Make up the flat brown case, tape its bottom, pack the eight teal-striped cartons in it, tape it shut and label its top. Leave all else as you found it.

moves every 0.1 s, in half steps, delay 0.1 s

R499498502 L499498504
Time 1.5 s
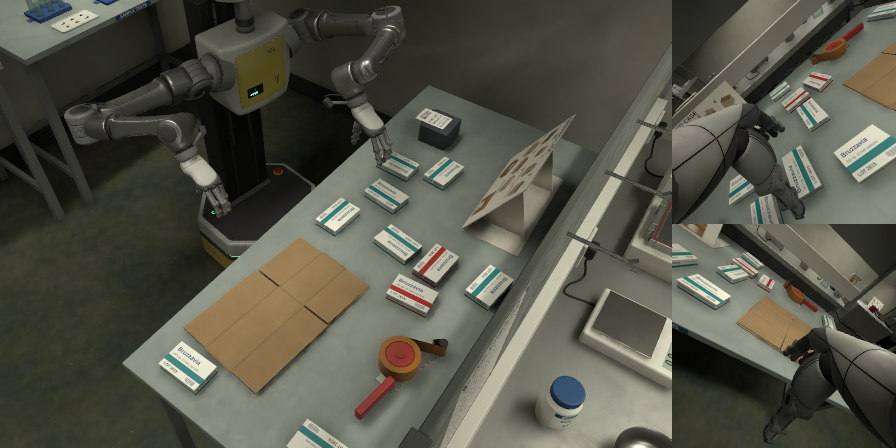C547 R412802547500600500572500430104t509490633i525612635m507613635r489613631e313772597 L526790590500600500428500570104t509510633i525388635m506387635r489387631e544738688

R499496504 L499496502
R499490504e503488499 L499490502e499496496
R501482504e503480499 L501482503e499486497
R501474503e503472499 L501476504e499478497
R499468504e503466499 L501470504e499474497
R499460502e503460499 L499460504e499466496
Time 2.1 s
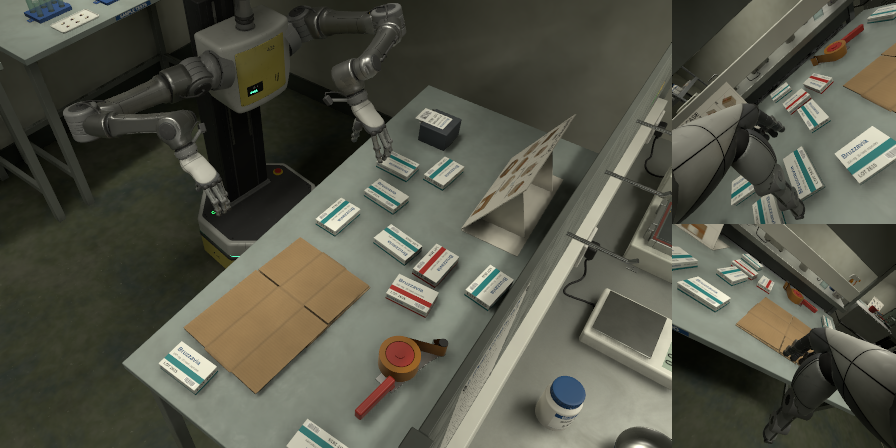C547 R412799547500600500572500430104t509490633i525612635m507613635r489613631e313769597 L526787590500600500428500570104t509510633i525388635m506387635r489387631e543735688

R499454504e503454499 L499454504e499460496
R499448502e503448499 L499448502e497454497
R501444504e503450497 L499446502e497456497
R501446503e503452497 L501448503e497456497
R499452502e503454499 L501454504e499460497
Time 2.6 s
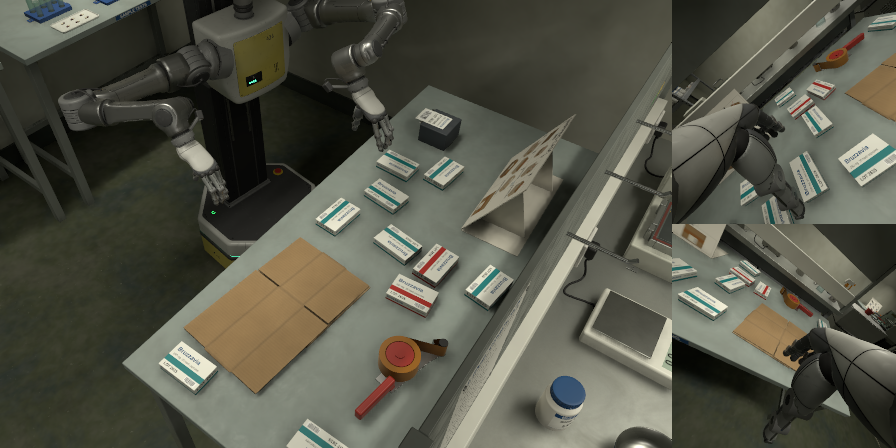C547 R411787547500600500572500430104t509490633i525612635m507613635r489613631e313758597 L525775590500600500428500570104t509510633i525388635m506387635r489387631e543723688

R499456502e503456499 L499456504e499462497
R499460504e501458498 L499458504e499464496
R501458504e501454498 L499458502e499460496
R501452504e503450499 L501454503e499458496
R499448502e503448499 L501450504e497456497
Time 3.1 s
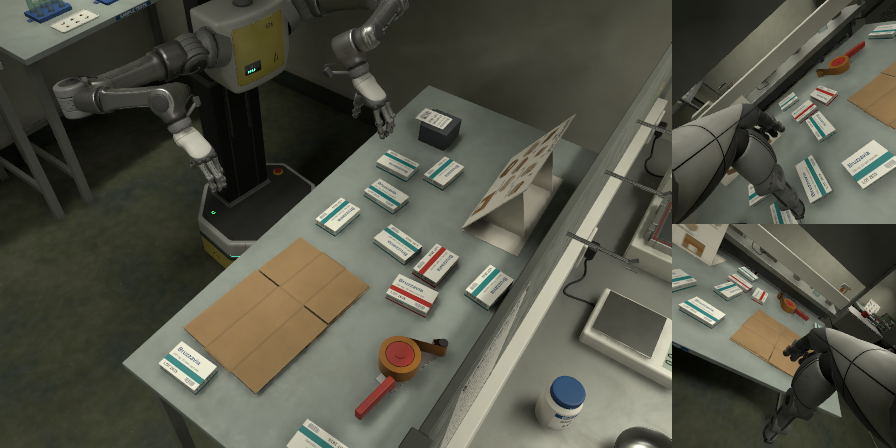C547 R411776547500600500572500430104t509490633i525612635m507613635r489613631e313747597 L526764590500600500428500570104t509510633i525388635m506387635r489387631e543712688

R499456504e503456499 L501456504e499462497
R499460504e503458499 L499460504e499464496
R501456503e503454499 L499456502e499460496
R501452503e503450499 L499452502e497456495
R499454504e501450498 L499454504e497458495
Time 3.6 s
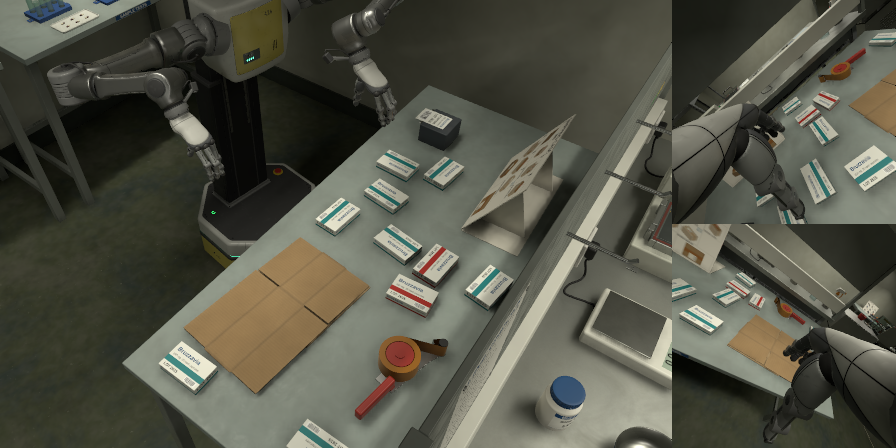C547 R412764547500600500572500430104t509490633i525612635m507613635r489613631e313736597 L526752590500600500428500570104t509510633i525388635m506387635r489387631e543701688

R499452504e501452498 L499454504e499458497
R499454504e503452499 L501456504e499460497
R501456504e503454499 L501456504e499462497
R501458504e503456499 L501458504e499464496
R499456502e503454499 L499456502e497460495
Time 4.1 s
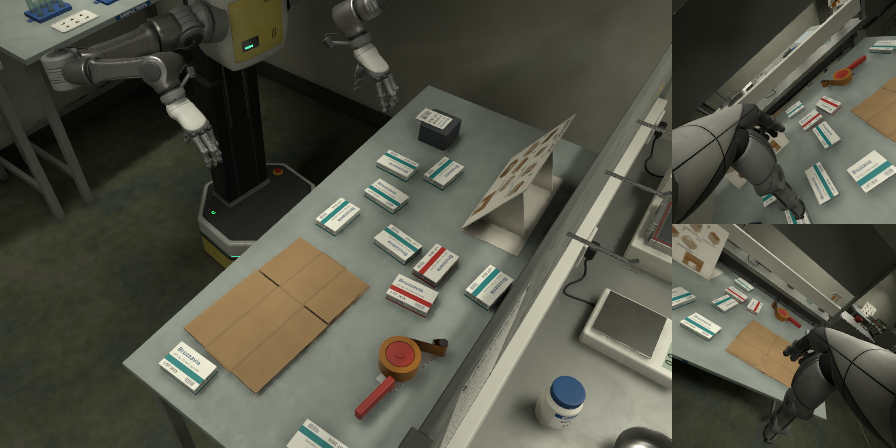C547 R411753547500600500572500430104t509490633i525612635m507613635r489613631e313724597 L526741590500600500428500570104t509510633i525388635m506387635r489387631e543689688

R499456504e503454499 L499458502e497460495
R499456504e503454499 L499456504e499460496
R501454504e503452499 L501454504e499460496
R501450504e503450497 L501452504e499458497
R501452504e503452499 L501454504e497460497
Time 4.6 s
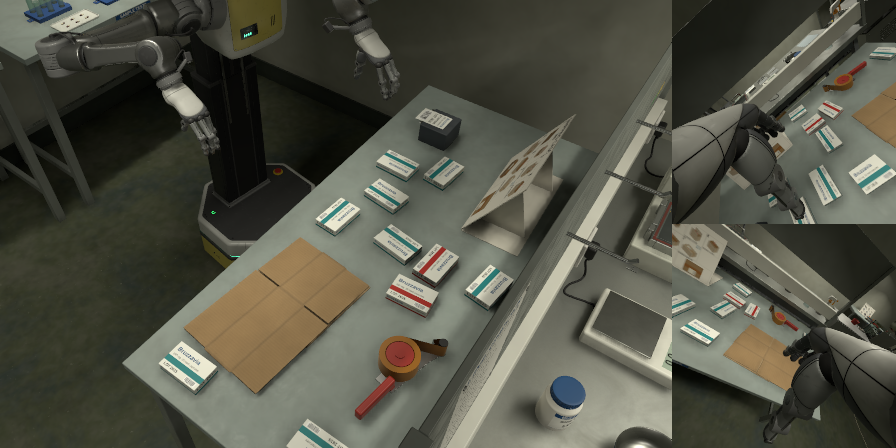C547 R411742547500600500572500430104t509490633i525612635m507613635r489613631e313713597 L526729590500600500428500570104t509510633i525388635m506387635r489387631e543678688

R499462502e503458499 L499462504e497466495
R499462504e503460499 L499462504e499466496
R499458504e503454499 L499458504e499462496
R499454504e503452499 L501454504e499458496
R501452504e503450499 L501454504e497458495
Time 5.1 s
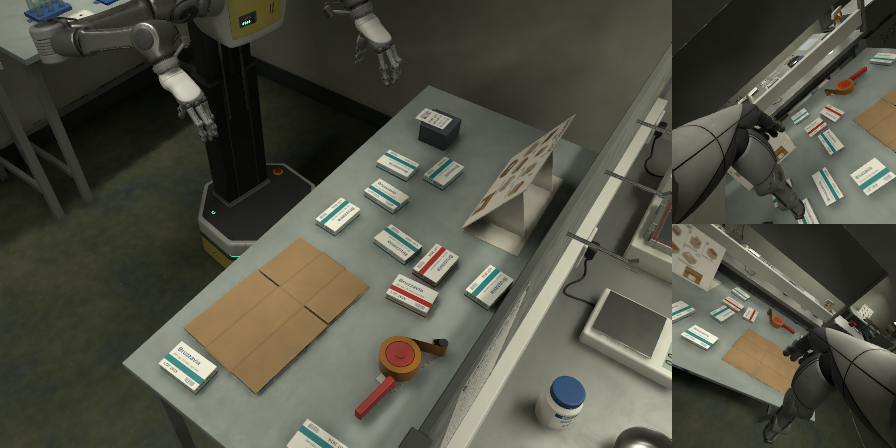C547 R412731546500600500572500430104t509490633i525612635m507613635r489613631e313702597 L525719590500600500428500570104t509510633i525388635m506387635r489387631e543667688

R501454504e503452497 L501454504e497460495
R499458504e503454499 L499458504e497462495
R499464504e501458498 L499464504e499466496
R499470504e501458498 L499470504e500468494
R501476504e501468498 L501478504e499478496
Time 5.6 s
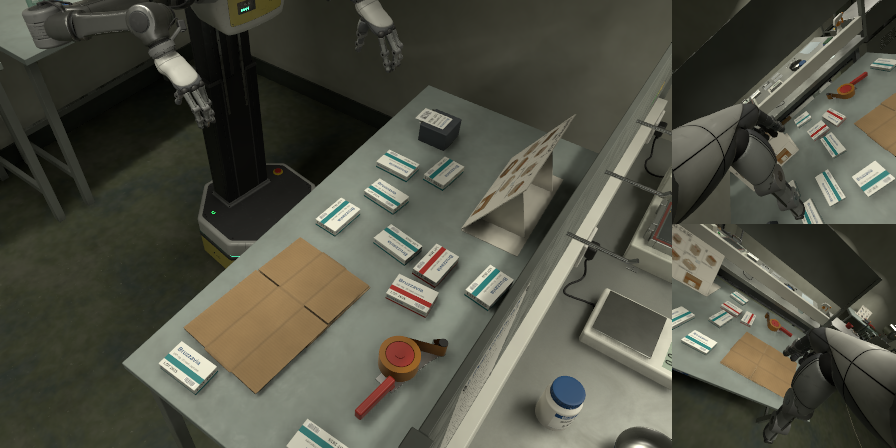C547 R411720547500600500572500430104t509490633i525612635m507613635r489613631e313691597 L525708590500600500428500570104t509510633i525388635m506387635r489387631e543656688

R501484504e503480499 L501486504e497488495
Le497500495
hold
hold
hold
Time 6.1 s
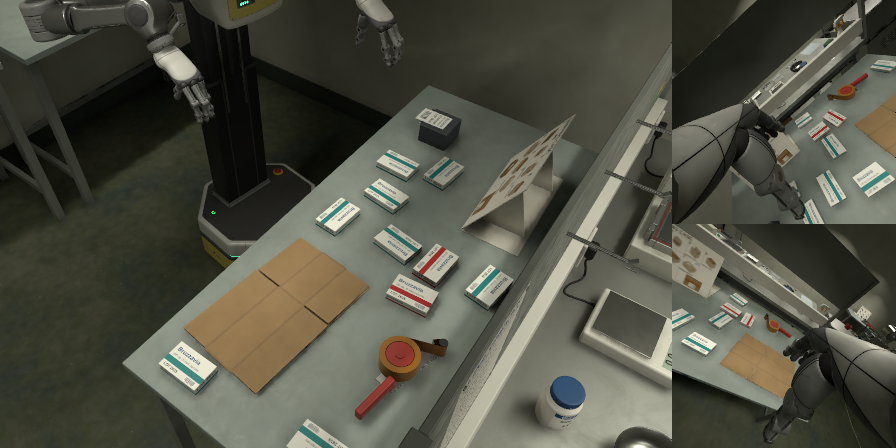C547 R412717547500600500572500430104t509490633i525612635m507613635r489613631e313687597 L526705590500600500428500570104t509510633i525388635m506387635r489387631e544653688

L499496504
L493502502498500506500
L481512500495498515500
L465526499491496529500e511528499
L446536497487492546500e518542504
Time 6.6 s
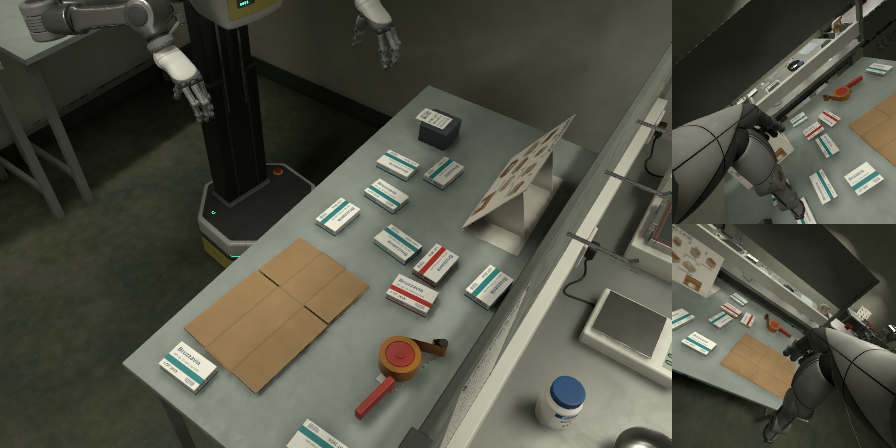C547 R411717547500600500572500430104t509490633i525612635m507613635r489613631e313687597 L522707589493600498428496569104t509510633i525388635m506387635r489387631e544654688

L429542498486486563500e523558506
L415538497485480579500e528572511
L406524497484472594500e530588516
L409504495487464609500e532606523
L422480495490454625500e531612533
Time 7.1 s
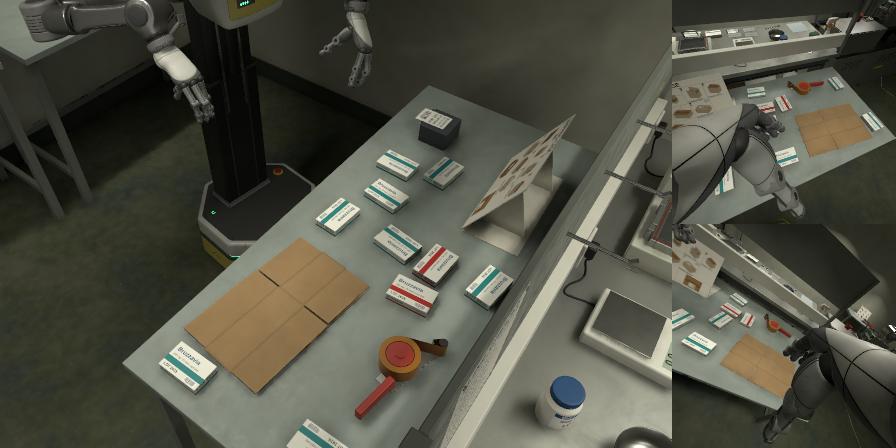C547 R412717546500600500572500430104t509490633i525612635m507613635r489613631e313687597 L499715586435573480432456559104t509510633i525388635m506387635r489387631e551669691

L449460494497444638500e528622543
L492446493508436650500e522634549
L545442492517430659500e515638562
L599458494525426666500e506644571
L647488502531426670500e497642581
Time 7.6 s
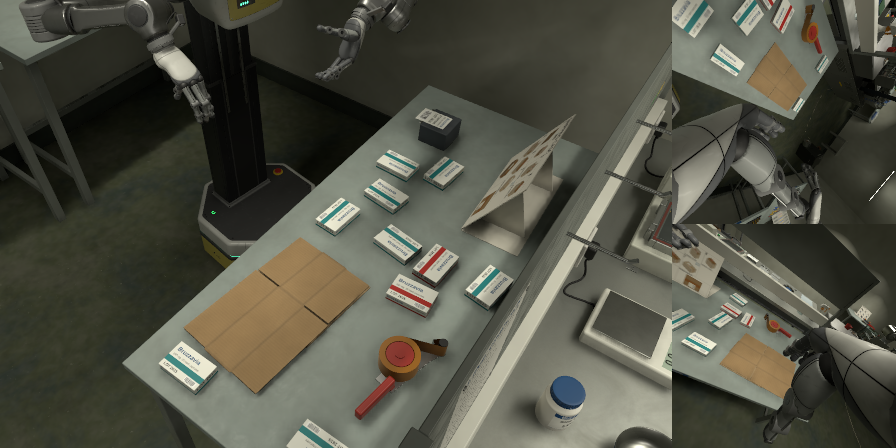C547 R412717547500600500572500430104t509490633i525612635m507613635r489613631e313687597 L496700581430472434507405532104t509510633i525388635m506387635r489387631e558699703

L684534518536426674500e486640588
L703586537538426674500e476632593
L701636560538426674500
L684680586537426668500
L657706611534426659500
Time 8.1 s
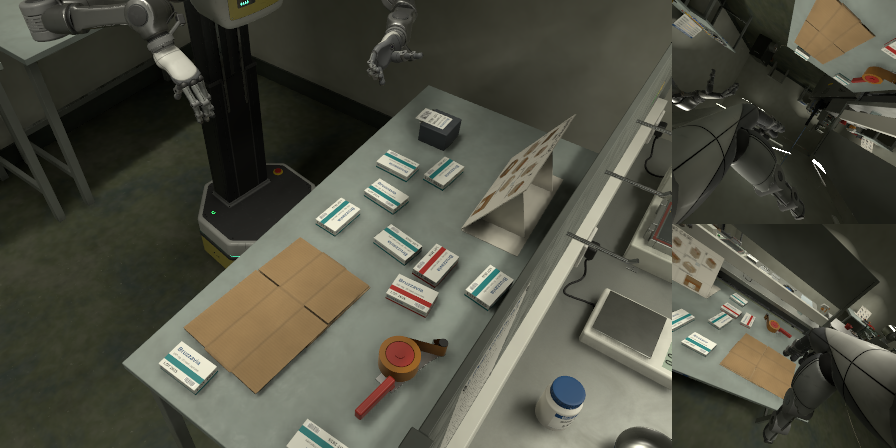C547 R412717547500600500572500430104t509490633i525612635m507613635r489613631e313687597 L549720588545485412587484547104t509510633i525388635m506387635r489387631e555731726

L626704628529426648500e448590594
L599678636523428636500e447576584
L570650634520432620500e451560572
L540628627519440603500e455546561
L515610614518450588500e458538551
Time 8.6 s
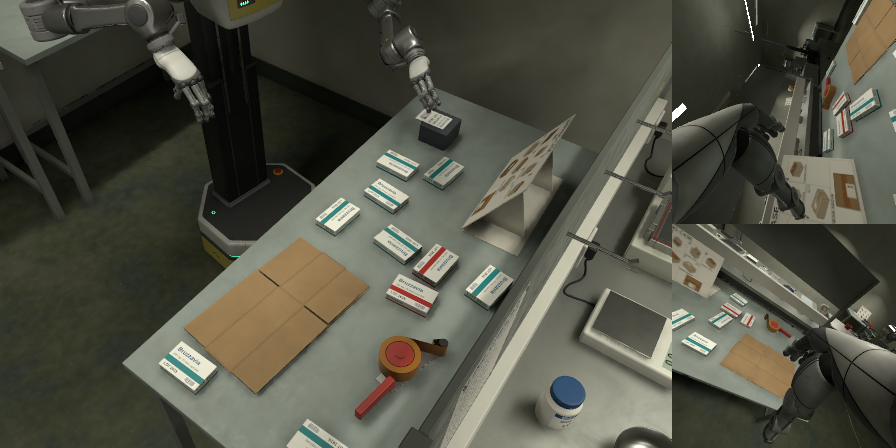C547 R412717547500600500572500430104t509490633i525612635m507613635r489613631e313687597 L577770621550573454518543588104t509510633i525388635m506387635r489387631e543751750

L499590599514458572500e465530543
L490570583512466559500e472522535
L487552565510476545500e479514527
L488532544509484530500e487508515
L493516523506492515500e494504504
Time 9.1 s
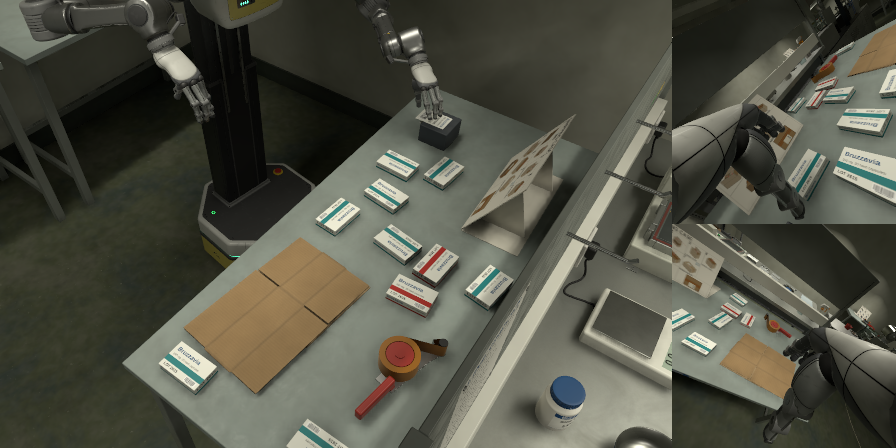C547 R412717547500600500572500430104t509490633i525612635m507613635r489613631e313687597 L575791644512596474469529591104t509510633i525388635m506387635r489387631e535758763

L497504510
hold
L499498502500500500500
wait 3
L501496504
hold
hold
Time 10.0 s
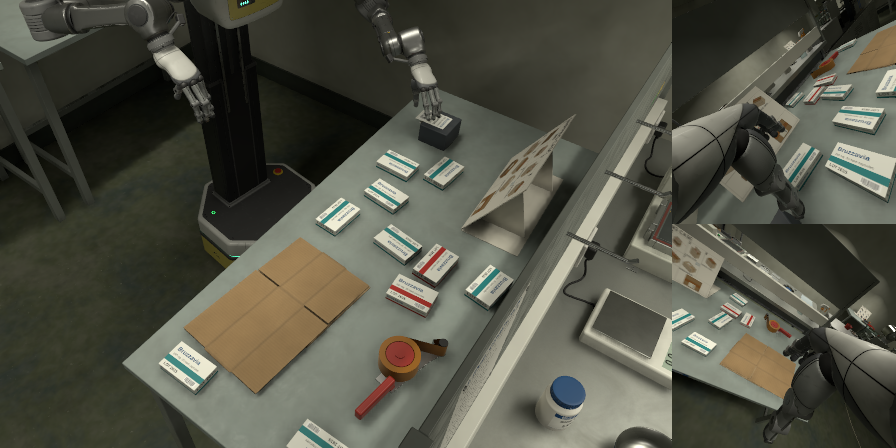C547 R412717547500600500572500430104t509490633i525612635m507613635r489613631e313687597 L574792646509597476466526590104t509510633i525388635m506387635r489387631e534759764

hold
B500499500
B501496500
B502490501
L497498501 B504483502
B505476502
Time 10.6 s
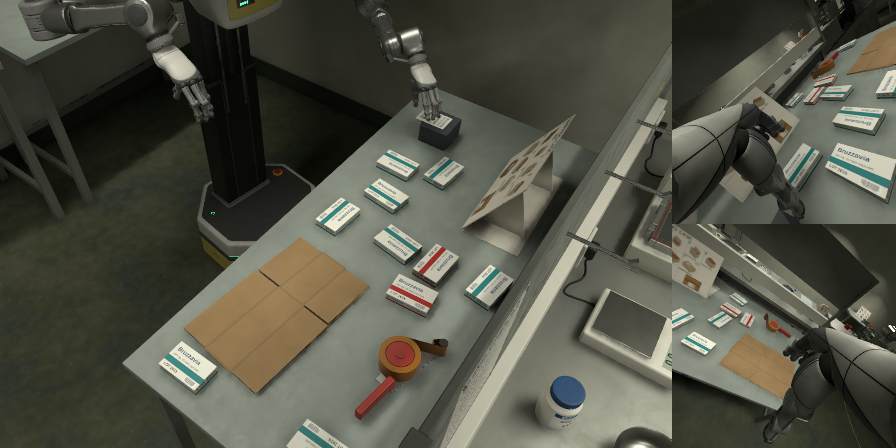C547 R411717546500600500572500430104t509490633i525612635m507613635r489613631e312687595 L573792645509597476466526590104t509510633i525388635m506387635r489387631e533758762

B506471502
B507465502
B508460503
B510455504
B511450504
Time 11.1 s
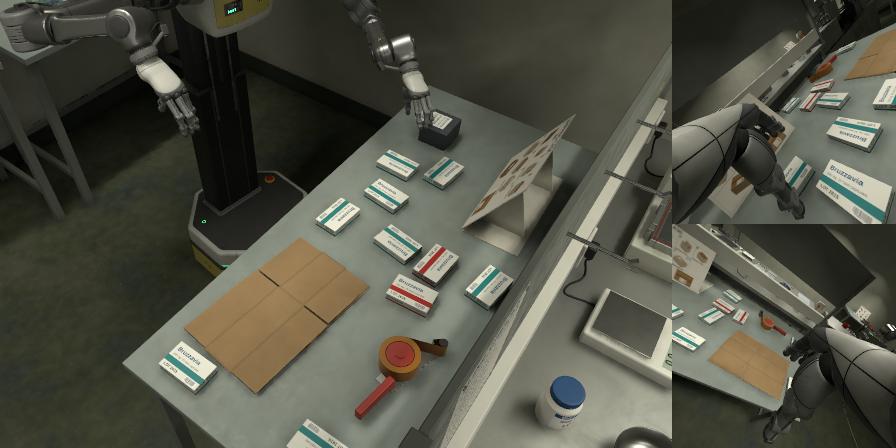C547 R404717531500600500572500431104t509490633i525612635m507613635r489613631e304687580 L565792632509597476465526590104t509510633i525388635m506387635r489387631e524758749

B512446504
B512442505
B513438505
B513435505
B514433505
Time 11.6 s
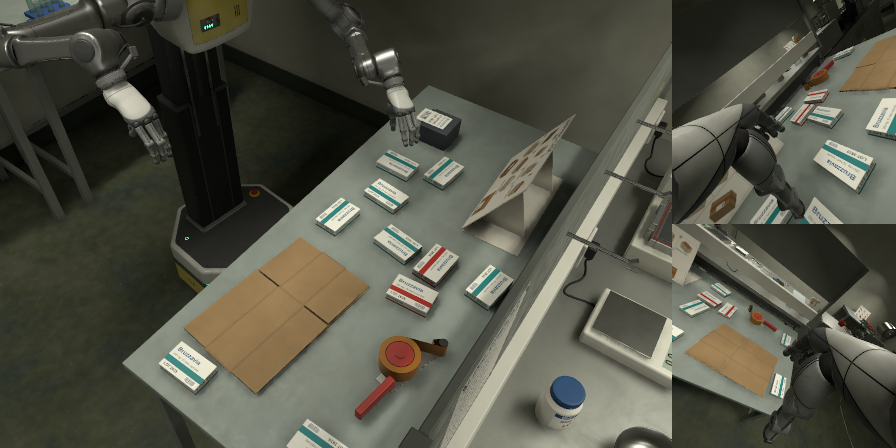C547 R391717506500600500574500432104t509490633i525612635m507613635r489613631e291687553 L551792609510597476463526589104t509510633i525388635m506387635r489387631e507759726

B515431505
B515429506
B515429506
B515429506
B515429505
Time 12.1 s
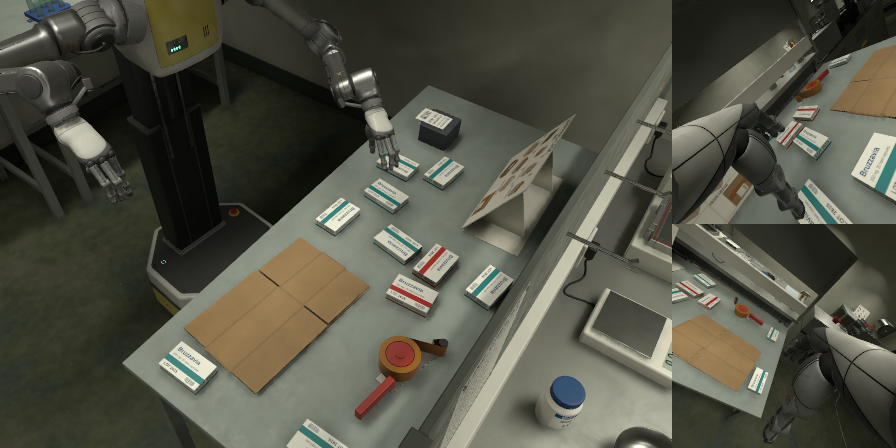C547 R375717473500600500575500434104t509490633i525612635m507613635r489613631e274687519 L533792580510597477462526589104t509510633i525388635m506387635r489387631e487759696

B515430505
B515431505
B514433506
B514436506
B513439505
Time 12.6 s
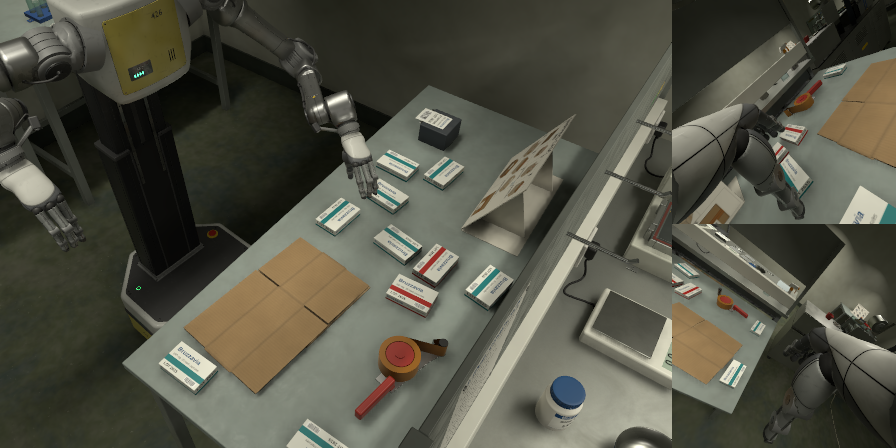C547 R360717441500600500576500435104t509490633i525612635m507613635r489613631e258687484 L516792550511597477460526588104t509510633i525388635m506387635r489387631e468759666

B512443504
B511447504
B510451504
B509455503
B508461503
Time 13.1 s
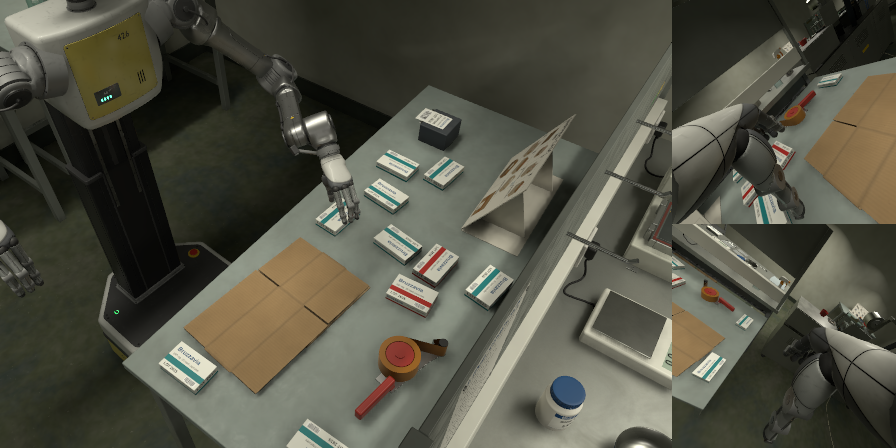C547 R349717414500600500577500437104t509490633i525612635m507613635r489613631e246687456 L502792527511597477458526587104t509510633i525388635m506387635r489387631e453758641

B507467503
B506473502
B505479502
B503484501
B502490501
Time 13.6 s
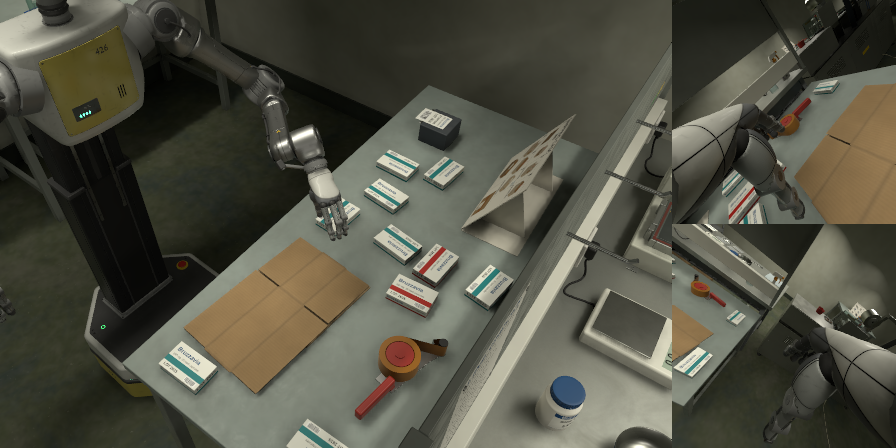C547 R342717399500600500578500437104t509490633i525612635m507613635r489613631e239687440 L495792513511597477458526587104t509510633i525388635m506387635r489387631e444758627

hold
hold
hold
hold
R495502496503504499500
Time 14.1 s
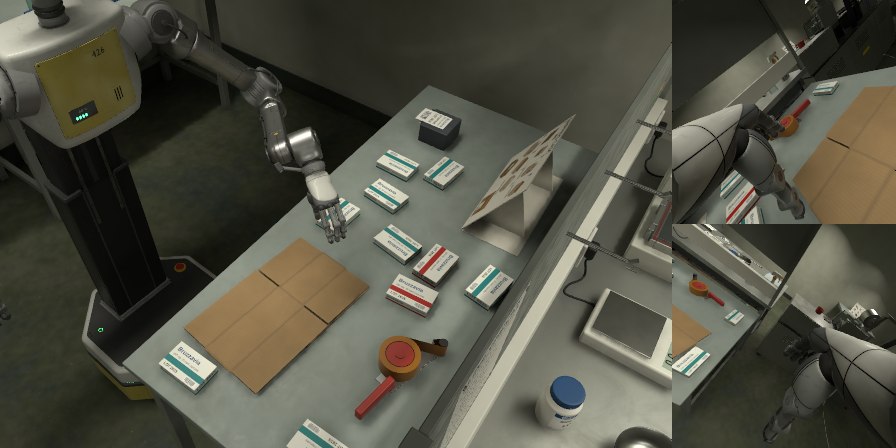C547 R342717397500600500578500437104t509490633i525612635m507613635r489613631e238687438 L494792511511597477457526587104t509510633i525388635m506387635r489387631e443758625

R490510484506512496500e501516498
R486522472511522491500e503536497
R483536461519532487500e505556497
R484552453526542485500e513574494
R491572451533548483500e524590491
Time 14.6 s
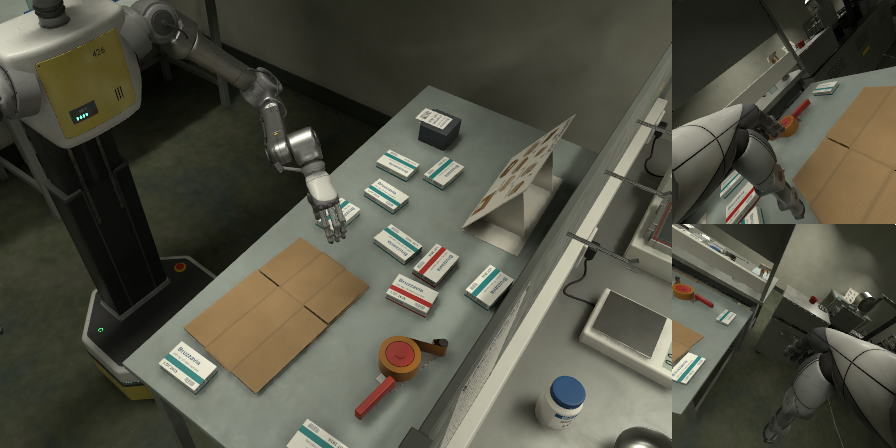C547 R339722392506599508568502426104t509490633i525612635m507613635r489613631e238694438 L494792511511597477458526587104t509510633i525388635m506387635r489387631e443758625

R505594451539552483500e537610489
R528612459545554485500e559618486
R555634474549554486500e581626484
R587646493551552492500e604624484
R621650516553548498500e631620484
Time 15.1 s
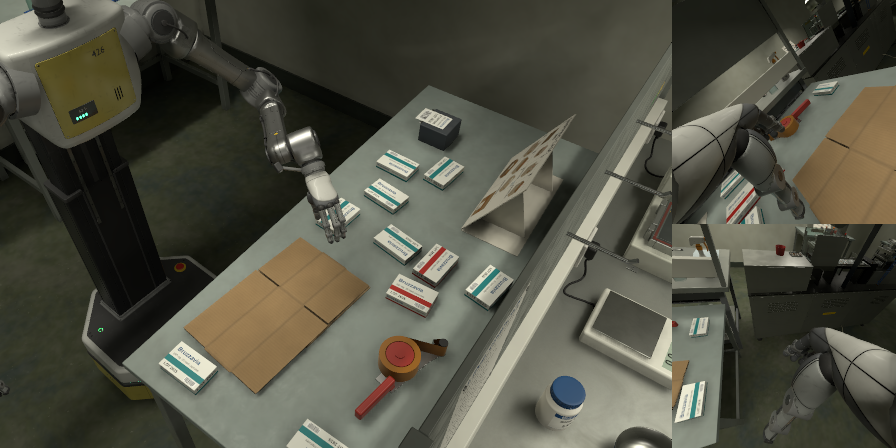C547 R345748381531588536530528409104t509490633i525612635m507613635r489613631e250722435 L494792511512597477458526587104t509510633i525388635m506387635r489387631e443759625

R654644544551542506500e657608484
R679630569546536515500e674590490
R695610593537528521500e687568496
R698584609528522524500e692546504
R692560622517516526500e691526514
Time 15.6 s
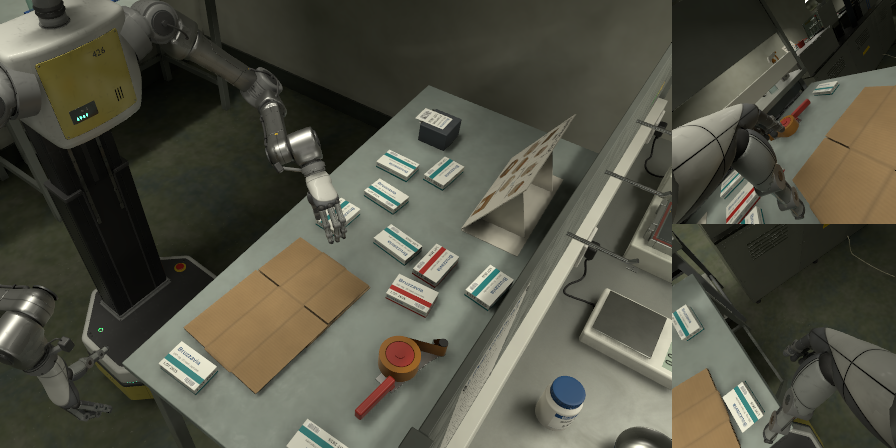C547 R386784394542569559495567426104t509490633i525612635m506613635r489613631e291748431 L494792511512597477457526587104t509510633i525388635m506387635r489387631e443759625

R676538625506512527500e682506522
R652518619498510527500e666490527
R628504609492508525500e648482532
R604494593487506519500e626478533
R581490575487504515500e601476531
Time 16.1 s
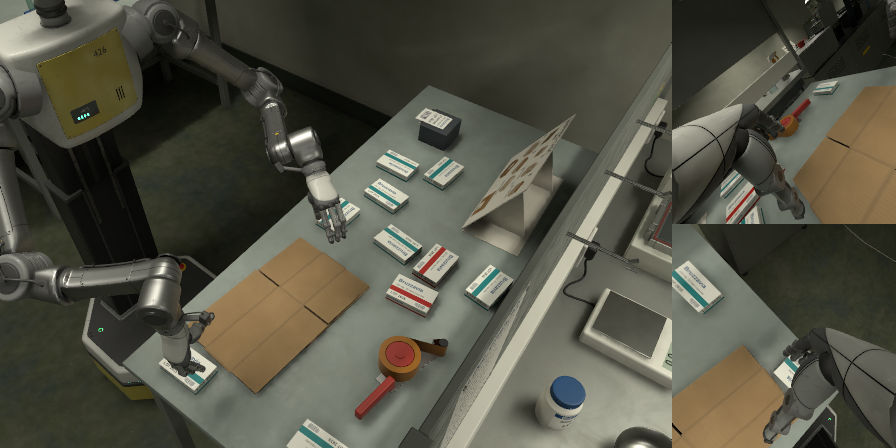C547 R430794424532574559470567432104t509490633i525612635m506613635r489613631e335750437 L494792511511597477457526587104t509510633i525388635m506387635r489387631e443759625

R557490557488504511500e576478525
R534490537492502506500e551484519
R515494518495500503500e526490511
hold
R496498499
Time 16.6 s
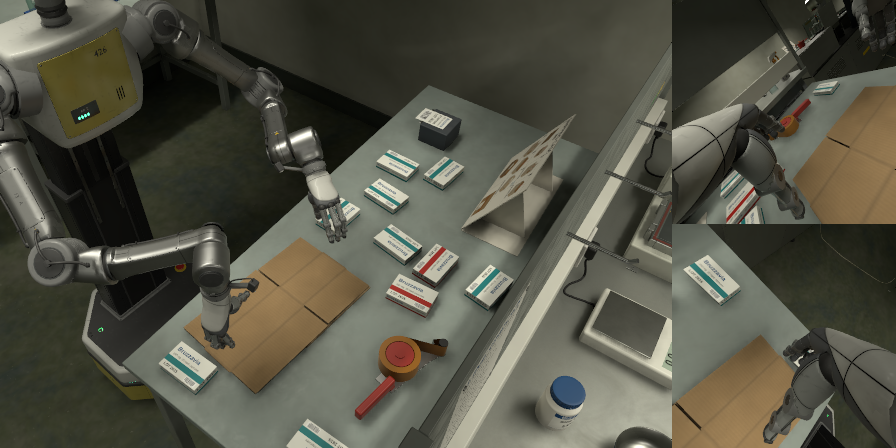C547 R444792437526582551463557427104t509490633i525612635m506613635r489613631e352745442 L494792511511597477457526587104t509510633i525388635m506387635r489387631e443758625

hold
hold
hold
hold
R494496500
hold
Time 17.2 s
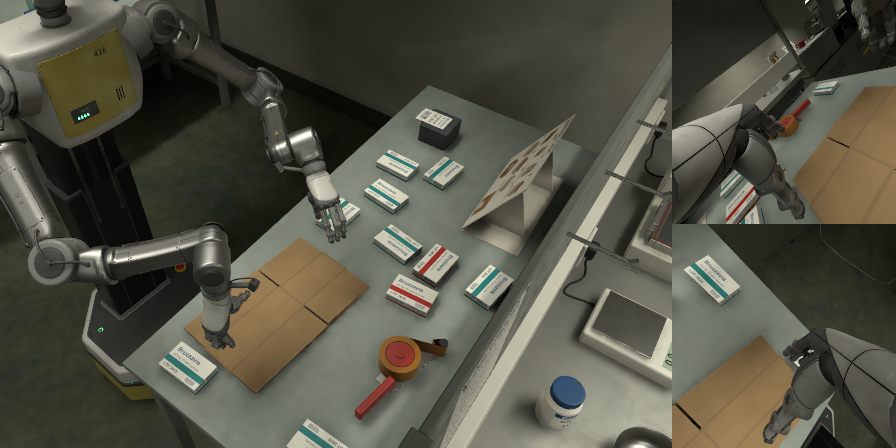C547 R444792436526582551463557427104t509490633i525612635m507613635r489613631e352745442 L494792511511597477457526587104t509510633i525388635m506387635r489387631e443759625

hold
hold
R497528501 L466524468505494504500t500497501i500503501m500503500r500503500
R497556501501502498500 L435548435511488506500t500494501m500502500
R496572499 L419560414515484507500t500499500i500501500m500501500r500501500
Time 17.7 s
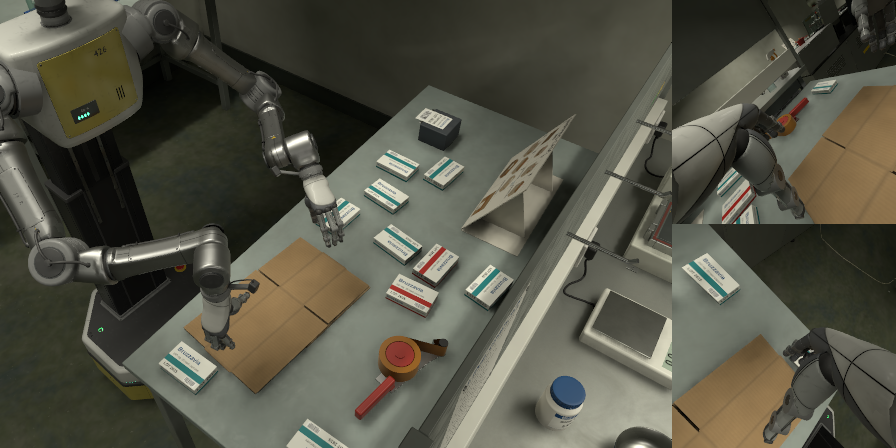C547 R444796437526582551463557427104t509490633i525612635m507613635r489613631e352746443 L490796507510597479455523586104t509509633i525389635m506389635r489388631e442760623

R495566496 L419558414515484507500t500498500i500501500m500501500r500501500
R496540501 L417560418514484509500t500491502i500504501m500504500
R497512501 L419558421512486508500t500501500i500498499m500501500
L421558421512486508500t500502500
L426556425513486506500
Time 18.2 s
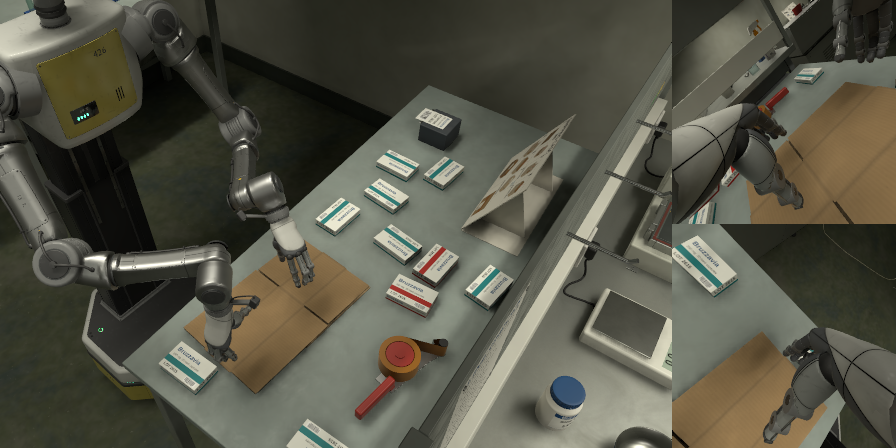C547 R444807436527582551463558428104t509490633i525612635m506613635r489613631e351750446 L469812486504600493442508581093t510503635i524396637m506391635r489390631e428774597

R497498501 L452534453
L482510484502498501500
hold
hold
hold
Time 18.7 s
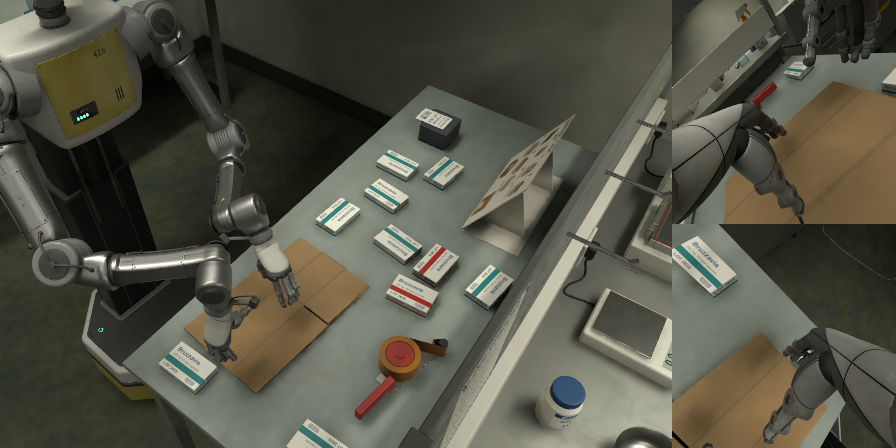C547 R444807436527582551463558427104t509490633i525612635m507613635r489613631e351750446 L461818478502600498437503578098t509507634i524396637m506390635r489390631e421776584

L497498501
hold
L496498499
hold
hold
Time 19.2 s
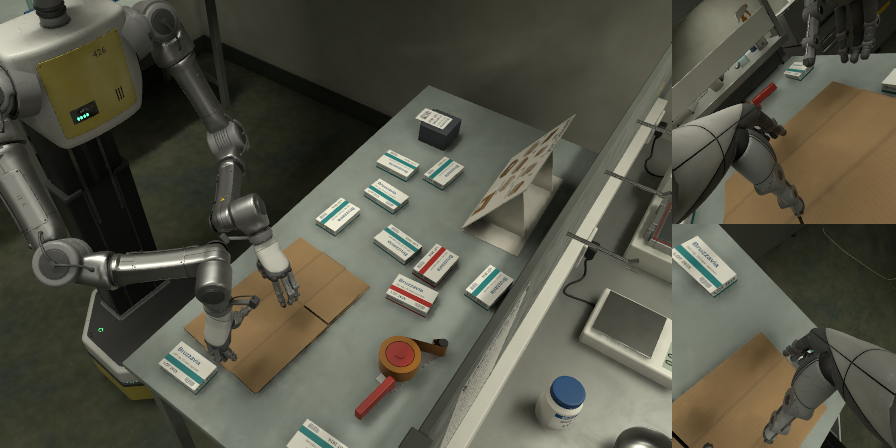C547 R444807436527582551462558427104t509490633i525612635m506613635r489613631e351750446 L461818478502600498438503578098t509507634i524395637m506390635r489390631e420776584

hold
L499524497
L497550491e511494491
L496562488e520488490
L499558491e511492487
L497554495
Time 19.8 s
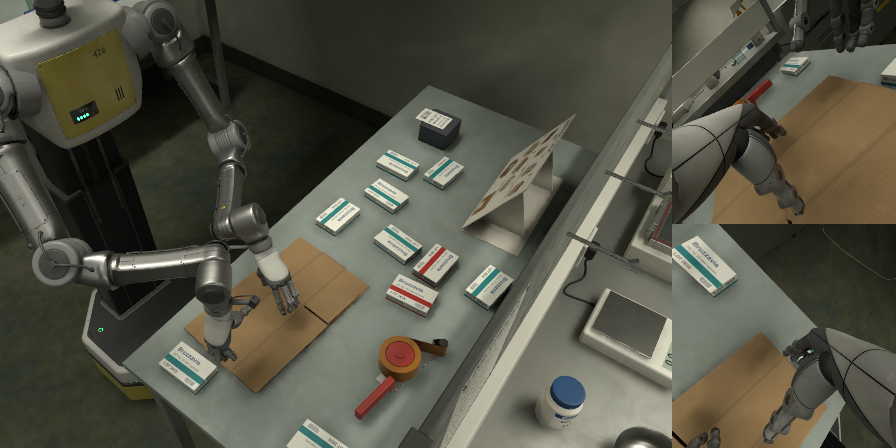C547 R444807436527582551462558427104t509490633i525612635m506613635r489613631e351750446 L460827476502600498437503578098t509507634i524395637m506390635r489390631e422775583

L496546499
L497528501
L502510501
L517508493500494500500
L537508485500488500500t500496501m500501500
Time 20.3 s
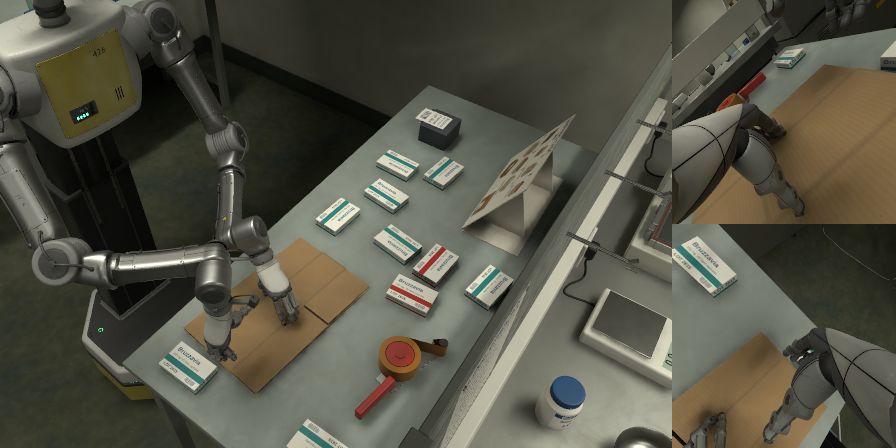C547 R444807436527582551463558427104t509490633i525612635m506613635r489613631e351750446 L460835475502600498438503578099t509508634i524395637m506391635r489390631e421775580

L549508478500484500500t500489502i500497499m500501500
L552508477500482500500t500486503i500499500m500502501
L549508478500482500500t500486503
L546508481500484500500t500488503i500498500
L529506488500490500500t500491502i500497499m499501500
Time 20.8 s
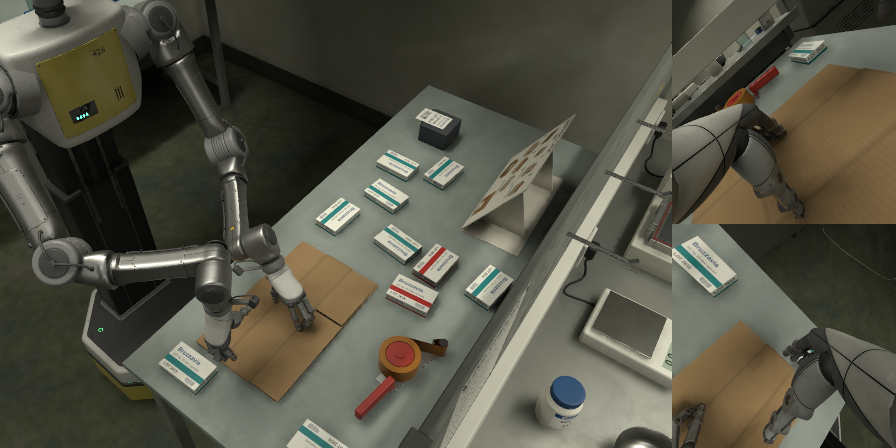C547 R444807436527582551463558427104t509490633i525612635m506613635r489613631e352750446 L471835469502600498428503569099t509509633i525395637m507392635r489390631e422771569

L513500498t500493501
L503478503t500494501
L507456511498498499500t500494501i500496499m500499500
L537456548491492503500t499500500i500495498m500498500r500499500e531502552
L569474590481486506500t499505499i500493498m500496500r500498500e543504588
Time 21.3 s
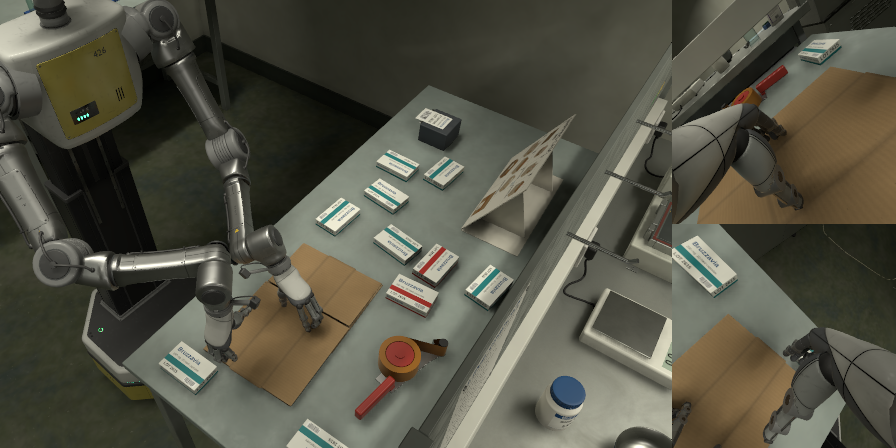C547 R444808436527582551462558428104t509490633i525612635m507613635r489613631e352750446 L476831467502600498425503566092t510502635i525396637m506393635r489390631e423770567

L588486611477482507500t499508498i500494498m500495500r500497500e537504600
L589490613476480509500t499507498e526502593
L590490612476480509500
L588490609477482507500
L587488606479482508500
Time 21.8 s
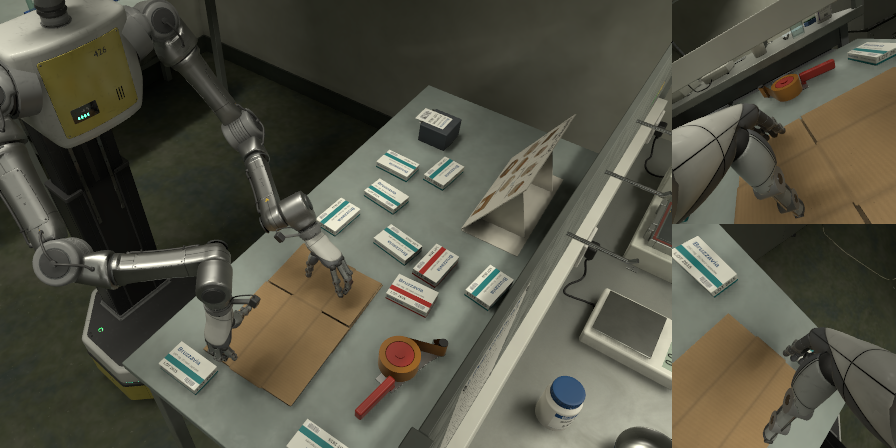C547 R444807436527582551462558427104t509490633i525612635m506613635r489613631e351750446 L497827493497598479415509552104t509510633i524391636m506387635r489387631e432771592

R499504497500502500500 L587488608479480508500
R507534479500514500500 L588490609477480507500
R514562465500524500500 L582490603479482508500
R511550472500520500500 L552494566486488504500e523480533
R504518489 L518496523e511490510
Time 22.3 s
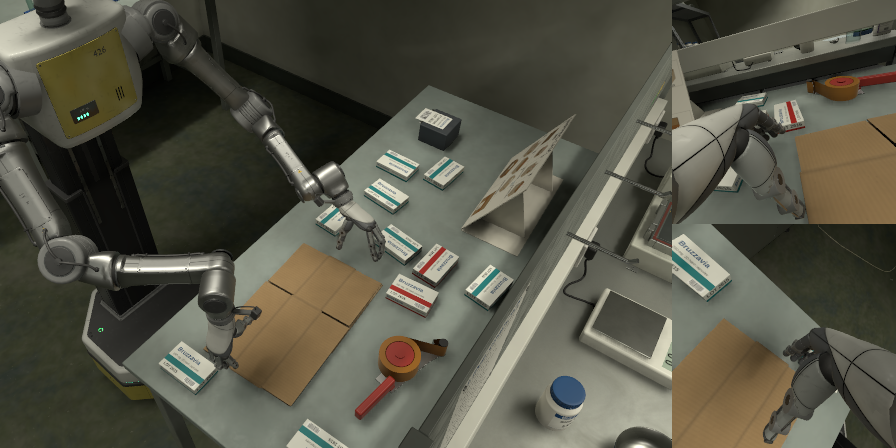C547 R446814432531582549456558431104t509490633i525612635m507613635r489613631e355750449 L520824520495591459407511535104t509510633i524391636m506387635r489387631e437767610

hold
hold
R496498499498500499500
hold
R500508500 L492508498
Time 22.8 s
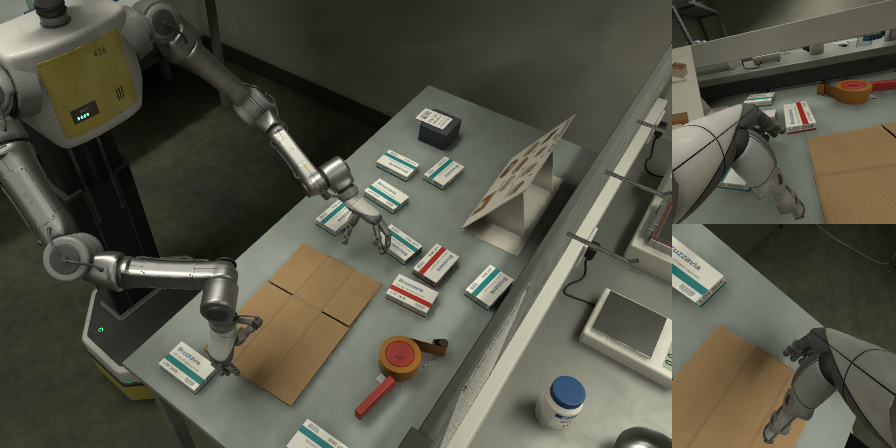C547 R446817431533582547454558433104t509490633i525612635m506613635r489613631e356750450 L523824522496590456406511533104t509510633i524391636m506387635r489387631e438766613

R496528499500498500500 L481524494500498500500
R494542498500496500500 L473538493500496500500
R495546496501496498500 L471542491500496500500
R499538497 L477534493500496500500
R497526501500498500500 L485526493
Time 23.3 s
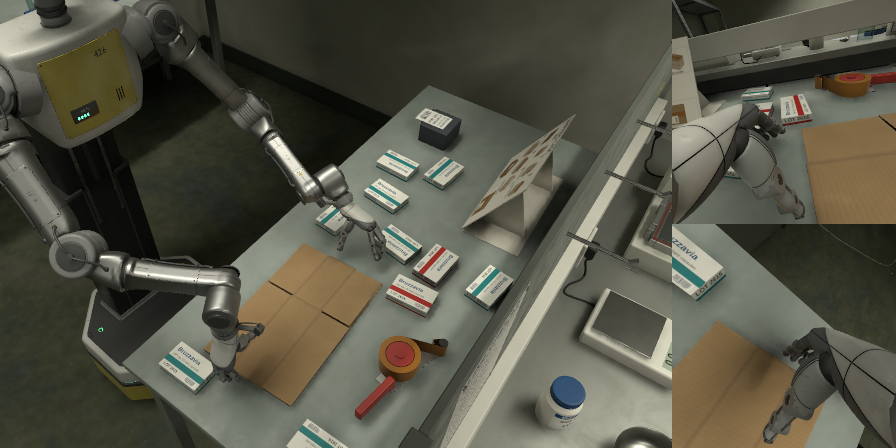C547 R446825430532582548455558432104t509490633i525612635m507613635r489613631e358750452 L519831521496590456406511531104t509510633i524391636m506387635r489387631e433770609

R499518504 L493520496
R500516506 L495516496
R498512506 L495512496
hold
hold
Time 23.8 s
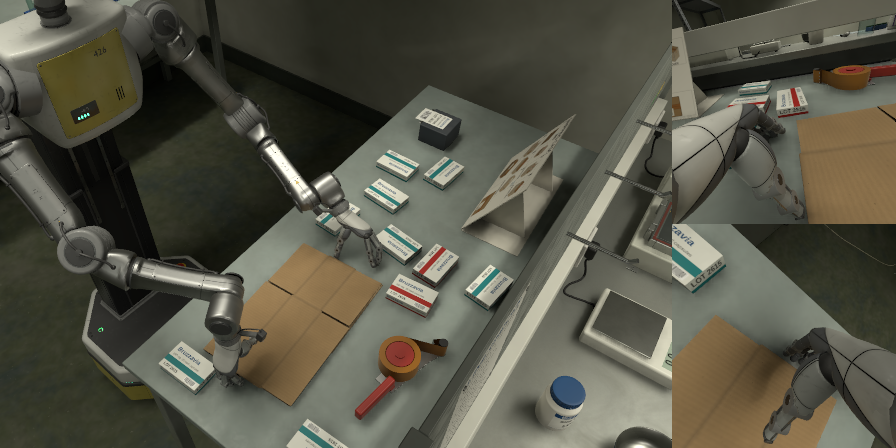C547 R447830431531582549456558431104t509490633i525612635m506612635r489613631e361750455 L517837520496590456405511530104t509511633i524391636m506387635r489387631e431772606

hold
R504504512m500502500 L490500486
R510504520m500503500e513492511 L483498475t500499500
R508504520 L483490480
L489482488t500498500
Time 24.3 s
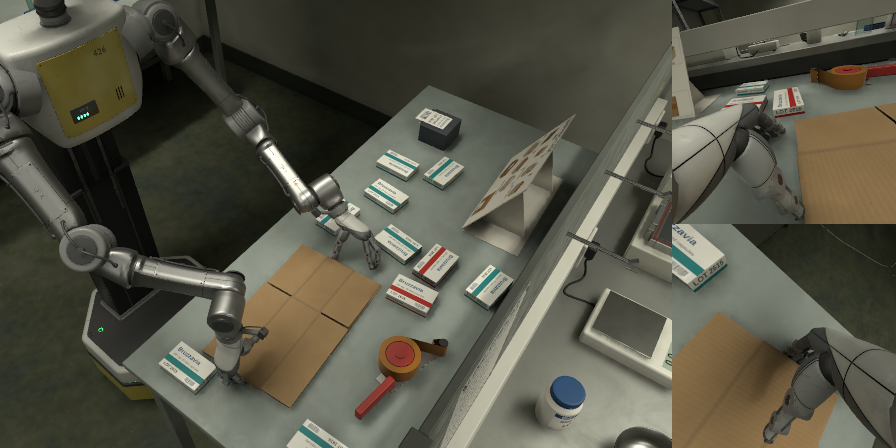C547 R448830432531583547455556430104t509490633i525614634m507613635r489613631e362750456 L516837518496590457405510531104t509511632i524391636m506387635r489387631e430772604

L494470487
Ri500496501m500499502 L494462487
R502504513i500495502 L492450485497496503500t500498501
L490440484496494507500t500497501
R499504510509500492500i500494502m500498502r500498501 L490426480492494510500t501496501
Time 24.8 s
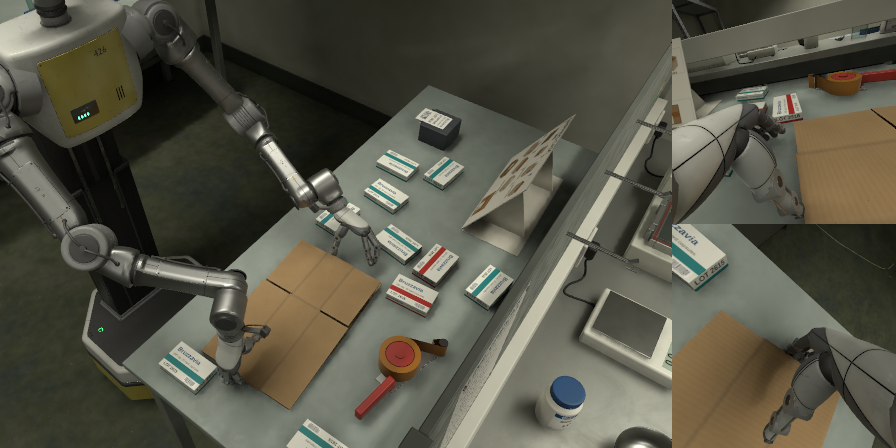C547 R448830432530583547455555430104t509490633i525616634m506615634r489615631e363749456 L515830517496590457406511532104t509510632i524391636m506387635r489387631e431772607

R496502505514500490500i500493503m500496503r500497501 L489418477491492514500
R494500500521500486500i500492503 L484410472490492518500e522486503
R493498496526500483500m500496503 L481408467489492522500
R491496495529500482500i499493502r500498500 L476410458487492525500
R491494495530502480500i499493502r500499500 L471412453485492527500
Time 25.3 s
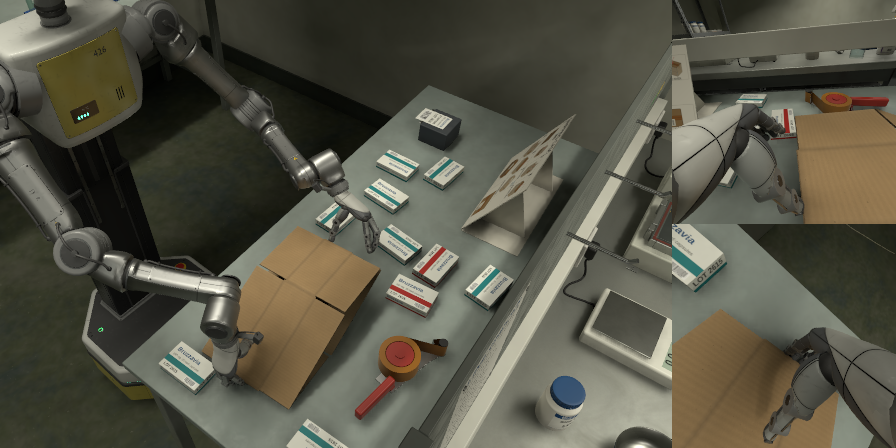C547 R447829430535576554459564436104t509490633i525613635m507613636r489613632e359750453 L512809512486586452404500529102t509507633i524391636m506387635r489387631e436768611

R491494495530502480500m500498501r500501500 L466416445484492529500
R491492495527500482500 L460426441486492531500
R491490495522500484500 L458436436485492533500
R492488493518498485500i500496501m500499500 L455446433482492536500
R490480491511494480500i500497501 L451456431481492540500
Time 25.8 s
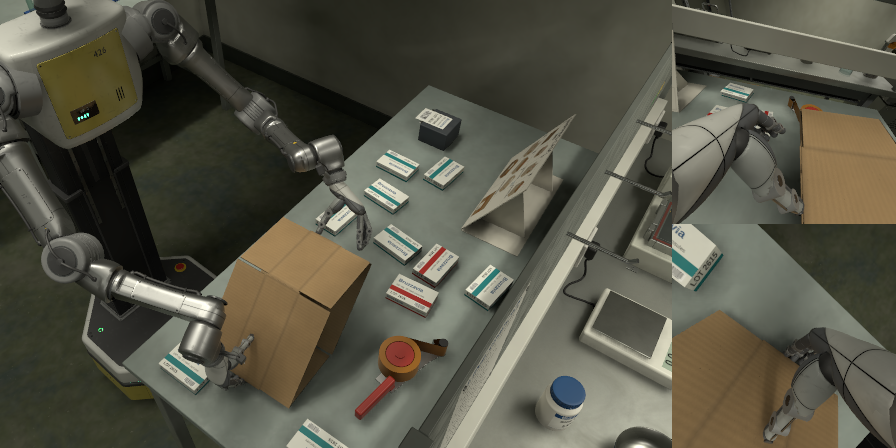C547 R445827428544558568469582451104t509490633i525611635m507612637r489613632e355750449 L504789498467573440406478524102t509507633i524391636m506387635r489387631e440766603

R490472491505488472500m500500499 L445468429480490542500
R494460487505484459500i500502499 L443482429477490545500
R501448485506482449500i500504499m500501499 L441500430476490547500
R502444482508484444500 L442520433476490547500
R500444481510486444500 L440538438478490548500
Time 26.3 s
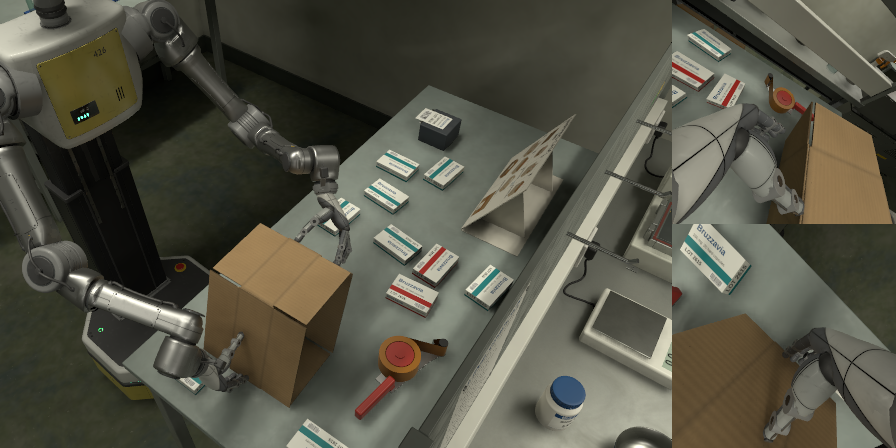C547 R445818425550539577500590455104t509491633i525610636m507612636r489613632e345753445 L490781480449543425419447525103t509508633i524391636m506387635r489387631e436768589

R496446480511490447500 L439546442479490546500e461518466
R494448479512494449500t500498499 L440544447481490540500e474512483
R494446485510498457500 L450538460485490533500e485506495
R498442493507502466500 L461534472489490526500e490504497
R504428508502502482500 L475524486493494515500e495502496
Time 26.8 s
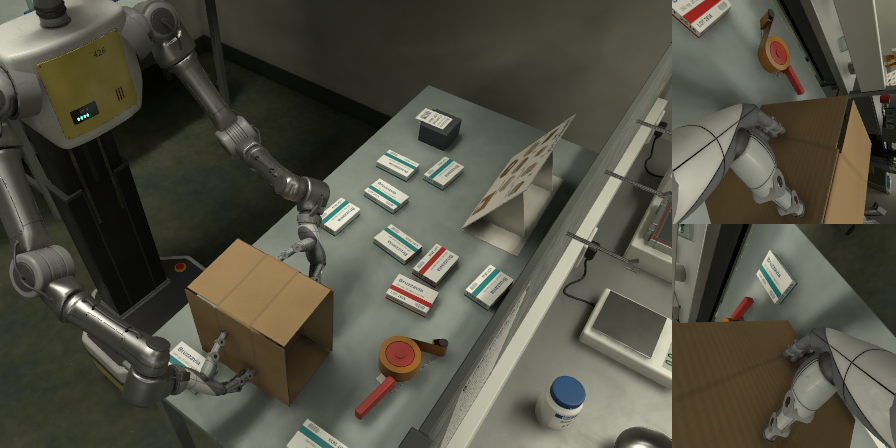C547 R444803419554506584545583465104t509490633i525612635m507613635r489613632e339754443 L475790465445507417443424531104t509509632i524391636m506387635r489387631e428772583

R510412520 L487516494
R519404533e477500488 L492512498t500502500
R523410539e487496489 L494510498t499504500m497499501
R526422544t500502501m501500501e497496495 L496508499m497499502
R525432546 L498506499m497498501
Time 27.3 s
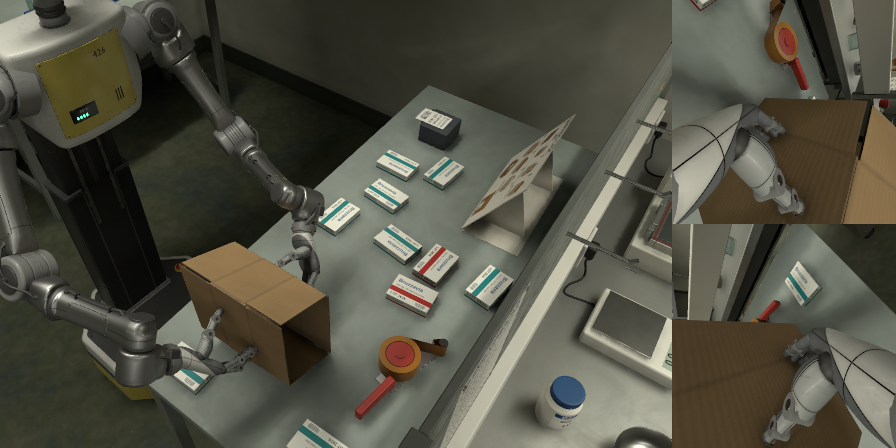C547 R447781422555502583550579465104t509488632i525612635m506613635r489613632e331755440 L473794463448502415447421531103t509508633i524390636m508388635r489387631e426773583

R522446543t501504501 L497502501m497498501
R518460535 L497500503
R510480522t500501500
R501498511503498499500t500498500m499496501 Lt500498501m500499500
R487528487 L500500500m501499500
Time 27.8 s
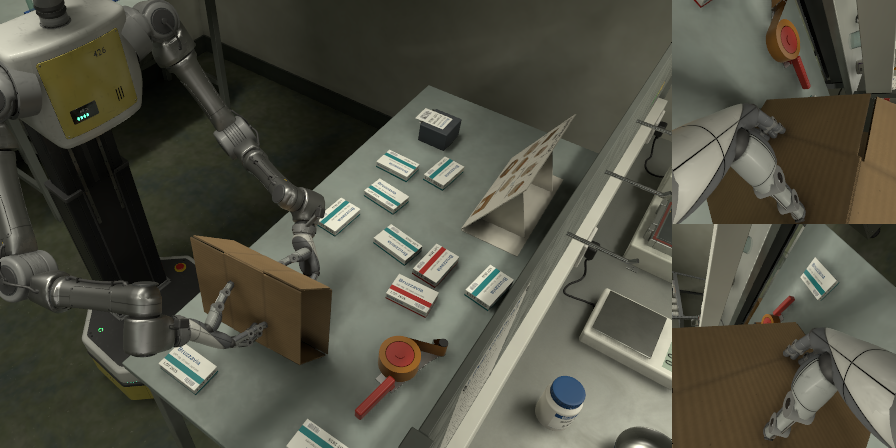C547 R452769430556502583551579464104t509492633i525612635m508617635r489613632e331755440 L473796464447501415447421532104t508512632i524390636m504387636r489387631e426773583

R475558469m498494501 L500504500t500497501
R469586454 L501510503t500497501m501499500
R469602454m498498500 L501514503t500497501m501500500
R472606463m498499500 L501516504
R480598477 L501516504
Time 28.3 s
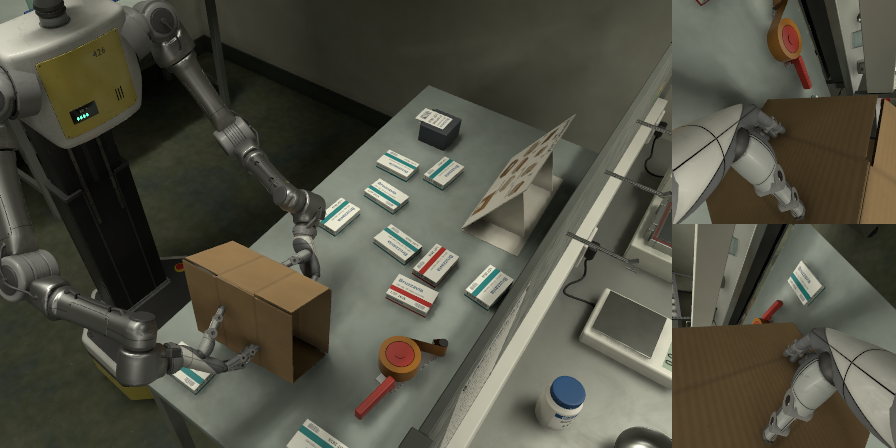C547 R446785421555500583552578466104t509490633i525612635m507611635r489613632e332755441 L473798464447501415448421532104t509510633i524390636m506387636r489387631e426773583

R489570488 L499514504
R496544501 L497510501
R501520511m500500501 L492504493t500501499m500500499e507494492
R505506518m500501500 L487498487e509492490
R506498519 L487498487e508494490
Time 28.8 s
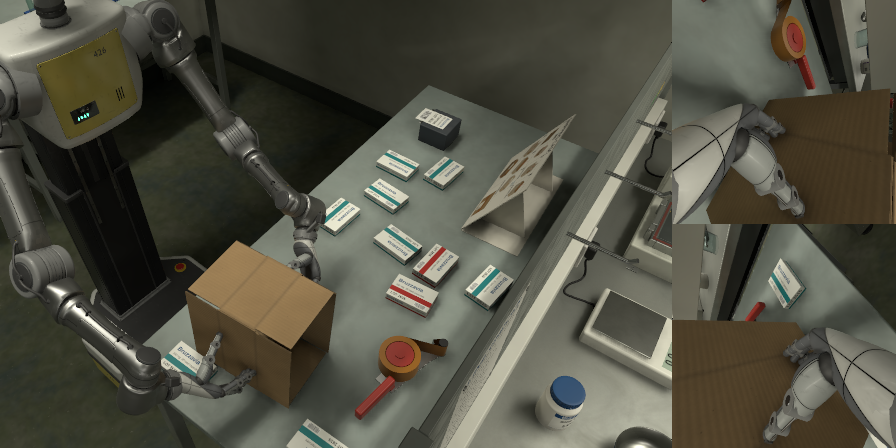C547 R444802417555500583552579466104t509490633i525612635m506611635r489613632e339753442 L473802464447501415447421532104t509509633i524390636m507387635r489387631e426773583

Lt500501500m499501501
R507498517 Li501497499
Rm500501501 Lm499501502
R507492517m500501502 L490492492499502502500i501496499
R506474521505498504500t500501500 L489474494501502504500i500496499
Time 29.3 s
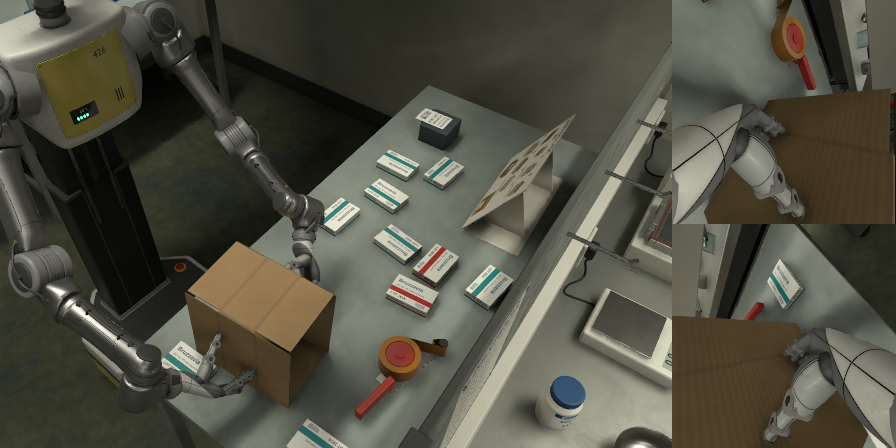C547 R444802417555502583551579465104t509489633i525612635m506612634r489613632e339754443 L473802463448502415446421531104t509510633i525389635m507387634r489387631e427773583

R506452527508500507500 L489452501503504509500i500498499
R505436544515500520500m501501501 L488434517510504522500t500501499i500501500m499502501
R503430562524502531500 L489428534516504535500t500502499m499503502
R502438577531504542500 L491434546523504545500
R502448583535504547500 L491446552527504551500i500496499
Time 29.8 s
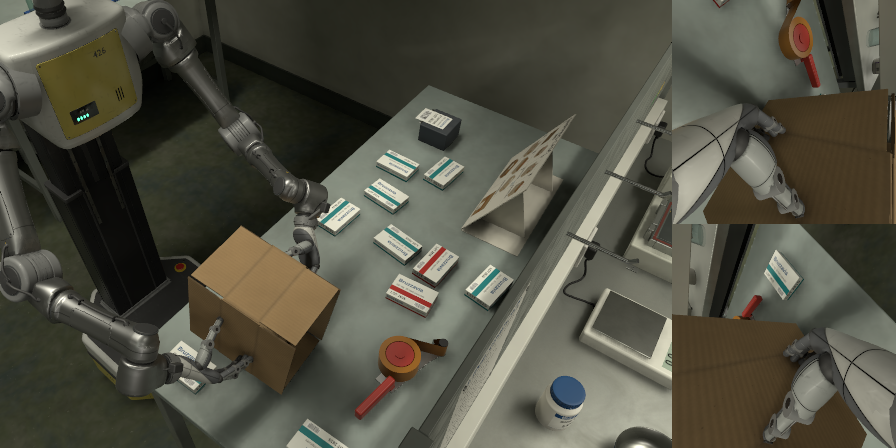C547 R443791423556502583539588472104t509490633i525612635m506613636r489613632e331755441 L473791469447503415458412523104t509509633i525391636m507385635r489387631e430771587

R503464587536504550500 L492460556531504554500m499504501
R502476591538506550500e515492499 L489474560533502555500t500501499m499505501
R499488592538508550500 L488484561533500555500t500500499
R497498592538510552500m501500500 L486496561533500555500t500497500m499506502
R497514592538510552500t500501500 L488510561534498555500t501495502
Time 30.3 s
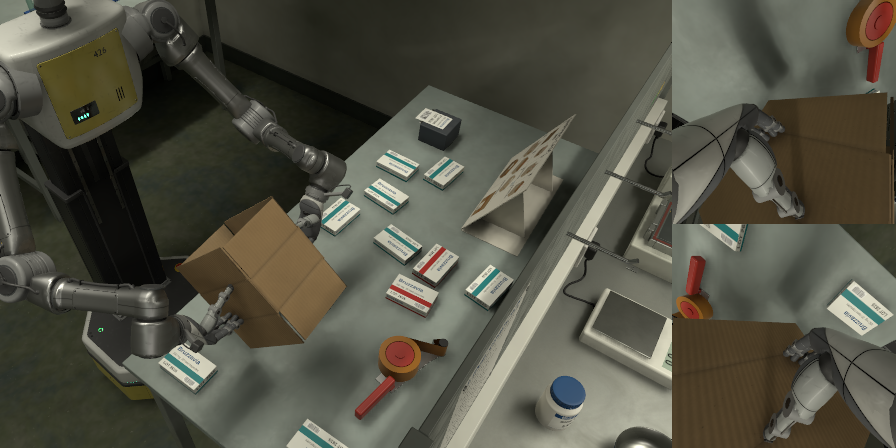C547 R442783441561503579494600502104t509490633i525612635m506613635r489613632e330754439 L474784486447504415502400493104t509510632i525388635m506385635r489387631e440765594

R499528592538512552500 L488526561537496554500
R498546590536512552500t500501500 L489544560538496552500m499509502e520482504
R498558583532512550500t500502500 L486556554537496548500e528474505
R501566561529510547500t500503501m500498502 L486562531534494543500t500498500m498511502e531470489
R503566537524508542500 L487562508532494538500e530468468
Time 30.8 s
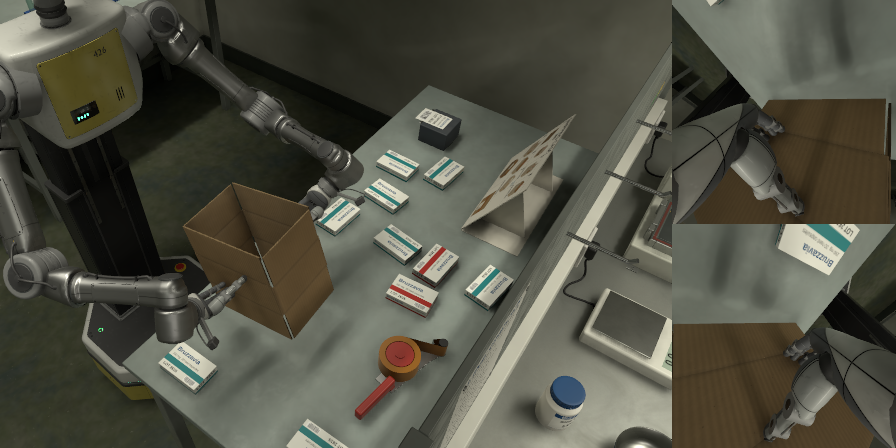C547 R440793460567509574451580534104t509491633i525612635m507614634r489613632e335757444 L473793504447510416545419462104t509508633i525387635m507383635r489387631e446760598

R504556520515506530500m499497502 L489554494523494526500m498512502e521478456
R506544515509504518500 L489542488514494515500m498513502
R506526515t500502500m498496502 L487524487506496506500
R504514514m498496502 L489510490m497512503
R500504506m498496502 L497502497
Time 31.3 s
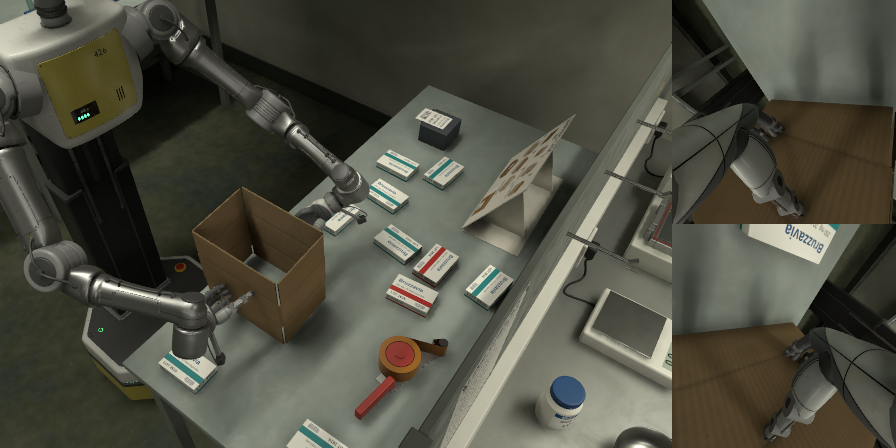C547 R440806463566515573436562545104t509491633i525612635m507614635r489613632e344756448 L473807507447516417560438450104t509509632i525387635m508387634r489387631e451755593

R492500493 L504498508
R481496475 L517492525t500499501m497507502
R468490462t500498500m500499500 L527488540t500503500m499499500
R474490470t499497500m501502499 L519490532t499504500m501492499
Rt499497500 L504494512m502491498
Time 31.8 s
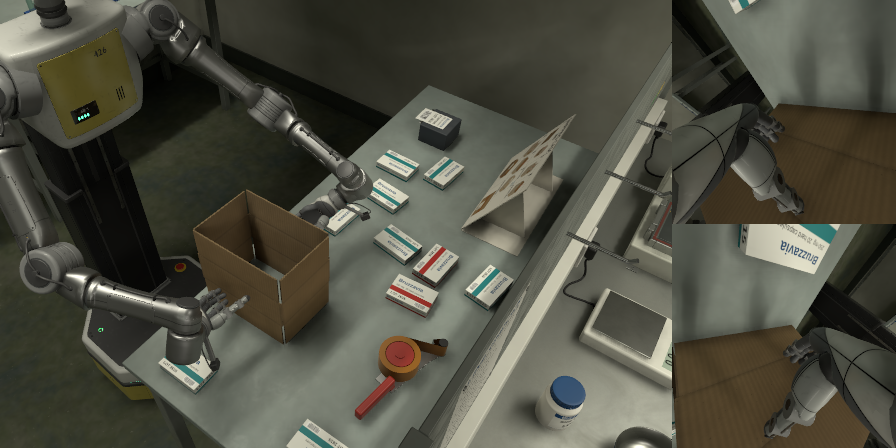C547 R436806458567515573436562546102t509493633i525612635m506610637r489613632e342756446 L477806512447515416561438450099t509507634i525387635m504397637r489387631e452754594

Rt500498500m501502499
Lm501497499
hold
hold
hold
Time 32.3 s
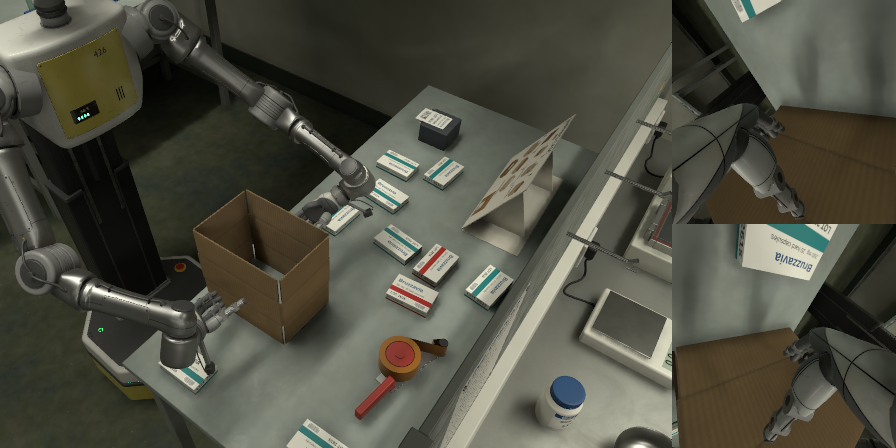C547 R435806457567515573436562546104t509490633i525612635m507613636r489613632e341756446 L478806513448515416561438451104t509510633i525387635m506388635r489387631e453754595

L496496501
hold
L497496501
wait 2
Lt500501500i500498500
Lt499508497i500490495m500494497r500497499
Lt498518492i500480488m500489493r500491495
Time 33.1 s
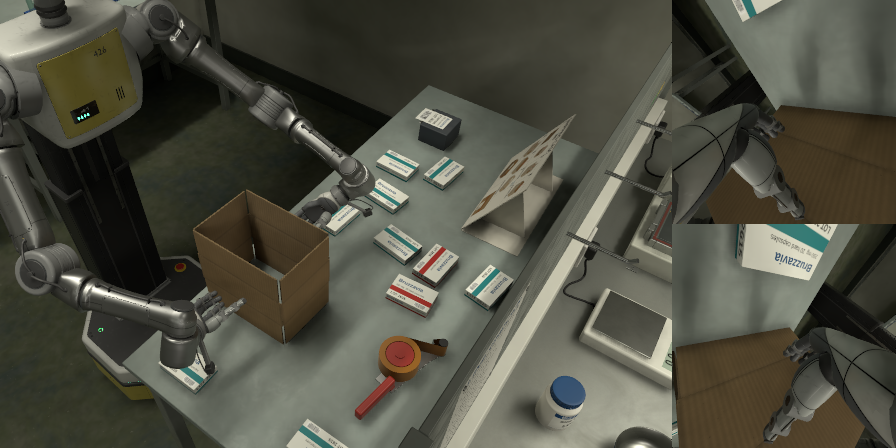C547 R435806457567515573436562546104t509490633i525612635m507613636r489613632e341756446 L478806513448515416561438451104t509511633i525387635m506387635r489387631e453754595

Lt497525485i500475482m500474482r500483489
Lt498521486i500481484m500475481r500474481
Li500490489m500483485r500481485
Lt500505494i500494493m500493492r500490491
Lt500502497r500495494
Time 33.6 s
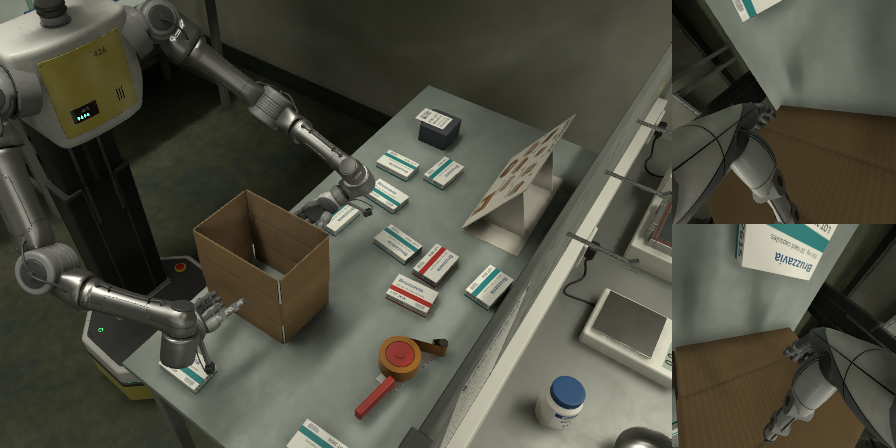C547 R435806457567515573436562546104t509490633i525612635m507613636r489613632e341756446 L478806513448515416561438451104t506538617i525360615m506359614r489360613e453754595

Li500498498
hold
R494492498496494488500 L498486506488504492500t500497503i500504504m500503504r500506505
R489484494486486466500 L501468517470512475500t501493505i500507507m500507507r500510509
R486476491477482448500 L504454527457518463500t501491509i500510510m500510510r500512511
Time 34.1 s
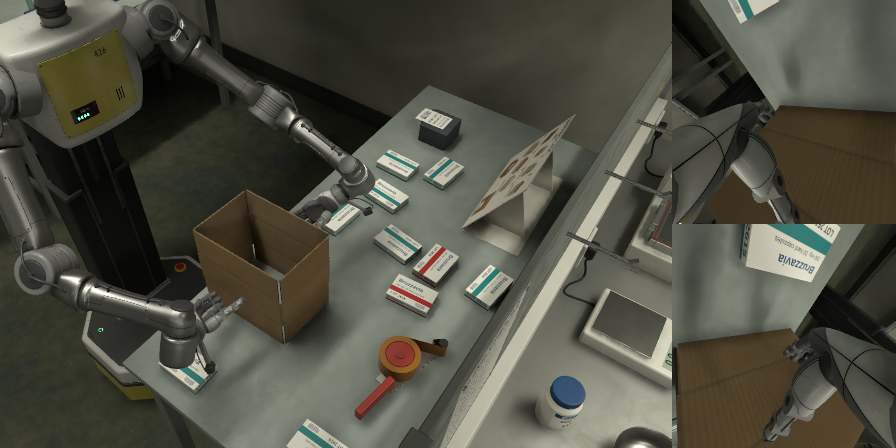C547 R435805456566513574439567543104t509490633i525612635m507613636r489613632e340756445 L478804514446512416558433453104t506538616i525359614m506359614r489360611e452754596

R484472492473480443500 L506448527452520459500t501488509i500511510m500511510r500511510
R478472495470480444500 L507446523455522458500t501489507i500511509m500511509r500511509
R475474505469480446500 L506448519460524455500t501489505i500512508m500511508r500511508
R465476516464482448500 L508448515463526452500t501492503i500512507m500512507r500511507
R457476530461484451500 L508448513466528451500i500512507m500512507r500506503
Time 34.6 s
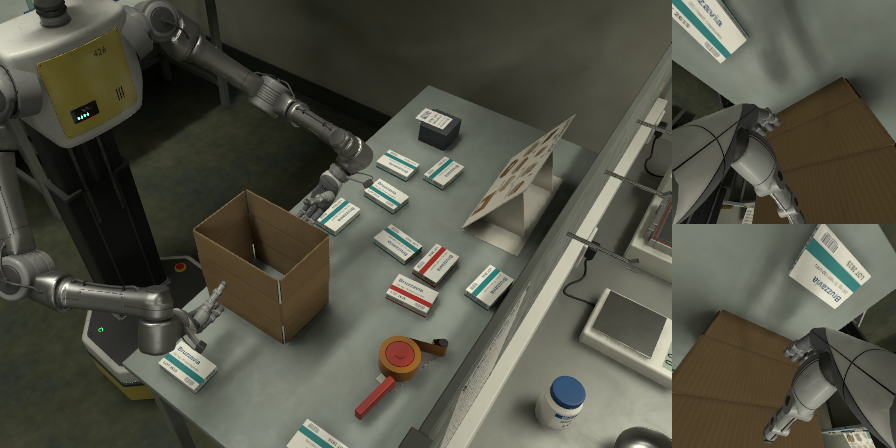C547 R430798456555504584475596511104t509490633i525612635m507613636r489613632e326760444 L479791520433504426518404478104t507522627i525376628m506376629r489378626e450755611

R450476538459486453500 L508448513470530450500t500497500i500509506m500505503r500506503
R449478540456486454500 L506448513472530451500t500497501i500503502m500505503r500505502
R448478542456486454500 L506446508473530449500t499507497i500489493m500489493r500492494
R449478540459486453500 L507442504474530450500t498512495i500484489m500486490r500488492
R449478540459486453500 L504428493478532451500t498515492i500481487m500483488r500485490
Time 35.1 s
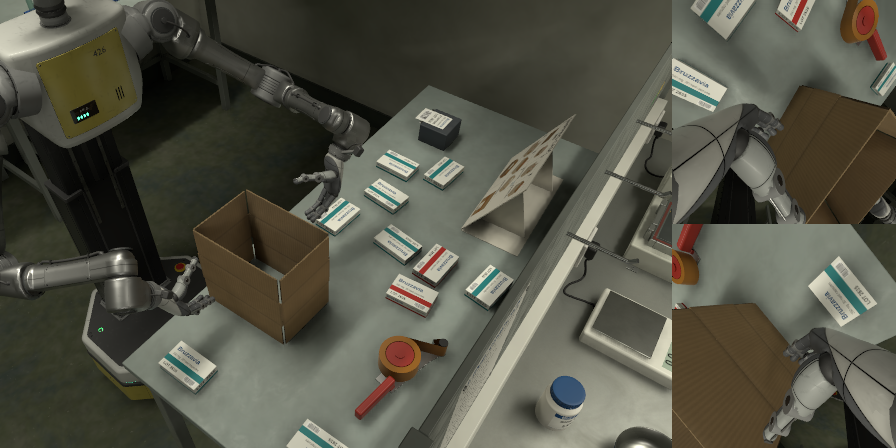C547 R417793466547518586518594470104t509490633i525612635m507613636r489613632e302766449 L482778524420521444470405507104t508520628i525380631m506380631r489381627e452752619

R449478540459486453500 L499410477485536451500t499512491i500487489m500490491r500488491
R448478542459486453500 L492398453493540451500t499512490i500488489m500490491r500488490
R447480539459484453500 L487394430502542450500i500491491m500490490r500487489
R447480539459486453500 L485406417505542451500t500505495r500491492
R447482539459486453500 L482426412507542452500r500495495
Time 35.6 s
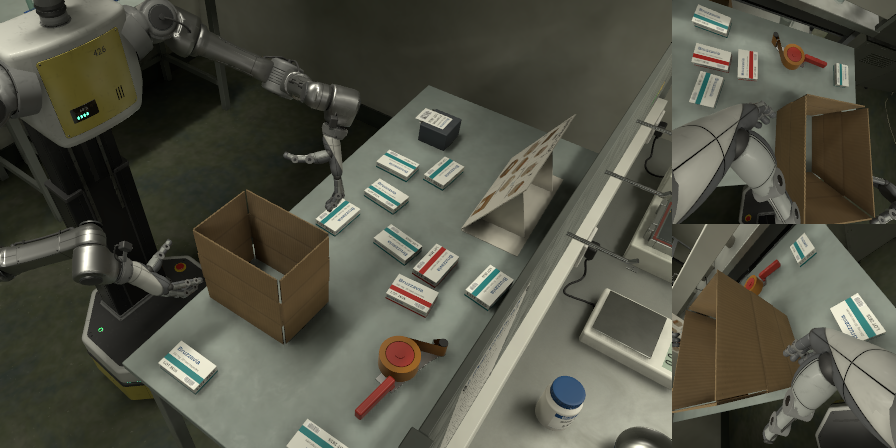C547 R404788476546533582558559444104t509490633i525612635m507613636r489613632e279770460 L481755514422554470438428532104t506537616i525359613m506360614r489360611e461741613

R446482541457486452500 L480452413508542450500
R446482541457486452500 L479476417506540449500t500501499
R449482546459486453500 L479502422505540451500
R452482550458486455500 L481524429505542451500
R474480567463488458500 L482548439505540451500
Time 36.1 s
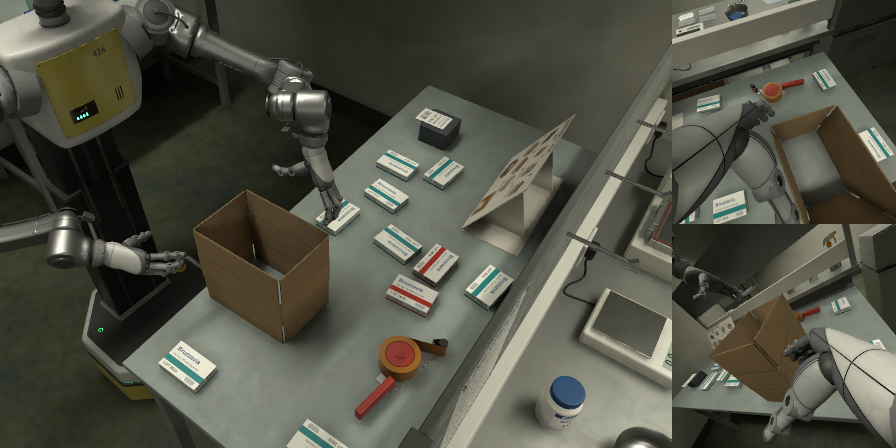C547 R391783487552544573580504440104t509490633i525612635m507613636r489613632e258768474 L477749493448586501428456554104t506538615i525358612m506358612r488357608e469728590

R508478597473492466500 L483572455504536455500
R544476617484496478500 L487588475502526467500
R566474614491498489500 L491596495501512485500
R576474601495500496500 L494578506
R581474588496500499500 L496540505
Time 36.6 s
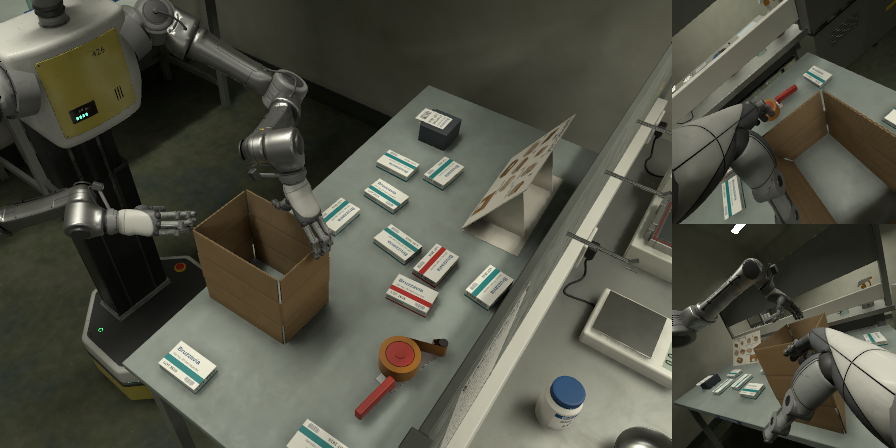C547 R399776512559546567580475446104t509490633i525612635m507613636r489613632e260776497 L475769485476596513433474570104t506539615i525358612m506358612r489357608e465733582

R562478562 L497510501498500499500
R528488530 L497500501
L496498501500500500500
R496498499
hold
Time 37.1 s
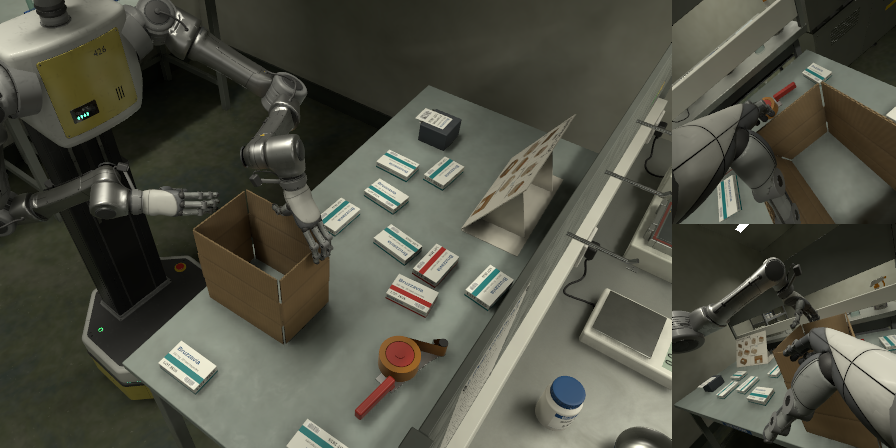C547 R409773523559547566580474446104t509490633i525612635m507613636r489613632e276782512 L475772485476596512433474570104t506539615i525358612m506358612r489357608e464736584

R509500497497502503500e518506497 L487500508
R528502490489506509500e542512495 L467504525500502500500
R542506487481510513500e561516488 L453510535
R544512483474510517500e568514480 L451514532
R540518480470510520500e568512474 L455520529
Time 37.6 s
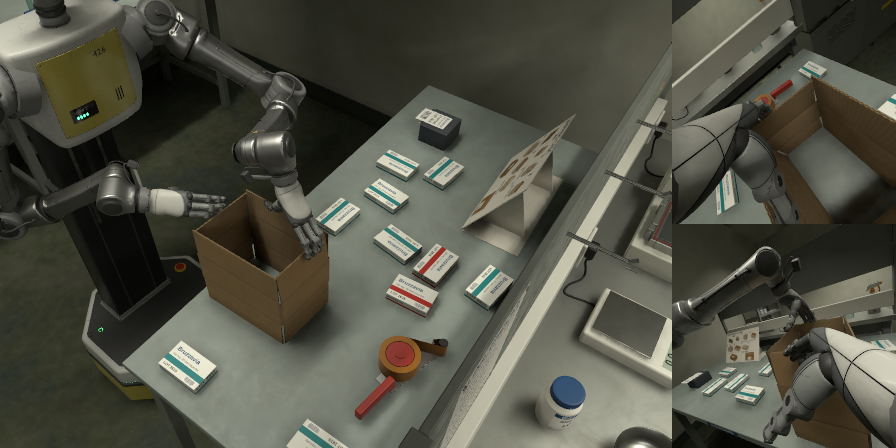C547 R416775520558557558580475445104t509490633i525612635m507613636r489612632e283784511 L469773490476596512434475570104t506539615i525356610m506357611r489357608e463738588

R537524478470510520500r499503499e564508464 L458528526500502500500i500503502
R531528476477506520500e556506451 L465536522496500494500i501504503m501502502
R523528474487504519500r497505499e548502438 L471546518489500488500
R525494449502502520500r496505499e562492394 L477554513484498484500i501504503m501503503
R536432411519500519500e591478357 L480560510484498484500i500504503m500503503
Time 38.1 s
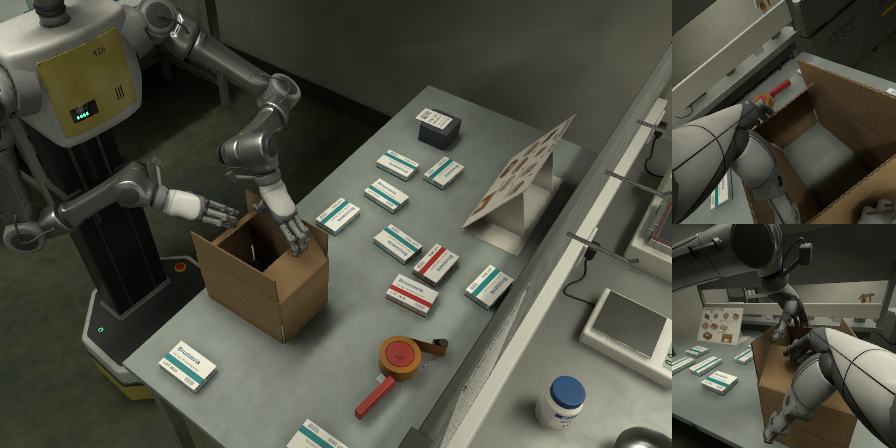C547 R424781513550575542580478445104t509490633i525612635m507613636r492611632e297786501 L461781495484599504432486572104t506539615i525356610m507355611r489357608e459746597

R532390378534496505500r496505498 L485562506487500487500i500505504
R509386364545492485500r498503499 L491562503492500493500m499504503
R477418360536496487500r500499500 L495556503497500497500i499504504
R454464357516500508500r501498501 L495546503
R482518376493508527500 L497536503
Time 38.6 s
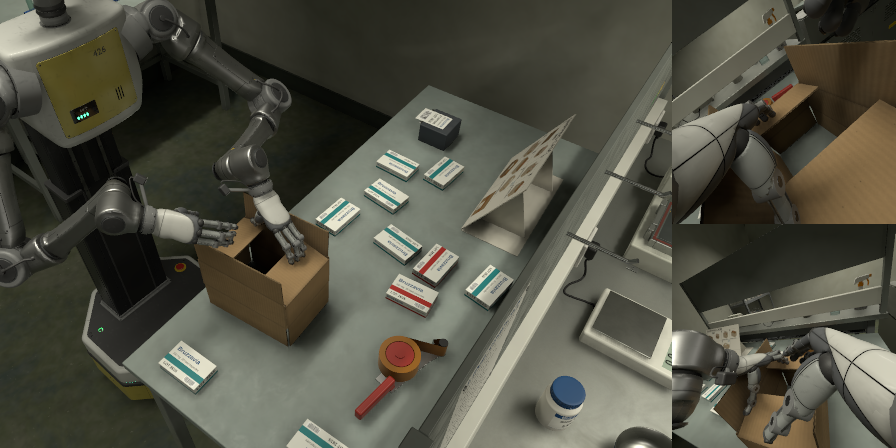C547 R426758481548560564582493444104t509490633i525612635m507613636r487615631e305778467 L459793496494600495431499572104t506540614i526360613m507357612r489357608e451755605

R543560413474520534500 L499528502i499501500
R569564455470522528500r501499500 L501522504499498502500i499500500
R545534490480514515500 Li500498498
R511510504 Li500497498
hold
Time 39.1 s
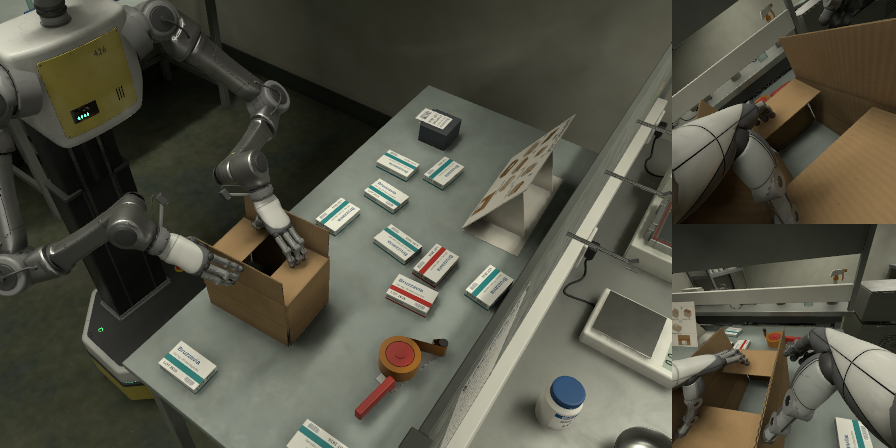C547 R433769464541578548575501434104t509490633i525612635m507613636r489613631e313771456 L459797496493600495430499572104t506540614i524359613m507358613r489357608e450757605

hold
hold
hold
R503500503
hold
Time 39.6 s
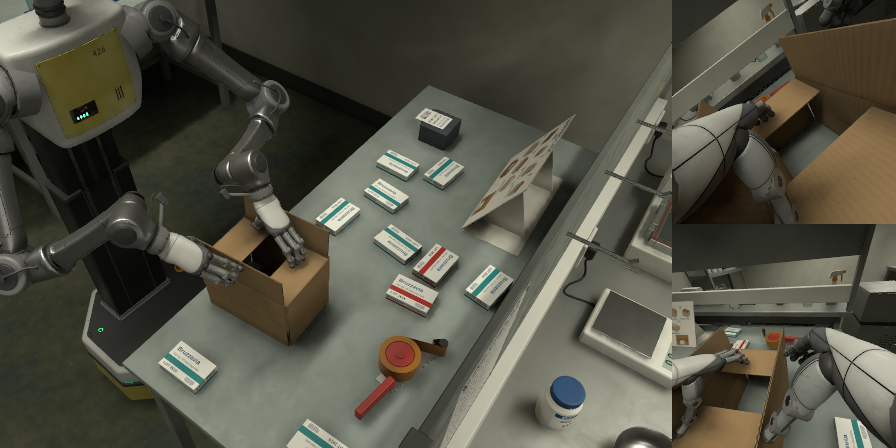C547 R432769464541578547575501434104t509490633i525612635m507613636r489613631e313771456 L459797496493600495431499572104t506540614i524358612m507357613r489357608e450757605

R501500503
hold
hold
R516506497501492498500 Lm499502501
R532510500503486497500
R539508523499486497500
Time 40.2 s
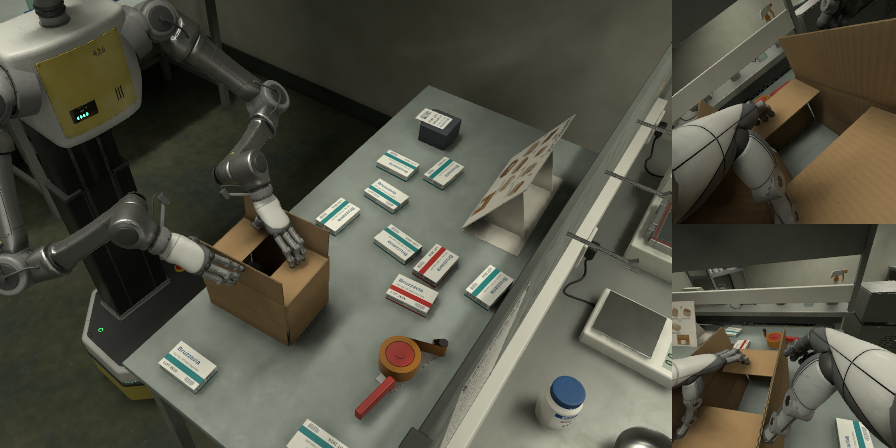C547 R434770465540578548577500436104t509490633i525612635m507613636r489613631e314771456 L459797496493600495431499572104t506539614i524358612m507357612r489357608e450757605

R538504552495490496500
R536514564497490497500
R534532562501488498500i502500500
R528548549503490499500t500501500 L498508499
R520558536503492497500 Lm502501502
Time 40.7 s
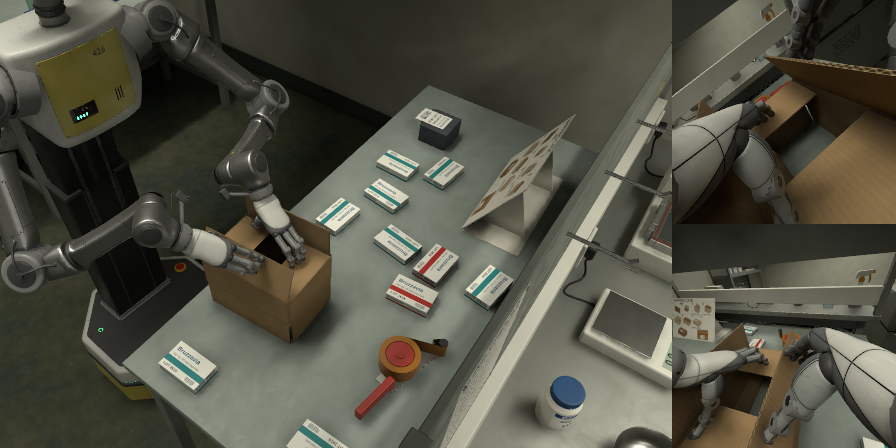C547 R443774475536577552583498445104t509489633i524614634m507613636r489613631e322772459 L459797496493600495430499572104t506540614i524358612m505358612r489357608e450757605

R510560522501496492500 Lt500499501
R502556513498498487500 L498504499
R498546506497498491500t500502501e477512513 L498480499498500499500m502501501
R496536501498498493500 L498450499
R496522499 L499416496499496497500e526472483
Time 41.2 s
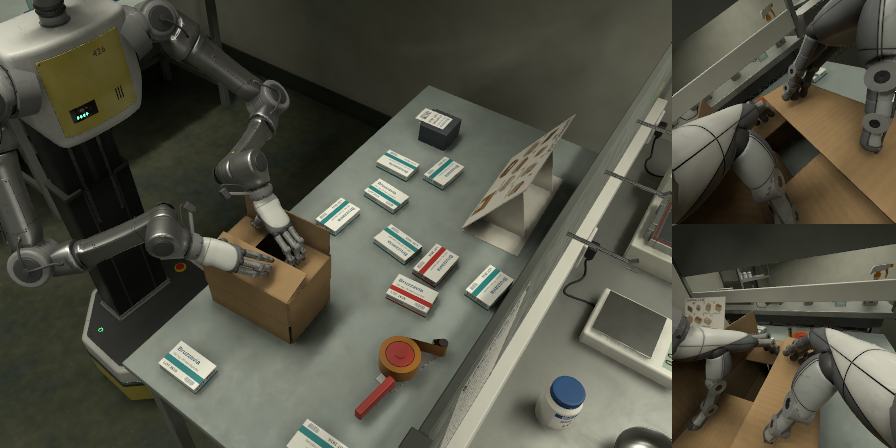C547 R447786481539575553585492448104t509489633i525612635m507613635r489613631e320776465 L459795496493600495430499572104t506539615i524358612m507357613r489357608e450756605

R496516499 L502392494498490499500t500500499m499499499e534464473
L511386506492482506500
Rr499500501 L524398525485474514500
L541430555474472521500t500501499
L550468578467472525500
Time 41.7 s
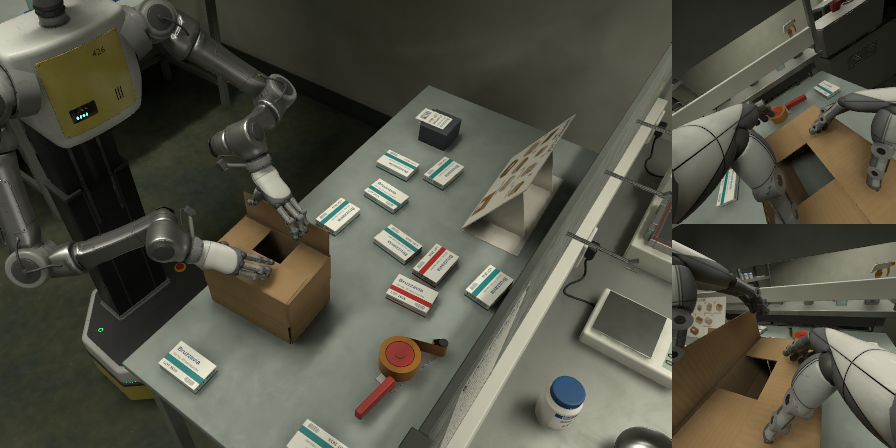C547 R447788481540574554585492448104t509490633i525612635m507613636r490614631e319776465 L461770497490599487422501562104t506538616i524358612m506357613r489357608e456750604

Rr497499500 L544520571462474525500
L529556547463476522500
Rt500502501 L505550510475484513500
L485524476491494503500
L470504450501502496500e500514456
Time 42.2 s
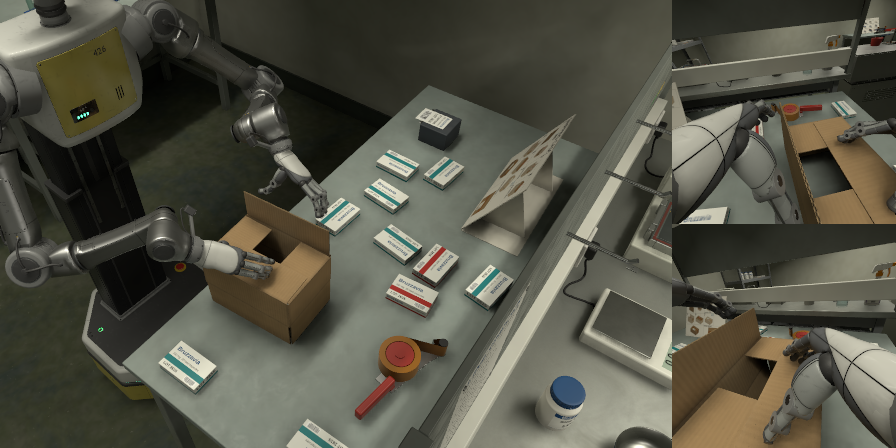C547 R447788481539575554586492449104t509490633i525612635m507613636r489614631e319775465 L470773509478587456410499545104t506538615i524358612m506357613r489357608e443759625

Rr497498501 L465500440502504492500e506510443
L462508441502506494500e502514444
L464520444501508498500
L466534449502508501500
Rt501504501 L472546457501506503500
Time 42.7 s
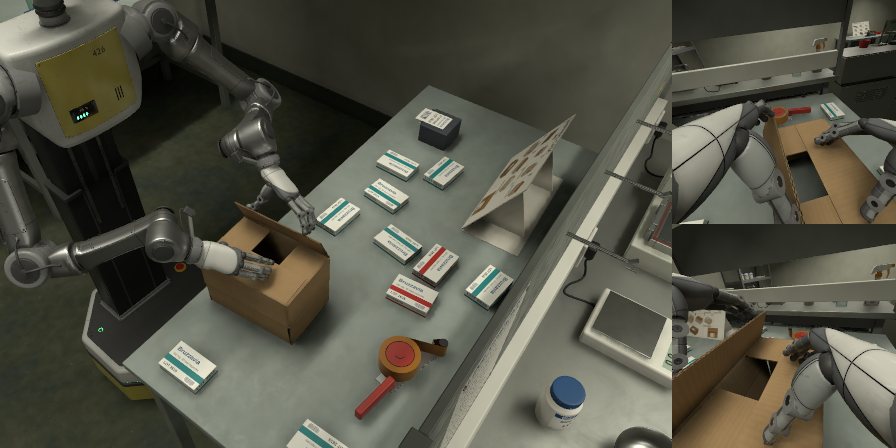C547 R447788480540575553586491449104t509488633i525612635m507613636r488614631e319775464 L462776496478588458413502549104t506540614i524358612m506357613r489357608e443762613

Rr498498501 L479554468501502503500
L486558479
Rt501505502 L492558491499500497500
Rr498497501 L496552499497500495500
L499534502
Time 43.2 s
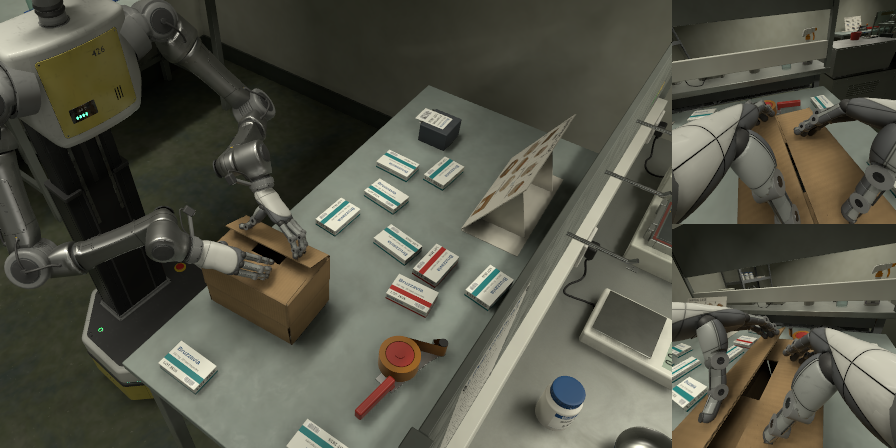C547 R447788481540574554586491449104t509489633i525612635m507613635r488614631e319775465 L457788489475588460415500552104t506540614i525358612m507357612r489357608e438767608

L499516502
Rr498496501
hold
R496508494t501505501 L503496505
R484466478 L513454523e523480520
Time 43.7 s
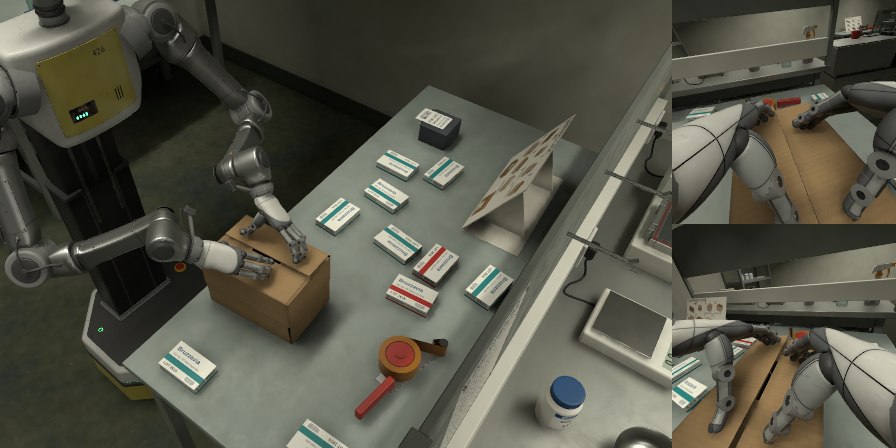C547 R447788481540574554585491449104t509489633i525612635m507613636r489614631e319776465 L457791489476588460414501552104t506539614i525358612m506357612r489357608e436768608

R472418457496500499500t501506502i499496501m500498500r499495501 L526410544499502496500i500503502m500502502r500502502e548456535
R459394440486492504500t501505501i499493501m500495500r501495500 L535394560503516490500t500496503i500506506m500506506r500505505
R447402432473482510500t501507500i500490500m500491500r502494499 L542404571508532484500t501493505i500509508m500509508r500508508
R440428428461474517500t501509500i500490500m500490500r501492499 L547430574513546479500t501492509i500510510m500511510r500510509
R437454429453470520500t501508499i500490499m500489500r500490500 L548454573516554478500t501488509i500511509m500511509r500511510
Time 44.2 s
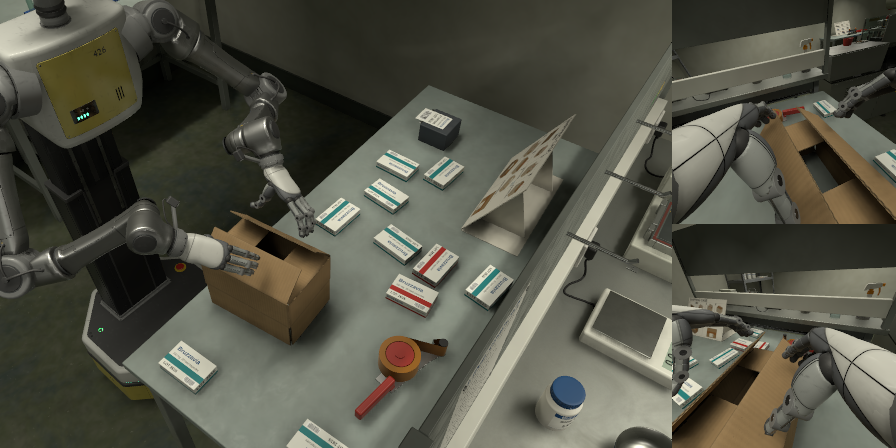C547 R439770469534581548588490454092t510498635i525605636m507608635r488607632e317766449 L464773500478591464421505561104t506536617i524363617m506362618r489361613e449755619

R436470431451468522500t501508500i500490500m500489500r500489500 L548470571516558476500t501488507i500512509m500511509r500511509
R436474431450468524500t501509500i500489500m500489500r500489500 L547474570516558476500t502488505i500512508m500511508r500511508
R436476431448468525500t502510500i500495500m500489500r500489500 L546474572516558476500i500512507m500511507r500512507
R439478436453468522500i500495500m500495500r500495500 L546474572516558476500i500511507m500511507r500512507
R461486460470480515500t500502500i500497500m500495500r500496500 L545474569516558476500t500498500i500505503m500506503r500505503
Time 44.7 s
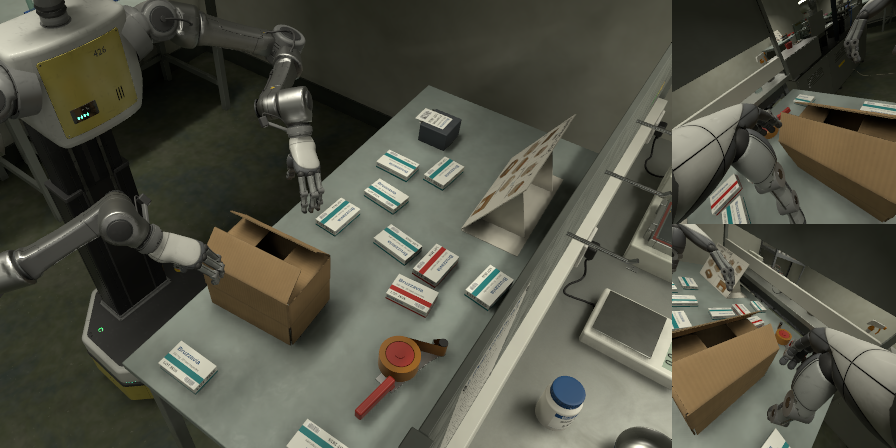C547 R422763450507599514599495484063t512511634i525589635m507591636r489591631e311741425 L477765519486598487462507592104t508519629i524380631m506379631r489378626e462725636

R484494484t500498500i500499500m500499500r500498500 L540476564514554475500t500497501i500504502m500505502r500504502
Rt500511499i500493499m500495499 L526484542509534484500t501494503r500502501
R498498499t500501500i500499500m500499500 Lt500496503
Rt500504500i500497500m500498500 L501498504502502501500t501495502
Rt499496500i500503500m500501500 Lt500495501i500502501m500502500
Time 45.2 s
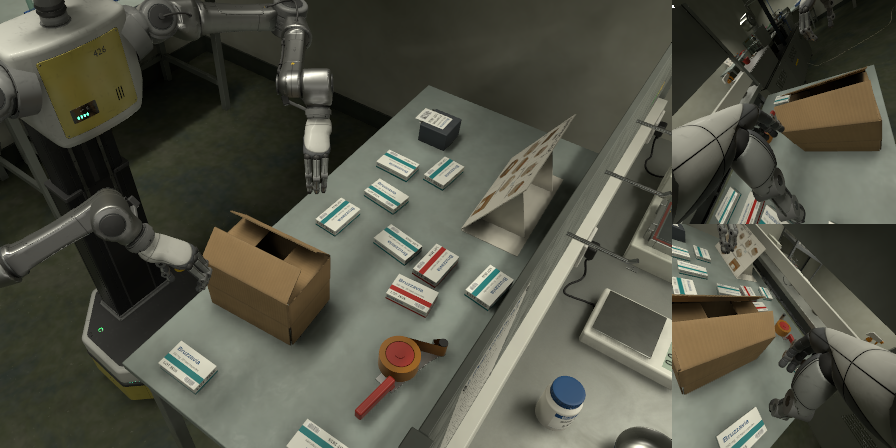C547 R417761444500600501600500493048t513519634i525584635m507585635r489587631e310734421 L486761531500600499498501600104t508513631i524387634m506387635r489386631e465708642

Lt500498501i500499500m501500500
Lt500497501i501500500m500501500
Lt500501500m500499500
R496498501
R494498500 L497500501
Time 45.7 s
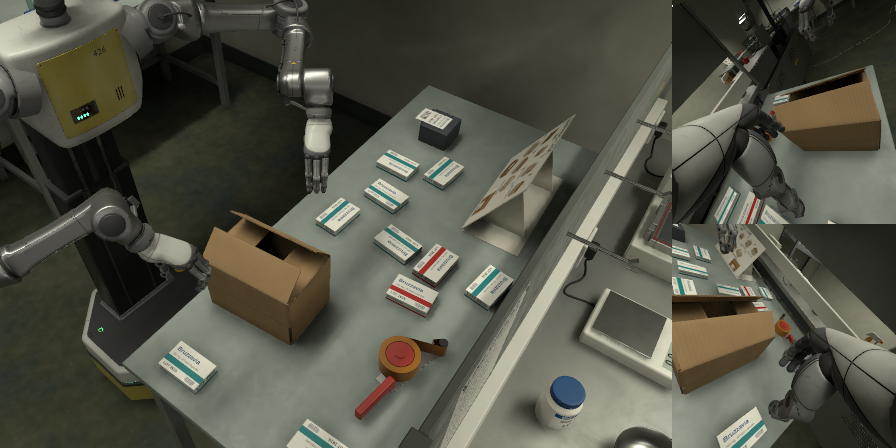C547 R417761444500600501600500493054t513516634i525586635m507586635r489587631e310734421 L486761532500600500498500600104t509509633i525388635m507388635r489387631e465708642

hold
hold
hold
R513526504523512499500t499497500i500503500m500504500r500503500 L496518492496484518500
R527552509547526499500t499493500i500507500m500507500r500507500 L492538485491466535500
R534566511557534500500t498490500i500510500m500510500r500510500 L491550482488460542500
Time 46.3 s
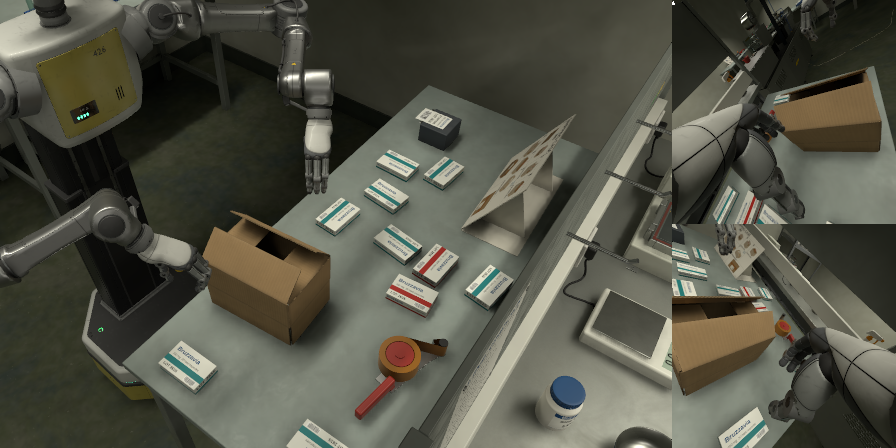C547 R418763444500600507600501490055t513515634i525587635m507586635r489587631e309736422 L486762531495600499494501600104t509510633i525388635m506388635r489387631e465709642

R534564511557534500500t498489500i500511500m500511500r500511500 L489550482488460544500
R531566514558534498500t498489499i500511500m500511500r500511500 L489548484488460542500
R529566514558534498500t498489499i500510500m500511500r500511500 L486548485488458542500
R529566514558534498500t498489499i500510500m500511500r500510500 L486548485488458542500
R529568514556534497500t498491500i500508500m500510500r500509500 L486550485488460542500
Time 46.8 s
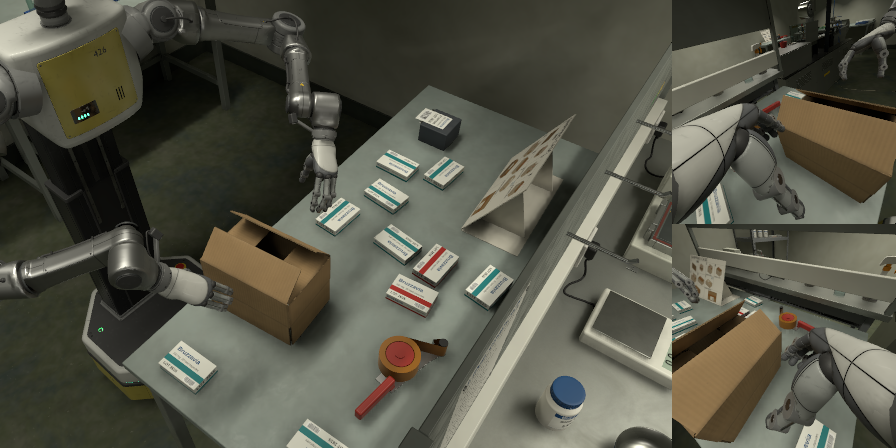C547 R427780449510583555592513464087t510500633i525603635m507603635r489603632e311751433 L482775525460590481457501590104t509510633i525388635m506388635r489387631e461722641

R529570516555534499500t499494500r500506500 L487550483488460542500
R530570516557534500500i500503500 L486552485488460542500
R530570518558534498500 L486552485488460542500
R526566517553534498500 L483552486488460542500
R515542513532522500500 L482550486488460542500
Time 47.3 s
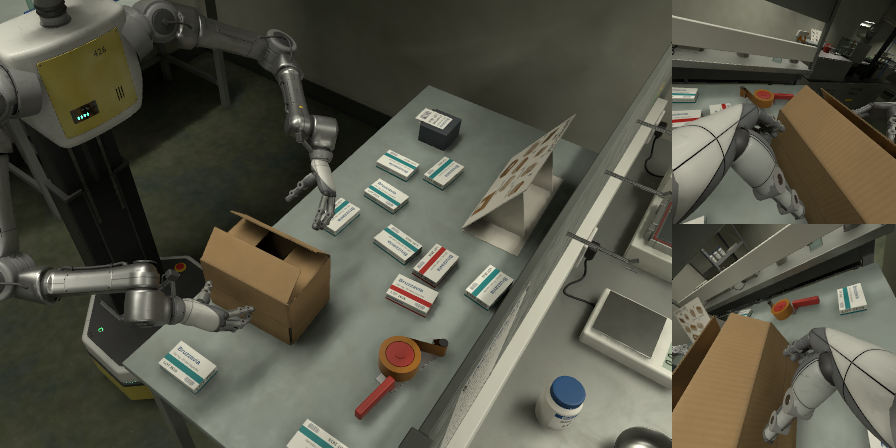C547 R437797455532545583579535450104t509490633i525612635m507613635r489613632e314766448 L479788520441566454430485570104t509510633i525388635m506388635r489387631e453737641

R504514506511508499500 L480552485488458542500
R498498499 L480552483488458542500
L480548483489462541500
L487530489494476525500
hold
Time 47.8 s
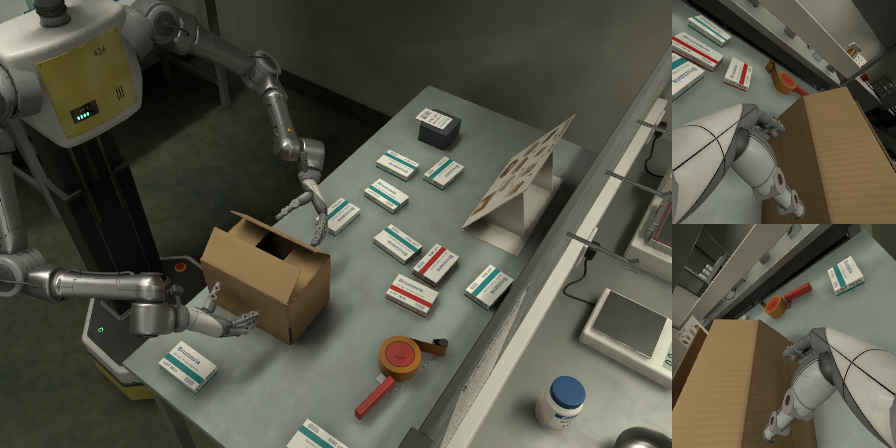C547 R440802456540532586575542449104t509490633i525611635m507613635r489613632e315769453 L474800515442536426419461544104t509510633i525388635m506388635r489387631e439755639

hold
hold
L496498501500500500500
hold
hold
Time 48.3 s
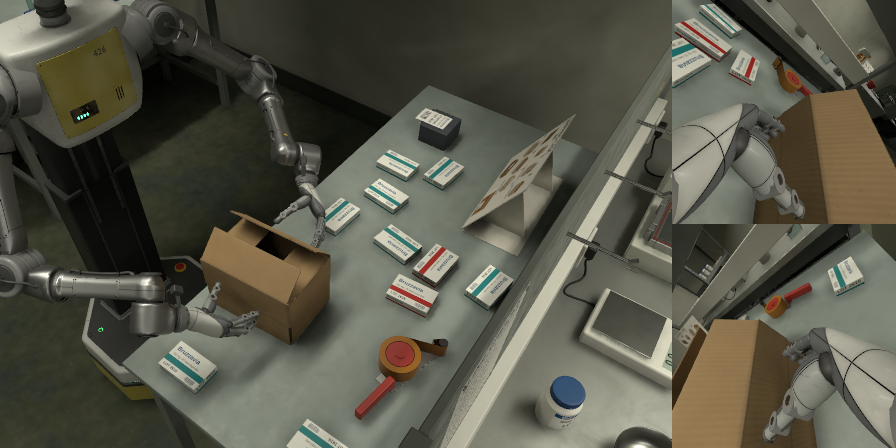C547 R440802456540532586575542449104t509490633i525611635m507613635r489613632e315769453 L474802514444533424419458541104t509510633i525388635m506388635r489387631e437757639

R498496499
hold
hold
hold
R505508523 L490508478
R512516542 L484516459
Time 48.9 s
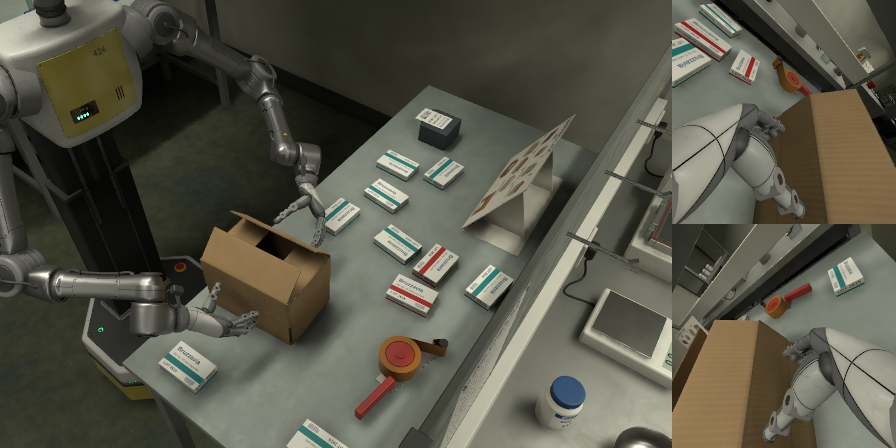C547 R440802456540533585575542449104t509490633i525611635m507613635r489613632e315769453 L474802514444533424419458541104t509510633i525388635m506388635r489387631e437757639

R512514540 L483512461
R508504528500502500500 L487502475
R491498522500506500500 L486496491500506500500
R475494530500512500500 L484494499500512500500t500497501
R467496536502516501500 L481496500500514500500t500496501
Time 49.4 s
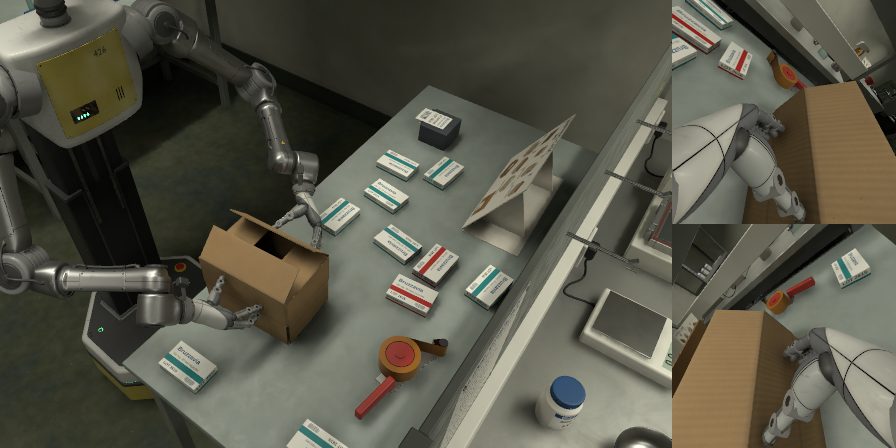C547 R441804463542533584573542447104t508487632i524611635m507613635r489613632e315772458 L471804508441533426421458544104t508513632i525387634m506388635r489387631e437760633

R468498534503516499500t500504501i501503499 L483498501500512500500
R475500517 L492500504500508500500i501499500
R484498499t501505501 L503498511501502498500t500491503i500504502m500502501e513488504
R482496479500502500500t500503501i501502499 L516496522t500493502m500501500
R475492469t500500501i500501500 L521492532t500501500i500501500m500501500
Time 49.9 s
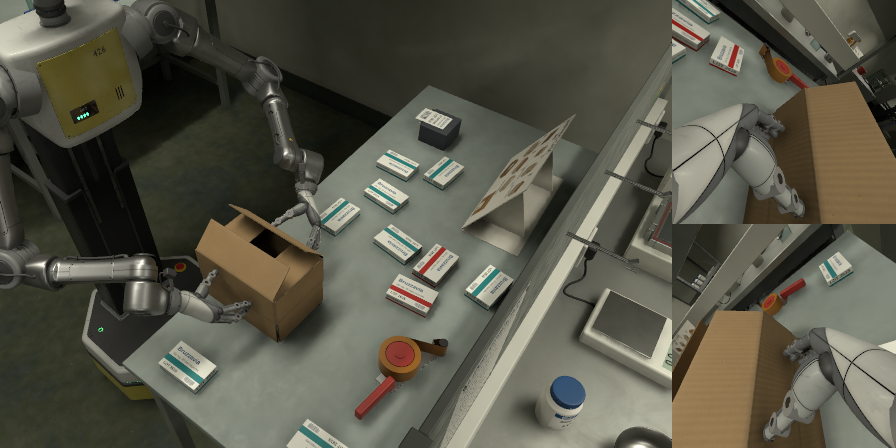C547 R434804466549532581569542441104t509492633i525612635m507613635r489613632e306777465 L470804511436533431424458550103t509508634i525388635m506388636r489387631e442755634

R480492479t500498500 L515492524m500499500
Ri500501500
hold
hold
R498498499
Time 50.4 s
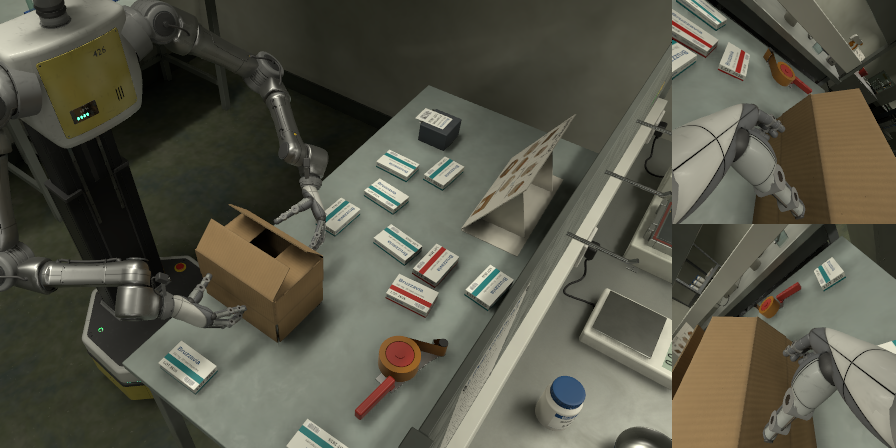C547 R431803463550532581569542441104t509490633i525611635m507613635r489613632e302776462 L473803514436533430424458550104t509510633i525388635m506388636r489387631e443753637

hold
R496470494 L500468506
R490418484 L503420516
R485382476494496500500t501505501i500498500m500496500r500497500 L509384524500504494500
R482374473480488502500t501509501i500495500m500493500r500494500 L512376527501512484500
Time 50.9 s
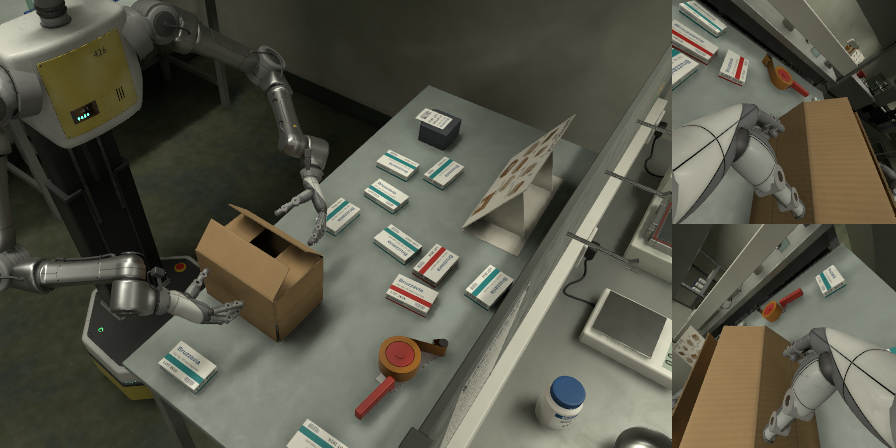C547 R430792460550533581569542441104t509490633i525611635m507613635r489613632e302774460 L474793516436534430424458549104t509510633i525388635m506388636r489387631e445749640

R482394471468478502500t502511501i500492500m500490500r500491500 L513394523501520471500
R483424474457470503500t502510500i500495499m500489500r500489500 L513426517502530461500
R484448478451466503500t502509500m500489500r500489500 L512452514503534453500
R485462482448464504500t502509500i500496499m500489500r500489500 L513464513504536451500
R484468484446464503500t502510500i500493499m500489500r500489500 L510470514504536449500
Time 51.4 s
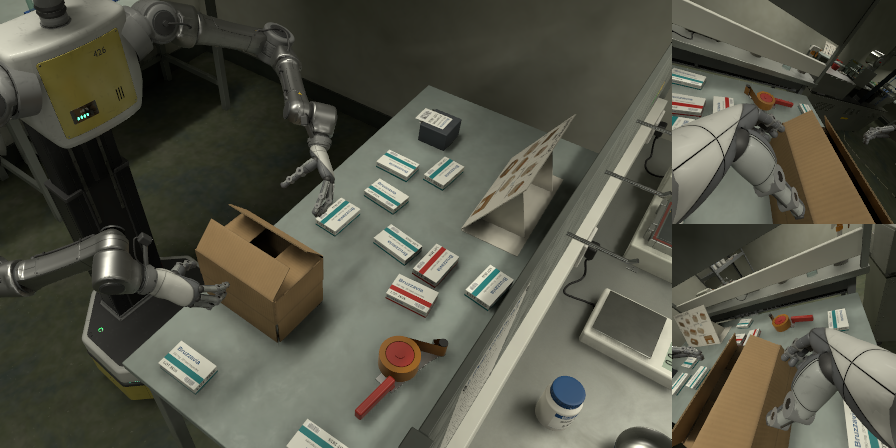C547 R426772453531561573581524446077t511505634i524600636m507597635r489598632e303761441 L478773522437556446427482566104t509510633i525388635m506388636r489387631e452733647

R483470486446466503500t501509500i500490500m500495500r500490500 L508472513504534449500
R483470486448466504500t500502500i500490500m500495500r500495500 L506474513504534451500
R481470487448464504500t500503500i500495500m500496500r500497500 L506474515504534451500
R481472487448464504500i500496500 L506474513504534451500
R483474488447466502500t500503500i500499500m500499500 L506476513504534449500
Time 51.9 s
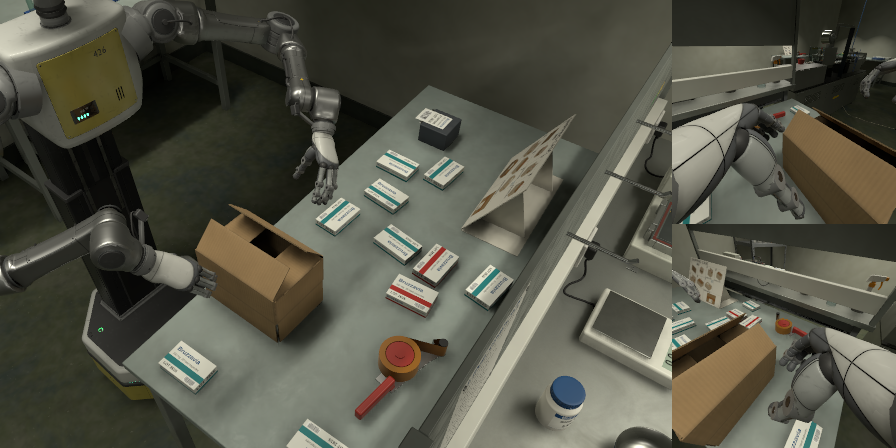C547 R421766448509591541594506467057t513514634i524588636m507587635r489587632e307746428 L482767526456583466449509586104t509510633i525388635m506388636r489387631e457724647

R483474488449466502500t501511499i500494500m500497500 L506478515506534449500
R482474490448466504500t500501500i500499500m500499500 L504476514504534451500
R484480492459474503500t500498500m499500500 L504476514504534451500
R490490497480486502500m500501500 L503478516504534451500
R496498499496496501500m500501500 L504482514504528461500
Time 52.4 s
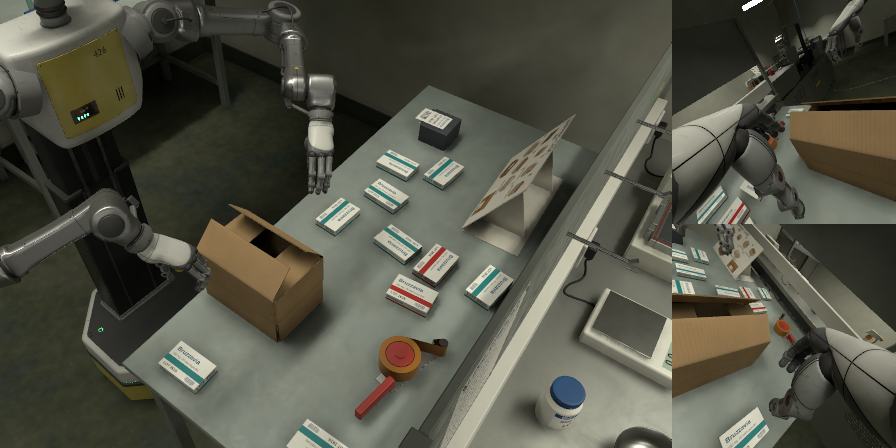C547 R417761444500600501600500493052t513517634i524586636m506585635r489587632e309734421 L485762530490597477486521597104t509510633i525388635m506388636r489387631e459716649

L500490506502514480500
hold
hold
R497498501
B501502497
B506510486
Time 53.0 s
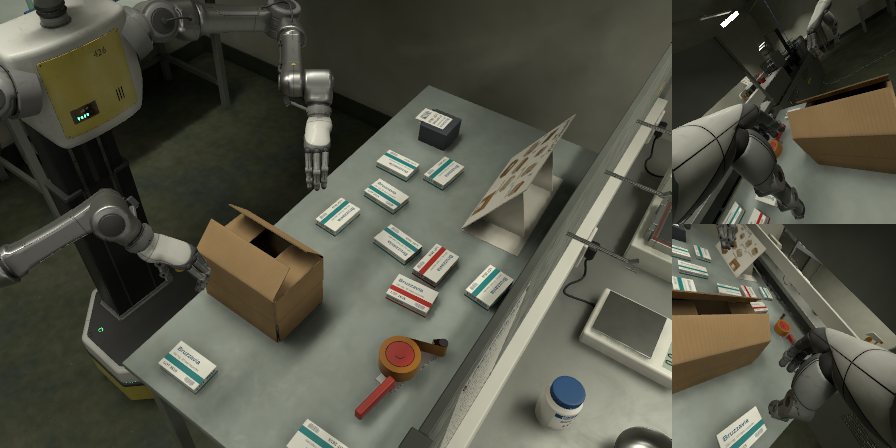C547 R417761444500600501600500493054t513516634i524586636m506586635r489587632e309734421 L486761532501598479498521598104t509510633i525388635m506388636r489387631e459713650

B512522472
B519534457
B524543445
B529550436
B531555431
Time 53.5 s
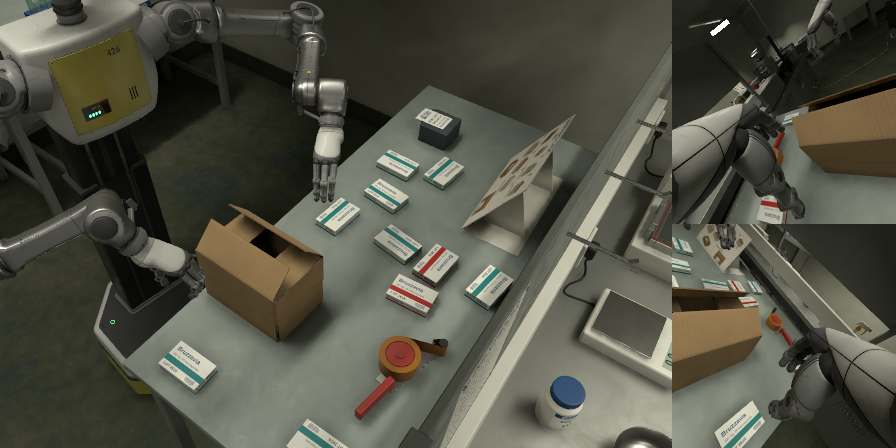C547 R415761439500600501598500482054t513516634i524586636m506586635r489587632e307734429 L495761518499598479509521597104t509510633i525388635m506388636r489387631e482714639

B532556428
B532554429
B530551434
B526545442
B521536453
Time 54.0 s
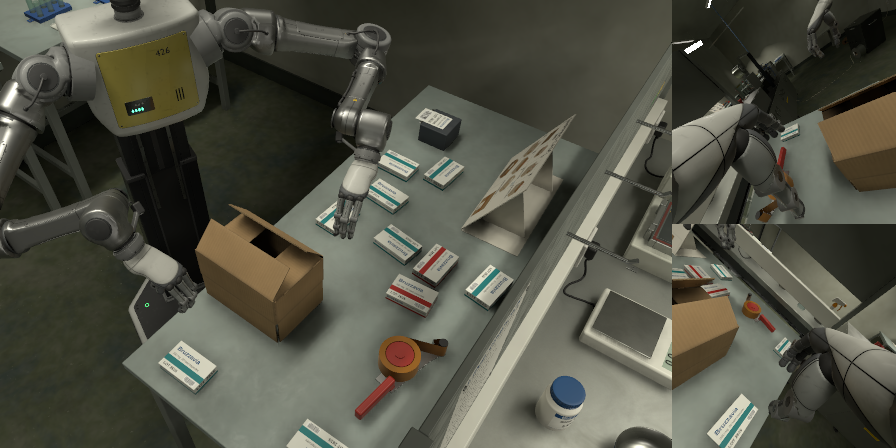C547 R413761431500600501591500458054t513516634i524586636m506586635r489587632e304734449 L510761488493598480533521592104t509510633i525388635m506388636r489387631e527713608

B514526466
B507514481
L491494503
hold
hold
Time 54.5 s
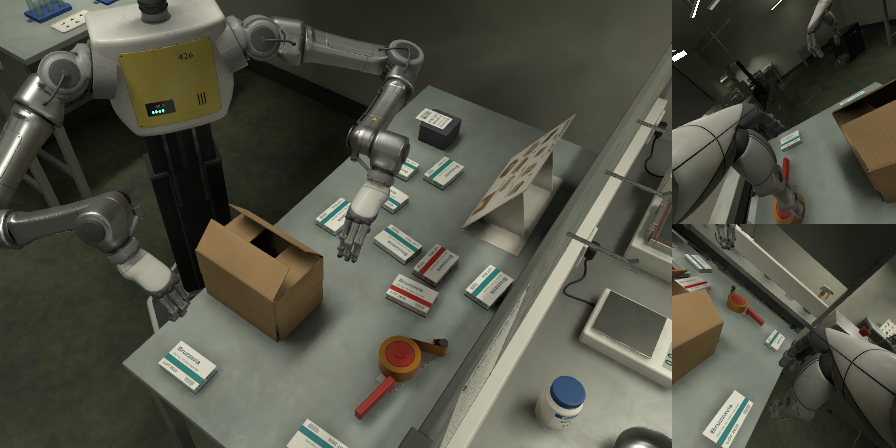C547 R410761428500600501585500448054t513516634i524586636m506586635r489587632e303733457 L513761473491598481543521588104t509510633i525388635m506388636r489387631e543713591

hold
hold
hold
hold
hold
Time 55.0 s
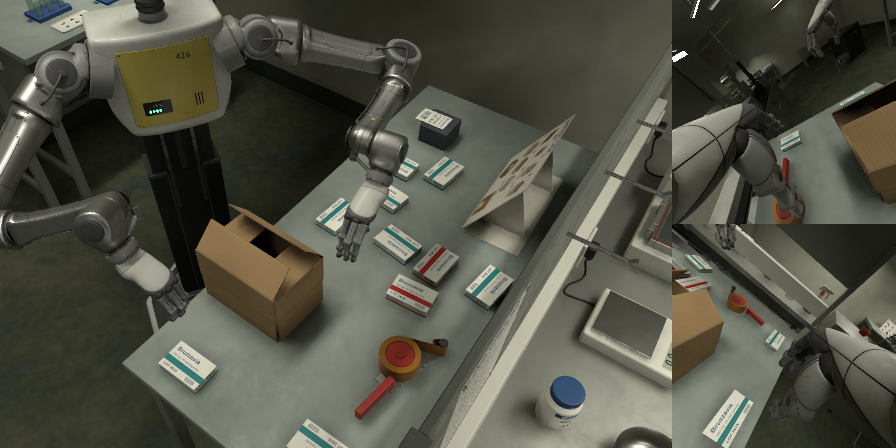C547 R410761428500600501586501448054t513516634i524586636m506586635r489587632e304734457 L513761473491598481543521588104t509510633i525388635m506388636r489387631e543714591

hold
hold
hold
R499510502e503510499 L499510502e500514494
R499526502e503528499 L497526501e499530496
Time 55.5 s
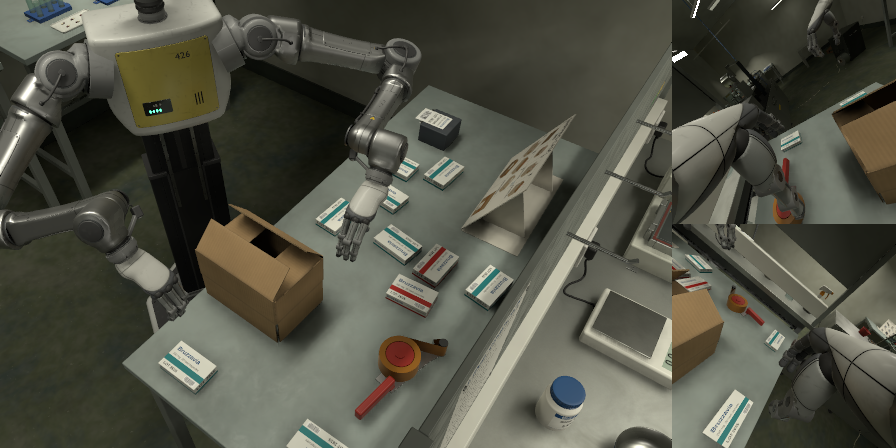C547 R410761428500600501586500448054t513516634i524586636m506586635r489587632e304734457 L512761474491598481543521588104t509510633i525388635m506388636r489387631e543713591

R497540501e503542499 L497540501e499544496
R497544501e503546499 L497542501e499548496
R497540501e503544499 L497538501e499546496
R497526501e503530497 L497524501e499532496
hold
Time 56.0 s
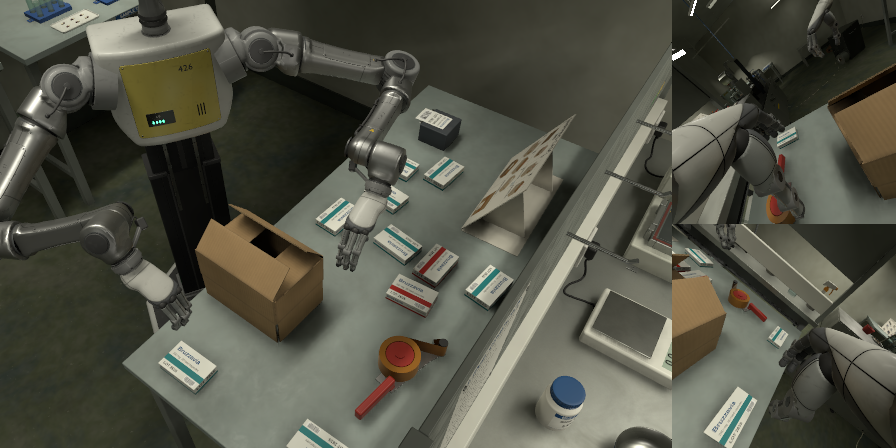C547 R410771428500600501586500448054t513516634i524586636m506586635r489587632e304743457 L512771474491598481543521588104t509510633i525388635m506388636r489387631e543723591

hold
L497498503
hold
hold
L522530471504480499500t500504498i500496498m500496498r500496498
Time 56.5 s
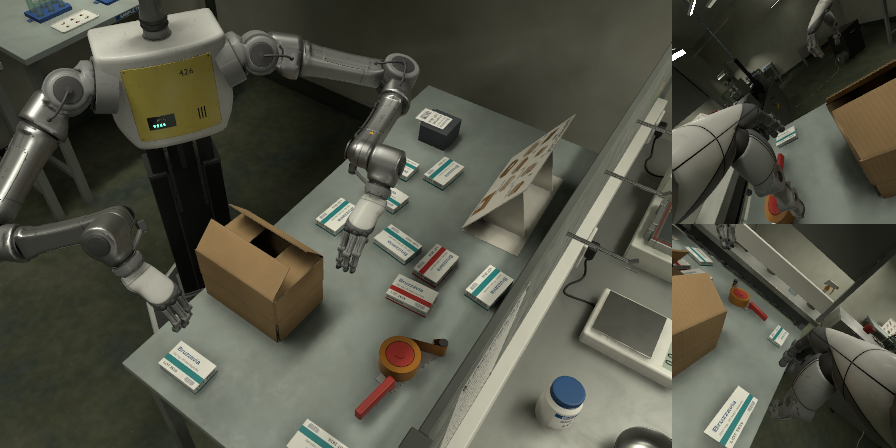C547 R410772428500600501586500448054t513516634i524586636m506586635r489587632e304745457 L512772474491598481543521588104t509510633i525388635m506388636r489387631e543725591

L544562443510460501500t499507496i500493496m500493496r500493496
L553576429513450500500t499510494i500490494m500490493r500491495
L553576429511448499500t499512494i500489493m500489492r500489493
L553574429509448497500t498513495i500488492m500488492r500489492
L554576431511448497500i500491494m500491494
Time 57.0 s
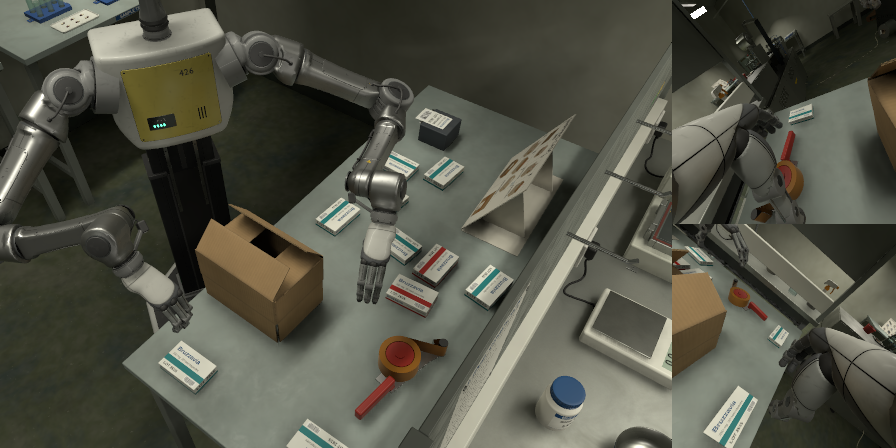C547 R410772428500600501586500448054t513516634i524586636m506586635r489587632e304745457 L523787460495599487513513598104t508519628i525378629m506378629r489377626e538740579

L555574430511448497500r500495496
L555576428511448497500t500503498
L555576428509448497500
L551570435509452497500
L532544460506470496500
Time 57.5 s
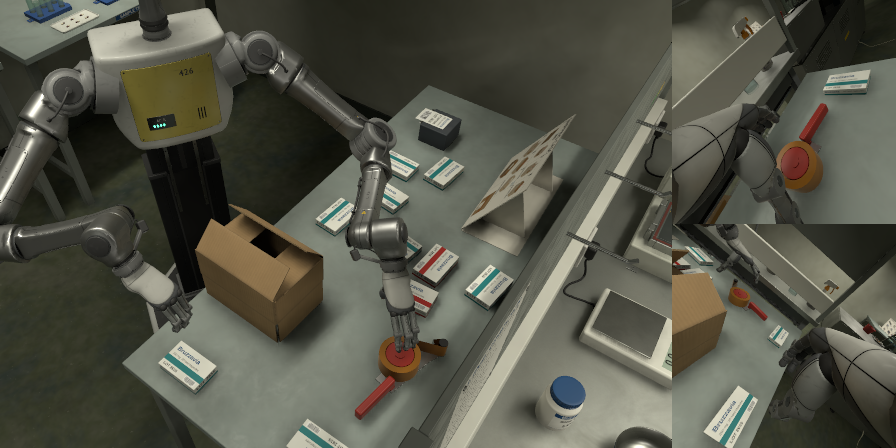C547 R410772428500600501586500448054t513516634i524586636m506586635r489587632e304745457 L538807442498600497467502594104t506530624i525369623m506369623r489369619e525755556

L511514487501488496500
hold
hold
hold
hold
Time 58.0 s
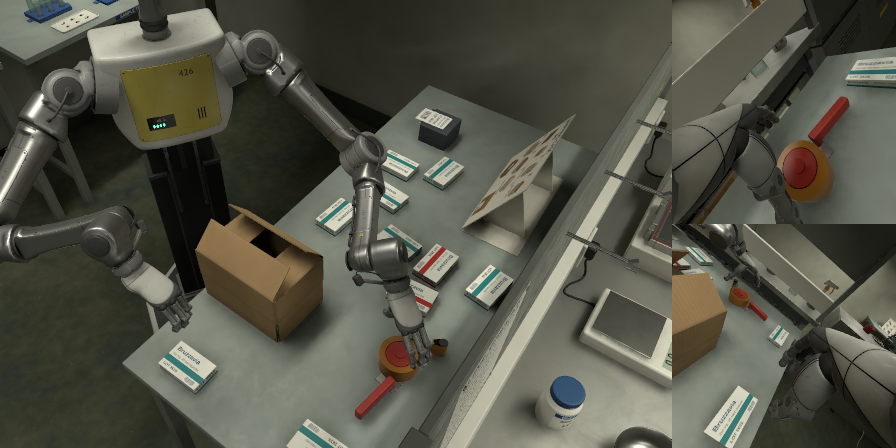C547 R410772428500600501586500448054t513516634i524586636m506586635r489587632e304745457 L542813437499600500455500589104t506530624i525369623m506369623r489369619e520758548

L501498498
hold
hold
hold
L501528498
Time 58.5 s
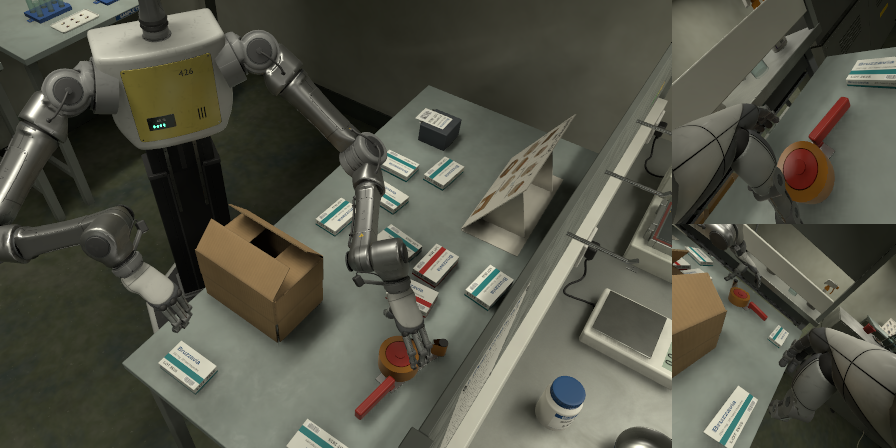C547 R410772428500600501586500448054t513516634i524586636m506586635r489587632e304745457 L542813436500600500455500589104t506530624i525369623m506369623r489369619e520757547

L502556492
L502568492
L502560494
L499550497
L499540502
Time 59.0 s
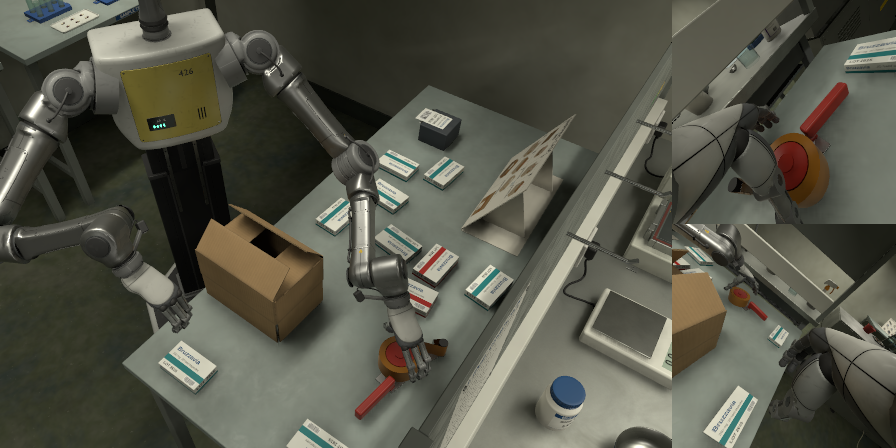C547 R410772428500600501586500448054t513516634i524586636m506586635r489587632e304745457 L543827434500600500455500589104t506530624i525369623m506369623r489369619e514761543

L499538504
L499536504
L497522501
R499498502
hold
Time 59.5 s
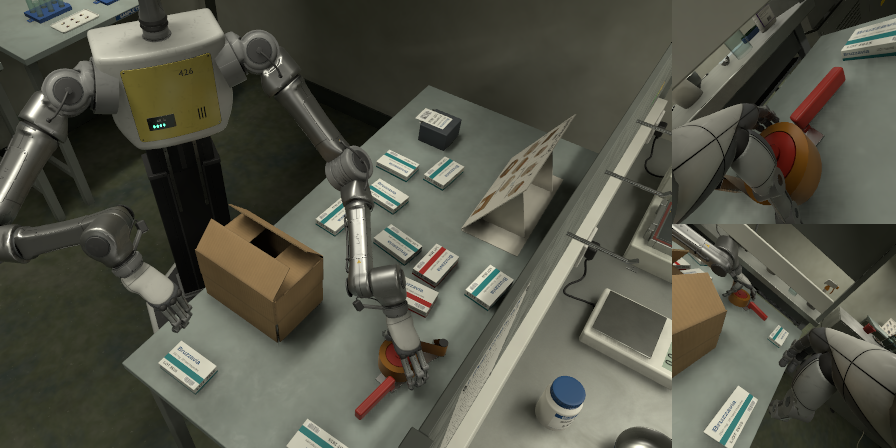C547 R410772428500600501586500448054t513516634i524586636m506586635r489587632e304745457 L543835434500600500455500589104t506530623i525369623m506369623r489369619e510763540

Li500502502m500502502r500501501
Li500506504m500505504r500505504
Li500506504
Li500506504m500505504r500505504
Li500505504m500505504r500505504
Li500504503m500505503r500505503
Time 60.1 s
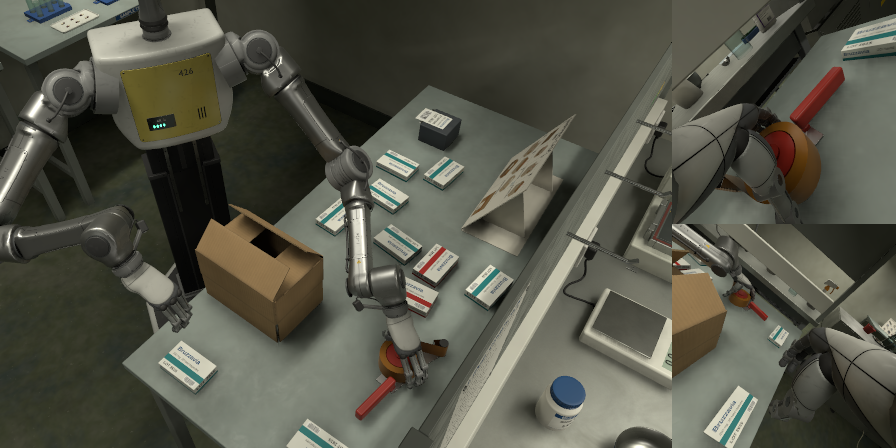C547 R410772428500600501586500448054t513516634i524586636m506586635r489587632e304745457 L543835434500600500455500589104t506530624i525375627m506374627r489373623e510764540

Li500506504m500506504r500506504
Li500506504m500506504r500506503
Li500506504m500505503r500505503
Li500506503m500506503r500505503
Li500503501m500506502r500504503
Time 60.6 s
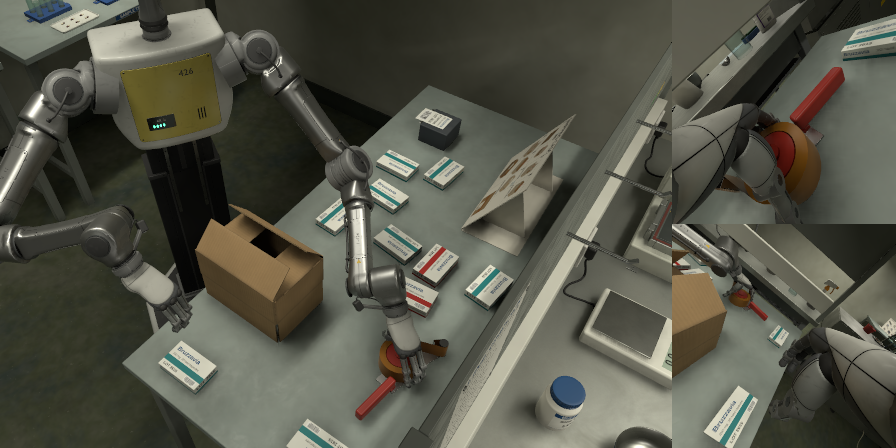C547 R410772428500600501586500448054t513516634i524586636m506586635r489587632e304745457 L543835434500600500455500589104t506530624i525381632m506382633r489382628e510763540

Lm500505502r500505502
Lt500501499m500505501r500506501
Lm500505500r500506500
Lr500505500
Lm500504500r500505500
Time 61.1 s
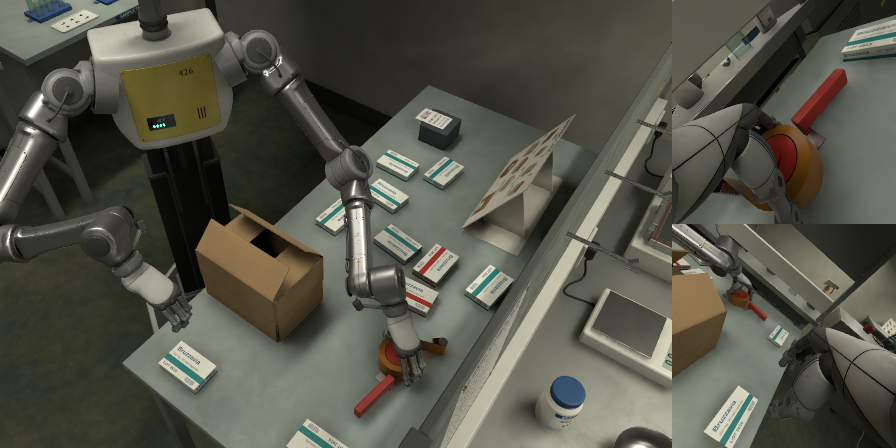C547 R410772428500600501586500448054t513516634i524586636m506586635r489587632e304745457 L543835434500600500455500589104t507529624i525385634m506391636r489390631e510764541

Lm500505500r500505500
Lm500505500r500505500
Lm500505500r500505500
Lt500501500i500501501m501500500r500501500
Lt500485506i500509503m500503500
Lt500471510i499517504m500507500
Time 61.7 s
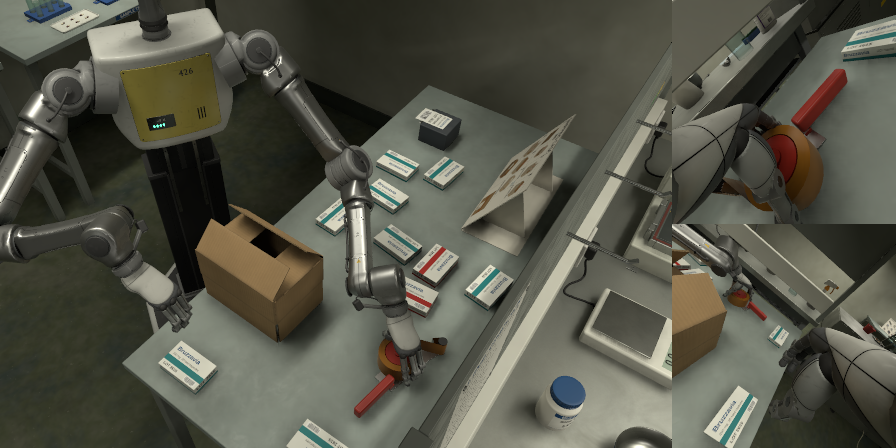C547 R410772428500600501586500448054t513516634i524586636m506586635r489587632e304745457 L543835434500600500455500589104t506530624i525386634m506396635r489398631e510764541

Lt500461512i499521505m500512500
Lt500462512
Lt500464511i499522505m499515500r500507501
Lt499469507i498525505m499515499r500505501
Lt498473506i498524505m499517499
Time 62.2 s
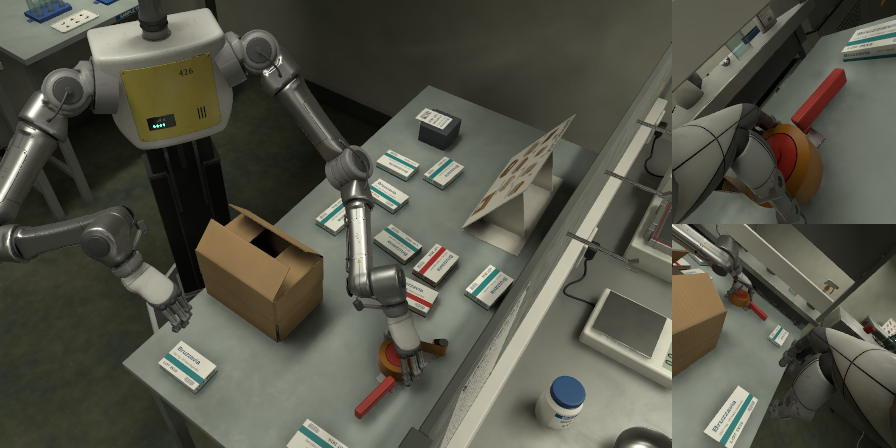C547 R410772428500600501586500448054t513516634i524586636m506586635r489587632e304745457 L543835434500600500455500589104t508520629i526386634m507394635r489397631e510763540

L499498504500502500500t498474506
L496474505500506500500t497475505r500505500
L496452507500510500500t497475505
L493452508498520499500t497475505
L487470513498530499500t496476505i498524505m500519499r501506500
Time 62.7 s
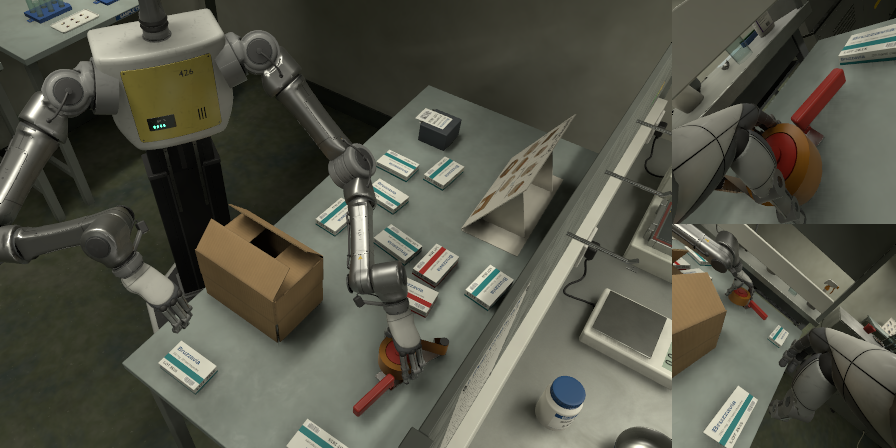C547 R410772427500600501586500448054t513516634i524586636m506586635r489587632e304745457 L543831435500600501458499591104t508518630i525386634m507393635r489397631e513762543

L487486515500534500500t496477504e529474509
L489492513500536500500t496477504e527470502
L490494511500536500500t496477504r500505501e523470499
L488492511497536501500t495478504
L487492513497536501500t495479504r500507501
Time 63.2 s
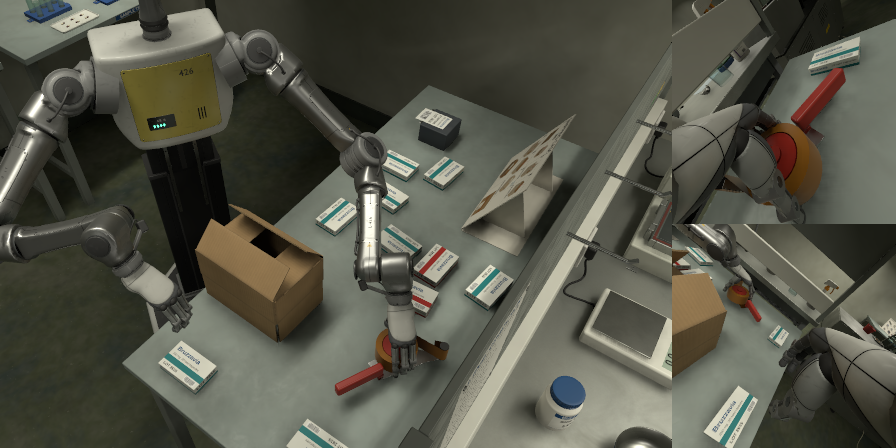C547 R410772428500600501586500448054t513516634i524586636m506586635r489587632e304745457 L540828438501600501487499599104t508517630i525386634m507393635r489397631e520756547

L489492515499536502500t494479504r501506501
L487492513500536500500t494479504
L489492513500536500500t494480504i498526506
L489492513500536500500t494480504
L489494513499534502500t494480504
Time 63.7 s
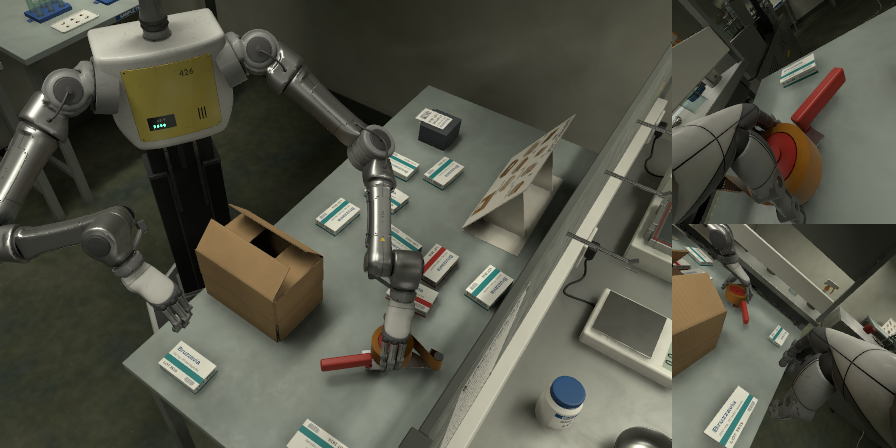C547 R410772428500600501586500448054t513516634i524586636m506586635r489587632e304745457 L537828441501600500520500598104t508518630i525385634m507393635r489397632e525750547

L490502511499530502500t493480504m499519500r500505500
L491514510500524500500t493480504
L492526506500514500500t493481503
L496530505t493481503i498527505r501506500
L499518502t492481503
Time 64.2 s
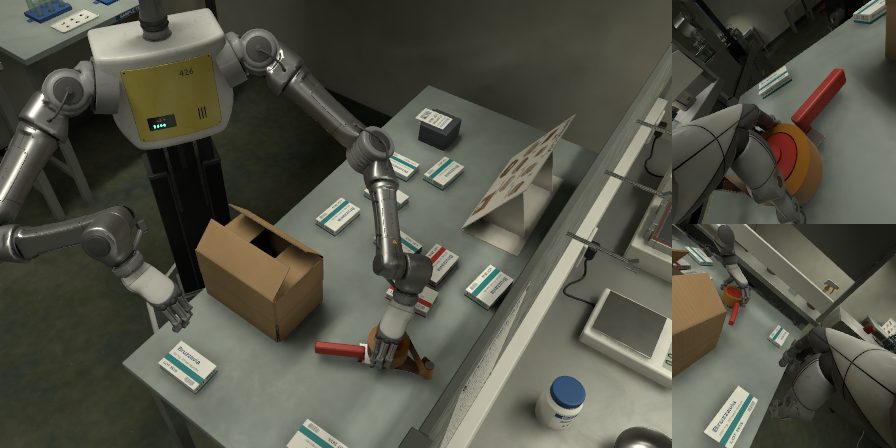C547 R410772428500600501586500448054t513516634i524586636m506586635r489587632e304745457 L535832443500600500543500590104t508518630i526385634m507393636r489397632e523750543

L497502501500500500500t492482503
L497500503t492483503i498525505m499520499
Lt492483503r501507501
L499496502t492482503
Lt492482503i498527505
Lt492482503r501506501
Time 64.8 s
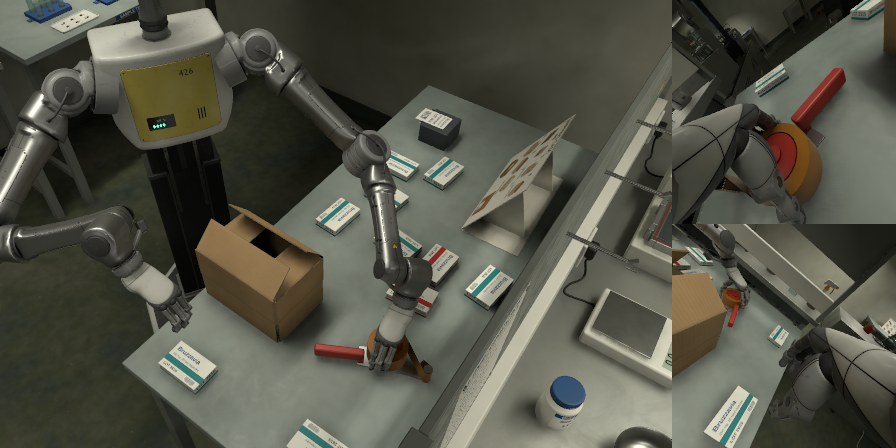C547 R410772428500600501586500448054t513516634i524586636m506586635r489587632e304745457 L535835443500600500544500590104t508517630i526386634m507393636r489397632e521751541

L499496504t492483503
L497494503t492483503
Lt492482503
Lt492482503
Lt492482503
Lt492483503i498522505m499517500
R499502491496486499500 L499498502t496492502i499511503m499509500r500503500
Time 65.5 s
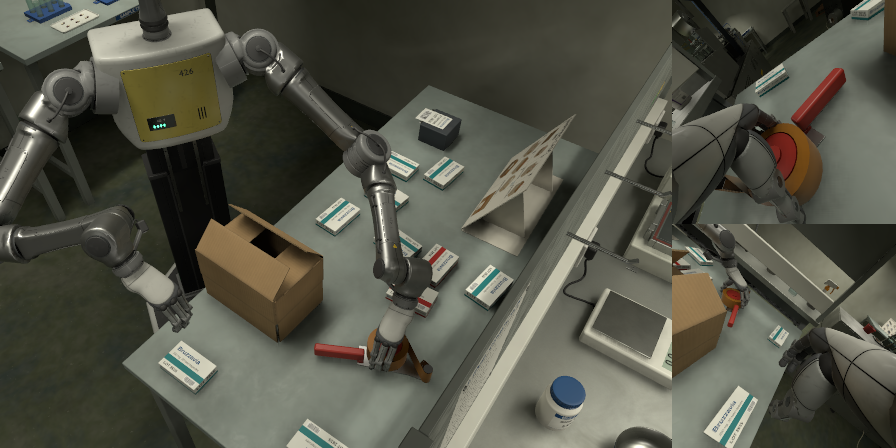C547 R410772428500600501586500448054t513516634i524586636m506586635r489587632e304745457 L535834443500600500544500590104t508517630i526388635m507393636r490397632e521751542

R501510473490464499500 L501502504t500501500i500501500m500501500r500499500
R501516458484450499500 Li500503501m500499500
R504516455482444496500 Lt500498500i500503501r500499500
R504516455482444496500 Lt501496501i500501500m500499500r500499500
R502514456482444496500 Lt501497500i499503500m500498500r500498500
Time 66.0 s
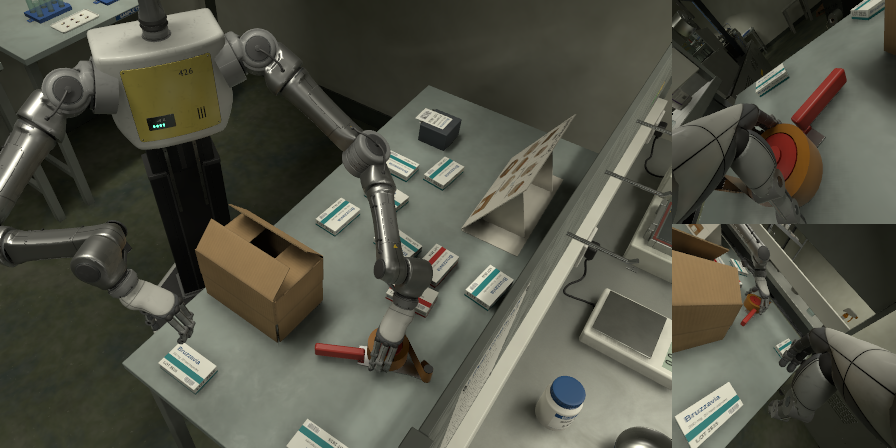C547 R411776419503599490599496483054t513516634i524586636m506586635r489587632e302740455 L535835443500600500544500590104t507522628i526382633m507392636r489396632e521751541

R500510468488460498500 Lt500503497i499498497m500494499r500494500
R501502485494482498500 Lt500504496i499491493m500487494r500486497
L499478504t499508496i499487487m499488493r500481492
L497440503t499507497i500488491m499488492r500487493
L499414504t499506498i500495497m500491494r500493495
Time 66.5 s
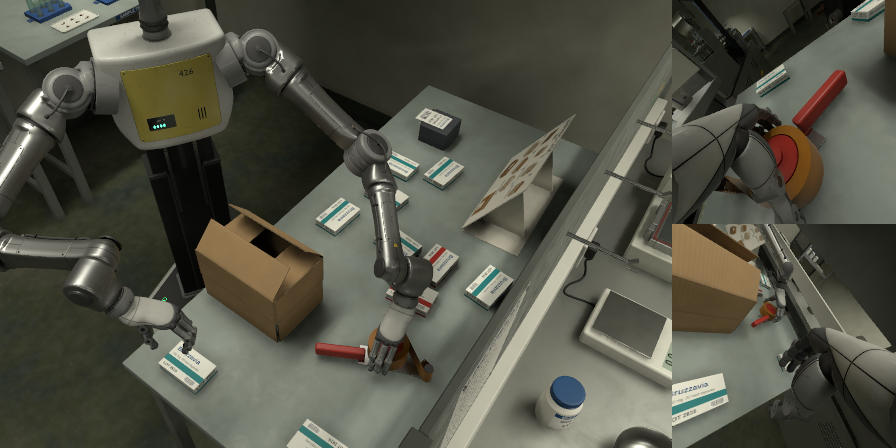C547 R411778412507598484600494507054t513516634i524586636m506586635r489587632e303735453 L535832443500600500543500590104t507523626i525375625m507379630r489379627e522751542

L498408508t500502499i500497500m500496498r499496497
L493410527497492501500t500497500i500500501m500505504r499505503
L484410560493482502500t501494502i500503503m500510507r500509506
R499498504 L476412591491474503500t501490505i500507506m500512508r500511507
L472414604488472504500t501489506i500510507m500505503r500504503
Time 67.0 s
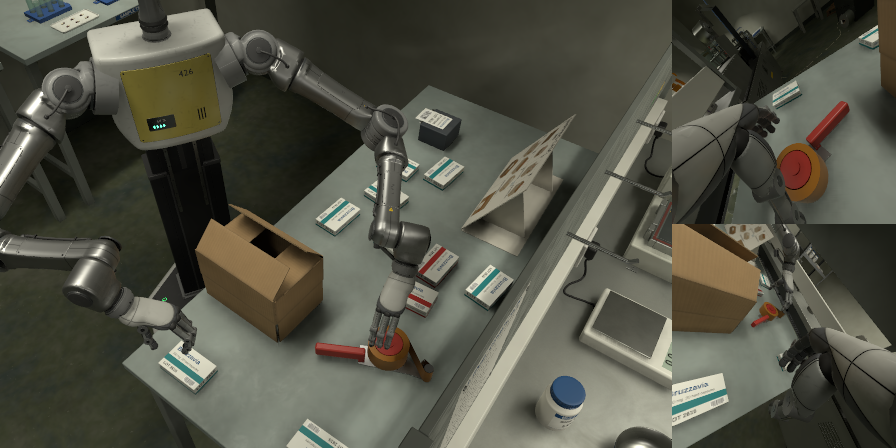C547 R411778412507599484600494507054t513516634i524586636m506586635r489587632e303735453 L533808451500600497535503593104t508520628i525372625m507380631r489381628e533742558

L470416606488472504500t501493504i500512507m500505502r500503502
L470418604488470504500t500499500i500507504m500503501r500502501
L471418602490470505500t500501499i500506503
L471418600490470505500t500498501i500505503
L477438577492478504500t500494502i500502500
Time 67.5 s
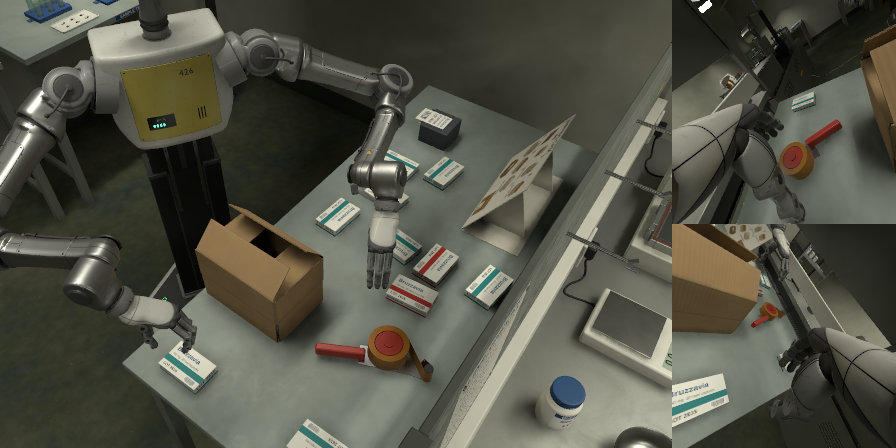C547 R411778413507598484600494507054t513516634i524586636m506586635r489587632e303735453 L526786477500599485509514599104t508513631i525384633m506387635r489387631e539735594

L488472538t500499500i500501500
L497496510499498502500t500498500i500501500
Lt500493501i500505502m500502500
Lt500484503i499509503m500505500
Lt500503500i500499500m500500501
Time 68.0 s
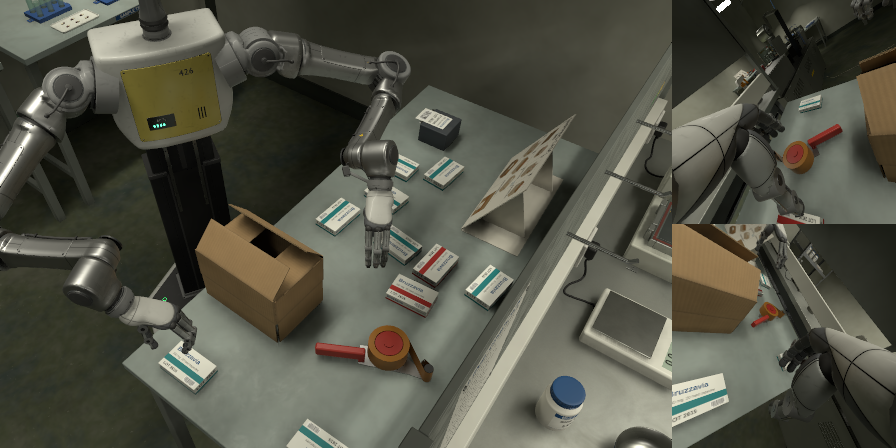C547 R411778412507599484600494507054t513516634i524586636m506586635r489587632e303735453 L525781484500598483502517598101t509506633i525389635m506388635r489387631e538732606

Lt499504500i500499500m500501500r500503500
R496498505 L496496505t499510498i500495499m500497500r499500500
Lr500499500
L497498503i500499500
hold
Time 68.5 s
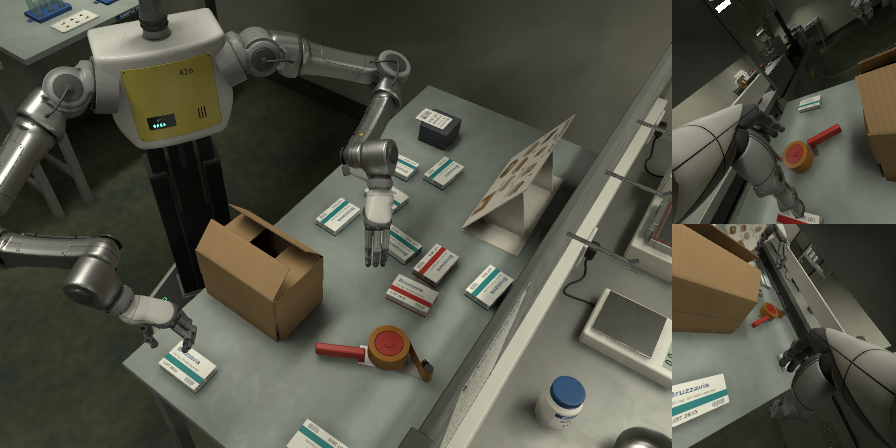C547 R411778413507598484600494507054t513516634i524586636m506586635r489587632e303735453 L524780485500598483502517598104t509510633i525387635m506388635r489386631e538731606

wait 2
B500499504
B500497512
B500494522
B500491532
B500488541
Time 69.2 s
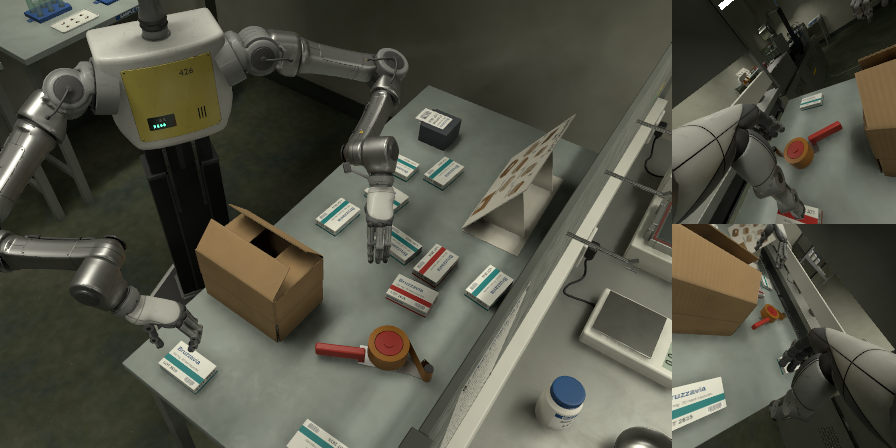C547 R416778413508598484599494510054t513516634i524586636m506586635r489587632e306735450 L526780489500599483498517598104t509510633i525388635m506388635r489386631e536731611

B501486550
B501484557
R497498501 B501483564
B501481570
B502480575
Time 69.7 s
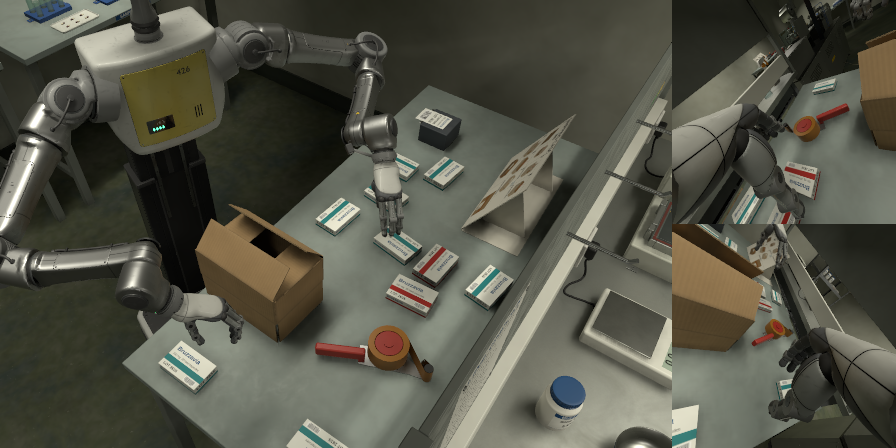C547 R439778418510598486596494528054t513516634i524586636m506586635r489587632e325735433 L534780513503599483480517596104t509510633i525388635m506388635r489386631e520731634

B502478579
B502478582
B501477584
B501477583
B502477583
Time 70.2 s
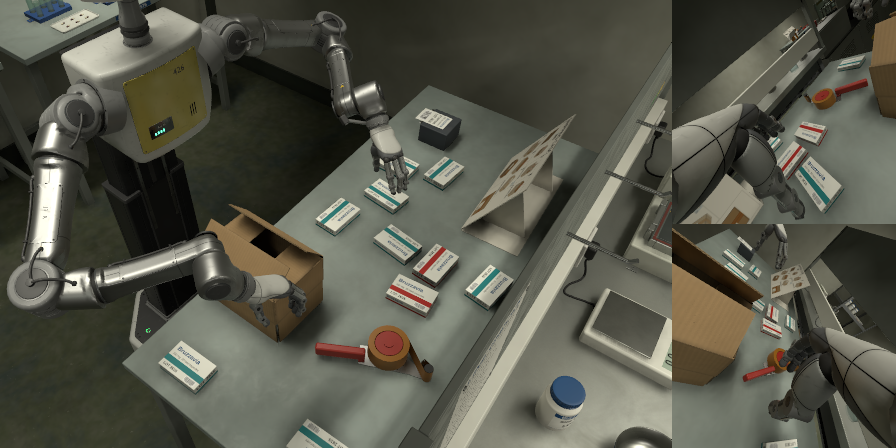C547 R473778434514599490583494555054t513516634i524586636m506586635r489587632e359735415 L536780552508598485453517587104t509510633i525388635m506388635r489386631e489731664

B502478581
B502479578
B501480573
B501482567
B501484562
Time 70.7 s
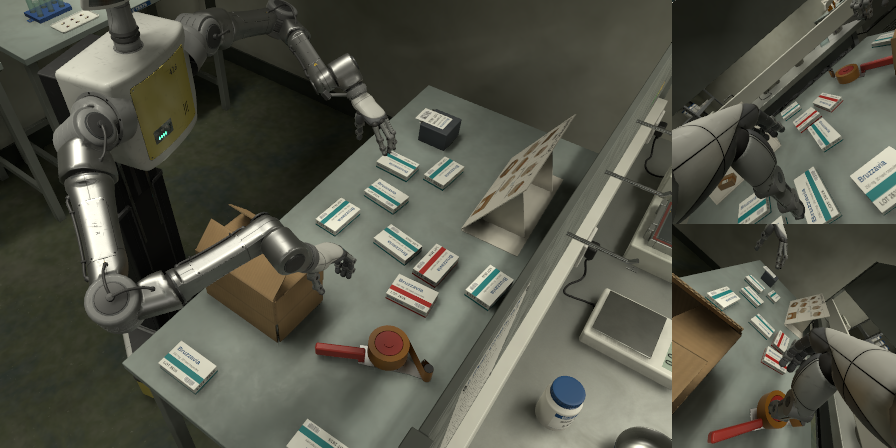C547 R501778458516599494564494576054t513516634i524586636m506586635r489587632e397735408 L527780589512598488430517569104t509510633i525388635m506388635r489386631e450731683

B501485554
B501487546
B500490537
B500493529
B500495519
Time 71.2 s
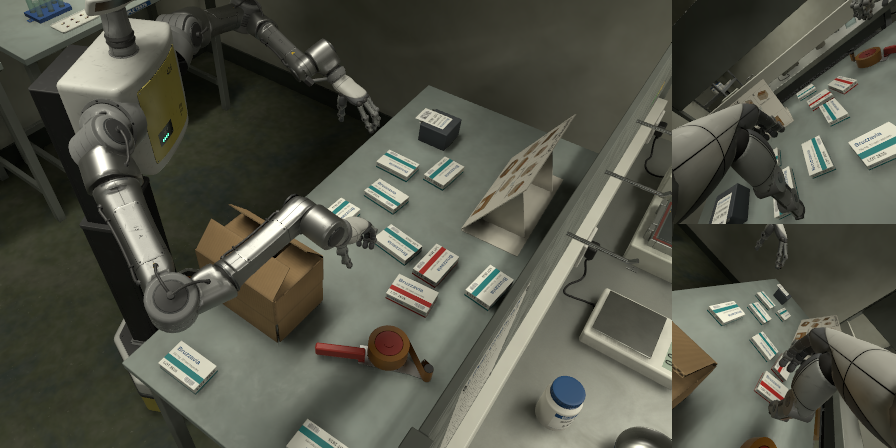C547 R515778478517599497549494587054t513516634i524586636m506586635r489587632e423735409 L516780612514598490418517555104t509510633i525388635m506388635r489386631e422731690

B500497509
hold
hold
R493526451501490504500
R489554406499480510500
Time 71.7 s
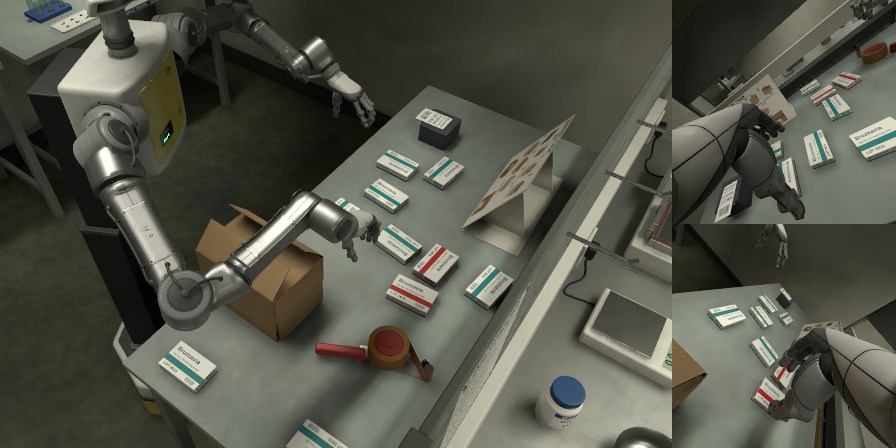C547 R517778482517598498545494589054t513516634i524586636m506586635r489587632e427735410 L513780616515598491416517552104t509510633i525388635m506388635r489386631e417731690

R488568382500474513500
R488568382500474513500
R488568382498474512500
R487566384498474512500
R489566387498474512500
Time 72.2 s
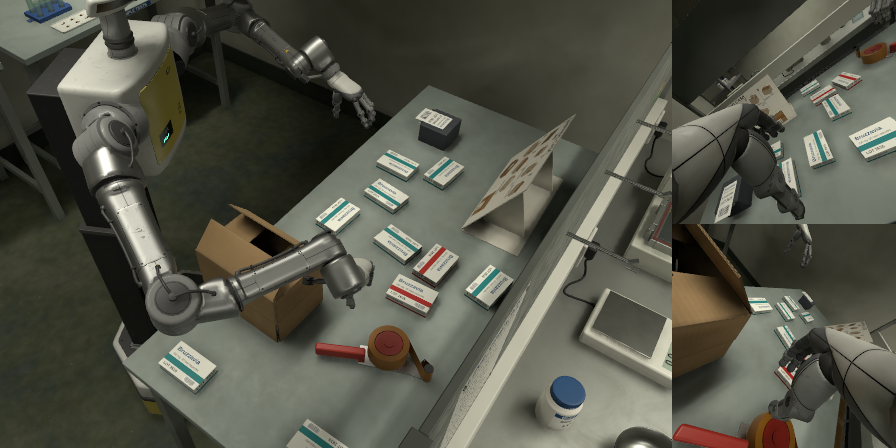C547 R514795454507600500526498597054t513516634i524586636m506586635r489587632e423733406 L513780616515598491416517552104t509510633i525388635m506388635r489386631e417731690

R488562395499476510500
R492538434498486508500
R495514475
hold
hold
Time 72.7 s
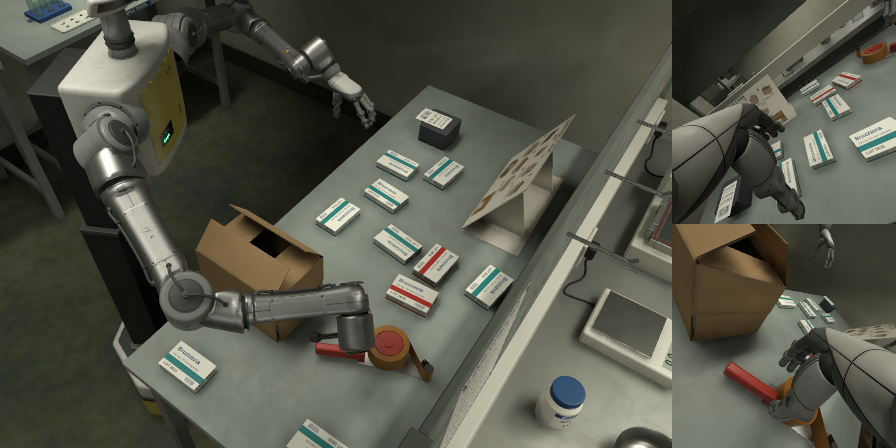C547 R511807434500600501511499599054t513516634i524586636m506586635r489587632e428736411 L514780616515599491416517552104t509510633i525388635m506388635r489386631e417731690

hold
hold
R500500500
R502500501
R502500501
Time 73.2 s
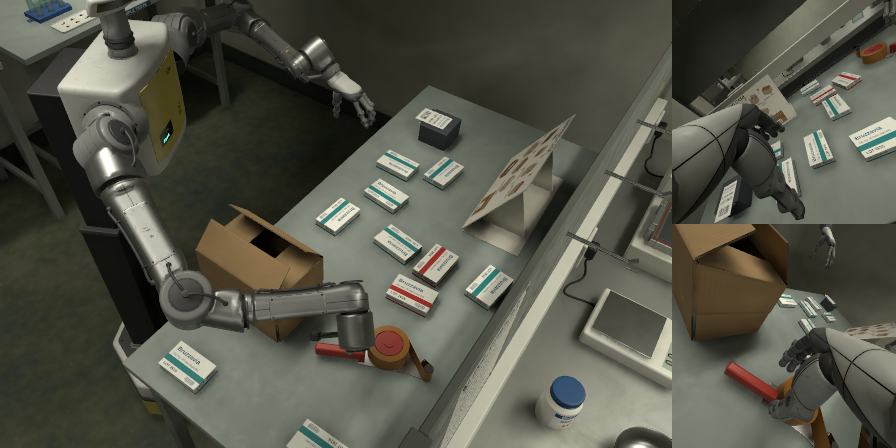C547 R511807434500600500511500599054t513516634i524586636m506586635r489587632e428736411 L513780616515599491416517552104t509510633i525388635m506388635r489386631e417731690

hold
hold
hold
R502530513
R504564527500498500500
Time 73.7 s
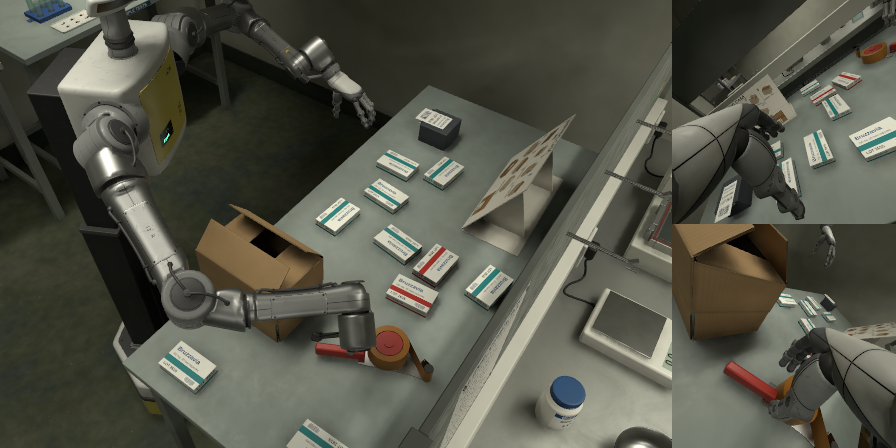C547 R512808434500600500511500599054t513516634i524586636m506586635r489587632e429736411 L513780616515598491416517552104t509510633i525388635m506388635r489386631e417731690

R503580530
R503576522
R500568513
R498558506t500502500i500498500m500498500r500498500
R497550501t501505500i500495500m500495500r500495500
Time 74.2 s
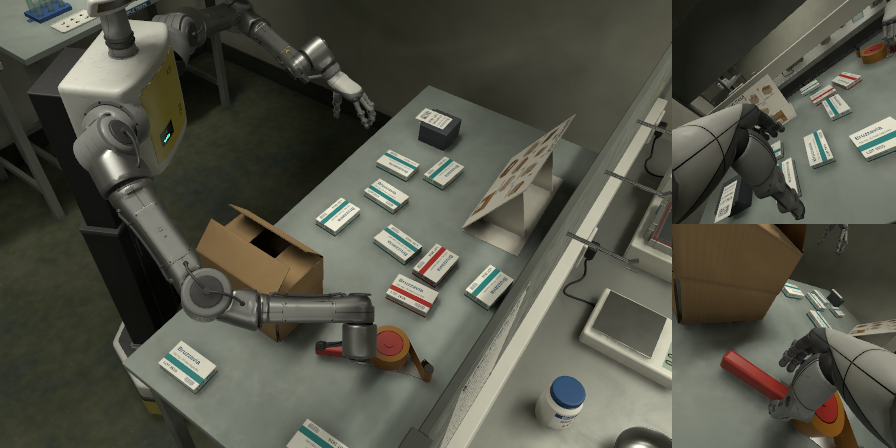C547 R513827440499600501510499600054t513516634i524586636m506586635r489587632e434746421 L514780616515599491416517552104t509510633i525388635m506388635r489386631e417731690

R497540501r500495500
R497522501t501505500i500495500m500495500r500495500
R498506499t501504500i500495500m500495500r500494500
Rt501504500i500495500m500495500r500494500
Rt501504500i500494500m500495500r500494500
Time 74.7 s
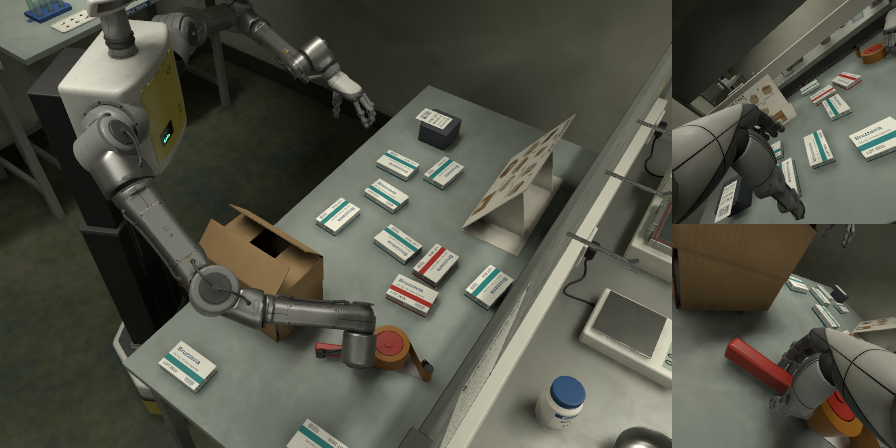C547 R513835440499600500510500600040t514522634i524579636m506578635r489579632e436749426 L513780616515599491416517552104t509510633i525388635m506388635r489386631e417731690

Rt501504500i500494500m500495500r500494500
Rt501504500i500494500m500495500r500494500
Rt501504500i500494500m500495500r500494500
Rt501504500i500494500m500495500r500494500
Rt501504500i500494500m500495500r500494500
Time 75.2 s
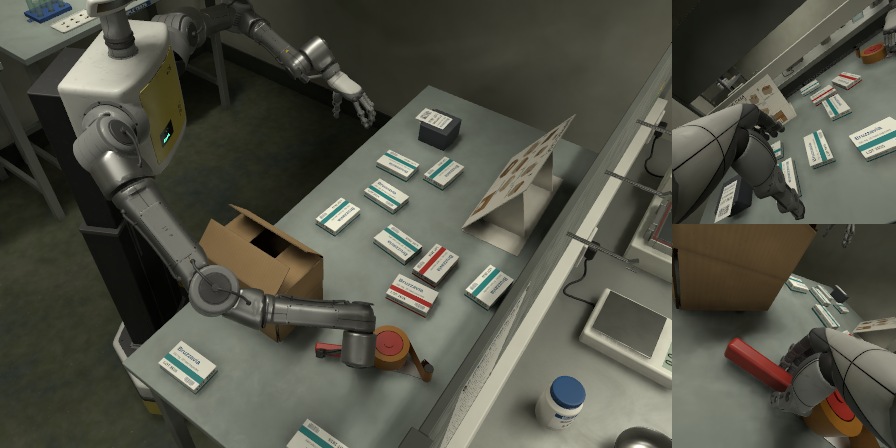C547 R513835440499600500510500600026t515528634i524570636m506571635r489570632e436749426 L513780616515599491416517552104t509510633i525388635m506388635r489386631e417731690

Rt501504500i500494500m500495500r500494500
Rt501504500i500499500m500495500r500494500
Rt500499500m500495500r500499499
Rm500495500r500500499
Rt501513497i499491498m500497499r500496499
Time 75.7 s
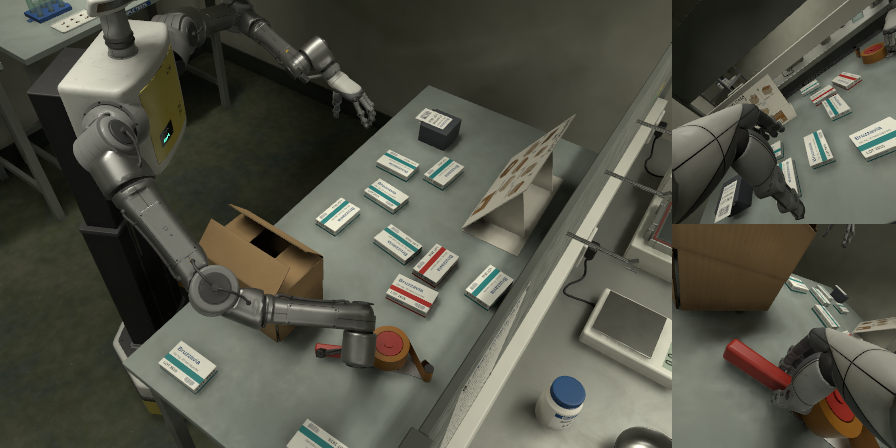C547 R513835440499600500510500600020t515529635i524566636m506565636r489564632e436749426 L513780616515598491416517552104t509510633i525388635m506388635r489386631e417731690

Rt503527492i499484495m500495497r500497499
Rt504536486i498481492m500493495r500496499
R496498501t504534487r500495498
Rt504534486i497481492m499491496
R496498501t504534487
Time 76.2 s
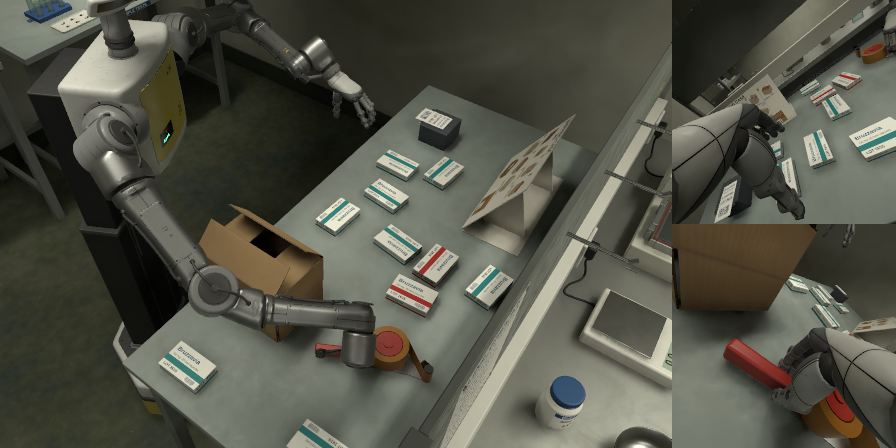C547 R513835440499600500510500600016t515532634i525564635m507564635r489564631e436749426 L513780616515599491416517552104t509510633i525388635m506388635r489386631e417731690

Rt504533487
Rt504533487
Rt504534487
R501490504506504500500t504534487
R506478513520512502500t504534487
R513470519530520504500t504533487r500494498
R514466521533522502500t504533487i496480492
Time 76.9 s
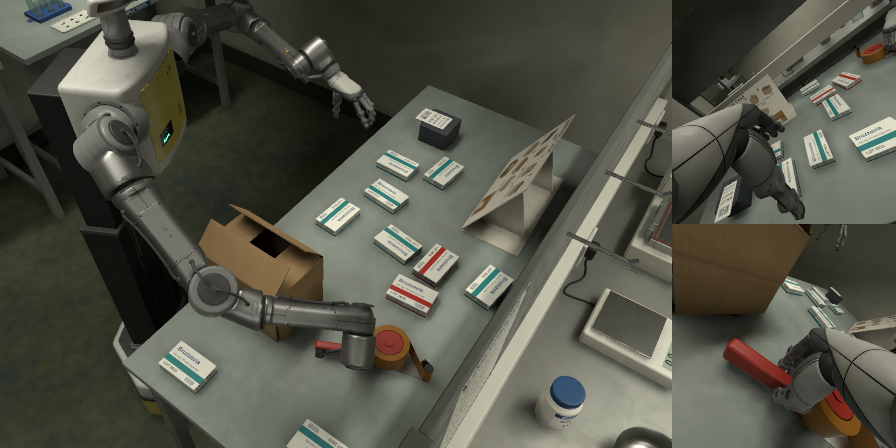C547 R514833441499600506514494599016t515532634i526564636m506564635r489564632e436749426 L513780616515599491416517552104t509510633i525388635m506388635r489386631e417731690

R513464517533522502500t504533487r500493497
R512464514532522504500t504533487
R514464515532522504500t504533487e518492514
R513466513533522502500t504533487e518494514
R512464508533524502500t504533487e517498514
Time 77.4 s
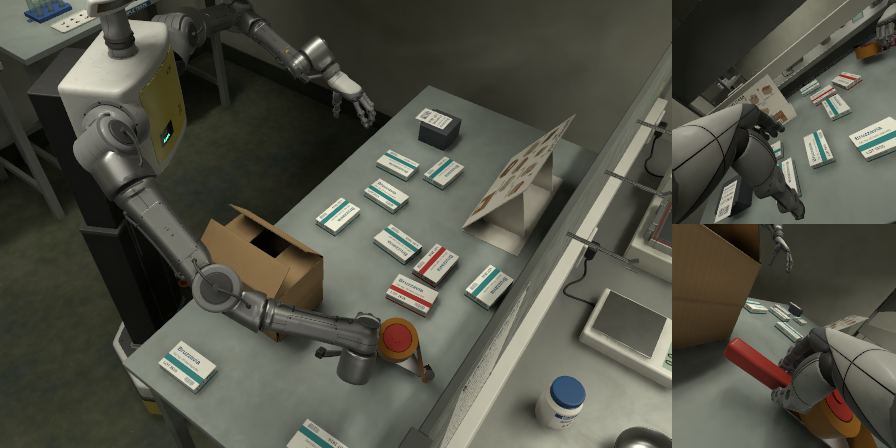C547 R518825447499594535534467588016t515532634i525564636m506564635r488564632e439749428 L513780616515598491416517552104t509510633i525388635m506388635r489386631e417731690

R513464506535524503500t504533487e514500515
R511464506533522502500t504533487e511500512
R510464503533522502500t504533487e504504506
R504464499532522504500t504533487e496506501
R501466496532522504500t504533487e487512496
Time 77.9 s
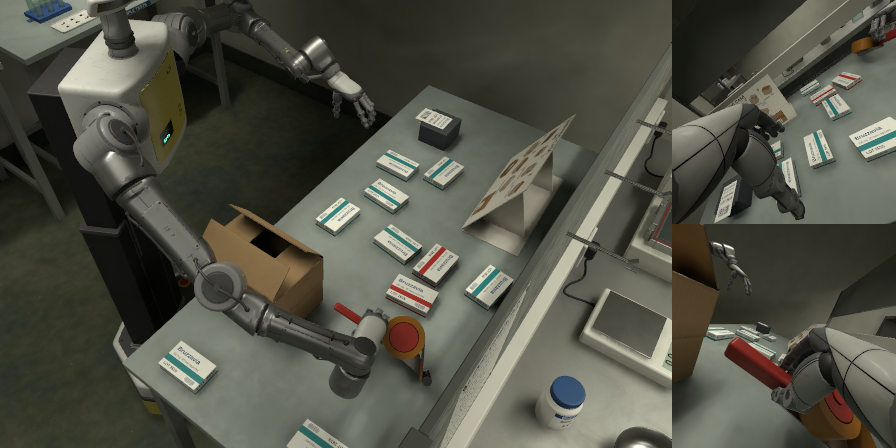C547 R523816449507579561551445566016t515532634i525564636m506564635r488563631e440749430 L513780616515599491416517552104t509510633i525388635m506388635r489386631e417731690

R500466494533522502500t504533487
R500466494533524502500t503533487
R501466492533524502500t503533487
R499468489533522502500t503533487r500495498
R499468485533522502500t503533487
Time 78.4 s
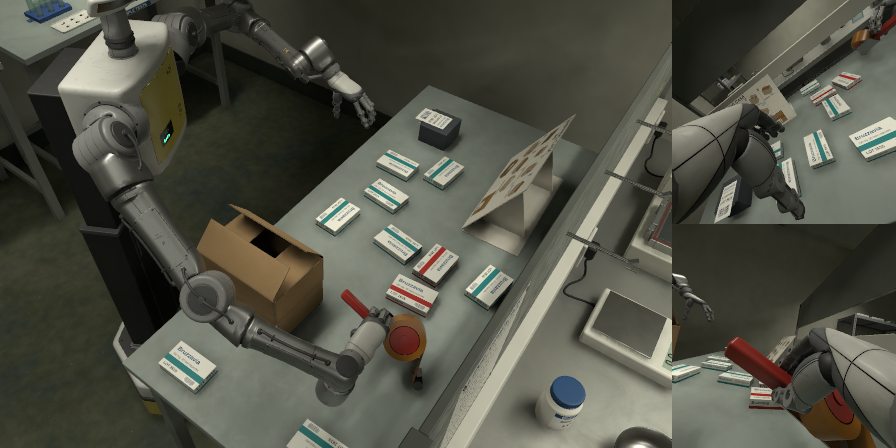C547 R525807448519559579564432535016t515532634i525564636m506564635r488563631e432755427 L513780616515599491416517552104t509510633i525388635m506388635r489386631e417731690

R499470483533522502500t503533487e465534503
R498472480533522502500t503533487e463542511
R496474480533522502500t503533487i497479491e464540513
R497476478533524502500t503533487e465538516
R495478475533524502500t503533487e467538519
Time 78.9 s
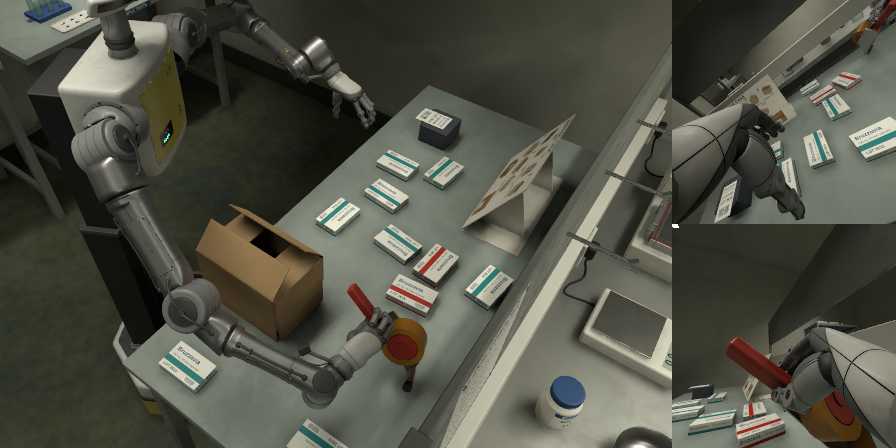C547 R526799444534535588570429501016t515532634i525564636m506564635r488563631e421764427 L513780616515599491416517552104t509510633i525388635m506388635r489386631e417731690

R495480475533522502500t503533487e467540525
R494482473533522502500t503533487e468540527
R494478473532522504500t503533487e467540531
R493470470532522504500t503533487e463538530
R495454477525518502500t503533487e462534527
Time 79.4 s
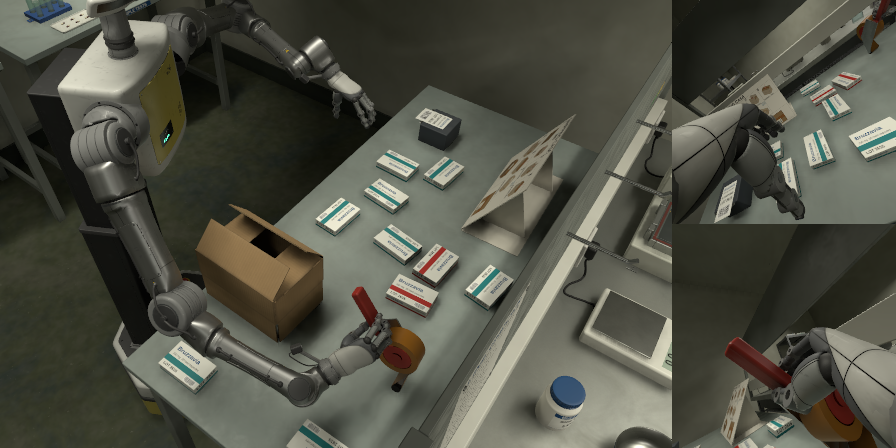C547 R526794436551510586570437466016t515532634i525564636m506564635r488563631e411775433 L513780616515599491416517552104t509510633i525388635m506388635r489386631e417731690

R495432490515512499500t503534487e465522512
R494412511507502498500t503534487
R489404534501494498500t503534487
R485406552499490497500t503534486
R484406562501488498500t503534487e476488471
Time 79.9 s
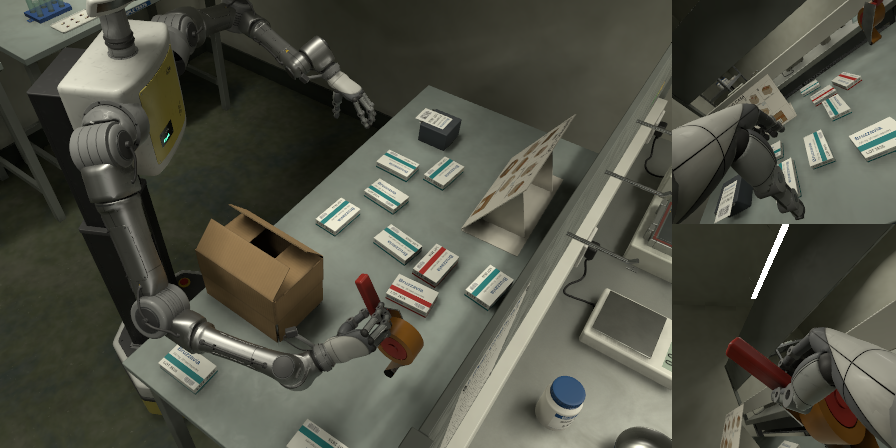C547 R525776436557500582568443453016t515531634i525564636m506563635r488562631e400779433 L513780616515599491416517552104t509510633i525388635m506388635r489386631e417731690

R485408566501486498500t503534487r501497499e484480465
R482408568499484497500t503534487e493474464
R483408566499484497500t503534487e500470462
R483408566499486497500t503534487e507464460
R485408566501486498500t503534487e513460460
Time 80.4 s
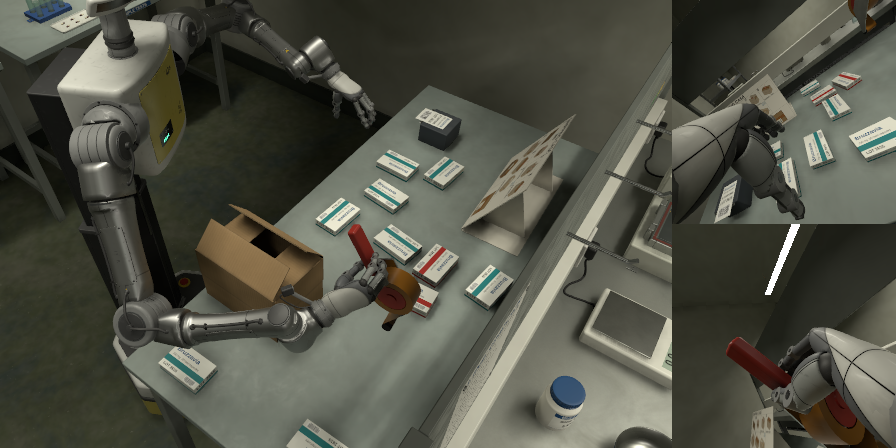C547 R522752453546500589573444462016t515531634i525564636m506563635r489562631e394774423 L513780616515599491416517552104t509510633i525388635m506388635r489386631e417731690

R483408566501486498500t503534487e520454458
R483408566499484497500t502534487e526450458
R483408566499484497500t502534487e530450466
R485408566499486497500t502534487m500492497e535448471
R483408566499486497500t502534487e540440469
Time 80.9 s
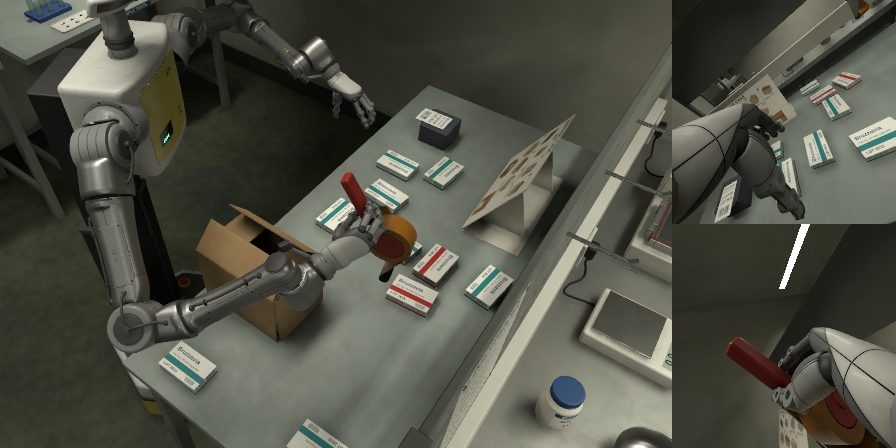C547 R518729471534500594578444472016t515531634i525564636m506563635r489562631e398761412 L513780616515599491416517552104t509510633i525388635m506388635r489386631e417731690

R483408566499486497500t502534487e545430466
R483408566501486498500t502534487e548422469
R486428550501488498500t502534487
R490462524t502534487
Rt502534487m500492496
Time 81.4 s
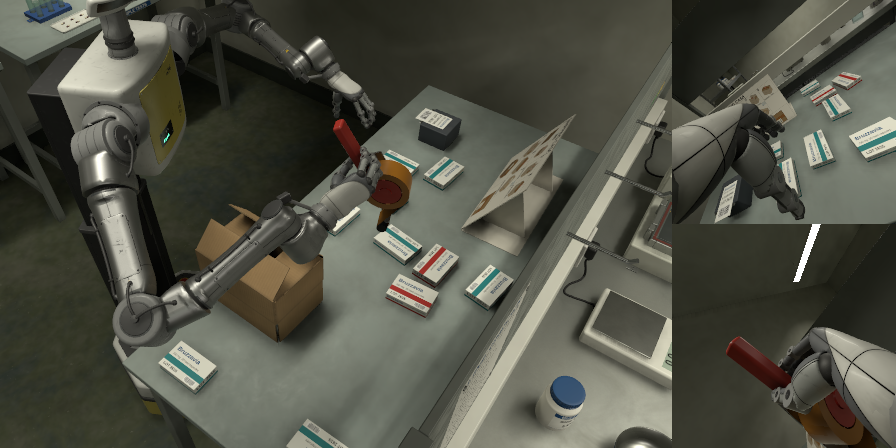C547 R514707488522499598580443482016t515531634i525564636m506563636r489562631e408742403 L513780616515599491416517552104t509510633i525388635m506388635r489386631e417731690

Rt502534487
Rt502534487
R498498499t502534487
R497498501499500497500t502534487
Rt502534487 B494500493
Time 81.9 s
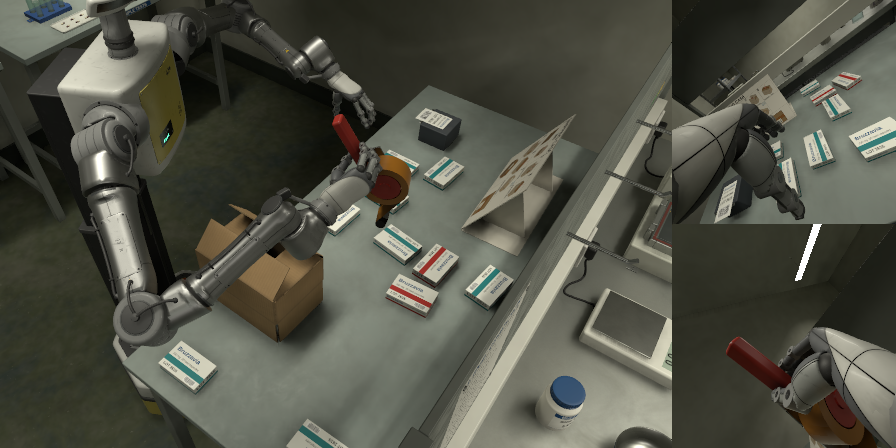C547 R514706488521499598580443482016t515531634i525564636m506563635r489562631e409741403 L513780616515599491416517552104t509510633i525388635m506388635r489386631e417731690

Rt502534487 B482499479
Rt502534487 B469499463
Rt502534487 B458499450
Rt502534487 B449500440
Rt502534487 B443500432
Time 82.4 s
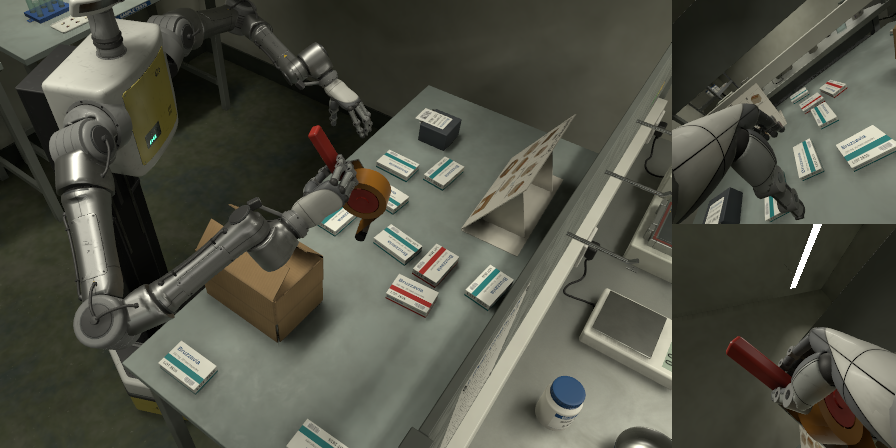C547 R497706476530500595578443475016t515531634i525564636m506563635r489562631e383741401 L509781603513599489422517560104t509510633i525388635m506388635r489386631e418731686

Rt502534487 B439501427
Rt502534487 B438501425
Rt502534487 B440501427
Rt502534487i497478491 B445501433
Rt502534487 B452500442
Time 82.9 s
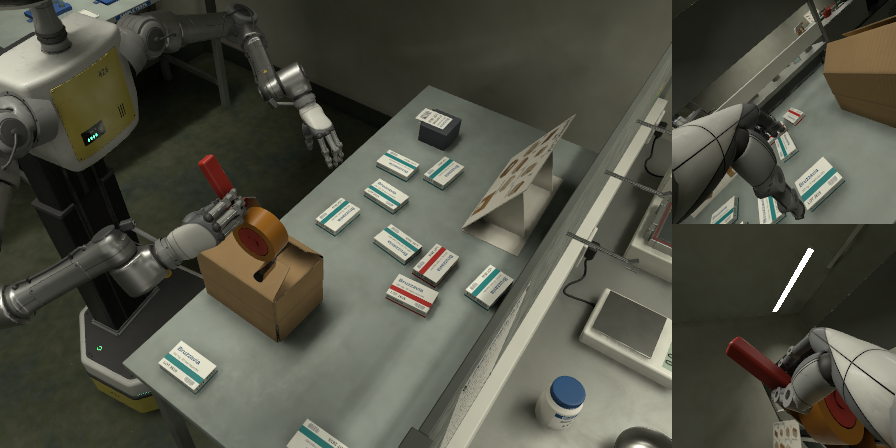C547 R442706450554500584569443455016t515531634i525564636m506563635r489562631e314741407 L487780569510599486440517578104t509510633i525388635m506388635r489386631e423731673

Rt502534487 B461499453
R506498502t502534487 B473499467
Rt502534487m500493497 B486500483
Rt502534487
Rt502534487r500498499
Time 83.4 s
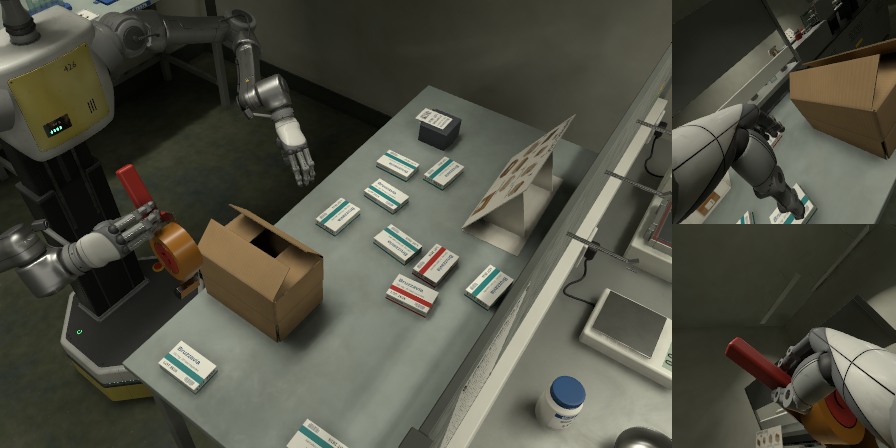C547 R409706442566500575561443445016t515531634i525564636m506563635r489562631e277741419 L471780554509598485453517586104t509510633i525388635m506388635r489386631e424732665

Rt502534487
Rt502534487
Rt502534487
Rt502534486
Rt502534486
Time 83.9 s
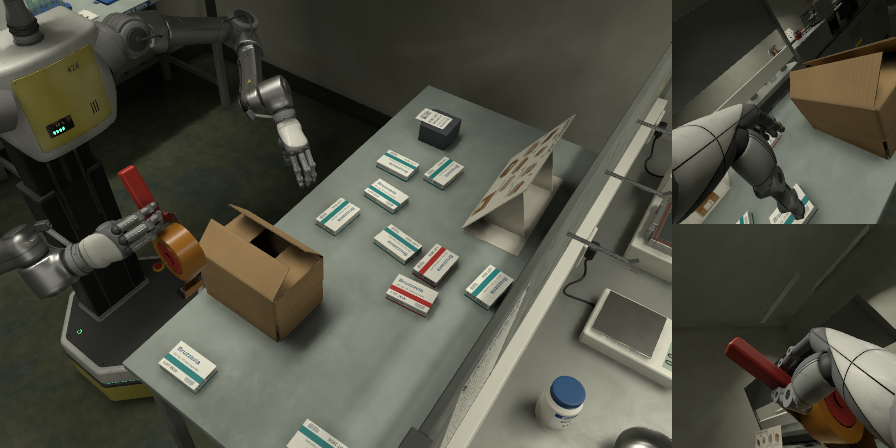C547 R410706442566500575562443446016t515531634i525564636m506563635r489562631e277741419 L472780554508599485452517586104t509510633i525388635m506388635r489386631e423731666

Rt502534486
Rt502534486
Rt502534487
R501496504t502534487 L494494500500502500500
R519498513500500500500t503534487 L486488491500508500500
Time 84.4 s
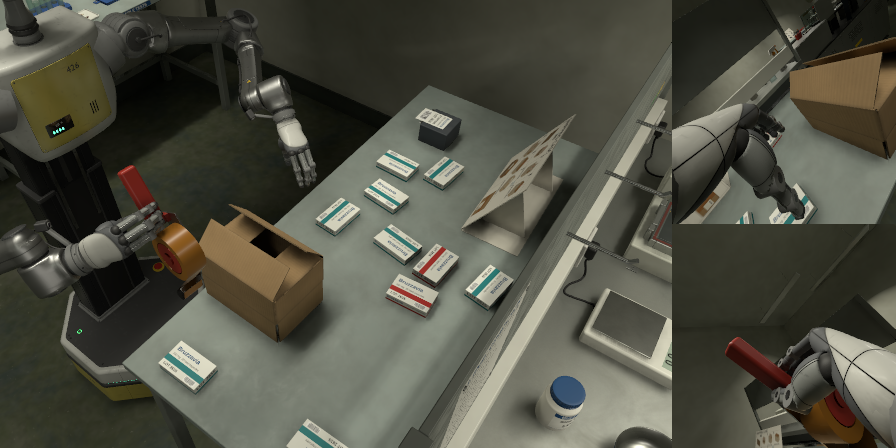C547 R410706442566500575562443446016t515531634i525564636m506563635r489562631e277741419 L472780554508599485452517586104t509510633i525388635m506388635r489386631e423731666

R540500519501498503500t503534486i496478490 L481480481503516499500
R554502522503498503500t503534486 L480478477503520499500
R556502522503498503500t503534487 L481478475502520501500
R551500523501500503500t502534487i502478491r500498500 L478480476502520501500
R549498524501500503500t502534487 L476478477502520501500
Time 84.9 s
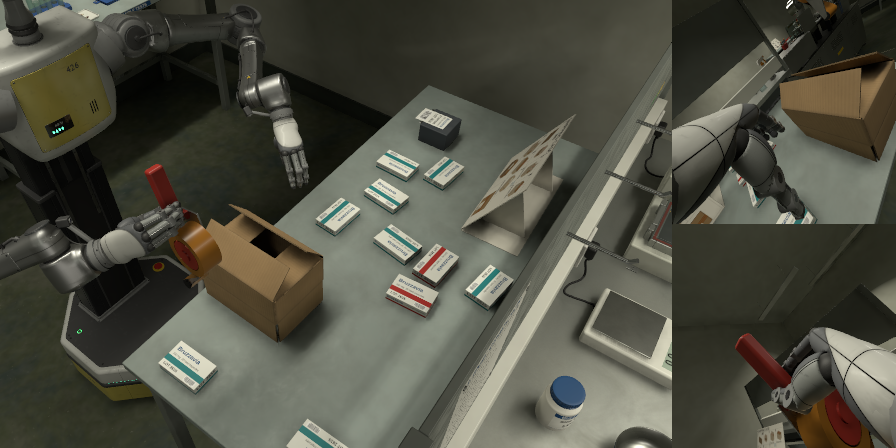C547 R421707446565500576564446445016t515531634i518565636m506563635r489560630e287738417 L468777549507599486464516592104t509510633i525388635m506388635r489386631e428726663

R549500524501500503500t502534487 L475478479502520501500
R549500524503498503500t502534487r500497499 L478480478503518499500
R551502523503498505500t502534487 L478484476504518499500
R551502523t501534487 L478486476504520501500
R550500521501500503500t501534487 L478486478502520501500
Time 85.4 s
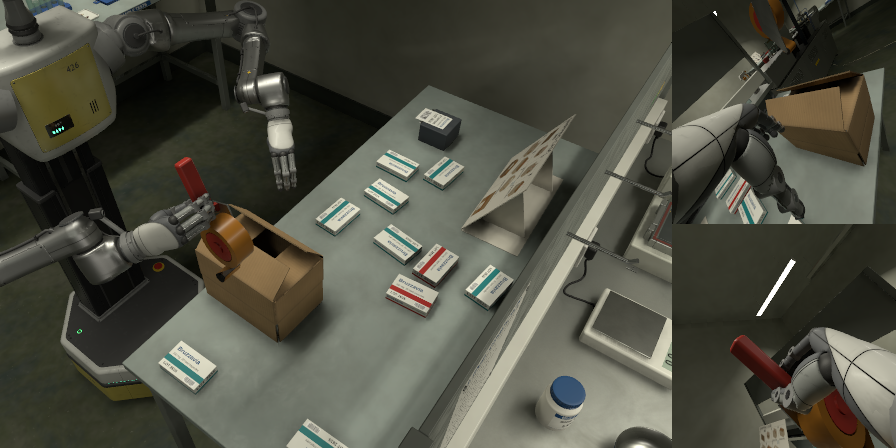C547 R435708452564500577567450445016t515531634i523565636m507563635r489560631e301733415 L462772543505599487481513597104t509510633i525388635m506388635r489386631e433722659

R549500523503500503500t501534487 L478484478502520501500
R549500523503500503500t501534487 L476486475502520501500
R549500524501498503500t501534487 L476488475502520501500
R549500523501500504500t501534487 L476488475503520499500
R549500523503500505500t501534487 L475488475503520499500
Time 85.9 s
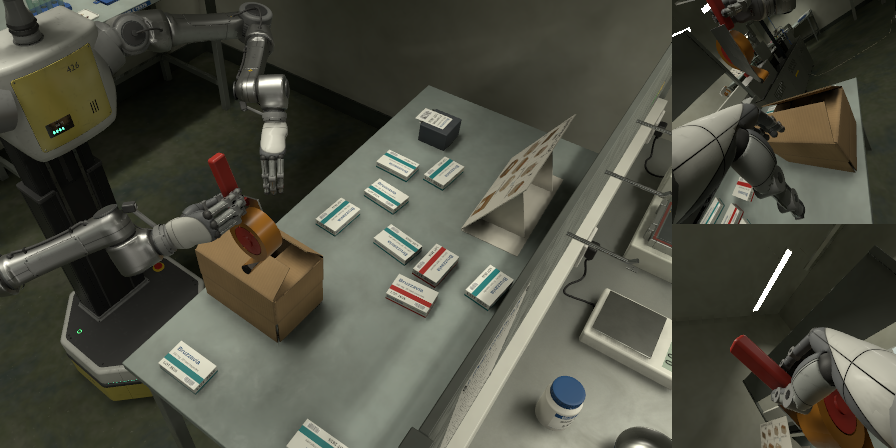C547 R450709458563500578569454444016t515531634i523565636m507563635r489560631e315730417 L457769536502599489500511599104t509510633i525388635m506388635r489386631e438720653

R550500521503500503500t501534487 L475490475502518501500
R549500523501498503500t501533487 L475490473502518501500
R549500523501498503500t501533487 L475492473502520501500
R554504522503500503500t501533487m500494497 L470492469504522501500
R571516521506500506500t501533487r500496498 L459490457504528499500
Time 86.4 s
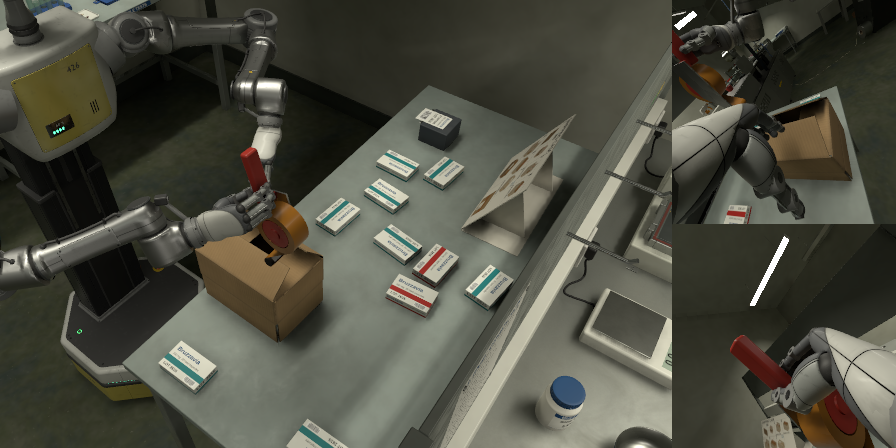C547 R464711463561500579572458444016t515531634i523564636m507563635r489561631e329727422 L451767529501600491517508598104t509510633i525388635m506388635r489386631e442721645

R582532519508500509500t501533487 L451488444504534499500
R572548505507500511500t500533487 L446492434504538499500
R554558490507500511500t500533487 L441494430506540500500
R537564476509502511500t500533487e539532547 L436502426506538500500
R530568474509502511500t500533487 L438518431504534499500
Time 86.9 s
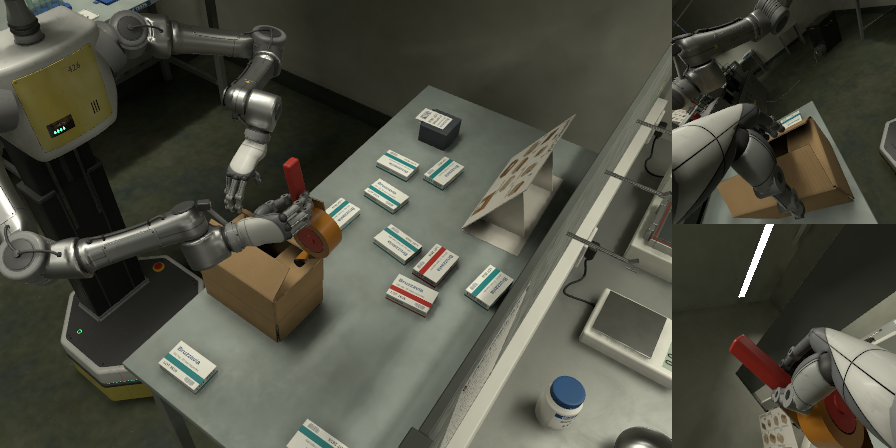C547 R483721466560500580576468443016t515531634i523564636m507563635r489561630e346733434 L439766515499600496547504588104t509510633i525388635m506388635r489386631e449724625

R525568476508502509500t500533487 L459548457503522499500
R520572485506500508500t500533487 L480576483
R511572493t500533487 L494590500
R503570499501502504500t500533487 L497586503
R498572499503502505500t500533487 L497562503
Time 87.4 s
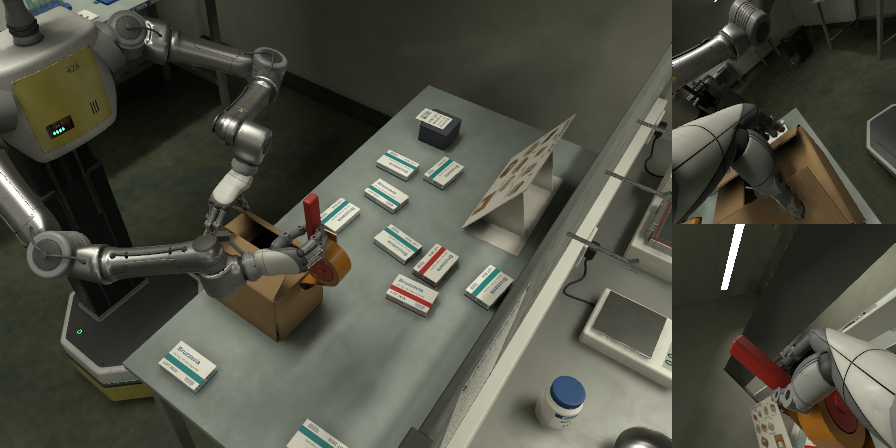C547 R490740460560500580578478441016t515531634i523564636m507563635r489561630e353742446 L431780505499600499561501579104t509511633i525388635m506388635r489386631e449734611

R497562497t500533487 L496542501
R497538497t500533487 L496534501500500500500t501496501
Rt500533487 L497534501t501495502m500501501
R498496499t500533487 L499528504t501495502
Rt500533487 Lt500493502i500502501
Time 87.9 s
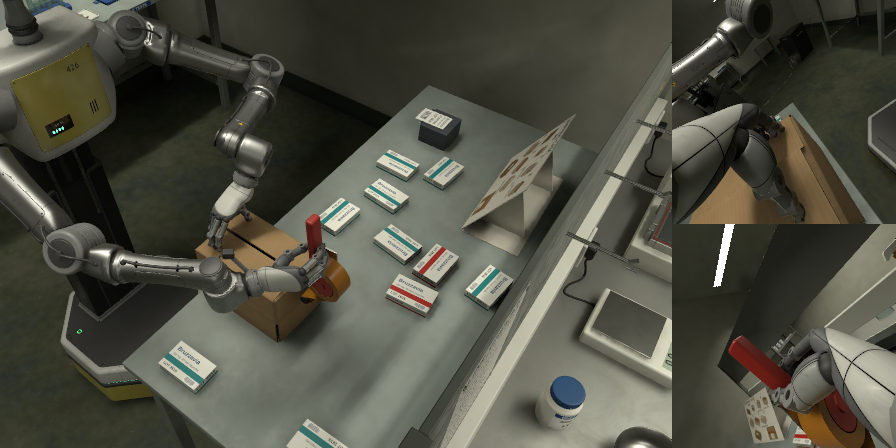C547 R490754460561500579578481440016t515531634i523564636m507563635r489561630e356747454 L431790505500600498561502579104t508513632i525388635m507388634r489386631e447739611

Rt500533487 Lt500491502i500504501m500501501
Rt500533487 Lt500493502i500503501
Rt500533487 Lt500495502i500501500
R496494501500500500500t500533487 Lt500492502i500502500
R494494498t500533487 Lt500486503i500505501m500504501
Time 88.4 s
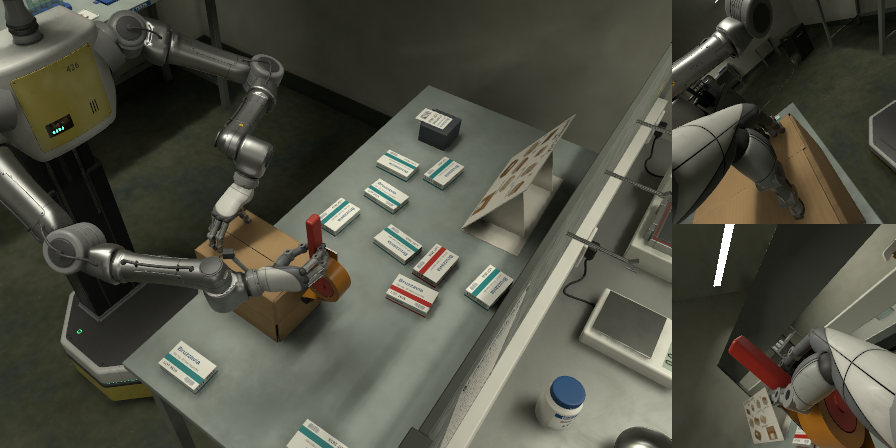C547 R491754460561500579578481440016t515531634i523564636m507563635r489561630e356747454 L431790505499600497561503579104t509510633i525390636m507387634r489386631e447739612

R494494498t500533487 Lt500488503
R496494499t499533487 Lt500490502i500499500
Rt499533487 Lt500493502m500503502
Rt499533487 Lt500494501i500497499m499502501
Rt499533487 Lt500496501i500497499
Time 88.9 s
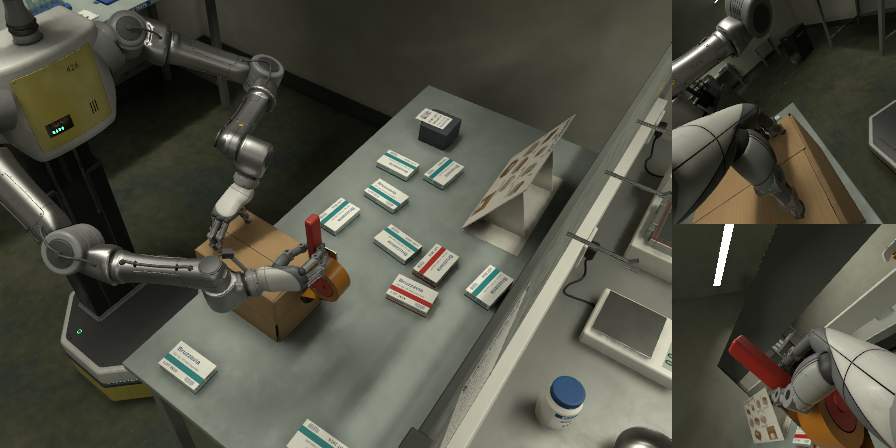C547 R490753460561500579578481440016t515531634i523564636m507563635r489561630e355747453 L431790505499600497561502579104t509510633i524393636m507387634r489386631e447739612

R485498508496500494500t500536485i499477490m499493497 Lt500497501m499502501
R468500521490500486500t500537485e474534502 Lt500498501
R459500522t500537485e462534488 Li500496499
R461496517503500503500t500538484i493482492r499493497 Lt500496501i500498499
R468494506513500517500t501538484i491484493 Lt500495501
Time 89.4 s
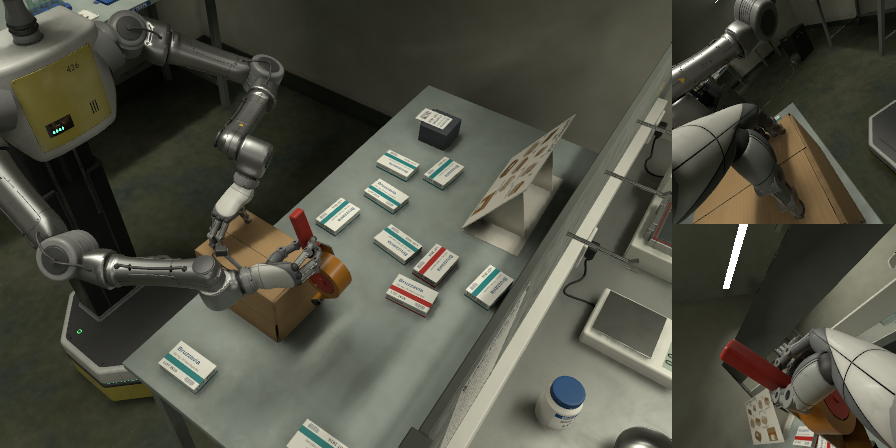C547 R486754463561500579577474441016t515530635i531561635m507563635r489563631e350753451 L431790505499600497561503579104t509510633i524392636m507387634r489386631e447739612

R476496503520500523500t501538484 Lt500494501
R477494501520498523500t501538484i494480491 Lt500495501
R473492504518498523500t501538484 Lt500496501
R469488511t501538484r501490496 Lt500497501i500499500
R463478522497498497500t501538484i496483492
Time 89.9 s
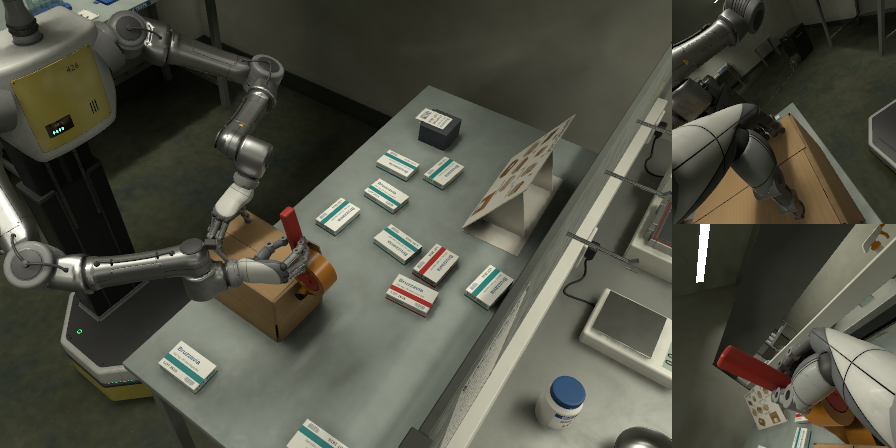C547 R479753464561499579579496439016t515530635i526561635m507565635r488567632e342741435 L431790505499600497561502579104t509510633i524390635m507387634r489386631e447739612

R458472532488498486500t501538484r500487495 Lt500498501i500499500m500501501
R455472534485498480500t501538484m499490496
R455474536484498478500t501538484 Li500499500
R455478536484498478500t501539484i499484493
R457478536486498479500t501539484
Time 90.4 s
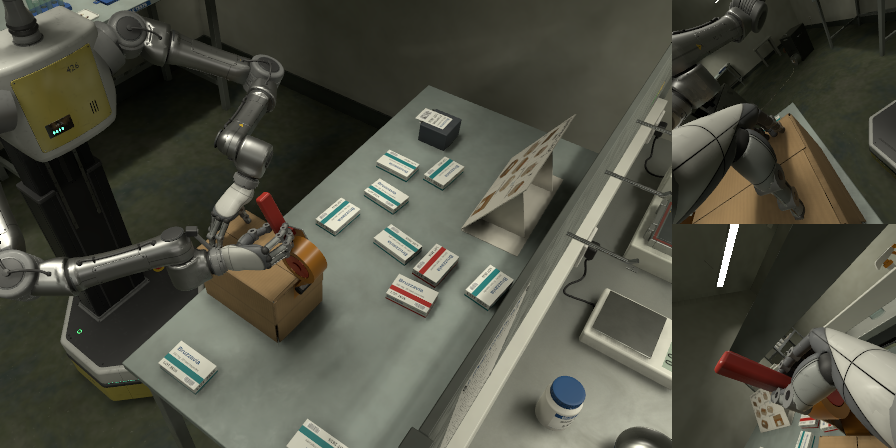C547 R469748471561501579577479440017t515530635i523560635m507565636r489569632e333746432 L431790505499600497561503579104t509510633i524389635m507387634r489386631e447739612

R457480536489498482500t501539484r500487495 Lt500496501i500501500m499502501
R456488538494498487500t501539484 Lt500494502i500502501
R456496538497500495500t501539484 Lt500493502
R457502536499500497500t501539484 Lt500493502m500503502
R457502534t501539484 Lt500493502
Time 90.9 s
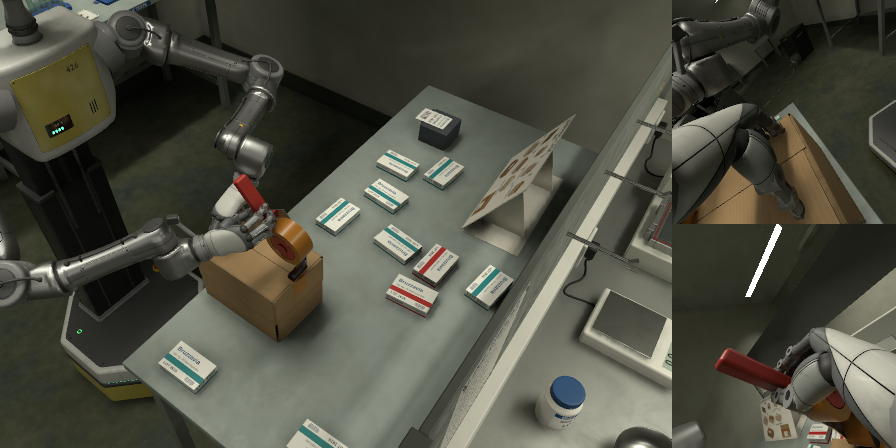C547 R458744481561500579573461444016t515530635i526560635m507565636r489568632e324755434 L431790505499600497561503579104t509510633i524390636m507387634r489386631e447739612

R468502527t502538484 Lt500494502m500503502
R486502512t502539485i496485494m499491497r499488495 Lt500495501m500502501
R497502503t502539485 Lt500496501i501500500
Rt502539484 Lt500497501
Rt502538484i498484493m500491496 Lt500497501i500499500
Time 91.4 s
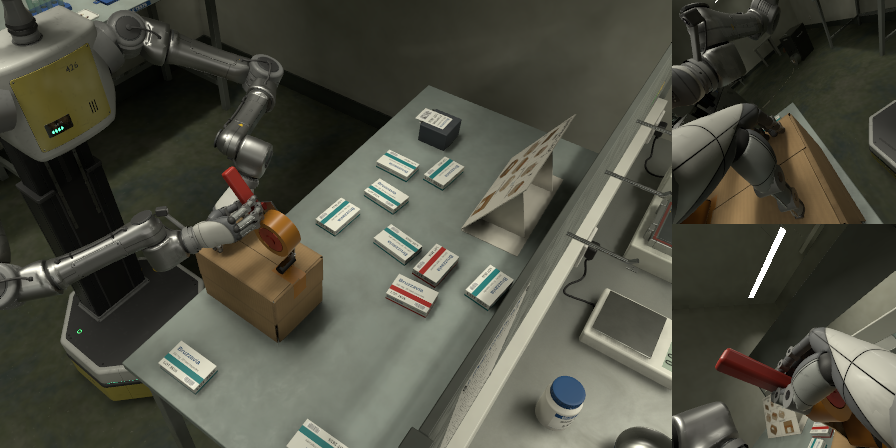C547 R451744486561500579572460444017t515530635i524561635m506565636r489568632e320755432 L431790505500600497561502579104t509510633i524390636m507387634r489386631e447739612

Rt502538484 L507494511502500501500t500498501m500501502
Rt502538484 L518462523501500498500t500499500i500498499m500500501
Rt502538484 L537452542496500492500t500503499i500497499m500499500r500499499
Rt502538484 L559468564494500487500t499504498i500495498m500498499r500498499
R487500508t502538484 L573490579492500485500
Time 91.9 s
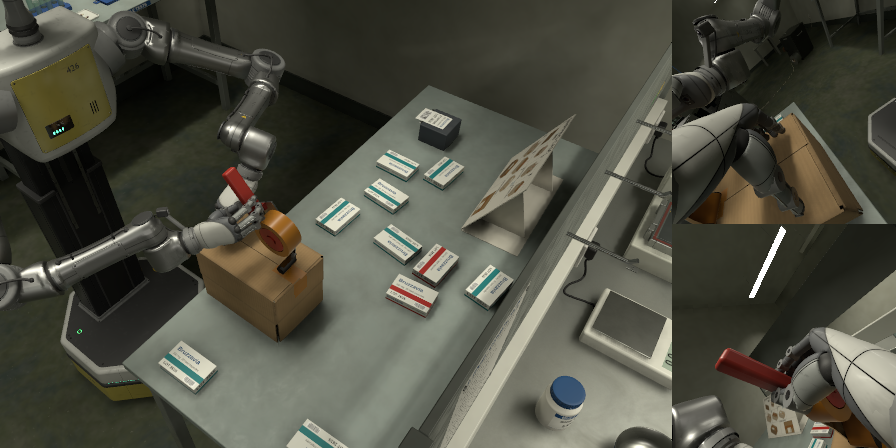C547 R451744486561500579572460444016t515530635i526560635m507565636r489568631e320755432 L435785509502600496561502579104t509509633i524391636m507387635r489386631e448735617

R472502520500500500500t502538484r500488494 L578498582490500484500
R460502527t502538484 L561522564492500487500
R455502527t502538484 L538560540496498492500
R454502525t502538484r500489495 L515564518499498496500
R456502524t502538484 L504534506
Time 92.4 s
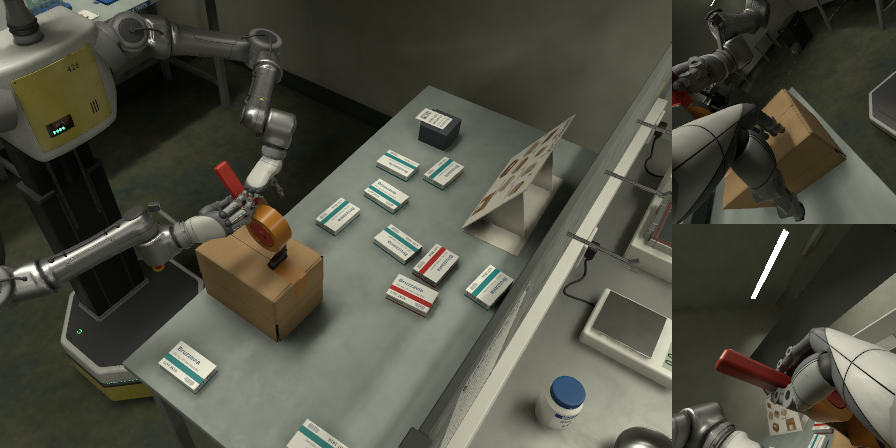C547 R445744491561500579572459444016t515530635i526560635m507565636r489568631e316755430 L452789526513599489561501579104t509512632i524389635m507385635r489384630e444732634

R457504528500498500500t502538484r500490496 L501522503505500497500
R456504532t502538484 Li502500499
R455504534t502538484 Lm500505502
R453502535502500501500t502538484 Li502500499m500506502
R450504538t502538484 Li502500499m499507502
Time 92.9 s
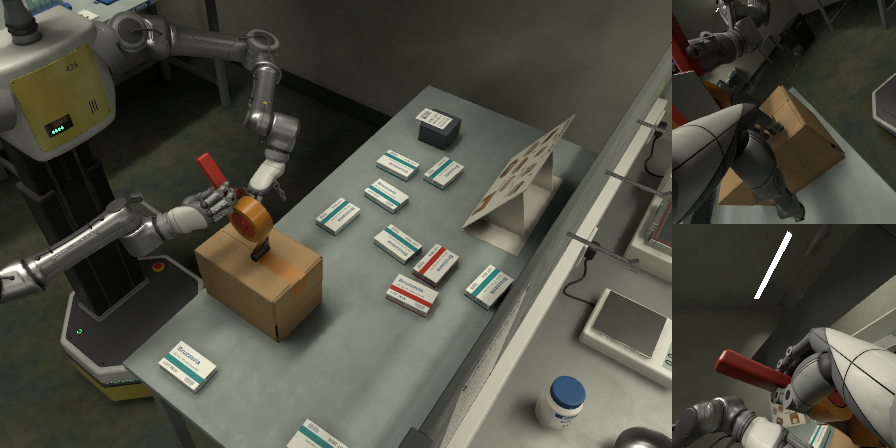C547 R433745499561500579572458445016t515530635i526560635m507565636r489568630e310754428 L453791526512598485561504579104t509512632i524385634m507381633r489384630e443733635

R450504536500498500500t502538484 Li502500498
R452504537500498500500t502538484 Li502499498m499508503
R452502537t503538484 Li502498498m499509503
R452502537502500501500t503538484 Li502499499
R452504537t503538484 Li502500500m499510503
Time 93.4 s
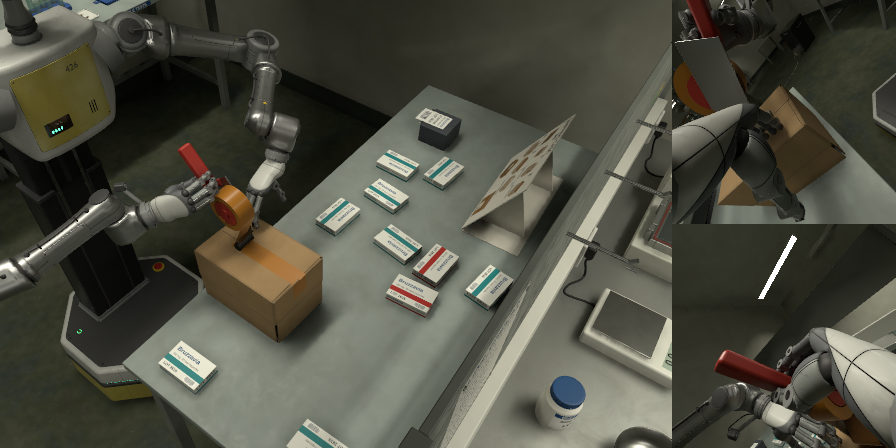C547 R420745509561500579571456445016t515530635i526560635m507565636r489568630e305756428 L453791526512598485562505579104t509512632i525383632m507382633r489384630e443733635

R452504537502498501500t503538484 Lm499511503
R450502536502498501500t503538484 Li500502501
R463502528t503538484 Li500503502m499512504
R483502513t503538484i496485493 Lm499513504
Rt503538484 Li500503502
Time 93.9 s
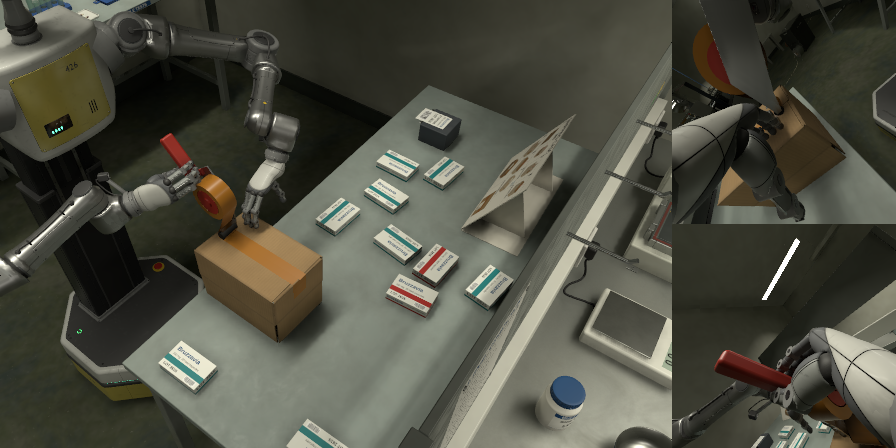C547 R408746518561500579571455445016t515530635i526560635m507565636r490568631e300760430 L453791526512598485562505579104t509512632i526383632m506382633r489384630e443733635

Rt503538484r499489495 Li500503502m500513504
Rt503538484 Li500504502m500514504
R486514512494500492500t503538484
R460534533481500475500t503538484r500490496e435578563 Li499504501
R450544543476500465500t503538484e403610603 Lm499514503
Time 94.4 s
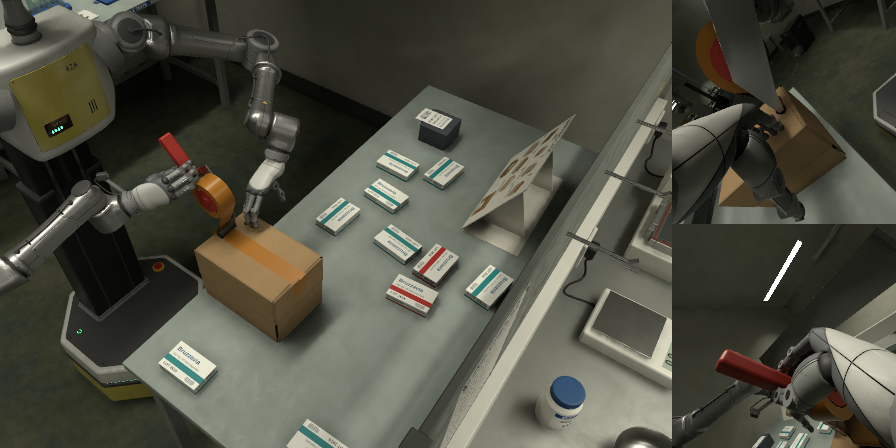C547 R406746520561500579569451447016t515530635i524561635m507565636r489568630e298762431 L453791526512598485562505578104t509512632i526385634m507384634r489384630e443733635

R457548536477500467500t503538484e404600614
R468548527480502472500t503538484e444552568
R470556526478502472500t503538484e497502501
R466566527474500464500t503538484e533478469 Lm500513502
R462576527469500458500t503538484e543480472
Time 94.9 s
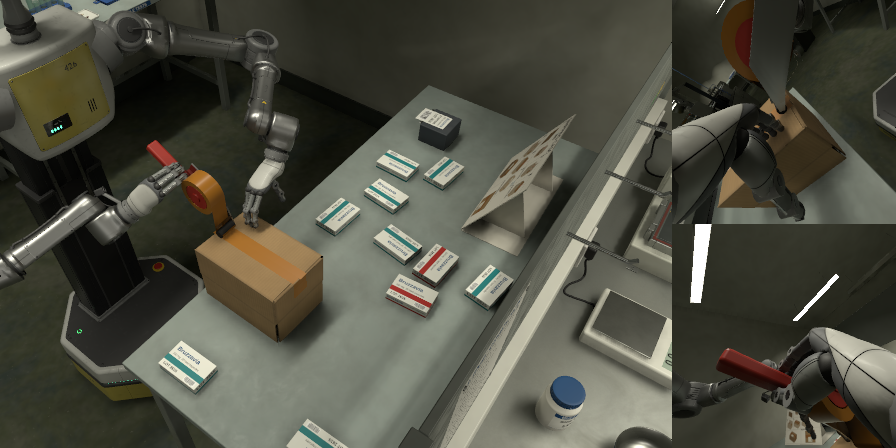C547 R396759529561501579550423462016t515530635i524561635m507565636r489568630e283778448 L452791526512598485562505579104t509512632i525386634m506385635r489384630e443733635

R459578529468498458500t503538484 Lm500513502
R464582526468498458500t503538484 Li499501501
R475588517468498456500t503538484
R488594511468498456500t503538484
R494596506468498458500t503538484e555506518 Lm500512502
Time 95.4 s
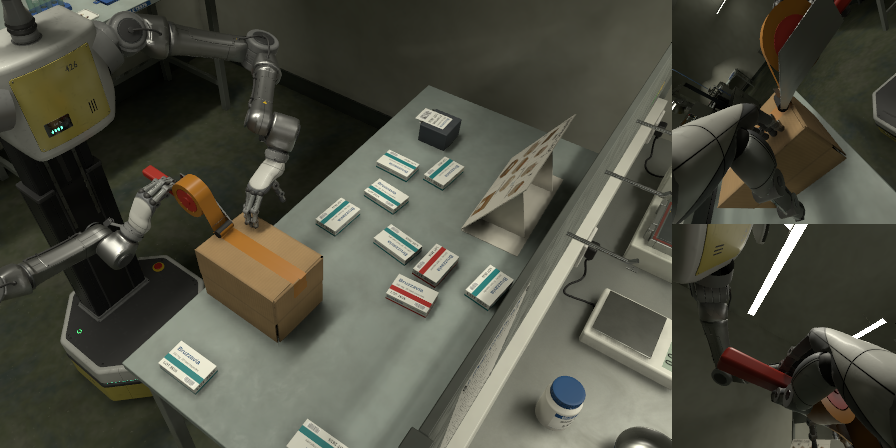C547 R386779536561500579515402488016t515530635i524561635m507565635r489567630e293776445 L453791526511598485562505578104t509512632i525386634m506385634r489384630e443733635

R496592505467498460500t503538484e552506521
R497582501470500463500t503538484e545508523
R499568502476500469500t503538484e537510523
R500556500481500475500t503538484 L501520503i500501500
R500544500483500480500t503538485i499484494
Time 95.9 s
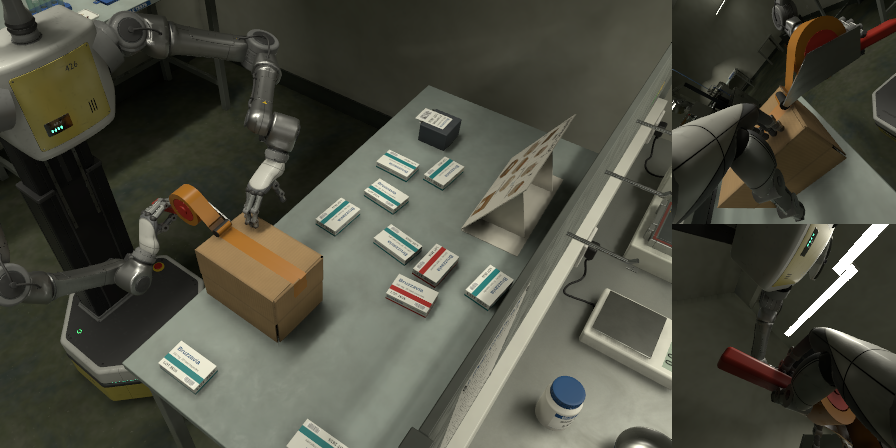C547 R385802537561500579480403515016t515530635i524561635m507565635r489567630e305778450 L453791526511598485562505578104t509512632i525386634m506385634r489384630e443733635

R498538499486500485500t503538485
R498534499490498491500t503538484
R498530499t503538484 Li500501500
R498528499498500499500t503538484i497485493
R498532499t503538484
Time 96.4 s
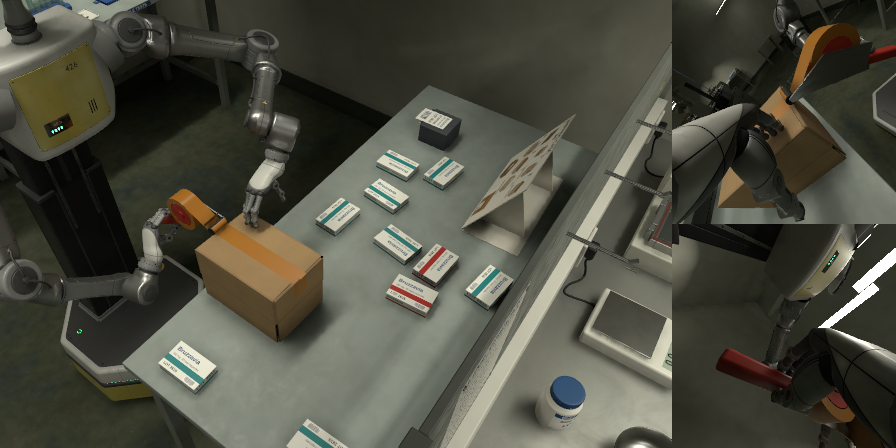C547 R384812537560500580467409525016t515530635i526561635m507565635r489568630e309780454 L453791526511598485562505578104t509512632i525385634m506385634r489384630e443733635

R501532498t503538484i496486494
R502534501t503538484
R503534499t503538484m499490496
R503534499t503538484i498486494 Lm501512503
R503532497t503538484i498484493
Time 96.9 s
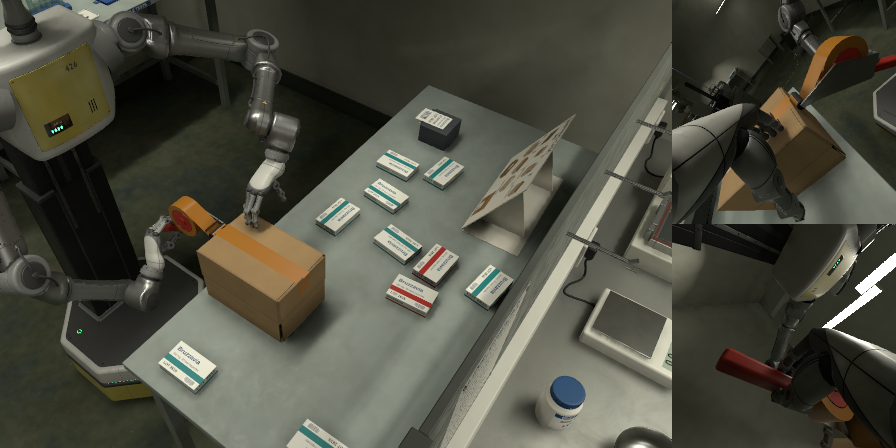C547 R384821537561500580466409526016t515531635i524562635m507565636r490568630e311783461 L453791526512598485561505579104t509512632i524385633m505386634r489384630e443733635

R503532497t503538484
R503524497t503538484
Rt503538484 Li501501501m502511503
R497494503499500497500t503538484
R488476511493500489500t503538484e493488470 Lm503511503
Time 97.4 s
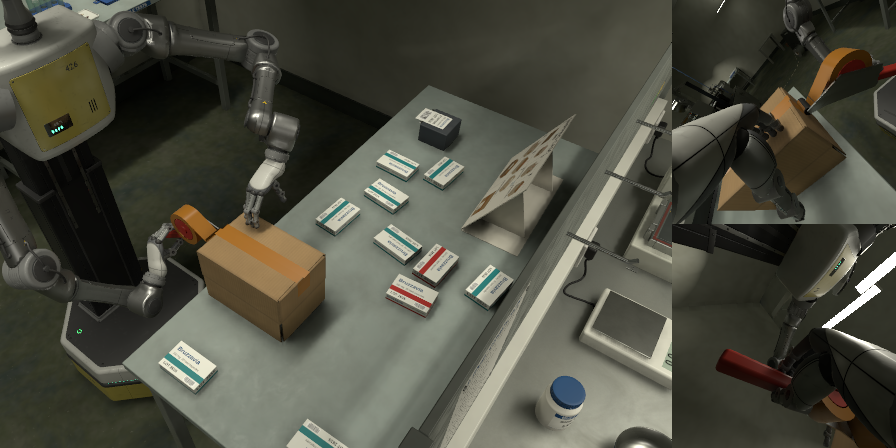C547 R384828537561500579467409526016t515531635i524561635m507565635r490568630e313786467 L453791526512598485561505579104t509512632i524385634m505386634r489384630e443733635

R481464519488500486500t503538484e487484458
R476458522487500483500t503538484e483482455 Li501501500
R479466518490500484500t503537485i499481493
R489478509t503537484i499481492
Rt503537484
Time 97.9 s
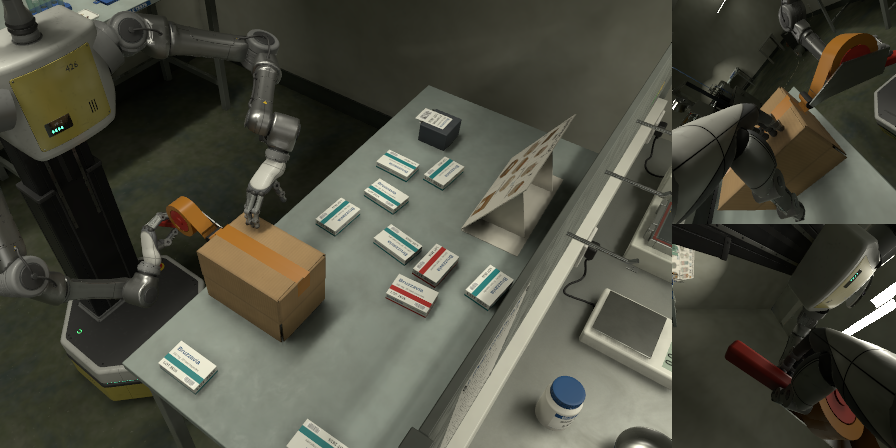C547 R379821542561500579457416534016t515531634i523563636m507563635r489563628e309783459 L453791526512598485561505579104t509512632i525386634m506386634r489384630e443733635

Rt503537484
Rt503537484
R500498500499500497500t503537484r500496499 Lm502510502
R497492501500500500500t503537485
R484464511507500511500t503536486i498482493m499492497
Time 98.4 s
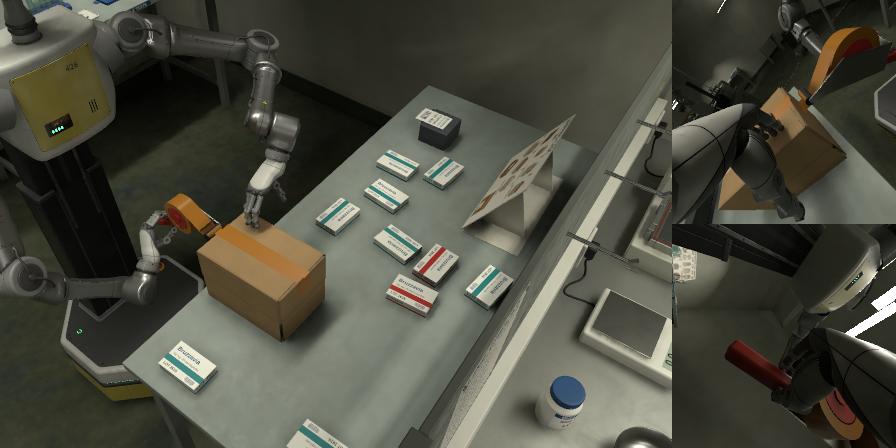C547 R379820542561500579456417534016t515531634i524563636m507563635r489563628e309782458 L453791526512598485561505579104t509512632i525385634m506386634r489384630e443733635

R470432522516500522500t502535486
R462414525521500526500t502535486
R465408522523500526500t502534486m500493497e447490470 Li500502501
R476398515524500529500t502534487i498482493e453488470
R487390506525500531500t502534487e454486472
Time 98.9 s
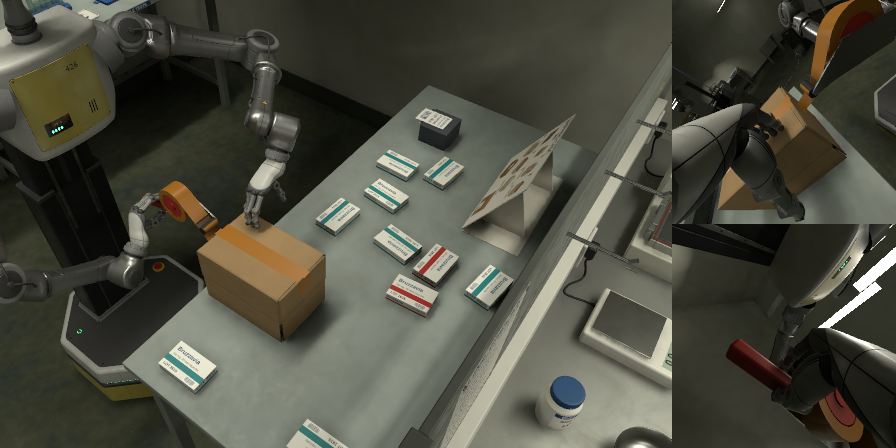C547 R373803547561501579473406522016t515531634i524563636m506563635r489563629e298781452 L453791526512598485561505579104t509512632i525385634m506385634r489384630e443733635

R499384497525500531500t502534487 Lm503510503
R509382490524500529500t502534487 L497510503t500502499i501500500m503508502r500499499
R521378482523500526500t502534487r500497499 L497464503510498495500
R531376475520500523500t502534487e482486484 L494412504509492497500i500500499e518444502
R540376467518500521500t502534487e492488487 L488382504508476502500i500499499m500498499
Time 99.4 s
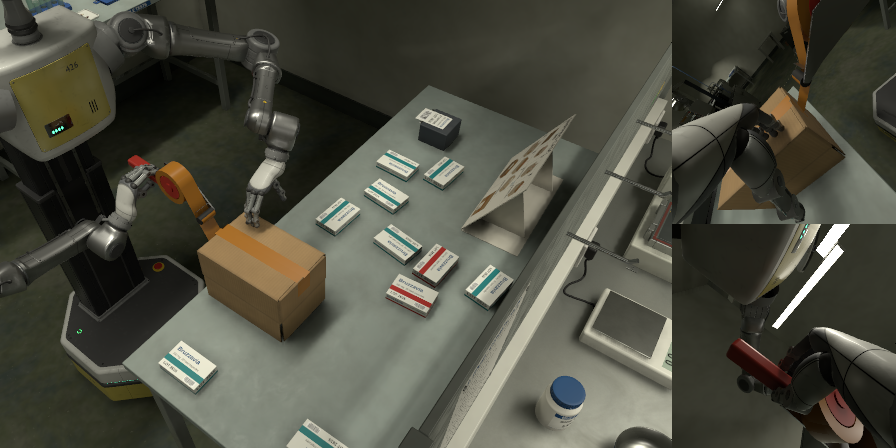C547 R374774546561501579503400500016t515531634i525564636m506563635r489563628e286777446 L453789527512598487560503580104t508513631i525386634m508391636r489384630e443732636

R547380461518502521500t502534487e495496496 L480392510506460508500m498492498
R558390452520502521500t502534487e499506508 L475414513505450510500
R571400445522502524500t502534487e505516523 L477428513504446512500m498495499
R581408440521502526500t502534487 L479438514503446511500
R581410438521502526500t502534487 L481440513503446511500
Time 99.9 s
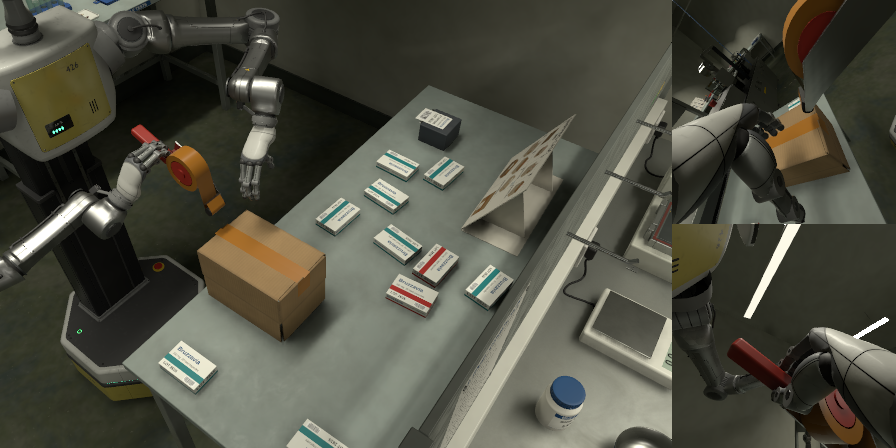C547 R389745535560500580525405482016t515531634i525564636m506563635r489562629e285777446 L449764530509600496529502596104t508514631i525385633m507385634r489383629e444717642

R579408438522502524500t502534487 L479438514503446511500
R578408435519504525500t502534487e562590703 L477440513503450511500
R578416429520506528500t502534487i497481492e594550655 L484462510501468509500
R575422419520506528500t502534487e605508566
R552442399518506521500t502534487r500498500e573486488
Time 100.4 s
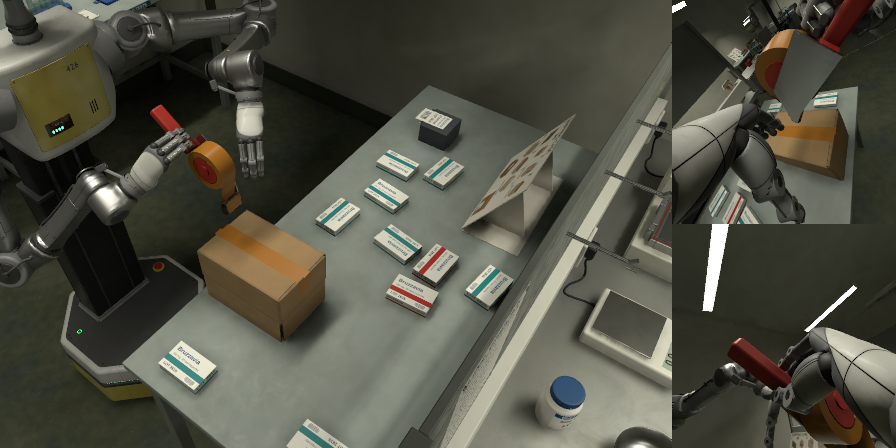C547 R409722519559501581548420465016t515531634i525564636m506563635r489562629e298794480 L445749533501600499486501599104t508514631i525385633m506384634r489383629e443711646

R525464378516506516500t502534487e527478444 L497500495
R497484367511508510500t502534487r500497499e486474415
R482492363508508507500t502534487e460466398
R478500367506506506500t502534487e445456391
R480500367506506506500t502534487e438442387
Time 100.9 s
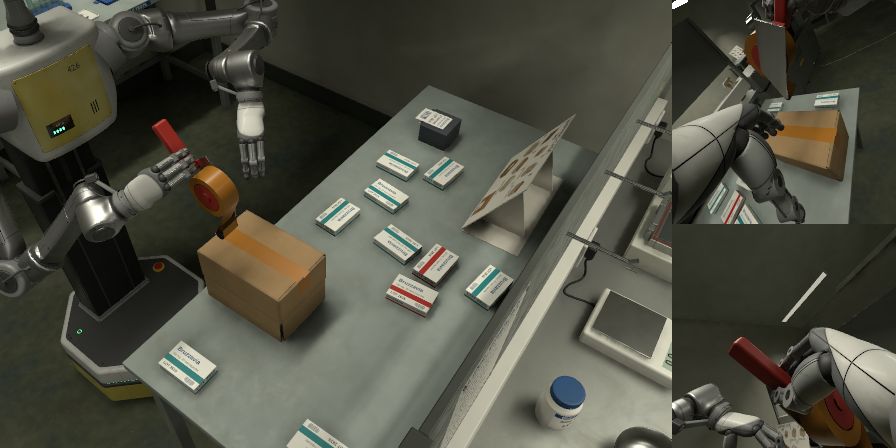C547 R415714488562500578558433454016t515531634i524564636m506563635r489562629e302788465 L445750533500600500485500599104t508514631i525385633m506384634r489383629e444711646

R482502368506506506500t501534487e432428385
R482502368506504508500t501534487e434420394
R481502365504504508500t501534487e451434425
R479498377504504506500t501534487r500498500
R484496425t501534487
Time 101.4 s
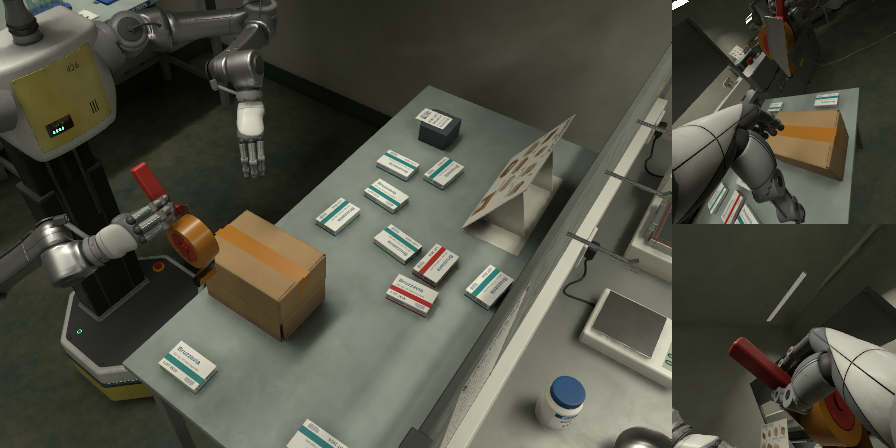C547 R411715453565500576561441448016t515531634i524564636m506563635r489562629e285770439 L445749533500600500485500599104t508514631i525385633m506384634r489383629e443711646

R493496477t501534487
Rt501534487r500497499
Rt501534487
Rt501534487
Rt501534487
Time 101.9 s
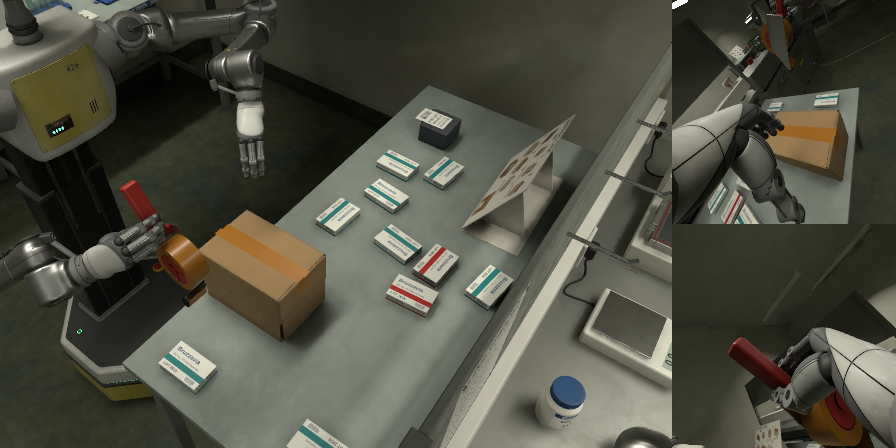C547 R409715443566500576562443446016t515531634i524564636m506563635r489562629e284769437 L445750533500600500485500599104t508514631i525385633m506384634r489383629e443711646

R497500501t501534487 L496498499
Rt501534487
R499498504t501534487
Rt501534487
Rt501534487 L497498501
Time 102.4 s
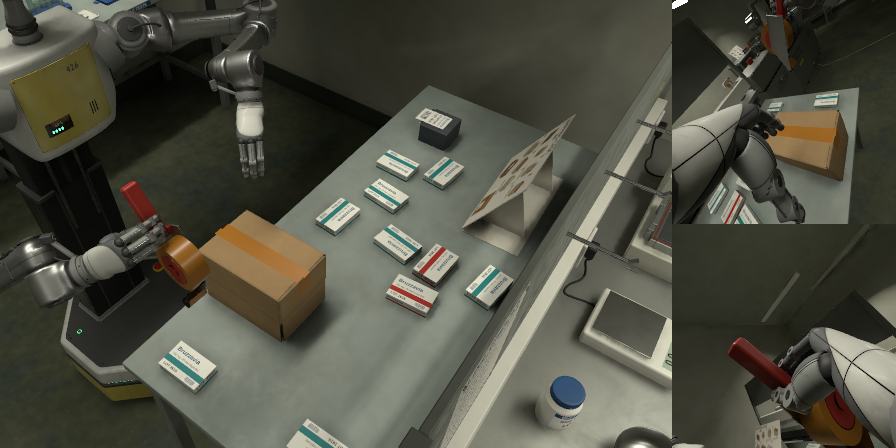C547 R409715443566500575562443446016t515531634i524564636m506563635r489562629e284769438 L445750533500600500485500599104t508514631i525385633m506384634r489383629e444711646

Rt501534487
Rt501534487 B502499503
Rt501534487 B509498512
Rt501534487 B519495525
Rt501534487 B529493538
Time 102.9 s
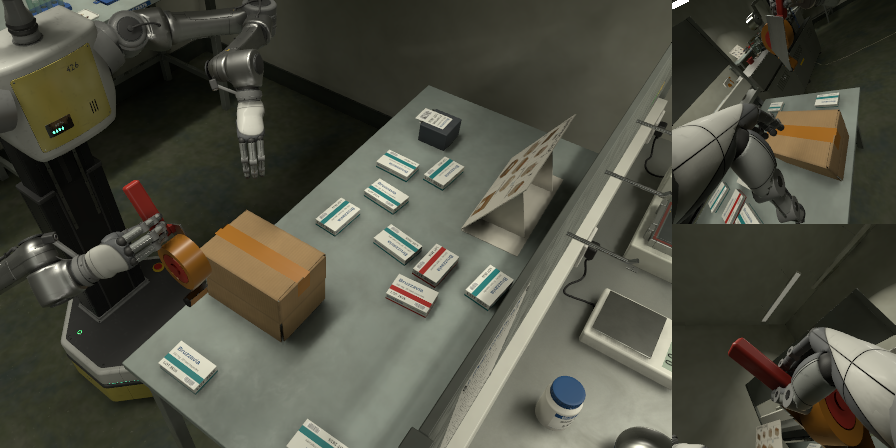C547 R411715444565500576562442447016t515531634i524564636m506563635r489562629e287769436 L445749534500600500484500599104t508514631i525385633m506384634r489383629e443711646

Rt501534487i498480492 B538491550
Rt500534487 B545491560
Rt500534487 B550490567
Rt500534487 B553489570
Rt500534487 L496498505 B555489572
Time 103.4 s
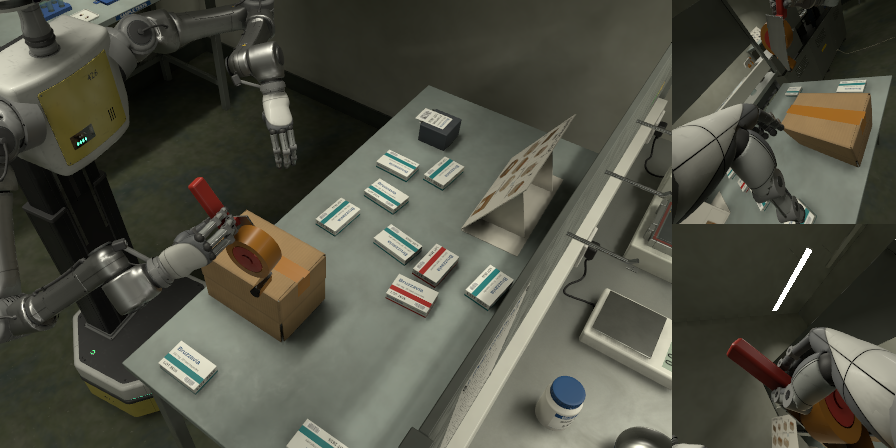C547 R448716449549500587571443460016t515531634i526563636m506563635r489562629e326769420 L464750544500600500466500594104t508514631i525385633m506384634r489383629e440711655

Rt500534487 B554489571
Rt501534487 B550490567
Rt501534487 B545490560
Rt501534487 B538492551
R491494503499502497500t501534487 B530493540
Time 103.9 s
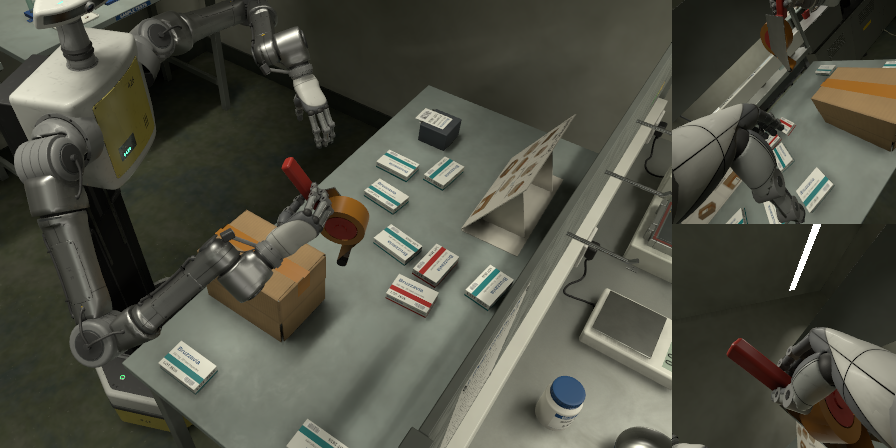C547 R492716468526500597579443479016t515531634i526563636m506563635r489563630e381769410 L484750564500600500443500582104t508514631i525385633m506384634r489383629e433711666

Rt501534487 B521495528
Rt501534487 B510497514
Rt501534487i496480491
Rt501534487
Rt501534487
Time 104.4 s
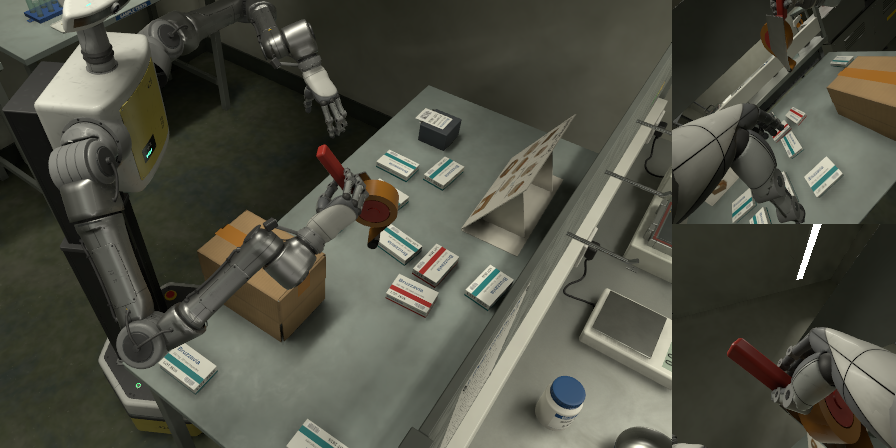C547 R506716478518500598580442485016t515531634i526563636m506563635r489563630e400769409 L490750573500600500436500577104t508514631i525385633m506384634r489383629e430711670

Rt501534487r500498500
Rt501534487
Rt501534487
Rt501534487r500497499
R494494500t501534487r500496499
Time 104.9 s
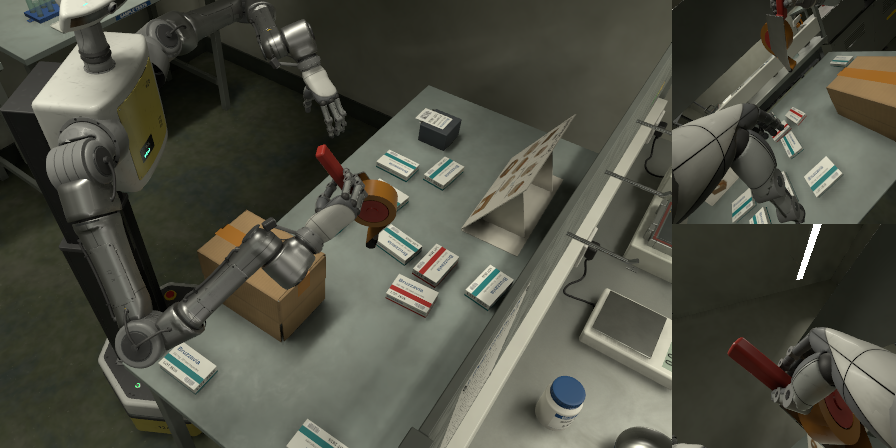C547 R505716478518500598580443485016t515531634i525563636m506563635r489563630e400769409 L490750573500600500436500577104t508514631i525385633m506384634r489383629e430711669

Rt501534487
Rt501534487
R502508494499504497500t501534487
R513540475499514497500t501534487
R523570455499524496500t501534487
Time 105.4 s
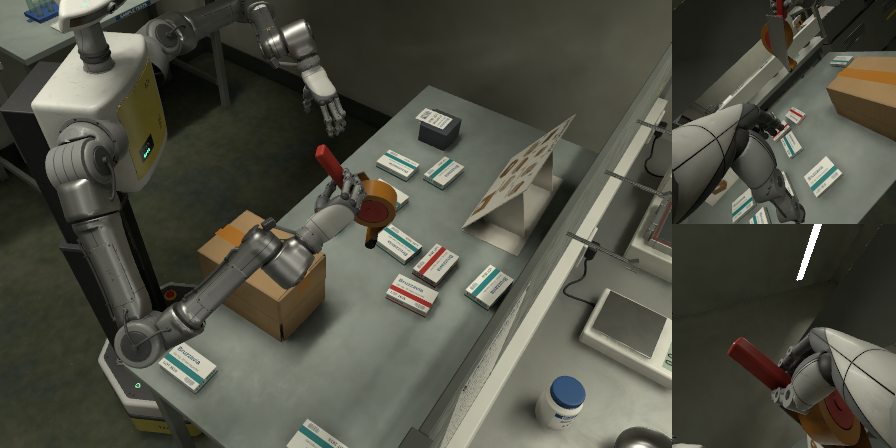C547 R505716477519500598580442485016t515531634i525563636m506563635r489562630e400770409 L489750573500600500436500577104t508514631i525385633m506384634r489383629e430711669

R528584446499528496500t501534487
R528586448497528495500t501534487
R529586449497528495500t501534487
R529586449497530495500t501534487
R529584451497530495500t501534487
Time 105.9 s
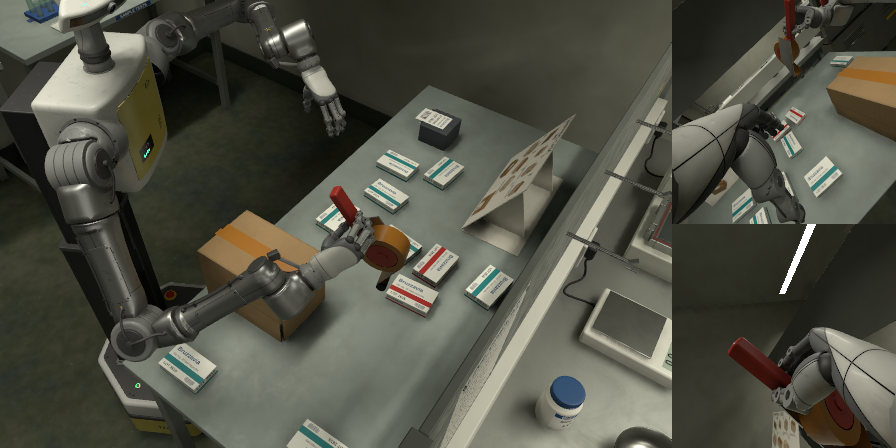C547 R514738464542501591573440467016t515531634i525563636m506563635r489562630e392781421 L489750573500600500436500577104t508514631i525385633m506384634r489383629e430711669

R529584451497530495500t500534487
R529584449497530495500t500534487r500496499
R529584449499528496500t500534487
R529584449497528495500t500534487
R528584452497528497500t500534487
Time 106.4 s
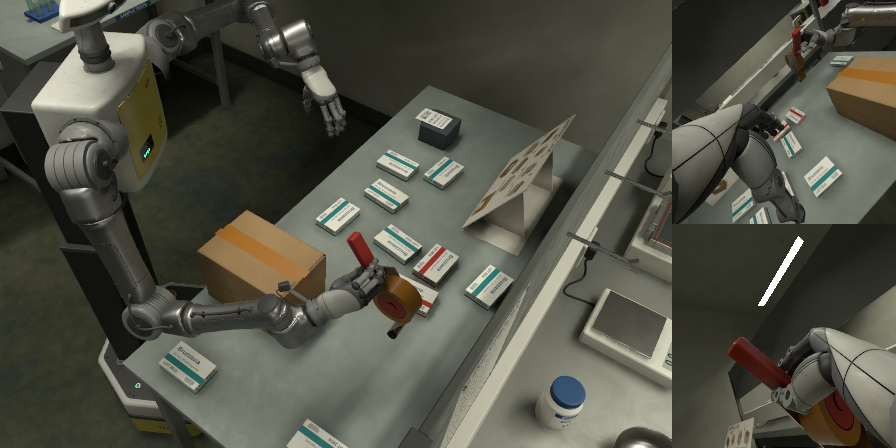C547 R523761449564500577560437450016t515531634i525563636m506563635r489562630e392790441 L489750573500600500436500577104t508514631i525385633m506384634r489383629e430711669

R523582461497524497500t500534487r500496498
R518578472499518497500t500534487r500495498
R509570484499510497500t500534487r500496498e531494521
R502562494496502499500t500534487e524492504
R497556503490494499500t500534487
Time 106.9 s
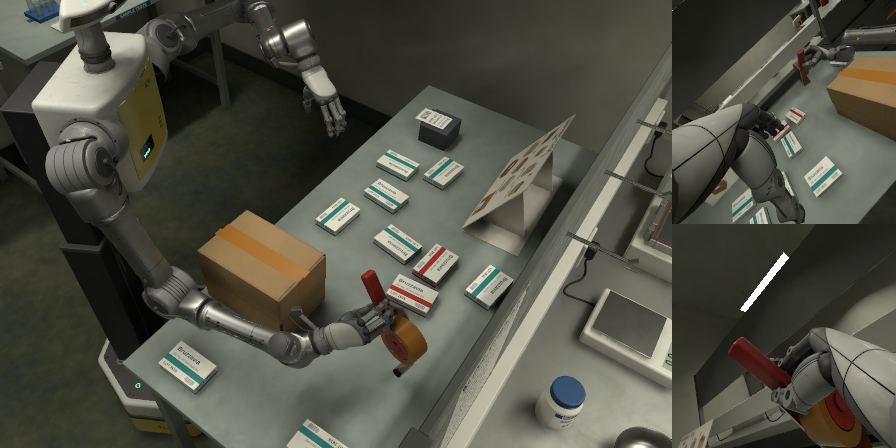C547 R530783440577499564549436441016t515531634i525563636m506563635r489561630e400791455 L490750573500600500436500577104t508514631i525385633m506384634r489383629e430711669

R498548514482486498500t500534486
R500532525471478499500t500534487i497479491r500497499
R502522532462472500500t500534487
R500518534460468501500t500534487
R498520533458466501500t500534487
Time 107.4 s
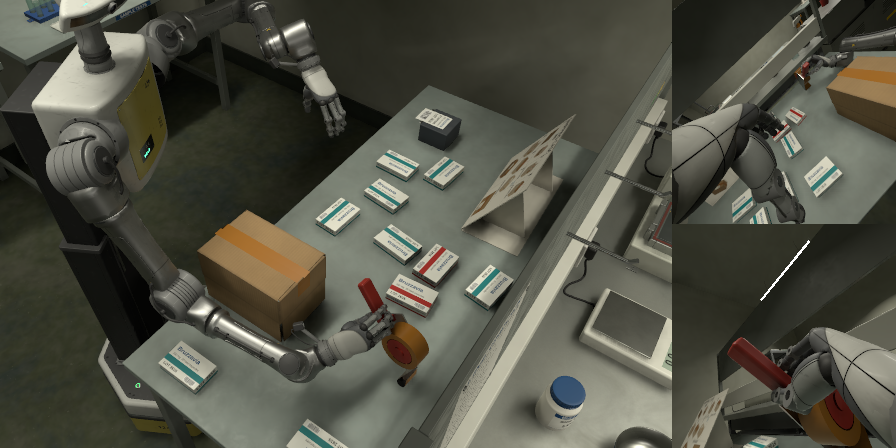C547 R530796445567512573556427461016t515531634i526563636m506563635r489562630e406787449 L489750573500600500436500577104t508514631i525385633m506384634r489383629e430711669

R495522528458468501500t500534487r500495498
R494524523458468501500t500534487
R493526521458468501500t501534487
R492528518456468500500t501534487
R491532514456468500500t501534487
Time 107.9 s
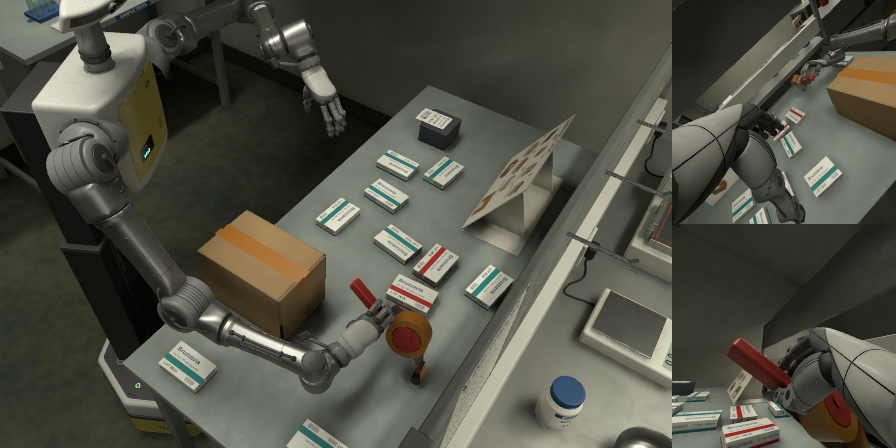C547 R529804453544541580561421507016t515530634i527563636m506563635r489562630e415780438 L489750573500600500436500577104t508514631i525385633m506384634r489383629e430711669

R491530510458468499500t501534487
R490530505458468499500t501534487
R489532501458470501500t501534487m500494498
R487532496458470501500t501534487
R484530492458470499500t501534486m500494497
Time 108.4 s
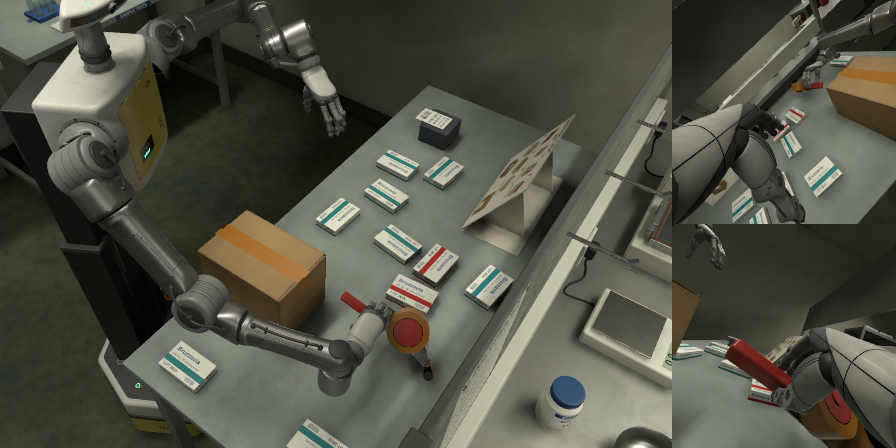C547 R526815455522570568553433551016t515530634i527562636m506563635r489563631e426769432 L489750573500600500436500577104t508514631i525385633m506384634r489383629e430711669

R480530489458470499500t501534487
R477530486460470501500t501534487
R477528482460470500500t501534486i494479490
R478526478460470500500t501534486
R480522479464474501500t501534487i497480491
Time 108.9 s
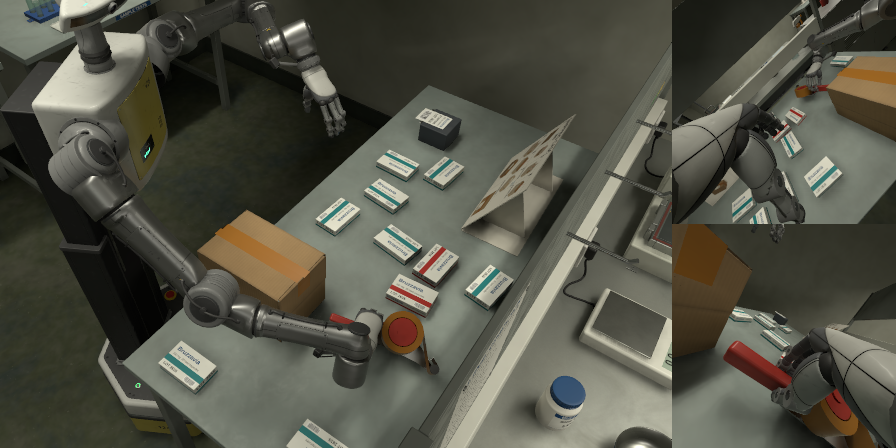C547 R521825451507591541534459585016t515531634i525563636m507564636r489564631e433762431 L489750573500600500436500577104t508514631i525385633m506384634r489383629e430711669

R482516479468476500500t501534487i504482493
R482514477469476498500t501534487m500491496
R482512477469476498500t501533487i498480491
R482514477471478499500t501533487i497479491r500493497
R484512478473480499500t501533487i498480491
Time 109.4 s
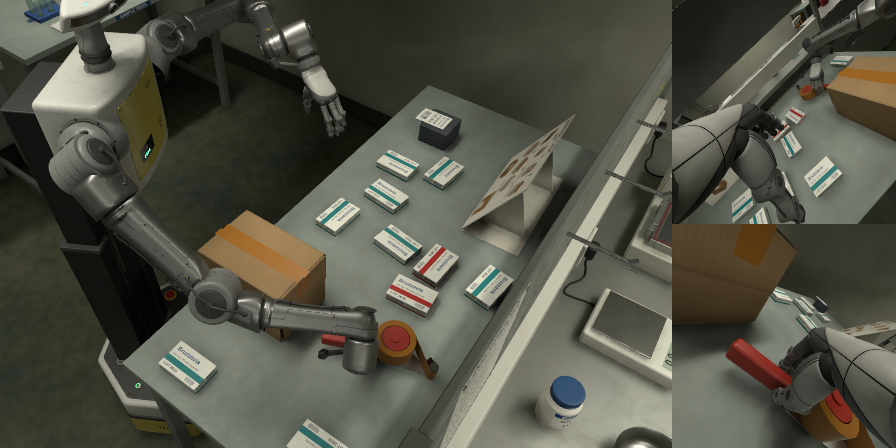C547 R516832443501599512512488598016t515531634i524563636m507564635r489563631e435760431 L489750573500600500437500577104t508514631i525385633m506384634r489383629e430711669

R490504486t501533488i500480492
Rt501534487
R496498501500500500500t501534487r500494498
Rt501534487
Rt500523493i497487495m500495498r500497499 L502506501497494503500t500498501i499501501m500503501r500502501
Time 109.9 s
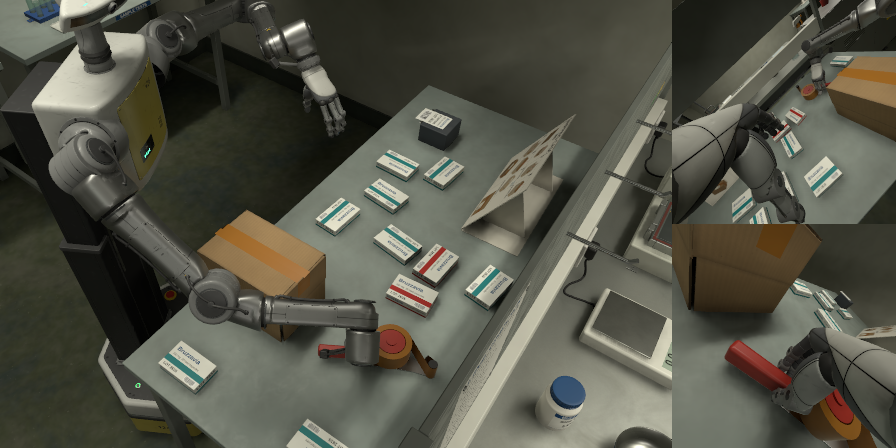C547 R514834440501600500504500600016t515530635i526562635m507563635r489562630e435760431 L489750573500600500437500577104t508514631i525385633m506384634r489383629e430711669

Rt500506499i499497499m500499500r500499500 L516532501487478515500t500497502i499500500m500501500r500503502
R497498501t500499500i500501500m500501500r500501500 L531556502477462526500t500491502i499505501m500503500
R497498501 L539566502471454530500t500499501i500502501m500501501r500501501
Ri501501500m500501500r500501500 L537566502472454529500t500497500i500501500m500500501r500501500
Rt500500499i500501500m500501500r500502500 L535568503472454529500t499491502i500504502m500502501
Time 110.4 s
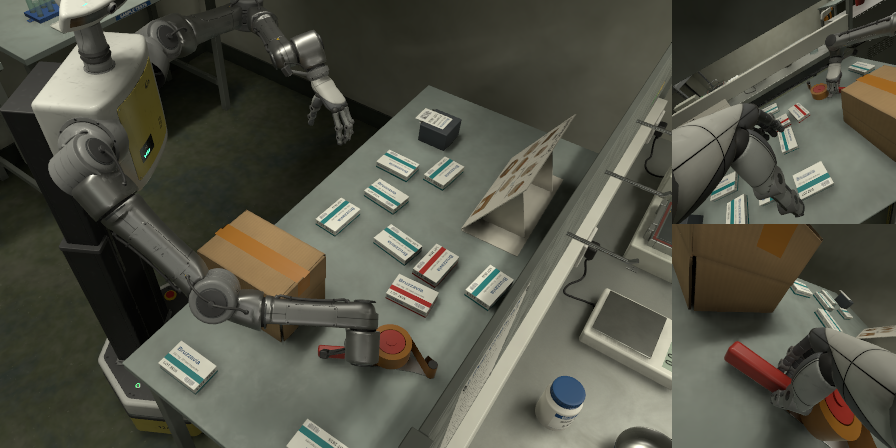C547 R514834440501600500504500600020t515528635i525564636m507564635r489563631e435760431 L495759572485598484421498561104t509508633i524388634m506387634r489386631e430720668

R496488499t500497500i500504500m500504500r500504500 L533568502474454529500t500501500i500500501m500501500
R496464501t499495499i500510499m500509500r500508500 L533568502474452529500
R496438501t500500499i500505500m500504500r500504500e492494474 L535568503474452529500t499506499m500499500
R496420501t500500499i499505500m500505500r500506501 L533568502472454529500
R494410500503506505500t500498500i499505500m500506500r500507501 L527560501475458525500
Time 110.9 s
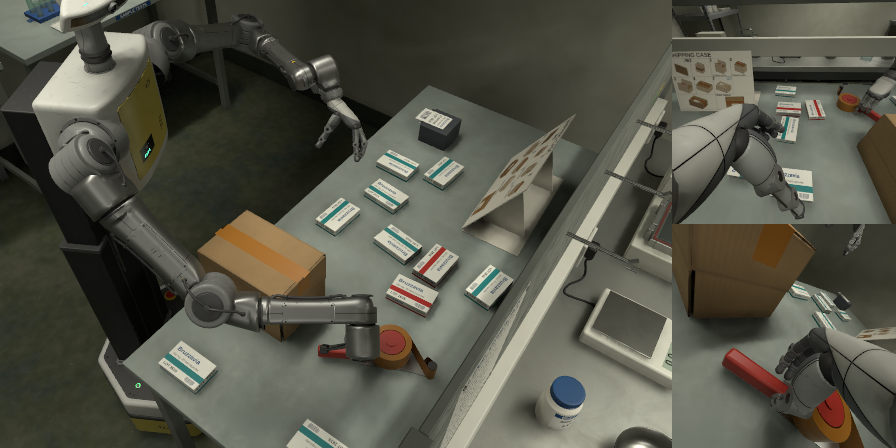C547 R514827440501600500503500600031t514524634i526572635m507571635r489570631e433760428 L504777572473583452405484525104t509510633i524388635m506388635r489387631e428736664

R491406510506524513500t499494501i499509500m500510500r500510501 L515536501487476515500
R486408517510542520500t498491500i500511500m500511500r500511500 L504510499497492503500
R480430521515556526500t498490500i500511500m500511500r500512500 L498498499501498498500
R478452522518564529500t498489500i500511500m500511500r500512500
R479464525519568532500t498489500i500511500m500511500r500511500
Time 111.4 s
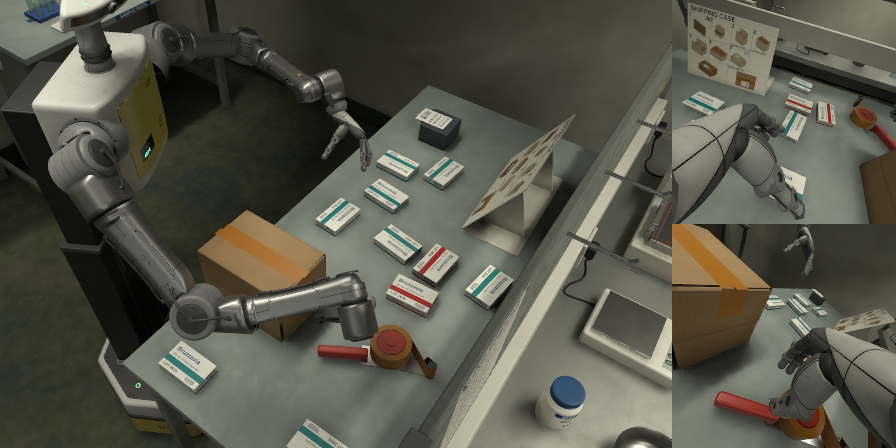C547 R512805444489599507530496595050t513517634i525583636m507583635r489583632e426762421 L508785572474574438404474509104t509510633i524389635m506387635r489387631e426743661

R479466525517568531500t498489500i500511500m500511500r500511500
R477468526517566531500t498489500i500511500m500511500r500511500
R475468525518566529500t498489500i500511500m500511500r500511500
R475468525518566529500t498489500i500511500m500511500r500511500 L498496499
R475468525517566531500t498490499i500508500m500512500r500510500e462540527
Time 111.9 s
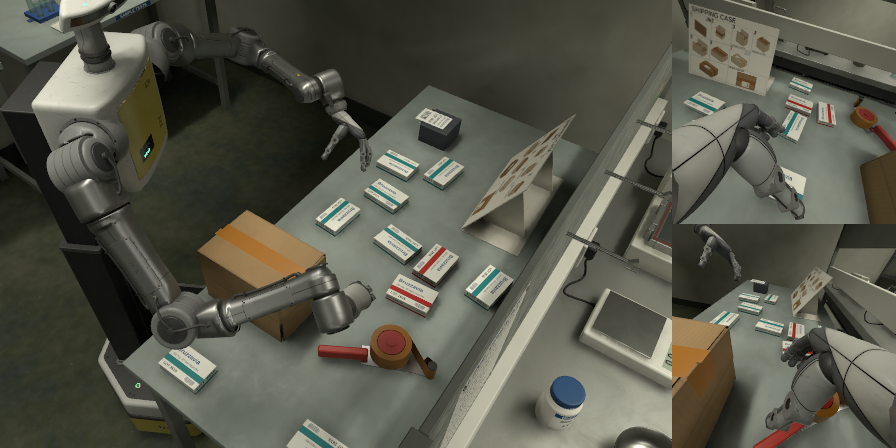C547 R506796451476591534580499560084t510500634i525601636m507600635r489601632e414771422 L508785571474574438404474509104t509510633i524389635m506387635r489387631e426743661

R475468525517566531500i500508499r500509500e465540535 L498498499
R473470525515566530500e467538537
R473470525515566530500e470534541
R475472524515558526500
R485482514510534516500
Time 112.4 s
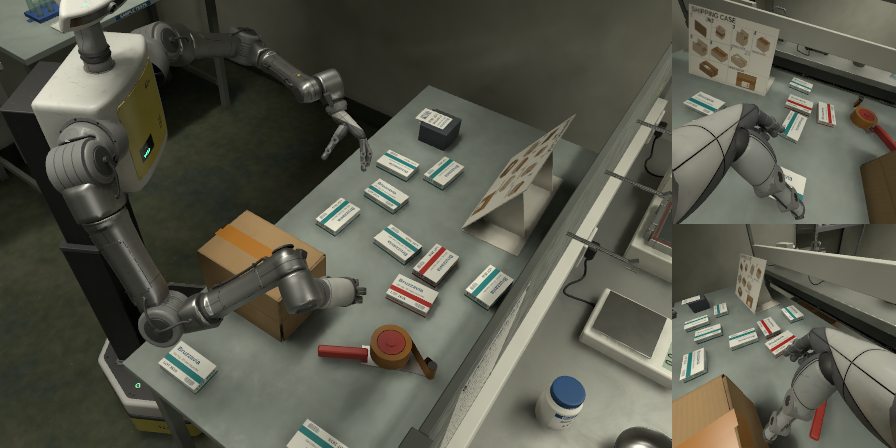C547 R500787459482578560598519505104t509490633i525612635m507612636r489613632e404782431 L508785571474574438404474509104t509510633i524389635m506387635r489387631e426743661

hold
hold
hold
hold
hold
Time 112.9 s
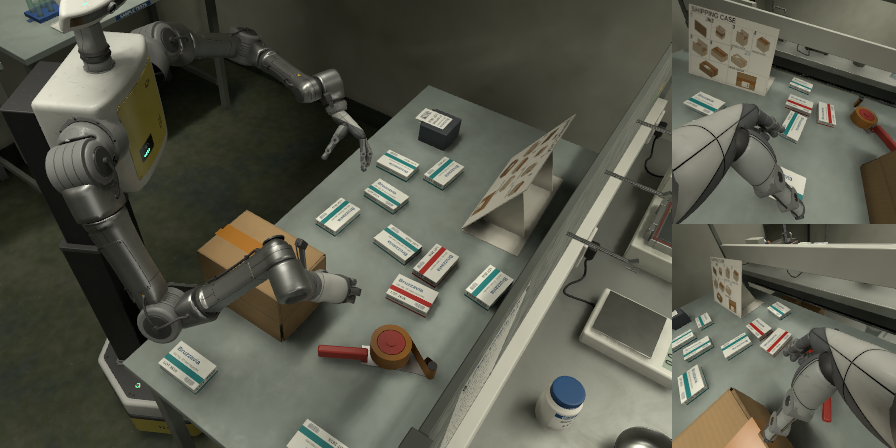C547 R498785461486574566596526491104t509490633i525612635m507612635r489613632e402784434 L508785571474574438404474509104t509510633i524389635m506387635r489387631e426743661

R496492499e504492501 L498490499e505494497
R498476499e504478501 L498476499e505478497
R498460499e504462499 L498460499e505464497
R498454499e504456499 L496452499e503458497
R496456499e504456501 L496454499e503458497
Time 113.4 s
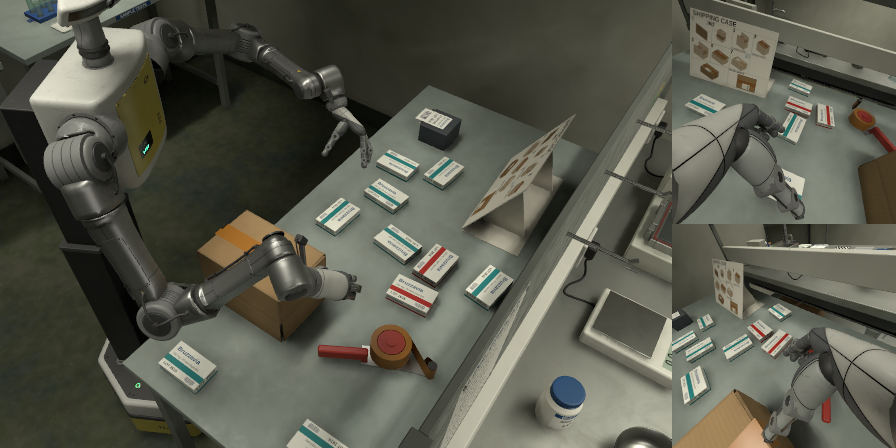C547 R498781461486574566596526491104t509490633i525612635m507612635r489613632e403780434 L508781571474574438404474509104t509510633i524389635m506387635r489387631e426739661

R496466499e501462503 L498466499e503466497
R498482499e502478501 L498484499
hold
R498500499
hold
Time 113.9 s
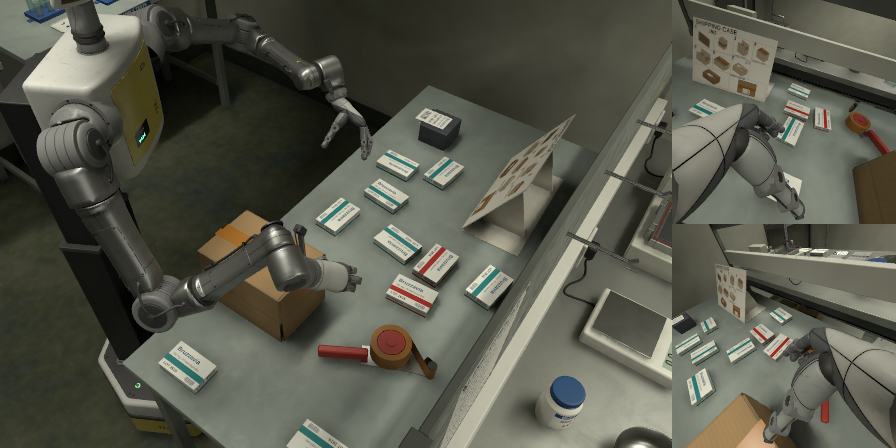C547 R498774461486574566596526491104t509490633i525612635m507612635r489613632e402773434 L508774571474574438404474509104t509510633i524389635m506387635r489387631e426732661

hold
B500500499
B496503492
B490510480
B483517465
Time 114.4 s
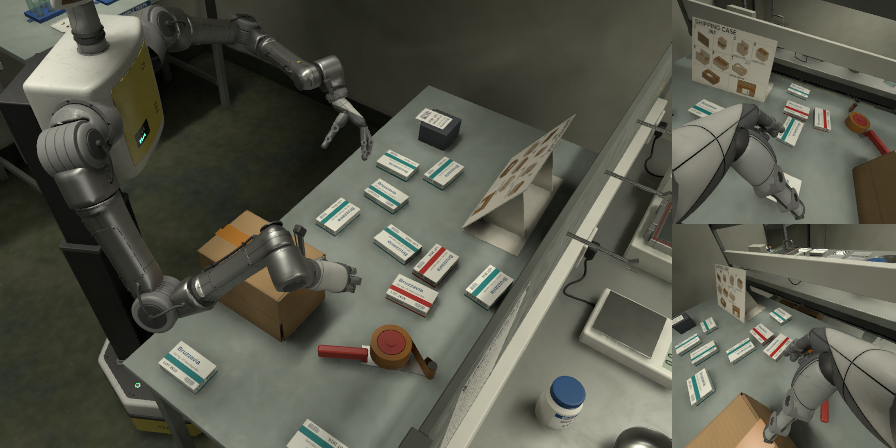C547 R497774460487574566596526490104t509490633i525612635m507612635r489613632e401773434 L508774571474574438404474509104t509510633i524389635m506387635r489387631e426732661

B478524452
B473529440
B469533432
B466536426
B466537425
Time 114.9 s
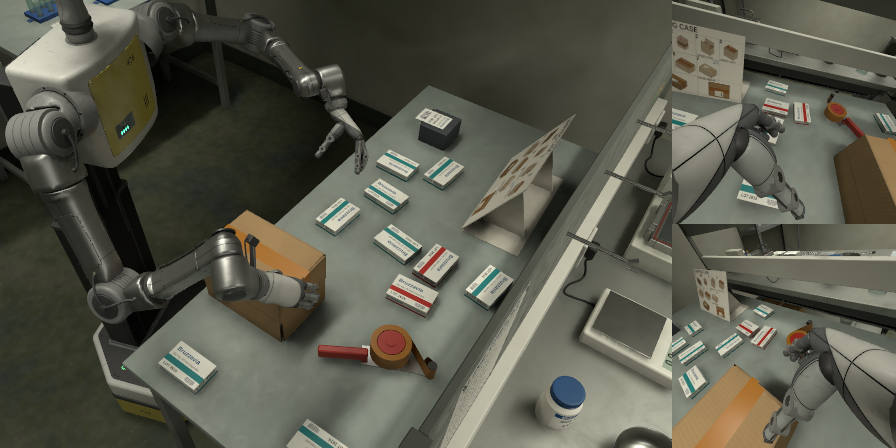C547 R471774450499574567593526473104t509490633i525612635m507612635r489613632e372773441 L502774556463574444407474527104t509510633i524389635m506387635r489387631e439732660

B467537425
B469534430
B472530437
B476525448
B481519460
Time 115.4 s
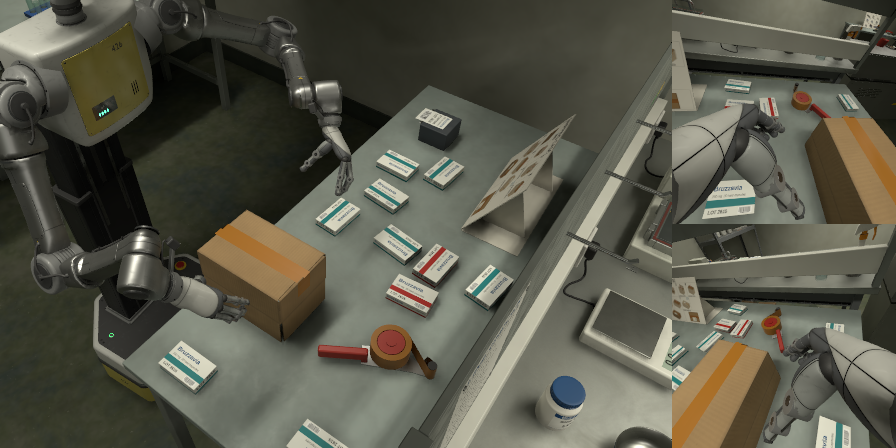C547 R433774443517574565583526450104t509490633i525612635m507612635r489613632e335773460 L490774538450574455417474550104t509510633i524389635m506387635r489387631e456732654

B488512474
B495506488
hold
hold
hold
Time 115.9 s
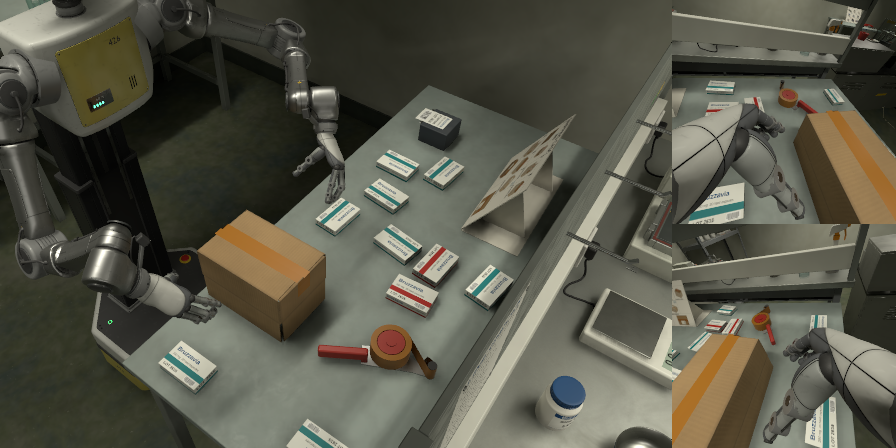C547 R421774443522574564578526443104t509490633i525612635m507612635r489613632e325773469 L486774533446574460422474557104t509510633i524389635m506387635r489387631e461732652

hold
hold
hold
hold
hold
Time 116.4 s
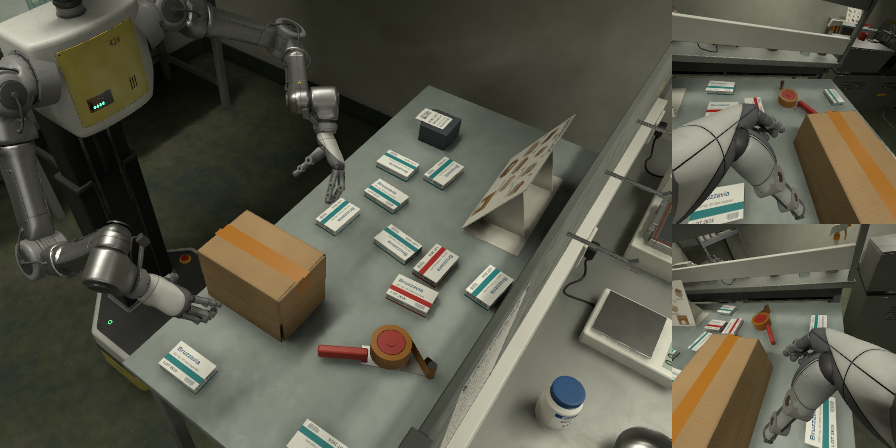C547 R421774443522574564578526443104t509490633i525612635m507612635r489613632e325773469 L486774533446574460422474557104t509510633i524389635m506387635r489387631e461732652

hold
hold
R501504503521512513500 L496502499506488525500
R507510504543524529500 L499510496513474551500
R513512504553530536500e542482482 L501512492515468562500
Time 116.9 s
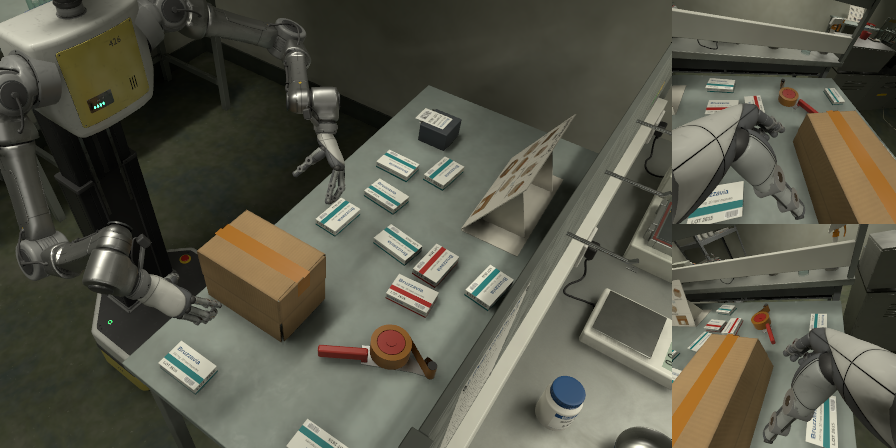C547 R421774444521571567575531442104t509490633i525612635m507612635r489613632e326772468 L485774533443571459422468554104t509510633i524389635m506387635r489387631e462732651

R513512504553530536500e516474463 L501514492515468562500
R508512507553530536500e494466448 L497512495515470562500
R504512508551530536500e486462445 L493510496516470560500
R504512508551532538500e486462447 L492512498519468559500
R504514508548532539500e495466456 L492514498521468559500
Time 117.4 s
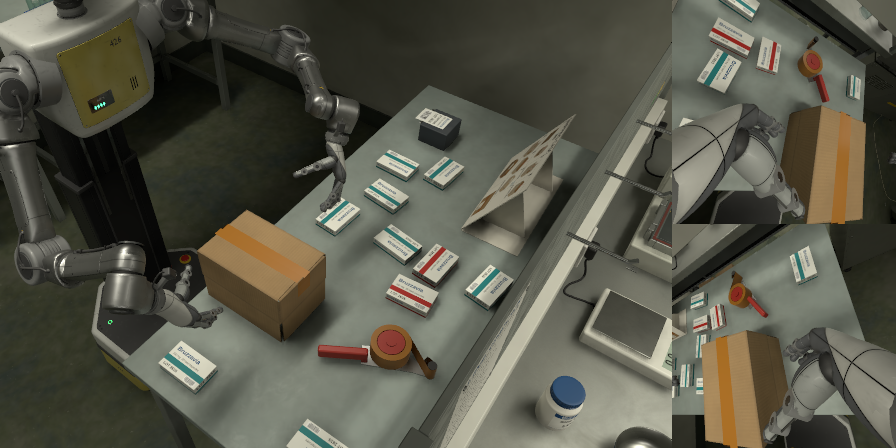C547 R425777446525539589542578454104t509490633i525612635m507612635r489613632e329766459 L485777530424538447443422525104t509510633i524389635m506387635r489387631e465733643

R506516508548532541500e501470465 L493516496523468558500
R505516510544532544500e510476476 L493516496527470557500
R503516509541530547500e511474474 L491518495531470554500
R502516513538530550500e516476478 L489516496533470553500
R500518513535528554500e517470474 L487518496538472552500
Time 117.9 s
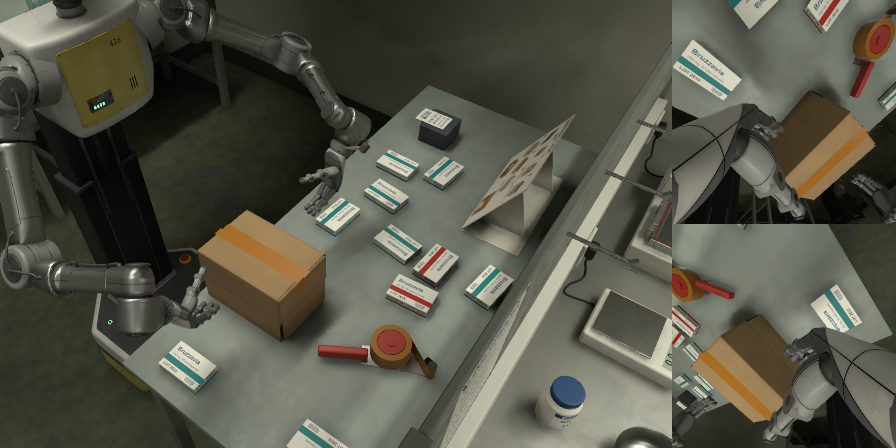C547 R427780449541513590497599488104t509490633i525612635m507612635r489613632e328759451 L484780528429512431489401493104t509510633i524389635m506387635r489387631e466735636

R500518513533526555500e523470476 L487518496540474551500
R501520511531526559500e525466475 L489518494543476548500
R502520513529524560500e530460472 L487518494546476547500
R500518513526522561500e536458474 L487518494548478547500
R498518512526520561500e542454474 L487520494548478547500
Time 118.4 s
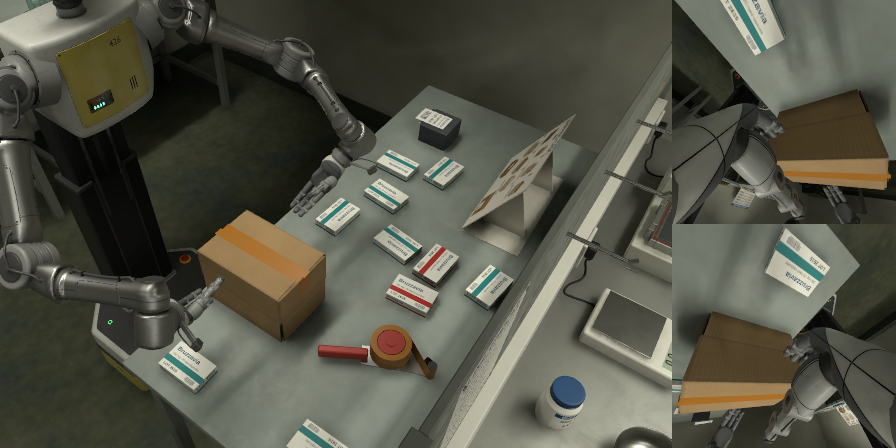C547 R429786452557512581450583524104t509490633i525612635m507612635r489613632e332751444 L481786526443512419539417461104t509510633i524389635m506387635r489387631e468734628

R500518513528520562500e548448476 L487520494548480547500
R501516511526520557500e549450478 L489516494544480544500
R500510506515512537500e537466489 L492508498529488528500
hold
hold
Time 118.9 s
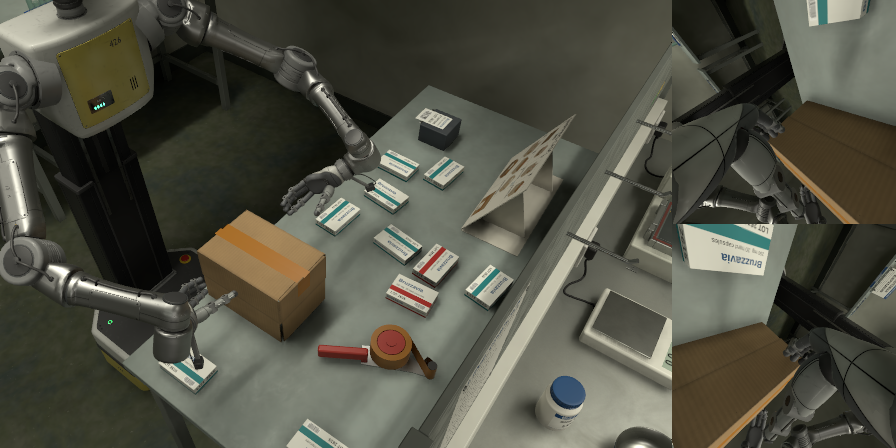C547 R430791454562524574424543550104t509490633i525612635m507612635r489613632e341740438 L479791524451524416572457446104t509510633i524389635m506387635r489387631e470735616

R497496503498500499500
L497498501
hold
hold
hold
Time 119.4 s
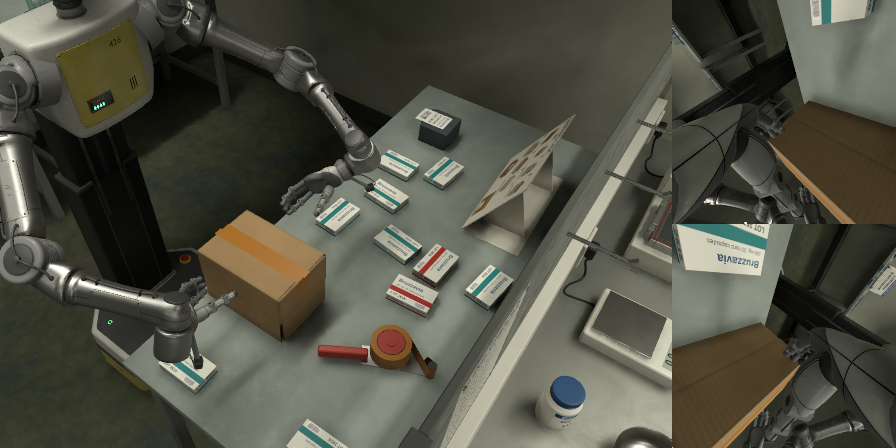C547 R429791454562525574424542550104t509490633i525612635m507612635r489613632e341740438 L479791525451524416572458445104t509510633i524389635m506387635r489387631e470735616

R505534516503500503500 L485534482503500503500
R515570532506500508500 L470568463506500508500
R522584541508500509500 L463582452507500511500
R524572537506502508500 L466572455506500508500
R519546533 L469550465505500504500
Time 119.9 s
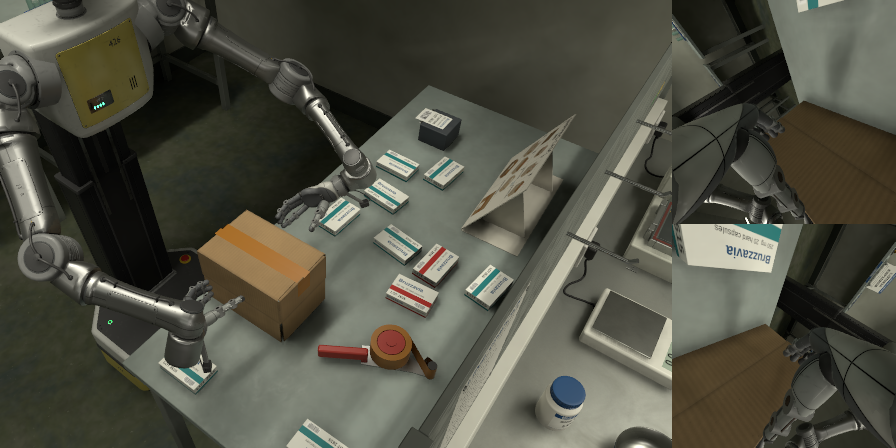C547 R432803459561524575422537551104t509490633i525612635m507612635r489613632e350744445 L475802518449524417574463444104t509510633i524389635m506387635r489387631e466740605

R513522530499500504500 L473524474
R512510529 L478510478
R512500527498500499500 L480502479499500497500
R510472516495500490500 L489472484492500491500
R507440511490500478500 L491440489483500482500
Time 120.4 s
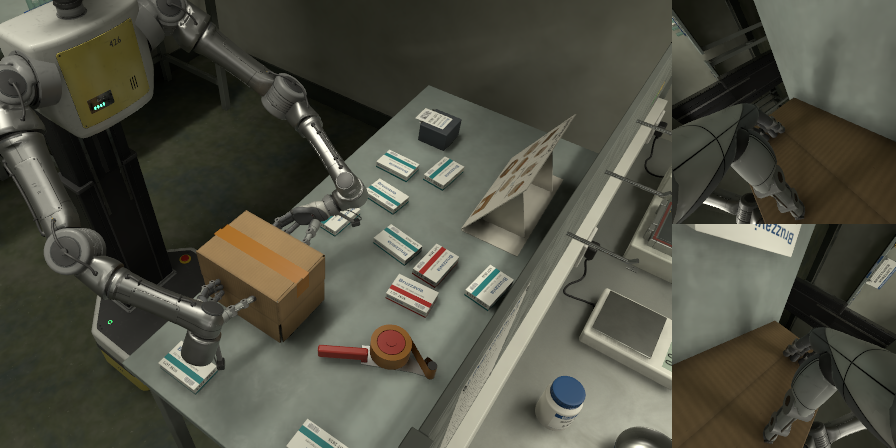C547 R437810466560525576421534551104t509490633i525612635m507612635r489614632e357746451 L469810511448525418574465443104t509510633i524389635m506387635r489387631e463744595

R504424512483498463500m498500500r499499500 L490424491472502470500
R501424515476498450500m498501501 L488424492462504460500
R504438514472496444500m497501501 L490438491456506456500e505488567
R506456513472494444500 L493456489456508456500m499501501
R509474511472494444500 L494474487458508455500
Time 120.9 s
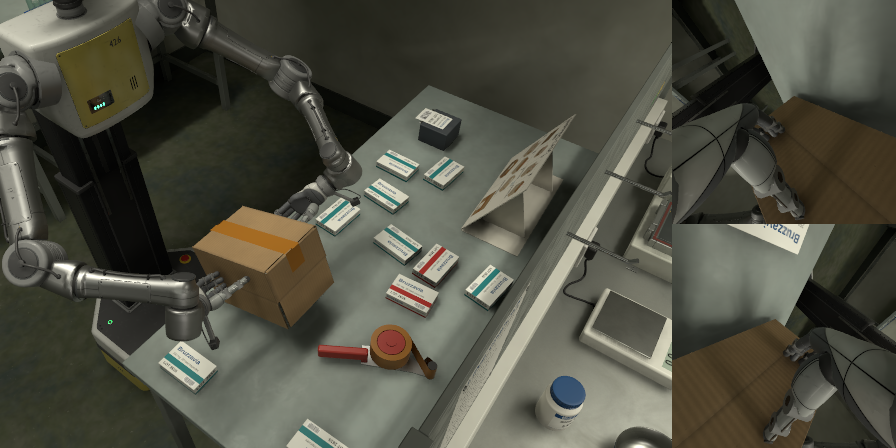C547 R437795465566517573437567540104t509490633i525612635m508613635r488613632e337747442 L469795511452517414558433454104t509510633i524389635m507386634r489387631e466740616

R509484511472492444500 L494484487458508455500m499501502
R507490511471492446500m498500501 L491488489459508453500m499502502
R506494513469492446500 L490492491459508453500
R504496514469492446500 L490496491459510453500
R504498514467492447500m499499501 L491500489459510451500
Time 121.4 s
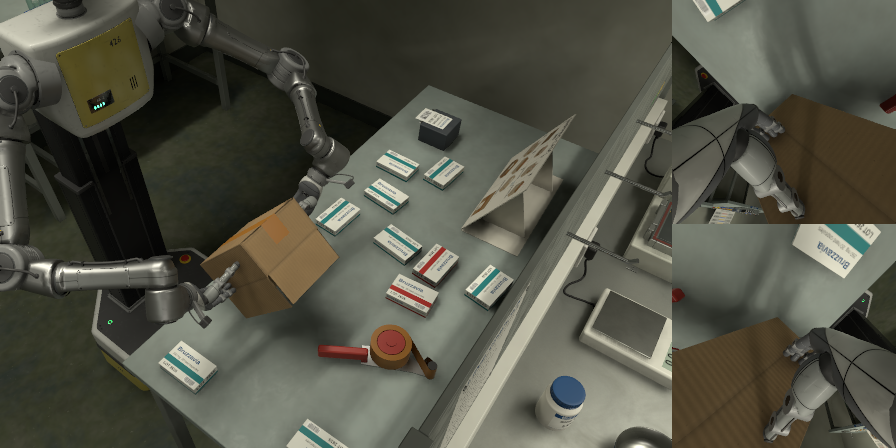C547 R438791465565506576475596513104t509491633i525612635m506614635r488613632e323751443 L470791510449506414521404481104t509510633i524389635m506386635r489387631e463743628

R506502513466492449500 L491502489461510451500
R506502513466492449500 L490502491463510452500m499503502
R504502512466490451500m500499501e474524521 L490502491464510450500m500503501
R504502514463490452500e477522520 L489502490464510448500
R504506514461490451500t500499499m500498501 L488504492467512447500m501503501
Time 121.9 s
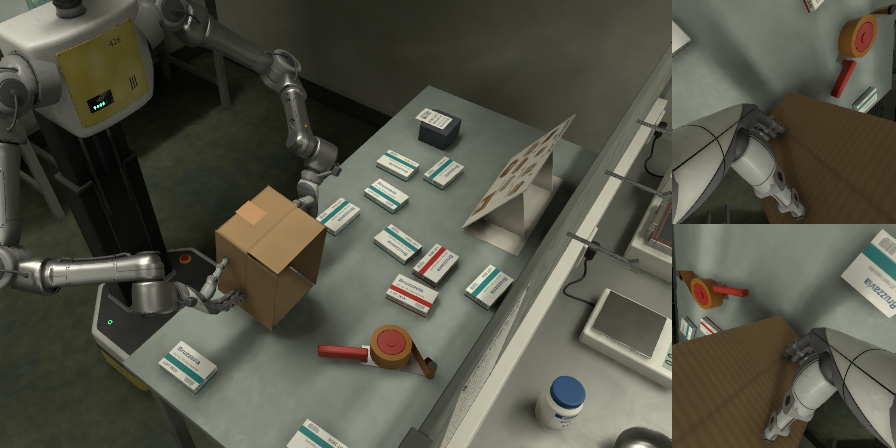C547 R438792466560503580520596481104t509490633i525612635m505614635r488613632e314757447 L470792510441503419476404513104t509510633i524389635m505387636r489387631e457749635

R502508513461490453500m500499501 L488508492469512448500m501503501
R502510513457490457500 L488512492471512446500t500499500
R501514515455490458500m501499501 L487514494472510444500e475524505
R499516515455492458500t500502500 L487514496474508443500t500498500m501502500
R499516515454494460500t500503501 L487514496476508444500t501496501
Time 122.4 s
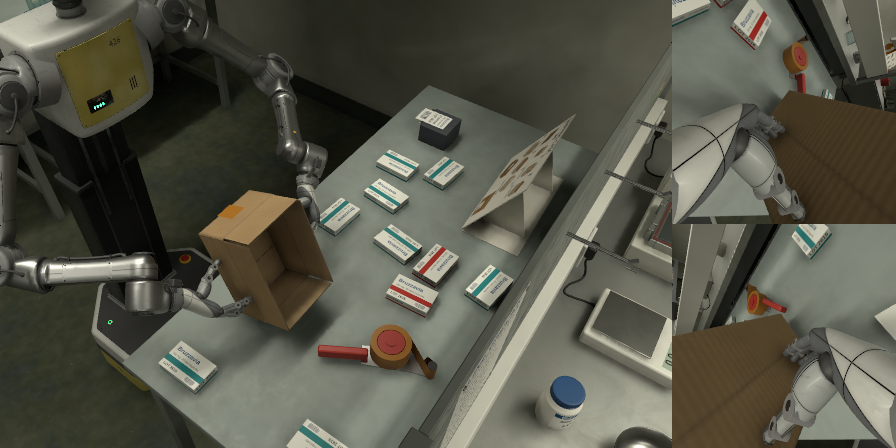C547 R437796466554513583557567452104t509488632i525612635m506612636r488613632e307762453 L469796510436513424438433541104t508512632i524389635m506388636r489387631e450755639

R498520514454496462500t501504501m501500500 L487518496476506444500t501495501
R499524515452498461500t501506502 L487526496477504442500t501494502m501501500
R497534516452500461500 L486534498477502442500t501493502m501500500
R498540518452502459500 L484542497477500442500t501492502i501498500m500498500
R499550516452506461500m500501499 L485552495477496442500t501493501
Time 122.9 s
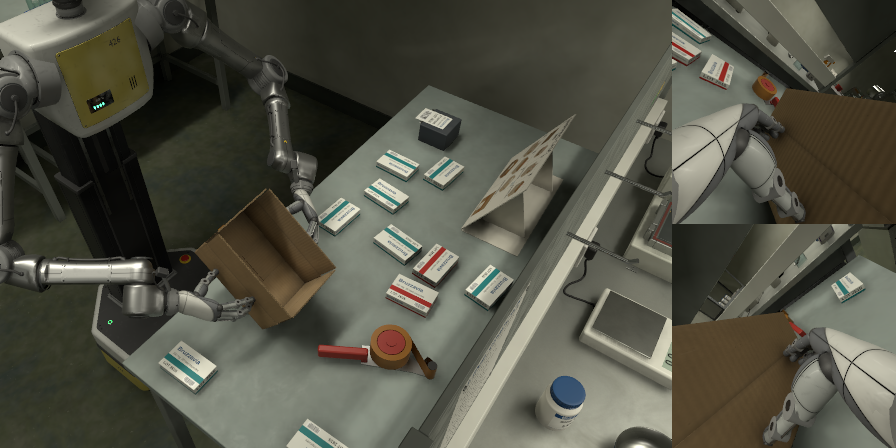C547 R436803467557529577576519438104t509488632i524613635m507612636r488613632e302765458 L468803510442529424419481555104t508513632i524388635m507390636r489387631e446758641

R499558515453508464500e533478471 L487558496476494444500i502499499
R498562512458506467500i501500500e543496491 L487562494478494451500i502499500m500499499
R498560512467506472500i502500500e539522523 L487558494483494461500i501500500
R499550515481506481500t501505501i502499500e532528530 L489548494489494477500i500501501
R502538513i502498501e528522524 L491538495492494491500i500502501
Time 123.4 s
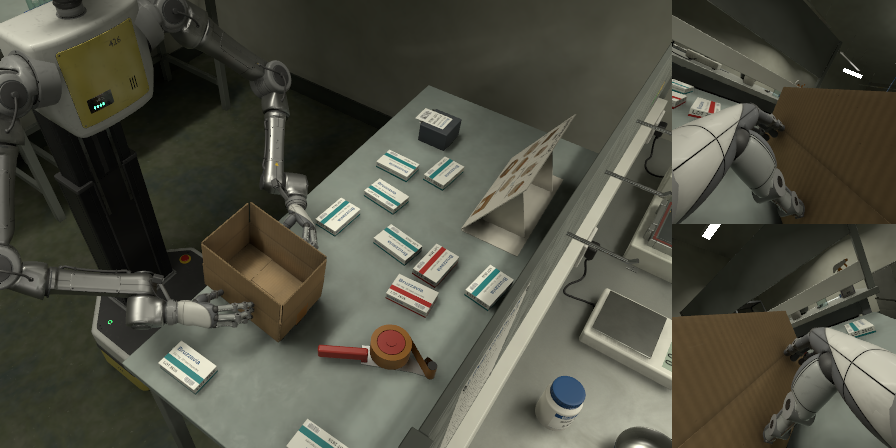C547 R435818468568538562573471438104t509490632i524614634m507613635r488613632e309761452 L467818511458538418421529554104t509509632i525386634m507387635r489387631e448758635

R503520511i502497501 L492522493
R505508510i501496501 Li500502501
Ri500495501 Li500502501
R505498510i499494502
Ri499492502
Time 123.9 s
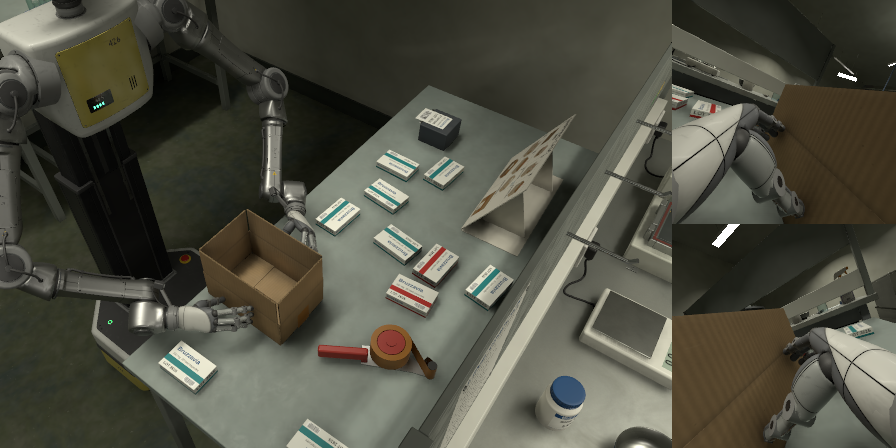C547 R434823468570538560571466439104t509490632i526614634m507613635r488613632e312763453 L467823511460538416422534553104t509510632i525387635m507387635r489387631e447761631

Ri499491503 Li499502500
Ri499490503
R503494505500500500500i500489503 L495494496500498500500t501495502i499502501m500501501r500501500
R491480489496496505500 L508480513507502498500t500498501i500497499m500498499r500498499
R480466470494492513500i501490502 L522466528511506497500
R483456474492496516500t500498500i500499500e466466468 L522456524516504497500t500502500i501496498e524462542
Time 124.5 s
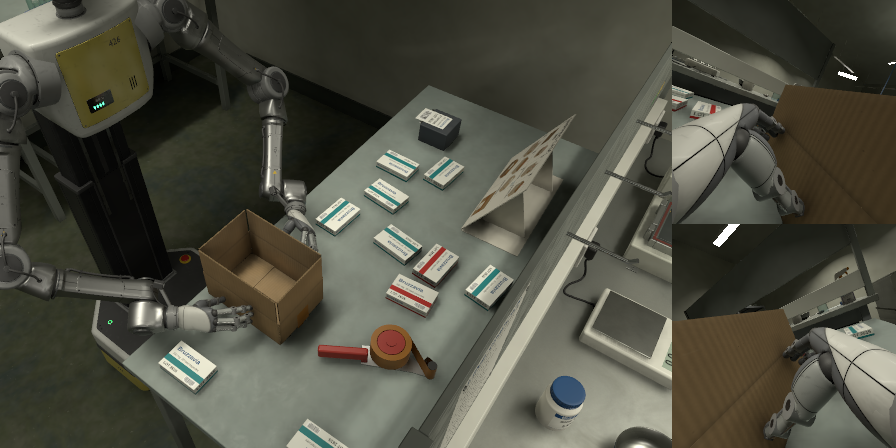C547 R434822467569539561572466440100t509493633i524605637m507613635r488613632e310762452 L468822512460540418423534554102t509507633i524390636m507387635r489387631e448759633

R494454492492500516500t499497500i500508498e452506512 L507454511518498497500t499504499e491490546
R503448511491500514500i500511498e445562579 L494452498518496497500e442536542
R498448506491502514500t500498500e453590624 L492450499518498495500e403572527
R490452497491504516500e478578619 L498450506518498495500e393578505
R494452492489506520500 L504450506520494496500
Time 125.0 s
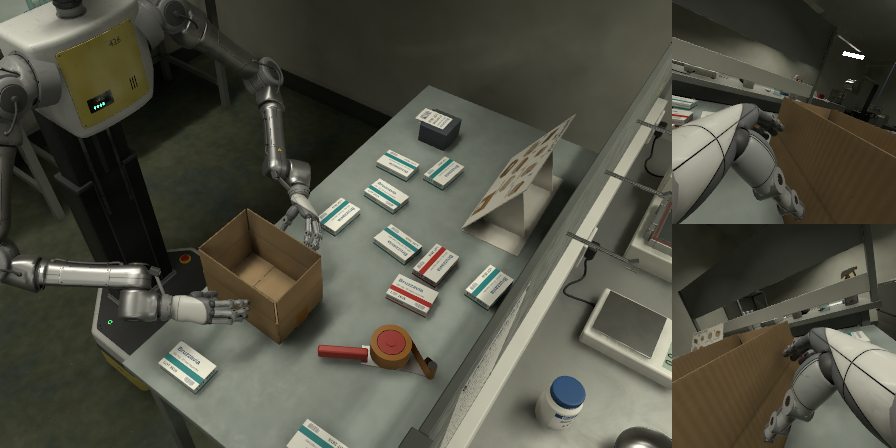C547 R432811465562553558578473443104t509490633i525611635m507613635r488613632e298769463 L470811514460553425424527559104t509511632i525386634m507385634r489385630e439763644

R506422500483506532500 L501422492535494495500
R516388509478508548500 L495388482551492492500
R528374524474510555500 L485374468560490490500
R541384543474508553500 L470384450559492492500
R552440561481504538500 L457440433540496494500
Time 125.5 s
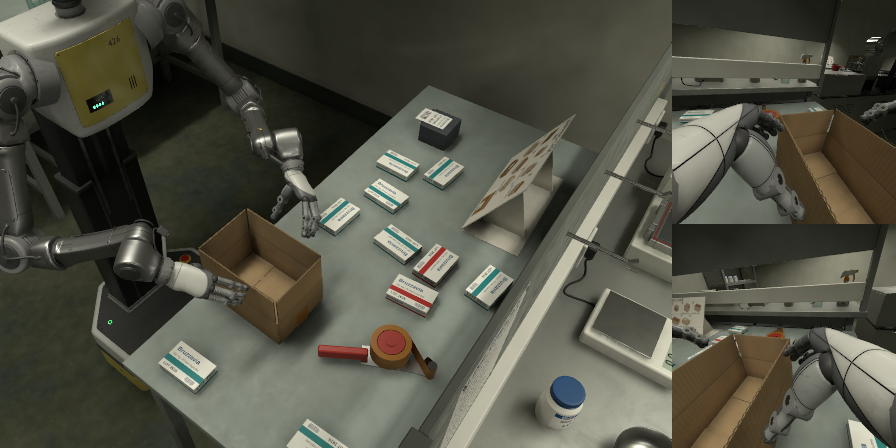C547 R433789466542579545580491441104t509490633i525612635m507613635r488613632e309777476 L469789513468579447421509561104t509512632i525386634m507385634r489385630e427774633

R555502571492500518500 L448502426520500496500
R535550554498498506500 L457552450
R508566521 L482568486
R478558482495500503500 L511558525504500495500
R459538451490500505500 L535536554509500492500e515490543
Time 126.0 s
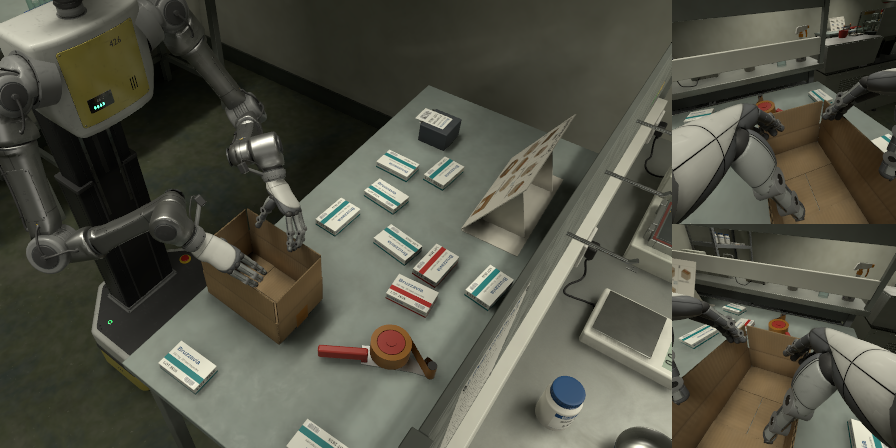C547 R443791477528588538580500440104t509490633i525612635m507613635r489613632e325778479 L461791501471588463420499560104t509512632i525386634m507385634r489385630e429775616

R450534433486500510500 L550532567513500492500r498502501e525482552
R451538431485500514500 L553540568516500490500t500502499i500498500m500499500r497501501e520482547
R457552438485502514500 L545552561518498489500r496501501e509488537
R461558447485502514500 L536556552519498487500i500499499
R474512470488502511500 L521512532514496490500r495500500
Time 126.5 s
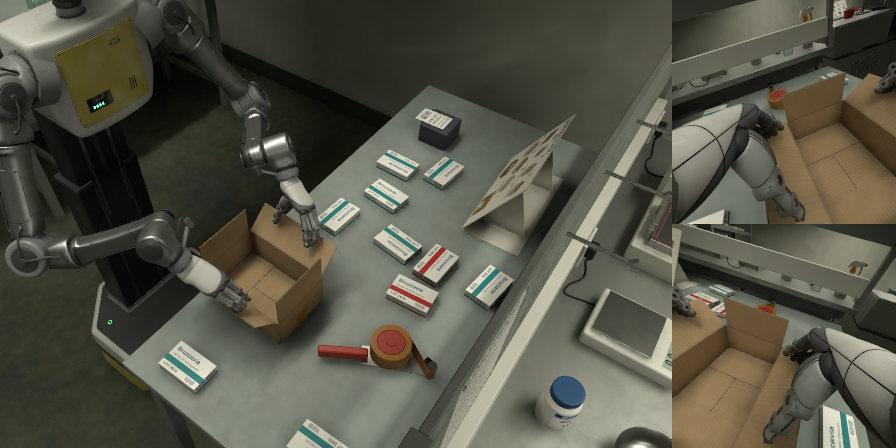C547 R432802463521594526580499441104t509490633i525612635m507613635r493612631e315776473 L472802515480594473421501562104t508513632i525384633m507385634r493384630e433772627

R490448491491502508500r495500500 L506450513510496495500r494500500
R503410503491502510500r494499500 L497412497513498494500r494501500
R505404510486502512500e554476463 L492404491516500490500
R508402513483502513500r500499500e566470460 L489402488519500487500r501500500
R510406516482500515500r502500500 L488404486519500487500
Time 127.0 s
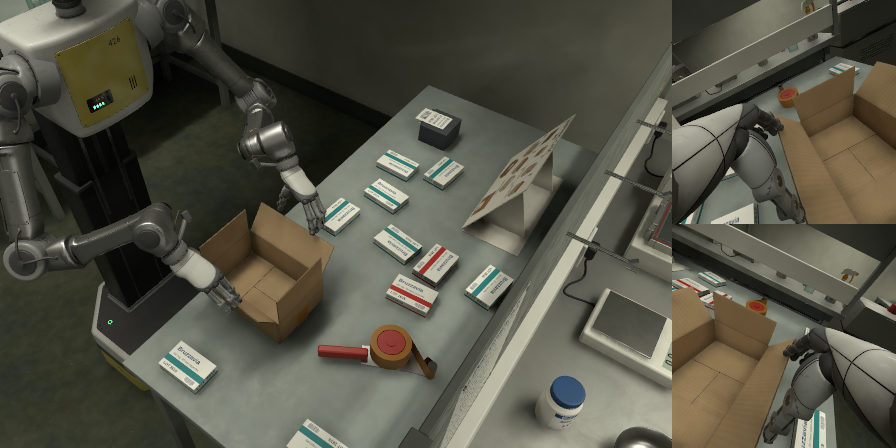C547 R429791459513598516580499440104t509490633i525612635m507613635r486613631e319773468 L474791519488598484420500561104t508514631i525384633m507384634r486384629e439768625

R505434510488500511500r503500500 L490434491513500492500
Lr501500500
R499492504 L496494501
hold
hold
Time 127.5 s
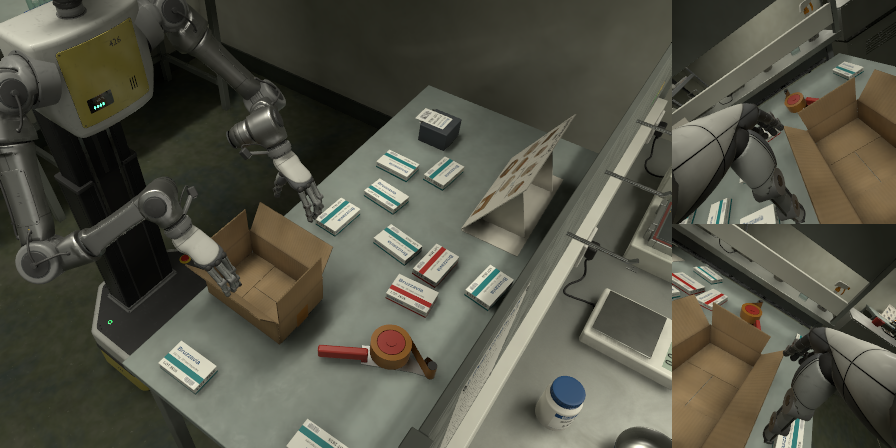C547 R430778461506600507579500439104t509490633i525612635m507613635r489613631e329768463 L473778517495600493420500560104t508514631i525384633m507384634r488383629e446764617

hold
R500500500 L500500500
hold
L500498500
R499498502
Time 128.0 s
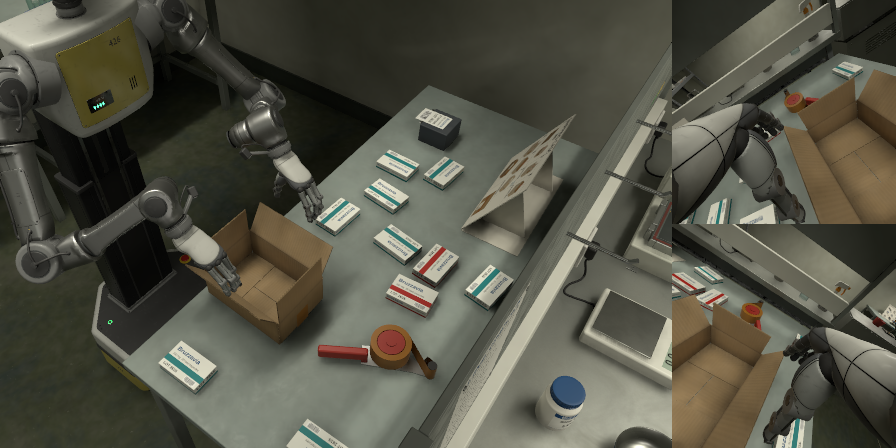C547 R430778461505600507579500439104t509490633i525612635m507613635r489613631e329768463 L473778517494600493420500560104t508514631i525384633m507384634r488383629e446764617

hold
hold
Ri500502499
Rt499493498i500510496m500504498r500502499
Rt498483492i500519489m500515491r500510495
Rt497476486i500523484m500524484r500517490
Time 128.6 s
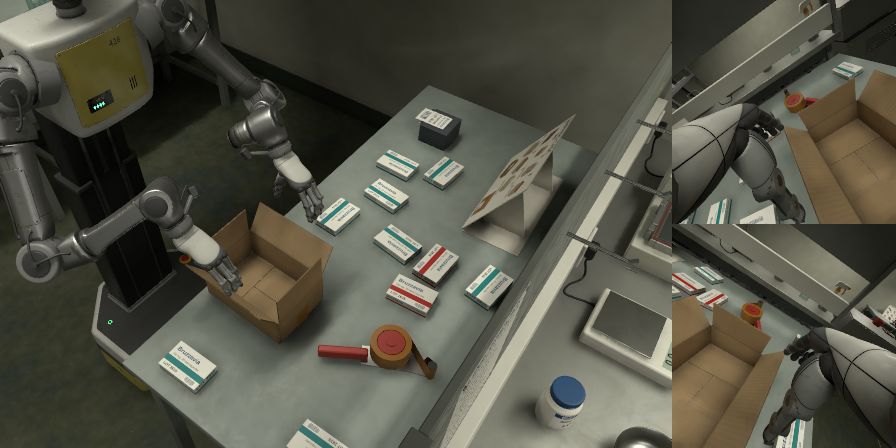C547 R431778461506600507580500439104t508487632i525618633m507615634r489614631e329768463 L473778517494600493420500560104t508514631i525384633m507384634r488383629e446764617

Rt498478485i500521481m500524482r500524482
Rt499486489i500514486m500513488r500522481
Rt500494494m500508491r500514487
Rt500498497
hold
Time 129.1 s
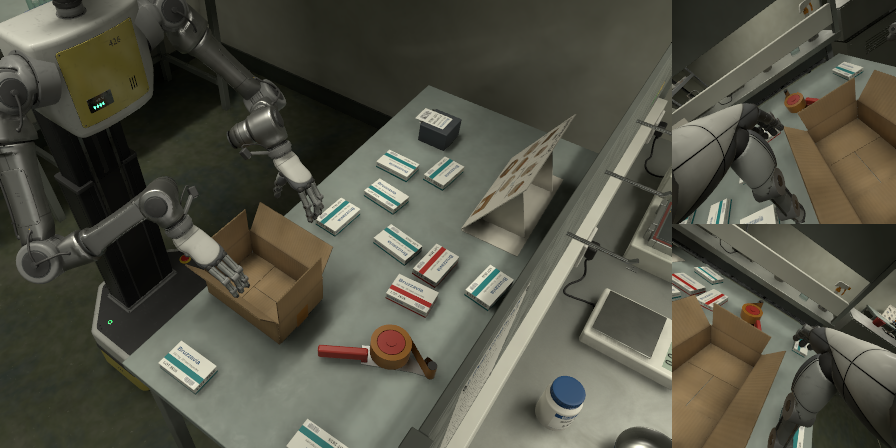C547 R431778461506600507580500439104t506461615i525642612m507641614r489643609e329768463 L473778517494600493420500560104t508514631i525384633m507384634r488383629e446764617

B502501502
B509503507
Rt500499499 B520506516
B530509524
B539513531
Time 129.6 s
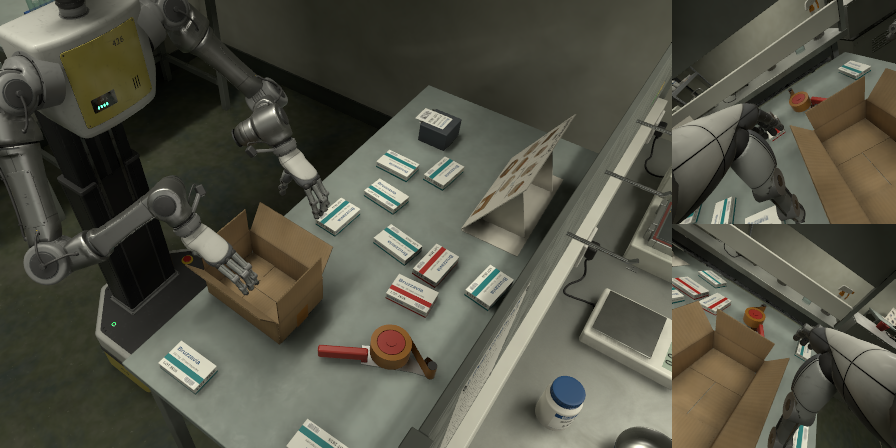C547 R438777462506600507581499442104t506462615i525643612m507643612r489643609e336768462 L479777520495600493418500558104t508514631i525384633m507384634r488383629e449764618

B545515536
B549517540
B550517541
B549516540
B544514536
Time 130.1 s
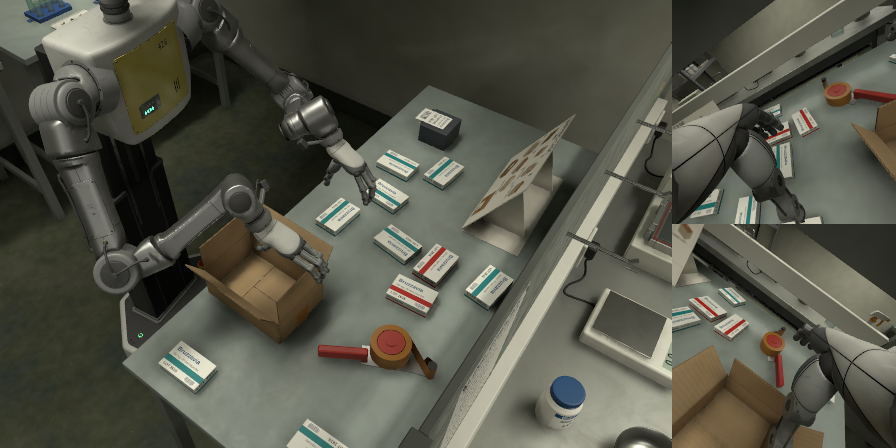C547 R479778471504600508589500454104t506462615i525643612m507643612r489643609e375768456 L512778533496600492411500546104t508514631i525384633m507384634r488383629e466764626

B537512530
B528509523
L491496501501500498500 B518506515
hold
hold
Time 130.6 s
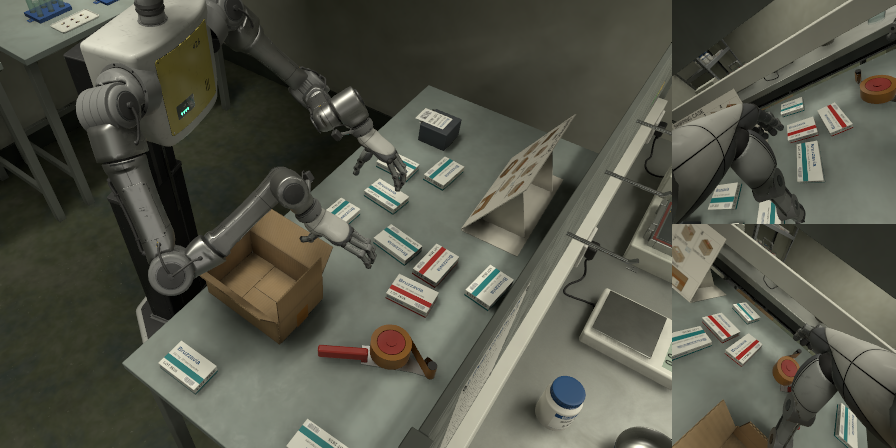C547 R504778479503600508592500462104t506462615i525643612m507643612r489643609e404768455 L531778545496600492408500538104t508514631i525384633m507384634r488383629e478764634

hold
hold
hold
hold
hold
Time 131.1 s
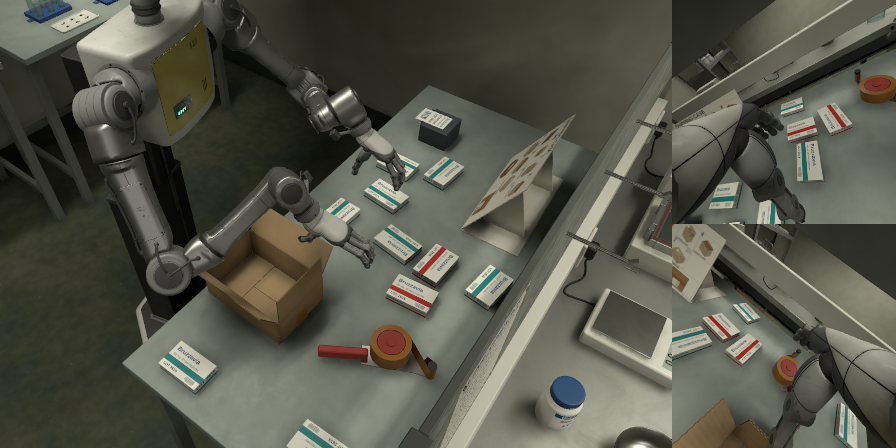C547 R503778479503600509592500461104t506462615i525643612m507643612r489643609e404768455 L530778544497600492408500538104t508514631i525384633m507384634r488383629e478764634

hold
hold
hold
R497500491497502501500t500501500i500499501m500499501r500499500
R492510449492510506500t500504503i500495504m500496504r500496504
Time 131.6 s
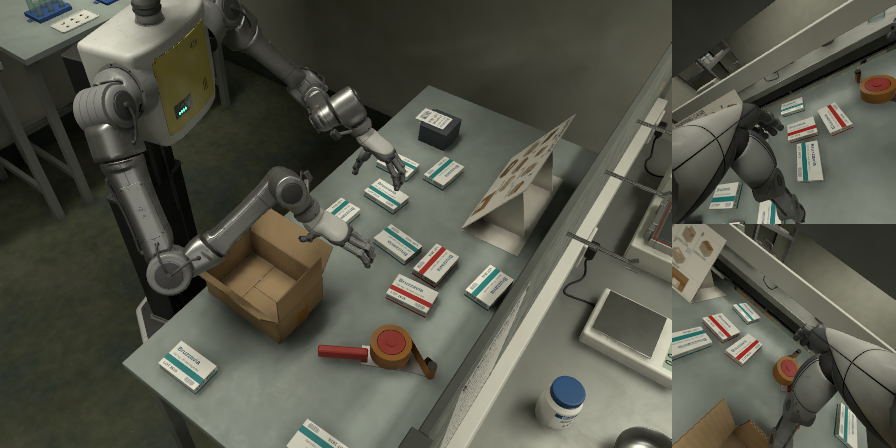C547 R503778479504600508592500461104t506462615i525643612m507643612r489643609e404768455 L530778545497600492408500538104t508514631i525384633m507384634r488383629e478764634

R484522400484518510500t500504503i500494505m500495505r500495505
R479530373484516510500i500495505m500495505
R478534369489512507500i501500500m499500500r500496503
R478538369492510504500t499506504i500498501m500499500r500498502e455478452
R477542370492508504500t500499499i500499500
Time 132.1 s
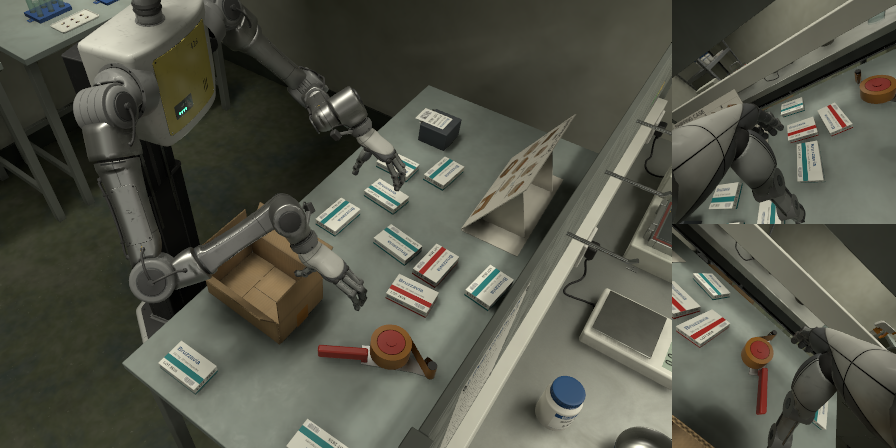C547 R498785451496600498587502451104t506465618i525637617m506638617r489637614e398765447 L530778544497600492408500538104t508514631i525384633m507384634r488383629e478764634

R477544372492506504500t499503502i500497503m500498502
R479546373493506502500t500498498i500499501m500498502
R478550375493506502500i500500501m500498502
R480552376493506502500
R479556377496506501500
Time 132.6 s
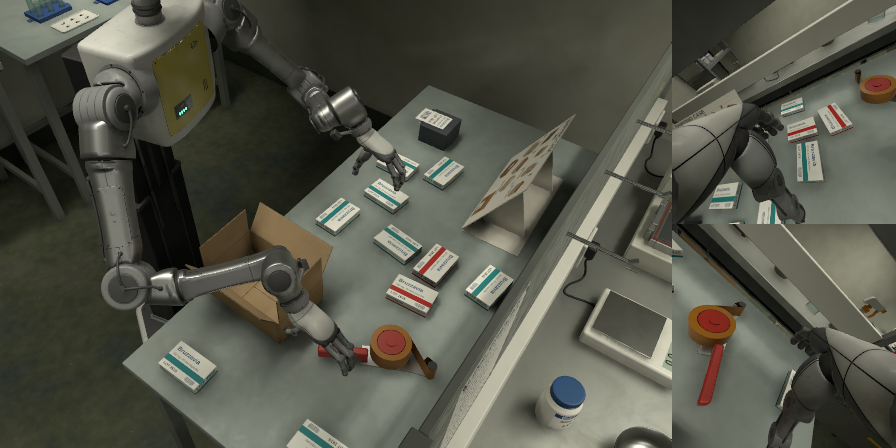C547 R492798416492599493584503446104t506466618i525636618m507636618r489637615e387760438 L530778544497600492408500538104t508514631i525384633m507384634r488383629e478764634

R479556377496506501500e498480480
R479558377494504500500e508478482
R481554384494504500500
R488532429
R495510477
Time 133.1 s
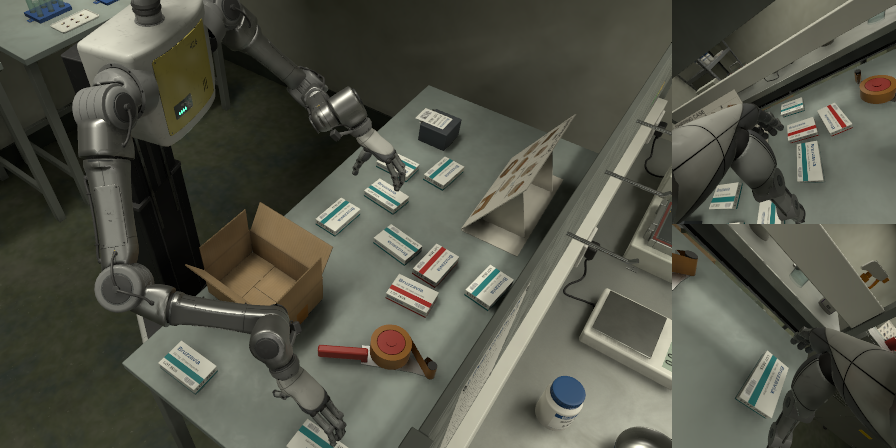C547 R487813385490599491581503442104t506466618i525636618m507635619r489636615e387754433 L530778544497600492408500538104t508514631i525384633m507384634r488383629e478764634

hold
hold
hold
R501498504
R502498507
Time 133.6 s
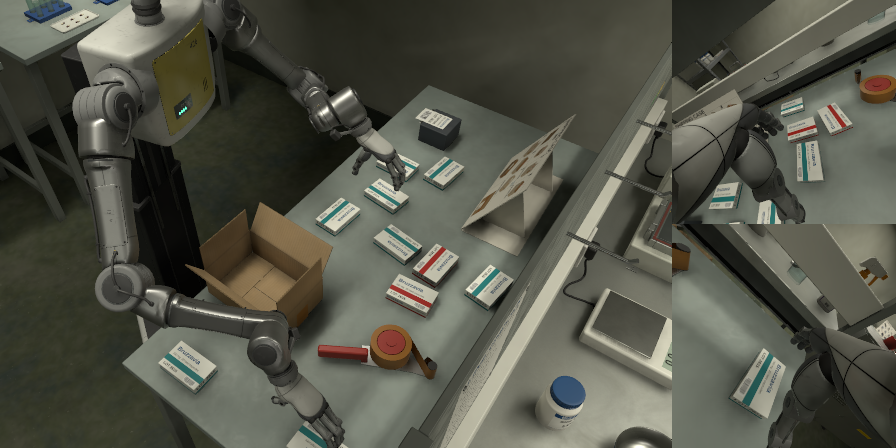C547 R487813384491599490581502442104t506466618i525636618m507635619r489636615e387754433 L530778544497600492408500538104t508514631i525384633m507384634r488383629e478764634

hold
hold
hold
R520536492
R538576481
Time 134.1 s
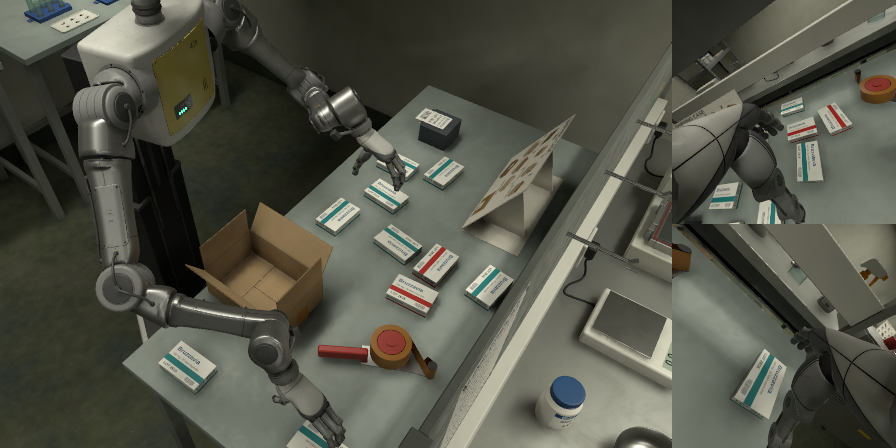C547 R487814384491599490581502442104t506466618i525636618m507635619r489637615e388754433 L530778544497600492408500538104t508514631i525384633m507384634r488383629e478764634

R539592483
R527584490t500502501i500498502m500499501r500498502
R509568497t500504506i500494505m500496505r500494505
R500550500t501509507i500491507m500492507r500491507
R496526501t501511506i500489508m500490508r500489508
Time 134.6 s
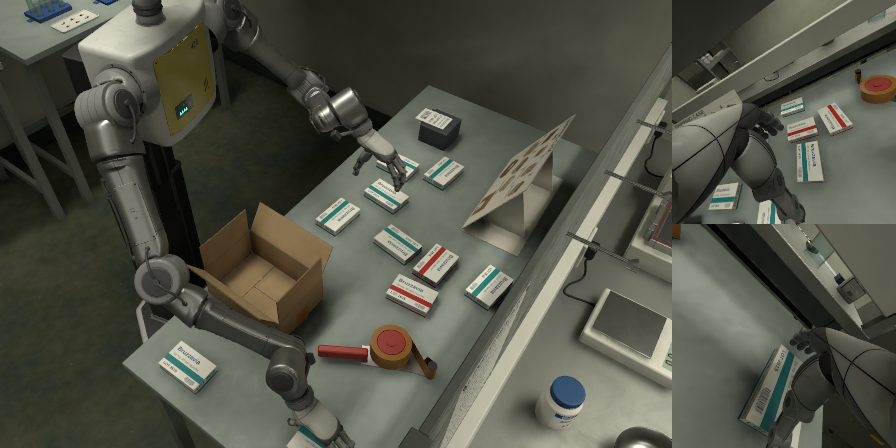C547 R495836380490599491581502442104t506469623i525632622m507633621r489633618e405757441 L530778544497600492408500538104t508514631i525384633m507384634r488383629e478764634

R497508503t501512505i500489508m500489508r500489508
Ri500489508m500489508r500489507
Rt500498501i500500499m500495504r500498501
Rt499494497i500496501m500500499r500499500
Rt499498498i500495500r500499500
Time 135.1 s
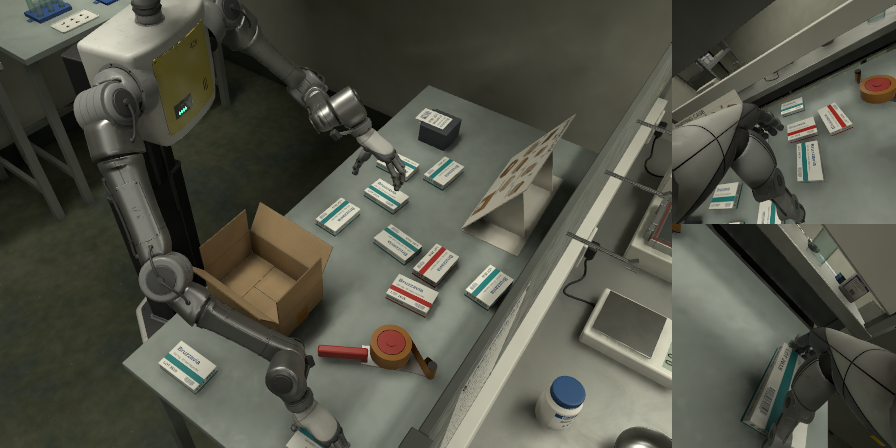C547 R495838380491599490581501442104t507476627i525623629m506621632r489621627e407757442 L530778544497600492408500538104t508514631i525384633m507384634r488383629e478764634

R497498501t499502500i500493503m500498499r500499500
Rt499506503
Rt499507503i500495503m500496502
Rt499508504i500495503m500497502r500501500
Rt499508503m500498501
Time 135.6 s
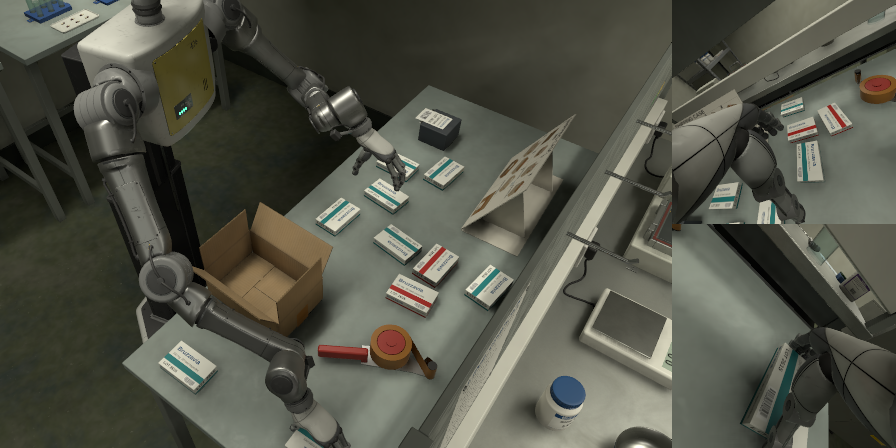C547 R495838380491599490581502442104t507476627i525620630m506619631r489620626e407757442 L530778544497600492408500538104t508514631i525384633m507384634r488383629e478764634

Rt499508503i499493503
R497494503t499508503i499493502 L501502509t500502499i500498499m500498498r500498499
R496462507500496500500t499508502r500499500 L509518549500504500500t499505496i500494497m500494496r500495497
R491422516501490498500t499508503m500498501 L519534595497508501500t499509495i500491495m500491494r500491494
R477396543502474494500t499508503e406482448 L521542621497510501500t499511495i500489493m500489493r500489493
R460390569505460491500t498506502 L521544627497510501500t498512495i500489492m499489492r500489492
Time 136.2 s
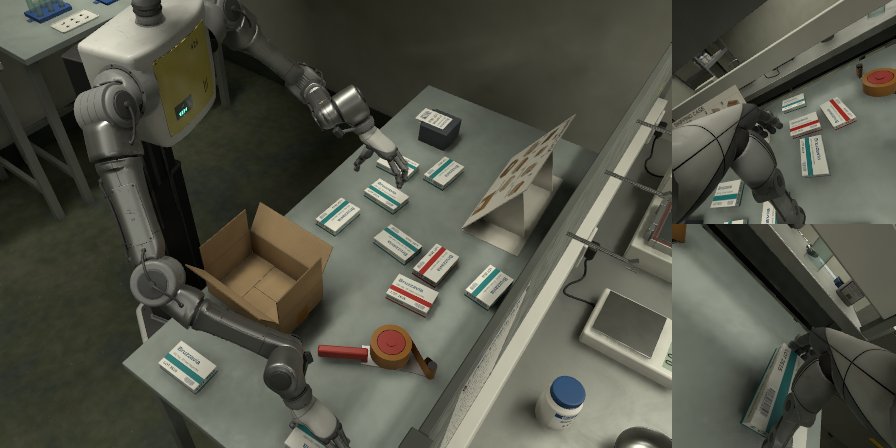C547 R494831381492599490583501444104t507478627i525619631m506619631r489620626e400757439 L532782553496600492409500541104t508518628i525379630m507379630r488379627e475763643

R452392581508452490500t499508502i500495502m500497500r500501500 L523546623497510501500t499511493i500489491m499489491r500490492
R454394584508448488500t499508503 L526546620497510501500i500492493r500492493
R456396582510448489500t498507502 L527546618499510502500
R454396582509448490500t498506502i500493503m500497501r500499500 L528546619499510502500t500501498
R454394582509448490500t498507503i499494502 L526546620497510501500
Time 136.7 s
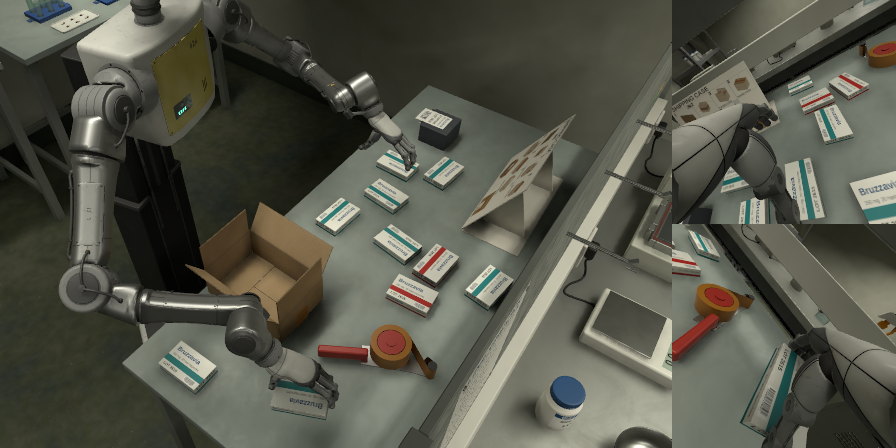C547 R484803401505600493598494482104t507478627i525619631m507618631r489621626e370746425 L539794585493599491413499550104t506533620i525365619m506365619r488364615e463755670

R454394584510448489500t498506502 L523546621497510501500t500501499
R454394584510450489500t498507503r500501500 L523544621500510500500
R456400576509452490500t499509503i500496502 L526544620500510500500
R474436548506468494500t498509503i500495502 L527546618499510502500
R489474520t498509503r500499500 L523542611499508502500
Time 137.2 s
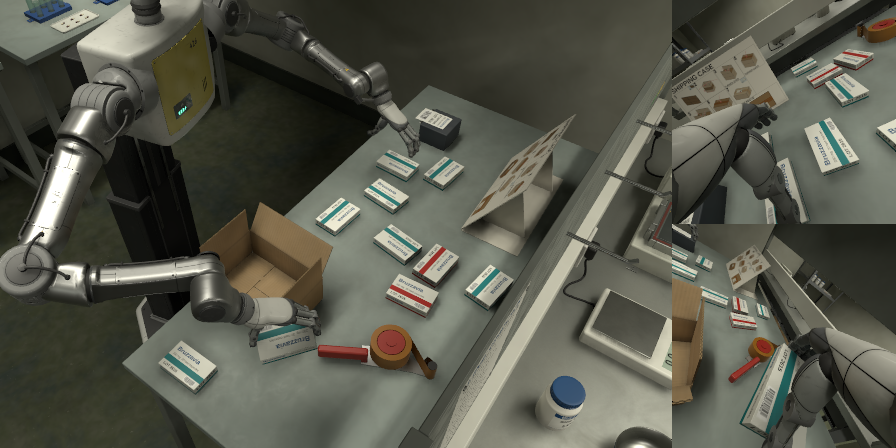C547 R473777422516599503595484526104t507477627i525619631m507618632r489621626e354719414 L546807617491599490419499558104t506534619i525364618m506365619r488363615e459742685

Rt498508502 L515524570500504500500
Rt498508503 L505508525
R496500499502500501500t498508503r500501500
Rt498507503
R497498501t498509503
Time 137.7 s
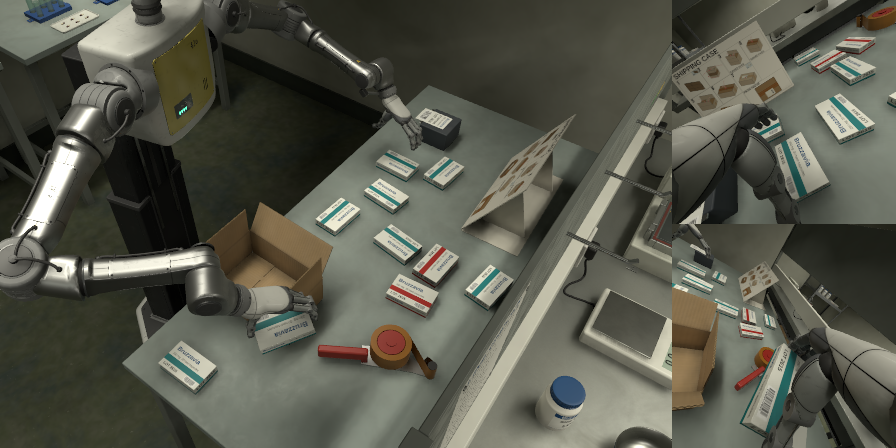C547 R472774425517598505593483531104t507477627i525619631m507618632r489620626e354716413 L550813632490599490421498561104t506534619i525364618m506365619r488363615e460736688

Rt498509503r500499500
Rt498509503
R498498499t498508503
R497498497t498509503r500501500
Rt498509503
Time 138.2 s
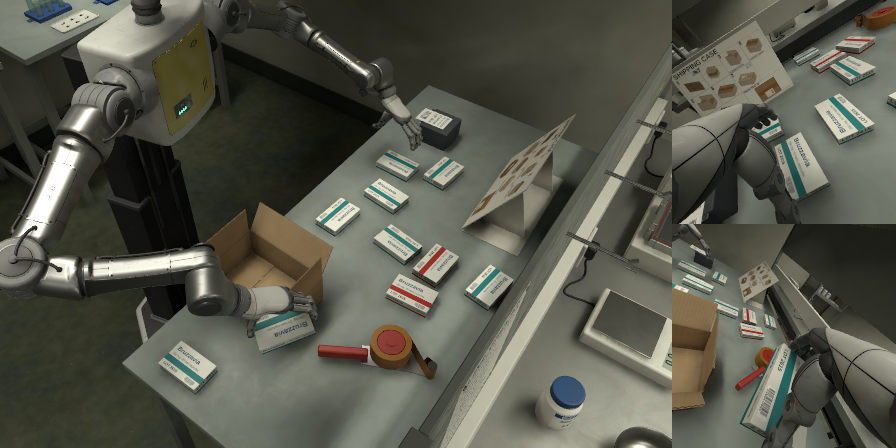C547 R472774425516598506593483531104t507477627i525619631m507618632r489620626e354716413 L550813632490599490421498561104t506534619i525364618m506365619r488363615e460736688

Rt498509503i499495502
Rt498509503r500499500 L497498501
Rt498509503
Rt498508503 L506520494
Rt498508503i500494502r500501500 L522558478
Rt498508503 L528584471
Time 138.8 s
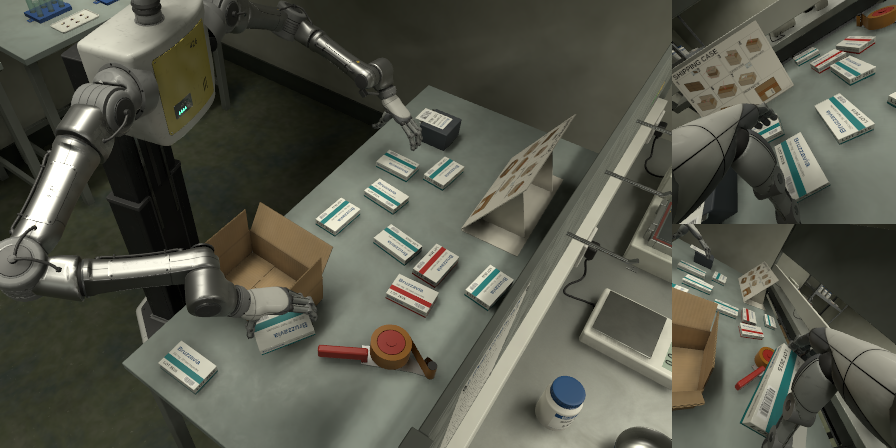C547 R472774424516598506593483531104t507478628i525620631m507618632r489620626e354716413 L550814631490599490421498561104t506534619i525364618m506365619r488363615e460737687

Rt498509503i500495502 L523588476
Rt498509503r500499500 L513578487t500496505i500503503m500503503r500504503
Rt498510503 L504562495t501490508i500507506m500507506r500507506
Rt498509503 L498540499t501487507i500510508m500510508r500510508
Rt498508503m500497501r500501500 L496518501t501488505i500511508m500511508r500511509
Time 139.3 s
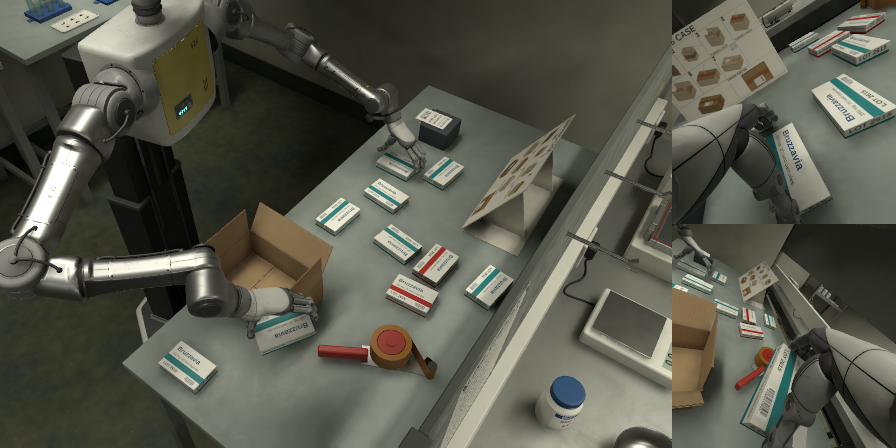C547 R472774424516598506593483531104t507478628i525620631m507618632r489620626e354716413 L556835626490599490421498561104t506530623i525367621m506367622r488367617e466749674

Rt498508503 Lt501493503i500511508m500511508r500511508
Rt498508503 Lt499505499i500503502m500506504r500509506
Rt498509503r500499500 Lt499505497i500501499m500499498r500502501
Rt498509503 Lt499500499i500501499
Rt498510503 Lt499493503i500507503m500503500r500503501
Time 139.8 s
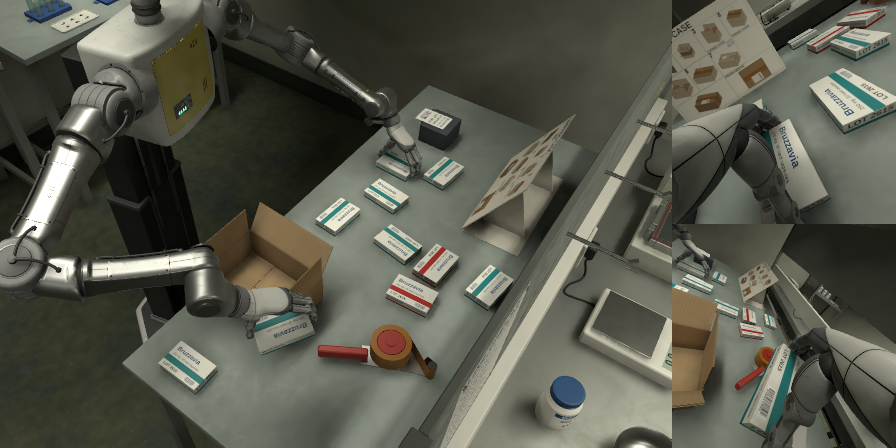C547 R472774424516598506593483531104t507477627i525620631m507618632r489621626e354716413 L555837626490599490421498561104t507526626i525377629m506379630r489380628e466750673

Rt498509503r500501500 Lt499492504r500503501
Rt498509503 L497498501t499493503r500502501
Rt498509503 Lt499492503i500504502m500502501r500501500
Rt498509503r500499500 Lt499492502
Rt498509503 Lt499493502
Rt498509503 Lt499493503
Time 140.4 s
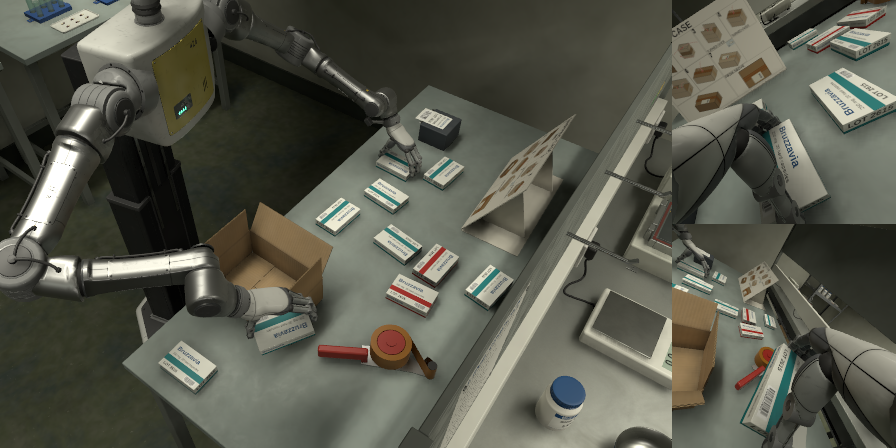C547 R472774424516598506593483531104t507478628i525620631m507618632r489621626e354716413 L555837626490599490421498561104t507521628i525380630m506380630r489380627e466750673

R510496528498492499500t498509503r500501500 L498478499t499493502i499505502m500503501
R529492577494480500500t498509503 L497440497500502500500t499493502
R545490612491472501500t498509503 L492404487497508495500t499492502
R548488623491468503500t498509503r500499500 L480382470497518491500t499493503
R547488625491468501500t498509503 L472374457496524486500t499491503i500509504m501506503
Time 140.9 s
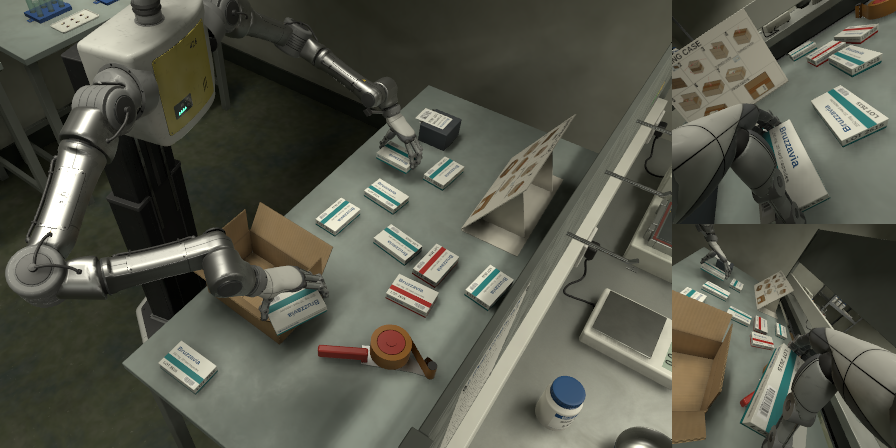C547 R479773440515599503588485545104t507478628i525620631m507618632r489621626e361720413 L554823624492599490423501564104t508521628i525380630m506380630r488380627e464746678

R548488623491468501500t498509503 L471372453497526484500t499488503
R548488623491468501500t498509503r500501500 L469372452494528485500t500488503i500508503
R549488621491468501500t498509503 L469370452494528485500t500488503m500504501
R549490621494468500500t499509503 L469370452494528485500t499490503i499508503
R548488623494468500500t499509503r500499500 L469370452496528486500t499490503r500502501
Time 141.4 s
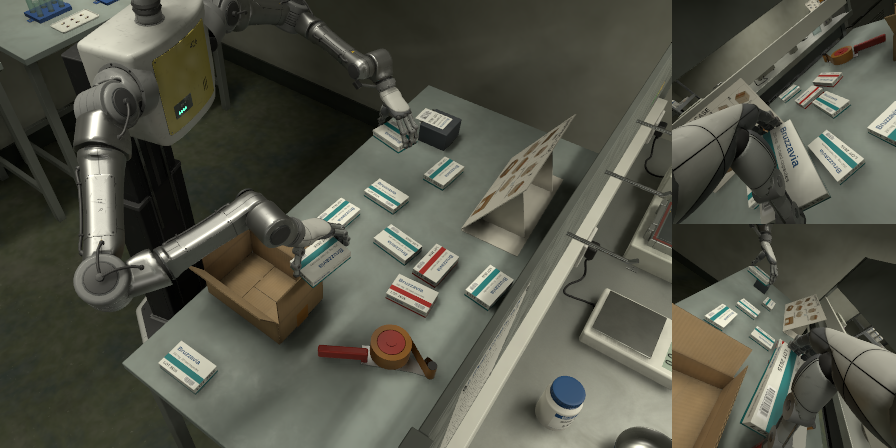C547 R492771473512599498571492570104t507478628i525620631m507618632r489621626e388731417 L547790612504599488442513580104t508519628i526380631m507381632r489380627e462731690

R547488621491468501500t499509503 L476398463497522491500t499491502
R547488621491468501500t498509503 L485448480497512497500t499490503
R547490621491470501500t498509503 L496486494t499490503
R548488623492468499500t498509503r500501500 Lt499491502r501503501
R536490596494476500500t498509503 Lt499490503
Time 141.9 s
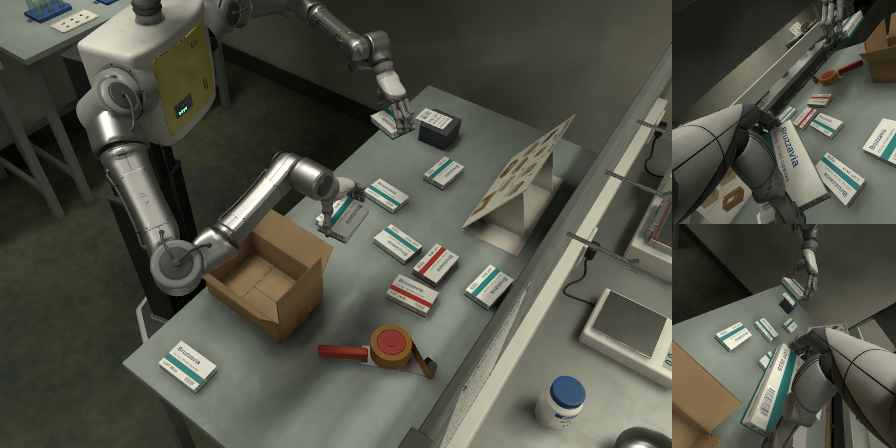C547 R506768504511599493548500588104t507478628i525620631m507618632r489620626e420734429 L544774606508599485453517587104t508519628i526380631m507381632r489380628e464720694

R516494547498488499500t499509503 L496496499t499490503
Rt499509503 Lt499491503r500503501
Rt499509503r500499500 Lt499490503
Rt499509503 Lt499490503r500503501
Rt498509503 Lt500489503i499507503m499504501
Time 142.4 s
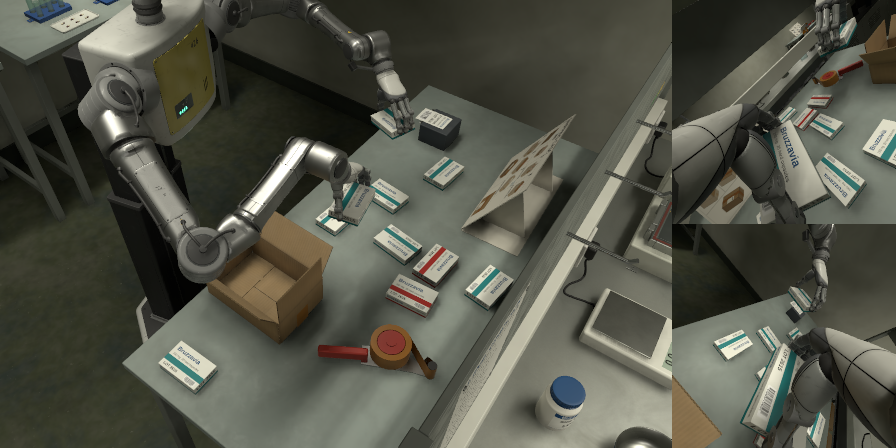C547 R510767514512599493541502591104t507478628i525620631m507618632r489621626e431733437 L543774605508599485453517587104t508519628i525380631m507381632r489381628e464720694

Rt498509503r500501500 Lt500489503
Rt498509503 L499500502t500489503
Rt499509503 L498498499t499490503r500504501
R495498496t499509503r500499500 Lt499490503
Rt499509503 Lt499490503
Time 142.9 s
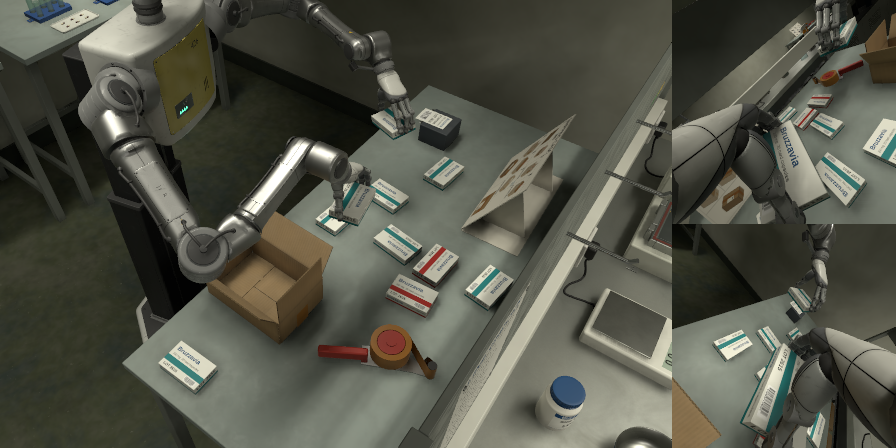C547 R510768514512599493541502591104t507478628i525620631m507618632r489621626e431733437 L544774606508598484453517587104t508519628i525379631m506381632r488381628e464720694

Rt498509503 Lt499490502i499508502
Rt498509503 Lt499489502m500504500 B499499499
Rt498509503r500501500 Lt499489502r501504501 B495495490
Rt499509503 Lt499491503 B486488473
Rt499509503 L493494496501500498500t499491502 B476480455
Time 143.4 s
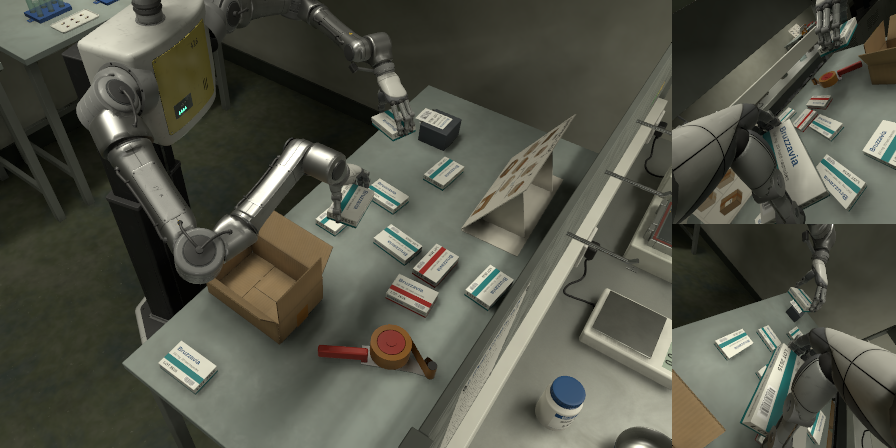C547 R508768511511599492542502591104t507478628i525620631m507618632r489621626e429733436 L544775602507598484455517588104t508517629i525379630m506380632r488380628e464720693

Rt499509503 Lt499491502 B469475444
Rt498509503r500499500 Lt499490502 B467473440
Rt498509503 Lt498491502 B470475443
Rt498509503 Lt498491502 B476479454
Rt499509503r500501500 Lt498491502 B485487471
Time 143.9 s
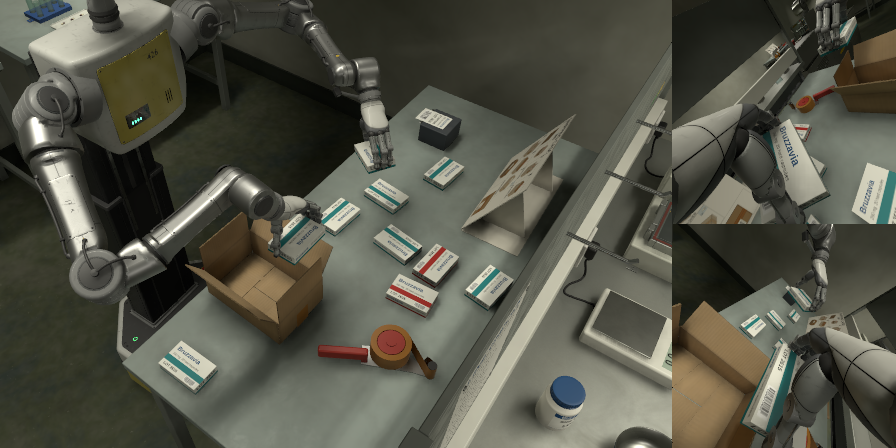C547 R473767480511599491560501580104t507478628i525620631m507618632r489620626e384733423 L526773563505598483474517595104t508517629i525379631m506380632r489381628e468720669

Rt499510504 Lt498491502
Rt499510504 Lt498491502
Rt499510504r500499500 Lt498491502
Rt499510503 Lt498491502m500505501
Rt499510503 Lt498491502
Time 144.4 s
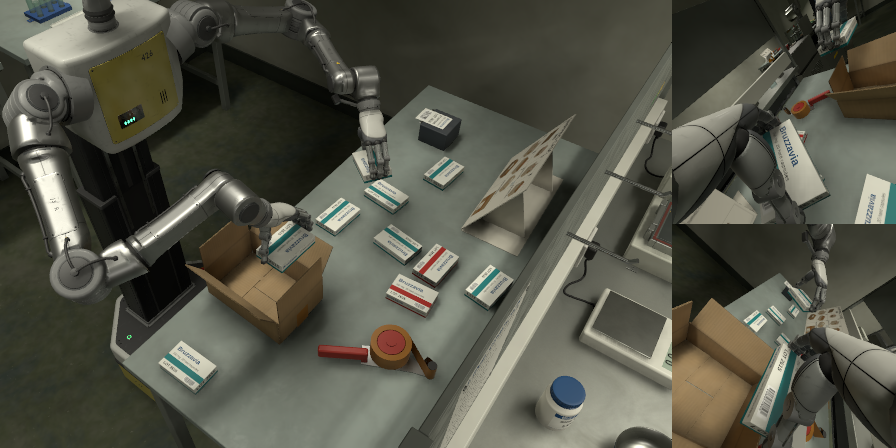C547 R470768477509599490562502578104t507478628i525620631m507618632r489621626e373733422 L525775558504598483476517596104t508517629i525379631m506380632r489381628e469721663

Rt499510503r500501500 Lt498491502i500508503
Rt499509503i499494502 Lt498491502
Rt499509503m500496500 Lt498491502
Rt499509503r500499500 Lt497491502
Rt499510504 Lt497491502
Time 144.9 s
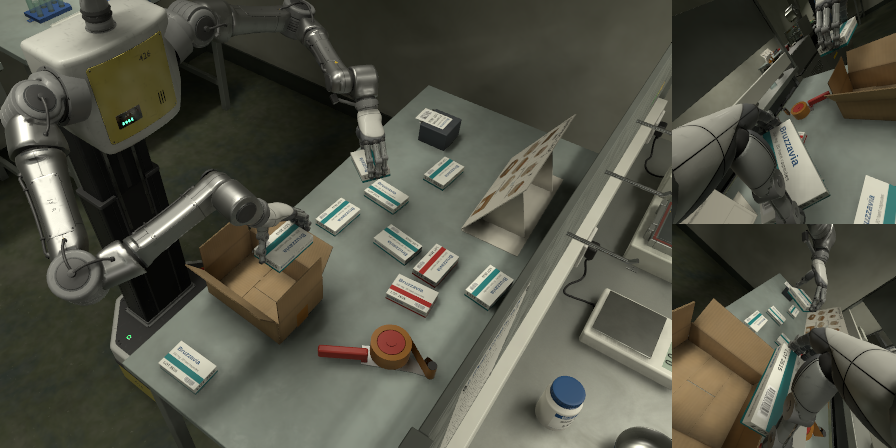C547 R468768477510599490562502578104t507478628i525620631m507618632r489621626e373733422 L524774558504598483476517596104t508517629i525379631m506380632r489381628e469720663

R496500499t499510504 Lt497491502
R492532499t499510504r500501500 Lt497491502
R491576503t499511503m500497501 Lt497491502
R490602505t499511503 Lt497491502
R491604503t499510503r500499500 Lt497491502
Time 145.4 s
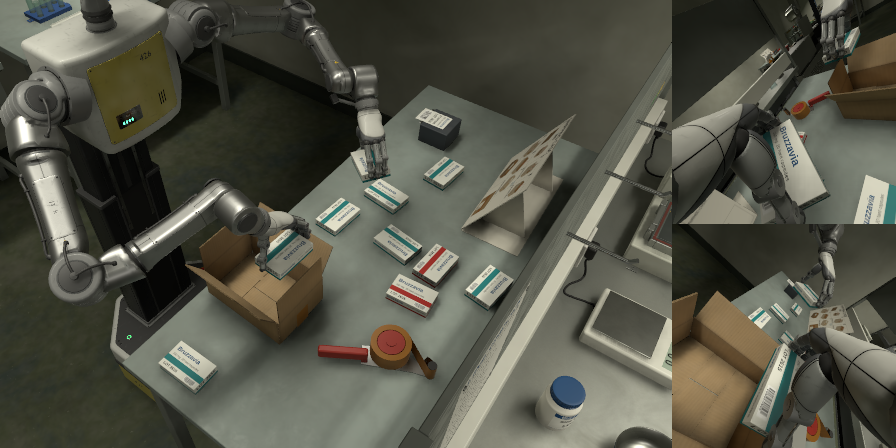C547 R468778477509599490562502578104t507478628i525620631m507619632r489621626e371737423 L524774558504598483476517596104t508518629i525379631m506380632r489381628e469720663

R491604503t498509503m500496501 Lt497491502
R491604503t498509503 Lt497491502
R493604502t498509503 Lt497491502
R496604499t498510503r500501500 Lt497491502
R499606497t498510503 Lt497491502
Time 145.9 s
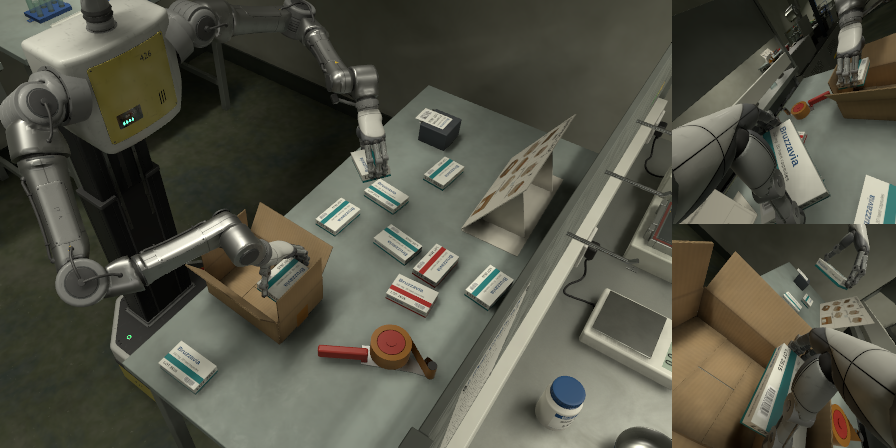C547 R466806478509599490562502578104t507479628i525620631m507618632r489620626e366749431 L524774558504598483476517596104t508518629i525379631m506380632r489381628e469720663

R503604497t498510503 Lt497491502
R504590495t498509503 Lt497491502
R504572493t498509503r500499500 Lt497491502
R504556495t498509503 Lt497490502
R504546495t498508503i500495502 Lt497490502
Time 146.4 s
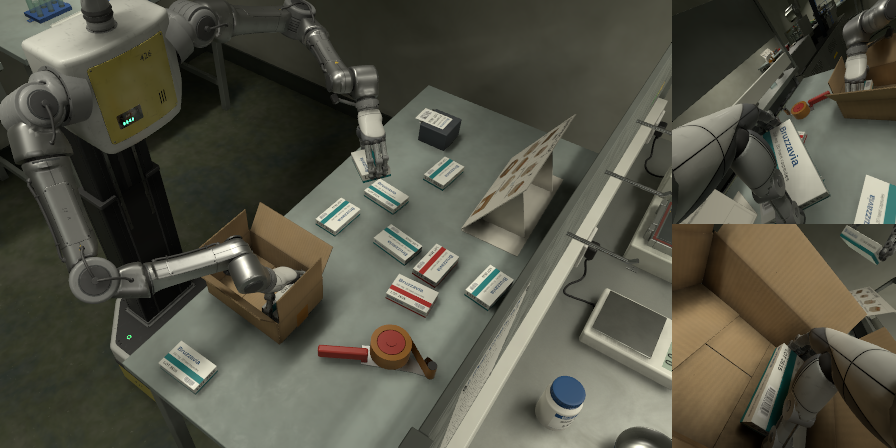C547 R468831477509599490562502578104t507479628i525620631m507618632r489621626e367757439 L524774558504598483476517596104t508518629i525379631m506380632r489381628e469720663

R501528496t499503501i500498501m500499500r500501500 Lt497491502
Rt500501500i500501500m500501500 Lt497491502
Rt500499500r500502499 Lt497491502
R498498499i500500499m500501499 Lt497491502
Rt500498500i500500499m500501499r500502499 Lt497491502
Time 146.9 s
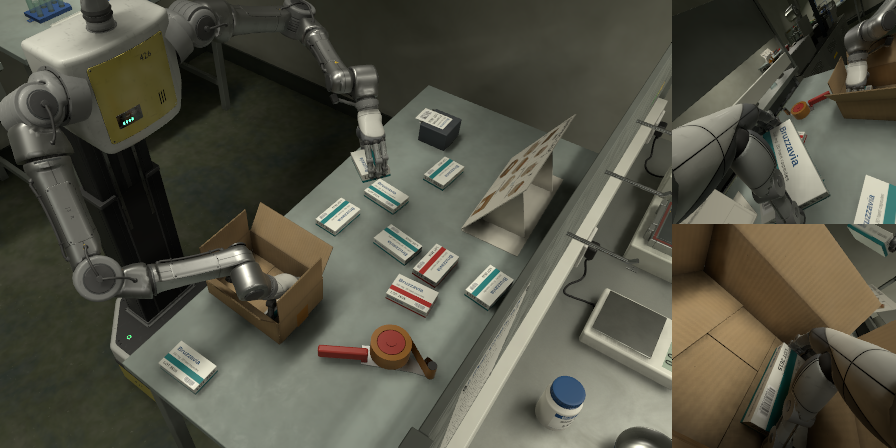C547 R468836476510599490562501578104t507477627i525623630m507620632r489622626e368759441 L524774558504598483476518596104t508518629i525379631m506380632r489381628e469720663

Rt500497499i500501498m500502498r500503498 Lt497490502
Rt500494495i499507495m500506495r500507495 Lt497490502
Rt500494492i499508494m500509494 Lt497491502
Rt500496495r500505497 Lt496491502
R496496499t499494496i500502498 Lt496491502
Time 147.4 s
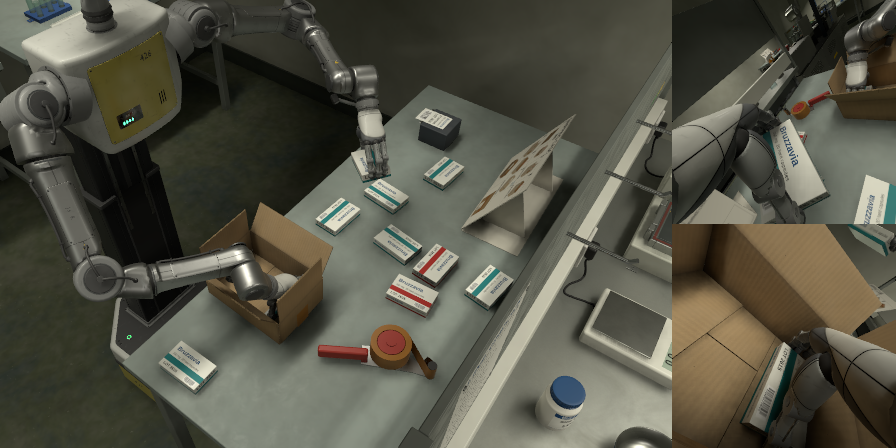C547 R468836476510599490562502578104t507473624i525629625m507628626r489629621e369759441 L524774558504598483476518596104t508518629i525379631m506380632r489381628e469720663

R496496499t500497500r500501499 Lt496490502
Rm499500499 Lt496490502
Rt500500501 Lt496490502
Rt500502501i500499500 Lt496490502
R496484499t499505502i500497501m500499500 L480492489502506501500t496490502
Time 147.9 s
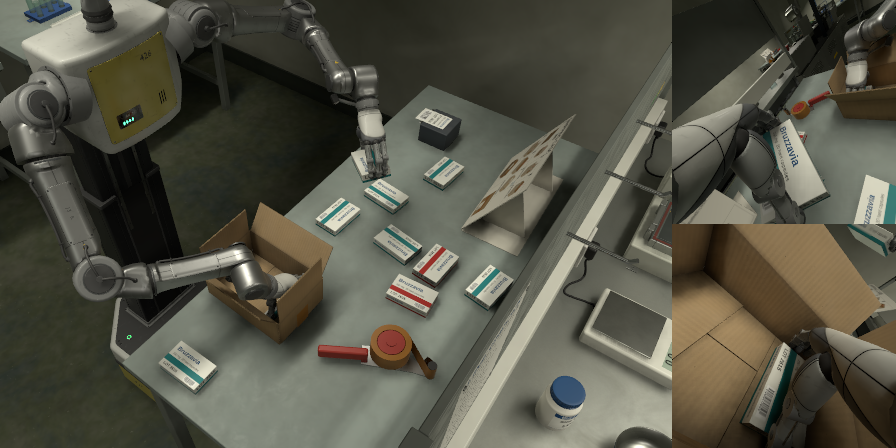C547 R468835476510599490562502578104t506470623i525629624m506629624r489630620e368759441 L524774558504598483476517596104t508518629i525379631m506380632r489381628e469720663

R496452499t499507503i500496502m500498501 L442482464506522502500t496490502
R496418501t499495497i500501500m500501500 L410474441510536503500t496490502
R492392504t499496498 L396474432511544504500t496490502
R487378506 L392480431511546506500t496490502
R487372508 L392490431511546506500t496490502
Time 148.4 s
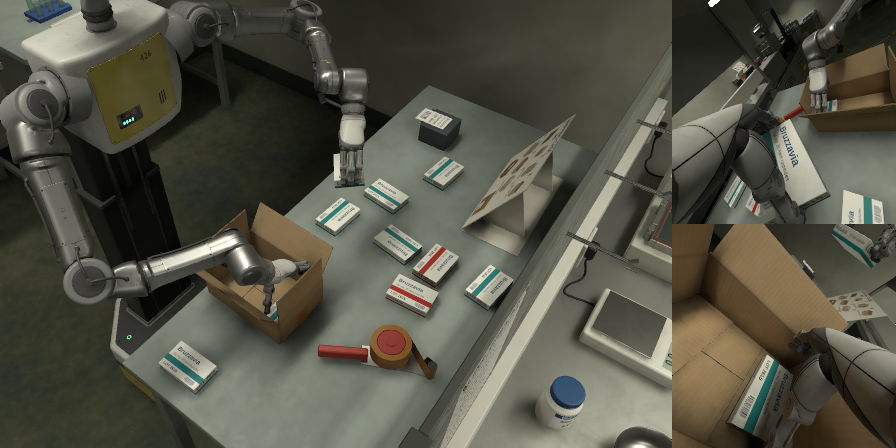C547 R467817477510599490562502578104t507474626i525629624m506630624r489630620e366755436 L506770546498599490502510599104t508518629i525379631m506380632r489381628e474719658

R485372508t499495497i500503498m500503498r500503498 L392498431511544506500t496490502
R481374500t500493494i500507494m500506494r500507495 L392506431509540505500t496490502
R468388477502504501500r500506495 L392512431507536504500t496490502
R446420440504510499500t500497496m500504496 L390516430507532504500t496490502
R431452410504516499500t500499498 L390518430507528504500t496490502
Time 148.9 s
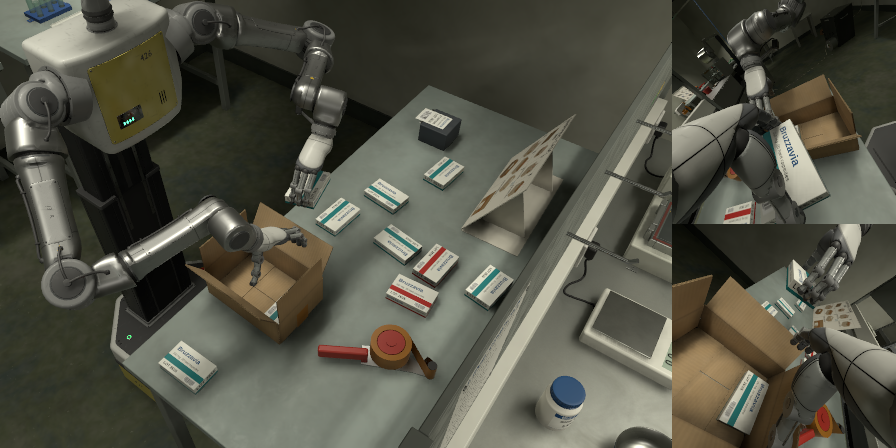C547 R462786475511599490564501577104t506466620i525635619m506635619r489636615e364743425 L478772529492600500537503593104t508518629i525379631m506380632r489381628e483727640

R422468397507518498500 L390520430505524504500t496490502
R423474395507518498500 L393522433503520503500t496490502
R424476397507522498500 L393522433503520503500t496490502
R424478397507524498500 L395522436503518503500t496490502
R424480397507528498500 L397524437504516501500t496490502e480552394
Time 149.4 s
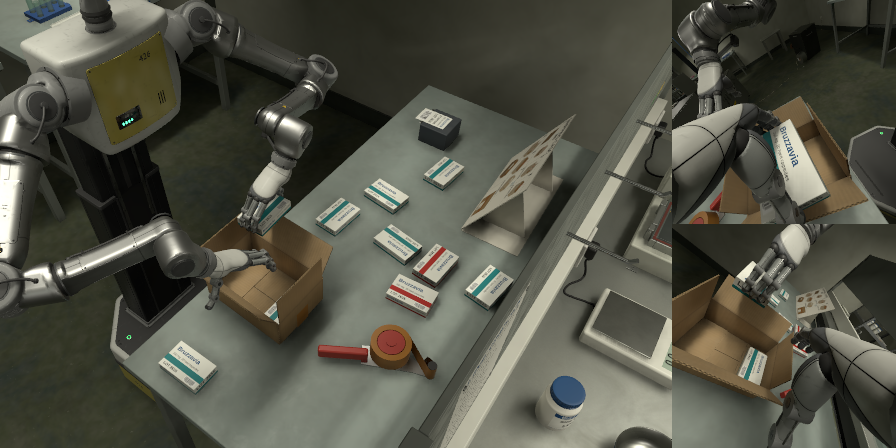C547 R442778448512599494576495564104t506465618i525636618m506636618r489637615e337733414 L450778511491599507556499583104t508518629i525379631m506380632r489381628e486741615

R425482395507532498500e398458496 L411520445502514501500t496490502e477544408
R425488395509536497500 L449510471t496490502
R424496397510540495500 Lt496490502
R426504400510544495500 L503498505499500502500t496490502
R427514400512546496500 Lt496490502m500505501
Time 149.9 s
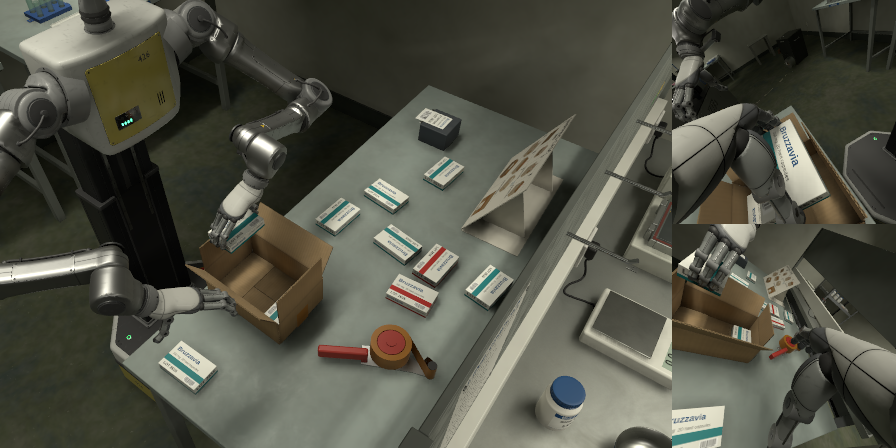C547 R422775420515599498592487536104t506465618i525636618m506636618r489637615e308721414 L435781502491599510562498578104t508518629i525379631m506380632r489381628e482749598

R428522399512544496500 Lt496490502
R438524414508536496500 L499498502t496490502
R465514453 Lt496490502
R489502488499506502500 Lt496490502
Lt496490502
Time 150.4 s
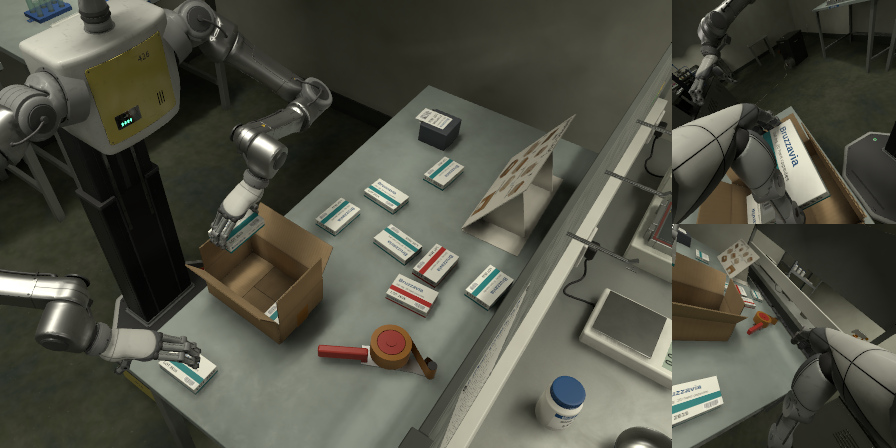C547 R408780400518598501598482507104t506465618i525636618m506636618r489637615e292714418 L435781502490599510562498578104t508518629i525379631m507380632r489381628e482749598

R502498507 Lt495490502
Lt495490502
Lt495490502
R501500504 L497498503t495490502
Lt495490502
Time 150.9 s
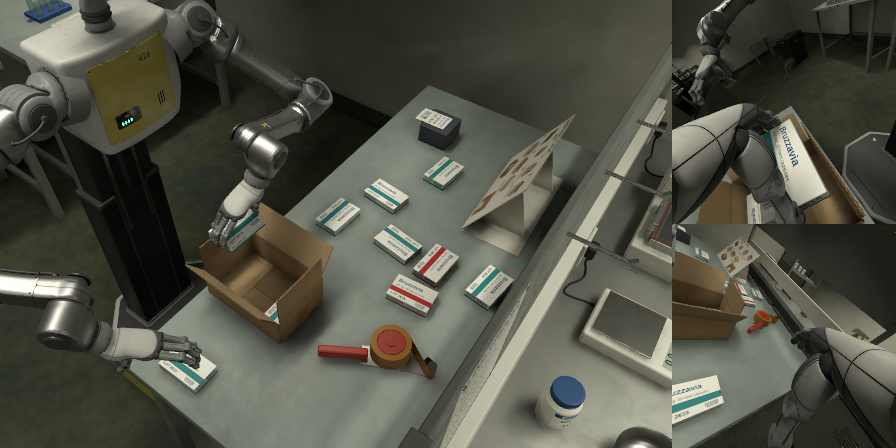C547 R408780400517599501598483507104t506465618i525636618m506636618r489637615e292714418 L435781502490599510562498578104t508518629i525379631m507380632r489381628e482749598

R500498506 Lt495490502
Lt495490502
Lt495490502
L499502504t495490502
L497532501t495490502
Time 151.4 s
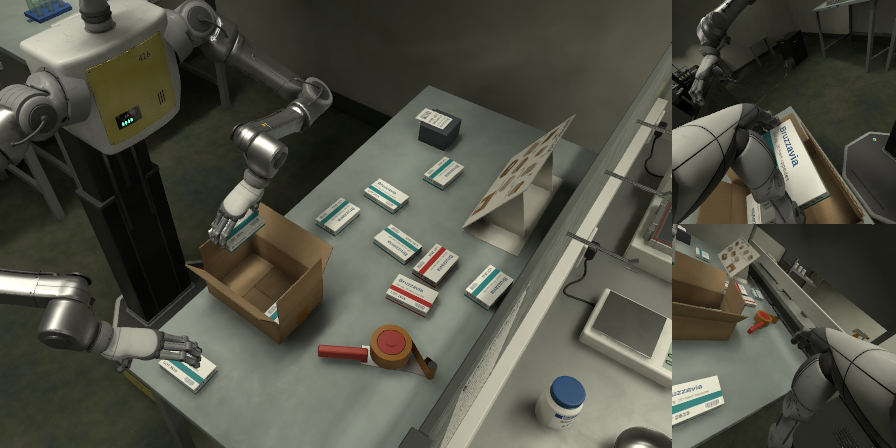C547 R408780401517599501598483507104t506465618i525636618m506636618r489637615e292715418 L435781503490599510562498578104t508518628i525379631m507380632r489381628e482749598

L497572501500498500500t495490502
L497596503t495490502
L497602503498498499500t495490502
L496600505t495490502
L496600505t495490502
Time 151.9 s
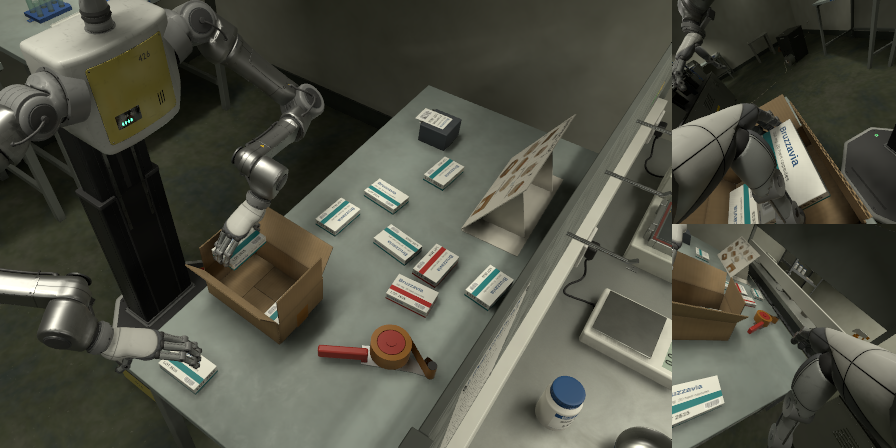C547 R408780401517599501598483507104t506465618i525636618m506636618r489637615e292715418 L435802502490599510561498579104t508518629i525379631m507380632r489381628e476756601

L494600506t495490502
L494598506t495490502
L493584508t495490502
L493566508t495490502
L493552508t495490502
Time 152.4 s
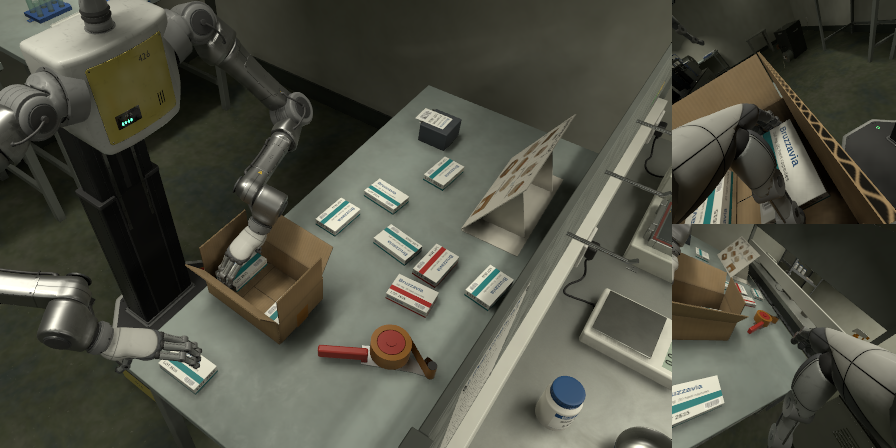C547 R408780401517599501598483507104t506465618i525636618m506636618r489637615e292715418 L433827504490599510561498579104t508518629i526379631m507380632r489381628e467764602

L494544506t496492502i500506503m500504501r500503501
L494528504t498497501i500503501m500502500r500501501
L497508503t500500499i500500499m500499500r500499500
Lt500500499i500500499m500499499
Lt500500499i500499499m500499499r500499499
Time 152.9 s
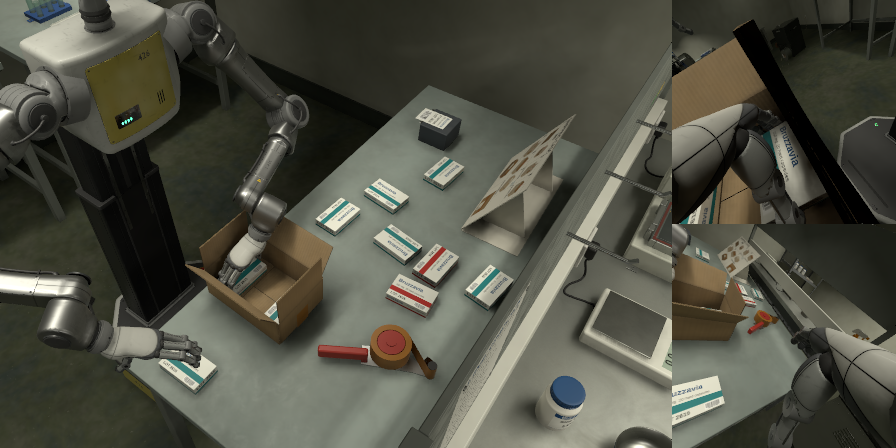C547 R408780401517599501598483507104t506465618i525636618m506636618r489637615e292715418 L432834505490599511561498579104t508519628i526378630m507379631r489379628e465766602

Lt500501500m500499499r500499499
Lt500502500i500498499m500498499r500498498
Lt499506498i500494495m500494495r500494495
L499506502t499509497i499491493m500492494r500492494
Li499494495m500494495
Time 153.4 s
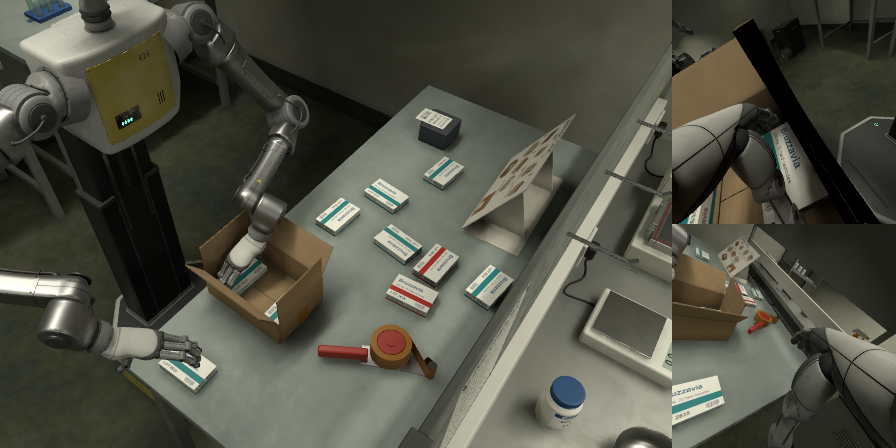C547 R408780401517599501598483507104t506465618i525636618m506636618r489637615e292715418 L432834505490599511561498579104t507523627i526374627m507375628r489375624e465766602

L499504502t499504498i499498498
L499480502
L499444502i500501501e507494511
L503402499m500498499
L506378496t500503499
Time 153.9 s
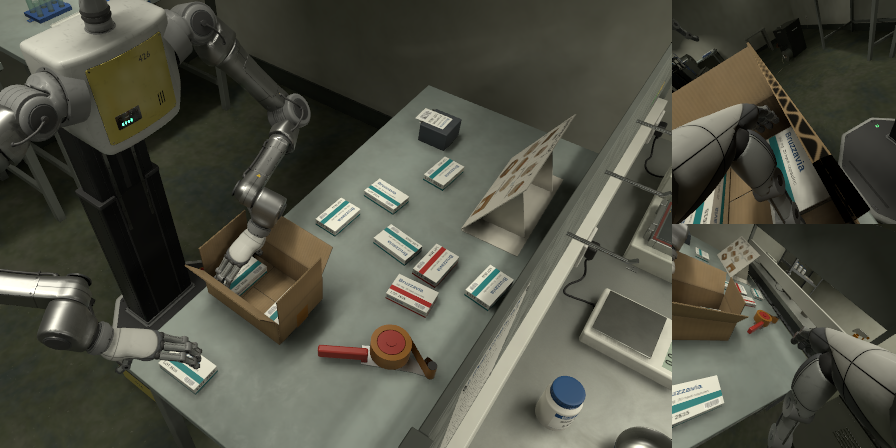C547 R408780401517599501598483507104t506465618i525636618m506636618r489637615e292715418 L432827504490599510561498579104t507525626i525370623m507371625r489370620e465765603

L510368495m499498499
L513366494i500500499r500499499
L519368500502496501500t500504496i500496496m500497497r500496496
L527372509503490499500t500505494i500494495m500495495r500494495
L549398537501478496500t500504495
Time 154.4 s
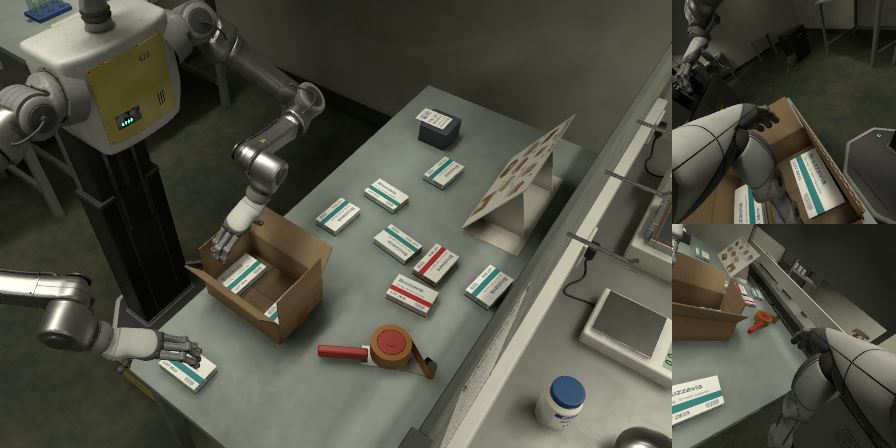C547 R408780401517599501598483507104t506465618i525636618m506636618r489637615e292715418 L436793503490599509559498581104t506530623i525369622m506368622r489368618e476755602

L573430566501462492500t500502496e517464582
L591456587501448490500e497472613
L596470593502442488500t500501499e485474617
L598484591502440488500e474476611
L600498587502440486500
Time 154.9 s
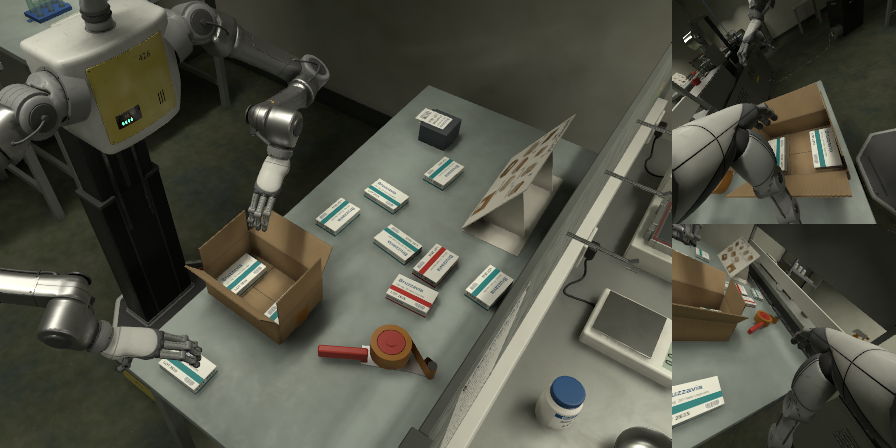C547 R408780401517599501598483507104t506465618i525636618m506636618r489637615e292715418 L457778521495600507522495597104t506533619i525365619m506364619r489364615e479746623

L597512589504442487500
L594524592504446489500
L594534592502452488500
L594540592502456488500
L592544591501460490500
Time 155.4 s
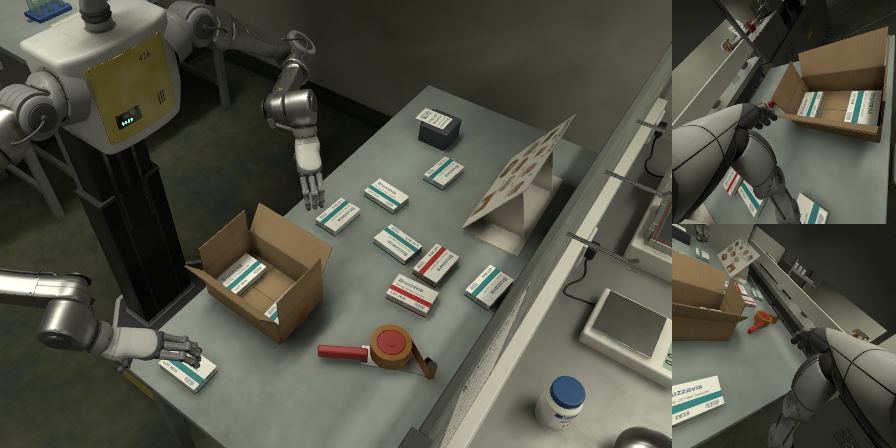C547 R408780401517599501598483507104t506465618i525636618m506636618r489637615e292715418 L483783543501600507474494596104t506534618i525365619m506364619r489364615e468741649

L593546589503464490500
L593548587502468492500
L591550587502470492500
L591552587501472492500
R499498502 L591552587501474492500
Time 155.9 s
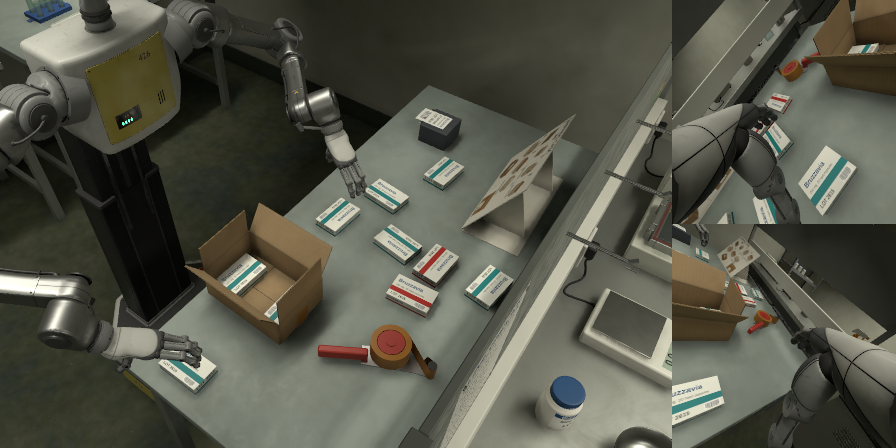C547 R408780401517599501598483507104t506465618i525636618m506636618r489637615e292715418 L507796565505599509446495584104t506534618i525365619m506364619r489364615e458738662

L591550587502476492500
L591552587502478494500
L592552585502480494500
L590552584502480494500
L564536561500484494500
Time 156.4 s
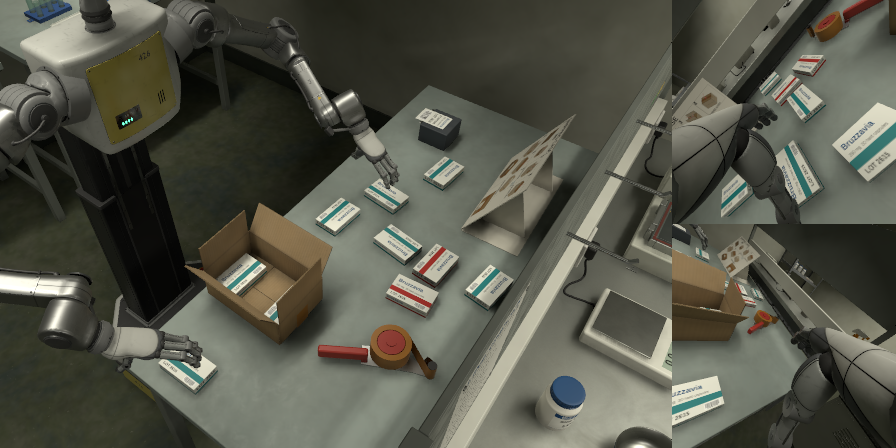C547 R409780401517599501598483507104t506465618i525636618m506636618r489637615e293715418 L531810587507599511430497572104t506534618i525365619m506364619r489364615e454739664

L528514530
hold
hold
hold
L500500500
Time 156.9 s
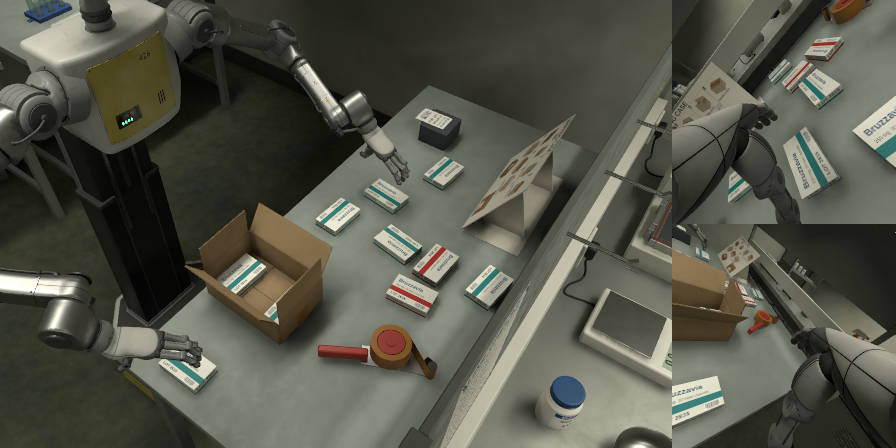C547 R408780401517599501598483507104t506465618i525636618m506636618r489637615e292715418 L537813592508599511427498568104t506534618i525365619m506364619r489364615e454740664

L505512497
L517548487
L524580478
L520590479
L513580487t500498502i500503503m500502502r500503502
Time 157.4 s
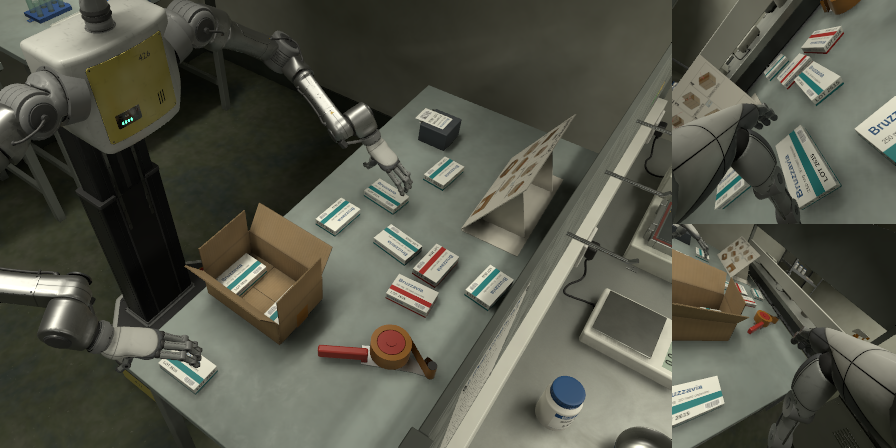C547 R409780401517599501598483507104t506465618i525636618m506636618r489637615e293715418 L541825589508599511427498568104t506534618i525365619m506364619r489364615e456746657

L504566495t500496505i500507505m500506505r500506505
L500548500t501491508i500510508m500509508r500510508
L497526501t501488507i500511508m500511509r500511509
Lt501489505i500511508m500511508r500512508
Lt501492503i500511507m500511507r500511507
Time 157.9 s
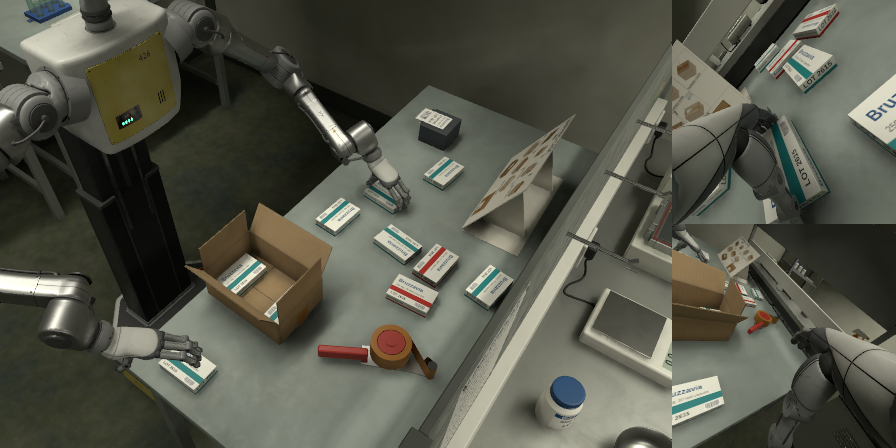C547 R409780401517599501598483507104t506465618i525636618m506636618r489637615e292715418 L543838588508599511427498568104t507525626i525375627m506374628r489375624e455754648

Lt499504499i500501500m500506504r500506503
L497502503t499504497i500504501m500500499r500501500
Lt499500499i500505501m500499498r500501500
Lt499496502i500508504m500502500r500501500
Lt499495503i500508504m500504502r500501500
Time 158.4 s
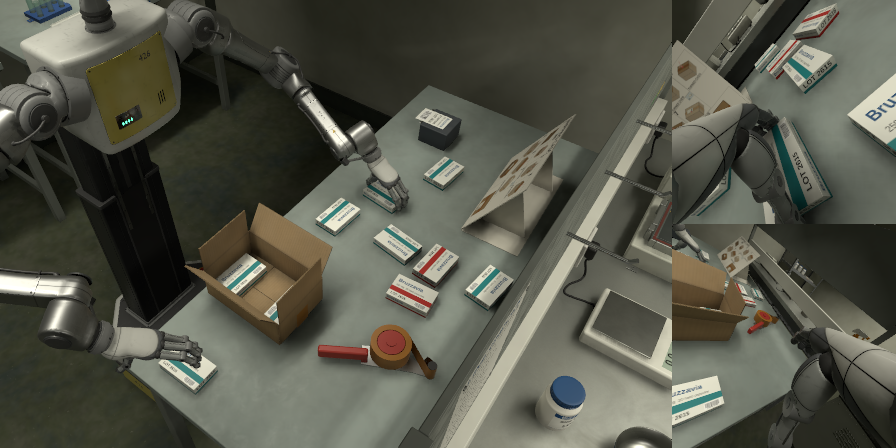C547 R409780401517599501598483507104t506465618i525636618m506636618r489637615e292715418 L542838588508599511427499568104t507525626i525380630m506379631r489381628e455755648

Lt499493503i500508503r500501500
Lt499493503
Lt499493503i499506502r500499500
Lt499494502
L498490499t499493503
L491458495t499493502i500506502r500501500
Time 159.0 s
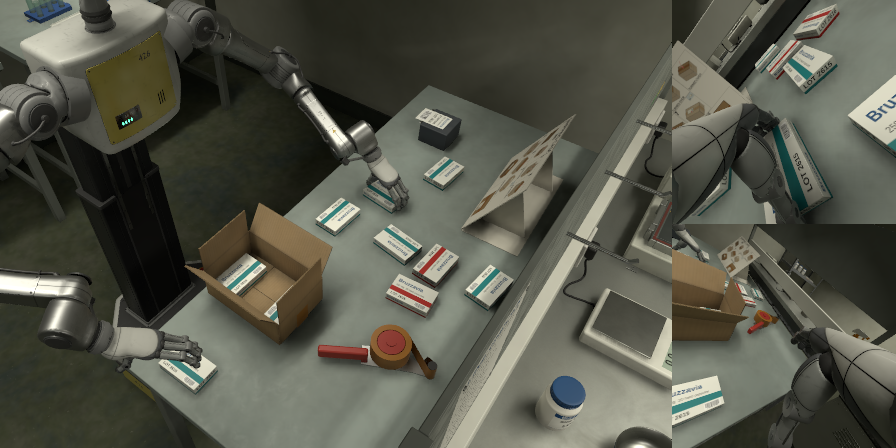C547 R409780401517599501598483507104t506465618i525636618m506636618r489637615e292715418 L542838588508599511427498568104t507524627i525381631m506382632r489381628e455755649

L481428481500504500500t499494502i500507502m500503500
L456418456500510500500t499493502
L436418433500516500500t498494502
L425422421500518500500t498494502
L423426420499518502500t498494502r500499500
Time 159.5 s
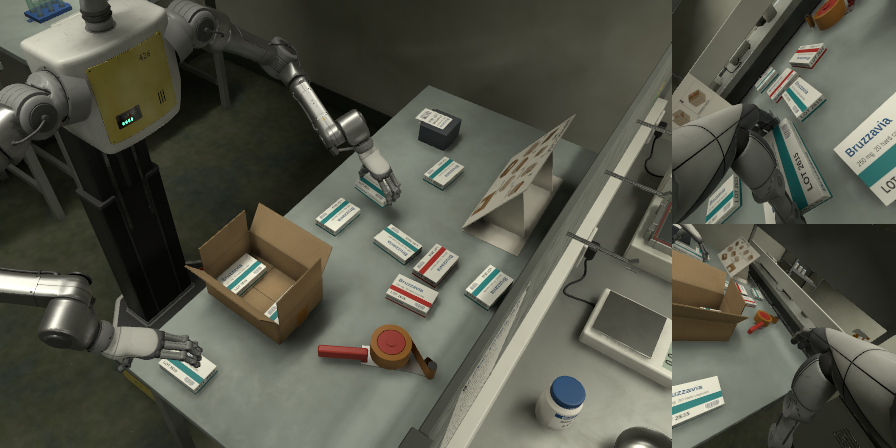C547 R409780401517599501598483507104t506465618i525636618m506636618r489637615e292715418 L532820577510599511432499574104t507523627i525382631m506383632r489382628e454750655

L422428418499520502500t498494502
L422428418499522502500t498494502
L420430417499524502500t498494502r500501500
L420430417499524502500t498494502
L420432417499524502500t498494502
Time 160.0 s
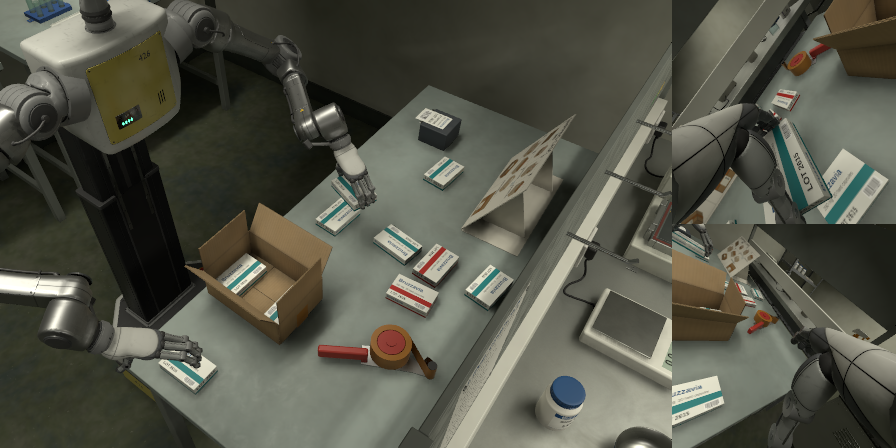C547 R409780401517599501598483507104t506465618i525636618m506636618r489637615e293715418 L512801556512599509447498585104t507523627i525382631m506383632r489381628e457748654

L420432417499526502500t498494502
L419436414499530502500t498494502r500499500
L417438414499532502500t498494502
L417440412499534502500t498494502
L415444411499536502500t498494502r500501500
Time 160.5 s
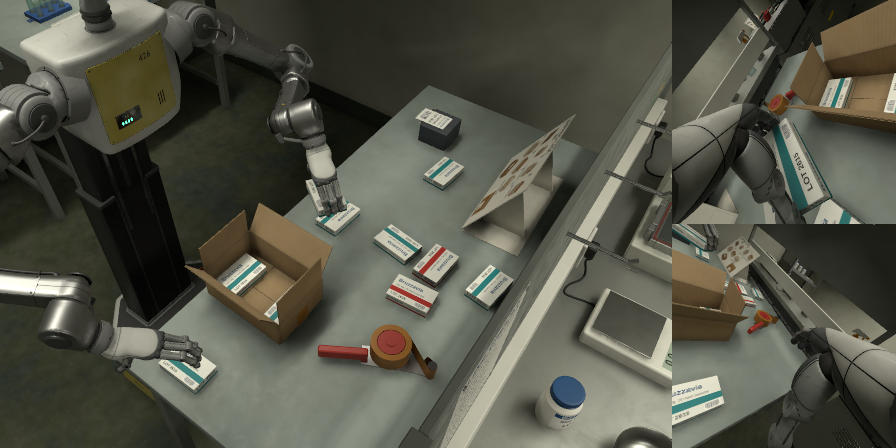C547 R409780401517599501598483507104t506465618i525636618m506636618r489637615e293715418 L491785534513599506470498595104t507523627i525382631m506383632r489381628e466749643

L414450411499540502500t498494502
L412458410499546502500t498494502m501503501
L410470407500552500500t498494502
L412484408500558500500t498494502i499505502r500499500
L417502414499562502500t498494502
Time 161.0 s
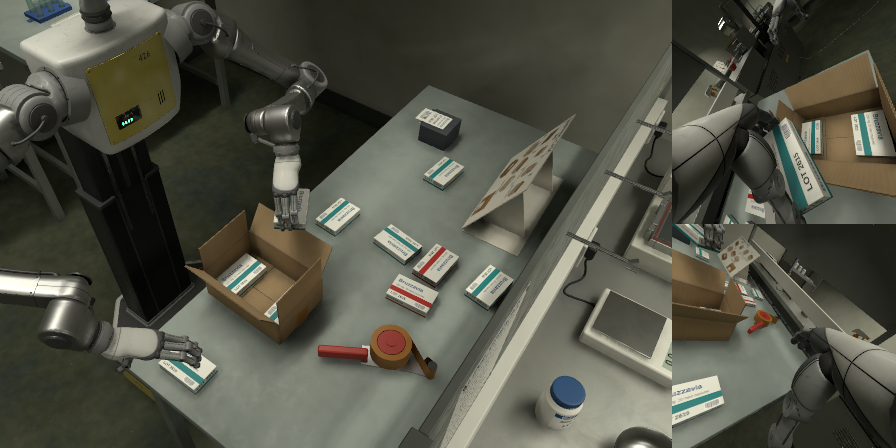C547 R408780401517599501598483507104t506465618i525636618m506636618r489637615e292715418 L468774510515599501510497599104t507523627i525382631m507383632r489382628e478750619

L424520423499564504500t498494502
L431536429497564503500t498494502r500501500
L442540441497556501500t498494502
L467526466497532501500t498494502m499503500
L489508490t498494502r500499500
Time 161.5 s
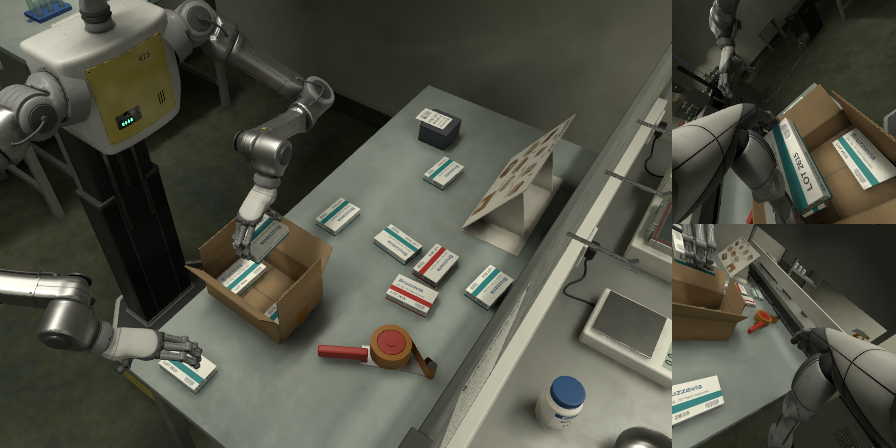C547 R408780401517599501598483507104t506465618i525636618m506636618r489637615e292715418 L451781491513599494559497581104t507523627i525381631m507383633r489382628e483748597

Lt498494502
Lt498494502m500503501
L499512502t498494502r500501500
L500550500t498494502
L498584499t498495502
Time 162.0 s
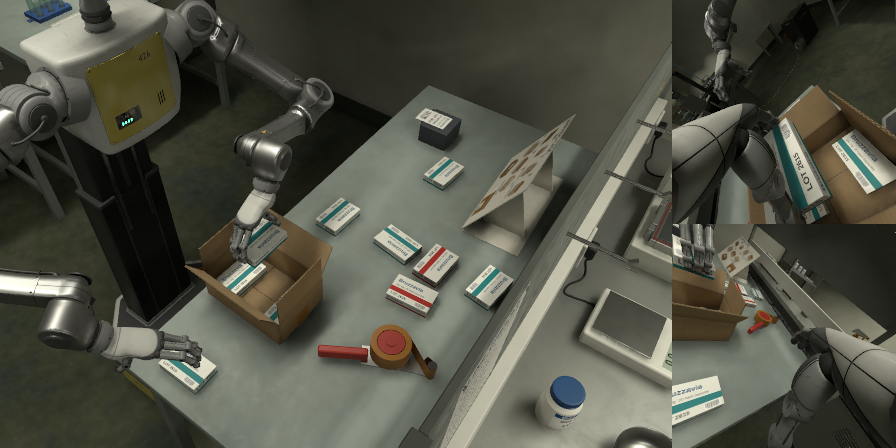C547 R408780401517599501598483507104t506465618i525636618m506636618r489637615e292715418 L450784490512599493560498580104t507523627i525381631m506382633r489381628e483748596

L497600501t498495502e461544510
L499602502t498494502r500499500e461542508
L499602504t498493502e465538505
L499602504t498493502e465534503
L499602504t498494502m500504500r500501500e466532500
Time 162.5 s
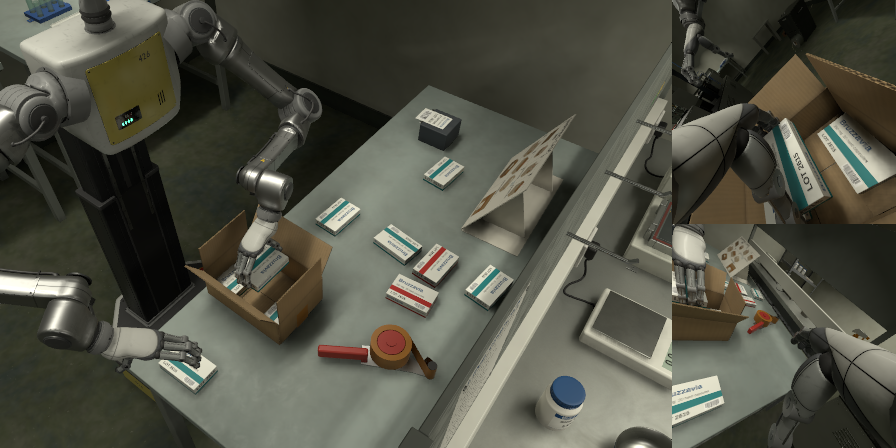C547 R408780401517599501598483507104t506465618i525636618m506636618r489637615e292715418 L450811490512599493560498580104t507523627i525381631m506383633r489381628e474758598

L499594502t498494502e468528496
L499580504t498495502m500504501
L499562502t498494502r500499500
L501552504t498494502
L499540504t499496501i500504501m500502500
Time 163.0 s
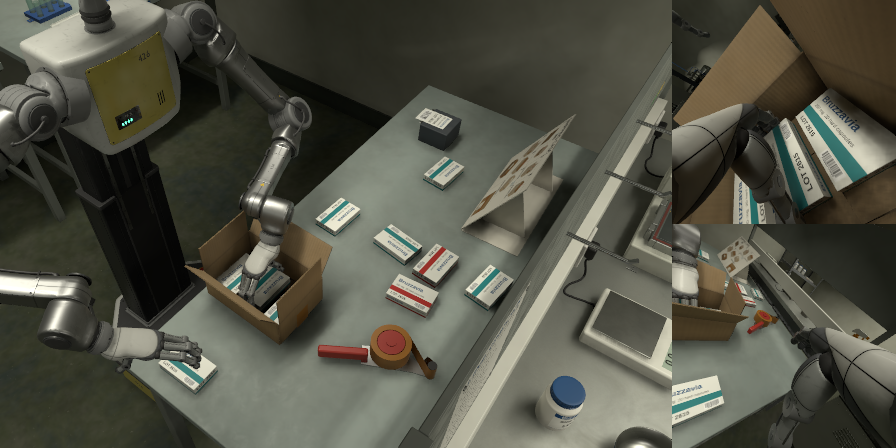C547 R408780401517599501598483507104t506465618i525636618m506636618r489637615e292715418 L450832490512599493560498580104t507523627i525382631m506383633r489381628e467765598

Lt500499500i500501500m500501499r500501500
L499502502t500501500i500499500m500500499r500501500
Lt500502500i500499500m500499500r500500499
Lt500502500i500499500m500499500r500498499
Lt500502499i500500499m500499499r500498499
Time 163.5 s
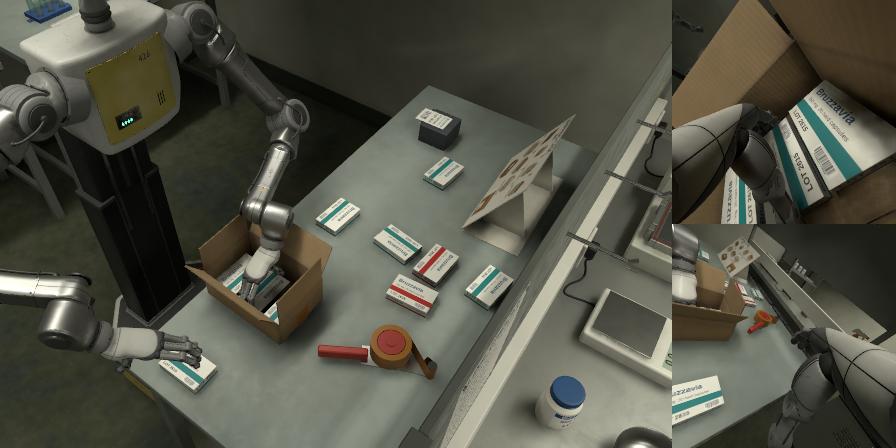C547 R408780401517599501598483507104t506465618i525636618m506636618r489637615e292715418 L450836490512599493560498580104t507525627i525379631m506381632r489381627e465766597

Lt500504496i500497497m500496497r500496497
Lt500506493i500493494m500492494r500492494
Li500491493m500490493r500491494
Lt499508494i500494496
R498508514499506502500 L499486502
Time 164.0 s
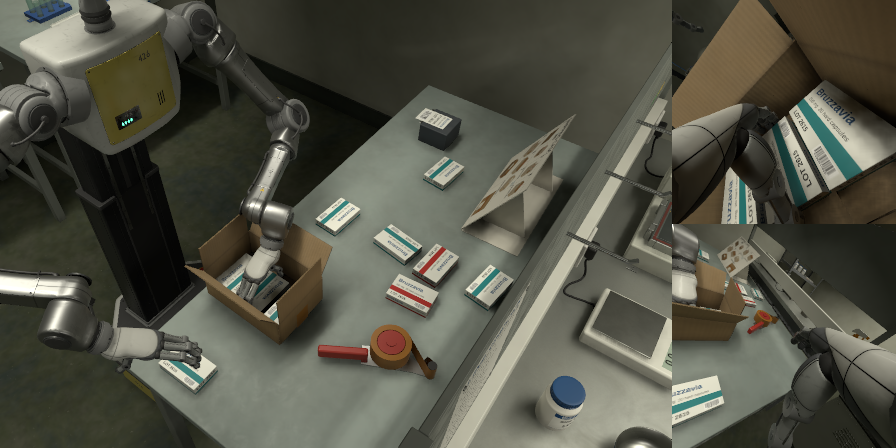C547 R408780401517599501598483507104t506465618i525636618m506636618r489637615e292715418 L450836490512599493560498580104t508519627i525372624m506373626r489372621e465766597

R492536544498520508500i500499501m500499501 L499458502t499510495
R487558572494534511500 L499428502t499507496
R485570585494544513500 L499398504t500501501
R484574587493548515500 L499376502
R486576588493550515500 L499366502t500499501i500501500
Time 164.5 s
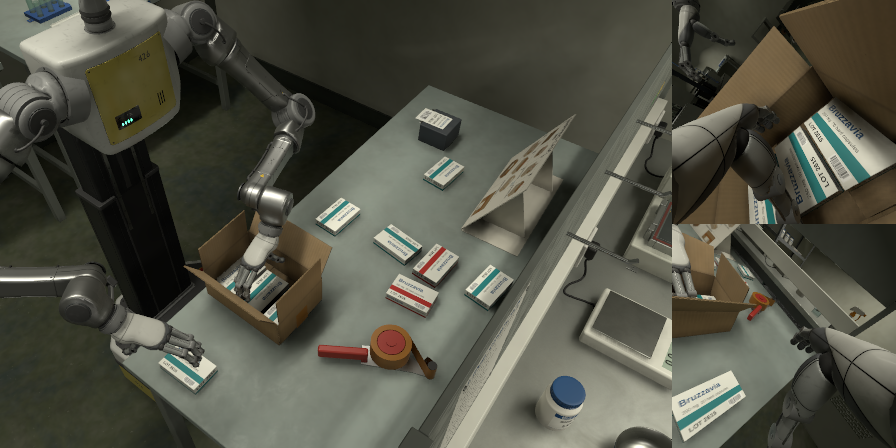C547 R406793414508600495598491481104t506466618i525635619m506635619r489637615e289734428 L450819490513599492560498580104t506530624i525371624m506370624r489370620e469763599

R486578588492548516500 L503368503t500498501i500502501m500501501r500499500
R485580590492548516500 L510370509t500500499i500499499m500499499r500498499
R485572584492544516500 L524380525501496503500t500503496i500495496m500496496r500495496
R490544556494528511500 L550412552499490504500t500505494i500492494m500493494r500494495e534454549
R496516524 L578448578497486503500r500495495
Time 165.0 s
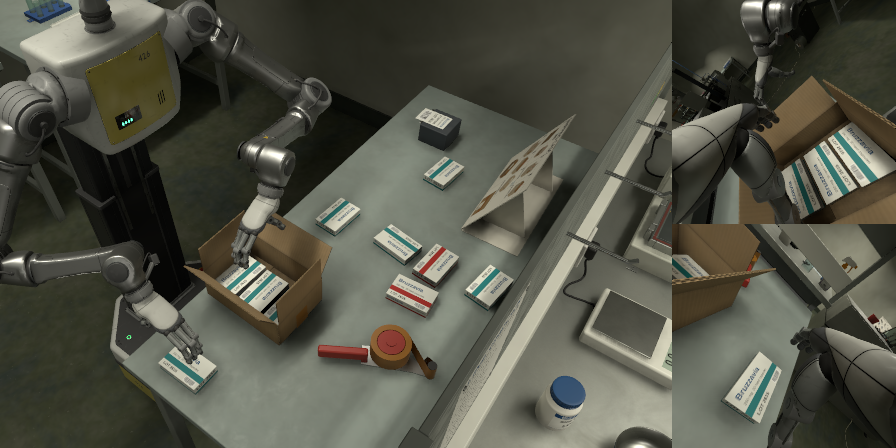C547 R401812435492599490582501443104t506466618i525635619m506635619r489637615e296767458 L453786493512599492558499581104t506530623i525369622m506368622r489367618e481750599

R499502508499502502500 L592470591499482504500t500502497
R499500504 L596474593498480506500t500501498r500499499
L596476593496478505500t500501499
L593476594496474505500
L593478594496470505500
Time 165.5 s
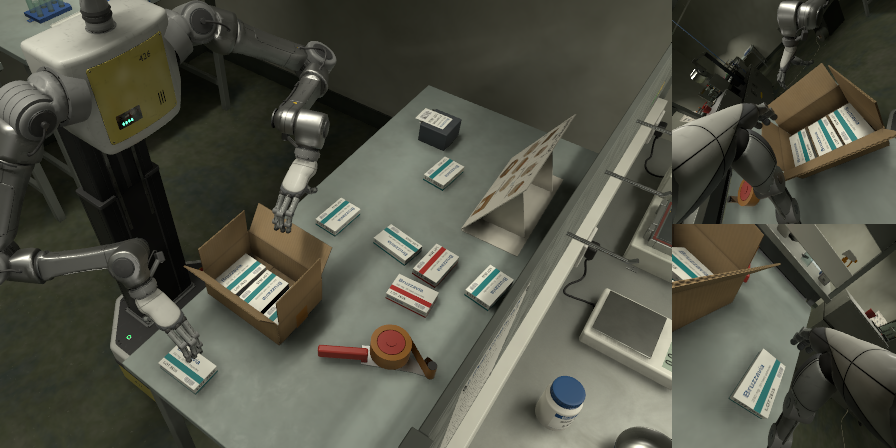C547 R401813437491599490581502441104t506466618i525635619m506635619r489637615e298770461 L478779516510599491543504590104t506534618i525364618m506364618r488363614e484737627

L593482594496468507500
L594488592494464506500
L594492592493458508500
L594502592493454508500e459470569
L593512594491452508500
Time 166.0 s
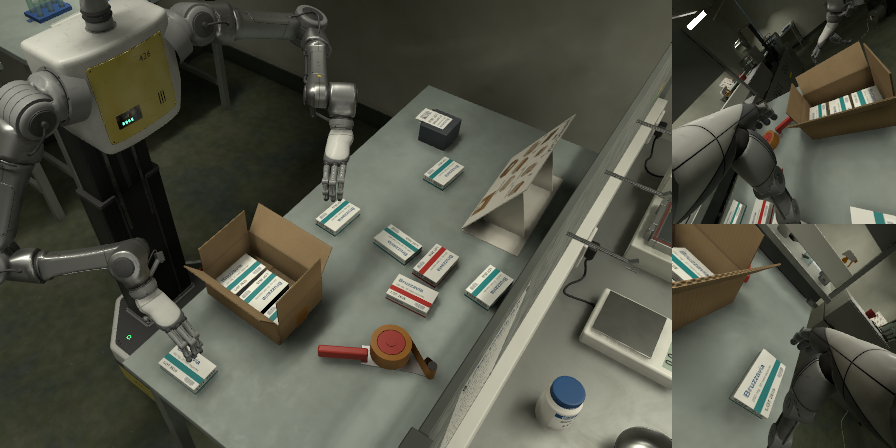C547 R401813437491599490581502441104t506466618i525635619m506635619r489637615e298770461 L503775540506599487510512599104t506534618i525364618m506364618r488363614e478722652

L592522593491452508500
L586526585494458506500
L552518553497474503500
L517506518
L500500500
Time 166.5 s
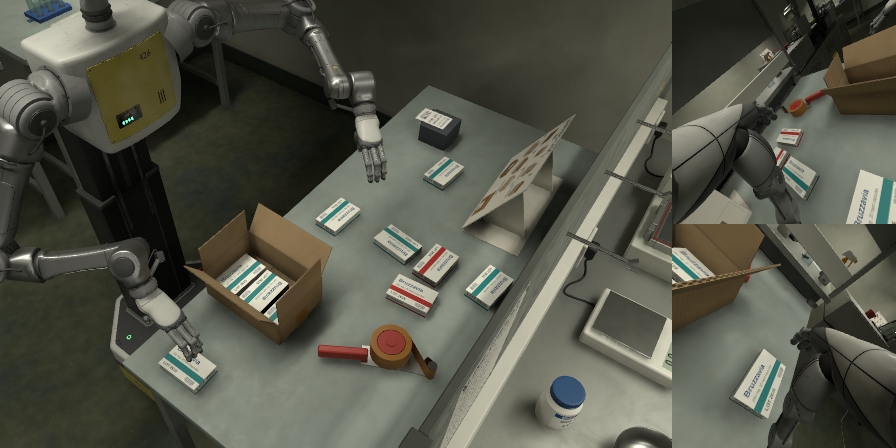C547 R401813437490599490581502441104t506466618i525635619m506635619r489637615e298770461 L523780559504598483476518595104t506534618i525364618m506364618r488363614e469717664

hold
hold
hold
R498498499 L494498498
R497498497
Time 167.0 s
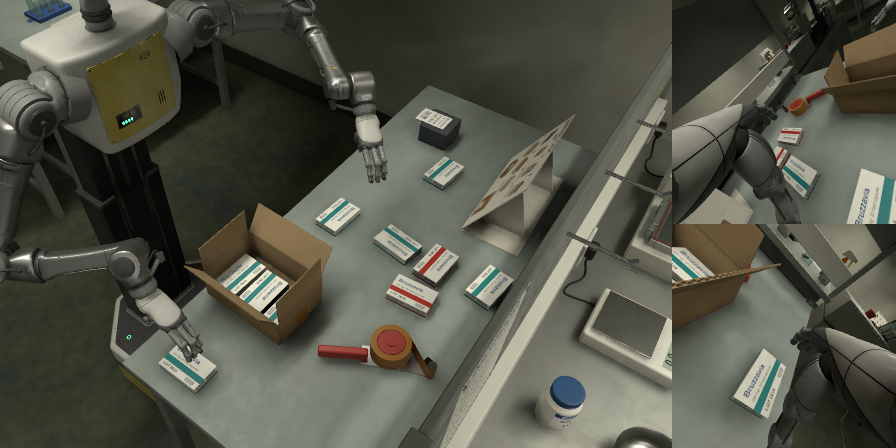C547 R401813437490599490581502441104t506466618i525635619m506635619r489637615e298770461 L523780559505598483476518596104t506534618i525364618m506364618r488363614e469718664

L495498496
hold
hold
hold
R516540489
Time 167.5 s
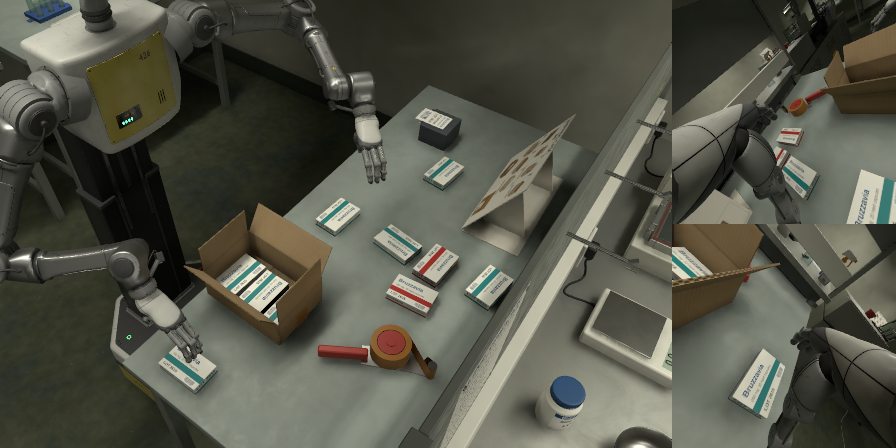C547 R401813436490599490581502441104t506466618i525635619m506635619r489637615e298770461 L523780559505598483476517596104t506534618i525364618m506364618r488363614e469718664

R533580477500498500500
R531592476
R520584483t500501500i500499501m500499501r500498502
R508570494t500503504i500495504m500495504r500495505
R501554498t501508507i500492507m500492507r500492507
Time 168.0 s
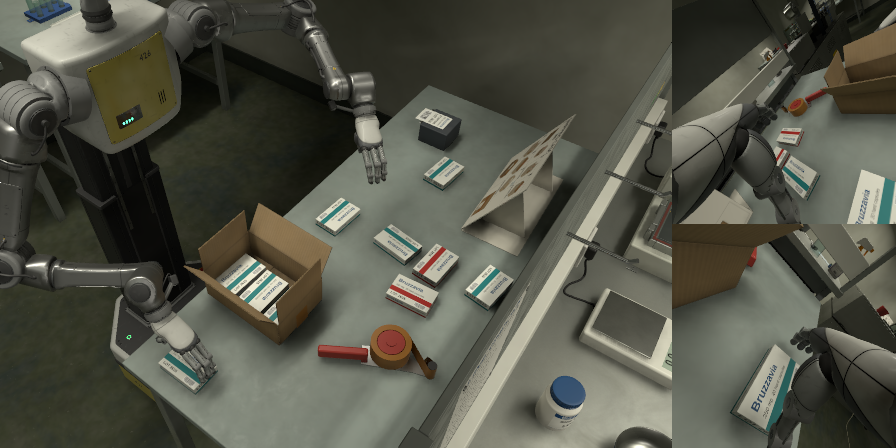C547 R407832432490599490582503442104t506466618i525635619m506635620r489636616e304773463 L523780559505598483477517596104t506534618i525364618m506364618r488363614e469718664

R497532501t501512508i500489509m500489509r500490508
Rt501513506i500489508m500489508r500489508
Ri500488508m500488508r500489507
Rt500501502i500497501m500499500r500494504
Rt499496498i500496501r500496502
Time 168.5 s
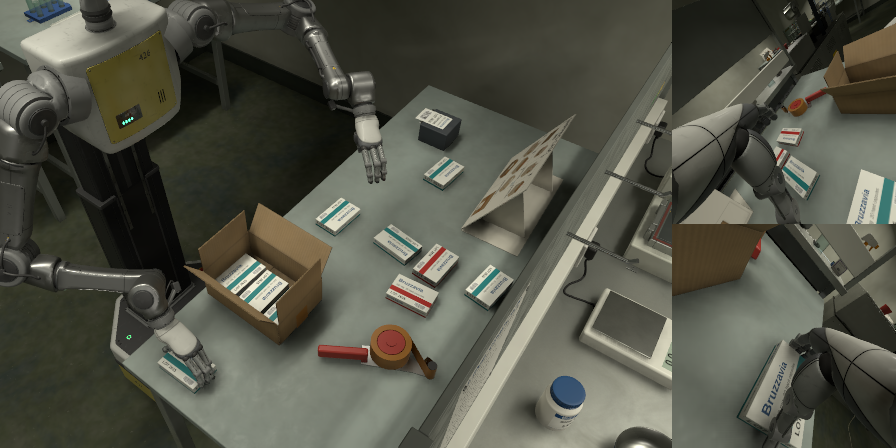C547 R408838432491599489582502442104t507477627i525624630m506621632r489621627e306775466 L523780559505598483477518596104t506534618i525364618m506364618r488363614e469718664

Rt498500498i500495500m500502497r500499500
Rt499504501i500496501m500498500r500499500
Rt499504501i500496501r500498501
Rt499505503i500493504m500494503r500498501
Rt499506503
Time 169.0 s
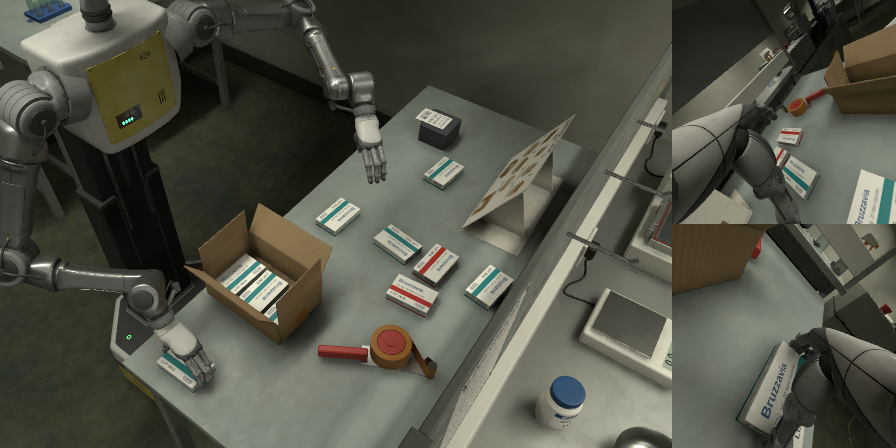C547 R408838432490599489582502442104t507477627i525620630m506620630r489619628e305775466 L523780559505598483477518596104t506534618i525364618m506364618r488363614e469718664

Rt499506503r500498501
Rt499508503m500499500
R496496499t499508503m500499500
R497466501500498500500t499508503
R499428502500494500500t499508503r500498501
R503394503500484500500t499508503e487468443
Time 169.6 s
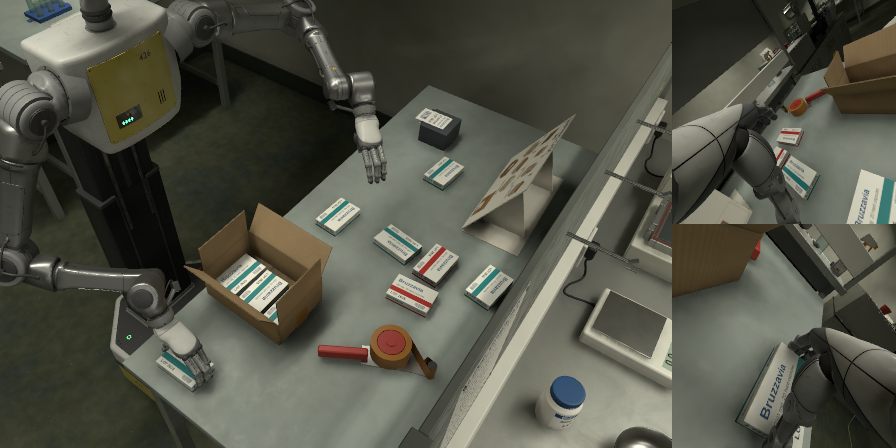C547 R408835432491599489582501443104t507477627i525619631m506618631r489618629e305774465 L523780559505598483477517596104t506534618i525364618m506364618r488363614e469718664

R508376507500472500500t499508503
R515368513500464500500t499508503r500498501
R521372520502462501500t499508503
R533376528502458501500t499508503
R544380538500452500500t499508503r500497501
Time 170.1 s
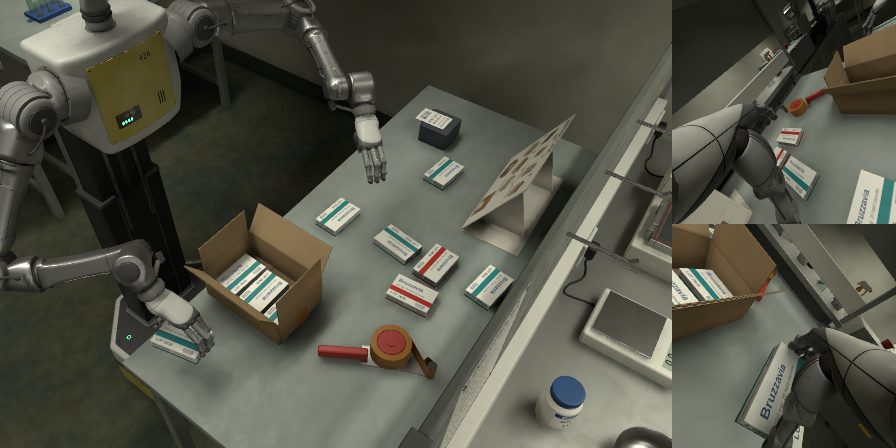C547 R411805435494599487593501464104t507477627i525619631m506618631r489618630e303764448 L523780559505598483477517596104t506534618i525364618m506364618r488363614e469718664

R558390548500448500500t499508503
R567404558502446501500t499508503
R579424566502444501500t499508503
R589442575502442501500t499509503
R596462580502440501500t499509503
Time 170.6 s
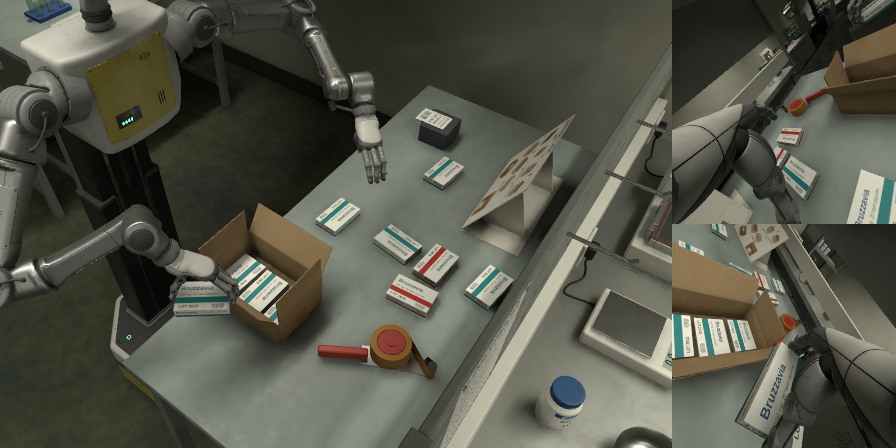C547 R427779448500599485600502509104t507477627i525618631m506618631r489617630e322752428 L523780559505598483477517596104t506534618i525364618m506364618r488363614e469718664

R600480581503440499500t499509503
R599500583503440499500t499508503i499494502
R597516582503438499500t499508503
R593532577503438497500t499508503
R581540567501442496500t499508503
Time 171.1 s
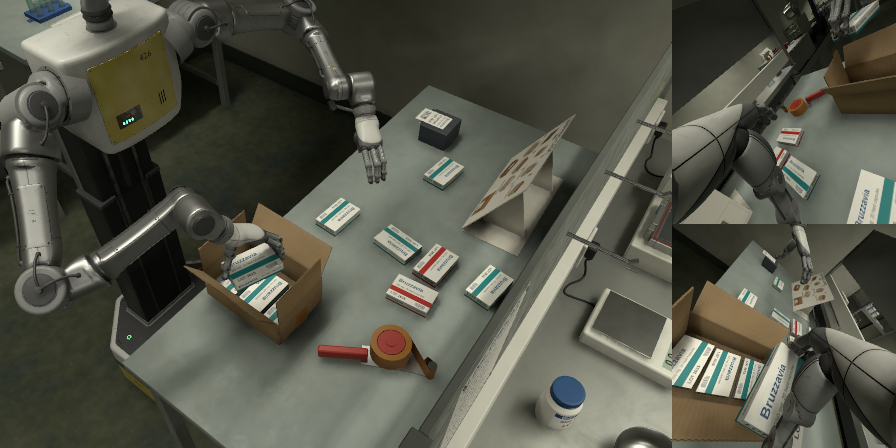C547 R454776469506599487580503560104t507477627i525618631m506618631r489617630e354746424 L523780559505598483477517596104t506534618i525364618m506364618r488363614e469718664

R550528542501462496500t499508503
Rt499509503
R499498502t499509503i500495502m501499501
Rt499509503
R498506499t499508503
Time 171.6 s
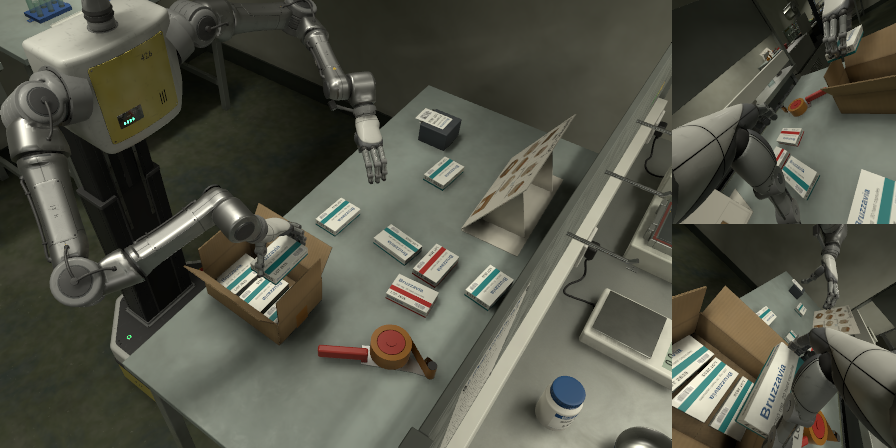C547 R465782478510599490560502580104t507478627i525619631m506618631r489617630e368744427 L523780559505598483477518596104t506534618i525364618m506364618r488363614e469718664

R498544499t499508503m500498500
R494586498500502500500t499508503
R492606499t499508503i499494502
R492608498t499509503m500499500
R497608495t499509503
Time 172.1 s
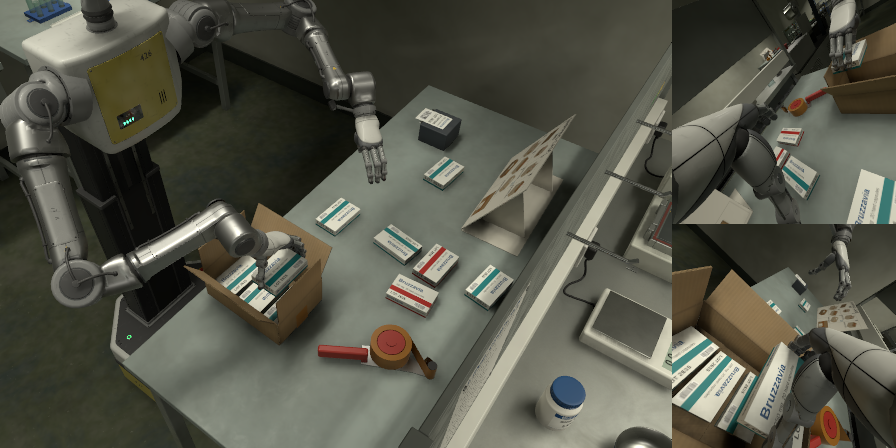C547 R465797478510599490561502579104t507477627i525619631m507618632r489617630e365750431 L523780559505598483476518596104t506534618i525364618m506364618r488363614e469718664

R502604494t499509503
R504590493t499508503
R506574496t499508503
R506558494t499508503
R504546495t499507502i500496501r500498500
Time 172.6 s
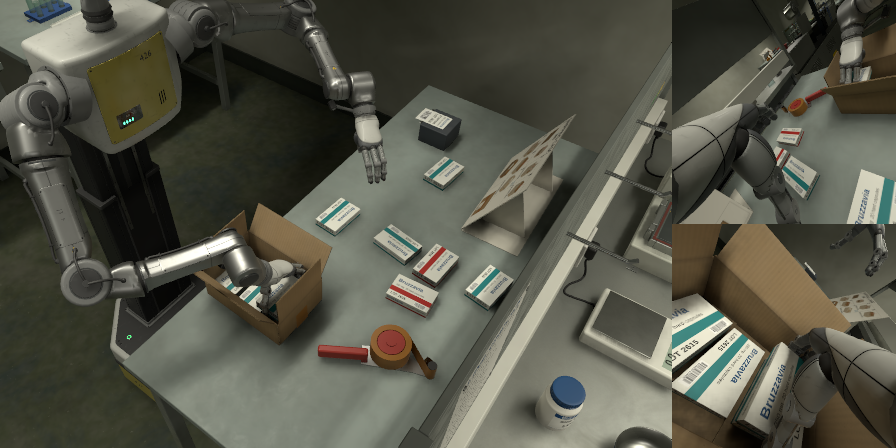C547 R466823476510599490561502579104t507477627i525619631m507618632r489617630e364758438 L523780559505598483476517596104t506534618i525364618m506364618r488363614e469718664

R501524496t500502501i500499500m500499500r500499500
Rt500499500i500501500m500501500r500501500
hold
Rt500498499i500500499m500501499r500501500
Rt500498499i500500499m500501498r500501499
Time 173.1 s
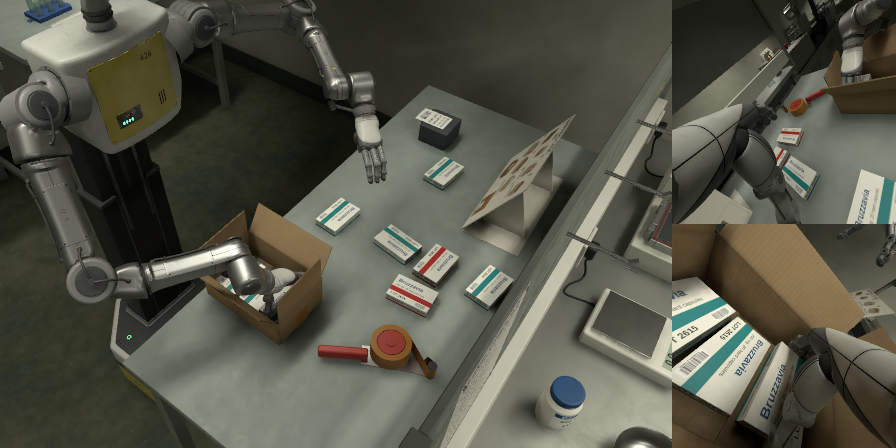C547 R467829476510599490561501579104t507476627i525621631m507619631r489619629e365759440 L523780559505598483477518596104t506534618i525364618m506364618r488363614e469718664

Rt500497498i500503498m500503498r500503498
Rt500495493i500507495m500507495r500506496
Ri500509494m500509495r500507494
Rt500496497i500506495r500506494
R496488499t499489496m500504498r500506495 L492506504502508501500i500501500
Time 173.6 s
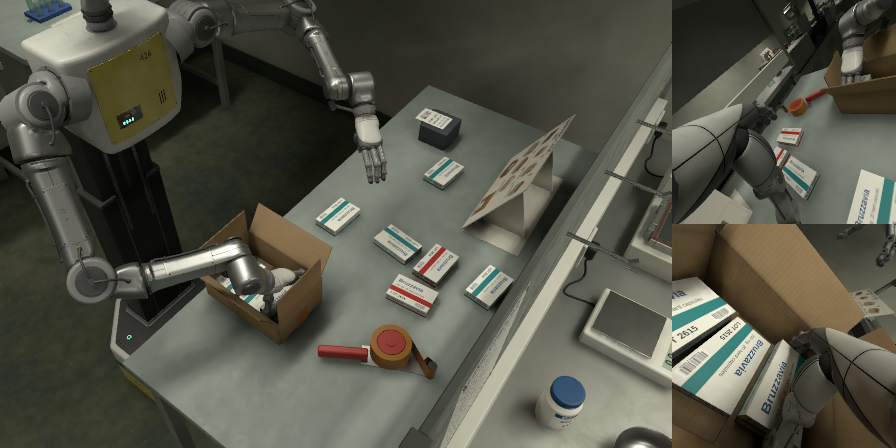C547 R467829476510599490561502579104t508482627i525628625m507627626r489625624e365759440 L523780559505598483477518596104t506534618i525364618m506364618r488363614e469718664

R496454501t498487495 L480536515509530505500
R496418501t499492497 L469562525515552507500
R492390504t499495498 L462572527515564507500
R487374506t500501501e500468466 L458572526515566507500
R482366509 L458572526515566507500
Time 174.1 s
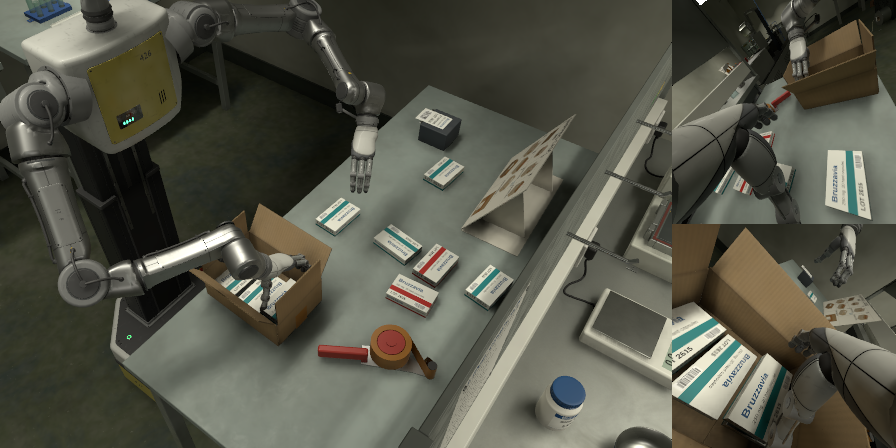C547 R466810476511599490561501579104t506470624i525629624m507629625r489630621e364755435 L517794564496600492514508599104t506534618i525365618m506364618r489363614e473718660

R475372498502502501500t500498498i500504497m500504496r500504497 L457574528516566508500
R458394467502508501500t500494493i500507494m500507494r500507494 L457574528516566508500
R440422432504512501500i500506495 L463566524516558508500
R426450404506516500500t499490492 L477536511511534504500
R422466392507520498500
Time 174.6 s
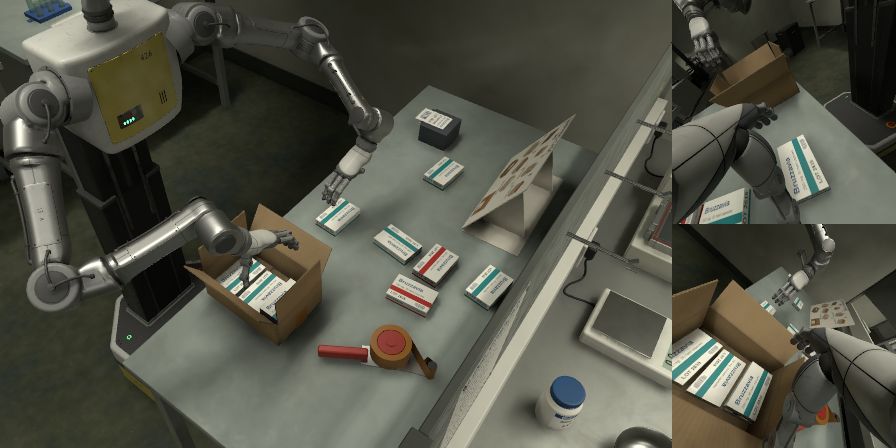C547 R456783468511599491566500575104t508481627i525636618m507636619r489637615e357745424 L507812572490599509563499577104t506534618i525365618m506364618r489363614e478728647

R419474389507522498500 L496498501
R420476390507524498500 L497498501500500500500
R422478390507526498500
R423480388507532498500e394458490
R423484388509536497500e394462501
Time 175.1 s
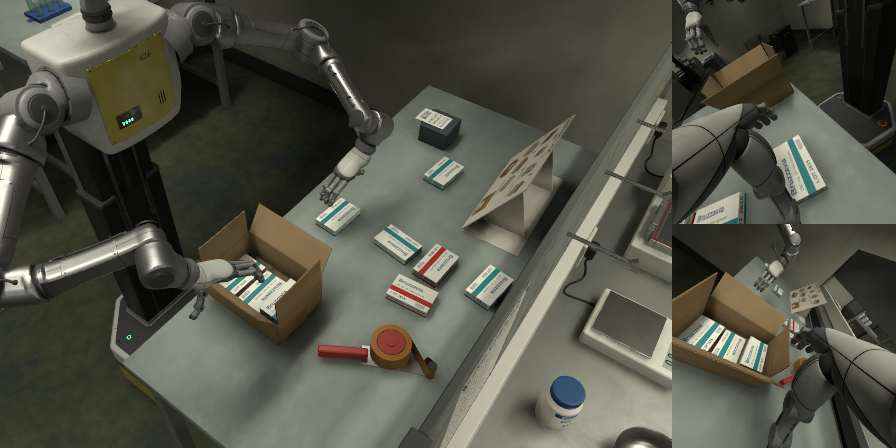C547 R436777439512599495581493559104t506466618i525636618m507636619r489637615e327734415 L507812572491599510565498576104t506534618i525365618m506364618r489363614e479729646

R420492390512542496500
R419502389512546496500
R420514390512548496500
R422524390510548495500
R432526406509540497500
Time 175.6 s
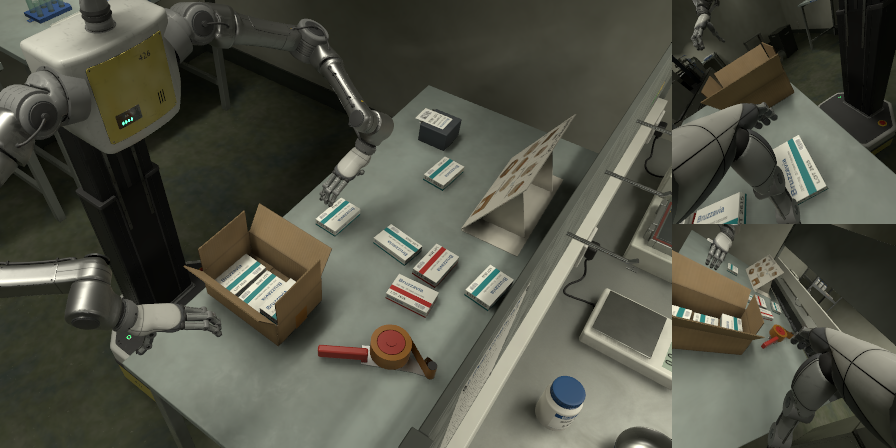C547 R415777410516599500596484522104t506466618i525636618m507636619r489637615e299725418 L506812572491599510565498576104t506534618i525365618m506364618r489363614e479729645

R459516446504522499500
R487506483500508500500
hold
hold
hold
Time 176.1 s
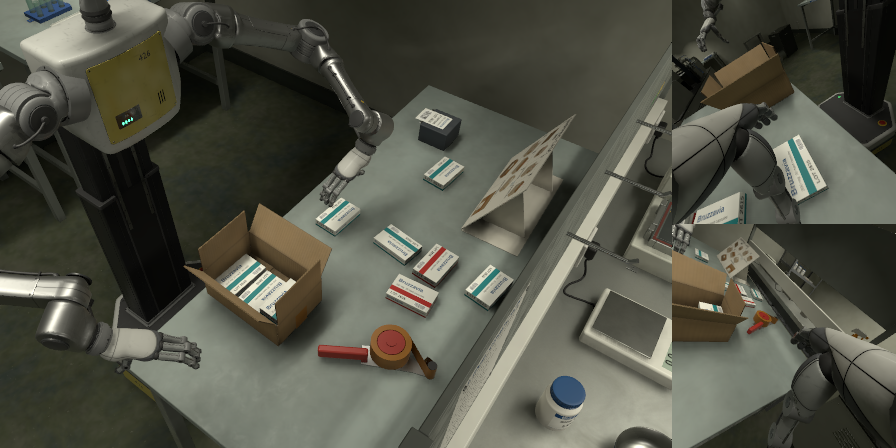C547 R408780400518598501598482507104t506466618i525636618m507636619r489637615e291723422 L507812572491599510565498576104t506534618i525365618m506364618r489363614e479729645

hold
R499498502 L499498504
hold
hold
R499498504
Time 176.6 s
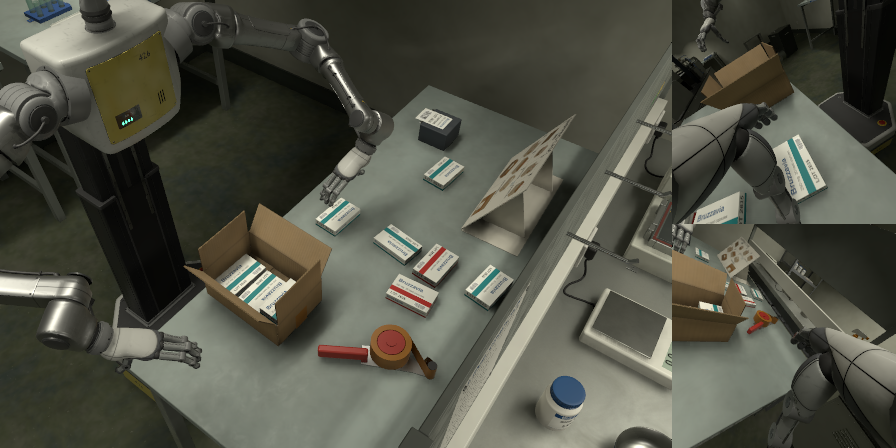C547 R408780401517598501598483507104t506466618i525636618m507636619r489637615e292723421 L507812572491599510565498576104t506534618i525365618m506364618r489363614e479729645

hold
L497500501
L489528490
L477566474500498500500
L476588471
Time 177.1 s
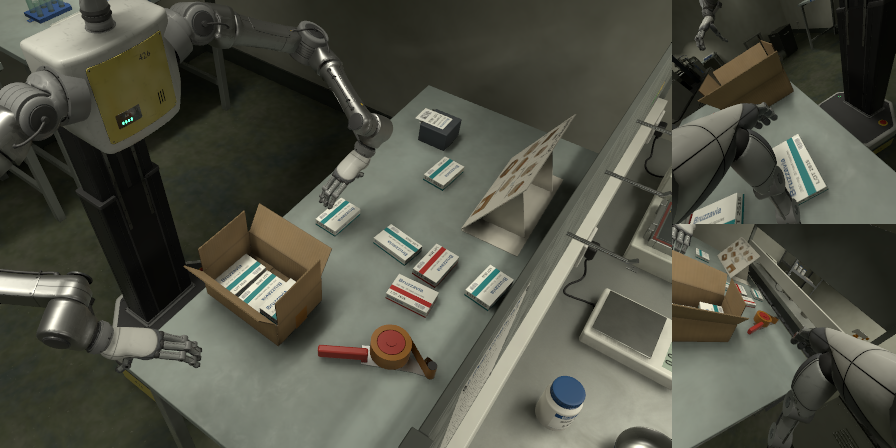C547 R408780401517598501598483507104t506466618i525636618m507636619r489637615e292723421 L505817571491599510564498576104t506534618i525365618m506364618r489363614e479731645

L482586479t500499501i500499500m500501501r500501501
L489574490t500497504i500503503m500504504r500504504
L494560498t501492507i500507506m500507506r500508506
L497536501t501489507i500510508m500510508r500510508
Lt501488506i500511508m500511508r500511508
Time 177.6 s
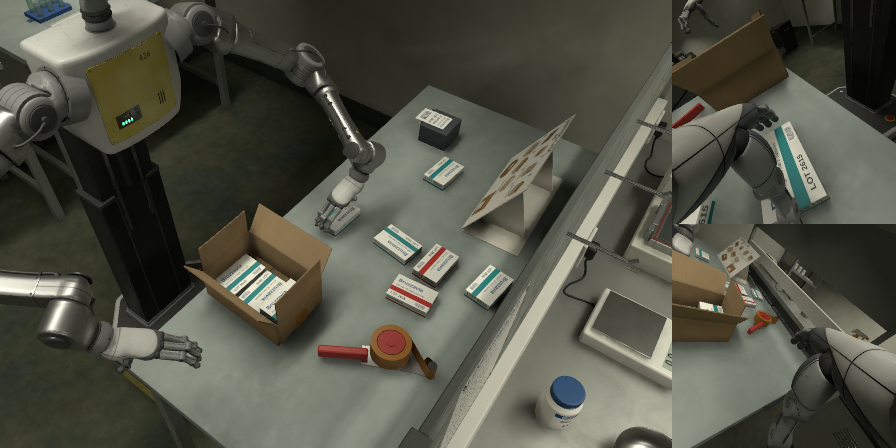C547 R408780401517598501598483507104t506466618i525636618m507636619r489637615e292723421 L502836567490599510564499577104t507529623i525369622m506369623r489369619e476744635

L499500502t501491504i500511508m500512508r500511508
Lt500502500i500507505m500506504r500506504
Lt499506496i500500499m500500499r500501500
Lt499502498i499500499r500501500
Lt499496502i499506502m500504501
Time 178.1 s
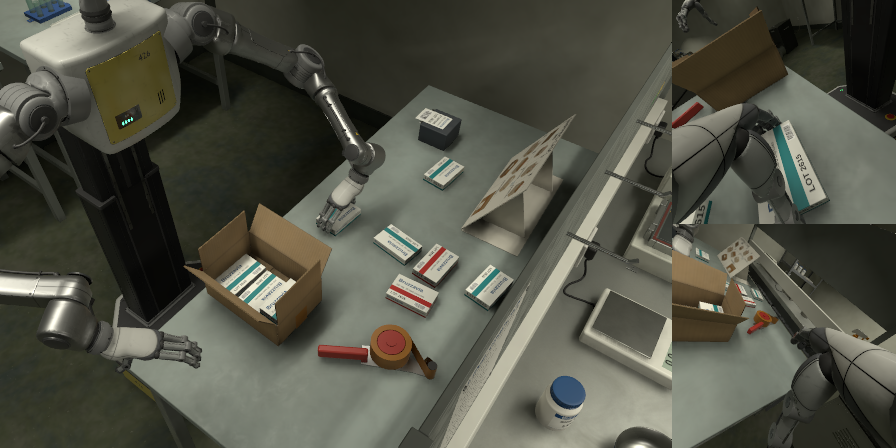C547 R408780401517598501598483507104t506466618i525636618m507636619r489637615e292723421 L502837567491599510564498577104t507524626i525378629m506378630r489379626e475745635

Lt499491504i500508504m500507503r500501500
Lt499491504r500501500
Lt499491503m500503501
Lt499492503r500499500
Lt499492503
Lt499492503i499505502m500503501
Lt499492503r500501500
Lt499492503
L496472499t499492503
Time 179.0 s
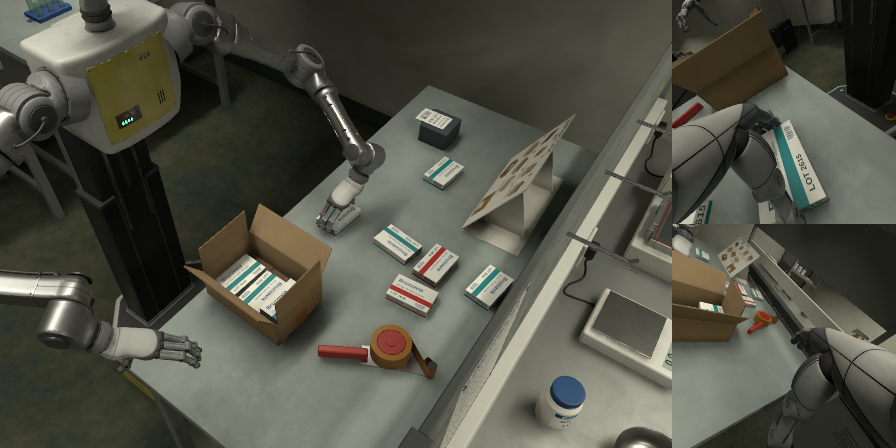C547 R408780401517598501598483507104t506466618i525636618m507636619r489637615e292723421 L502837567491599510564498577104t507522628i525381631m506381631r489379626e475744635

L493434496t499492503r500499500
L480400483t499492503
L463384467500498500500t499492502
L450380454t499492502r500501500
L443382448t499492502e518454514
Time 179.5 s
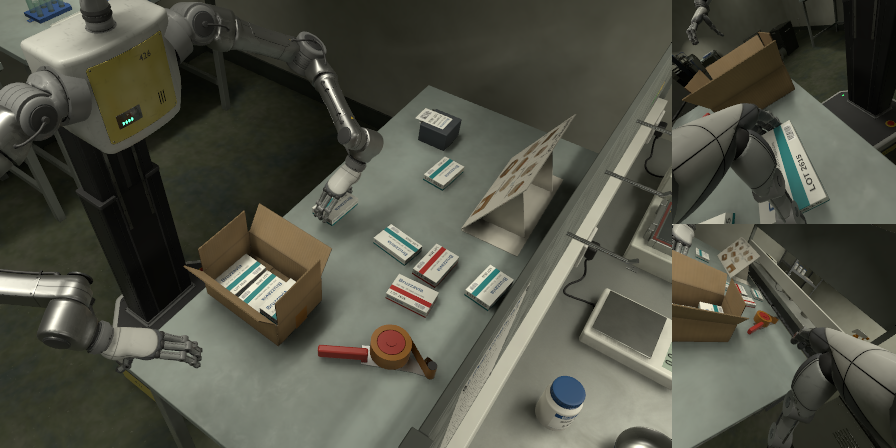C547 R408780401517598501598483507104t506466618i525636618m507636619r489637615e292723421 L498819563491599510564498577104t507522628i525381631m506381632r489379626e477736642

L437386441t499493503e522460503
L433394436t499493503i500506502r500499500
L426402431t499493503
L419408425t499491503
L413420419499498502500t499491503m500503501r500501500
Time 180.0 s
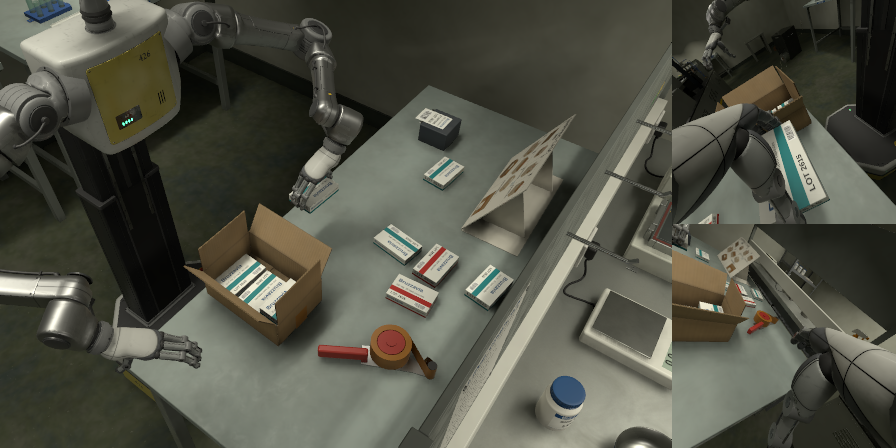C547 R408780401517598501598483507104t506466618i525636618m507636619r489637615e292723421 L482790547492599511563497577104t507522628i525381631m506381632r489379626e482727642

L410432416t499491503
L407448413t499492503
L403464409t499492503r500499500
L400482406497498501500t499492503
L398498406t499491503
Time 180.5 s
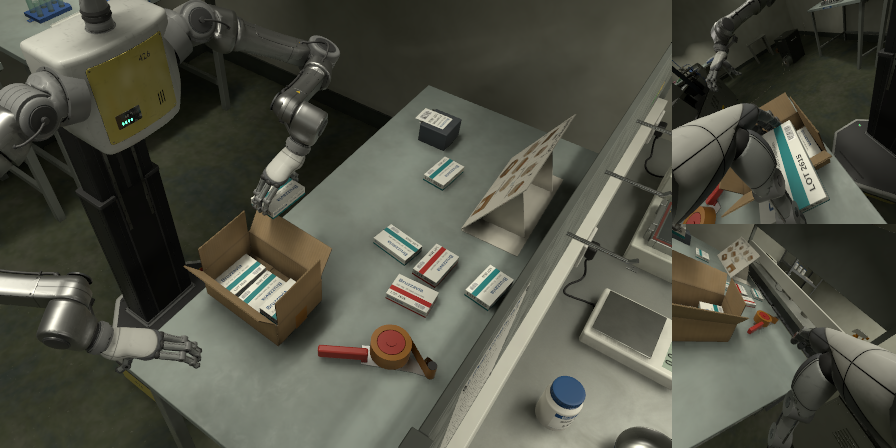C547 R408780401517598501598483507104t506466618i525636618m507636619r489637615e292723421 L458775524491599511563497578104t507522628i525381631m507381632r489380626e488733623

L402522409497498501500t499491503r500501500
L406546414t499491503
L435542443t499491503
L470520477t499491503r500499500
Lt499491503
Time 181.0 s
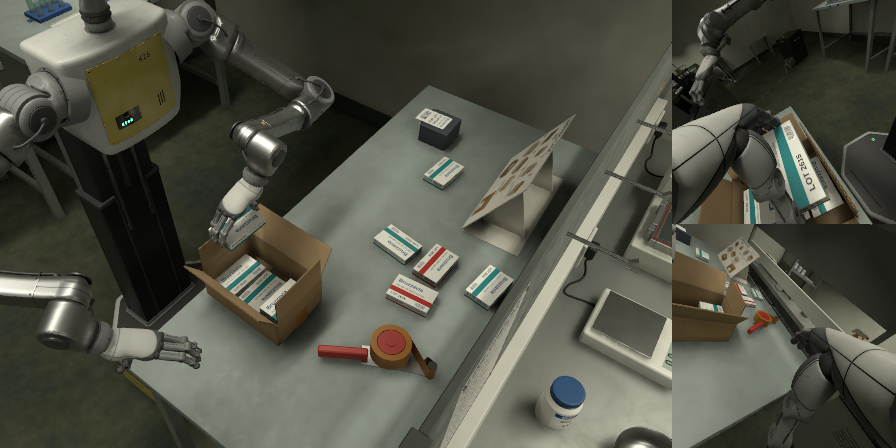C547 R408780400517598501598483507104t506466618i525636618m507636619r489637615e292723421 L434781502491599511562497579104t507521628i525381631m507381632r489380626e483748596

Lt499492503
Lt499492503r500501500
Lt500491503
Lt500491503
L501500503t500491503r500499500
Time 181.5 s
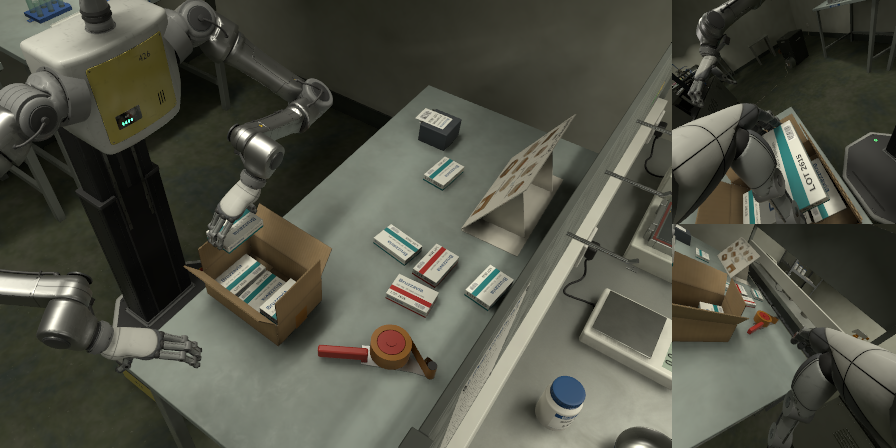C547 R408780401517598501598483507104t506466618i525636618m507636619r489637615e292723421 L433781502490599510562498579104t507522628i525381631m507381632r489379626e482749596

Lt500492503
Lt500492503
Lt500491503r500501500
Lt500491503
L499512502t500491503
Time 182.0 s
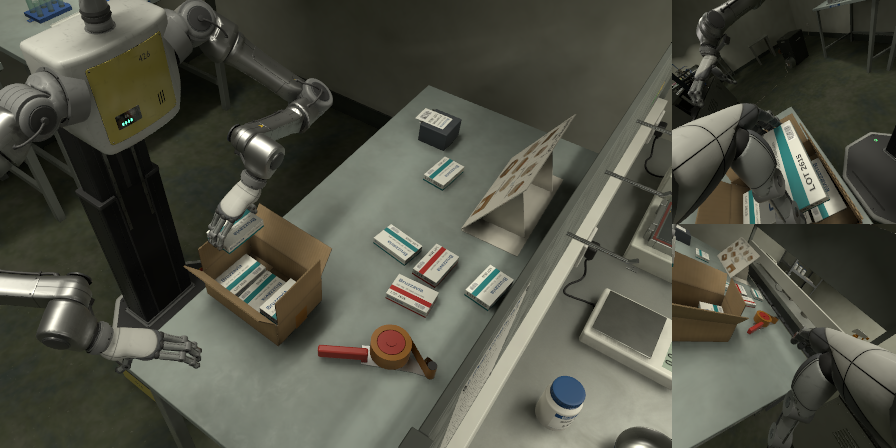C547 R408780401517598501598483507104t506466618i525636618m507636619r489637615e292723421 L434781502490599510562498579104t507521628i525381631m507381632r489379626e482749597

L501554503t500492503r500499500e477526511
L501592504t500492503e465540518
L498606508t500492503i499505502e462542519
L498608508t500491503r500501500e463538517
L498608508
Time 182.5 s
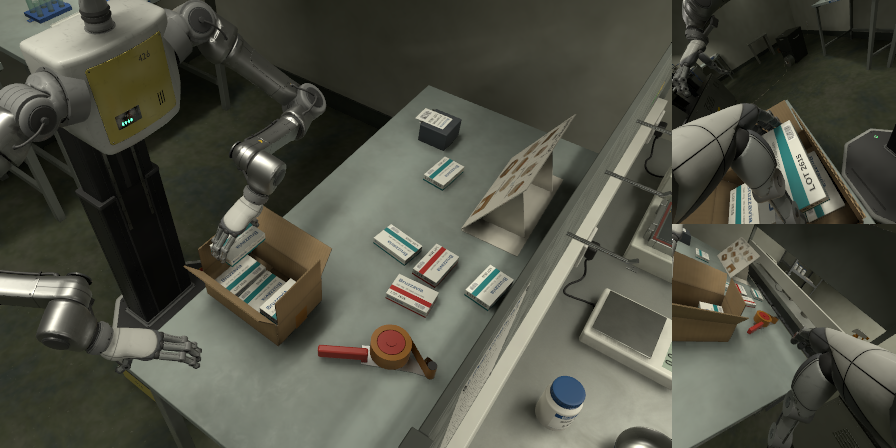C547 R408780401517598501598483507104t506466618i525636618m507636619r489637615e292723421 L434798502490599510562498579104t507521628i525381631m507381632r489378626e476756600

L493602508
L492586510
L491570510
L491558508
L493544508t500495502i500504501m500502500r500499500
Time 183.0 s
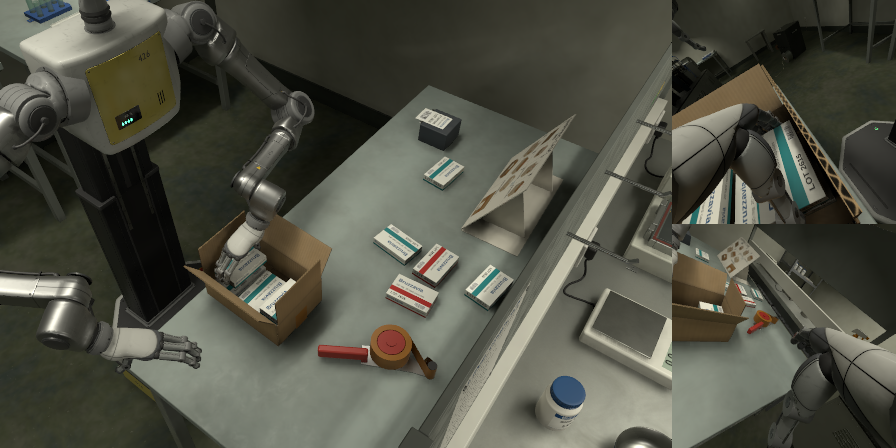C547 R408780401517598501598483507104t506466618i525636618m507636619r489637615e292723421 L432822504490599510562498579104t507521628i525381631m507381632r489380626e468763602

Lt500499500i500501500m500501500r500499500
Lt500501500i500499500m500499500
Li500499500m500499500r500500499
Lt500502500i500499499m500499499r500499499
Lm500499499r500498498
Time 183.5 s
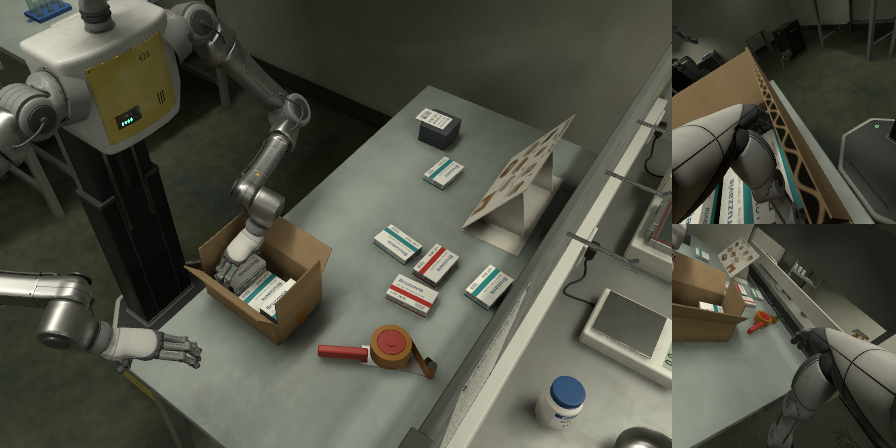C547 R408780401517598501598483507104t506466618i525636618m507636619r489637615e292723421 L431828504490599510562498579104t507522627i525379630m507380632r489379626e466765603

Lt499504498i500496497m500496497r500496497
Lt500505493i500492494m500493494r500493495
Lt500505494m500492494
Lt499506495r500495498
Lt499510496r500498499
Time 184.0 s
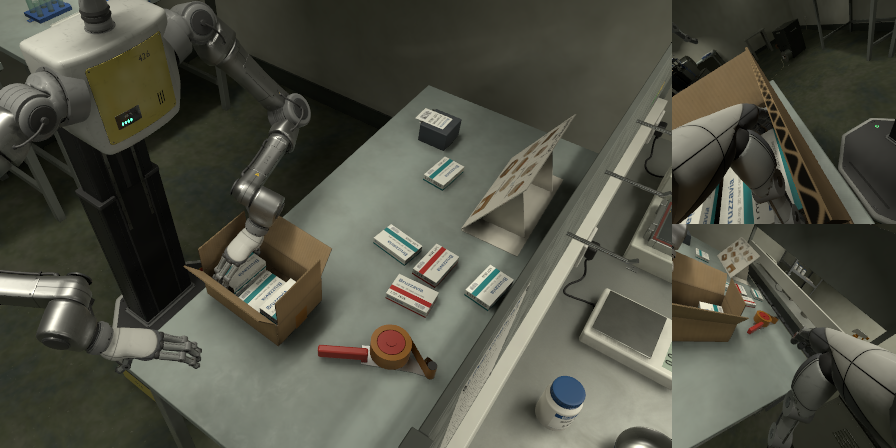C547 R408780401517598501598483507104t506466618i525636618m507636619r489637615e292723421 L431828504490599510562498579104t508520627i525372625m507373626r488372621e466765603

Lt499507498
hold
L499498504
L499496504t500499500i500501501m500501500
L499472502i500500501m500500499
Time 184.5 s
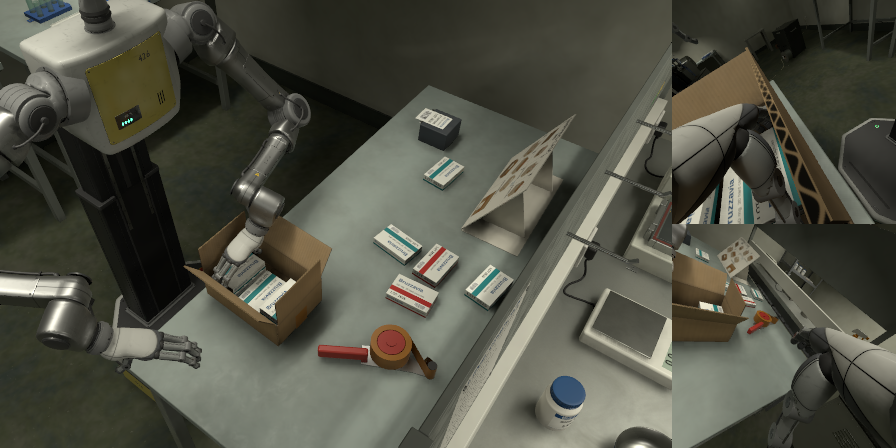C547 R408780401517598501598483507104t506466618i525636618m507636619r489637615e292723421 L431828504490599510562498579104t506529625i525371624m507370625r488370620e466765603

L502436501i500499500
L504402499i500500499m500499500
L508380494
L511370493
L515366492t500504498i500499500r500499500e549454474
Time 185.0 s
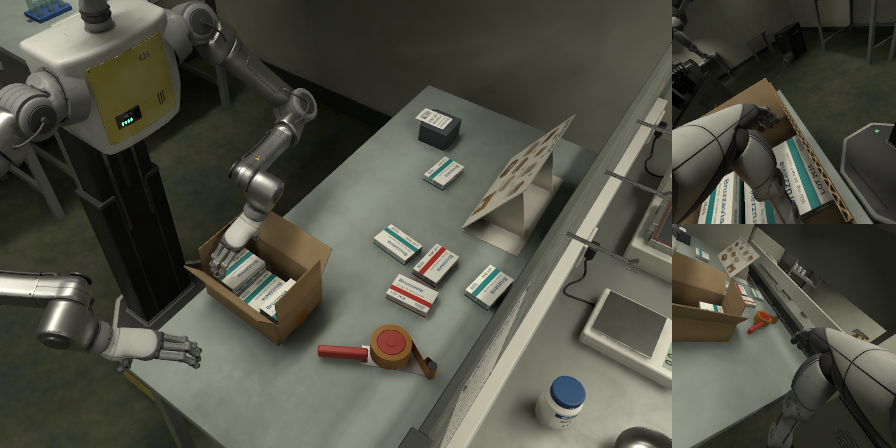C547 R408780401517598501598483507104t506466618i525636618m507636619r489637615e292723421 L432810503491599509562498579104t507525626i525371624m507370624r488370620e472760603

L537380502502488501500i500499500e542456495
L566400517501472498500
L592426532501454496500
L612450545502440494500
L619474549500432494500
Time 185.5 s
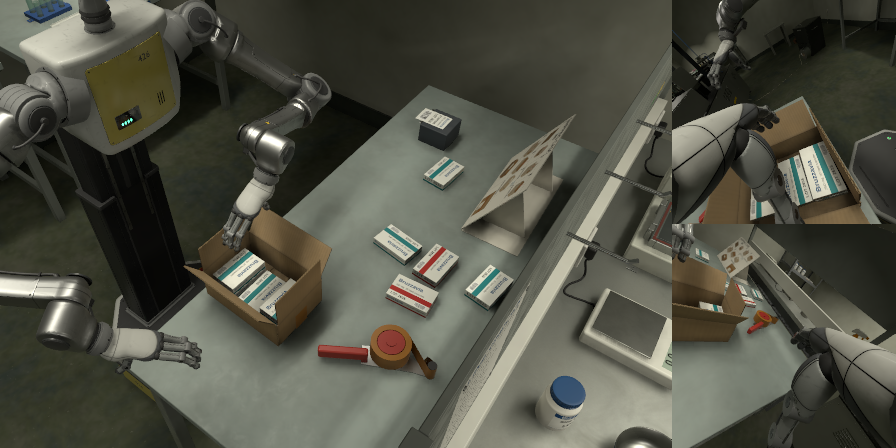C547 R408780401517598501598483507104t506466618i525636618m507636619r489637615e292723421 L446782505491599508546497589104t507527626i525370623m507370624r488369620e481749607

L621492548501430492500
L619512547501432492500
L622528546501436492500
L621540548500444494500
L619548547502452494500
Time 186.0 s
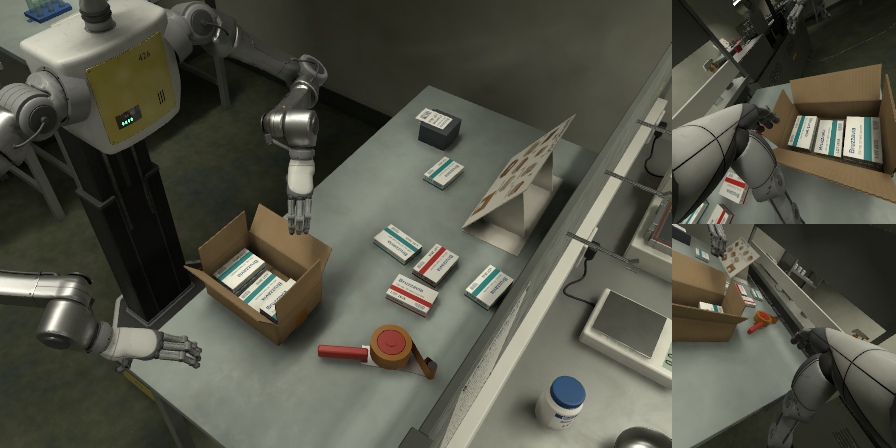C547 R408780401517598501598482507104t506466618i525636618m507636619r489637615e292723421 L477781516493600503487496599104t507527625i525370623m507370624r488369620e477747626

L617554547502458494500
L617558547501462492500
L615560546500464494500
L613562546502468494500
L613562546502472494500
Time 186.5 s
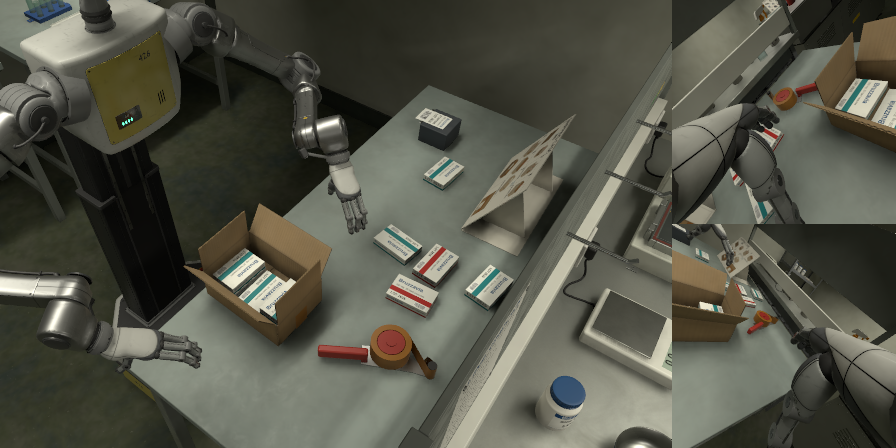C547 R408780401517598501598483507104t506466618i525636618m507636619r489637615e292723421 L508794527495600502451496587104t507527625i525370623m507370624r488369620e472750633

L613562546500474494500
L613562546499474496500
L609562546501474496500
L579544534501482496500
L535520516
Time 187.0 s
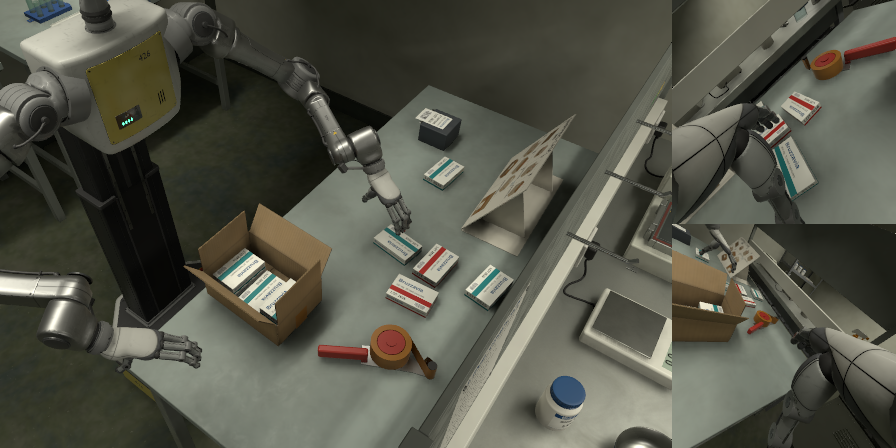C547 R408780401517598501598483507104t506466618i525636618m507636619r489637615e292723421 L538810538497600502432497573104t507527625i525370623m507370624r488369620e472752628

L506504506
hold
hold
L511530491
L530570478
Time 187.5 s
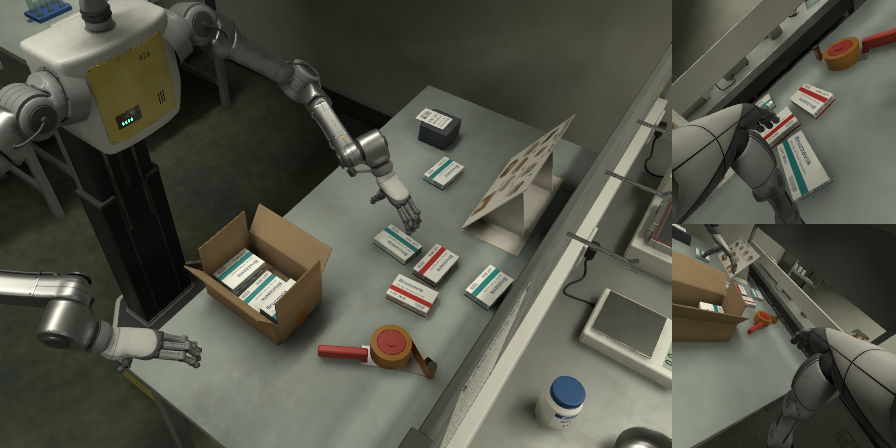C547 R408780401517598501598483507104t506466618i525636618m507636619r489637615e292723421 L542813540498600502429498571104t507527625i525370623m507370624r488369620e472753627

L531590475
L523588482t500501500i500501501m500501501r500502501
L511574493499498497500t501496501i500505504m500505504r500505504
L500560500t501492503i500508506m500508506r500508506
L497536501t501489504i500510507m500510507r500510507
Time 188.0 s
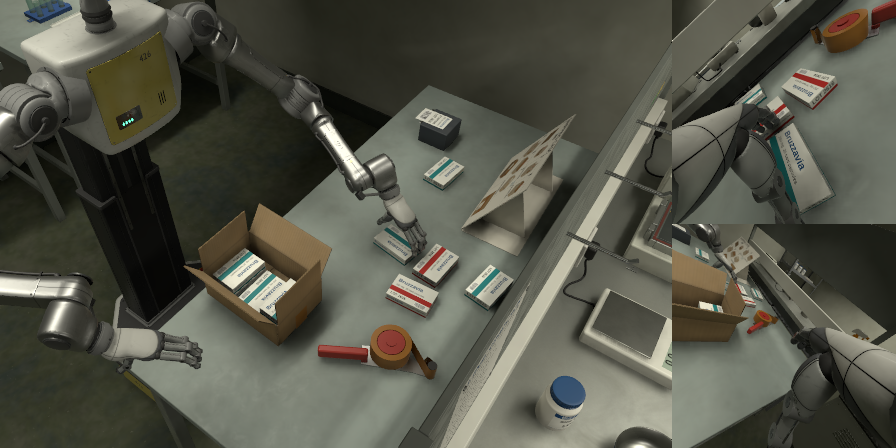C547 R409780401517598501598483507104t506466618i525636618m507636619r489637615e292723421 L549833535498600502429497570104t507527626i525371625m507371626r488371621e472758613

L499514502t501489505i500511507m500511507r500511507
Lt500500501i500505503m500512505r500512505
Lt500499500i500504501m500501499r500502500
Lt500493502i500506501r500502500
Lt500486505i500505501m500498498r500499500
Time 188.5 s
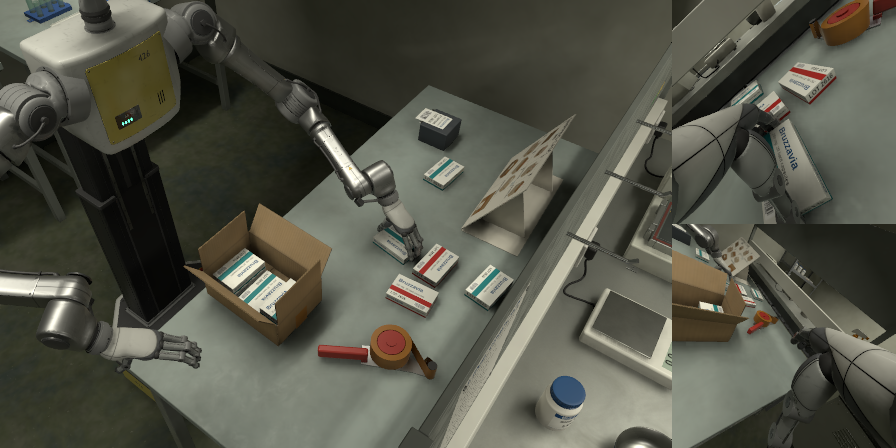C547 R408780401517598501598483507104t506466618i525636618m507636619r489637615e292723422 L549837535499600501429499570104t507525627i525380631m507383633r488383629e471759610

Lt500488504i500504501m500501499r500499500
Lt500488503m500503500
Lt500489503r500502500
Lt500491503m500503501
Lt499493503i499506502
L494474500500502500500t499492503r500501500
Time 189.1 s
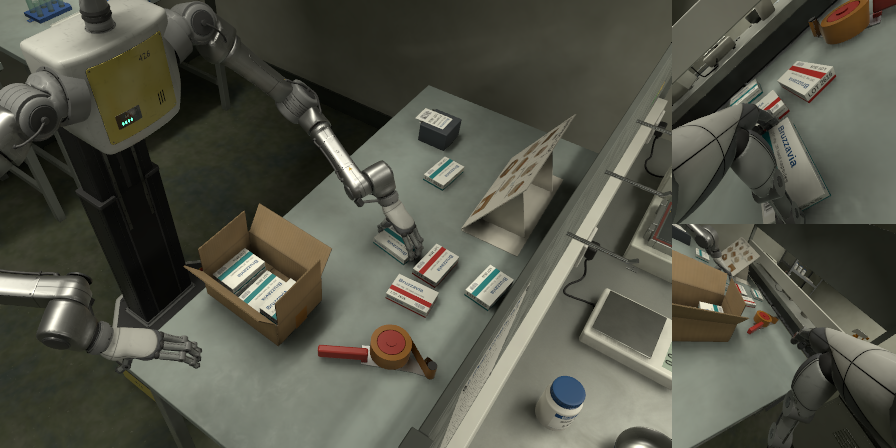C547 R408780401517598501598483507104t506466618i525636618m507636619r489637615e292723421 L549838535499600502429498570104t508519628i525380630m507380631r488380628e471759610

L488438498500504500500t500491503i499505502
L468408488498510499500t500490503i500504502
L440398476500518500500t500490503r501500500
L420398467500524500500t500491503
L416398462500526500500t499491503
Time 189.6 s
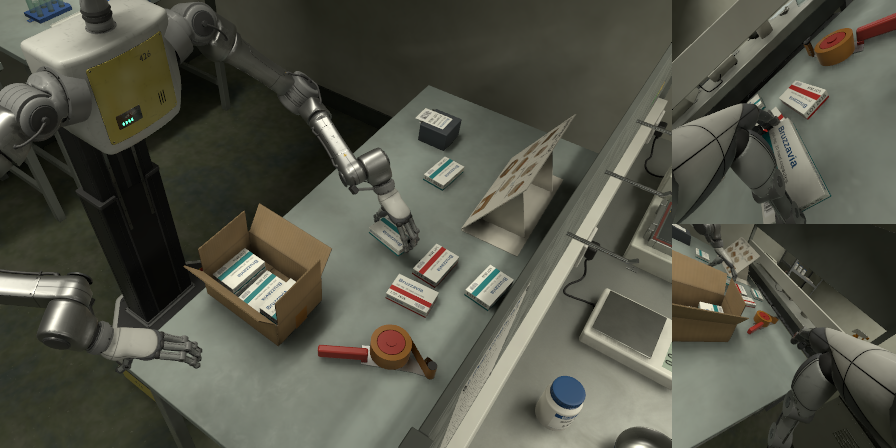C547 R408780401517598501598483507104t506466618i525636618m507636619r489637615e291723421 L542821532499600502434498575104t508520628i525379630m507380631r489380627e472756619

L412402461499528502500t499491503r500501500
L410404460501532503500t500491503
L408406459501534503500t500491503
L404408458499536502500t500491503r499500500
L400414457499538504500t500491503
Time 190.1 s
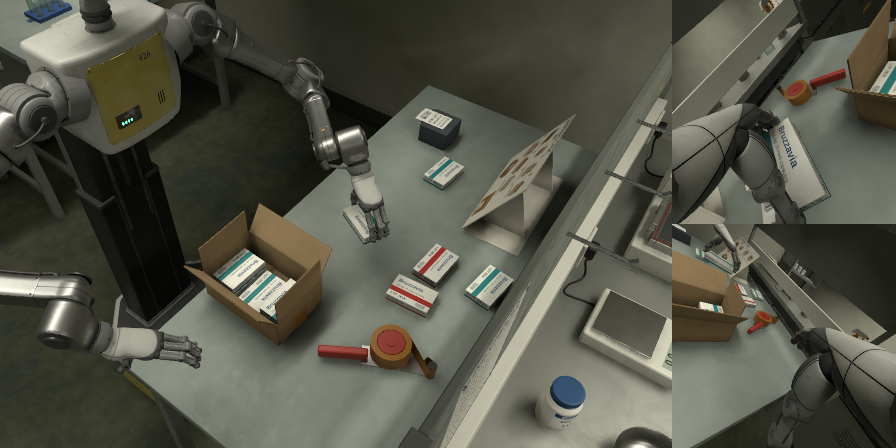C547 R408780401517598501598483507104t506466618i525636618m507636619r489637615e292723421 L519796522501600502455498590104t508520628i525380630m507380631r489380627e476749626

L397422456501542504500t500491503
L392430452501546503500t500491503
L387440448499552502500t500491503
L381458446499556502500t500491503r501500500
L377474445499560502500t500491503m500504501
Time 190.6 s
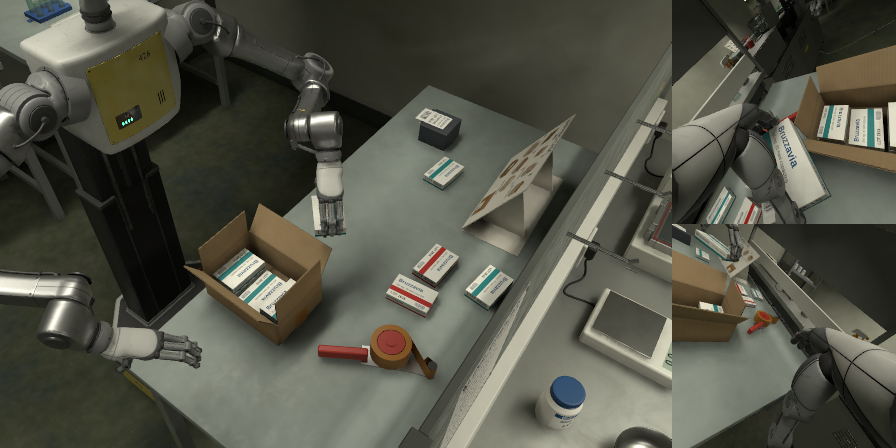C547 R408780401517598501598483507104t506466618i525636618m507636619r489637615e292723421 L492777510501600502493498600104t508520628i525379630m507380631r488379627e483743620

L377494445499562502500t500491503i499504501
L375512444501562503500t500491503r500502501
L378528447501560503500t500491503
L382540449499558502500t500491503
L415532464497542501500t500491503
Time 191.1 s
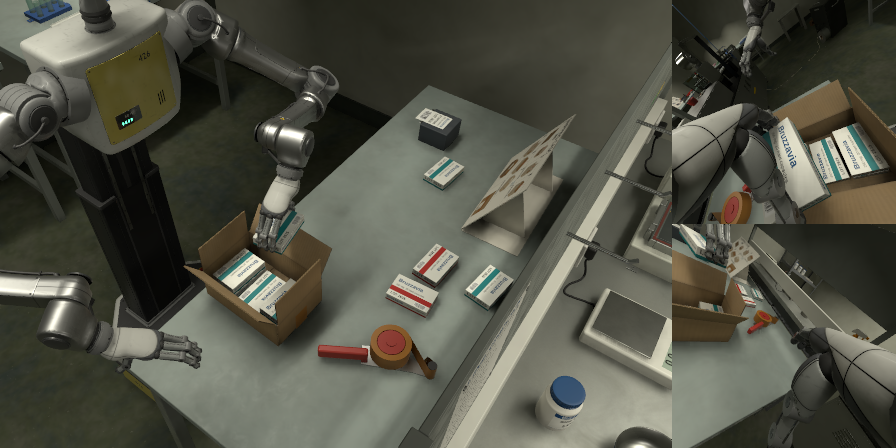C547 R408780401517598501598483507104t506466618i525636618m507636619r489637615e292723421 L460777495502600502546497589104t508520628i525380630m507380631r489380628e487743600

L461514485t500491503
L491502501499504502500t500491503
Lt500491503
Lt500491503
L499500502t500491503
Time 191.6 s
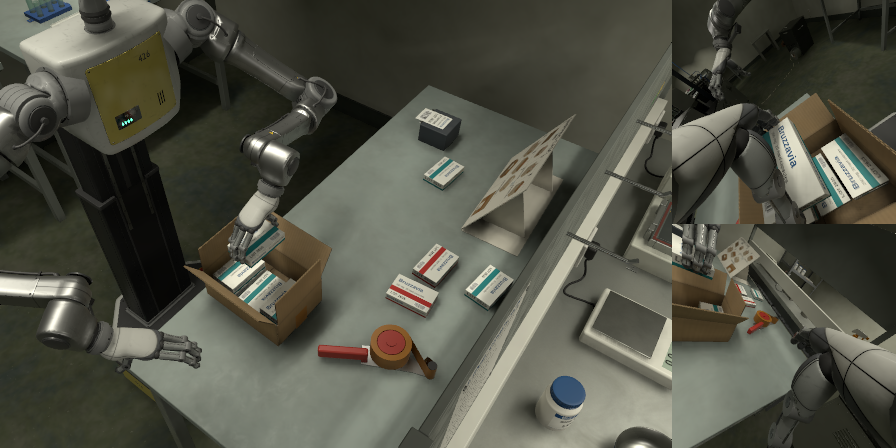C547 R408780401517598501598483507104t506466618i525636618m507636619r489637615e292723421 L449782491502600502562498579104t508520628i525380630m507380631r489380628e485745592

L500532500t500491503
L502574501t499491503
L501602503t499491503
L501608504t499491503
L501610504t499491503
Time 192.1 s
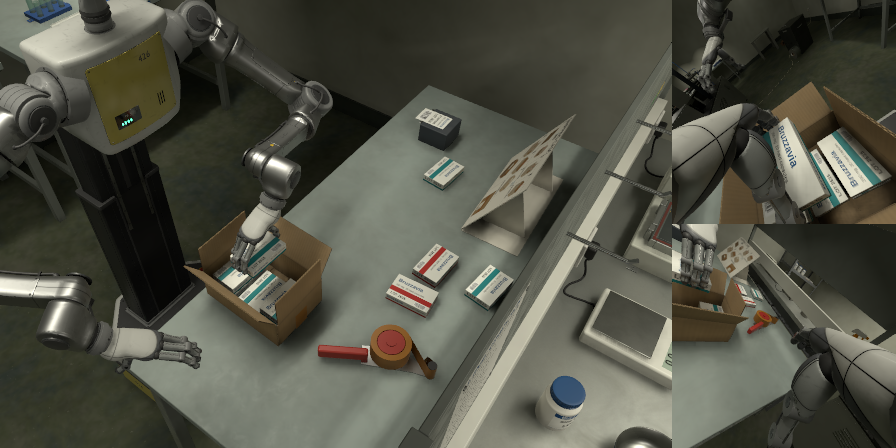C547 R408780401517598501598483507104t506466618i525636618m507636619r489637615e292723422 L450795490501600502562498579104t508520628i525380630m507380631r489380628e481750593

L501610503t499490503
L499598502t499490503
L499582504t499490503i500503501
L499566504t499491503
L499554502t499492503
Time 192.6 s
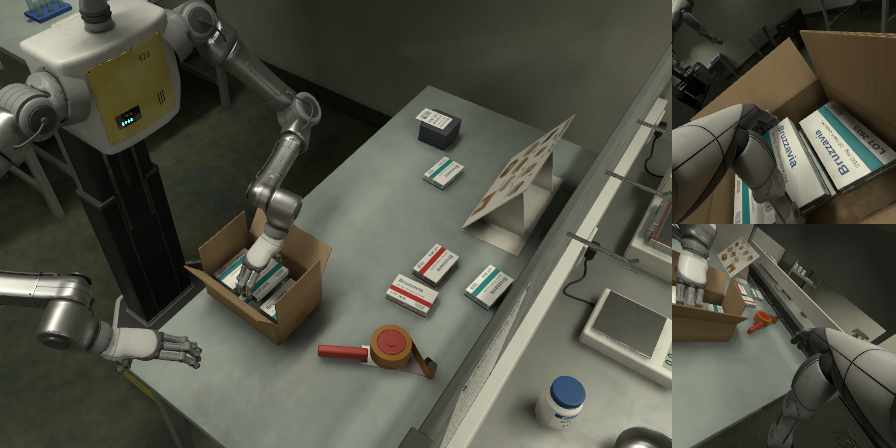C547 R408780401517598501598483507104t506466618i525636618m507636619r489637615e292723421 L450822490501600502562498579104t508520628i525380630m507380631r489380628e473759594

L499534504t500496501i500501500m500502500r500501500
Lt500499500i500499500m500499500r500499500
L501498503t500500499
Lt500501499i500499499m500499499r500499499
Lt500502499r500499499
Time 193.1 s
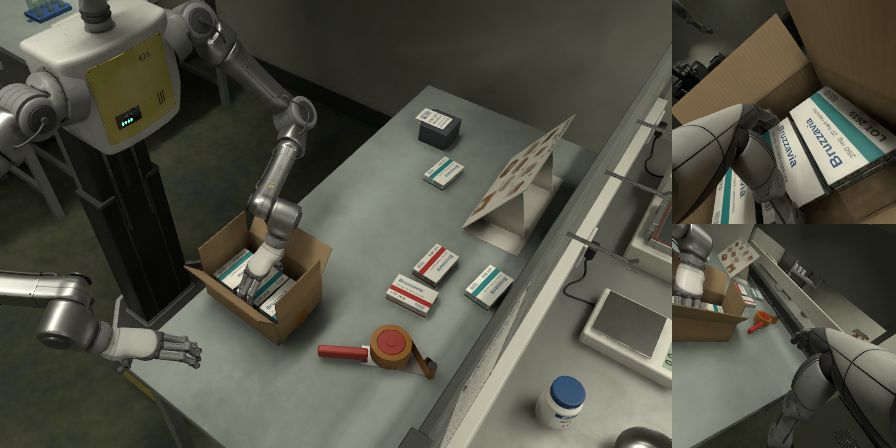C547 R408780401517598501598483507104t506466618i525636618m507636619r489637615e292723421 L450830490501600502562498579104t508520628i525377629m507379631r489379627e471761593

Lt500502499i500499498m500498498r500498498
Lt499507497i500494495m500494495r500494495
Lt499509497i500492494m500492494r500492494
Lt499507498i500494496
Lt500504498i500498499m500497498
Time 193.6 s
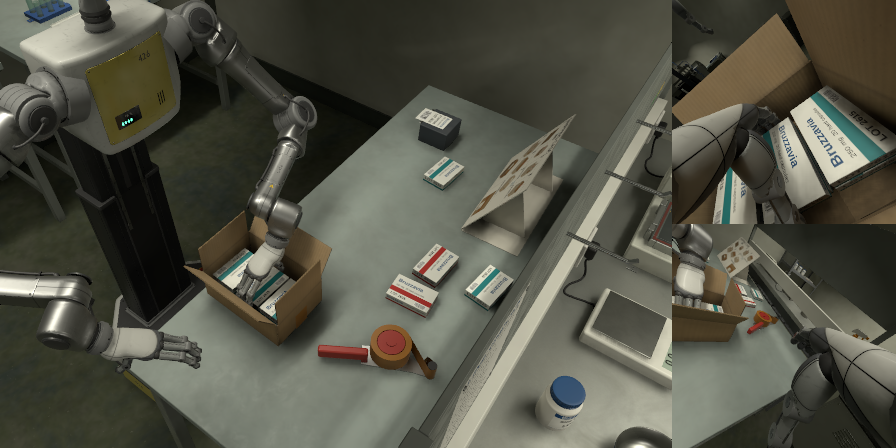C547 R408780401517598501598483507104t506466618i525636618m507636619r489637615e292723421 L450829490501600502562498579104t507525626i525373625m507373626r489373623e471761593

R513476506493496502500i500499500r500499500 L499480502
R541432511479490506500 L499444502t500499500
R563396514466486508500 L499408502
R572382517461484510500 L501382504
R572382517463484511500 L501366504
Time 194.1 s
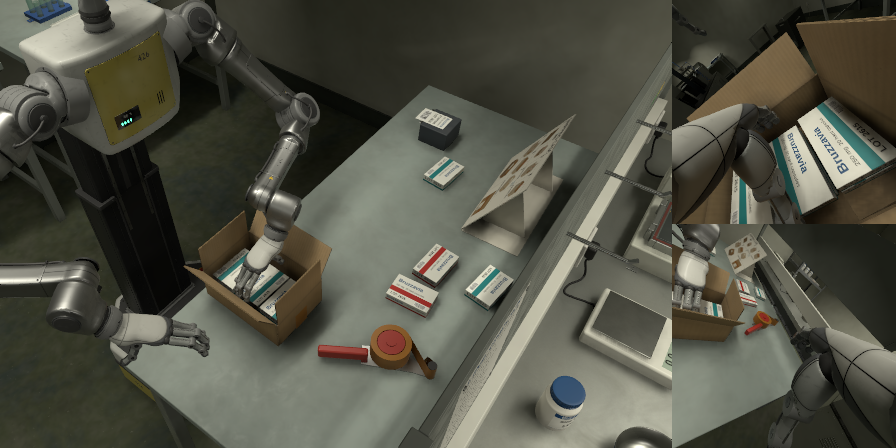C547 R415768401514598489598488515104t506466618i525635618m507636619r489636615e298720417 L450819490502600501561498579104t507526626i525371624m507370624r489370620e474758594

R570382517463484509500 L501360504e540454492
R556404514470488507500 L512368514499492502500t500504498i500497498m500497498r500497498
R529448509484494503500 L540386538497480501500t499507494i500493495m500494495r500494494
R506484506496498501500 L567410564495468503500t500506494i500493495m500494495r500494494
R496496505 L583430580493458502500i500496496r500496496
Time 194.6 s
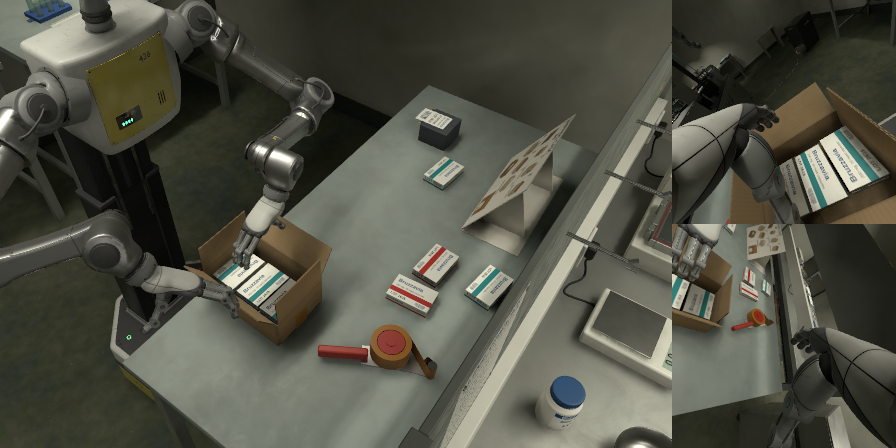C547 R431744403509593464596501527104t506466618i525635618m507636619r489636615e317712409 L454786493502600500556499583104t506531623i525368622m507368622r489367618e484747598

L593440587493454502500t500501497
L597444589493452502500
L598446587494452500500t500501499
L598446587492452499500
L598444587492452499500e477460596
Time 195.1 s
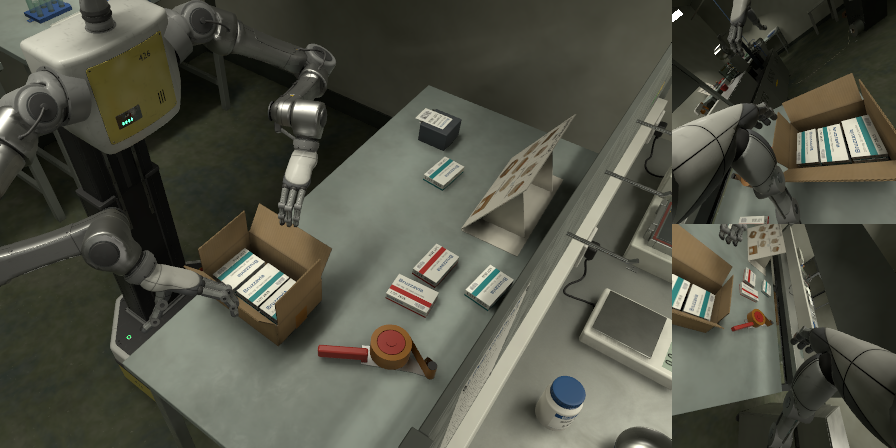C547 R431743403509593464596501528104t506466618i525635618m507636619r489636615e316712409 L478769514501600494519506598104t506533618i525364618m507364619r489363614e484737628

L595444588494452500500e475456589
L595446588494454500500e474454580
L595444588494454500500e473454571
L595444588492452499500
L596444586492452499500
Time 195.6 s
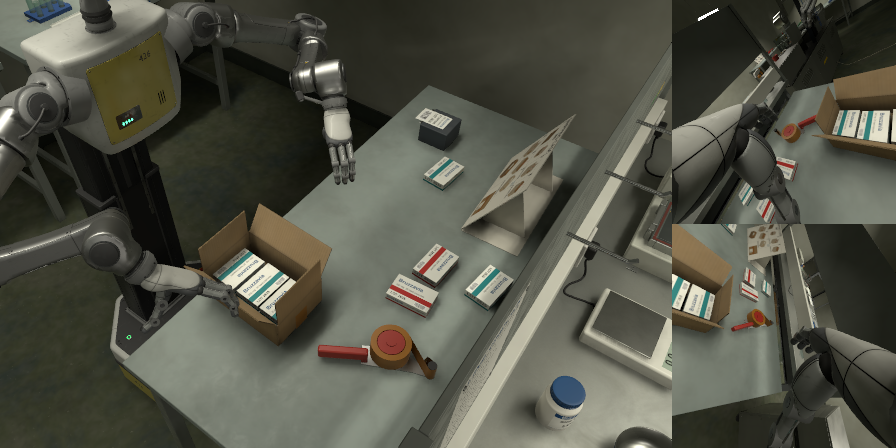C547 R431743403509593464596501528104t506466618i525635618m507636619r489636615e316712409 L503755536505599488477513596104t506535618i525364618m507364619r489363614e477725651

L578456572494460500500
L542476539
hold
hold
R498500499
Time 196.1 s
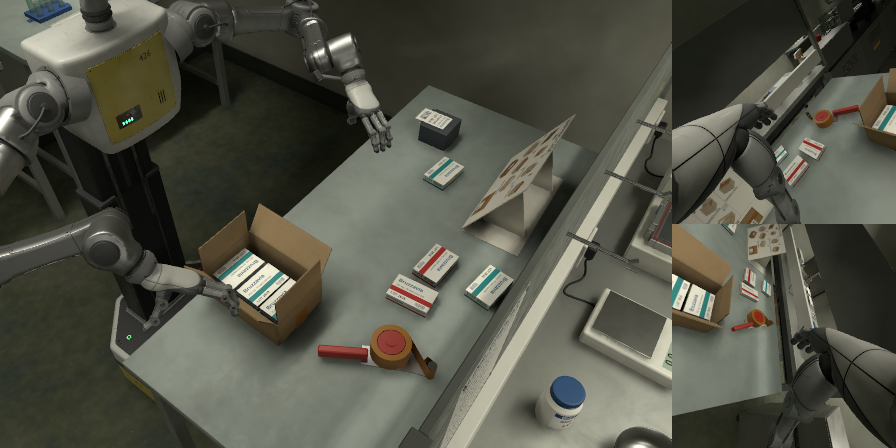C547 R431743404509593464596501528104t506466618i525635618m507636619r489636615e317712409 L519746549508598484453517586104t506535618i525364618m507364619r489363614e472718660

hold
hold
L497498503500498500500
hold
hold
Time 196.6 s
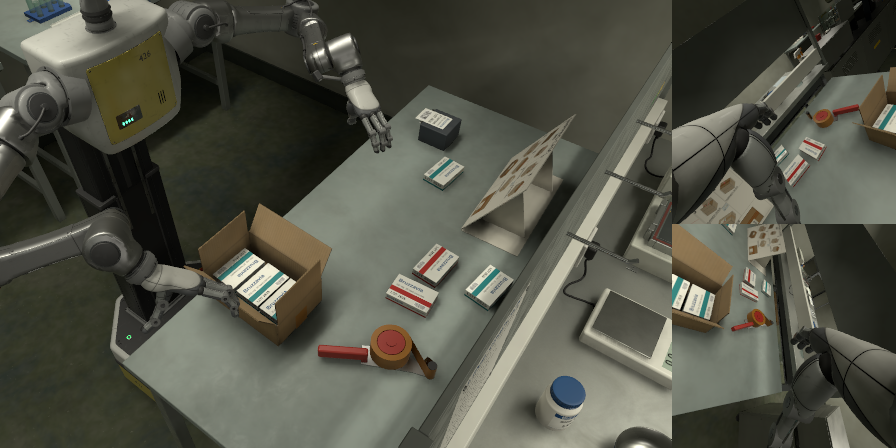C547 R431743403509593464596501528104t506466618i525635618m507636619r489636615e317712409 L519746549508599485452517586104t506535618i525364618m507364619r489363614e472718660

hold
B501501501
B503507506
L497500501 B507516513
B512526521
B516535528
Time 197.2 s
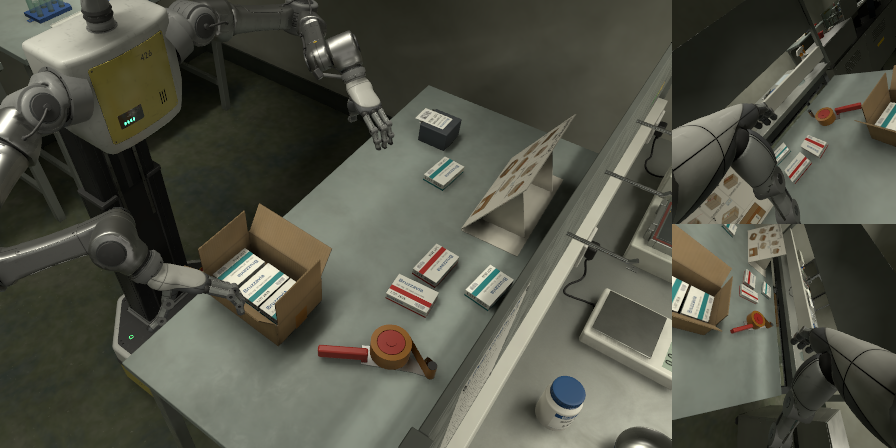C547 R435744405510593464596501529104t506466618i525635618m507636619r489636615e322713410 L521745553509599486450517585104t506535618i525364618m507364619r489363614e474718664

B519543534
B521550539
B524555544
B525560547
B526563550
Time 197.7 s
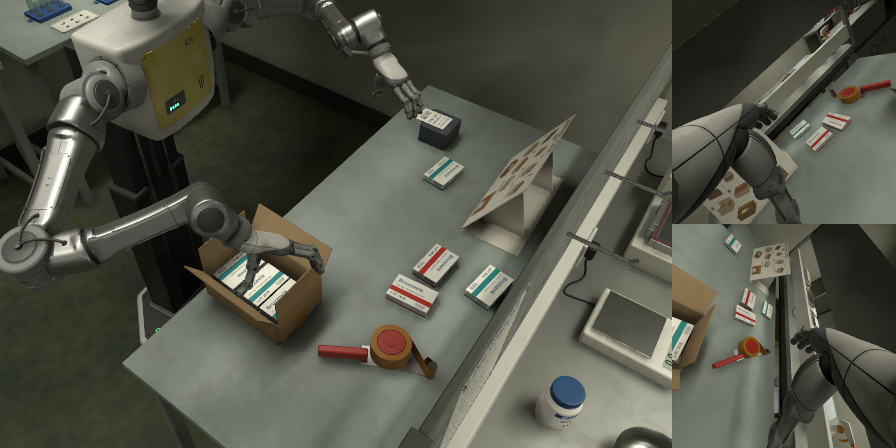C547 R477744431514593466591501541104t506466618i525635618m507636619r489636615e363713420 L543746589510599487440517578104t506535618i525364618m507364619r489363614e481718692

B527565551
B527564552
B527564551
B526561549
B524557546
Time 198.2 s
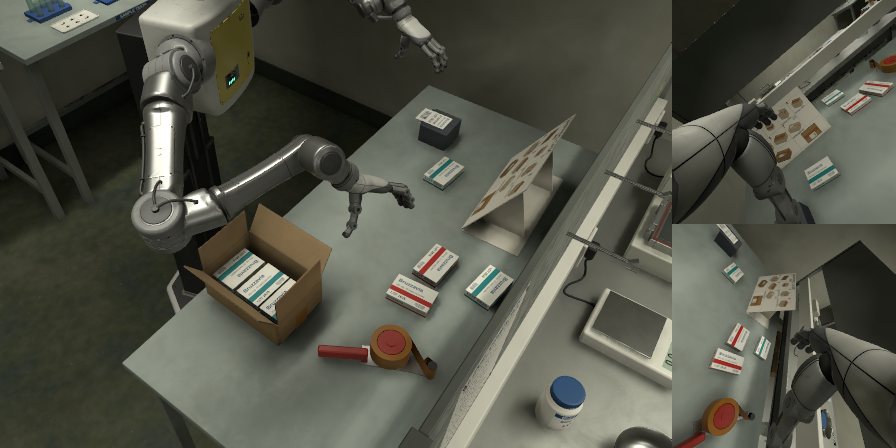C547 R529744477520593469582502557104t506466618i525635618m507636619r489636615e419712444 L565746644513599488426517566104t506535618i525364618m507364619r489363614e484718733

B522551541
B519544535
B516537530
B513529524
B509519516
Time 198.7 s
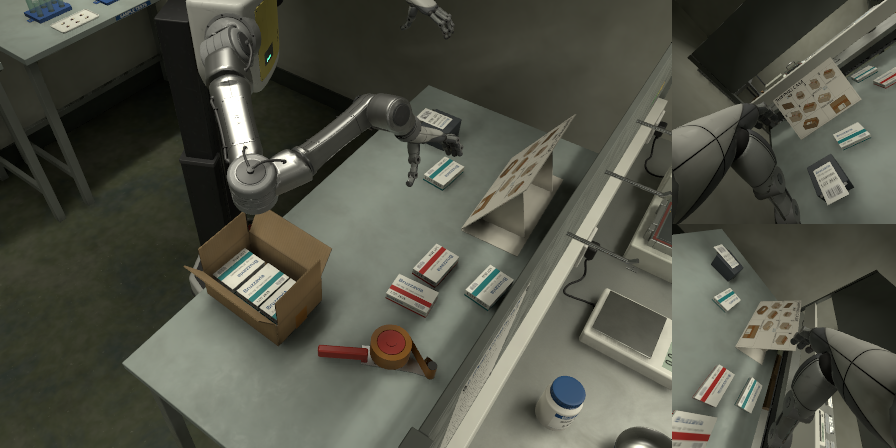C547 R563743518524593472573502569104t506466618i525635618m507636619r489636615e458712470 L574746689514598490418517554104t506535618i525364618m507364619r489363614e481718765

B505510508
hold
hold
hold
hold
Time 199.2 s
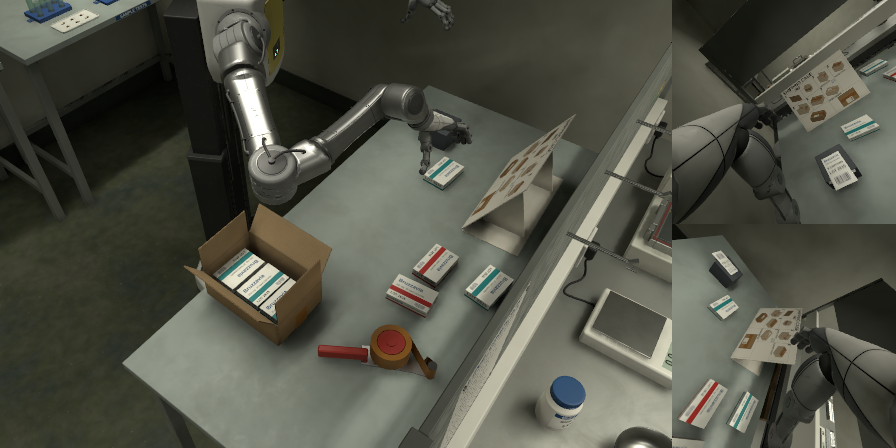C547 R569743527526593473571501571104t506466618i525635618m507636619r489636615e466712476 L575746697515599491416517552104t506535618i525364618m507364619r489363614e481718772

hold
hold
R497506501e504510501 L497506501e504510499
R496520499e504522501 L496518499e503522499
R496534499e504536501 L497532497e503536497
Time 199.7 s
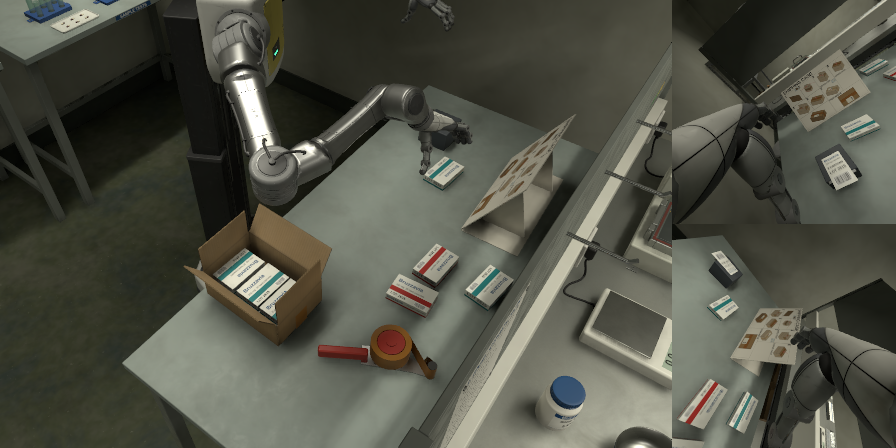C547 R569744527526593473571501571104t506466618i525635618m507636619r489636615e467713476 L575747698515599491416517552104t506535618i525364618m507364619r489363614e481719772

R496544499e501544503 L498544499e503546497
R498552499e501552503 L498552499e501552496
R498546499e503548503 L497548501e503548499
R498540499e504544501 L496540501e503544499
R497538501e504544501 L496538501e504544499
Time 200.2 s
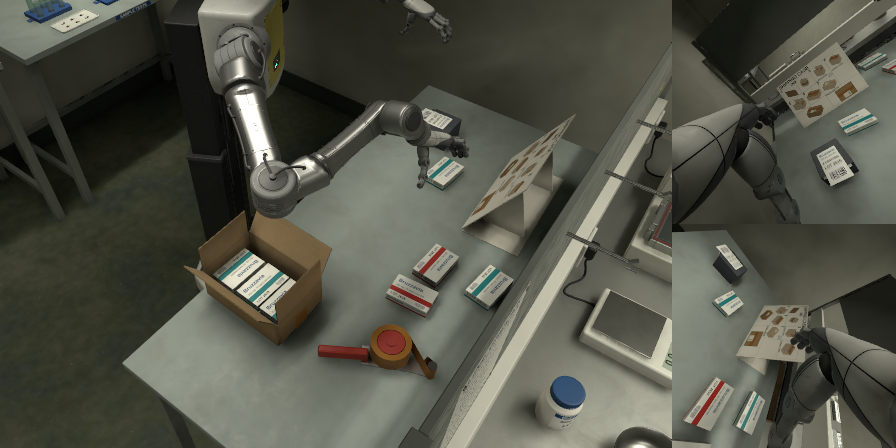C547 R569756527525593473571501571104t506466618i525635618m507636619r489636615e466724476 L575758697515599491416517552104t506535618i525364618m507364619r489363614e480730771

R497542501e504546501 L496542499e505546497
R498542499e504546501 L498542499e505546497
R498542499e504544501 L498542499e505544497
R498540499e504544501 L498540499e504544499
R498542499e504546501 L497542501e503546499
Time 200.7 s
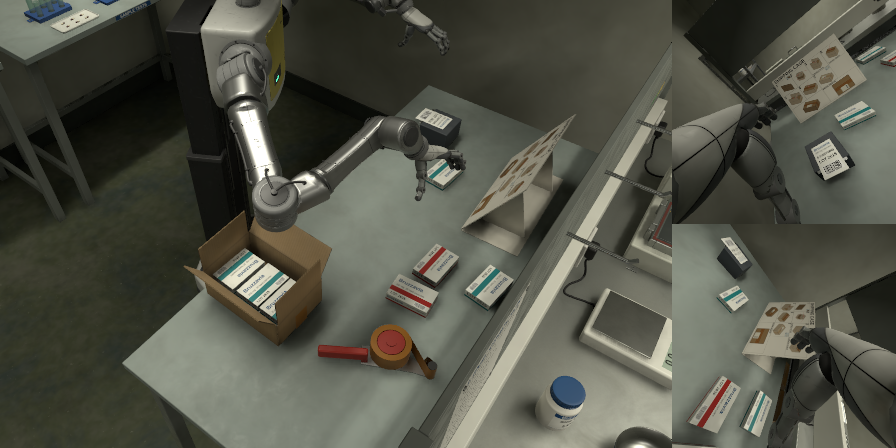C547 R569767527526593473571501571104t506466618i525635618m507636619r489636615e466736476 L575770697515599491416517552104t506535618i525364618m507364619r489363614e480742771

R498540499e504546501 L497540501e504544499
R496536501e504542501 L498536499e504540499
R496524501e504532499 L498524499e506532500
R498510499e506520502
Re506506502
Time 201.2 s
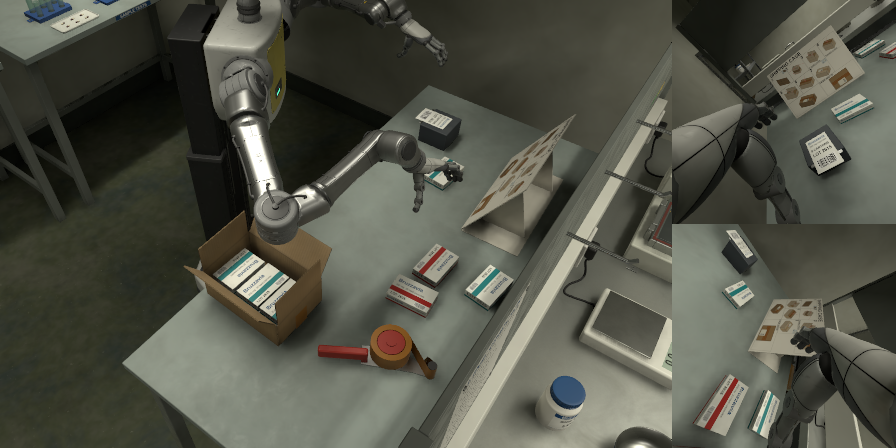C547 R569777527526593473571501571104t506466618i525635618m507636619r489636615e466746476 L575780697515599491416517552104t506535618i525364618m507364619r489363614e481752771

hold
hold
hold
R529528476 L498500499
R560556450
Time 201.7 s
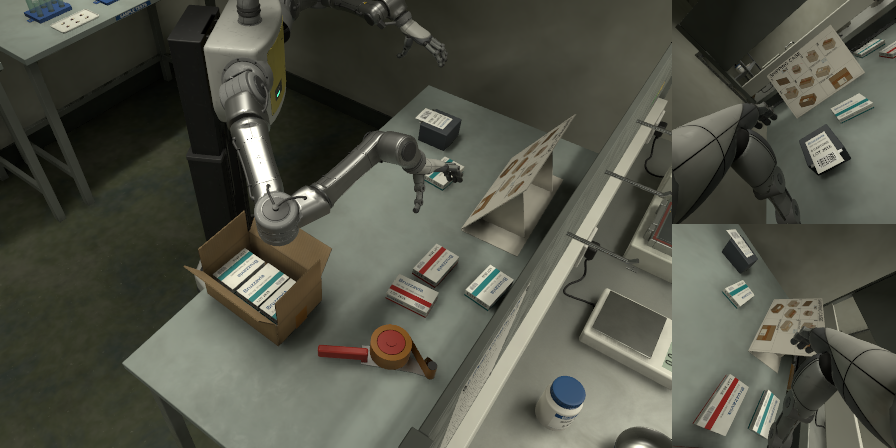C547 R569778526526593473571501571104t506466618i525635618m507636619r489636615e467747476 L575780697515599491416517552104t506535618i525364618m507364619r489363614e481752772

R575570438500498500500m500499500
R576570436
R573566438
R573566438
R572566440499498497500
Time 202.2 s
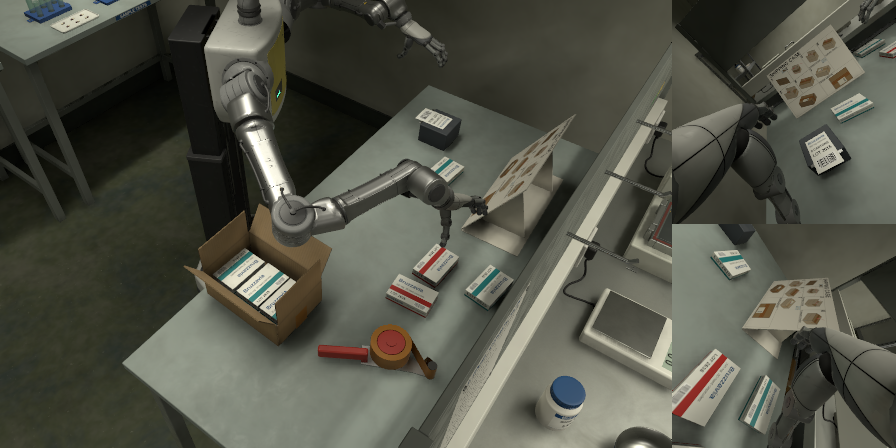C547 R589796510525593473570502572104t506466618i525635618m507635619r489636615e475753481 L575780697515599491416517552104t506535618i525364618m507364619r489363614e481752771

R575570438
R575568438
R569562443
R543538464499498497500
hold
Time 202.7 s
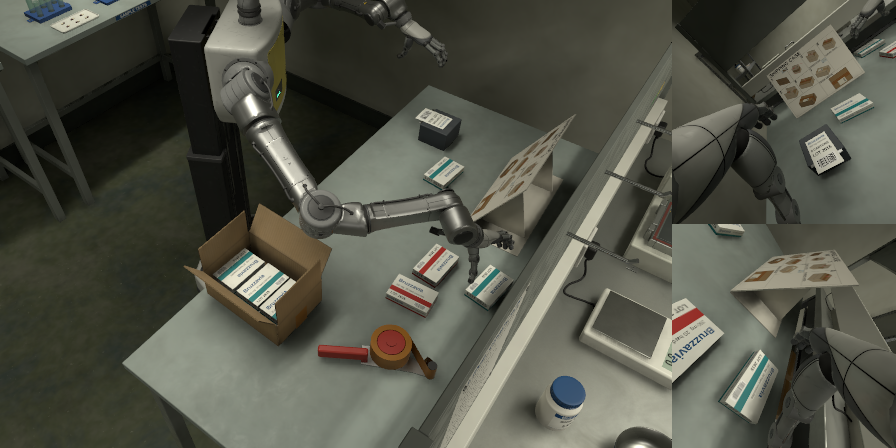C547 R608814495525593474569502572104t506466618i525635618m507635619r489636615e491758492 L575780697515599491416517552104t506535618i525364618m507364619r489363614e481752772

hold
hold
hold
hold
R501500498
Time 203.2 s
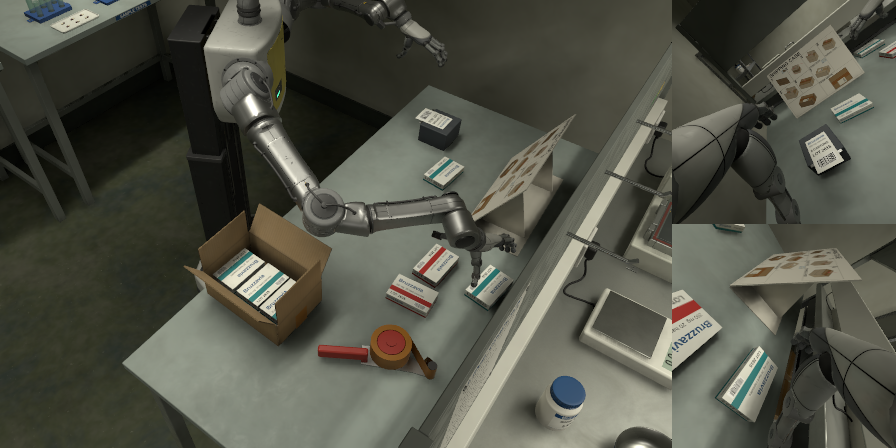C547 R608814494526593473568502573104t506466618i525635618m507635619r489636615e493759493 L575780697515599491416517552104t506535618i525364618m507364619r489363614e481752772

R501498498
R500498500
hold
hold
R510538509
R519578519
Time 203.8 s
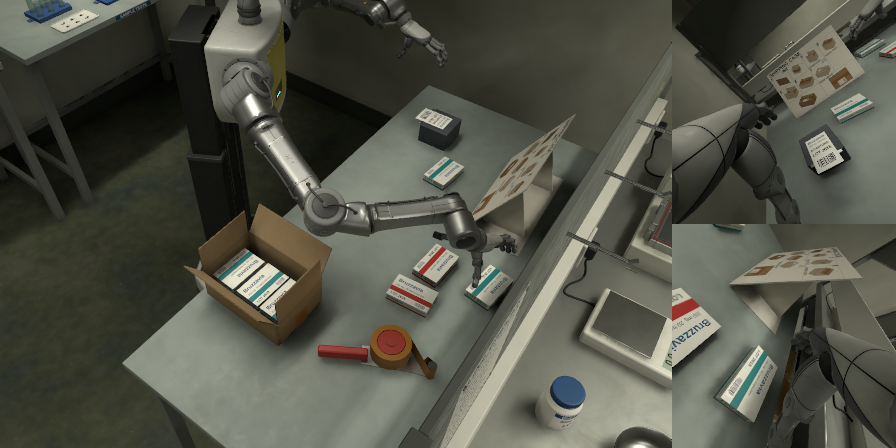C547 R609814494526593473568502573104t506466618i525635618m507635619r489636615e493759494 L575780697515599491416517552104t506535618i525364618m507364619r489363614e481752772

R518592521
R513582513t500502501m500499501r500499501
R503568505t500504505i500497503m500496504r500496504
R497552503t501509508i500493507m500492507r500493507
R496528501t501511508i500490509m500490509r500490508
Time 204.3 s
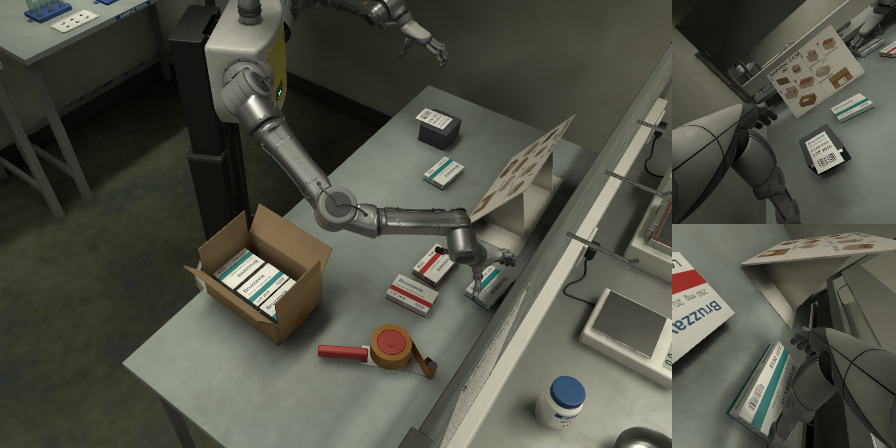C547 R613835497526593474568502573104t506468620i525635619m507634620r489635616e501767504 L575780697515599491416517552104t506535618i525364618m507364619r489363614e481752772

R496508501500502500500t501511505i500489508m500489508r500489508
Rt500502502i500489508m500489508r500488508
Rt499494497i500499500m500494504r500495503
Rt499497498i500497501m500501499r500497502
Rt499503501m500502497
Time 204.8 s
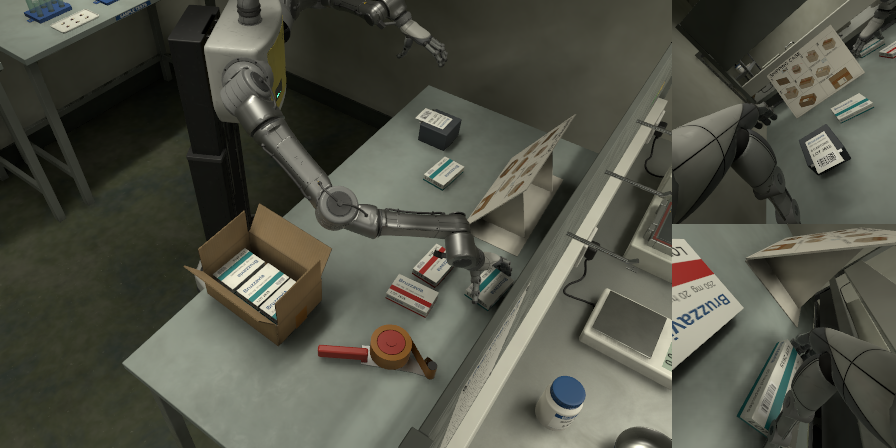C547 R613838497526593473569501572104t507473625i525625629m507620632r489620628e501768506 L575780697515599491416517552104t506535618i525364618m507364619r489363614e481752772

Rt499506503i500494502m500499499r500498502
Rt500507504r500497502
Rt499503501i500495502
Rt499504502i500496502
Rt498505502r500497501
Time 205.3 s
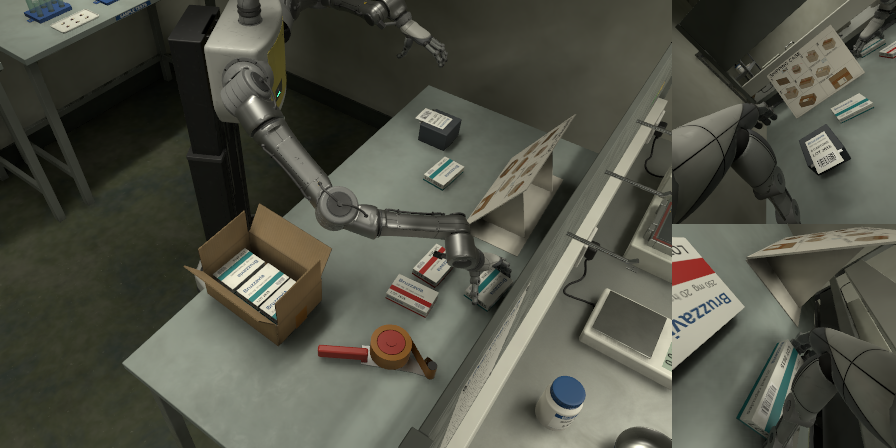C547 R613839497526593473569502572104t507475627i525621629m507619630r489618629e501768506 L575780697515599491416517552104t506535618i525364618m507364619r489363614e481752772

Rt498506502i500495502m500499500
R497494501t498506502r500497501 L499502491t500498501i500501501m500502501r500501501
R492464504t498505502 L507520452501504503500t500496505i500504504m500505504r500505504
R481428506504504501500t498505502i500495502m500498501r500497501 L516540406504506506500t501491508i500508507m500509507r500508507
R453410516510510501500t498505502 L522548381506508506500t501488508i500510509m500511509r500511509
R427408529516516501500t498506502 L522548377506508506500t501488506i500512509m500511509r500511509
R410410536518520502500t498506502m500499500 L519548378504508506500i500512508m500511508r500511508
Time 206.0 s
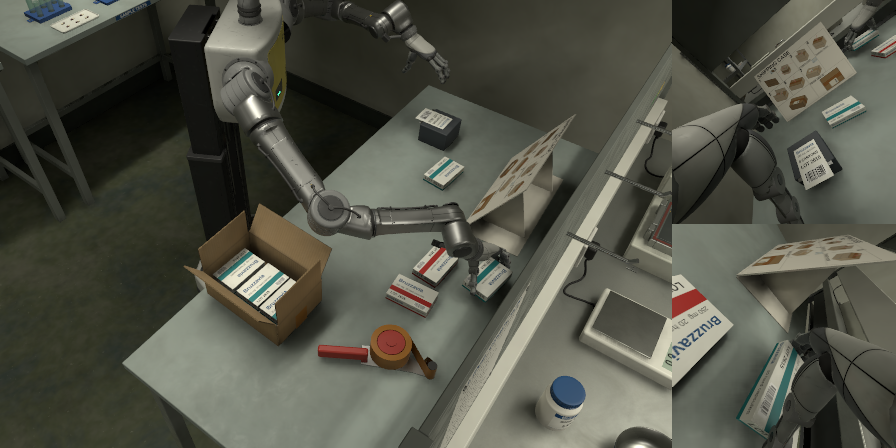C547 R609827499524594475572500570104t507475627i525620629m507618631r489617629e493766498 L578787681511599493418513555104t507527625i525371624m507372625r489371621e494762762

R408408537520520502500t497505502 L518548380504508506500i500512507m500511507r500511507
R407410539522520503500t497505502r500497501 L522550381504508506500t500498500i500507504m500506503r500506503
R409412540522520503500t497505502 L524550382504508506500t500497501i500506503m500505502r500506503
R410412538520520504500t497505502 L522550381504506506500t501494504
R410410538520520504500t497505501 L520550380504506506500t501495503
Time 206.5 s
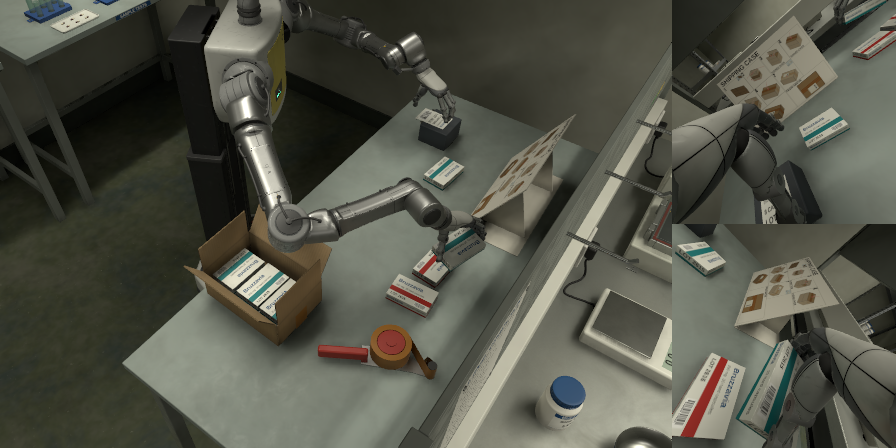C547 R585804510520597487583490555104t507475627i525619630m507618631r489617630e470762483 L584801650504600498421504562104t508517629i525385634m507385634r489384630e515776737

R409410540520520502500t500510502i500493504m500492504r500499500 L522550383504508506500t501495502
R412414538520518502500t501505501i500505499m500502500r500499501 L521546391503508505500t500495501i500503501m500502501
R441444525514512502500t501509504i500503500m500500502r500496501 L510528436t500498501i500501500m500500501
R477478511t500504503i500501501m500499502 Lt500501500i500499500m500499500
R496496505501500503500m500497502r500495500 L500500506t500501500m500499499
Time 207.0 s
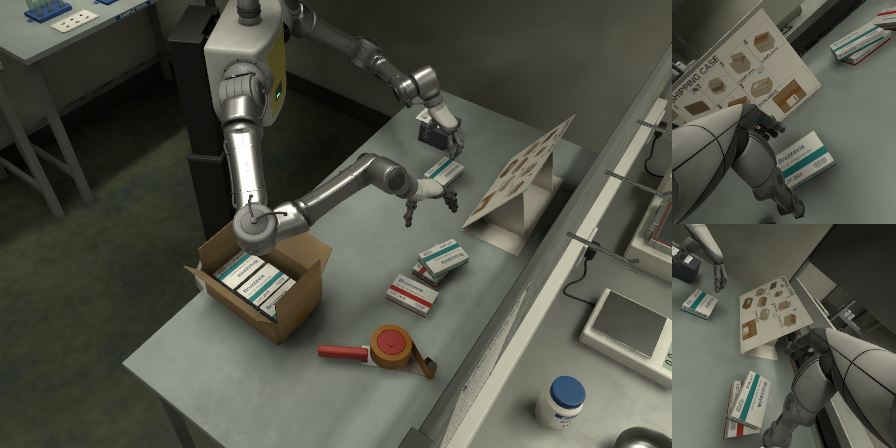C547 R565783518518598499591484538104t508485631i525618632m507617632r489613631e453755475 L589812622498600502425497566104t509509633i525389635m507388636r489387631e526781712

Rt501506502i500494503m500495502r500495500 Li500499500
Rt501505501i500492502m500495501r500495500
R497498501r500495500
Ri500496500m500495500r500495500
Rt500502500i500495500m500495500r500495500
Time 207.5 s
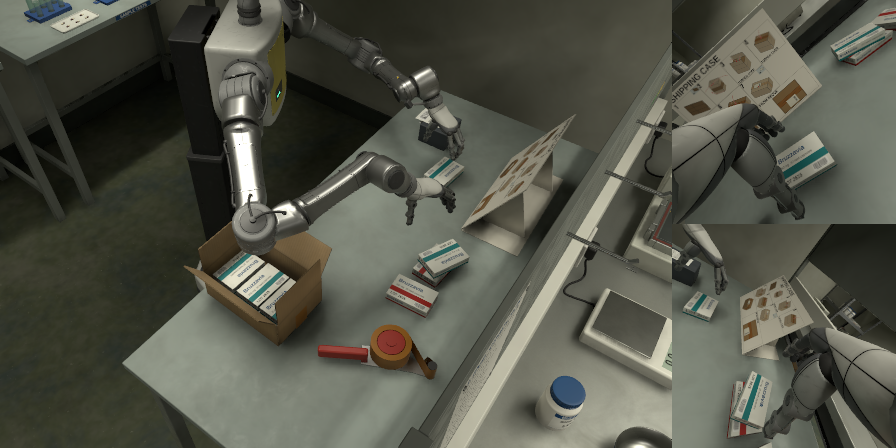C547 R564783519517599500591484538099t509494634i525609635m507610635r489605631e453754475 L589813622499600501425498566104t509510633i525388635m507387635r489387631e526781712

Rt501505500i500495500m500495500r500495500
Ri500494500m500495500r500495500
Rt501504500i500495500m500495500r500495500
Rt501504500i500495500m500495500r500495500
Rt501505500i500495500m500495500r500495500
Ri500495500m500495500r500495500
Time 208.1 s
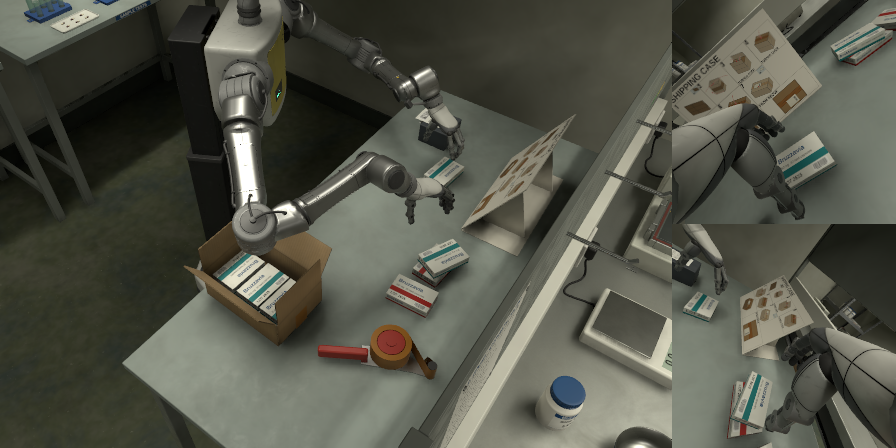C547 R564783519517599500591484538084t510500634i525600635m507601635r489596631e453754475 L589813622499600501425498566104t509510633i525388635m507387635r489387631e526781712

Rt501504500i500495500m500495500r500495500
Rt501504500i500495500m500495500r500495500
Rt501505500i500495500m500495500r499495500
Rt501505500i500495500m500495500r499495500
Rt501505500i500495500m500495500r500495500
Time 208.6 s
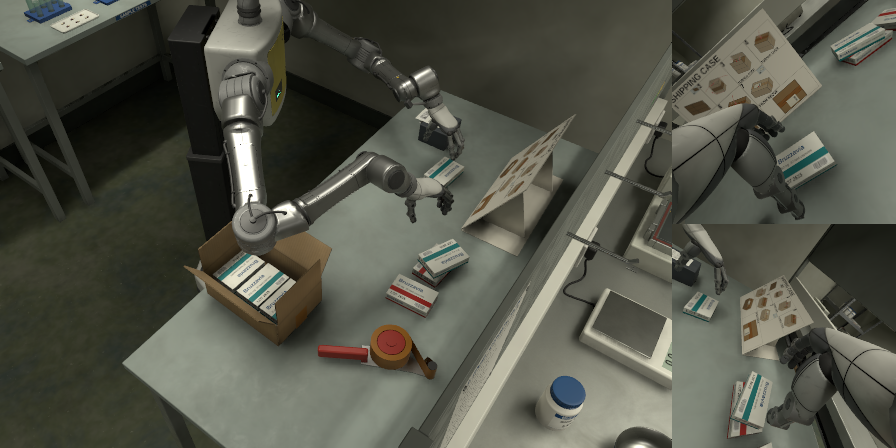C547 R564783519517599500591484538069t511507634i525592635m506593635r489588631e453754475 L589813622499600501425498566104t509510633i525388635m507387635r489387631e526781713

Rt501505500i500495500m500495500r500495500
Rt501505500i500495500m500495500r500495500
Rt501505500i500495500m500495500r500495500
Rt501505500i500495500m500495500r500495500
Rt501504500i500495500m500495500r500495500
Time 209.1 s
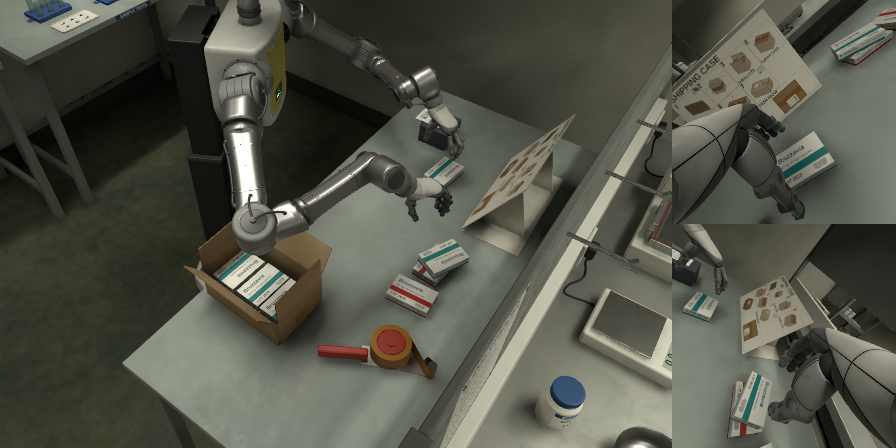C547 R564783519517599500591484538054t513514634i525584635m506586635r488581631e453754475 L589813622499600501425498566104t509510633i525388635m507387635r489387631e526781713

Rt501504500i500495500m500495500r500495500
Rt501504500i500495500m500495500r500495500
Rt501504500i500495500m500495500r500495500
Rt501504500i500495500m500495500r500495500
Rt501504500i500495500m500495500r500495500
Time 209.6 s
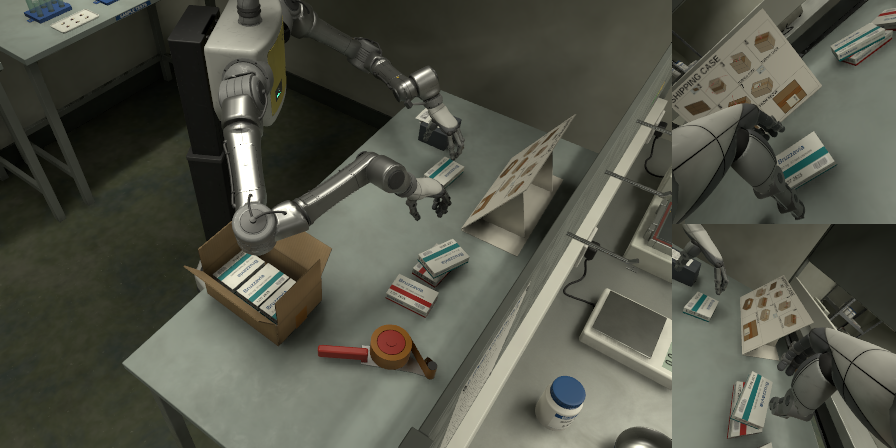C547 R564783519517599500591484538040t514521634i525577635m506578635r489573631e453754475 L589813622499600501425498566104t509510633i525388635m507387635r489387631e526781713

Rt501504500i500495500m500495500r500495500
Rt501504500i500495500m500495500r500495500
Rt501504500i500495500m500495500r500495500
Rt501504500i500495500m500495500r500495500
Rt501504501i500495500m500495500r500495500
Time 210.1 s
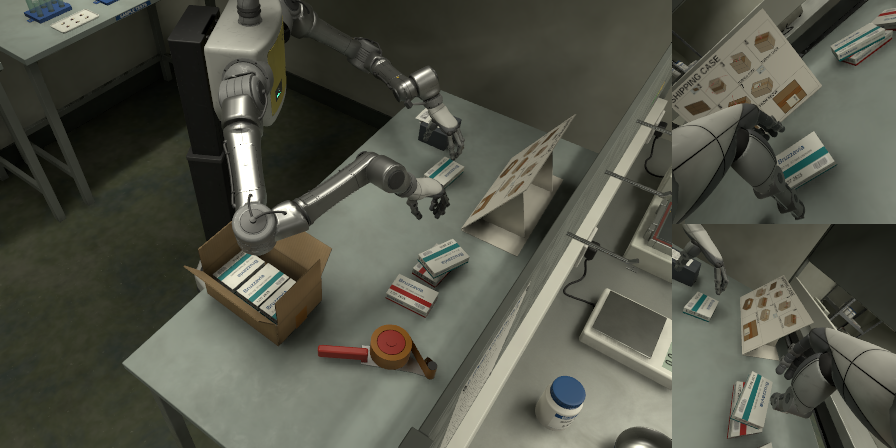C547 R564783519517599500591484538027t515526634i525569635m506570635r489565631e453754475 L589813622499600501425498566104t509510633i525388635m507387635r489387631e526781712

Rt501504501i500495500m500495500r500495500
Rt501504500i500495500m500495500r500495500
Rt501506500i500495500m500495500r500495500
Rt501506500i500495500m500495500r500496500
Rt501505500i500494500m500495500
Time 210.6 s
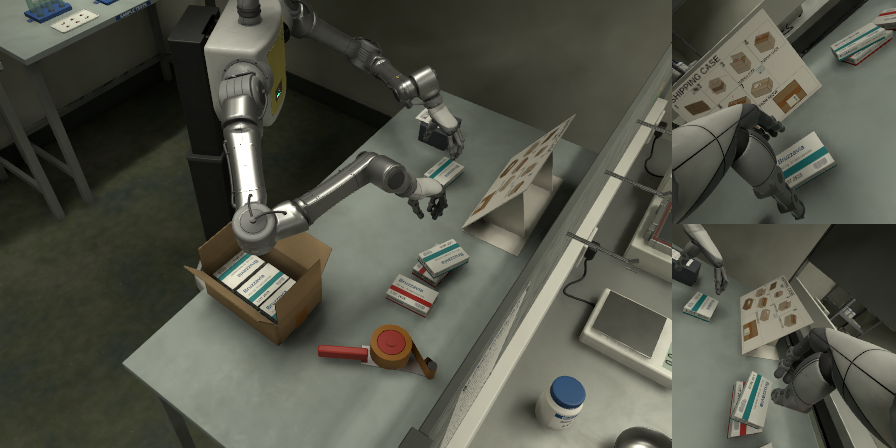C547 R564783519517599500591484538013t516533634i525562636m506563636r489558631e453754475 L589813622499600501425498566104t509510633i525388635m507387635r489387631e526781712

Rt501506500i500494500m500494500
Rt501506500m500495500
R502506501497500501500t500499500i500508500m500506500r500509500
R511526499495496503500t499494500i499509499m500511500r500508499
R517544499494494506500t498490500i500515501m500515500r500513500
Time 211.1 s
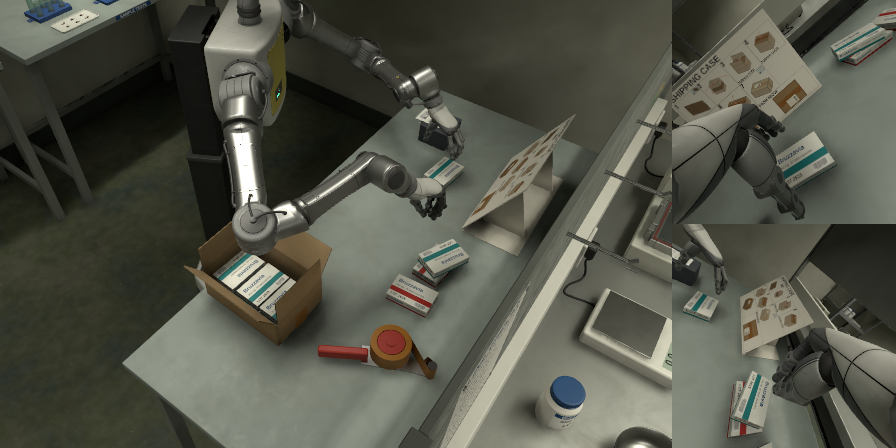C547 R565784519517599499591485538000t517541635i525556636m506557636r489557631e454754475 L589813622499600501425498566104t509510633i525388635m507387635r489387631e526781713

R521550499492494506500t498489500i500514500m500513500r500510500
R521548499492494506500t498489500i501514500m500512500r500511500
R520548498492494506500t498488499i500512499m500511499r500511500 L497498501
R520548498492494506500t498488500i500512500m500511500r500512500
R521548499492494506500t498488500i500511500m500511500r500514501
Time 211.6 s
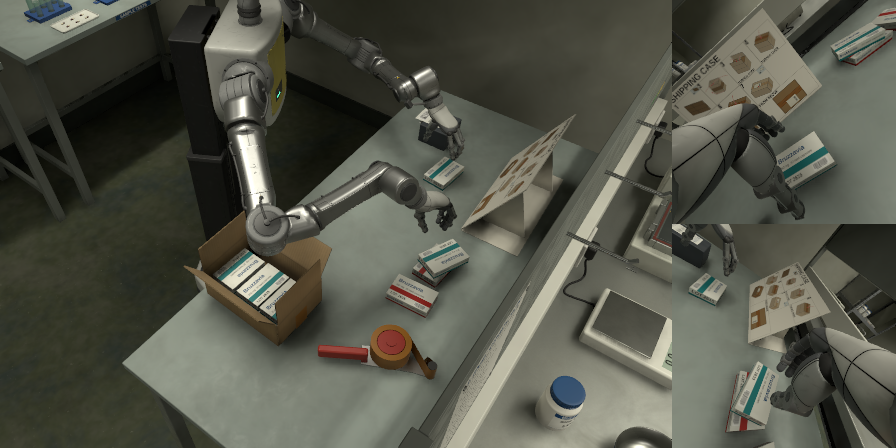C547 R570797517511599494589493544036t514525634i525577635m506577635r489574631e460759478 L589813622499600501425498566104t509510633i525388635m507387635r489387631e526781712

R521548501492494506500t498489500i500511500m500511500r500514500
R519548500492494506500t498489500i500511500m500511500r500514500
R515538499492494506500t498489499i500511500m500512500r500513500
R508518501t498489499i500511500m500512500r500512500
Rt498489500i500511500m500511500r500511500
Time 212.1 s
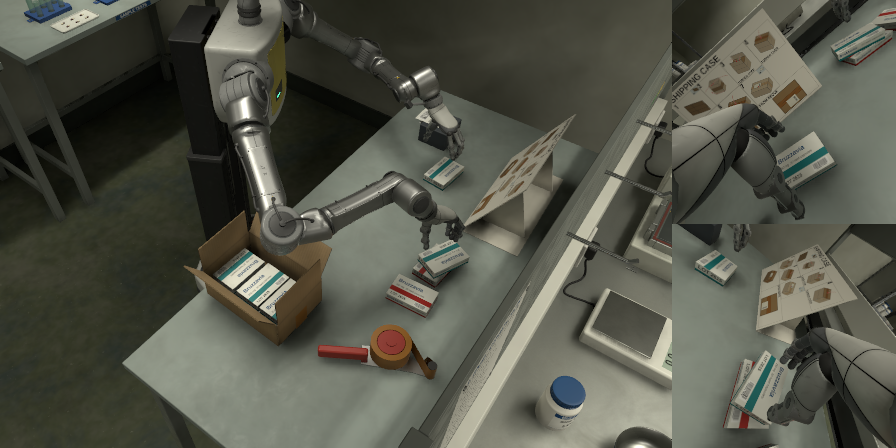C547 R575810516505599487587502550071t511507634i525595636m506595635r489596631e468763482 L589813622499600501425498566104t509510633i525388635m507387635r489387631e526781712

Rt498489500i500511500m500511500r500511500
Rt498489499i500508500m500511500r500510500
R497498501t499489497i500511497m500511498r500511498
Rt499489495i500511495m500511496r500511495
R497496503t499489494i500512493m500511494r500511493
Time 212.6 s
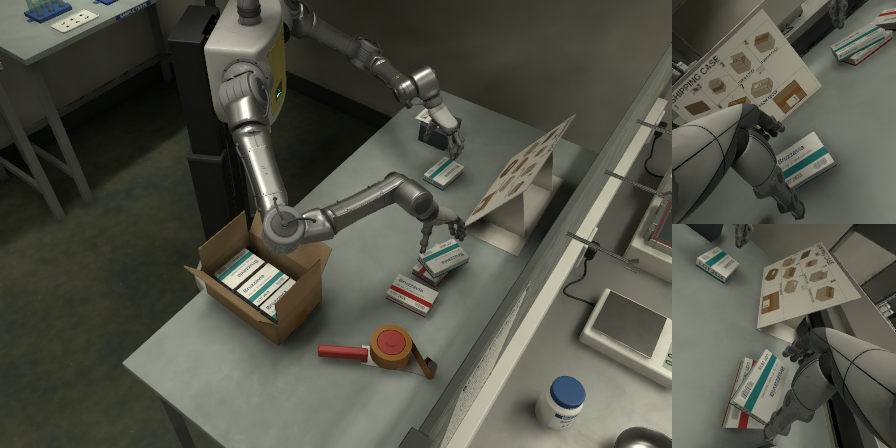C547 R576810516505599487587502550104t509490633i525611635m507612635r488613631e468763483 L589813622499600501425498566104t509510633i525388635m507387635r489387631e526781712

Rt499488494i500512492m500511492r500510493
Rt498487495i500512492m500511492r500511492
Rt499488493i500512491m500511491r500511492
Rt499490492i500510492m500510492r500509493
Ri500506495r500506495
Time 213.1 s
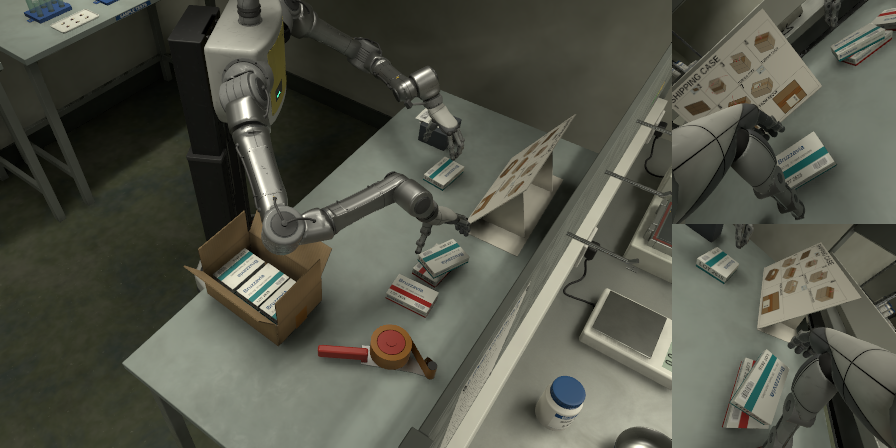C547 R575810516505599487587502550104t507473626i525630624m507629624r488630620e468763483 L589813622499600501425498566104t509510633i525388635m507387635r489387631e526781712

Rm500503498
hold
Re507476492
Re511444480
Re514424475
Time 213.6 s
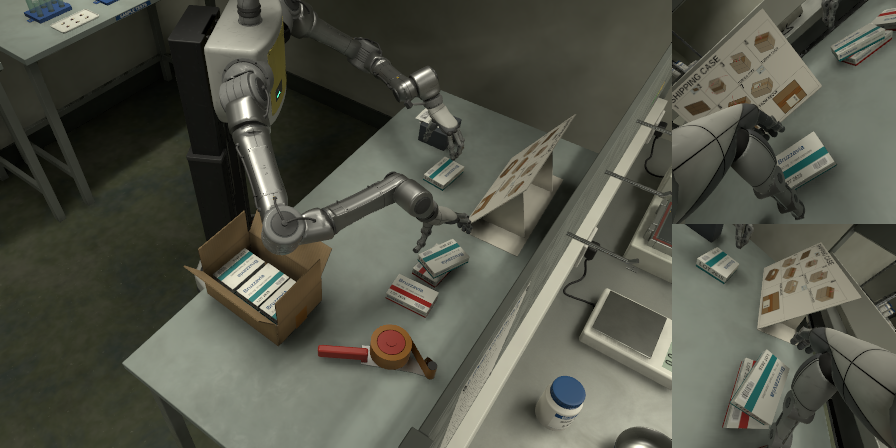C547 R575810517505599487587502550104t506466618i525636619m507636619r488636615e468762482 L589813622499600501425498566104t509510633i525388635m507387635r489387631e526781712

Re515426480
Re518430485
Re518432489
Re519438494
Re521446499
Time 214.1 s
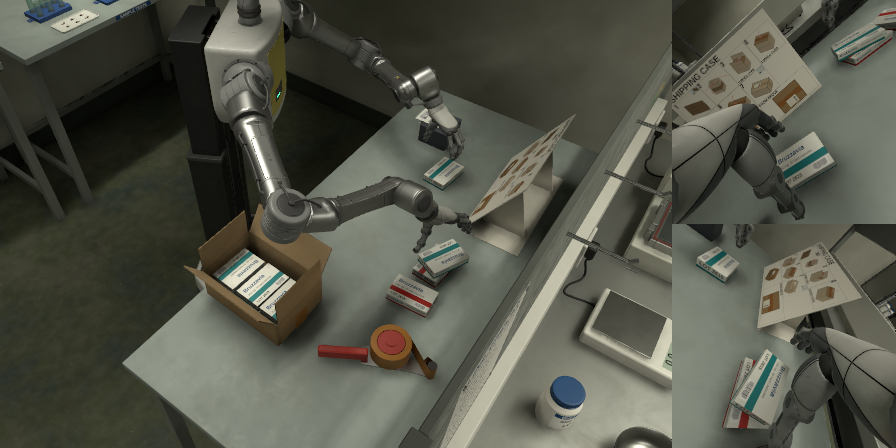C547 R576810516505599486587502550104t506466618i525636619m507636619r488636615e472742477 L589813622499600501425498566104t509510633i525388635m507387635r489387631e526781712

Re515466501
hold
hold
hold
R513532511
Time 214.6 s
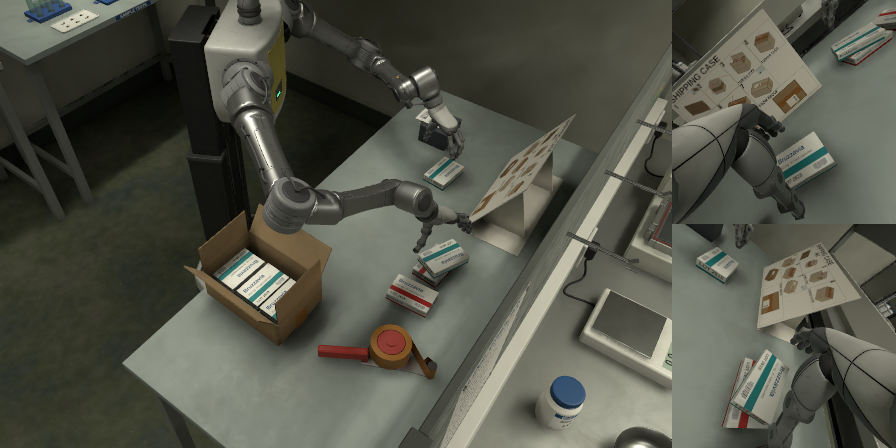C547 R575810516505599487587502550104t506466618i525636619m507636619r488636615e474734476 L589813622499600501425498566104t509510633i525388635m507387635r489387631e526781712

R527564519500502500500
R525576519
R515566511t500502501i500497502m500498502r500499501
R502558507t500503505i500494505m500495505r500495504
R497548503t501509507i500491507m500491507r500492507e510532514
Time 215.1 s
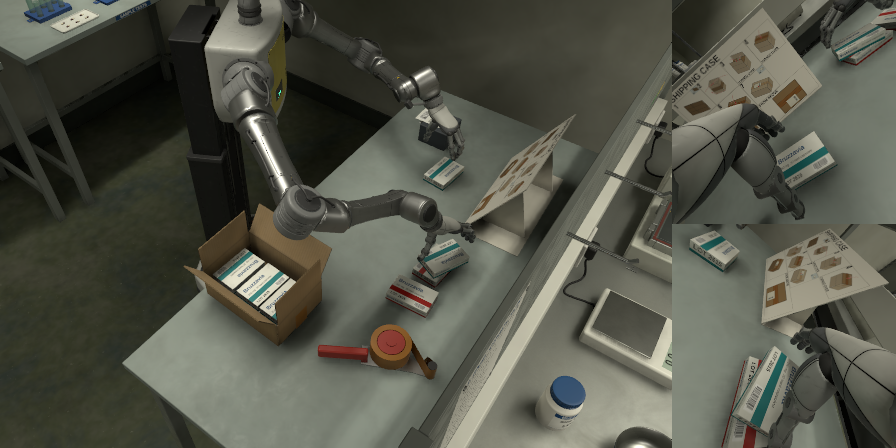C547 R581824519505599487587502549104t506466619i525635619m507635620r488636615e479745480 L589813622499600501425498566104t509510633i525388635m507387635r489387631e526781712

R497528501t501511507i500489508m500489508r500490508e508518509
Rt502513506i500489508m500489508r500489508e507506504
Rt501509504i500488508m500489508r500489508
Rt500499501i500499501m500500499r500495503
Rt499496498i499497500m500501498r500499500
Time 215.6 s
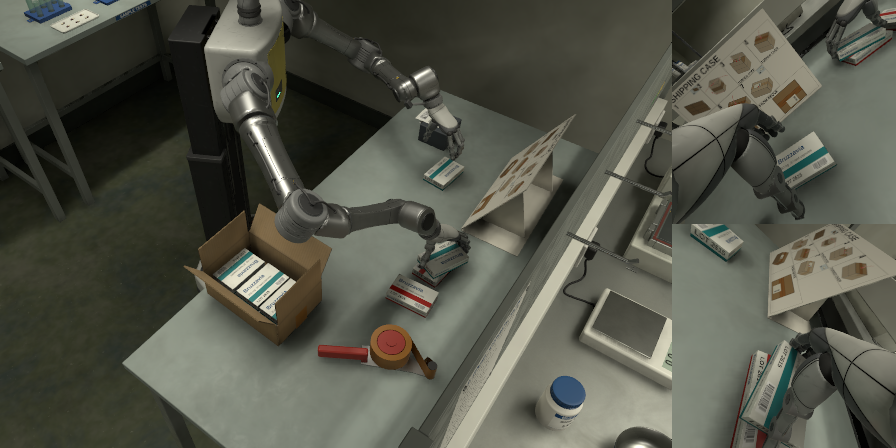C547 R581831519505599487587502549104t507477627i525625629m507623631r488623626e480749482 L589813622499600501425498566104t509510633i525388635m507387635r489387631e526781712

Rt498501500i499496500m500502497r500498500
Rt499505501i500495501m500498500
Rt499501500i500499500m500499500r501500500
Rt499503502i500496502m500497502
Rt499504502i500495502m500497502r500499500
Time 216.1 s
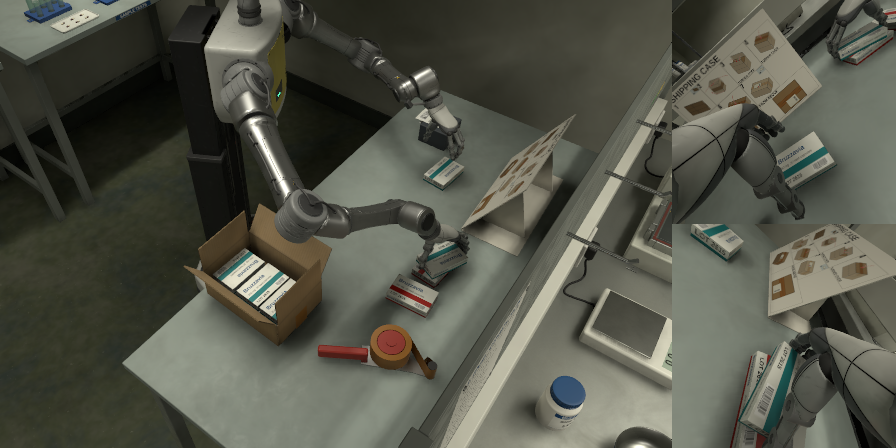C547 R580831519505599487587502549104t507476627i525621629m507622629r489620627e480749482 L589813622499600501425498566104t509510633i525388635m507387635r489387631e526781712

Rt499506503r500499500
Rt499508503i500495502m500497501
R497492503t499508503
R496462505500502500500t499507502 L500500500
R494426511502506501500t499506502
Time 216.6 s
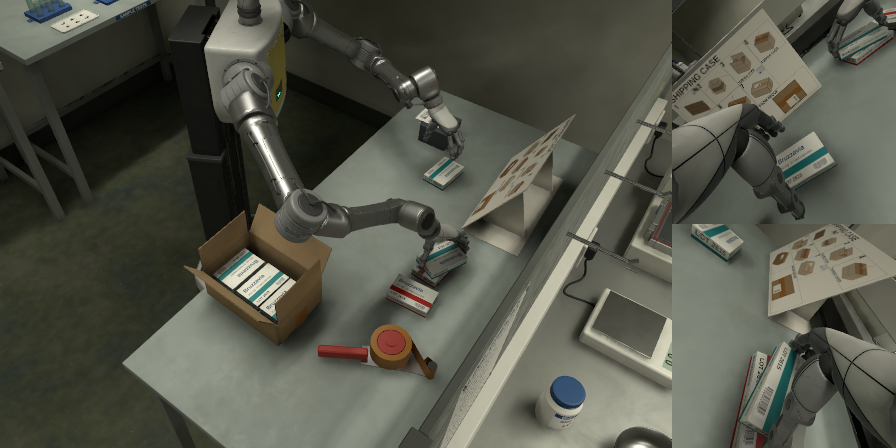C547 R580830519505599487587502549104t507477628i525620630m507619631r489620627e480749482 L589813622499600501425498566104t509510633i525388635m507387635r489387631e526781712

R485398527504520501500t499506502 L500500500
R474386542507534504500t499506502i499495502r500501500
R469384551508540507500t499507502
R468384553508542507500t499506502
R467384555508542507500t499506502i500494502m500497501r500499500
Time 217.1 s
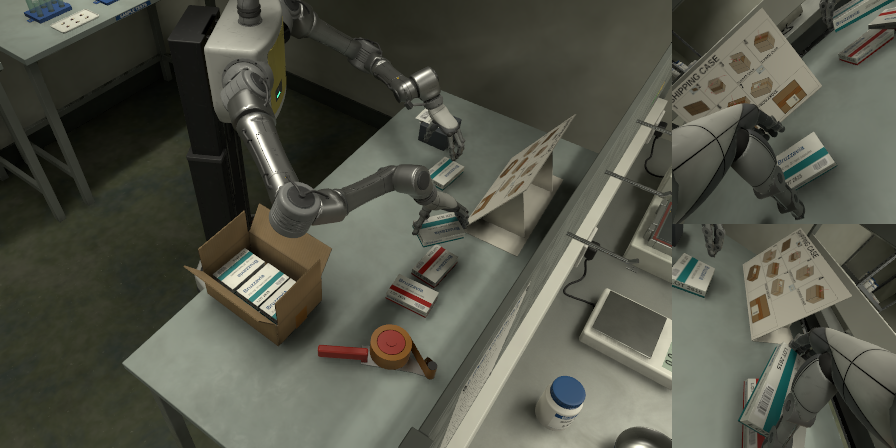C547 R575803528500600491596503526104t507478627i525620630m507619631r489621627e477740478 L589813622499600501425498566104t509510633i525388635m507387635r489387631e526781712

R467384555509542505500t499506502e522456503
R468384553508544507500t499506502
R469390549508540507500t498507503
R480430536504524506500t498506502r500501500
R491472516t499507502
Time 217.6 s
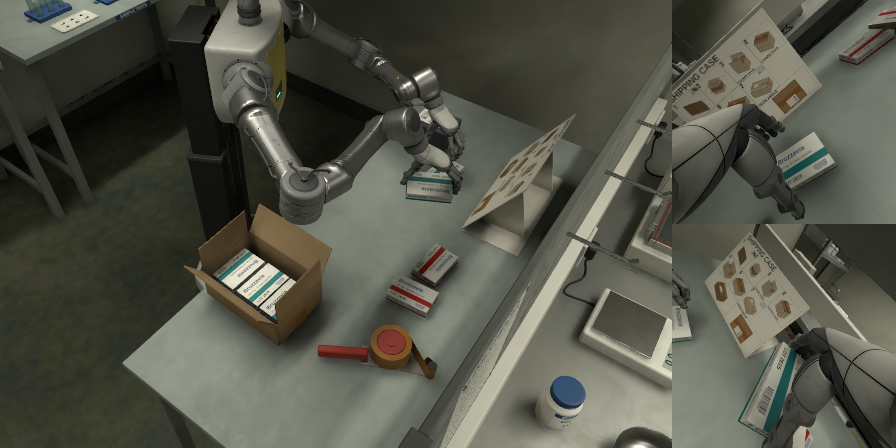C547 R567775541494600501599506490104t507477627i525619630m507619631r489620627e481729479 L589813622499600501425498566104t509510633i525388635m507387635r489387631e526781712

Rt499508502 L497498501
Rt498507502
R497498501500500500500t498505502r500499500
Rt498505502i499494503
Rt498506502 L499498504
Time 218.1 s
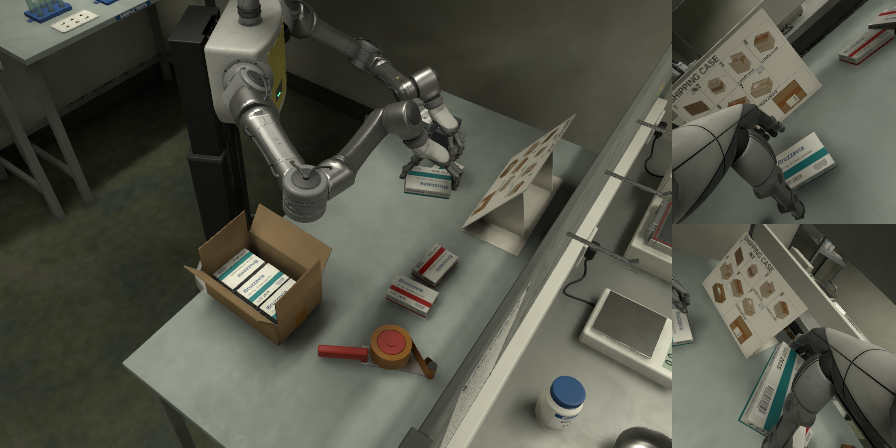C547 R567774542493600501599507488104t507478627i525619630m507619631r489620627e483728479 L589813622499600501425498566104t509510633i525388635m507387635r489387631e526781712

R499498502t498507502
Rt498507503r500501500 L499498504
Rt498507502
Rt498507503
Rt499508503r500499500
Rt498507503 L506518496
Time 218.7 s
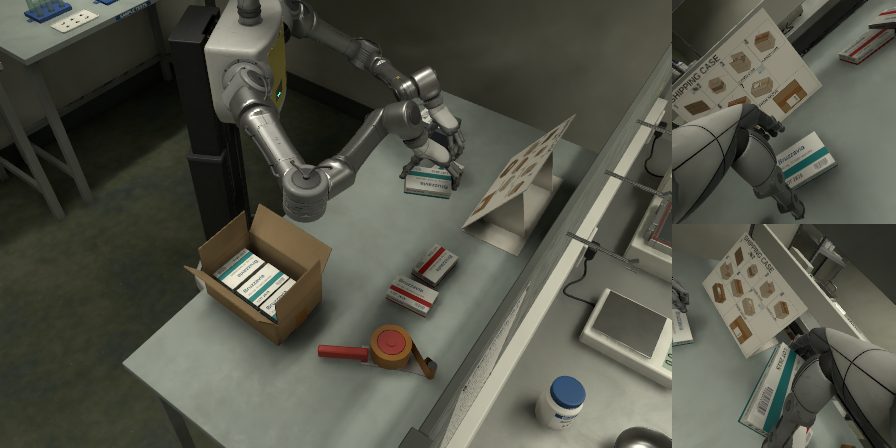C547 R567774542493600501599507488104t507477627i525619631m507618632r489621627e483728479 L589813622499600501425498566104t509510633i525388635m507387635r489387631e526781712

Rt499509503 L521554486500502500500
Rt499509503r500501500 L528578480
Rt499509503 L523582482
Rt499508503 L511574491t501494501i500503501m500503501r500503500
Rt499508503r500499500 L503562499t502490501i500507501m500506501r500507500
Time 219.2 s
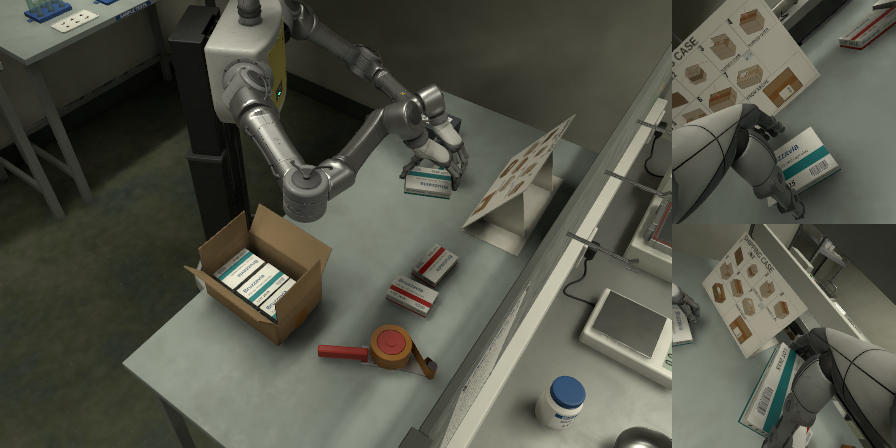C547 R567774542493600501599507488104t507477627i525619631m507618632r489621627e483728479 L594829618498600501426498567104t509510633i525388635m507387635r489387631e525785706

Rt499508503 L497540501t502488500i500510500m500509500r500510500
Rt499509503i499495502 L497518501t502489500i500510500m500511500r500511500
Rt499509503r500501500 Lt502490500i500509499m500511500r500511500
Rt499509503 Lt502489500i500509500m500511500r500511500
Rt498508503i499494502 Lt500500501i500499500m500505500r499500500
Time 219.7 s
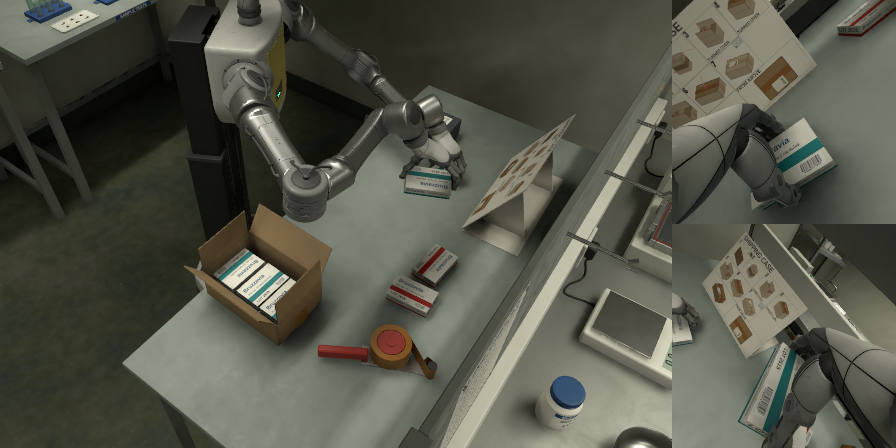C547 R567774542493600501599507488104t507478627i525620631m507618632r489620627e483728479 L595836618499600501426498567079t511496634i525401635m507401635r489401631e523788704

Rt498507503r500499500 Lt500495501i500500501m500499500r499500500
Rt498508503 Lt501489501i500502501m500499500
Rt498509503 Lt501484500i500506500m500501500r500501500
Rt498509503r500501500 Lt501487500
Rt498509503 Lt500488500m500504500r501502500
Rt498508503m501497501 Lt500489500i499507501
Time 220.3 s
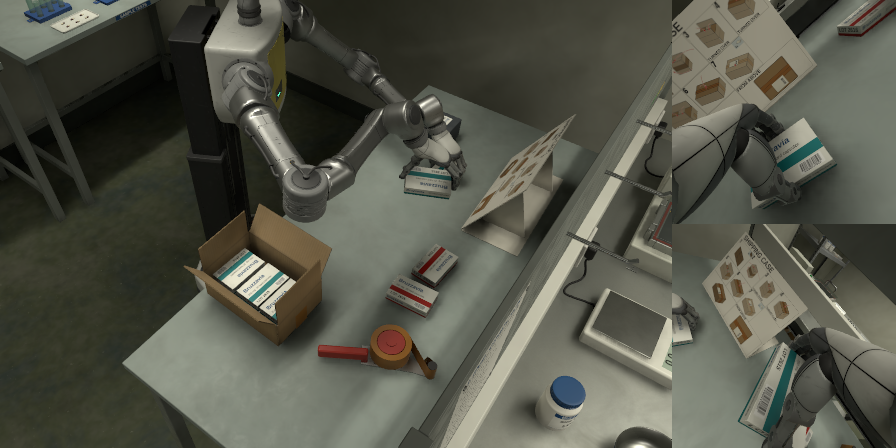C547 R567774542493600501599507488104t507477627i524620631m507618632r489620627e483728479 L595836618499600501425498567077t511494634i525401635m507400635r488401631e523788704

Rt498508503r500499500 Lt500489500r500503500
Rt498508503i500495502 Lt500489500
R506498521499488497500t498509503 L498478506t500489500
R522500556497464495500t498509503r500501500 L498442512499500497500t500489500i500506500
R534502583497444495500t498509503 L499410529494500494500t500489500
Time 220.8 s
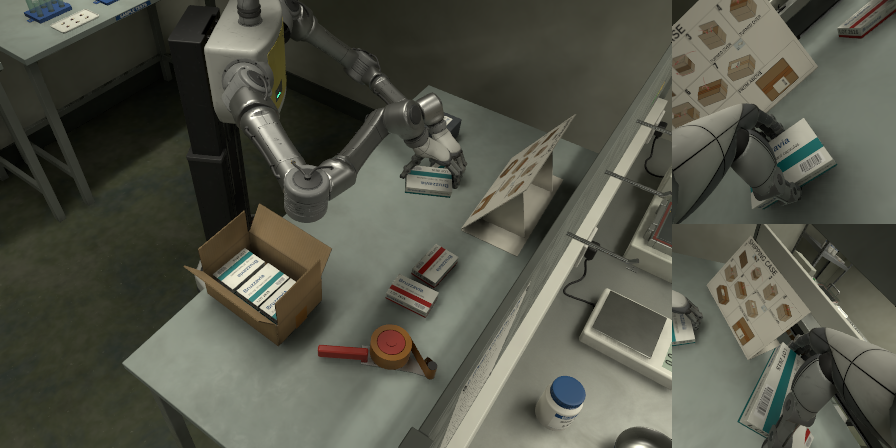C547 R568774544494600500600506495104t507477627i525620631m507618632r489620627e484728480 L595833618499600501425498567077t511494634i525401636m507401636r488401631e523788705

R537502592497438495500t498509503 L497396554489500488500t500489500
R535502592497438495500t498508503r500499500 L497396579486500485500t500489500e483470589
R535502592498438493500t498508503 L495404593485500482500t500489500
R536502590498438493500t498508503 L495414604485500482500t500489500
R536504590498440493500t499509503m499498500r500501500 L495426610486500485500t500489500
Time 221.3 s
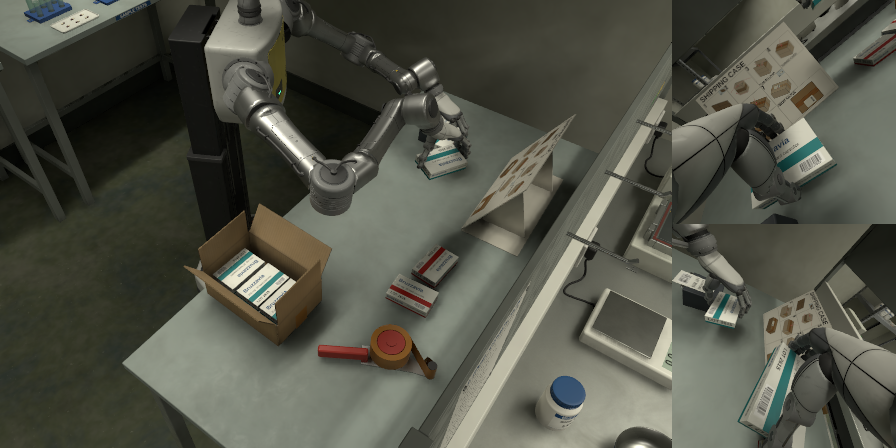C547 R579775567499600495587503548104t507477627i525620631m507618632r489620627e498732489 L595808635512599490426515566077t511494634i525401636m507401636r488401631e520782723

R536502590498440493500t499509503 L497432617487502487500t500489500
R536502590498438493500t499509503 L497438619489502490500t500489500
R536502588498438493500t499508503m500497501r500499500 L497440619489500490500t500489500
R535502585498438493500t499508503 L497440619490500491500t500489500
R535502585498440493500t499508503 L497440617492500491500t500489500
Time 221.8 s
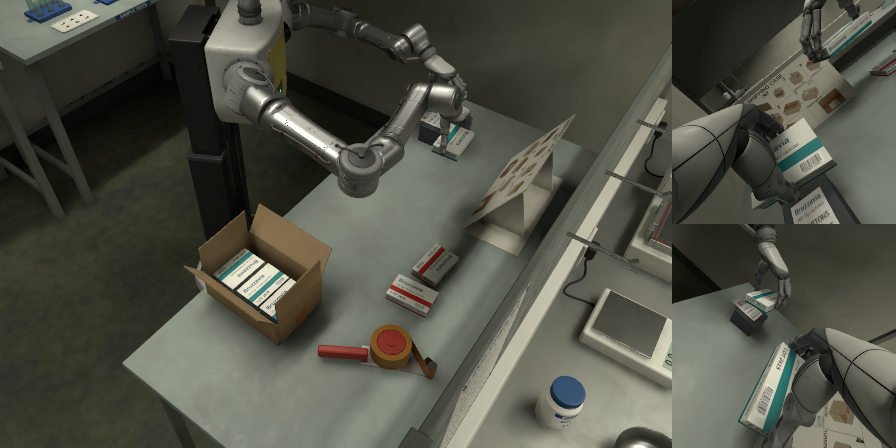C547 R589777591508600494548501588104t507478628i525620631m507619632r489620627e514733504 L595791665523595479429531564077t511494634i525401636m507401636r488401631e506771750

R535502585498440493500t499509503m500497500r500501500 L498438615492500491500t499489500
R527502566498452493500t499509503e548496579 L498440615494500492500t499489500
R511500531499476496500t499509503e524494542 L498440615494500494500t499489500
R499498504t499508503r500499500 L497450587496500494500t499489500
Rt499508503 L495470541t499489500
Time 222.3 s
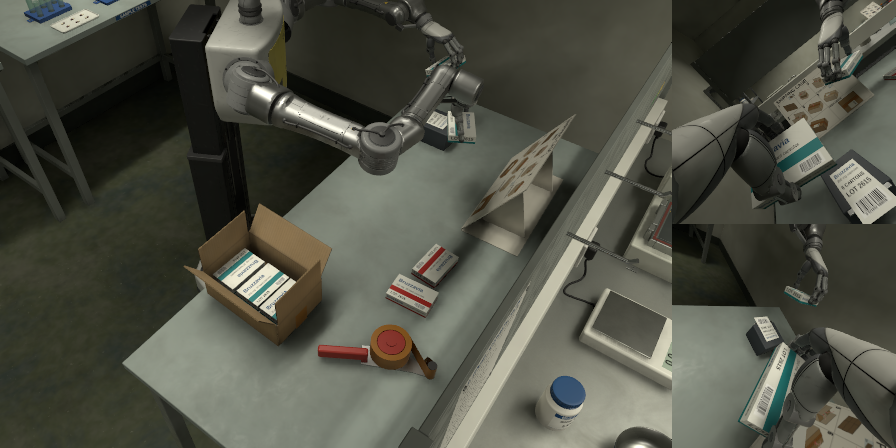C547 R597778607513599496512502599104t507478628i525620631m507618632r489621627e527731522 L596776696530592473432540561077t511494634i525401636m507401636r488401631e490749769

Rt499508503 Lt499489500
Rt499509503r500501500 Lt499489500
Rt499509503 Lt499489500
Rt499509503 Lt499489500
Rt499508503r500499500 Lt499489500
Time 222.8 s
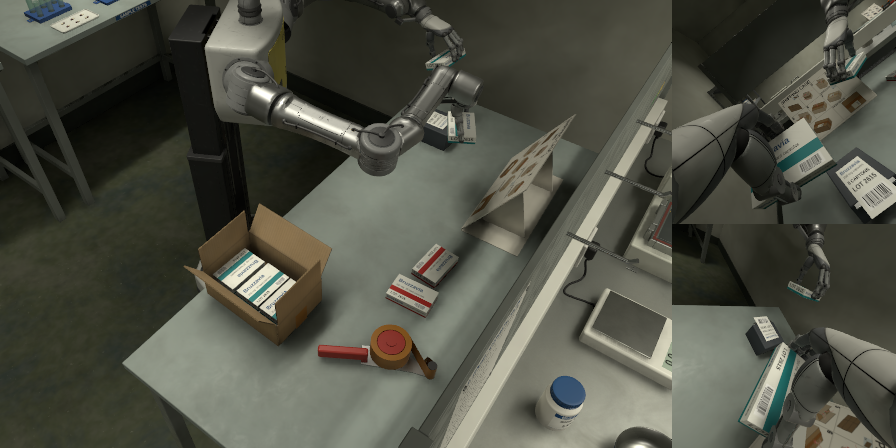C547 R597778606514599497512502599104t507478628i525620631m507618632r489621627e527731522 L596774698530591473432541561077t511494634i525401636m507401636r488401631e488744771

R496496494t499508503 L496498494t499489500
Rt499508503 Lt499489500
Rt499509503 L497498495t499489500
Rt499509503r500501500 Lt499489500
Rt499509503 Lt499489500
R496496499t499508503 Lt499489500
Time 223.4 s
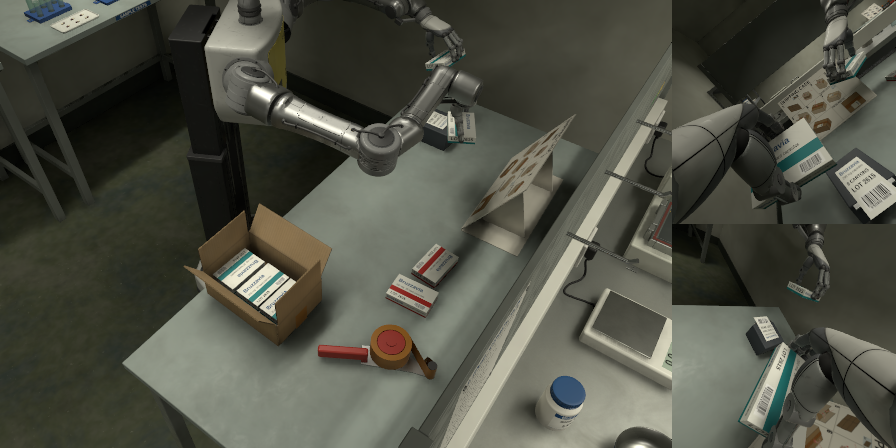C547 R596777606514599497512502599104t507478628i525620631m507618632r489620627e526731521 L596774698530591473432541561077t511494634i525401636m507401636r488401631e488744771

R497490497t499508503i499495502 L496490499t499489500
R497480497t499508503r500499500e503484505 L496478499t499489500e505484497
R496466499t499509503e502468507 L497464497t499489500e505470497
R496452499t499509503e504456508 L497452497t499489500e506458496
R496444499t499509503r500501500e504452506 L496444499t499489500e507454498
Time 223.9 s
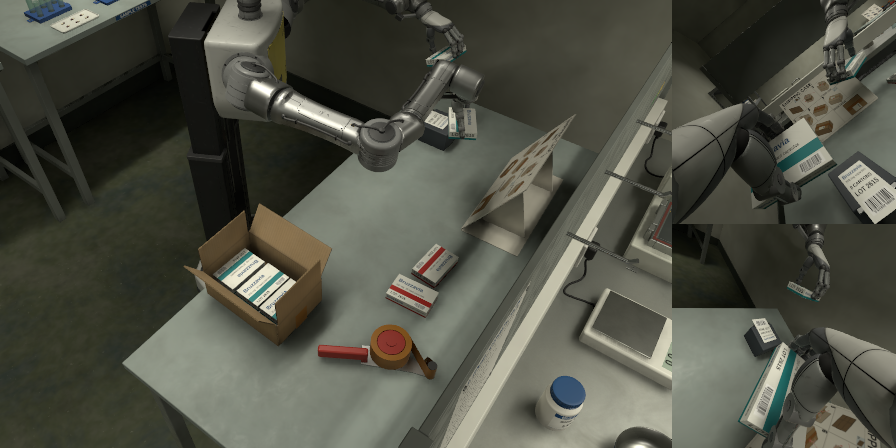C547 R596772606514599497512502599104t507478627i525620631m507618632r489620627e526727521 L596769698530591473432541561077t511494634i525401636m507401636r488401631e488740771

R499448497t499508503e504456506 L498448499t499489500e507458498
R499456497t499508503e504462506 L499454497t499489500e505462497
R499458497t499508503r500499500e503462505 L499458497t499489500e506464496
R496454499t499509503e503458505 L497454497t499489500e505460497
R496458499t499509503i499495501e503460505 L494458498t499489500e505462497
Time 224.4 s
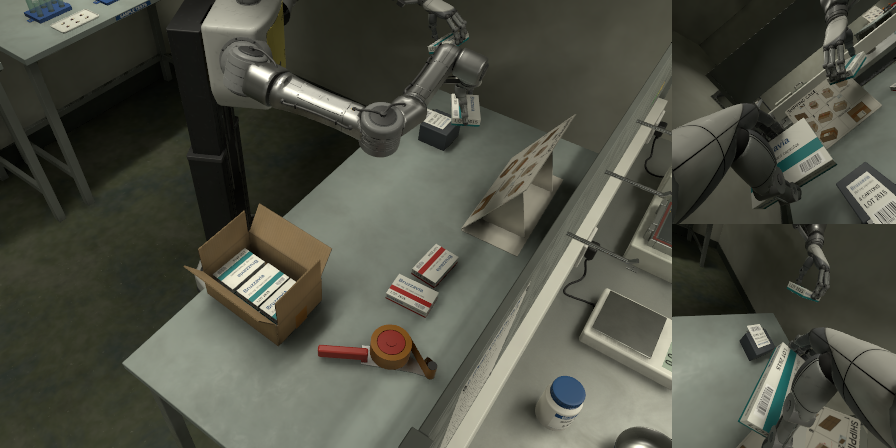C547 R597760606514599497512502599104t507478627i525620631m507618632r489620627e526716521 L596756698530591473432541561077t511494634i525401636m507401636r488401631e488728771

R496458499t499509503m501497501e503462505 L496458499t499489500e505464497
R497460497t499509503r500501500e502464507 L496460499t499489500e506466496
R497456497t498508503e503460505 L499456497t499489500e506462496
R497454497t498508503e503456505 L497452497t498489500e506458496
R496454499t498508503m500496501e502456507 L497454497t498489500e505460497
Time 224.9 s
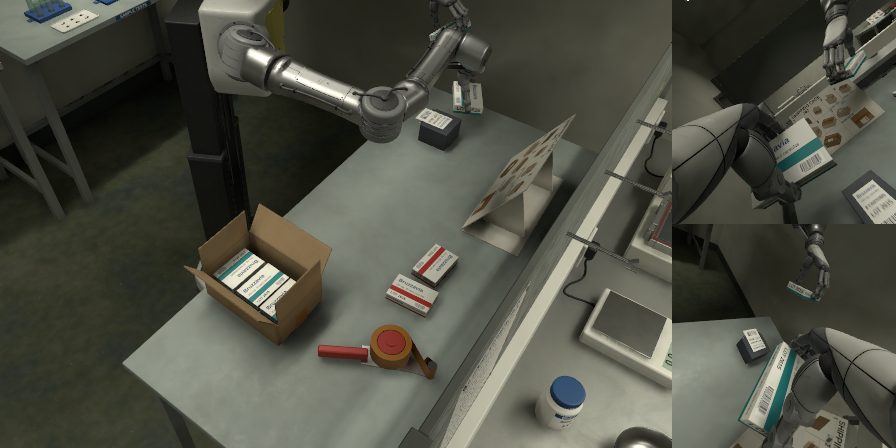C547 R596749606514599497512502599104t507478628i524620630m508619632r489621627e526705521 L596746698530591473432541561077t511494634i525401636m507401636r488401631e488717771

R496466499t499509503r500499500e502462507 L496464499t498489500e506466496
R496480499t499509503 L496480499t498489500m500503500e506482496
Rt499509503 Lt498489500
Rt498508503 Lt498489500
Rt498508503r500501500 L499494497t498489500
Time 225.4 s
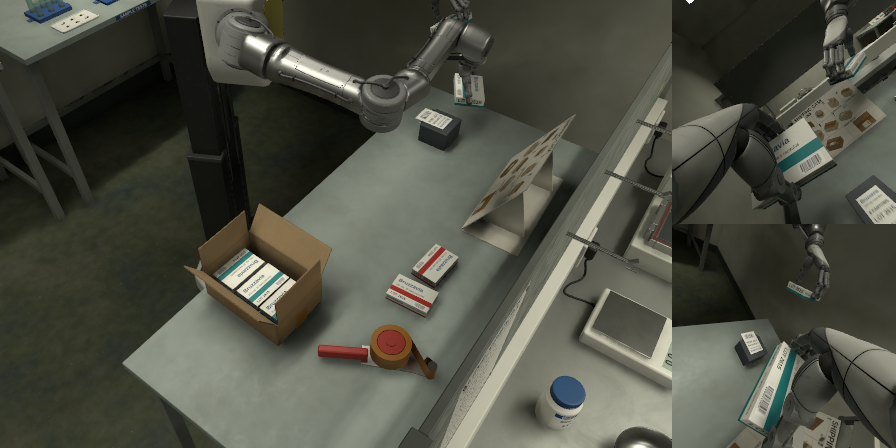C547 R596743606514599497512502599104t507479628i524620630m508619632r489620627e526697521 L596740698530591473432541561077t511494634i525401636m507401636r488401631e488710771

Rt498508503i500495502 Lt498489500
Rt499509503m499497500 Lt498489500
Rt499509503i500496502r500499500 Lt498489500 B498499498
Rt499509503 Lt498489500 B494494494
Rt498508503i500495502 Lt498489500 B487487487
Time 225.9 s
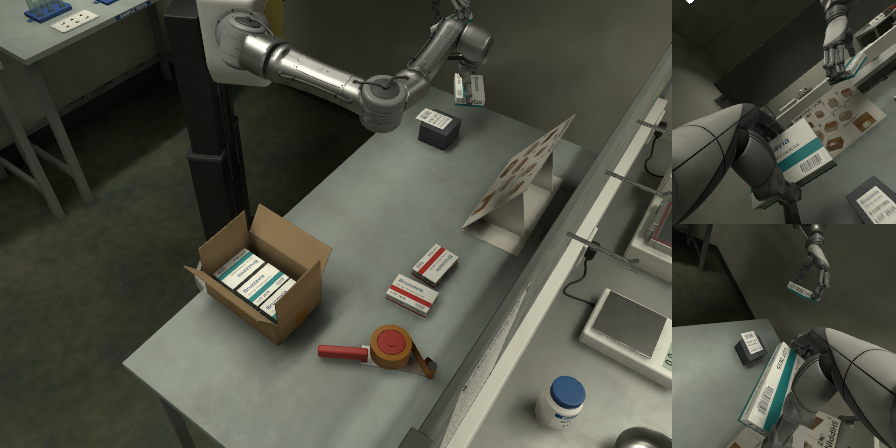C547 R596743605514599496512502599104t507479628i525620630m507619632r489620627e526697521 L596740697530591473432541562077t511494634i525401636m507401636r488401631e488710771

Rt498508502m500496501 Lt498489500 B480481480
Rt498508503r500501500 Lt498489500 B473475473
Rt498509503 Lt498489500 B466469468
Rt498508503 Lt498489500 B460464462
Rt499509503r500499500 Lt498489500 B456461458
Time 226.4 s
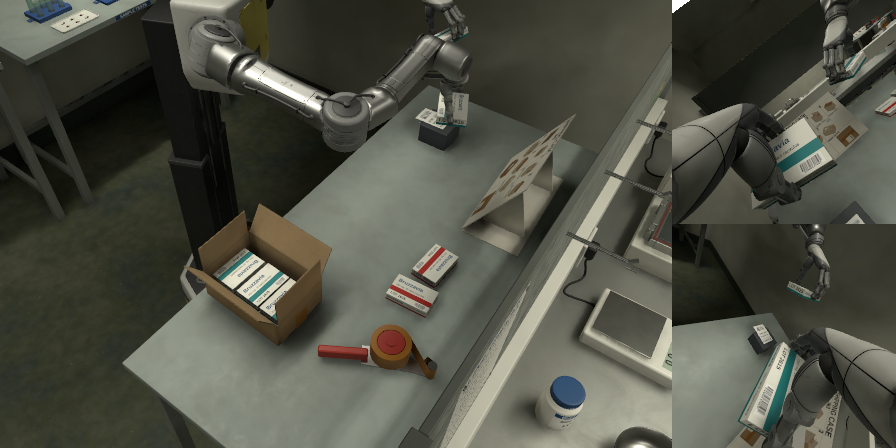C547 R578743579513599495521502598104t507478628i525620631m507619632r489621627e504697503 L586740671528591470438541568077t511494634i525402636m507401636r488401631e486710757

Rt499509503 Lt498489500 B453458454
Rt499509503i499495502 Lt498489500 B449455451
Rt498508503r500501500 Lt498489500 B447453449
Rt498508503 Lt498489500 B446452448
Rt498508503 Lt498489500 B447453449
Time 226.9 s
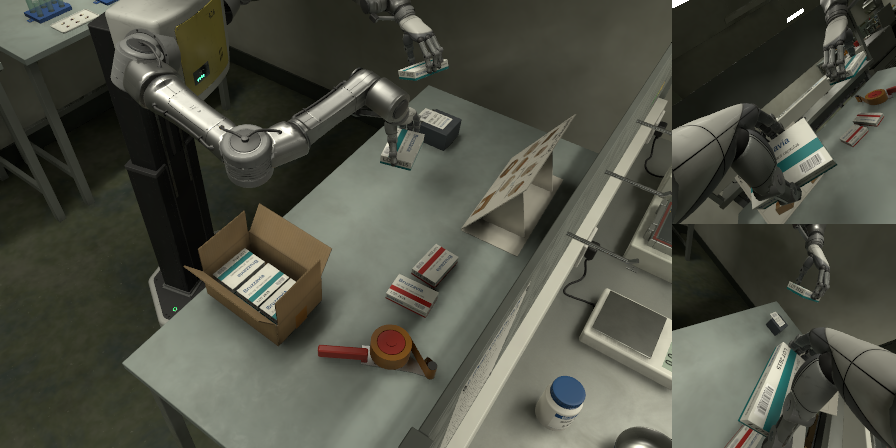C547 R538743535512599493538502592104t507478628i525620631m507619632r489621627e453697475 L562740624522591466451541577077t511494634i525402636m507401636r488401631e478710727

Rt499509503r500499500 Lt498489500 B448454450
Rt499510503 Lt498489500 B451456452
Rt499509503 Lt498489500 B454459456
Rt498509503r500501500 Lt498489500 B458463460
Rt498508503 Lt498489500 B464468465
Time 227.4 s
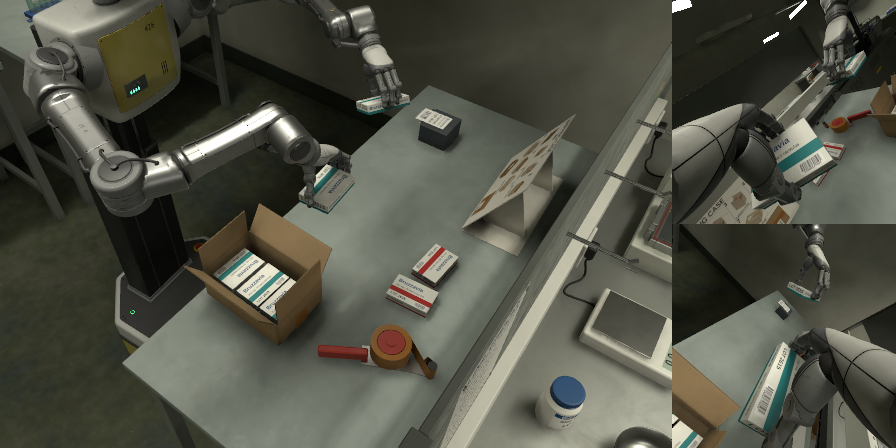C547 R490743498511599491554501584104t507478628i525620631m507618632r489620627e396697453 L529739581516591463465540585077t511494634i525402636m507401636r488401631e465710697

Rt498509503 Lt498489500 B470472470
Rt498509503r500499500 Lt498489500 B476478476
Rt498509503 Lt498489500 B483484483
Rt498509503 Lt498489500 B490491490
Rt498509503r500501500 Lt498489500
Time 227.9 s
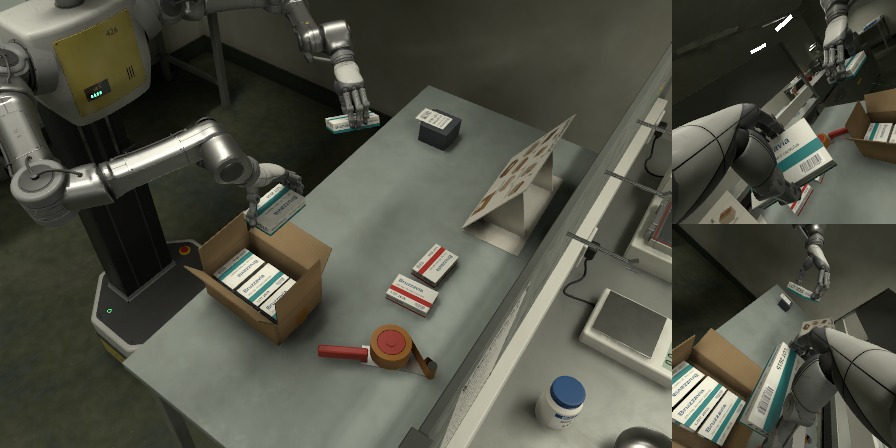C547 R463743483510599490561501579104t507478628i525620631m507618632r489620627e362697446 L510739562513591462473540587077t511494634i525401636m507401636r488401631e456710681

Rt498509503 Lt498489500
Rt498509503 Lt498489500
Rt498509503r500499500 Lt498489500
Rt498509503 Lt498489500
Rt498509503 Lt498489500
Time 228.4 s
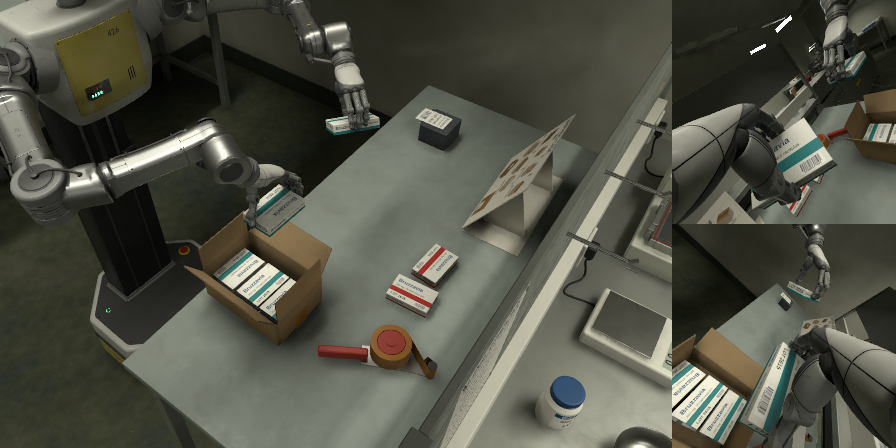C547 R464743483510599490561502579104t507478628i525620631m507618632r489620627e360697446 L510740562512591461473541587077t511494634i525402636m507401636r488401631e455710680

Rt498509503r500501500 Lt498489500
Rt498509503 Lt498489500
Rt498509503 Lt498489500
Rt498509503r500499500 Lt498489500
R496500499t498509503 Lt498489500
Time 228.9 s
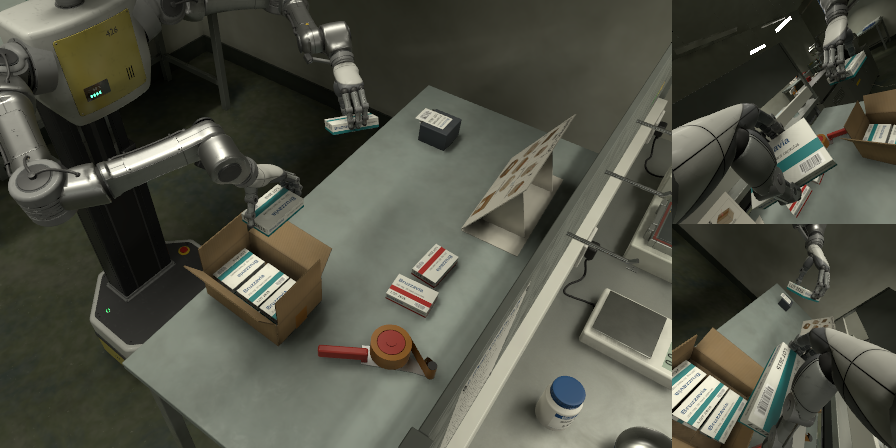C547 R463743483510599490561502579104t507478628i525620631m507618632r489621627e360697446 L510740562512591461473541587077t511494634i525402636m507401636r488401631e455710680

R495538496t498509503 Lt498489500i499506501
R496588494t498509503r500501500 Lt498489500
R498618493t498509503 Lt498489499
R501624492t498509503 Lt498489499
R501624492t498509503r500499500e505564523 Lt498489499
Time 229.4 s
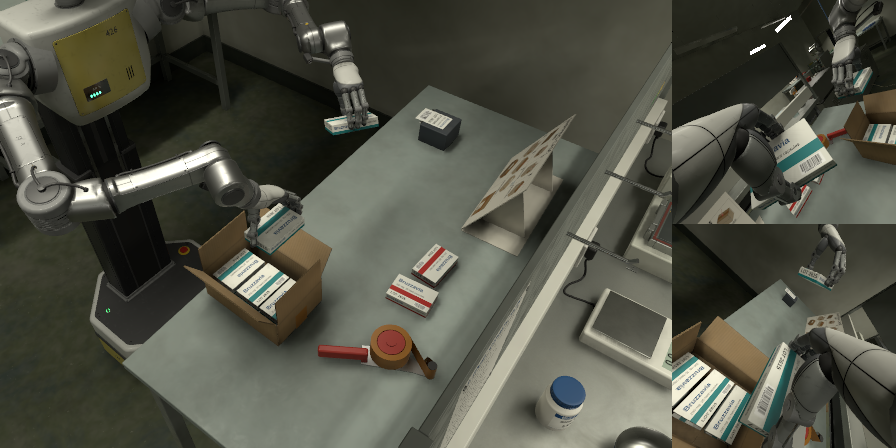C547 R463762482510599490561502579104t507478628i525620631m507618632r489621627e359706447 L510740562512591461473541587077t511494634i525401636m507401636r488401631e455710680

R498618493t498509503e505562525 Lt498489500
R497580495t498509503e508540520 Lt498489500
R496532499t498509503r500501500 Lt498489500
Rt498509503 Lt498489500i500506500
Rt498509503 Lt498489500
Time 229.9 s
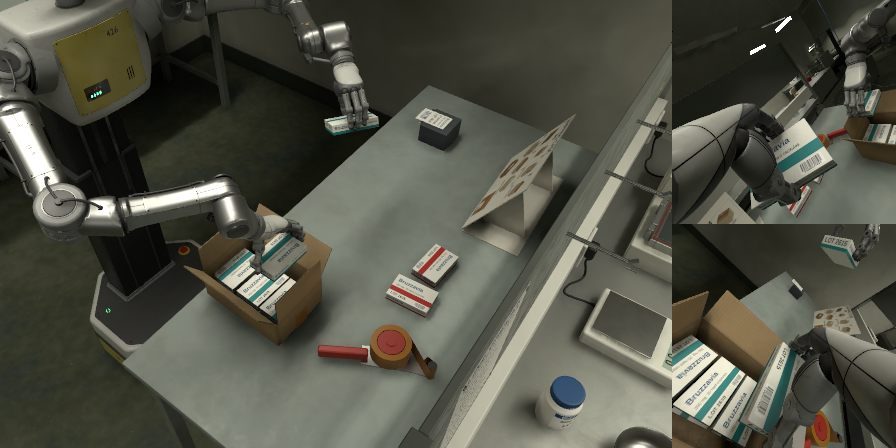C547 R464782480510599490561502579104t507478628i525620631m507618632r489621627e360718451 L510740562512591461473541587077t511494634i525402636m507401636r488401631e455710681

Rt498509503r500499500 Lt498489500
Rt498509503 Lt498489500
Rt498509503i500496502 Lt498489500
R496498499t498509503 Lt498489500
R496498499t498509503r500501500 Lt498489500
Rt498509503 Lt498489500
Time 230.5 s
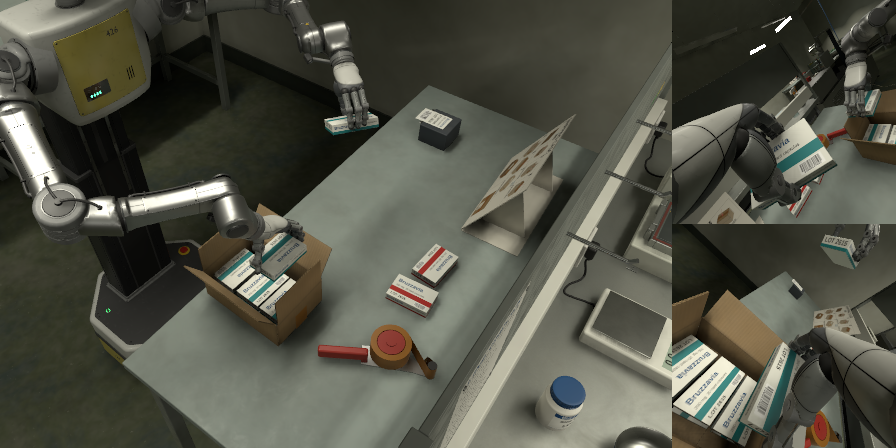C547 R464782480510599490561502579104t507478628i525621631m507619632r489620627e360718451 L510740562512591461473541587077t511495634i525402636m507401636r488402631e455710680

Rt498509503 Lt498489500
Rt498509503 Lt498489500
R496512499t498509503r500499500 Lt498489500
R496548494t498509503 Lt498488500
R492580493500502500500t498509503 Lt498488500
R492594493t498509503r500501500 Lt498489500r500503501
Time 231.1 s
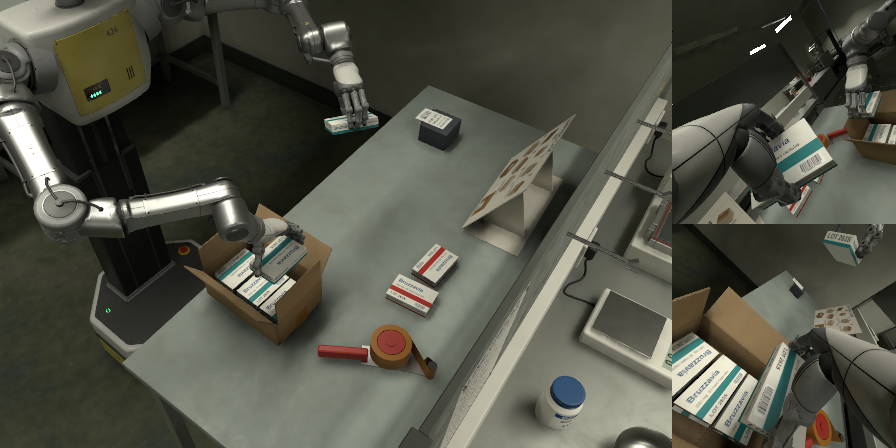C547 R464787480510599490561502579104t507478628i525621631m507619632r489620627e360720452 L510740562512591461473541587077t511495634i525402636m507401636r488402631e455710680

R494594492500502500500t498509503 Lt498489500
R496594494501502498500t498509503 Lt498489500
R497586495t498509503r500499500 Lt498489500r500501500
R497568497t498509503 Lt498488500
R496552499t498509503 Lt498488500
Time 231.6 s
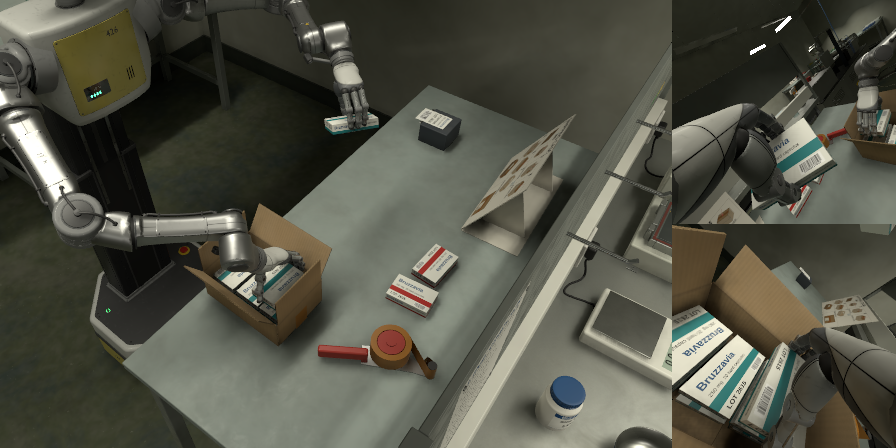C547 R463812478510599491562501578104t507478628i525621631m507619632r489621627e361733461 L510740562512591461473541587077t511495634i525402636m507401636r488402632e455710680

R497544501t498509503 Lt498489500
R497534501t499505502i500497501m500498500e519510525 Lt498489500
Rt500501500i500499500m500499500 Lt498489500
Rt500499500i500501500m500501500r500501500 Lt498489500
Rt500499500i500501500m500501500r500501499 Lt498489500
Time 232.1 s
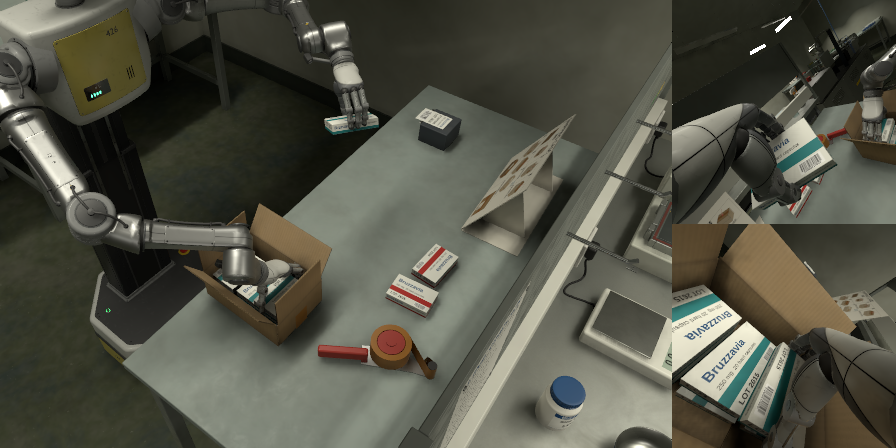C547 R463822478510599491563501578104t507478627i525621630m507619632r489620627e364737466 L510740562512591461473541587077t511495634i525402636m507401636r488401632e455710680

Rt500498499i500501499m500501499r500502499 Lt498489500
Rt500498499i500500499m500501498r500502498 Lt498489500
Rt500496497i500504497m500504497r500505497 Lt498489500
Rt500494493i500507494m500508494r500507495 Lt498489500
Rt500494494i500507494m500508494r500507496 Lt498489500
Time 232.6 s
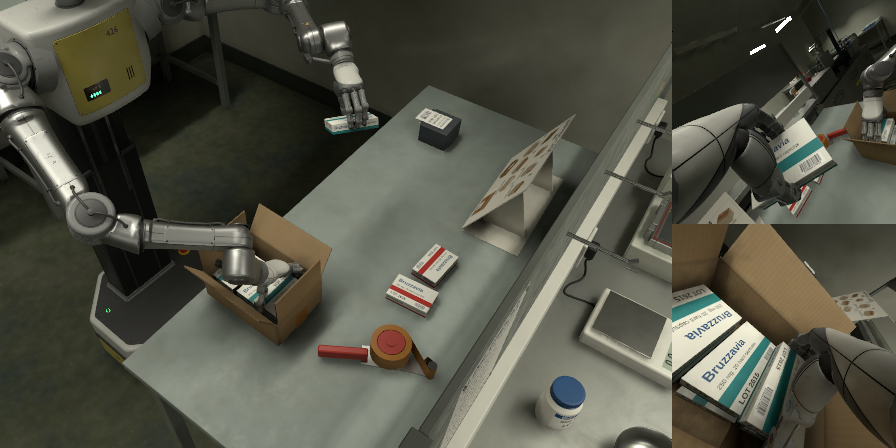C547 R463822478510599490563501578104t507475626i525624629m507621630r489623625e364737466 L510740562512591461473541587077t511495634i525402636m507401636r488401632e455710680

Rt499493496 Lt498489500
R496484501i500501499r500502499 L481506487503506499500t498489500
R496450501 L446528453509520499500t498489500
R493412502t500498499 L414546423516532497500t498489500
R489384503 L402552409518536497500t498489500
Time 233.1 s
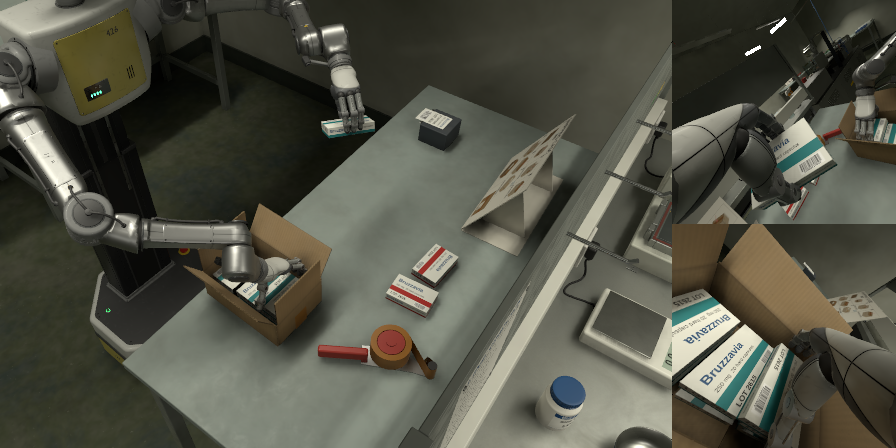C547 R463818478510599490563501578104t506470623i525630623m507629624r489630621e363736464 L505743558510592463479538590077t511495634i525402636m507401636r488401632e456711678

R480370504500502500500t500496495i500504496m499505496r500505496e474438443 L400552408518538497500t498489500
R466370500502504501500t500494493i500507494m499507494r500507494e464436442 L400552413516538497500t498489500
R444388484502510501500t500496495e443446441 L400552414516538497500t498489500
R415422457504518499500t500499499e411464439 L400552413518536497500t498489500
R393454435507524498500 L399554410518536497500t498489500
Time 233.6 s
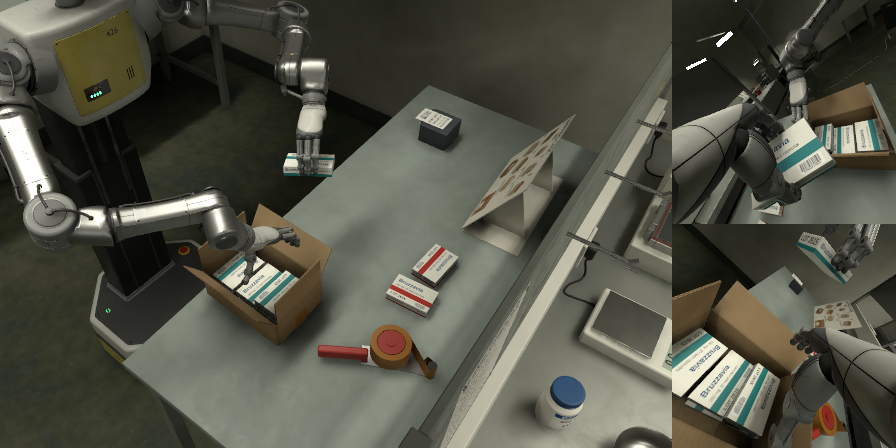C547 R457787477510599489565501576104t506465618i525635618m506635619r489636615e352721448 L480758536503597476512524596077t511495634i525402636m507401636r488401632e464722657

R382470423508528496500 L399554410518538497500t498489500
R382474423508532496500 L401552411516538497500t498489500
R381474427509536497500 L402552413516536497500t498489500
R383476428509542497500 L402554415516536497500t498489500
R383482428510550495500 L402554415516536497500t498489500
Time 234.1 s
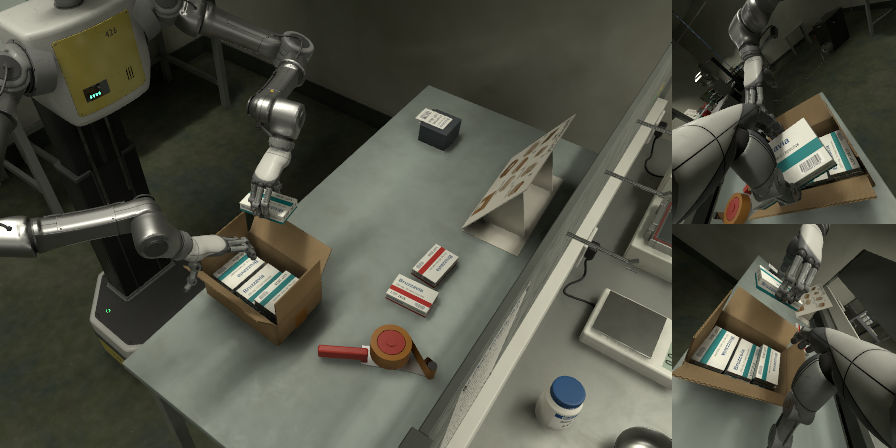C547 R428778459512599493583494555104t506465618i525636618m506636618r489637615e316716436 L454773513500600492545507589077t511495634i525402636m507401636r488401632e468731626

R383490428511558493500 L416544428513532498500t498489500
R383502428513566494500 L452522461t498489500
R385512428513570492500 L486504491502504501500t498489500
R387524434511568491500 Lt498489500
R403526443508556494500 Lt498489500
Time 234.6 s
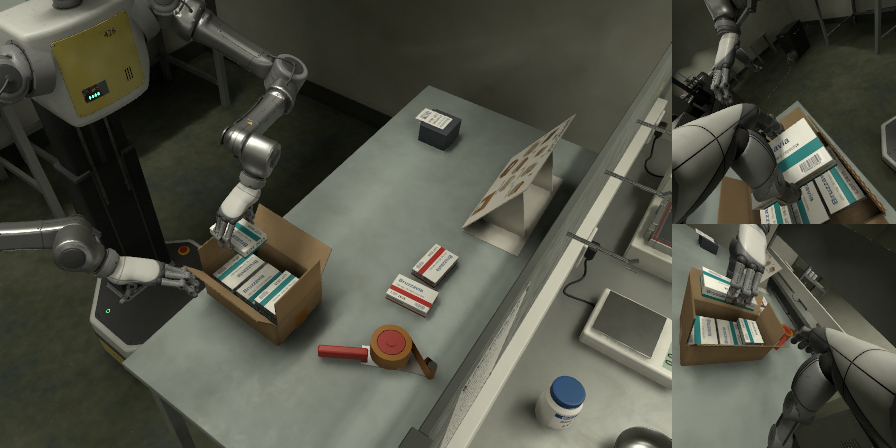C547 R398776440515599496599485504104t506465618i525636618m506636618r489637615e278715441 L437782498501600502563498578077t511495634i525402636m507401636r488401632e465733603

R444518467505530497500 L501498503498500499500t498489500
R481508487 Lt498489500
R499504497499502502500 Lt498489500
Lt498489500
Lt498489500
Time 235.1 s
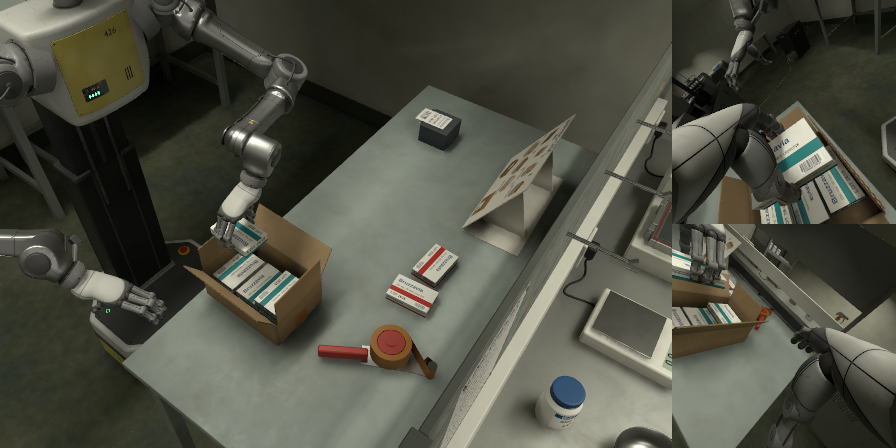C547 R385780432517598497596482478104t506465618i525636618m506636618r489637615e265718447 L437782498501600501563498578077t511495634i525402636m507401636r488401632e465733603

Lt498489500
Lt497489500
R500498506 L500498506t497489500
Lt497489500m501502500
Lt497489500
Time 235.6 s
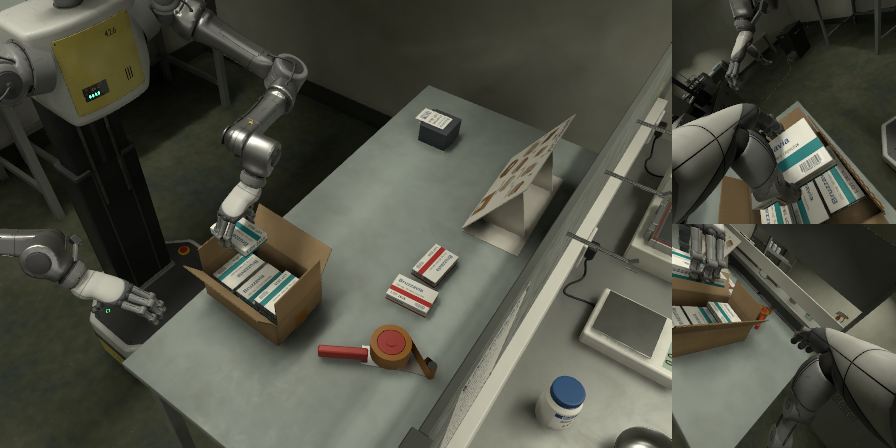C547 R385780433517598496596483478104t506465618i525636618m506636618r489637615e265719447 L437782499501600501563498578077t511495634i525402636m507401636r488401632e465733603

Lt497489500
R499496504 Lt497489500
Lt498489499
L498524506t498489499
L495562509t498489500
L492588510t498489500
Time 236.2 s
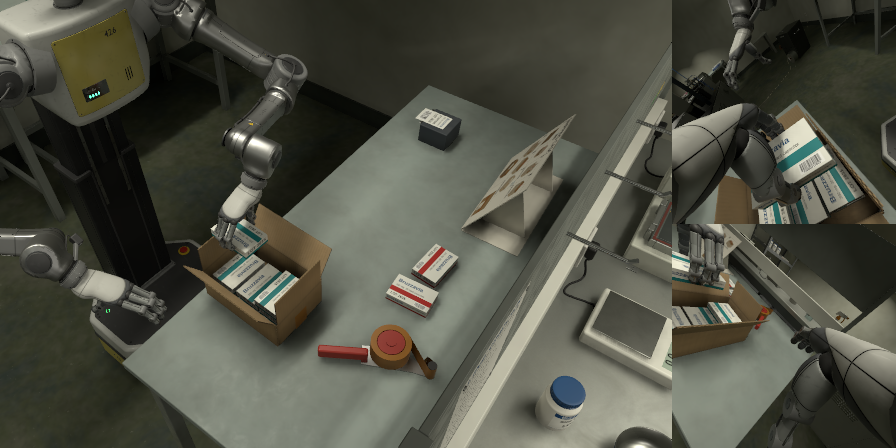C547 R385780433517598496596483478104t506465618i525636618m506636618r489637615e265719447 L437786499501600501563498578077t511494633i525402636m507401636r488401632e464734603

L492590510t498489500
L492590510t498489500
L492590510t498489500
L493578508t498489500
L494560504t498489500
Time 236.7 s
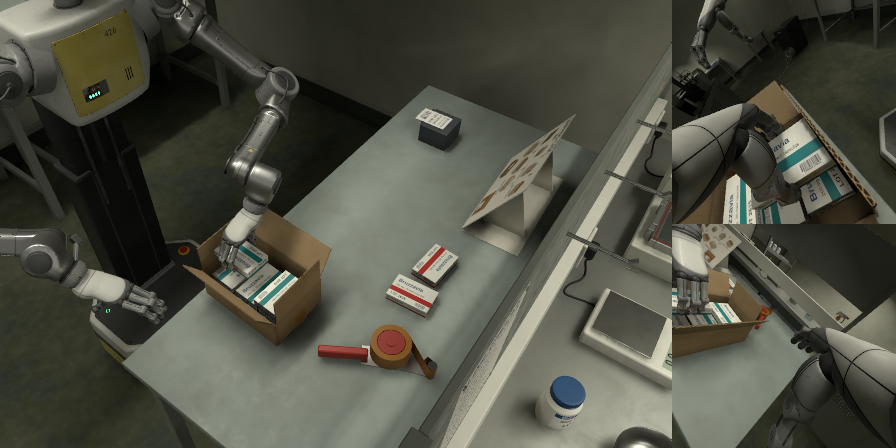C547 R385780433517598496596483478104t506465618i525636618m506636618r489637615e265719447 L436810501501600502563498578077t511495634i525402636m507401636r488401632e458745605

L499546504t498489500
L499540504t498490500m499502499
L499528504t499495500i500502500m500501500r500501500
Lt500501500i500499500m500500501r500499500
L501502503m500499501
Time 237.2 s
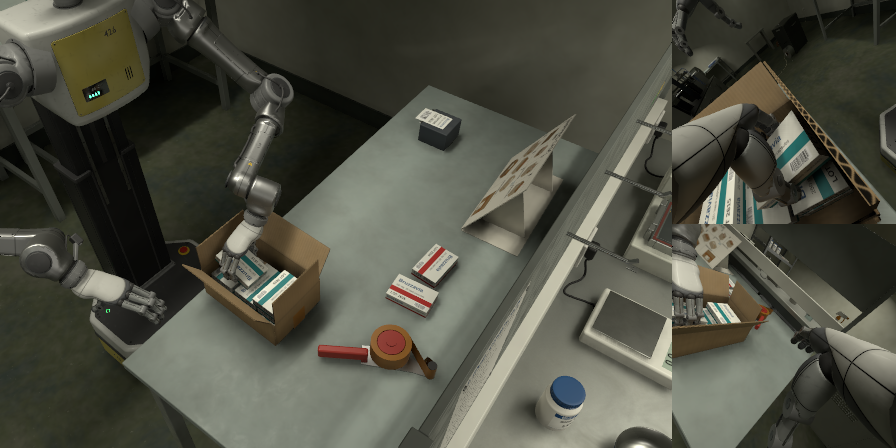C547 R385780433517598496596483478104t506465618i525636618m506636618r489637615e265719447 L435820501501600501563498578078t511495634i525401636m507401635r488401632e453750604

Lt500501500i500499500m500499500r500499500
Li500499500r500499500
Lt500502500i500498500m500498500r500498500
Lt499506500i500494500m500495500r500494500
Lt499509500i500492500m500493500r500492500
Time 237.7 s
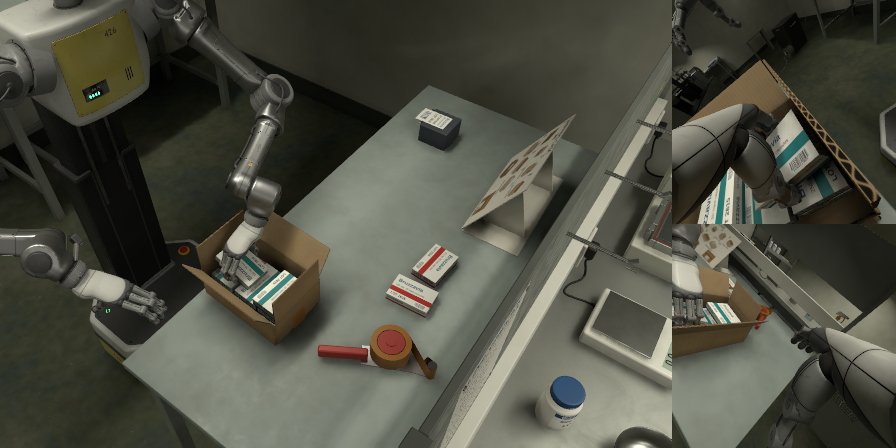C547 R385780433517598496596483478104t506465618i525636618m506636618r489637615e265719447 L435820501501600501563498578083t511497634i525399636m507399636r488399632e453750604

Lt499506500i500494500r500494500
Li500499500m499498500r500498500
hold
L499498502
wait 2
R494484557511504493500t500502500i500498502m500498502r500498502 L499462502
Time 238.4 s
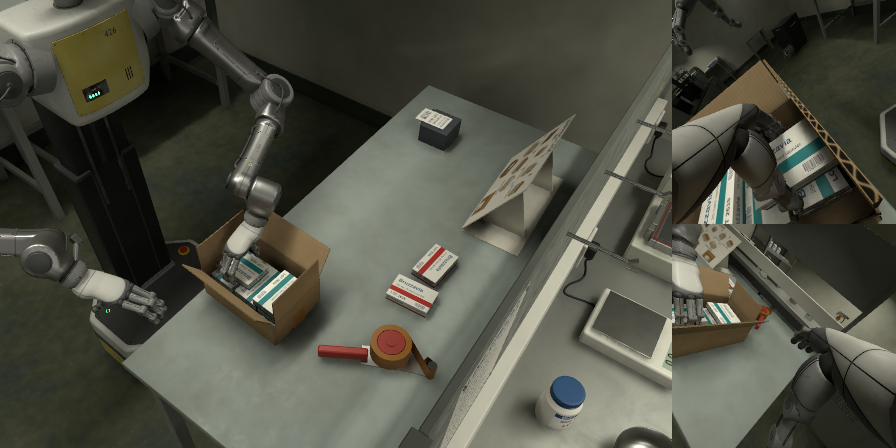C547 R385780433517598496596483478104t506465618i525636618m506636618r489637615e265719447 L435820501501600501563498578095t510505634i525393636m506393636r488392632e453750604

R491470611523506489500t500504504i500494505m500495505r500494505 L502422501
R487464637532508485500t501509508i500491508m500492508r500491508 L506388500
R492468634537508483500t501511508i500489509m500490509r500489509 L510376495500498500500t500502500i500498499m500498499r500498499
R503482619545510479500t501512506i500489508m500489508r500489508 L521370488502494501500t499505499i500495499m500495499r500495499
R514496606552512475500t501509503i500488507m500488507r500488507 L534376480504486501500t499508498i500492498m500491498r500491498
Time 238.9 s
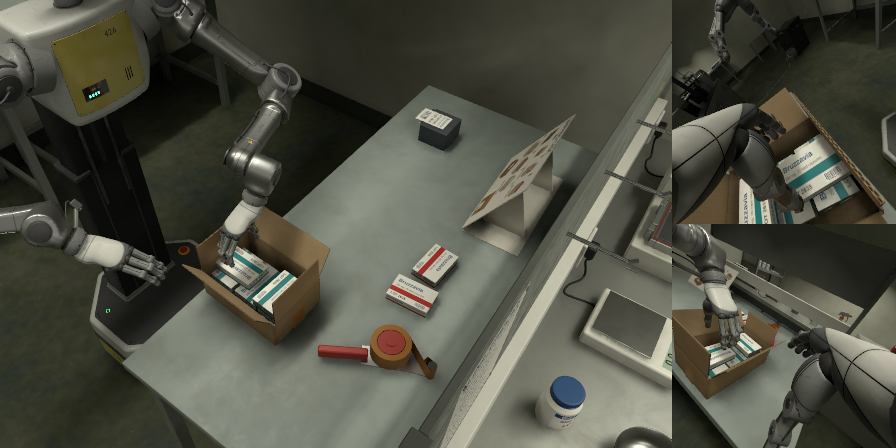C547 R384773461530594518592477467104t507475626i525626627m506627627r489627624e258726455 L437796500502600501562498579097t509506633i525392635m506392635r488392631e460742605

R506524605555512474500i500488507m500488507r500489507 L556396470507468504500t499510496i500490496m500490496r500489496
R490548608552512475500t500503500i500495503m500495503r500495503 L574420465511450506500t499512494i500490494m500489494r501489495
R475570610550510476500t500503502i500495503m500495503r500496502 L575438470511440506500t499512494i500489493m500489493r500489493
R469586601545510479500t501506504 L565452475511438504500t498513495i500488492m500488493r500489492
R476608579540510480500t500505503r500498501 L556470478511438504500t499512494i500488491m500489492r500490492
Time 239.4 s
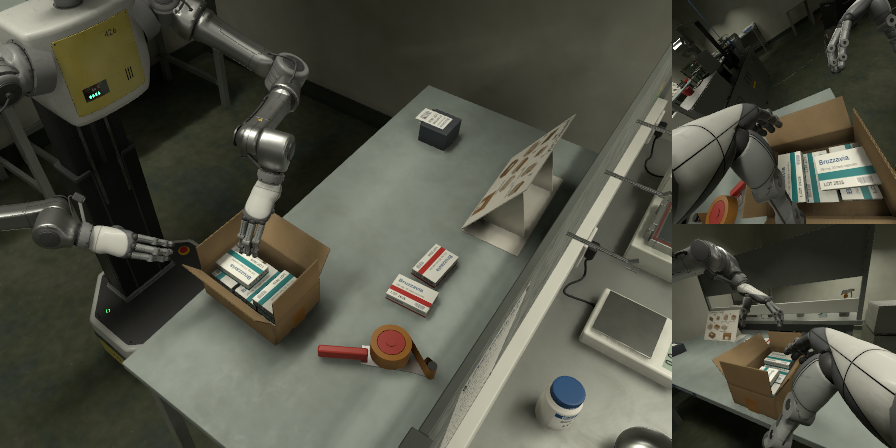C547 R383783490552567553582478447104t508483630i525615634m506615635r489615630e250750480 L453774492496600509528493596104t507521627i525377628m507376628r489376625e466730599

R491616558536508480500t501505502i500498501 L549486478512438502500t499511492i500488490m500489491r500490492
R523582571523506482500i500499500 L542502480512438502500t499510491i500489490m500490491r500490491
R555530596507504485500t500502501 L540514481511440504500t499507493i500490491m500490491r500490491
R575492607497502491500 L536528487511440504500t500505495m500493493r500492493
R581476598494500494500 L537540491512440502500
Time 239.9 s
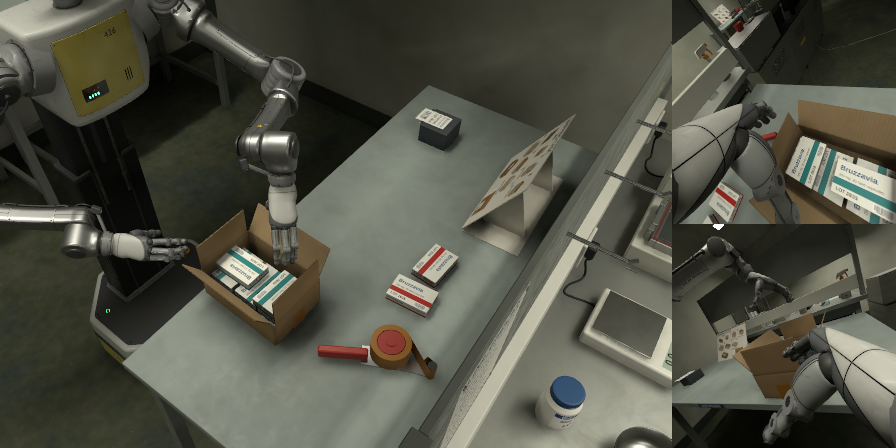C547 R389802511565545561575477438104t509489633i525608636m506613635r489613631e252765503 L465773486484598515474481595104t506538616i525360614m507360615r488360611e464728592

R584472584 L532560492510444501500r500498498e475520467
R579476568497500501500 L527576490508454501500
R550484540 L514588496504472499500
R518492514 L499586502503490499500
L492556504
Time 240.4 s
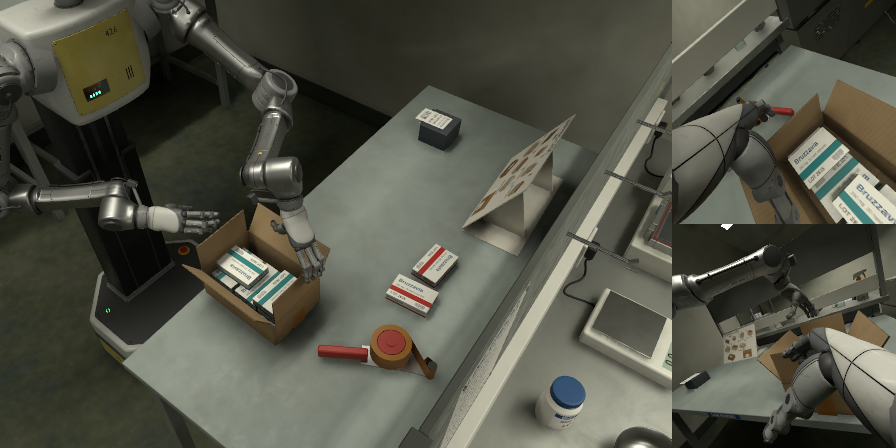C547 R408797528565547560575474439104t509490633i525608636m506613635r489613631e269779526 L471790484476596515440474576104t506538615i525358612m507357612r488357608e458734585

hold
hold
L499500504
hold
hold
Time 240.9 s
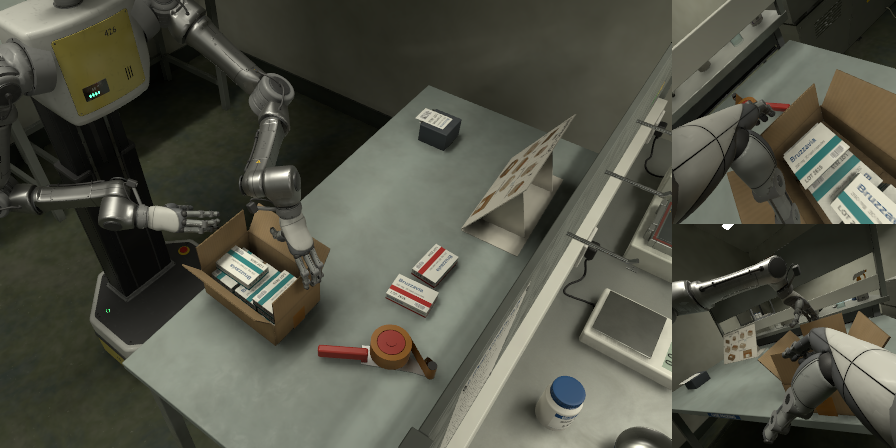C547 R407796528565547560575474439104t509490633i525608636m506613635r489613631e269779526 L471795484477596515440474576104t506538615i525358612m507357612r488357608e456737584

R498500499 L497500501
R498502499 L497500501
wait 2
R499498502
hold
R510498495495502503500 L488500511
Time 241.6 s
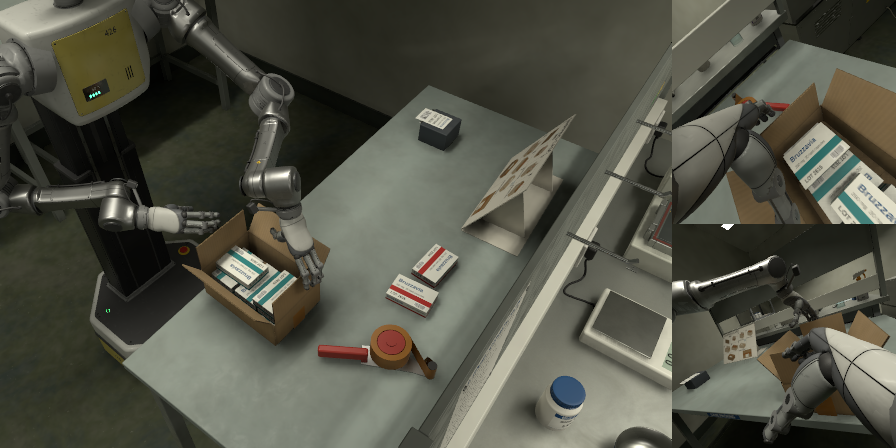C547 R407797528565547560575474439104t509490633i525608636m506613635r489613631e269779526 L471795484477596515440474576104t506538615i525358612m507357612r488357608e455738584

R531500483489504509500 L469504530
R545504477480506515500 L457510543
R545508477475508519500 L457514541
R541516478472510522500 L461520536500500500500
R537524478474510523500e561514524 L462528532498500499500i499503502e494524532
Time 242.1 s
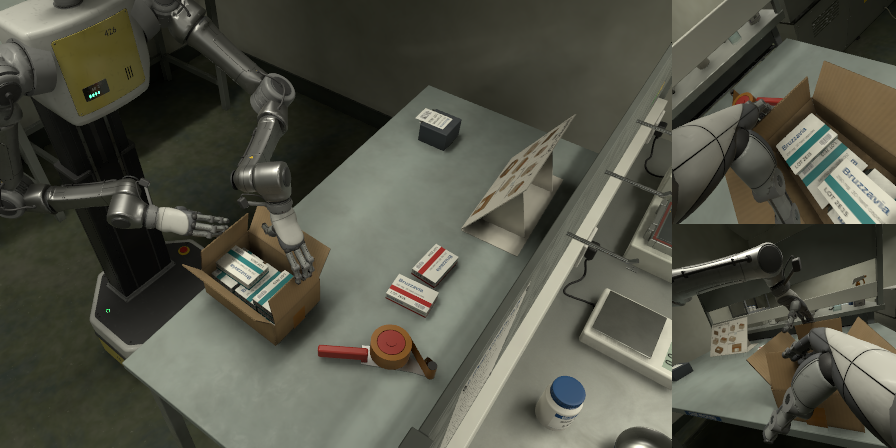C547 R415798523562559551575474439104t509490633i525607636m506613635r490611632e279783531 L464797490477596514440475576104t506538615i526355610m507357612r488357608e455742592

R529528476480508521500r497505499e551512493 L468538527495498496500i499505503m500501501
R521528473489506522500r496506499e537508464 L474546521489498490500i498505504m500502502
R521492448502502520500r496506499e538504403 L480554517483498486500i498506504
R530430409518500514500r495507499e554492343 L483558513482498484500i498505504
R516390368533496502500r495507498e531472315 L489562509485498487500i499505504m499502502
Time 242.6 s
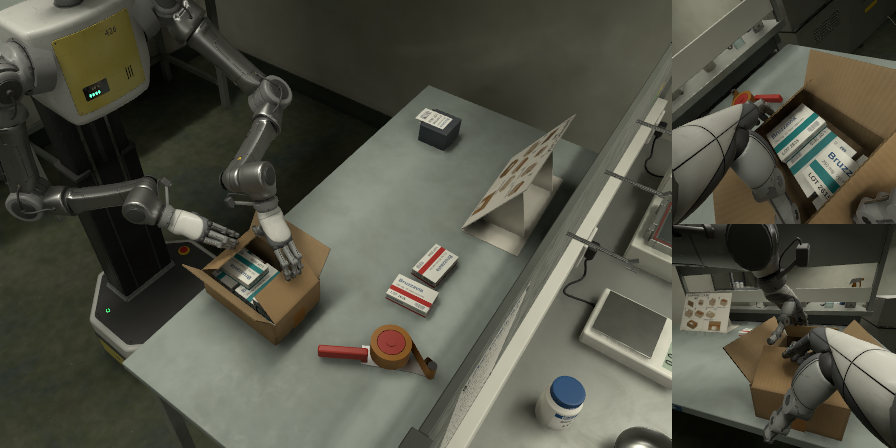C547 R422803515552576539576479438104t509490633i525607636m506613635r491610632e291785525 L457806496485599504438488577104t506538615i525356610m507356611r488357608e451752602

R482386345544492483500r498502499e472444316 L494562504492498493500m499502502
R440424329542494480500r501498500e417414323 L496556505497498497500i499504504m499502502
R409484316533498494500r502497501e397386332 L494544504m500502501
R438550335525508506500 L497532503500500500500
R515606378522520511500 L499522504i500501500m500503502
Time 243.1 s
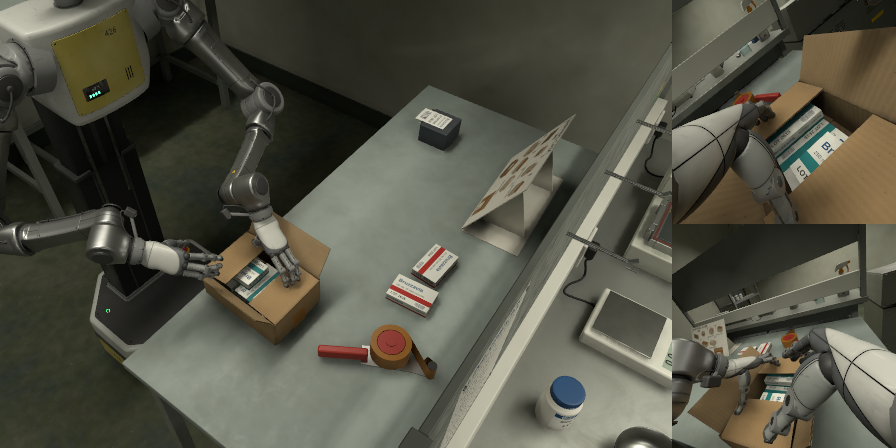C547 R414783475554557563578495437104t509490633i525607636m506613635r488615631e281768479 L456818496493600496436499577104t506539614i524360614m506357612r488357608e445759607

R557608436516520509500 Li501500499
R542560482 Li501499499
R510518501 Li501497498m501503502
R498502508497502501500 L497508503
Lm500503503
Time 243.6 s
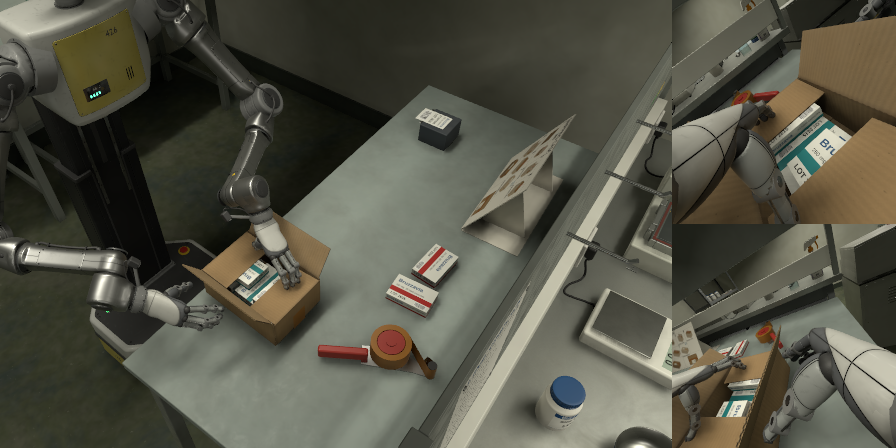C547 R419801458557552563571507430104t509490633i525607636m506613635r488614631e288767474 L456820496493600495436499577104t506539614i524360613m507357611r488357608e444760607

Li500499499
Lm501504503
Lm501504503
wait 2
Lm501504503
R501498503
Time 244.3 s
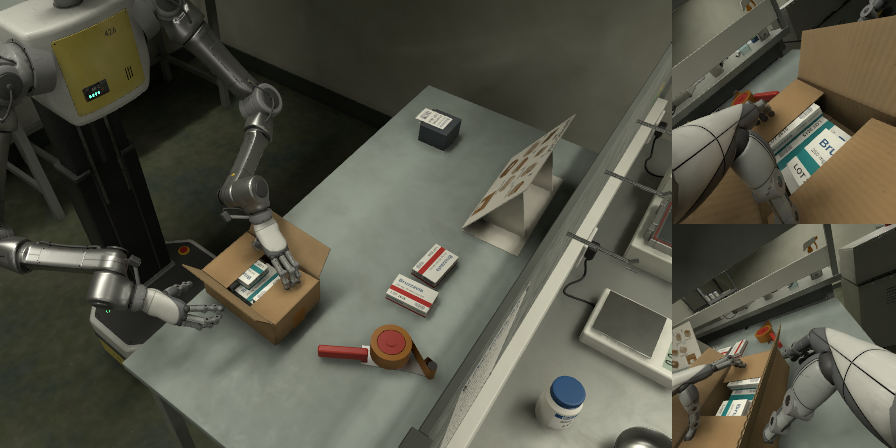C547 R419801458558553562570507429104t509490633i525607636m506613635r488614631e288767475 L456820496493600495436499577104t506539614i525358612m506357612r488357608e444760607

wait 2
R509492518 Lm501505503
R520486536497498501500 Lm501505504
R533472555478496516500
R544458565457498528500 Lm502505504
R551458569456498524500i500505499
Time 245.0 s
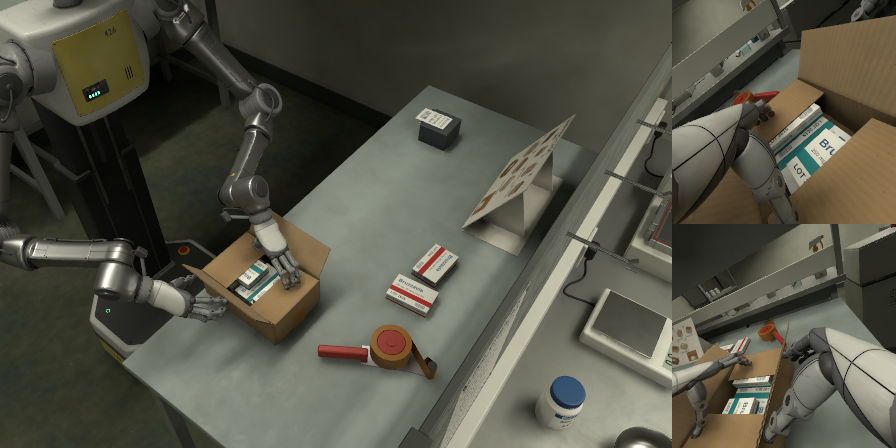C547 R422799464554559560571506430104t509490633i525608636m506613635r488614631e292771479 L456820496493600495436500577104t506540614i525358612m506357612r488357608e444760607

R555474571466496514500i501506498
R555500571481490506500
R550524565494486500500i502504499
R539544553501488498500
R529558539503492497500
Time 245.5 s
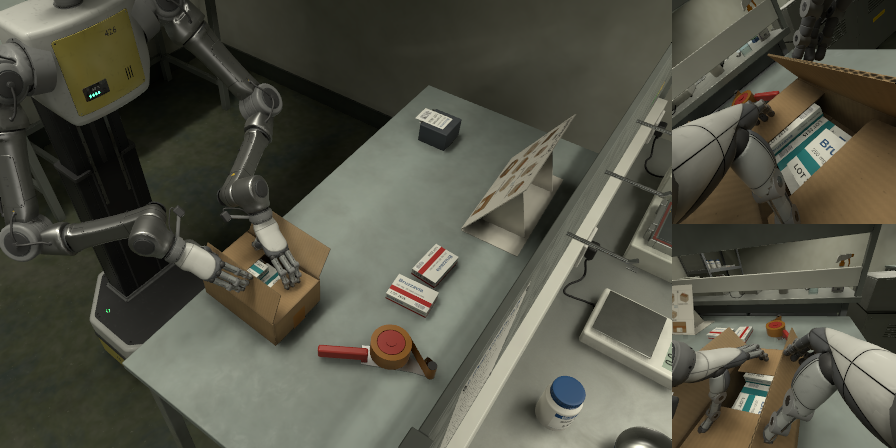C547 R435796480543578545575498434104t509489633i524614634m506613635r488614631e308776486 L456820496493600495436500577104t506539614i525358612m507357612r488357608e444760607

R515560524501494492500i500499500
R506560515496496486500i500499500 L497504501m501506503
R500548506496498488500i499499500 L497482501499500502500
R496534501 L499452504498500499500
R494520498 L496418505m500503502
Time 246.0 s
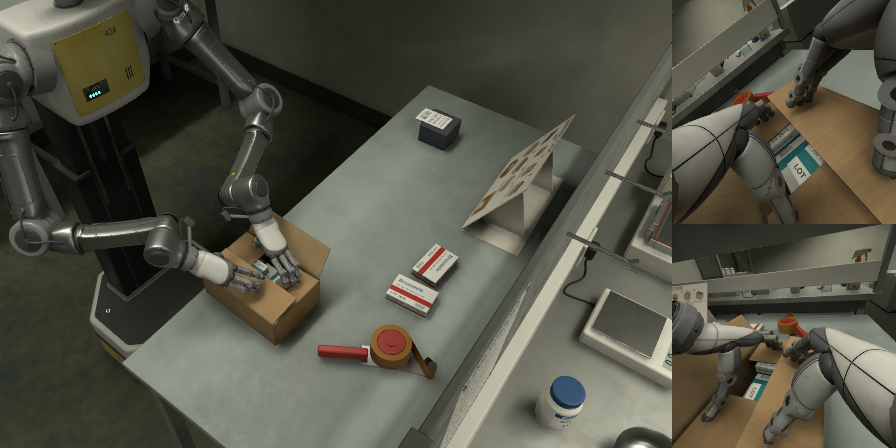C547 R440810486546575547578491438104t509489633i525609636m506613635r488614631e310779493 L456818497493600495436500577104t506539615i525358612m508359613r488357608e444760607

R494514500t500502501 L499392508499498502500m499497498e539464504
Rr500499500 L514388528495490509500m499495497e542462526
Rt500502501 L541396555487480515500e534470562
L575430598477474524500e520482618
L598472625466472533500e499492656
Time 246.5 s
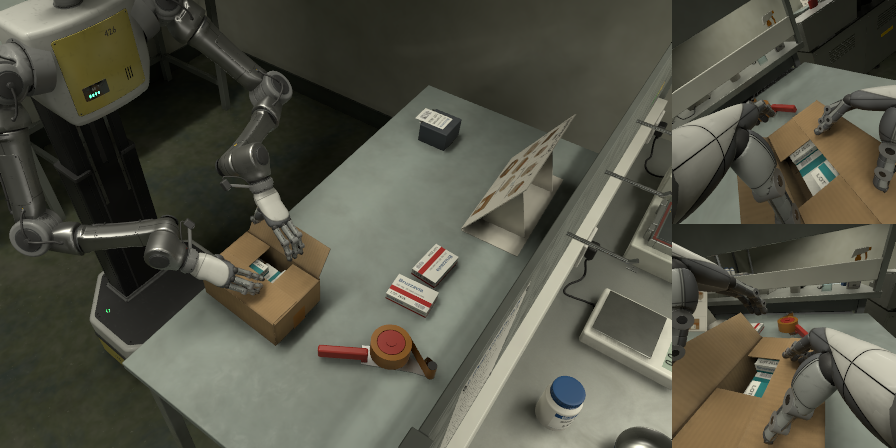C547 R440811486546575548578492438104t509489633i524608636m506613635r490614631e310779493 L459794503489599489430501572104t506539615i525358612m507358612r488357608e452753616

L577548599450474549500
R496512499r498497501 L541604549441476558500
L506582506457484541500
L483520475486492512500
L459476446513498485500
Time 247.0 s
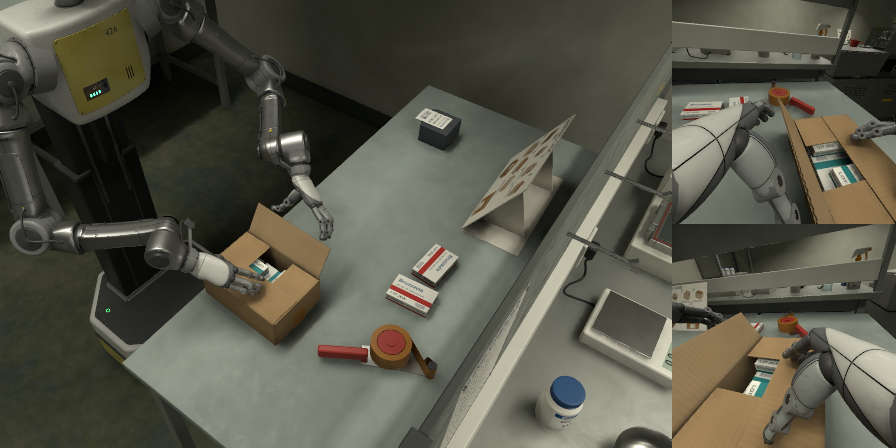C547 R440811487546575547578492438104t509489633i524608636m506613635r489614631e310779493 L473803519460576449418495557104t506538615i525358612m507357612r488357608e443760643

L441462428529500470500
Rt500503501r498497501 L433472415522504471500
L430498412510508482500t500501499e485520411
Rt500504501 L437536423504510495500t500501499e481516424
L449564437504510501500
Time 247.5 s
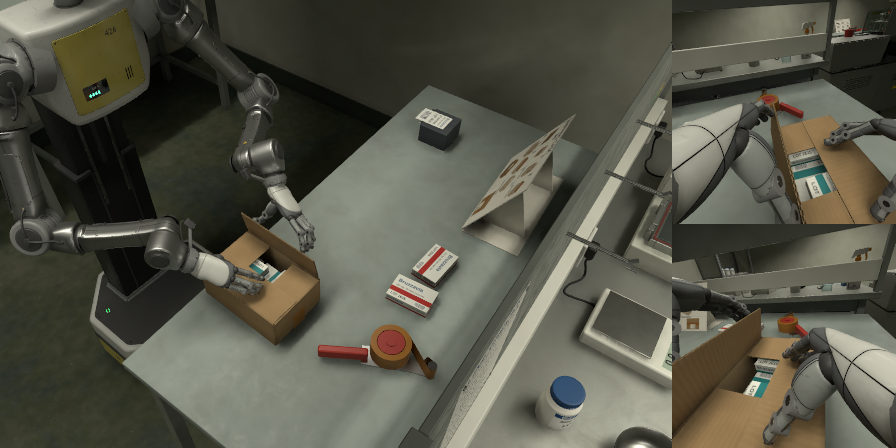C547 R440811486546575547578491438104t509489633i524608636m506613635r489614631e310779493 L459799503473588461419501559104t506539615i525358612m507357612r488357608e440766625

L466580462502506501500
L483580482497502495500
L495554496
Rt501505502
R496514499497500497500r498496502 L499510504
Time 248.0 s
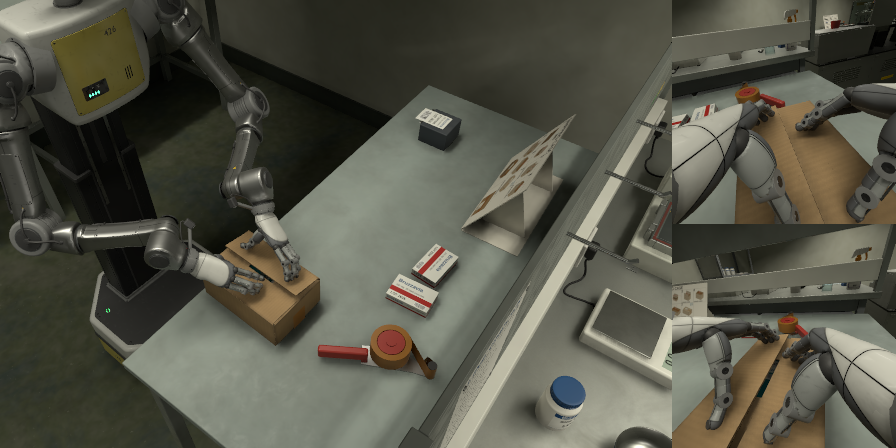C547 R440811486546575548578492438104t509489633i524608636m506613635r489614631e310779493 L452814493471588463422501563104t506540614i525358611m507357612r488357608e433770616

hold
L501506503
R493506496t500503501i501506498m500501499r498498500 L503498505
R483470482t500502500i501507497m500502498r498500499 L515458520
R471424465496498499500t500503501i501503499m500498500r499497500 L528414537t500499500i500502502m500502502r500502502e548470541
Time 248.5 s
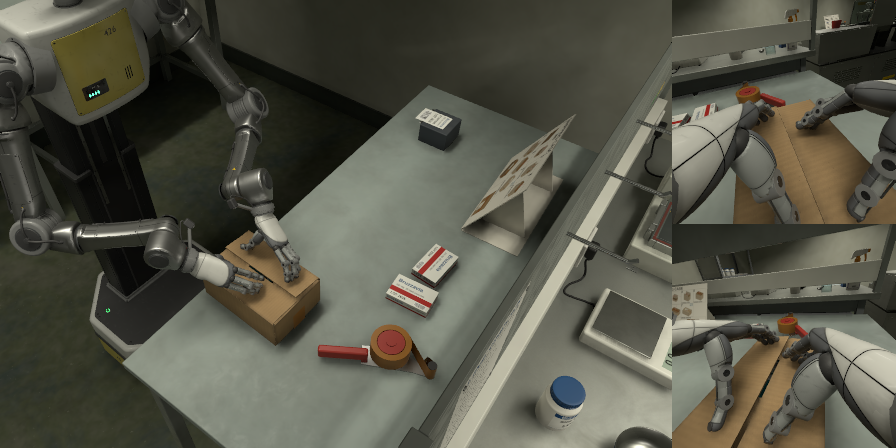C547 R440811486547575547578491438104t509490633i524608636m506613635r489613632e310779493 L452814493472588463422501562104t506539614i525358611m507357612r488357608e433770616

R464392461491492501500t501504501i500498500m500494501r501496500 L536390552500508494500t500496502i500505505m500505505r500506505e567452553
R461386464485486506500t501507500i500494500m500490501r501492500 L534390562502516488500t501493505i500508508m500508508r500509508e572438562
R463392467475478513500t501509500i500493499m500490500r501490500 L535396574502528480500t500493508i500510510m500510510r500511510e579422574
R465402472465470518500t502510500m500489500r500489500 L535406585504538474500t501489509i500511510m500511510r500511510e579406585
R468412477460464520500t502509500i500495499m500489500r500489500 L538412590504542470500t501488507i500512509m500512509r500511509e575390592
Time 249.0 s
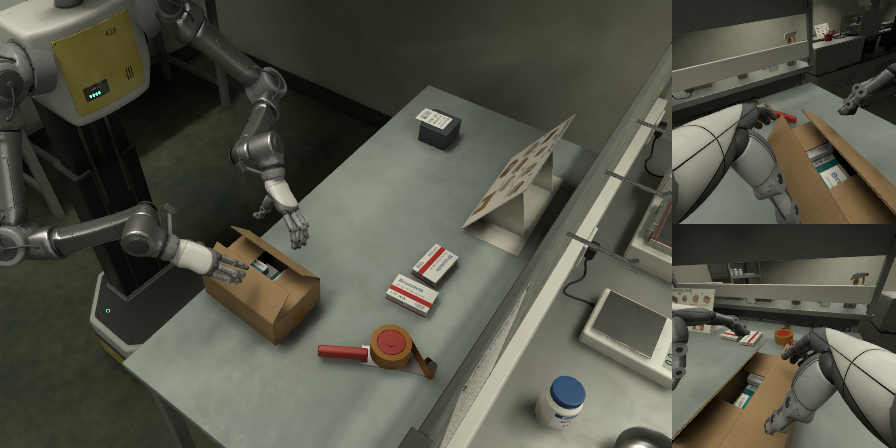C547 R431787477539582542583488446089t510498634i525603637m506605635r488605631e304769474 L461790507476591466429507570104t506533620i525365619m507365620r488365616e448758630

R469418479459462522500t502510500i500493500m500489500r500489500 L537414592504544468500t502487505i500512508m500512508r500511508
R468420481459464522500t502510500i500490500m501489500r500489500 L537414594507546466500i500512507m500512507r500511507
R468420481459464522500t501509500i500489500m501495500r500495500 L535414593507546466500t501496502i500511507m500511507r500511507
R466422481459464522500t501503500i500496500m500495500r500496500 L535414593506546468500t500499500i500505503m500505503r500505503
R468428481463466522500t500503500i500496500 L532420588506542470500t500498501i500505503m500504503r500505502
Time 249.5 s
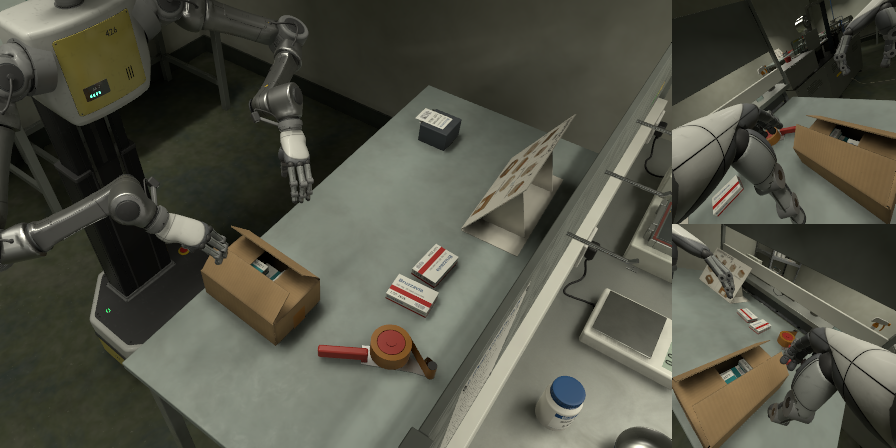C547 R423767471512598517597492478061t512513634i525591635m507589635r488588632e308744449 L471768530493597476466520592104t508517630i525382632m507383633r489382629e464726654

R479452487477478513500t500505500i500497500m500497500 L521448557504528480500t501494503m500502501
R489478494t501519497i499489499m500494499 L509478524t501495503r500502501
R496496499t500500499i500499500m500499500 Lt501495502
Rt499496500m500501500 Lt500496501i500503501m500502500
Lt500499501i501500500m500501500
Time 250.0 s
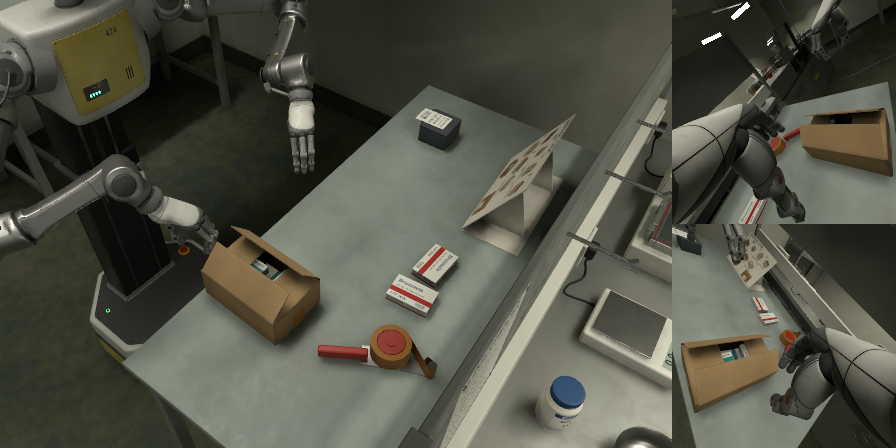C547 R418757467501600500600499495040t515526633i524582635m506583635r488587632e311731442 L476757542503598479488521597104t508512632i525388635m507387635r489387631e465706665

Lt500498501i500501500m500501500
L495498503t500500501i500498499m500499500
R496498501t500499500
Li500499500
hold
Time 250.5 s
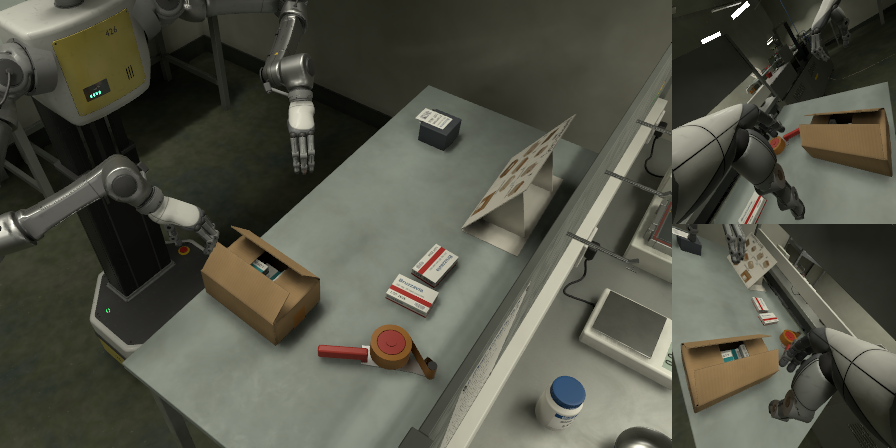C547 R418757467500600500600500495054t513516634i525586635m506586635r488587632e311731442 L476757543502598479488521597104t509510633i525388635m507387635r489387631e465706665

hold
B502499502
B509497507
B519495514
R501502496 B529492522
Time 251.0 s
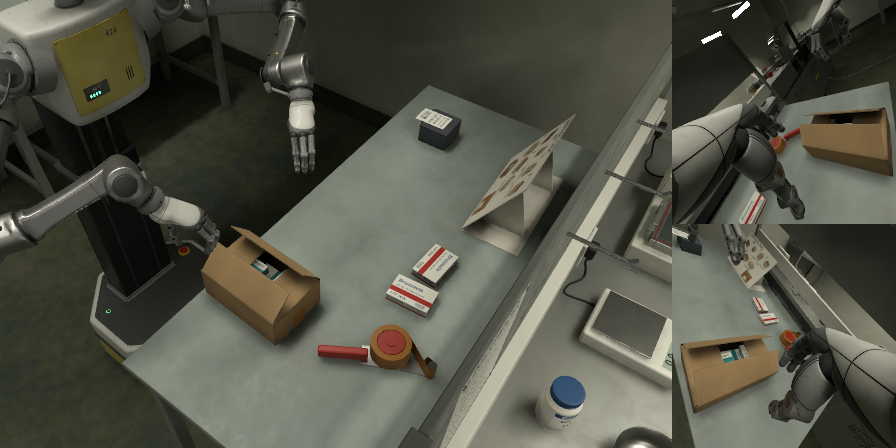C547 R419757467501600500600499496054t513516634i525586635m506586635r488587632e313731440 L477757543503598479487521597104t509510633i525388635m507387635r489387631e466706665

B538490529
B545488534
B550487537
B552486540
B552486540
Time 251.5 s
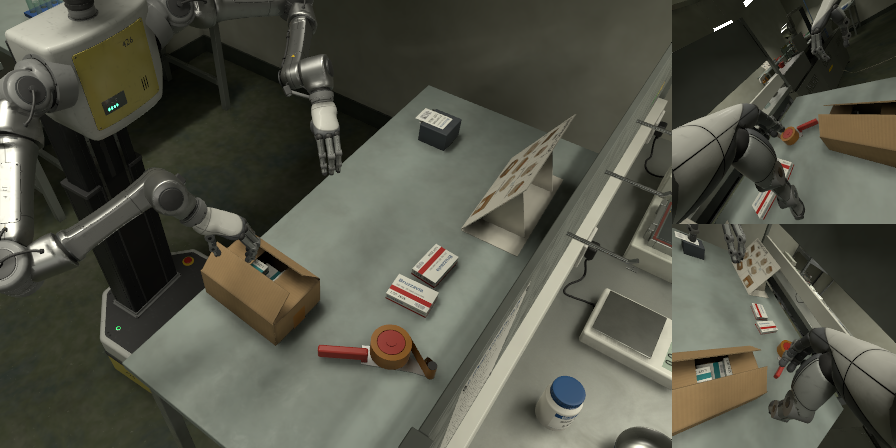C547 R446757460500600500600500507054t513516634i525586635m506586635r488587632e342731423 L495757542505598480477521595104t509510633i525388635m507387635r489387631e470706663

B550487538
B546488535
B540489531
B532491524
B523494517
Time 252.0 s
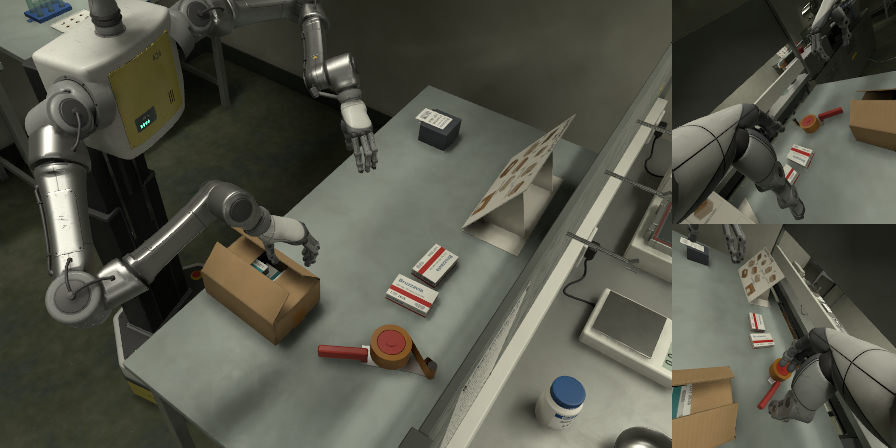C547 R478758457500600500598500520054t513516634i525586635m506586635r488587632e380731406 L516757544507598481464520591104t509510633i525388635m507387635r489387631e475706661

B512497510
hold
hold
hold
hold
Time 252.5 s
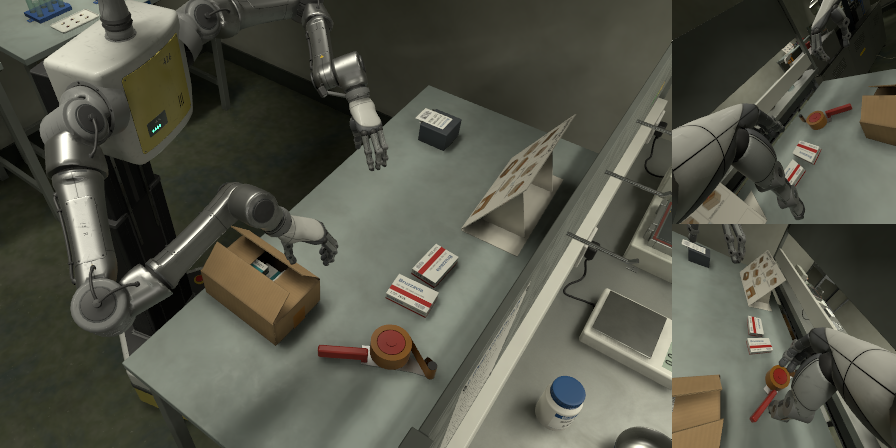C547 R486757458500600500597500523054t513516634i525586635m506586635r488587632e390731403 L520757546508598481461521590104t509510633i525388635m507387635r489387631e476706661

hold
hold
hold
hold
hold
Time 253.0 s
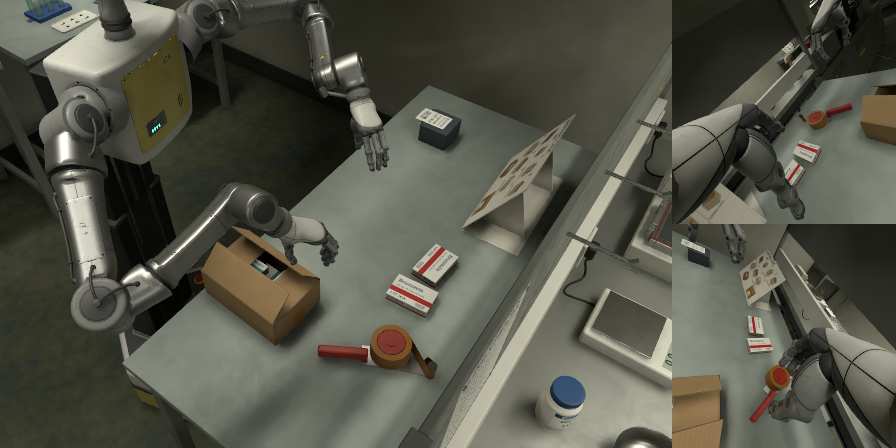C547 R486757457500600500597500523054t513516634i525586635m506586635r488587632e390731403 L521757546508598481461521590104t509510633i525388635m507387635r489387631e476706661

hold
hold
R498506499e504508501 L498506499e503510497
R498518499e504520501 L498518499e503522497
R497534501e504536501 L496534499e503536497
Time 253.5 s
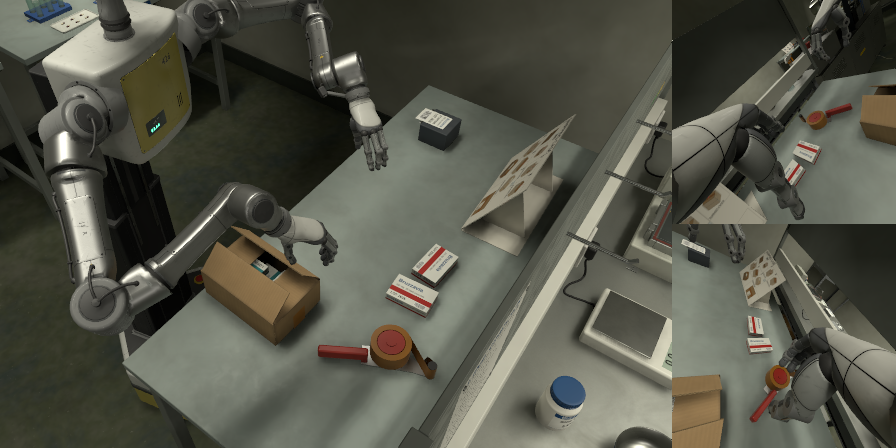C547 R486758457500600500597500523054t513516634i525586635m506586635r488587632e390731403 L521758546508598481461521590104t509510633i525388635m507387635r489387631e476706661

R497546501e501546503 L498544499e503546497
R497556501e499552504 L497554501e501554496
R498548499e499546502 L497550501e501550496
R498542499e502544501 L496542499e503546497
R496540501e504544501 L496540499e503546497
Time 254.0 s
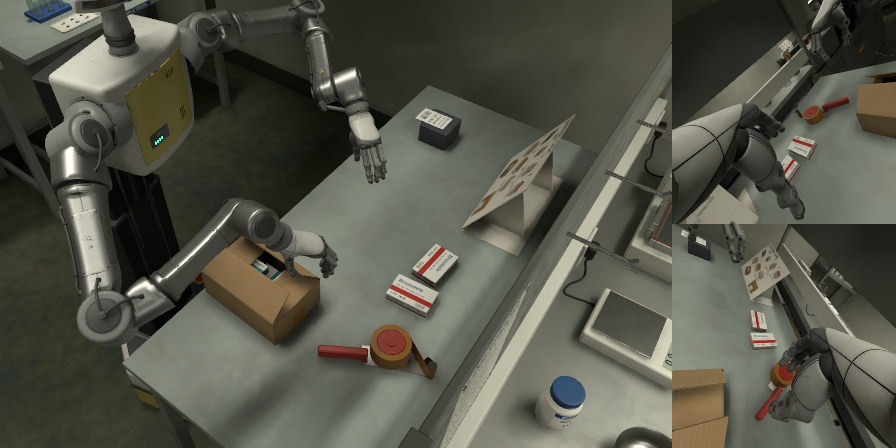C547 R486770457500600500597500523054t513516634i525586635m506586635r488587632e390743403 L521770546508598481461521590104t509510633i525388635m507387635r489387631e476718661

R496540501e504544501 L497540501e503544497
R498542499e504544501 L497542501e503544497
R498542499e504544501 L498542499e503544497
R497542501e504544501 L498542499e503546497
R497540501e504544501 L498540499e503546497
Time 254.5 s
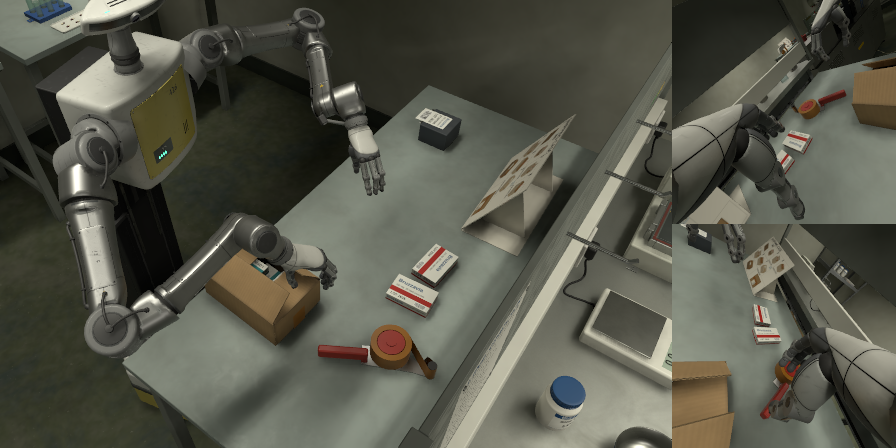C547 R486781457500600500597500523054t513516634i525586635m506586635r488587632e390754403 L521781546508598481461521590104t509510633i525388635m507387635r489387631e476730661

R498534499e504540499 L497534501e503540497
R498522499e506530500 L496522501e505528497
hold
hold
hold
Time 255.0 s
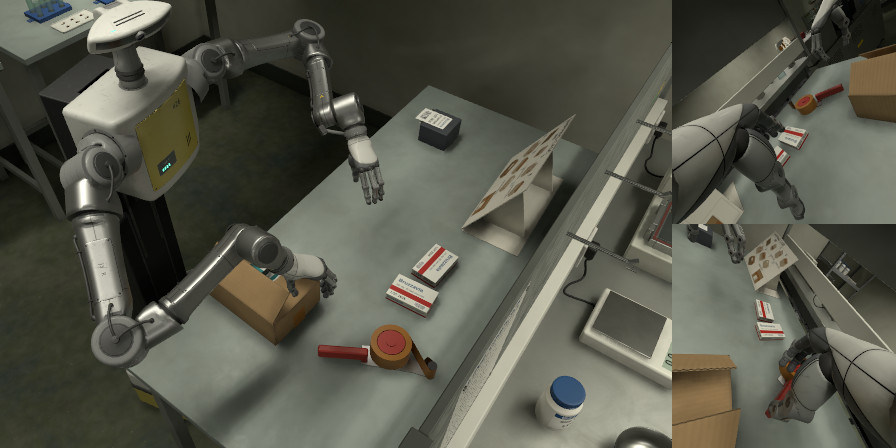C547 R486789457500600500597500523054t513516634i525586635m506586635r488587632e390763403 L521789546508598481461521590104t509510633i525388635m507387635r489387631e476738661

L498500499
hold
R503504497500494500500
R518514485500472500500
R531522470500454500500
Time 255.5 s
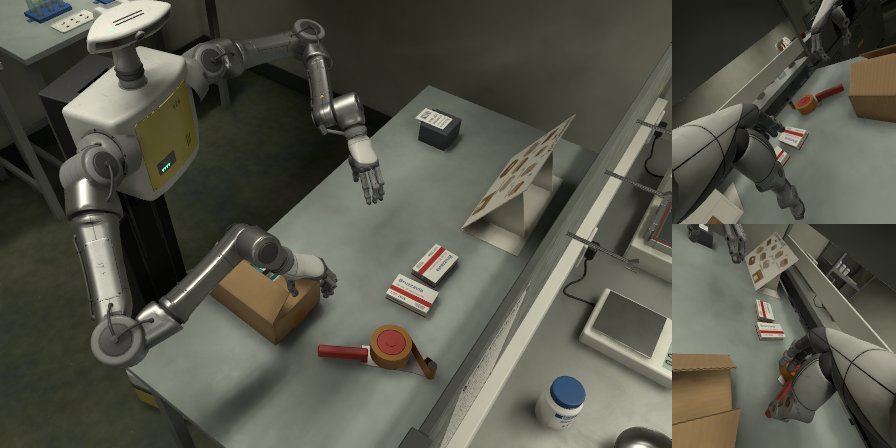C547 R486789457500600500597500525054t513516634i525586635m506586635r488587632e390762403 L521789546508598481461521590104t509510633i525388635m507387635r489387631e476738661

R538526462500446500500
R540526462500444500500
R539526464501444498500
R539526464501444498500
R539526464501446498500
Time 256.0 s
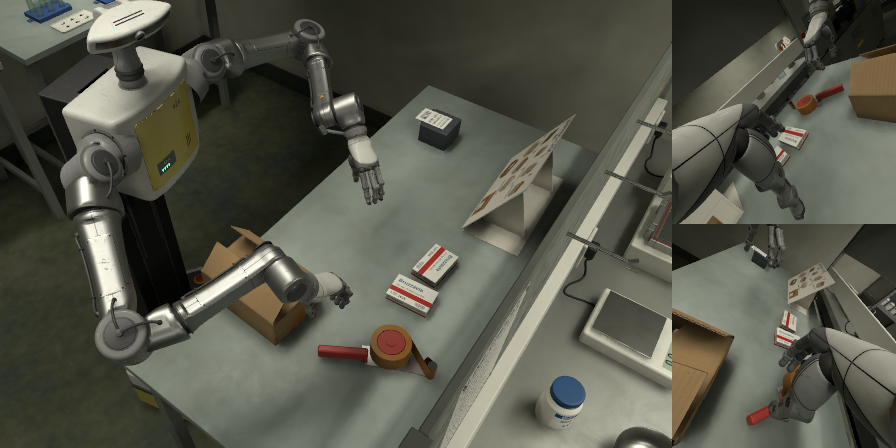C547 R496796448499600500575500566054t513516634i525586635m507586635r488587632e396755402 L521789546508598481461521590104t509510633i525388635m507387635r489387631e476738661

R539524464500446500500
R540526467498444499500
R540526467498444499500
R538526466498444499500
R533522471498452499500 L497498501
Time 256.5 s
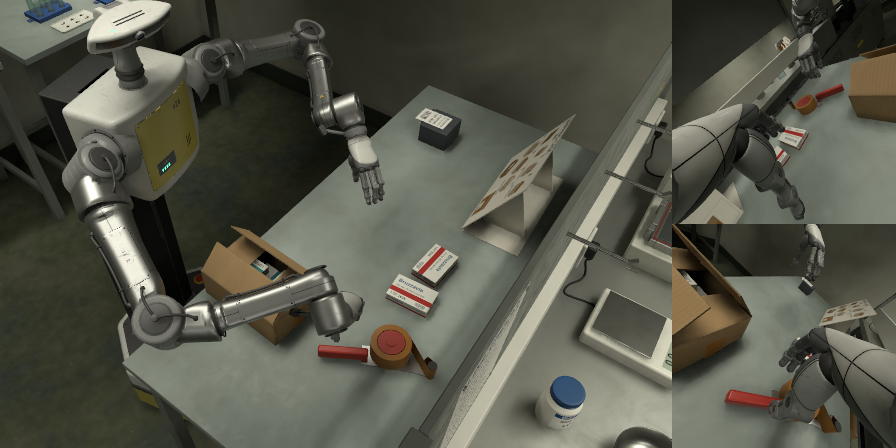C547 R507804439499600500533500594054t513516634i525586635m507586635r488587632e415752410 L521789546508598481461521590104t509510633i525388635m507387635r489387631e476738661

R518512483498472499500
R502502492498490499500
R495498496
hold
hold
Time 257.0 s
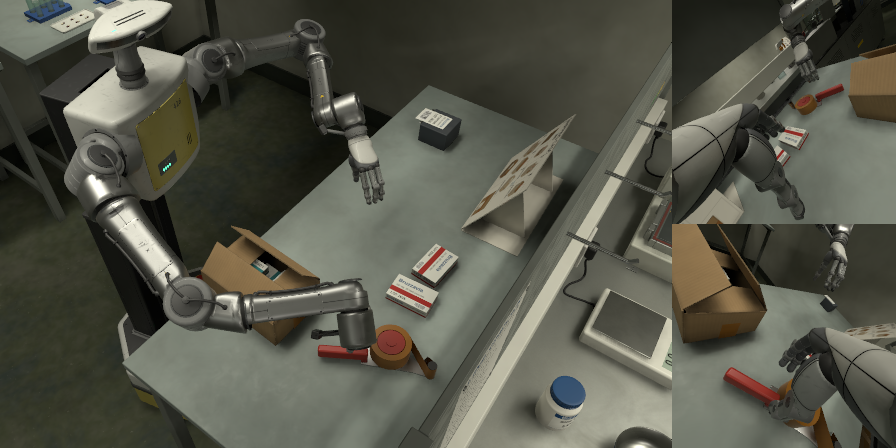C547 R512807435500600500511500599054t513516634i525586635m507586635r488587632e426749418 L521789546508598481461521590104t509510633i525388635m507387635r489387631e476737661

hold
hold
R498498499
hold
hold
R503534509500496500500
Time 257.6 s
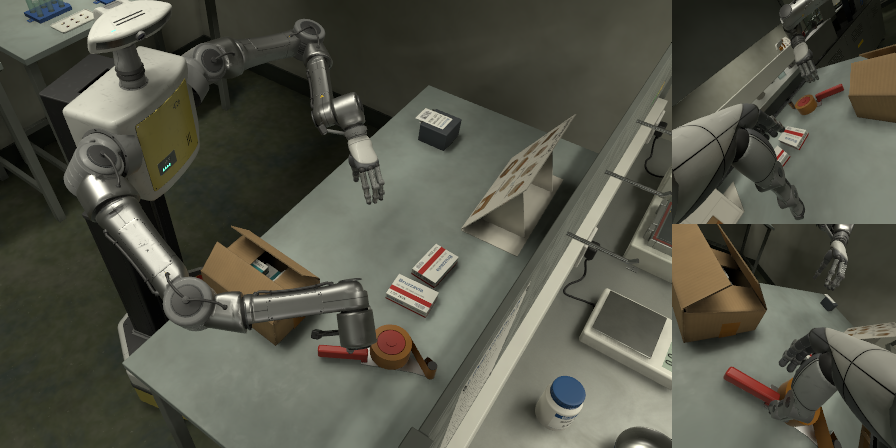C547 R512807435500600500511500599054t513516634i525586635m507586635r488587632e427749418 L521789546508598481461521590104t509510633i525388635m507387635r489387631e476737661

R506568519500494500500
R508582521500494500500
R507574517499494497500
R501566511
R496558505t500502500i500498500m500499500r500498500
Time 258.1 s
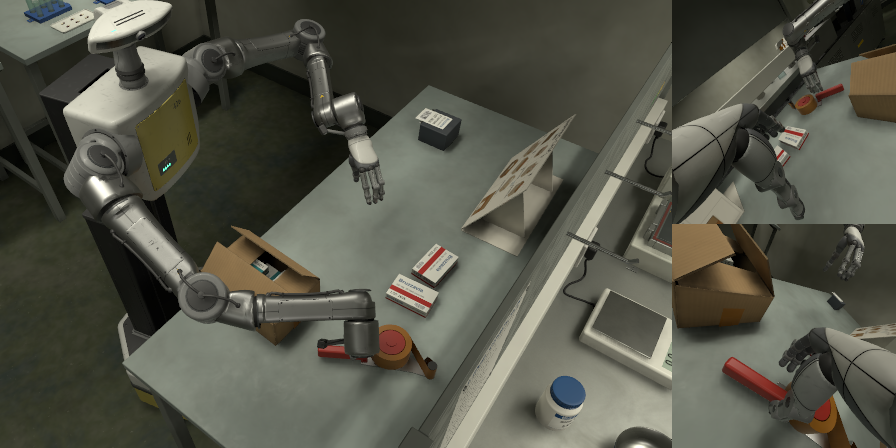C547 R514823438500600500507500600054t513516634i525586635m507586635r488587632e432755426 L521789546508598481461521590104t509510633i525388635m507387635r489387631e476737661

R496550501500500500500t501505500i500495500m500495500r500495500
R496540499r500495500
R497522501t501504500i500495500m500495500r500495500
Rt501504500i500495500m500495500r500494500
Ri500495500r500494500
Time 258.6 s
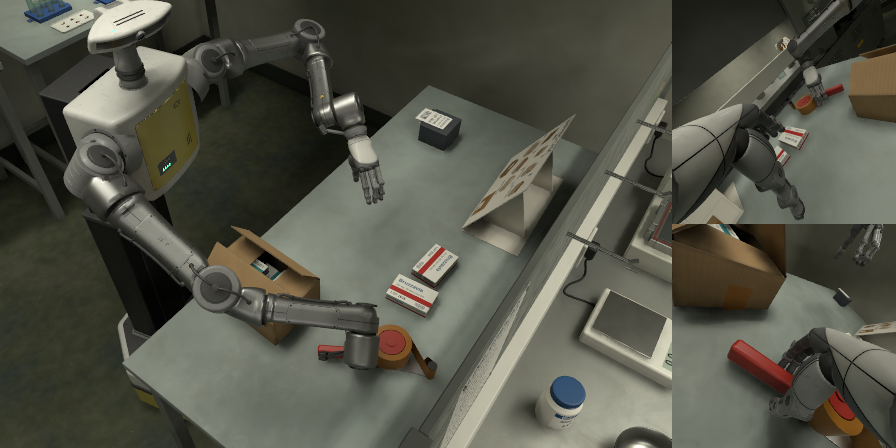C547 R514835439500600500506500600045t514520634i525581636m506581635r488582632e436758434 L521789546508598481461521590104t509510633i525388635m507387635r489387631e476737661

Rt500503500i500495500m500496500r500494500
Rt500503500i500495500m500496500r500494500
Rt501503500i500495500m500496500r500494500
Rt501504500i500495500m500496500r500494500
Ri500495500m500496500r500494500
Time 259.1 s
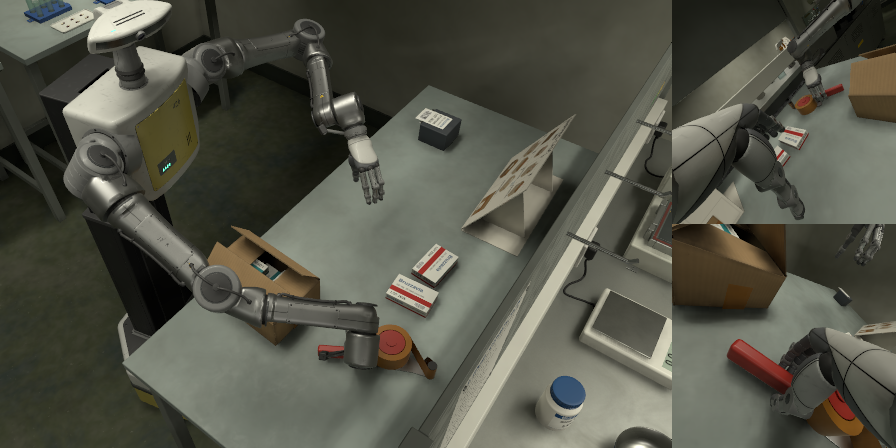C547 R514835439500600500506500600033t514525634i525574636m506575635r489572632e436758434 L521789546508598481461521590104t509510633i525388635m507387635r489387631e476737661

Rt501504500i500495500m500496500r500494500
Ri500494500m500496500r500494500
Rt501504500i500494500m500496500r500499499
Rt501504500i500494499m500496500
Rt500499500m500496500
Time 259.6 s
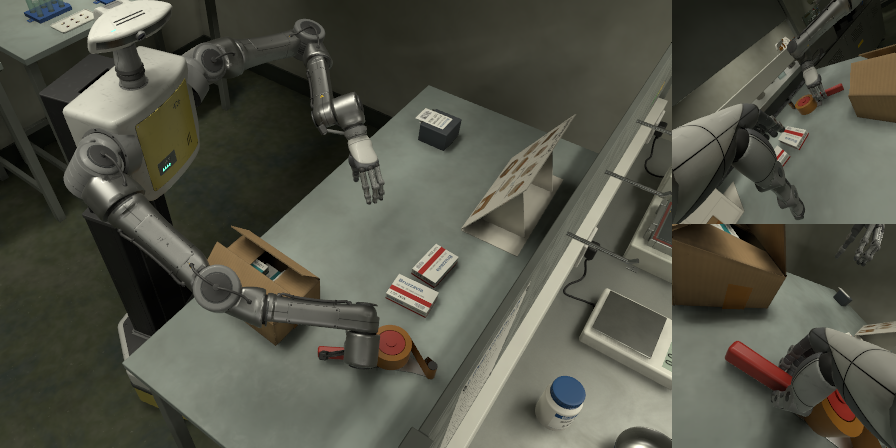C547 R514835439500600500506500600022t515529634i525566636m506569635r489565632e436758434 L521789546508598481461521590104t509510633i525388635m507387635r489387631e476737661

Ri500499499m500496500
Rm500495500
Rm500495500
R494496500t500503500m500501500r500501500
R491496501t501515497i499494498m500498498r500499500
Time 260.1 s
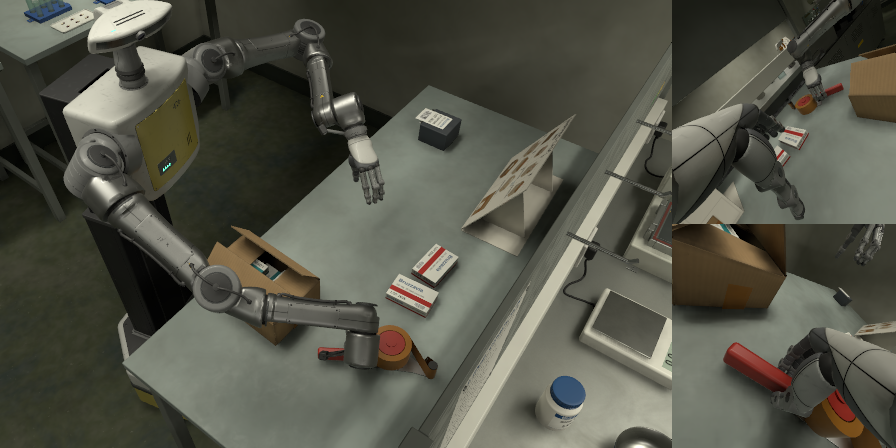C547 R514835439500600500506500600020t515527634i525564635m506563636r489567631e436758434 L521789546508598481461521590104t509510633i525388635m507387635r489387631e476737661

Rt503527492i498488496m500495497r500498499
Rt504533488i498483494m500490496r500496499
Rt503531488i498483493m499490495
Rt503531488i497481492m499489495
R498492506506504500500t503531488
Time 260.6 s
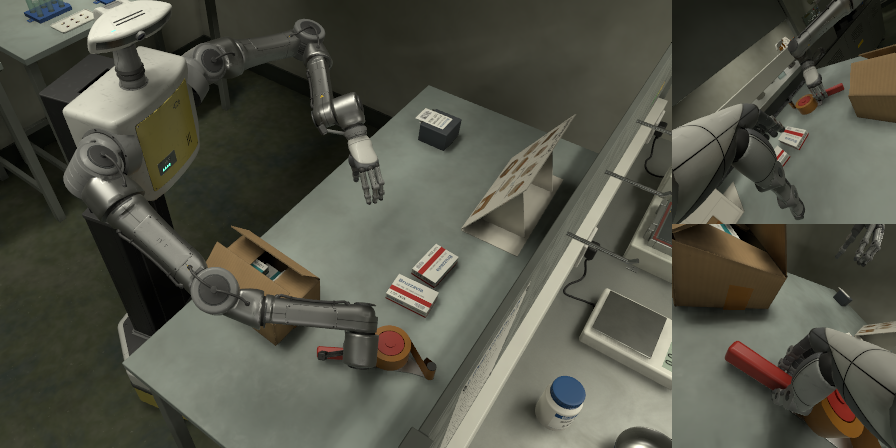C547 R514835439500600500506500600016t515531634i526563635m506564635r489565630e435759433 L521789546508598481461521590104t509510633i525388635m507387635r489387631e476737661

R505484516517514499500t503531488
R509476524527522501500t503531488
R510474527532524500500t503530489r500497499
R511472525532524500500t502530489m500488495
R509472524532524500500t502530489
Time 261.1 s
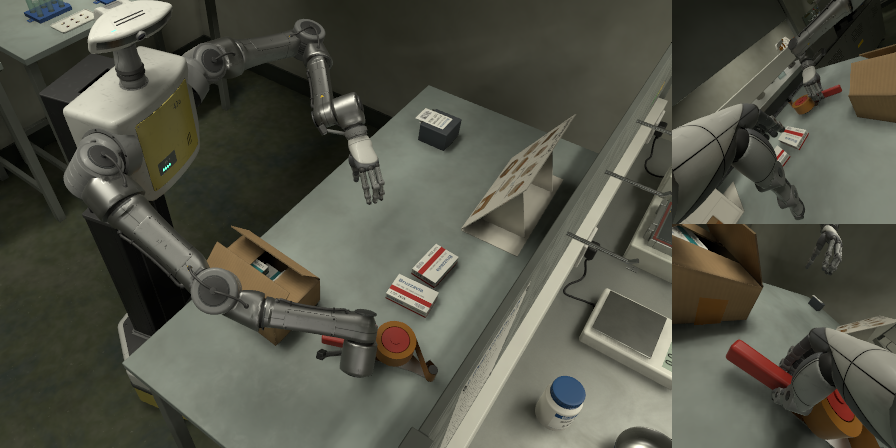C547 R517831445501598519521481596016t516532634i524564635m506564635r488565631e436759434 L521789546508598481461521590104t509510633i525388635m507387635r489387631e476737661

R510470522532524498500t502530489
R510472520532526498500t502530488
R511470518532526500500t502530488e488510492
R510470516532524500500t502530489
R511468512532524498500t502530489
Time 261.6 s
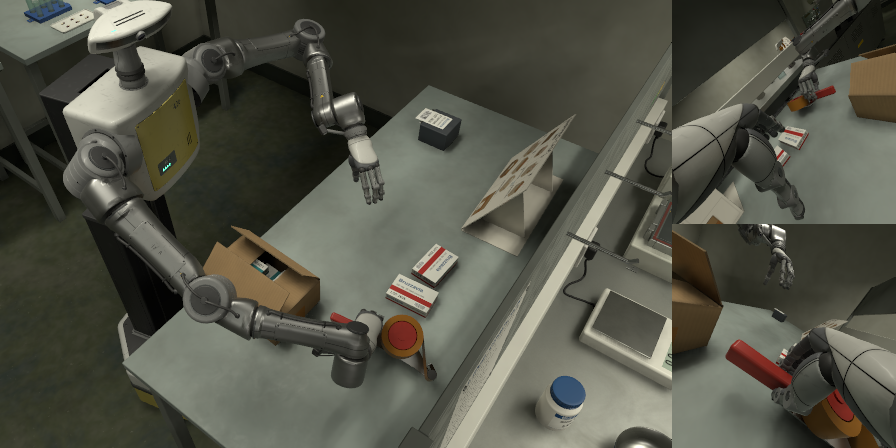C547 R521824451508589545541456580016t516532634i524564635m507564636r488565631e432763432 L521789546508598481461521590104t509510633i525388635m507387635r489387631e476737661

R509468511532526498500t502530489
R508468509532526500500t502530489
R506468506532524500500t502530489m499488494
R506468502532524498500t502530489
R504470501532526498500t501530489
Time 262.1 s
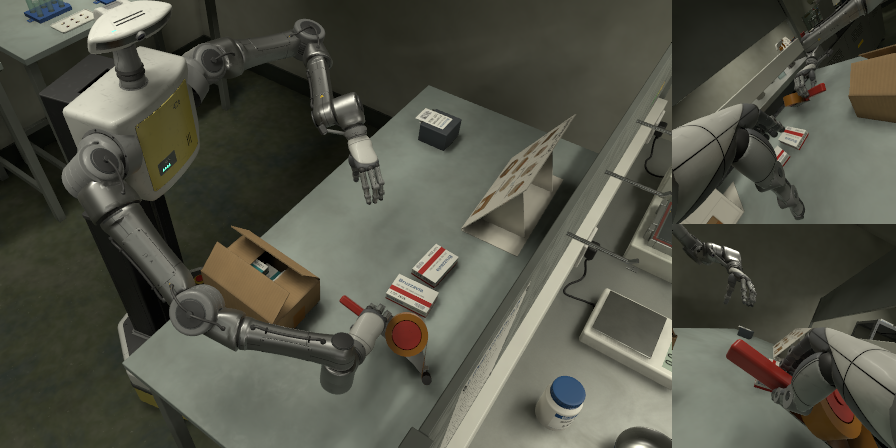C547 R525816454520573565556437553016t515532634i524564635m507564636r488565631e424769429 L521789546508598481461521590104t509510633i525388635m507387635r489387631e476737661

R503468499532526500500t501530488
R501468496534526500500t501530488e467530498
R500470494532524498500t501530488e470528501
R501470492532524498500t501530488
R501470490532524500500t501530489
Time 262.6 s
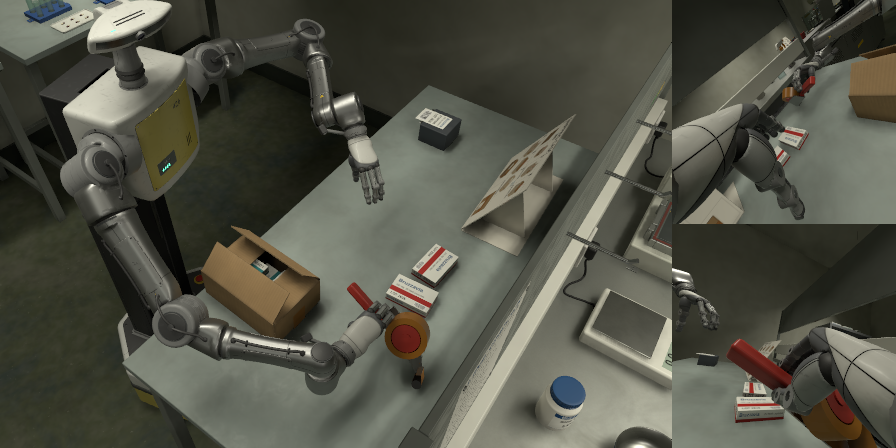C547 R528808453537553577565426520016t515531634i524564635m507564636r488564630e414778427 L521789546508598481461521590104t509510633i525388635m507387635r489387631e476737661

R502470488532526500500t501530489
R501472485532526498500t501530489
R499474483532524498500t501530489
R500476481532524500500t501530489
R499478479532526500500t501530488e475538530
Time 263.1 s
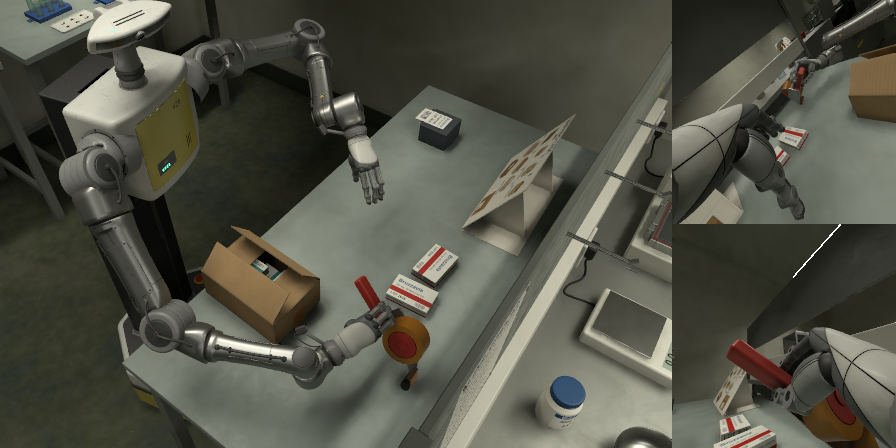C547 R529800450554530578565426483016t515531634i524564635m507563636r488564630e404787429 L521789546508598481461521590104t509510633i525388635m507387635r489387631e476737661

R497478478532526498500t500530488e476540536
R495478475530524497500t500530489e477538537
R494478473530524499500t500530489e481538540
R494474473532526500500t500530489e480534542
R495460477530522499500t500530489e481522525
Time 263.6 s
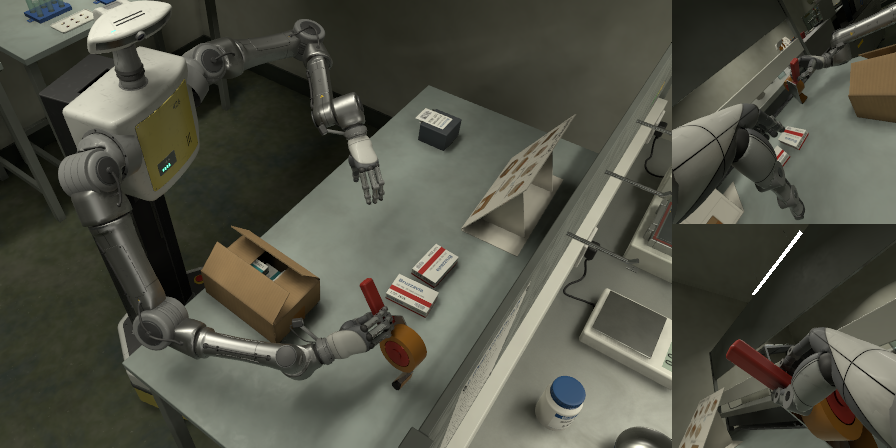C547 R530794442571509569557435449016t515531634i524563635m507563635r488564630e397797437 L521789546508598481461521590104t509510633i525388635m507387635r489387631e476738661

R494438485519516500500t500530489
R489420496511504499500t500531489m499490495
R472408508503494497500t500531488r500499500
R454408519499484497500t500531488
R439410526499478497500t500531488e460458430
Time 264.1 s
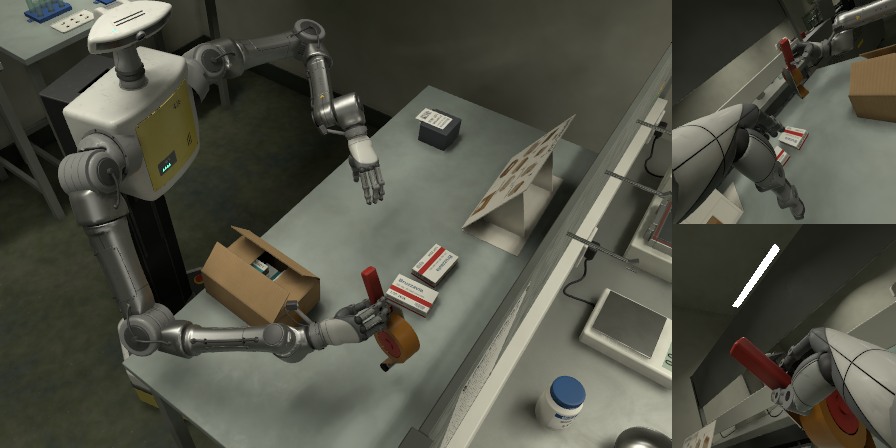C547 R526776441575500566554443438016t515531634i523564635m506562635r488562630e390797432 L521789546508598481461521590104t509510633i525388635m507387635r489387631e476738661

R431414530501476498500t500531489r500499500e458456436
R429414531498474499500t499531489m500491496e462450437
R431414532498472499500t499531489
R433414531499472497500t499531489r500499500
R433412531499474497500t499531488
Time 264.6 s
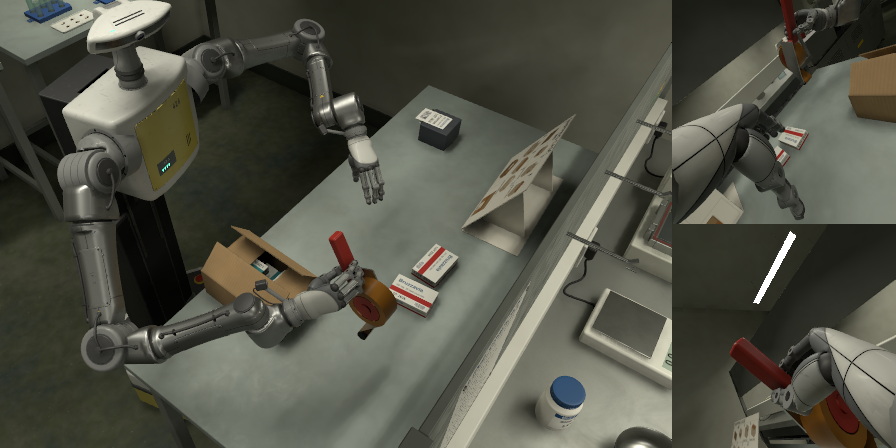C547 R508754449559500581567444451016t515530634i523564635m506562635r488561630e377783414 L521789546508598481461521590104t509510633i525388635m507387635r489387631e476737661

R431412530499474497500t499531488e478458465
R443428526499478497500t499531488r500498500e483474480
R468460513t499531488e496494494
Rt498531488e505504504
Rt498531488r500497499
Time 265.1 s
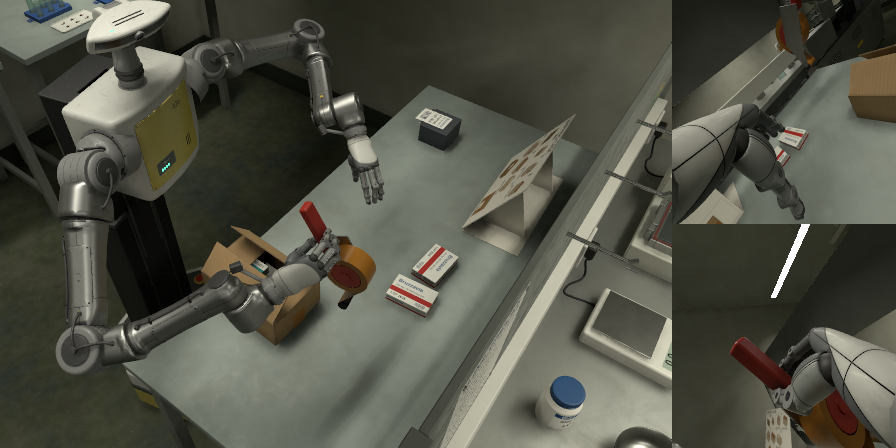C547 R495739455545501589574444463016t515530634i523563635m506562635r488561631e371773405 L521789546508598481461521590104t509510633i525388635m507387635r489387631e476738661

Rt498531488
Rt498531488
Rt498531488
R497496503499500497500t498531489i499482493
R499496502t498531489
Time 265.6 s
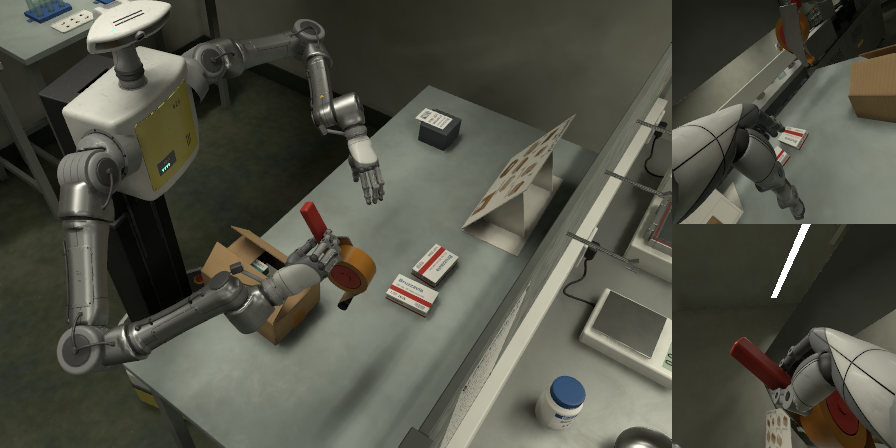C547 R495739455545500589574443463016t515530634i523563635m506562635r488560630e371773405 L521789546508598481461521590104t509510633i525388635m507387635r489387631e476737661

Rt498531489
Rt498531488
Rt497531488
R497496501499500497500t497532488
Rt497531488 B494499496
Rt497531488 B483498489
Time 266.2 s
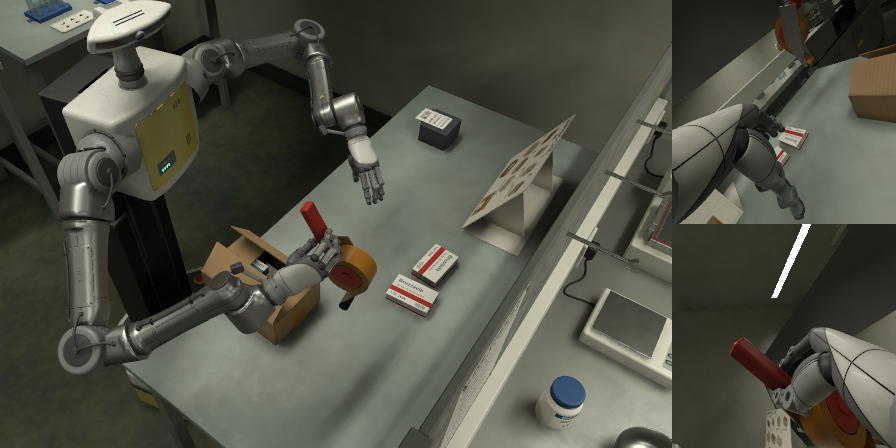C547 R496739455545500589573443463016t515530634i523563635m506562635r488560630e371773405 L521789546508598481461521590104t509510633i525388635m507387635r489387631e476737661

R491494501t497531488 B470497480
Rt497531488 B458496472
Rt497531488m500492496 B447495465
Rt497531488 B440495460
Rt497531488 B437495457
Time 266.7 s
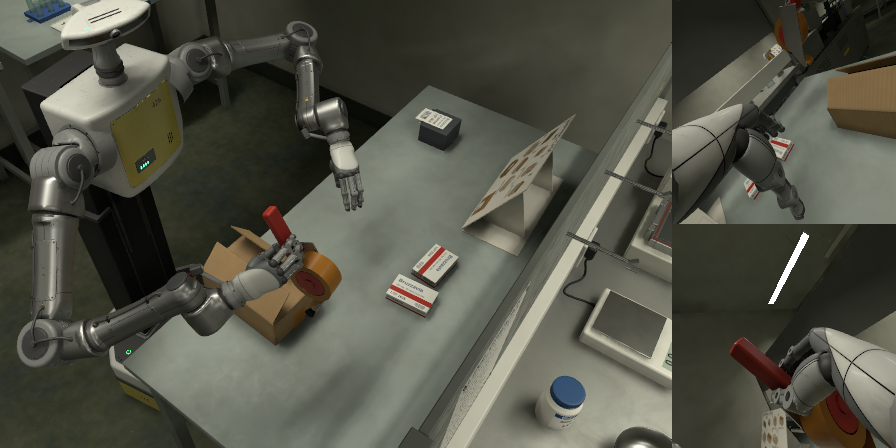C547 R471739450552500585570443458016t515530634i523563635m506562635r488560630e343773410 L503789538506598480469521593104t509510633i525388635m507387635r489387631e468737657

Rt497531488 B436495456
Rt496531488 B437495458
Rt496531488 B441495461
Rt496531488 B449495466
Rt496531488 B459496472
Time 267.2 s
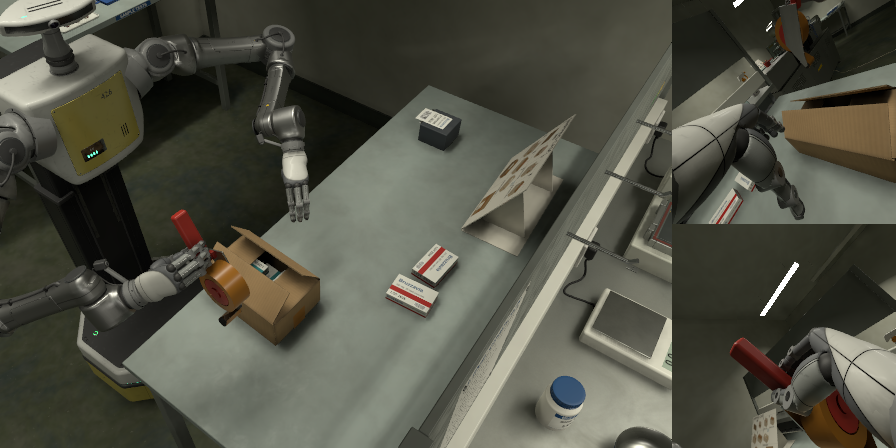C547 R423738446565500576563443447016t515530634i523563635m507562635r488560630e291773426 L469789528504598480483521596104t509510633i525388635m507387635r489387631e453737650

Rt496531488 B471497480
Rt496531488 B484498489
Rt496531488
Rt496531488
Rt496531488i499483493
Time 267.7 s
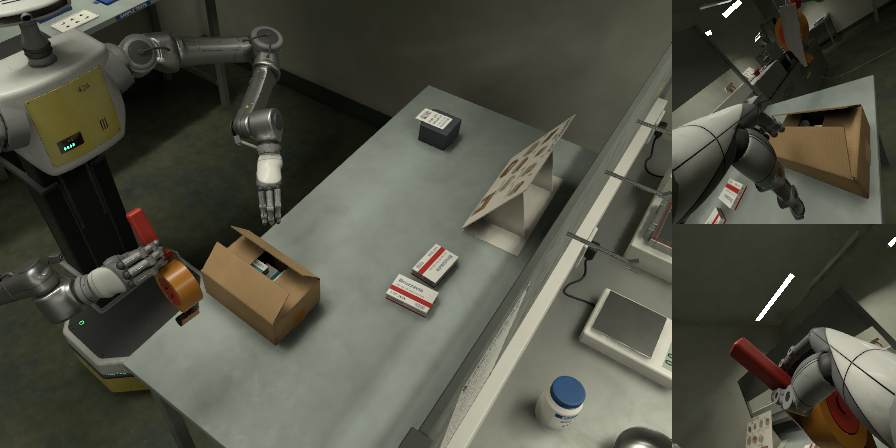C547 R404739446569500572559443443016t515530634i523563635m507562635r488560630e271774435 L455789525502598480489521597104t509510633i525388635m507387635r489387631e446738648

Rt496531488
Rt496531488r500497499
Rt495531488i498484493
Rt495531488
Rt495531488
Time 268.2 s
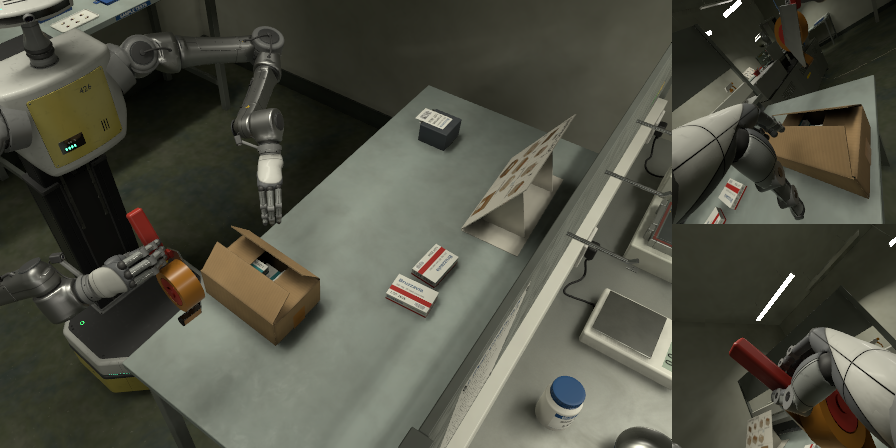C547 R404738446569500572559443443016t515530634i525563635m507562635r488560630e271773435 L455789526502598479489521597104t509510633i525388635m507387635r489387631e446737649

Rt495531488
Rt495531489i498484494
R504496506t495531489 L494496500500502500500
R543492516502498501500t495531489 L480496489503514499500
R586490528505498504500t495531488 L466498476507528498500
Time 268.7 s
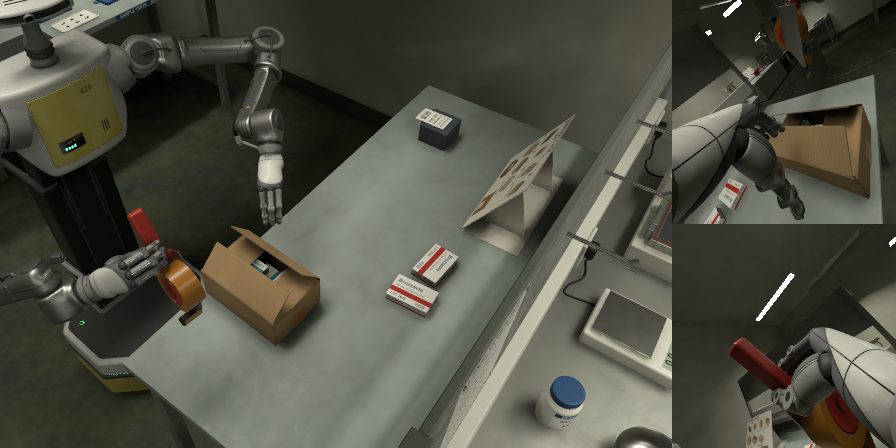C547 R405739447569500572559443443016t515530634i525563635m507562635r488560630e271773435 L455789525502598480490521597104t509510633i525388635m507387635r489387631e446737648

R609488534504498506500t495531488 L462498469509536497500
R612490537504498508500t495532488 L460496468509538499500
R610486538504496508500t495531489m499493497r501496498 L457494469509538499500
R608486537504498506500t495531489 L454494468509536499500
R608486537504498506500t495531488 L456494469508536496500
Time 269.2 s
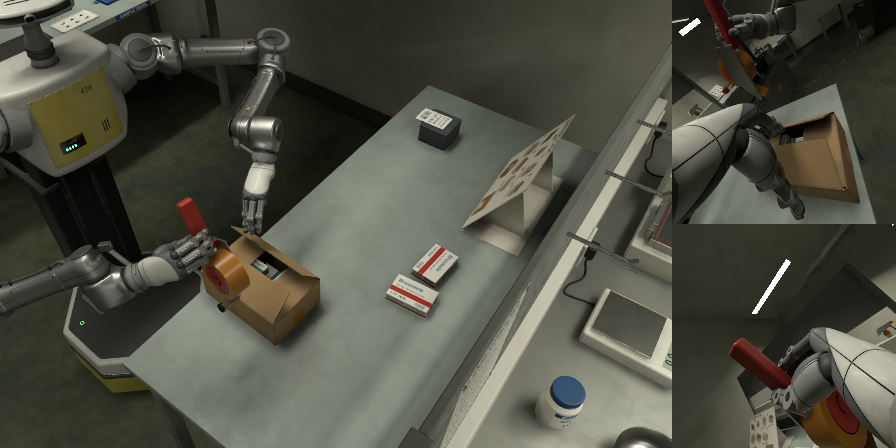C547 R432737454567500575564449443016t515530634i525563635m507562635r488560630e296764428 L445789518499599487520513597104t509510633i525388635m507387635r489387631e452732637

R608488537504498508500t495531488r500497499 L456494469508536496500
R610486536504498508500t495531488 L456494469509536499500
R611490534504498506500t495531489 L456496469509536499500
R606502529506498508500t495531489 L459508470507534498500
R599518520507500511500t495531489r500496498 L462526475507530498500
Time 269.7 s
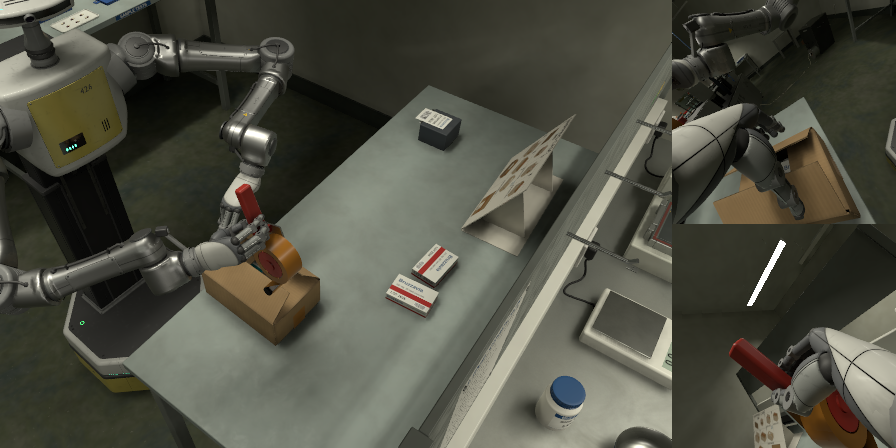C547 R461735463564500577569456443016t515530634i525563635m506562635r489560631e325755432 L434788510498600495551505586104t509510633i525388635m507387635r489387631e456731620

R579536503507502511500t495531488e580502551 L474552483505520497500
R558552490507502511500t495531488 L487574494503508499500
R541560478510502509500t495531489 L496586501e492546487
R533566475510502509500t495531489 L497584503
R526572477507502511500t494531488r500497499 L496560501
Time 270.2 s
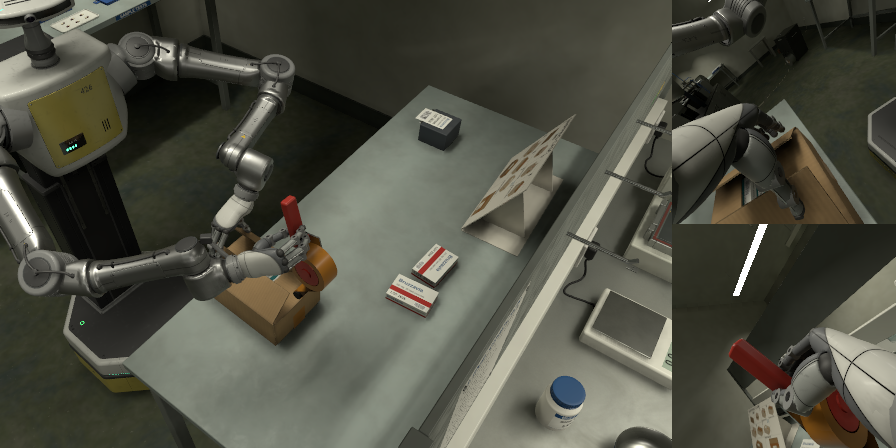C547 R481746463563500578573468440016t515530634i525563635m506562635r489560630e343758444 L429803506499600499564501577104t509511633i525388635m507387635r489387631e456739611

R519574481506502508500t494531488 L497542501m500501500
R511572487504500506500t494531488i498484493 L497534501
R506572494503500505500t494531489r500496498 L499536504t500496501
R503570497501502503500t494531489m500493497
R501566498501502503500t494531489i497485494 Lm499500502
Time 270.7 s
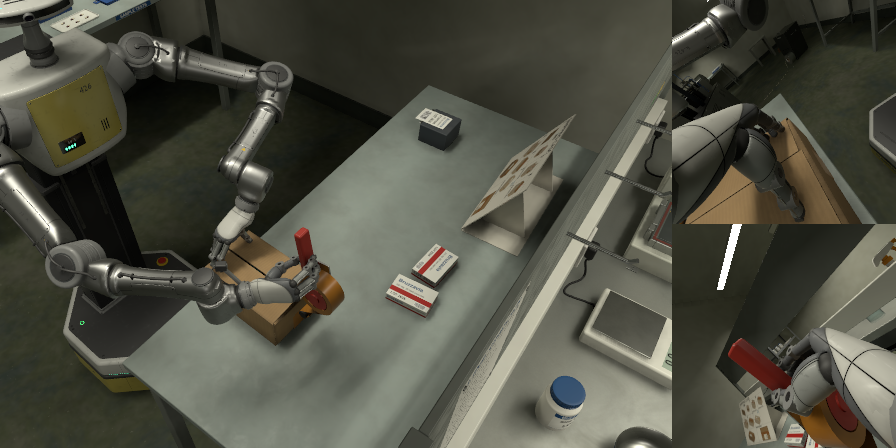C547 R486765458563500578576476439016t515530634i525563635m506562635r489561630e351764457 L429812506499600498564502577104t509511632i525388635m507388634r489387631e454744610

R498542499t494531488 L499518504t498512496i500502501m499499501
R497512501t494531488 Lt497505499i500509503m499503501
Rt494531488i498484493r500497499 Lt497490503i499516504m499509502
R498494499500500500500t494531489 Lt500477502i499513503m500508502
Rt494531489 Lt500484502i500506501m500504502
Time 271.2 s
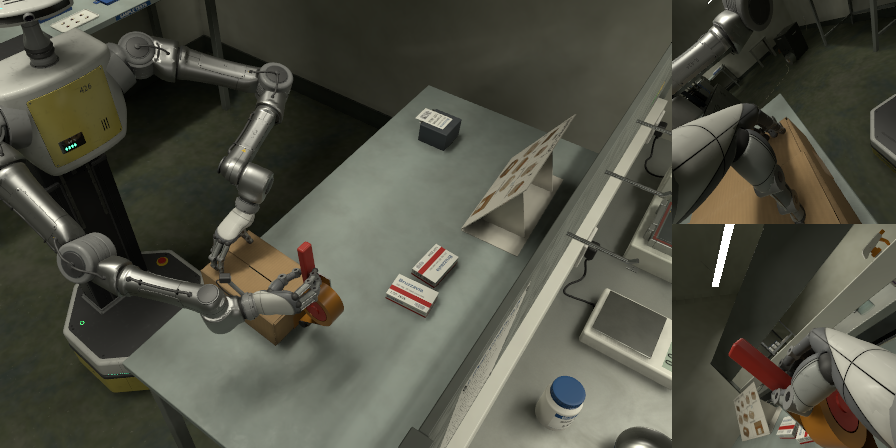C547 R486775458563500577575478438016t515530634i525563635m506562635r489560630e354766462 L429813505499600497564503577104t508514632i525393637m507389634r489387631e454745610

Rt494531489r500496498 Lt499490500i500499500m500503501
Rt494531489i498484494 Lt499495500i500497499m499502501
R493496502t494533487i497483493 Lt499501500i500495499m499502501
R479498514497500497500t495535487e478520489 Lt499499500
R466500527496500494500t495535486m500492496e458538482 Lt499493501i500499500m499504501
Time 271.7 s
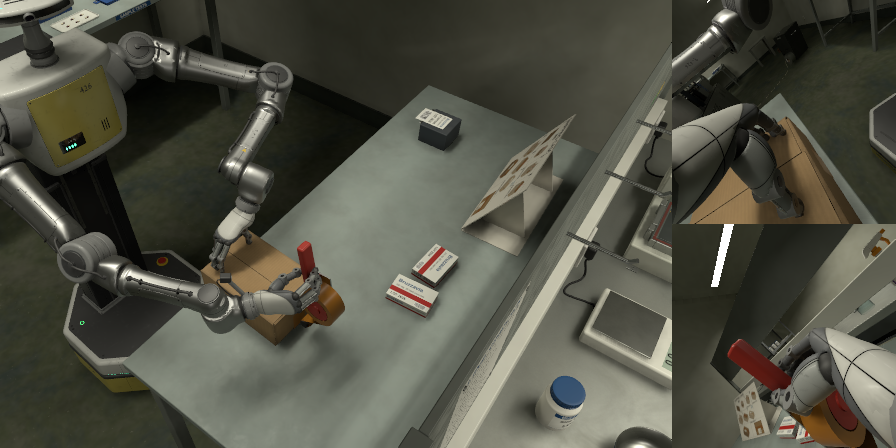C547 R487775459563500577576478438016t515530634i526563635m506562635r489561630e354766462 L429813506499600497564502577101t509509632i524395637m507388635r489387631e454745610

R462498525502500501500t495535486i498482492 Lt499490501i500502500m499505501
R467496519511500512500t495535486 Lt499491501i500501500m499504501
R472496510517500520500t495535486 Lt499490502i500502501
R475498505520498523500t495535486i497484493 Lt499491502
R473492506517498520500t495535486i496486494r500493497 Lt499492502
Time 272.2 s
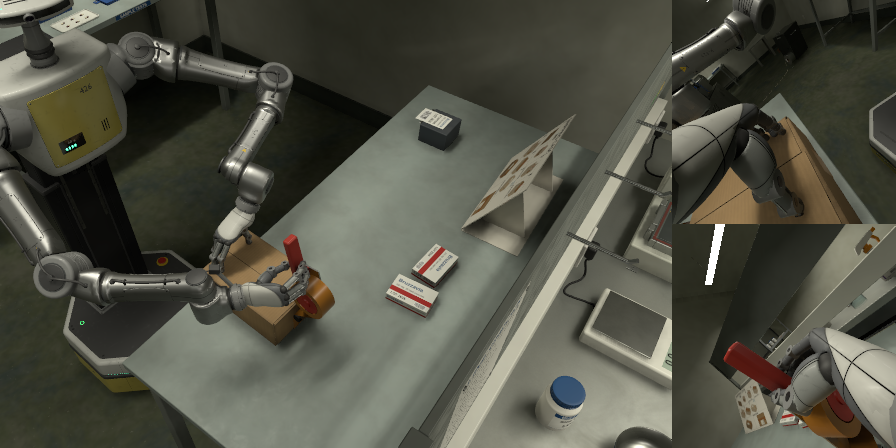C547 R479776464564500577576486437016t515530634i527561634m507563635r489564631e341770451 L429813506500600498564502577101t509508632i524394637m507387634r489387631e454745610

R469488511510500514500t495535486i496488495r500491496 Lt499490502m499505502
R464482520499500502500t495535486 Lt499489502
R461476529491498489500t495535486m499489495r500488495 Lt499492501
R459474535487498483500t495535486i498488495 Lt499496500i500498499m499503501
R457476534485498480500t495535486m499488495 Lt499499500i500496499m499502501
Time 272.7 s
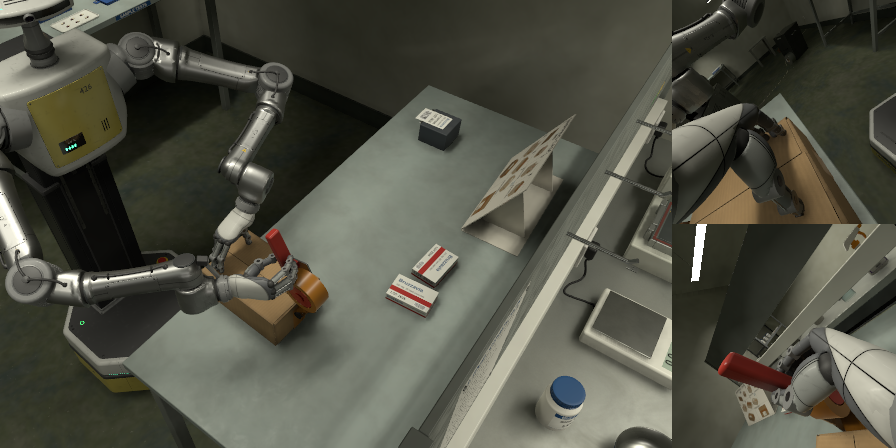C547 R471772467564500577577491436017t515529634i525560634m507565636r489569632e333764441 L429813506499600497564502577100t509508633i524396637m507388635r489387631e454745610

R457478534485498480500t495535486 Lt499501500i500495499m499501501
R457480534485498480500t495535486 Lt499502499i500495499
R459480535487500481500t495535486i497489496 Lt499502499i500495499
R458484537490500486500t495535486 Lt499503499
R458492539494500492500t495535486 Lt499499500i501500500
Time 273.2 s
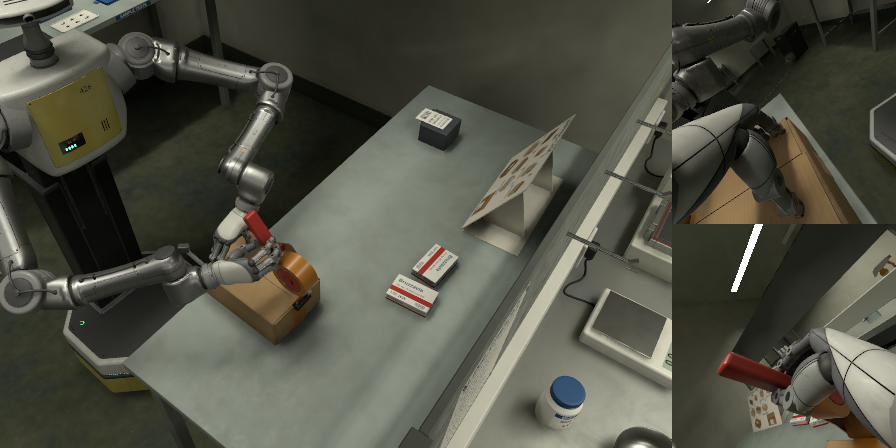C547 R460767476564500577573466440017t515529634i526560634m507565636r489569632e323776444 L429813506499600497564503577104t509510632i524392636m507388635r489387631e454745610

R458498537499498497500t495535487i498488495 Lt499495501i500502500m500502501
R459506535500498500500t495534486i498487494r500489495 Lt499495501
R462504532500500500500t495534486 Lt499495501
R476504522t495535487i498488495 L500518506t499496501
Rt495535486r500491496 Lt499497500
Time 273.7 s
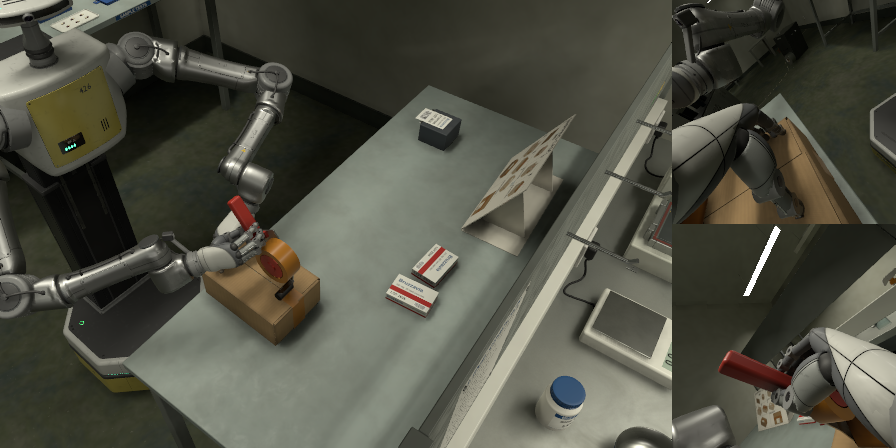C547 R450766486564501577571460442016t515529634i525560634m507564636r489568631e315778442 L429813505499600497564502577102t509510632i524394637m507389634r489387631e454745610

Rt495535486 Lt499498500i500498499m499501501
R500500500t495535487i497489496 Lt499499500i500496499
Rt495535487 L502512507t499499500
Rt495535486 L511484516501498498500t499500500i501496499m500500501
Rt495535487i497488495 L526456530499498496500t499502500i501495498m500499500r500499499
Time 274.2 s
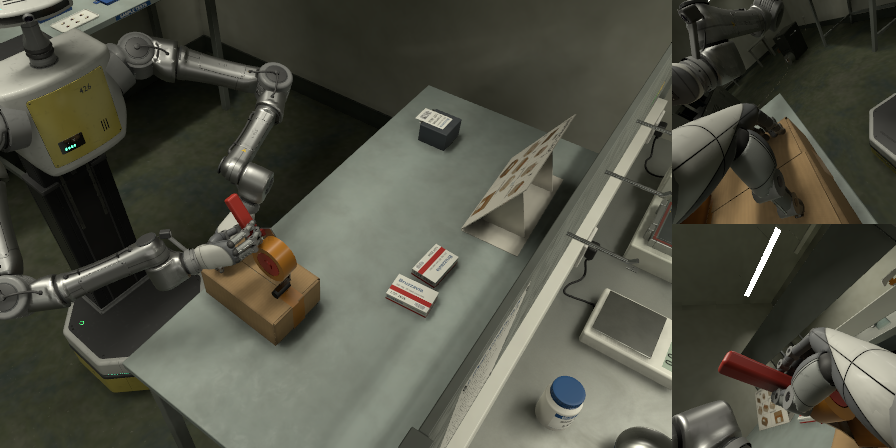C547 R448766487564500577571460442016t515529634i526560635m507564635r489568630e315778441 L429813506499600498564502577103t509509632i524391636m507387635r489387631e454745610

Rt495535487 L549454550494500492500t499503500i501495498m500497499r500498499
R494500504t495535487 L568476569492500487500i500495498e497462573
R482500515t495535487 L578496578490500484500i500495498e491470579
R470500526500500500500t495535486e484506499 L574506575490500484500e487478572
R462502532t495535486e479508499 L553538555495500490500
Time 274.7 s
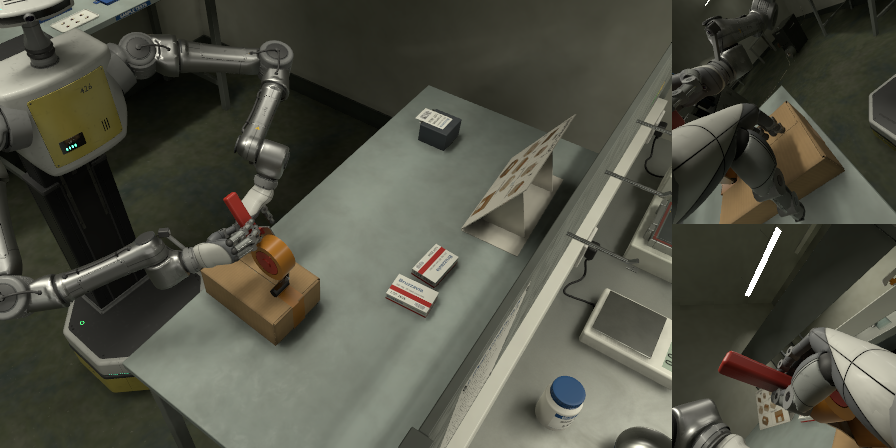C547 R447766489564501577571459442017t515529634i525560635m507564635r489568630e314777441 L446807521510599491564501577104t509512632i525390636m506385634r489385630e454736626

R460502533t495535486e480504496 L530566531497500495500
R460502533502498501500t495535487e482498492 L511554510
R460502533t495535486
R460502533500500500500t495535486 L500522500506498496500i501497499
R455504534500500500500t495535486 Li501497498m501503501
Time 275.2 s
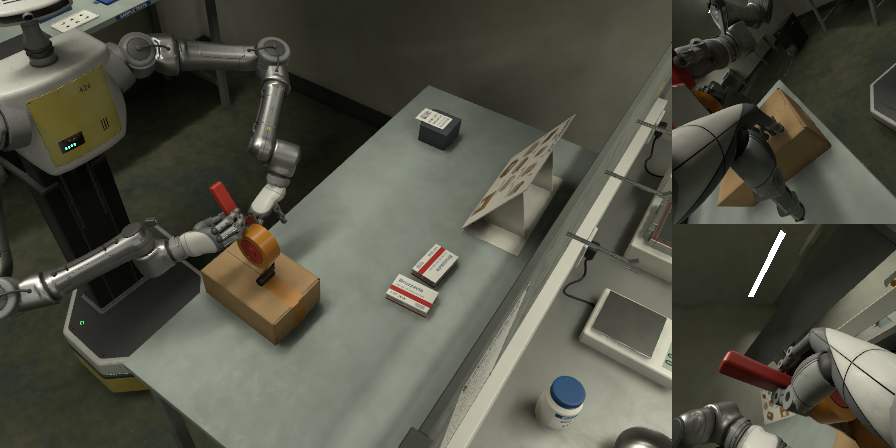C547 R436766498564500577570458442016t515529634i525560635m507564635r489568630e308778439 L452814527511598486564504577104t509512632i524387634m506383633r489385630e452738633

R452504537t495535487 Li501497498
R452504537502498501500t496535487 Li501497498
R453504535t496535487 L498520499i501496497m500504502
R453504535500500500500t496535486 Li501495497m500505502
R452502537t496535487r499491496 Li502493496
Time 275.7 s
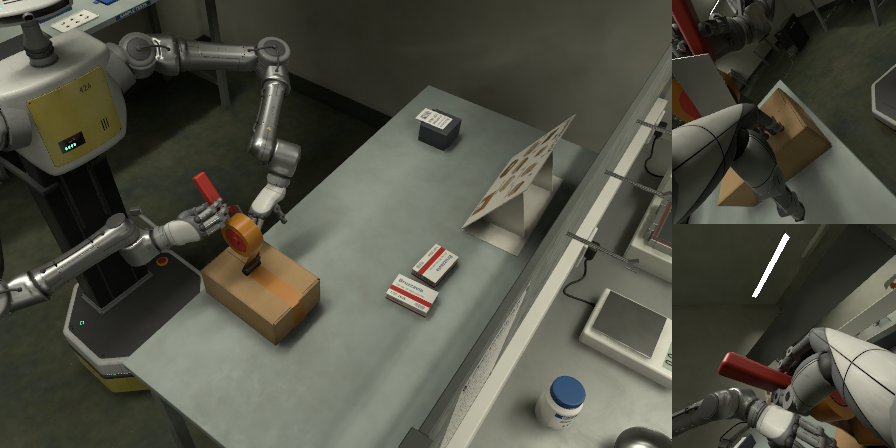C547 R424767508564501577570457443017t515529634i525560635m507564635r489568630e302779438 L452814527511598485564505577104t509512632i524386634m506383634r489385630e452738634

R452502537502498501500t496535487 Li502491495m500506502
R452502537502498501500t496535486e473518510 Li502490494
R450504536t496535486r500492497e473520512 Li502489494m500507502
R450504536502500501500t496535486e473516510 Li501493495
R455504534t496535487e479512508 Li500502501
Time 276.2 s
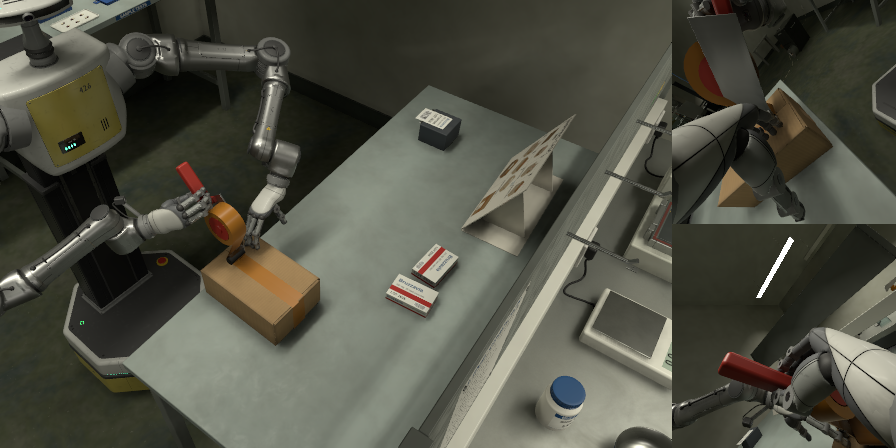C547 R412768518564501577569455443017t515529634i525560635m507564636r489568630e295782440 L452814526511598484564505577104t509512632i526377629m507384633r489385630e452739633

R474502521502498501500t496535487e488506504 Li499508504m500506503
R491502508t496535487 Li499509505
Rt496535487 Li499506503m500507504
Rt496535487 Li499505502
R495504503500500500500t496535487 Li499505502
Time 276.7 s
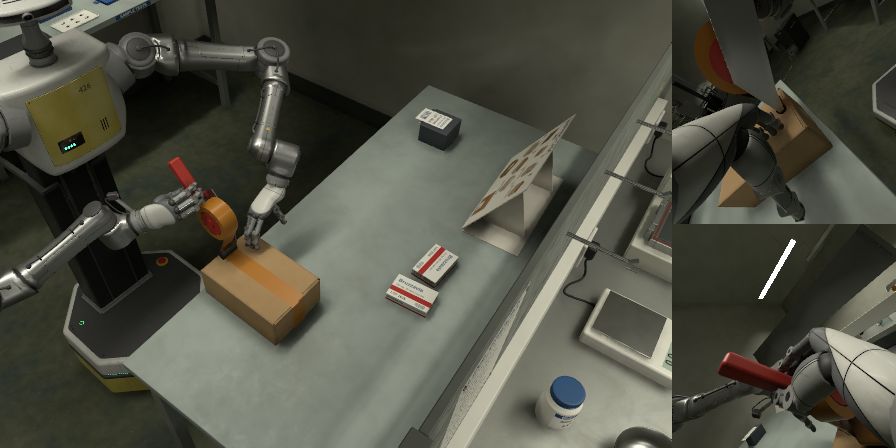C547 R407768522563500577569455444017t515529634i525560635m507564636r489568630e292784442 L452814526512598484564505577104t509512632i526382632m507384633r489385630e452738633

R475522524488500486500t496535487 Li499505502
R455538542476500469500t496535487i498489495
R455542540476500469500t496535487 Li499505502m499507504
R469538525482502477500t496535486e428576609
R479536518487502483500t496535487i498488495e470530547
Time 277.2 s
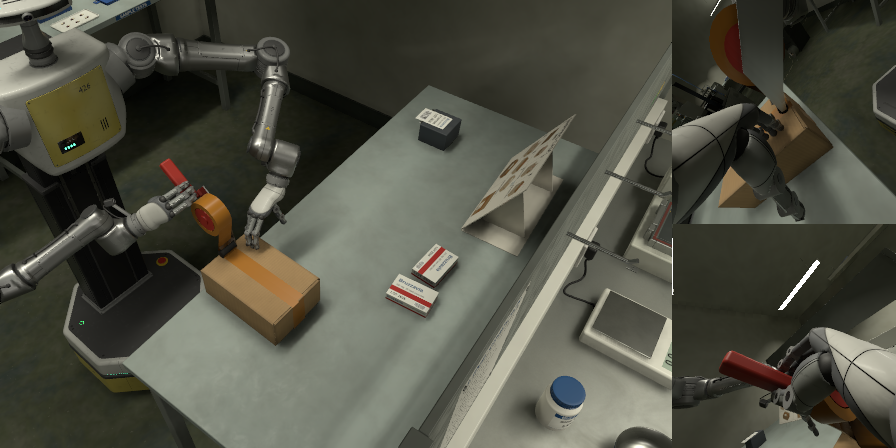C547 R399775530563500577558434453016t515530634i525561635m507564635r489568630e279799457 L451814526511598484564505577104t509512632i524384634m506385634r489385630e452738634

R481532519487500483500t496535487e502496492
R479542518484500478500t496535486e523478463
R469560524476500469500t496535486i498489495 Li501504501
R461574529471500461500t496535487 Lm500507502
R458580531468498458500t496535487
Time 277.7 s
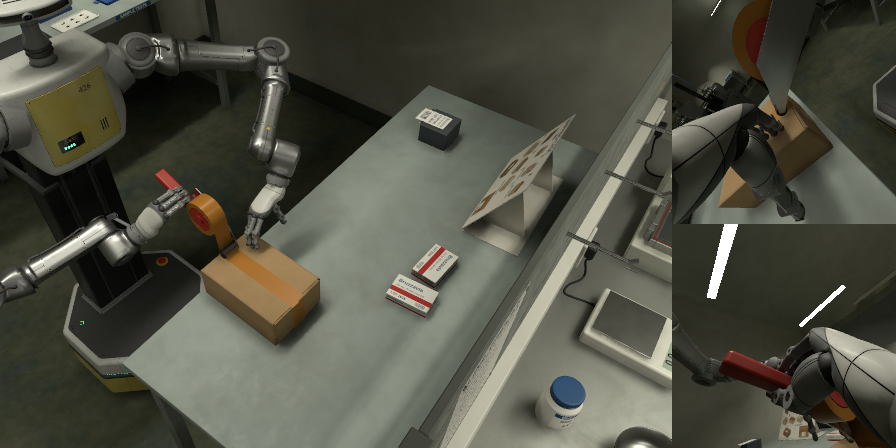C547 R392787535564500577540415467016t515529634i525560634m507564635r489568630e279798457 L451814526511598484564505577104t509512632i525386634m507385635r489385630e452738634

R466584527466498457500t496535487
R477590518466498457500t496535487
R488594511465498459500t496534487
R494598506465498459500t496534487e560506516 Lm499506502
R497594501467500460500t496534487e558508521
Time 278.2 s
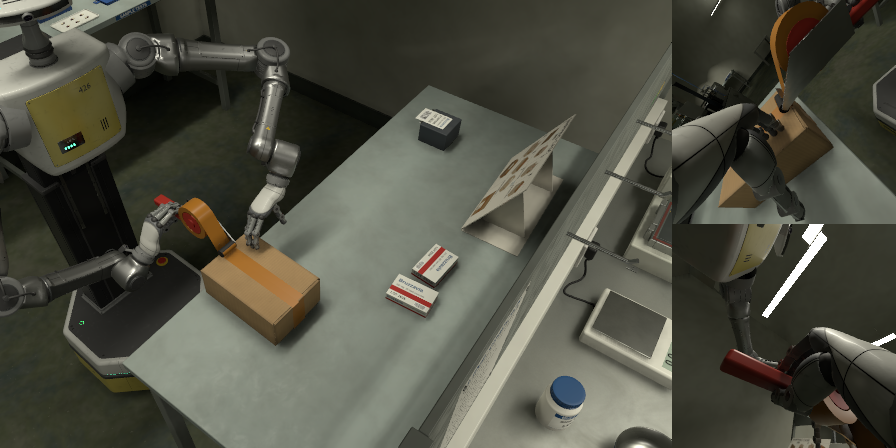C547 R385810541564500577504400497016t515530634i525561634m507564635r489567630e290798456 L451814526511598484564505577104t509512632i525386634m507385634r489385630e452738633

R500582500472500463500t496535487e549510524
R500568500476500469500t496535487e541510524
R500556500478500476500t496535487
R503546499483500482500t496535487
R501540498486500485500t496535487
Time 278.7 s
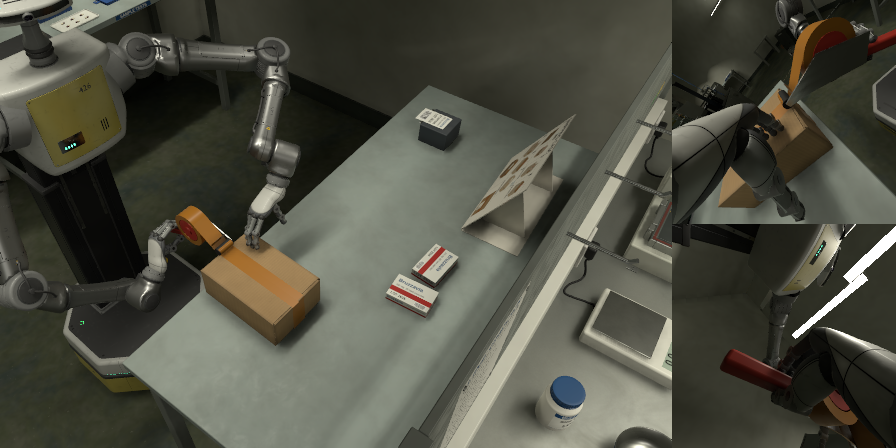C547 R384829541563500577475405520016t515530634i525561634m507564635r489567630e302801462 L452814526511598484564505577104t509512632i525385634m507385634r489385630e452738633

R498536499490500491500t496535486
R498530499496500494500t496535486
R498528499t496535486
R501530498t496535487
R503532499499502502500t496535486i498489496
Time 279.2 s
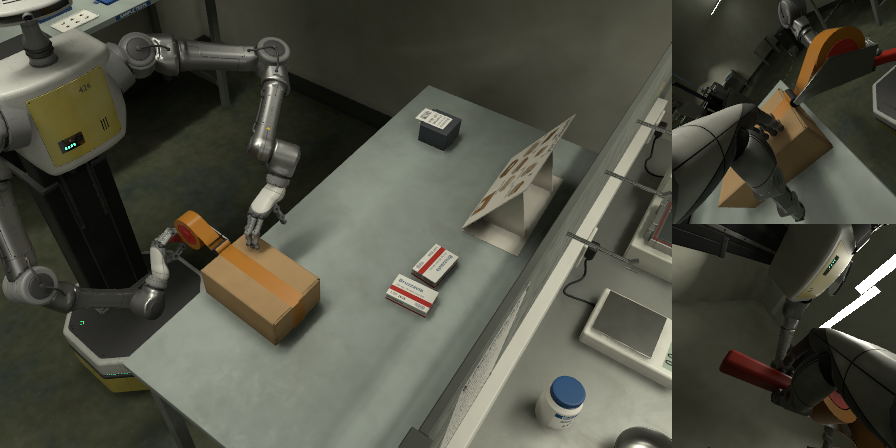C547 R383838541563499578467409526016t515529634i525561634m507564635r489567630e306803467 L451814526511598484564505577104t509512632i525385634m506385634r489385630e452738633

R503534497t496535486m499488495
R503534497t496535486
R503532497t496535486
R503532499t496535486
R503532499t496535486
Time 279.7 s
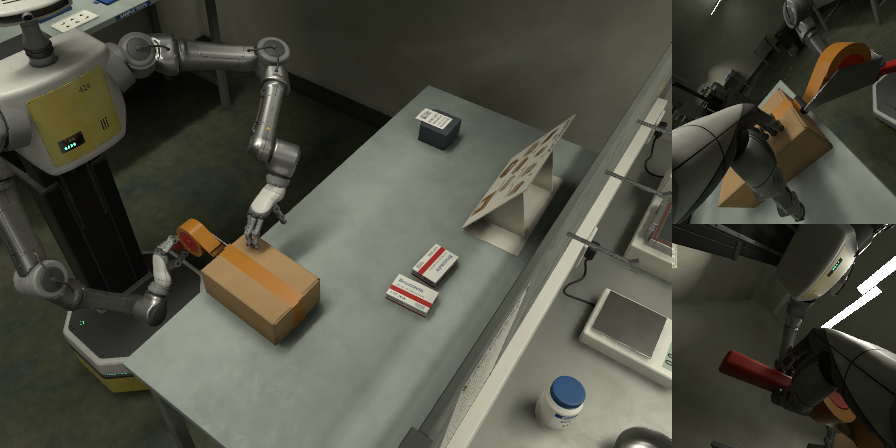C547 R383847541563500577467409526016t515529634i525560634m506564635r489567630e309806475 L451814526511598484564505577104t509512632i525385634m506385634r489385630e452738633

R503526497t496535486
R503514497t496535486
R499496502498500499500t496535487 Li501504502
R490478511492500491500t496535486 Lm499507503
R481464519488500486500t496535486e478484446
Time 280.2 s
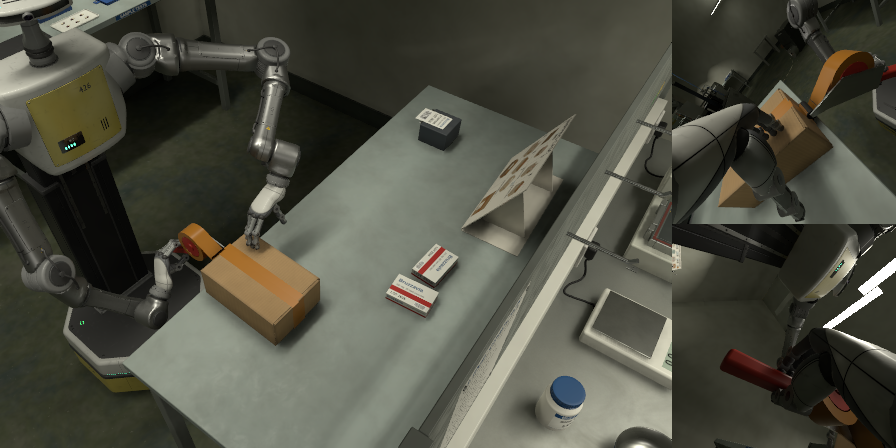C547 R383851542563500577466410528016t515530634i525561635m506564635r489566629e311808481 L452814526511598484564505577104t509512632i525385634m506385634r489385630e452738633

R476458522487500483500t496535486i498488495e476482444
R479464518489500484500t495534486i498485493m500490495r500498500 Lm499508503
R488478511t495534486i498483493 Li501504501
Rt495534486i497484493
Rt495534487i497485494r500497499
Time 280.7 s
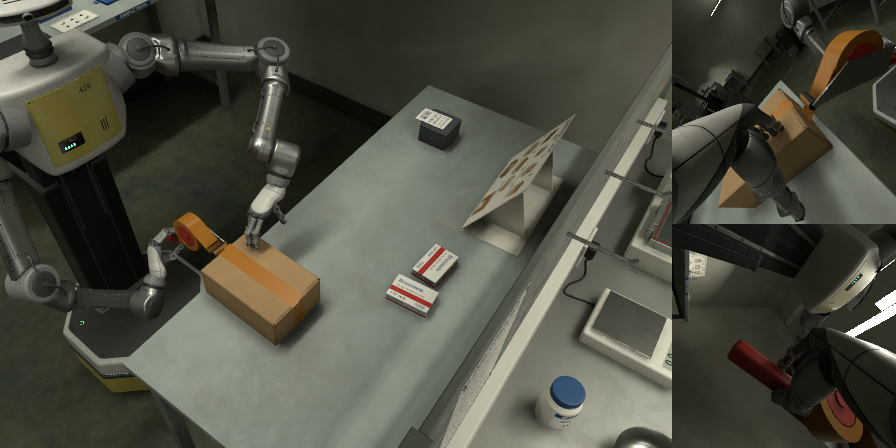C547 R379844547563500577457417535016t515530634i526563635m506563635r489563629e306804470 L451814526511598484564505577104t509512632i525386634m507385634r489385630e452738634

Rt495534487 Li501504501
R494482504503500503500t495533487
R478448516510500514500t495532488m500491496
R467420525518500523500t495532488i498486495
R462408525523500526500t494531488r500498500
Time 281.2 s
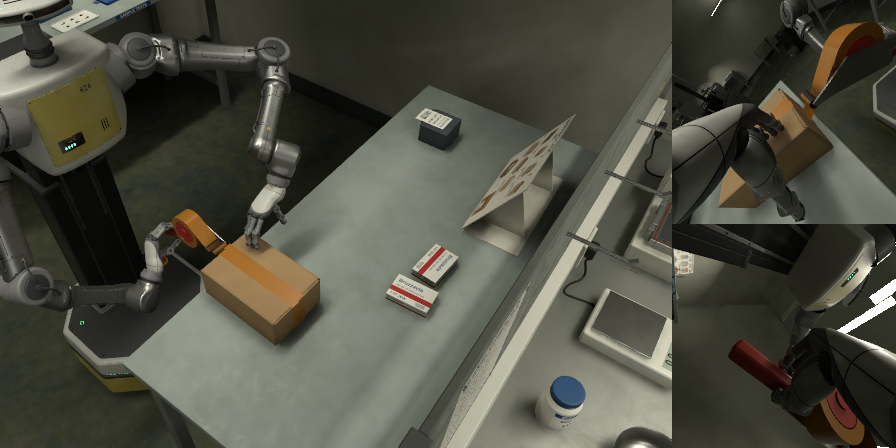C547 R376837549563501577463412531016t515530634i526563635m507562635r489562628e302804468 L452814526511598484564505577104t509512632i525385634m507385634r489385630e452738634

R470404520525500527500t494531489e443488469
R482394511526500530500t494531489e451484469
R492388504526500530500t494531489e452484472
R501382496526500530500t494531489e455484477
R513380487525500527500t494531489e463484479 L501498503t500502499i501503500m499506502r500498499
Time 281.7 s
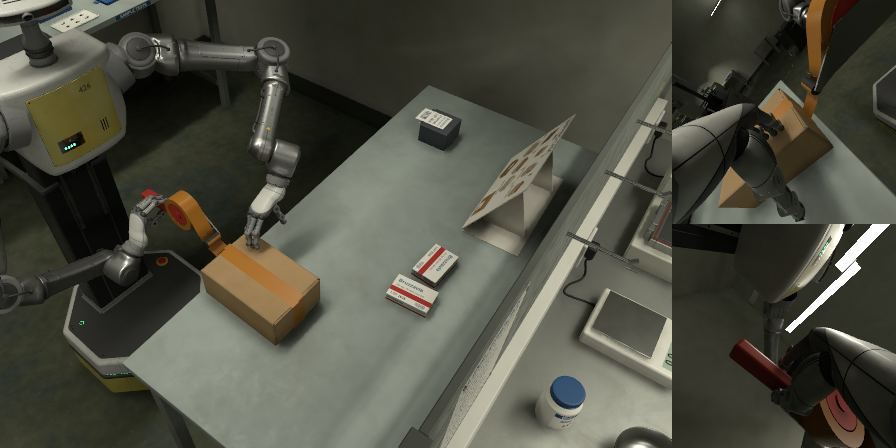C547 R371810553563501577490401509016t515530634i526563635m507562635r489562629e287800460 L451814526511598484564505577104t509512632i525385634m507385634r489385630e452738633

R526376477522500524500t494531488m499492496e473484479 L501452504510496495500m499505502
R538374468520500521500t494531488e483486482 L496418507504490499500i501501499
R542374463520502521500t495531488e489490488 L480414517494476506500i500497499m500496498
R548380457520502521500t495531488e495496496 L468438527486464512500i499496500m501494498
R561392448520502521500t494531489i497485494 L466466533480460515500i499497500
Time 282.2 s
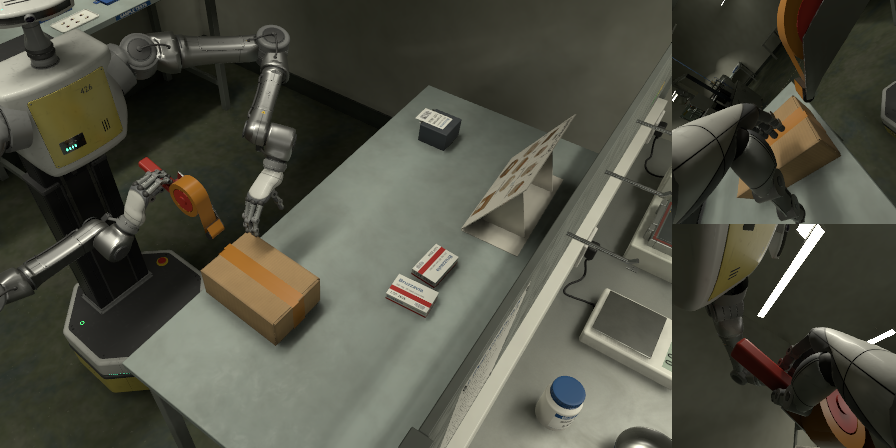C547 R381779545563501578515402489016t515530634i526563635m506562635r489561629e280797455 L450800529510598485554507584104t508514631i526387633m506388635r488383629e451731639

R572402440522502524500t494531489 L469482532479460514500i499499500m501497499
R581408434521502526500t494531489 L467490529480460517500
R581408434522502524500t495531489 L466490527480460517500
R581408434522504524500t495531489 L463488528478460516500
R577410433522504524500t495531488 L461488529478460516500
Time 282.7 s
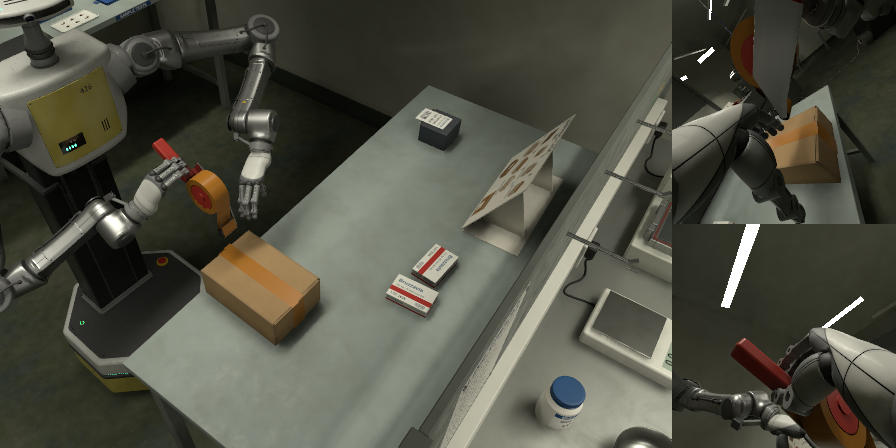C547 R400754530562501579538412471016t515530634i526563635m506562635r489561629e283803463 L442795536505595470518528594104t508514631i525385633m507384634r488383629e441733658

R575414426521504526500t495531488e600544632 L462490532478460516500
R563424411521506526500t495531488e592502541 L472492527481466513500
R537440388518508521500t495531488e554478463 L486498512489480507500
R509460370515508513500t494531488r500499500e512470426
R489474362510508508500t494531488i497484493e479466411
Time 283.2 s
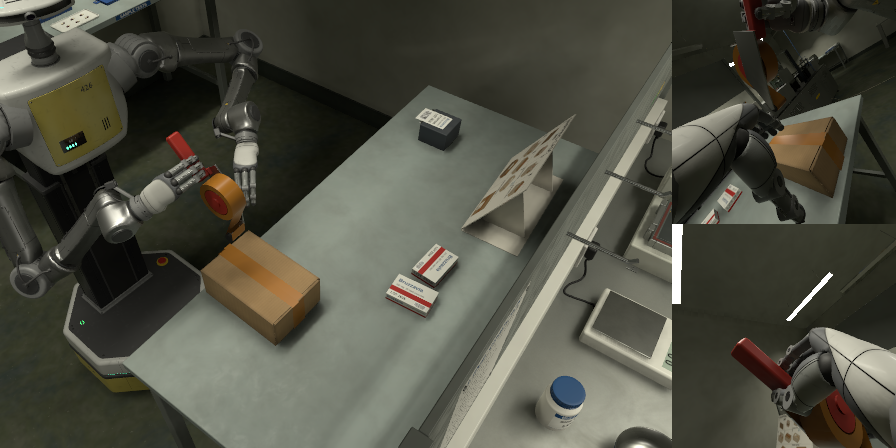C547 R415735507563501577555429456016t515530634i526563635m506562635r489561629e302810481 L436793542504591458490542590104t508514631i525385633m507384634r488383629e424753672

R477480364506506506500t494531488e457456402
R473482369506506506500t494531488e444444395 L497498503
R473482369506506506500t494531489e435428390
R474484367506506506500t495531489
R475486365506506506500t495531489e424394391
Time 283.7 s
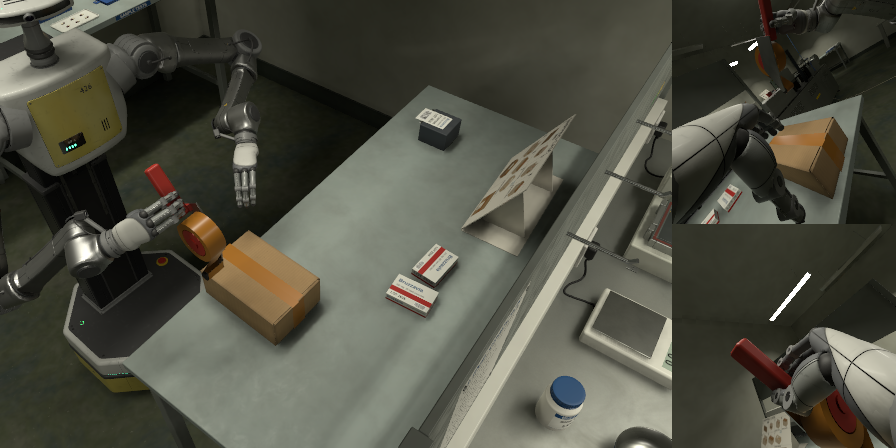C547 R410731471566500575558438448016t515530634i526563635m506562635r489561629e290797455 L436793541505591458490542590104t508514631i525385633m507384634r488383629e423754672

R475486364506506506500t495531489e450428433
R477484389504504506500t495531489e485472476
R486488447t495531489e501498498
Rt495531489m500493497e504502501
Rt495531488
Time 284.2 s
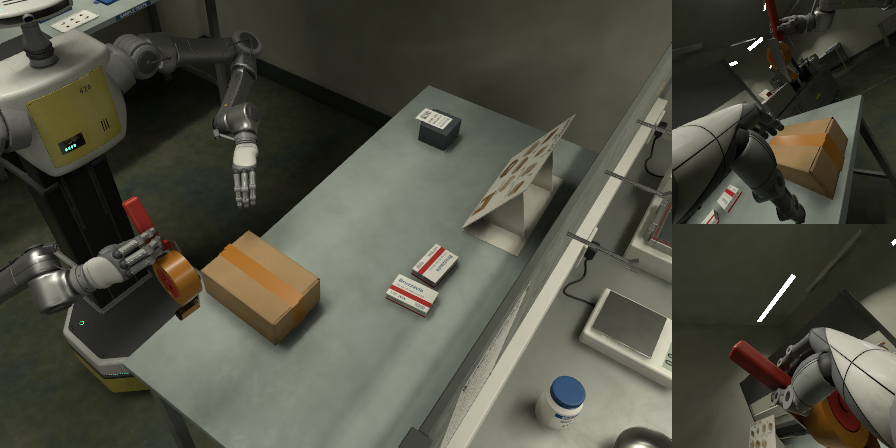C547 R405728445569500573560443444016t515530634i526563635m506562634r489561629e278782440 L436793541505591458490542590104t508514631i525385633m507384634r488383629e423754672

Rt495531488
Rt495531489
Rt495531489
Rt495531489 L498498499
Rt495531489
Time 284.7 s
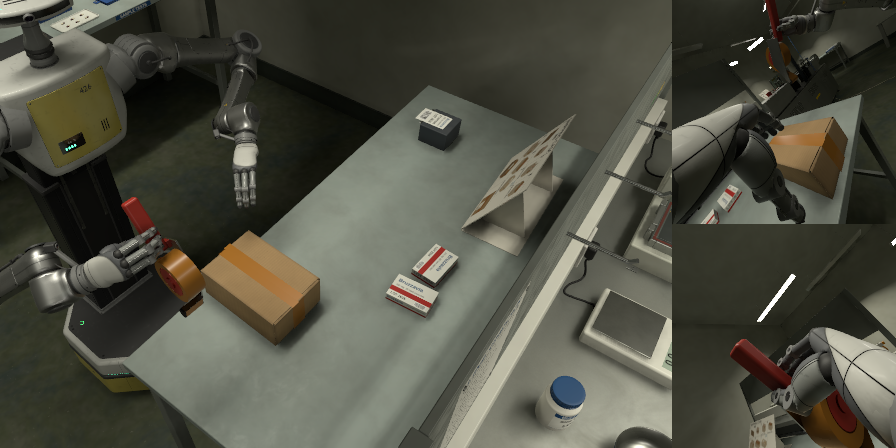C547 R405728446569500573560443444016t515530634i526563635m506562635r489561629e278782440 L436793541505591458490542590104t508514631i525385633m507384634r488383629e424754672

Rt495531489
Rt495531489
Rt495531489
Rt495531489
Rt495531489 B504500505
Rt495531488i496484493 B513500516
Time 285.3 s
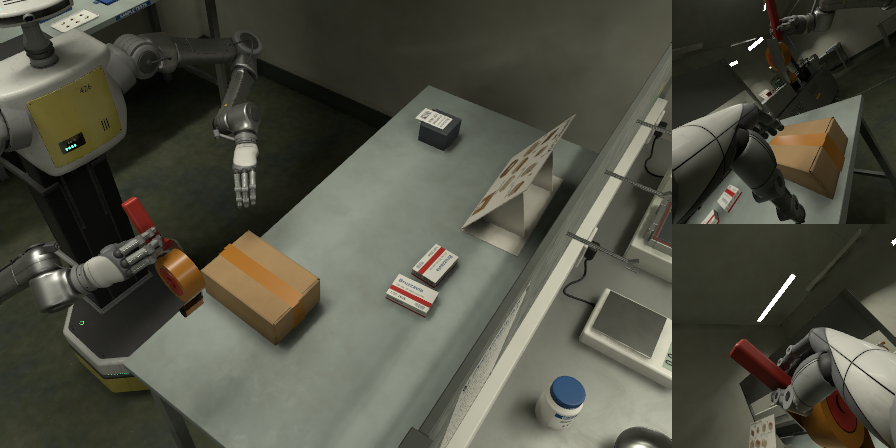C547 R405728446569500573560443444016t515530634i526563635m506562635r489561629e278782440 L436793541505591458490542590104t508514631i525385633m507384634r488383629e424754672

Rt495531488 B524500529
Rt495531488r500499500 B534500541
R506500500499500497500t495531489i498482493 B542501551
Rt495531489r500500501 B549502559
Rt494531489 B554502565
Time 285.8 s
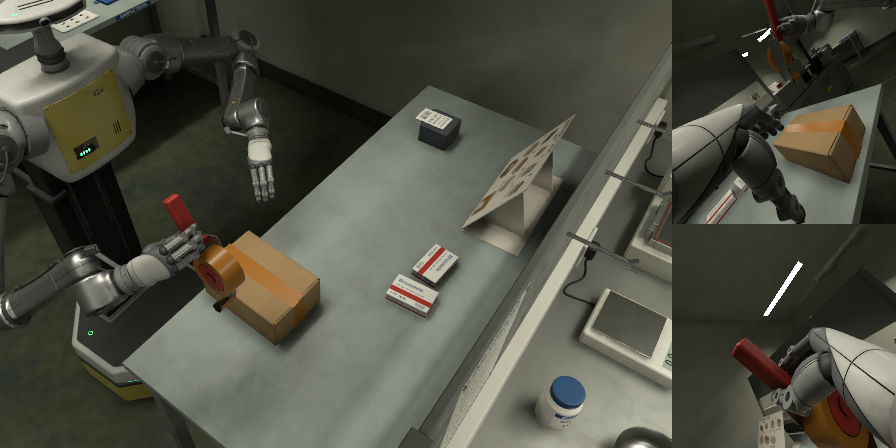C547 R430729450560500580566443451016t515530634i525564635m506562635r489561629e305783430 L450793548510591459479542588104t508514631i525385633m507384634r488383629e423754676

Rt495531489i497483493r500499500 B557502569
Rt495531488r500497499 B558502571
Rt495531488 B557503570
Rt495531488 B554502567
Rt495531488 B550502561
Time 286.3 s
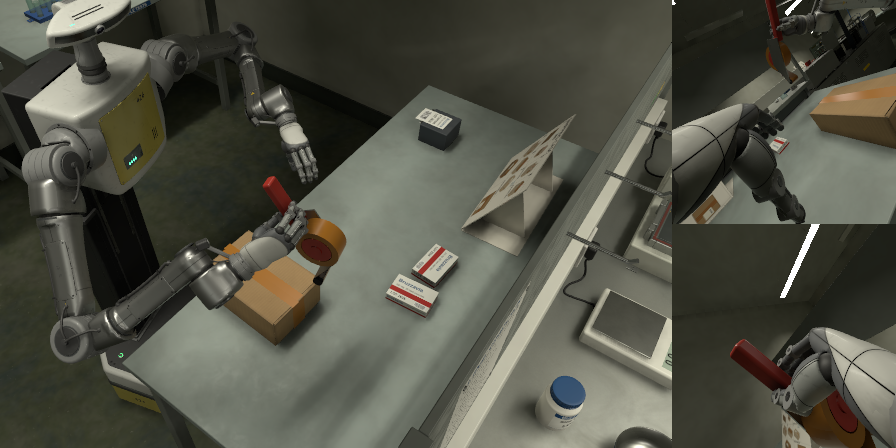C547 R482729468538500592576443469016t515530634i526563635m506562635r489561630e366783418 L476793567519591463458542581104t508514631i525385633m507384634r488383629e418754686

Rt495531488 B544501553
Rt495531488 B536501544
Rt495531489 B527500533
Rt495531489i496483493m500494497 B517500521
Rt495531489
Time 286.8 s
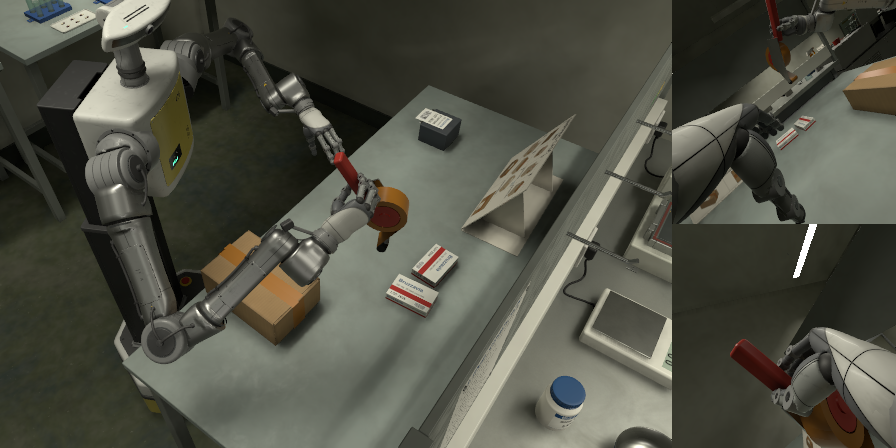C547 R516729490520500598580443483016t515530634i526563635m506562635r489561630e410783419 L493793586526591467444542572104t508514631i525385633m507384634r488383629e413754692

Rt495531489
Rt495531489
Rt495531489
Rt495531489m500494498
Rt495531489
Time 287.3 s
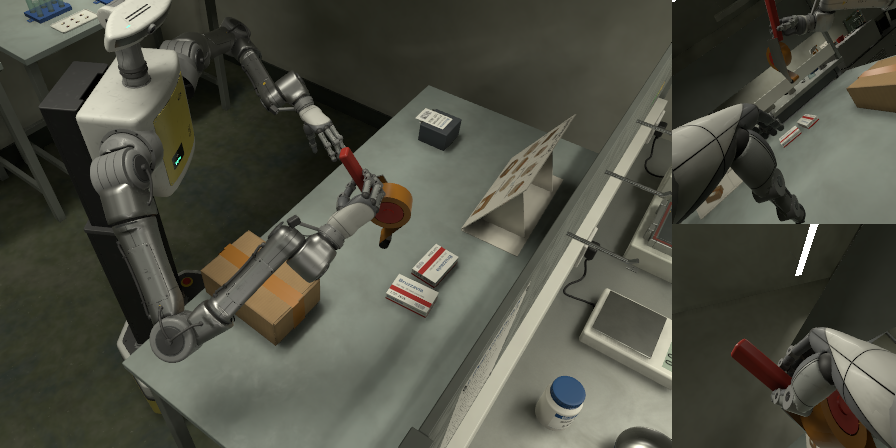C547 R517728491519500598580442484016t515530634i525563635m507562635r489560630e414783419 L492792588527591467443542571104t508514631i525385633m507384634r489383629e412754692

Rt495531489
Rt495531488
Rt495531488
Rt495531488r500497499
Rt495531488i497482492
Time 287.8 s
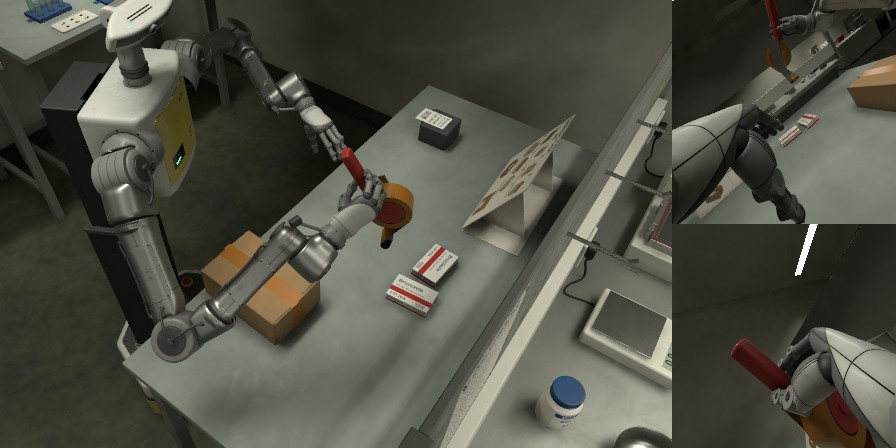C547 R518728491519500598580442484016t515530634i525563635m507562635r489560630e414783419 L493793588526591467443542571104t508514631i525385633m507384634r488383629e413754692

R503514478499502497500t495531488
R507540441499504496500t495531488
R508560416500504494500t495531489
R510564411499504491500t495531489i497483493
R512566411498504493500t495531489
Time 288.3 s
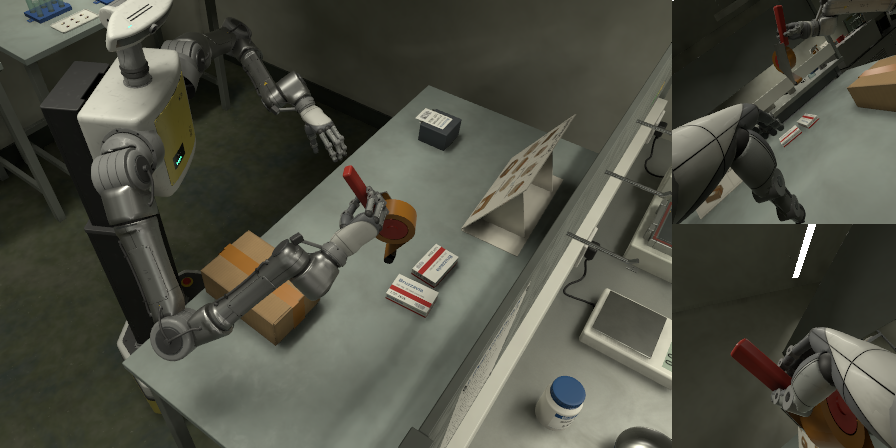C547 R519736481521500598579441482016t515529634i525563635m507562635r489560630e411790425 L493793588526591467443542571104t508514631i525385633m507384634r488383629e413754692

R512566411498504493500t495531489m499495498
R512566411498504493500t495532489
R512564411498504493500t495532489
R512564411498504493500t495532489
R512564411498506493500t495532488
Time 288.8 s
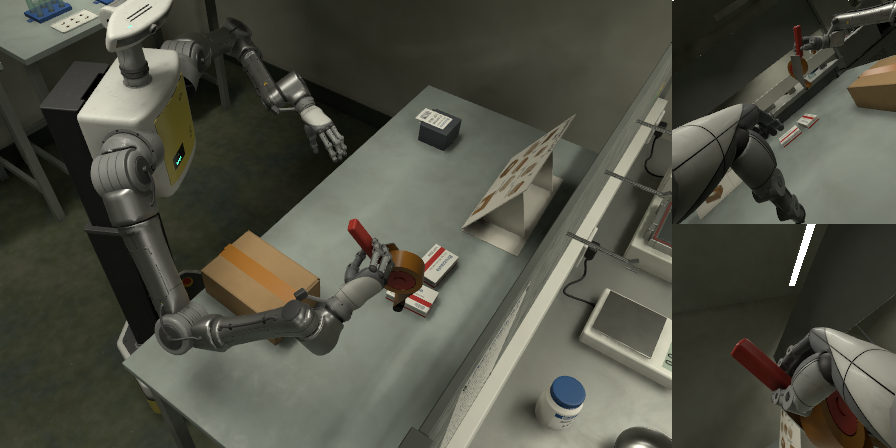C547 R523754457525500597575437480016t515529634i526563635m506562635r489560630e411796433 L493793588526591467443542571104t508514631i525385633m507384634r488383629e413754692

R512562413498506493500t495532488e530480491
R512564413496504492500t495532488r500497499e539470485
R512566420496504494500t495532488
R512568432497504495500t495532488
R507568454t495532488
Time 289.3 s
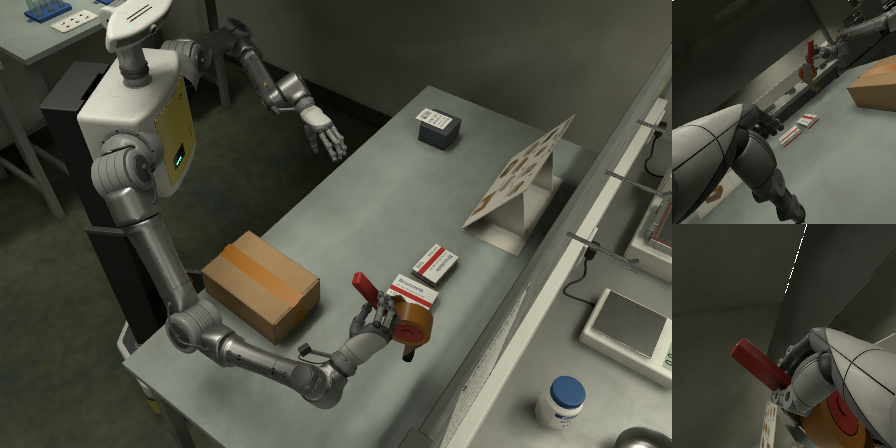C547 R527773434529500596571433478016t515529634i526563635m506562635r489560630e419791432 L493793588526591467443542571104t508514631i525385633m507384634r488383629e413754692

R501564479t495532488
R497558501492498498500t495532488
R498552514487494496500t495532488
R498540527475486492500t494531488
R497524541463478490500t494532488
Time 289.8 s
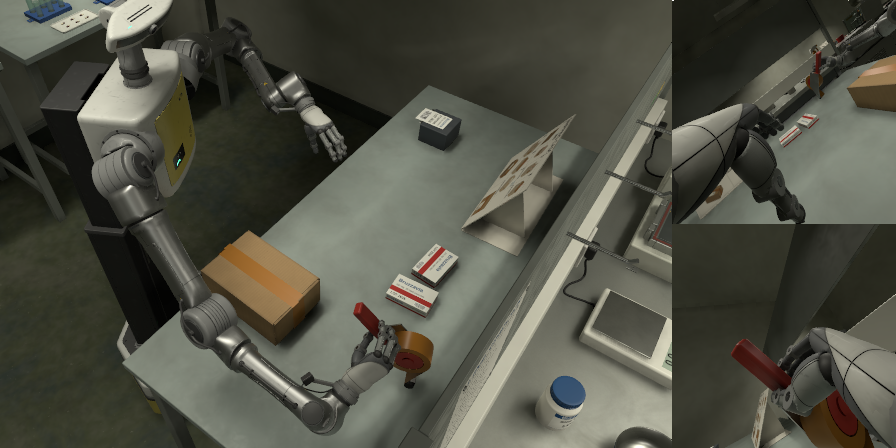C547 R528790429529503596570431481016t515529634i526563635m506562635r489560630e429784431 L493793588526591467443542571104t508514631i525385633m507384634r488383629e413754692

R495514547457474490500t494532488
R491516546455472489500t494531488r500496498
R491520541454472487500t494531488
R490524537454472487500t494531488
R491528533454474487500t494531489
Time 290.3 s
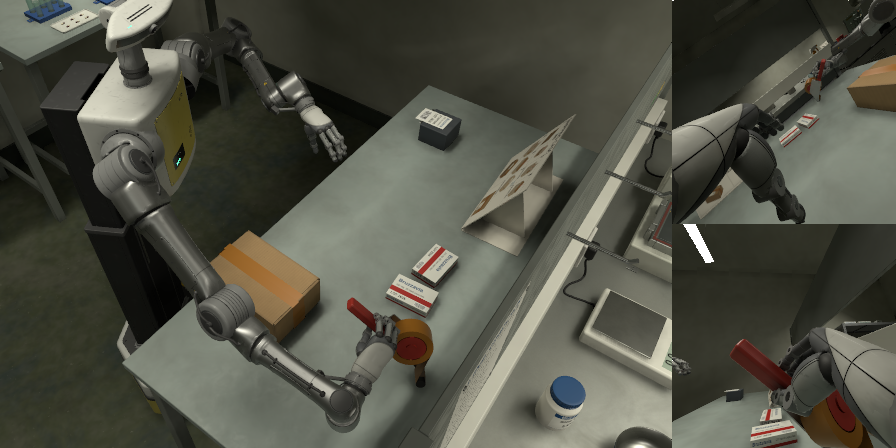C547 R526799440509535593563425522016t515530634i526562635m506562635r489561630e440773430 L493793588526591467443542571104t508514631i525385633m507384634r488383629e413754692

R490530530454474487500t494531489
R487532525456474488500t494531489
R487534521456476488500t494531489
R486538517456476488500t494531489
R484542511456474488500t494531489m500494497
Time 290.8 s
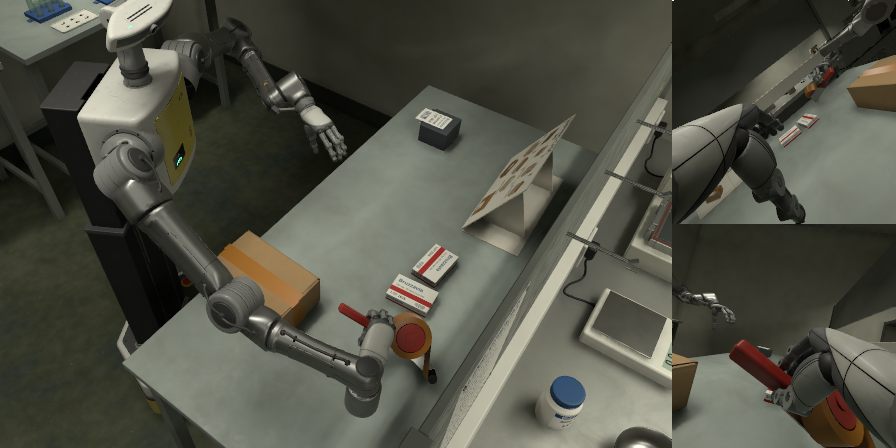C547 R524809446495569572545437564016t515530634i526562635m506562635r489561630e445770432 L493793588526591467443542571104t508514631i525385633m507384634r488383629e413754692

R480542504456474486500t494531489e496504499
R477544501456476486500t494531489
R477540494458478486500t494531489i496482492
R478538491462478488500t494531489
R479534487466480489500t494530489
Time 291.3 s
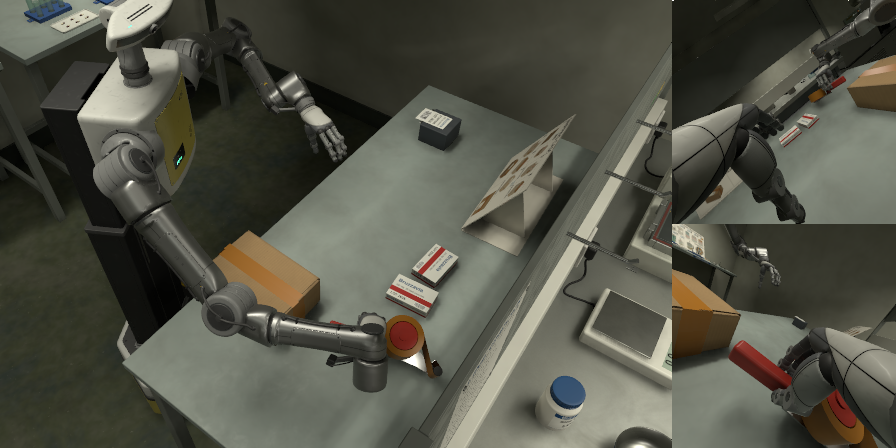C547 R519823445493593536521466592016t515530634i526563635m506562635r489562630e441775432 L493793588526591467443542571104t508514631i525385633m507384634r488383629e413754692

R482532486468480489500t494530489
R482530484468482489500t494530489
R482528484468482488500t494530489
R485520487476486490500t494530489r501494497
R492508493t494530489
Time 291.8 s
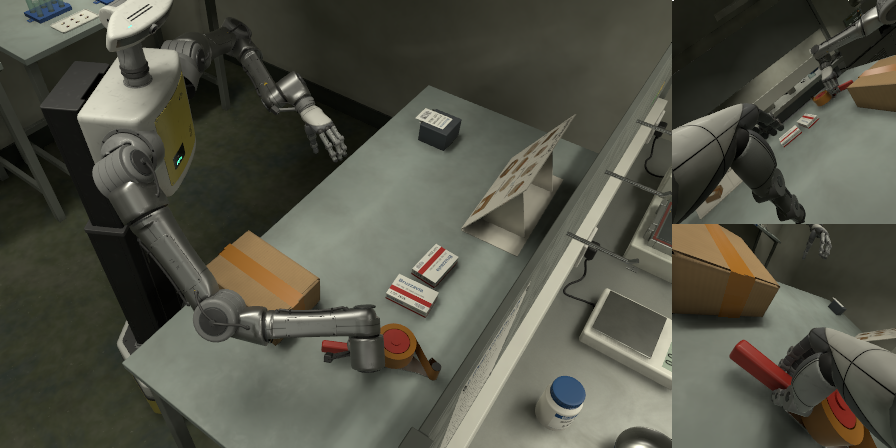C547 R515832440499600505501495600016t515530634i524563635m506562635r488561630e435779430 L493793588526591467443542571104t508514631i525385633m507384634r488383629e413754692

Rt493530489
R497498501501500503500t493530489r500495498
Rt493530489
Rt493530489m500495498
Rt493530489
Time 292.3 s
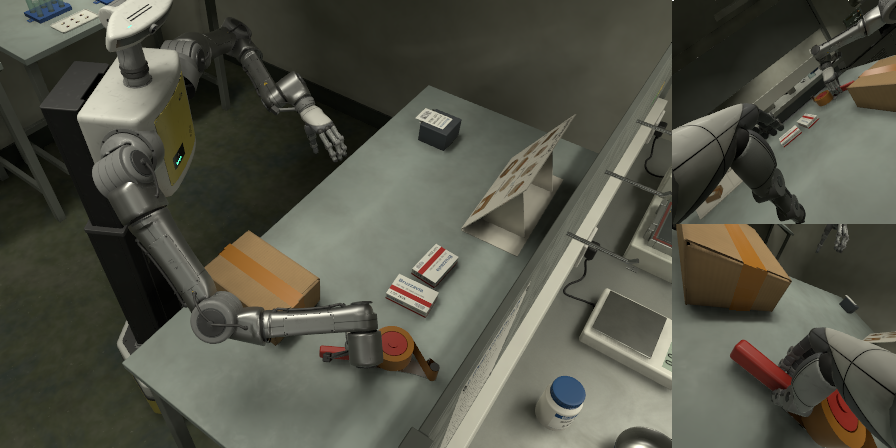C547 R514834439500600500498500600016t515530634i524563635m506562635r489561630e434779430 L493793588526591467443542571104t508514631i525385633m507384634r488383629e413754692

Rt493530489
Rt493530489
R500498500t493530489
Rt493530489
Rt493530489
Rt493530489
Rt493530489
R497500501t496521494i499487495m500496499r500497498 L504494508500498500500t500497501i500502501m500503501r500502501
Rt498506499i500496499m500499500r500499500 L531482542500492500500t500496501m500502500r500504502
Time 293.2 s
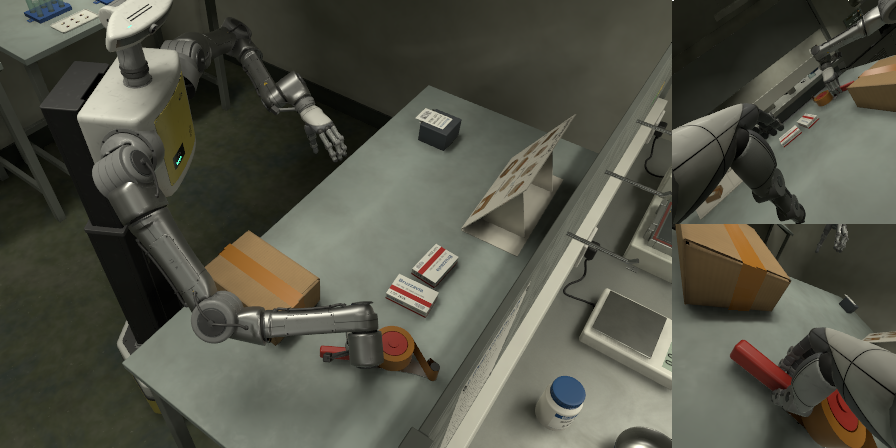C547 R514834439500600500498500600016t515530634i524563635m507562635r489561630e434779430 L493793588526591467443542571104t508514631i525385633m507384634r488383629e413754692

Rt500499500i500501500m500501500r500501500 L557472578500484500500t500489503i500506502m500504501
L569464592500476500500t500498501i500502501m500502501
Ri499501500m500501500r500501500 L571460593502470501500t499495501i500503501
R498496499t500500499i500501500m500501500r500502500 L569456590502462501500t499505499i500499500
R498490499t500498500i500503500m500504500r500504500 L562456581502462501500t500503500i500499500
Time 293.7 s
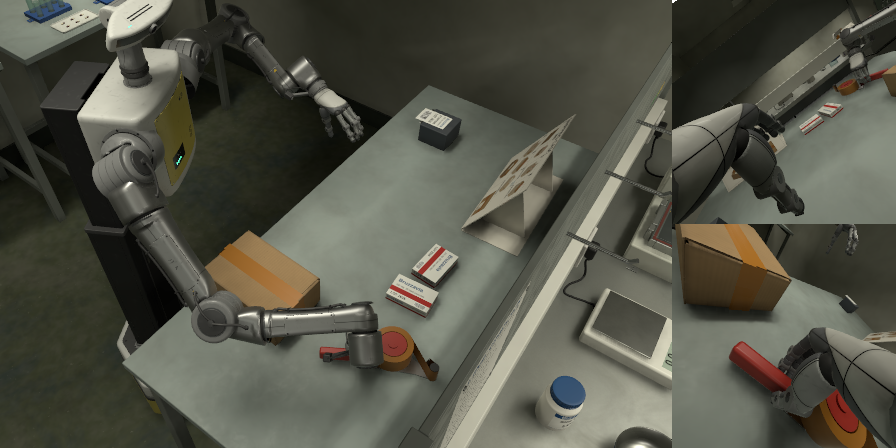C547 R514834439500600500498500600020t515527634i525565635m507564635r489562630e434779430 L508786606530591472432541561104t509508633i525388635m507388635r489387631e412742696

R498466499t499495500i500510500m500509500r500510501 L536472550502474501500
R498440499t500499500i500505500m500506500r500506501
R496420499t500498500i500506500m500507500r500508501 L499498502501498498500
R497408503500504500500e501474473 L496498499
R500396519503520499500t499496500i500506500m500507500r499508501e490480472
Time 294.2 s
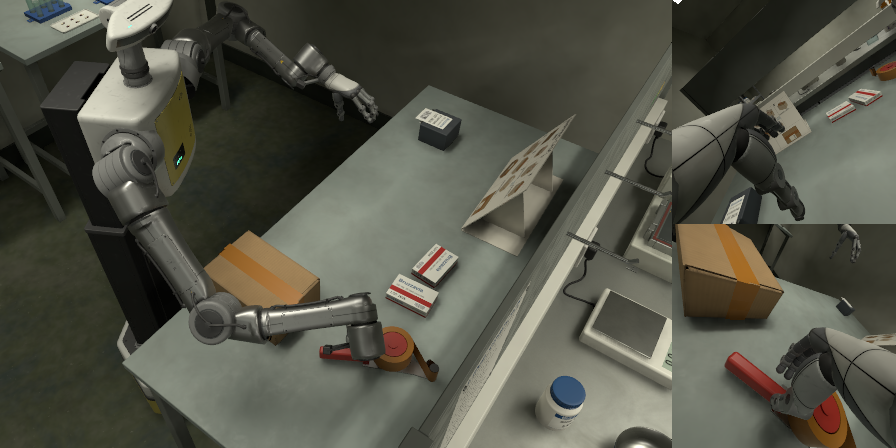C547 R514823439500600500498500600031t514524634i525572635m507571635r489570631e434777427 L517780617534591478422540548104t509511633i525387635m507388635r489387631e411742696

R505392537503538497500t499493500i500508500m500508500r499509500
R505406556506556496500t498491500i500510500m500510500r500511500
R507422570506568494500t498489500i500511500m500511500r500511500
R509430576507574492500t498489500i500511500m500511500r500511500
R509432576507574492500t498489500i500511500m500511500r500511500e485544533
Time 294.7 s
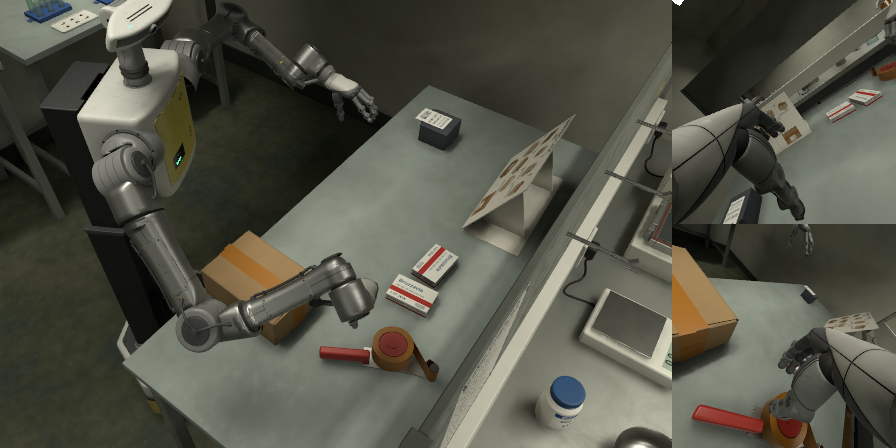C547 R516798450504600501535498594052t513515634i525584635m507584636r489585631e427778423 L516780617535591478422541548104t509511633i525387635m507388635r489387631e411742696

R509432576509576492500t498489500i500511500m500511500r500511500e500544546
R508430578507576492500t498489500i500511500m500511500r500511500e515538556
R508430578507576492500t498489500i500511500m500511500r500511500e531530565
R510430579508574490500t498489499i500509500m500511500r500511500e549520575
R510430577505574491500t499489497i500511499m500512499r500509500e563508584
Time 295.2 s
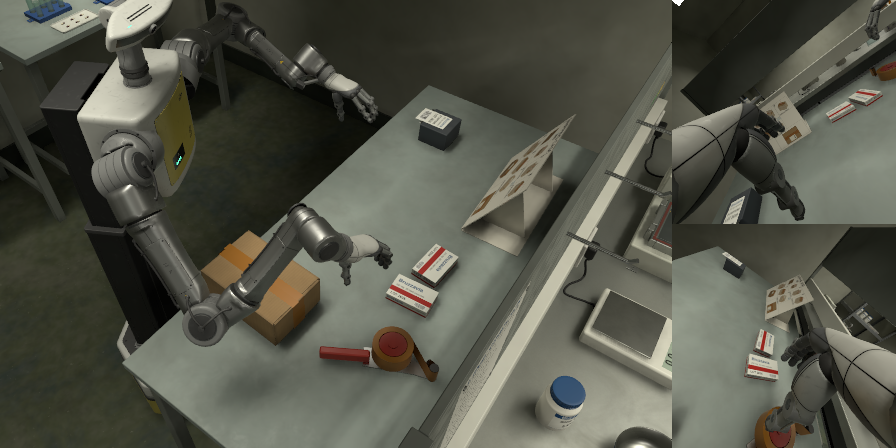C547 R519780470512599501586489550088t510498634i525602636m507601636r489602631e429788435 L516780617535591478422541548104t509511633i525387635m507388635r489387631e411742696

R509434570504568493500t499490495i500511497m500512497r500511498
R505458544504542495500t499489494i500512495m500511495r500512496
R499486516t499488495i500511494m500511495r500511495
Rt498487495i500512493m500511493r500512493
Rt499488494i500511492m500511492r500510493
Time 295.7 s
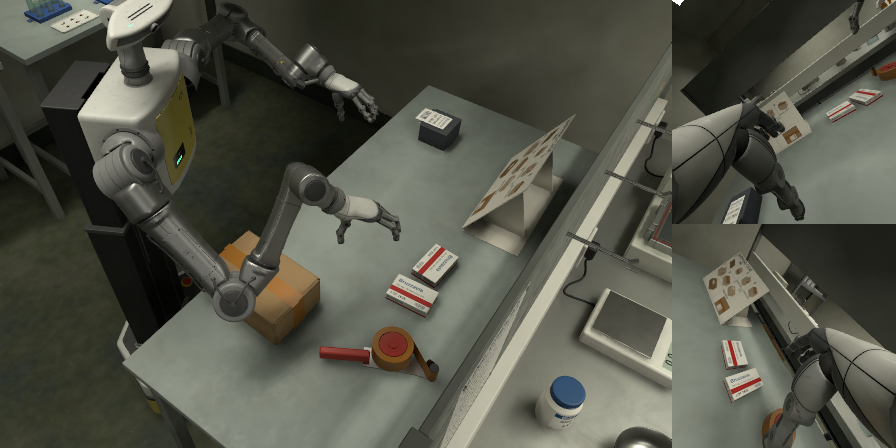C547 R522768484517599499598483506104t508481628i525619631m507619631r489619628e440788450 L517780618534591478422541548104t509511633i525387635m507388635r489387631e411742696

Rt499493495i500509493m500509493r500508494
Rt500496497i500505496r500506495
Rt500499500 L499498502
hold
hold
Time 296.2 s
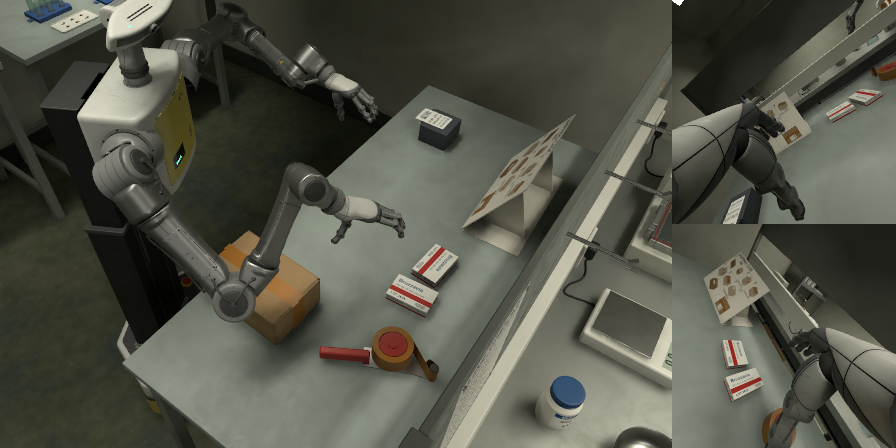C547 R522768484517599498598483507104t506469623i525631623m507631623r488631619e441788450 L517780618535591478422541548104t509511633i525387635m507388635r489387631e411742696

Rt500501500
L496498499
hold
B501503496
B503511485
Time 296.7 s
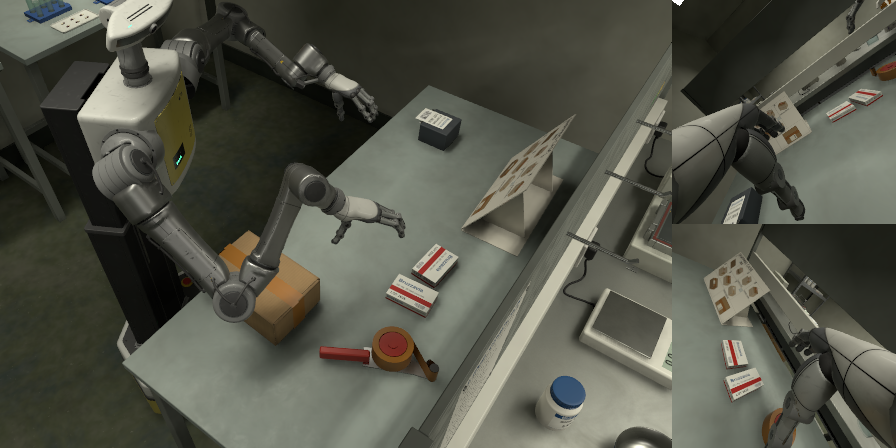C547 R522768484517599498598483507104t506470623i525631623m507632623r488632619e440788450 L517780618535591478422541548104t509511633i525387635m507388635r489387631e411742696

B506522470
B509533456
B511542444
L501502504 B514548435
B516552428
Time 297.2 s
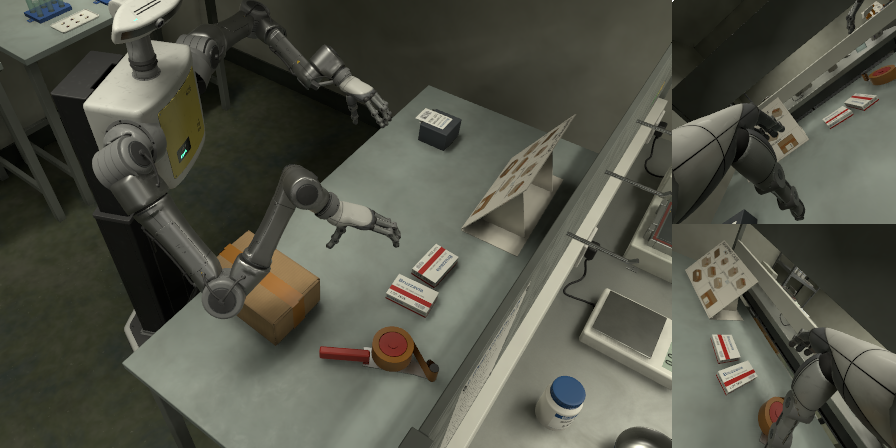C547 R518768477517599497598483495104t506470623i525631623m507632623r488632619e433788454 L529780611532591474429541557104t509511633i525387635m507388635r489387631e434742702

B516554426
B516554426
B516551429
B514546436
B511539447
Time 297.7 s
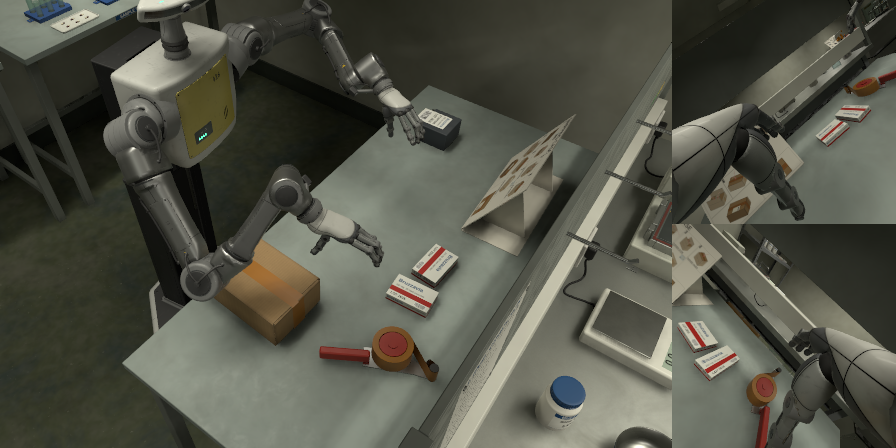C547 R508768467515599492594483469104t506470623i525631623m507632623r488632619e420788466 L554781593524591467446541574104t509511633i525387635m507388635r489387631e486742705

R495498496 B508530460
B505519474
B502508488
hold
hold
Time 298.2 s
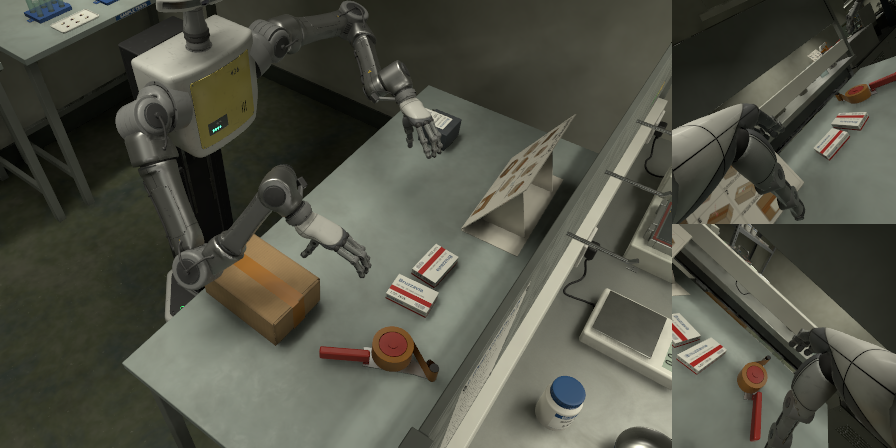C547 R502768462514599490589483457104t506470623i525631623m507632623r488632619e414788473 L564781581519591464456541580104t509510633i525387635m507388635r489387631e511742701

hold
hold
hold
hold
hold
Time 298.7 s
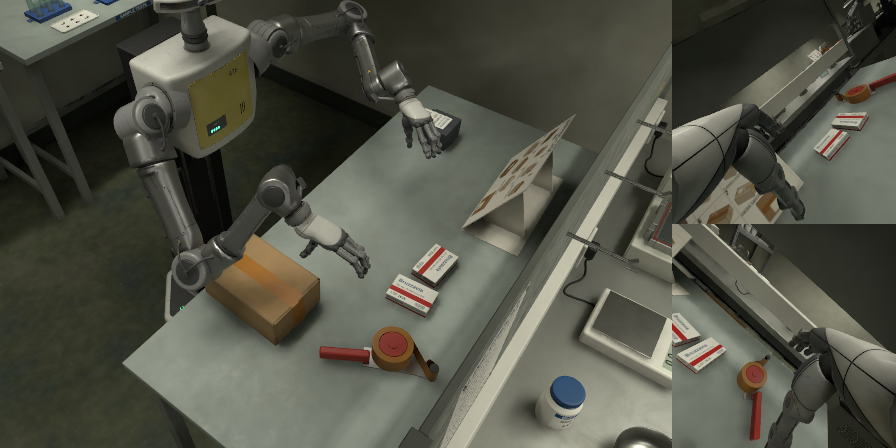C547 R502768462514599490589483457104t506470623i525631623m507632623r488632619e414788473 L564781581519591464456541580104t509510633i525387635m507388635r489387631e511742701

hold
R529532488504518501500
R562568476507536504500
R578586473507544504500
R577584471507544504500
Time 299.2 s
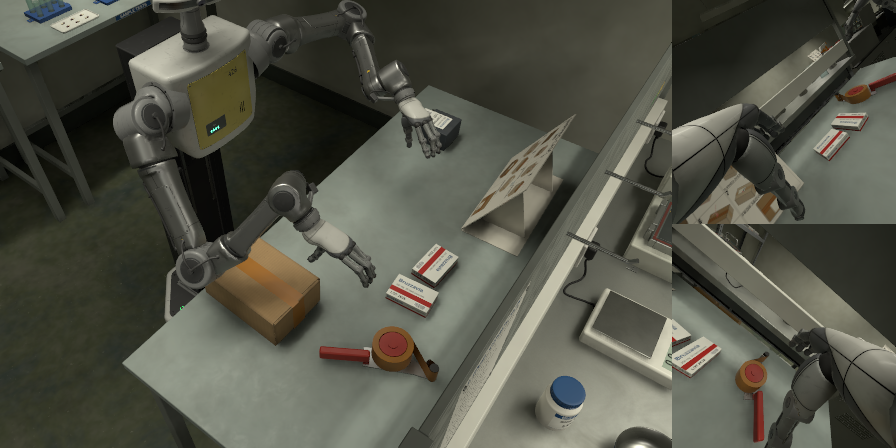C547 R508775459511599492583486446104t506470623i525631623m507632623r488632619e418789476 L563780581519591464456541580104t509510633i525387635m507388635r489387631e511742701

R575582470507544504500
R573582471507546504500
R576584474505546504500e562470522
R576584472505544504500e561450499
R576584468506544502500e571438502
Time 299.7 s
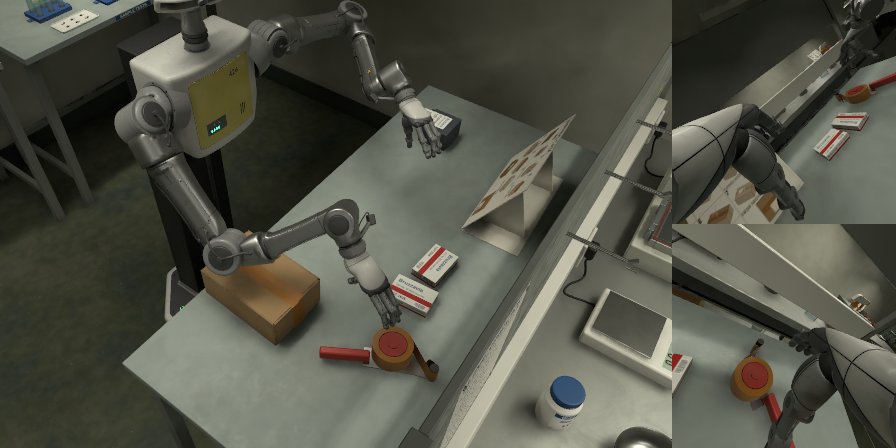C547 R528797452503600496555495417104t506470623i525631623m507632623r488632619e433786485 L564780581519591464456541580104t509510633i525387635m507388635r489387631e511742701

R569576468506542502500e582436525
R542546480502528501500
hold
hold
hold
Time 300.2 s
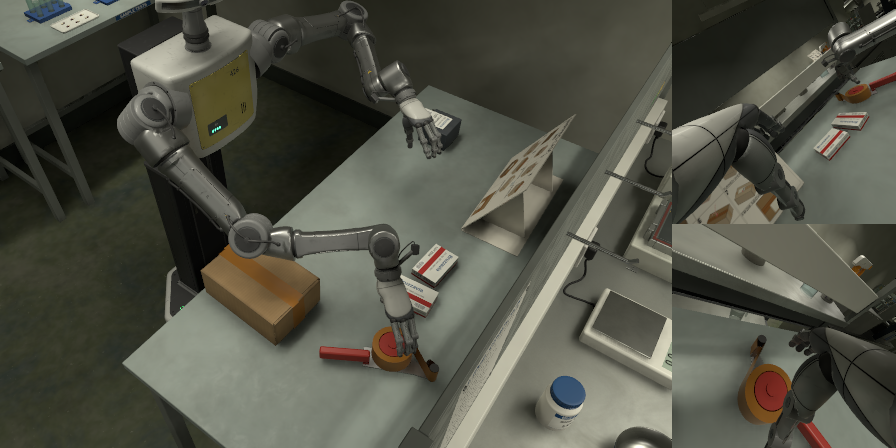C547 R542813446499600500530500405104t506471623i525631623m507632623r488632619e447774488 L564781581519591464456541580104t509510633i525387635m507388635r489387631e510742701

R498500499501500498500
hold
R497514497500502500500
R495540490500506500500
R495560484500508500500
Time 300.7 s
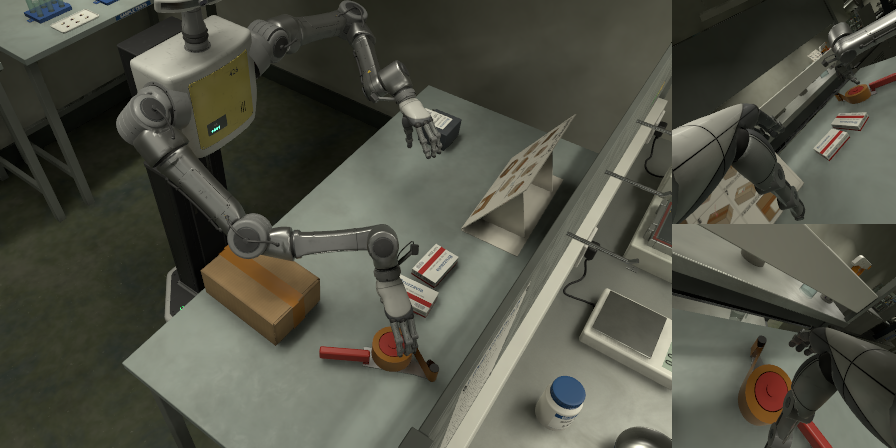C547 R542814446500600500530500404104t506471623i525631623m507632623r488632619e447775488 L564781581519591464456541580104t509510633i525387635m507388635r489387631e510742701

R495564484500508500500
R495556490
R495546496501502498500
R496538499
R496536499
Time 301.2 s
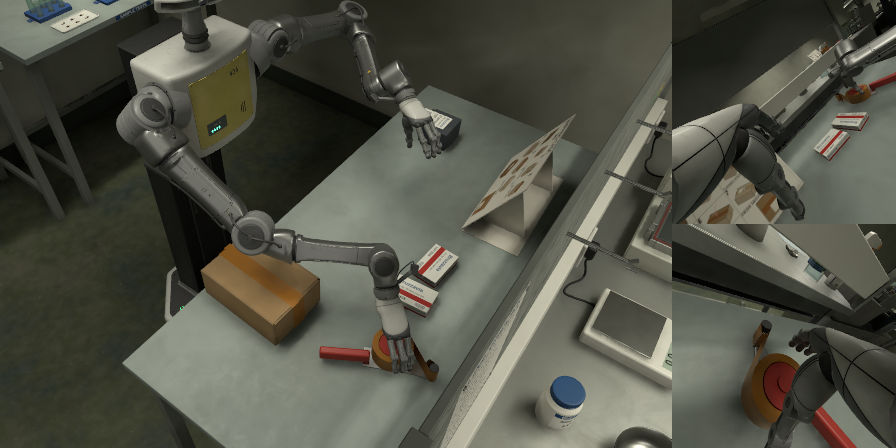C547 R542829443500600500525500403104t506471623i525631623m507632623r488632619e449775491 L564780581519591464456541580104t509510633i525387635m507388635r489387631e510742701

R496528501
R496514501
hold
Rt500499500
Rt500499499i500497503m499497503r500497503
Ri500495504m500495504r500495504
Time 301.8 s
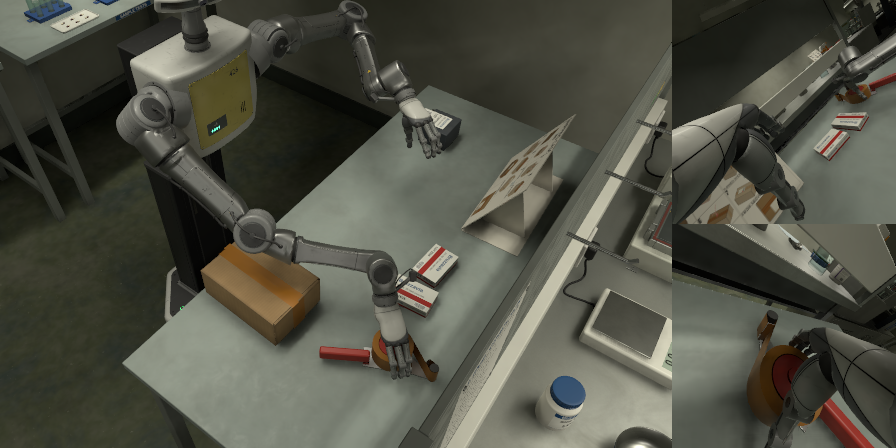C547 R541835443500600500524500403104t506470623i525631623m507632623r488632619e449776493 L564780581519591464456541580104t509510633i525387635m507388635r489387631e510742701

Rt500499499i500495504r500495504
Ri500494504m500495504r500494504
Ri500494504m500495504r500495504
Ri500494503m500495503r500495503
Ri500494503m500494503r500495503
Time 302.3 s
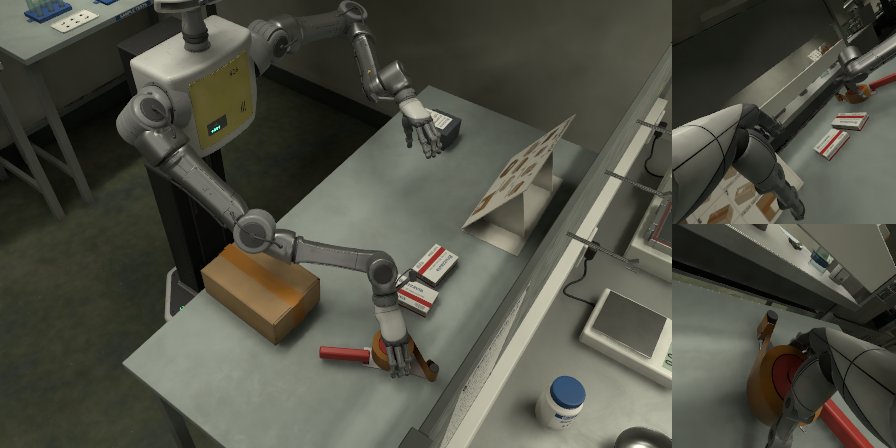C547 R541835443500600500524500403104t506469622i525623628m507625628r489625625e449776493 L564780581519591464456541580104t509510633i525387635m507388635r489387631e510742701

Ri500495503m500494503r500495503
Rm500495503r500495503
Ri500497502m500496503r500495503
Ri500501500m500496503r500495503
Rm500495502r500495502
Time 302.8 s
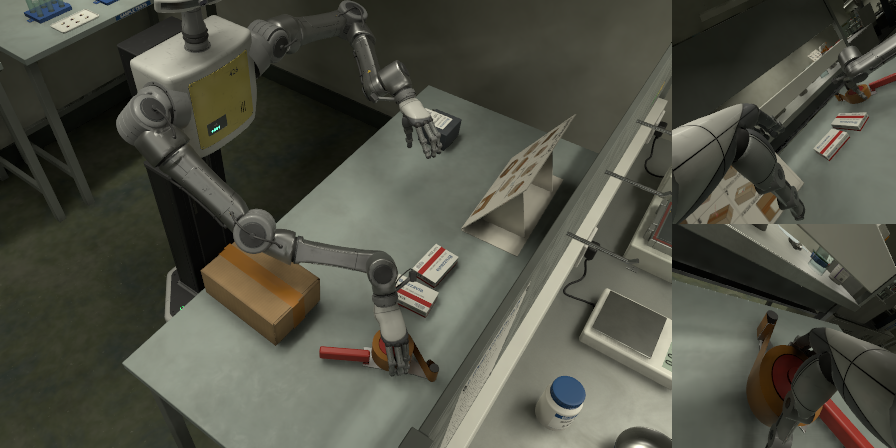C547 R541835443500600500524500403104t506469622i525617632m507617633r489617629e449776493 L564780581519591464456541580104t509510633i525387635m507388635r489387631e510742701

Rm500494501r500495501
Rm500495501r500495500
Ri500499500m500496500r500495500
Rt500505503i500494502r500497500
Rt499517508i500487504m500494501
Rt498529512i499480505m500490501
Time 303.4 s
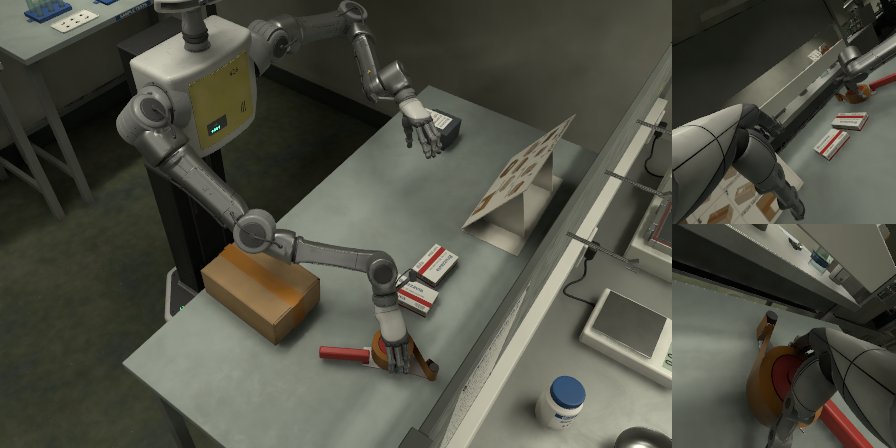C547 R541835443500600500525500403104t506469622i525617632m507610635r489608631e449776493 L564780581519591464456541580104t509510633i525387635m507388635r489387631e510742701

Rt498530510i499480504m500487501
Rt497525507i499480504m500484499r500499500
Rt497528506i499481505m500484500r500496500
Rt497527505
Rt496527505i498479504
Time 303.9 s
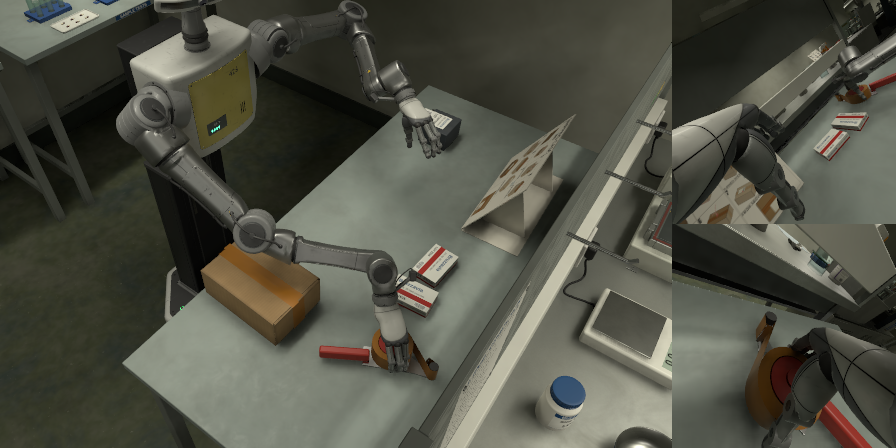C547 R541835443501600500525500403104t508481630i526614634m507607636r489606631e449776493 L564780581519591464456541580104t509510633i525387635m507388635r489387631e511742701

R496486499500498500500t496523504
R499458497502492501500t495522503i498473506r500496501
R502446494502482501500t495520503m499482499r500494501
R501460492500470500500t494520503i498473506
R501482492500464500500t494519502e480500470
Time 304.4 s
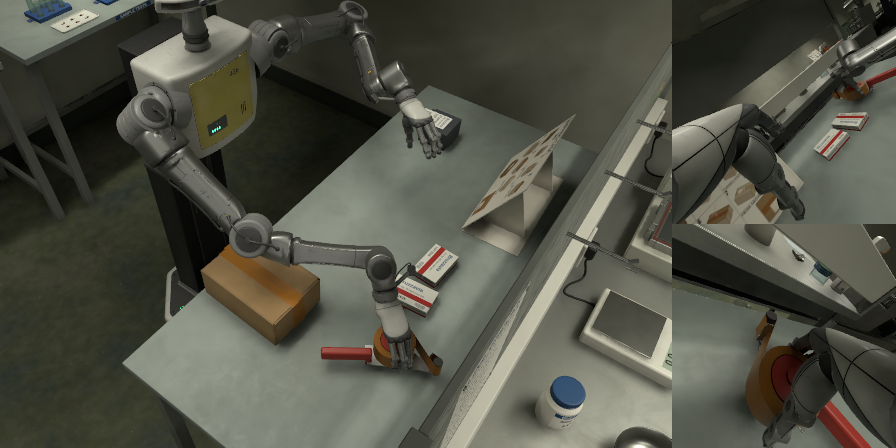C547 R542828442500600500533500406104t508486631i526616633m507609636r489605631e447776490 L564780581519591464456541580104t509510633i525387635m507388635r489387631e511742701

R501492490500460500500t493519502e480498470
R503496490500460500500t493518502e483496474
R503496490500460500500t492517502e485494476
R502494488500462500500t492517502i498471507r501494501
R501492490501462498500t491516502m500481500
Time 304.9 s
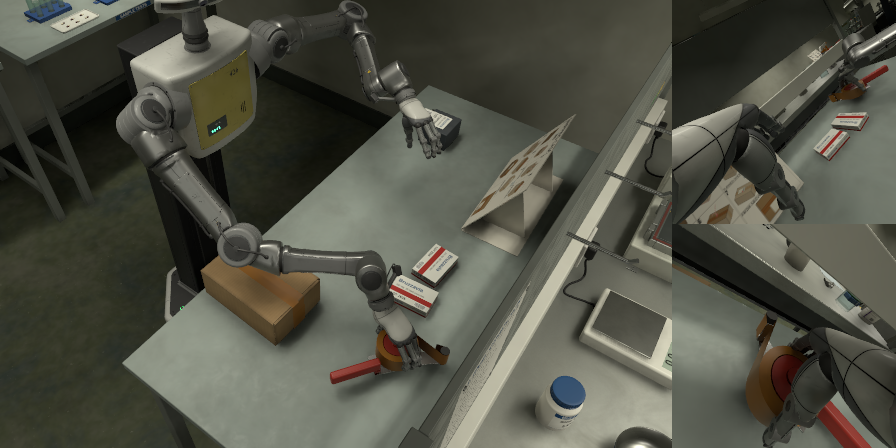C547 R543828440500600500565500424104t508486631i526618633m507609636r489605631e441777483 L564780581519591464456541580104t509510633i525387635m507388635r489387631e510742701

R501492490501460498500t491517502i498469507
R501494490500460500500t491517502r501495501
R502498488498464499500t491518502
R501508490501468498500t491517502
R498522493501476498500t491517502
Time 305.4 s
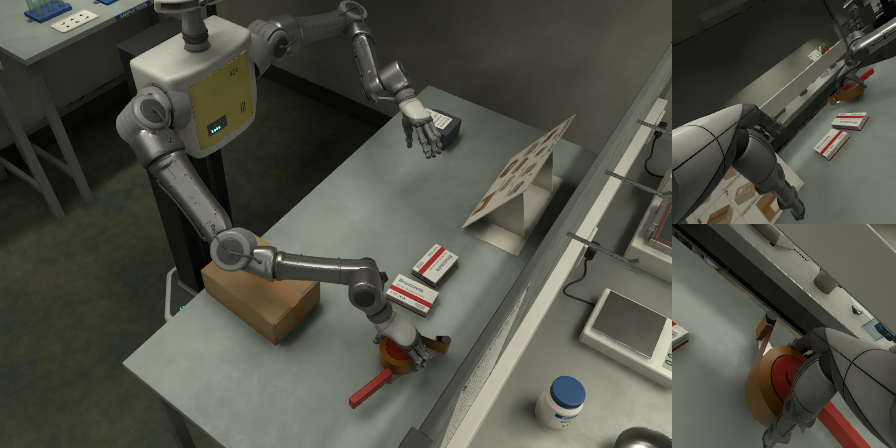C547 R545828437500600500587500451104t508485631i526617633m508609636r489604632e438775477 L564780581519591464456541580104t509510633i525387635m507388635r489387631e510742702

R497532497500488500500t491517502
R496528501500496500500t491517502i497469506
R497510501t491517502
Rt492517502
R496498501t492517502m499481500
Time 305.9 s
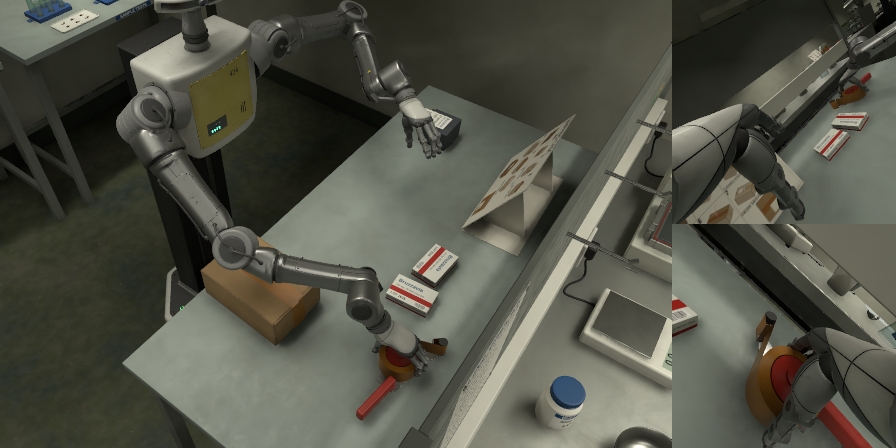C547 R545834437500600500591500458104t508485631i526615634m508609636r489605632e439774477 L564780581519591464456541580104t509510633i525387635m507388635r489387631e510742702

Rt492517502
R496500499t496508501i499486504m499490500r500497500 L493496477504496501500t500496501i500503501m500504500r500503500
Rt500499500i500500501m501500500r500500501 L488494435509488505500t501493501i500507501m500507500r500507500
Ri500500499m500501500r500501500 L484492400513482506500t502490501i500510501m500510500r500510500
Rt500500499i500500499 L480490388515482507500t501491500i500510499m500511500r500511500
Rt500503500m500501500r500501500 L478488388516482509500t499507497i500509499m500511500r500511500
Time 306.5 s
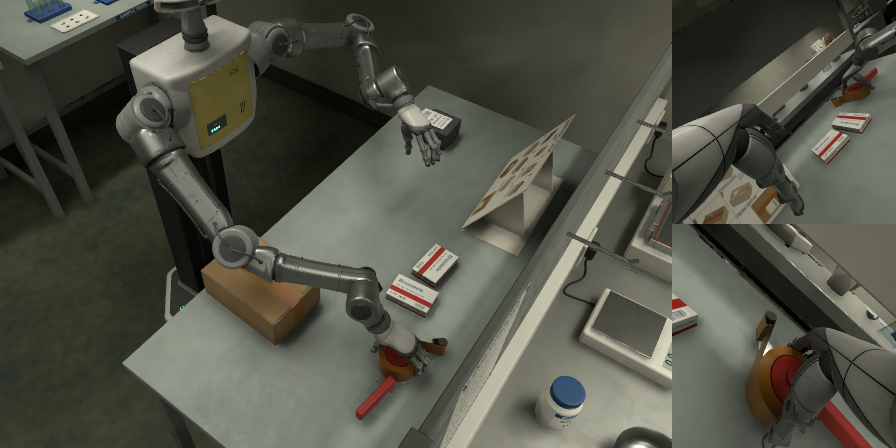C547 R545835436500600500591500458104t508481629i526616633m508610636r489605632e439774478 L562780570519594470449535578094t510505634i525395636m507394635r489393631e518751690

Rt500502500i500502500m500501500r500501500 L479486390516482509500t498516494i500509500m500511500r500511500
Rt500496497i500505497m500505497r500505500 L479486392515482507500t498514496i500510500m500511500r500511500
Rt499493496i499508495m499512493r500513496 L480488394515482507500t500502501i500511500m500511500r500511500
R495478503t499491496i499511492m499515491r500517492 L483490417511486504500t501493503i500511500m500511500r500511500
R497444501t499493497m499512492r500518490 L488494458506492502500t501490503i500511500m500511500r500511500
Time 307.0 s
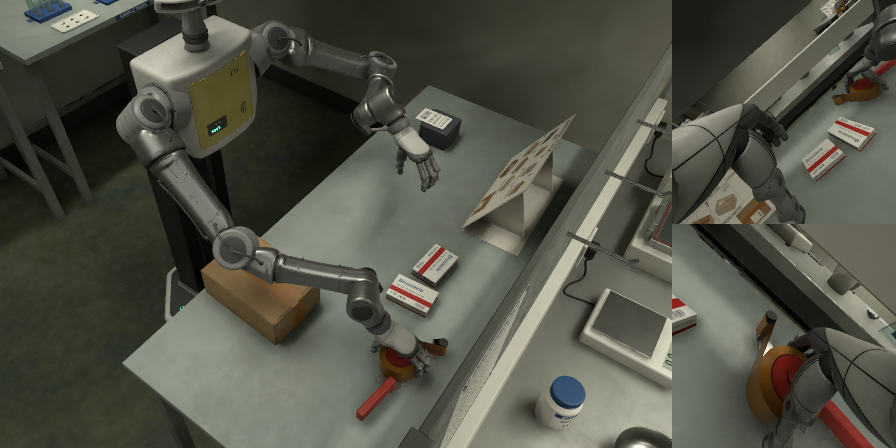C547 R545835436500600500591500458104t508480627i526620630m508616633r489611631e439774478 L557778541514598487434520572087t508514631i525410635m507412635r489411631e535761651

R495416503t499495499i499505497m500507495 L494496492t502489501i500511500m500511500r500511500
R492406504t500497499m500503498 Lt502490500i500505500m500505500r500505500
R466416501499494496500t501504501i500496503m500495504r500494504e461494460 Lt502490500i500505500m500504500r500505500
R425430497499488491500t501509503i500492505m500491506r500489507e411518445 Lt502490500i500503500m500502500
R389444493498484487500t501512505i500489507m500488508r500487508 Lt502490500
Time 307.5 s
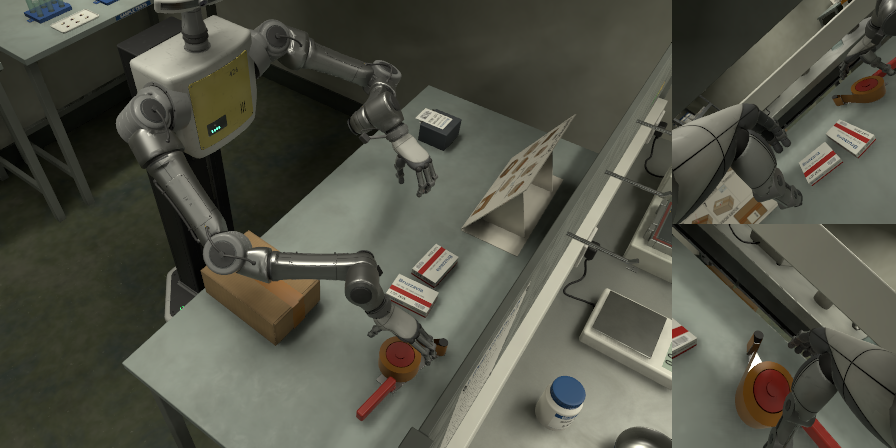C547 R543816437502600500591498459104t507474626i525628625m507628626r489628622e433772471 L556778536514598490431517571058t511498634i525423636m507424635r489424631e536762643

R373450494499480485500t501510505i500488507m500489506r500493504 Lt502489500
R369452495499480485500i500494504m500495503r500495503 Lt502489500
R371452496501480485500t500502501i500495503m500496502r500497502 Lt502489500
R371454496501480485500t500499499i500497502 Lt502489500
R372454494501480485500t500499499 Lt500497500i500502500m500501500
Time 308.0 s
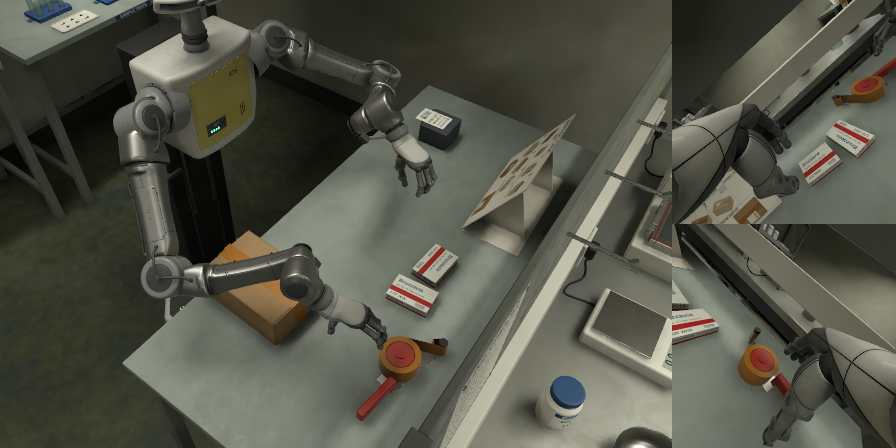C547 R512802435516599498595484475104t508488632i525616634m507614634r489615631e396780458 L556777536514598490431517571040t513482634i525426635m507426635r489426631e536762644

R372454494499480485500t500503501 Lt501489498i500507498m500504499
R372454494499480485500t500504501i500498501m500499500 Lt500499500i501500500m499500500
R371454496499480485500t500499500i500500501m499500500 Lt501496500i500498500m500499500
R373454496501478485500t500501501 Lt500495500i500501500m500500499
R373454496501478485500t500504501i500497501m500498500 Lt500501500i500499500m500499500
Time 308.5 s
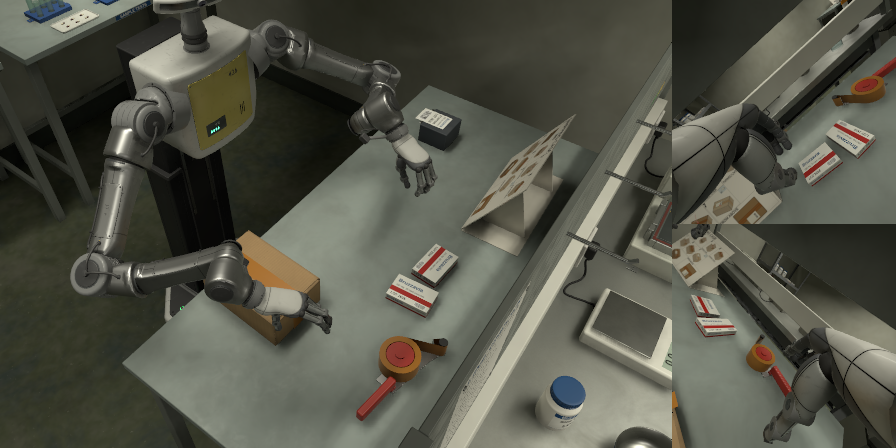C547 R479790434530595499595470493104t509490632i525611635m507612635r489614631e358773455 L556778536514598490431517571030t515474633i525428635m506427635r489426631e536762643

R373452494499480485500t500502501i500501500m501500500e372436523 Lt499500500
R401462495500486487500i500501500e408454524
R450480498500492494500m500501500 Lt500500501
hold
hold
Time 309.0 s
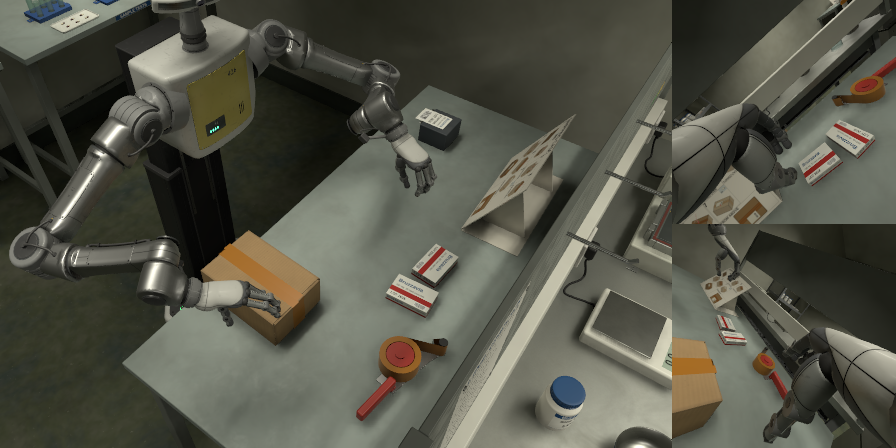C547 R454780434541591503591459507104t509490633i525611635m507612635r489614631e331760460 L555777536514598490431517571030t515473634i525427635m506426635r489426631e536762643

hold
hold
R495496503
R495496503 L498496506
R497498503
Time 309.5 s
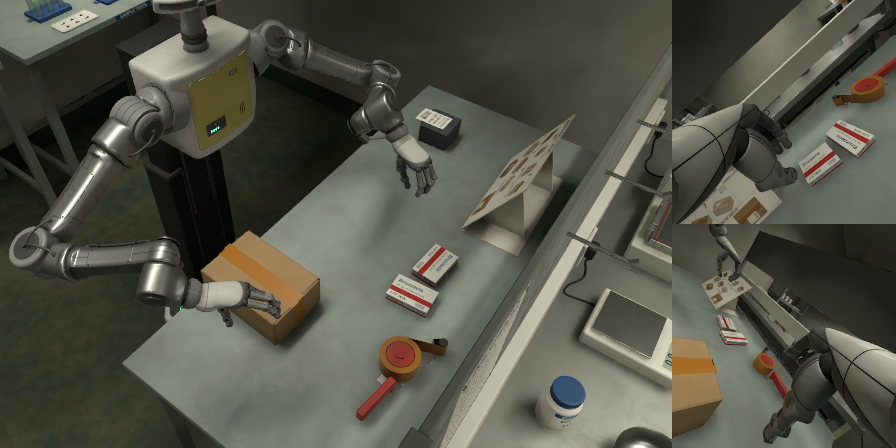C547 R454780433541591503591459507104t509490633i525612635m507612635r489614631e331760460 L556777536514598490431517571030t515472634i525427635m506426635r489426631e536762643

hold
hold
hold
B498501500
B494506500
B487513499
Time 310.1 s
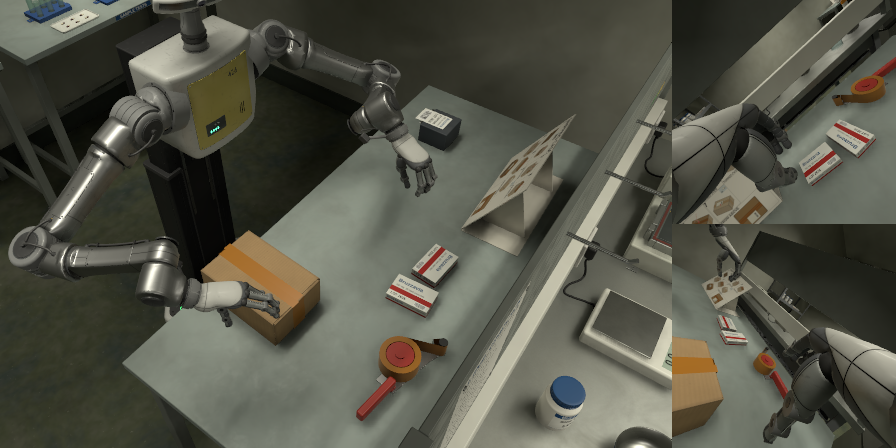C547 R453781434540591503591459507104t509490633i525612635m507612635r489614631e330760460 L555777536514598490431517571030t515472634i525427635m506426635r489426631e536762644

B480520499
B473526499
B467532499
B461537498
B457542498
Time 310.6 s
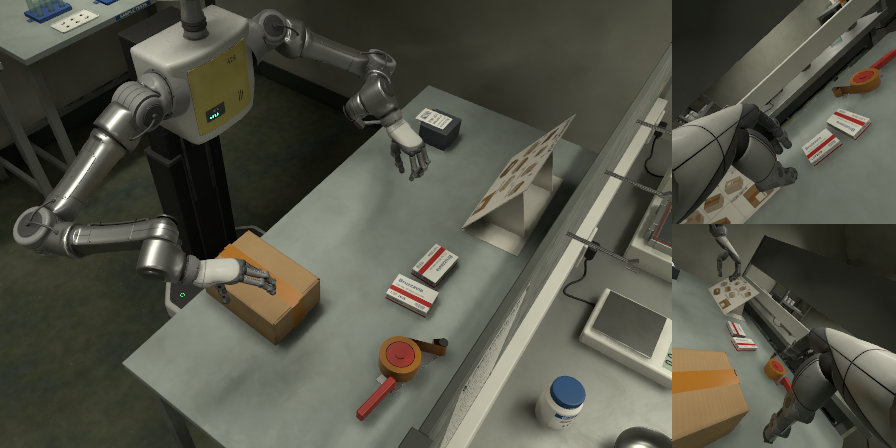C547 R450780452541591503591459507104t509490633i525612635m507612635r489614631e327760476 L552777554514598490432517571030t515472634i525427635m506426635r489426631e534761660

B454545498
B452547498
B450549498
B449549498
B449549498
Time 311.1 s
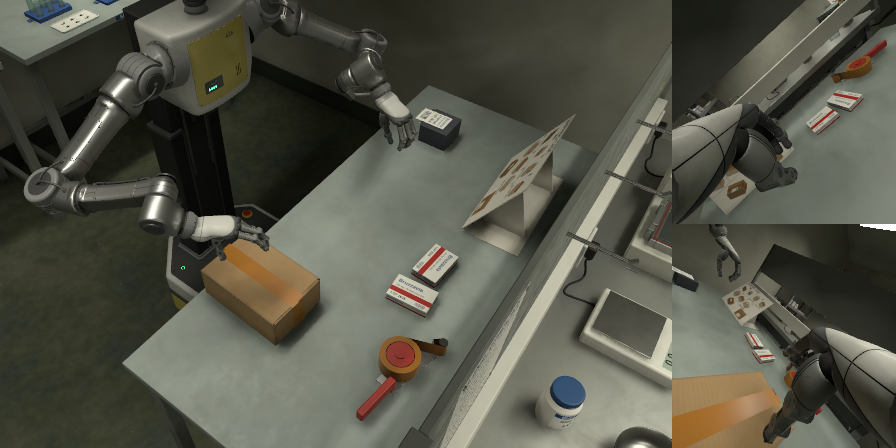C547 R443780486541591503591459506104t509490633i525612635m507612635r489614631e320760510 L546777588514598490432517571030t515472634i525427635m506426635r489426631e529762692

B451547498
B454545498
B458541498
B462537499
B467532499
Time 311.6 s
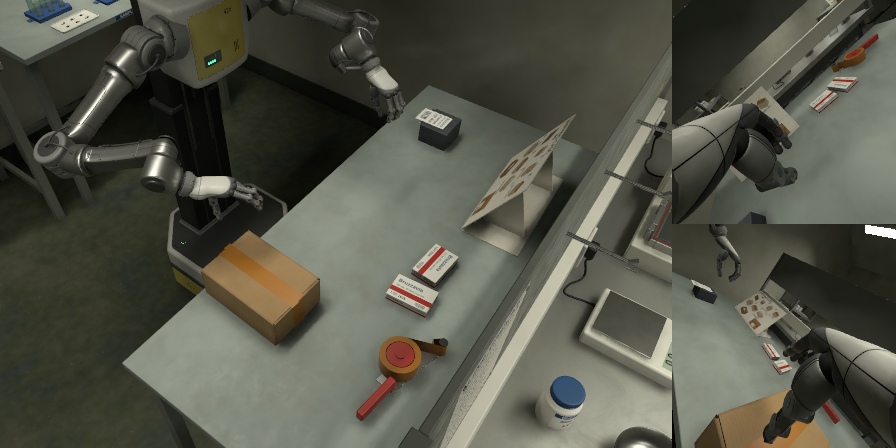C547 R436780520541591502591459505104t509490633i525612635m507612635r489614631e314760545 L540777620514598489433517572030t515472634i525427635m506426635r489426631e523762725

B473526499
B480520499
B486513499
B494506500
hold
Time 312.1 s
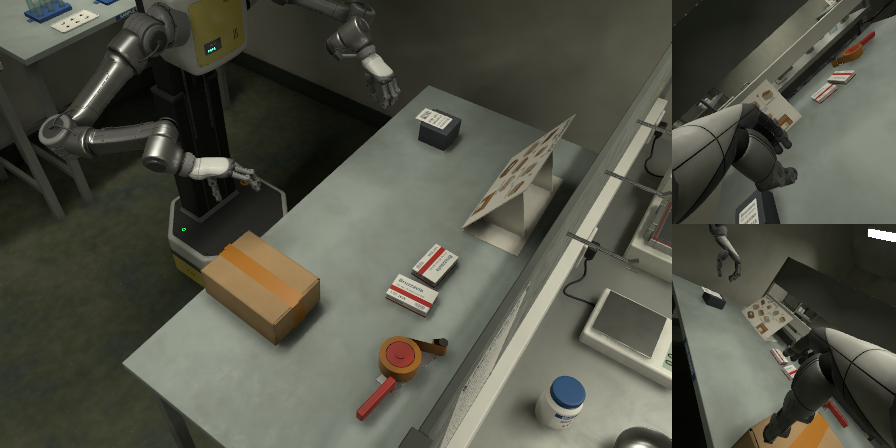C547 R433780535541591502591459505104t509490633i525612635m507612635r489614631e311760564 L538777636514598489433517572030t515472634i525427635m506426635r489426631e521762743

hold
hold
L496496505
hold
hold
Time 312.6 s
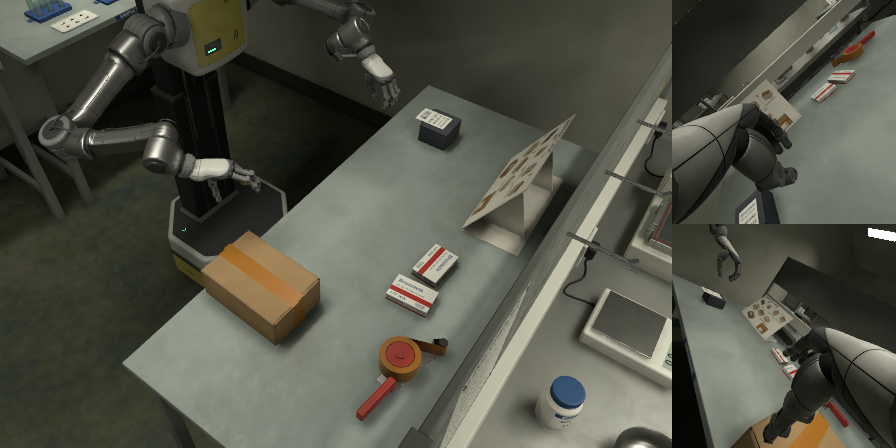C547 R433780535541591502591459505104t509490633i525612635m507612635r489614631e311760564 L537777635514598489433517572030t515472634i525427635m506426635r489426631e521762743

hold
hold
hold
hold
L524524548486496485500
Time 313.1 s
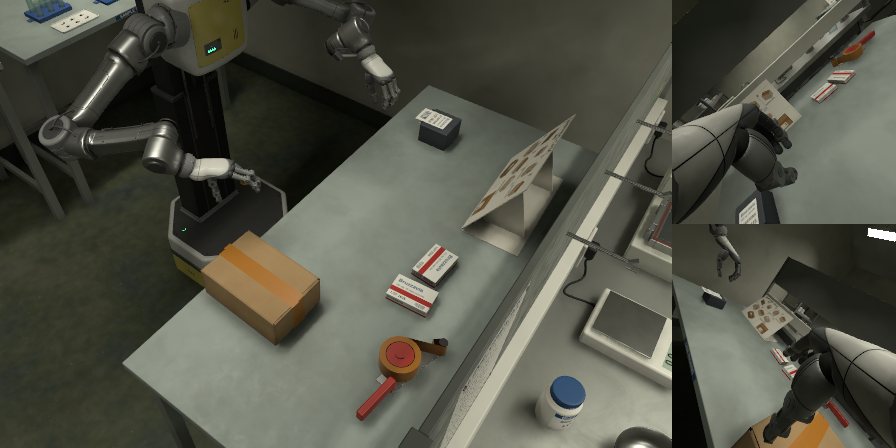C547 R433780535541591502591459505104t509490633i525612635m507612635r489614631e311760564 L537777635514598489433517572030t515472634i525427635m506426635r489426631e521762743

L551548595472492470500
L561564621466492463500
L562562619464492463500
L559564614464492461500
L561566610466492462500
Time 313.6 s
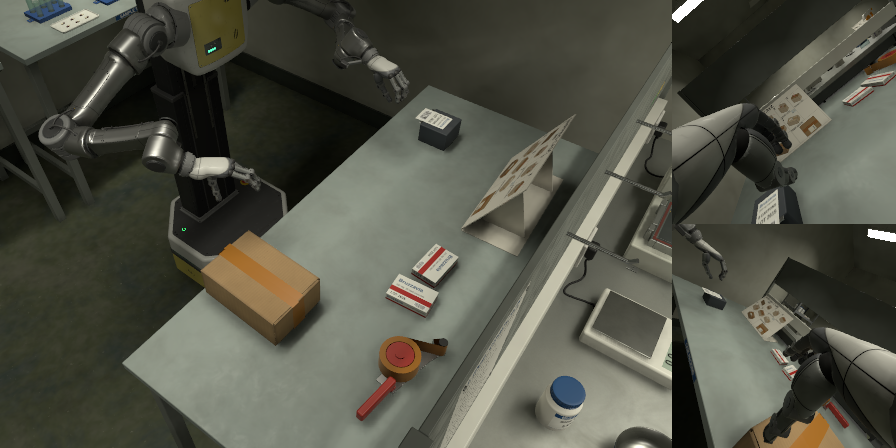C547 R433780535541591502591459505104t509490633i525612635m507612635r489614631e311760564 L552789658539586467438551559030t515472634i525427635m506426635r489426631e503774772

L561566610466492462500
L562566613466490462500
L557568609469490465500
L551570601472492470500
L535558574478492476500
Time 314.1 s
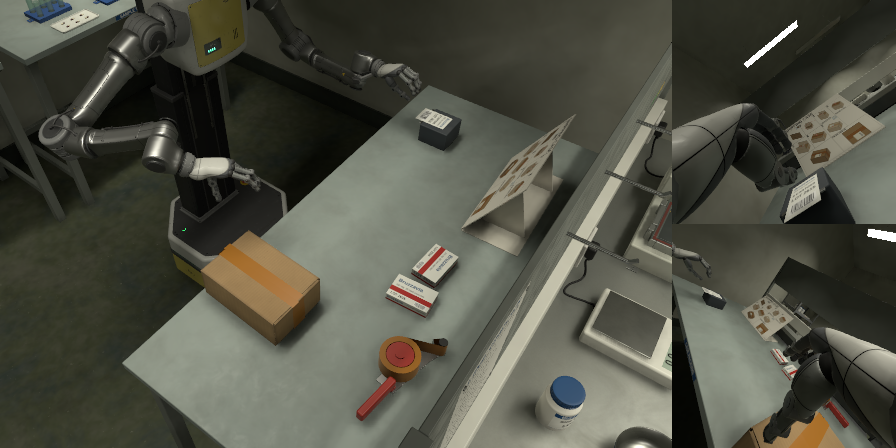C547 R433780535541591502591459505104t509490633i525612635m507612635r489614631e311760564 L569803684565556449456583535030t515472634i525427635m506426635r489426631e460806770

L515530537
L503508511
hold
hold
hold
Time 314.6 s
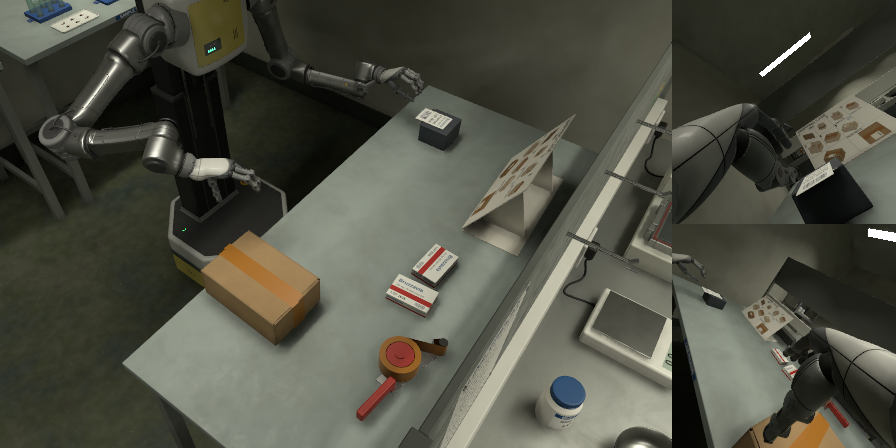C547 R433780535541591502591459505104t509490633i525612635m507612635r489614631e311760564 L573809691571547447462588528030t515472634i525427635m506426635r489426631e448815752

hold
L502500501
L502500501
hold
L499500502
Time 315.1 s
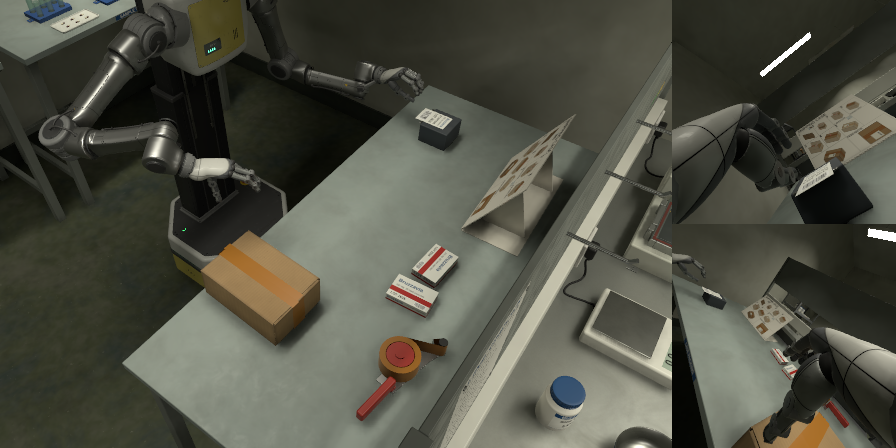C547 R433780535541591502591459505104t509490633i525612635m507612635r489614631e311760564 L573809691571547448462588528030t515472634i525427635m506426635r489426631e449815751

hold
L502502501
L512526489
L527554475
L533556469
L532542473
L531530476
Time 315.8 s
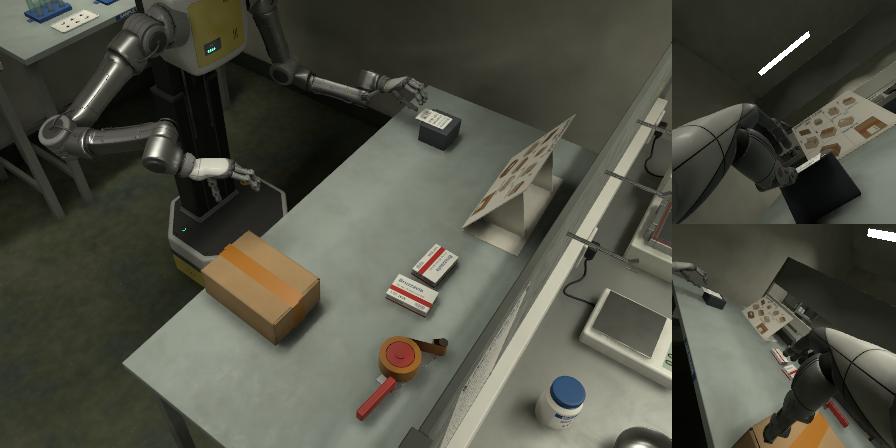C547 R433780535541591502591459505104t509490633i525612635m507612635r489614631e311760564 L578817686571547447463588528030t515472634i525427635m506426635r489426631e452815742

L529522482
L518512489
hold
hold
L499498502t500498500m500501500r500501500
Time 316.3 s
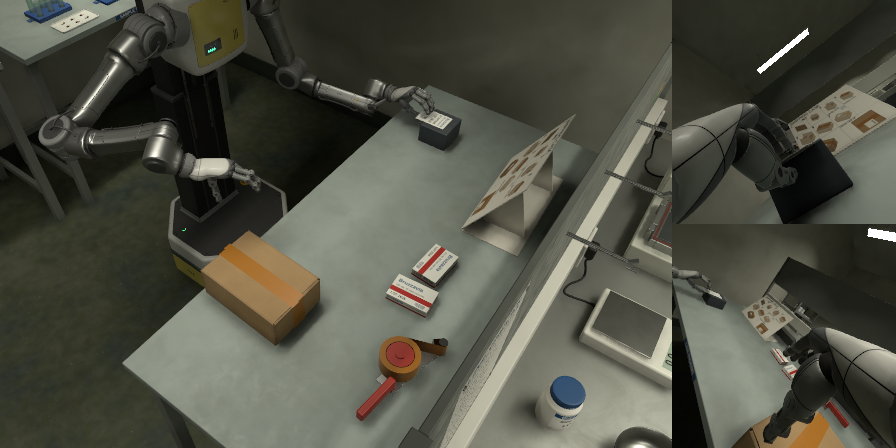C547 R433780535541591502591459505104t509490633i525612635m507612635r489614631e311760564 L584823682571547447462588528030t515472634i525427635m506426635r489426631e458814735

Lt501494500i500504500m500504500r500505500
hold
Lt501495500m500504500r500505500
Lt501495500i500504500m500504500r500505500
Lt501496500i500504500m500504500r500505500
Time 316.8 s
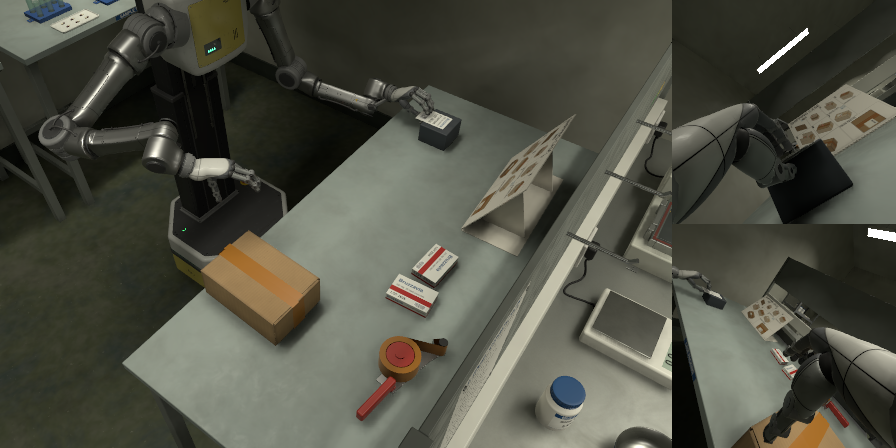C547 R433780535541591502591459505104t509490633i525612635m507612635r489614631e311760564 L584823682571547448462588528019t516466634i525431635m506431635r489431631e458814735

Lt501496500i500504500m500504500r500505500
Lt501496500i500504500m500505500r500505500
Lt501496500i500504500r500505500
Lt501496500i500504500m500505500r500505500
Lt501496500i500504500m500505500r500505500
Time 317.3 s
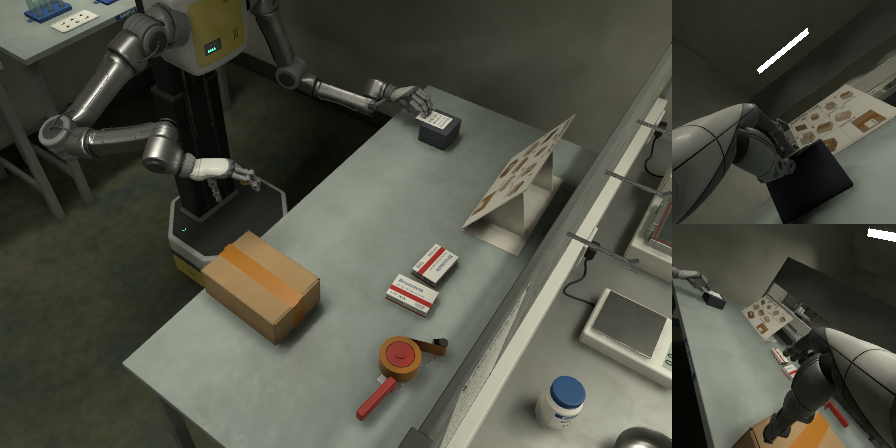C547 R433780535541591502591459505104t509490633i525612635m507612635r489614631e311760564 L584823682571547448462588528007t517460634i525437635m506437635r489439631e458814735

Lt501496500i500504500m500505500r500505500
Lt500501500i500505500m500505500
Li500505500m501500500r500501499
Lt501494498i499501499m500501499r500502499
Lt502487496i499502498m500502498
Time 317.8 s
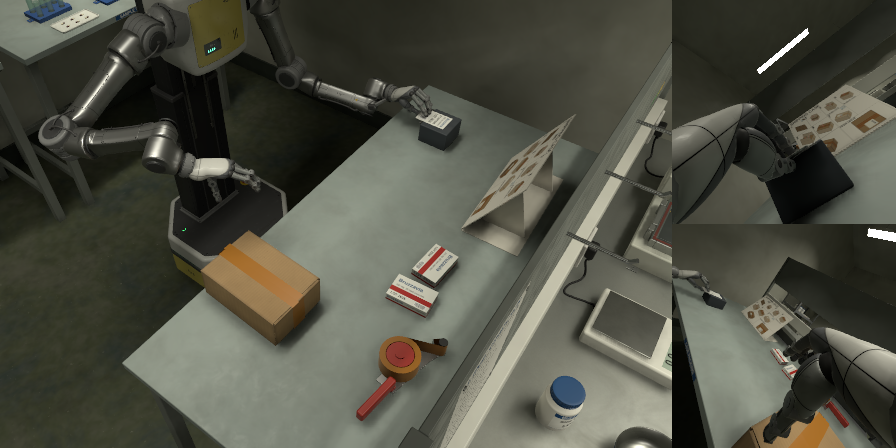C547 R433780535541591502591459505104t509490633i525612635m507612635r489614631e311760564 L584822682571547448462588528003t517460635i526442636m507441636r489444631e458814735

Lt502483495i498505497m500504498
Lt502485495i498507497m500505498r500503499
Lt501486496r500504498
Lt501487496
Lt501487496
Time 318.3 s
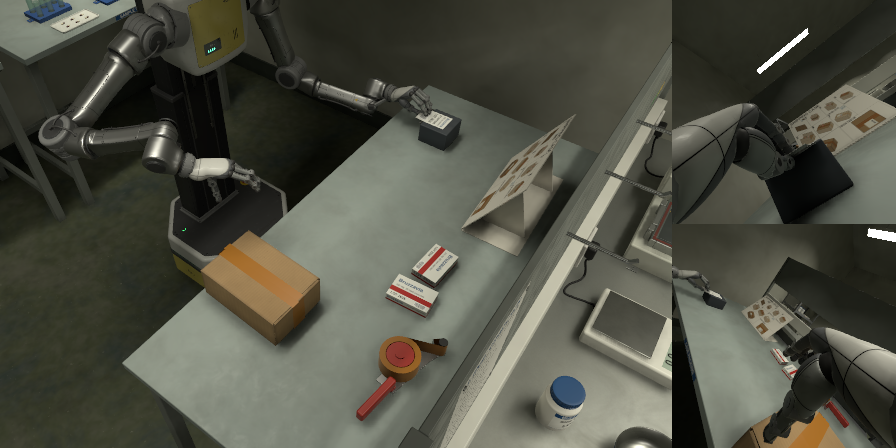C547 R433780535541591502591459505104t509490633i525612635m507612635r489614631e311760564 L584823682571547448463588528000t517456634i524441635m507441636r489443632e458814735

Lt501487495
Lt501487495i500506498
Lt501487495
L497484503t501487495
L494468504t501487495
L492456506t501487496i499504499r500502499
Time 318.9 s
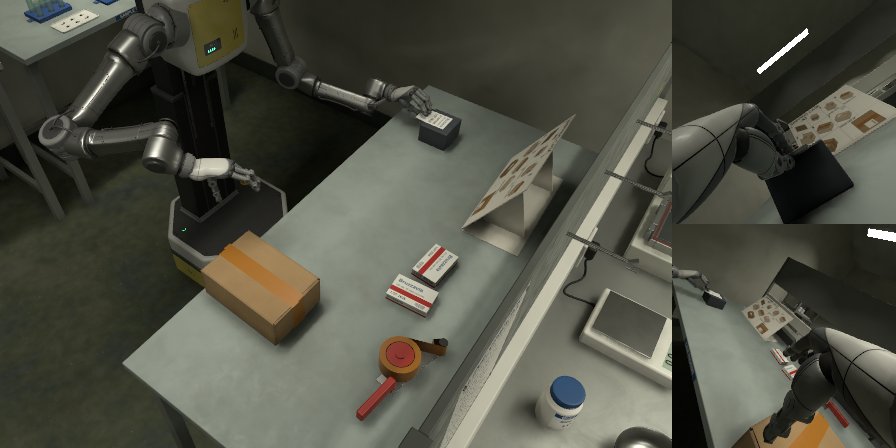C547 R433780535541591502591459505104t509490633i525612635m507612635r489614631e311760564 L584822682571547448462588528000t517456634i525443635m507442635r488444631e458814736

L496450507499500502500t501486495i499505498
L501432504504500508500t501488496
L506408502509500511500t501488495i498508497m500504498r500499501
L509396497510502514500t501488495i498507497
L513394492510502514500t501488495
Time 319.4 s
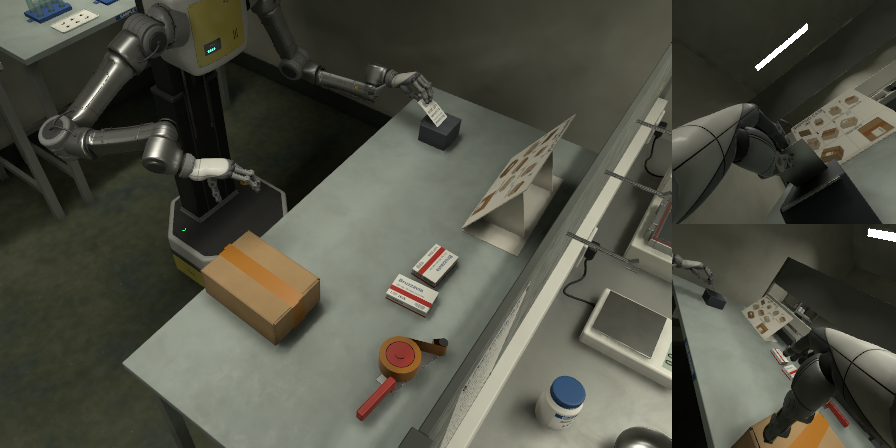C547 R433780535541591502591459505104t509490633i525612635m507612635r489614631e311760564 L583806682569552450458585531000t518455634i525442635m507442635r489446630e462811752

L520398485510500514500t501488495r500501500
L525406483508500513500t501488496e624364589
L518438489506500508500t501488496e582402550
L507474498503500503500t501488496e534458518
Lt501488496r500501500e506494500
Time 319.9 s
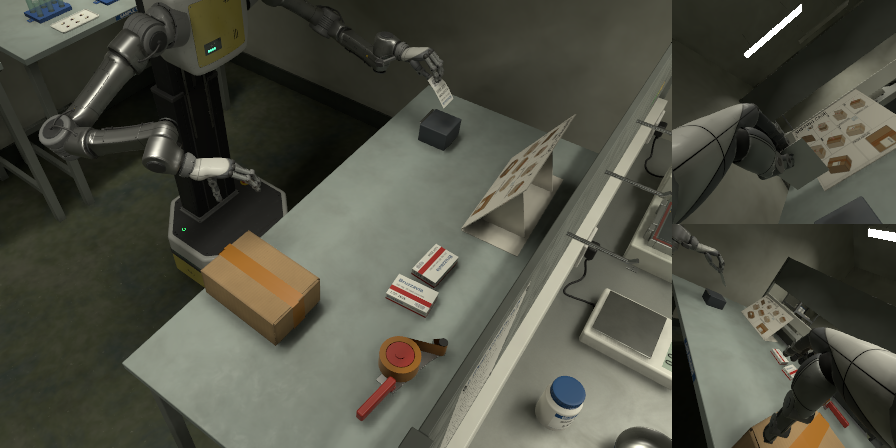C547 R433780535541591502591459505104t509490633i525612635m507612635r489614631e311760564 L588783679562564454449577538000t518455634i524443635m507443635r489446631e490783779

Lt501488496
Lt501488496
L499498502t500488495r500501500 B500496500
Lt500488495m499504498 B501489499
Lt500488495 B502480499
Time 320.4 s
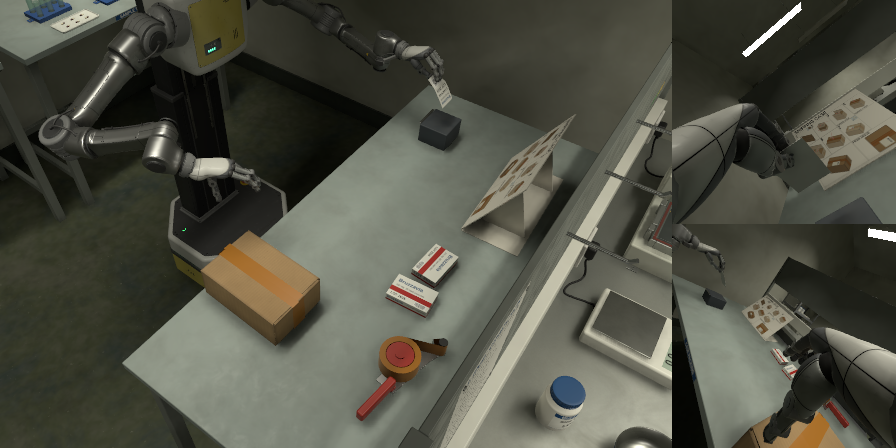C547 R433780535540591502591459505104t509490633i525612635m507612635r489614631e310760564 L588783679561564454448577538000t518455634i524442635m507443635r489447631e490782779

Lt500488496r500501500 B503471498
Lt500488496 B504463498
Lt500488496 B504456497
Lt500488496 B505449497
Lt500488496r500499500 B505443496
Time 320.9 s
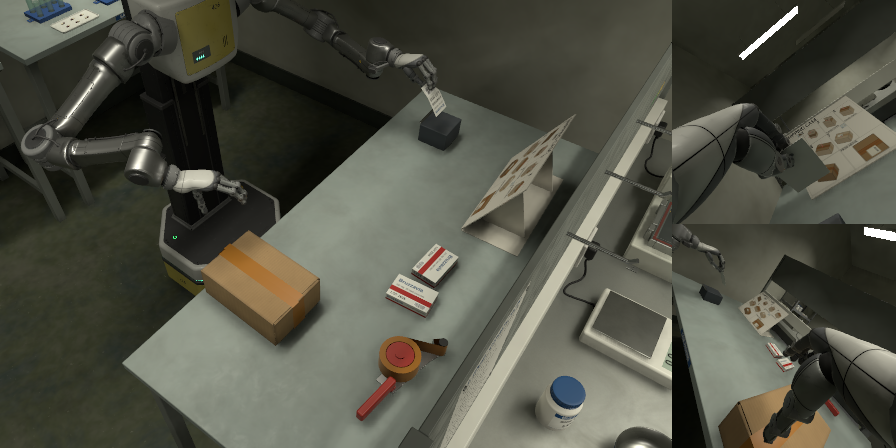C547 R424780520540591502591460504104t509490633i525612635m507612635r489614631e301760550 L579783663561564454449577538000t518455634i524442635m506443635r489448631e483782764

Lt500488496 B506438496
Lt500488495 B506433495
Lt500488495r500501500 B507430495
Lt500488495 B507429495
Lt500488496 B507428496
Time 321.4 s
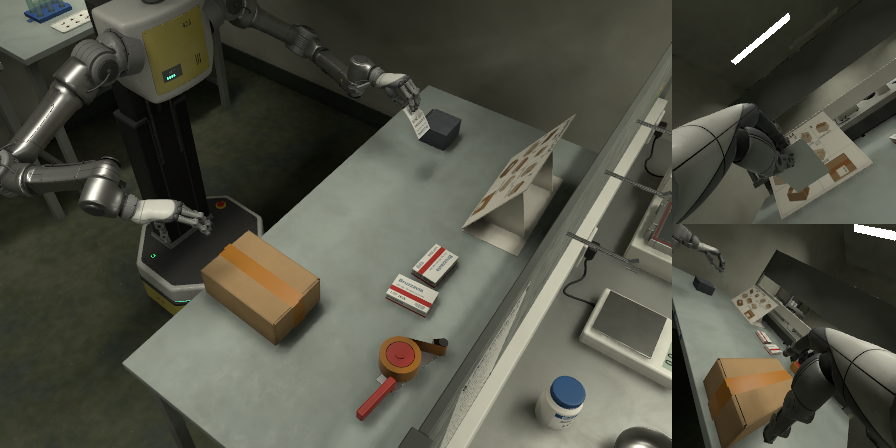C547 R403780492541591501591459503104t509490633i525612635m507612635r489614631e281760523 L561783632560564453449577539000t518455634i524442635m506443635r489448631e466782734

Lt499488496r500499500 B506428496
Lt499488496 B506429495
Lt499488496r500499500 B506432495
Lt499488496r500501500 B506435496
Lt499488495 B506440496
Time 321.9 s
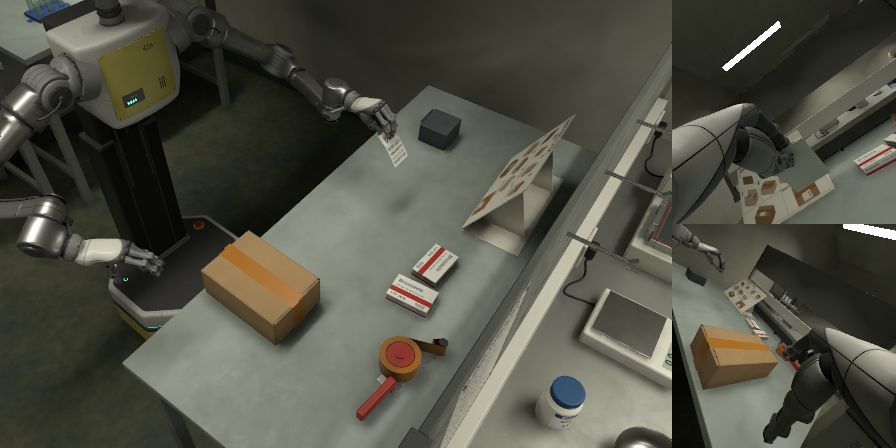C547 R379780459541591501591459501104t509490633i525612635m507612635r489614631e258760493 L540782597560564452450577540000t518455634i524442635m506443635r489447631e447782701

Lt499488495 B506445496
Lt499488495r500499500 B505452497
Lt499488496 B504459498
Lt499489496 B503467498
Lt499489496r500501500 B502475498
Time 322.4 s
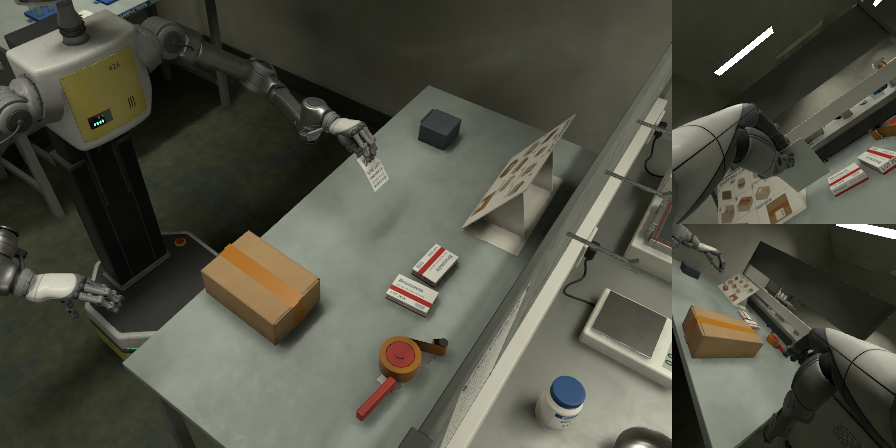C547 R362781435541591500591459500104t509490633i525612635m507612635r489614631e241760471 L524782571559564451451577541000t518455634i524442635m506443635r489448631e432782677

Lt499488496 B501483499
Lt499488496 B501492500
Lt498488496r500499500
Lt498489496
Lt498489495r500499500
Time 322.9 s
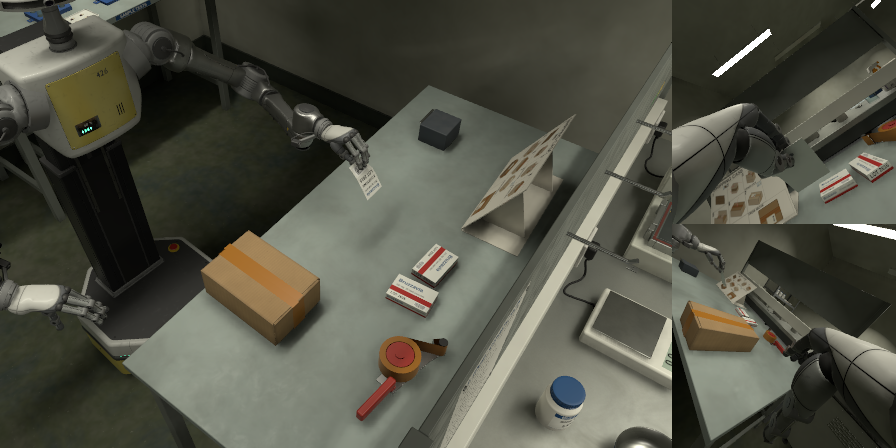C547 R357780429541591500591459500104t509490633i525612635m507612635r489614631e236760465 L519782564559564451451577541000t518455634i524442635m506443635r489448631e428782670

Lt498489495r500501500
Lt498489496
Lt498488496
Lt498488496m500503499r500499500
Lt498488496
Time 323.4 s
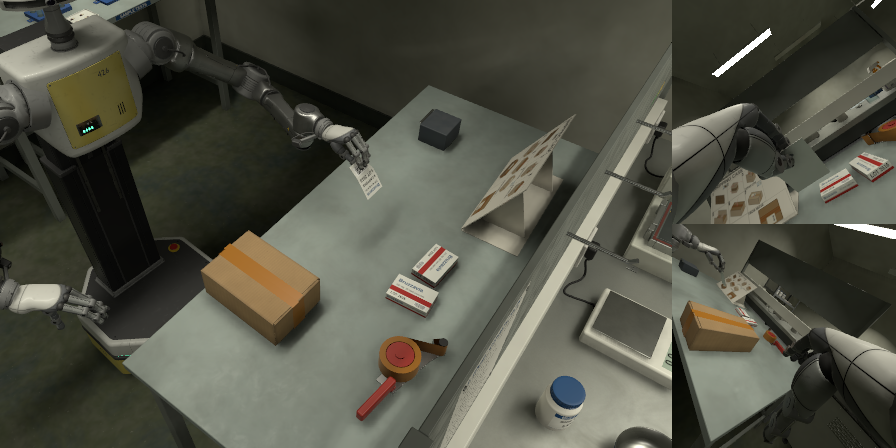C547 R357780429541591500591459500104t509490633i525612635m507612635r489614631e236760465 L519782564559564451451577541000t518455634i524443634m506443635r489449631e428782670

Lt498488496
Lt498489496m500504498r500501500
Re501494496 Lt498489496
Re494474492 Lt497489496
Re490456486 Lt497489495r500499500
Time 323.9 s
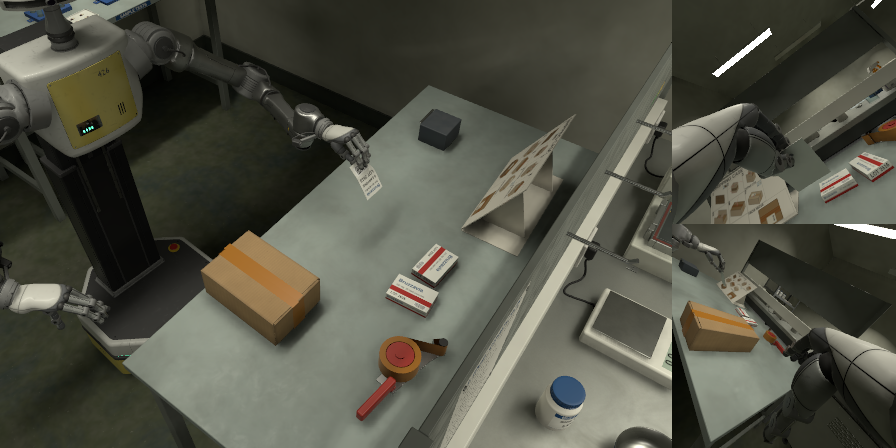C547 R357780429541591500591459500104t509490633i525612635m507612635r489614631e236759465 L520783564559564451451577541000t518455634i524442634m507442635r488448631e428782670

R506500506499498502500e499450479 L493498496t497489495
R549502523499486510500 L461502460t497489496r500499500
R596502540496472518500 L427504421t497489496r500501500
R624504547497466522500 L410508401t497488496e495540446
R629506551497464522500 L409506399499500497500t497488496e493542437
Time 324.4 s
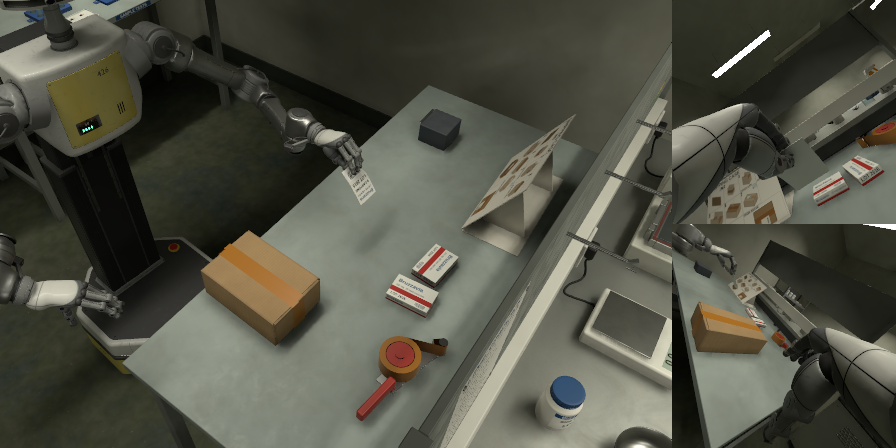C547 R367781434534594503593466510104t509490633i525612635m507612635r489614631e245751456 L512783557559564451451577541000t518455634i524443634m507443635r488448631e427785666

R627504556497464522500 L406506402t497488496r500499500e490542429
R626502558495464522500 L403504403t497489496e486544420
R626500558495464522500 L403504403t497489496e482544412
R627502556495464522500 L406506402498500499500t497489496r500501500e478542407
R627504556495464522500 L408506402t497489496e473538403
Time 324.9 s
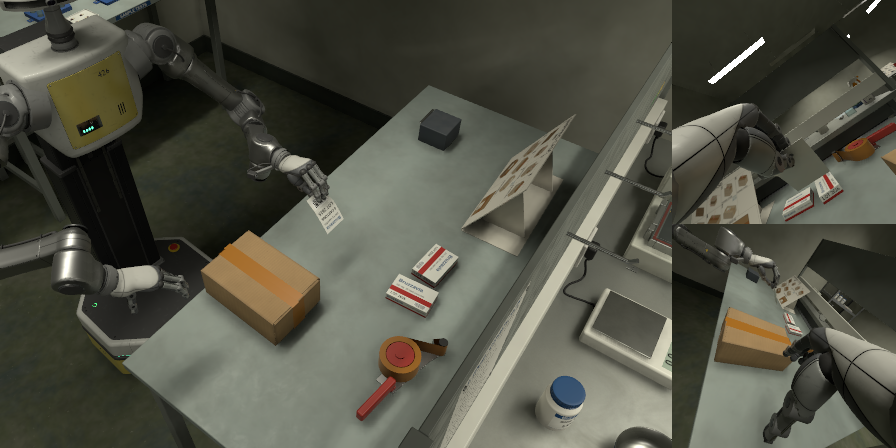C547 R400784447511599508590486541104t509490633i525612635m507612635r489614631e288754444 L487785530560563451451578540000t518455634i524443634m507443635r488447631e424797647

R627506556495464522500 L406506402t497489496e467534401
R627504556495466522500 L406504402t497489496r500499500e463528400
R623504555495468522500 L410508407498500499500t497489496e462522405
R608504550494470517500 L435520436t497489496e468518437
R591504543495474515500 L463532467t496489496r500501500
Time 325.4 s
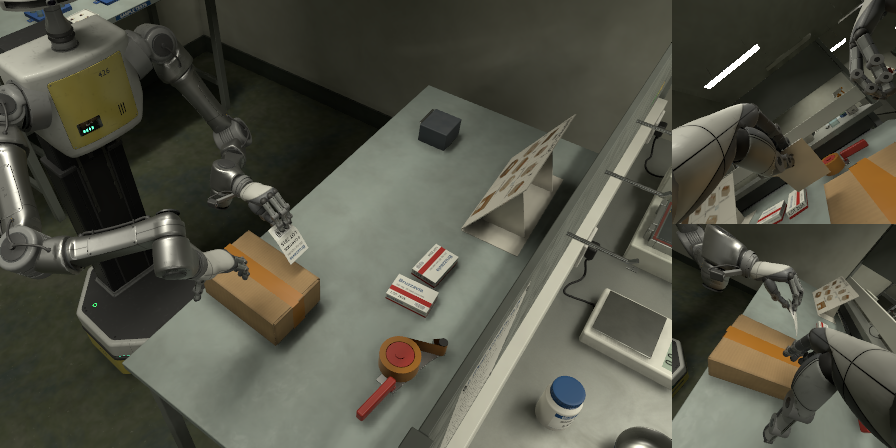C547 R433786460488599505573506568104t509490633i525612635m507612635r489614631e337745452 L463787504561562451452578539000t518455634i524443634m507443635r488448631e414805621

R581506541496478513500 L477538486500502500500t496489496i500506498
R566514555499486510500 L479534499t496489496
R550526567504496508500 L482530511t496489496r500499500
R542530571506502506500 L483528513501500503500t496489496
R523544558504502506500 L480532515504500506500t496489496
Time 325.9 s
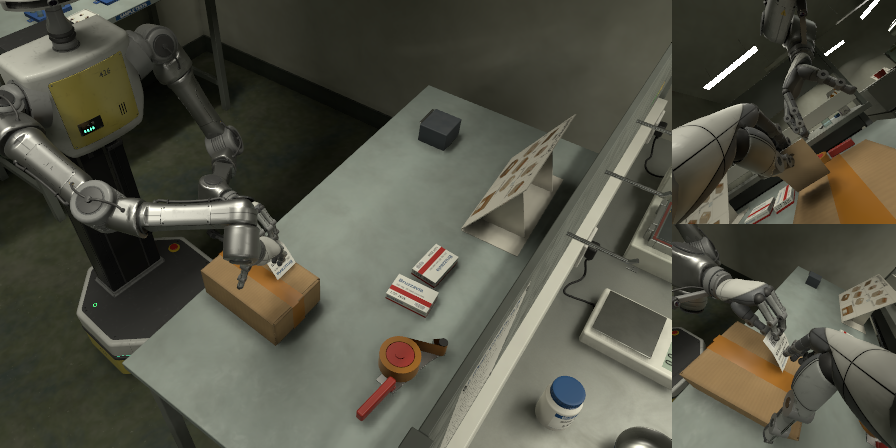C547 R453789473475597502560514579104t509490633i525612635m507612635r489614631e370734476 L456796500561562451452579539000t518455634i525443635m507443635r488448631e408809619

R496560539 L477538520506502508500t496489496r500501500
R479568520 L475542519506502508500t496489496e487506519
R475562506 L477540511506500506500t496489496e491504514
R482550505 L485530506t496489496r500499500
R489540507 Lt496489496
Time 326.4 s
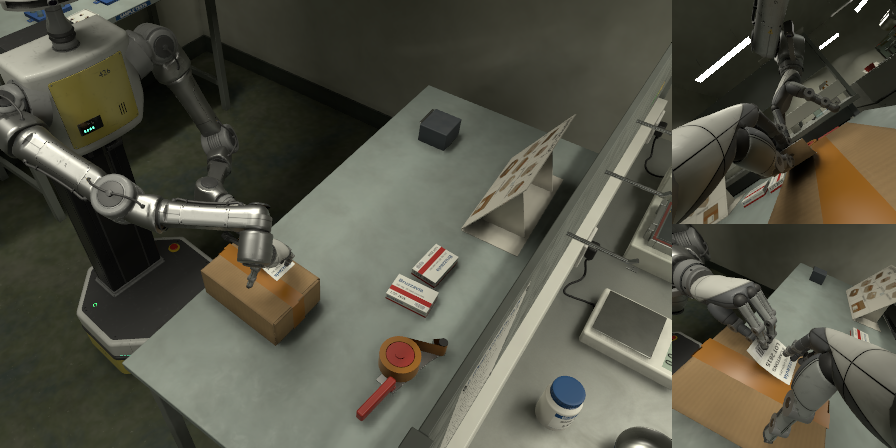C547 R454804482472596504560514579104t509490633i525612635m507612635r489614631e374741484 L450806504557567453448574542000t518455634i525443635m507443635r488448631e403811624

R494530504499500497500 L499502504t496489496
R495516503497500497500 Lt496489496r500501500
R491514501492500493500r499500500 Lt496489496
R486516504484500484500m498502501e440568447 Lt496489496
R485516506484500484500m497503501e442564460 Lt496489496r500499500
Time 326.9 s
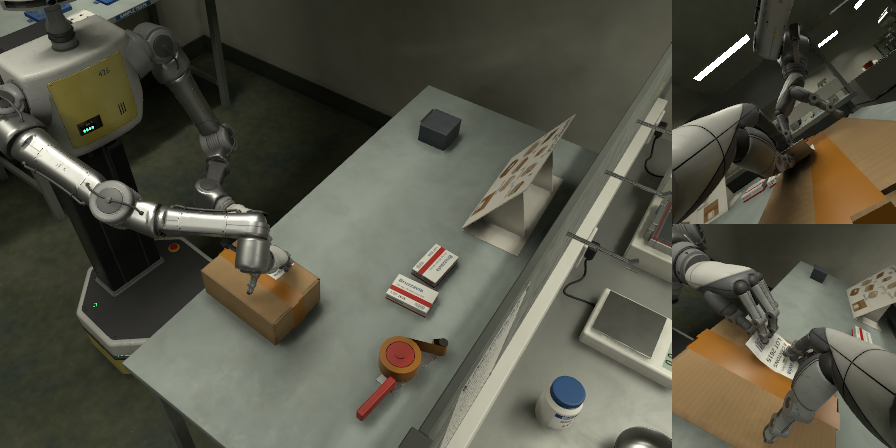C547 R454810483476597503560512579104t509490633i525612635m509611634r490613632e371746482 L450808505557568454447573543000t518455634i525443635m507442635r488448631e403811625

R488514504e474534489 Lt496489496r500499500
Rm497503502 Lt496489496
Lt496489496r500501500
Lt496489496
Rm498505501 Lt498494498i499503499m500502499
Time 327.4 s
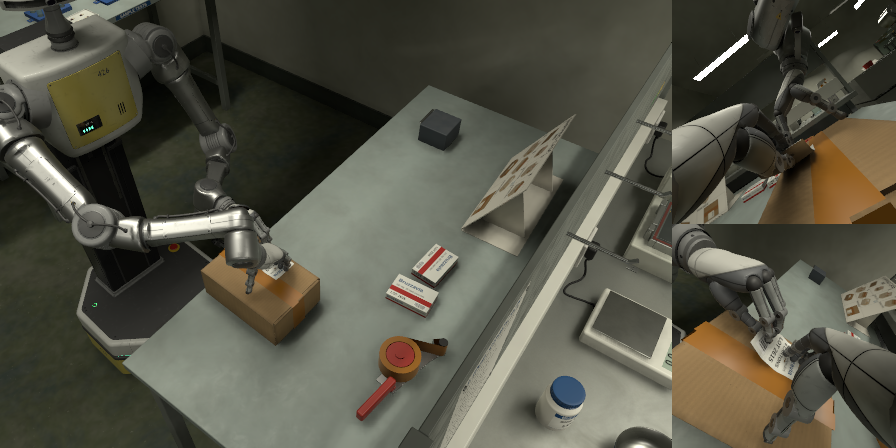C547 R453810483486599498561511578104t509490633i525612635m507611635r488613631e362755476 L450808505557568454447573543000t518455634i525443635m507442635r488448631e403811624

Rm498505501 Lt500499500i500501500m500501500r500499500
Rm498505501 L497498501t500501500i500499500m500499500
Rm498506501 Lm500499500r500498500
Lt500501500i500498500m500498500r500498500
Lt500501500i500498500m500498500r500497500
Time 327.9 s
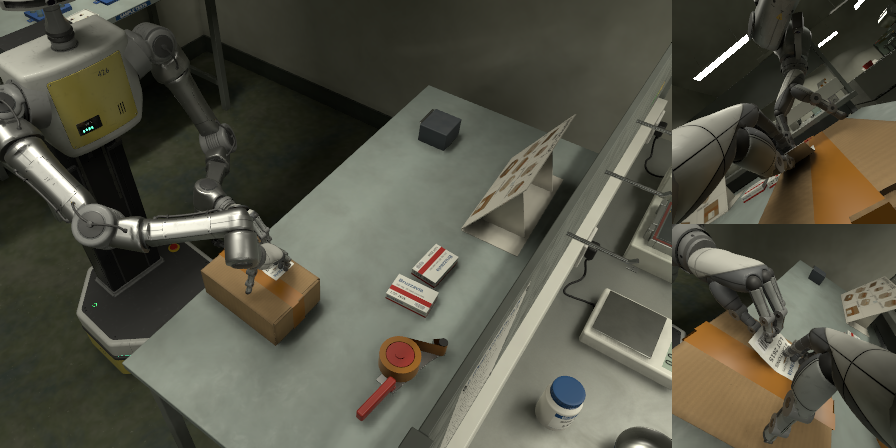C547 R453810483486599498561511578104t509490633i525612635m507611635r488613631e362755476 L450808505557568454447573543000t517457634i525442635m507442635r488447631e403811625

Rm498506501 Lt499505500i500495500m500495500r500494500
Rm498507501 Lt498511499i500491500m500492500r500488500
Lt498514499i500490500m500491500r500491499
R496514501 Lt498513498i500494500r500490500
Lt498510499r500493501
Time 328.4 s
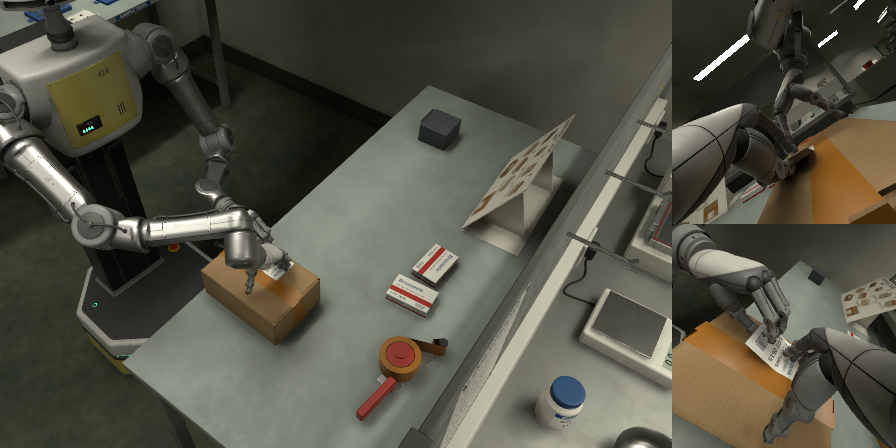C547 R453810483486599498561510578104t509490633i525612635m507612636r488613631e362755476 L450809504557568454447573543016t516465634i525433635m507433635r488436631e403811624

Rm496507500 Lr500495501
R496514501492502504500 L494496506
R495514503489502501500 L491496510t499503501i500500501
R495514503488502498500m495506500 L483496513
R492514504485502495500 L472496520t500501501
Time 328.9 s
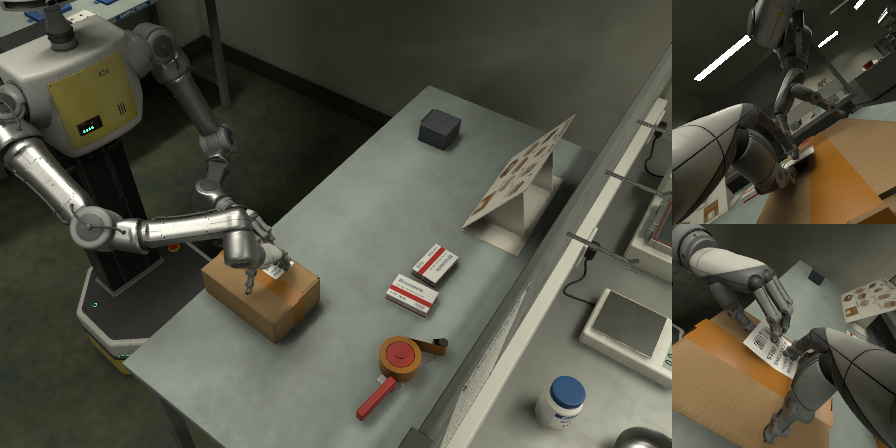C547 R453810483488599496561510578104t509490633i525612635m508615635r488613631e361756475 L450809505557568454447574543026t515472633i525431635m507430635r488430631e402811625

R491514501484502492500m495501501 L463492528t500500501
R491512501482502490500m495498501 L452484537
R492510499485502493500m495495502 L450460545503500503500t499505500i500495500m500495500r500495500e484504529
R494510500490502499500m497493502 L463424549505502504500t499505499i500492499m500492500r500492500e506496521
R499500497499502508500m499491502 L497414560513508511500t499507499i500489499m500489500r500489500e539484523
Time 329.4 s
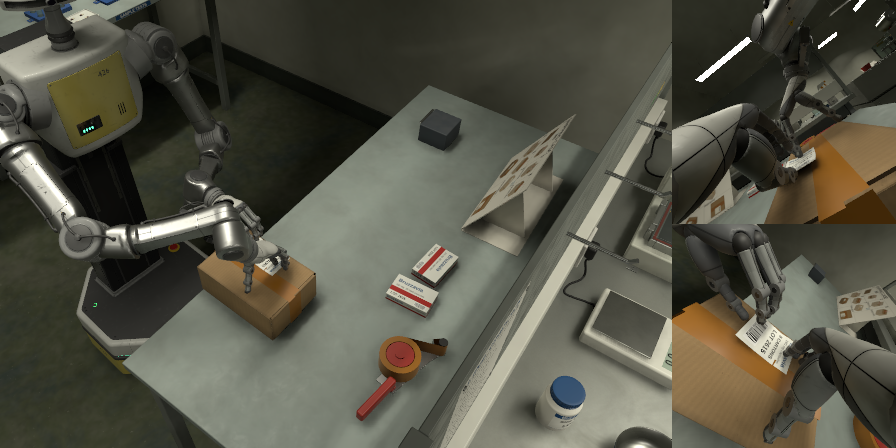C547 R452811484498599487563511577104t509490633i525612635m504621634r488613631e354761471 L441804513557568454447573543027t515473635i525430636m507430635r488429631e397813631

R502484492508502521500m499490503 L538432578525514521500t499508500i500488500m500489500r500489500e582462544
R495470503514502528500m500489502 L567452589534520526500t498510500i500488500m500488500r500489500e618436564
R475460524518500529500m502496500 L578462595537522529500t498511500i500488500m500489500r500489500e633410577
R455472536517500525500m502501499 L576466596539524530500t498511500i500489500m500489500r500488500e629388587
R448492538515500520500m503503499 L572466595539522530500t498511500i500489500m500489500r500488500e617368591
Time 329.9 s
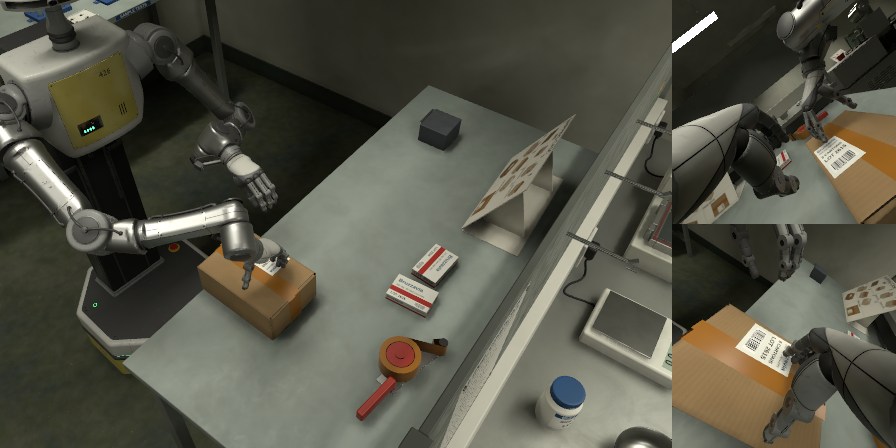C547 R450806485483598497561514578104t509490633i525612635m503610636r488613632e359755473 L451790533537586465443551565057t513486634i525412635m507412635r488412631e419800645

R457516530510500514500 L573468593539522530500t498511500i500489500m500488500r500489500
R477530513 L578472591539522530500t498511500i499489500m500488500r500489500
R491534503 L580474591538522531500t498511500i499489500m500489500r500489500
R496522499 L578472591538522531500t498511499i499493501m500489500r500490500
R494516500492500491500 L557474571528516524500r500493500
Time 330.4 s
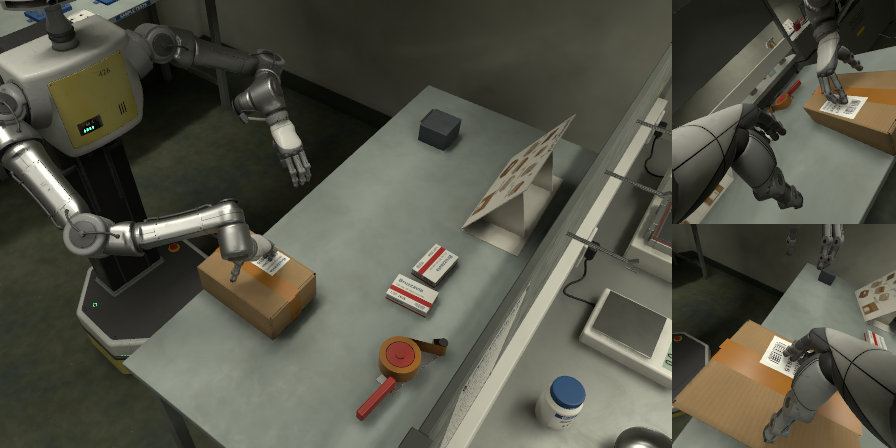C547 R443809492473596504560513579104t509490633i525612635m507612635r489613632e356759473 L471783559508599494452509587093t510503634i525394635m507394635r488394632e444763668

R491518503483502482500 L527486534513508513500i500497499
R485516506476502475500m498502501
R484514505471500472500m497503501
R488512504476500477500m497503501
Rm496503501 L498500499
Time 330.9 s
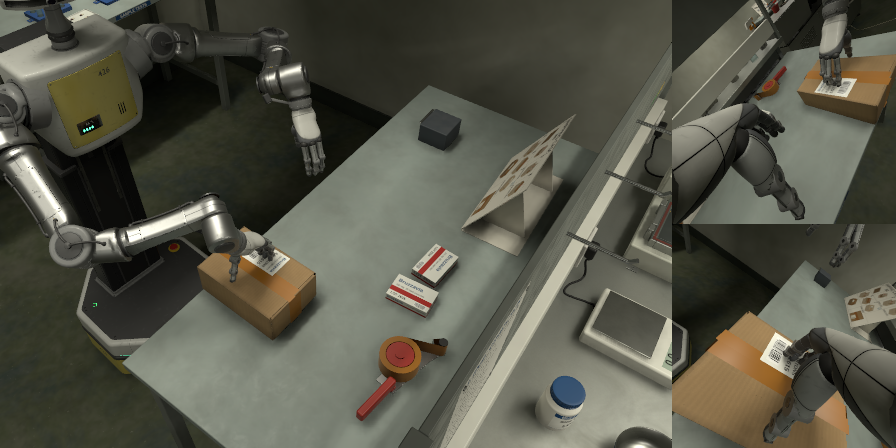C547 R442811493493599491562512577104t509490633i525612635m508612635r488613631e346766468 L478780569497600506459493591104t509510633i524388635m507387635r488387632e448749672

hold
Rm496503501
Rm496504501
hold
R497510497495502503500
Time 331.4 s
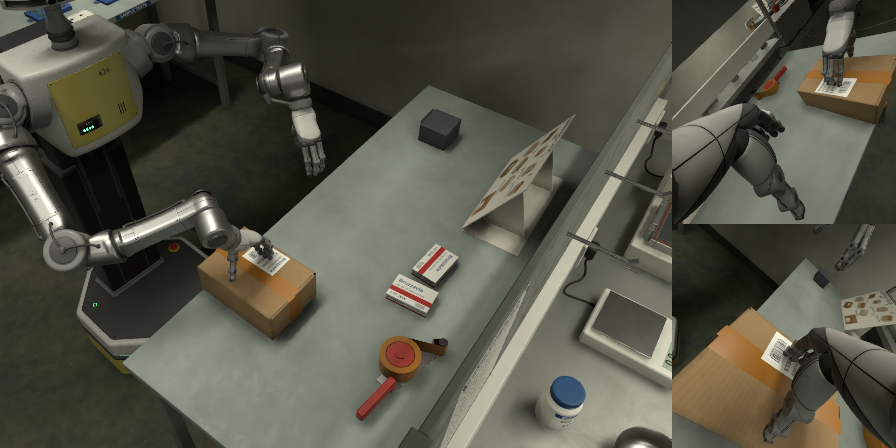C547 R442811493498599487563511577104t509490633i525612635m507612635r488613631e343768467 L478780569497600506458493591104t509510633i525388634m507387635r488387632e448749672

L497498497
hold
L497498497
hold
hold
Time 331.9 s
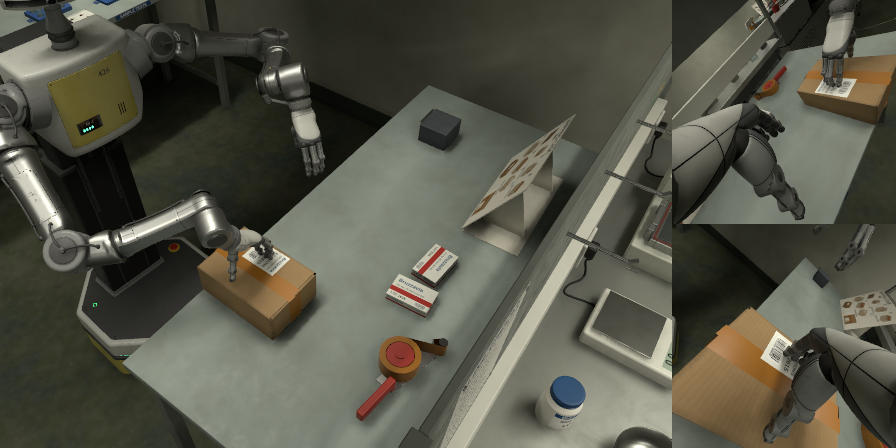C547 R442811493499599486563511577104t509490633i525612635m505614635r488613631e343768467 L478780568497600506458493591104t509510633i525388634m507387635r488387632e448749671

R494460492507502517500m499500501
R487414481517504526500t500498500i500503499m499502501r500502499
R460408462517512514500m501500499
R423436441511524497500i500502499m502500499
R396460426508530488500m502499499e376518436
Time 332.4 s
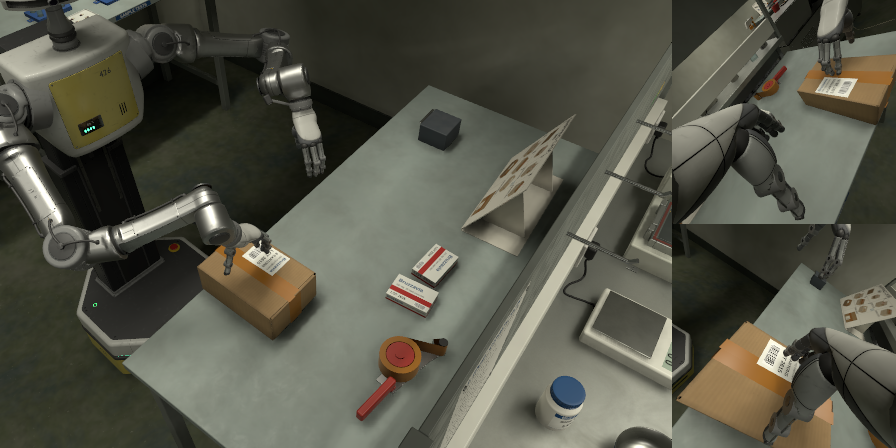C547 R438798489488599496565511575104t509488632i525614634m504616636r488615631e344761463 L479781568497600506459493591104t509510633i525388634m507387635r488387632e448749671

R389472421508530484500
R390478424506530481500
R394480425506530481500
R394480425506530483500
R392480425506532483500
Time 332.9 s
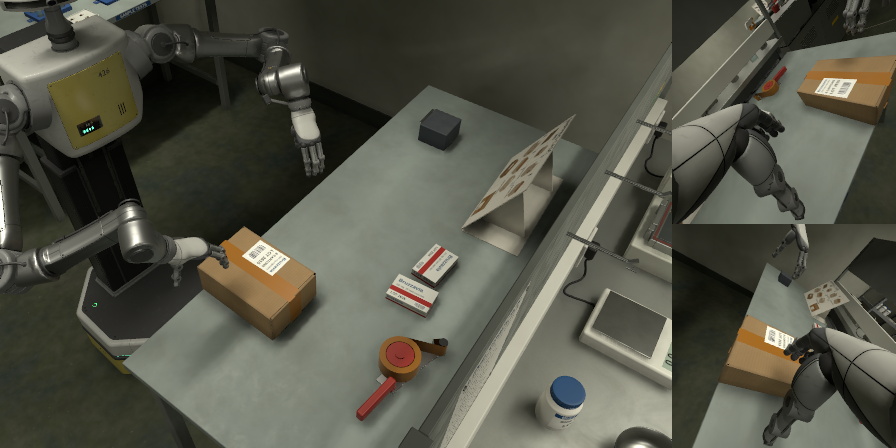C547 R412791470504600503583495555104t509488632i525614634m506614635r488615631e307767451 L478780568497600506459493591104t509510633i525388634m507387635r488387632e448749672

R390480424506532481500
R390480424506530481500e360504517
R392480425506530481500
R394480425504530482500
R393480427504530482500
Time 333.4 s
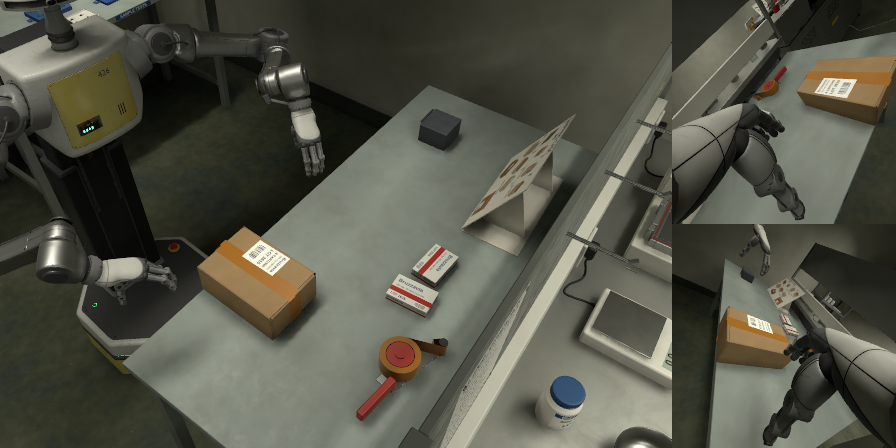C547 R385786451522597505593477529104t509488632i525614634m506615635r488615631e269768454 L478780568497600506459493591104t509510633i525388634m507387635r488387632e448749672

R393480427506532481500e388494547
R393480427506532481500e400500556
R400482432504530482500e417500553
R437488456501518490500e451500532
R474494483
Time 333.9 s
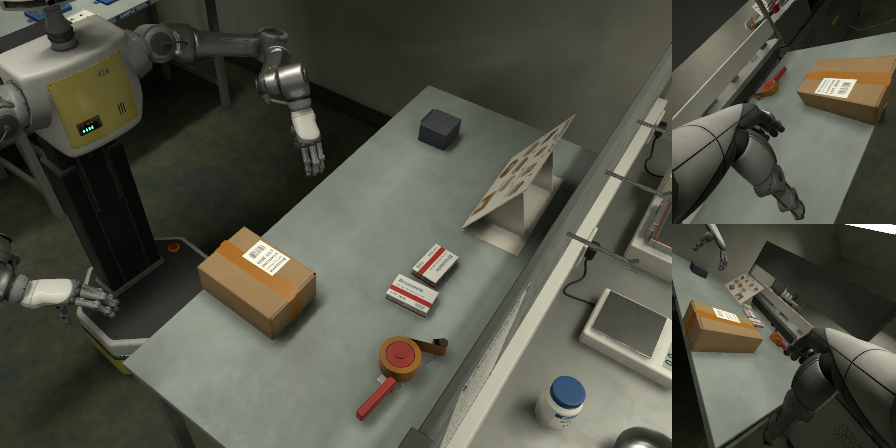C547 R359781432539592501592461502104t509488632i525614634m506615635r488615631e240767467 L478780568497600506458493591104t509510633i525388634m507387635r488387632e448749671

hold
hold
R499498504
hold
hold
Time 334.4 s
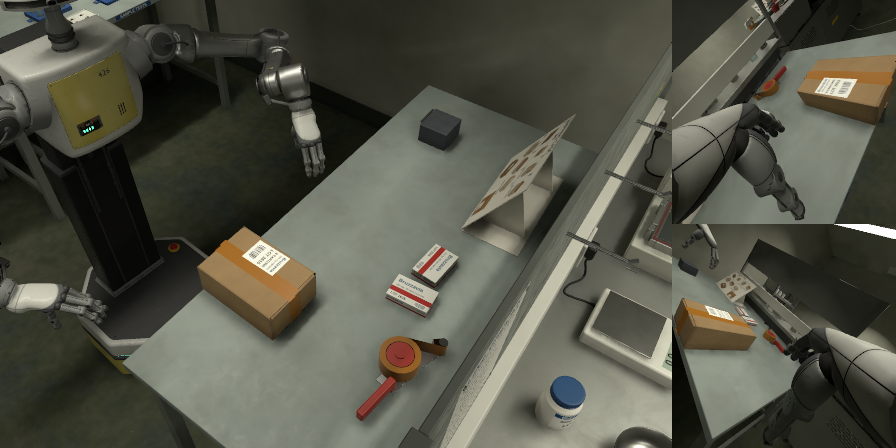C547 R356780429540591500591460500104t509488632i525614634m506615635r488615631e238767468 L478780568497600506459493591104t509510633i525388634m507387635r488387632e448749671

R499498502
hold
hold
R499498502
hold
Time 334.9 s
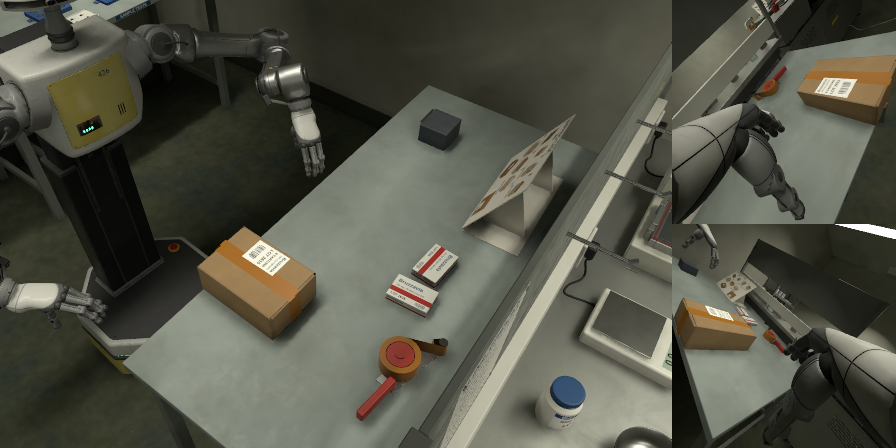C547 R356780430540591500591460500104t509488632i525614634m506615635r488615631e238767468 L478780568497600506459493591104t509510633i525388634m507387635r488387632e448749671

hold
hold
hold
hold
hold
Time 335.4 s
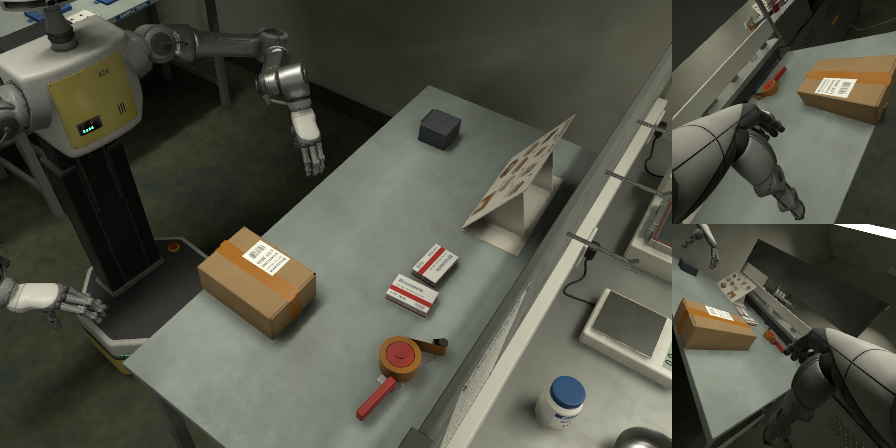C547 R356780430540591500591460500104t509488632i525614634m506615635r488615631e238767468 L478780568497600506458493591104t509510633i525388634m507387635r488387632e448749671

hold
hold
hold
hold
hold
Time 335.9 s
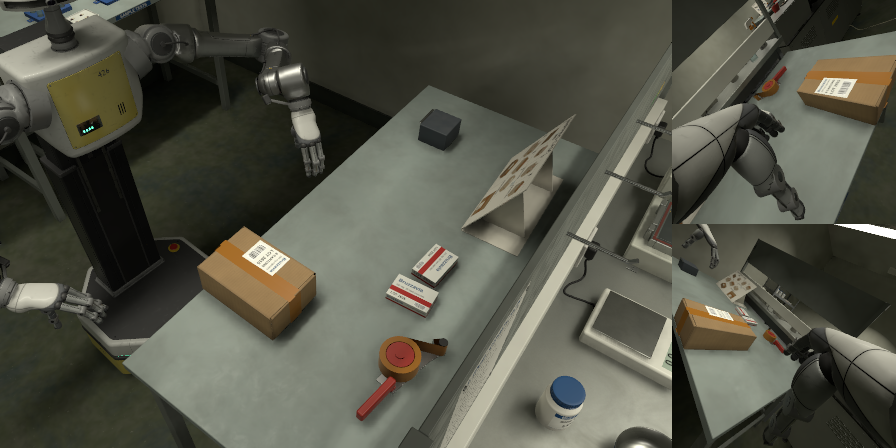C547 R356780430540591500591460500104t509488632i525614634m506615635r488615631e238767468 L478780568497600506458493591104t509510633i525388634m507387635r488387632e448749671

done
